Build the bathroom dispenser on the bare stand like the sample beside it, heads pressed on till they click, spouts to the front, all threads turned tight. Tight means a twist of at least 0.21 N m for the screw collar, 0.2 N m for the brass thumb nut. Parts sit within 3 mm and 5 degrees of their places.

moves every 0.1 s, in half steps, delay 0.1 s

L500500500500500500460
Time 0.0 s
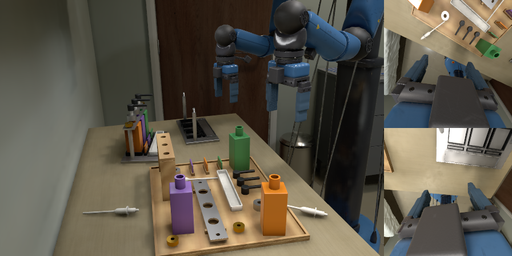C520 R530590567500600500454500589094e590545619 L558570457500600500454500589094e617535505

R499498502495502497500 L502498494500492500460
R495496504487504494500 L505498482501482498460
R489494510473506487500 L509498463502462497500
R484490514455510481500 L514498445504442498460
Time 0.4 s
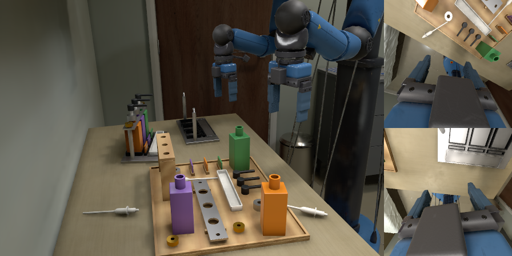C520 R530589568504600493456508589094e590545620 L558570454501600501444500583076e616534504

R479484517444514476500 L517496433505428496460
R475482520438516474500 L520496429505422496466
R473480520435516475500 L519494427505420496500
R473476520434516476500 L517496425507420497500
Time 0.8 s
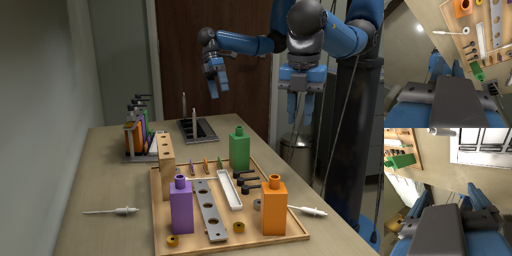C520 R524586572518584450471554579094e590545625 L562570439502600506409500540020e614529494

R471474519435514479500 L517496425507420500500
R473474520439514484500 L517496425506420502500
R477478516451512487500 L517494425506420502500
R486486510468508491500 L518494428506420502500
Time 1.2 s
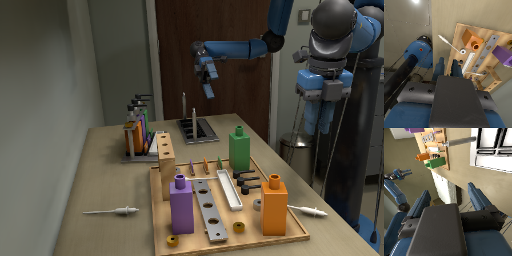C520 R518581577520548415489588547094e586545628 L566569422497599512402499479020e613520482

R494492506483504496500 L528494435505420503500
L541496441505420503500
L553496448504420505500
R502498501500500500500 L560494455503420507500
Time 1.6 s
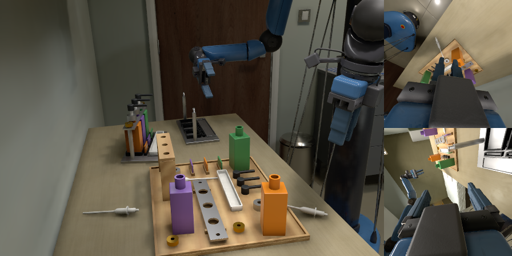C520 R516579578519538409492593537094e584545629 L573568407488599512433500426020e617514472

L565494459503420507500
R500500500 L565494459501420506500
L565494459501422506500
L561496461500424507500
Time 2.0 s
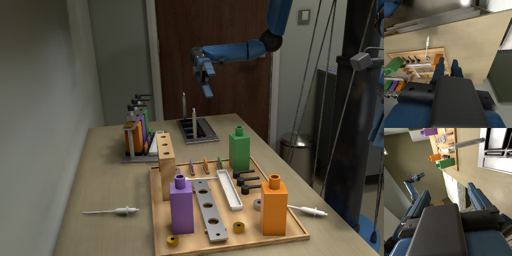C520 R517579578519537409492593537094e584545629 L586567399479598504481500402020e627517471

L551496466498438506500
L536498478501460503500
L518498488499478502500
L505500496500492500500
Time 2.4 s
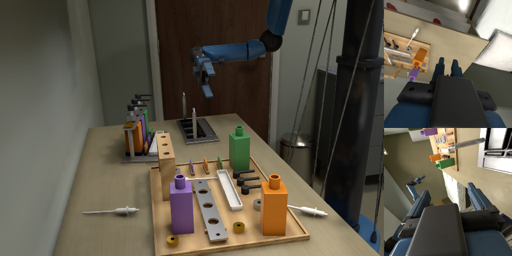C520 R517579578519537409492593537094e584545629 L598566391475597493529500404020e633520472

hold
hold
hold
B501500496
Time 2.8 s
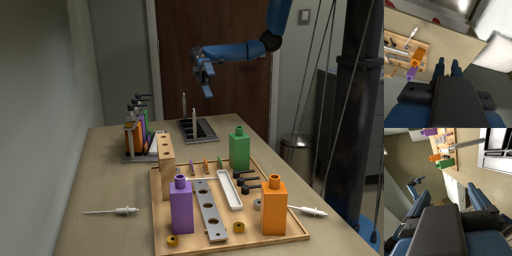C520 R516579578519537409492593537094e584545629 L598566391475597492530500405020e633520472

L502498501 B503500485
B505500470
B507499456
L495500501 B509498445
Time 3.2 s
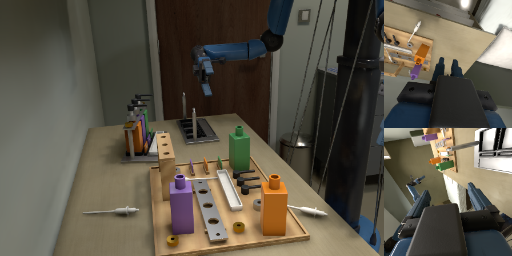C520 R516579583515538409494593537094e585545631 L588566393475597494526500403020e627520472

B511498436
B512499432
B512499430
B511498432
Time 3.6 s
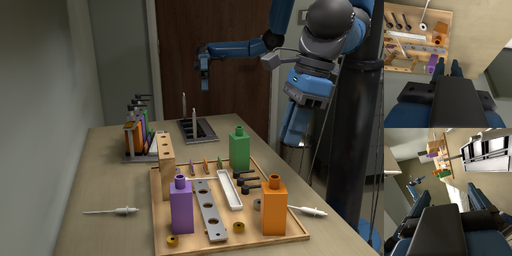C520 R511579607497537407501593537094e589545640 L546566406474597499507500400020e600520476

B510498437
B509499446
B507500457
B505500471
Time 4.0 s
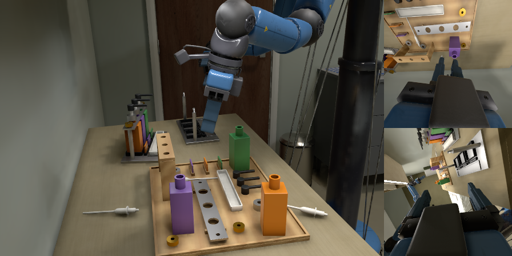C520 R513579633478537410509593536094e596545648 L504566429475597504485500401020e574520485

B502500485
hold
hold
hold
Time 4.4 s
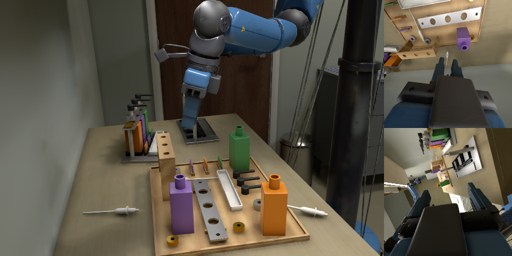C520 R514579637474537411511593536094e598545650 L497566434475597505481500402020e567520488

hold
hold
hold
hold
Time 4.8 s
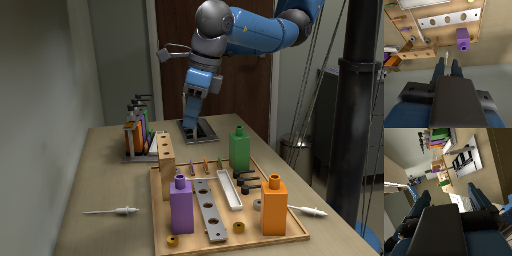C520 R514579637474537411510593536094e598545650 L498566434475597505481500402020e567520488

hold
hold
R502500500 L502500500
R500508500e500508500 L500508500e500508500
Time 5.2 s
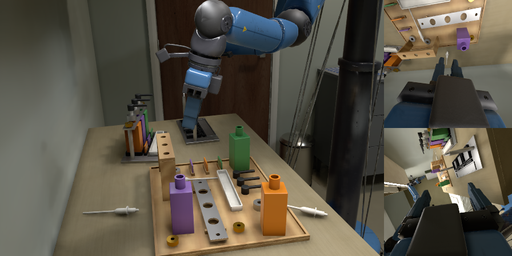C520 R514579637474537411510593536094e598545650 L498566434475597505481500402020e567520488

R500518500e500520500 L500518500e500518500
R500520500e500522500 L500520500e500522500
R500510500
L500500500
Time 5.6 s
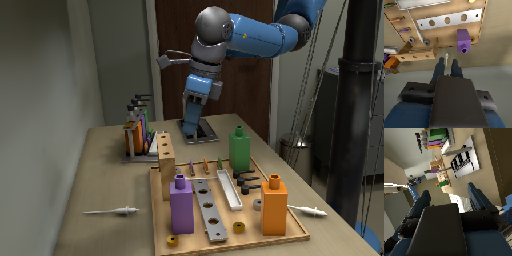C520 R514583637474537411511593536094e598548650 L498570434475597505481500402020e567524488

hold
hold
hold
E501500
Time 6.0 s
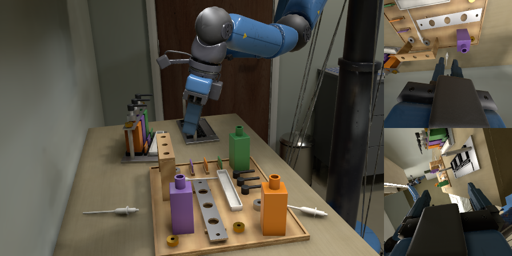C520 R514583637474537411510593536094e598548650 L498569434475597505481500402020e567524488

E515495
E539487
E560480
E562479
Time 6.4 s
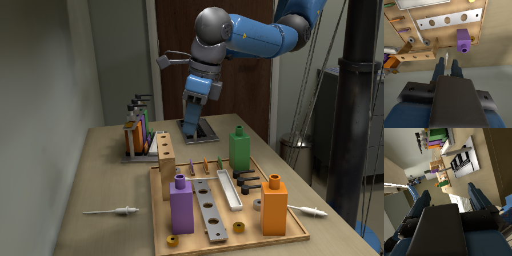C520 R514583637474537411511593536094e598548650 L497570434475597505481500402020e567524488

E544486
hold
hold
hold
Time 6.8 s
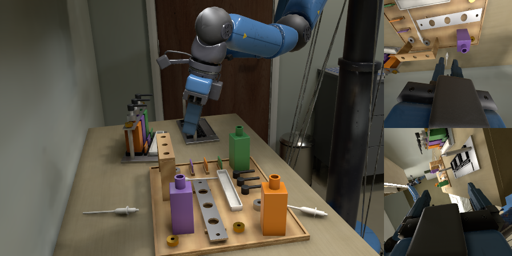C520 R514583637474537411510593536094e598548650 L498570434475597505481500402020e567524488

hold
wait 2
L506512511499510497496
L513530522500522496500
L523556541497540492500
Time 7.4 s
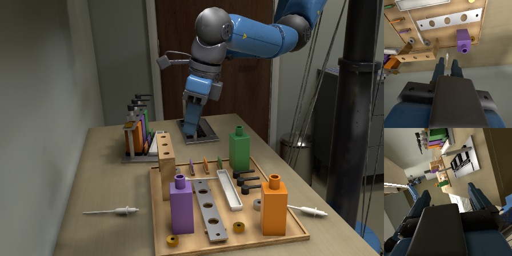C520 R514583637474537411510593536094e598548650 L498571435476597505478500402020e567524489

L532576555495558490500
L538588564494566489500
L539590566491570490500
L539592565489572489500
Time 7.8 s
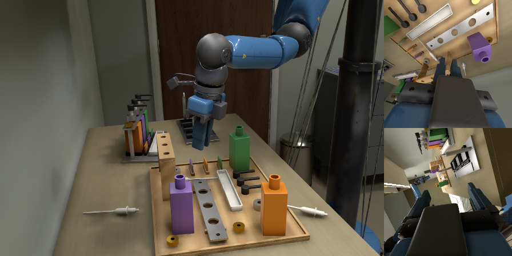C520 R514583637474538411511593536094e598548650 L503584444484598510447500415016e571530496

L538592564488570491500
L537588559488566493500
L533578553489560496500
L525560542491548496500
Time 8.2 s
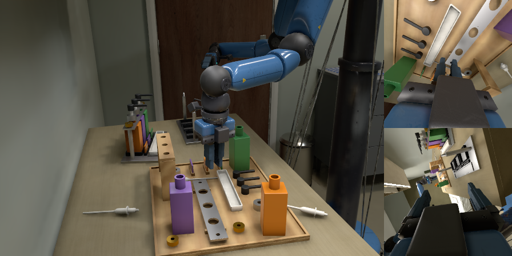C520 R514583637474538411511593536094e598548650 L513607460497600505408500460016e577538507

L516542530493534497500
L509524516496518499500
L503512508500508500500
L501504503
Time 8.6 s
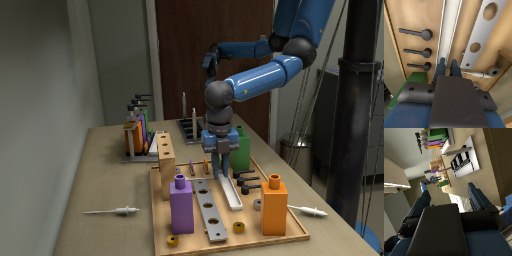C520 R514583637474537411510593536094e598548650 L517617467500600500401500487016e580541512

hold
hold
hold
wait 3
L500504500
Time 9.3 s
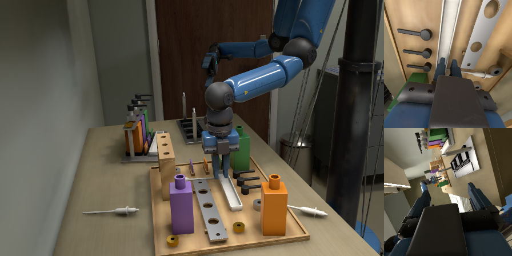C520 R514583637474537411510593536094e598548650 L517618468500600501401500488016e581542513

L502508501
L502516501
L500524500497502501500
L500520500
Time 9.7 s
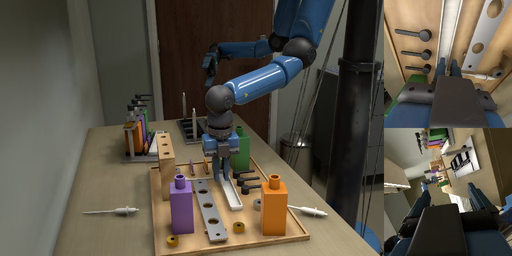C520 R514583637474537411510593536094e598548650 L517621468500600500401500488016e580541512

L499514502500500500500
L500506500
hold
hold
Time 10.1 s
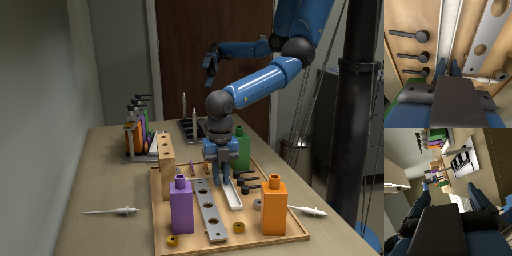C520 R514583637474537411510593536094e598548650 L517624468500600500401500489016e580541512

L500500500500500500484
hold
hold
hold
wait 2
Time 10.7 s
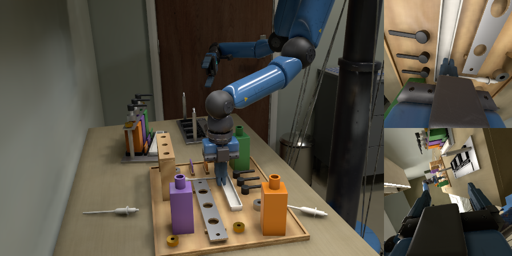C520 R514583637474537411510593536094e598548650 L517624468500600500401500489002e580541512

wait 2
L503492499
L507484498
L513470499
L517454500
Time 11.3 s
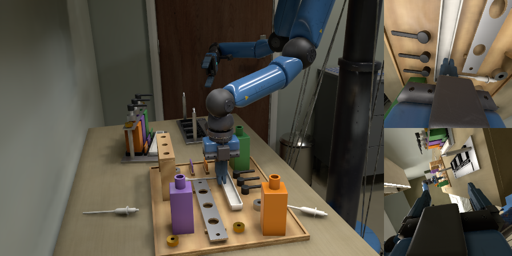C520 R514583637474537411511593536094e598548650 L518622468500600500401500489002e581541512

L514444514
L504442534
L488446564
L476452589
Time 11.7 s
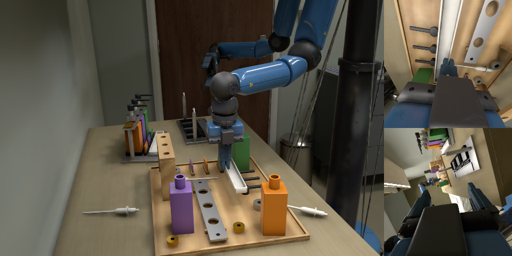C520 R514583637474537411510593536094e598548650 L520610471500600500401500489002e586544517

L471454603
L468454606500504500500
L469456604500518500500
L470458600503534499500
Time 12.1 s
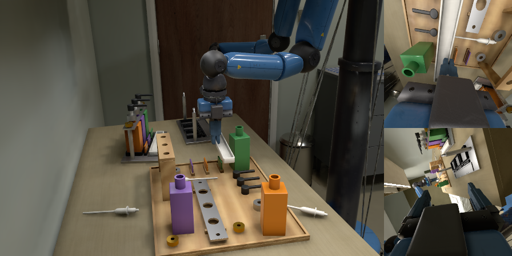C520 R514583637474537411511593536094e598548650 L514600492500600499401500490002e588546524

L470460595503552499500
L471460592502568501500
L472462590500576500500
L471462592500578500500
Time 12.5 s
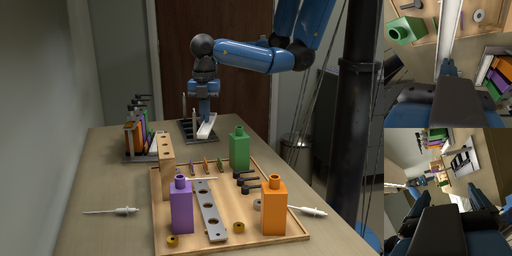C520 R514583637474538411510593536094e598548650 L508590514500600500404500528002e585546529

L473464592501578498500
L477468592501578498500
L483478594502578501500
L488488598502578501500
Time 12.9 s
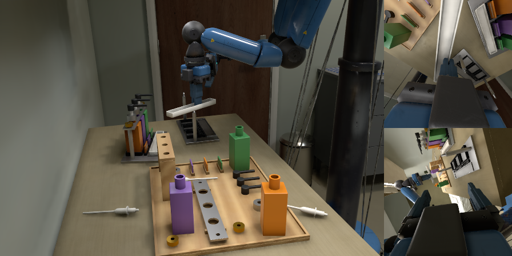C520 R514583637474537411510593536094e598548650 L502583535500600499437501578002e579544534

L492494600500576500500
L494498598500576500500
L500508594502578501500
L504520583502578501500
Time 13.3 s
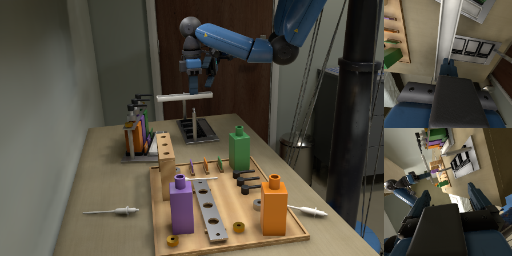C520 R514583637474538411510593536094e598548650 L500581554500600499485501599002e576542542

L517544560500576500500
L530566539500576500500
L537580525500578500500
L538584519500576500500
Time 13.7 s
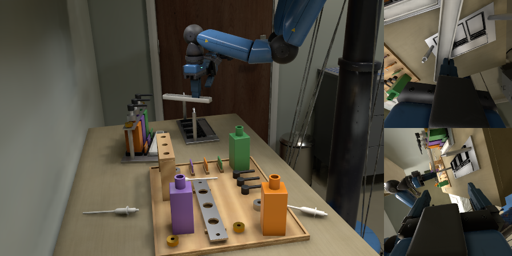C520 R514583637474537411511593536094e598548650 L503591571500600499550501586002e578543546

L537580516502568501500
L533572515502562501500
L529560513500554500500
L524550509500544500500
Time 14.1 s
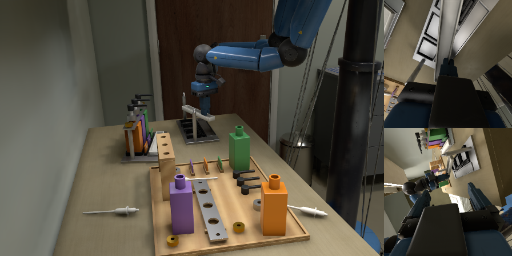C520 R514583637474538411510593536094e598548650 L511609575500600500588500548002e585545545

L517538506500534500500
L513528505500524500500
L509516504500516500500
L506508502500508500500
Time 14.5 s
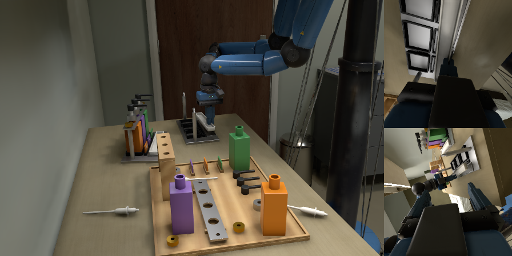C520 R514583637474537411510593536094e598548650 L515617577500600500597500524002e587546545

hold
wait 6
L500500500
hold
L500502500500502500500
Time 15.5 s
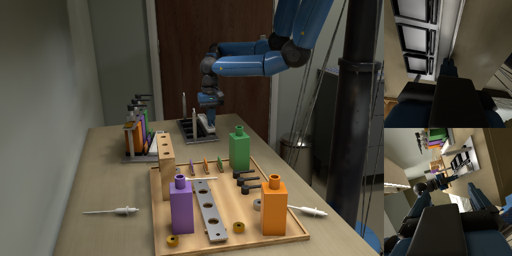C520 R514583637474537411510593536094e598548650 L516619577500600500598500519002e587546545

L502504501
L502510501
L502516501
L499516502
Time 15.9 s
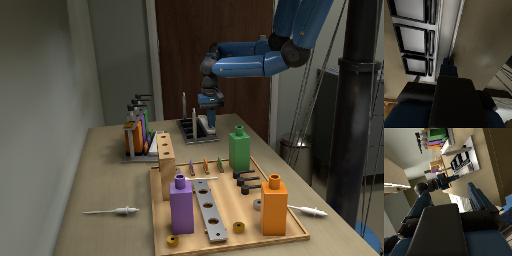C520 R514583637474537411510593536094e598548650 L516621578500600499598500518002e587546545

L500512500
hold
hold
L500500500500500500511
hold
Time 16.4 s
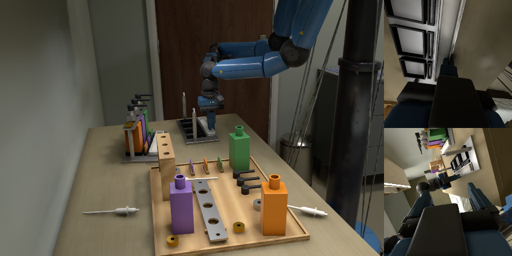C520 R514583637474537411510593536094e598548650 L516623578500600500598500518002e587545545

hold
hold
hold
hold
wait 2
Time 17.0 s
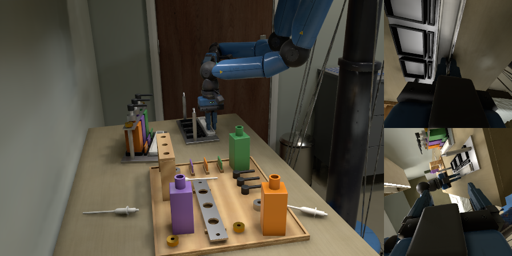C520 R514583637474537411510593536094e598548650 L516623578500600500598500518013e587545545

L500490500
L500476500
L501454496
L499434491
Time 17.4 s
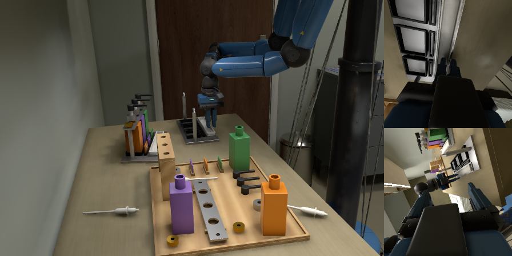C520 R514583637474537411510593536094e598548650 L516619578500600500598500518013e587546545

L495420474
L490418453500502500500
L483436427
L478460406500500500509
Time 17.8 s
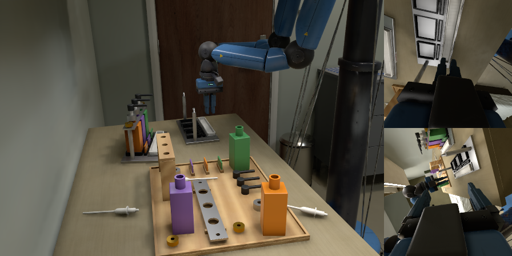C520 R514583637474537411510593536094e598548650 L515604572499600500598501517013e589546543

L474482389
L473494380498502499500
L472500378
L471500380500502500500
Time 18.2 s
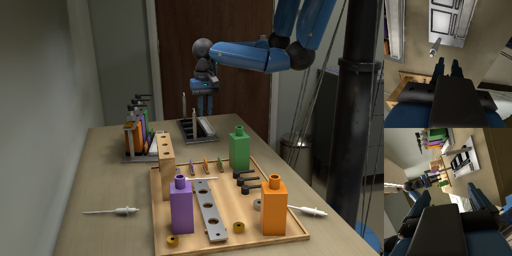C520 R514583637474537411510593536094e598548650 L509599545500600500599500516022e589547537

L471502380
L471508380
L474522383
L475536387498502499500
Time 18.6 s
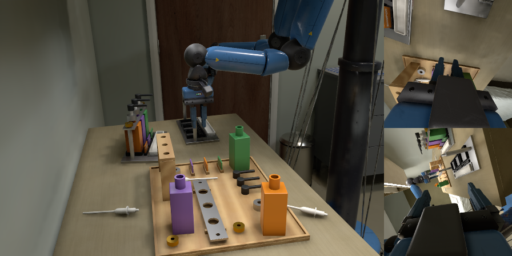C520 R514583637474537411510593536094e598548650 L503600518500600501599500516022e583545531

L476544396
L478548406
L482540424
L486528447499502502500
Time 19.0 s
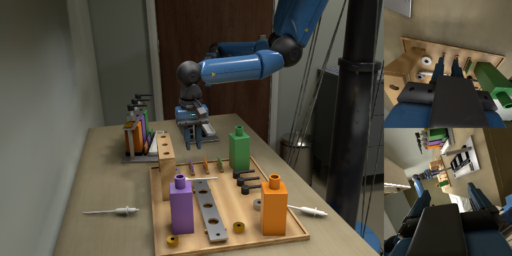C520 R514583637474538411511593536094e598548650 L498610496501600501599499515022e574541522

L493516469
L497508486
hold
hold
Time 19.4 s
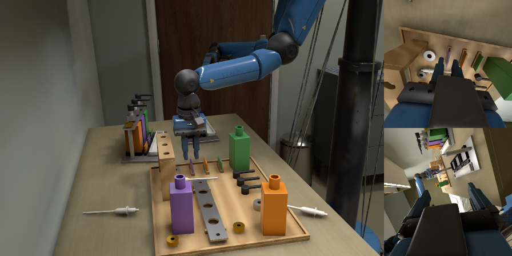C520 R514583637474537411510593536094e598548650 L496613490500600500599500514022e569538518

hold
hold
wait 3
L500502500
L500506500501498498500
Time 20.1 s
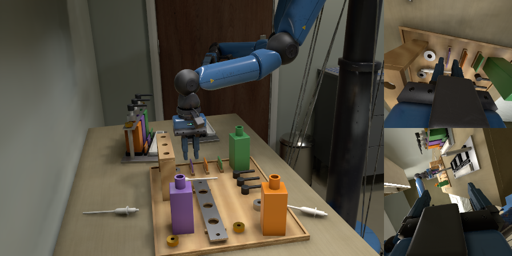C520 R514583637474537411510593536094e598548650 L496613490500600500599500514022e569538518

L501514498
L501520498499500497500
L502522501499500497500
L500522500
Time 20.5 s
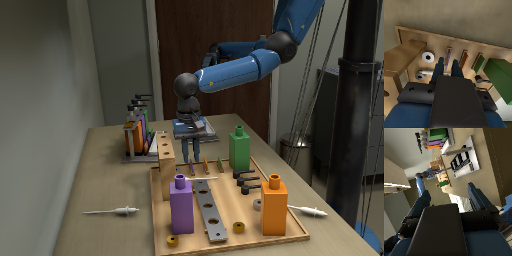C520 R514583637474537411510593536094e598548650 L496616490501600500599499515022e568537518

L500518500
L500510500
L500504500
hold
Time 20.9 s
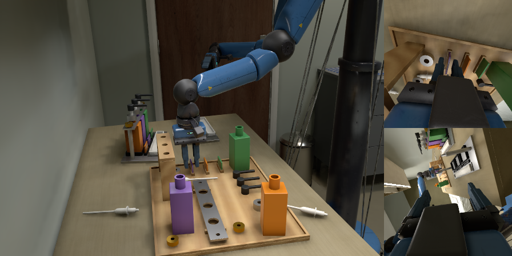C520 R514583637474537411510593536094e598548650 L496620490502600500599498515022e566536517

hold
L500500500500500500478
hold
hold
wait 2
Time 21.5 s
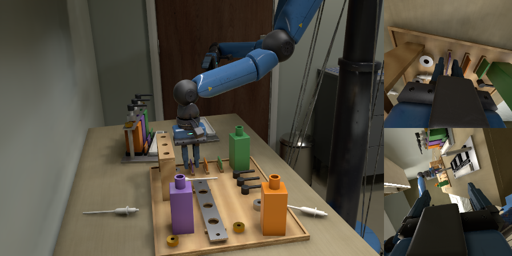C520 R514583637474537411510593536094e598548650 L496621490502600500599498515015e566536517

hold
hold
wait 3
L500492500
L500484500
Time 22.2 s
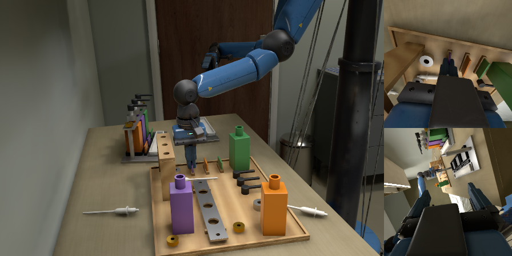C520 R514583637474537411510593536094e598548650 L496621490502600500599498515003e566536517

L502468501
L500454504
L489454522
L477460543
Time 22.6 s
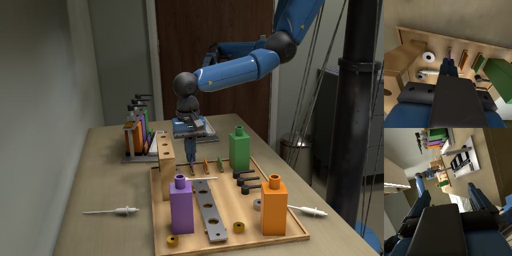C520 R514583637474537411510593536094e598548650 L496614491502600500599498515003e568537518

L463474569500498500500
L452490591
L450498603
L456500608
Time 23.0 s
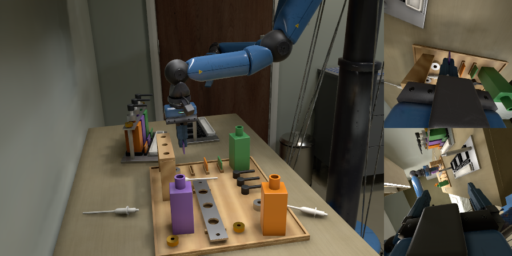C520 R514583637474538411510593536094e598548650 L488608505502600500599498516003e564536523

L475500610
L491498612501498503500
L502498617
L510500618
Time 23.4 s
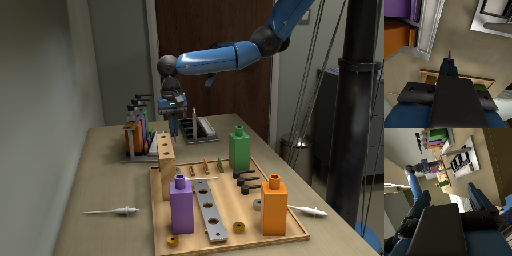C520 R514583637474538411511593536094e598548650 L482608530501600500599499516003e560534533

L517502616
L526504611502498501500
L540510603
L551516595
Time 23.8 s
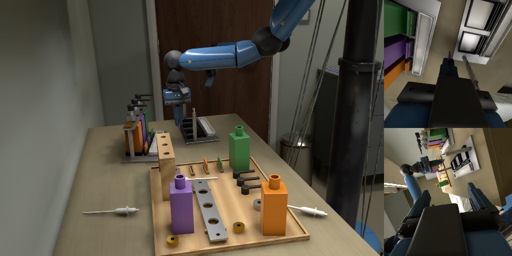C520 R514583637474537411511593536094e598548650 L486609556501600500598500517003e563535543

L554516581
L551516569
L542514557
L531510546500500500500
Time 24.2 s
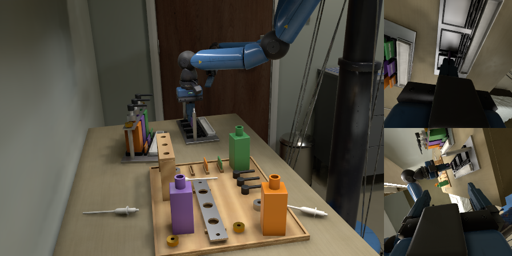C520 R514583637474537411510593536094e598548650 L497612575500600500598500518003e571539548

L524508533
L517504524
L511502515
L507502509
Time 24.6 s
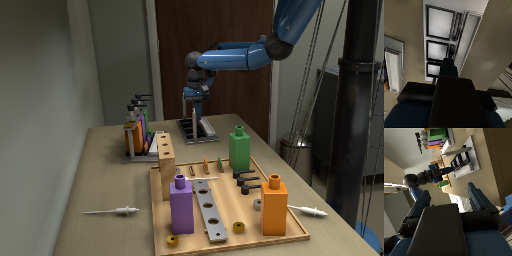C520 R514583637474537411511593536094e598548650 L503614583500600500598500518003e574540551

hold
hold
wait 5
L500500500
L500504500
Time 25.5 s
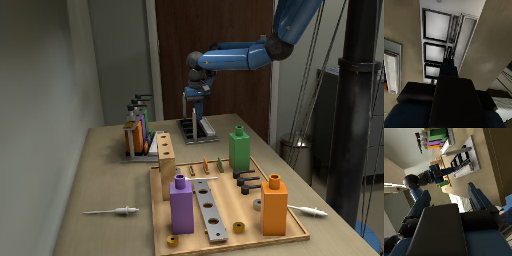C520 R514583637474537411510593536094e598548650 L504614584500600500598500518003e575540551

L500510500499498502500
L502514501
L502518501
L500520500
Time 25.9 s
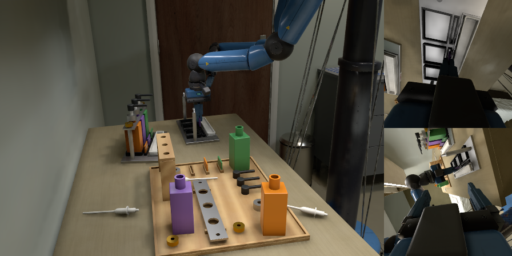C520 R514583637474537411510593536094e598548650 L504617584500600500598500519003e575540551

L500516500
L500508500
hold
L500500500
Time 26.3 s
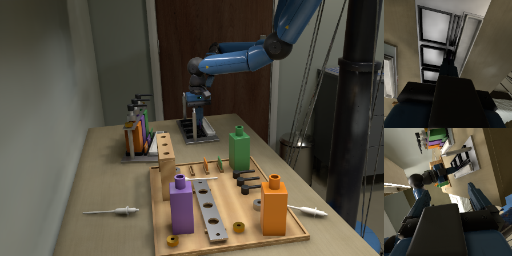C520 R514583637474537411510593536094e598548650 L504620584500600500598500519003e574540552

hold
hold
L500500500500500500510
hold
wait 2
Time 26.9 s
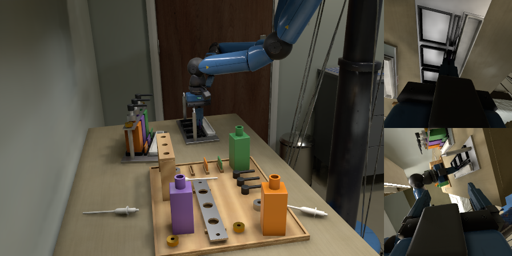C520 R514583637474537411510593536094e598548650 L504620584500600500598500519011e574540552

hold
hold
L500488500
L500474500
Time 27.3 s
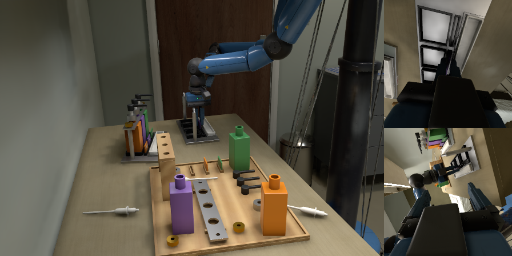C520 R514583637474537411510593536094e598548650 L504620584500600500598500519013e574540552

L501458498
L504444491
L515450467
L526468439501502498500
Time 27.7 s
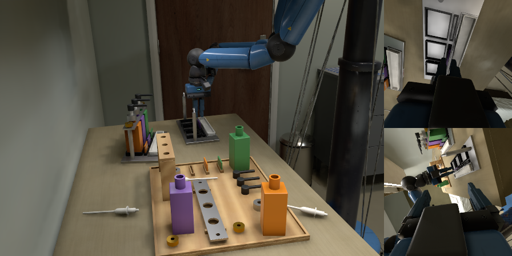C520 R514583637474537411510593536094e598548650 L504610583499600500598501519013e576541550

L536488411
L546504391501502498509
L549510384
L549510384
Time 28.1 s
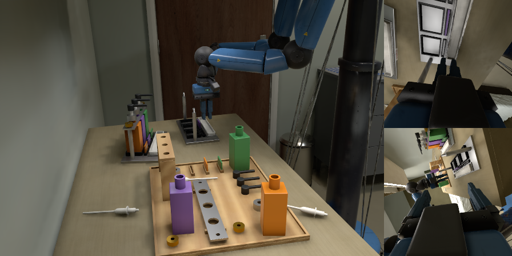C520 R514583637474537411510593536094e598548650 L513608562500600501599500517013e588546541

L543510384
L530510383498502499500
L507510383
L483510382
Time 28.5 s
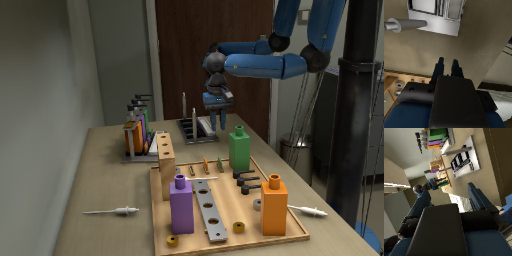C520 R515583637474537411510593536094e598548650 L521610536501600501599499516022e600549535

L467510380498502499500
L461510380
L458508385
L461508395
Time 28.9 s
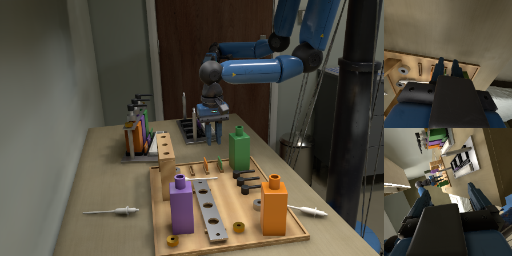C520 R514583637474537411511593536094e598548650 L514612510501600501599499515022e592547530

L470506416498502499500
L479504438
L488502463
L494500483
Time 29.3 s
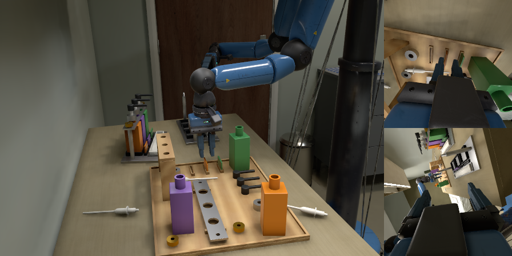C520 R514583637474538411510593536094e598548650 L508613493502600501599498514022e581544523

hold
L498498499500500500500
hold
hold
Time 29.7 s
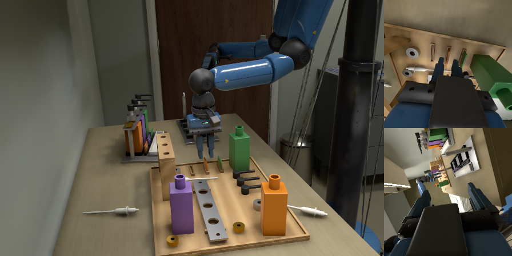C520 R514583637474537411510593536094e598548650 L507613492502600500599498514022e580543522

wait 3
L500502500
L500506500
L500512500
L501520498
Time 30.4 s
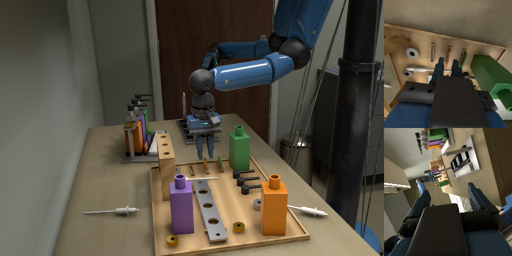C520 R514583637474537411510593536094e598548650 L507614492502600500599498514022e580543521

L501524498499498502500
L500524500
L502518501500500500500
L500510500
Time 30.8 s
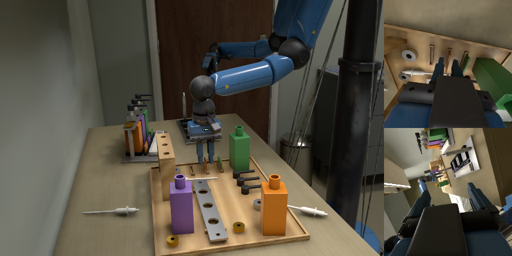C520 R514583637474537411510593536094e598548650 L507618492501600500599499515022e579543521

L500504500
hold
L500500500500500500478
hold
L500498500
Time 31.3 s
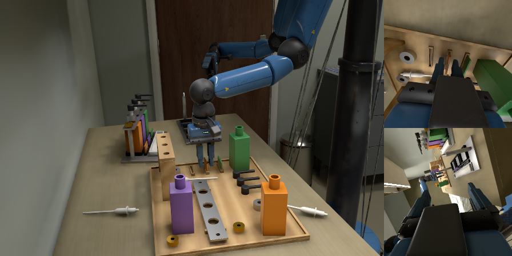C520 R514583637474537411510593536094e598548650 L507621492501600500599499515022e579542521

hold
hold
hold
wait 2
L500494500
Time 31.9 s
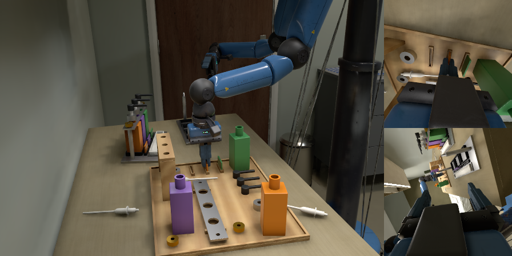C520 R514583637474537411510593536094e598548650 L507621492501600500599499515003e579542521

L500484500
L502466501
L500452504
L500442522
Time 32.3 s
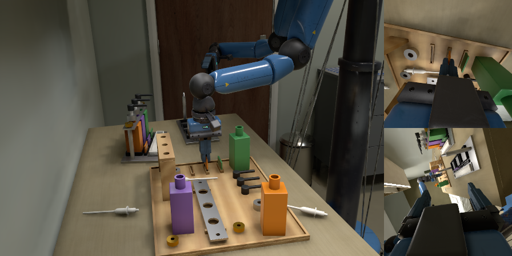C520 R514583637474537411511593536094e598548650 L507615492501600500599499515003e580543521

L501436543
L501438571
L500444594500498500500
L499454607
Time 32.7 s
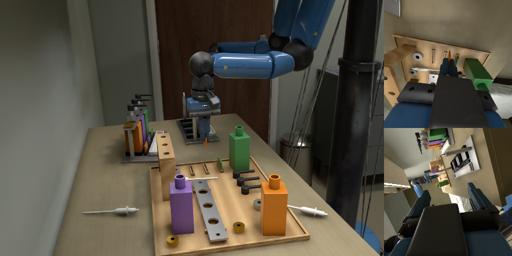C520 R514583637474538411510593536094e598548650 L507603501501600500599499515003e583545525

L499468613
L500484618
L499496620502498501500
L499500620
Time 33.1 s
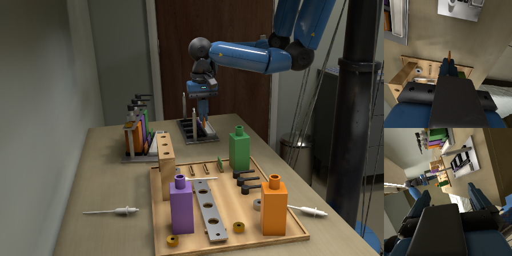C520 R514583637474537411510593536094e598548650 L507596529501600499599500516003e586546532

L499502620
L498508615
L498518604502498501500
L498538577
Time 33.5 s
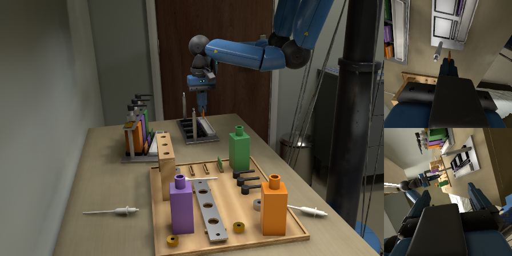C520 R514583637474538411510593536094e598548650 L507596552500600500599500517003e585546539

L500554551
L500556532
L499552519
L499542513
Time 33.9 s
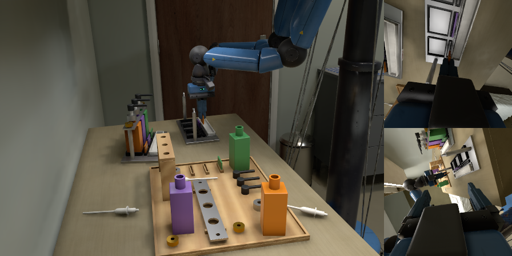C520 R514583637474538411511593536094e598548650 L507608565500600500598500518003e583545542

L500530511
L502518507
L501510503
hold
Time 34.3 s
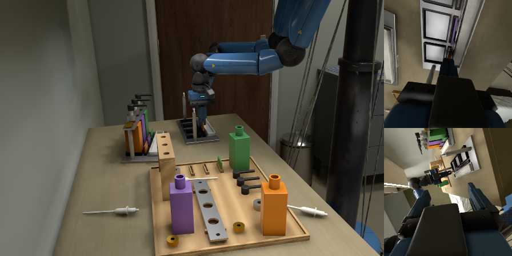C520 R514583637474537411511593536094e598548650 L507614567500600500598500518003e582544543

L500500500
hold
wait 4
L500500500
L500504500500498500500
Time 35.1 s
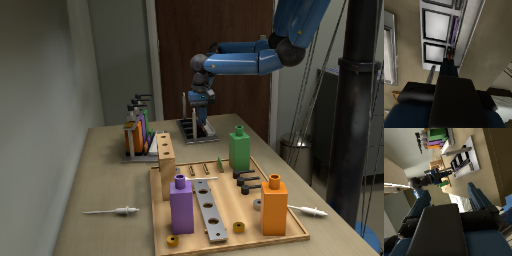C520 R514583637474537411510593536094e598548650 L507614567500600500598500518003e582544543

L500510500
L500514500
L500518500
L500520500
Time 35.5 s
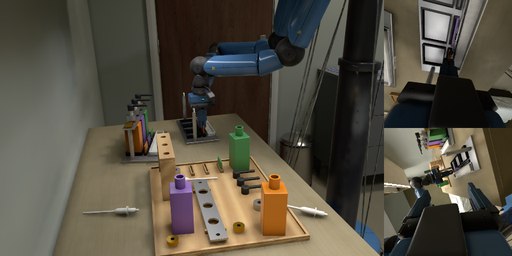C520 R514583637474537411510593536094e598548650 L507617567500600500598500519003e582544543

L500514500
L500508500
L500504500
hold
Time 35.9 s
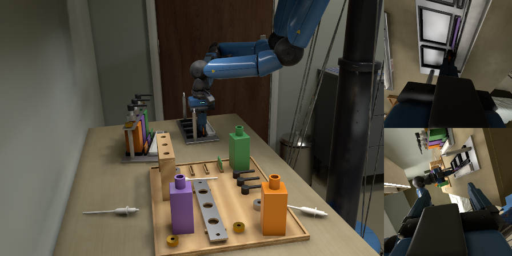C520 R514583637474537411510593536094e598548650 L507620567500600500598500518003e581544544

hold
L501502498500500500510
hold
hold
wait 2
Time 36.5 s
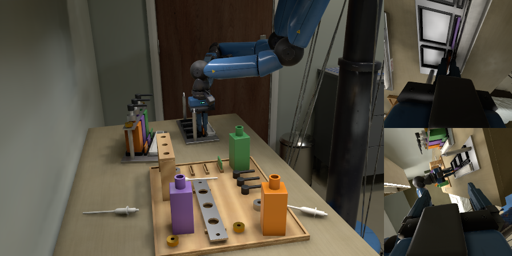C520 R514583637474537411510593536094e598548650 L507620567500600500598500518013e581544544

L502498501
hold
hold
hold
L500490500
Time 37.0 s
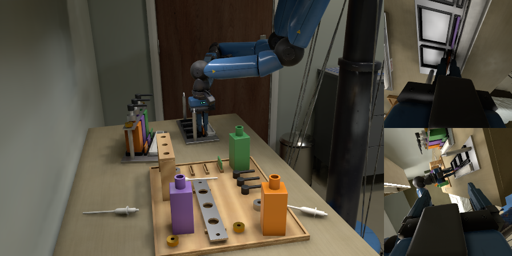C520 R514583637474537411510593536094e598548650 L507620567500600500598500519013e581544544

L500476500
L500456500
L500436500498500499500
L500416500
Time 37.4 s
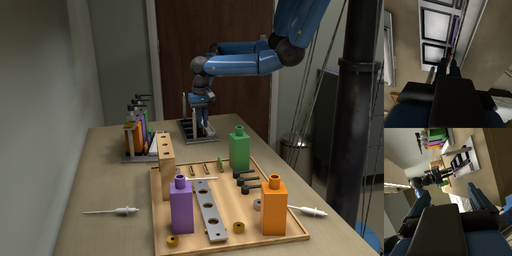C520 R514583637474537411511593536094e598548650 L507615567500600500598500518013e583544543

L501404496496498499500
L506406483494498500500
L513416466492498499540
L525446435493496497540
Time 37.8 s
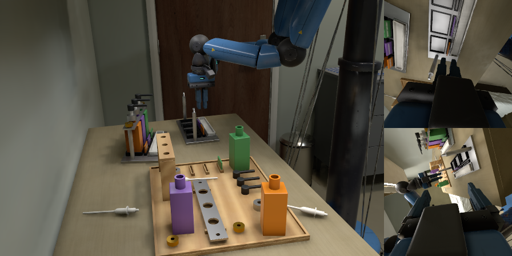C520 R514583637474537411510593536094e598548650 L507595566500600497598501519013e583545543

L535476404493496497540
L541492387491498496540
L543498382491498496540
L543500382493496497537
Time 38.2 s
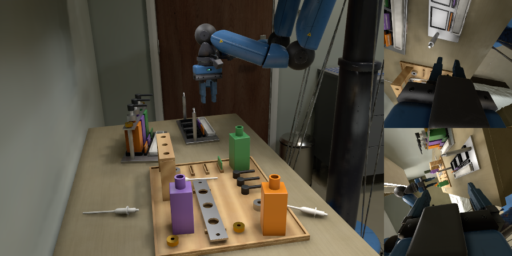C520 R514583637474537411510593536094e598548650 L514587547502600492598500522035e590547538

L545500382492496499500
L546502381490498498500
L543502382491498496500
L541500387491498496500
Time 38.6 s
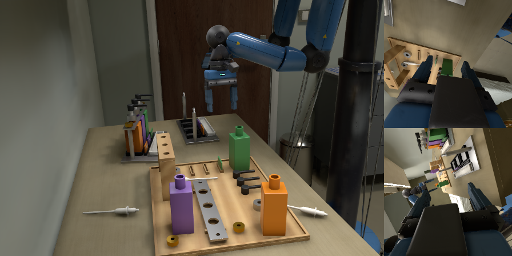C520 R514583637474537411510593536094e598548650 L524587521503599486597500524072e600549533

L538500397490498498500
L532502418492498499500
L523500440494498498500
L512500464
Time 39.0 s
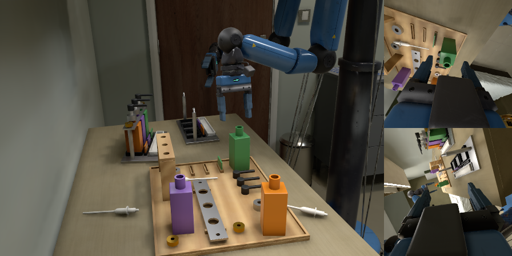C520 R514583637474537411510593536094e598548650 L532587501505598482597500525072e604549532

L505500482
hold
hold
hold
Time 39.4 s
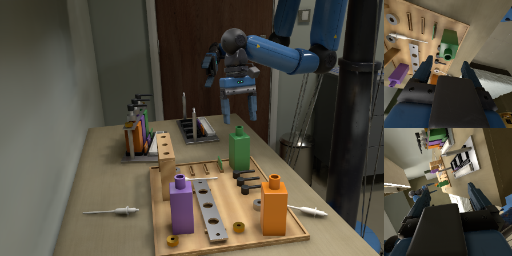C520 R514583637474537411510593536094e598548650 L534587494506598480597500526072e604549532

hold
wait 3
L500504500
L501508498
L501520498
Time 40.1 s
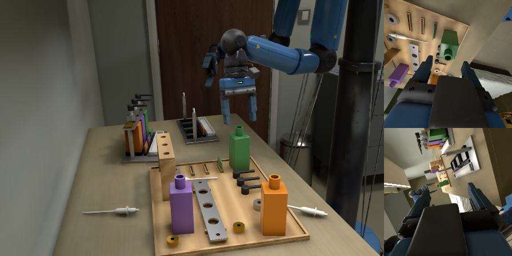C520 R514583637474537411510593536094e598548650 L534588494506598480597500526072e604549532

L500534500
L500542500
L500542500
L500538500
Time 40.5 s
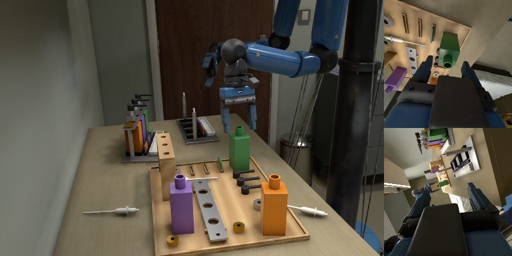C520 R514583637474537411510593536094e598548650 L534595494506598480597500526072e605549532

L500530500
L500520500
L500512500
hold
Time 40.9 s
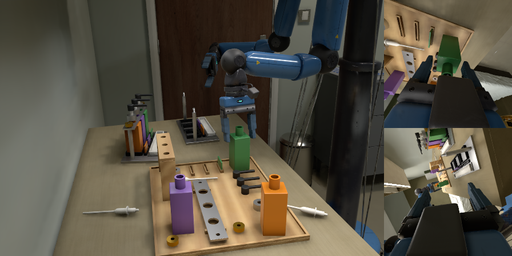C520 R514583637474537411510593536094e598548650 L534601494506598480597500526072e606549532

hold
L500498500499500502469
hold
L500500500500500500500
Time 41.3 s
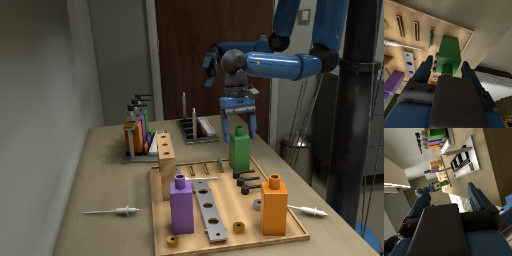C520 R514583637474537411510593536094e598548650 L534602494505598480597500526072e606549532

hold
hold
hold
hold
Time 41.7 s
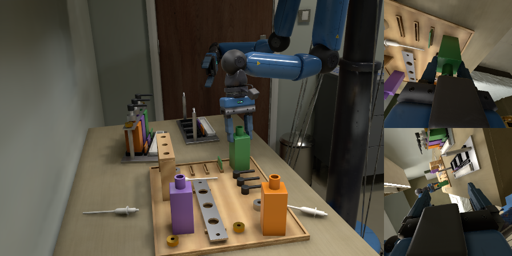C520 R514583637474537411510593536094e598548650 L534602494505598480597500526049e606549532

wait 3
L500492500
L500482500
L501464503
L501450509500502500500
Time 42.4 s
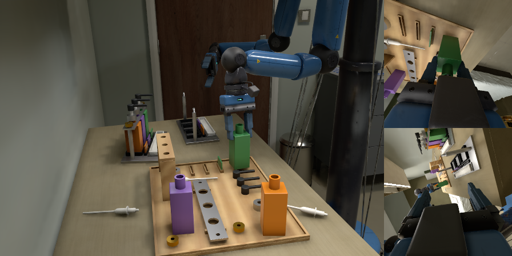C520 R514583637474537411510593536094e598548650 L534599494505598480597500526049e606549532

L495446530500512500500
L491450557501522498500
L486462587501532498500
L482472609500542500500
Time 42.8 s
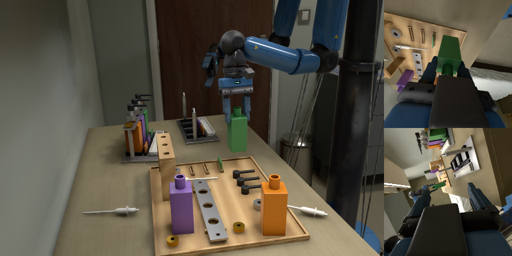C520 R514583637474538411510593536094e598548650 L532588503503598479599500514049e606549533

L479476621500546500500
L480478623502546501500
L480478623503546499500
L479478622503548499500
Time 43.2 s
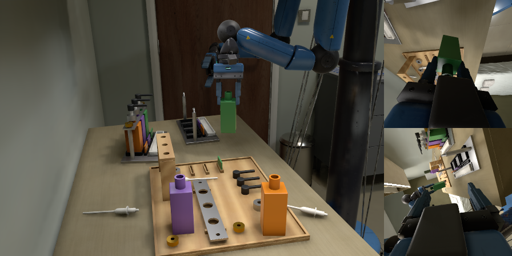C520 R514583637474537411510593536094e598548650 L528582530495598479598500479049e607549534

L477478622502548501500
L476480624500546500500
L470484623501546498500
L462490620503546499500
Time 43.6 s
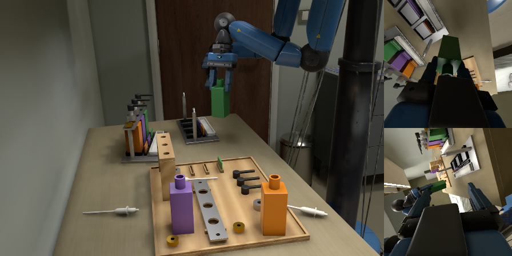C520 R514583637474538411510593536094e598548650 L524578554489598481586500450049e600549538

L456496620502548501500
L451502616502548501500
L443514604502546501500
L436528589502546501500
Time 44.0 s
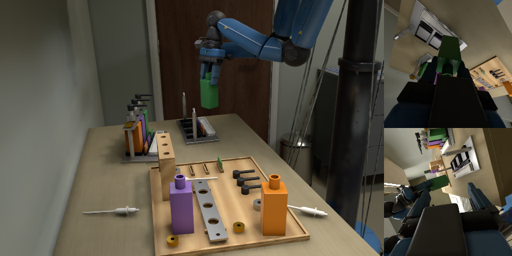C520 R514583637474538411511593536094e598548650 L513577583483598487559500420049e588545548

L432542564502542501500
L433552541502538501500
L441550525502532501500
L450540517502524501500
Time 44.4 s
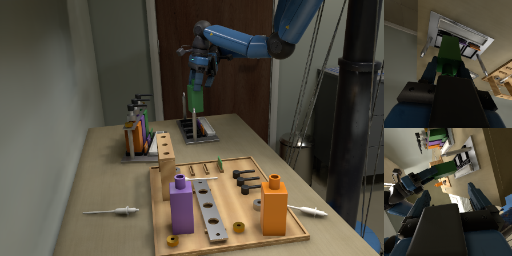C520 R514583637474538411511593536094e598548650 L499587596481598493532499405049e578540556

L463530512499518502500
L473522509499514502500
L483514506502508501500
L490508503502504501500
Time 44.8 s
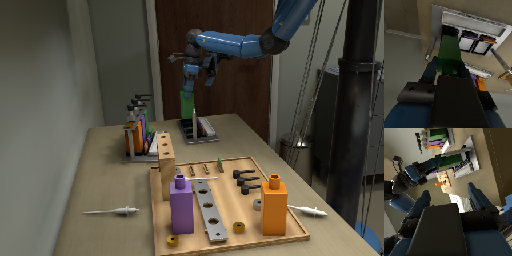C520 R514583637474538411511593536094e598548650 L491594599480598496519500402049e571537559

L496504499500502500500
hold
hold
hold
hold
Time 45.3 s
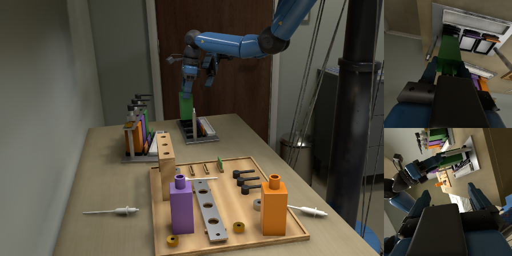C520 R514583637474537411510593536094e598548650 L490594599480598496518500402049e570536559

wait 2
L500502500
L500504500
L501510498
L501518498499500502500
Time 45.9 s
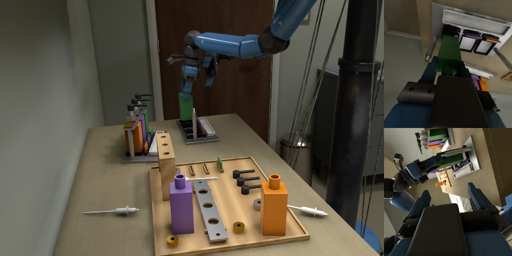C520 R514583637474537411510593536094e598548650 L490595599480598496518500402049e570536559

L500524500
L502524501
L502520501
L500512500
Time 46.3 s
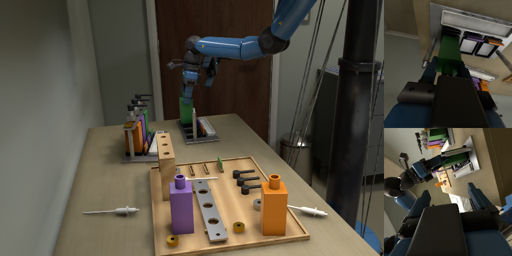C520 R514583637474537411510593536094e598548650 L490600599479598496518500402049e570536559

L500504500
hold
hold
L500502500500500500510
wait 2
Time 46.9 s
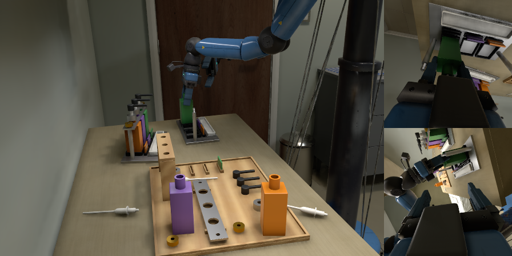C520 R514583637474537411510593536094e598548650 L490601599479598496518500402049e570536559

hold
hold
hold
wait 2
L500492500
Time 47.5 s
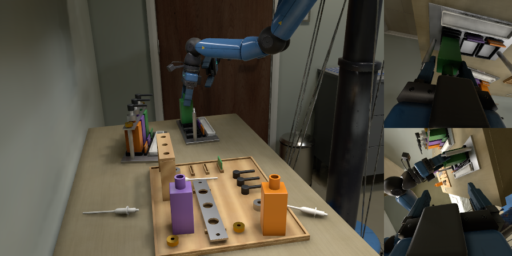C520 R514583637474537411510593536094e598548650 L490602599479598496518500402059e570536559

L500484500
L500470500
L500458500
L500452500
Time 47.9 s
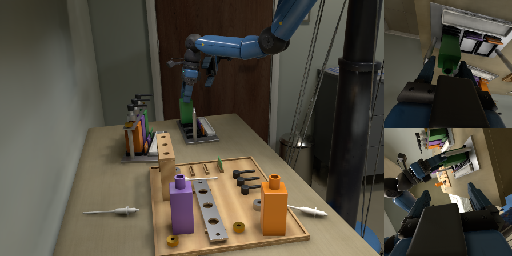C520 R514583637474537411510593536094e598548650 L490598599479598496518500402059e571536559

L503456499
L503468499
L500480500
hold
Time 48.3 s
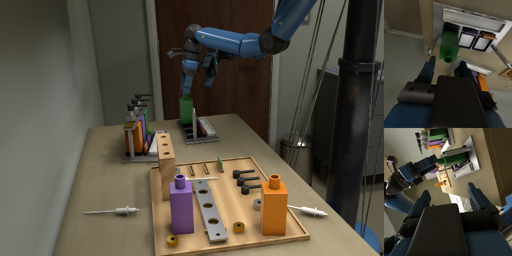C520 R514583637474537411510593536094e598548650 L490588599479598496518500402059e571536559

hold
L500500500
L500498500
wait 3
R497500501 B500502499
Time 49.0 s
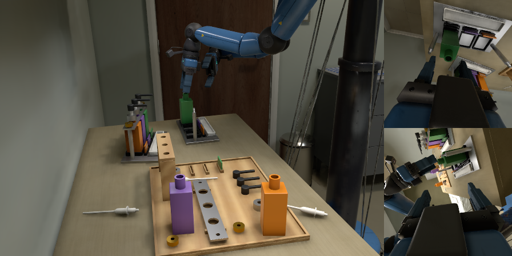C520 R514583637474537411510593536094e598548650 L490588599479598496518500402059e571536559

R497500503 L499500502500498500500 B499504497
R496498505500498500500 L497500503 B499505496
R494498504 L497498503500498500500 B499507495
R494500504500496500500 L497498503500498500500 B499509493
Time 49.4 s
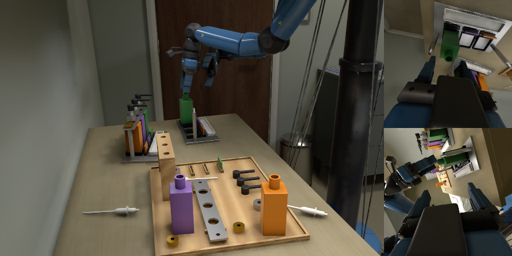C520 R514583638474537411510593536094e598548650 L490588599479598496518500402059e570536559

R493500506 L497500503500496500500 B498510492
R490498509500496500500 L496500505 B498511492
R490500509 L495500507500496500500 B498513491
R488500509500496500500 L495498507500496500500 B498514489
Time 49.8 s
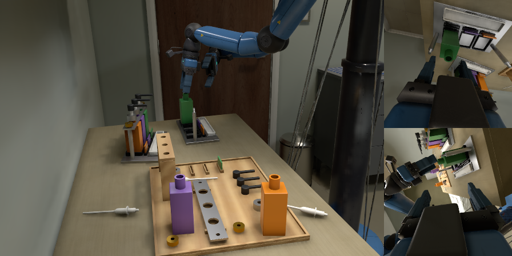C520 R514583637475537411510593536094e596547648 L490588599479598496518500402059e569535557

R488500511500496500500 L496498507500496500500 B498514489
R488498511502496501500 L494500506500496500500 B498514489
R488498511502496501500 L493500508500496500500 B498515489
R488500513500494500500 L493500508500494500500 B498516488
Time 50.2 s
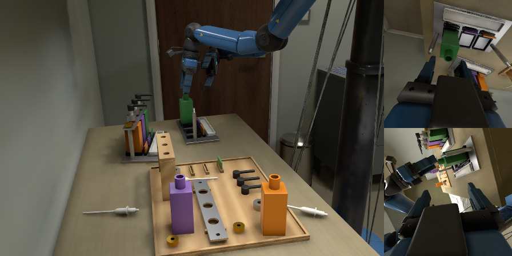C520 R514583637474537411510593536094e595545646 L490588599479598496518500402059e567533554

R488500513 L493498508 B498516488
R486500511500496500500 L494498507502496501500 B497515488
R489500509500496500500 L494500507502494501500 B497515489
R489498511500496500500 L496500507500496500500 B498514490
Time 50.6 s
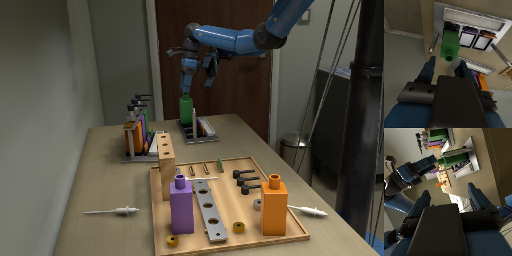C520 R514583637474537411510593536094e593543644 L490588599479598496518500402059e565531551

R491498510500496500500 L496498507500496500500 B498513490
R489500510500496500500 L494498507500496500500 B498512490
R489502510500496500500 L494500507 B498511491
R492498508 L497500505500498500500 B499510493
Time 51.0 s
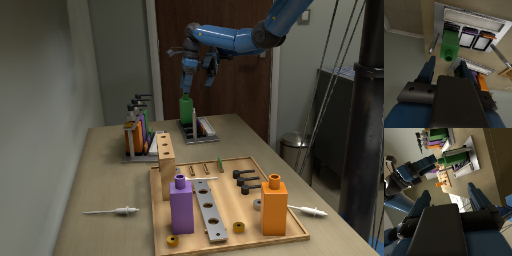C520 R515583637474537411510593536094e591541642 L490587599479598496519500402059e563530549

R495498505500498500500 L497500503500496500500 B499508494
R495500505 L497498503 B499507495
R497500505502498498500 L497498503 B499505496
R499500504 B499503498
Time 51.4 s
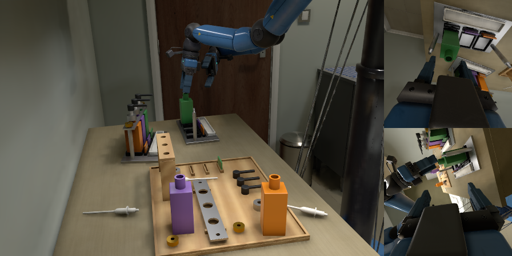C520 R514583637474537411510593535094e590539642 L490588599479598496518500402059e562528548

R500500502500500500500
R500500500
hold
hold
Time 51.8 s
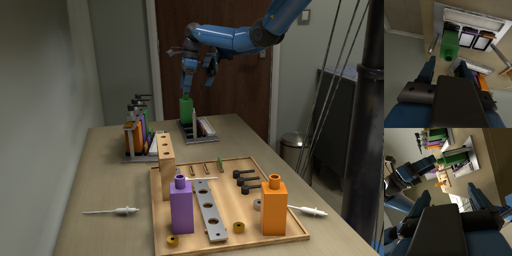C520 R515583637474538411511593536094e590539641 L490588599479598496518500402059e562528547

hold
L505500485504488501500
L510498465508474502500
L517498438515454505500
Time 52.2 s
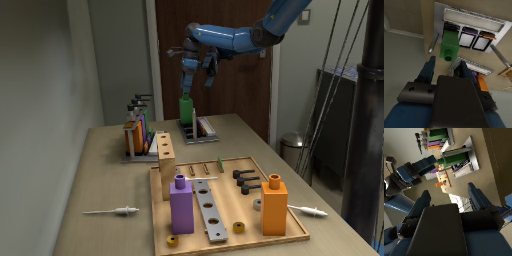C520 R514583637474538411511593536094e590539641 L490588599479598496519500402059e563529546

L524500415521436507500
L528500400523426507500
L529500396523424507503
L529500396525422507500
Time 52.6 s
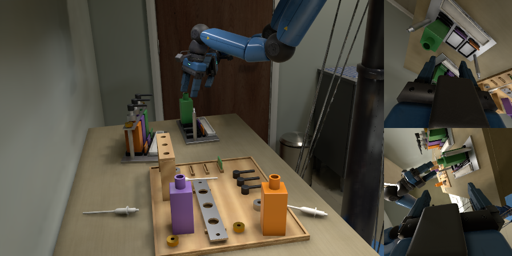C520 R514583637474538411511593536094e590539641 L495587580475597500561516423059e573540532

L528500398525422507500
L526500399525424507500
L526500397527424508500
L529500396527422506500
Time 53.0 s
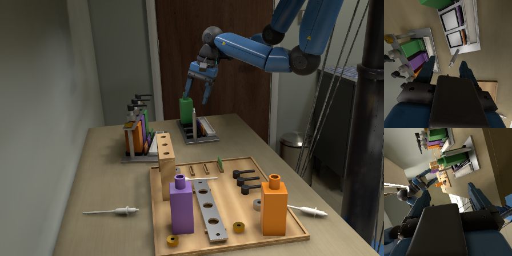C520 R514583637474538411511593536094e590539641 L501587557468595503592531475062e589547517

L528500398527424506500
L526502399529424508500
L526510399528424510500
L524526405528424510500
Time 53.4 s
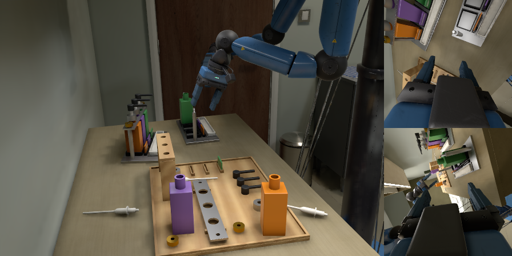C520 R514583637474538411511593536094e590539641 L508587534461592504586535538062e605549508

L521542410530424511500
L520554414530426513500
L522562417530428513500
L522562419530430513500
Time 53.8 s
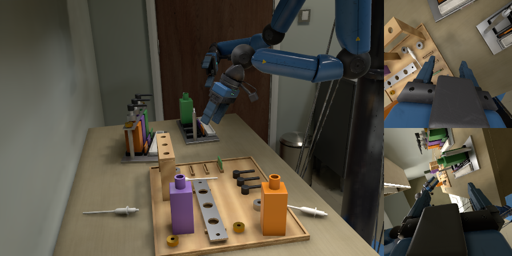C520 R514583637474538411511593536094e590539641 L513596514453588500546525585062e620548507

L518558424530434513500
L515548438524444511500
L512536453519458508500
L506522473511476504500
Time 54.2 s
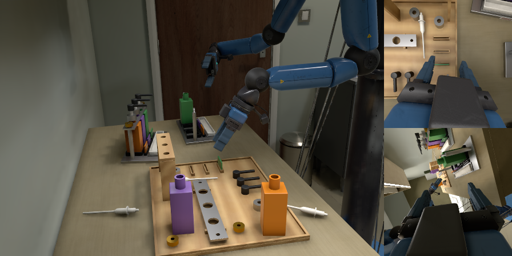C520 R514583637474538411511593536094e590539641 L517608497446584494497506600062e627547511

L503510486503488503500
hold
hold
hold
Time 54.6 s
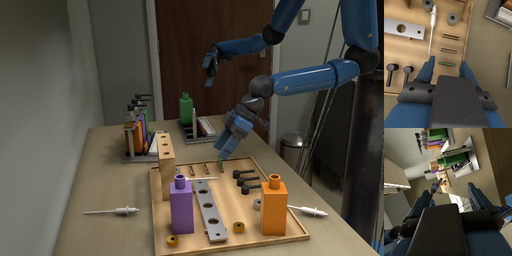C520 R514583637474538411511593536094e590539641 L518612493445583492485500599062e628547512

hold
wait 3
L500504500
L500508500
L498516500
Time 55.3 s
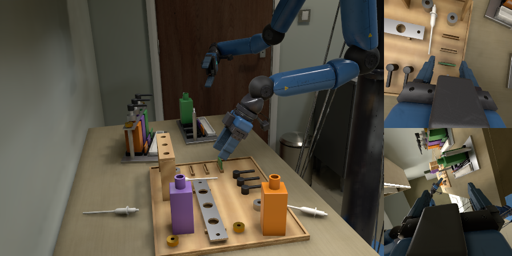C520 R514583637474538411511593536094e590539641 L518612493445583492485500599062e627547512

L498524502
L500530502
L502530500
L502522500
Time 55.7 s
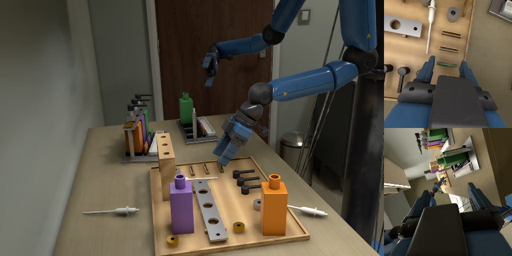C520 R514583637474538411511593536094e590539641 L517617494445583491485500599062e626547512

L500512500
L500506500
hold
hold
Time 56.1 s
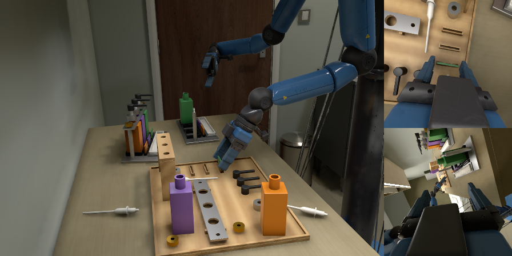C520 R514583637474538411511593536094e590539641 L518621494445583492485500599062e625547511

L500498498500500500479
hold
L500500500
hold
hold
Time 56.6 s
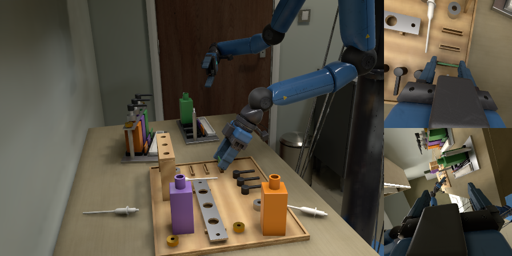C520 R514583637474538411511593536094e590539641 L518620493445583492485500599049e625547512

hold
hold
L500498500500500500492
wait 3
L500494500
L500482500
L502464502
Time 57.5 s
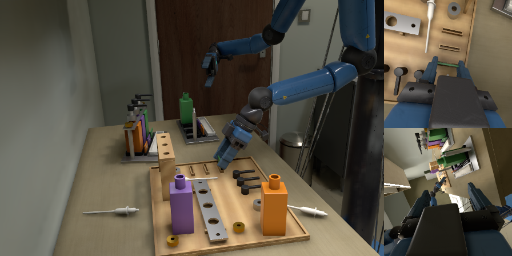C520 R514583637474538411511593536094e590539641 L518620493445583491485500599049e625547512

L503452507
L506454530
L510462559
L513478591
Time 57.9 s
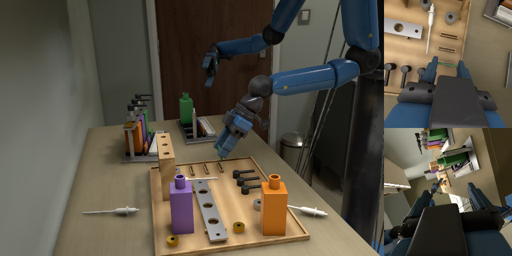C520 R514583637474538411511593536094e590539641 L518612495445583491485500599049e629546511

L518494614502500500500
L519500623
L518500625502500500500
L512500625
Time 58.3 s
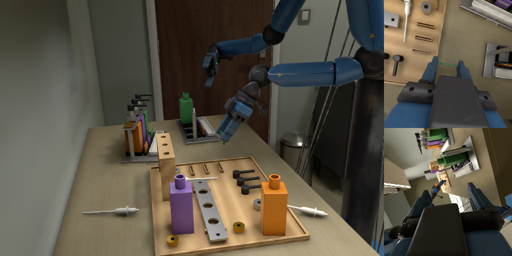C520 R515583637474538411511593536094e590539641 L522608520444583491484500599049e629546500

L506502626500500500500
L497502626
L487500626
L479502626502498498500
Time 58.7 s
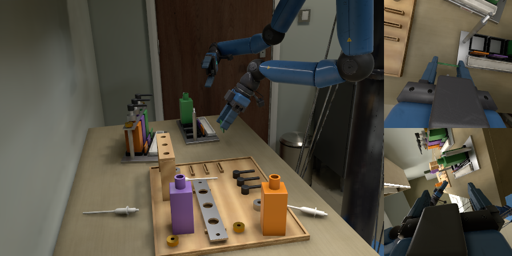C520 R514583637474538411511593536094e590539641 L524608544444582490484501599049e615549499

L472504623
L459508616
L449512606500500500500
L445516595
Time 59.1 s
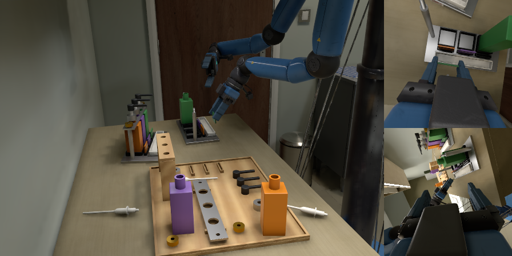C520 R514583637474538411511593536094e590539641 L517609575444582490483500598049e598549518

L446516582502500500500
L455512566
L464510552
L474508537
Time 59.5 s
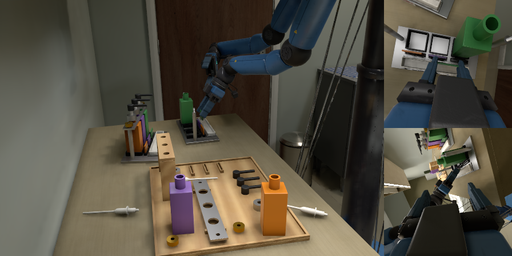C520 R514583637474538411511593536094e590539641 L505612593444582490482500598049e584542537

L482504527
L488502518
L494502509
L497500503
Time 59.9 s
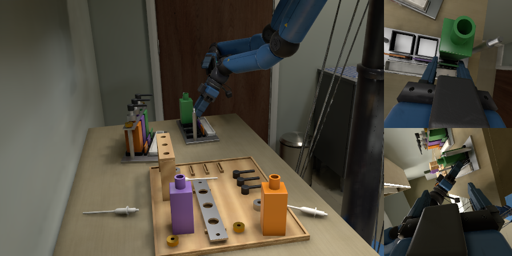C520 R514583637474538411511593536094e590539641 L501614600444582490482500598049e577536546

hold
hold
hold
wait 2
L500500500
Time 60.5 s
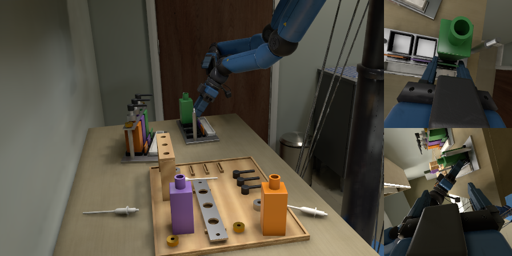C520 R514583637474538411511593536094e590539641 L500614601444582490482500598049e577536546

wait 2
L500502500
L500504500
L502508500
L502516500
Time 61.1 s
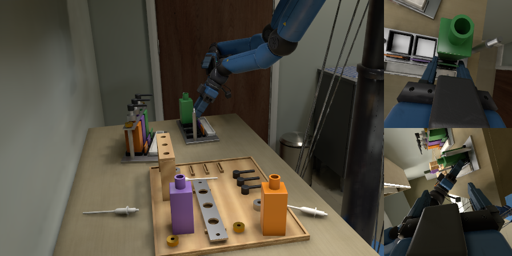C520 R514583637474538411511593536094e590539641 L500615601444582490482500598049e577536547

L500520500
L500520500
L500516500
L500508500
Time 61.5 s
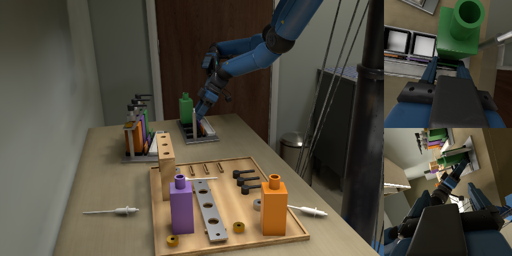C520 R514583637474538411511593536094e590539641 L500619601444582490482500598049e575534549

hold
hold
L502500498500500500510
L502500500500500500507
hold
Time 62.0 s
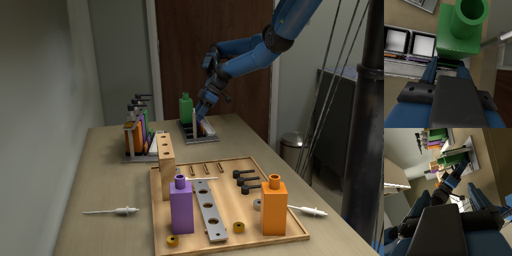C520 R514583637474538411511593536094e590539641 L500620601444582490482500598049e575533550

hold
hold
L500500498
hold
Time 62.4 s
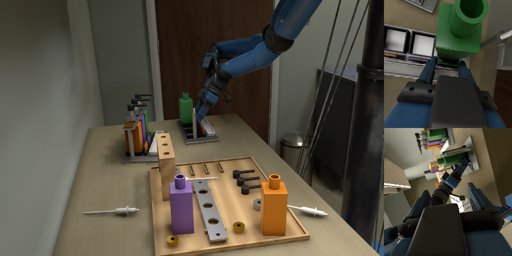C520 R514583637474538411511593536094e590539641 L500620601444582490482500598056e575533550

hold
hold
hold
hold
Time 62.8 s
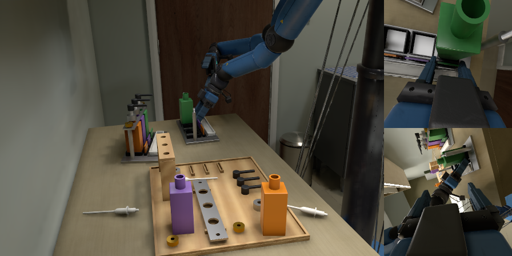C520 R514583637474538411511593536094e590539641 L500620601444582490482500598056e575533550

L500488500
L502476500
L510460502
L520446502
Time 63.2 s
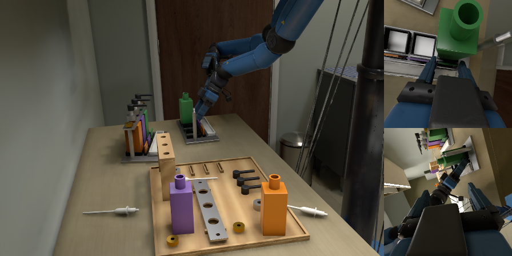C520 R514583637474538411511593536094e590539641 L500618601444582490482500598056e576535548

L531440500500498500500
L534440495500496500500
L525446469500490498500
L512454435499484496500
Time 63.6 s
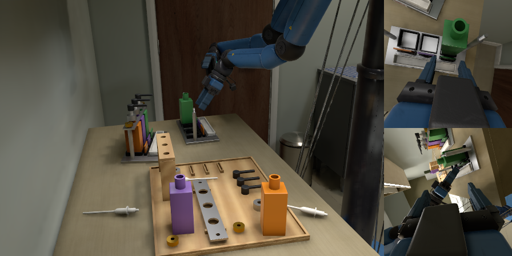C520 R514583637474538411511593536094e590539641 L506605601444582490481499598056e583540542

L498460403501478494500
L491464381501472494500
L488468373501470494500
L488468373502470492500
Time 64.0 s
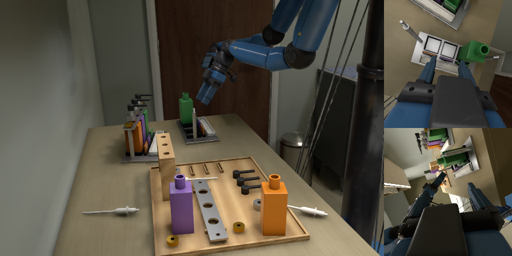C520 R514583638474538411511593536094e590539641 L507596585449584484469499595056e587545530

L488468375502470492500
L488470377503470495516
L486476374503470495500
L486484372504470493500
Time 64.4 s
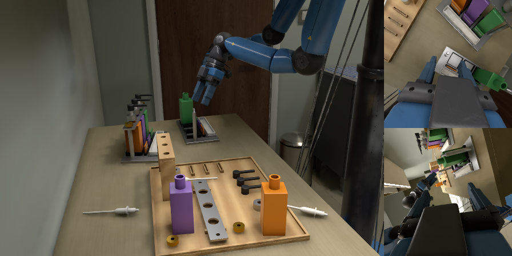C520 R514583637474538411511593536094e590539641 L505589557458587476448499586056e591548519

L489494371503470495500
L489500371503472495500
L487502370503472495500
L486500372505470495500
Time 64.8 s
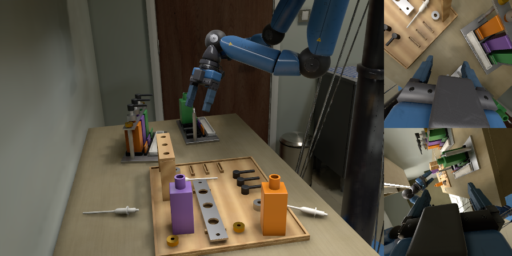C520 R514583637474538411511593536094e590539641 L502586525470591471429499571072e592548513

L486500372505470495500
L486500372505470497500
L488500373505470497500
L486500372505470495500
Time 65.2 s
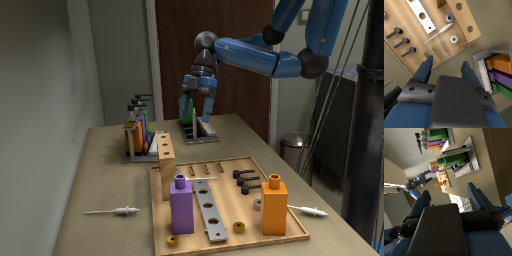C520 R514583637474538411511593536094e590539641 L499586497480593469415499553072e589548509

L486500372505470497500
L486500372507470497500
L486500372507472497500
L486500372506472499500
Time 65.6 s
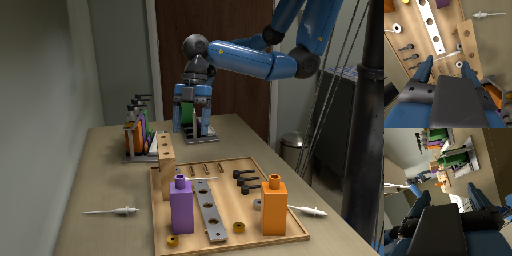C520 R514583637474538411511593536094e590539641 L497587473488595470406500535072e579546503

L488500375506470499500
L488500375506470499500
L487500381506472499500
L489498391506476499500
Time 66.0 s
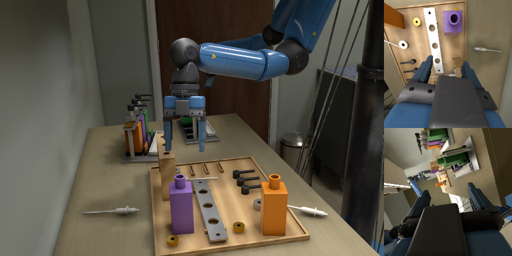C520 R514583637474538411511593536094e590539641 L494587445496597475401500514072e567539490

L492498412504480499500
L493498437502486500500
L495498464500492500500
L497498483500496500500
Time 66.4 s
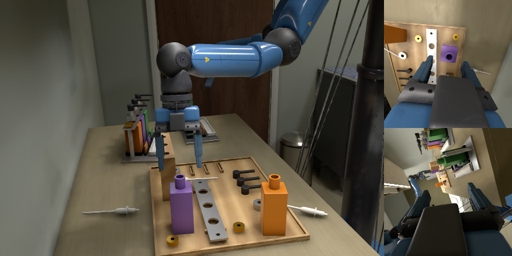C520 R514583637474538411511593536094e590539641 L492587423501598479400500497072e558530478

hold
hold
hold
hold
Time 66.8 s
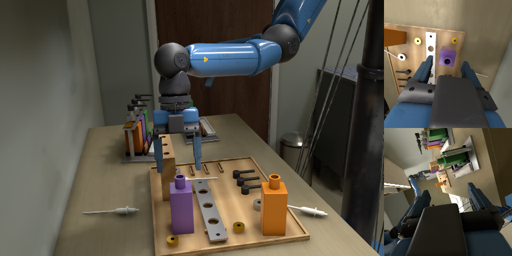C520 R514583637474538411511593536094e590539641 L491587420501598479400500494072e557529476

hold
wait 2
L500502500
L502508498500498500500
L502522498
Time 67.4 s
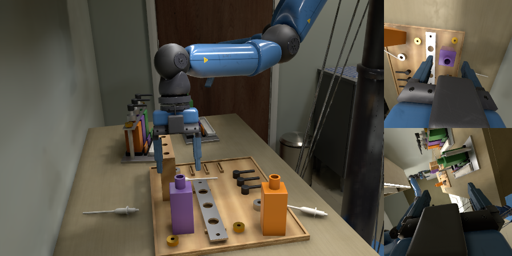C520 R514583637474538411511593536094e590539641 L491587420501598479400500494072e557529476

L500534498500498500500
L500540500
L500542500
L500538500
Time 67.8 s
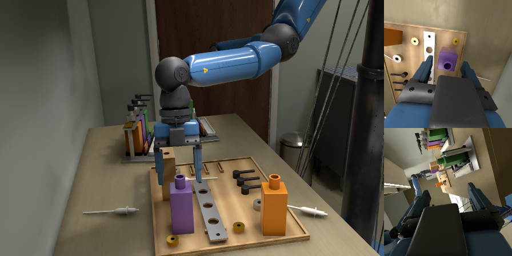C520 R514583637474538411511593536094e590539641 L491595419502598479400500492072e556528476

L500530500500500502500
L502520500
L502510500
L500504500
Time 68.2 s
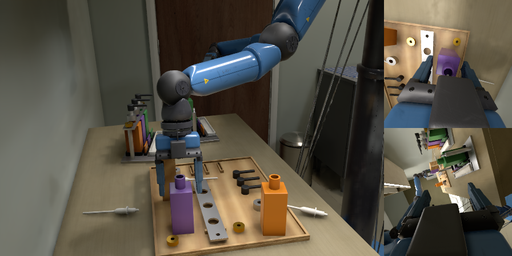C520 R514583637474538411511593536094e590539641 L491601419501598479400500492072e556527475

hold
hold
L500498500500500500470
hold
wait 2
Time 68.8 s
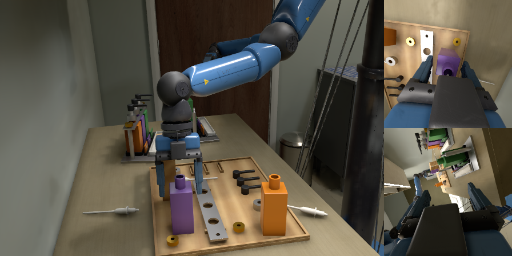C520 R514583637474538411511593536094e590539641 L491602419501598479400500492072e556527475

hold
hold
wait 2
L500494500500500500490
L500484500
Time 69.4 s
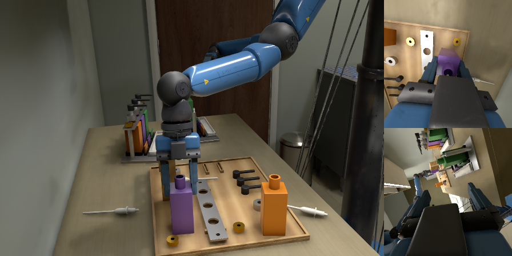C520 R514583637474538411511593536094e590539641 L491602419501598479400500492049e556527475

L502466502
L503452507500502500500
L505448526500508500500
L508450549500514500500
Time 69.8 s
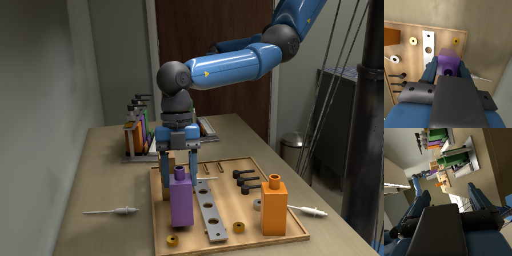C520 R514583637474538411511593536094e590539641 L491595420501598479400499493049e557529476

L516460579500524498500
L519470604500532498500
L520478615500536500500
L521480619500536500500
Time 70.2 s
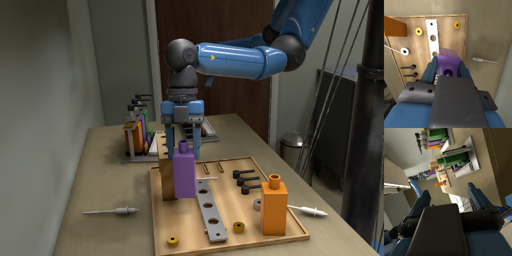C520 R514583637474538411511593536094e590539641 L494586436497598479401500510049e566538487

L521478619500536498500
L520478617500536498500
L520480619502536498500
L521480619502536498500
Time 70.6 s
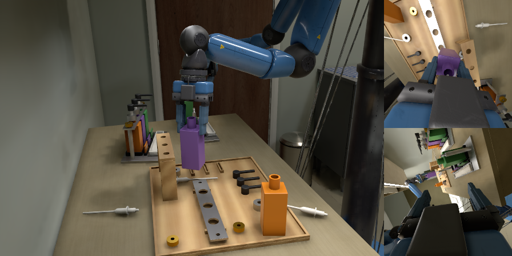C520 R514583637474538411511593536094e590539641 L499581463492598480407500537049e577544499

L521480619500536500500
L521478619500536500500
L521478621500538500500
L519480621502538498500
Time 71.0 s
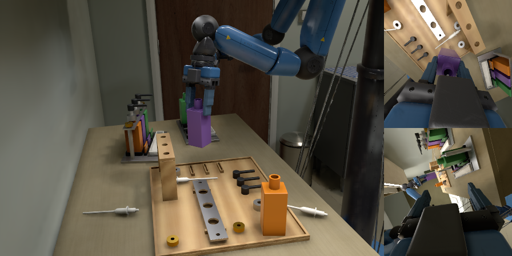C520 R514583637474538411511593536094e590539641 L503576489487598483421500561049e585547506

L520480619502536498500
L520480619500536500500
L517482622500536500500
L512486623502536498500
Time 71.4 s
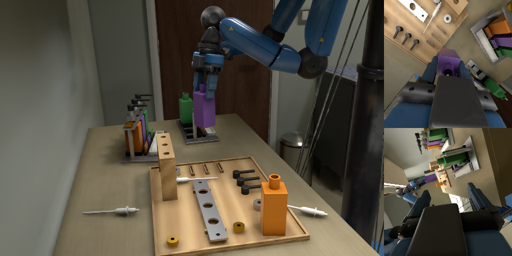C520 R514583637474538411511593536094e590539641 L507572512483598487439500579049e589548511

L507492622502536498500
L504498624500536500500
L502500625500534500500
L500502625502530500500
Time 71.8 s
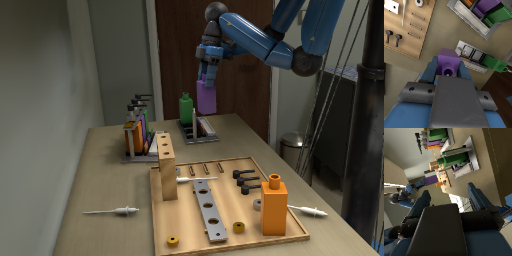C520 R514583637474538411511593536094e590539641 L510569543480598492466501594049e586547517

L499504620502520500500
L494512613502512500500
L476534591
L461556567
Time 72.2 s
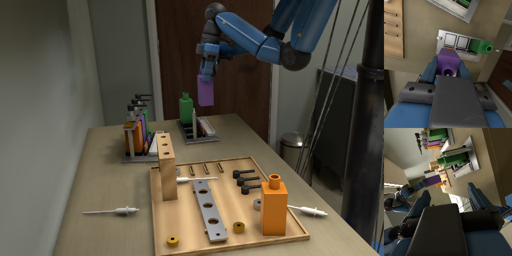C520 R514583637474538411511593536094e590539641 L510570569479598496481500598049e581544527

L452568543
L449568526
L455560517
L465548513
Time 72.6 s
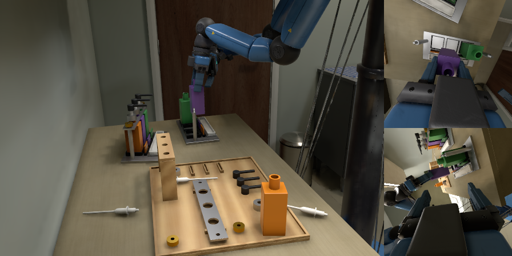C520 R514583637474538411511593536094e590539641 L500584580480598496482500598049e574540533

L475536511
L482526508
L489516506
L494508501
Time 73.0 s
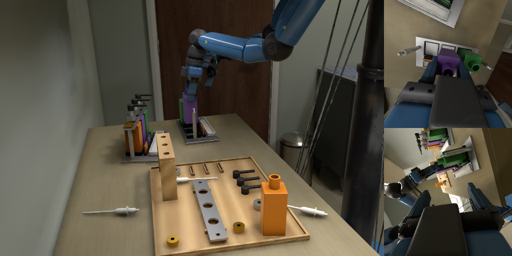C520 R514583637474538411511593536094e590539641 L495592582480598496482500598049e570538535

L498504500
L500500500
hold
hold
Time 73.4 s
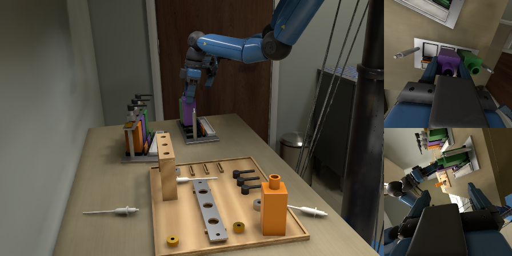C520 R514583637474538411511593536094e590539641 L493594582479598496482500598049e569537536

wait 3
L500502500
L500504500
L500510500500500498500
L500518500
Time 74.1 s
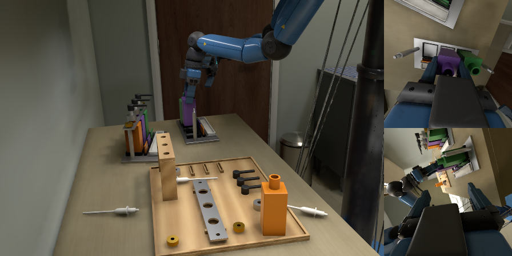C520 R514583637474538411511593536094e590539641 L493595582479598496482500598049e569537536

L500524500
L500524498
L500518498
L500512500
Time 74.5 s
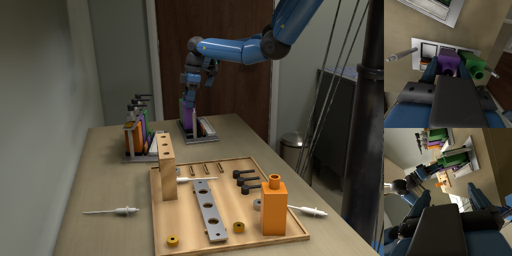C520 R514583637474538411511593536094e590539641 L493600582480598497482500598049e568537536

hold
hold
hold
L500502500500500500510
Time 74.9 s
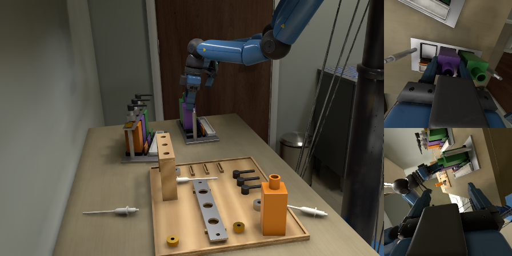C520 R515583637474538411511593536094e590539641 L493601582480598496482500598049e568537536

hold
hold
hold
hold
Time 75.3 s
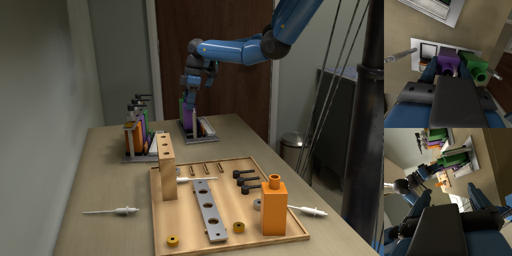C520 R515583637474538411511593536094e590539641 L493601582480598496482500598059e568537536

hold
hold
hold
hold
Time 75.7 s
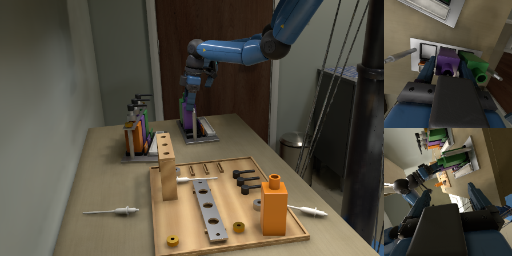C520 R514583637474538411511593536094e590539641 L493601582480598496482500598059e568537536

L500490500
L500478500
L500460500
L502444500
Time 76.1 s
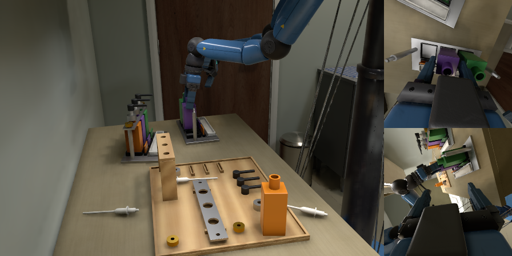C520 R514583637474538411511593536094e590539641 L493599582480598496482500598059e568537536

L500434498
L501432494
L507444475500494498500
L515460448500488498500
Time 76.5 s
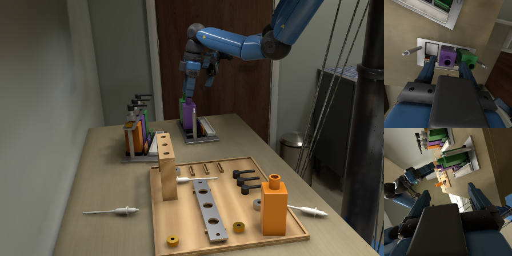C520 R514583637474538411511593536094e590539641 L493585582480598497482500598059e569537536

L524482417500482498500
L531498394501476496500
L535506385501474496500
L535506383499474496500
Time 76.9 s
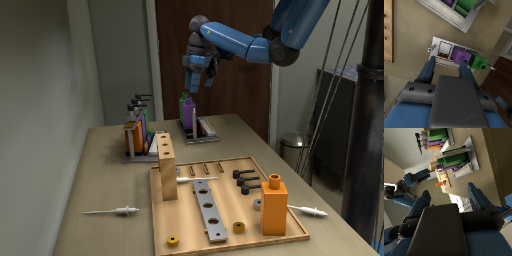C520 R514583638474538411511593536094e590539641 L497580568482598495471499596059e575542527

L535506383499474496500
L535508383501474496513
L535508383501472496500
L533508384501472496500
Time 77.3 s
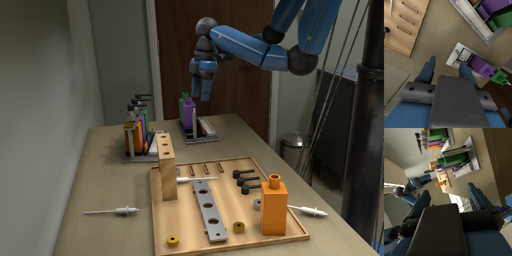C520 R514583637474538411511593536094e590539641 L505581542486599493453499588059e585547516

L533506382501474496500
L536506381501474496500
L535508383501474496500
L533508384503474497500
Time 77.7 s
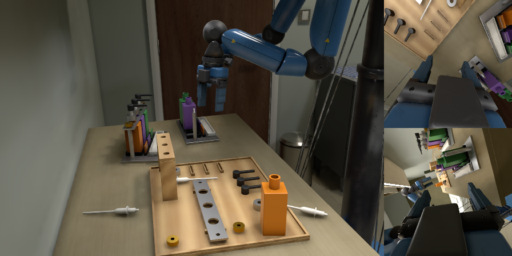C520 R514583637474538411511593536094e590539641 L514583513491599493434499575072e595549509

L533506384503472497500
L533506382500472498500
L533508382500474498500
L533508382501474496500
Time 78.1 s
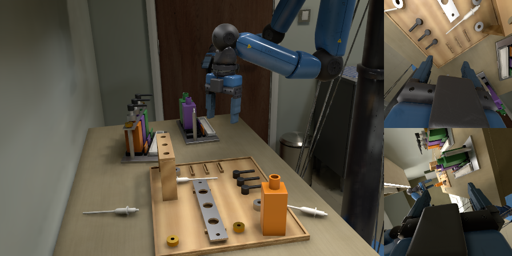C520 R514583637474538411511593536094e590539641 L521584487494600494420499560072e599549507

L533506382503474497500
L533506382502474498500
L533506382502474498500
L533506382503472497500
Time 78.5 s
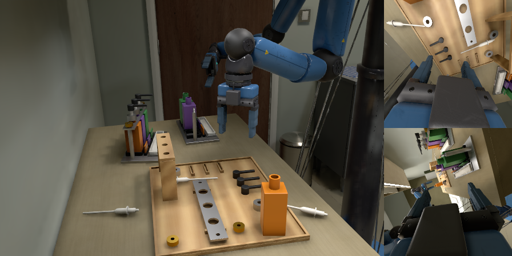C520 R514583637474538411511593536094e590539641 L529585461497600496410499543072e597549503

L533506382500472498500
L533506382500474498500
L530506388502476498500
L528506400502478498500
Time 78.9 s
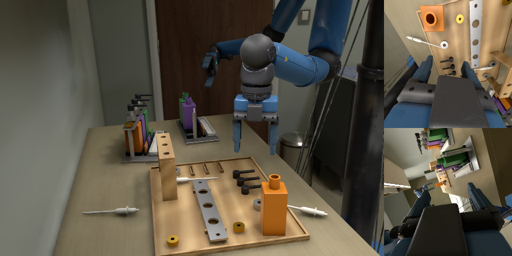C520 R514583637474538411511593536094e590539641 L537587436499600498403500523072e591547493

L523504421500482498500
L516502444500488500500
L509500467500492500500
L503500484
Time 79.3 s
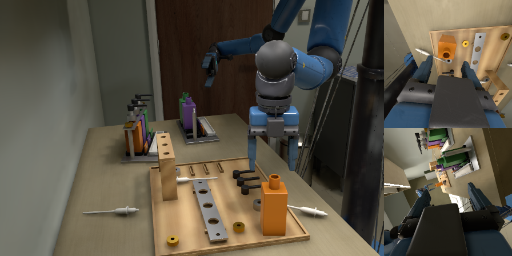C520 R514583637474538411511593536094e590539641 L541588419500600500401500510072e587544482

L501500494
hold
hold
hold
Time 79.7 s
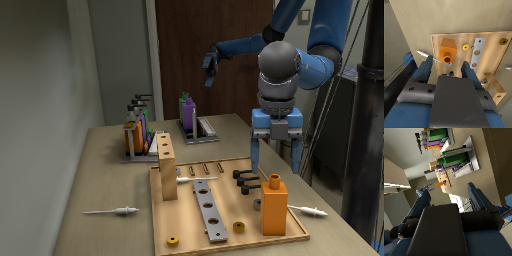C520 R514583637474538411511593536094e590539641 L542588416500600500400500508072e587543481

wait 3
L500502500500498500500
L500508500
L502522500500498500500
L502534500
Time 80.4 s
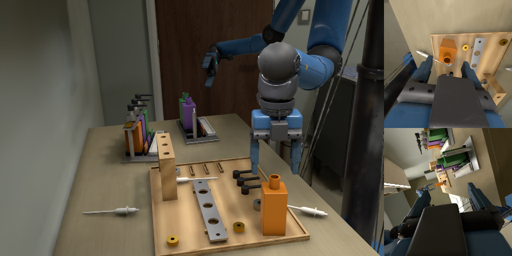C520 R514583637474538411511593536094e590539641 L542589416500600500400500507072e587543481

L502540500
L500542500
L500538500
L500532500
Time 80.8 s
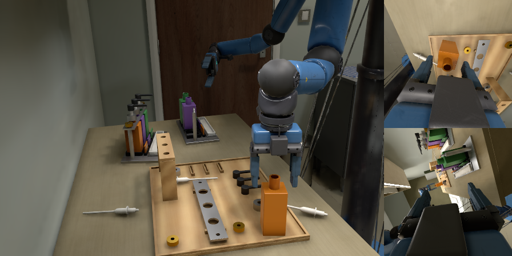C520 R514583637474538411511593536094e590539641 L542597416500600500400500507072e587544482

L500522500
L500512500
hold
hold
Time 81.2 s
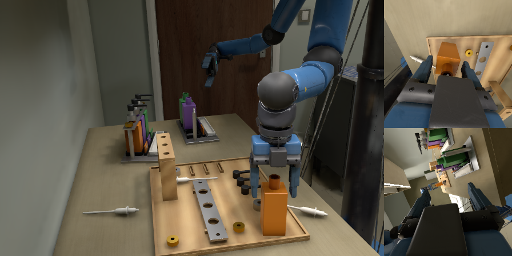C520 R514583637474538411511593536094e590539641 L542602416500600500400500507072e587544482

L502498500500500500469
hold
L500500500
hold
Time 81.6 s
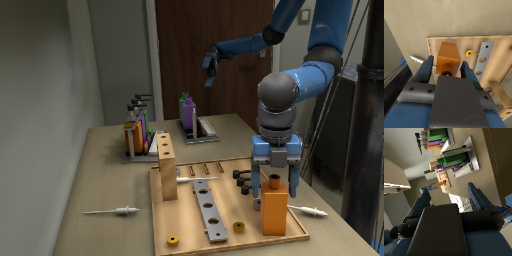C520 R514583637474538411511593536094e590539641 L543602416500600500400500507061e588544482

hold
hold
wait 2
L500492500
L500484500
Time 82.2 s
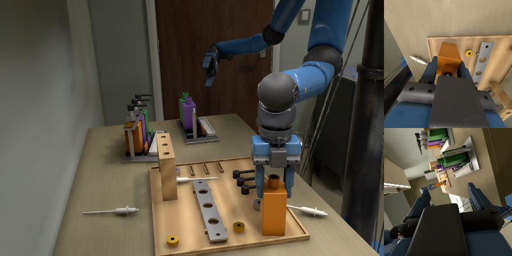C520 R514583637474538411511593536094e590539641 L542602416500600500400500507049e587544482

L500468500
L499452504
L489450522497504503500
L476456544492510507500
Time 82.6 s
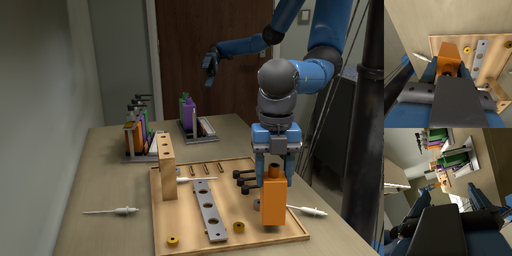C520 R514583637474538411511593536094e590539641 L542594417500600499400500507049e587544482

L461470569490518510500
L450484591487524512500
L446490601487526514500
L443492604489526514500
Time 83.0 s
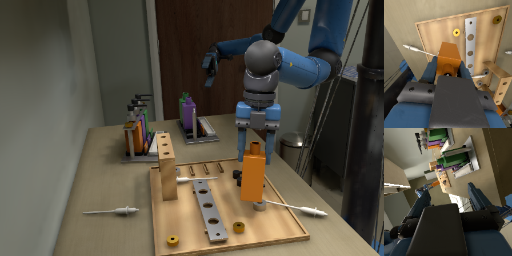C520 R514583637474538411511593536094e590539641 L532589434491599491403494522049e591547493

L442492606494526511500
L444492607498526510500
L445494605498526508500
L444494607499528506500
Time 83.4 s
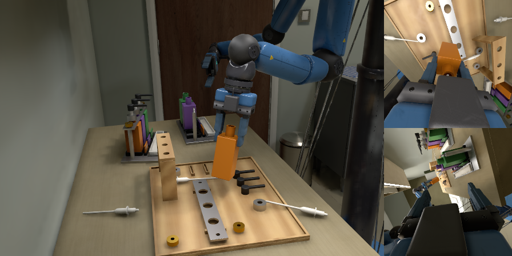C520 R514583637474538411511593536094e590539641 L520587458481598489410488542049e597549503

L444492609501528504500
L444492609503526503500
L444492609503526503500
L444492609504528501500
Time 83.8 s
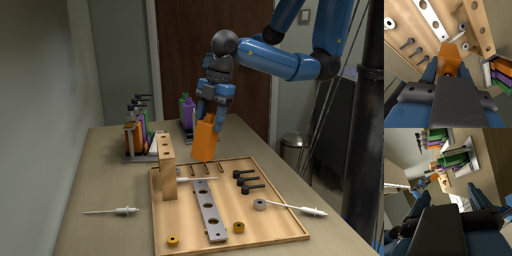C520 R514583637474538411511593536094e590539641 L508585482477597493421485559049e597549505

L446492609502528500500
L446492609502526500500
L449494612502526500500
L455496613502526498500
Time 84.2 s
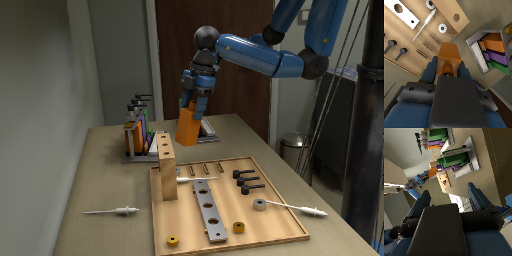C520 R514583637474538411511593536094e590539641 L496584507476597499435485574049e589548507

L459498614500526498500
L463498615501528496500
L465500615499528494500
L469500614500526492500
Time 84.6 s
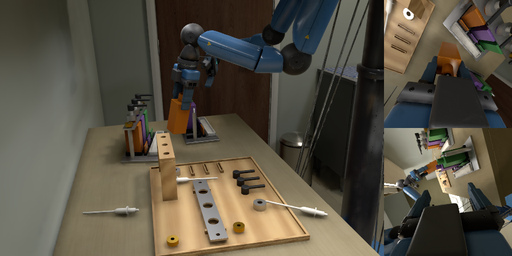C520 R514583637474538411511593536094e590539641 L488584532479598504451486586049e578545513

L480504610498526489500
L495512599497526487500
L518524578495522487500
L539530555495520487500
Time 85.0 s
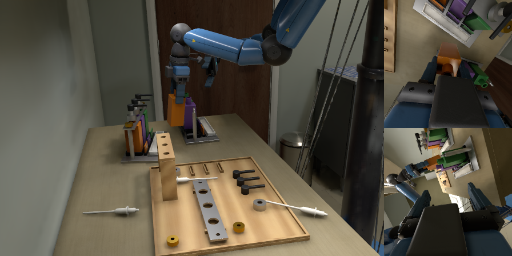C520 R514583637474538411511593536094e590539641 L485586556489599504468492594049e566539523

L545530538496516489500
L543528528496512491500
L535522520496510491500
L524516513497508493500
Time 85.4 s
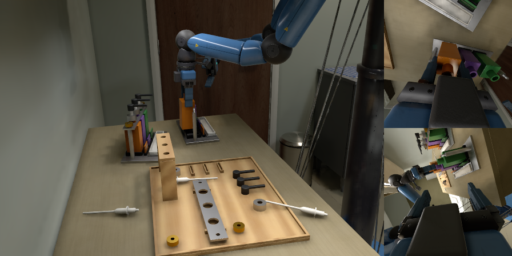C520 R515583637474538411511593536094e590539641 L494593564497600501479499598049e567539527

L512510509
L507506506500502498500
hold
L502498500
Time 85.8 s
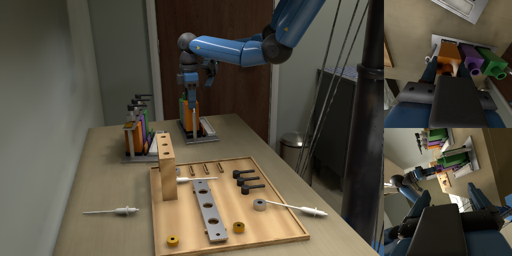C520 R514583637474538411511593536094e590539641 L497595566500600500482500598049e568539528

hold
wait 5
L502500498
L502504498
L502506500
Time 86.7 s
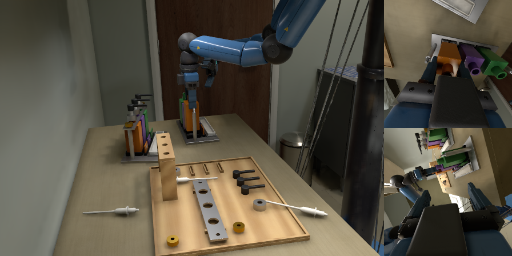C520 R514583637474538411511593536094e590539641 L497595566500600500482500598049e568539528

L502512500
L502518500
L502522500
L502524500
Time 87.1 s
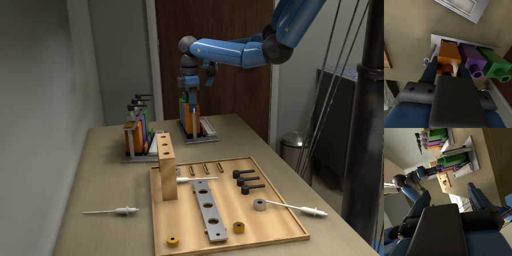C520 R514583637474538411511593536094e590539641 L497598566500600500482500598049e568539528

L500518500
L500512500
hold
hold
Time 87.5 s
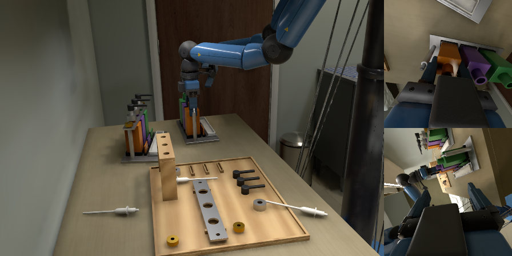C520 R514583637474538411511593536094e590539641 L497602566500600500482500598049e568539528

L500502498500500500510
hold
hold
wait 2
L500500500
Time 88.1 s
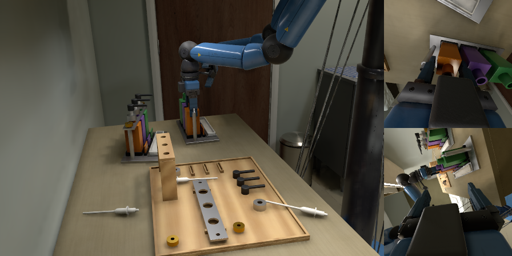C520 R514583637474538411511593536094e590539641 L497602566500600500482500598059e568539528

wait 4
L500498500
hold
hold
hold
L502488500
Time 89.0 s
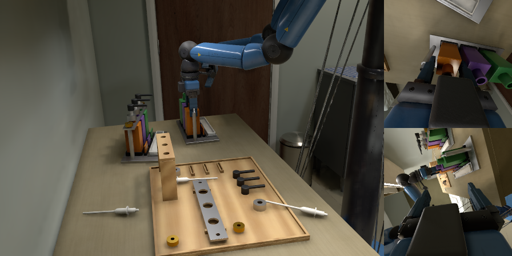C520 R514583637474538411511593536094e590539641 L497602566500600500482500598059e568539528

L502476500
L500458500
L500440500
L500432498
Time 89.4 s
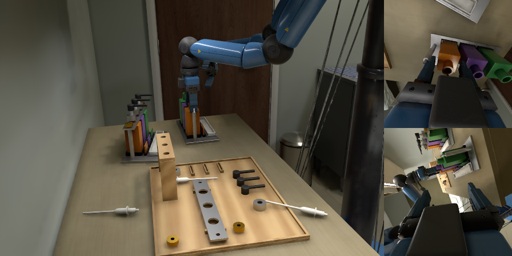C520 R514583637474538411511593536094e590539641 L498598566500600500482500598059e568539528

L502434490500496500500
L503454466498488502500
L503482437498478502500
L505510409500466502500
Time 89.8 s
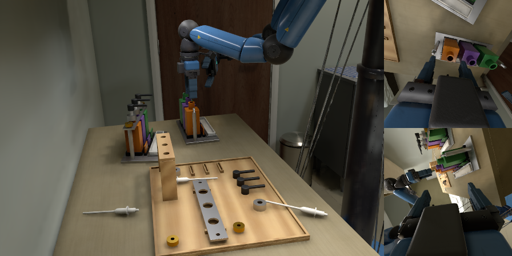C520 R514583637474538411511593536094e590539641 L497584564499600500479500598059e568540527

L508528387500460502500
L508536379497458503500
L508536377497456503500
L510536379497456503500
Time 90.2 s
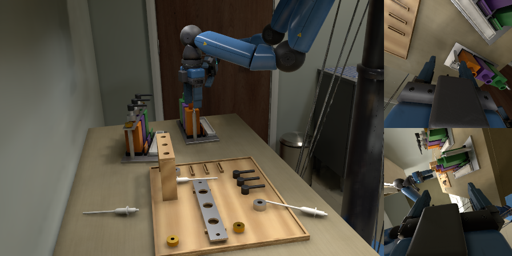C520 R514583637474538411511593536094e590539641 L499588539497600499451500587059e576544517

L509536381497456503500
L507536381498458502500
L508538379496458501500
L508538379495456503500
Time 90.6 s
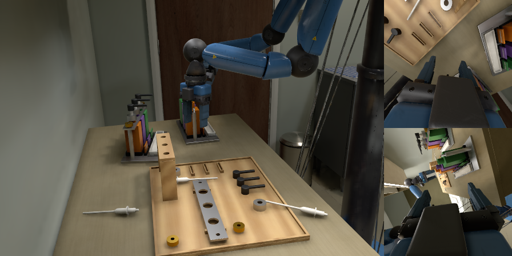C520 R514583637474538411511593536094e590539641 L501596512496600497425500566059e582547509

L508536379495456503500
L508536379496456501500
L508536379496458501500
L508534379496458501500
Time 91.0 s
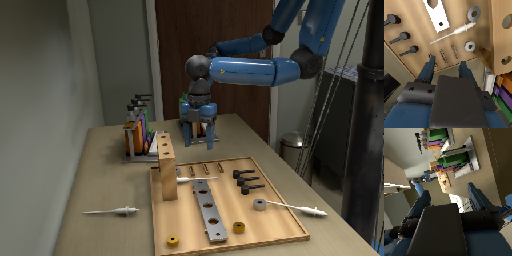C520 R514583637474538411511593536094e590539641 L503605485497600493407500536059e583547504

L510534379496456501500
L508534385494458501500
L506530395494462501500
L504524415496470501500
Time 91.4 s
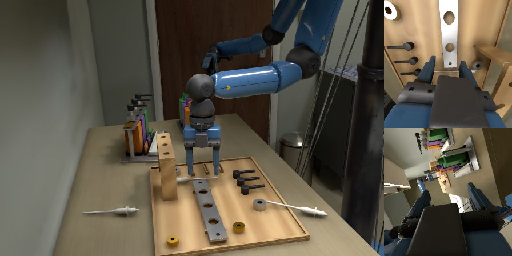C520 R514583637474538411511593536094e590539641 L505612462499600490400500508059e578545496

L503516439498480500500
L502508464498488500500
L499502484498494500500
hold
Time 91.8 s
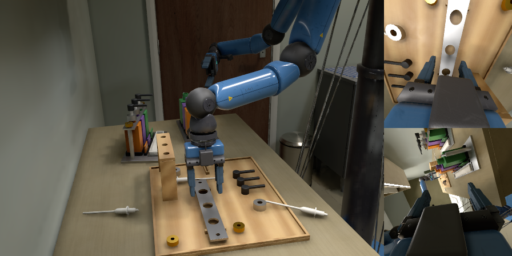C520 R514583637474538411511593536094e590539641 L506617445502599488401500487059e573542490

L500500500
L500500500
hold
hold
hold
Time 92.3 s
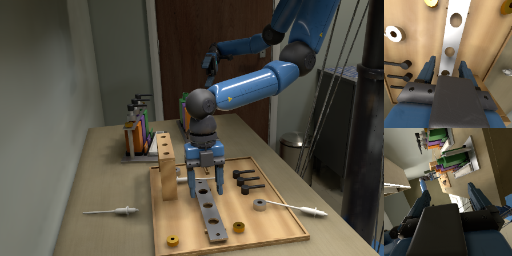C520 R514583637474538411511593536094e590539641 L506617443502599488401500486059e573541489

hold
L500502500
L500508500
L498516498
L500520498
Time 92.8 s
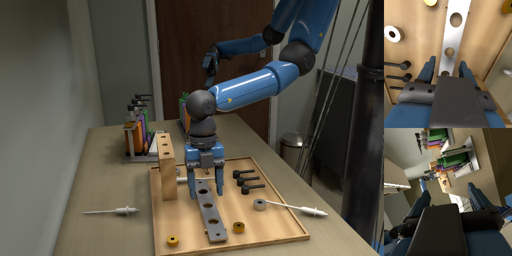C520 R514583637474538411511593536094e590539641 L506619443502599488401500486059e572541489

L500518500
L500512500
L500506500
hold
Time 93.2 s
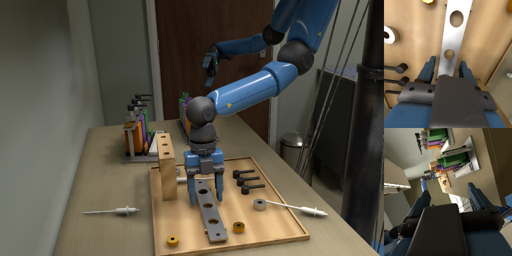C520 R514583637474538411511593536094e590539641 L506622443502599488401500486059e571541488

hold
L500500500500500502472
hold
hold
hold
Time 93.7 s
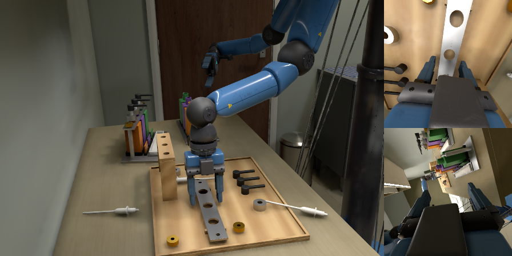C520 R514583637474538411511593536094e590539641 L506622443501599488401499486059e571541489

hold
hold
hold
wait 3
L500492500
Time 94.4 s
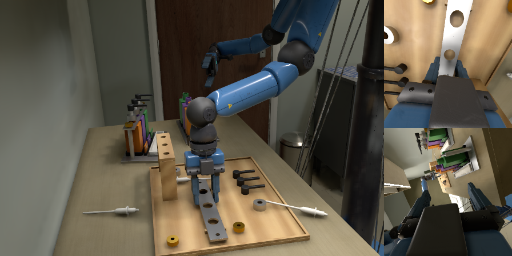C520 R514583637474538411511593536094e590539641 L506622443501599488401499486040e571541489

L500482500
L500462500
L501448506
L500440527
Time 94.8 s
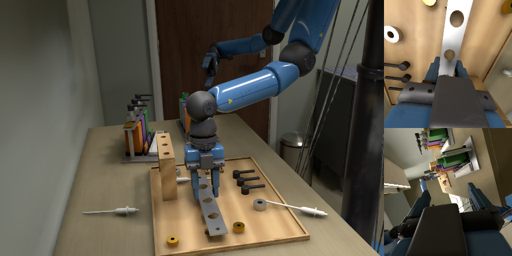C520 R514583637474538411511593536094e590539641 L506617443501599488401499486040e573541489

L501440551
L499448580500498498500
L498458604
L500462616
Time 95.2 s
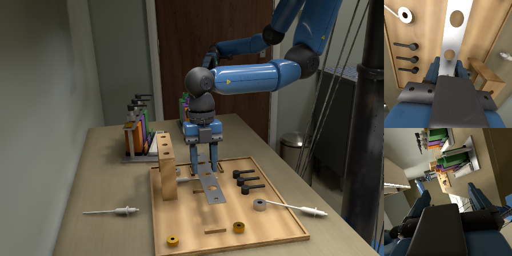C520 R514583637474538411511593536094e590539641 L506606454501599488401500485040e577544495

L499464618
L499464618
L499462618
L499462618500498500500
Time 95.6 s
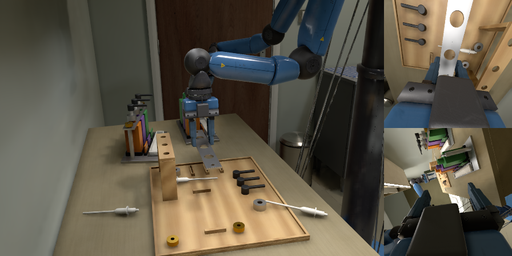C520 R514583637474538411511593536094e590539641 L505597483502599488401500485040e582546503

L497464618
L497466618
L499468618
L499476620
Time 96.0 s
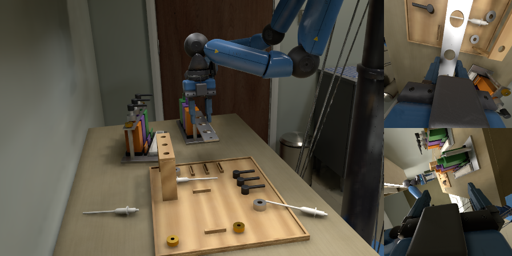C520 R514583637474538411511593536094e590539641 L505590506502599487401500484040e583547509

L498484622
L498492622502498500500
L498496624
L497498626
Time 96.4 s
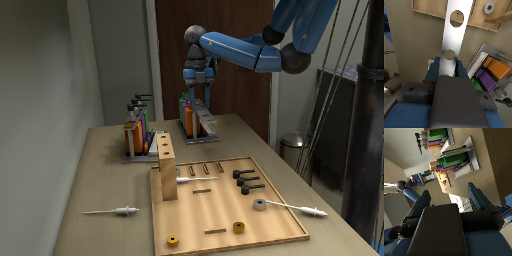C520 R514583637474538411511593536094e590539641 L505587536502599488402500483040e579545516

L497498626500500500500
L498498624
L499498620
L499498610
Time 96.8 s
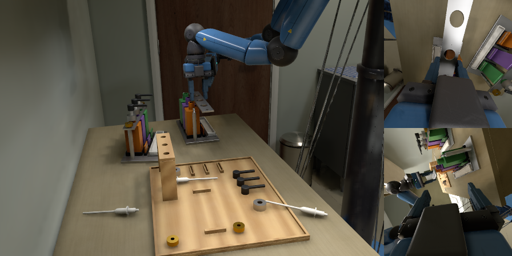C520 R514583637474538411511593536094e590539641 L504587560502599488402500483040e572541528

L498498596500498500500
L499498580
L501496564
L500496547
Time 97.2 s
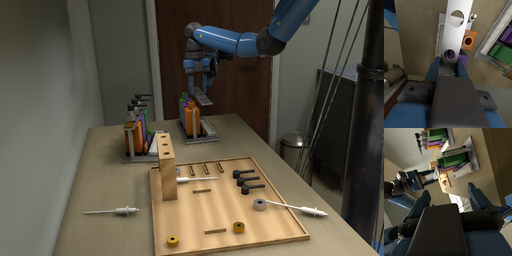C520 R514583637474538411511593536094e590539641 L504587581502599487402500482040e566534539

L499496533
L500496520
L500498510
hold
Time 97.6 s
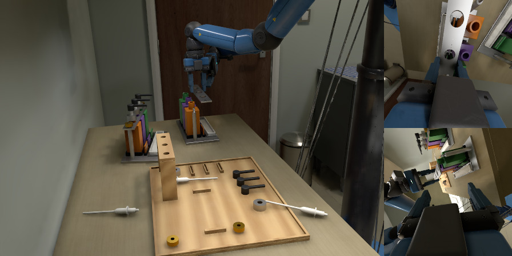C520 R514583637474538411511593536094e590539641 L504587590502599488402500482040e563531544

L502496500
hold
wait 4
L490498498499500506500
L480498496497500514500
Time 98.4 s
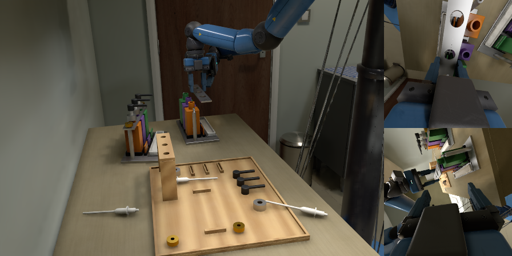C520 R514583637474538411511593536094e590539641 L504587590502599488402500482040e563530545

L469500493495500522500
L459504491494500529500
L465506492495500525500
L478508495496500518500
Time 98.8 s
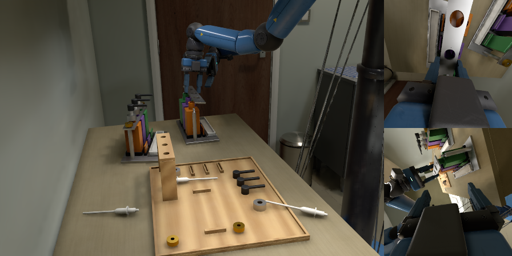C520 R514583637474538411511593536094e590539641 L497588589487598485403484482040e565531544

L490508498
L496506499
hold
L498498498
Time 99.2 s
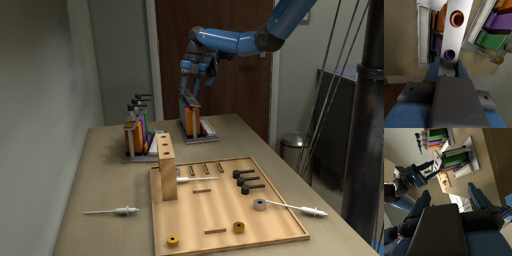C520 R514583637474538411511593536094e590539641 L494590588479596483404476482040e565532544

L497498497
L496498499
L496496499500500498500
L498498500501500494500
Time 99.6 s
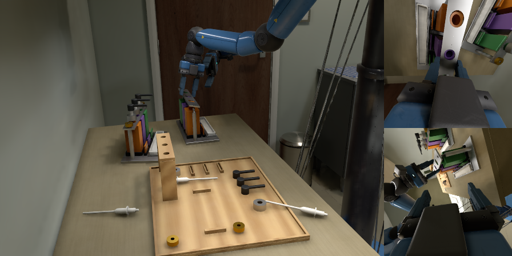C520 R514583637474538411511593536094e590539641 L493590588479596484404476482040e565532544

L500498500501500486500
L502498500503500478500
L500500500505500477500
L500500500505500478500
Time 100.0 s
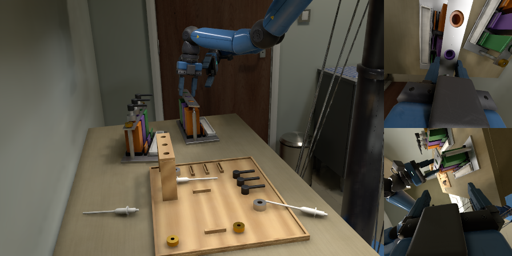C520 R514583637474538411511593536094e590539641 L493591588489598485403487482040e560528546

L502498498503500484500
L504498501502500492500
L504498501499500496500
hold
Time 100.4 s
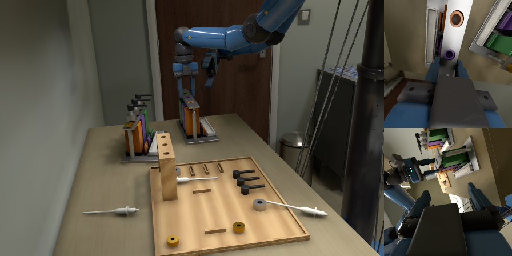C520 R514583637474538411511593536094e590539641 L493591588502599488402499482040e555524546

hold
L500498500
hold
hold
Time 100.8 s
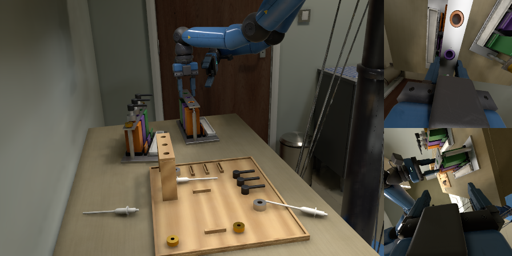C520 R514583637474538411511593536094e590539641 L493591588502599488402500482040e555523547

hold
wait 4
L500500498
L500502498
hold
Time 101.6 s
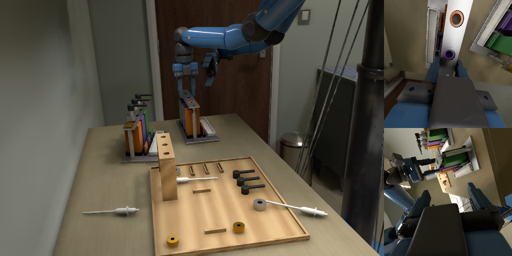C520 R514583637474538411511593536094e590539641 L493592588502599488402500482040e555523547

L502500500
hold
hold
L502498500
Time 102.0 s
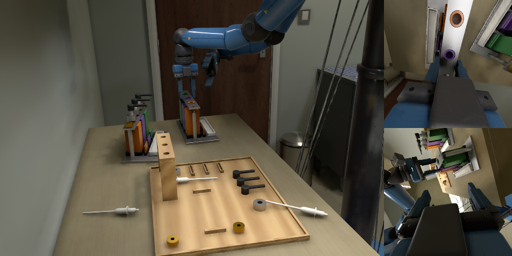C520 R514583637474538411511593536094e590539641 L493592588502599488402500482040e555523547

L502500500
hold
L500498502
L500500500
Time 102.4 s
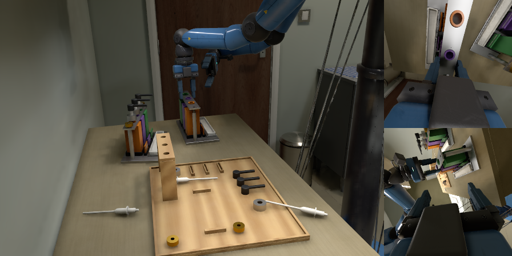C520 R514583637474538411511593536094e590539641 L493593588502599488402500482040e555523547

L500504500
L500510500
L500514500
L502512498
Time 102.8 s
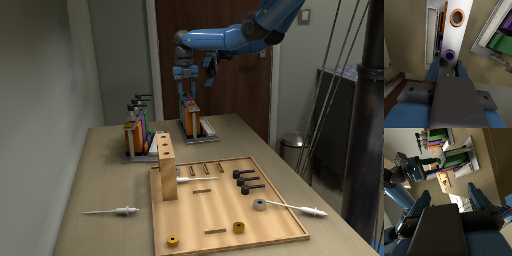C520 R514583637474538411511593536094e590539641 L493595588502599488402500482040e554523547

L502506500
hold
L500498500
hold
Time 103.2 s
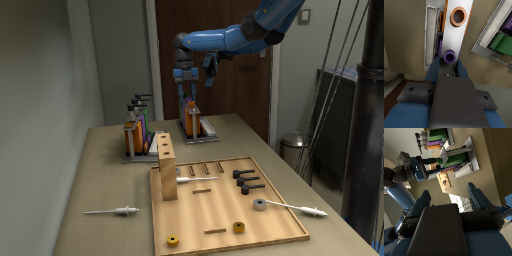C520 R514583637474538411511593536094e590539641 L493597588502599487402500482040e554522548

hold
L500500498502500500510
hold
hold
hold
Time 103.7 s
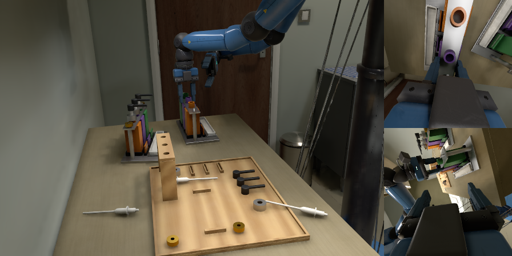C520 R514583637474538411511593536094e590539641 L493597588502599488402500482040e554523547

hold
L502500500
hold
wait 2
L500484500
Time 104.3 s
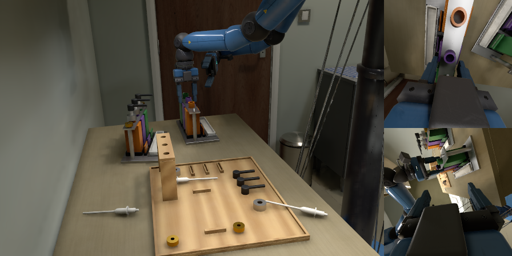C520 R514583637474538411511593536094e590539641 L493597588502599488402500482050e554523547

L500470500
L500478500
hold
hold
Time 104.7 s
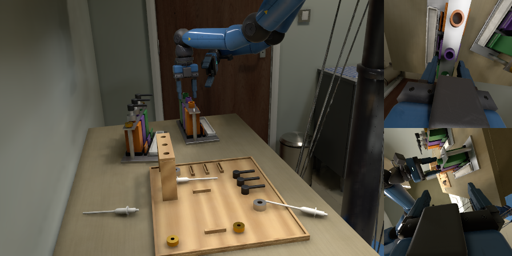C520 R514583637474538411511593536094e590539641 L493593588502599488402500482050e555524547

L500498500
R500504500
R500510500e500512500 Le500512500
R500518500e500522500 Le502524498
R500524500e500530498 L500498498e502532498
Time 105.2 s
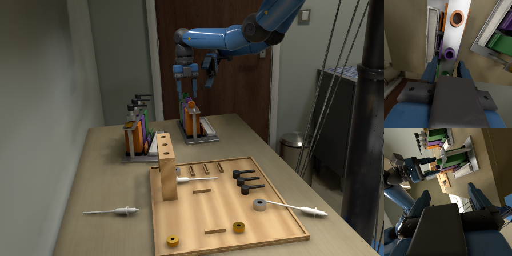C520 R514584637474538411511593536094e589539641 L493593588502599488402500482050e555525547

R500530500e500532500 Le502534498
R500534500e500536500 Le500536500
R500536500e500538500 Le500536502
R500536500e500540500 Le500536502
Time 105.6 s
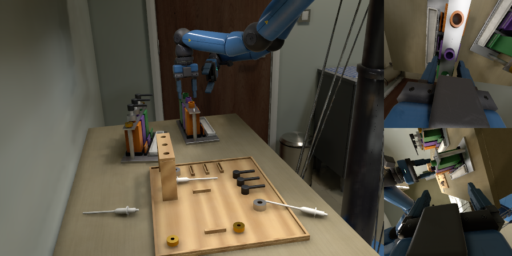C520 R514591637474538411511593536094e590547641 L493593588502599488402500482050e555532546

R500534500e500538500 Le498536502
R500532500e500536500 Le497532503
R502528498e500530500 L500500500e497526503
R502522498e500524500 Le497520503
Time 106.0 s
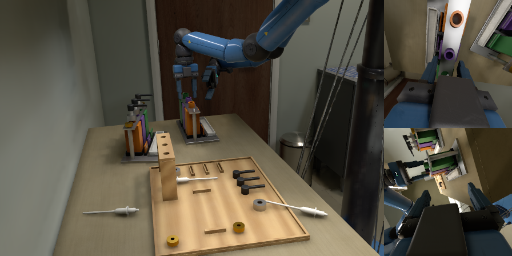C520 R514599637474538411511593536094e590555641 L493593588502599488402500482050e555540546

R500516500e500516500
R500508500e500508500
hold
hold
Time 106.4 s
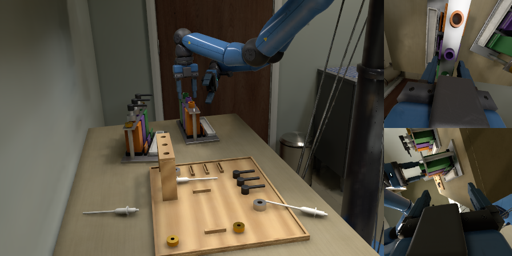C520 R514603637474538411511593536094e590559641 L493593588502599488402500482050e555544547

L500500498500500500494
R500490498498502502500 L503494486502500502500
R498474498495506503500 L505486466503500507500
R497454495491510504500 L510478435506500511500
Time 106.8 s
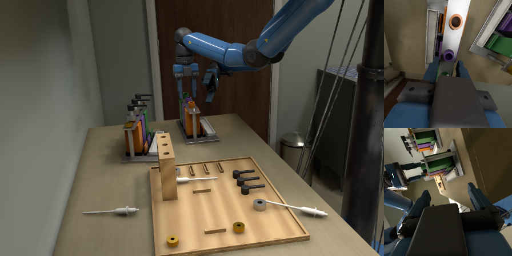C520 R514601637473536411511593535094e590559641 L493592586501599489402499482044e556545546

R497434493486514507500 L513472409507500514500
R498420491483516511500 L517478393507500516500
R498416491481516510500 L517488383506500518500
R495414493479514510500 L518496379504498517500
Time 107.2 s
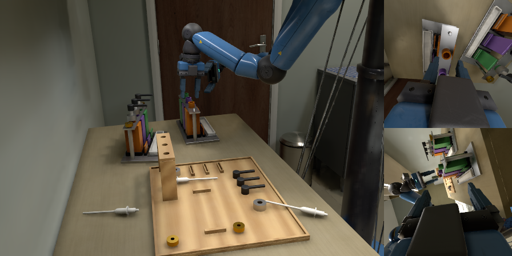C520 R513586636461525411508597524094e596562637 L496587565489599495402488481044e565556533

R495414493477512511500 L518500379501494513500
R495414493477510511500 L517500381502484509500
R497414493478508509500 L518500379503472505500
R497418493478506509500 L520500377503462503500
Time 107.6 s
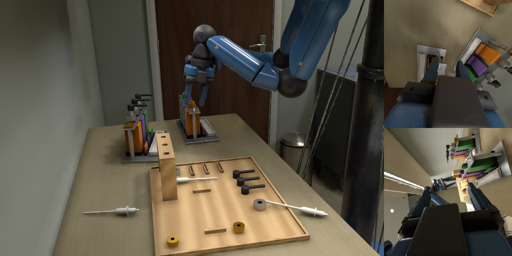C520 R513567634452508413502600508094e601565634 L500586539480598497406480472044e578565519

R499426494478504509500 L522500378504456501500
R499446496482502506500 L522500378504456501500
R500468498489500504500 L520500379504456501500
R500484500495500503500 L520502379502454500500
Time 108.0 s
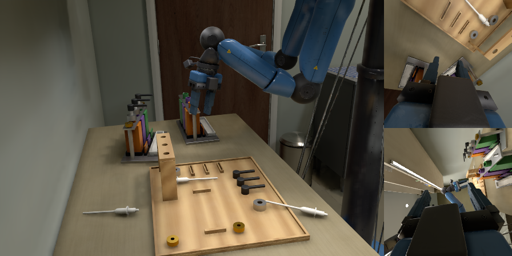C520 R512553633450493414497600494094e602565632 L505586511481598494420481443044e585567510

L520502378502454502500
L522500378503454503500
L522500378503454503500
L520508377502456502500
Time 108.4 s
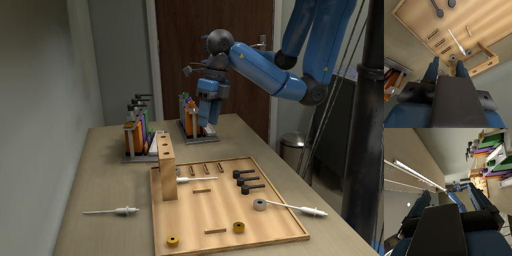C520 R512552633450491414496600493094e602565632 L510586485482598491445482418044e589568505

L520516379502456500500
L518532385504454501500
L519550392506454499500
L519560394507454497500
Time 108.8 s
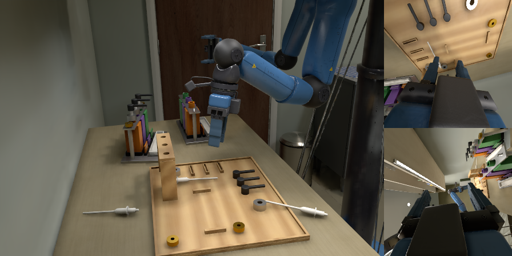C520 R512552633450491414496600493094e602565632 L515592459484598489476485404044e588567500

L518562396507454497500
L520564396509454496500
L520564398510456492500
L519560404510458490500
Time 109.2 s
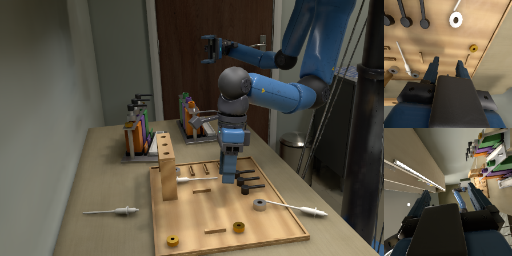C520 R512552633450491414496600493094e602565632 L519604439490599491505492401044e585566492

L517554412510460492500
L515542430509468494500
L510528451507478495500
L506516471503486497500
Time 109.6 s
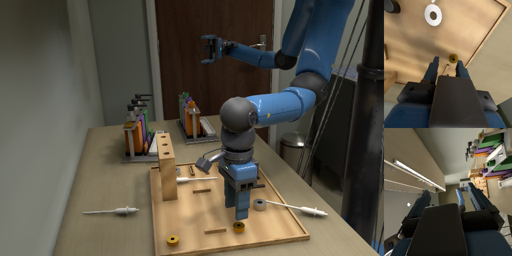C520 R512552633450491414496600493094e602565632 L522616420498600498533499406044e578561479

L503508486500494498500
hold
hold
hold
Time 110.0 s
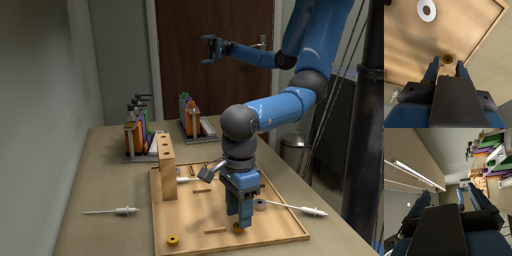C520 R512552633450491414496600493094e602565632 L523618416500600500539500408044e577559476

hold
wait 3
L500504500
L500510498
L500520498500498500500
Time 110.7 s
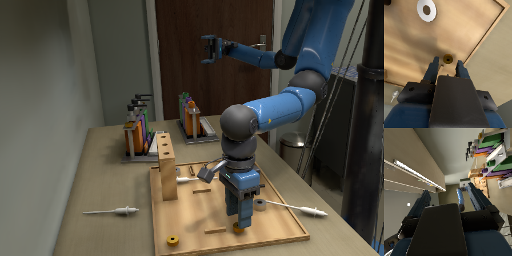C520 R512552633450491414496600493094e602565632 L523618416500600500539500408044e577559476

L500526498
L500522500
L500514500
L502508500
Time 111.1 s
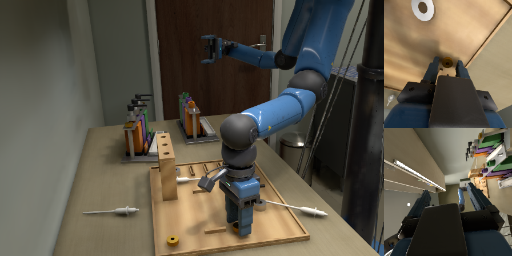C520 R512552633450491414496600493094e602565632 L523623416500600500540500408044e576558476

hold
hold
L500498500500500500460
L500498500500500500460
L498500500500500500460
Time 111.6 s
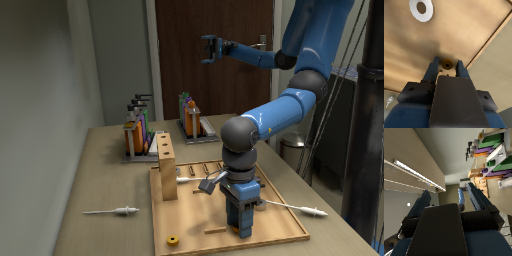C520 R512552633450491414496600493094e602565632 L524624416500600500540500408044e576558476

hold
L500498500500500500470
hold
hold
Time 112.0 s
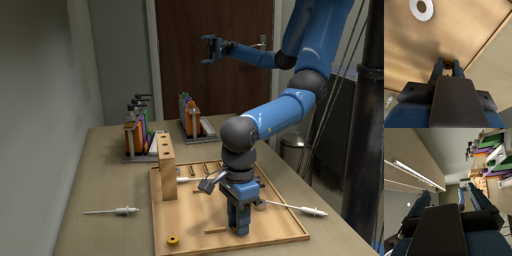C520 R512552633450491414496600493094e602565632 L523624416500600500540500408026e576558475

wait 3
L500494500
L500484500
L500466502
L501450506500502500500
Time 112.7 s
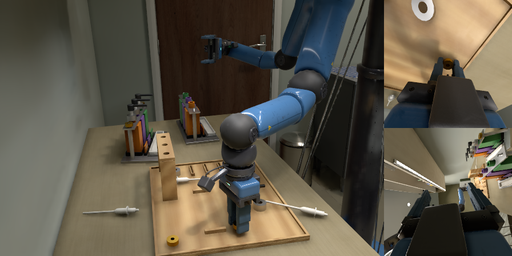C520 R512552633450491414496600493094e602565632 L523623416500600500540500408026e576558476

L497444524497506503500
L490446549495512505500
L483452578492518509500
L479460600491522512500
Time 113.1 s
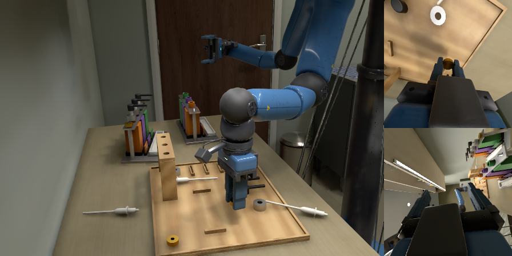C520 R512552633450491414496600493094e602565632 L521610424497600496533498406026e579561480

L478464610491526514500
L478464612491526512500
L478466614494526511500
L477466616496528509500
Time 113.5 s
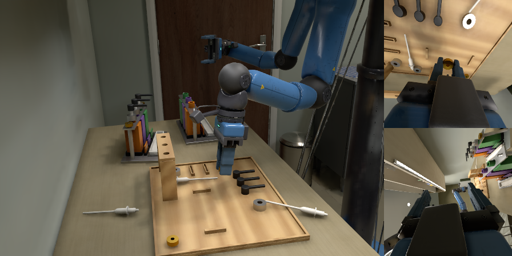C520 R512552633450491414496600492094e602565632 L517601448486598490515492401026e587567495

L477466616498528508500
L477466616501526506500
L477466618501526504500
L477464618502526502500
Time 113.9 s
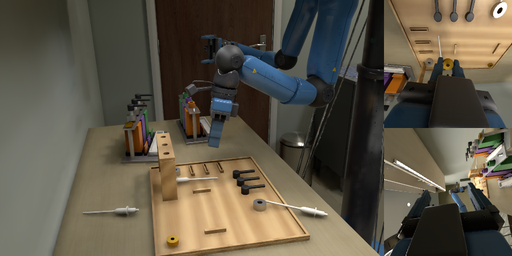C520 R512552633450491414496600493094e602565632 L512593474478597492495491401026e593569503

L479466618502528502500
L479466616504528501500
L477466616504526501500
L477468618504526501500
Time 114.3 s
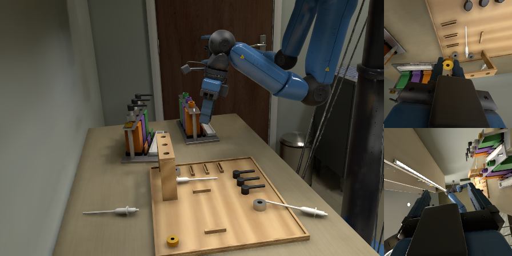C520 R512552633450491414496600493094e602565632 L507586500476597497475491404026e591568506

L478478620502528498500
L478488622502528498500
L477494624502526500500
L477498624502526500500
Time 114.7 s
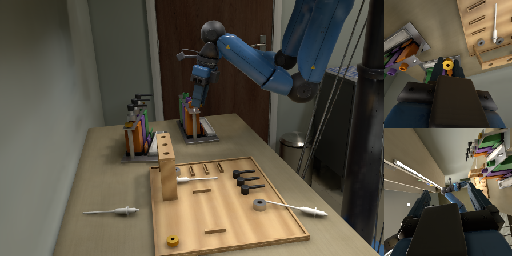C520 R512552633450491414496600493094e602565632 L503581523476597503458492410026e584567511

L480500623502526498500
L480500623502528498500
L478500622500528498500
L477500624499526496500
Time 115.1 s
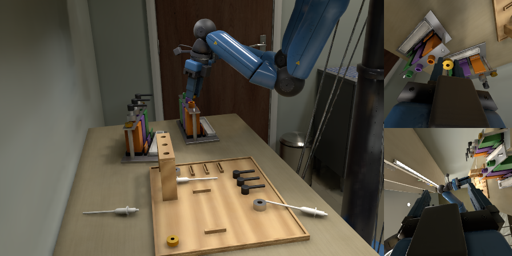C520 R512552633450491414496600493094e602565632 L498581553478597508438493422026e576564520

L480504623497526493500
L480508623495528493500
L480512621494526491500
L483516615492526488500
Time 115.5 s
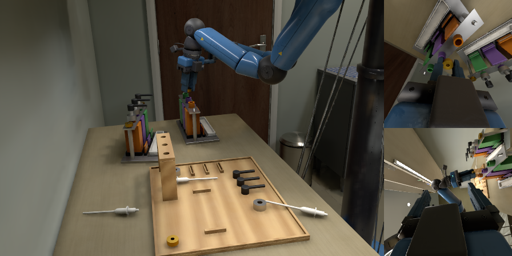C520 R512552633450491414496600493094e602565632 L494582577485598509425494434026e565556533

L486516603492524488500
L487514589492520490500
L488510573493516492500
L492508558495514493500
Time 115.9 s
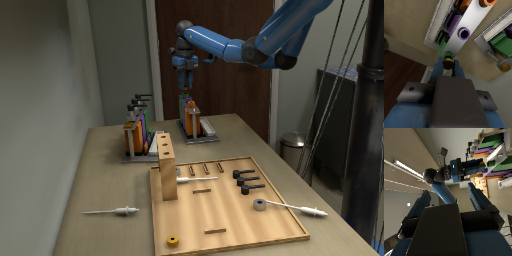C520 R512552633450491414496600493094e602565632 L491586602496600503413498450026e555543548

L493506543497510495500
L495502532497506497500
L498500520498504498500
L498500510
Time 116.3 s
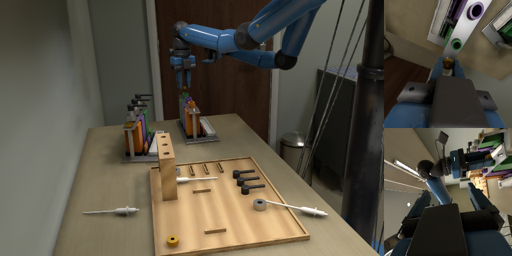C520 R512552633450491414496600493094e602565632 L489587611499600500410499456026e550532557

L499500504500502500500
hold
hold
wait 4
L500502500
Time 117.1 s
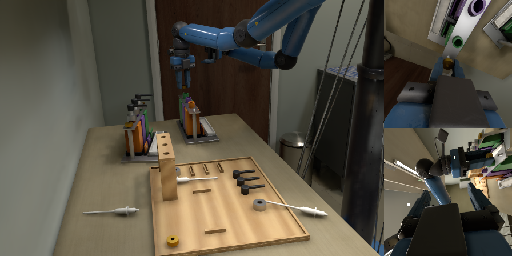C520 R512552633450491414496600493094e602565632 L489588612500600500410500457026e549529558

L500504500
L498510500
L498516498
L500520498
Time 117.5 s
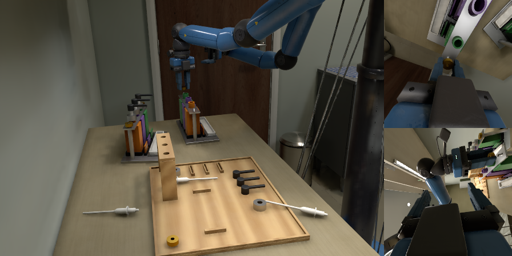C520 R512552633450491414496600493094e602565632 L489589612500600500410500457026e549529558

L502522500
L500516500
L500510500
hold
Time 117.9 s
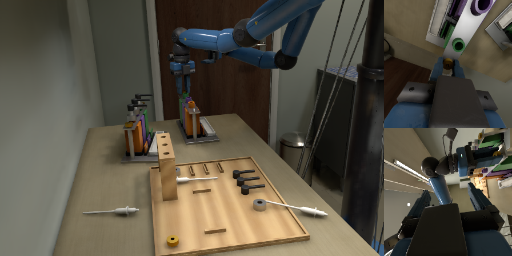C520 R512552633450491414496600493094e602565632 L489594611500600500410500457026e549529558

hold
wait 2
L500502500500548500500
L500502500500596500500
L500502500500612500500
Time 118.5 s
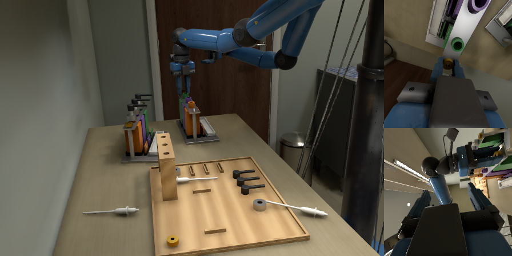C520 R512552633450491414496600493094e602565632 L489594612500600500404500471026e548529559

L500502500500614500500
L500502500500614500500
L500502500500614500500
L498502500500614500500
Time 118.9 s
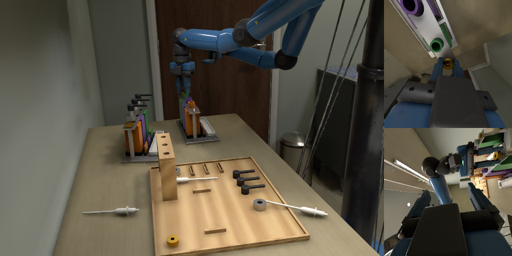C520 R512552633450491414496600493094e602565632 L489594611500600500416500555026e549529559

L498502500500612500500
L498502500500612500500
L498502500500614500500
L498502500500614500500
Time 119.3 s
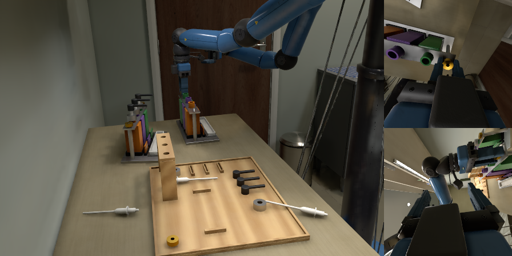C520 R513552633450491414496600493094e602565632 L489594611500600500477500597026e548529558

L498502502500614500500
L498502502500614500500
L498502502500614500500
L500502502500612500500
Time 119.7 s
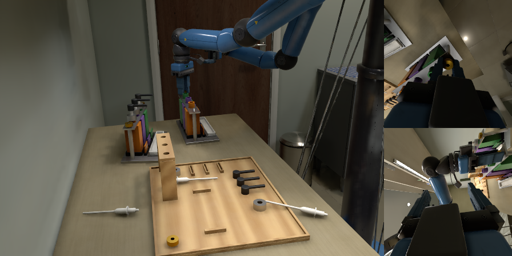C520 R512552633450491414496600493094e602565632 L489594611500600500560500580026e548528558

L500502502500614500500
L500502502500614500500
L500502502500614500500
L500502502500614500500
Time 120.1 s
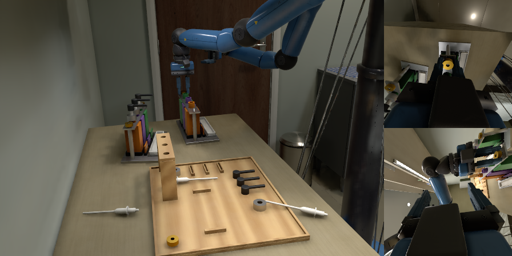C520 R512552633450491414496600493094e602565632 L489594611500600500600500505026e548528559

L500502502500614500500
L500502502500614500500
L502502502500614500500
L502502502500612500500
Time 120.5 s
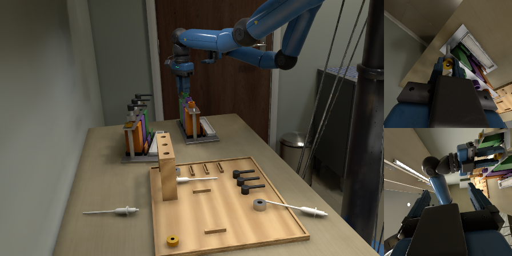C520 R512552633450491414496600493094e602565632 L489594611500600500559500419026e548528559

L502502502500614500500
L502502502500614500500
L502502500500606500500
L502502500500566500500
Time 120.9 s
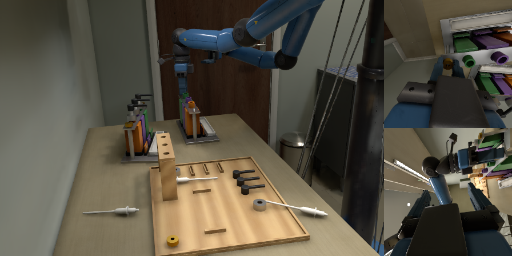C520 R512552633450491414496600493094e602565632 L489594611500600500476500403026e548528559

hold
hold
hold
L502502500500500500510
L502502500500500500509
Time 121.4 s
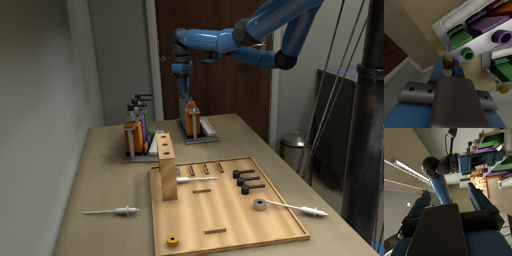C520 R512552633450491414496600493094e602565632 L489594611500600500449500414026e548529559

hold
hold
L500498500500474500500
L500498500500430500500
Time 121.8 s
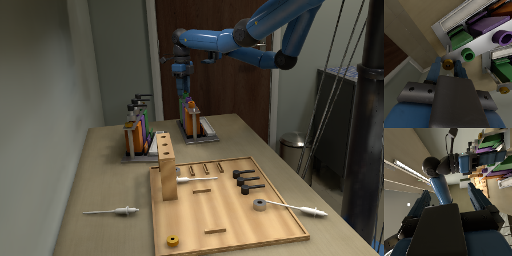C520 R512552633450491414496600493094e602565632 L489595612500600500449500414035e549529559

L500498500500400500500
L500500500500392500500
L500500500500392500500
L500498500500392500500
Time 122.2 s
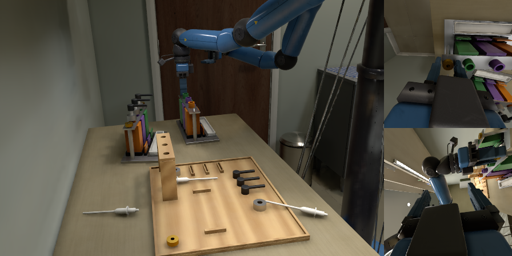C520 R512552633450491414496600493094e602565632 L489594612500600500503500400035e548528559

L500498500500392500500
L500500500500390500500
L500500498500392500500
L500498498500392500500
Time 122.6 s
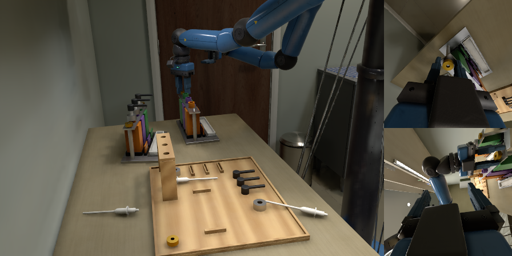C520 R512552633450491414496600493094e602565632 L489595612500600500583500444035e548528559

L500498500500392500500
L500500500500392500500
L502500500500392500500
L502500500500392500500
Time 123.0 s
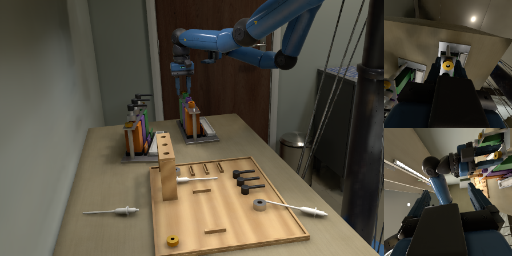C520 R512552633450491414496600493094e602565632 L489594611500600500597500523035e548528559

L500500500500392500500
L500500500500392500500
L500498500500392500500
L500498500500392500500
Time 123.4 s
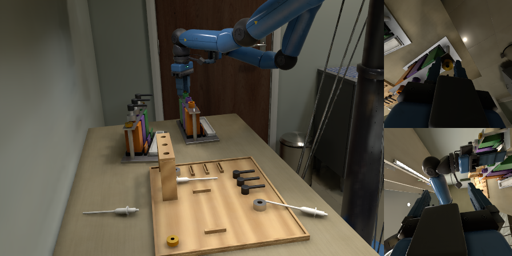C520 R512552633450491414496600493094e602565632 L489594612500600500548500588035e548528559

L500500500500390500500
L500500498500392500500
L500498498500392500500
L500500500500392500500
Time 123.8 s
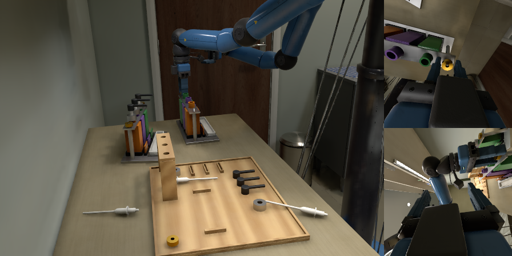C520 R512552633450491414496600493094e602565632 L489594611500600500467500594035e548528559

L502500500500390500500
L502498500500392500500
L500498500500392500500
L500500500500392500500
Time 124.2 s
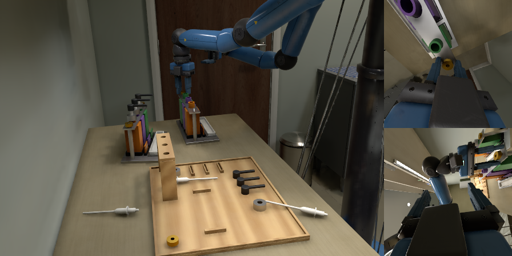C520 R512552633450491414496600493094e602565632 L489594611500600500408500538035e548528559

L500500500500392500500
L500500500500392500500
L500498500500416502465
L500498500500460502500
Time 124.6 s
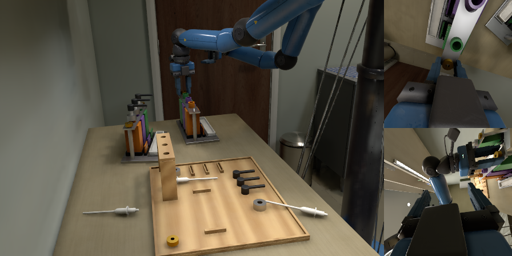C520 R512552633450491414496600493094e602565632 L489594611501600500406501467035e548528559

hold
hold
hold
hold
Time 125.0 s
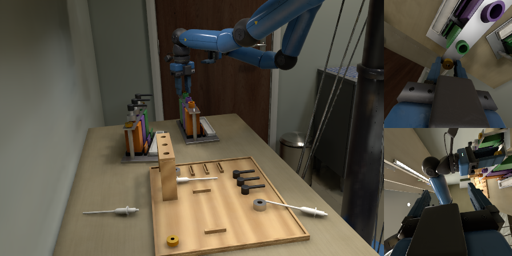C520 R512552633450491414496600493094e602565632 L489594612500600500419500442035e548529559

hold
hold
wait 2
L500500498500546500500
L500500498500594500500
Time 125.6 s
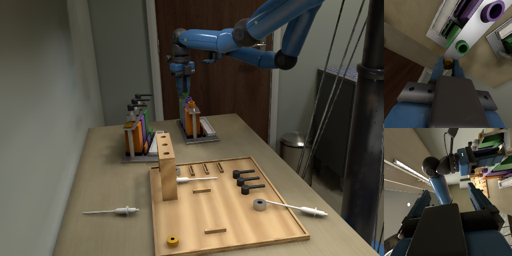C520 R512552633450491414496600493094e602565632 L489594612500600500418500442025e548529559

L500500498500606500500
L500500500500608500500
L500500500500610500500
L500500500500608500500
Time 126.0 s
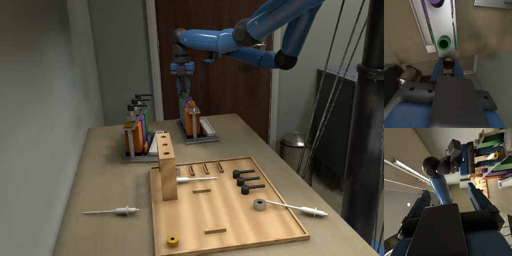C520 R512552633450491414496600493094e602565632 L489594612500600500403500526024e548529558

L500500500500608500500
L498500500500608500500
L498500500500608500500
L498500500500610500500
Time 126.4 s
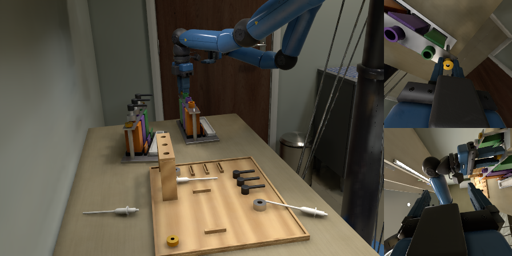C520 R512552633450491414496600493094e602565632 L489594611500600500445500583024e548529558

L498500500500610500500
L498500500500608500500
L498500502500608500500
L498500502500610500500
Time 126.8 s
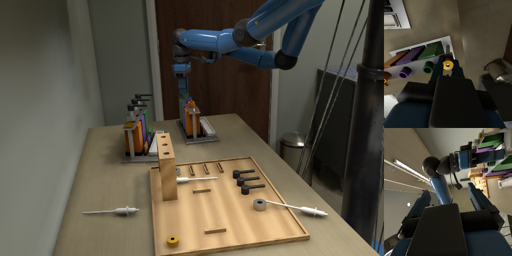C520 R512552633450491414496600493094e602565632 L489594611500600500535500594024e548529558

L498500502500608500500
L498500502500608500500
L498500502500610502500
L500500502500610502500
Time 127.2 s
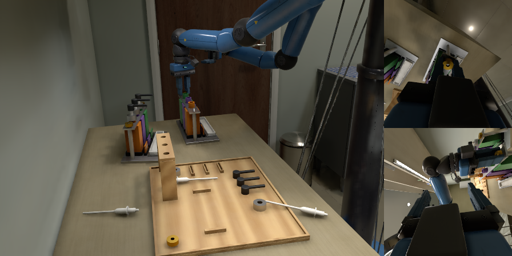C520 R512552633450491414496600493094e602565632 L489594611501600500593500536024e548528559

L500500502500608500500
L500500502500608500500
L500500502502610500500
L500500502502610500500
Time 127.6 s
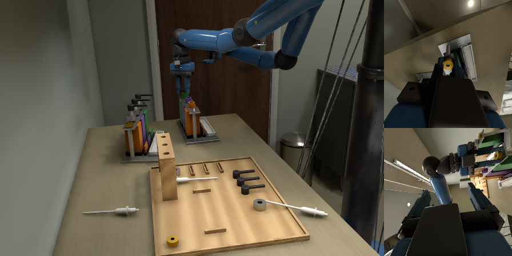C520 R512552633450491414496600493094e602565632 L489594611500600499594500465024e548528559

L502500502500608500500
L502502502500608500500
L502502502502608500500
L502502502500608500500
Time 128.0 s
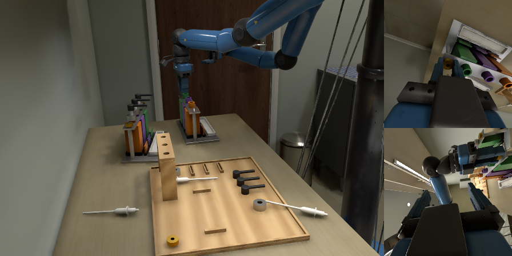C520 R512552633450491414496600493094e602565632 L489595611500600500527500404024e548528559

L502502500500610500500
L502502500502602500500
L502500500500562498500
hold
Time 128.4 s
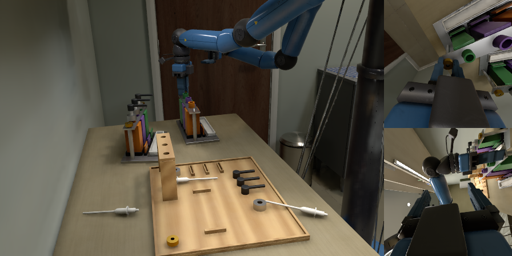C520 R512552633450491414496600493094e602565632 L489595611500600500452500412024e548529559

L502500500500504500500
hold
hold
L502500500500498500511
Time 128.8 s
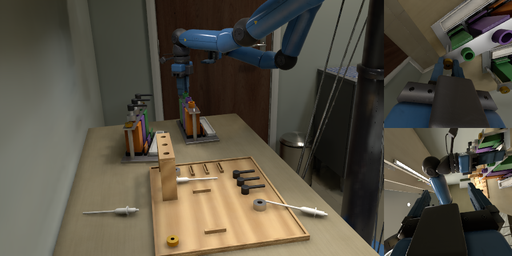C520 R512552633450491414496600493094e602565632 L489595611500600500448500414024e548528559

hold
hold
hold
hold
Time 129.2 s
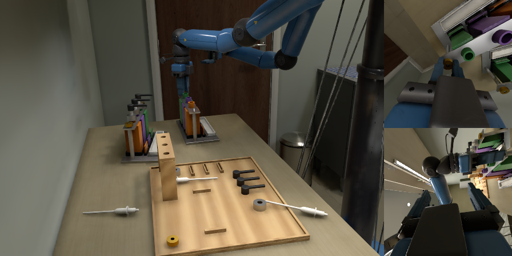C520 R512552633450491414496600493094e602565632 L489595611500600500449500414028e548528559

L500500500
L500500500500492500500
L500498498500454500500
L500498498500412500500
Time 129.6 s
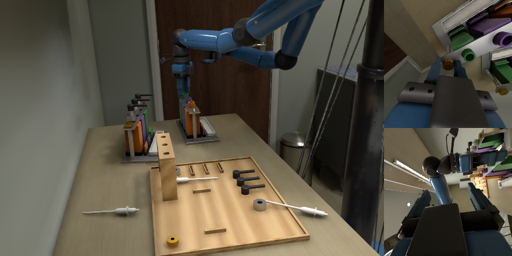C520 R512552633450491414496600493094e602565632 L489595612500600500456500410035e548528559

L500500500500396500500
L500500500500392500500
L500498500500390500500
L500498500500392500500
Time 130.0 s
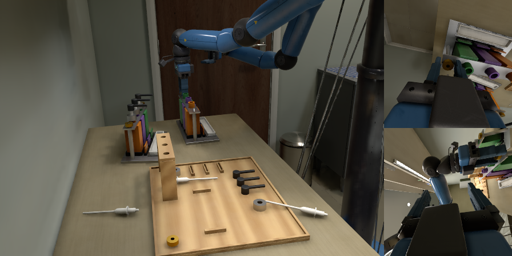C520 R512552633450491414496600493094e602565632 L489595611500600500533500406035e548528559

L500500500500392500500
L500500500500390500500
L500500500500390500500
L500498500500392500500
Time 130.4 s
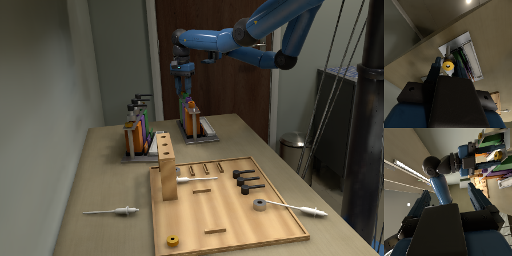C520 R512552633450491414496600493094e602565632 L489595611500600500588500452035e548528559

L500498498500392500500
L500500498500392500500
L502500500500392500500
L502500500500390500500
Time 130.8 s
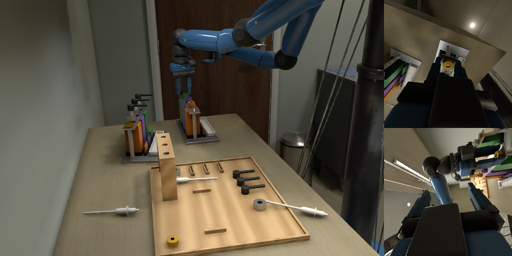C520 R512552633450491414496600493094e602565632 L489595611500600500590500543035e548529558

L500500500500392500500
L500500500500392500500
L500498500500392500500
L500500500500392498500
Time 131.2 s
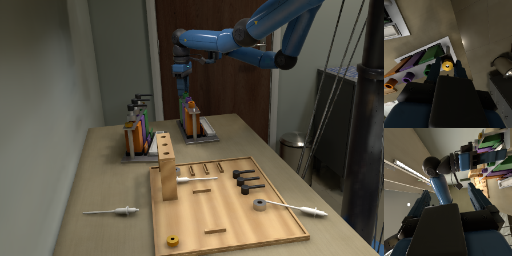C520 R512552633450491414496600493094e602565632 L489595612500600500528500596035e548529559

L500500500500392498500
L500498498500390500500
L502498498500390500500
L502500500500392500500
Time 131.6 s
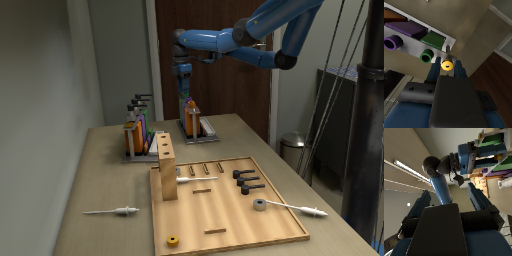C520 R512552633450491414496600493094e602565632 L489595611500600500447500585035e548528559

L500500500500392500500
L500500500500392500500
L500500500500392500500
L500500500500392500500
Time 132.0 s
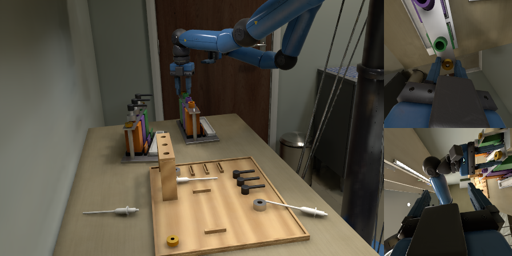C520 R512552633450491414496600493094e602565632 L489595611500600500402500518035e548529558

L500498500500390500500
L500498500500398500465
L500500500500438500500
L502500500500480500500
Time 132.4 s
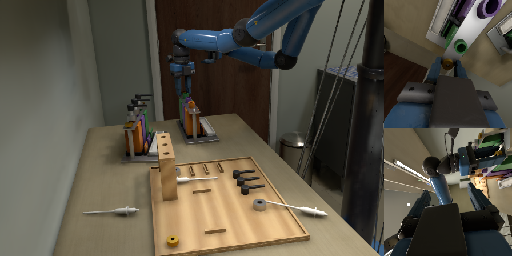C520 R512552633450491414496600493094e602565632 L489595612500600500414500449035e548529558

hold
hold
hold
hold
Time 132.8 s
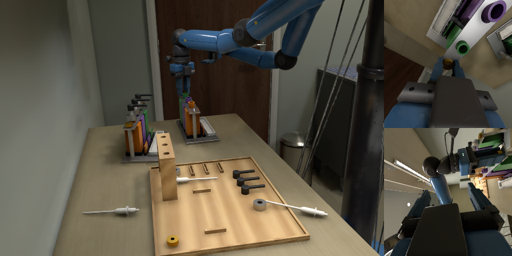C520 R512552633450491414496600493094e602565632 L489595612500600501419500442026e548529558

hold
L500500498500546500500
L500500498500594500500
L500500500500608500500
L500500500500608500500
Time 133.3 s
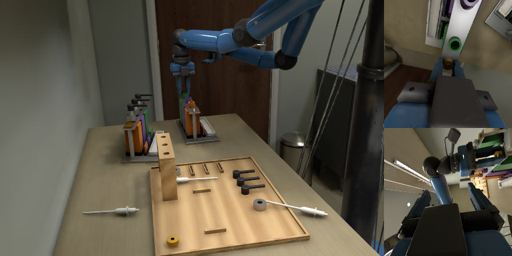C520 R512552633450491414496600493094e602565632 L489595612500600500404500474026e548529558

L500500500500608500500
L500500500500608500500
L500500500500608500500
L498500500500608500500
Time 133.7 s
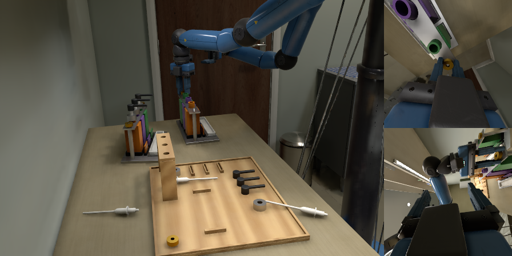C520 R512552633450491414496600493094e602565632 L489595612500600500422500562026e548528559

L498500500500610500500
L498500500500610500500
L498500500500608500500
L498500500500608500500
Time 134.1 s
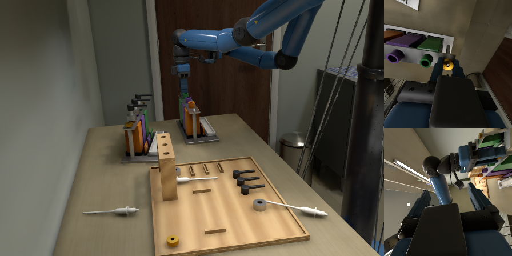C520 R512552633450491414496600493094e602565632 L489595611500600500494500600026e548528559

L498500502500610500500
L498500502502608500500
L498500502502608500500
L498500502500610500500
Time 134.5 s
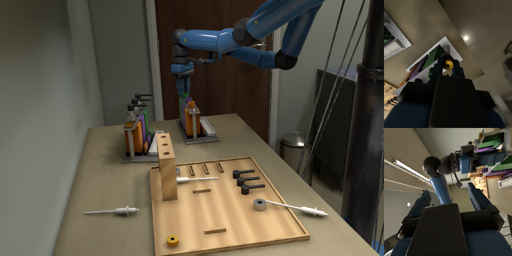C520 R512552633450491414496600493094e602565632 L489595611500600500570500572026e548528559

L500500502500608500500
L500500502500608500500
L500500502500610500500
L500500502502610500500
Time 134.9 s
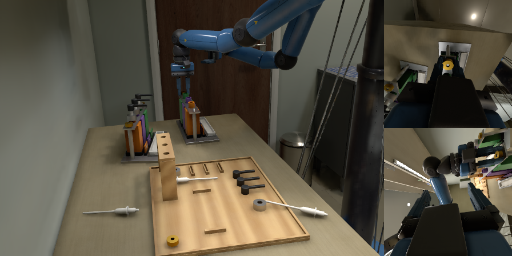C520 R512552633450491414496600493094e602565632 L489595611500600499600500496026e548528559

L500500502500608500500
L500500502500608500500
L502500502500608500500
L502500502500608500500
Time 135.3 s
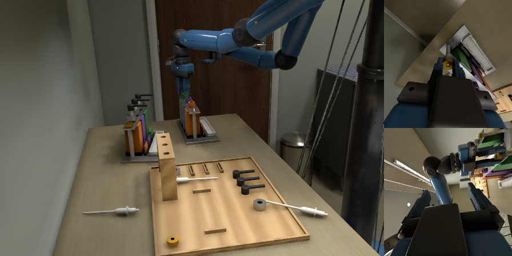C520 R512552633450491414496600493094e602565632 L489595611500600500564500423026e548528559

L502500502500610498500
L502500502500610498500
L502500500500610500500
L502500500500600500500
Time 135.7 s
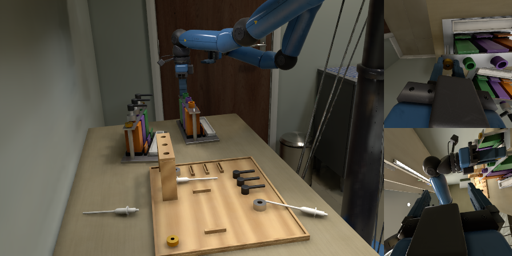C520 R512552633450491414496600493094e602565632 L489595611500600500485500401026e548528559

L502500500500562500500
hold
hold
L502500500500500500500
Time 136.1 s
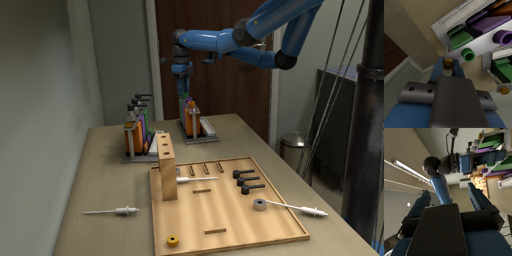C520 R512552633450491414496600493094e602565632 L489595611500600500449500414026e548528559

L502500500500500500510
L502500500500500500509
hold
hold
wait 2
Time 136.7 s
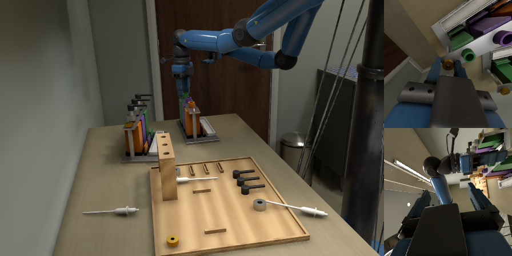C520 R512552633450491414496600493094e602565632 L489595612500600500449500414035e548528559

L498498500500492500500
L498498500500454500500
L500500498500412500500
L500500498500396500500
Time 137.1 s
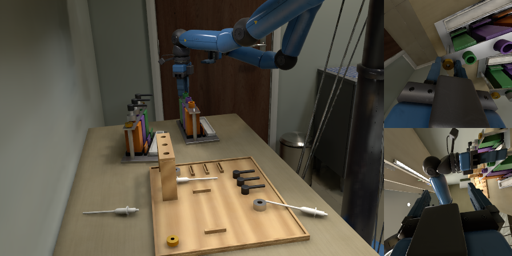C520 R512552633450491414496600493094e602565632 L489595612500600500463500407035e548528559

L500500500500392500500
L500498500500392500500
L502498500500392500500
L502500500500390500500
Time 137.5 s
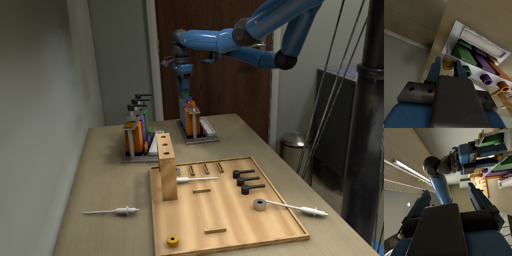C520 R512552633450491414496600493094e602565632 L489595611500600500552500415035e548528559

L500500500500392500500
L500500500500392500500
L500500500500392500500
L500500500500392500500
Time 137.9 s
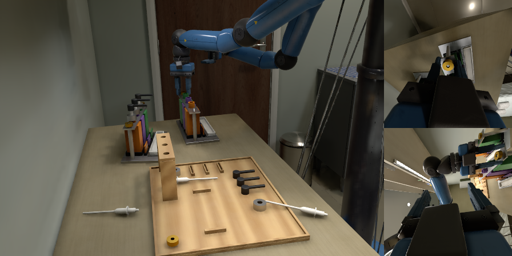C520 R512552633450491414496600493094e602565632 L489595612500600500598500481035e548528559

L500498500500390500500
L500498498500390500500
L502500498500392500500
L502500500500392500500
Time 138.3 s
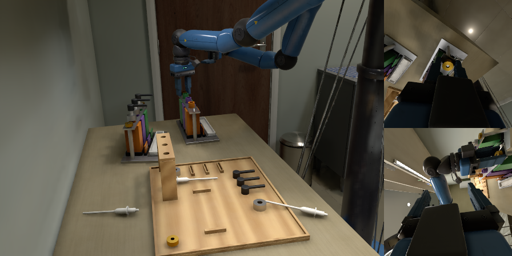C520 R512552633450491414496600493094e602565632 L489595611500600500579500561035e548528559

L500500500500392500500
L500500500500392500500
L500500500500392500500
L500500500500392500500
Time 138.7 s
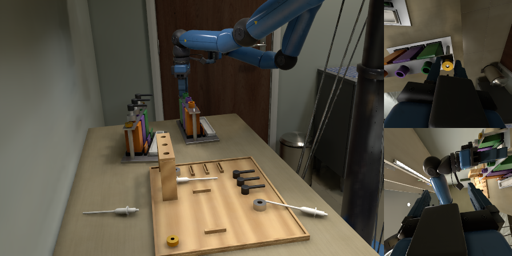C520 R512552633450491414496600493094e602565632 L489595611500600500508500600035e548528559

L500500500500390500500
L500498500500392500500
L500498500502392500500
L500500500502392500500
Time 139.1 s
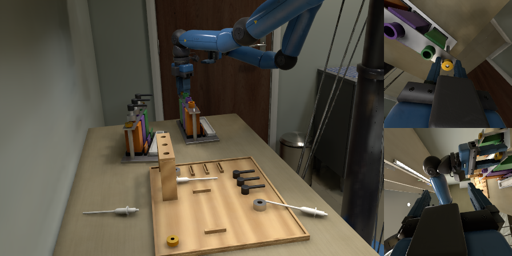C520 R512552633450491414496600493094e602565632 L489595612500600500431500573035e548528559

L502500498500392500500
L500498500500390500500
L500500500500392500500
L500500500500392500500
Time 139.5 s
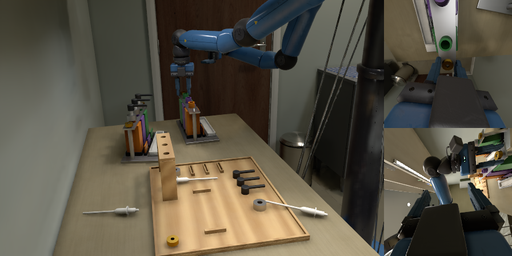C520 R512552633450491414496600493094e602565632 L489595612500600500400500497035e548528559

L500500500500398500465
L500500500500438500500
L502500500500480500500
hold
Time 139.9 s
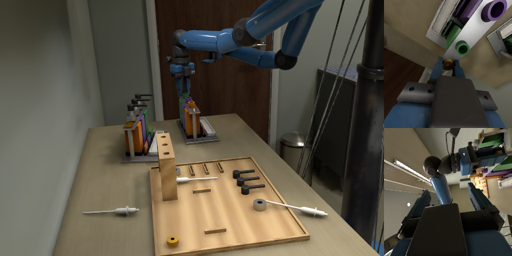C520 R512552633450491414496600493094e602565632 L489596612500600500418500442025e548528559

hold
hold
L500498498500546500500
L500498498500594500500
L500500498500608500500
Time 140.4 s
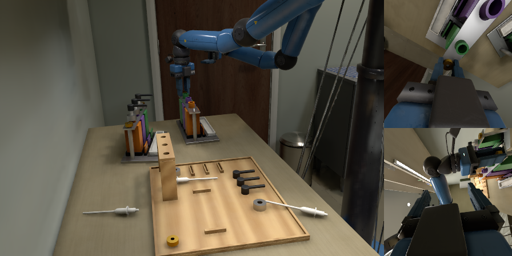C520 R512552633450491414496600493094e602565632 L489596612500600500411500455024e548528559

L500500500500608500500
L500500500500608500500
L500500500500608500500
L500500500500608500500
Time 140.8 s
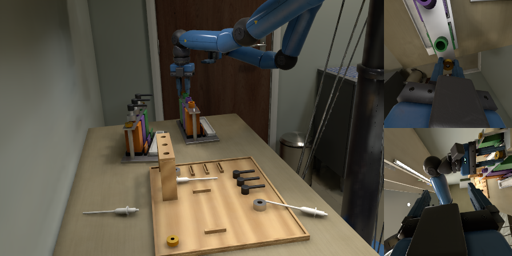C520 R512552633450491414496600493094e602565632 L489596612500600500407500536024e548528559

L498500500500610500500
L498500500500610500500
L498500500500608500500
L498500500500608500500
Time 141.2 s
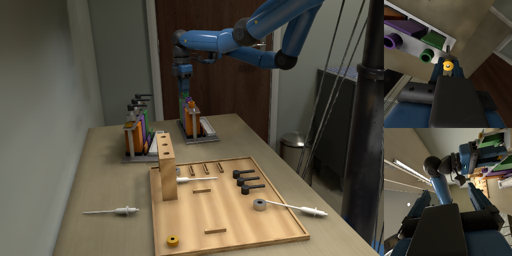C520 R512552633450491414496600493094e602565632 L489596611500600500464500593024e548528559

L498500500500608500500
L498500502500608500500
L498500502500608500500
L498500502500610500500
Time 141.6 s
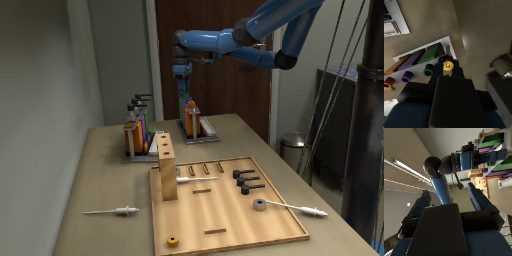C520 R512552633450491414496600493094e602565632 L489596611500600500545500589024e548528559

L498500502500610500500
L498500502500608500500
L500500502500608500500
L500500502500608500500
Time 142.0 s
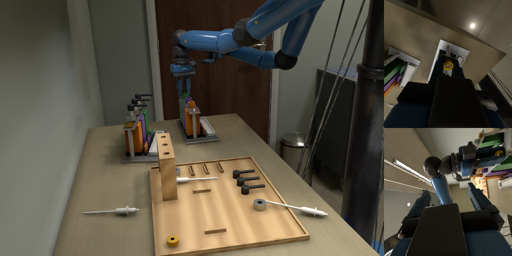C520 R512552633450491414496600493094e602565632 L489596611500600500593500536024e548529559

L500500502500608500500
L500500502500608500500
L502500502500608500500
L502500502500610500500
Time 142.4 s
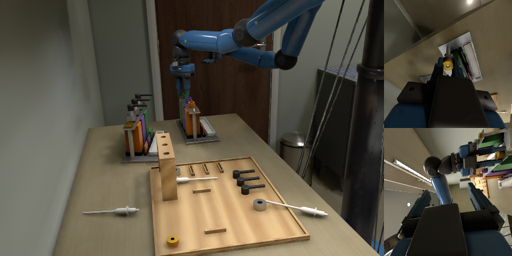C520 R512552633450491414496600493094e602565632 L489596611500600500584500446024e548529558

L502500502500610500500
L502500502500608500500
L502500502500608500500
L502500500500610500500
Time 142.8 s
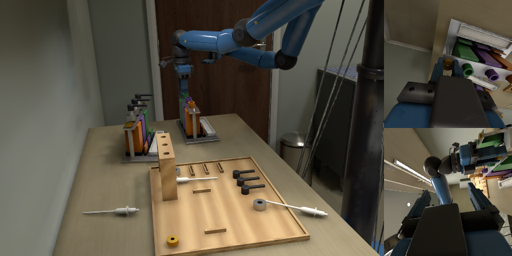C520 R512552633450491414496600493094e602565632 L489596611500600500516500401024e548529559

L502500500500602500500
L502500500500562500500
hold
hold
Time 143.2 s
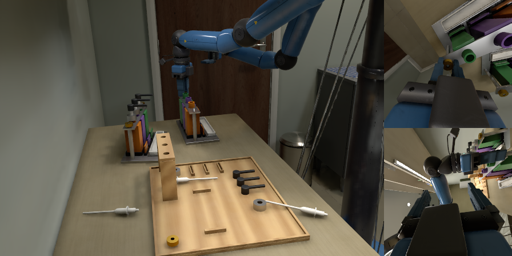C520 R512552633450491414496600493094e602565632 L489596611500600500450500413024e548528559

hold
L502500500500500500511
hold
hold
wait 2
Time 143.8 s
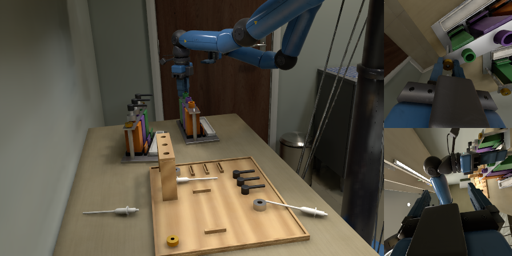C520 R512552633450491414496600493094e602565632 L489596612500600500449500414033e548528559

hold
L500500498500474500500
L500500498500426500500
L500500500500396500500
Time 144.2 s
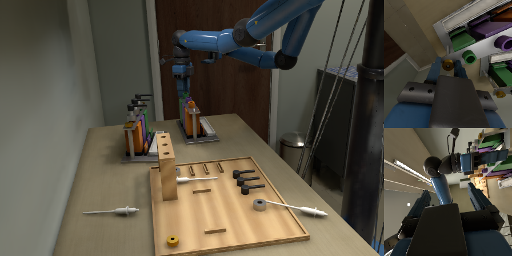C520 R512552633450491414496600493094e602565632 L489596611500600500464500407035e548529559

L500500500500386500500
L502500500500386500500
L502500500500386500500
L500502500500384500500
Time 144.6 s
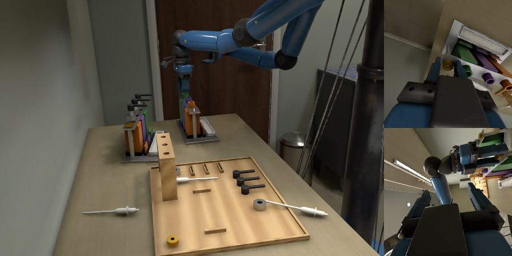C520 R512552633450491414496600493094e602565632 L489596611500600500548500412035e548528559

L500502500500384500500
L500502500500386500500
L500502500500384500500
L500502500500384500500
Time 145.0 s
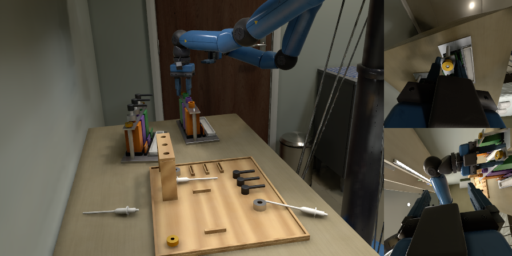C520 R512552633450491414496600493094e602565632 L489596611500600500598500481035e548528559

L500502500500384500500
L500504500500384500500
L498504500500386500500
L500504500500412500465
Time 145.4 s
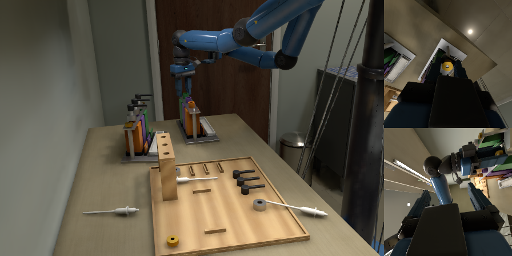C520 R512552633450491414496600493094e602565632 L489596612500600500577500564035e548528559

L500504500500458500500
L500504500500488500500
hold
hold
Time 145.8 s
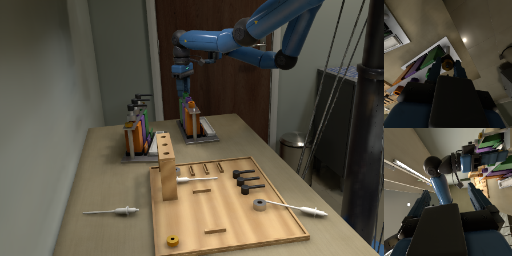C520 R512552633450491414496600493094e602565632 L489596611500600500554500584026e548528559

hold
hold
hold
L500504500500544500500
L500504500500588500500
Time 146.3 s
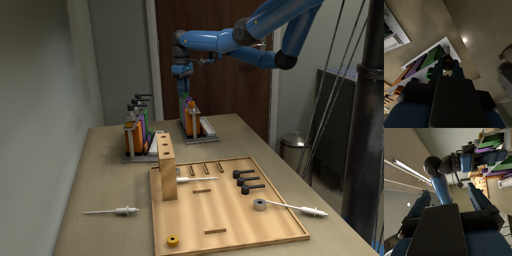C520 R512552633450491414496600493094e602565632 L489596611500600500558500582024e548528559

L500504500500602500500
L500504500500602500500
L500504500500602500500
L500504500500602500500
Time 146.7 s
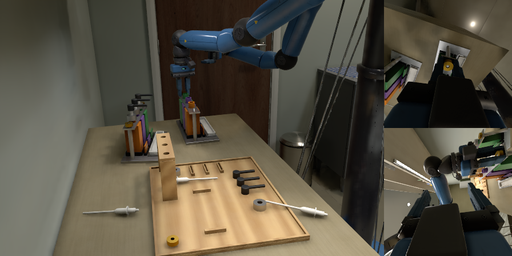C520 R512552633450491414496600493094e602565632 L489596611500600500598500520024e548528559

L500504500500602500500
L500504500500604500500
L500504500500604500500
L500504500500602500500
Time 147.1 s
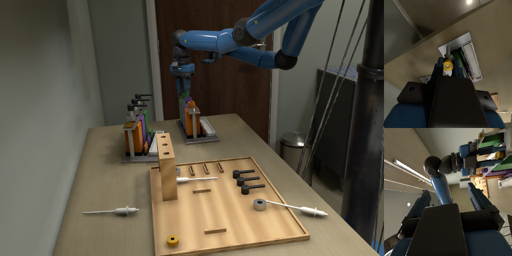C520 R512552633450491414496600493094e602565632 L489596611500600500584500446024e548528559

L500504500500602500500
L500504500500596500500
L500504500500562500500
hold
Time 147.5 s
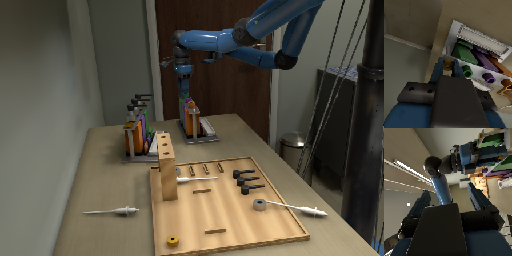C520 R512552633450491414496600493094e602565632 L489596611500600500531500405024e548528559

L500504500500510500500
hold
hold
L500504500500504500510
hold
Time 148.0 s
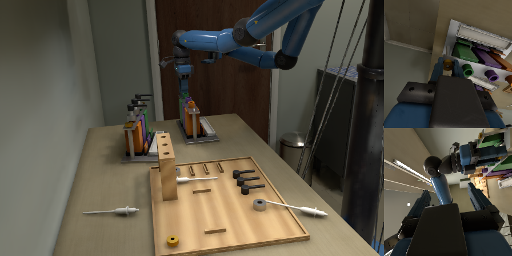C520 R512552633450491414496600493094e602565632 L489596611500600500526500404024e548528559

hold
hold
hold
hold
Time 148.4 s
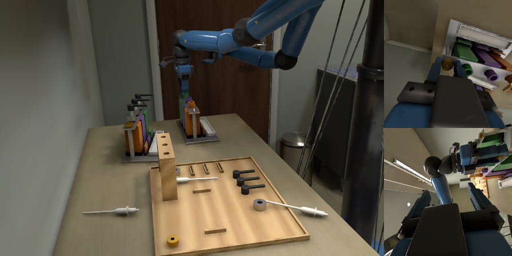C520 R512552633450491414496600493094e602565632 L489596611500600500526500403034e548528559

L500494502
L500482502
L500460502
L500448500
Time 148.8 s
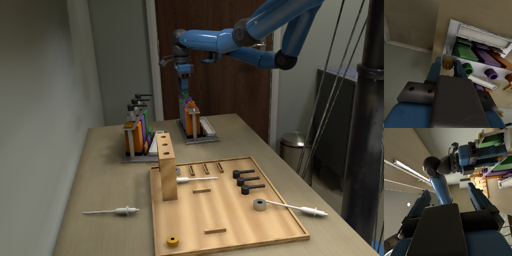C520 R512552633450491414496600492094e602565632 L489594612500600500525500403034e548529559

L502458498
L500474498
L500488500
hold
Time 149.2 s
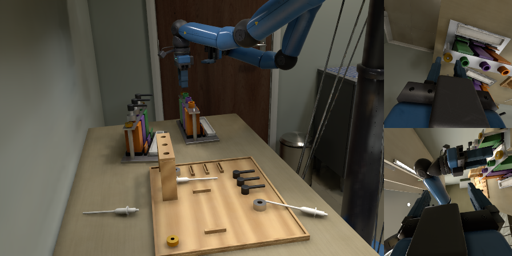C520 R512552633450491414496600493094e602565632 L489586611500600500525500403034e549529558

hold
hold
hold
R500498502
R499498504 B499502500
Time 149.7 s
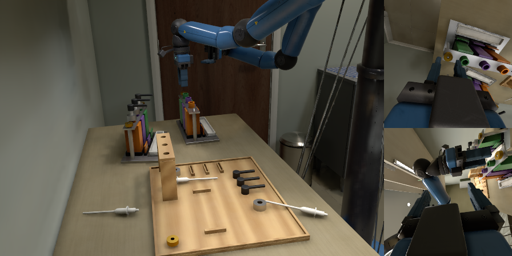C520 R512552633450491414496600493094e602565632 L489585611500600500525500403034e549529558

R498500508 B499504500
R498500508 B498505500
R498498510 B498506500
R499498514 B497507500
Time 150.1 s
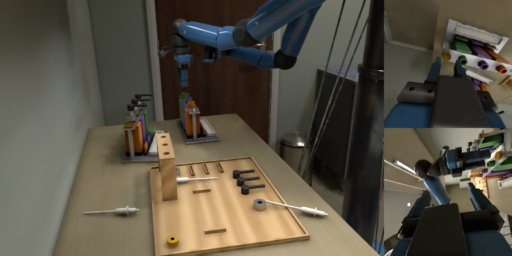C520 R512552633450491414496600492094e602565632 L489585610500600500525500403034e549529557

R498500518 B497509500
R498500520 B497510500
R497500522 B496511500
R495500522 B496511500
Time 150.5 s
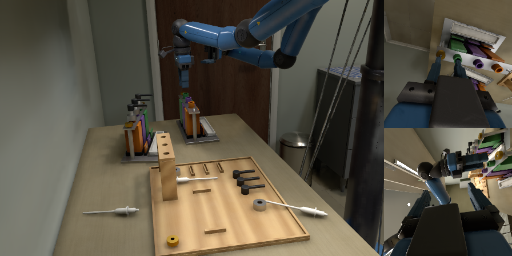C520 R512552634450491414496600492094e600564630 L490585606500600500525500403034e549529553

R495498523 B495512500
R496498528 B495513500
R496500530 B495514500
R496498528 B495514500
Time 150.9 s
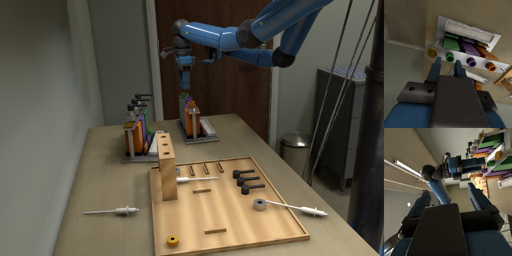C520 R512552634450491414496600492094e599562629 L491585600500600500525500403034e551529547

R494498529 B495515500
R493500531 B495515500
R493500531 B495515500
R496500530 B494515500
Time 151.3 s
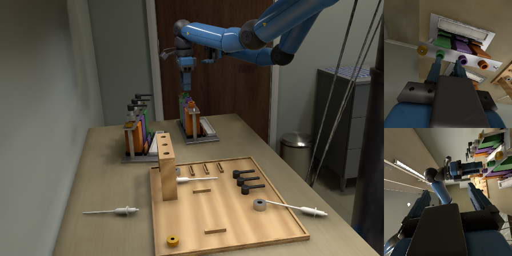C520 R512552634450491414496600492094e597559627 L492585593500600500525500403034e552529540

R495498532 B494515500
R496498530 B495515500
R496498530 B495515501
R494500529 B495514500
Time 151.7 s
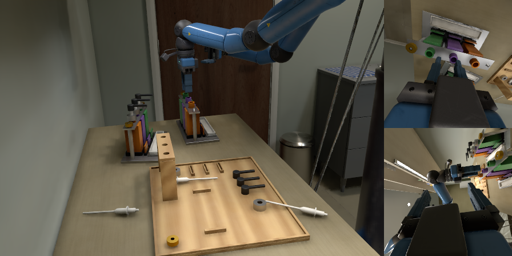C520 R512552633450491414496600492094e595556625 L494585585500600500525500403034e553529533

R494500527 B495514500
R496500528 B496513500
R496500526 B496512500
R497498522 B496511500
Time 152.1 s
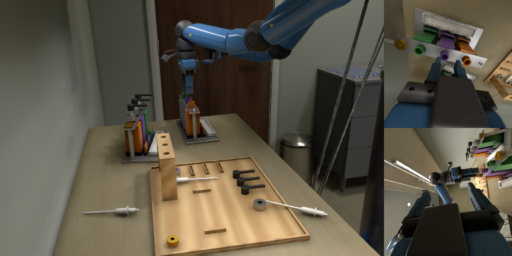C520 R512552633450491414496600492094e593552623 L494585579500600500525500403034e554529527

R498500520 B496510500
R496500518 B496509500
R496500518 B497508500
R499500516 B498507500
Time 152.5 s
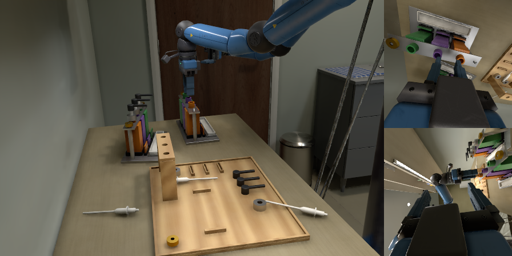C520 R512552633450491414496600492094e592548623 L495585574500600500525500403034e555529522

R497500512 B498506500
R498500508 B498504500
R499500506 B499503500
hold
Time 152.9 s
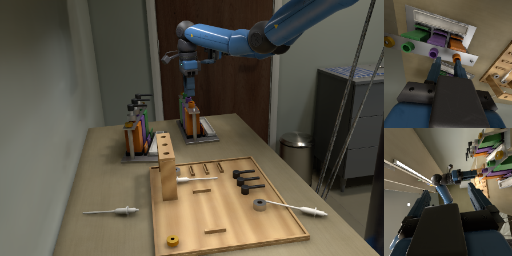C520 R512552633450491414496600492094e592546622 L496585572500600500525500403034e556529519

hold
hold
L498500483502492502500
L496500460505480505500
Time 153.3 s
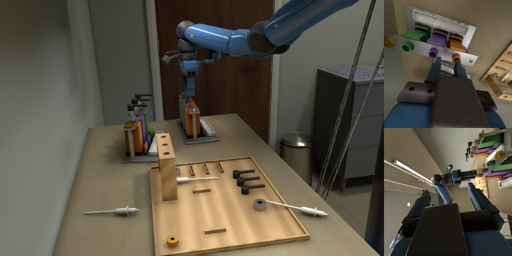C520 R512552633450491414496600492094e591546622 L496585572500600500526500403034e556529519

L493500427510464508500
L491498400514452511500
L490498383514444513500
L490500377514440513500
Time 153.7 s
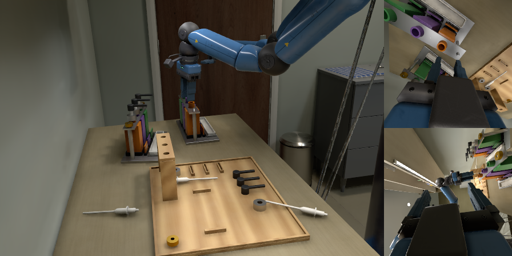C520 R512552633450491414496600492094e591546622 L494585554491599507553511416034e561543507

L488500375512438509500
L488500375511438506503
L491500373509438504500
L491500371508438502500
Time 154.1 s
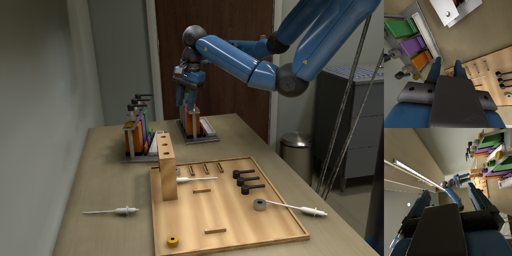C520 R512552633450491414496600492094e591546622 L492585526480597510584522451034e570556490

L489500371508440500500
L491500371508440500500
L491500371506440499500
L493500372507440497500
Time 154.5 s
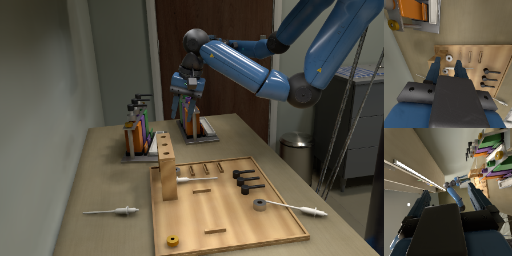C520 R512552633450491414496600493094e591546622 L490585501476597507597524490037e574561478

L492500374507440497500
L492500374506440499500
L493498372506440499500
L493500372506440499500
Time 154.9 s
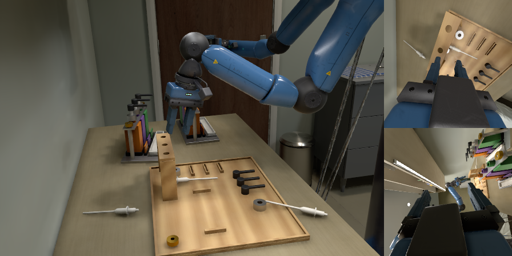C520 R512552633450491414496600492094e591546622 L488585472476597502590522536037e575561469

L492504374506440499500
L494512378506440499500
L493532388507440497500
L495556399508440493500
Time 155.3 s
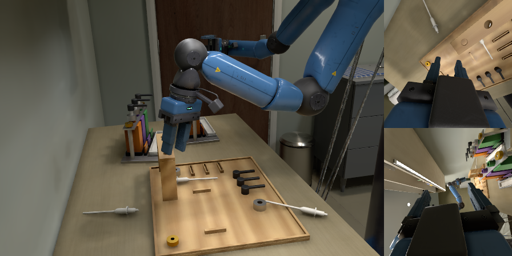C520 R512552633450491414496600493094e591546622 L486587441477597496559517578037e572560461

L498574405510440490500
L499584412511440486500
L499586418510442484500
L500580424510446484500
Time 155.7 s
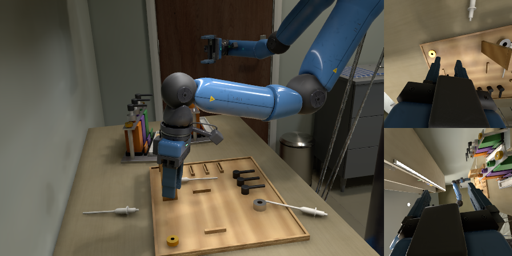C520 R512552633450491414496600493094e591546622 L486604420489599496518506598037e567556452

L501564439509456488500
L499546457506468491500
L499528475501480494500
L501512488500492498500
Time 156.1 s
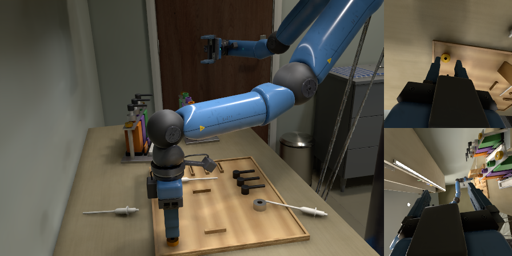C520 R512552633450491414496600493094e591546622 L486617407499600500488500599037e558547442

L501504496500498500500
hold
hold
hold
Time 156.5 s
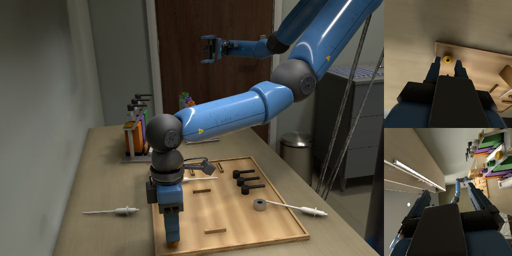C520 R512552633450491414496600493094e591546622 L486618406500600500486500599037e557545441

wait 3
L500502500
L500508500
L500518500
L502526500
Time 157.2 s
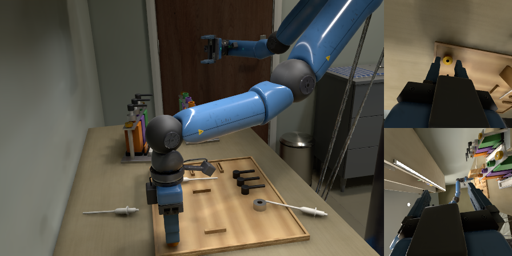C520 R512552633450491414496600493094e591546622 L486619406500600500486500599037e556545441

L502524500
L500516500
L500506500
hold
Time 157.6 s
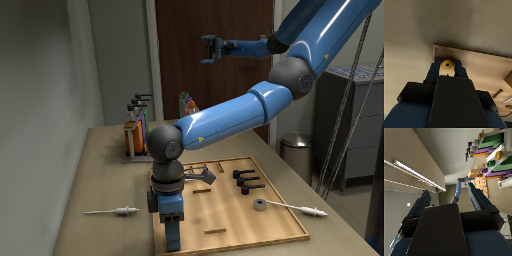C520 R512552633450491414496600493094e591546622 L486624406500600500486500599037e555543440

L500500500500498500463
hold
hold
hold
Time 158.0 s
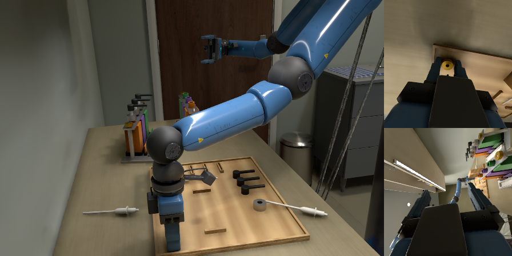C520 R512552633450491414496600493094e591546622 L486625406500600500485500599028e555543440

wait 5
L500500498
hold
hold
hold
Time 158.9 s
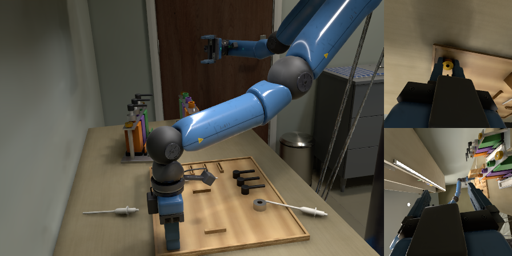C520 R512552633450491414496600493094e591546622 L486625406500600500485500599026e555543440

L500492500
L500482500
L500464502
L503450507500498500500
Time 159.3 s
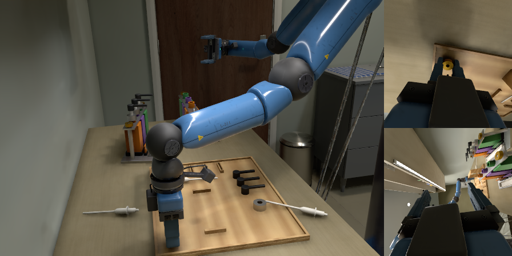C520 R512552633450491414496600493094e591546622 L486622406500600500485500599026e555544440

L511448527500490498500
L519452553500478498500
L529464584500464500500
L535476606500456500500
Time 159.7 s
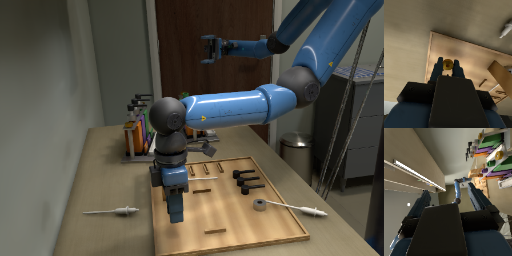C520 R512552633450491414496600493094e591546622 L488612412500600500476500597026e561550445

L539480615500452500500
L540480617502450498500
L540482619502450498500
L540482619500450500500
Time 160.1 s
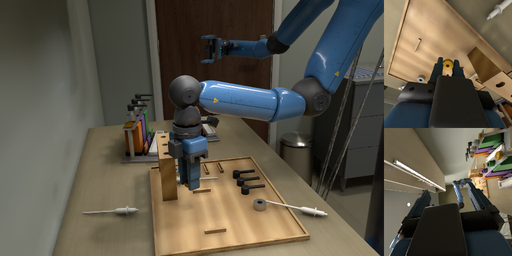C520 R512552633450491414496600492094e591546622 L497606440500600500440500580026e572560458

L540482617500448500500
L538482617502450498500
L536482618502450498500
L530482619502450500500
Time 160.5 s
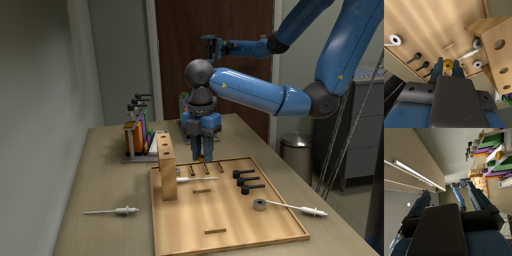C520 R512552633450491414496600493094e591546622 L505602463500600499417500556026e582564467

L513480621502450500500
L498480622500450498500
L490482623500448498500
L484482623502448500500
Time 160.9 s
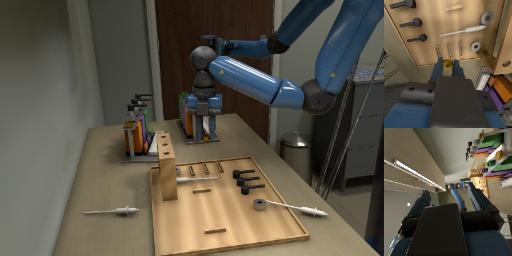C520 R512552633450491414496600493094e591546622 L508597492501600499401501516026e582564474

L481480625502450500500
L481480625502450500500
L482480623500450502500
L483480619500452500500
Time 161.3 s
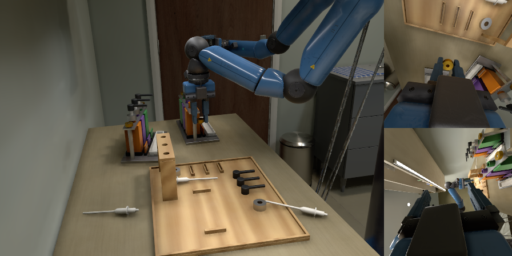C520 R512552633450491414496600493094e591546622 L504593520500600500403500477026e574559486

L485480609502456500500
L486484595502462502500
L489486578502468500500
L493488562502474500500
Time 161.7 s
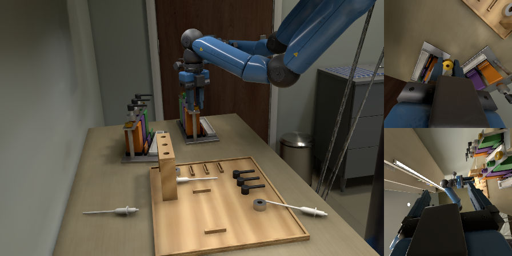C520 R512552633450491414496600492094e591546622 L501590541500600499413500450026e566551499

L494492546500482500500
L495494534500486500500
L497494522
L497496512502496500500
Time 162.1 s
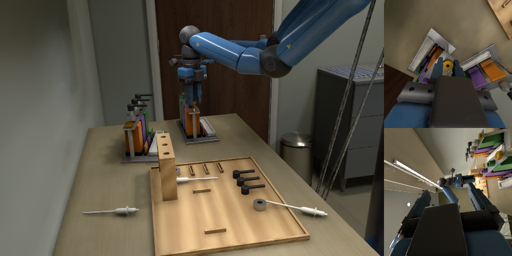C520 R512552633450491414496600492094e591546622 L500588552501600500423500437026e562545505

hold
hold
hold
hold
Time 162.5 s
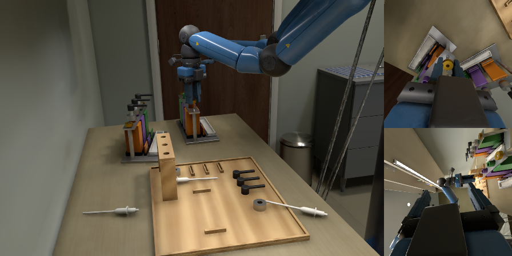C520 R512552633450491414496600493094e591546622 L499588553500600500424501435026e562544506

hold
L502500500
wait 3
L500500500
L500504500
L502510500
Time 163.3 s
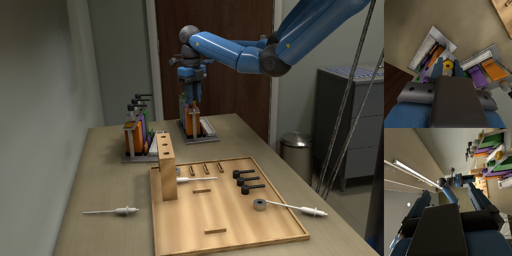C520 R512552633450491414496600493094e591546622 L499588553500600500424501435026e562544506

L502516498
L502520498500500502500
L500520500
L500516500
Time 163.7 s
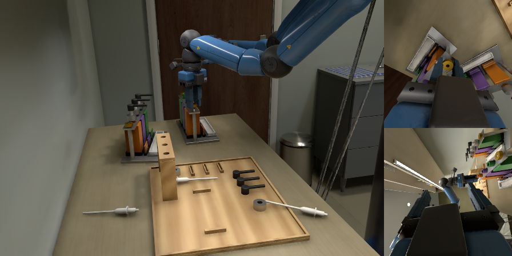C520 R512552633450491414496600493094e591546622 L500592553500600500424500435026e563545506

L500510500
hold
hold
L500500500500546500500
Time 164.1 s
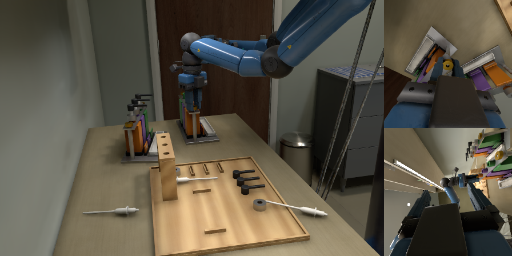C520 R512552633450491414496600493094e591546622 L500594553500600500424500435026e563545506

L500500500500592500500
L500500500500606500500
L500500500500608500500
L500500500500610500500
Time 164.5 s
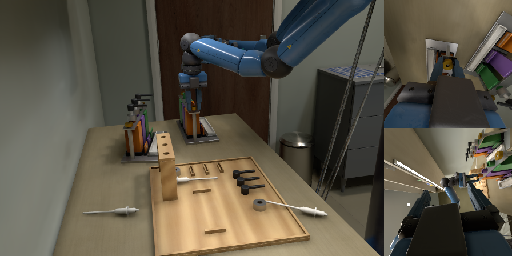C520 R512552633450491414496600493094e591546622 L500594553500600500401500485026e563545506

L500500500500610500500
L500500500500608500500
L500500500500608500500
L500500500500608500500
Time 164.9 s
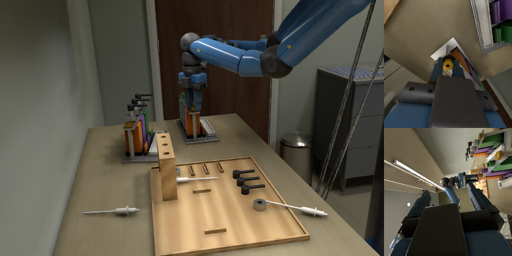C520 R512552633450491414496600493094e591546622 L499594553500600500430500571026e563545506

L500500500500610500500
L500500500500610500500
L500500500500608500500
L500500500500608500500
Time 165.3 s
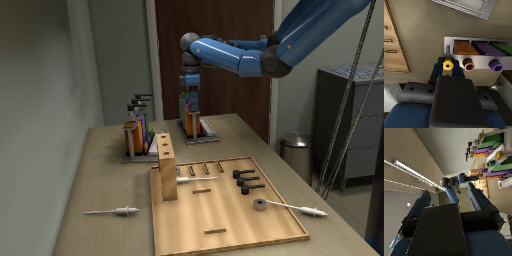C520 R512552633450491414496600493094e591546622 L499594553500600500506500600026e563545506

L500500500500608500500
L500500500500608500500
L500500500500610500500
L500500500500610500500
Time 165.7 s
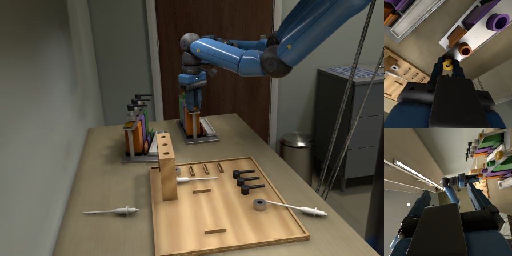C520 R512552633450491414496600493094e591546622 L499594553500600500571500570026e563545506

L500500500500608500500
L500500500500608500500
L500500500500610500500
L500500500500610500500
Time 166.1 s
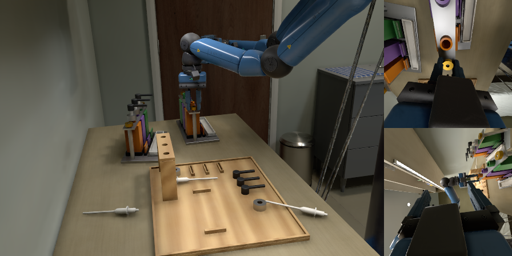C520 R512552633450491414496600493094e591546622 L500594553500600500599500483026e563545506

L500500500500608500500
L500500500500608500500
L500500500500608500500
L500500500500608500500
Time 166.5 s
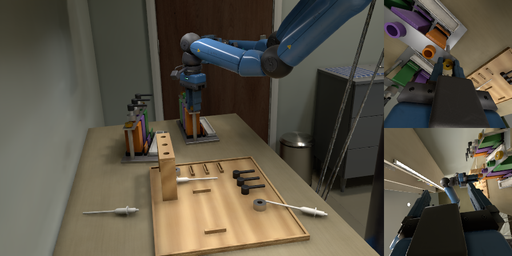C520 R512552633450491414496600493094e591546622 L500594553500600500553500415026e563545506

L500500500500608500500
L500500500500608500500
L500500500500602500500
L500500500500562500500
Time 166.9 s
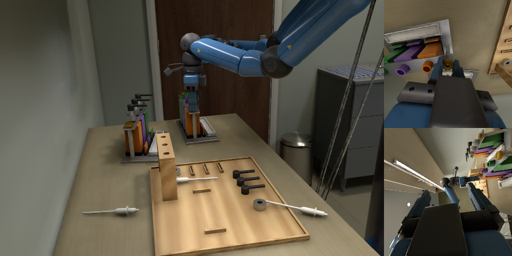C520 R512552633450491414496600493094e591546622 L500594553500600500483500401026e563545506

L500500500500522500500
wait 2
L500500500500500500510
L500500500500500500509
hold
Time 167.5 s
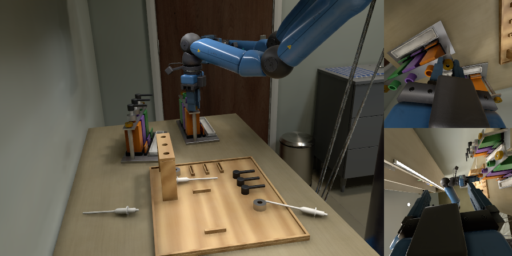C520 R512552633450491414496600493094e591546622 L500594553500600500456500410026e563545506

hold
hold
L500500500
L500500500500492500500
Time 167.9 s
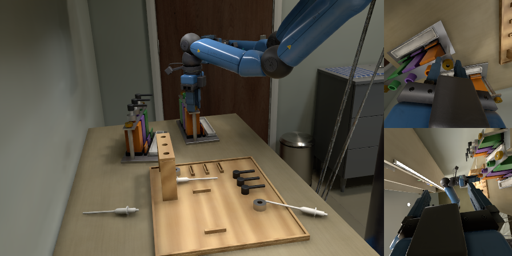C520 R512552633450491414496600492094e591546622 L500594553500600500456500410035e563545506

L500500500500452500500
L500500498500412500500
L500498498500396500500
L500498500500392500500
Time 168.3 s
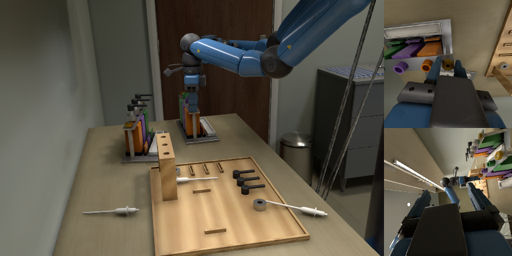C520 R512552633450491414496600493094e591546622 L499595553500600500490500400035e563545506

L500500500500392500500
L502500500500392500500
L502500500500390500500
L500498500500392500500
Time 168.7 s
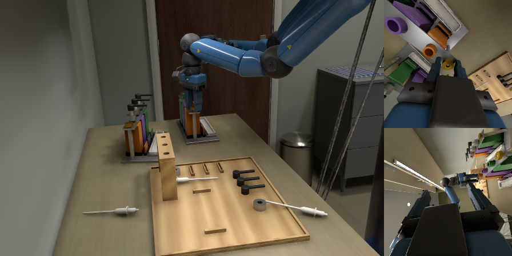C520 R512552633450491414496600493094e591546622 L500594553500600500575500434035e563545506

L500498500500392500500
L500500498500390500500
L500500498500392500500
L500500500500392500500
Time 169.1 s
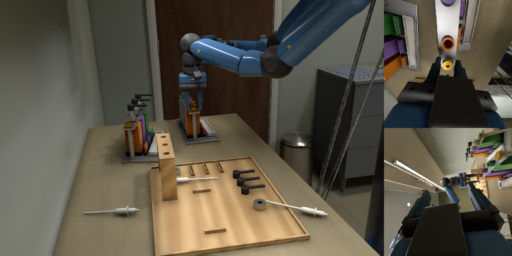C520 R512552633450491414496600492094e591546622 L500595553500600500599500511035e563545506

L500498500500392500500
L500498500500392500500
L500500500500390500500
L502500500500390500500
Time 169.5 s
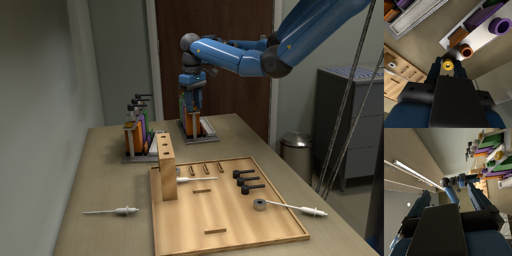C520 R512552633450491414496600493094e591546622 L499594553500600500558500581035e563545506

L502500500500392500500
L500500500500392500500
L500498500500392500500
L500498498500392500500
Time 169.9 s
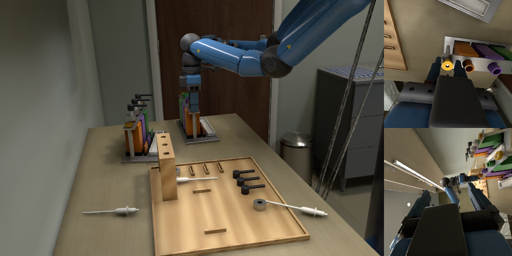C520 R512552633450491414496600493094e591546622 L499595553500600500479500598035e563545506

L500500498500392500500
L500500500500392500500
L500500500500390500500
L500498500500392502500
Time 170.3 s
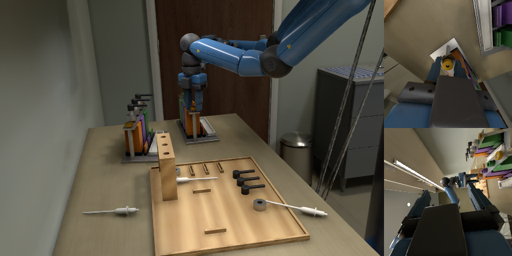C520 R512552633450491414496600493094e591546622 L499594553500600500413501550035e563545506

L500500500500392502500
L502500500500392500500
L502500498500392500500
L500498500500398500465
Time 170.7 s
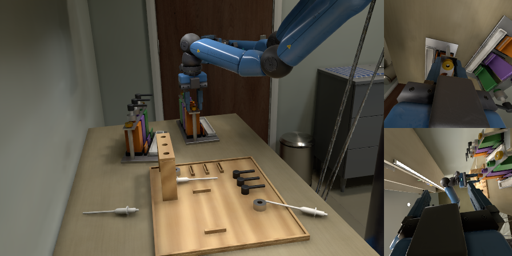C520 R512552633450491414496600492094e591546622 L500595553500600500405500469035e563545506

L500498500500438500500
L500498500500480500500
hold
hold
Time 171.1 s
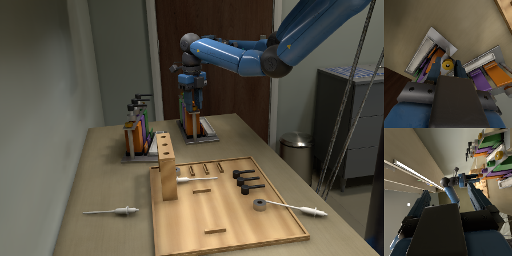C520 R512552633450491414496600493094e591546622 L499594553500600500424500436029e563545506

hold
hold
hold
L500500500500546500500
L500500500500592500500
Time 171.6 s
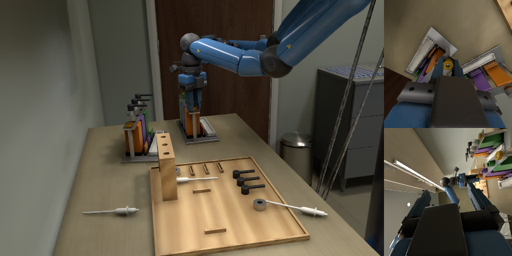C520 R512552633450491414496600493094e591546622 L499594553500600500420500440024e563545506

L500500500502606500500
L500500500502608500500
L500500500500608500500
L500500500500608500500
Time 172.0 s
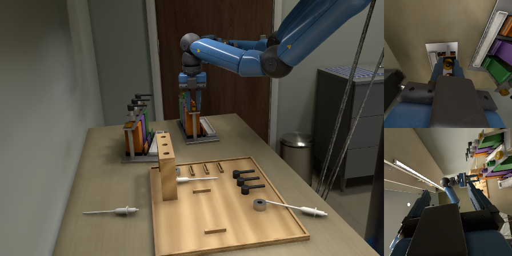C520 R512552633450491414496600493094e591546622 L500594553500600500401500517024e563545506

L500500500500610500500
L500500500500610500500
L500500500500608500500
L500500500500608500500
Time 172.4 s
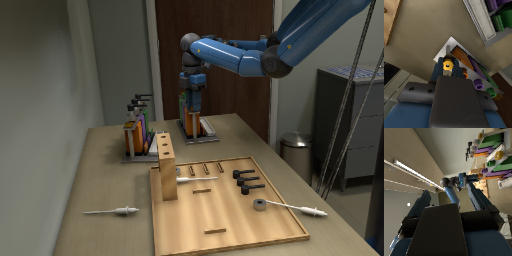C520 R512552633450491414496600493094e591546622 L500594553500600500438500579024e563545506

L500500500500608500500
L500500500500610500500
L500500500500610500500
L500500500500608500500
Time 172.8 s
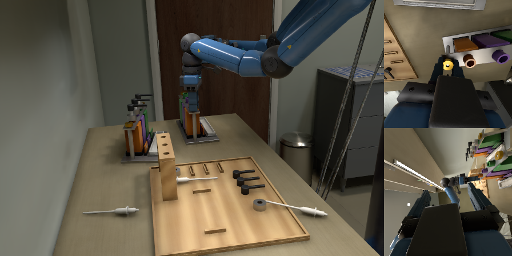C520 R512552633450491414496600493094e591546622 L500594553500600500527500596024e563545506

L500500500500608500500
L500500500500608500500
L500500500500608500500
L500500500498610500500
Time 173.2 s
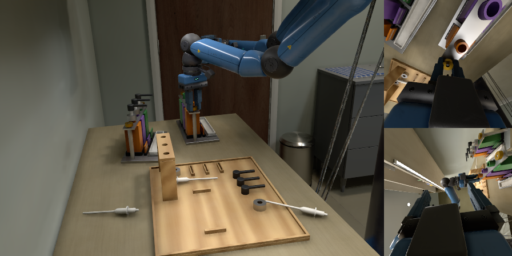C520 R512552633450491414496600493094e591546622 L500595553500600500589500545024e563546505

L500500500498610500500
L500500500500608500500
L500500500500608500500
L500500500500608500500
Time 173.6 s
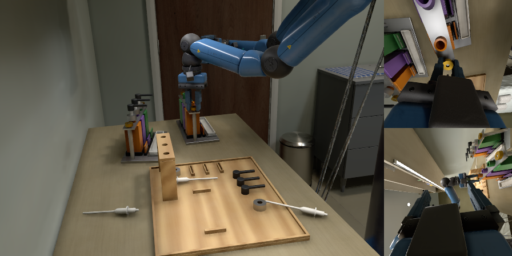C520 R512552633450491414496600493094e591546622 L499595553500600500593500463024e563545506

L500500500500610500500
L500500500500610500500
L500500500500608500500
L500500500500608500500
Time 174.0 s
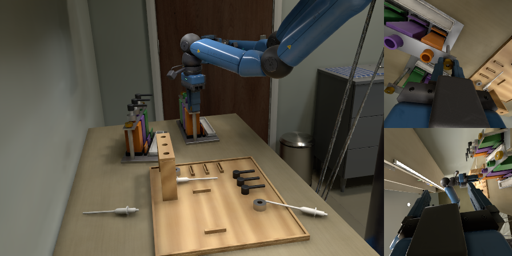C520 R512552633450491414496600493094e591546622 L499595553500600500534500406024e563545506

L500500500500608500500
L500500500500600500500
L500500500500562500500
L500500500500522500500
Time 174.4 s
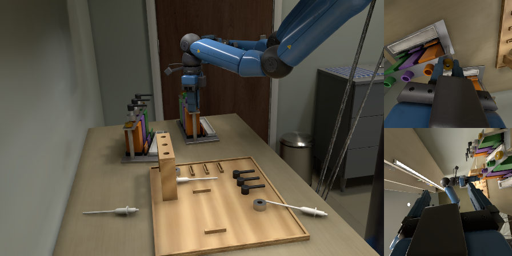C520 R512552633450491414496600493094e591546622 L499595553500600500460500408024e563545506

hold
hold
L500500500500500500511
hold
hold
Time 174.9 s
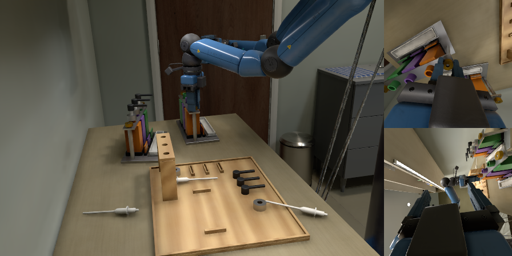C520 R512552633450491414496600493094e591546622 L499595553500600500456500410024e563545506

hold
L500500500500492500500
L502500498500452500500
L502498498500412500500
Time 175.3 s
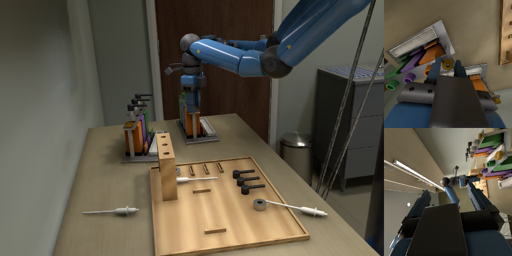C520 R512552633450491414496600492094e591546622 L499595553500600500463500407035e563545506

L500498500500396500500
L500500500500392500500
L500500500500390500500
L500500500500390500500
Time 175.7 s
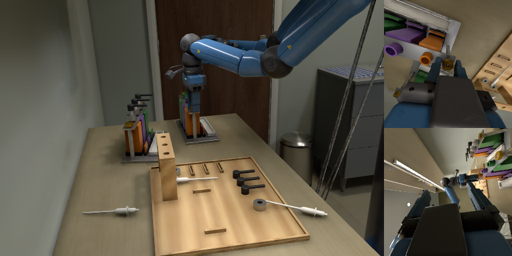C520 R512552633450491414496600493094e591546622 L500595553500600500541500409035e563545506

L500498500500392500500
L500500498500392500500
L500500498500392500500
L500500500500392500500
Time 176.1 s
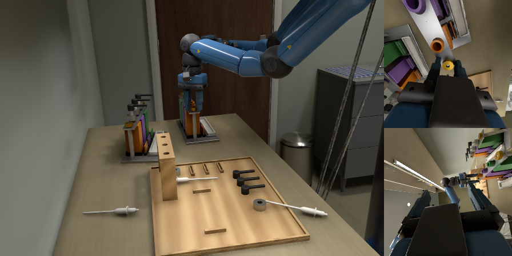C520 R512552633450491414496600492094e591546622 L499595553500600500595500470035e563545506

L500498500500392500500
L502498500500390500500
L502500500500392500500
L500500500500392500500
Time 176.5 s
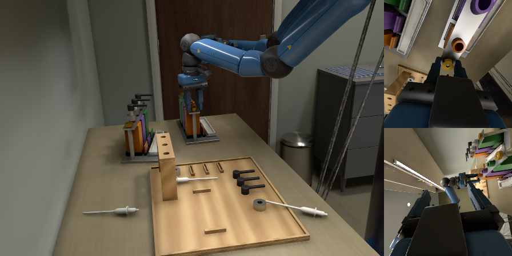C520 R512552633450491414496600493094e591546622 L500595553500600500586500551035e563545506

L500498500500392500500
L500498500500392500500
L500500500500390500500
L500500498500390500500
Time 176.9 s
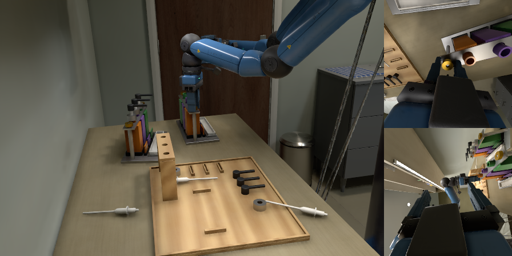C520 R512552633450491414496600493094e591546622 L499595553500600500520500598035e563545506

L500500498500392500500
L500500500500392500500
L500498500500392500500
L502498500500392500500
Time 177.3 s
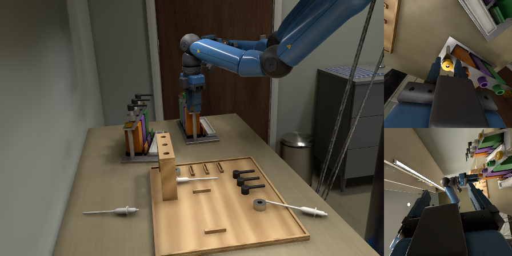C520 R512552633450491414496600493094e591546622 L499595553500600500441501580035e563545506

L502500500500392500500
L500500500500392502500
L500500500500392502500
L500500500502392500500
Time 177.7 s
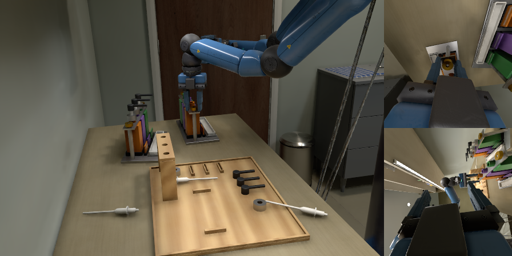C520 R512552633450491414496600493094e591546622 L499595553500600499401500510035e563545506

L500498498502392500500
L500498498500398500465
L500500500500438500500
L500500500500480500500
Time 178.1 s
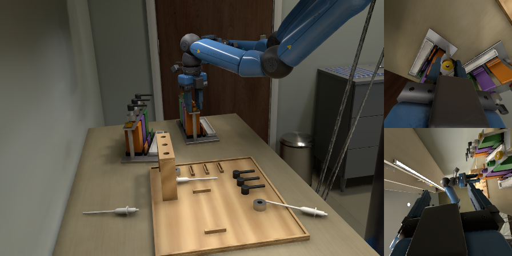C520 R512552633450491414496600493094e591546622 L499595553500600500418500443035e563545505

hold
hold
hold
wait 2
L500498500500546500500
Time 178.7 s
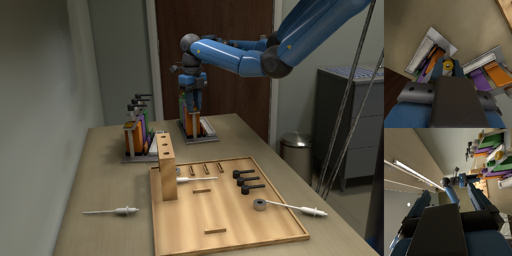C520 R512552633450491414496600492094e591546622 L499595553500600500424500436026e563545505

L500500500500592500500
L500500500500608500500
L500500500500608500500
L500500500500608500500
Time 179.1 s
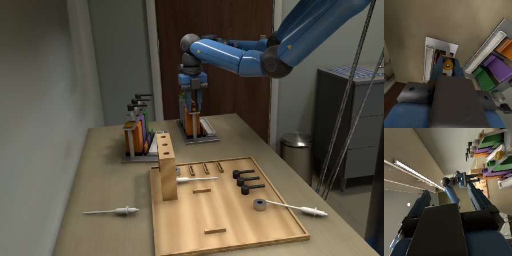C520 R512552633450491414496600493094e591546622 L500595553500600500401500486026e563545506

L500500500500610500500
L500500500500610500500
L500500500500608500500
L500500500500608500500
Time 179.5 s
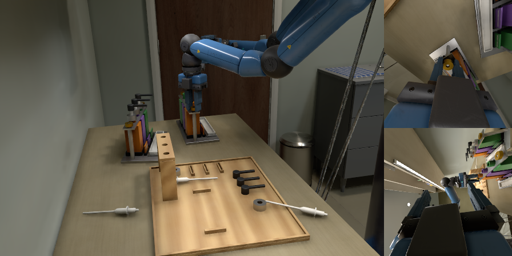C520 R512552633450491414496600493094e591546622 L500595553500600500423500564026e563545506

L500500500500608500500
L500500500500608500500
L500500500500610500500
L500500500500610500500
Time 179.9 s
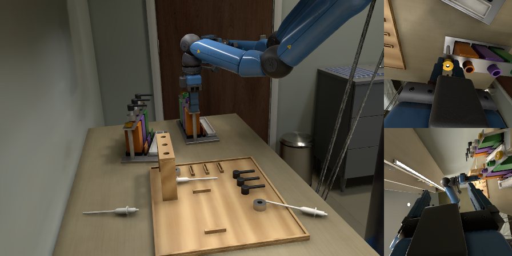C520 R512552633450491414496600493094e591546622 L500595553500600500496500600026e563545506

L500500500500608500500
L500500500500608500500
L500500500500610500500
L500500500500610500500
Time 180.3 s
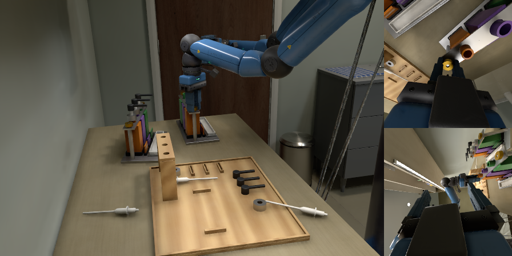C520 R512552633450491414496600493094e591546622 L500595553500600500564500577026e563545506

L500500500500608500500
L500500500500608500500
L500500500500608500500
L500500500500608500500
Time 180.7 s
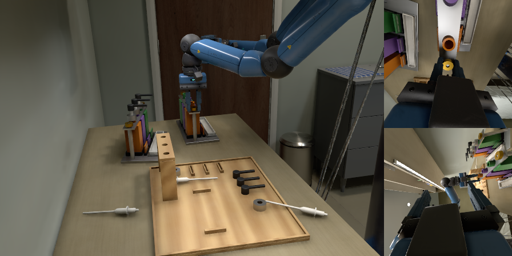C520 R512552633450491414496600493094e591546622 L500595553500600500600500493026e563545506

L500500500500610500500
L500500500500610500500
L500500500500608500500
L500500500500608500500
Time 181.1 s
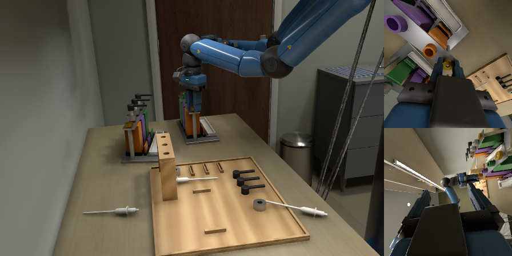C520 R512552633450491414496600493094e591546622 L499595553500600500561500421026e563545506

L500500500500608500500
L500500500500608500500
L500500500500602500500
L500500500500562500500
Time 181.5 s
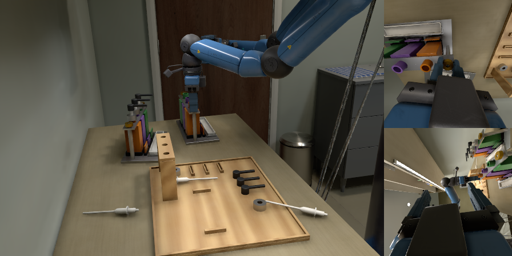C520 R512552633450491414496600493094e591546622 L499595553500600500483500401026e563545505

L500500500500520500500
hold
hold
L500500500500500500510
L500500500500500500509
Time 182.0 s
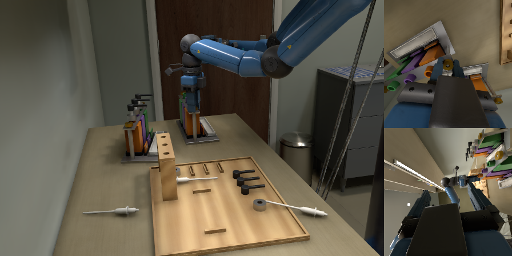C520 R512552633450491414496600493094e591546622 L499595553500600500457500410026e563545506

hold
hold
L500498500500492500500
L500498500500454500500
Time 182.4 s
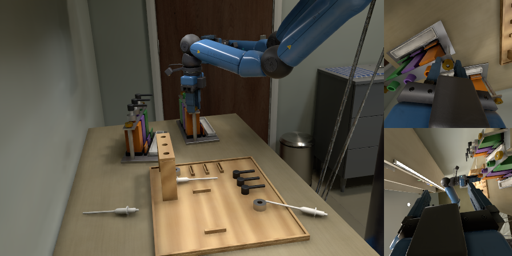C520 R512552633450491414496600492094e591546622 L499595553500600500456500410035e563545506

L500500498500412500500
L502500498500396500500
L502500500500392500500
L500500500500390500500
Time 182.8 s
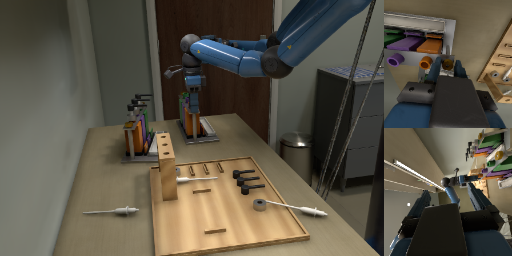C520 R512552633450491414496600493094e591546622 L500595553500600500521500402035e563546505

L500500500500392500500
L500498500500392500500
L500498500500392500500
L500500500500392500500
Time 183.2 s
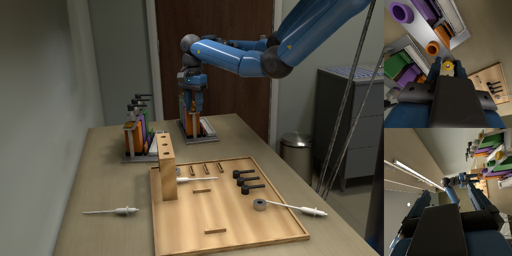C520 R512552633450491414496600493094e591546622 L499595553500600500581500441035e563546505

L500500498500392500500
L500500498500392500500
L500500500500390500500
L502500500500392500500
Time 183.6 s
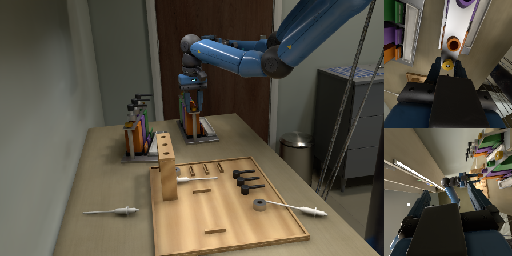C520 R512552633450491414496600493094e591546622 L499595553500600500595500531035e563546505

L502498500500392500500
L500500500500392500500
L500500500500392500500
L500500500500392500500
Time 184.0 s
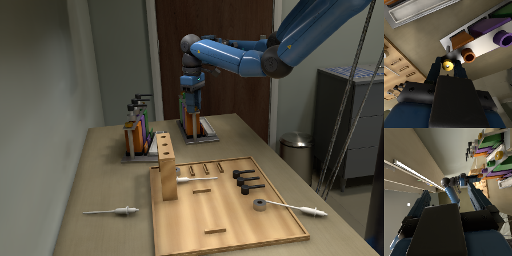C520 R512552633450491414496600493094e591546622 L500595553500600500550500587035e563545506

L500498500500392500500
L500498498500390500500
L500500498502390500500
L500500500502392500500
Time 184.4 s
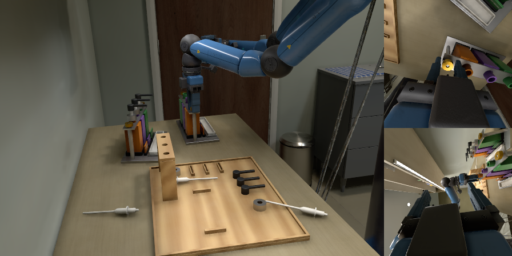C520 R512552633450491414496600492094e591546622 L499595553500600500459500591035e563545506

L500500500500392500500
L500500500500392500500
L502500500500392500500
L502498500500392500500
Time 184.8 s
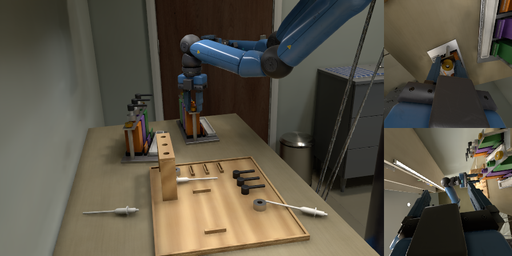C520 R512552633450491414496600493094e591546622 L499596553500600500405500531035e563545506

L500498500500392500500
L500500500500392500500
L500500500500400500465
L500500500500438500500
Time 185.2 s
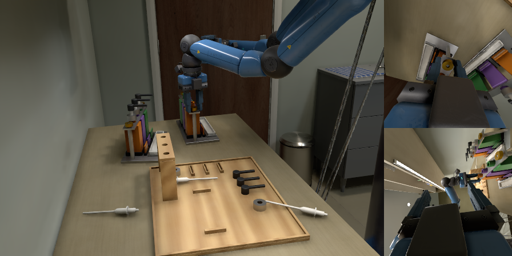C520 R512552633450491414496600493094e591546622 L499595553500600500413500451035e563545506

L500500498500478500500
hold
hold
L500498500
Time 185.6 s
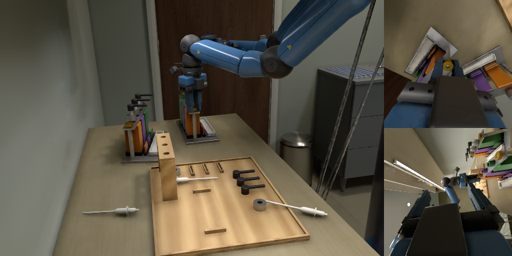C520 R512552633450491414496600492094e591546622 L500596553500600500424500436024e563545505

hold
hold
L500498500500546500500
L500498500500594500500
L500498500500608500500
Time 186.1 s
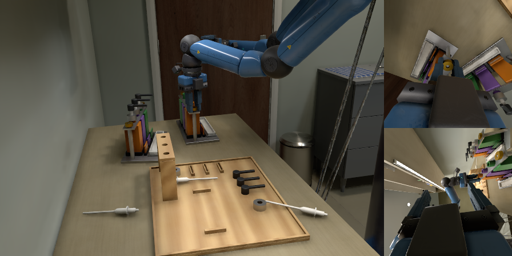C520 R512552633450491414496600493094e591546622 L500596553500600500410500456024e563545505

L500498500500608500500
L500498500500608500500
L500498500500608500500
L500498500500608500500
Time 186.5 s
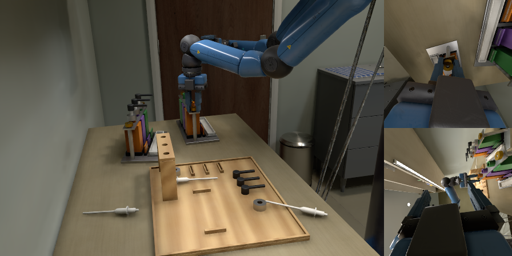C520 R512552633450491414496600493094e591546622 L500596553500600500407500537024e563545506

L500498500500610500500
L500498500500610500500
L500498500500608500500
L500498500500608500500
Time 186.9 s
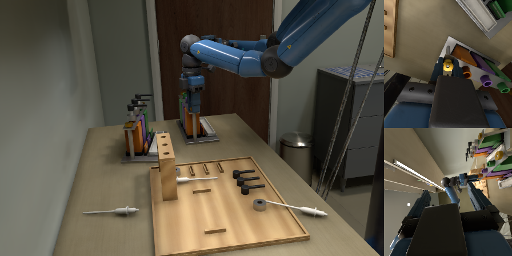C520 R512552633450491414496600493094e591546622 L499596553500600500466500594024e563545506

L500500500500610500500
L500500500500608500500
L500500500500608500500
L500500500500608500500
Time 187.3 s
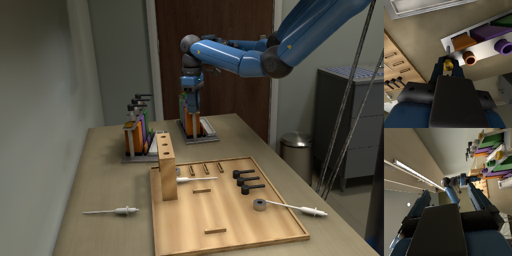C520 R512552633450491414496600493094e591546622 L499596553500600500538500593024e563545506

L500500500500608500500
L500500500500610500500
L500500500500610500500
L500500500500608500500
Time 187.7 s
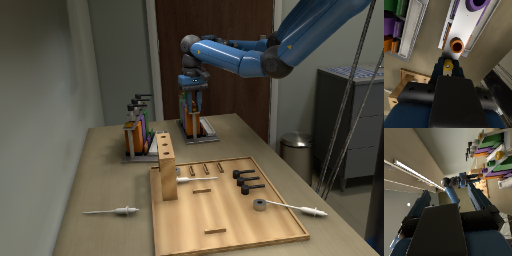C520 R512552633450491414496600493094e591546622 L499596553500600500597500524024e563546506

L500500500500608500500
L500500500500608500500
L500500500498608500500
L500500500498608500500
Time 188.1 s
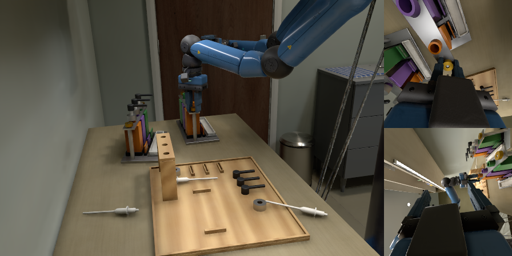C520 R512552633450491414496600493094e591546622 L500596553500600500588500453024e563546505

L500500500500610500500
L500500500500610500500
L500500500500608500500
L500500500500608500500
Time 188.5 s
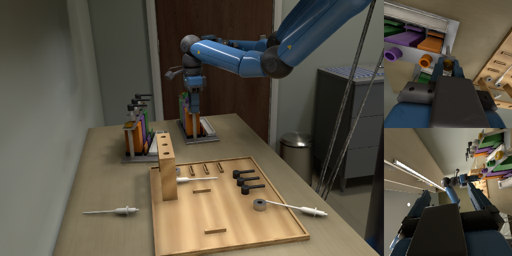C520 R512552633450491414496600493094e591546622 L500596553500600500514500401024e563546505

L500500500500602500500
L500500500500562500500
L500500500500520500500
L500500500500504500500
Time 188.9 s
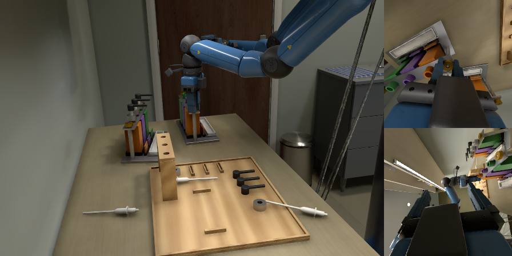C520 R512552633450491414496600493094e591546622 L500596553500600500457500410024e563546505

hold
L500500500500500500511
hold
hold
hold
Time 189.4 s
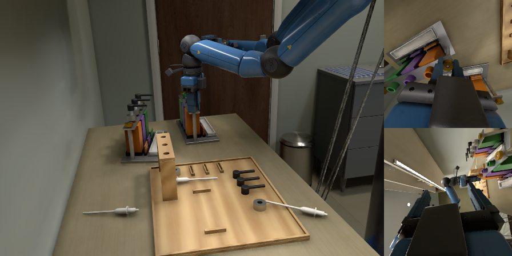C520 R512552633450491414496600493094e591546622 L500596553500600500456500410025e563546505

L500500500500492500500
L500500500500454500500
L500500500500412500500
L500500500500394500500
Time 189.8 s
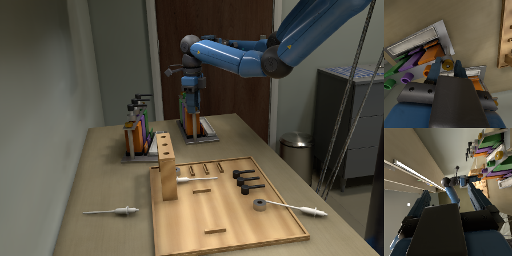C520 R512552633450491414496600493094e591546622 L499596553500600500463500407035e563545506

L500500500500392500500
L500500498500392500500
L500500498500392500500
L502502500500392500500
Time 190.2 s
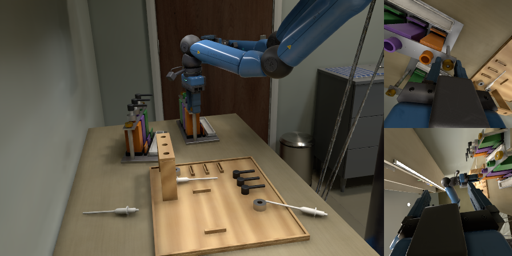C520 R512552633450491414496600493094e591546622 L499596553500600500550500413035e563545505

L502502500500392500500
L502502500500392500500
L500502502500390500500
L499502504500392500500
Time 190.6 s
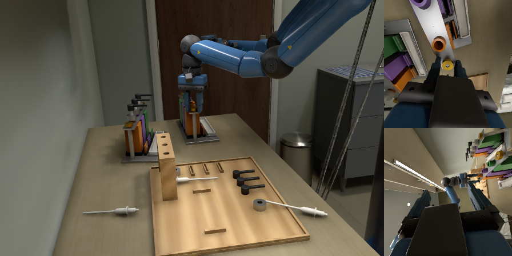C520 R512552633450491414496600493094e591546622 L500596553500600500595500469035e563546505

L500502502500392500500
L500502500500390500500
L498502500500398500465
L498502500500438500500
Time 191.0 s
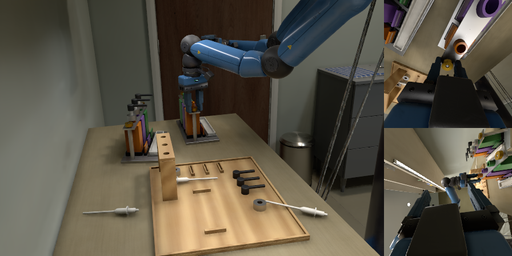C520 R512552633450491414496600493094e591546622 L500596553500600500581500558035e563546506

hold
hold
L500502500500500500500
hold
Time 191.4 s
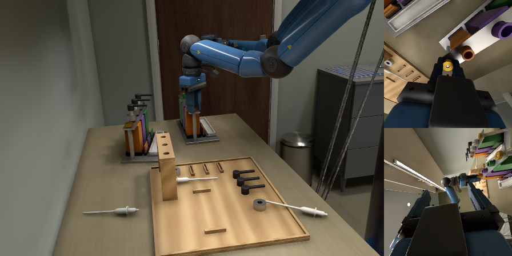C520 R512552633450491414496600493094e591546622 L499596553500600500562500578026e563545506

hold
hold
L500502500500548500500
L500502500500596500500
L500502500500612500500
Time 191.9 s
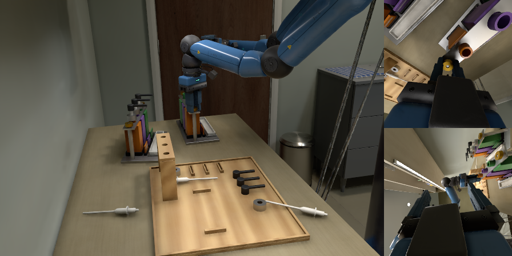C520 R512552633450491414496600493094e591546622 L499596553500600500573500569025e563545506

L500502500500614500500
L500502500500614500500
L500502500500612500500
L500504500500614500500
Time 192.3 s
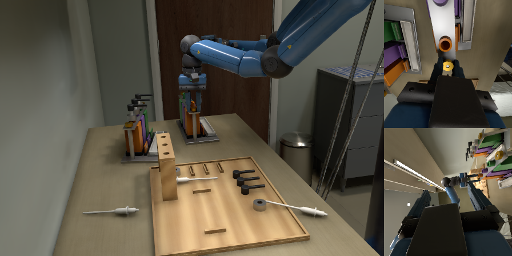C520 R512552633450491414496600493094e591546622 L500596553500600500598500480025e563545506

L500504500500614500500
L500504500500614500500
L500504500500606500500
L500504500500568500500
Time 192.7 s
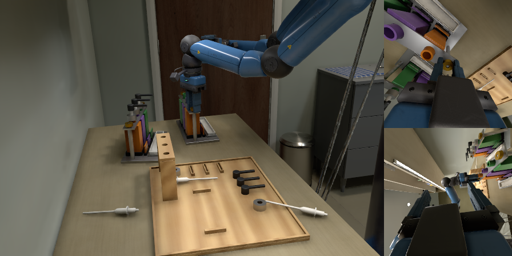C520 R512552633450491414496600493094e591546622 L500596553500600500551500414026e563545506

L500504500500526500500
hold
hold
L500504500500518500500
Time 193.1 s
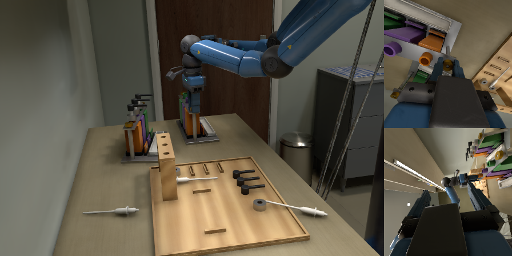C520 R512552633450491414496600493094e591546622 L500596553500600500534500406026e563545506

L500504500500532500500
L498504500500524500500
hold
hold
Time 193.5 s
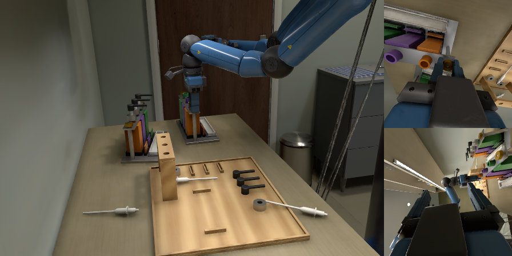C520 R512552633450491414496600493094e591546622 L500596553500600500520500402025e563545506

L498504500500516500500
L498504500500530500500
L498504500500522500500
hold
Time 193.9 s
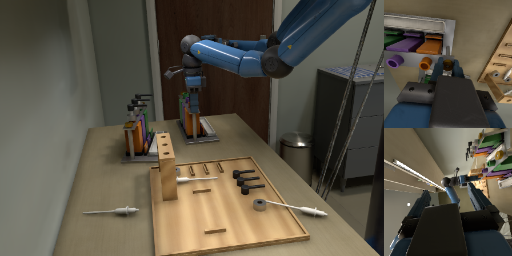C520 R512552633450491414496600493094e591546622 L500596553500600500508500400024e563545506

hold
L498504500500504500511
hold
hold
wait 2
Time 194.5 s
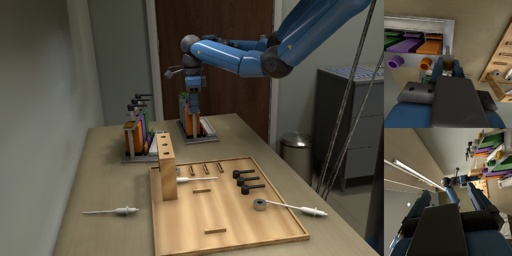C520 R512552633450491414496600493094e591546622 L500596553500600500507500400032e563545506

hold
hold
hold
L500492502
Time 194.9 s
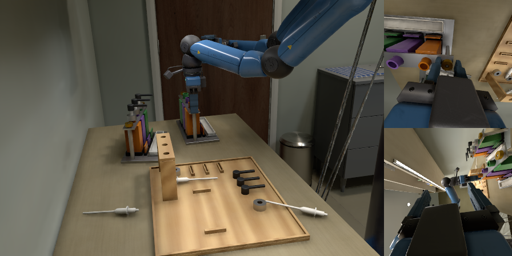C520 R512552633450491414496600493094e591546622 L500596553500600500506500400034e563545505

L500480502
L497458495500498500500
L496444483500490500493
L486454452500470498500
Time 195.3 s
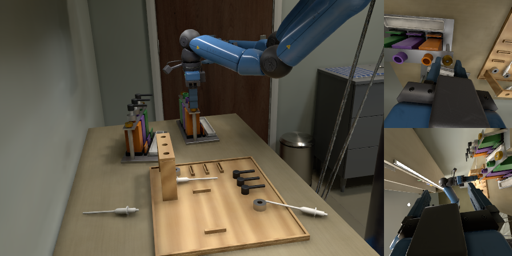C520 R512552633450491414496600492094e591546622 L499589552500600500507500400035e563545506

L476474421501452494500
L467488399504438493500
L461496385504428493500
L462500381504426493500
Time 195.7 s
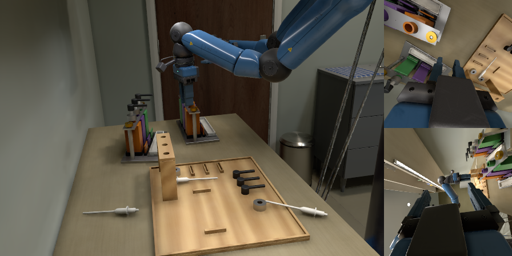C520 R512552633450491414496600492094e591546622 L493584534503600503546501411028e560547498

L462500383503426495500
L462500383503426495500
L460500383505426495500
L459500385507426497500
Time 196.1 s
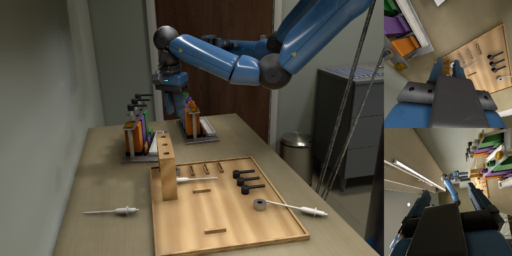C520 R512552633450491414496600492094e591546622 L484584507505599509587500451028e556548485

L458500382506426499500
L458498382506426499500
L458498382506426501500
L456498382508424502500
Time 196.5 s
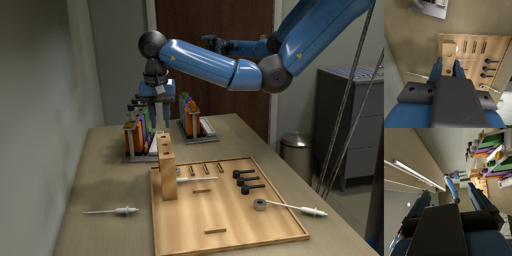C520 R512552633450491414496600493094e591546622 L475584481499599516600500507028e553547471

L455500384507424504500
L458510389505426503500
L463524398505426505500
L470554420505426507500
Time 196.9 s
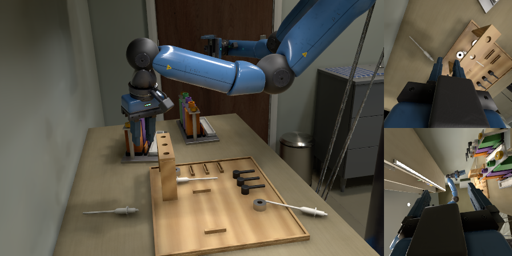C520 R512552633450491414496600493094e591546622 L465586456487598517579500561028e550544459

L477586444503426507500
L484604460503430507500
L487602466503434507500
L491586476501448506500
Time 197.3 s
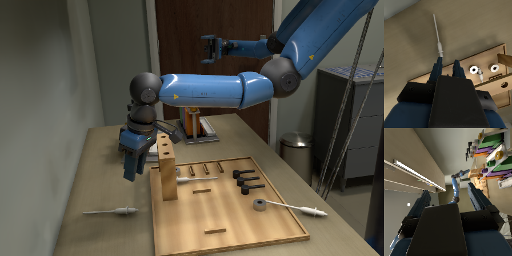C520 R512552633450491414496600493094e591546622 L460605443475596510534500594028e553546455

L493562484499462506500
L497536493499478504500
L498516498500490502500
L500506500
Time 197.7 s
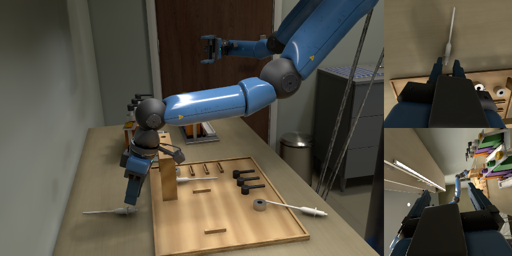C520 R512552633450491414496600493094e591546622 L459617439470595503510500600028e553546455

hold
hold
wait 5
L502502500
L502504498500500502500
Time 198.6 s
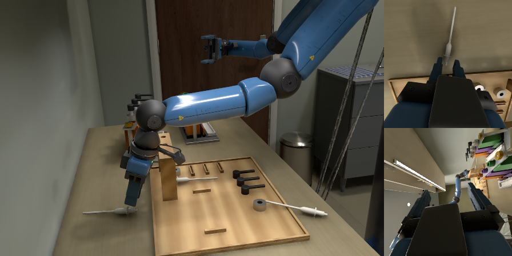C520 R512552633450491414496600493094e591546622 L459617439470595503509500600028e553546455

L502506498501498504500
L502512498
L500520498500500502500
L500524498
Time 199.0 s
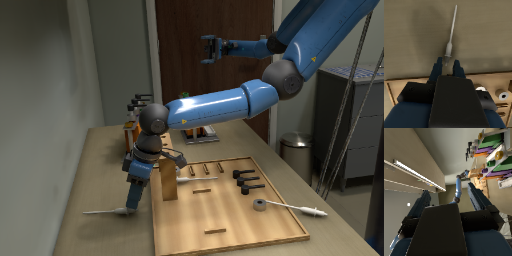C520 R512552633450491414496600493094e591546622 L459619439468595503508500600028e555548455

L500526500
L500520500
L500512500
hold
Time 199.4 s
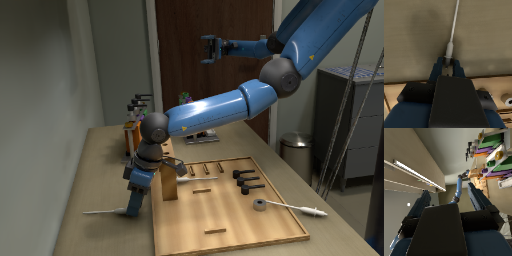C520 R512552633450491414496600493094e591546622 L459624439468595503508500600028e553546455

hold
L502500500500500500472
L502500500
hold
hold
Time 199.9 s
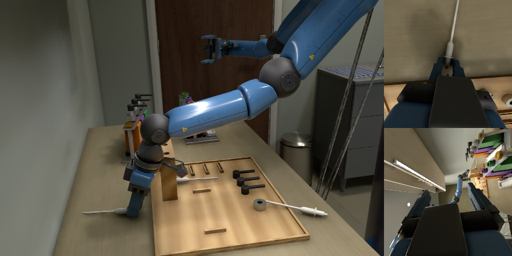C520 R512552633450491414496600493094e591546622 L459625439468595503508500600026e553546455

hold
hold
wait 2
L500492500
L500482500
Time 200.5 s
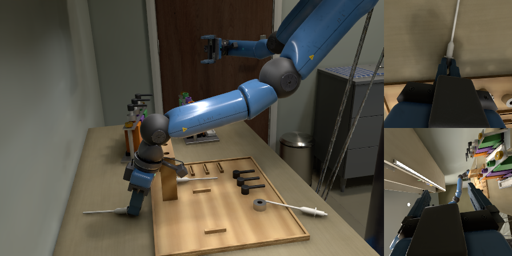C520 R512552633450491414496600493094e591546622 L459625439468595503508500600011e553546455

L502462500
L501444504498504502500
L504426519493518505500
L508416539486532507500
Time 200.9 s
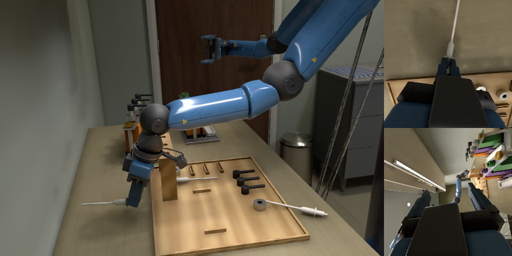C520 R512552633450491414496600493094e591546622 L459619439467595502509501600011e556548456

L510410559479548510500
L513404574473560513500
L515404581470566514500
L515404583470566514500
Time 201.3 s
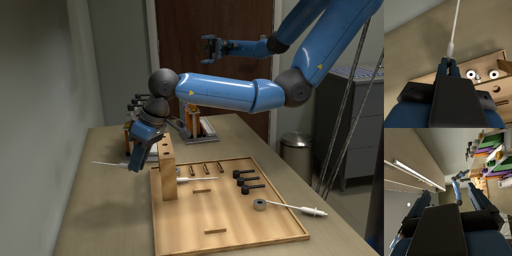C520 R512552633450491414496600493094e591546622 L462597451460592500542518589011e563555462

L513402583470566516500
L513402583468566516500
L513402583468564516500
L512406585468564518500
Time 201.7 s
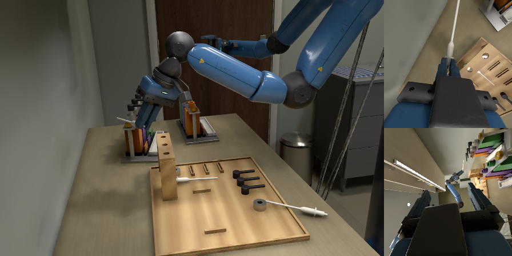C520 R512552633450491414496600492094e591546622 L465578467451587501572539557011e567557469

L515420591467562520500
L517438600467560520500
L519462611467560520500
L523484620467560521500
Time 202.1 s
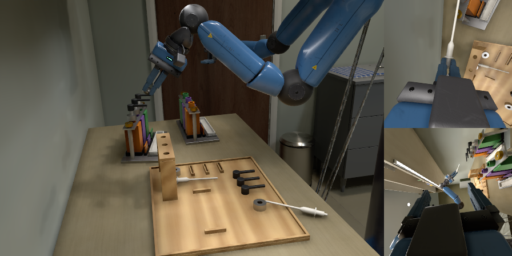C520 R512552633450491414496600493094e591546622 L468559487441581505581559506011e568557476

L524494624466558523500
L524496626466556525500
L524498626466554525500
L524496626466554525500
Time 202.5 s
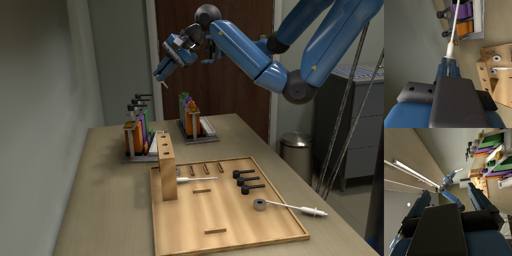C520 R512552633450491414496600493094e591546622 L474555518431571515557565450011e574560484

L526496626465554527500
L526496626465552529500
L526496626467550530500
L526496626467548532500
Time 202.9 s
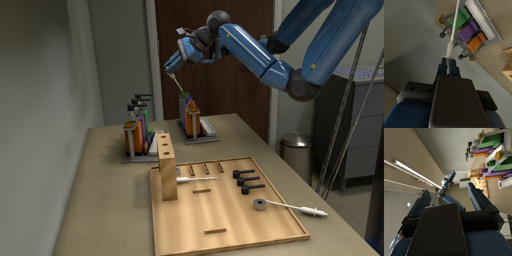C520 R512552633450491414496600493094e591546622 L479555546426562526516554418011e579560492

L526496624468546534500
L526496624468546534500
L525496614471542531500
L521496601475536529500
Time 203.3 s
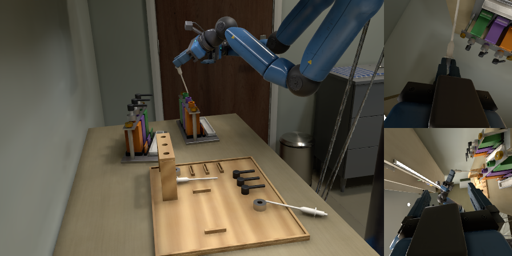C520 R512552633450491414496600493094e591546622 L485554575423551539473530408011e581558500

L517496581480528524500
L515496565486522519500
L510496547488516516500
L507498534492512510500
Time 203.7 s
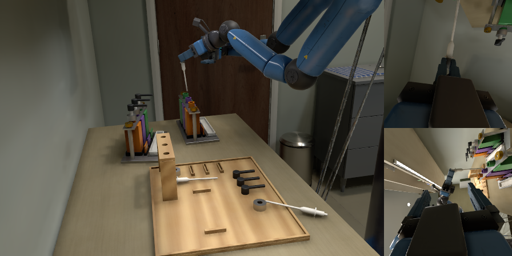C520 R512552633450491414496600492094e591546622 L489553592424544548451509413011e581555507

L504498521496508507500
L504500511499504504500
hold
L500498500
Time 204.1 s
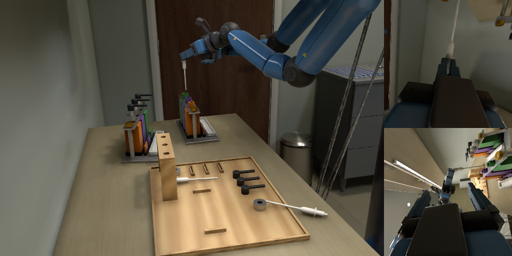C520 R512552633450491414496600492094e591546622 L491553600425540552443500418011e581554509

L500498500
hold
hold
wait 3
L500500498500500502500
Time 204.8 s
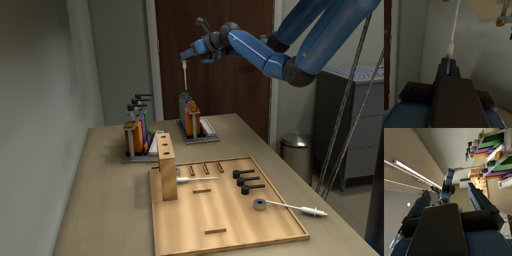C520 R512552633450491414496600492094e591546622 L491553600425541552443500418011e581554509

hold
L500502500502500502500
L500508500
L500514500502500502500
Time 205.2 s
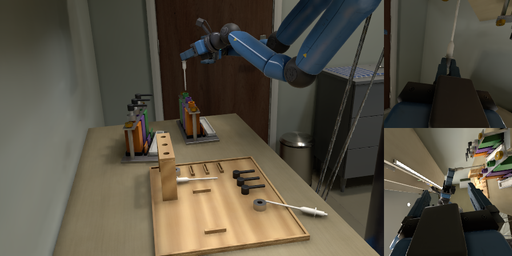C520 R512552633450491414496600493094e591546622 L490554600424539552443500418011e582554509

L500520498
L502522498
L500516500
L500510500
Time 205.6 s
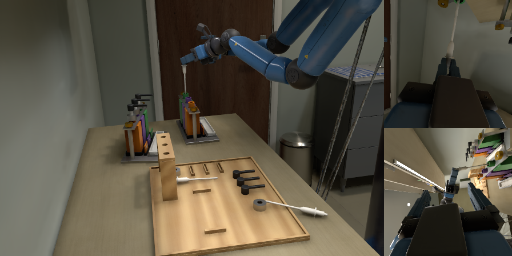C520 R512552633450491414496600493094e591546622 L491558600424538552443500418011e582555508

hold
hold
hold
L500510500
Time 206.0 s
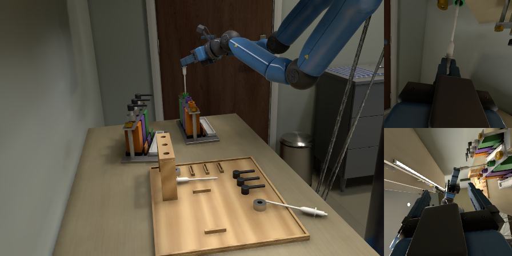C520 R512552633450491414496600492094e591546622 L490559600424538552443500418011e583555507

L500522500
L502540498
L500556498
L500560500
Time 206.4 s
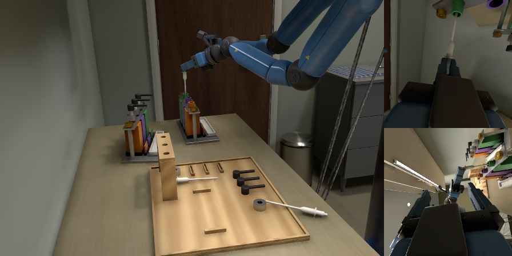C520 R512552633450491414496600493094e591546622 L491566600424538552444500417011e583556507

L500558500
L502548500
L502538498
L500534498
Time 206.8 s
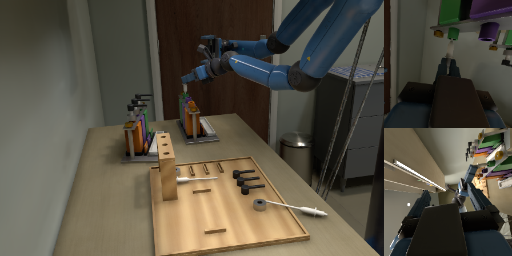C520 R512552633450491414496600493094e591546622 L490577600424538552443500417011e584557506

L500532500
L500526500
L502524500
L502518498
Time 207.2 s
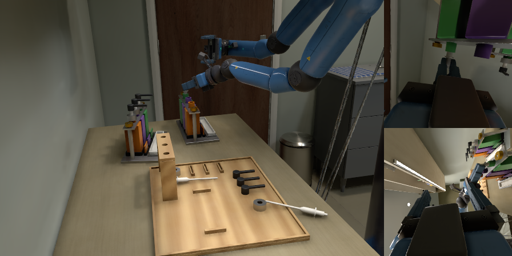C520 R512552633450491414496600493094e591546622 L490584600424538552443500418011e584557506

L500510500
hold
L500502498
hold
hold
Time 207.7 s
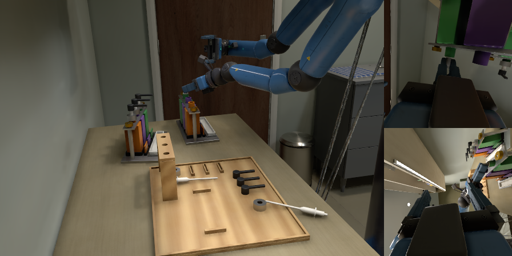C520 R512552633450491414496600493094e591546622 L491587600424538552443500418011e584556506

L500502500500500500513
hold
hold
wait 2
L500498500
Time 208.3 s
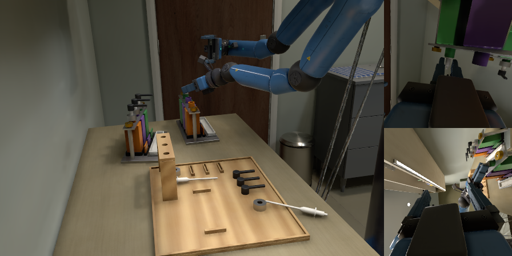C520 R512552633450491414496600493094e591546622 L491587600424538552443500418024e584557506

hold
hold
hold
L500484500
L500468500
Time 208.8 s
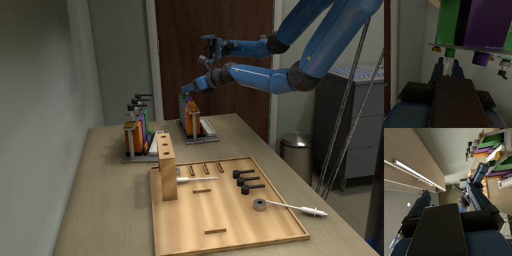C520 R512552633450491414496600493094e591546622 L491587600424538552443500418024e584556506

L500464500
L500466500
L500478500
hold
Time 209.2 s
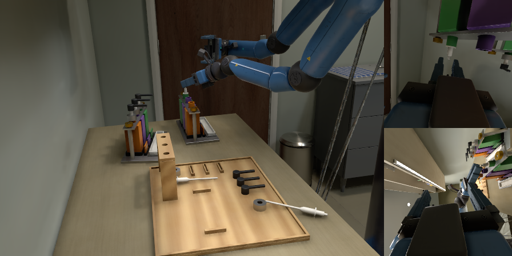C520 R512552633450491414496600492094e591546622 L490581600424538552443500418024e584557505

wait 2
R500500498 L500498498
R501500494 L503498495 B501498500
R502498492 L504500491 B501497500
R502498490 L502500490 B502495500
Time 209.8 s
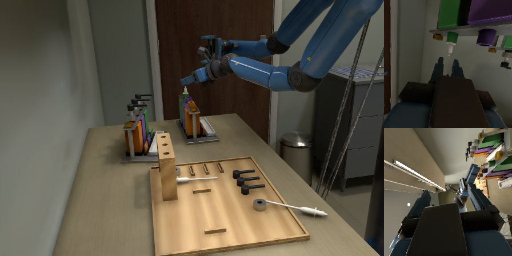C520 R512552633450491414496600493094e592546622 L491579599424538552443500418024e584557505

R503500488 L500500490 B502494500
R503500486 L503500486 B503492500
R503500484 L504500482 B503491500
R504500480 L504500480 B503491500
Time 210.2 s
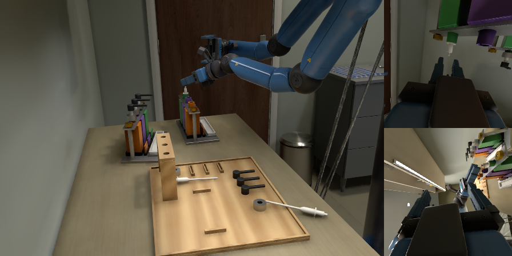C520 R512552633450492414496600493094e592549622 L491579599424538552443500418024e585558506

R505500478 L505500478 B504490500
R507500475 L504500472 B504489500
R506498473 L504498472 B504487500
R504500472 L505500475 B505487500
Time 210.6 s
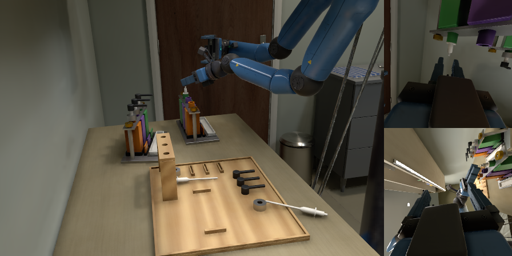C520 R512552633450492414496600493094e594552623 L491579599424538552443500418024e586561507

R506500473 L505498475 B505486500
R506500473 L504500470 B505486500
R507500469 L505500468 B505485500
R507498467 L507500469 B506485500
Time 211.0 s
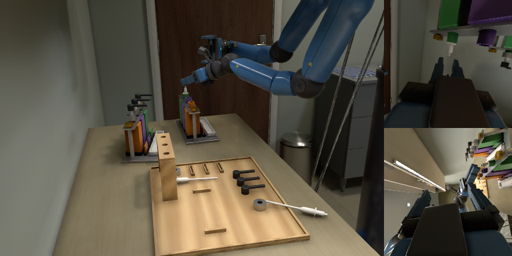C520 R512552633450492414496600493094e595556624 L491579599424538552443500418024e588563508

R507500469 L507498469 B506485500
R506500471 L507500469 B506485500
R507500469 L505500468 B505485500
R507500469 L505500468 B505485500
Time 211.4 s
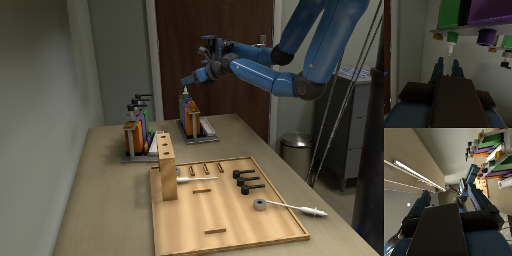C520 R512552633450492414496600493094e597559626 L491579599424538552443500418024e589565510

R507498469 L507498469 B505485500
R507498469 L506498471 B505486500
R506500473 L506500473 B505487500
R504500472 L506500473 B505487500
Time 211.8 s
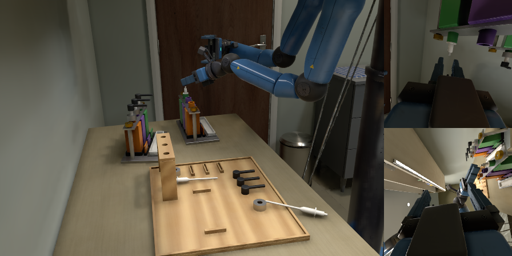C520 R512552633450491414496600493094e599562628 L491579599424538552443500418024e592567513

R504498474 L504500474 B505488500
R505500477 L503500476 B504489500
R505500478 L505500478 B503490499
R504498480 L505498478 B503490499
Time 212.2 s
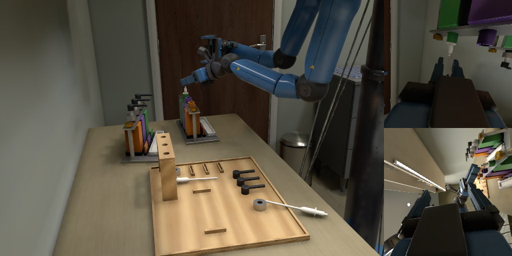C520 R512552633450491414496600493094e600564630 L490579600424538552443500418024e593568515

R506498483 L504498482 B503491500
R503500484 L503500486 B503493501
R503500488 L503500488 B502495500
R502500490 L500500490 B502496500
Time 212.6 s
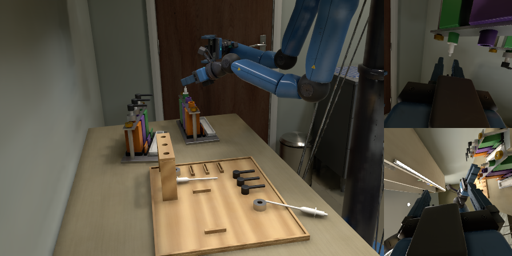C520 R512552633450491414496600493094e602565632 L491579600424538552443500418024e595568516

R502498492 L502500492 B501497500
R501498496
hold
hold
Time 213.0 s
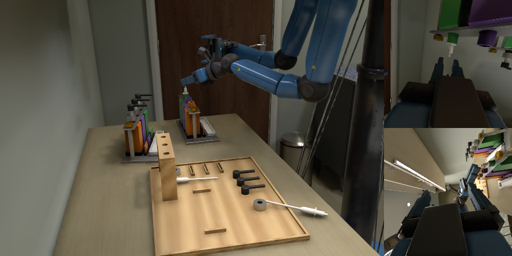C520 R512552633450491414496600493094e602565632 L491579600424538552443500418024e595569517

L500498498
hold
hold
hold
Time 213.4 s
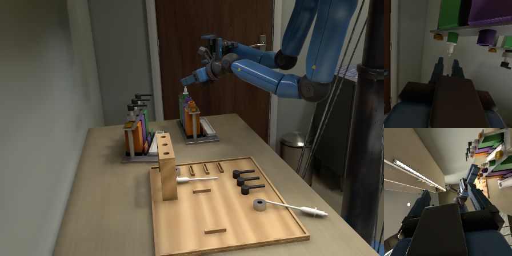C520 R512552633450491414496600493094e602565632 L491579599424538552443500418024e595569517

L502500480501494496500
L501500455504484491500
L503502419508472483500
L504502388509460477500
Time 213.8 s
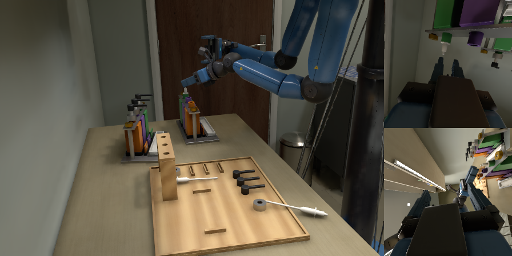C520 R512552633450491414496600492094e602565632 L491579593422541547451504413024e597569515

L505504372509454475500
L506504366512452474500
L507504364514450474500
L507504364514450474500
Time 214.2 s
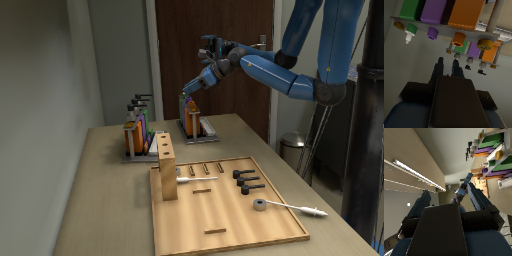C520 R512552633450491414496600493094e602565632 L492580568419552526480517404024e604569509

L509506365515448477500
L511506365515446477504
L512504366515448477500
L512504366517446479500
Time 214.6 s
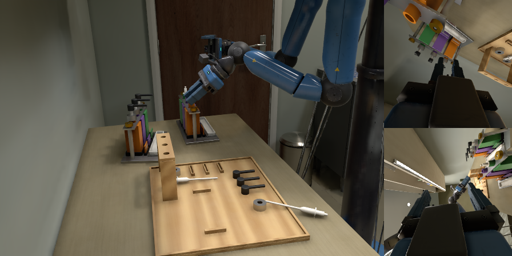C520 R512552633450491414496600493094e602565632 L495581534426567500527530409024e608569507

L522504368516444481500
L532502372518444483500
L545502377518444483500
L555502379517444485500
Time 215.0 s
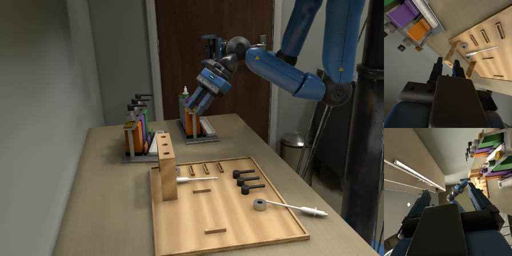C520 R512552633450491414496600493094e602565632 L500582506440578482565535433028e608569507

L561504380519444486500
L562504380519442486500
L560502382517442487500
L561504386517442487500
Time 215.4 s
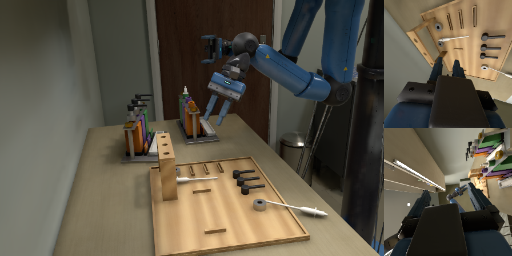C520 R512552633450491414496600493094e602565632 L514582479459587472590534472028e608569508

L569516396519442488500
L579530409519442490500
L589546421516440491500
L596556433516440491500
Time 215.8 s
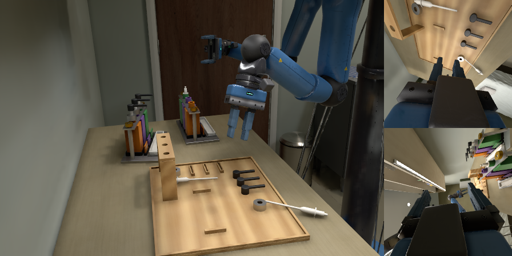C520 R512552633450491414496600493094e602565632 L530587457479593472594527519028e605569508

L599560437518440492500
L599562439518440492500
L597562439516440491500
L595560439516442491500
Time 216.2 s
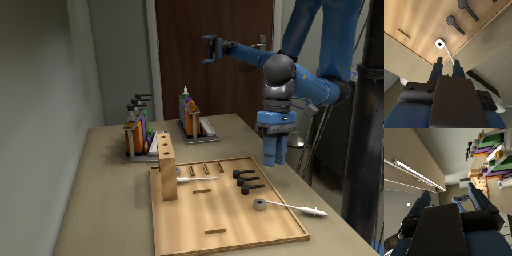C520 R512552633450491414496600493094e602565632 L552601444496598479577516562028e607569510

L590558442516444493500
L585554449516446493500
L568540459511458494500
L549530470509470496500
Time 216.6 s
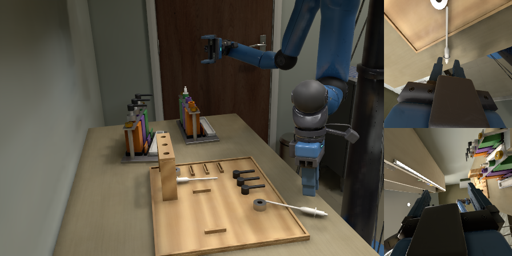C520 R512552633450491414496600493094e602565632 L569612433506599491549505587028e604569506

L528518482505482497500
L512508490502492498500
L505502497
hold
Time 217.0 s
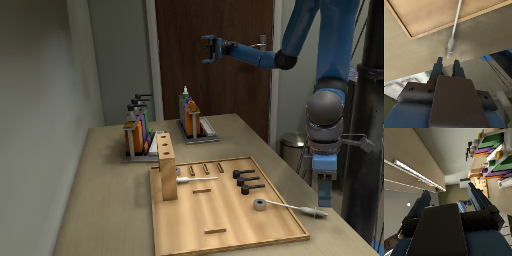C520 R512552633450491414496600493094e602565632 L576616428508600497535500594028e603569503

L500500500
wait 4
L500502500
L500508500
L500518500498498500500
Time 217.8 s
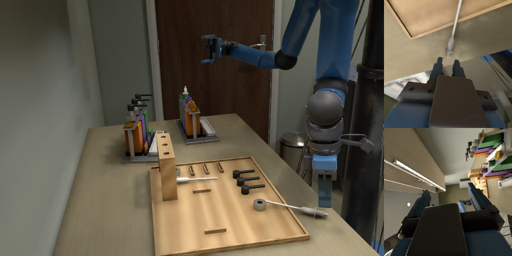C520 R512552633450491414496600493094e602565632 L576617428509600497535500594028e603569503

L500528500
L500532502500500498500
L500530500
L500524498
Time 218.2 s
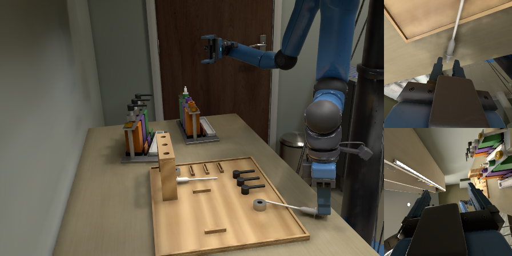C520 R512552633450491414496600493094e602565632 L576622428509599497534500594028e603569503

L500516500
L500506500
hold
L502500500500500500472
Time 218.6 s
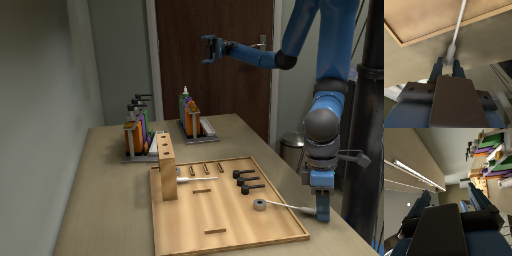C520 R512552633450491414496600493094e602565632 L576626428510599497534500594028e603569503

hold
hold
hold
hold
hold
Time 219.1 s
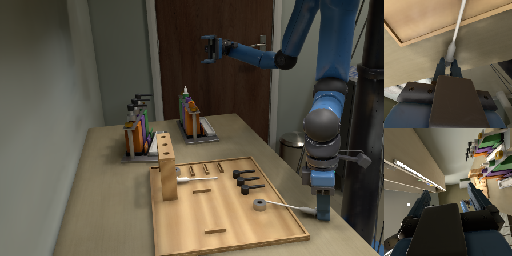C520 R512552633450491414496600493094e602565632 L576626428510599497534500594017e603569503

hold
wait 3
L500492500
L500482500
L500464500
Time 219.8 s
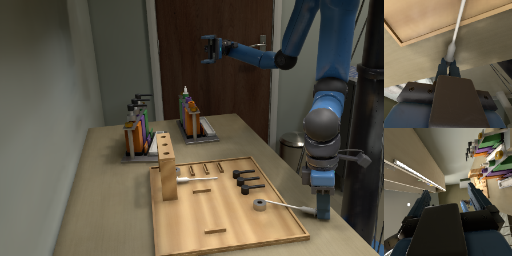C520 R512552633450491414496600493094e602565632 L576626428510599497534500594011e603569503

L497448503498504500500
L486438517493516492500
L474434535489532485500
L462436555483548476500
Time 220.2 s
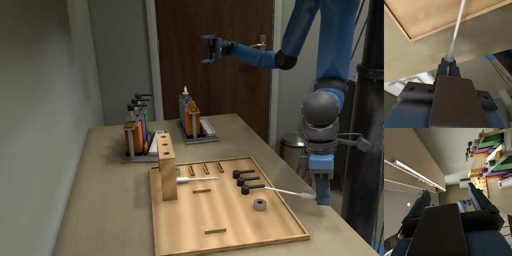C520 R512552633450491414496600493094e602565632 L575615430512599493539502592011e603569504

L451438567478560471500
L443438574474566470500
L439436575471570473500
L437438572468570479500
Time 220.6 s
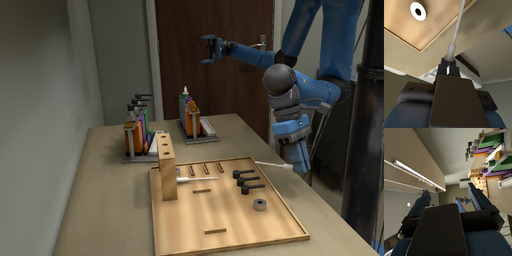C520 R512552633450491414496600493094e602565632 L564600444524592469575503566011e609569511

L434438572465568484500
L431436573462568488500
L427434574461570492500
L424434576459570499500
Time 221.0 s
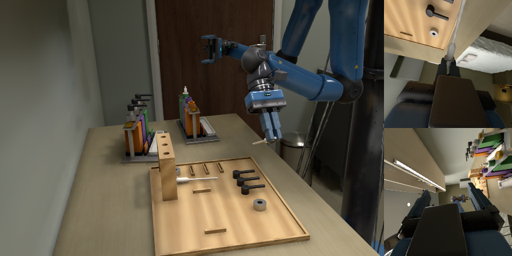C520 R512552633450491414496600493094e602565632 L552588458513578439597503525011e618568510

L424434580460570506500
L421434581459570510500
L420432585460570514500
L420432589463570519500
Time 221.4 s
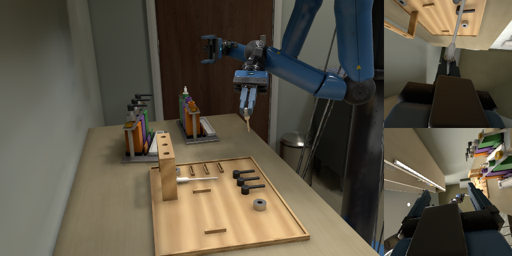C520 R512552633450491414496600492094e602565632 L533571478469552420594503466011e623567502

L421434593466572523500
L423444600469572528500
L428456607474570533500
L432470616479570539500
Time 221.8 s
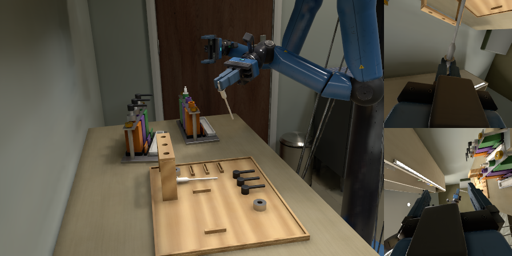C520 R512552633450491414496600493094e602565632 L518558495429527435568501427011e627566495

L436484625483572539500
L442492629488570538500
L446494628492562535500
L449500624495546523500
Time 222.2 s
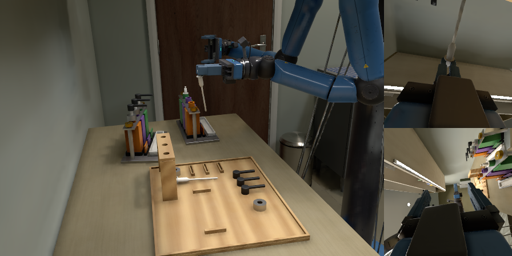C520 R512552633450491414496600493094e602565632 L502552525402491484516502401011e628565494

L452504621497528512500
L464502621499514504500
L481502619
L495502609
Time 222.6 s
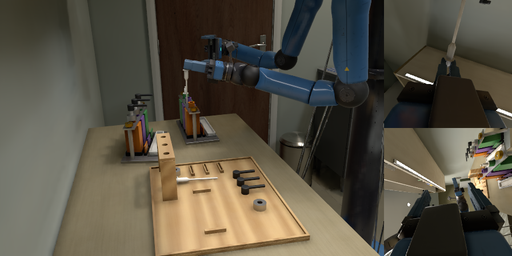C520 R512552633450491414496600493094e602565632 L492551552402479507493500400011e614569501

L504500597
L508500579
L507500563
L504500546
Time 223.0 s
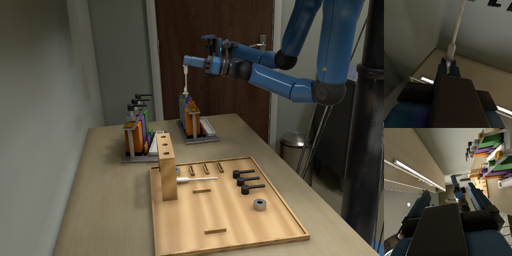C520 R512552633450491414496600493094e602565632 L492551574402479507493500400011e603569510

L501500533
L502498521
L502498511
L501500504
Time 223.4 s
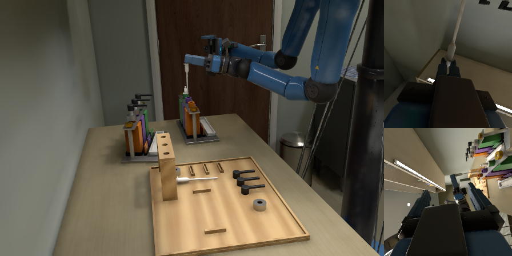C520 R512552633450491414496600493094e602565632 L493552581402480508492500400011e600569515

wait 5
L500498500
hold
hold
hold
L500502500
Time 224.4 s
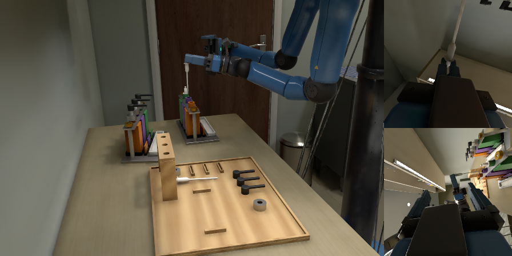C520 R512552633450491414496600493094e602565632 L493551582402480508492500400011e600569515

L500504500
L500510498
L500516498
L500520500
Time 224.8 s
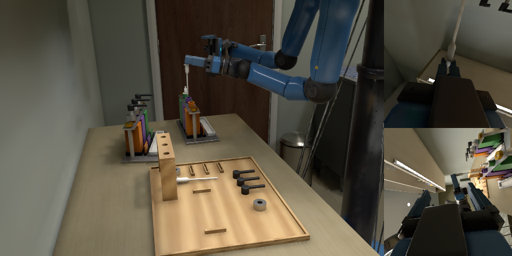C520 R512552633450491414496600493094e602565632 L493553582402480508492500400011e600569515

L500520500
L502516500
L502510500
L500504500
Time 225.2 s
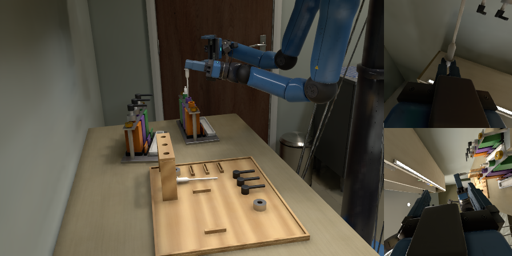C520 R512552633450491414496600493094e602565632 L493557582402479508492500400011e600569515

hold
hold
L500510500
L500522500
L500540500
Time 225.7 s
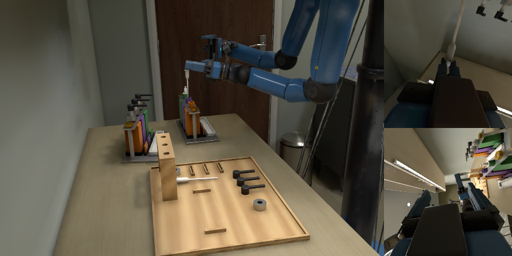C520 R512552633450491414496600493094e602565632 L493558582402480508492500400011e600569515

L500556500
L500560500
L500558500
L500548498500500500500
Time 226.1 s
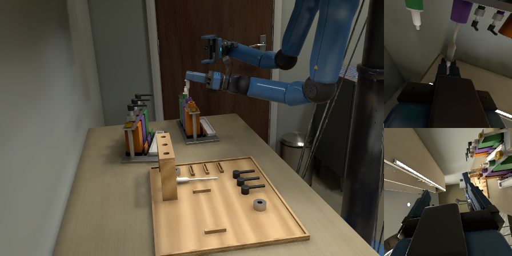C520 R512552633450491414496600493094e602565632 L493570582402479508492500400011e599569516

L500540498
L500534500
L500530500
L500528500
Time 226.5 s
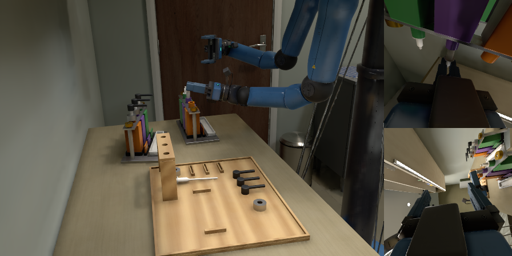C520 R512552633450491414496600493094e602565632 L493579582403479508492500400011e598569517

L500526500
L500518500
L500510500
hold
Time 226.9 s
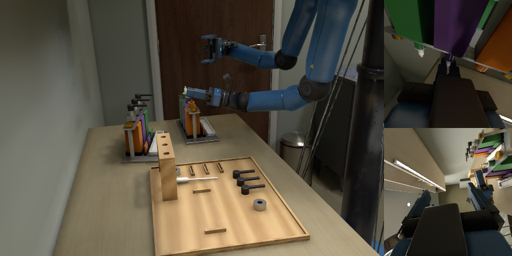C520 R512552633450491414496600493094e602565632 L493585582403479508492500400011e596568519

L500502500
hold
hold
L500502500500500500513
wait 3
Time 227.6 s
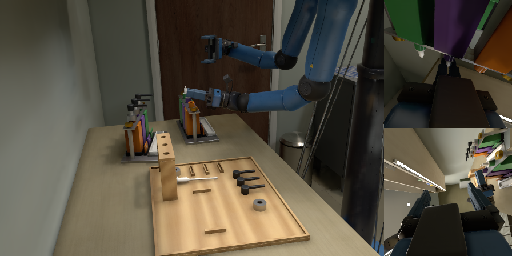C520 R512552633450491414496600493094e602565632 L493585582403479507492500400011e596568519

hold
hold
hold
hold
L502488500
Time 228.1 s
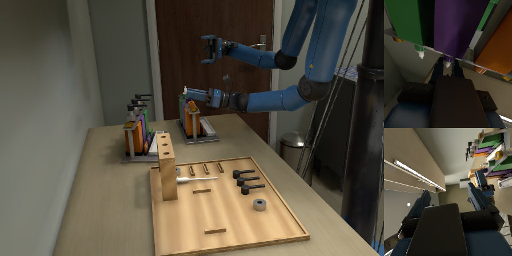C520 R512552633450491414496600493094e602565632 L493586582403479508492500400024e596568519

L502476500
L500458500
L499444496502500498500
L499448484511494496500
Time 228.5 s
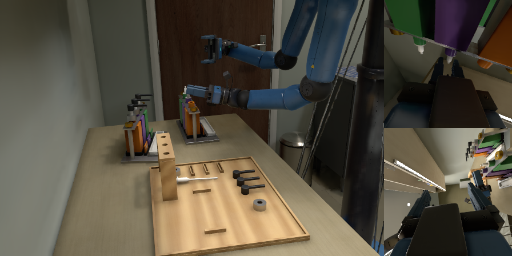C520 R512552633450491414496600493094e602565632 L493580582403479508492500400024e597569518

L499462465522486494500
L497490440537474488500
L495516417551464480500
L495530407560460480500
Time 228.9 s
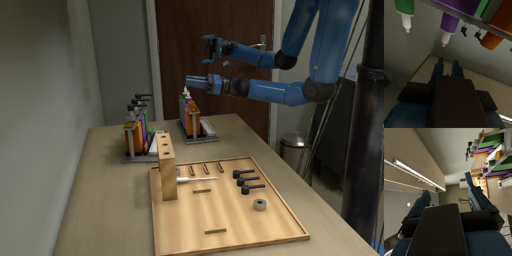C520 R512552633450491414496600493094e602565632 L492573574401485494504517402024e599569516

L497538401565458483500
L497540401566456488500
L498540403566454490506
L500540404565452491500
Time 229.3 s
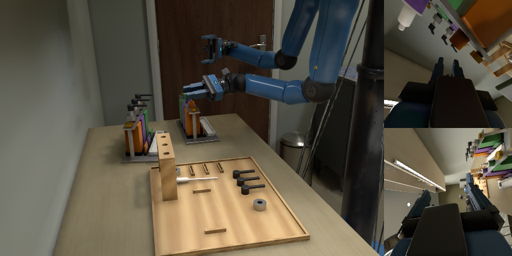C520 R512552633450491414496600493094e602565632 L492580553408509462536558426024e598569516

L502538406565452493500
L501538408564454495500
L501538410564452497500
L503538411561450501500
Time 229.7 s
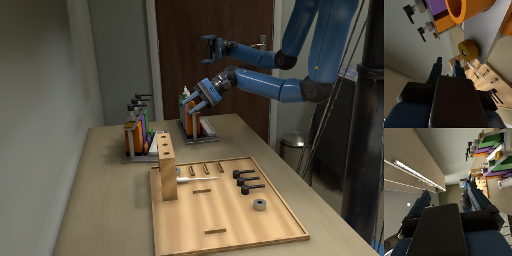C520 R512552633450491414496600493094e602565632 L491589532426538444557580479030e597569515

L502538413561452503500
L502538415560452505500
L500536414560450505500
L500536416562450507500
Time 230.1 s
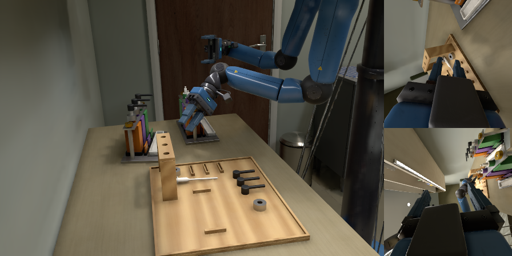C520 R512552633450491414496600493094e602565632 L492597515445562444554578532030e595569512

L499536418561452509500
L498536416560452509500
L495534417560452509500
L494532421557454510500
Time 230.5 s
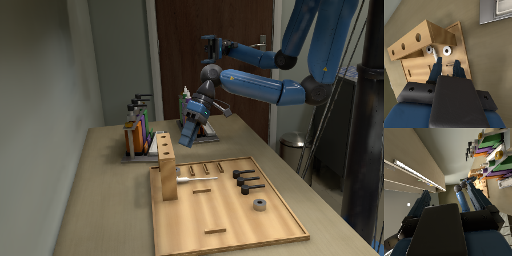C520 R512552633450491414496600493094e602565632 L491605496459582461527552581030e593569509

L496530425553456511500
L495524440543466509500
L497516456531476507500
L498508473519484506500
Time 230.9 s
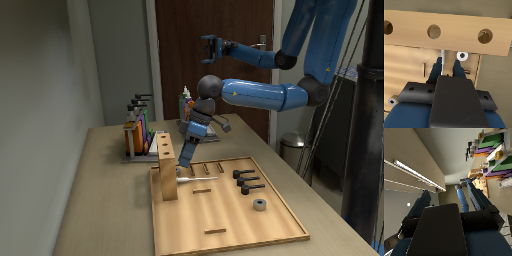C520 R512552633450491414496600493094e602565632 L490612478462591485493513599030e589568504

L499504487509492504500
L501502496
hold
hold
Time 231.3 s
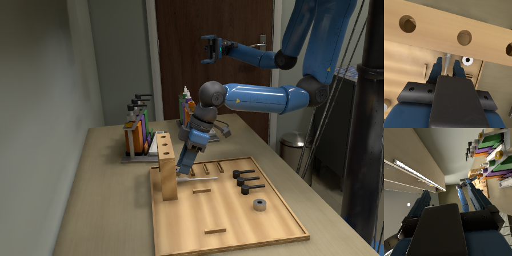C520 R512552633450491414496600493094e602565632 L490614473460591493482500598030e589568502

hold
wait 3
L500502500
L500506500
L500516502500500498500
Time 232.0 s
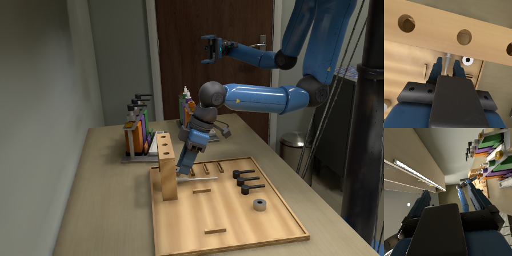C520 R512552633450491414496600493094e602565632 L490615473460591493483500598030e589568502

L500524502
L498528500
L500528500
L500522500
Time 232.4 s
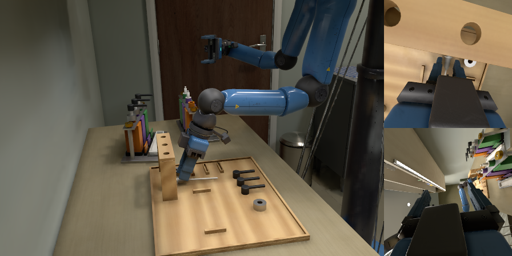C520 R512552633450491414496600493094e602565632 L489620473461592493483500598030e588568502

L502514500
hold
hold
L500498500500500500470
hold
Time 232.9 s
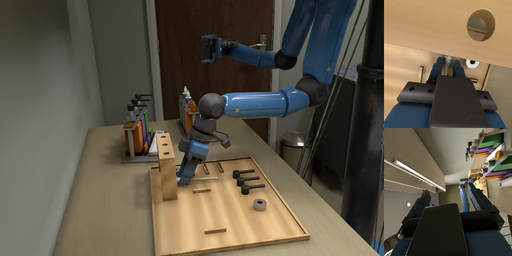C520 R512552633450491414496600493094e602565632 L490623473461592493483500598030e588568502

hold
hold
hold
hold
hold
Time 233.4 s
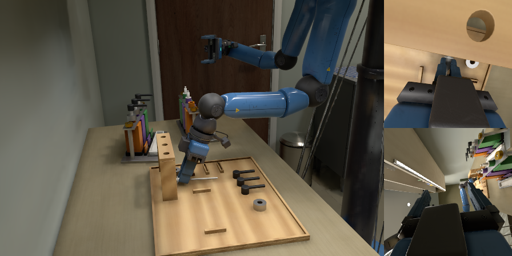C520 R512552633450491414496600493094e602565632 L490623473461592493483500598013e588568502

hold
L502494502
L503486505
L510478508
L520470510
L534468511
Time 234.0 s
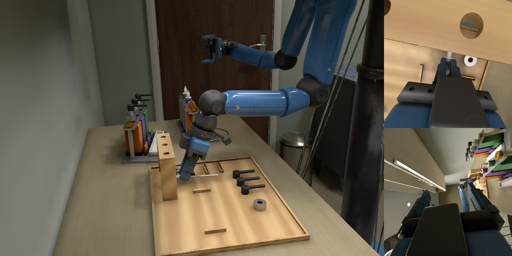C520 R512552633450491414496600493094e602565632 L491620474461592493483500598013e590568503

L547470510
L552474507500492500500
L548480506500482500500
L530492502500464500500
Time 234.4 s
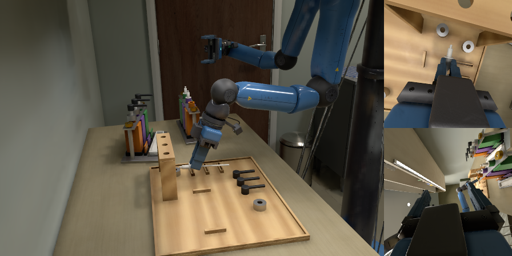C520 R512552633450491414496600493094e602565632 L500613477461592492480500598013e598569506

L515502497500444500500
L506508493500432500500
L501510494500428502500
L501512494498426502500
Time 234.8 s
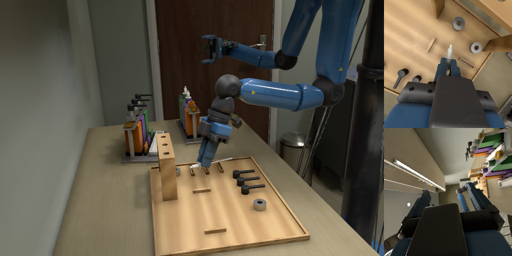C520 R512552633450491414496600493094e602565632 L505613477466592480450500587013e601569507

L503510495500424500500
L503510497500424500500
L503510497500426500500
L504510499500428500500
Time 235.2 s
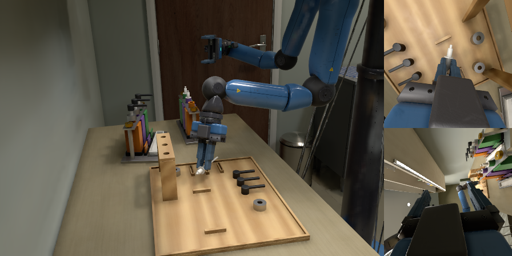C520 R512552633450491414496600493094e602565632 L505616475484591462408500539013e594569507

L504510499500434500500
L502506500500452502500
L502502500500470502500
L502502500500486500500
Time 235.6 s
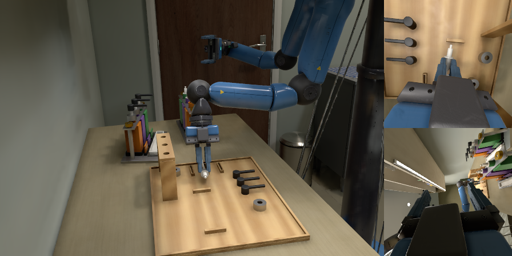C520 R512552633450491414496600493094e602565632 L506618475503591459400500492013e584567506

hold
hold
L500500500500500500500
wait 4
L502502500
L500508500
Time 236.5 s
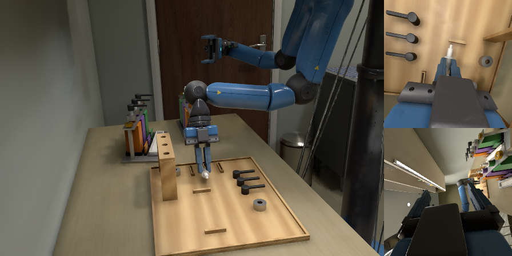C520 R512552633450491414496600493094e602565632 L506618475506591459401500486013e582567506

L500514500
L500518500
L500520500
L500514500
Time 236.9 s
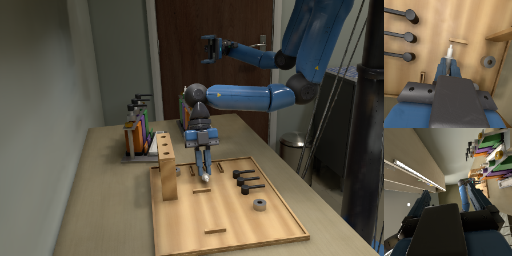C520 R512552633450491414496600493094e602565632 L506621475506591459401500486013e582567506

L500508500
hold
hold
hold
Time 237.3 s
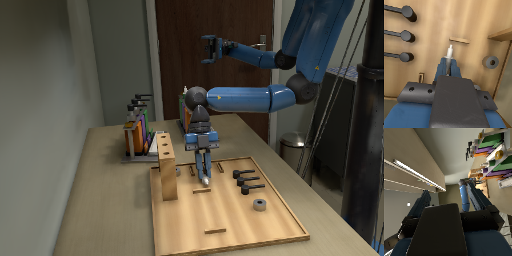C520 R512552633450491414496600493094e602565632 L506623475506591460401500486013e582566506

L500502498498500500513
L500500498
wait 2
L500498500
hold
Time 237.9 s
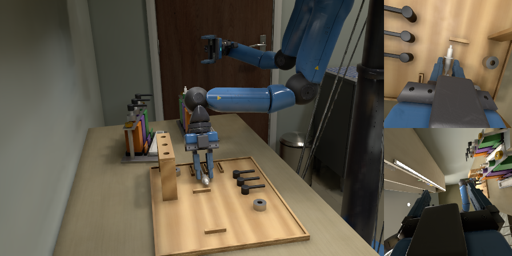C520 R512552633450491414496600493094e602565632 L506623475506591459401500486026e582567506

hold
hold
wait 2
L502490500
L502476500
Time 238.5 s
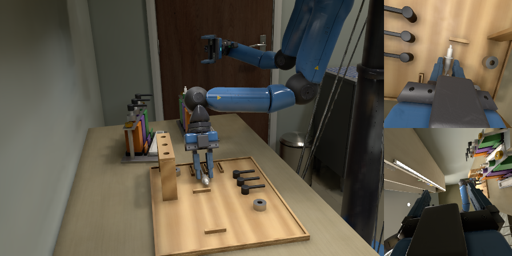C520 R512552633450491414496600493094e602565632 L506623475506591459401500486026e582567506

L500458500502500500500
L501446496506500501500
L503458488520500502500
L504480480538500504503
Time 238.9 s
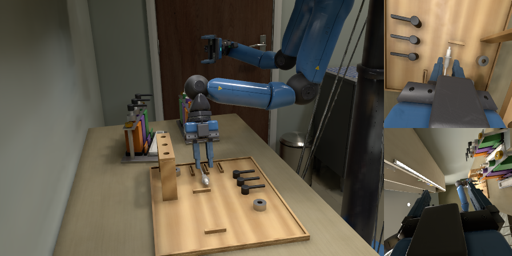C520 R512552633450491414496600492094e602565632 L506613475505593463401499486026e582567506

L504504472554498505500
L505520468562498507500
L503518474551500509500
L503510484533500507503
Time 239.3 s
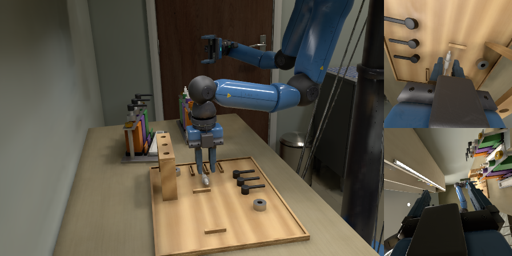C520 R512552633450491414496600493094e602565632 L507615468500600503401501485029e580566499

L501502494516500503500
L500498500
hold
hold
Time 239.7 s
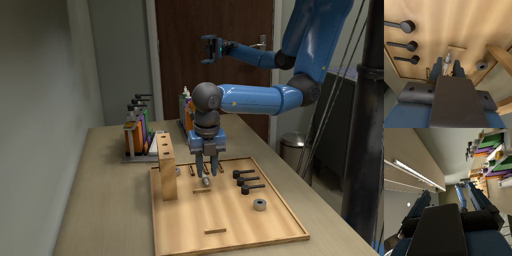C520 R512552633450491414496600493094e602565632 L507615467498599514401500485029e580565495

hold
hold
hold
hold
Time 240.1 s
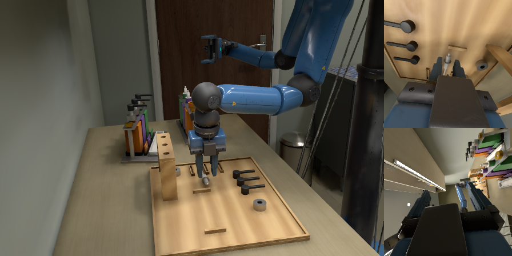C520 R512552633450491414496600493094e602565632 L507615467498599513401500485029e580565495

hold
hold
L500504500
L500508500
L500514500502502500500
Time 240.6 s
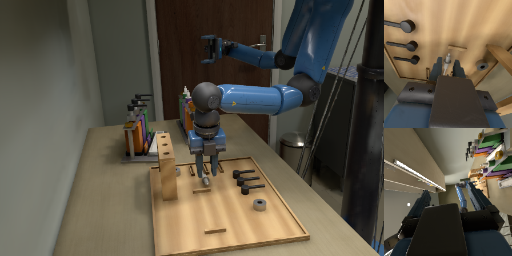C520 R512552633450491414496600493094e602565632 L507615467498599513401500485029e580565495

L500522500
L500526500
L500526500
L500518500
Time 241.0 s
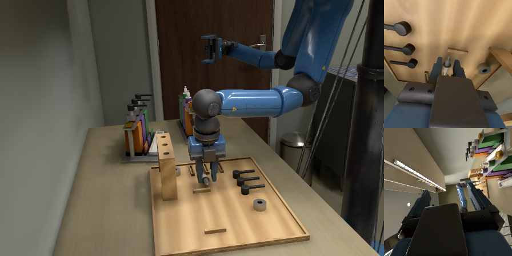C520 R512552633450491414496600493094e602565632 L507620467498599514401500486029e580565495

L500510500
L500506500
hold
hold
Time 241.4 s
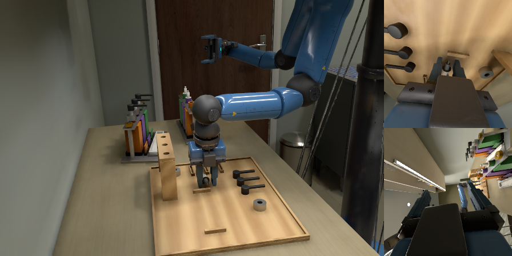C520 R512552633450491414496600493094e602565632 L507623467498599514401500486029e580565495

L500498500500500500471
hold
hold
hold
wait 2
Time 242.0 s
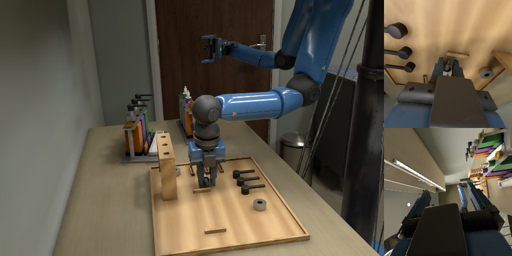C520 R512552633450491414496600493094e602565632 L507623467498599514401500486016e580565495

hold
hold
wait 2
L500492500
L500482500
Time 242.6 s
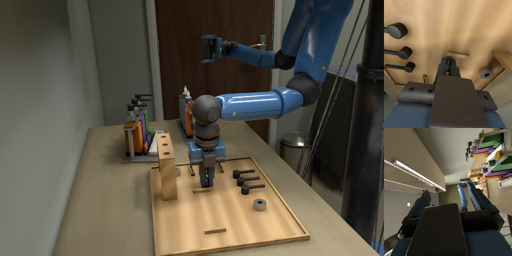C520 R512552633450491414496600493094e602565632 L507623467498599514401500486011e580565495

L502464502
L501444506498504500500
L499430522488518499500
L497424540478532499500
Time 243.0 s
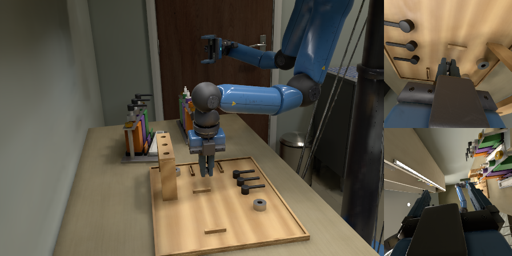C520 R512552633450491414496600493094e602565632 L507616468498599513401499487011e580565495

L497422563465546503500
L495418581458558505500
L491418588455562509500
L489418590456562515500
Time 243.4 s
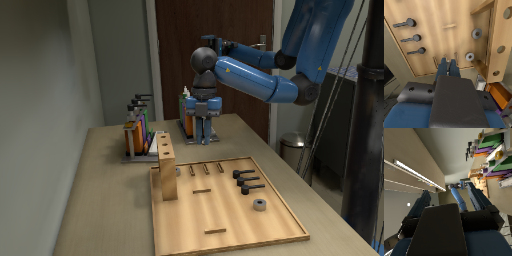C520 R512552633450491414496600493094e602565632 L506595483494599485404498528011e582566503

L487416589459564522500
L485416591462564527500
L482414594465564531500
L481412598470564536500
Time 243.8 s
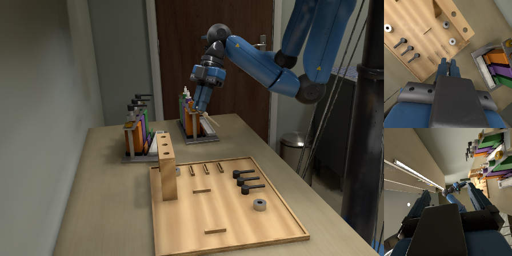C520 R512552633450491414496600493094e602565632 L503577504464586465428499570011e589568510

L480414602475566540500
L481420608479566542500
L481438617484564546500
L483458625490564547500
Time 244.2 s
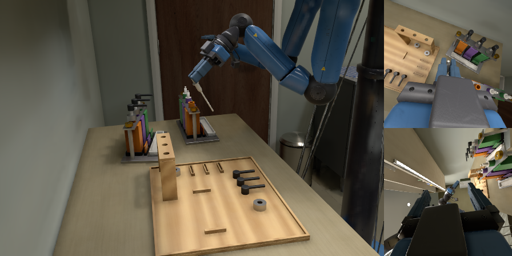C520 R512552633450491414496600492094e602565632 L499558527426563478471499596011e598569511

L488476624496560546500
L492488615499554541500
L494494597503544533500
L495496579505536526500
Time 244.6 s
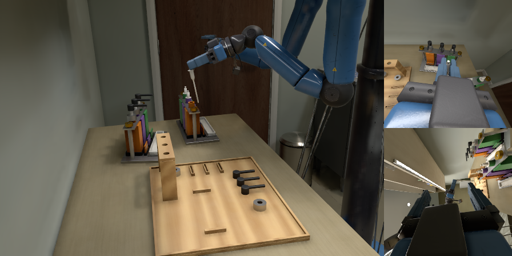C520 R512552633450491414496600493094e602565632 L496553553407535512513500599011e608569506

L496498558504528519500
L497498542505520513500
L498500526504514509500
L501500515501508504500
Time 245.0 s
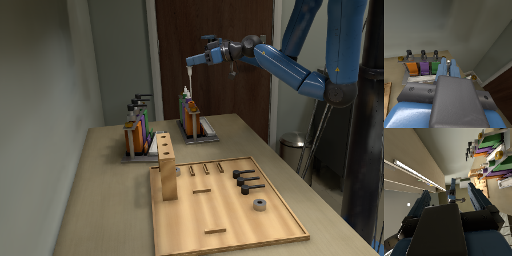C520 R512552633450491414496600493094e602565632 L496552565407522530531500595011e610569504

L501500506
hold
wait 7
L500502500
L500504500500500498500
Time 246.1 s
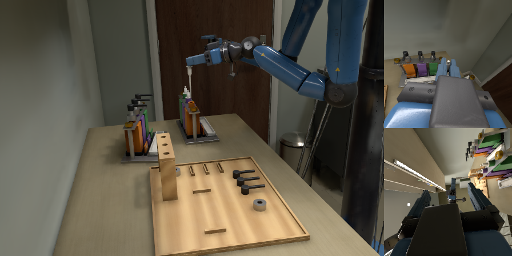C520 R512552633450491414496600493094e602565632 L496553566408521532533500594011e611569504

L500508498
L500514498
L502520500
L502522500
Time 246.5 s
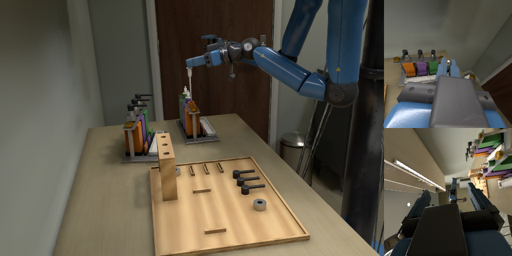C520 R512552633450491414496600493094e602565632 L496554566408522532533500594011e611569504

L500516500
L500510500
hold
hold
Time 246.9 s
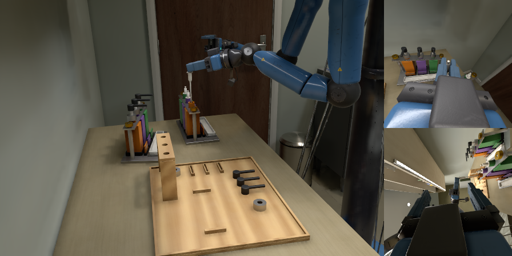C520 R512552633450491414496600493094e602565632 L496558566408522532533500594011e612569503

L500500500
hold
hold
L500508500
L500522500
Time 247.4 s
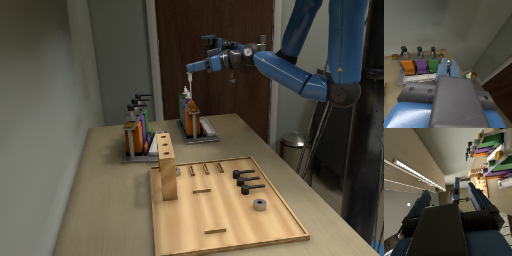C520 R512552633450491414496600493094e602565632 L496559566408522532533500594011e612569503

L500542500
L500556500
L502560498
L502558498
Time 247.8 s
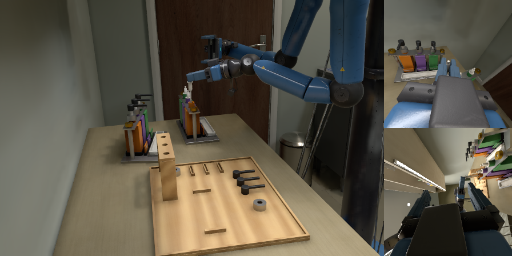C520 R512552633450491414496600493094e602565632 L496567566408522532533500594011e614569502

L500548500
L500540500
L500534500
L502530500
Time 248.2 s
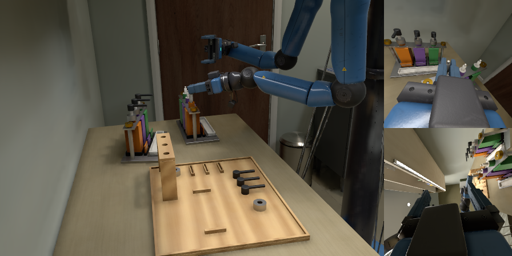C520 R512552633450491414496600493094e602565632 L496578566408522532533500594011e615569501

L502528500
L500526500
L500518500
L500510500
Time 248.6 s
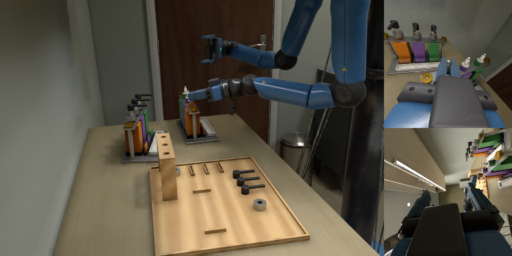C520 R512552633450491414496600493094e602565632 L496586566408522532533500594011e615569501

L500506500
hold
hold
L500500500498500498513
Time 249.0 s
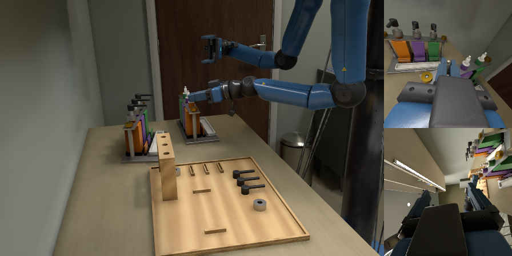C520 R512552633450491414496600493094e602565632 L496586566408522532533500594011e615569501

hold
L500500500500500500500
hold
hold
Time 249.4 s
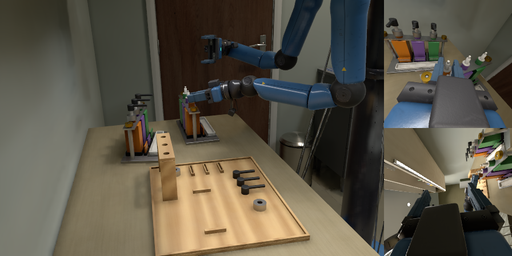C520 R512552633450491414496600493094e602565632 L496587566408523532533500594024e615569501

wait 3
L500484500
L500468500
L500464500
L500466498
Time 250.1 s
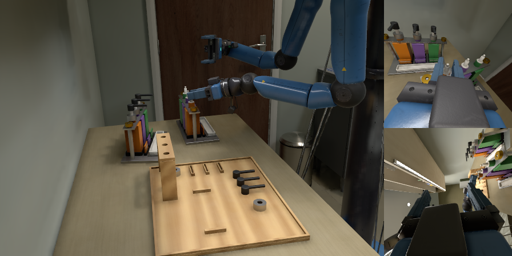C520 R512552633450491414496600493094e602565632 L496584566408522532533500594024e615569501

L500478500
hold
hold
hold
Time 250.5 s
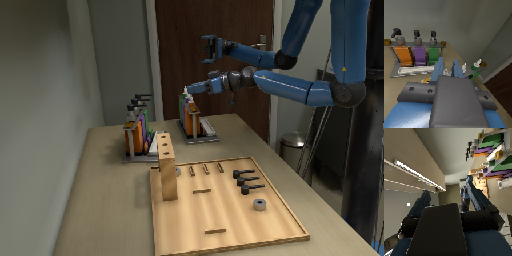C520 R512552633450491414496600493094e602565632 L496578566408523532533500594024e615569501

R500500500
Re500492500 L500500498e502492498
Re502484498 L500502498e502484498
R500502500e502478498 Le502476500
Re502472498 Le500470500
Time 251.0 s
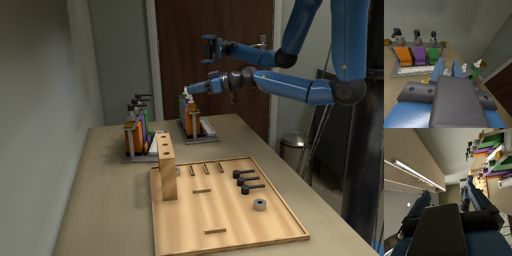C520 R512552633450491414496600492094e602564632 L496579566408522532533500594024e615567501

Re502466498 Le500466500
Re500464498 Le500462502
Re500462500 Le498462502
Re500462500 Le498462502
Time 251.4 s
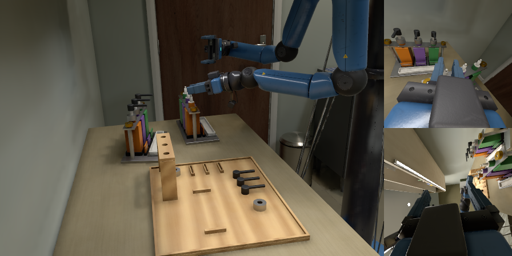C520 R512552633450491414496600492094e602556632 L496579566408522532533500594024e615560501

Re500464502 Le497464503
R502498498e498466502 L500498500e497468503
Re498472502 Le498474502
R500498500e498480502 Le498480502
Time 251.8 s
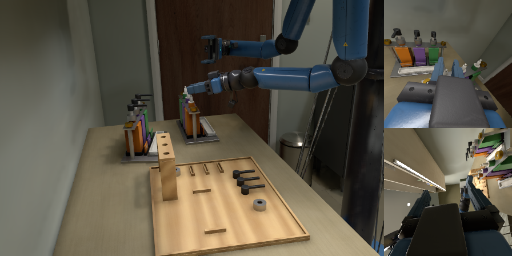C520 R512552633450491414496600492094e602548632 L496578566408522532533500594024e614552502

Re498488502 L502500500
hold
hold
hold
L501498496
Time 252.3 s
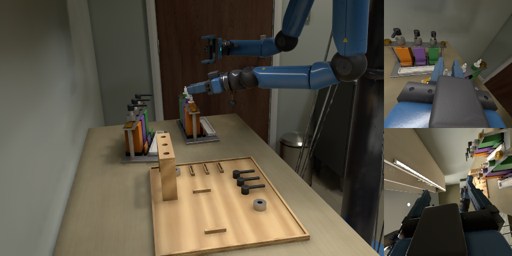C520 R512552633450491414496600492094e602545632 L496579566408523532533500594024e614549502

L498494481505492497500
L492488461514480493500
L487480428524462485500
L483474396533448478500
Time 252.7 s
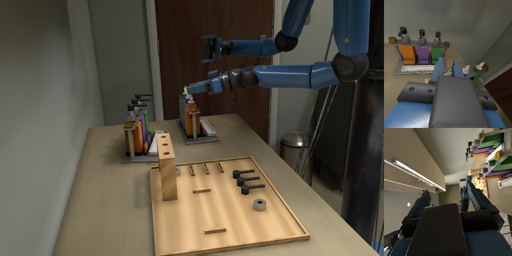C520 R512552633450491414496600493094e602545632 L495577562407524527526494596024e615549501

L482470382538440477500
L486470376540436478527
R500500500 L490472375543434479500
L498478375543432481500
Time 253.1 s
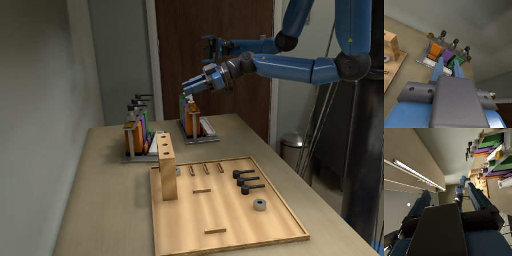C520 R512552633450491414496600493094e602545632 L492572540406535498487470595024e616549502

L515488374542432485500
L529496373542432486500
L537502373541430488500
L541504376543430491500
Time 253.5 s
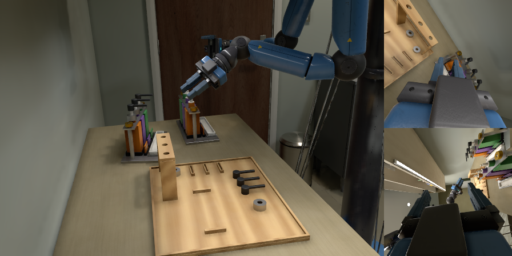C520 R512552633450491414496600492094e602545632 L493569513421553469441448561024e614549505

L542504378542430493500
L544508381541430492500
L547518387540430494500
L551534396540430494500
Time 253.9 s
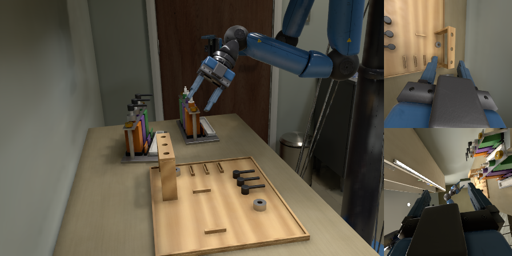C520 R512552633450491414496600493094e602545632 L504570482450573453418442497051e610549508

L556556412538430496500
L561576423538430496500
L562586429537430498500
L561588435537430498500
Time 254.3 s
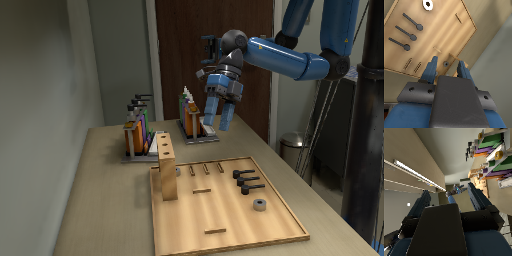C520 R512552633450491414496600493094e602545632 L516582462477588459434455440051e604550508

L560588437537432498500
L560588439535434497500
L555584442533438499500
L548574449531444500500
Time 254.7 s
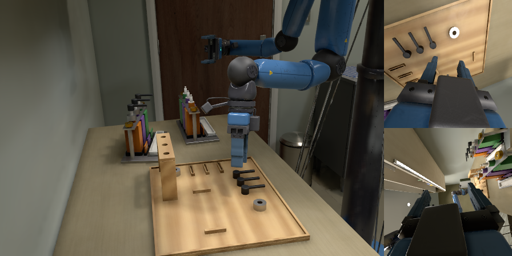C520 R512552633450491414496600493094e602545632 L529603448496598479476479405051e599549504

L539556459523456499500
L529540471516468499500
L516522485510482500500
L508510493504492499500
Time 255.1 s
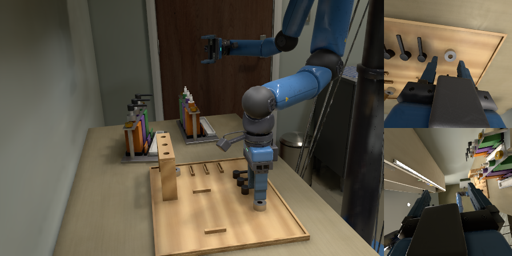C520 R512552633450491414496600493094e602545632 L538616439500600498511498401051e594548497

hold
L500500500
hold
hold
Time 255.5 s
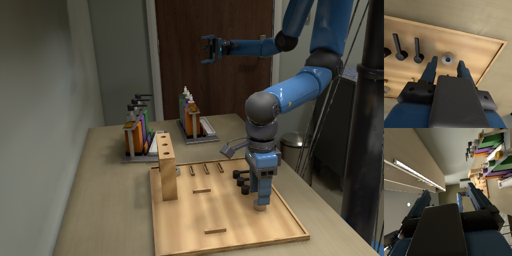C520 R512552633450491414496600493094e602545632 L539618438500600500515500401051e593548495

hold
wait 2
L500504500
L500510500
L500520498
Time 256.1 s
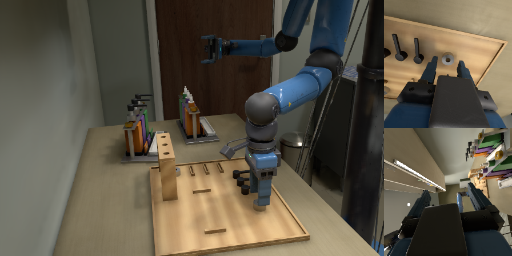C520 R512552633450491414496600493094e602545632 L539618438500600500514500401051e593548495

L502528498
L502526500
L500518500
L500508500
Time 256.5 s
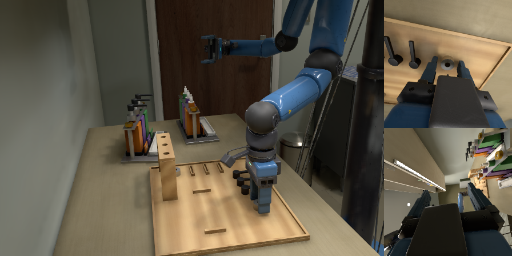C520 R512552633450491414496600493094e602545632 L539624438500600500514500401051e593548495

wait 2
L500500500500500500460
L500500500500500500460
L500498500500500500460
hold
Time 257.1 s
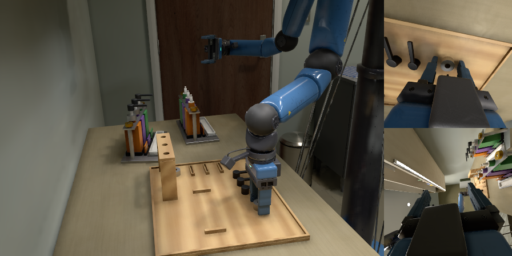C520 R512552633450491414496600493094e602545632 L539624438500600500514500401051e592548494

L500500500500500500465
hold
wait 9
L500494500
L500484500
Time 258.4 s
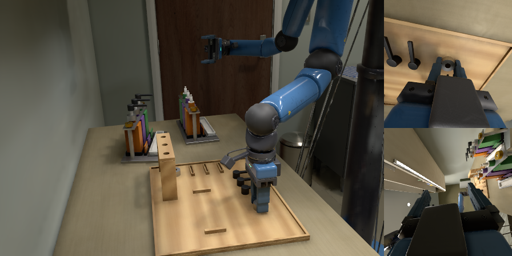C520 R512552633450491414496600493094e602545632 L539624438500600500514500401032e592548494

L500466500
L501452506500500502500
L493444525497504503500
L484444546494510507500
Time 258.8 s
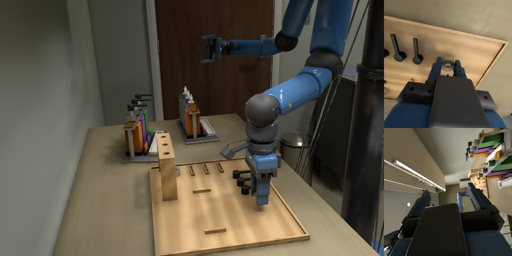C520 R512552633450491414496600493094e602545632 L539617438499600500514500401032e594548496

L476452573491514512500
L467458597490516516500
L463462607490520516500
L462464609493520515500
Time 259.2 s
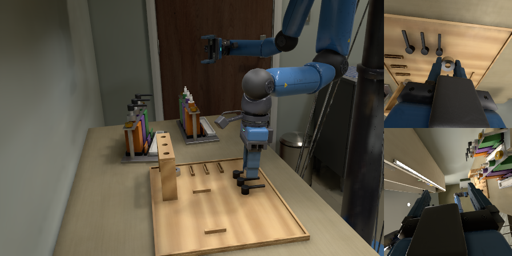C520 R512552633450491414496600493094e602545632 L534606453491599494505494400032e603550506

L464464611497520512500
L464464613502522511500
L464464613504522509500
L464464613505520507500
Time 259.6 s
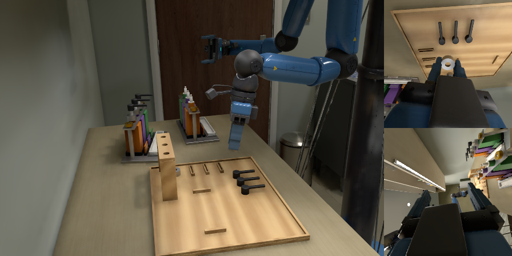C520 R512552633450491414496600492094e602545632 L526598478480598492490490401032e612549510

L465464615503520505500
L465464615503522503500
L465464613506522501500
L463462615506520499500
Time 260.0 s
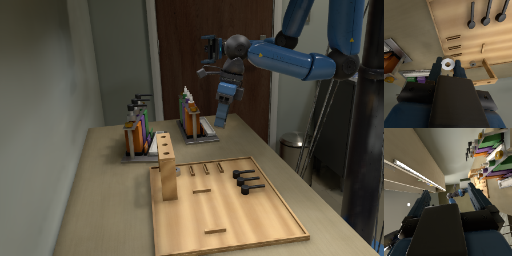C520 R512552633450491414496600493094e602545632 L518590503476597497474491404032e611549508

L465464615506520499500
L465464615504520499500
L465466615504520499500
L465470615502522498500
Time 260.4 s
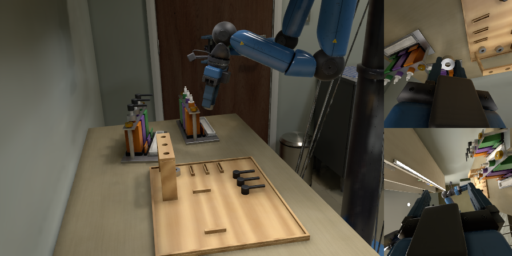C520 R512552633450491414496600493094e602545632 L511582529476597504460494409032e599549509

L467480616501522496500
L467488618501520496500
L467494618499520494500
L467498618497520493500
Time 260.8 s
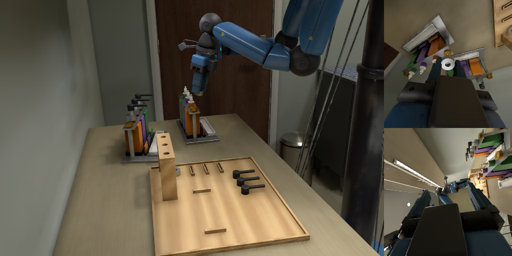C520 R512552633450491414496600493094e602545632 L503577554480598508446496416032e584546518

L467500616496520491500
L468500610494520489500
L473502598492518488500
L478506585492516488500
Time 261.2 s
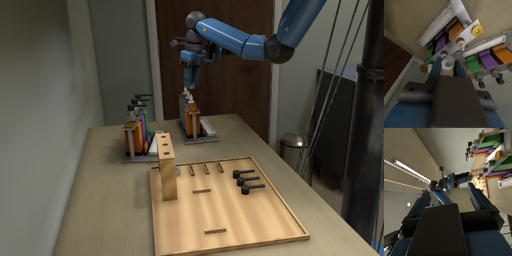C520 R512552633450491414496600493094e602545632 L496577580488599507433497426032e568538533

L481514568494512489500
L485520550496510491500
L491520533495508495500
L495518523497504497500
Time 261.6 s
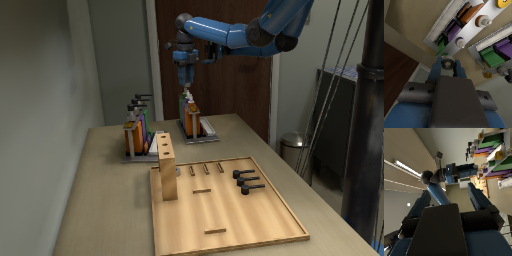C520 R512552633450491414496600492094e602545632 L492580595498600502426500433032e557526545

L497512516498502498500
L496504507
L500502502500502500500
hold
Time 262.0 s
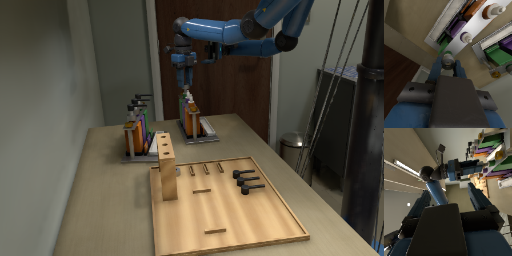C520 R512552633450491414496600493094e602545632 L491583599500600500424500435032e554521549

hold
hold
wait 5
L498502498
L498506498
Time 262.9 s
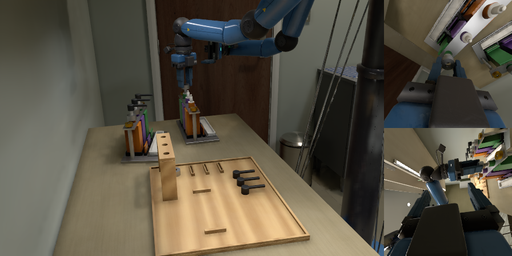C520 R512552633450491414496600493094e602545632 L491583599500600500424500435032e554521549

L500512498
L500518500
L500524500
L500524500
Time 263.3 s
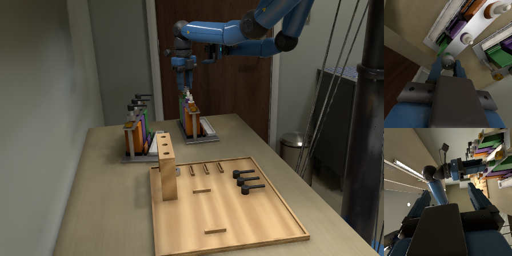C520 R512552633450491414496600493094e602545632 L491587599500600500424500435032e554521549

L500520500
L500514500
hold
hold
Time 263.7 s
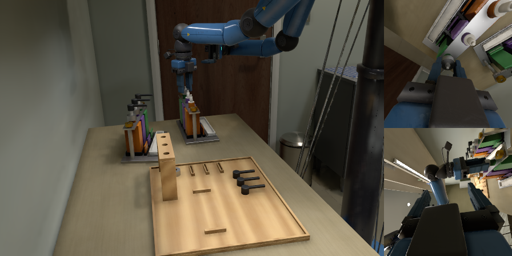C520 R513552633450491414495600493094e602545632 L491589599499600501424500435032e553520550

L500514498
hold
L503514497498504500500
L503512497498528500500
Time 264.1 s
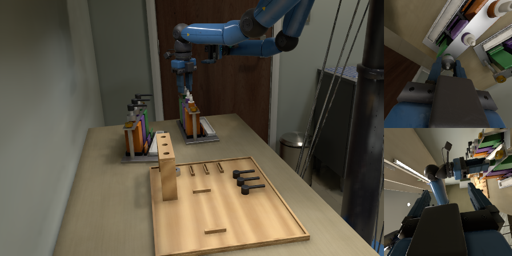C520 R513552633450491414496600493094e602545632 L491589599500600501424500436032e553520549

L503508497498556500500
L503504497498576500500
L502502498500588498500
L502502498500592498500
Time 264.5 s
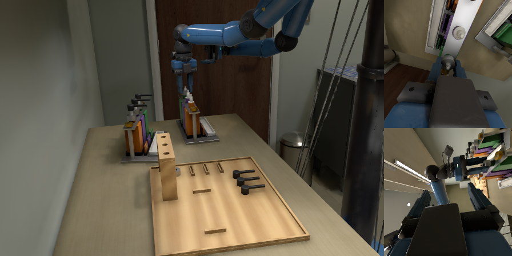C520 R512552634450491414496600492094e602545632 L491590599500600500403500476032e553521549

L502502498500584500500
L500502500500552500500
L498502500498512500500
L497502497498464500500
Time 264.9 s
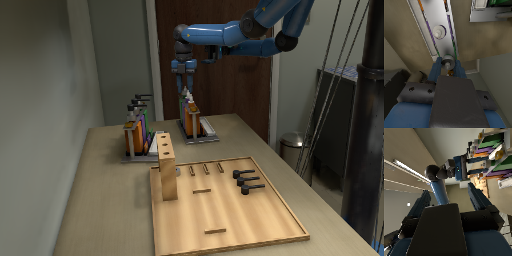C520 R512552633450491414496600493094e602545632 L491590599500600501403500525032e553521549

L499502496500426500500
L499502494500410500500
L501502494500408500500
L501502496500416500500
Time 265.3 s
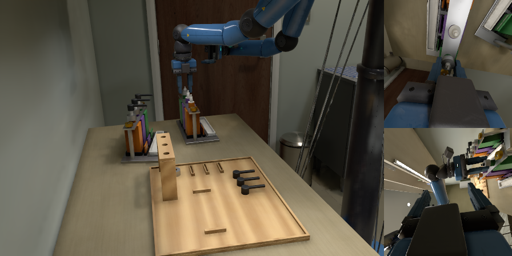C520 R512552633450491414496600492094e602545632 L491590599500600500402500480032e553520549

L502504498500430500500
L502506498500460500500
L502508498500486500500
hold
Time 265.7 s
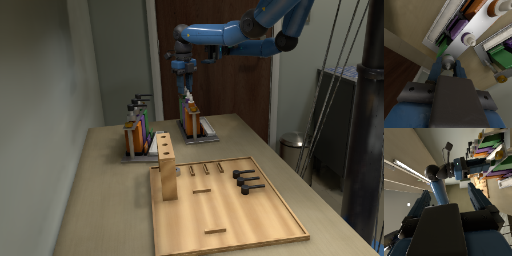C520 R512552633450491414496600493094e602545632 L491590599499600500423500436032e553521549

hold
L501508496500546498500
L503510497500592498500
L503510497498606500500
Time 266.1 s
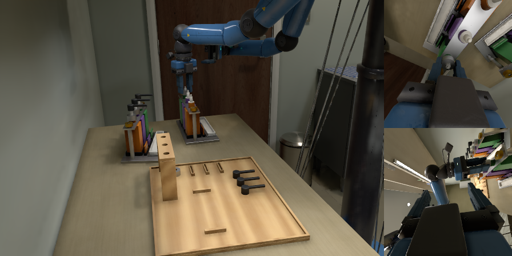C520 R513552633450491414496600493094e602545632 L491590599500600501410500456032e553521549

L503510497498610500500
L500510498498610498500
L500510498498610498500
L500510498500610500500
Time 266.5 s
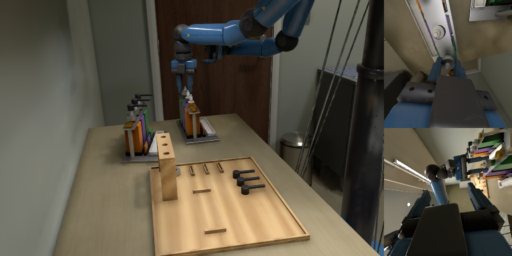C520 R513552633450491414496600493094e602545632 L491590599500600500407500537032e553520550

L498510498500610500500
L497510497498610500500
L497510495498610500500
L499510496500610500500
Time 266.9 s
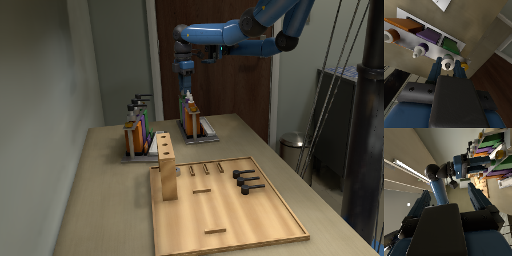C520 R513552633450491414496600493094e602545632 L491590599500600500466500594032e552520550

L499510496500610500500
L498510498498610500500
L500510498498610500500
L500510498498608500500
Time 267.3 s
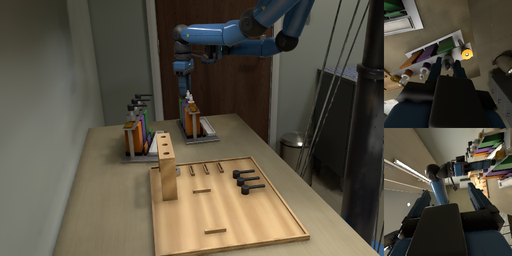C520 R513552633450491414496600493094e602545632 L491590599500600500548500588032e552520550

L500510500500610500500
L500510500500610500500
L500508500500610500500
L500508500500610500500
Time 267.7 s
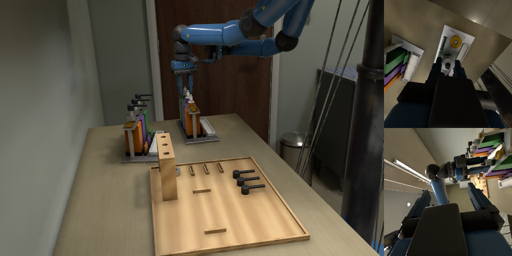C520 R513552633450491414496600493094e602545632 L491590599500600500597500524032e552520550

L500508500500610500500
L500508500500610500500
L500508500500610500500
L500508500500610500500
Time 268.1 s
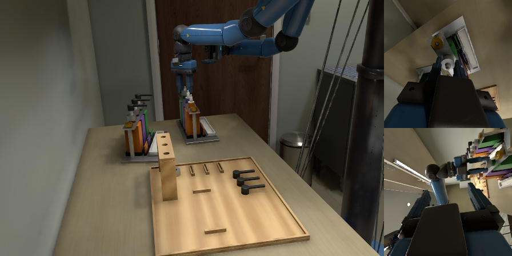C520 R513552633450491414496600493094e602545632 L491590599500600500588500452032e552520550

L500508500500610500500
L500508500500610502500
L502508498500610502500
L502508498500610500500
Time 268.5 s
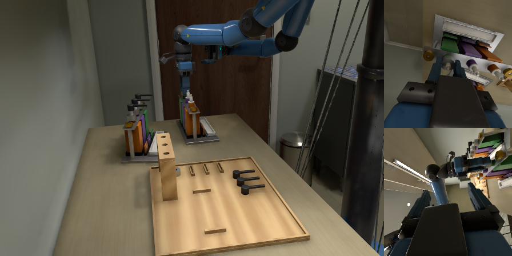C520 R513552633450491414496600493094e602545632 L491590599500600500512500401032e553520550

L502508498500602500500
L502508498500562500500
L502508498500522500500
hold
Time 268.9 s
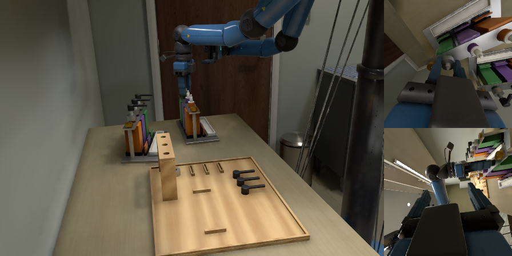C520 R512552633450491414496600493094e602545632 L491590599499600500455500411032e553521550

hold
L500508498498500498510
hold
hold
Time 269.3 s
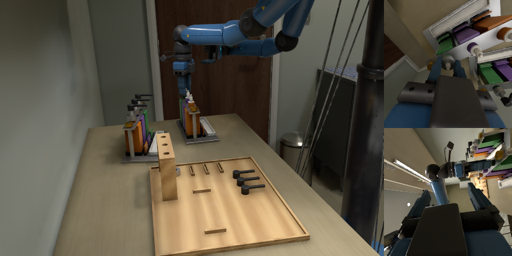C520 R513552633450491414496600493094e602545632 L491590599500600500454500411032e552520550

hold
hold
hold
L502498500500492502500
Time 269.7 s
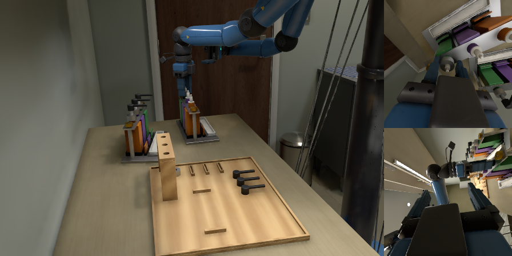C520 R512552633450491414496600493094e602545632 L491592599500600500454500411042e552520550

L502498500500454502500
L502498498500412500500
L500500498500394500500
L500500500500392500500
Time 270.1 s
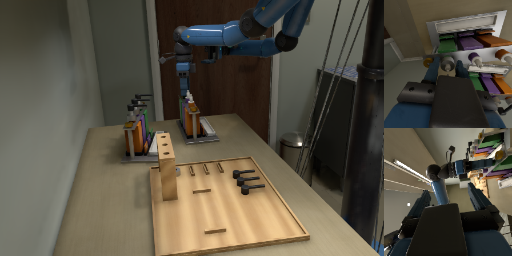C520 R512552633450491414496600493094e602545632 L491591599500600500498500400042e553520550

L500500500500392500500
L500498500500392500500
L500498500500390500500
L500498500500390500500
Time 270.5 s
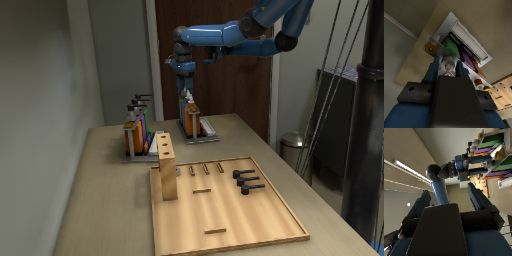C520 R512552633450491414496600493094e602545632 L491591599500600500573500431042e553520550

L500500500500392500500
L500500500500392500500
L500500500500392500500
L502498500500392500500
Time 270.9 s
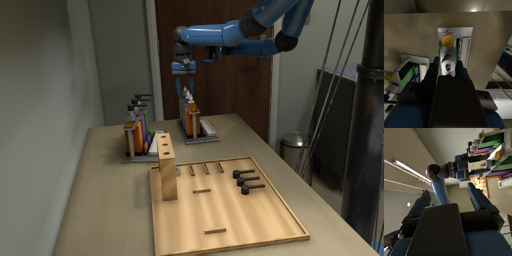C520 R512552633450491414496600493094e602545632 L491591599500600500600500508042e552520550

L502498498500392500500
L500500498500392500500
L500500500500392500500
L500498500500390500500
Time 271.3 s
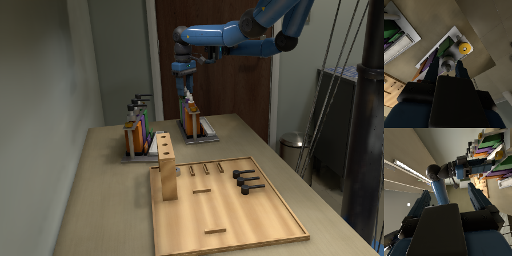C520 R512552633450491414496600493094e602545632 L491591599500600500561500579042e553520550

L500498500500392500500
L500500500500392500500
L500500500500392500500
L502498500500392500500
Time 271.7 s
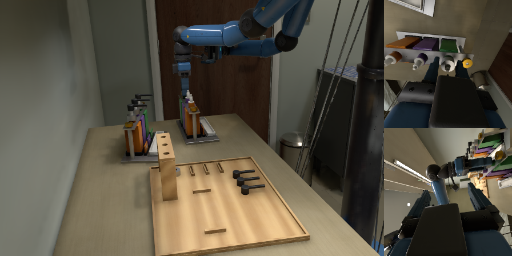C520 R512552633450491414496600493094e602545632 L491591599500600500481500598042e553520550

L502498500500392500500
L500500500500392500500
L500500500500392500500
L500498500500390500500
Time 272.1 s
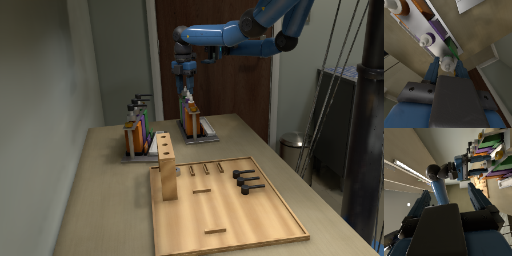C520 R512552633450491414496600493094e602545632 L491591599500600500415500552042e553520550

L500498500500392500500
L500500498500392500500
L500500498500392500500
L500498500500400500460
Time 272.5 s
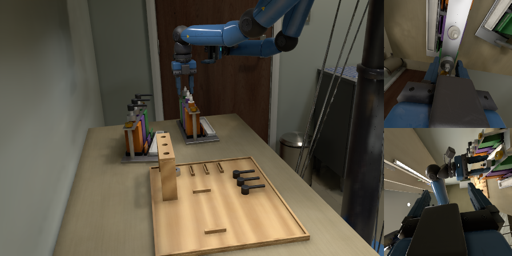C520 R512552633450491414496600493094e602545632 L491591599500600500404500471042e553520550

L500498500500438500460
L502500500500478500460
hold
hold
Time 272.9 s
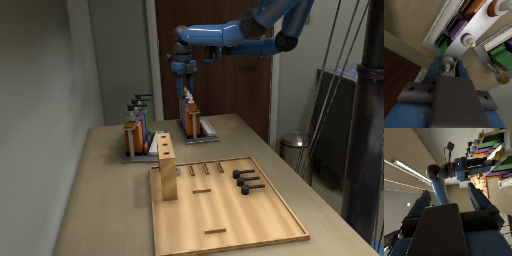C520 R512552633450491414496600493094e602545632 L491591599500600500422500437034e553520549

L500498500500500500490
L500498500500500500490
L500498500500500500490
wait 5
L500500500500548500500
L500500500500594500500
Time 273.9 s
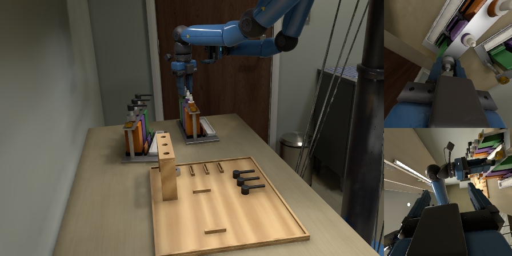C520 R512552633450491414496600493094e602545632 L491591599500600500422500437031e553520550

L500500500500606502500
L500500498500608500500
L500500498500610500500
L500500500500608500500
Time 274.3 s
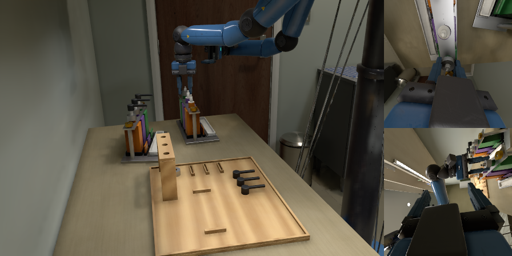C520 R512552633450491414496600493094e602545632 L491591599500600500402500520031e553520550

L500500500500608500500
L500500500500610500500
L500500498500610500500
L500500498500608500500
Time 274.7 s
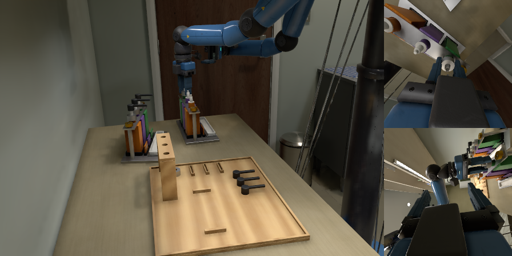C520 R512552633450491414496600493094e602545632 L491591599500600500450500586031e553520550

L500500500500608500500
L500500500500608500500
L500500498500608500500
L500500498500610500500
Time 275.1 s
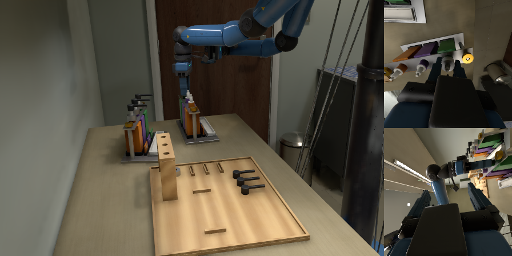C520 R512552633450491414496600493094e602545632 L491591599500600500530500595031e553520550

L500500498500610500500
L500500498500608500500
L500500498500608500500
L500500498498608500500
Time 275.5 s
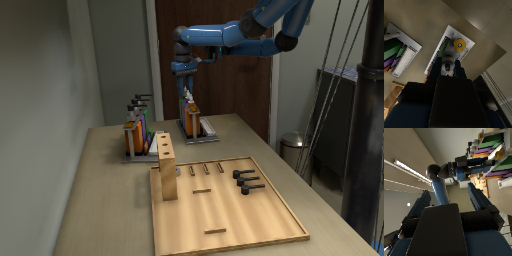C520 R512552633450491414496600492094e602545632 L491591599500600500591500541031e553520550

L500500498498608500500
L500500498500610500500
L500500498500610500500
L500500498500608500500
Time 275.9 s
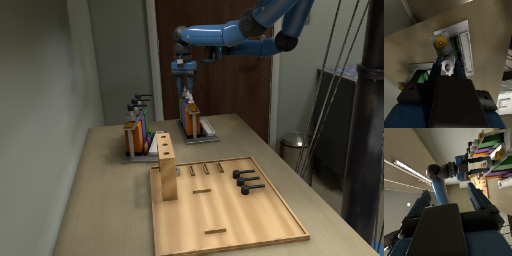C520 R512552633450491414496600492094e602545632 L491591599500600500595500470031e553520550

L500500498500608500500
L500500498500608500500
L500500498500610500500
L500500498500610502500
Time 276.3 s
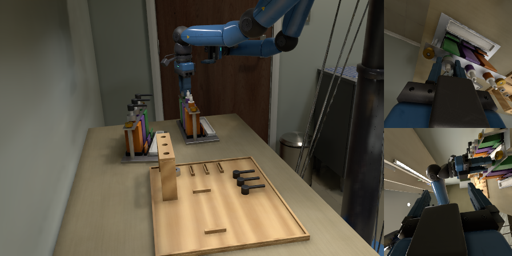C520 R512552633450491414496600492094e602545632 L491591599500600500542500409031e553520550

L500500498500608502500
L500500500498600500500
L500500500498562500500
L500498498500522500500
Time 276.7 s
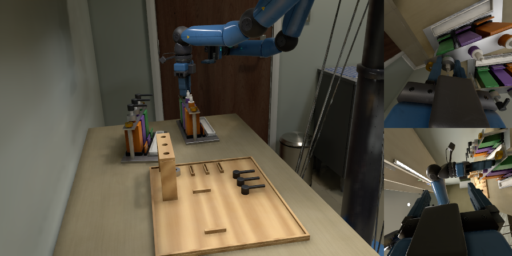C520 R512552633450491414496600493094e602545632 L491592599500600500457500410031e553520550

hold
hold
L500500500498500502510
hold
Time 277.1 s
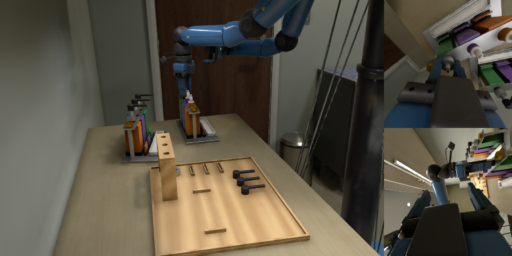C520 R512552633450491414496600492094e602545632 L491592599500600501453501412031e553521549

hold
hold
hold
hold
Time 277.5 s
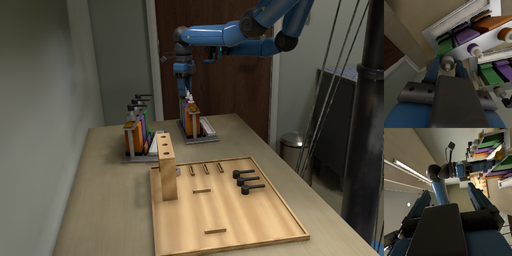C520 R512552633450491414496600493094e602545632 L491592599500600500453500412041e553520550

L500498500500492500500
L500498500500454500500
L502500498500412500500
L502500498500394500500
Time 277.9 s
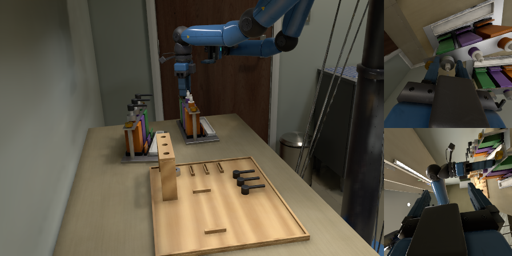C520 R512552633450491414496600493094e602545632 L491591599500600500477500403041e553520550

L500500500500392500500
L500500500500392500500
L500500500500390500500
L500498500500390500500
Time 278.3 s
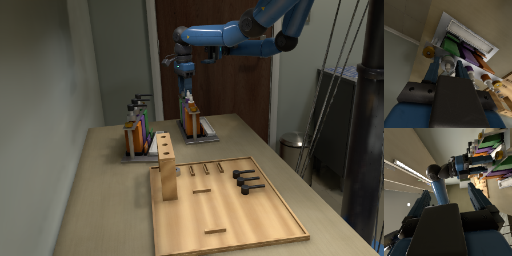C520 R512552633450491414496600493094e602545632 L491592599500600500556500417041e553520550

L500498500500392500500
L500500500500392500500
L500500500500392500500
L500498500500392500500
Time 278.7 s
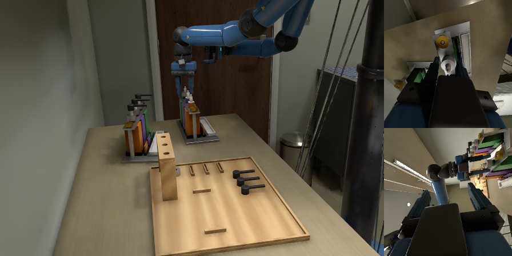C520 R512552633450491414496600493094e602545632 L491592599500600500597500477041e553520550

L500500500500392500500
L502500498500390500500
L502498498500390500500
L500500500500392500500
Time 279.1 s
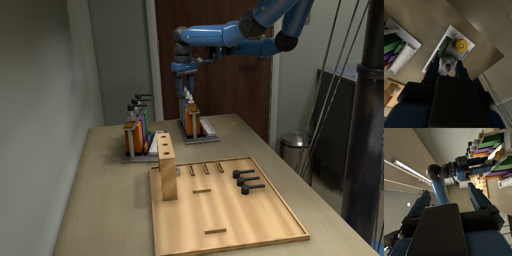C520 R512552633450491414496600493094e602545632 L491592599500600500576500565041e553520550

L500500500500392500500
L500500500500392500500
L500500500500392500500
L500500500500392500500
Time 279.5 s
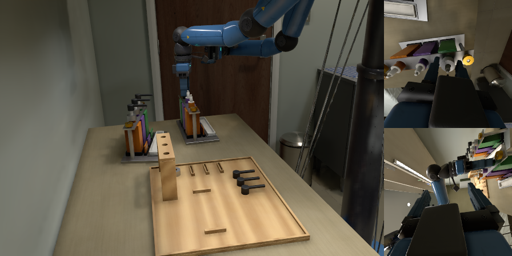C520 R512552633450491414496600493094e602545632 L491592599500600500502500600041e553520550

L500500500500392500500
L502498500500390500500
L502498500500390500500
L500500500500392500500
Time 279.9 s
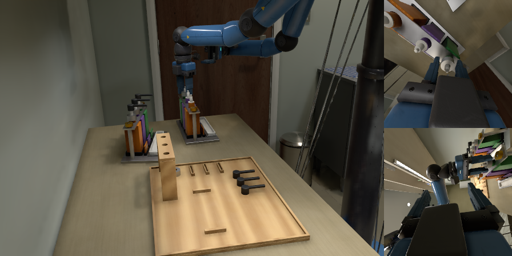C520 R512552633450491414496600493094e602545632 L491592599500600500427500568041e553520550

L500500500500392500500
L500500500500390500500
L500500498500392500500
L500500498500392500500
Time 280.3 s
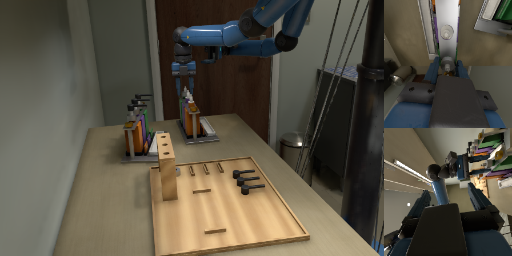C520 R512552633450491414496600493094e602545632 L491592599500600500400500491041e552520550

L500500500500398500460
L500498500500438502500
L500498500500480502500
hold
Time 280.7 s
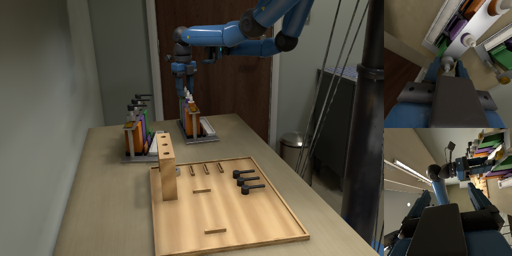C520 R512552633450491414496600493094e602545632 L491592599500600500422500437041e553520550

hold
hold
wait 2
L500500500500546500500
L500500500500592500500
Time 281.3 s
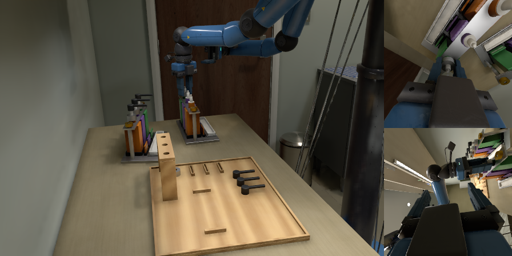C520 R512552633450491414496600493094e602545632 L491592599500600500422500437031e553520550

L502500500500608500500
L502500500500608500500
L500500498500608500500
L500500498500610498500
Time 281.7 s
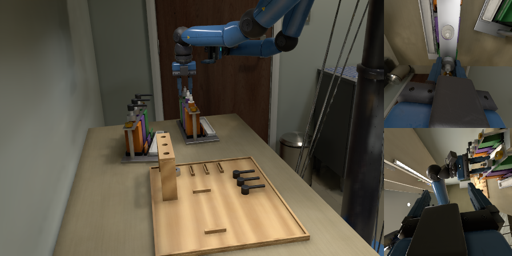C520 R512552633450491414496600493094e602545632 L491592599499600500400499509031e553521550

L500500500498610500500
L502500500498608500500
L502500500500608500500
L500500498500610498500
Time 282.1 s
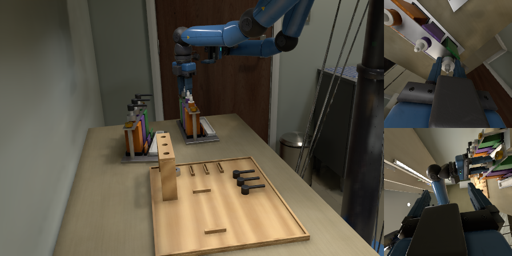C520 R512552633450491414496600493094e602545632 L491592599500600500440500580031e553520550

L500500498500610498500
L500500498500608500500
L500500498498608502500
L500500498498610500500
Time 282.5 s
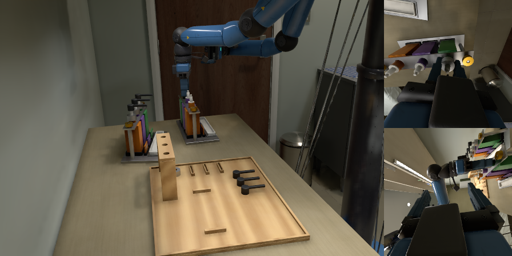C520 R512552633450491414496600493094e602545632 L491592599500600501520499598031e553520550

L500500498500610500500
L500500498500608500500
L500500498500608500500
L500500498500608500500
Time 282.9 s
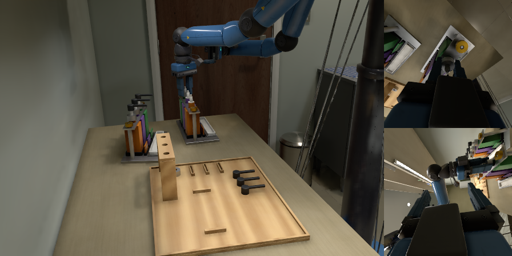C520 R512552633450491414496600492094e602545632 L491592599500600500586500551031e552520550

L500500498500608500500
L500500498500608500500
L500500498500610500500
L500500498500610502500
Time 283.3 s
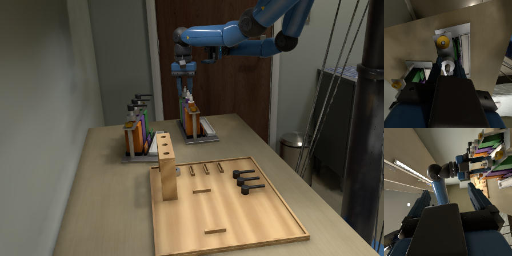C520 R512552633450491414496600492094e602545632 L491592599500600500595500470031e552520550

L500500498500608502500
L500500498500608500500
L498500498500608500500
L498500498500610500500
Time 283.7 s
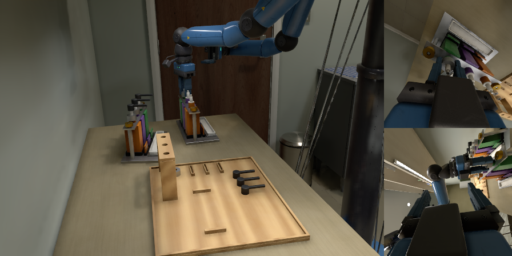C520 R512552633450491414496600492094e602545632 L491592599500600500551500414031e553520550

L500500500500610502500
L500500500500600502500
L500500500500562500500
L498500498500522500500
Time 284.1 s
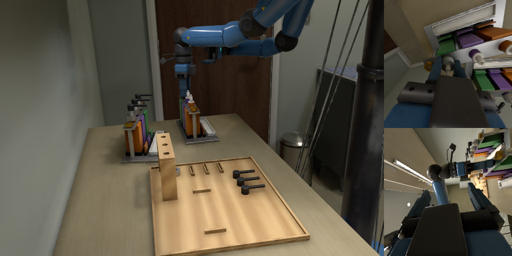C520 R512552633450491414496600493094e602545632 L491593599500600500462500407031e553520550

hold
L500500500
L500500500498500502510
hold
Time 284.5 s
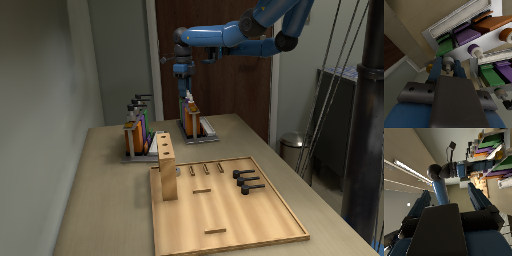C520 R512552633450491414496600492094e602545632 L491593599500600500454500411031e553520550

L500500498500500500500
hold
hold
L500498500
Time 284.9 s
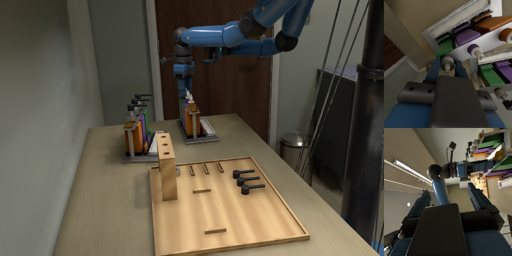C520 R512552633450491414496600493094e602545632 L491593599500600500453500412041e553520550

L500498502500492500500
L500498500500452500500
L500500500500410500500
L500500500500392500500
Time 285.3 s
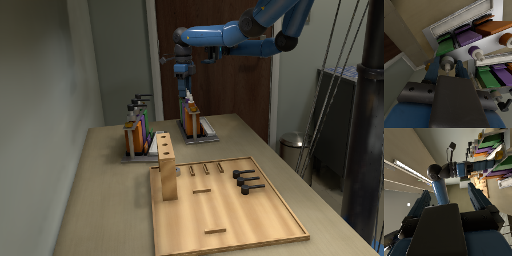C520 R512552633450491414496600493094e602545632 L491592599500600500468500405041e553520550

L500500500500388500500
L502500498500388500500
L502500500500388500500
L500500500500388500500
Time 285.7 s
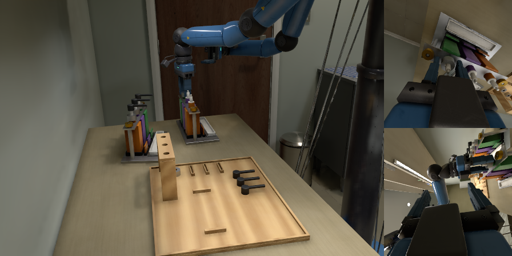C520 R512552633450491414496600493094e602545632 L491593599500600500550500414041e553520550

L500498500500390500500
L500498500498390500500
L500500500498388500500
L500500500500388500500
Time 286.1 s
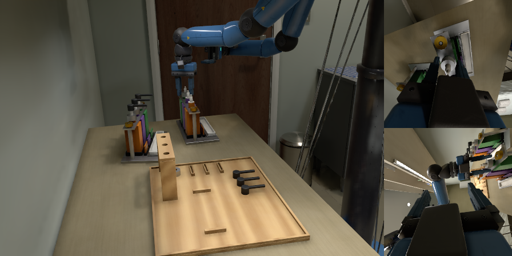C520 R512552633450491414496600493094e602545632 L491593599500600500596500471041e552520550

L500500498500388500500
L500498498500388500500
L500498500500388500500
L500500500500390500500
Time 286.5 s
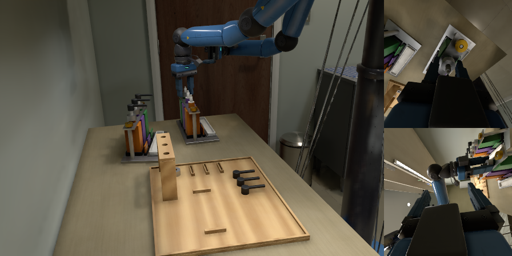C520 R512552633450491414496600493094e602545632 L491593599500600500578500563041e552520550

L500500500500390500500
L502500500500388500500
L502500500500396500460
L500500500500436500500
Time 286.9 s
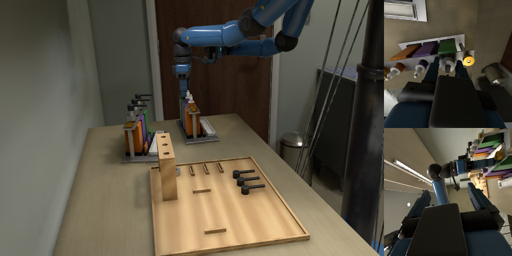C520 R512552633450491414496600493094e602545632 L491593599501600500514500599041e552520550

L500500500500478500500
hold
hold
hold
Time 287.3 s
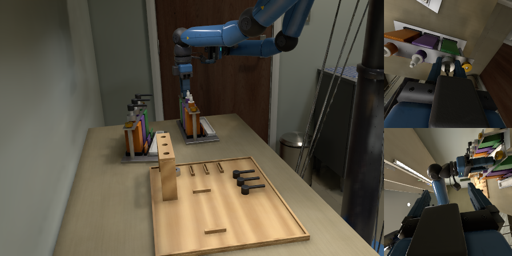C520 R512552633450491414496600493094e602545632 L491593599501600500475500597032e552519550

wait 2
L500498500500550500500
L500498500500598500500
L500498498500612500500
L500498498500614500500
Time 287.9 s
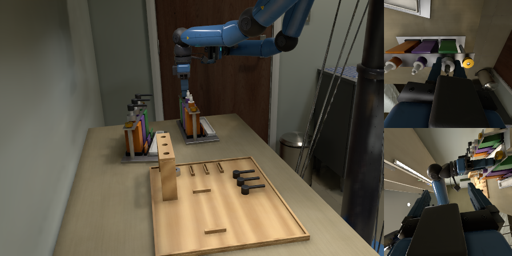C520 R512552633450491414496600493094e602545632 L491593599501600500512500599032e552519550

L500498498500616500500
L500498498500614500500
L500498498500614500500
L500498498500614500500
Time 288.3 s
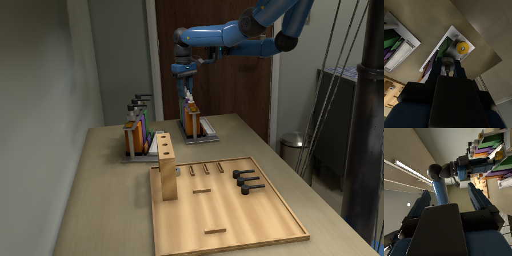C520 R512552633450491414496600492094e602545632 L491593599500600500584500554032e552520550

L500498498500614500500
L500498498500616500500
L500500500500616500500
L500500500500618500500
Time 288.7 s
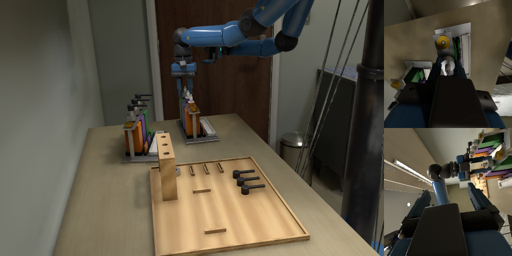C520 R512552633450491414496600493094e602545632 L491593599500600500596500471032e552520550

L500500500500618500500
L502500500500608500500
L502500500500568500500
L500500498500524500500
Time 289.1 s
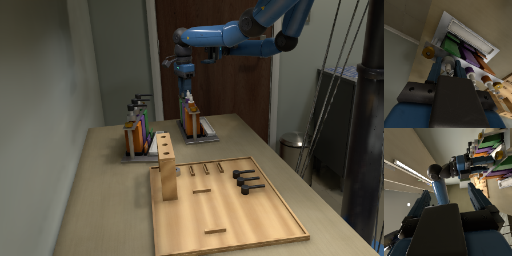C520 R512552633450491414496600492094e602545632 L491593599500600500540500408033e553520550

L500500498
hold
L500500500500502500510
hold
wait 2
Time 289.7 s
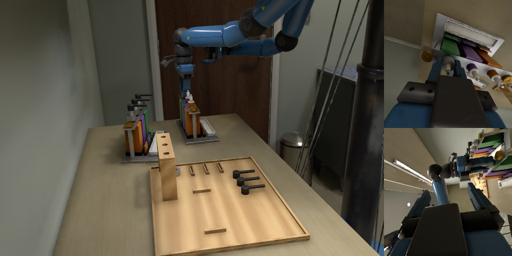C520 R512552633450491414496600493094e602545632 L491593599500600500531500405032e553520550

hold
hold
hold
hold
L502488498
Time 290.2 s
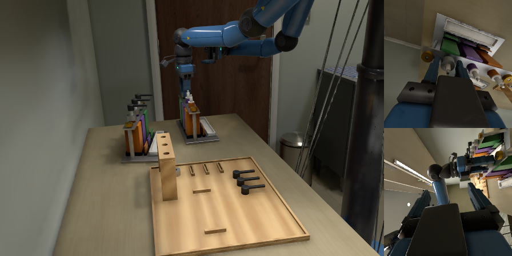C520 R512552633450491414496600493094e602545632 L491593599500600500530500405042e553520550

L502474498
L500456498
L504442493500496498500
L515448470503482495500
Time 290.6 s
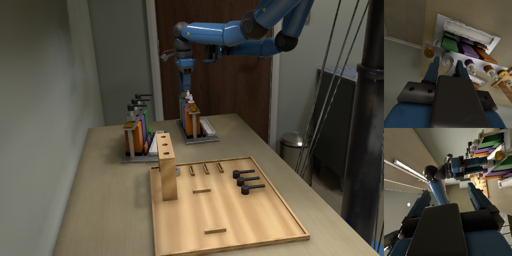C520 R512552633450491414496600493094e602545632 L491586598500600500530500405042e554521549

L529464443504468491500
L541482415507454487500
L549494396509442486500
L555500387512436484500
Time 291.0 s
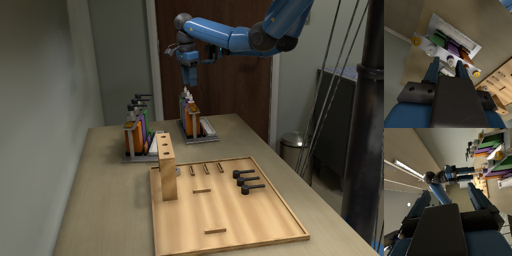C520 R512552633450491414496600492094e602545632 L498579584506600506556501417042e559530539

L553500387514436484509
L541500386515436487500
L529500385515436489500
L517500385516436491500
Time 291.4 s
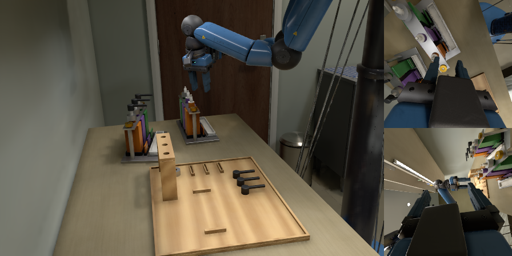C520 R512552633450491414496600493094e602545632 L508578559509597521589502454042e573542521

L505500382518436494500
L499500379517438496500
L495502378519438498500
L490512385518436502500
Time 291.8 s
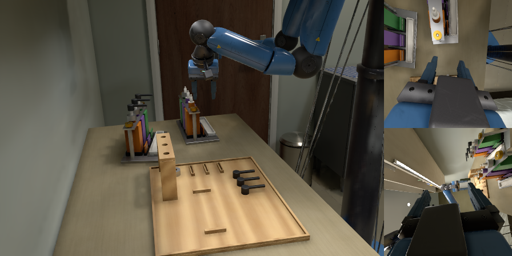C520 R512552633450491414496600493094e602545632 L509578532499593537600501501051e585547509

L484526394518438504500
L469552407517438506500
L458574417515436507500
L453586422514436511500
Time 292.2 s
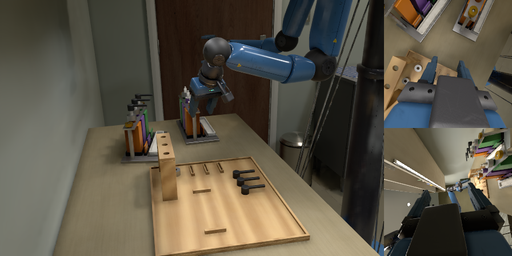C520 R513552633450491414496600493094e602545632 L504587510476586544588500548051e593549505

L451592424514436513500
L452588426512440513500
L457580432508444512500
L467564444504454511500
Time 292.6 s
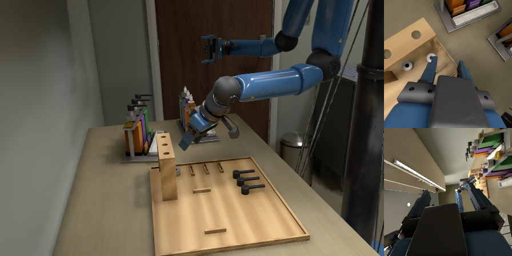C520 R512552633450491414496600493094e602545632 L493606493449579535556499583051e596549504

L476546460502468509500
L485528476501480506500
L492514490499490504500
L497506497
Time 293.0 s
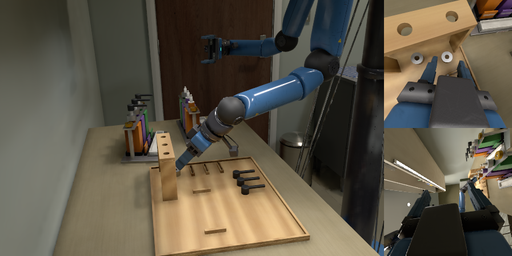C520 R512552633450491414496600493094e602545632 L489615485438575525537500593051e595549503

hold
hold
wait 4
L498502502
L495506503
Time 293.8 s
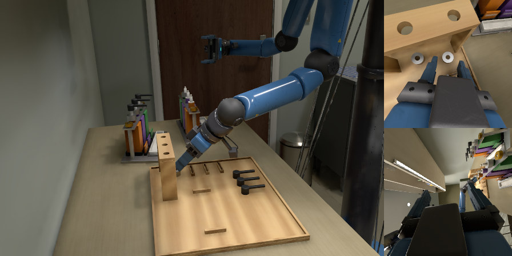C520 R512552633450491414496600493094e602545632 L488615485438574524537500593051e595549503

L489512506
L482518506
L480524508
L480524508
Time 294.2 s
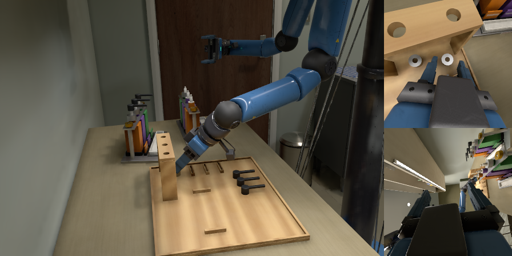C520 R512552633450491414496600493094e602545632 L486618486438574524537500593051e592548502

L487518505
L491510502
hold
L500500502
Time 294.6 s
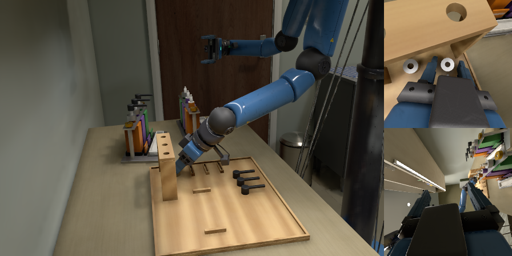C520 R512552633450491414496600493094e602545632 L482622487438574524537500593051e588548501

L500498500500500500460
L500498500500500500460
L500500500500500500460
hold
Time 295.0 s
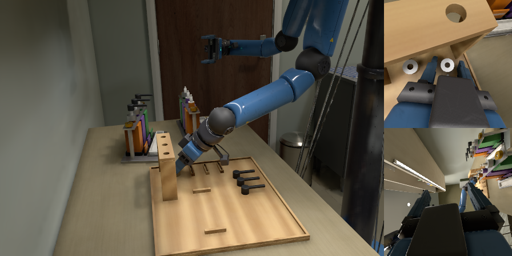C520 R512552633450491414496600493094e602545632 L482622488438574524537500593051e587548501

L500500500502500500460
L500498500500500500467
hold
L500498500500500500500
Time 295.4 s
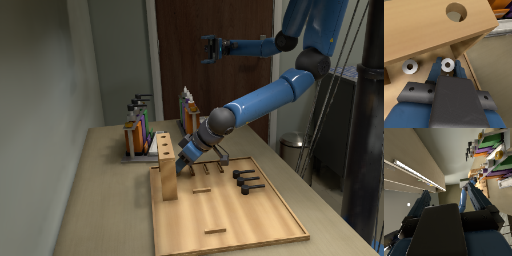C520 R512552633450491414496600493094e602545632 L482622488438574524537500593032e587548501

hold
L500500500
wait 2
L505494497
L511486496
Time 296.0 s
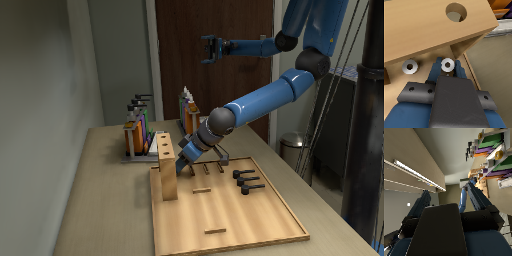C520 R512552633450491414496600493094e602545632 L482622488438574524537500593032e587547501

L522474492
L533462489
L539450492500498500500
L538444502500496500500
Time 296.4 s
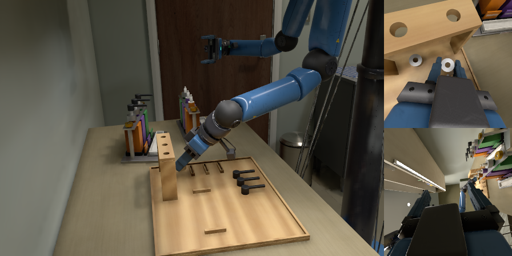C520 R512552633450491414496600493094e602545632 L488615486438575524536500593032e593549503

L526444532500490500500
L513444564502484500500
L504444587500478502500
L499446600500476500500
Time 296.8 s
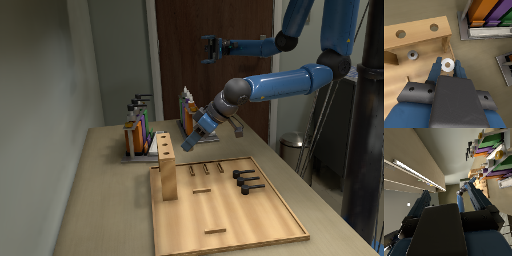C520 R512552633450491414496600493094e602545632 L493603495436575518527500596032e605550508

L498446604502476500500
L499444602502476500500
L499444600502476500500
L497444602502474500500
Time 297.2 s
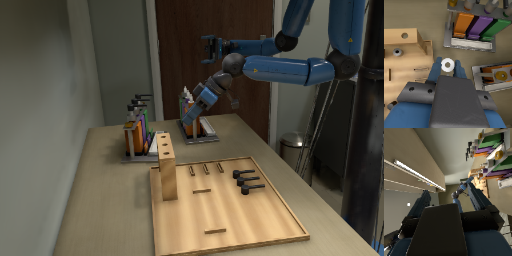C520 R512552633450491414496600492094e602545632 L493590518434575505508501600032e612549508

L496446604502474500500
L498448604502476500500
L500456604500476500500
L502466607500474498500
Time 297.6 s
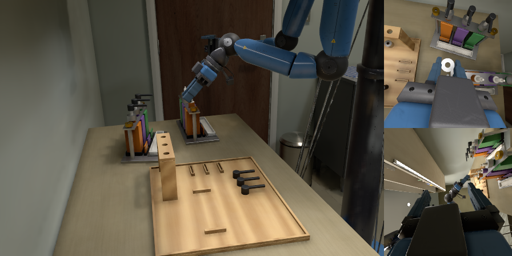C520 R512552633450491414496600493094e602545632 L493578541433574492489500599032e603550509

L501480611502474498500
L499492610502476500500
L499500600500480500500
L502504586500482500500
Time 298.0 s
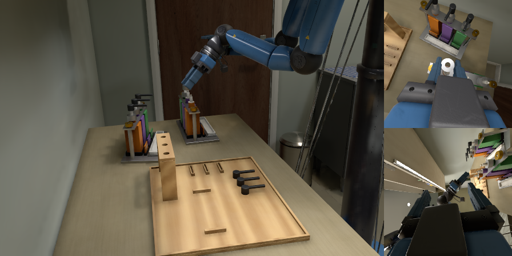C520 R512552633450491414496600493094e602545632 L493575566436574480470500595032e589547522

L502510566500484500500
L503518546502488498500
L502522531502492498500
L500522520500494500500
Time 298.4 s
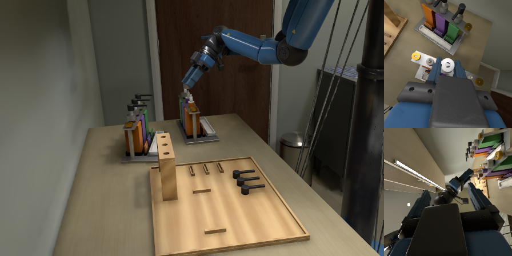C520 R512552633450491414496600492094e602545632 L493578579439574473459500591032e582542535

L500516510
L501508504
L502502502
hold
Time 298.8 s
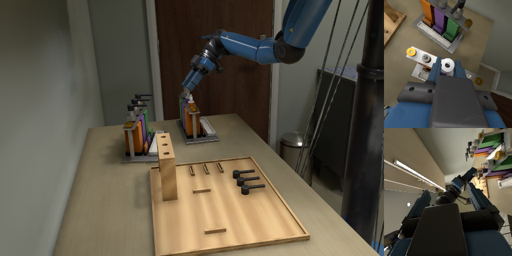C520 R512552633450491414496600493094e602545632 L493581582439574471457500590032e580541537

hold
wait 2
L500500500500498500500
hold
hold
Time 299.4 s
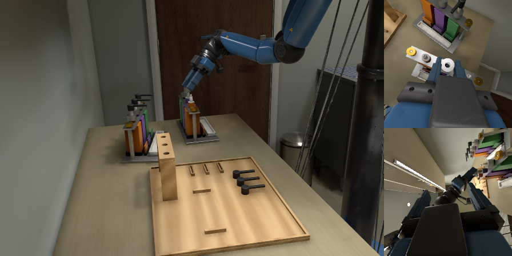C520 R512552633450491414496600493094e602545632 L493581582440574471457500590032e580541538

hold
L500502500
L500506500
L500514500
L502522500
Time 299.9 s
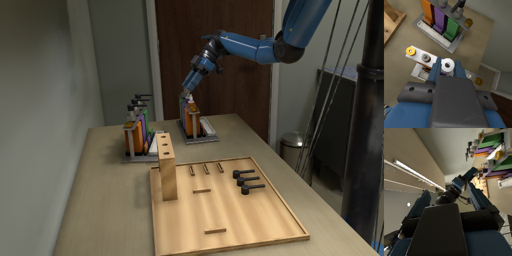C520 R512552633450491414496600493094e602545632 L493582582440574471457500590032e580541538

L502526500
L500526500
L500520500
L500512500
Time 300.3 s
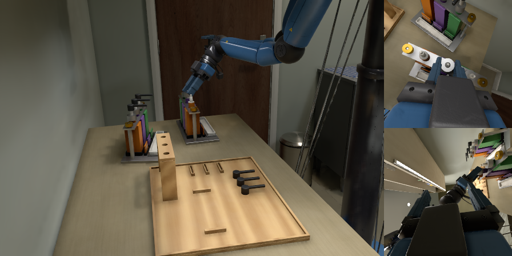C520 R512552633450491414496600493094e602545632 L493587582440574471456500590032e580541538

hold
L500506498502502498500
hold
hold
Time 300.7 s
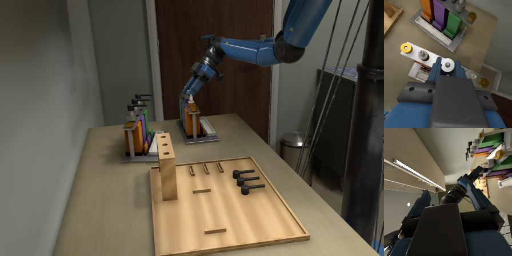C520 R513552633450491414496600493094e602545632 L493588582439574471457500590032e580541538

L500504500500500500510
L500500500
L500500500500500498500
hold
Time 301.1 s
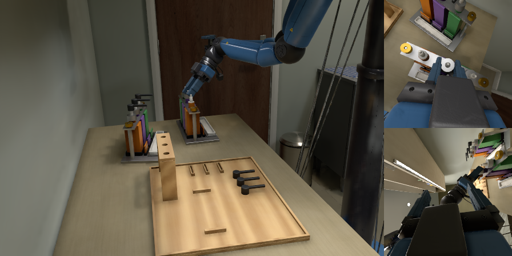C520 R512552633450491414496600493094e602545632 L493588582439574471457500590032e580541538

hold
hold
L502498498
hold
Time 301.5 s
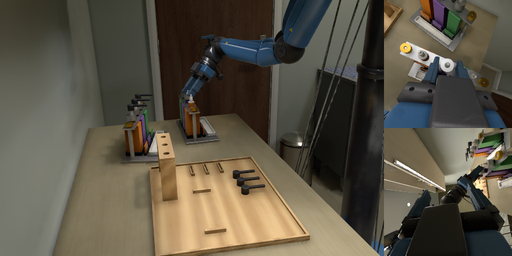C520 R512552633450491414496600493094e602545632 L493588582440575472457500590042e580541538

hold
hold
L500488500
L500474500
L500456500502498500500
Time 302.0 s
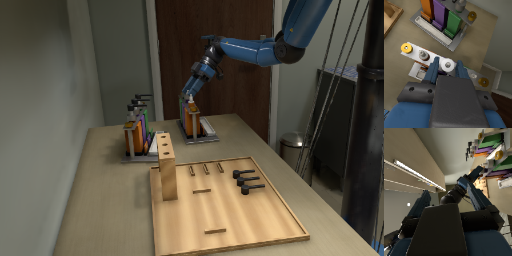C520 R512552633450491414496600493094e602545632 L493588582440575472457500590042e580541537

L500444500504492499500
L500452500517476497500
L500474498534456495500
L500496498545436491500
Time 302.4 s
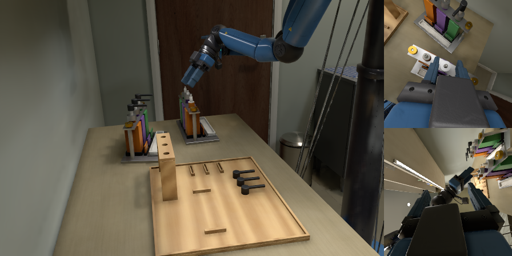C520 R512552633450491414496600493094e602545632 L493577582443577471449494586042e579540539

L502512500551422491509
L502518500552414489500
L502516498550412486500
L504514501546410485500
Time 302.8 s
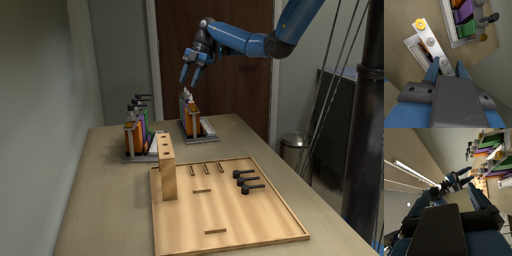C520 R512552633450491414496600493094e602545632 L493578582461589475415476547042e571537541

L504516501541408482500
L503514503535410481500
L502512502529416480500
L502508502520438484500
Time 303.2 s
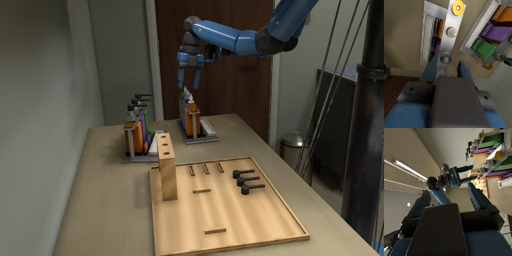C520 R512552633450491414496600493094e602545632 L494581582489599491407486465051e564533539

L502504502513460488500
L502502500507480495500
hold
L500500500500500500500
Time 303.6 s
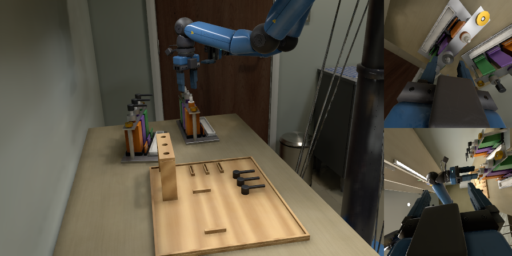C520 R512552633450491414496600493094e602545632 L494583582500600500424500435051e560532538

hold
hold
hold
hold
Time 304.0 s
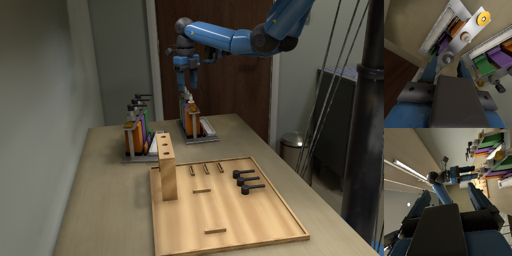C520 R512552633450491414496600493094e602545632 L494583583500600500424500435051e560532538

hold
L502504498
L502510498
L500522500
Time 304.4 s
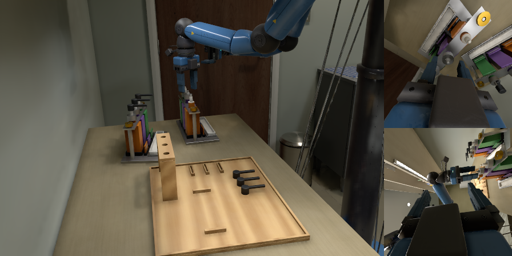C520 R512552633450491414496600493094e602545632 L494584582500600500424500435051e560532538

L500528500
L500524500
L500518500
hold
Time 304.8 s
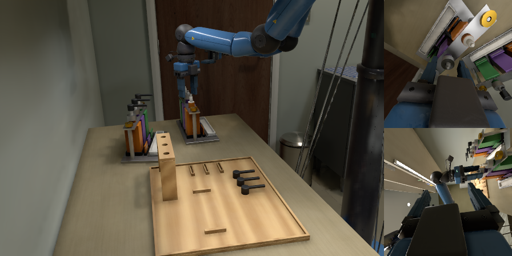C520 R512552633450491414496600493094e602545632 L494589582500600500424500435051e561532538

hold
L500498500500500500460
L500500500500500500460
L500500500500500500460
hold
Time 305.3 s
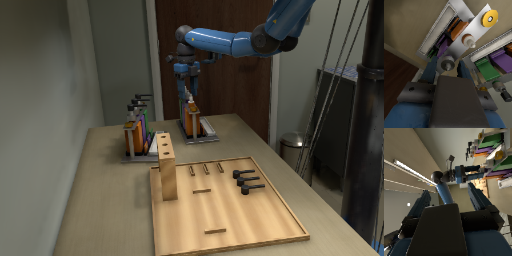C520 R512552633450491414496600493094e602545632 L494590582500600500424500435051e560532538

L500498500500500500460
hold
hold
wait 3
L502500498500550500500
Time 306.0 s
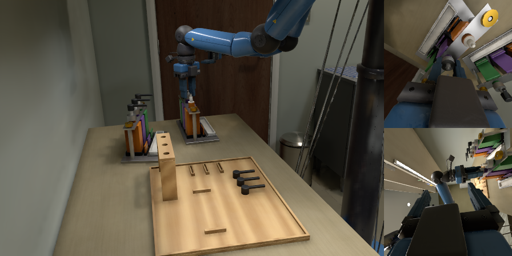C520 R512552633450491414496600493094e602545632 L494590582500600500424500435031e560532538

L502500498500600500500
L502500500500614500500
L502500500500616500500
L502500502500616500500
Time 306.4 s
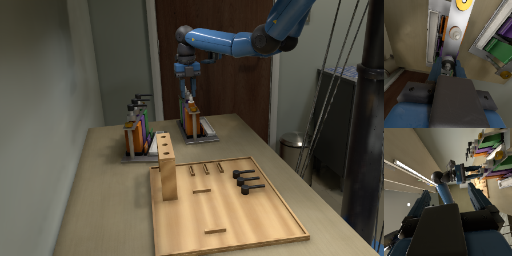C520 R512552633450491414496600493094e602545632 L494590582500600500401500489031e561532538

L500502502500616500500
L500502502500618500500
L498502502500616500500
L498502500500616500500
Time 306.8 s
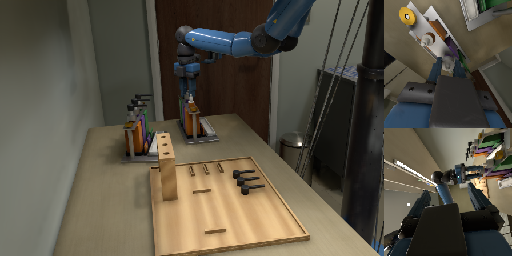C520 R512552633450491414496600493094e602545632 L494590582500600499422500562031e561532538

L498502498502616500500
L500502498502616500500
L500502498500616500500
L502502500500616500500
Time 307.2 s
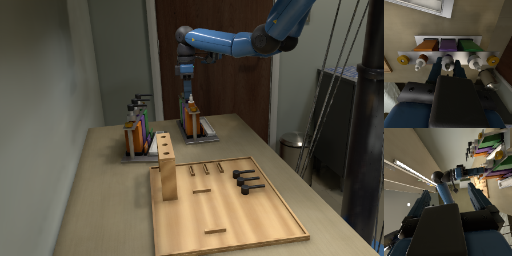C520 R512552633450491414496600493094e602545632 L494590582500600500511500599031e561532538

L502504500500616500500
L502504500500616500500
L500504500500616500500
L500504500500616500500
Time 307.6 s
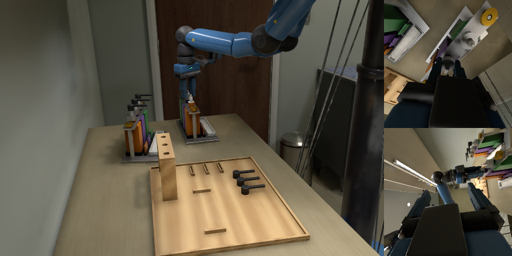C520 R512552633450491414496600493094e602545632 L494590582499600500584500554031e561532538

L500504500500616500500
L500504500500618500500
L500504500500618500500
L500506500500616500500
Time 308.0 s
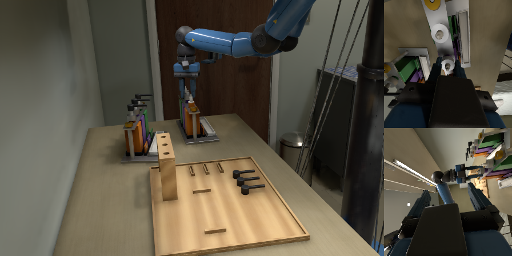C520 R512552633450491414496600493094e602545632 L494590582500600500595500467031e561532538

L500506500500616500500
L500506500500616500500
L500506500500616500500
L500506500500616500500
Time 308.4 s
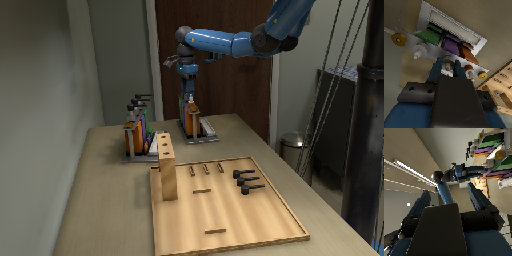C520 R513552633450491414496600493094e602545632 L494590582500600500534500406031e560532538

L500506500500608500500
L500506500500568500500
hold
hold
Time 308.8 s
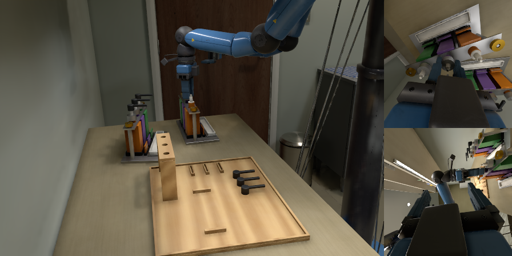C520 R513552633450491414496600493094e602545632 L494591582500600500462500407031e560532538

hold
L500506500500500500511
hold
hold
hold
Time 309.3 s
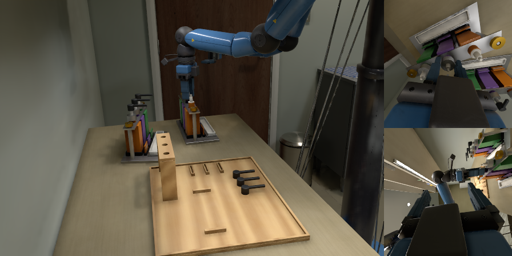C520 R513552633450491414496600493094e602545632 L494591582500600500461500408036e560532538

L500500500500474500500
L502498498500430502500
L502498498500400502500
L502498500502392500500
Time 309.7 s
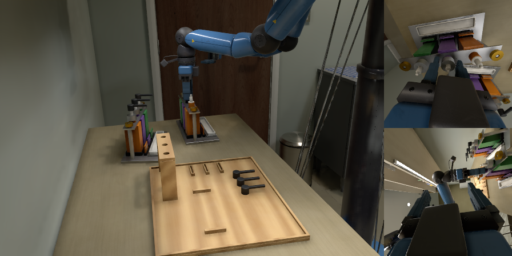C520 R512552633450491414496600493094e602545632 L494591582500600500485500401042e561532538

L500498500502392500500
L498500500500392500500
L498500500500392500500
L500498500500392500500
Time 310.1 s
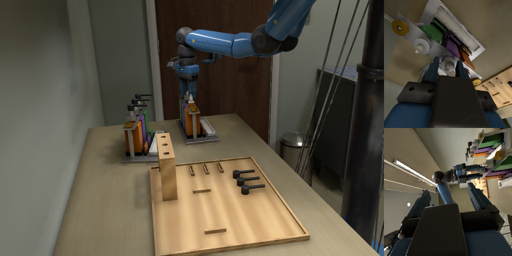C520 R512552633450491414496600493094e602545632 L494591582500600500571500430042e561532538

L502498500500392498500
L502498500500392500500
L500500500500390500500
L500500500500392500500
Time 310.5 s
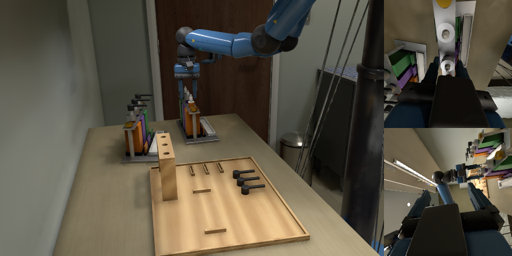C520 R512552633450491414496600493094e602545632 L494591582500600500600500495042e561532538

L500498500500392500500
L500498500500392500500
L500500498500392500500
L500500498500392500500
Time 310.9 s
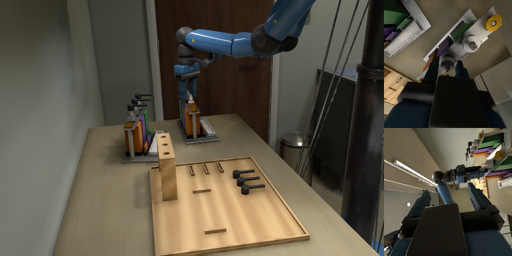C520 R512552633450491414496600493094e602545632 L494591582500600500563500578042e561532538

L502500500500392500500
L500498500502390500500
L500498500502392500500
L500500500500392500500
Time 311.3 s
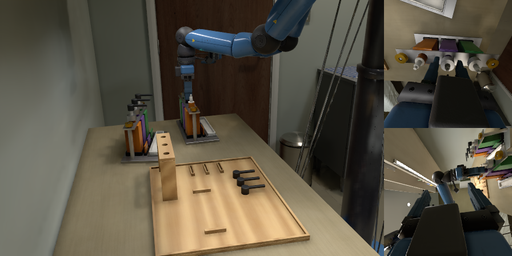C520 R512552633450491414496600493094e602545632 L494591582500600500484500599042e561532538

L500498500500392500500
L500498500500392500500
L502500500500392500500
L500500500500390500500
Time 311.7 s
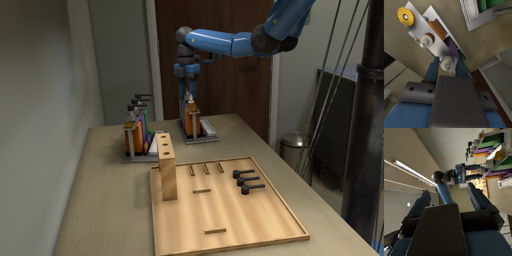C520 R512552633450491414496600493094e602545632 L494591582500600500416500554042e561532538

L500498500500390500500
L500498500502392500500
L502500500502392500500
L500500498500392500500
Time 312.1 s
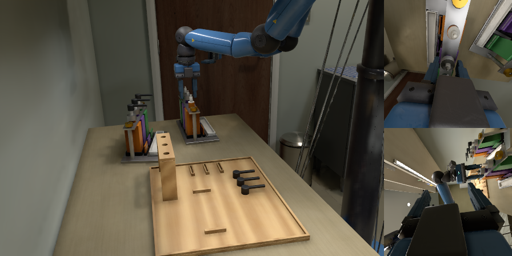C520 R512552633450491414496600493094e602545632 L494591583500600500401500484042e561532538

L500498500500416500460
L500498500500460500460
L500500500500492500460
hold
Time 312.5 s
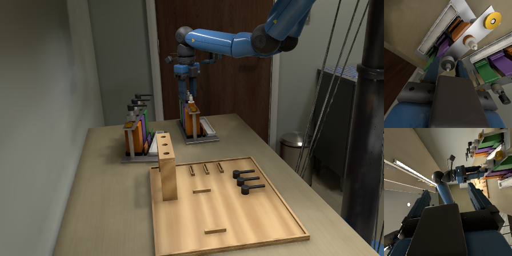C520 R512552633450491414496600493094e602545632 L494591582500600500427500431042e561532538

L500498500500500500463
hold
hold
hold
L502500500500546500500
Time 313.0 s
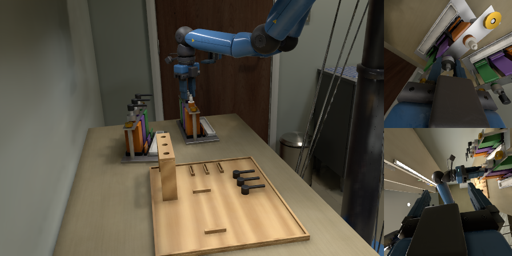C520 R512552633450491414496600493094e602545632 L494591582500600500427500431032e561532538

L502500500500594500500
L500500498500608500500
L500500498500608500500
L500500500500608500500
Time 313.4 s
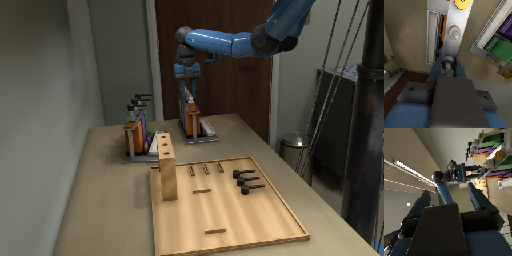C520 R512552633450491414496600493094e602545632 L494591582500600500400500491032e561532538

L500500500500608500500
L500500500500610500500
L500500500500610502500
L500500500500608502500
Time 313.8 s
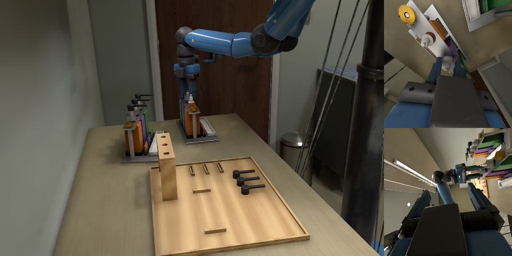C520 R512552633450491414496600493094e602545632 L494591582500600500427500568032e560532538

L500500500500608500500
L500500500500608500500
L500500500500608500500
L500500500500610500500
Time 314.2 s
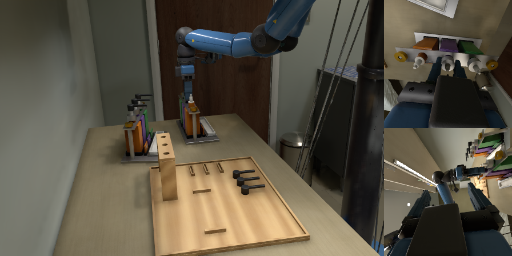C520 R512552633450491414496600493094e602545632 L494591582500600500491500600032e561532538

L500500500500610500500
L500500500500608500500
L500500500500608500500
L500500500500610500500
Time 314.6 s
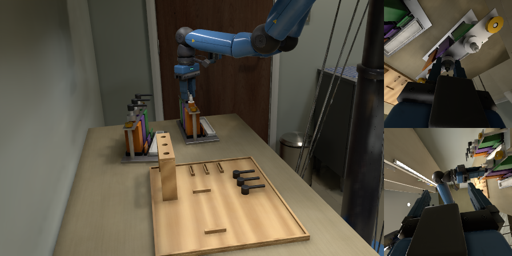C520 R512552633450491414496600493094e602545632 L494591582500600500575500566032e561532538

L500500500500608500500
L502500500500608500500
L502500500500610500500
L500500500500610500500
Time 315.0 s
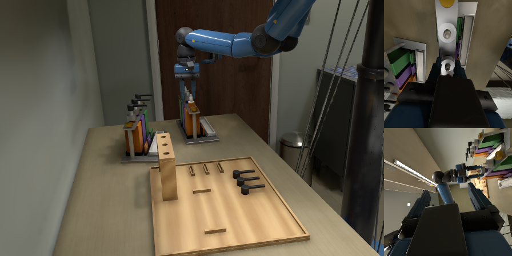C520 R512552633450491414496600493094e602545632 L494591582500600500599500488032e561532538

L500500500500608500500
L500500500500608500500
L502500500500610500500
L500500500500608500500
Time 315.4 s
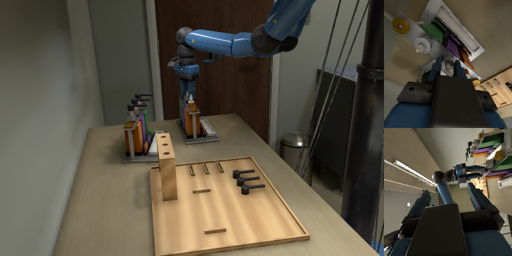C520 R512552633450491414496600493094e602545632 L494591582500600500557500418032e561532538

L500500500500608500500
L500500500500610500500
L500500500500602500500
L500498500500562500500
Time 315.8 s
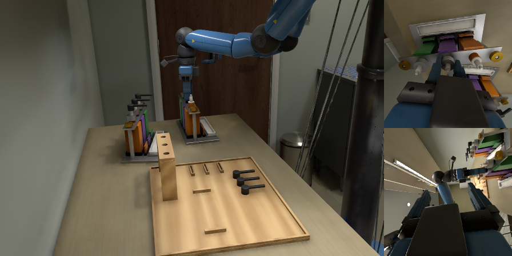C520 R512552633450491414496600493094e602545632 L494591582500600500478500402032e561532538

hold
hold
L502500500500500500500
hold
hold
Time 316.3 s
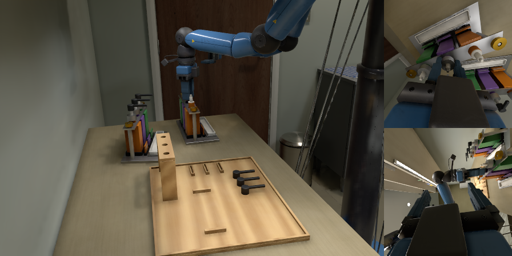C520 R512552633450491414496600493094e602545632 L494591582500600500461500408032e561532538

L500498500500500500510
hold
hold
hold
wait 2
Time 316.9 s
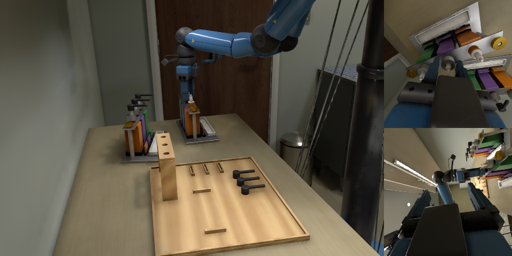C520 R512552633450491414496600493094e602545632 L494591583500600500461500408042e561532538

L500500498500476500500
L500500498500432500500
L502500500500402500500
L502500500500392500500
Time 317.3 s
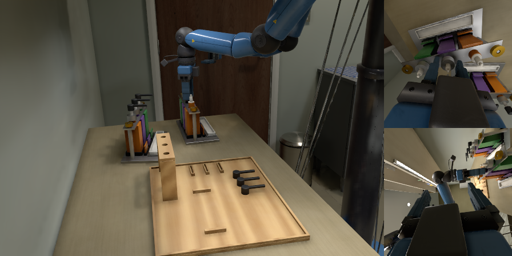C520 R512552633450491414496600493094e602545632 L494591582500600500485500401042e561532538

L500500500500390500500
L500500500500392500500
L500500500500392500500
L500500500500392500500
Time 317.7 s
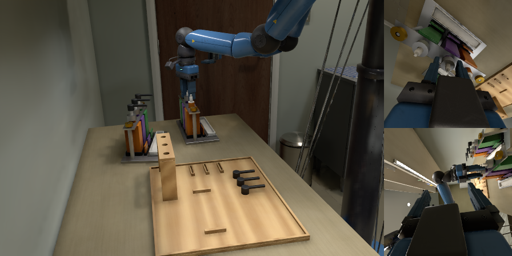C520 R512552633450491414496600493094e602545632 L494591582500600500563500422042e561532538

L500500500500392500500
L500498500500392500500
L500498500500392500500
L500500500500392500500
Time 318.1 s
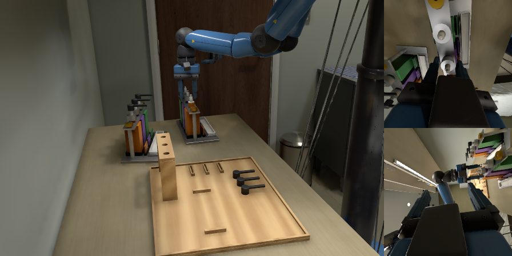C520 R512552633450491414496600493094e602545632 L494592582500600500600500495042e561532538

L500500498500392500500
L500500498500392500500
L502500500500392500500
L502500500500392500500
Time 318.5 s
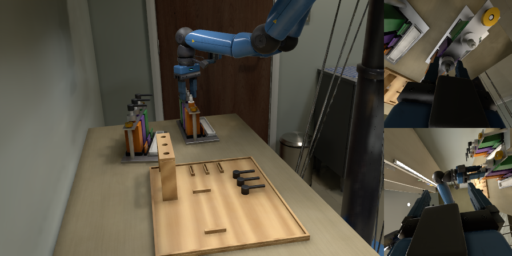C520 R512552633450491414496600493094e602545632 L494592582500600500571500571042e561532538

L500500500500390500500
L500500500500390500500
L500498500502392500500
L500498500502392500500
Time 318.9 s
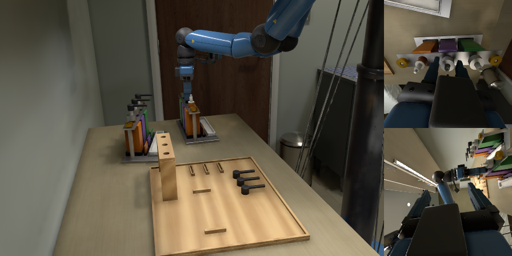C520 R512552633450491414496600493094e602545632 L494592582500600500505500600042e561532538

L500500498500392500500
L500500500500392500500
L500500500500392500500
L500500500500392500500
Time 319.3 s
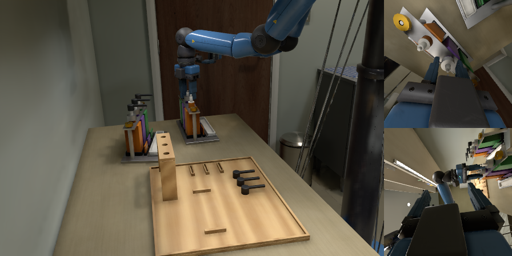C520 R512552633450491414496600493094e602545632 L494592582500600500422500563042e561532538

L500500500500390500500
L502498500500392500500
L502498500500392500500
L500500500500392500500
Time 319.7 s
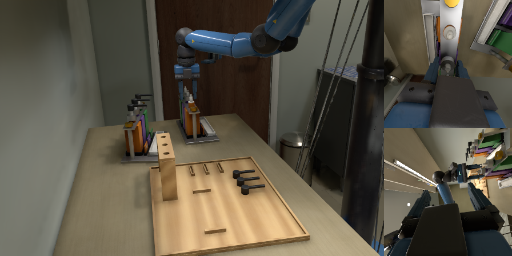C520 R512552633450491414496600493094e602545632 L494592582500600500400500495042e561532538

L500500500500416500460
L500500500500460500460
L500500500500490500460
hold
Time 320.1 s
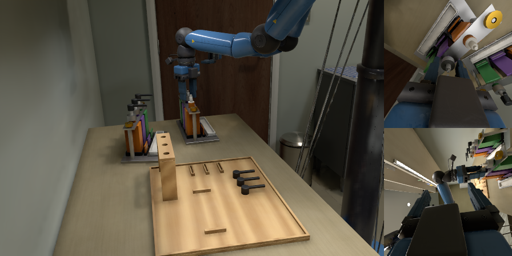C520 R512552633450491414496600493094e602545632 L494592582500600500427500432042e561532538

L500498498500502500460
hold
hold
hold
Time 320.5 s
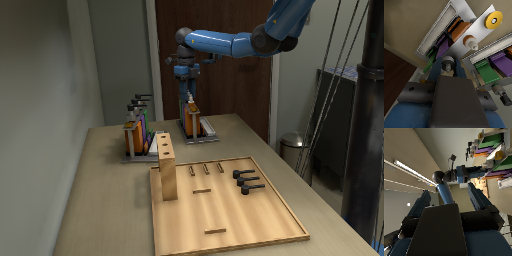C520 R512552633450491414496600493094e602545632 L494592582500600500427500432032e561532538

L502500500500546500500
L502500500500592500500
L500500500500608500500
L500500500500608500500
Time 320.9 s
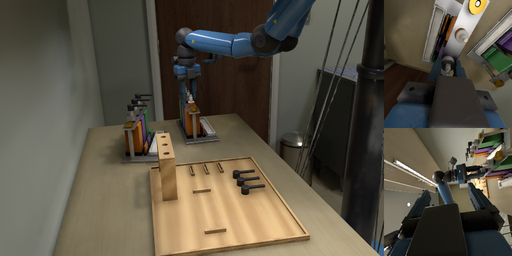C520 R512552633450491414496600493094e602545632 L494592582500600500404500471032e561532538

L500500500500608500500
L500500500500608500500
L500500500500610500500
L500500500500610500500
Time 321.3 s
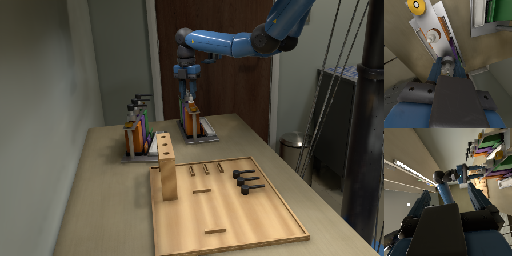C520 R512552633450491414496600493094e602545632 L494592582500600500409500542032e560532538

L500500500500608500500
L500500500502608500500
L500500500502608500500
L500500500500608500500
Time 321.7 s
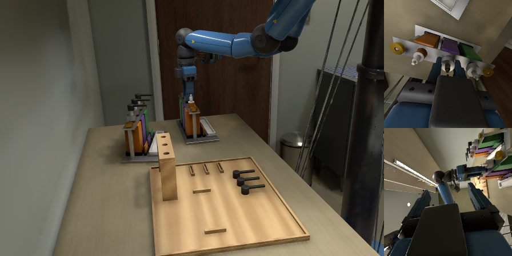C520 R512552633450491414496600493094e602545632 L494592582500600500481500598032e561532538

L500500500500610500500
L500500500500608500500
L500500500500608500500
L500500500500610500500
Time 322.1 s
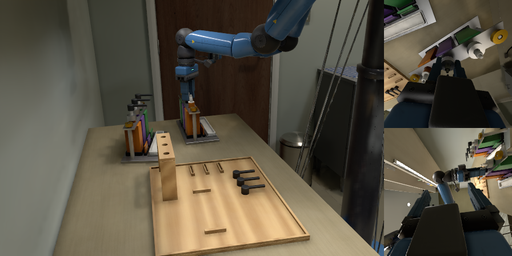C520 R512552633450491414496600493094e602545632 L494592582500600500551500586032e561532538

L502500500500610500500
L502500500500608500500
L500500500500608500500
L500500500500608500500
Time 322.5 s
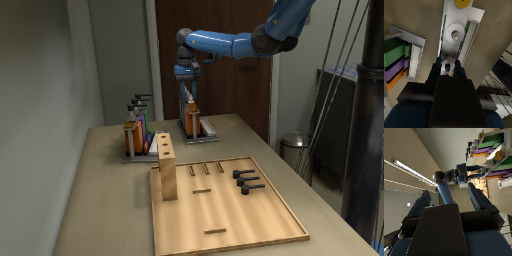C520 R512552633450491414496600493094e602545632 L494592582500600500600501509032e561532538

L500500500500608500500
L502500500500608500500
L502500500500610500500
L500500500500610500500
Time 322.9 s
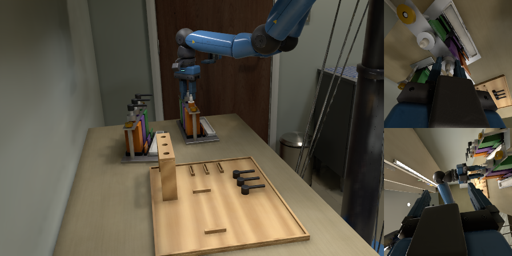C520 R512552633450491414496600493094e602545632 L494592582499600500573500432032e561532538

L500500500500608500500
L502500500500608500500
L502500500500608500500
L500500500500602500500
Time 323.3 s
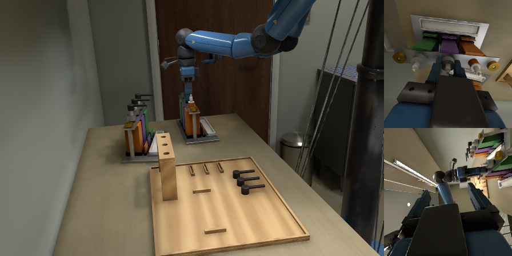C520 R512552633450491414496600493094e602545632 L494592582500600500499500400032e561532538

L500500500500562500500
L502498500500520500500
hold
hold
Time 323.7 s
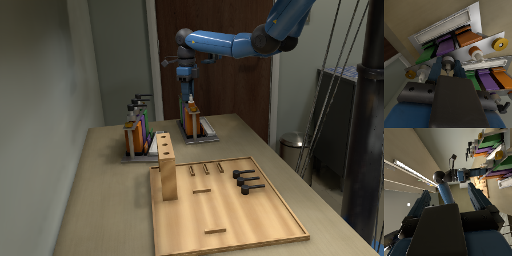C520 R512552633450491414496600493094e602545632 L494592582500600500461500408032e561532538

L500498500500500500510
hold
hold
hold
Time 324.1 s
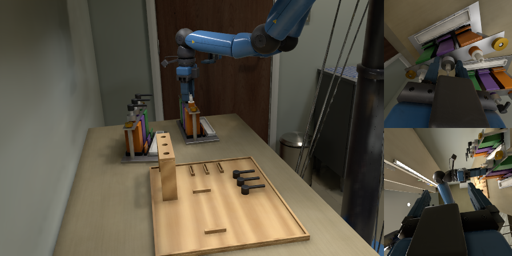C520 R512552633450491414496600493094e602545632 L494592582500600500461500408041e561532538

L500500500500474500500
L500500500500428500500
L500500498500396500500
L502500498500386500500
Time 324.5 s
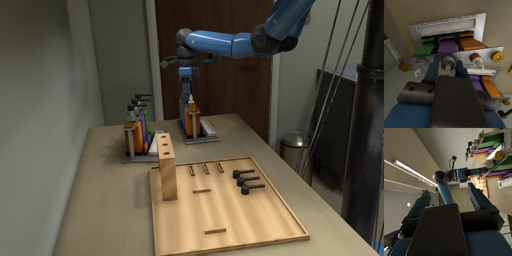C520 R512552633450491414496600493094e602545632 L494592582500600500497500400042e561532538

L502500500500386500500
L500500500500386500500
L500500500500386500500
L500500500500386500500
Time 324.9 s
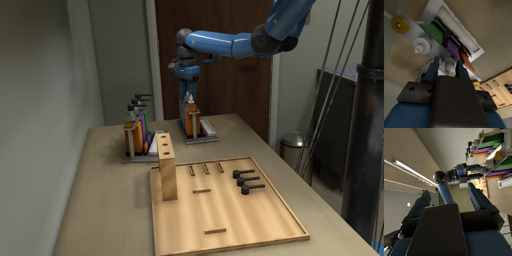C520 R512552633450491414496600493094e602545632 L494593582500600500567500426042e561532538

L500500500500386500500
L500500500500386500500
L500500500500386500500
L500500500500386500500
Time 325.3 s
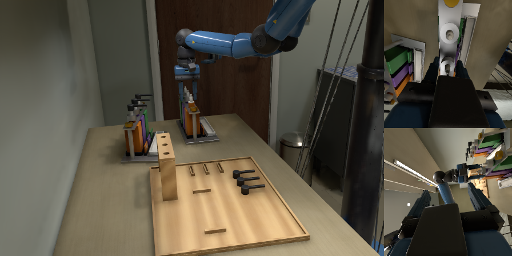C520 R512552633450491414496600493094e602545632 L494593582500600500599500516042e561532538

L500500500500386500500
L500500500500386500500
L500500500500386500500
L502500498500386500500
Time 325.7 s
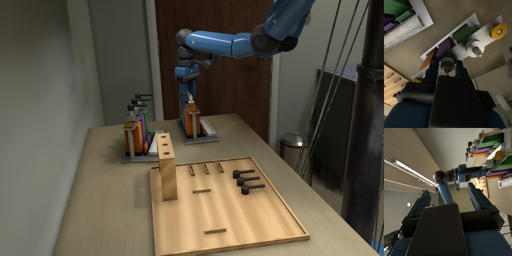C520 R512552633450491414496600493094e602545632 L494593582500600500551500586042e561532538

L502500498502386500500
L500500500502386500500
L500498500500412500460
L500498500500458500460
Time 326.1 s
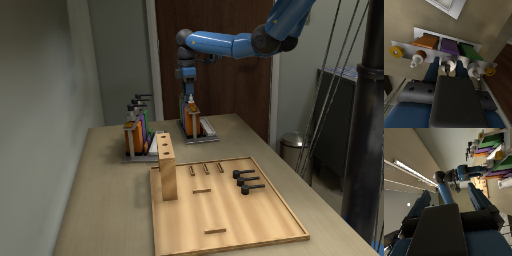C520 R512552633450491414496600493094e602545632 L494593582500600500468500595042e561532538

L500500500500490500460
L500500500500500500465
hold
hold
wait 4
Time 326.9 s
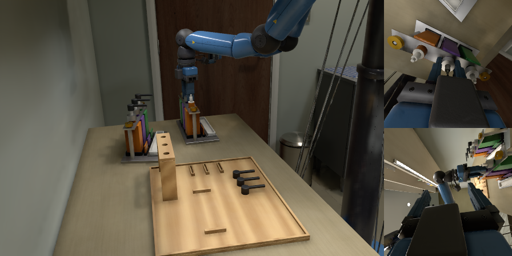C520 R512552633450491414496600493094e602545632 L494593582500600500459500591031e561532538

L500500500500544500500
L500500500500588500500
L500500500500602500500
L500500500500602500500
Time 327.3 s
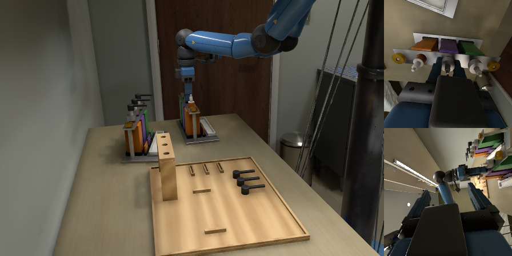C520 R512552633450491414496600493094e602545632 L494593582500600500501500600031e561532538

L500500500500602500500
L500500500500604500500
L500500500500604500500
L500500500500602502500
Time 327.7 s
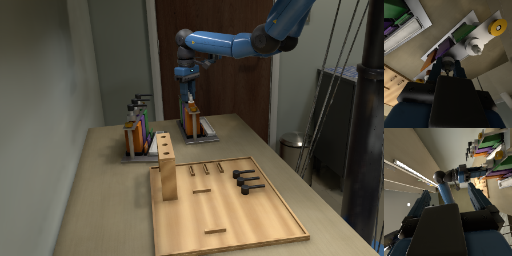C520 R512552633450491414496600493094e602545632 L494593582500600500572500569031e561532538

L500500500500604502500
L500500500500606500500
L500500500500606500500
L500500500500606502500
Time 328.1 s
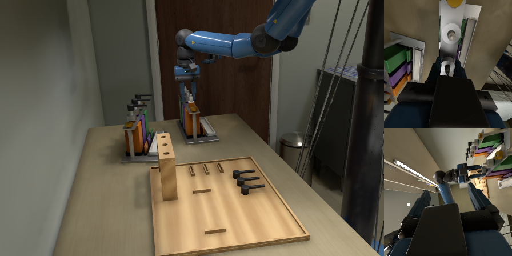C520 R512552633450491414496600493094e602545632 L494593582500600500600500499032e561532538

L502500500500606502500
L500500500500606500500
L500500500500606500500
L500498500500598500500
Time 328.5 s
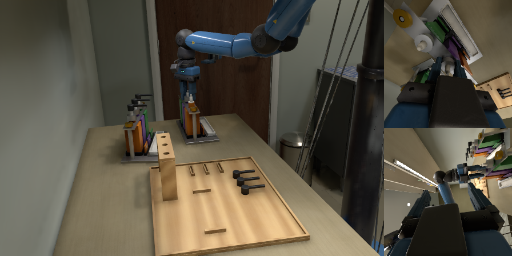C520 R512552633450491414496600493094e602545632 L494593582500600500569500428033e561532538

L500498500500562502500
hold
L500500500500506500500
hold
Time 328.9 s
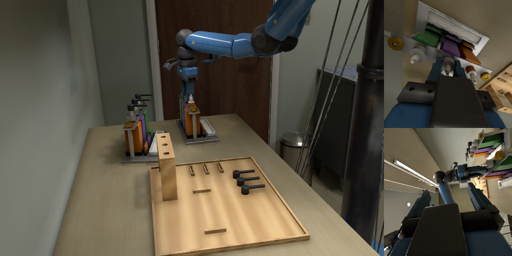C520 R512552633450491414496600493094e602545632 L494593582500600500539500408032e561532538

hold
L500500500500504500510
hold
hold
hold
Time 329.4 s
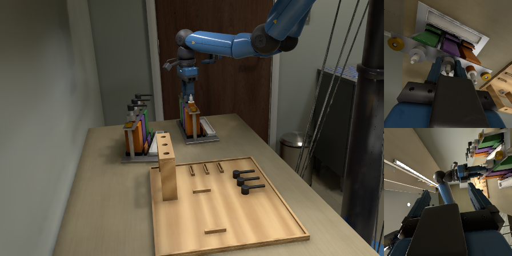C520 R512552633450491414496600493094e602545632 L494593582500600500538500408041e561532538

L500498500500500500500
hold
hold
hold
L502490498
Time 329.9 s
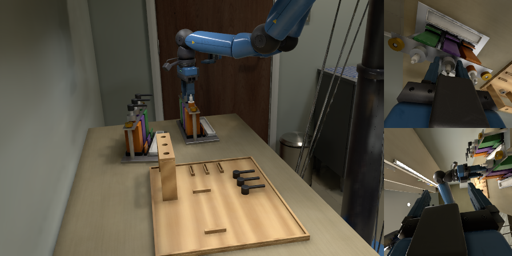C520 R512552633450491414496600493094e602545632 L494593582500600500538500407041e561532538

L502478498
L500460500
L499446496502496500500
L501448476503484503500
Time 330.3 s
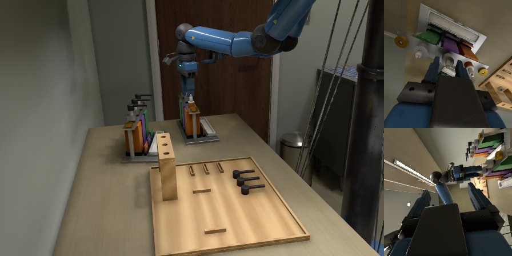C520 R512552633450491414496600493094e602545632 L494586582500600500538500408041e561532538

L502460451507468504500
L500478422511450506500
L499492400514434509500
L501500390516428510500
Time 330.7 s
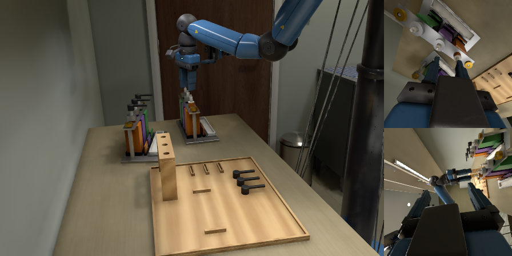C520 R512552633450491414496600492094e602545632 L494579569494600506564509424041e565537530

L502500388519428508509
L502500388519426508500
L499500389519426508500
L499498391520428510500
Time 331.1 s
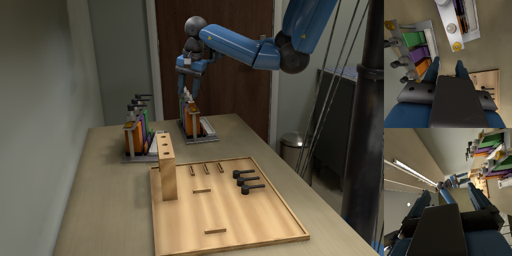C520 R512552633450491414496600493094e602545632 L494579547483598514592521465042e577545517

L499498389520428510500
L500500387521428509500
L497500389523428509500
L499508391524428511500
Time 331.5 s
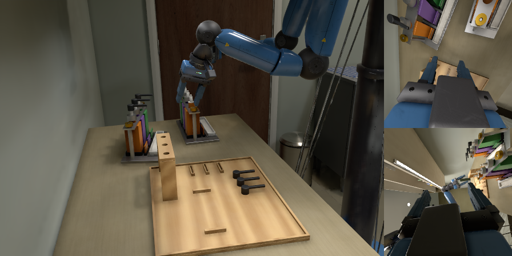C520 R512552633450491414496600493094e602545632 L494579519466593516591529531050e589548509

L500520396524430513500
L498538403524430513500
L497554407526430514500
L497564409528430514500
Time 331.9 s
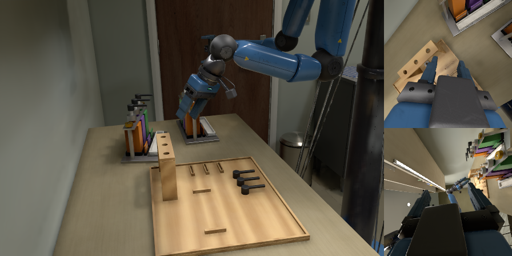C520 R512552633450491414496600493094e602545632 L494585496450586510557525578050e599549507

L498568412527432516500
L499566418525436516500
L500560424523442515500
L500548441517454514500
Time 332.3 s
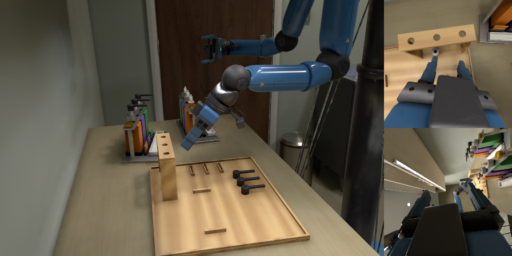C520 R512552633450491414496600493094e602545632 L493599477438578498509509599050e604550508

L501534457512466509500
L501520476507480506500
L498510489502492502500
L498504498500498500500
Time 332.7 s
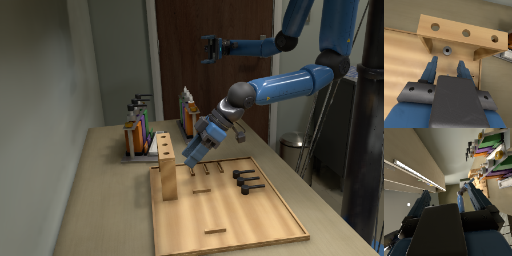C520 R512552633450491414496600493094e602545632 L494605469434574491486500599050e604550507

hold
L500500500500500500500
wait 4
L498502500
L494508499
L484518499
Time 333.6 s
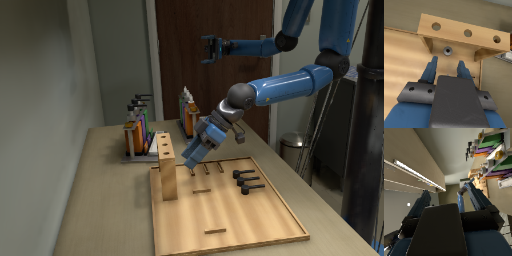C520 R512552633450491414496600493094e602545632 L493606468434574490486500599050e604550507

L476526497
L468534495
L464540494
L464540494
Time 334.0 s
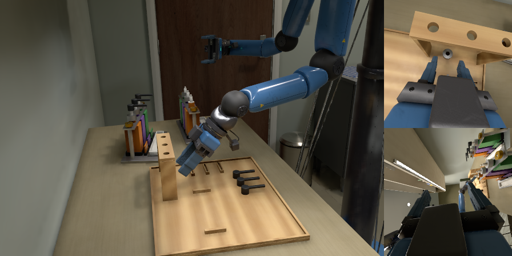C520 R512552633450491414496600493094e602545632 L488612468434574490486500599050e598549505

L468534495
L474528497
L480522498
L486514497
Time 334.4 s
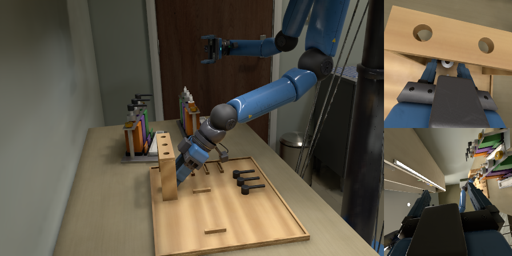C520 R512552633450491414496600493094e602545632 L481620467434574490486500599050e589548501

L492510498
hold
hold
L500498500500500500460
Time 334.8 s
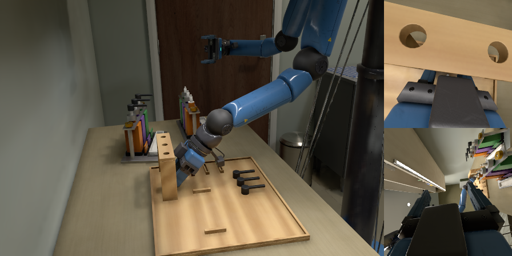C520 R512552633450491414496600493094e602545632 L478623466434574490486500599050e585547500

L500498500500500500460
L500500500500500500460
hold
hold
L500498498500500500465
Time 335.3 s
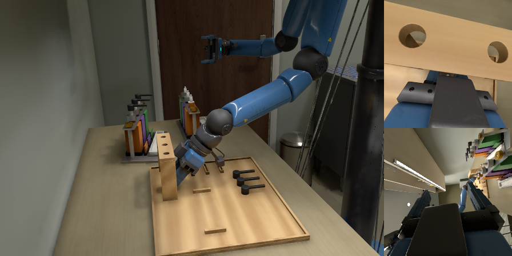C520 R512552633450491414496600493094e602545632 L478623466434574490486500599032e585547500

hold
hold
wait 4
L506494501
L512488503
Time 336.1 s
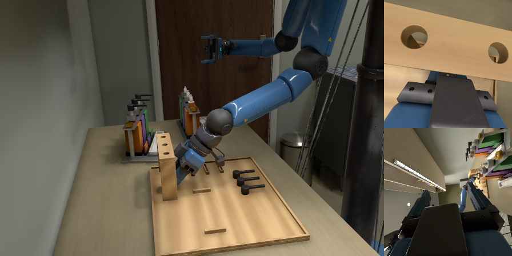C520 R512552633450491414496600493094e602545632 L478622466434574490486500599032e585547500

L523476505
L534460505
L546448506
L552442507
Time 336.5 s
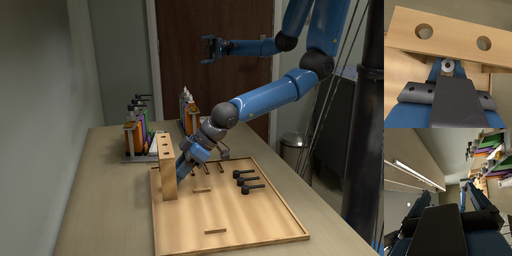C520 R512552633450491414496600493094e602545632 L483617467434574490486500599032e592548502

L553440509
L550440513500498500500
L538442531500492500500
L524446550500484500500
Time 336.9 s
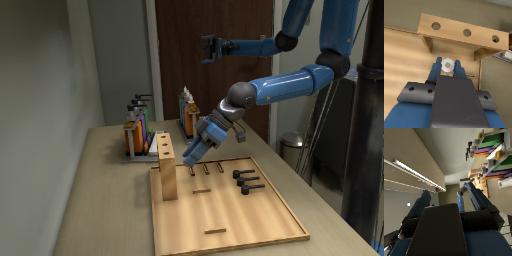C520 R512552633450491414496600492094e602545632 L495604469434574490485500599032e606550508

L509448573500476500500
L499448592500470500500
L497448600500466500500
L495446599502464502500
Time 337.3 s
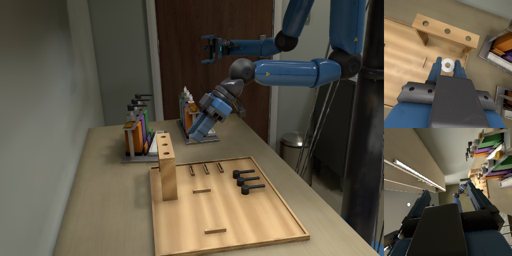C520 R512552633450491414496600493094e602545632 L498592485437575478468501595032e614549509

L495446599502464500500
L495450599502466500500
L494458603500466500500
L495468607500464498500
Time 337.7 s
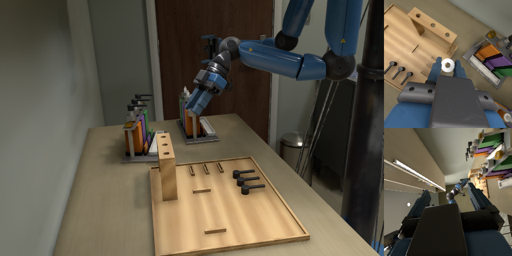C520 R512552633450491414496600493094e602545632 L498579507444574462443500582032e606550508

L496482612502464498500
L496494614502464498500
L496502612500466498500
L499506608500468498500
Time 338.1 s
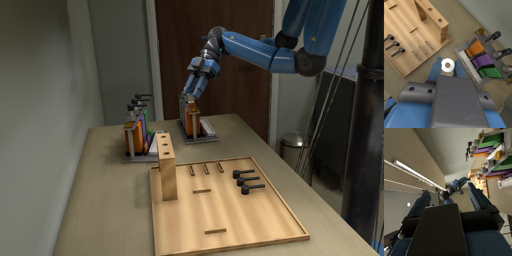C520 R512552633450491414496600493094e602545632 L497575531457574448423500564032e588547519

L499512598502470500500
L498518584502474500500
L500520566502480498500
L501516553502484498500
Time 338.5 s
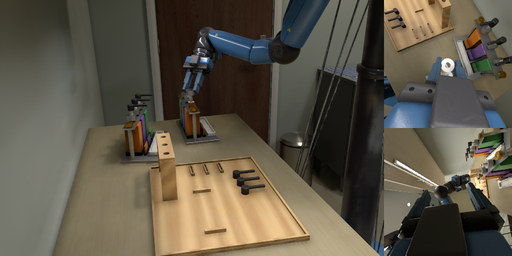C520 R512552633450491414496600493094e602545632 L497578553470574439410500544032e574539536

L500512539502488500500
L500508529502492500500
L501506516500494500500
L500502510500496500500
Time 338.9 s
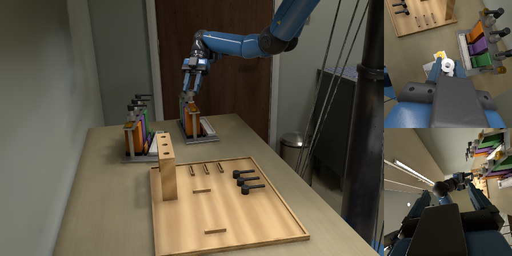C520 R512552633450491414496600493094e602545632 L497581563476574437406500535032e568533544

hold
hold
hold
hold
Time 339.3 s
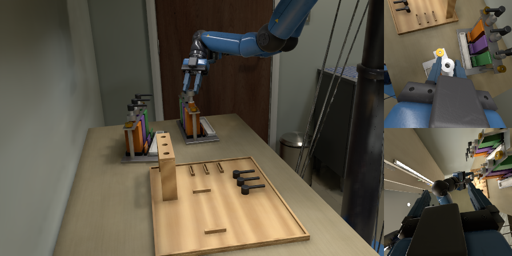C520 R512552633450491414496600493094e602545632 L497581564478574437406500533032e567532546

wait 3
L500500500
L500502500
L502504500
L502506500
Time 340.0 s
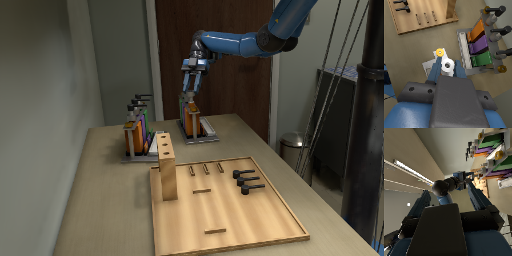C520 R512552633450491414496600493094e602545632 L497581564478574437406500533032e567532546

L500512500
L500520500
L500526500
L500526500
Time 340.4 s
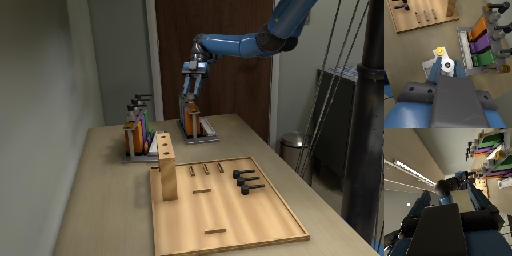C520 R512552633450491414496600493094e602545632 L497585564478574437406500533032e567532546

L500520500
L502512500
L502504500502500500500
hold
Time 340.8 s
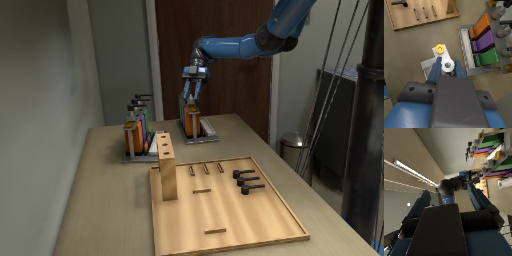C520 R512552633450491414496600493094e602545632 L497589564478574437406500533032e566531546

hold
hold
L500502500500500498510
hold
hold
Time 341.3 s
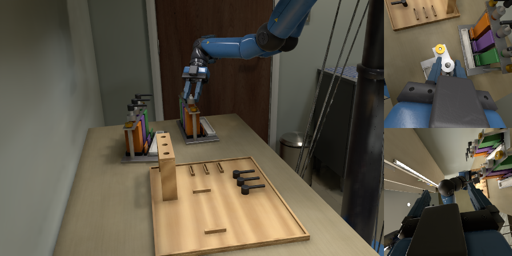C520 R512552633450491414496600493094e602545632 L497589564478574437406500533032e566531546

hold
hold
hold
L500490500
L500478500
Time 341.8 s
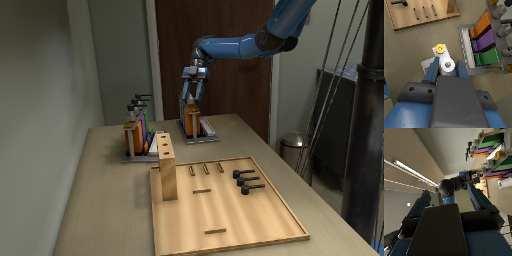C520 R512552633450491414496600493094e602545632 L497589564478575437406500533042e566531546

L500462500
L500450498502498500500
L502454500511486504500
L502468500523474507509
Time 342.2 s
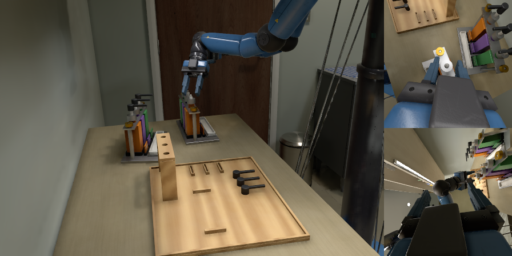C520 R512552633450491414496600493094e602545632 L497583565478575437406500533042e567532545

L502490500537456510500
L502510500548442512500
L502518500555434512500
L502520502555430510500
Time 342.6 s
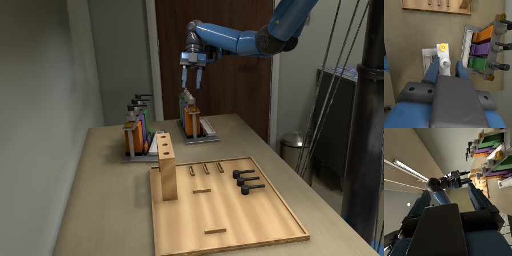C520 R512552633450491414496600492094e602545632 L497578565489589455401488499046e565534541

L499520504552432505500
L501516504547438502500
L499510504533452501500
L500506502520470500500
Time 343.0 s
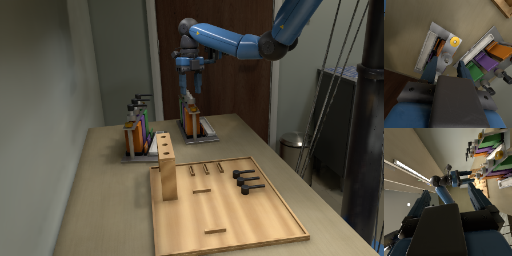C520 R512552633450491414496600493094e602545632 L497583565499600491416494446051e566537531

L500504500510486500500
hold
hold
hold
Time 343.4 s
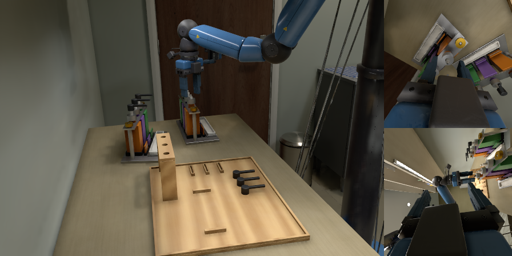C520 R512552633450491414496600493094e602545632 L497584566500600500424500435051e567539528

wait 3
L500504500
L500510500
L500522500
L500530500
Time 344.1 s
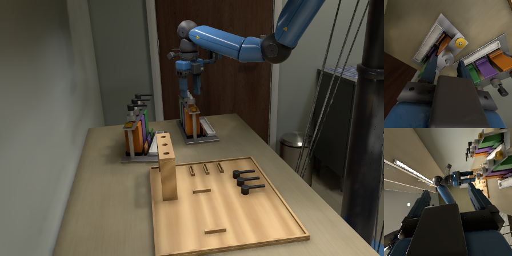C520 R512552633450491414496600493094e602545632 L497584566500600500424500435051e567539528

L502526500
L502516500
L500508500
hold
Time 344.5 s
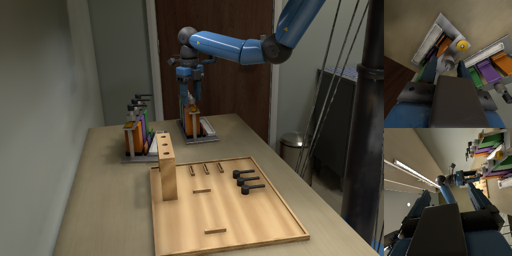C520 R512552633450491414496600493094e602545632 L497590566500600500424500435051e567539528

hold
L500498500500500500460
L500498500500500500460
L500500500500500500460
hold
L502498500500500500463
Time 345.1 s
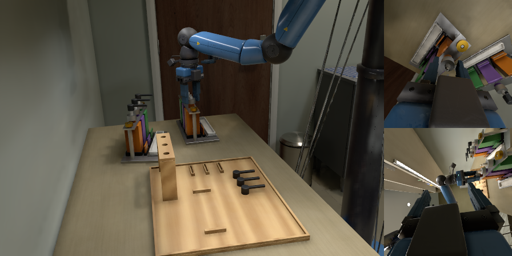C520 R512552633450491414496600493094e602545632 L497591566500600500424500435037e567539528

hold
hold
hold
L500500500500550500500
L500500500500598500500
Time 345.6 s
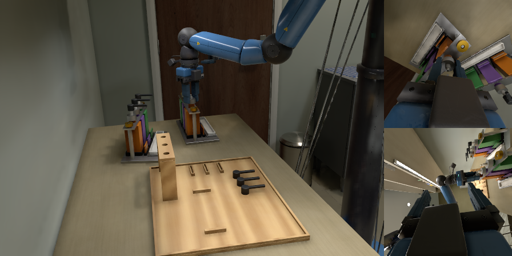C520 R512552633450491414496600493094e602545632 L497591566500600500424500435031e567539528

L500500500500612500500
L500500500500614500500
L500500500500614500500
L500500500500614500500
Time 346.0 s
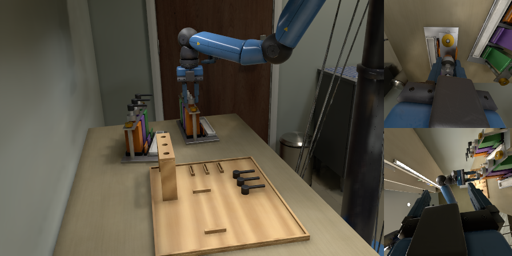C520 R512552633450491414496600493094e602545632 L497591566500600500401500510031e567539528

L500500500500614500500
L500500500500614500500
L500500500500614500500
L498500500500616500500
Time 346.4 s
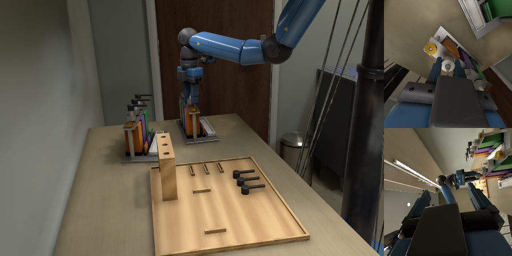C520 R512552633450491414496600493094e602545632 L497591566500600500435500576031e567539528

L498500500500614500500
L500500500502614500500
L500500500502614500500
L500500500500614502500
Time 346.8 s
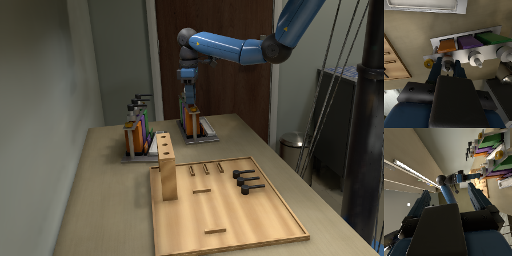C520 R512552633450491414496600493094e602545632 L497591566501600500529500596031e567539528

L500500500500614502500
L500500500500614500500
L500500500500614500500
L500500500500614500500
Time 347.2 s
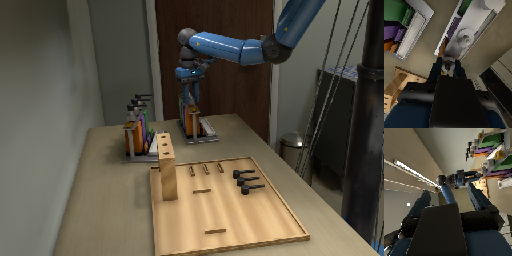C520 R512552633450491414496600493094e602545632 L497591566500600500592500539031e567539528

L500500500500616500500
L500500500500614500500
L500500500502614500500
L500500500502614502500
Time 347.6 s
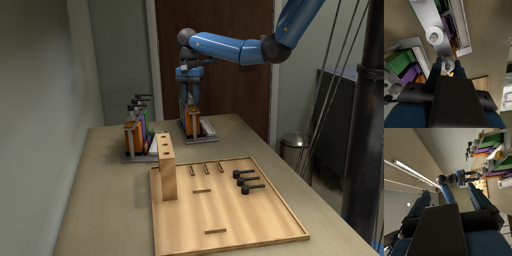C520 R512552633450491414496600493094e602545632 L497591566501600500589499454031e567539528

L500498500502614502500
L500498500500614500500
L500500502500614500500
L500500502502606500500
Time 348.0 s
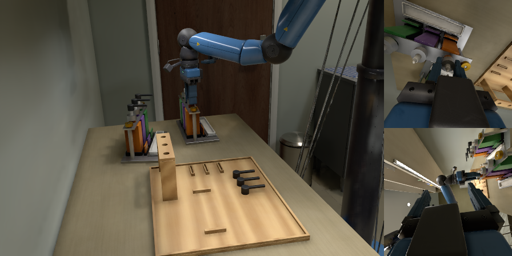C520 R512552633450491414496600493094e602545632 L497591566500600500532500405031e567539528

L500498500502566500500
L500498500502524500500
hold
hold
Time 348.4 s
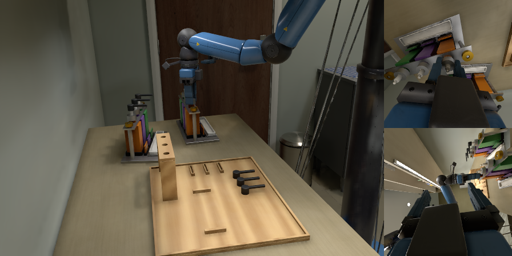C520 R512552633450491414496600493094e602545632 L497591566500600500470500405031e567539528

hold
hold
hold
L502498502
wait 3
L500498502502500500510
hold
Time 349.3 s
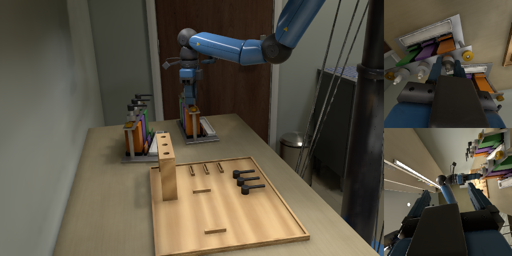C520 R512552633450491414496600493094e602545632 L497591566500600500470500405031e567539528

hold
hold
L500500498500500500500
hold
L502500498500474500500
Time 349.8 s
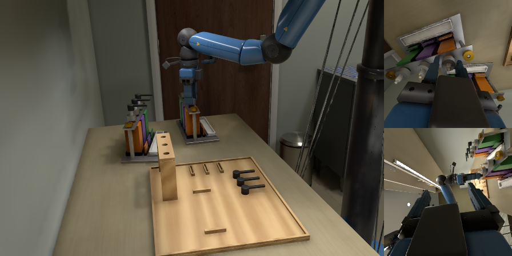C520 R512552633450491414496600493094e602545632 L497591566500600500470500405041e567539528

L502500500500430500500
L500500500500402500500
L500500500500392500500
L500500500500390500500
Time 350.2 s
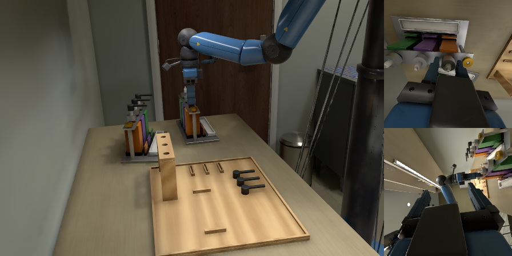C520 R512552633450491414496600493094e602545632 L497591566500600500505500400041e567539528

L500500500500392500500
L500498500500392500500
L502498500500392500500
L502500500500392500500
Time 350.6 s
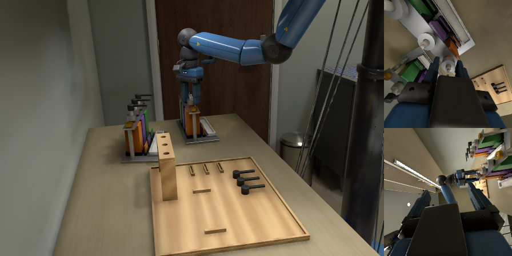C520 R512552633450491414496600493094e602545632 L497591566500600500584500445041e567539528

L500500500500392500500
L500500500500392498500
L500500500500390498500
L500498498500390500500
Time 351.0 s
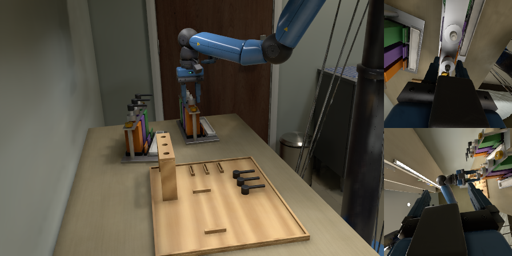C520 R512552633450491414496600493094e602545632 L497591566500600500597500525041e567539528

L500498498500392500500
L500500500500392500500
L500500500500392500500
L500500500500390500500
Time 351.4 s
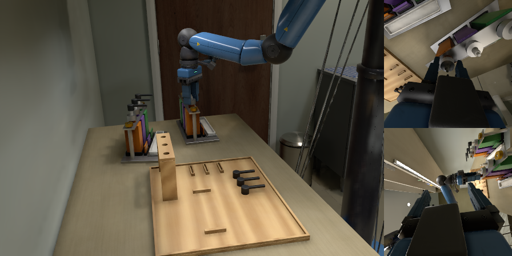C520 R512552633450491414496600493094e602545632 L497591566500600500555500584041e567539528

L500500500500390500500
L500498500500392500500
L500498500500392500500
L502500500500392500500
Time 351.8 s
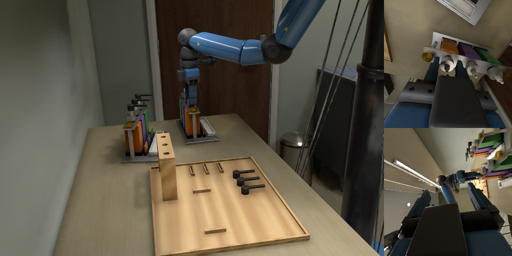C520 R512552633450491414496600493094e602545632 L497591566500600500464500593041e567539528

L502500500500392500500
L500500500500392500500
L500498500500390500500
L500498500500390500500
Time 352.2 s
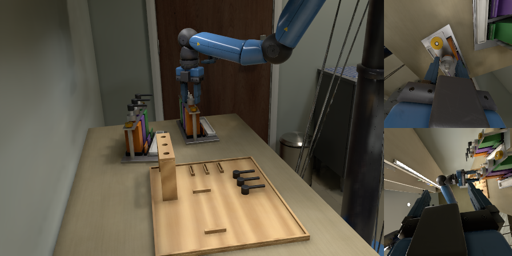C520 R512552633450491414496600493094e602545632 L497591566500600500407500536041e567539528

L500500500500392500500
L500500498500392500500
L500500498500392500500
L500500500500416500460
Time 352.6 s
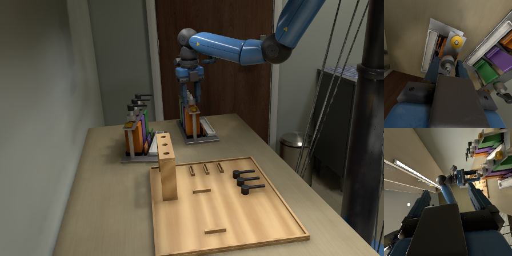C520 R512552633450491414496600493094e602545632 L497591566500600500411500455041e567539528

L500500500500460500500
hold
hold
L502498500
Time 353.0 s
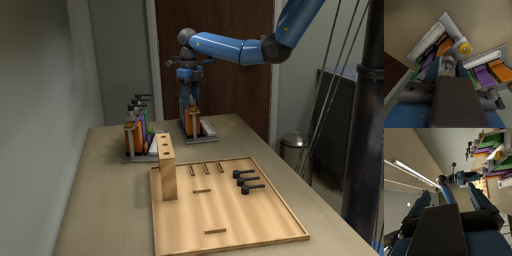C520 R512552633450491414496600493094e602545632 L497591566500600500434500424039e567539528

hold
hold
hold
L500500500500546500500
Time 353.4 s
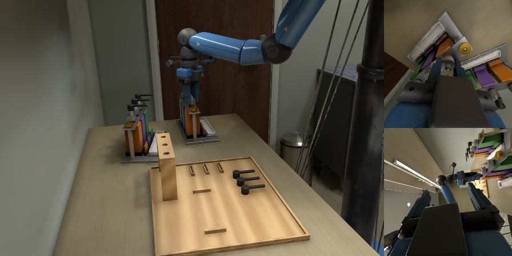C520 R512552633450491414496600493094e602545632 L497591566500600500434500425032e567539528

L500500500500594500500
L500498500500608500500
L500498500500608500500
L500500500502608500500
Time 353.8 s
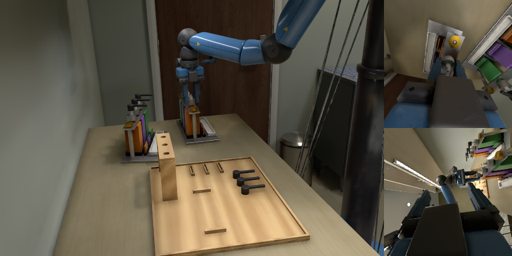C520 R512552633450491414496600493094e602545632 L497591566500600500402500482032e567539528

L500500500502608500500
L500498500500608500500
L500500500500608500500
L500500500500610500500
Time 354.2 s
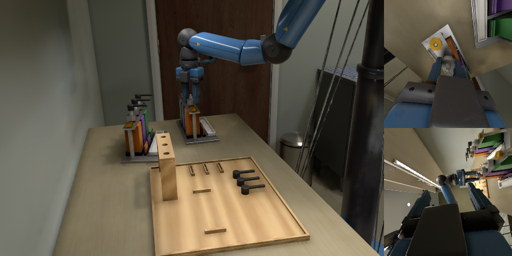C520 R512552633450491414496600493094e602545632 L497591566501600500420500560032e567539528

L500500500502610502500
L500500500502608502500
L498500502502608500500
L500500502500610500500
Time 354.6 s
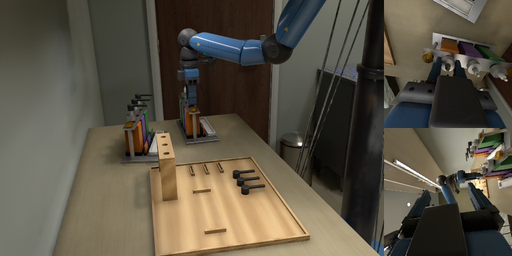C520 R512552633450491414496600493094e602545632 L497591566500600500492500600032e568539528

L500500502502608500500
L500500502502608500500
L500500502502610500500
L500500502502610500500
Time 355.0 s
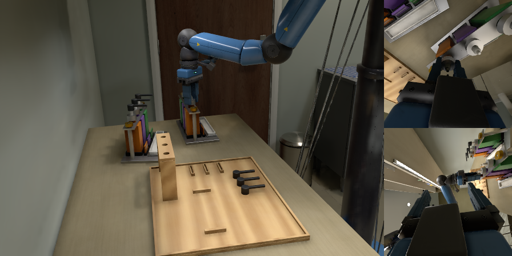C520 R512552633450491414496600493094e602545632 L497592566500600500560500580032e567539528

L500500502500608500500
L500500502500608500500
L500500502502610500500
L500500502502610500500
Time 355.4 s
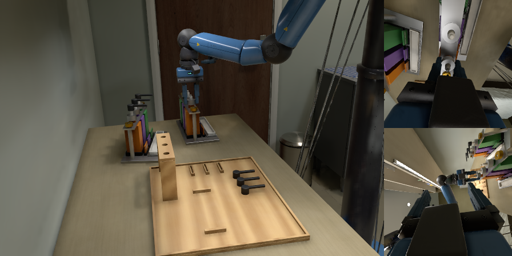C520 R512552633450491414496600493094e602545632 L497592566500600500600500498032e567539528

L502500502500608500500
L502500502500608500500
L502500502502608500500
L502500502502608500500
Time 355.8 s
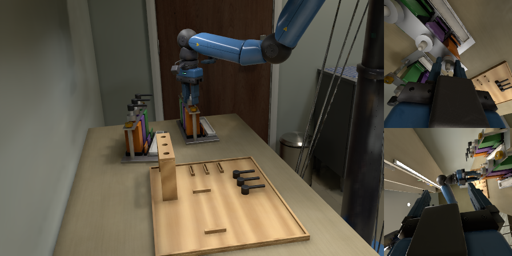C520 R512552633450491414496600493094e602545632 L497592566501600499565499424032e567539528

L502500502502610500500
L502500500502610500500
L502500500502600500500
L502500500502562500500
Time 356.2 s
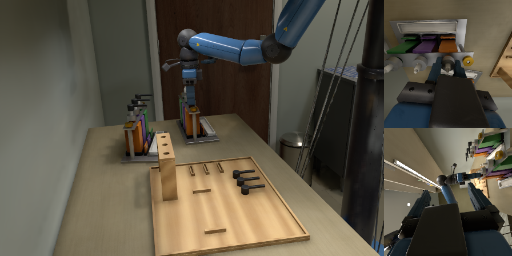C520 R512552633450491414496600493094e602545632 L497592566500600499497499400032e567539528

hold
hold
hold
L500498502500500500510
hold
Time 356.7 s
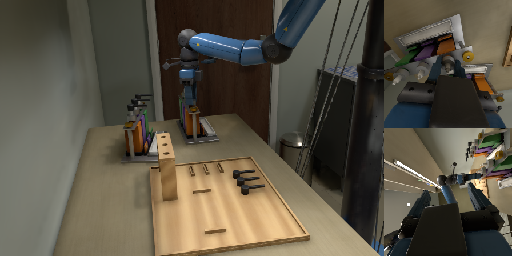C520 R512552633450491414496600493094e602545632 L497592566500600500471500404032e567539528

hold
L500498500502500500500
hold
hold
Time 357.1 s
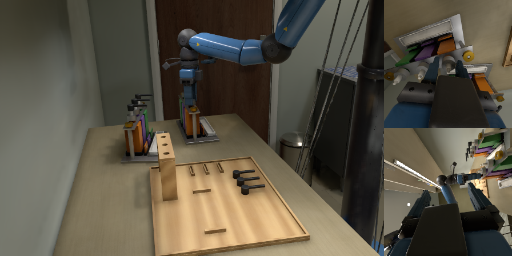C520 R512552633450491414496600493094e602545632 L497592566500600500470500404042e567539528

L502500500500476500500
L502500500500432500500
L500500500500400500500
L500500500500392500500
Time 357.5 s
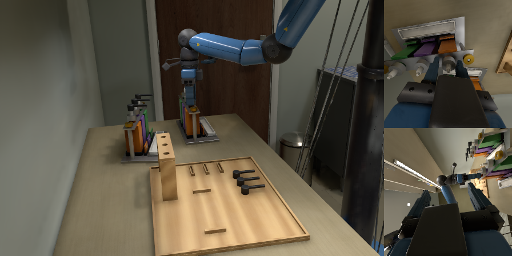C520 R512552633450491414496600493094e602545632 L497592566500600500495500400042e567539528

L500500500500392500500
L500500498500392500500
L500500498500392500500
L500498500500392500500
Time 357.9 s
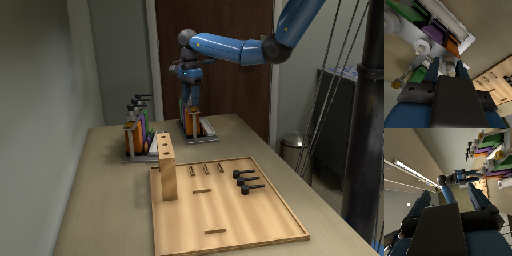C520 R512552633450491414496600493094e602545632 L497592566500600500570500429042e567539528

L500498500500390500500
L500500500500390500500
L502500500500392500500
L502500500500392500500
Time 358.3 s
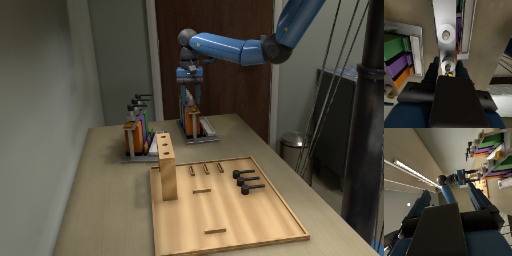C520 R512552633450491414496600493094e602545632 L497592566500600500600500505042e567539528

L500500500500392498500
L500500500500392498500
L500498500500392500500
L500498500500392500500
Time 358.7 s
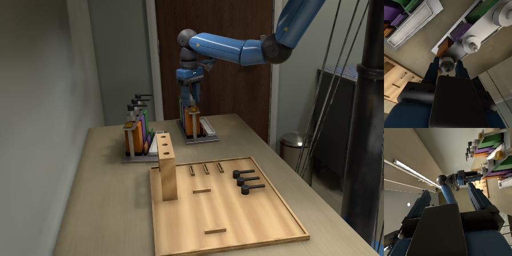C520 R512552633450491414496600493094e602545632 L497592566500600500571499570042e567539528

L500500500500392500500
L500500500500392500500
L500500500500392500500
L500500498500390500500
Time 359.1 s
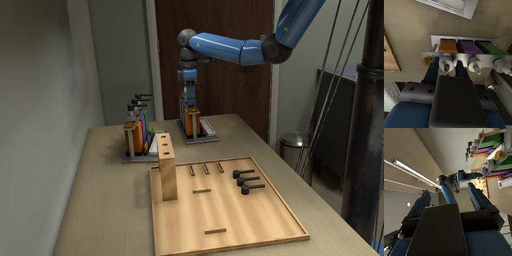C520 R512552633450491414496600493094e602545632 L497592566500600500485500599042e567539528

L500498498500390500500
L502498500500392500500
L502500500500392500500
L500500500500392500500
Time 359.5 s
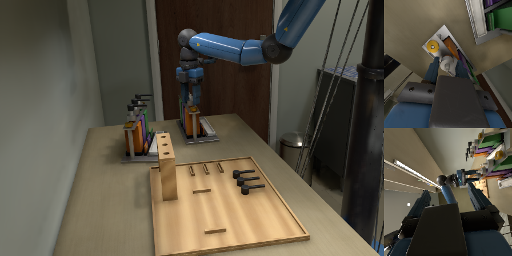C520 R512552633450491414496600493094e602545632 L497592566500600500416500555042e567539528

L500500500500392500500
L500500500500392500500
L500500500500392500500
L500498500500392500500
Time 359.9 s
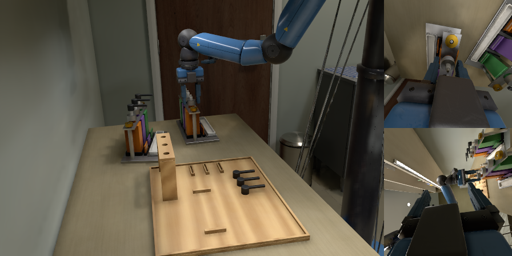C520 R512552633450491414496600493094e602545632 L497592566500600500401500485042e567539528

L500498500500416500460
L500500500500462500460
L500500500500490500460
hold
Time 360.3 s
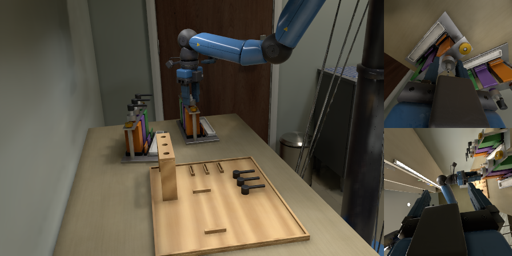C520 R512552633450491414496600493094e602545632 L497592566500600500434500425042e567539528

L500498500500500500466
hold
hold
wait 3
L502500500500548500500
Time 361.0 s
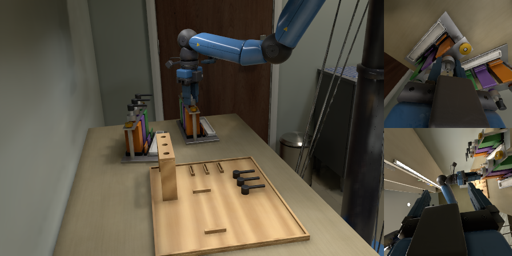C520 R512552633450491414496600493094e602545632 L497592566500600500434500425032e567539528

L502500500500594500500
L500500498500608500500
L500500498500608500500
L500498500500608500500
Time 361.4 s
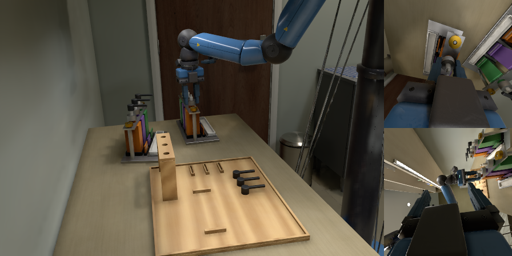C520 R512552633450491414496600493094e602545632 L497592566500600500402500482032e567539528

L500498500500608502500
L498500500502610502500
L498500500502610500500
L500500500500608500500
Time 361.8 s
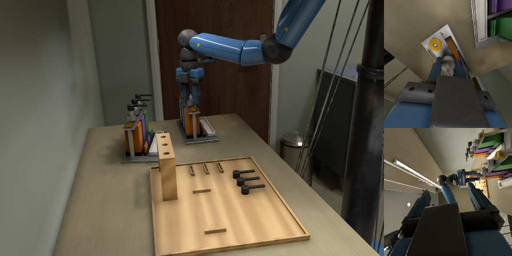C520 R512552633450491414496600493094e602545632 L497592566500600500421500561032e567539528

L500500500500608502500
L500500500502608500500
L500498502502608500500
L500500502502610500500
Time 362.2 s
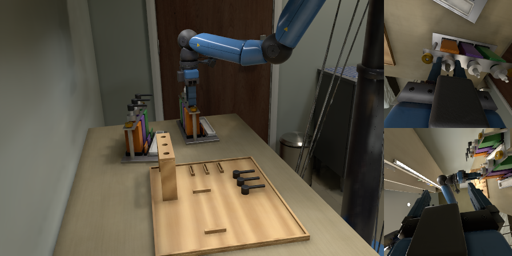C520 R512552633450491414496600493094e602545632 L497592566500600500482500598032e567539528

L500500502502610500500
L500500502502608500500
L500500502502608500500
L500500502500610500500
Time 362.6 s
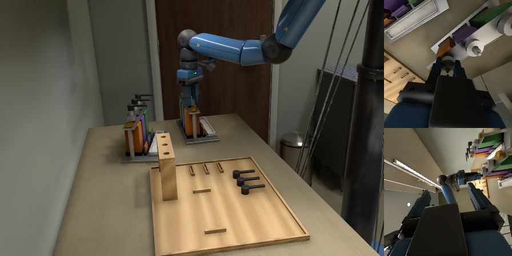C520 R512552633450491414496600493094e602545632 L497592566500600500569500573032e567539528

L502500502500610500500
L502500502502608500500
L502500502500608500500
L502500502500610500500
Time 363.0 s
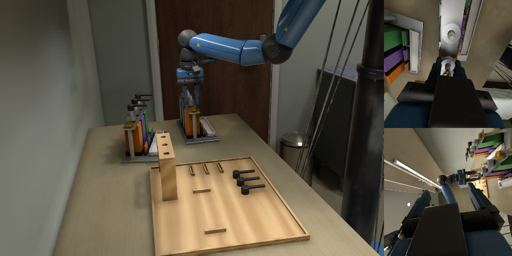C520 R512552633450491414496600493094e602545632 L497592566500600500600500498032e567539528

L502500502500610500500
L502500502500608500500
L502500500500608500500
L502500500500610500500
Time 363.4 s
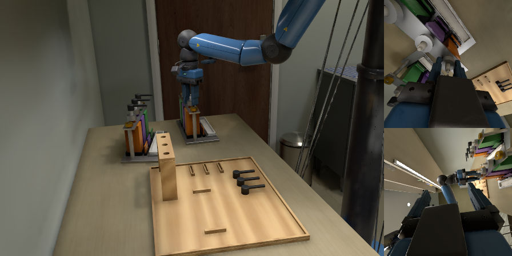C520 R512552633450491414496600493094e602545632 L497592566500600500565500424032e567539528

L502500500500610500500
L502500500500608500500
L502500500500600500500
L502500500500562500500
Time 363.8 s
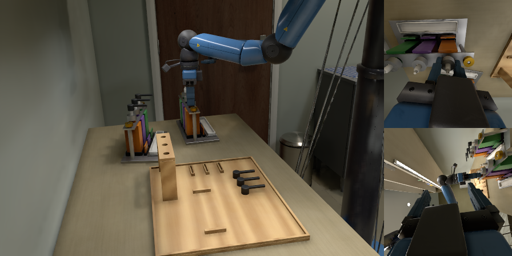C520 R512552633450491414496600493094e602545632 L497593566500600500488500401032e567539528

L502498500500522498500
hold
hold
L502498500502498500510
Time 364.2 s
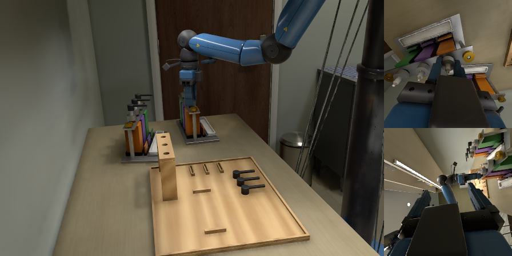C520 R512552633450491414496600493094e602545632 L497593566500600500469500405032e567539528

hold
L502498500500500500500
hold
L500500500
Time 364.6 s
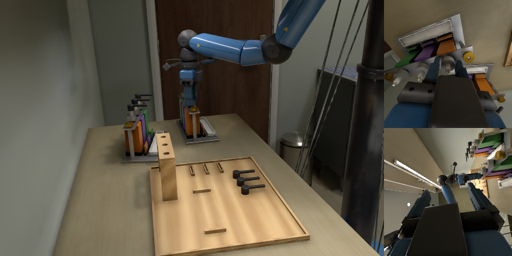C520 R512552633450491414496600493094e602545632 L497593566500600500470500405040e567539528

hold
L500500500500492500500
L500498500500450500500
L500498500500408500500
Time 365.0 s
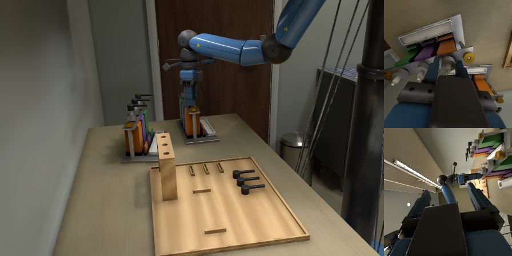C520 R512552633450491414496600493094e602545632 L497593566500600500472500404042e567539528

L500500498500390500500
L500500498500386500500
L500500500500384500500
L500500500500386500500
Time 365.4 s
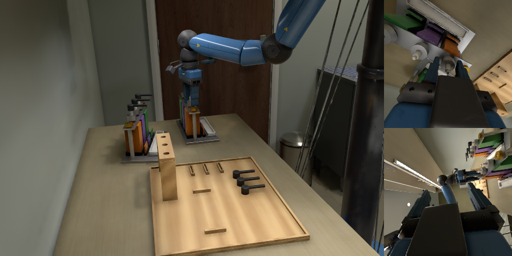C520 R512552633450491414496600493094e602545632 L497593566500600500558500418042e567539528

L500500500500386500500
L500498500500384500500
L502498500500384500500
L502500500500386500500
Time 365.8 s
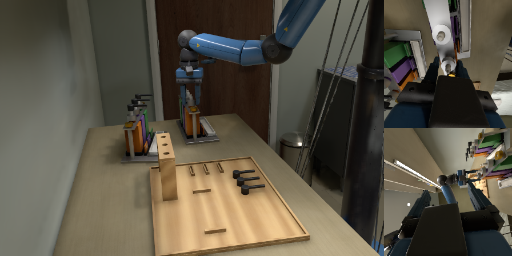C520 R512552633450491414496600493094e602545632 L497592566500600500600500494042e567539528

L500500500500386500500
L500500500500394498460
L500500500500434498460
L500500498500478500460
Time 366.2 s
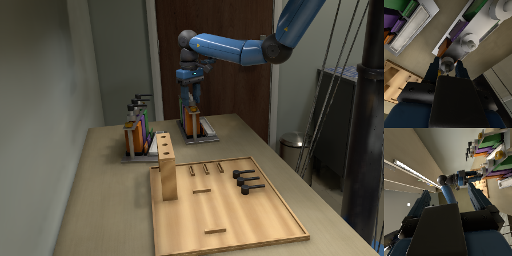C520 R512552633450491414496600493094e602545632 L497593566500600500574499567042e567539528

L500498500500496500464
L500498500500500500500
hold
hold
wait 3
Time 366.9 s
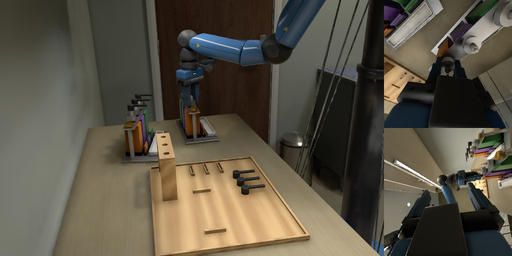C520 R512552633450491414496600493094e602545632 L497593566500600500571500570032e567539528

L500500500500542500500
L500500500500584500500
L500498500500596500500
L500498500500596502500
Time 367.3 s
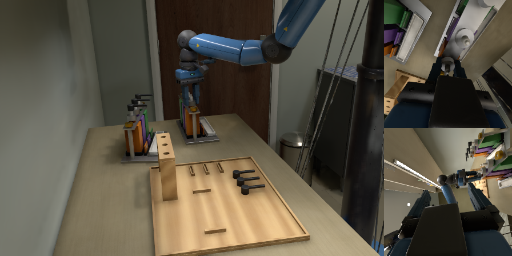C520 R512552633450491414496600493094e602545632 L497593566501600500589499545032e567539528

L500498500500596502500
L500498500500596500500
L500500500502598500500
L500500500502598502500
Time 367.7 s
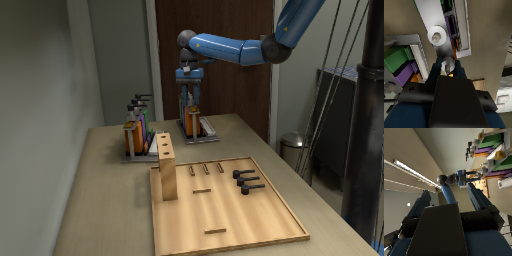C520 R512552633450491414496600493094e602545632 L497593566501600500593499464032e567539528

L500498500502596502500
L498498502500590500500
L500498500500558500500
hold
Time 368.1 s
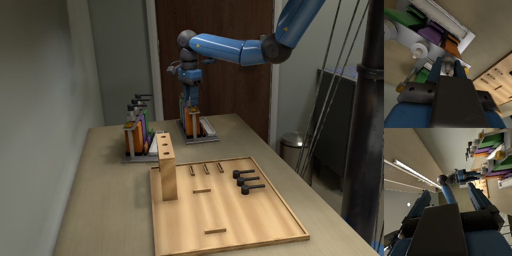C520 R512552633450491414496600493094e602545632 L497593566501600500550499413032e567539528

L500500500
hold
L500500500500504500500
L500500500500518500500
L500500500500530500500
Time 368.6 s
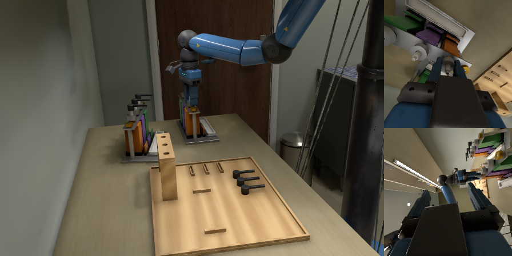C520 R512552633450491414496600493094e602545632 L497593566501600500545499411031e567539528

L500500500502522500500
hold
L500500502500506500500
hold
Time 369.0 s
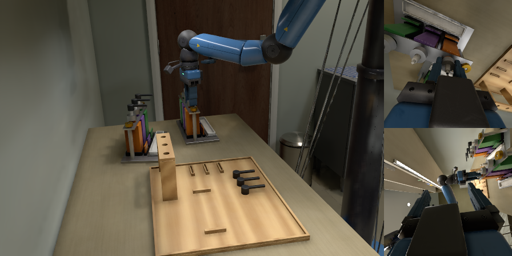C520 R512552633450491414496600493094e602545632 L497593566500600500535500406031e567539528

hold
hold
hold
L500500500500504500510
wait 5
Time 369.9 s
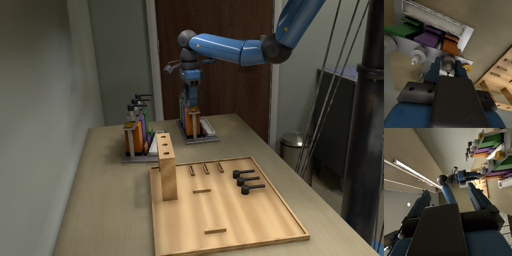C520 R512552633450491414496600493094e602545632 L497593566500600500534500406041e567539528

hold
hold
hold
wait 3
L500490498
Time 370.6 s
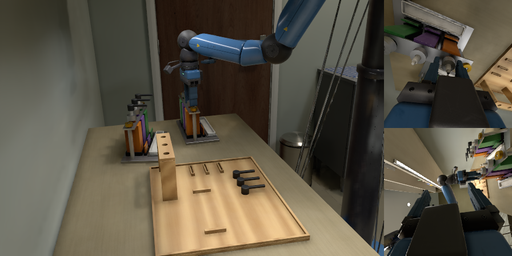C520 R512552633450491414496600493094e602545632 L497593566500600500533500406041e567539528

L500478498
L500460498
L499446496500496500497
L492448478500482500500
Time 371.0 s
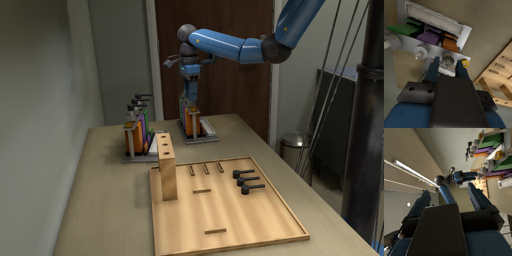C520 R512552633450491414496600493094e602545632 L497586565500600500533500406041e567539528

L487460456500466500500
L480476430500448500500
L474492411500432500500
L482500402500426500500
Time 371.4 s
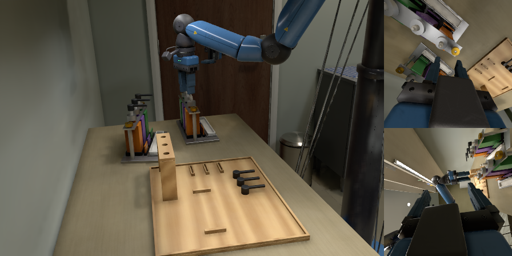C520 R512552633450491414496600492094e602545632 L493579554500600500562500421038e566539525

L495500399500424500500
L513500401500424500500
L529498402498424500500
L537500402498424500500
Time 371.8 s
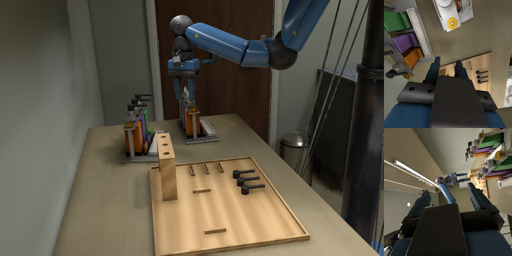C520 R512552633450491414496600493094e602545632 L494579531500600501595501469038e568541516

L537502404500424500500
L538510410500424500500
L542524417498424498500
L547544426498424498500
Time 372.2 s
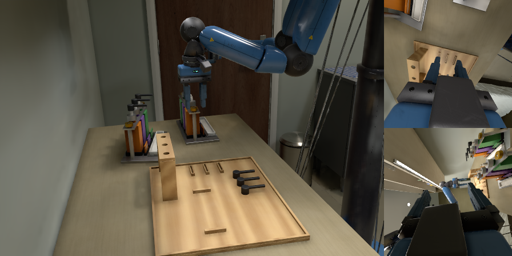C520 R512552633450491414496600493094e602545632 L502580510500600501596500528038e578545509

L548558437500422500500
L551568443500422500500
L553570446498424500500
L553572446498424500500
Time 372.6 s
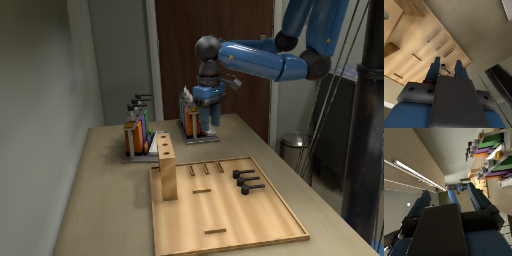C520 R512552633450491414496600493094e602545632 L513594496500600501563499577038e590548506

L551572445500424500500
L548568447500428500500
L545560452498436500500
L535548462498448500500
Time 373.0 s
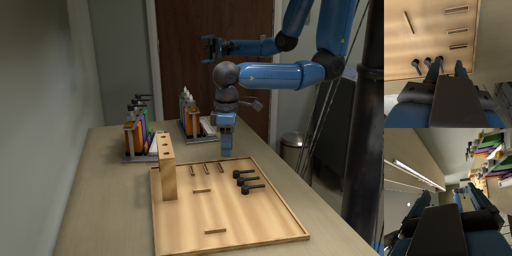C520 R512552633450491414496600493094e602545632 L525610484500600501512499599038e600549507

L526536473500462500500
L516520485500478500500
L508508493498490500500
L503502497498496500500
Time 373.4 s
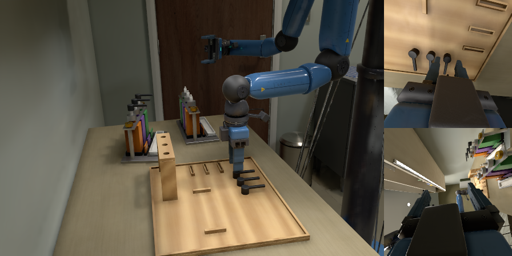C520 R512552633450491414496600493094e602545632 L529616479500600500486500599038e604550507

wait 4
L500500500
hold
hold
L500502500
L500506500
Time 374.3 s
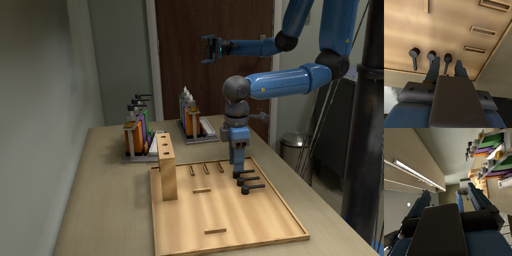C520 R512552633450491414496600493094e602545632 L530617479500600500485500599038e604550507

L500512500
L500520500
L500524500
L500524500
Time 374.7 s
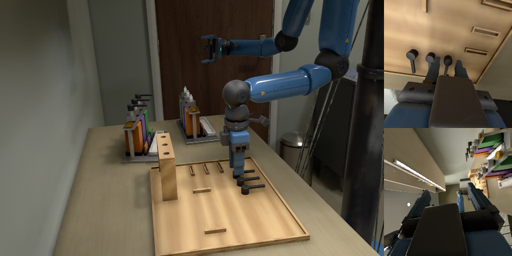C520 R512552633450491414496600493094e602545632 L530620479500600500485500599038e603550507

L500518500
L500510500
L500504500
hold
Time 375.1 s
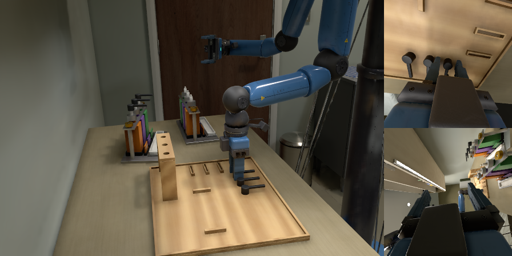C520 R512552633450491414496600493094e602545632 L530624479500600500485500599038e603550507

hold
L500500500500500500462
hold
hold
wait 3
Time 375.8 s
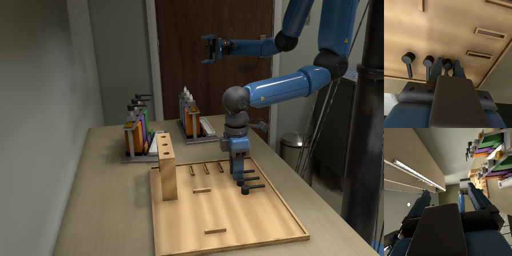C520 R512552633450491414496600493094e602545632 L530624479500600500485500599022e603550507

hold
hold
L500492500
L500482500
L502466502
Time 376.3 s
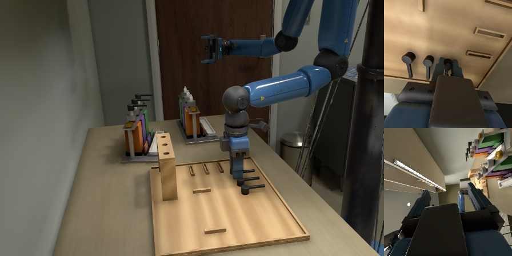C520 R512552633450491414496600493094e602545632 L529623479500600500485500599021e603550507

L499452506
L493444521
L487442542
L479444571
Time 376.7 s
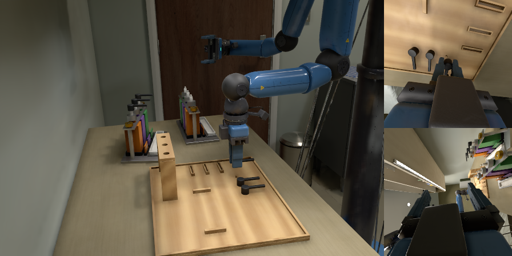C520 R512552633450491414496600493094e602545632 L529614481500600500485500599021e604550508

L472450592
L466452601
L465452605502498500500
L465452605
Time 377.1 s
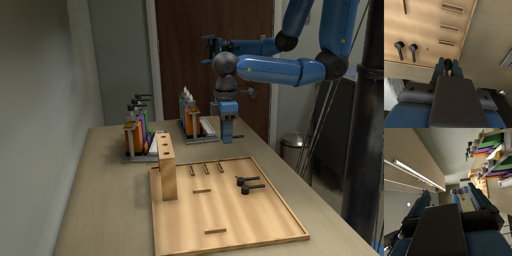C520 R512552633450491414496600493094e602545632 L523602500500600499485501599021e602550508

L465454605
L465452605
L465452607502498500500
L465452607
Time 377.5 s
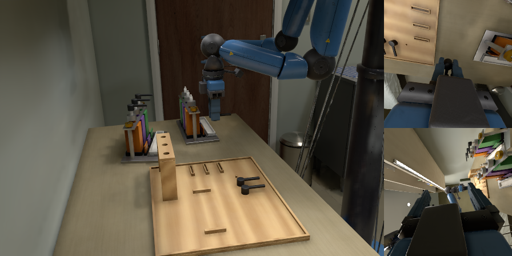C520 R512552633450491414496600493094e602545632 L516591523500600499485501599021e593549510

L465452605
L465454605
L465460607
L464470609502498500500
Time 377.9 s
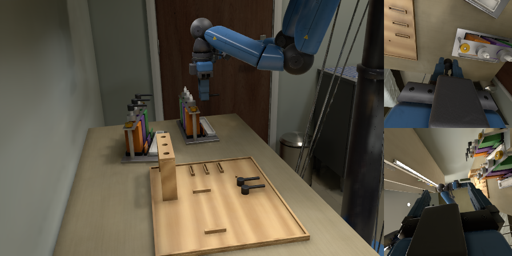C520 R512552633450491414496600493094e602545632 L509582544500600500484500599021e579545518

L466480609
L466490611
L464496609
L466498599
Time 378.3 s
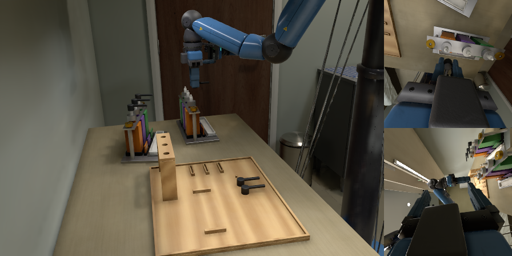C520 R512552633450491414496600493094e602545632 L501576568500600500483500598021e566537532

L471500586
L477500569502498500500
L482500553
L487500540
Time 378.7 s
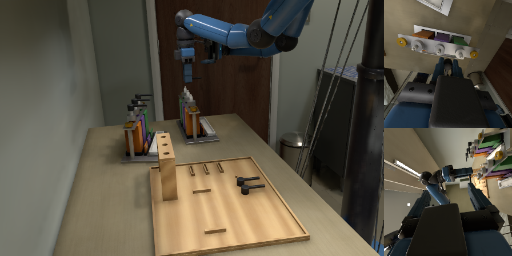C520 R512552633450491414496600492094e602545632 L494576591500600500482500598021e557527544

L490500528
L494500519
L496498511
hold
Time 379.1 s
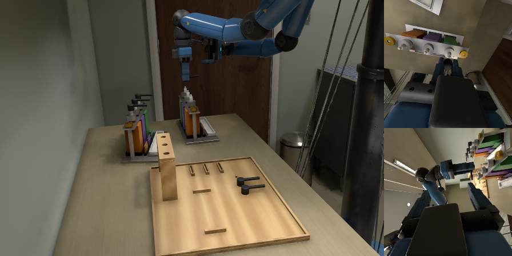C520 R512552633450491414496600493094e602545632 L491576598500600500482500598021e554522549

hold
hold
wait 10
L502502500
L502504500500500502500
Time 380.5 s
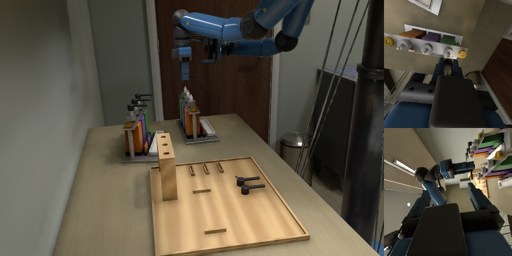C520 R512552633450491414496600493094e602545632 L491576599500600500482499598021e554522549

L502504500
L502508500
L502514500498502500500
L502522500
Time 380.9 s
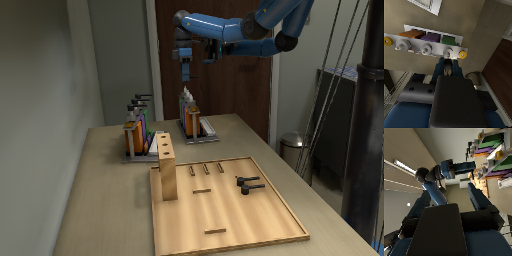C520 R512552633450491414496600493094e602545632 L492577599499600500482500598021e554522549

L500524500
L500524500
L500520500
L500520498
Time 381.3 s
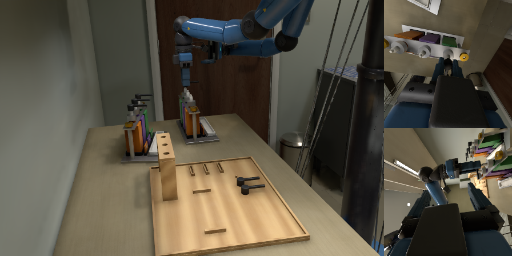C520 R512552633450491414496600493094e602545632 L492582599499600499483500598021e554522549

L500522498
L500524498500500500500
hold
hold
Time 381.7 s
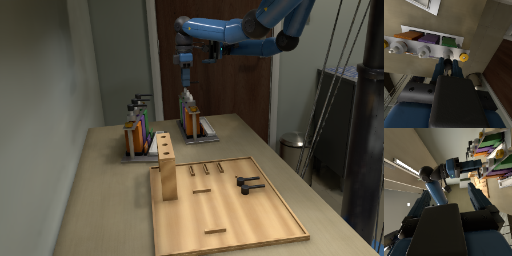C520 R513551633450491414495600493094e602545632 L492582599498600500483500598021e554522549

hold
L500526498
L500530498
hold
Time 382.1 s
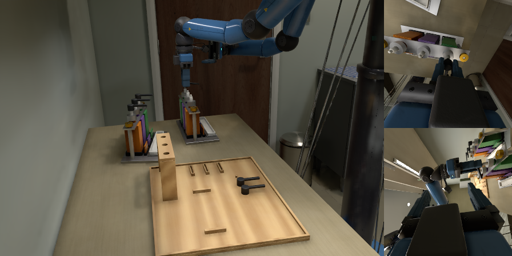C520 R513552633450491414495600493094e602545632 L492583599498600500483500598021e554522549

L498522498
hold
hold
L500514498
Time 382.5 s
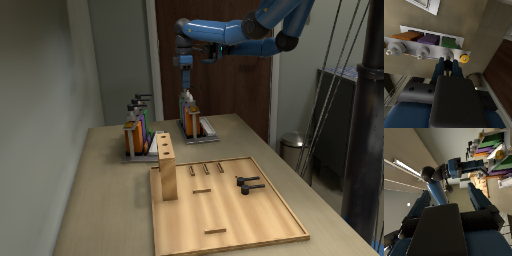C520 R513552633450491414496600493094e602545632 L492584599498600500483500598021e554522549

L500506498
L500494500
L498478500
L500464500
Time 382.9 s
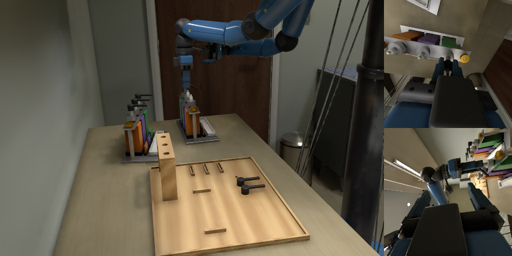C520 R512552633450491414496600493094e602545632 L492584599499600500483500598021e555522549

L502458500
L504474499
L502486498
L500494500
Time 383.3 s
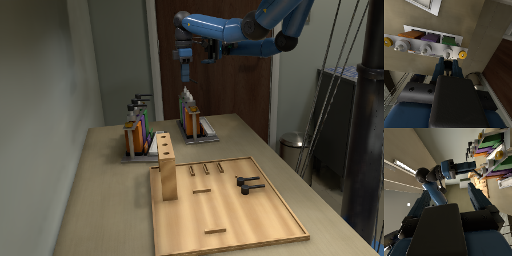C520 R512552633450491414496600493094e602545632 L492577599498600500483500598021e554522549

L498500500
hold
hold
hold
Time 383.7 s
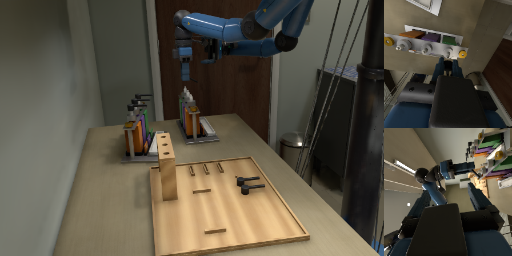C520 R512552633450491414496600492094e602545632 L491577599499600500483500598021e555522549

L506498483503500503500
L510498461505502505500
L519500432508504510500
L525500411511504515500
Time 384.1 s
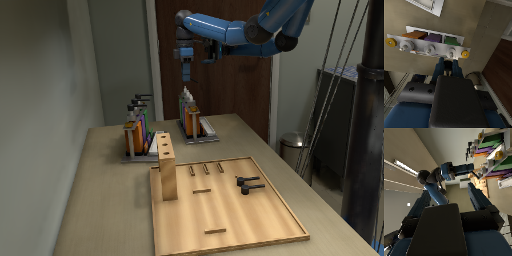C520 R512552633450491414496600492094e602545632 L493576595497600502483498599021e557527545

L531500394511504515500
L535500383509506514500
L538500379502506509500
L538500379496504501500
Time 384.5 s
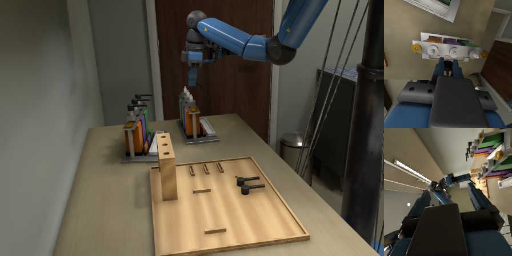C520 R512552633450491414496600493094e602545632 L499576572485598511488487598021e573542527

L536502379492504498500
L537504377493506496500
L538508379491506496500
L538516381489504496500
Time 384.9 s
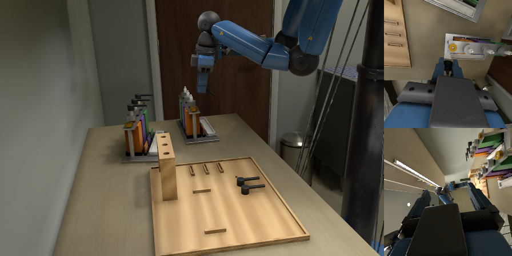C520 R512552633450491414496600492094e602545632 L506576549485599508491490599021e586547515

L533538393489504494500
L530566406491504492500
L528588416490506490500
L527598422491506486500
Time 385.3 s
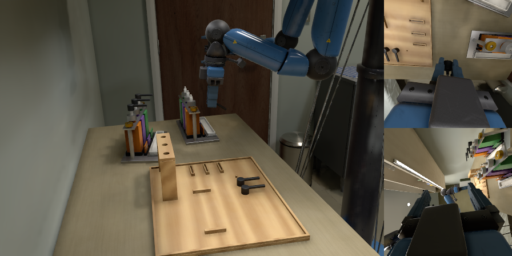C520 R512552633450491414496600493094e602545632 L515585522490600502495497600021e597549509

L527600424492504480500
L528596426493504474500
L526584436495506474500
L522570447497504477500
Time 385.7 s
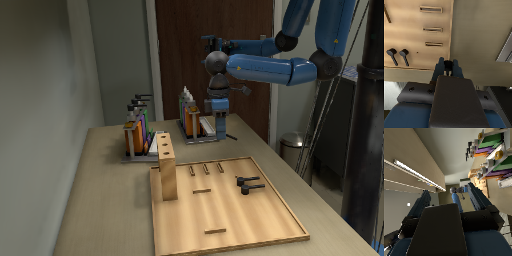C520 R512552633450491414496600493094e602545632 L521607505506600497499503600021e598549508

L516550465498502481500
L510536480500502490500
L504526491499502496500
L502522498
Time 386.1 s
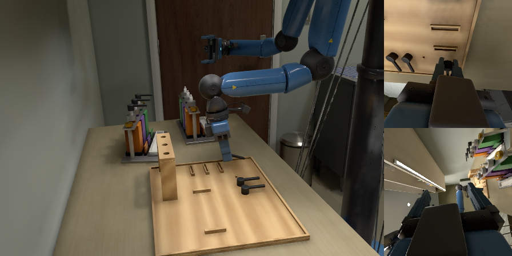C520 R512552633450491414496600493094e602545632 L525619496519598496502504600021e592549507

L500518500500500500500
L500512500
L500506500
hold
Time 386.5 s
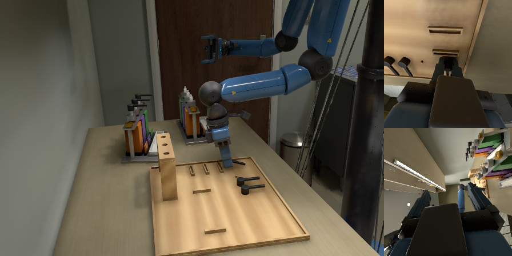C520 R512552633450491414496600493094e602545632 L525623496520598495503504600021e591548507

hold
L500500500500500500510
hold
hold
hold
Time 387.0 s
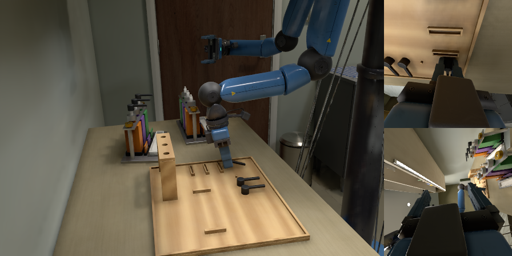C520 R512552633450491414496600493094e602545632 L525624496521598495503504600027e591548506

hold
hold
hold
hold
L500490500
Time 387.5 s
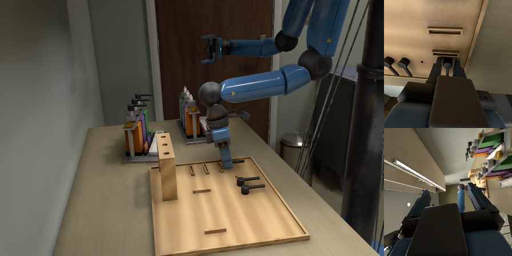C520 R512552633450491414496600493094e602545632 L525624496521598495503504600031e591548507

L500476500
L500454500
L500440500499498504500
L500452500501496516500
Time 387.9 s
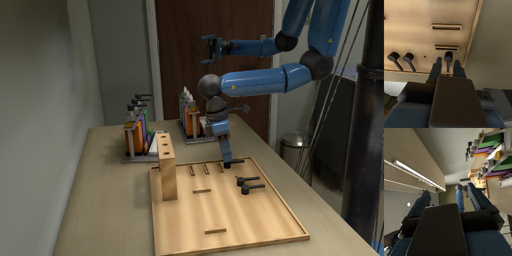C520 R512552633450491414496600493094e602545632 L525618496520598495503504600031e592549507

L500472500502492529507
L498500500503486546500
L496520499502482556500
L498520500503486546500
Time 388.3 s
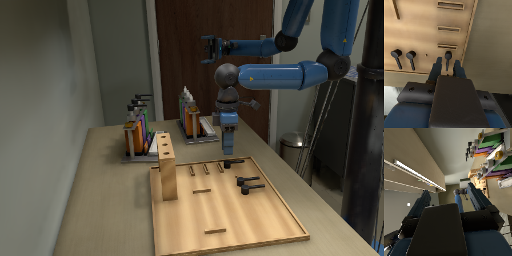C520 R512552633450491414496600492094e602545632 L525613496493600497494503600031e605550508

L498510500502492527500
L498506500501496513500
hold
hold
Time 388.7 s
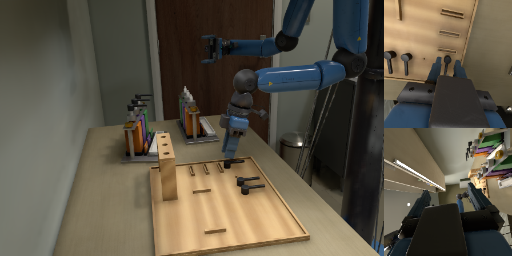C520 R513552633450491414496600493094e602545632 L524615496475597497488500599033e617549510

hold
hold
hold
hold
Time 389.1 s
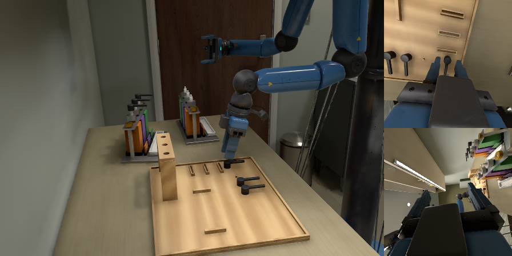C520 R512552633450491414496600493094e602545632 L524615496475597497488500599038e617549510

hold
hold
hold
L500502500498500502500
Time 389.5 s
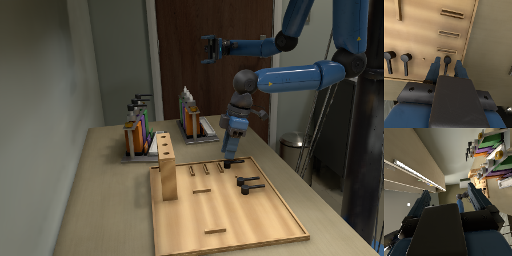C520 R512552633450491414496600493094e602545632 L524615496475597497488500599038e617549510

L500506500496500501500
L502516500496500499500
L502524500496500499500
L500528500
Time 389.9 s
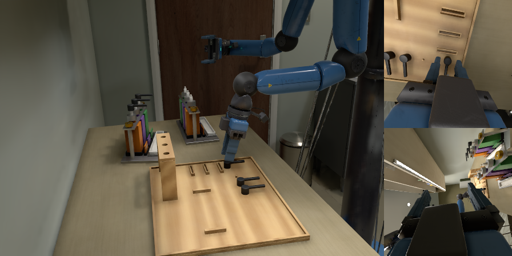C520 R512552633450491414496600493094e602545632 L524618496475597495488502599038e617549510

L500528500
L500522500
L500512500
L500504500
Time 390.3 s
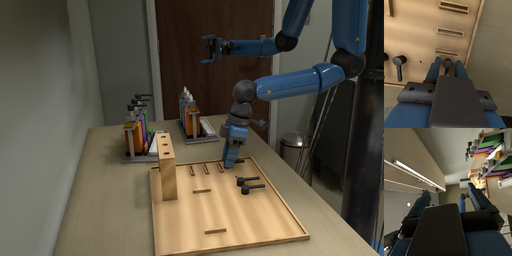C520 R512552633450491414496600493094e602545632 L524623496475597494488503599038e616549509

hold
hold
L502500500500500500462
hold
hold
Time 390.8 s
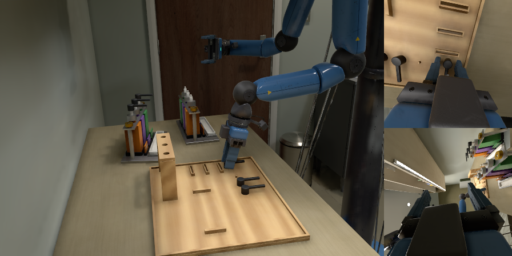C520 R512552633450491414496600493094e602545632 L524623496475597494488503599035e616549509

hold
hold
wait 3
L500492500
L500482500
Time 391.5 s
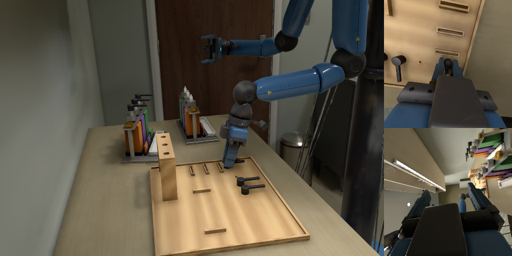C520 R512552633450491414496600493094e602545632 L524623496475597494488503599021e616549509

L500464502
L496446507
L490438528500498498500
L483436552501498494500
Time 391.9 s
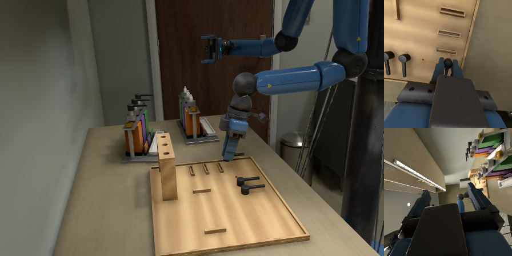C520 R512552633450491414496600493094e602545632 L524616497475597494488503599021e617549509

L475438578502500492500
L468444600502498492500
L462444609502498492500
L462444610504498493500
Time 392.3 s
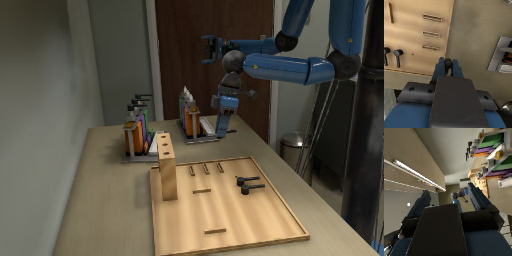C520 R512552633450491414496600493094e602545632 L519602513480598494486503599021e610549507

L464446609504498493500
L464446609504498491500
L466444609504498491500
L464444609504498493500
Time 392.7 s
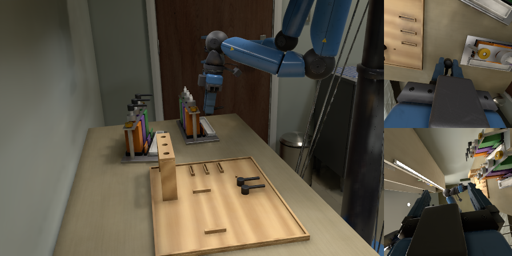C520 R512552633450491414496600493094e602545632 L511590537486599495485503599021e592549513

L464450611504498493500
L464456613504500493500
L463470615504500493500
L463484615504498493500
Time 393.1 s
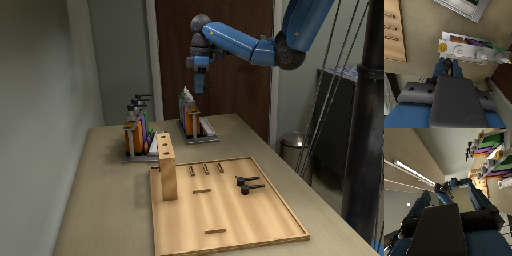C520 R512552633450491414496600493094e602545632 L504580559491600497484502599021e574542526

L465494607504498493500
L469498596503498495500
L475500579503498497500
L478500563
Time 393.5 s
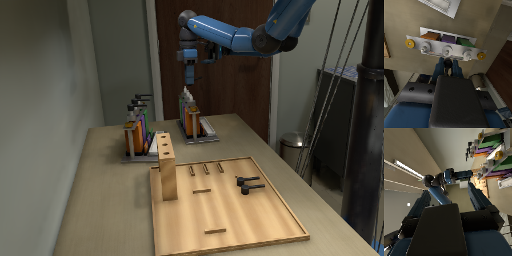C520 R512552633450491414496600493094e602545632 L496577584497600498482501598021e560531541

L484500546502500498500
L489500532502500498500
L493500521
L496498511
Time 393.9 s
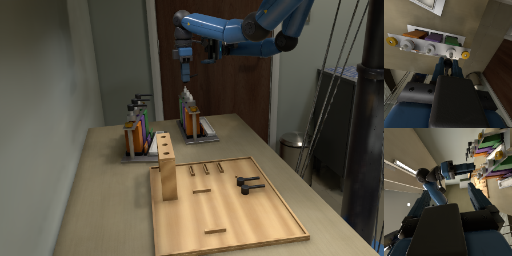C520 R512552633450491414496600493094e602545632 L492577598500600499482501598021e554522548

hold
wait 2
L500500500
hold
hold
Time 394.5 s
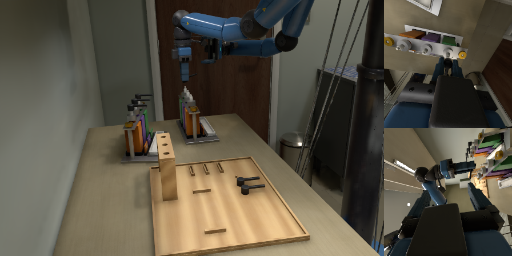C520 R512552633450491414496600493094e602545632 L491577599499600500482500598021e554521549

hold
L500498500500500502500
L500498498498500508500
L500498498497500516500
L502498500498500520500
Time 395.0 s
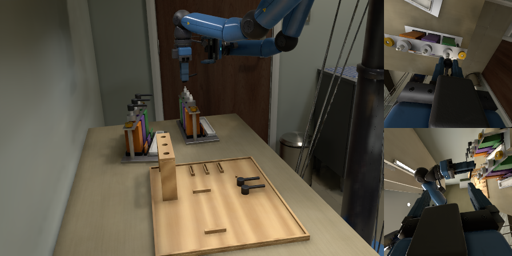C520 R512552633450491414496600493094e602545632 L491576599497600499482500598021e555522549

L502498500497500524500
L500498500495500523500
L500498500496500518500
L500498500498500510500
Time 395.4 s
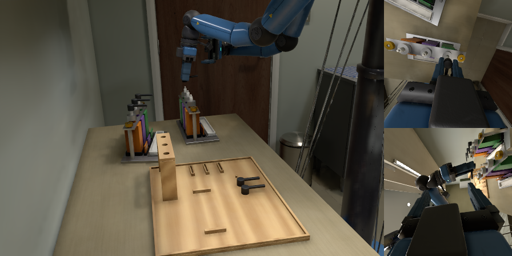C520 R512552633450491414496600493094e602545632 L491576599482598497482500598021e561528548

L500500500499500504500
L500500500
hold
hold
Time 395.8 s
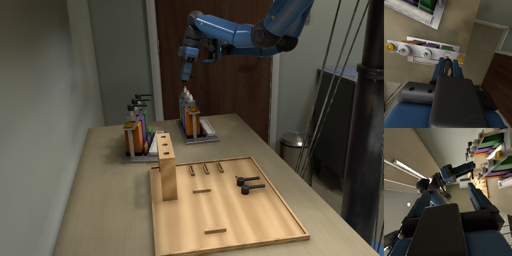C520 R512552633450491414496600493094e602545632 L491576599475597495482500598021e563529547

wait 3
L500500500
L500504500
L502510500
L502516498
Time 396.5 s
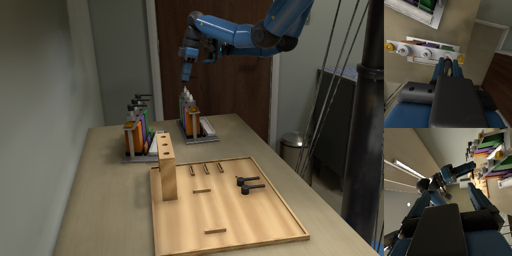C520 R512552633450491414496600493094e602545632 L491577599475597495482500598021e563529547

L502520498
L500522500
L500524500
L500522500
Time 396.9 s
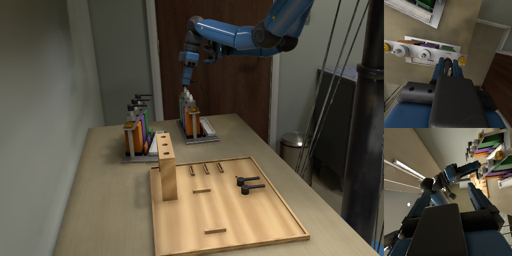C520 R512552633450491414496600493094e602545632 L491582599476597495482500598021e563529547

L502520498500500500500
L500524498
hold
hold
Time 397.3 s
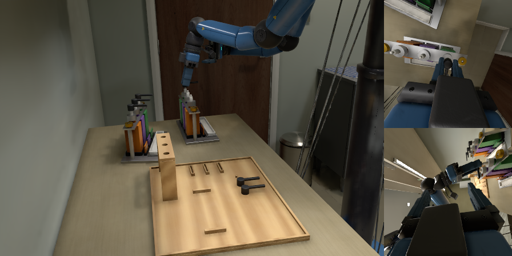C520 R513551633450491414495600493094e602545632 L491582599474596496481499598021e564529547

L500516500
L500510498
L500502498
L500496500
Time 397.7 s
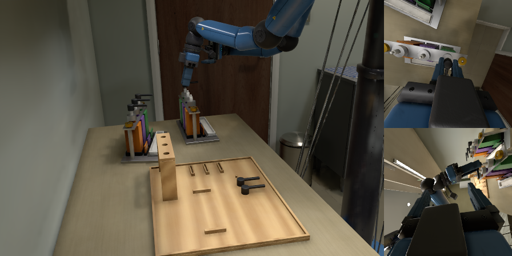C520 R513552633450491414496600493094e602545632 L491582599475597495482500598021e564530547

L500494502
hold
L502500500
L502506500
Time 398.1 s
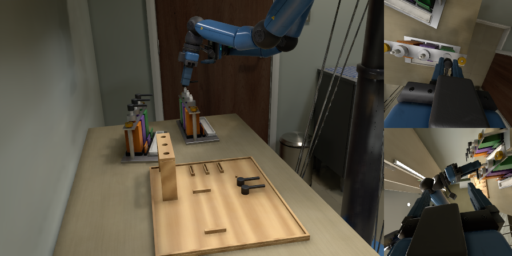C520 R512552633450491414496600493094e602545632 L491581599475597495482500598021e563529547

L500516500
L500524500
L502526498
hold
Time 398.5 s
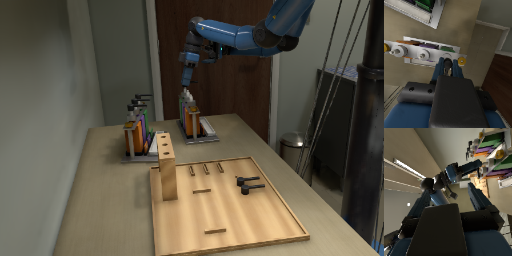C520 R513551633450491414495600493094e602545632 L491581600474596495481500598021e563529548

hold
L500518498
L500510498
L500504500
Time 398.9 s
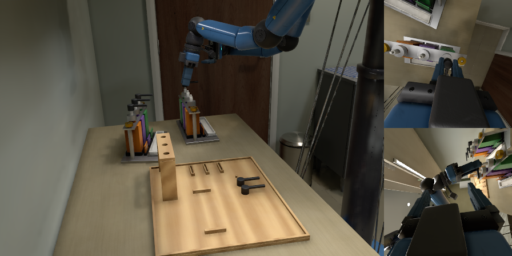C520 R513552633450491414496600493094e602545632 L491581600474596495482500598021e564529547

L500496500
L500496498
L499498496
L499502496
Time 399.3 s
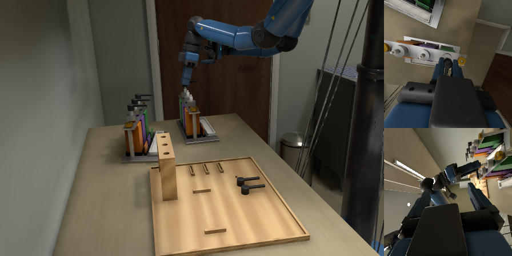C520 R512552633450491414496600493094e602545632 L491581599475597495482500598021e563529547

L500506498
L500514500
L502522500
L502524498
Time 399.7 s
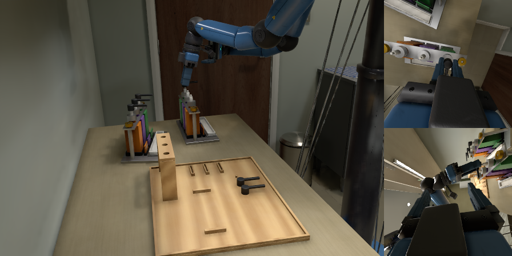C520 R513552633450491414496600493094e602545632 L491581599475597496482500598021e563529547

hold
hold
L500518498
L502510498
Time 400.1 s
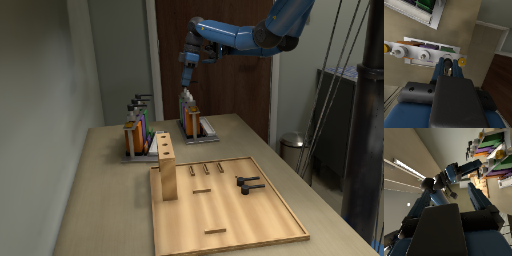C520 R513552633450491414496600493094e602545632 L491581599474596496482499598021e563529547

L502504498
L502496500
L504496501
L506496501
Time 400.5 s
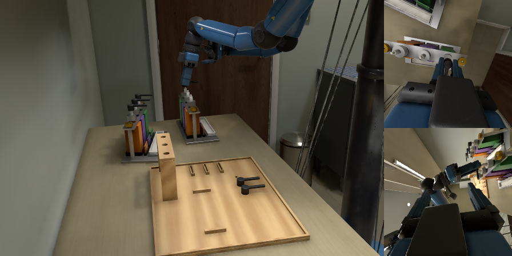C520 R512552633450491414496600493094e602545632 L491581599475597495482500598021e564530547

L506502499
L502508498
L500516500
L500522500
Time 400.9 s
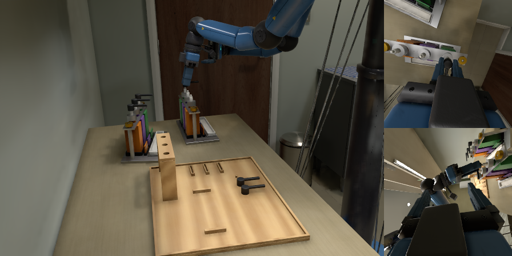C520 R513552633450491414496600493094e602545632 L491581599475597495482500598021e564530547

L500524498
hold
hold
L500518498
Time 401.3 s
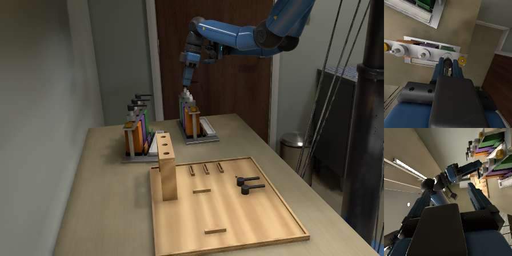C520 R513551633450491414495600493094e602545632 L491581599474596496482500598021e564530547

L500510498
L500502498
L498496500
hold
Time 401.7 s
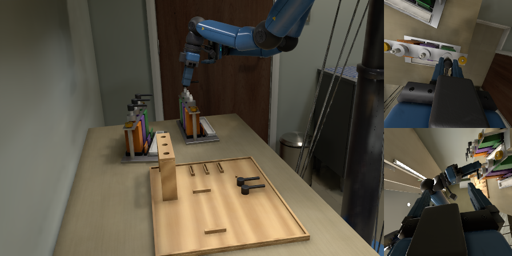C520 R512552633450491414496600493094e602545632 L491581599475597495482500598021e564530547

L496496501
L498500500
L500506500
L500516500
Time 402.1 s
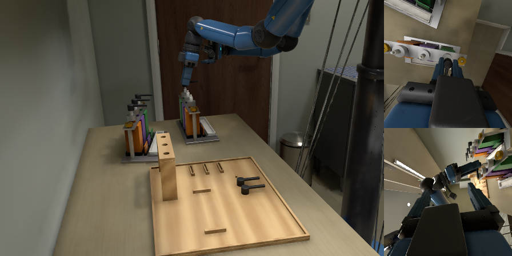C520 R512552633450491414496600493094e602545632 L491581599475597495482500598021e563529547

L500522500
L502524498
L500524498
hold
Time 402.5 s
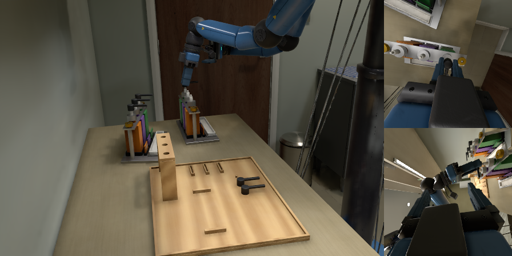C520 R513551633450491414495600493094e602545632 L491581599474596495481500598021e563529547

hold
hold
L500518498
L500510498
L500502500
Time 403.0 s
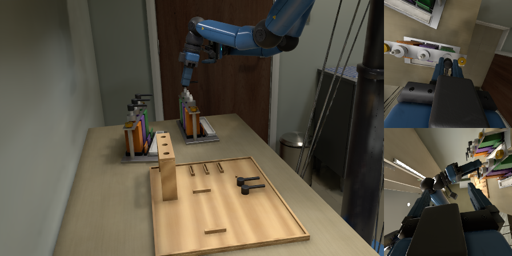C520 R513552633450491414495600493094e602545632 L491581599474596495482500598021e563529547

L500496500
L502494500
L504496501
L506502499
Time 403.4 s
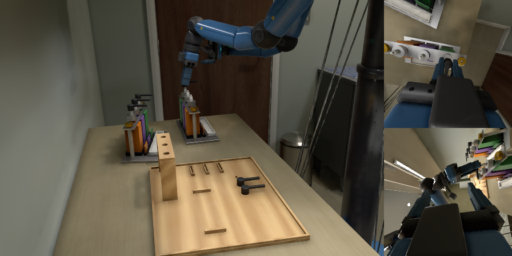C520 R512552633450491414496600492094e602545632 L491581600475597495482500598021e563529547

L502508498
L500516500
L500522500
L500524498
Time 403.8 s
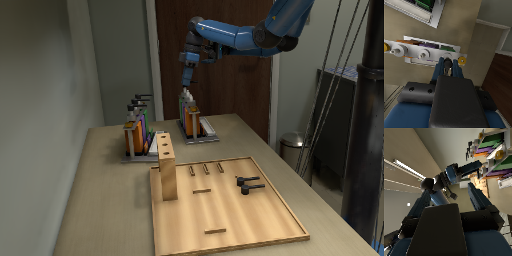C520 R513552633450491414496600493094e602545632 L491581600475597495482500598021e564529547

L500524498
hold
hold
hold
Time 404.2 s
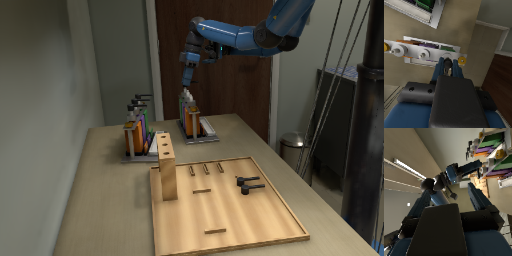C520 R513552633450491414495600493094e602545632 L491581600474596495481500598021e564529547

hold
L500518498
L500510500
L500502500
L500496498
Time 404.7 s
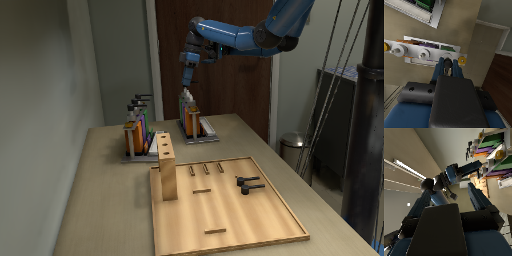C520 R513552633450491414496600493094e602545632 L491581600475597495482500598021e564530547

L499494496
L499496496
L501502496
L500508498
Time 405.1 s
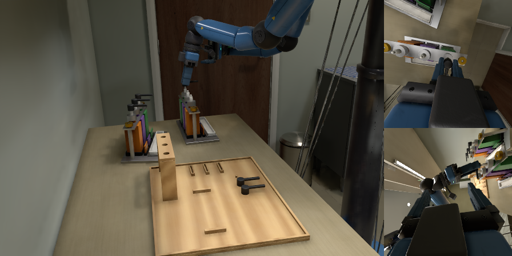C520 R512552633450491414496600493094e602545632 L491581599475597495482500598021e564530547

L500516498
L500520500
L502522498
hold
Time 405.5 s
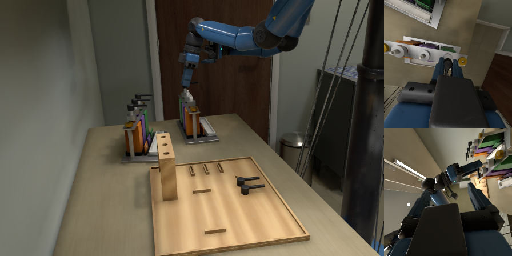C520 R513552633450491414496600493094e602545632 L491582599474597496482499598021e564530547

hold
hold
hold
hold
L500524498
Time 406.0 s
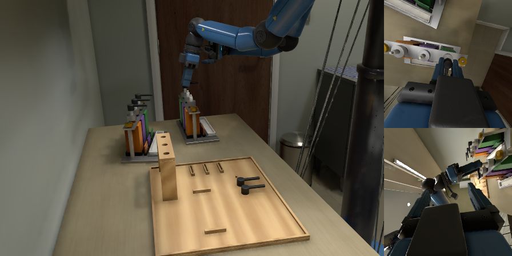C520 R513552633450491414496600493094e602545632 L491582599474596496482499598021e564530547

L500528498
L503528497
hold
hold
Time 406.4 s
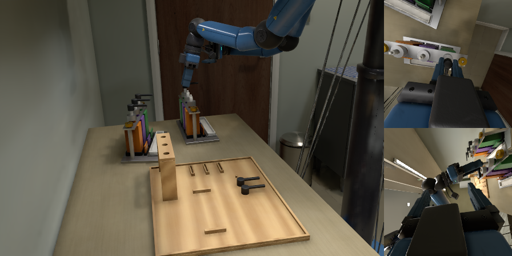C520 R513551633450491414495600493094e602545632 L491583599473596496482499598021e564530547

L501532496
L501536496
L500532498
hold
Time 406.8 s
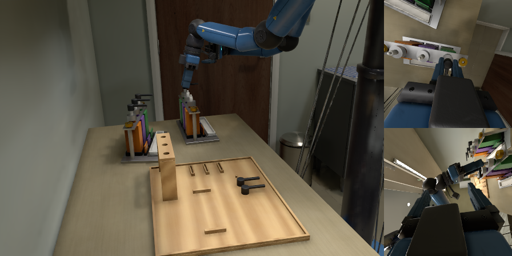C520 R513552633450491414495600493094e602545632 L491584599474596496482499598021e564530547

hold
hold
L503522497
L503518497
L503510497
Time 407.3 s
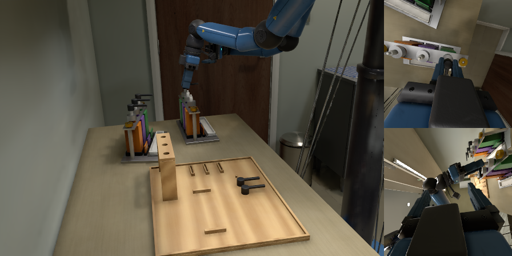C520 R513552633450491414495600493094e602545632 L491584599474596496482499598021e564530547

L503502497
L500496498
L500494498
hold
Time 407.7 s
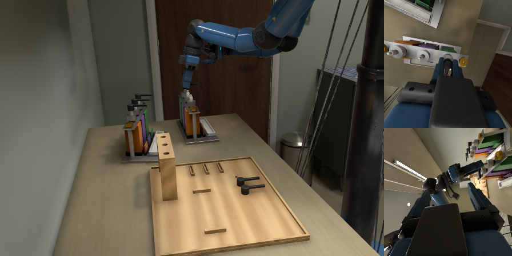C520 R512552633450491414496600493094e602545632 L491584599475597495482500598021e564530547

L502494500
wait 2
L500496500500500500510
L500498500
hold
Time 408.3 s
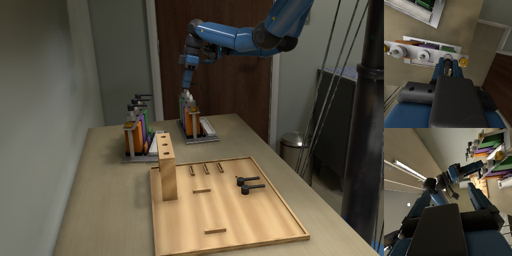C520 R512552633450491414496600493094e602545632 L491584599476597495482500598021e564530547

hold
hold
hold
hold
hold
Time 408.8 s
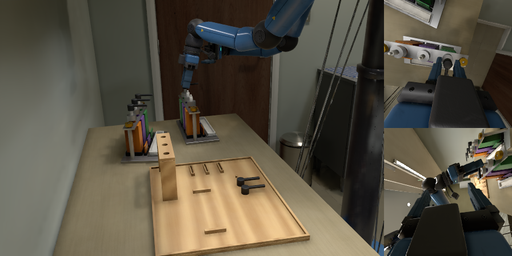C520 R512552633450491414496600493094e602545632 L491584599475597495482500598031e564530547

hold
L500490498
L500478498
L500460498
L503446497
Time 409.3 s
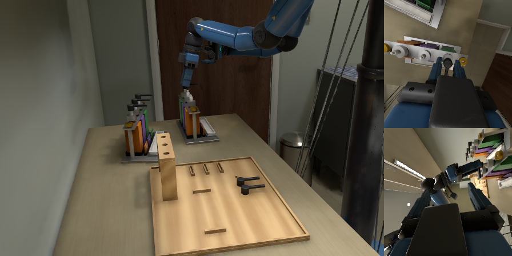C520 R512552633450491414496600493094e602545632 L491581599475597495482500598031e564530547

L513454478
L524474454500500498500
L538502426501500496500
L549522406499500494500
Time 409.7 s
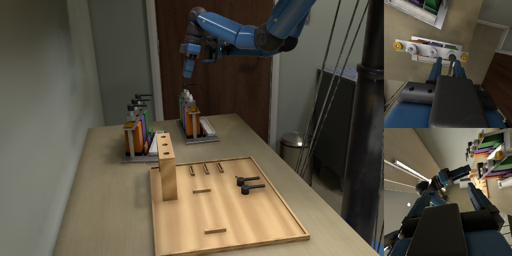C520 R512552633450491414496600492094e602545632 L494572594476597496482500598031e566533544

L555534397500500492500
L557536396501500494500
L557536396501500494500
L555536397499502494507
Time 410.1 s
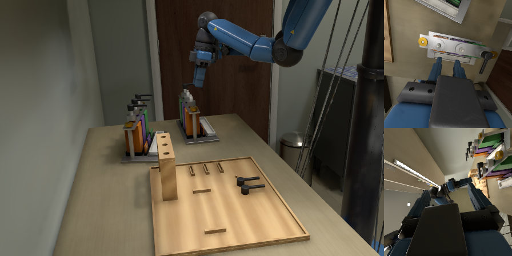C520 R512552633450491414496600493094e602545632 L505578572480598497482500598031e579543528

L555536395499502494500
L555536395499500494500
L555536397499500494500
L553536397501500494500
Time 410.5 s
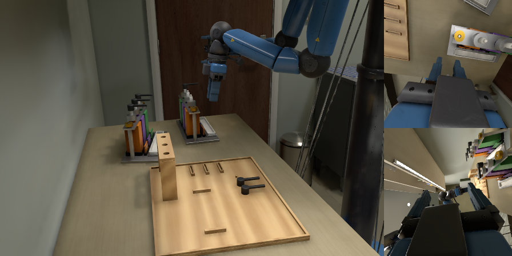C520 R512552633450491414496600492094e602545632 L518586549485599497483500599031e595549513

L545536395501500494500
L535538393499502494500
L524542390499502494500
L511544390499500494500
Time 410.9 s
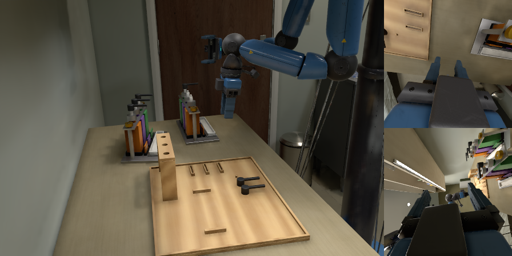C520 R512552633450491414496600493094e602545632 L528594525489599499484499599038e611549507

L505544389499500494500
L504544386499500494500
L504544384499502494500
L504544386499502494500
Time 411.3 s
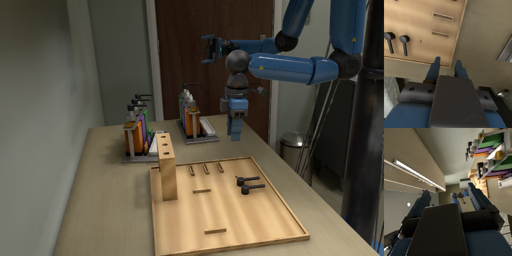C520 R512552633450491414496600493094e602545632 L530604500494600500484499599038e613549509

L503540392497500495500
L503536400497500495500
L503530421499500496500
L500520443499500496500
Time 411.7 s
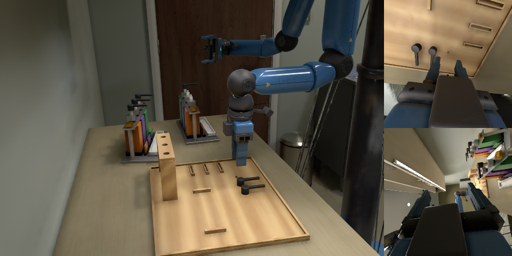C520 R512552633450491414496600493094e602545632 L532614477498600500485499599038e606550508

L499510467
L499504484
hold
hold
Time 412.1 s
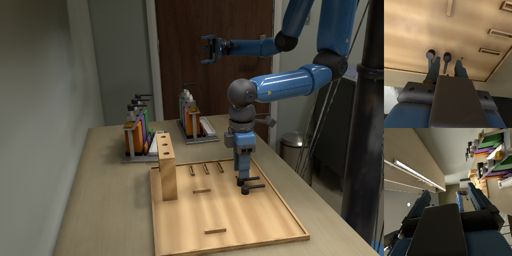C520 R512552633450491414496600493094e602545632 L532617468500600500485500599038e602549506

hold
hold
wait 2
L500500500
hold
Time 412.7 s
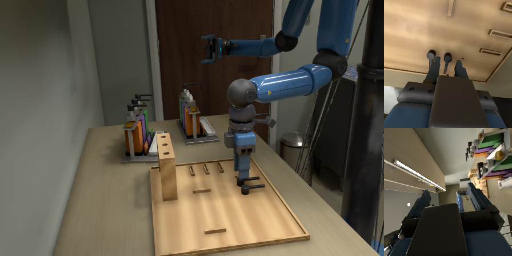C520 R512552633450491414496600493094e602545632 L532617468500600500485500599038e602549506

hold
L498502500
L498506500
L498514500500502500500
L498520500
L498522500
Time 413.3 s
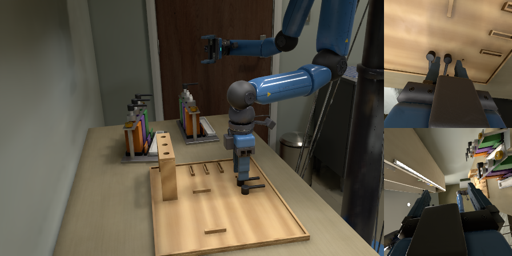C520 R512552633450491414496600493094e602545632 L531619468500600500486500599038e601549506

L500524500
L500518500
L500510500
L500504500
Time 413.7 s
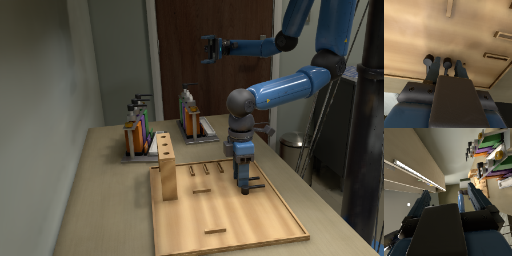C520 R512552633450491414496600493094e602545632 L531623468500600500486500599038e600549505

hold
hold
L500500500500500500462
hold
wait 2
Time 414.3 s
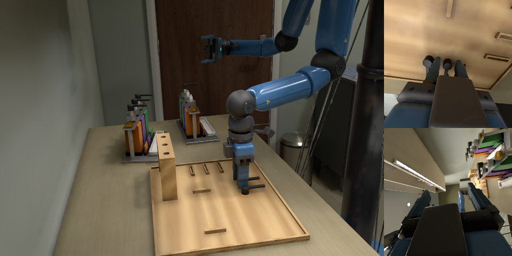C520 R512552633450491414496600493094e602545632 L531624468500600500486500599038e600549505

hold
hold
hold
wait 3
L502492500
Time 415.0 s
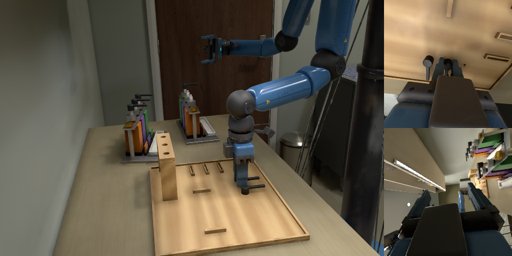C520 R512552633450491414496600493094e602545632 L531624468500600500486500599021e600549505

L502482500
L500464500
L499448506
L500442531
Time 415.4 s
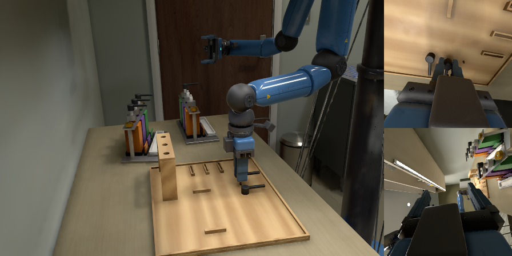C520 R512552633450491414496600493094e602545632 L531618468500600500486500599021e601549506

L500444559
L500452588500498500500
L499458610
L497460618
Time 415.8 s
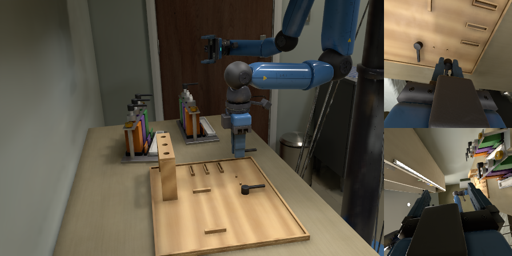C520 R512552633450491414496600493094e602545632 L531606483500600499485501599021e606550508

L497462620
L497462620
L495462620502498498500
L483464619
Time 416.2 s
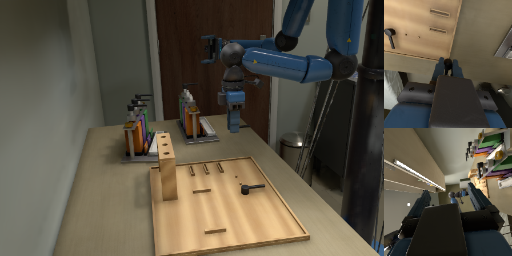C520 R512552633450491414496600493094e602545632 L530598510500600499485501599021e610549508

L469466616502498500500
L454468611
L442470608
L436470609
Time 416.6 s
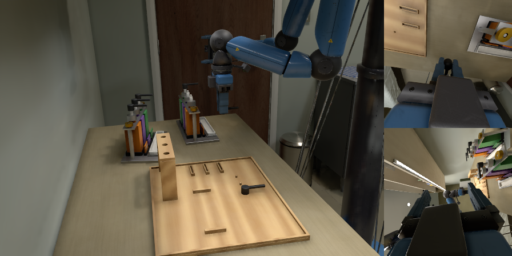C520 R512552633450491414496600493094e602545632 L522590535500600499483501599021e599549510

L434470607502498500500
L436468607
L439468603
L445470595
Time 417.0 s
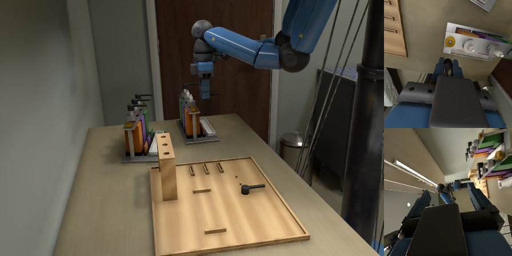C520 R512552633450491414496600493094e602545632 L508583559500600499483501598021e579545521

L449474585502498500500
L458480571
L468484554
L475486540
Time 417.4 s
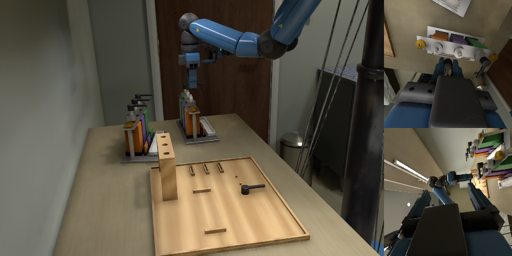C520 R512552633450491414496600492094e602545632 L498578576500600500482500598021e565536533

L482488529
L490494516
L496496509
hold
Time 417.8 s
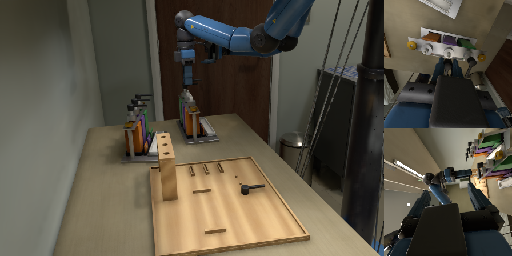C520 R512552633450491414496600493094e602545632 L494577582500600500482500598021e560532538

hold
L500500500
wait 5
L500500500
L500502500500502502500
L498504500
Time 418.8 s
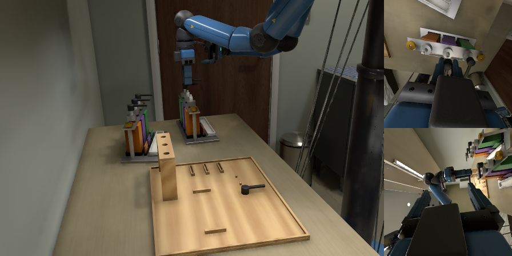C520 R512552633450491414496600493094e602545632 L494576582500600500482500598021e560531538

L500508500
L500514498
L500520498
L500524500
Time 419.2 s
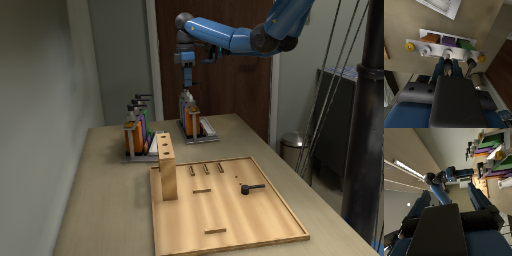C520 R512552633450491414496600493094e602545632 L494579582499600500483500598021e560532538

L500524500
L500522500
L500518500
L500522498
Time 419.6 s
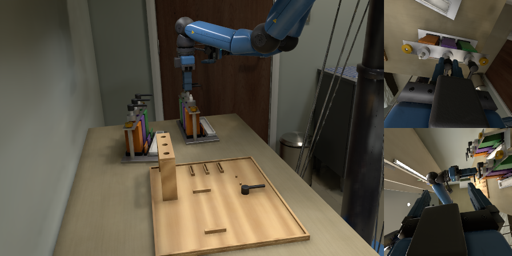C520 R513552633450491414496600493094e602545632 L494582582499600500482500598021e560532538

hold
hold
hold
hold
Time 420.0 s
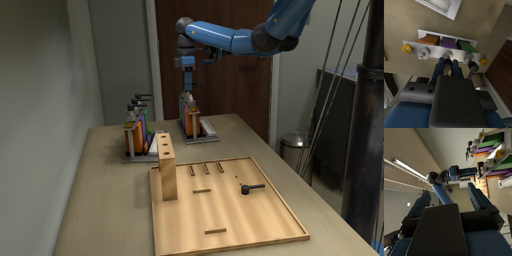C520 R513552633450491414496600493094e602545632 L494583582499600500483500598021e560532538

L500526500
L500530500
L500530498
hold
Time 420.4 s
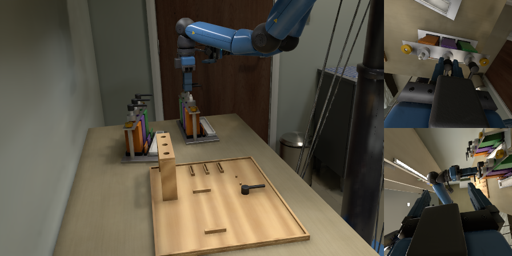C520 R513551633450491414495600493094e602545632 L494583582498600500482500598021e560532538

L500520500
hold
hold
L500516500
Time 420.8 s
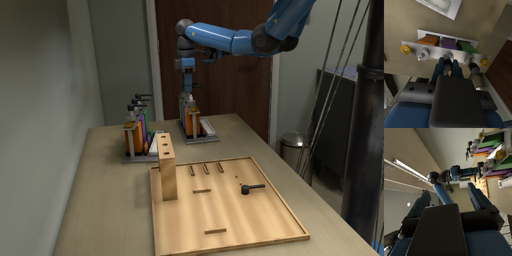C520 R513552633450491414495600493094e602545632 L494584582498600500482500598021e560532538

L500514500
L500506500
L500500500
L500496500
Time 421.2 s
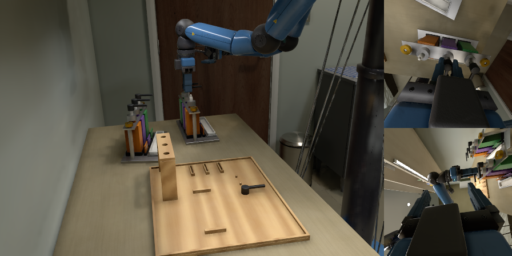C520 R513552633450491414496600493094e602545632 L494584582499600500482500598021e561532538

L502494500500502500500
L502494500
hold
hold
L500496500500500500510
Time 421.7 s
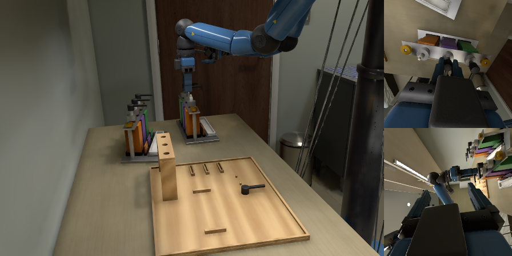C520 R512552633450491414496600493094e602545632 L494584582499600500483500599021e561532538

L500498500500500500509
hold
hold
hold
L500502498
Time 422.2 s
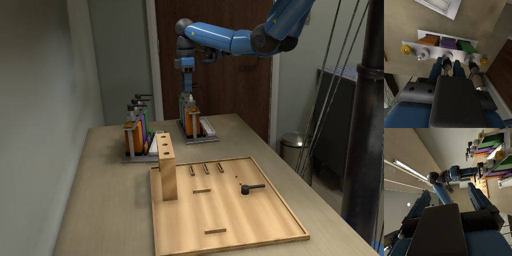C520 R512552633450491414496600493094e602545632 L494584582499600500483500599030e560532538

hold
hold
hold
hold
L502490500
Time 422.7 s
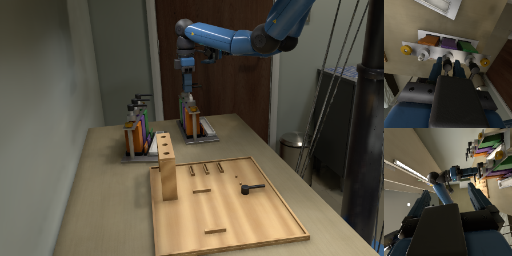C520 R512552633450491414496600493094e602545632 L494584582499600500483500599030e560532538

L502476500
L500458498
L502446492
L511458470
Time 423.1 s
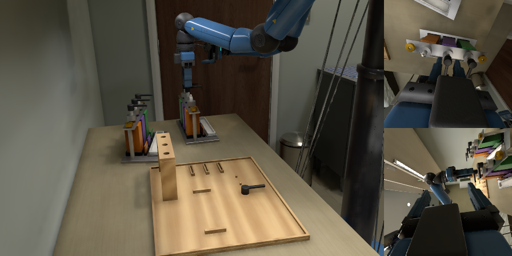C520 R512552633450491414496600493094e602545632 L494577582499600500483500599030e560532538

L518482443
L526512416
L532532396
L536542387
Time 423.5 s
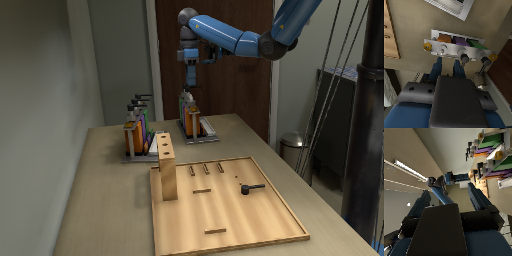C520 R512552633450491414496600492094e602545632 L499575568499600500483500599030e565537531

L536542387498500500508
L534542389
L534542389500502500500
L536542389
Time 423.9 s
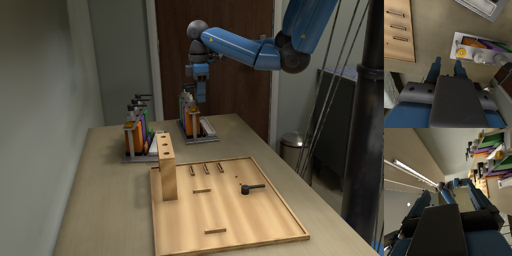C520 R512552633450491414496600493094e602545632 L506585542499600500483500599038e578545518

L536542389
L534540389
L535540387498500500500
L535542387
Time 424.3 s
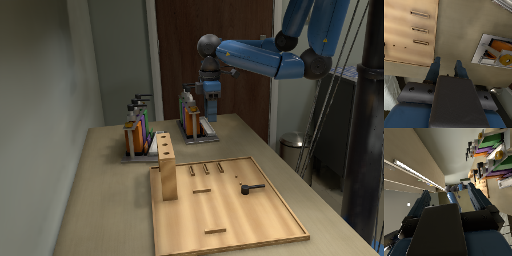C520 R512552633450491414496600493094e602545632 L514594517499600501484499599038e592549510

L534542389
L534542389
L534542389498502500500
L534542389
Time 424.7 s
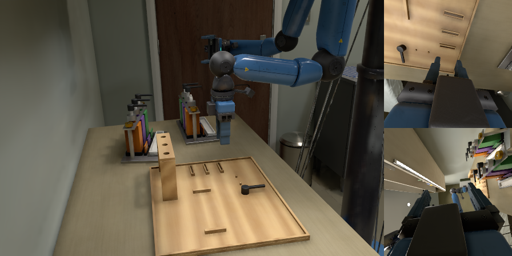C520 R512552633450491414496600493094e602545632 L522604492499600501484499599038e600549507

L534540389
L533540393
L530536400
L523528421
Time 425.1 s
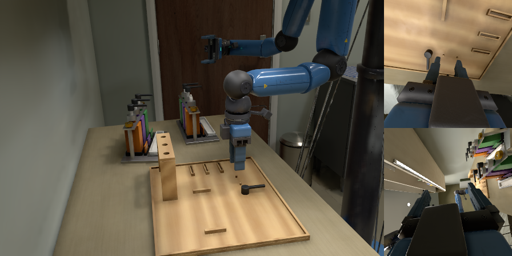C520 R512552633450491414496600493094e602545632 L530613468499600501485499599038e601549506

L514520444
L508512465
L503504484
L501500494
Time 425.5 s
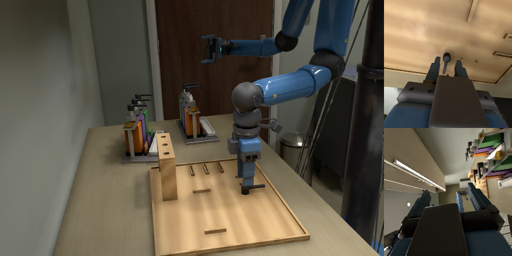C520 R512552633450491414496600493094e602545632 L533617457499600500485500599038e598549503

hold
hold
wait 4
L500502500
L498506500
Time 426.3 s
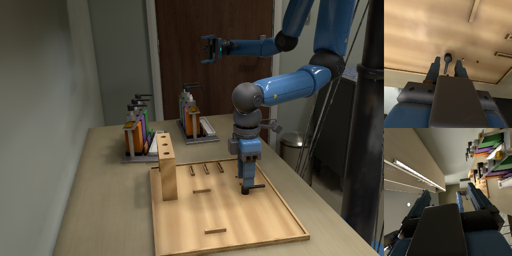C520 R512552633450491414496600493094e602545632 L533617457499600500485500599038e598549503

L498514500500500498500
L500520500
L500524500
L500524500
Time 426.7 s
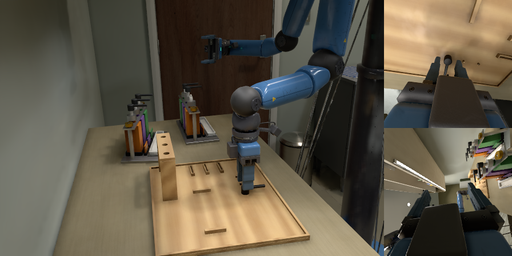C520 R512552633450491414496600493094e602545632 L533620457500600500485500599038e597549502

L500518500
L500510500
L500504500
hold
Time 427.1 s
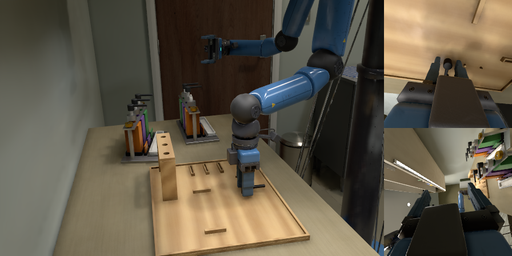C520 R512552633450491414496600493094e602545632 L533624457500600500485500599038e597549502

hold
L500500500500500500462
hold
hold
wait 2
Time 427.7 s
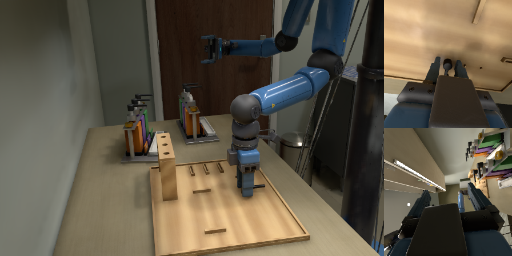C520 R512552633450491414496600493094e602545632 L533624457500600500485500599031e596549502

hold
hold
hold
L502492500
L502482500
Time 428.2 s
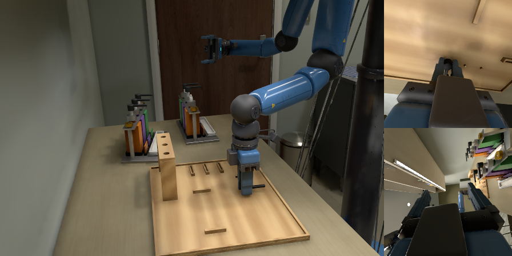C520 R512552633450491414496600493094e602545632 L533624457500600500485500599021e596549502

L500468500
L499454506
L493446523
L486446546
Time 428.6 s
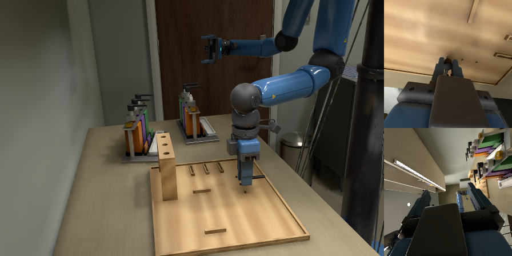C520 R512552633450491414496600493094e602545632 L532616458500600500485500599021e598549503

L476452575
L469460596
L465464605
L464464609502498500500
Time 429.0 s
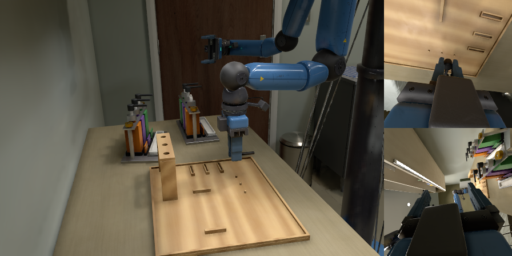C520 R512552633450491414496600493094e602545632 L528606472500600499485501599021e600549506

L464466611
L462466610
L462466609
L464466609502498500500
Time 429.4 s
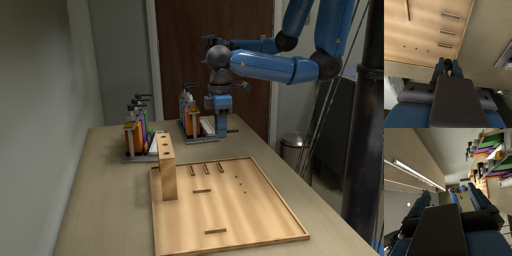C520 R512552633450491414496600493094e602545632 L519597500500600499484501599021e598549507

L462464610
L462464610
L464464611
L464466611502498500500
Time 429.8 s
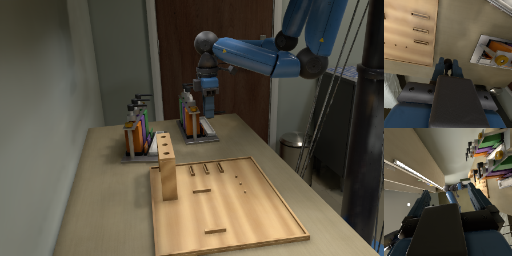C520 R512552633450491414496600493094e602545632 L511590524500600499483501599021e589548510

L464466609
L463466605
L467468595
L474472584
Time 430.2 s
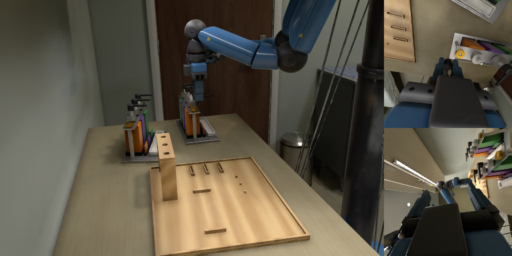C520 R512552633450491414496600493094e602545632 L503582548500600500483500598021e576544519

L477478567
L482482553
L487486540500498500500
L490490528
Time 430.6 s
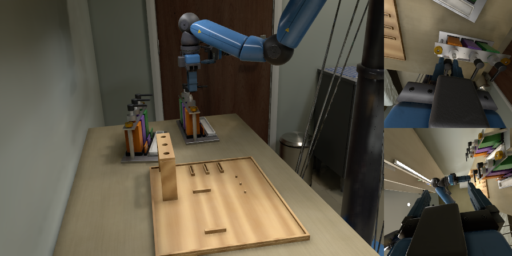C520 R512552633450491414496600493094e602545632 L498578562500600500482500598021e568540527

L494494517
L496496509
hold
hold
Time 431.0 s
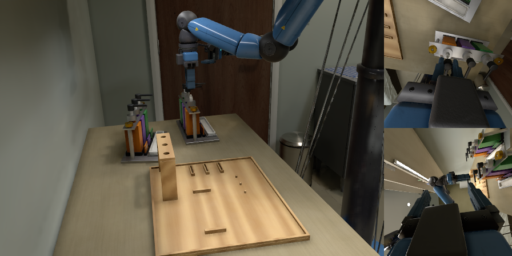C520 R512552633450491414496600493094e602545632 L497577566500600499482501598021e565538529

hold
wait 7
L500502498502500502500
L500508498
L500514498
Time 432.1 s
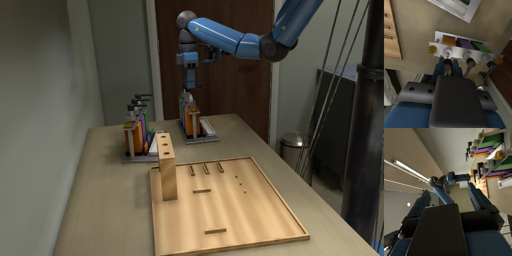C520 R512552633450491414496600493094e602545632 L497577566499600500482500598021e566538529

L500520500
L500524500
L502526500
L500522500
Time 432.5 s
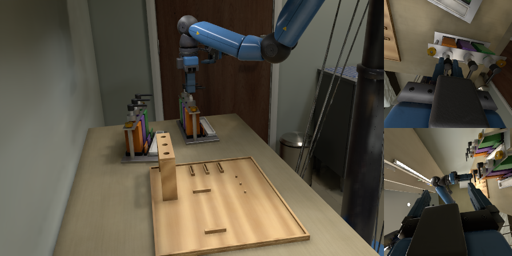C520 R512552633450491414496600493094e602545632 L497581566499600500482500598021e567538529

L502518500
L500520500
L500516500
hold
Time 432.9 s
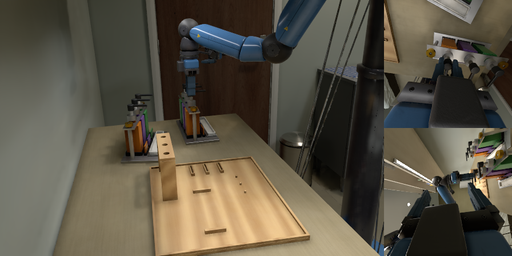C520 R513552633450491414496600493094e602545632 L497583566498600500482499598021e567538528

hold
L502520500
L502526500
L500526500
L502528500
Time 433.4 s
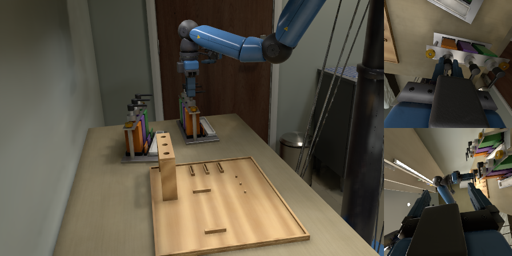C520 R513552633450491414496600493094e602545632 L497584566499600500482500598021e567539528

L502528500
hold
hold
L502524500
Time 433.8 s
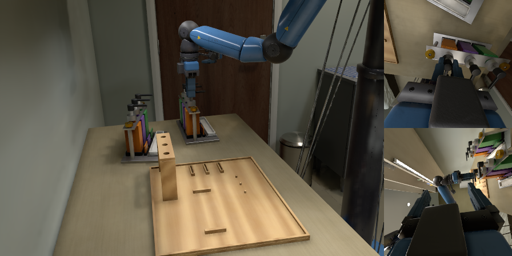C520 R513552633450491414495600493094e602545632 L497585566498600500482499598021e567539528

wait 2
L502520500
L502516500
L502508500
L502500500
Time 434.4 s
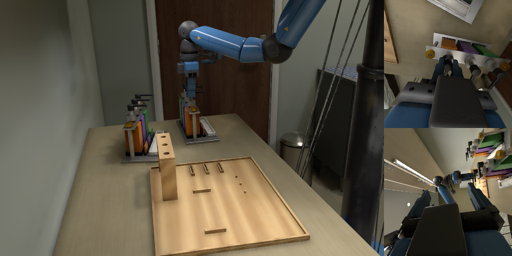C520 R513552633450491414496600493094e602545632 L497585566498600500482499598021e567539528

L502496500
L502494500
hold
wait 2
L500496500500500500510
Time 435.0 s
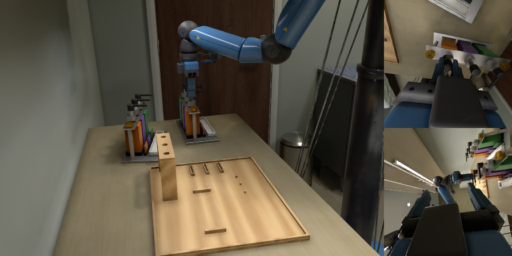C520 R512552633450491414496600493094e602545632 L497585566499600500482500598021e567539528

L502498500500500500509
L502500500
hold
hold
hold
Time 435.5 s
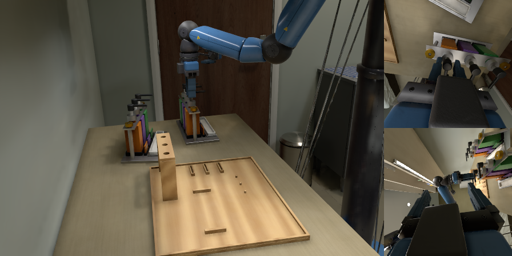C520 R512552633450491414496600493094e602545632 L497585566499600500482500598030e567539528

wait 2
L500494500
L500484500
L500472500
L500464502500500500470
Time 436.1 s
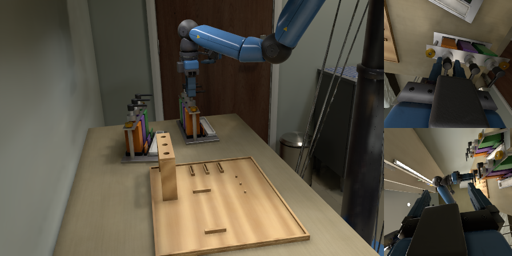C520 R512552633450491414496600493094e602545632 L497584566499600500482500598030e567539528

L497464512
L497474524
L494486538
L491496549
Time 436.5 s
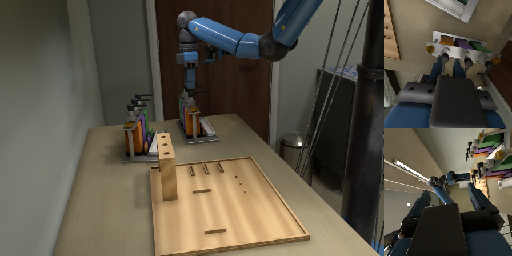C520 R512552633450491414496600493094e602545632 L497576569499600500482500598026e565537531

L491502551
L491502549
L494502536
L497502522
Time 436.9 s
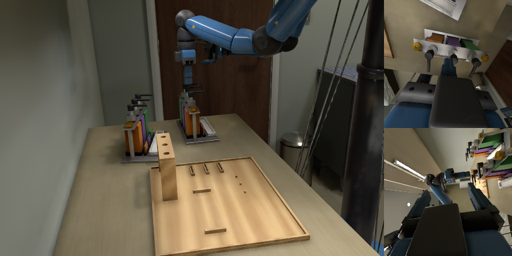C520 R512552633450491414496600493094e602545632 L495576580499600500482500598000e561533537

hold
hold
hold
L500502500
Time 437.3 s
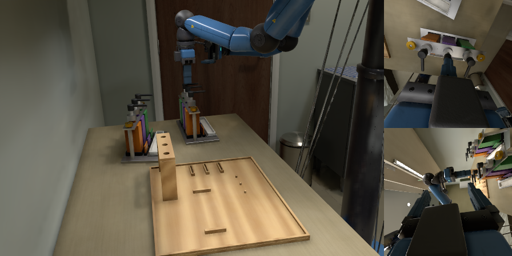C520 R512552633450491414496600493094e602545632 L494576582499600500482500598000e560532538

L500506500
L500510500
L500516500
L500518500
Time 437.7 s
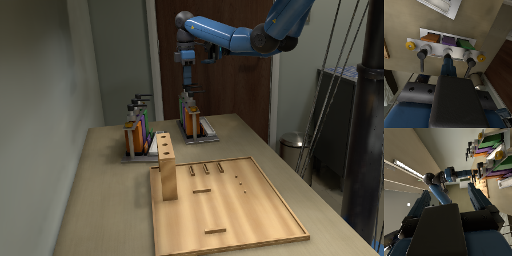C520 R512552633450491414496600493094e602545632 L494578582499600500482500598000e560532538

L500518500
L500522498
L500530498
L500534498
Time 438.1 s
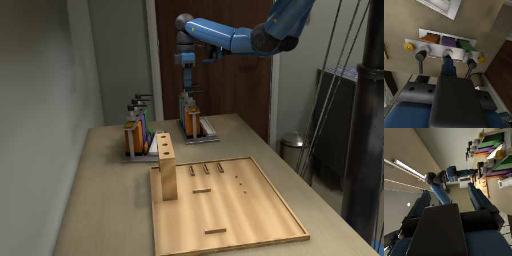C520 R513551633450491414495600493094e602545632 L494579582499600500482499598000e560531538

L500530500
hold
hold
hold
L500520498
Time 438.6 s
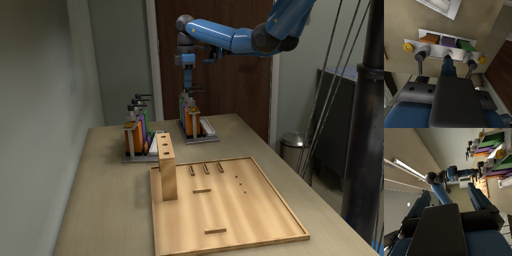C520 R513552633450491414495600493094e602545632 L494580583498600500482499598000e560532538

L500506498
L500482500
L500456498
L507438495500502502500
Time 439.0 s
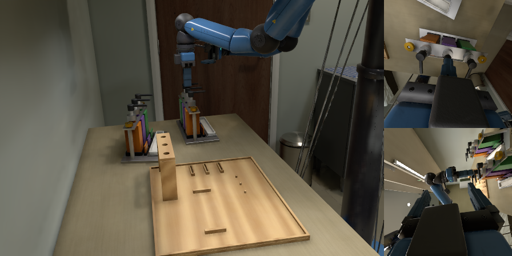C520 R512552633450491414496600493094e602545632 L494579582499600500482500598000e560532538

L521440486499506506500
L545458471499516514500
L566478457497526522540
L583492446498534526540
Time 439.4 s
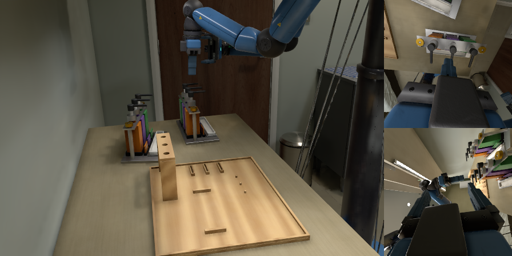C520 R512552633450491414496600492094e602545632 L499567579493600500488499599000e565535536

L591500440500538531540
L595502439502538531540
L597502441503538531540
L592502444506536530540
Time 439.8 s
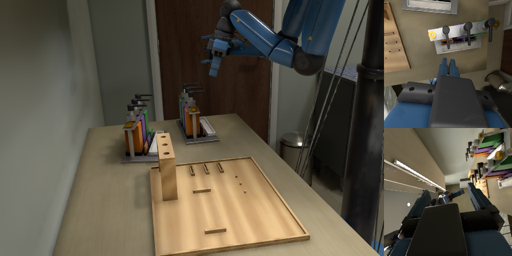C520 R512552633450491414496600492094e602545632 L521566565469595507519499598014e590548520

L585500449509532526540
L563500462506524520540
L538500477504516511540
L516500491503508505529
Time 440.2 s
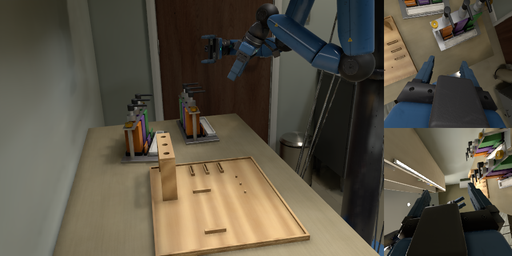C520 R513552633450491414496600493094e602545632 L536566556456588518538500592065e617548498

hold
hold
hold
hold
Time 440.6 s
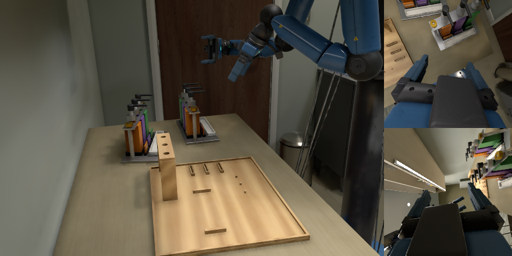C520 R512552633450491414496600492094e602545632 L538566555455587521542500591094e621547494

hold
hold
hold
hold
hold
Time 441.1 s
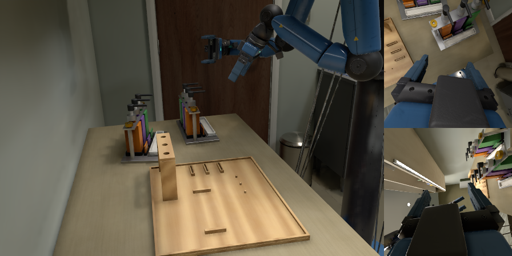C520 R512552633450491414496600493094e602545632 L538566555455587521542500591094e621547495

hold
hold
hold
hold
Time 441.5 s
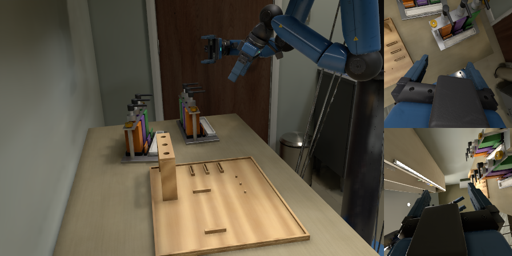C520 R512552633450491414496600493094e602545632 L538566555455587521542500591094e621547495

hold
hold
hold
hold
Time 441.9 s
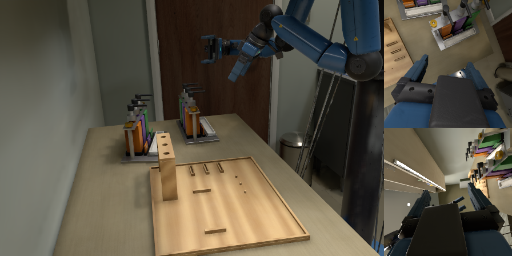C520 R512552633450491414496600493094e602545632 L538566555455587521542500591094e621547495

done
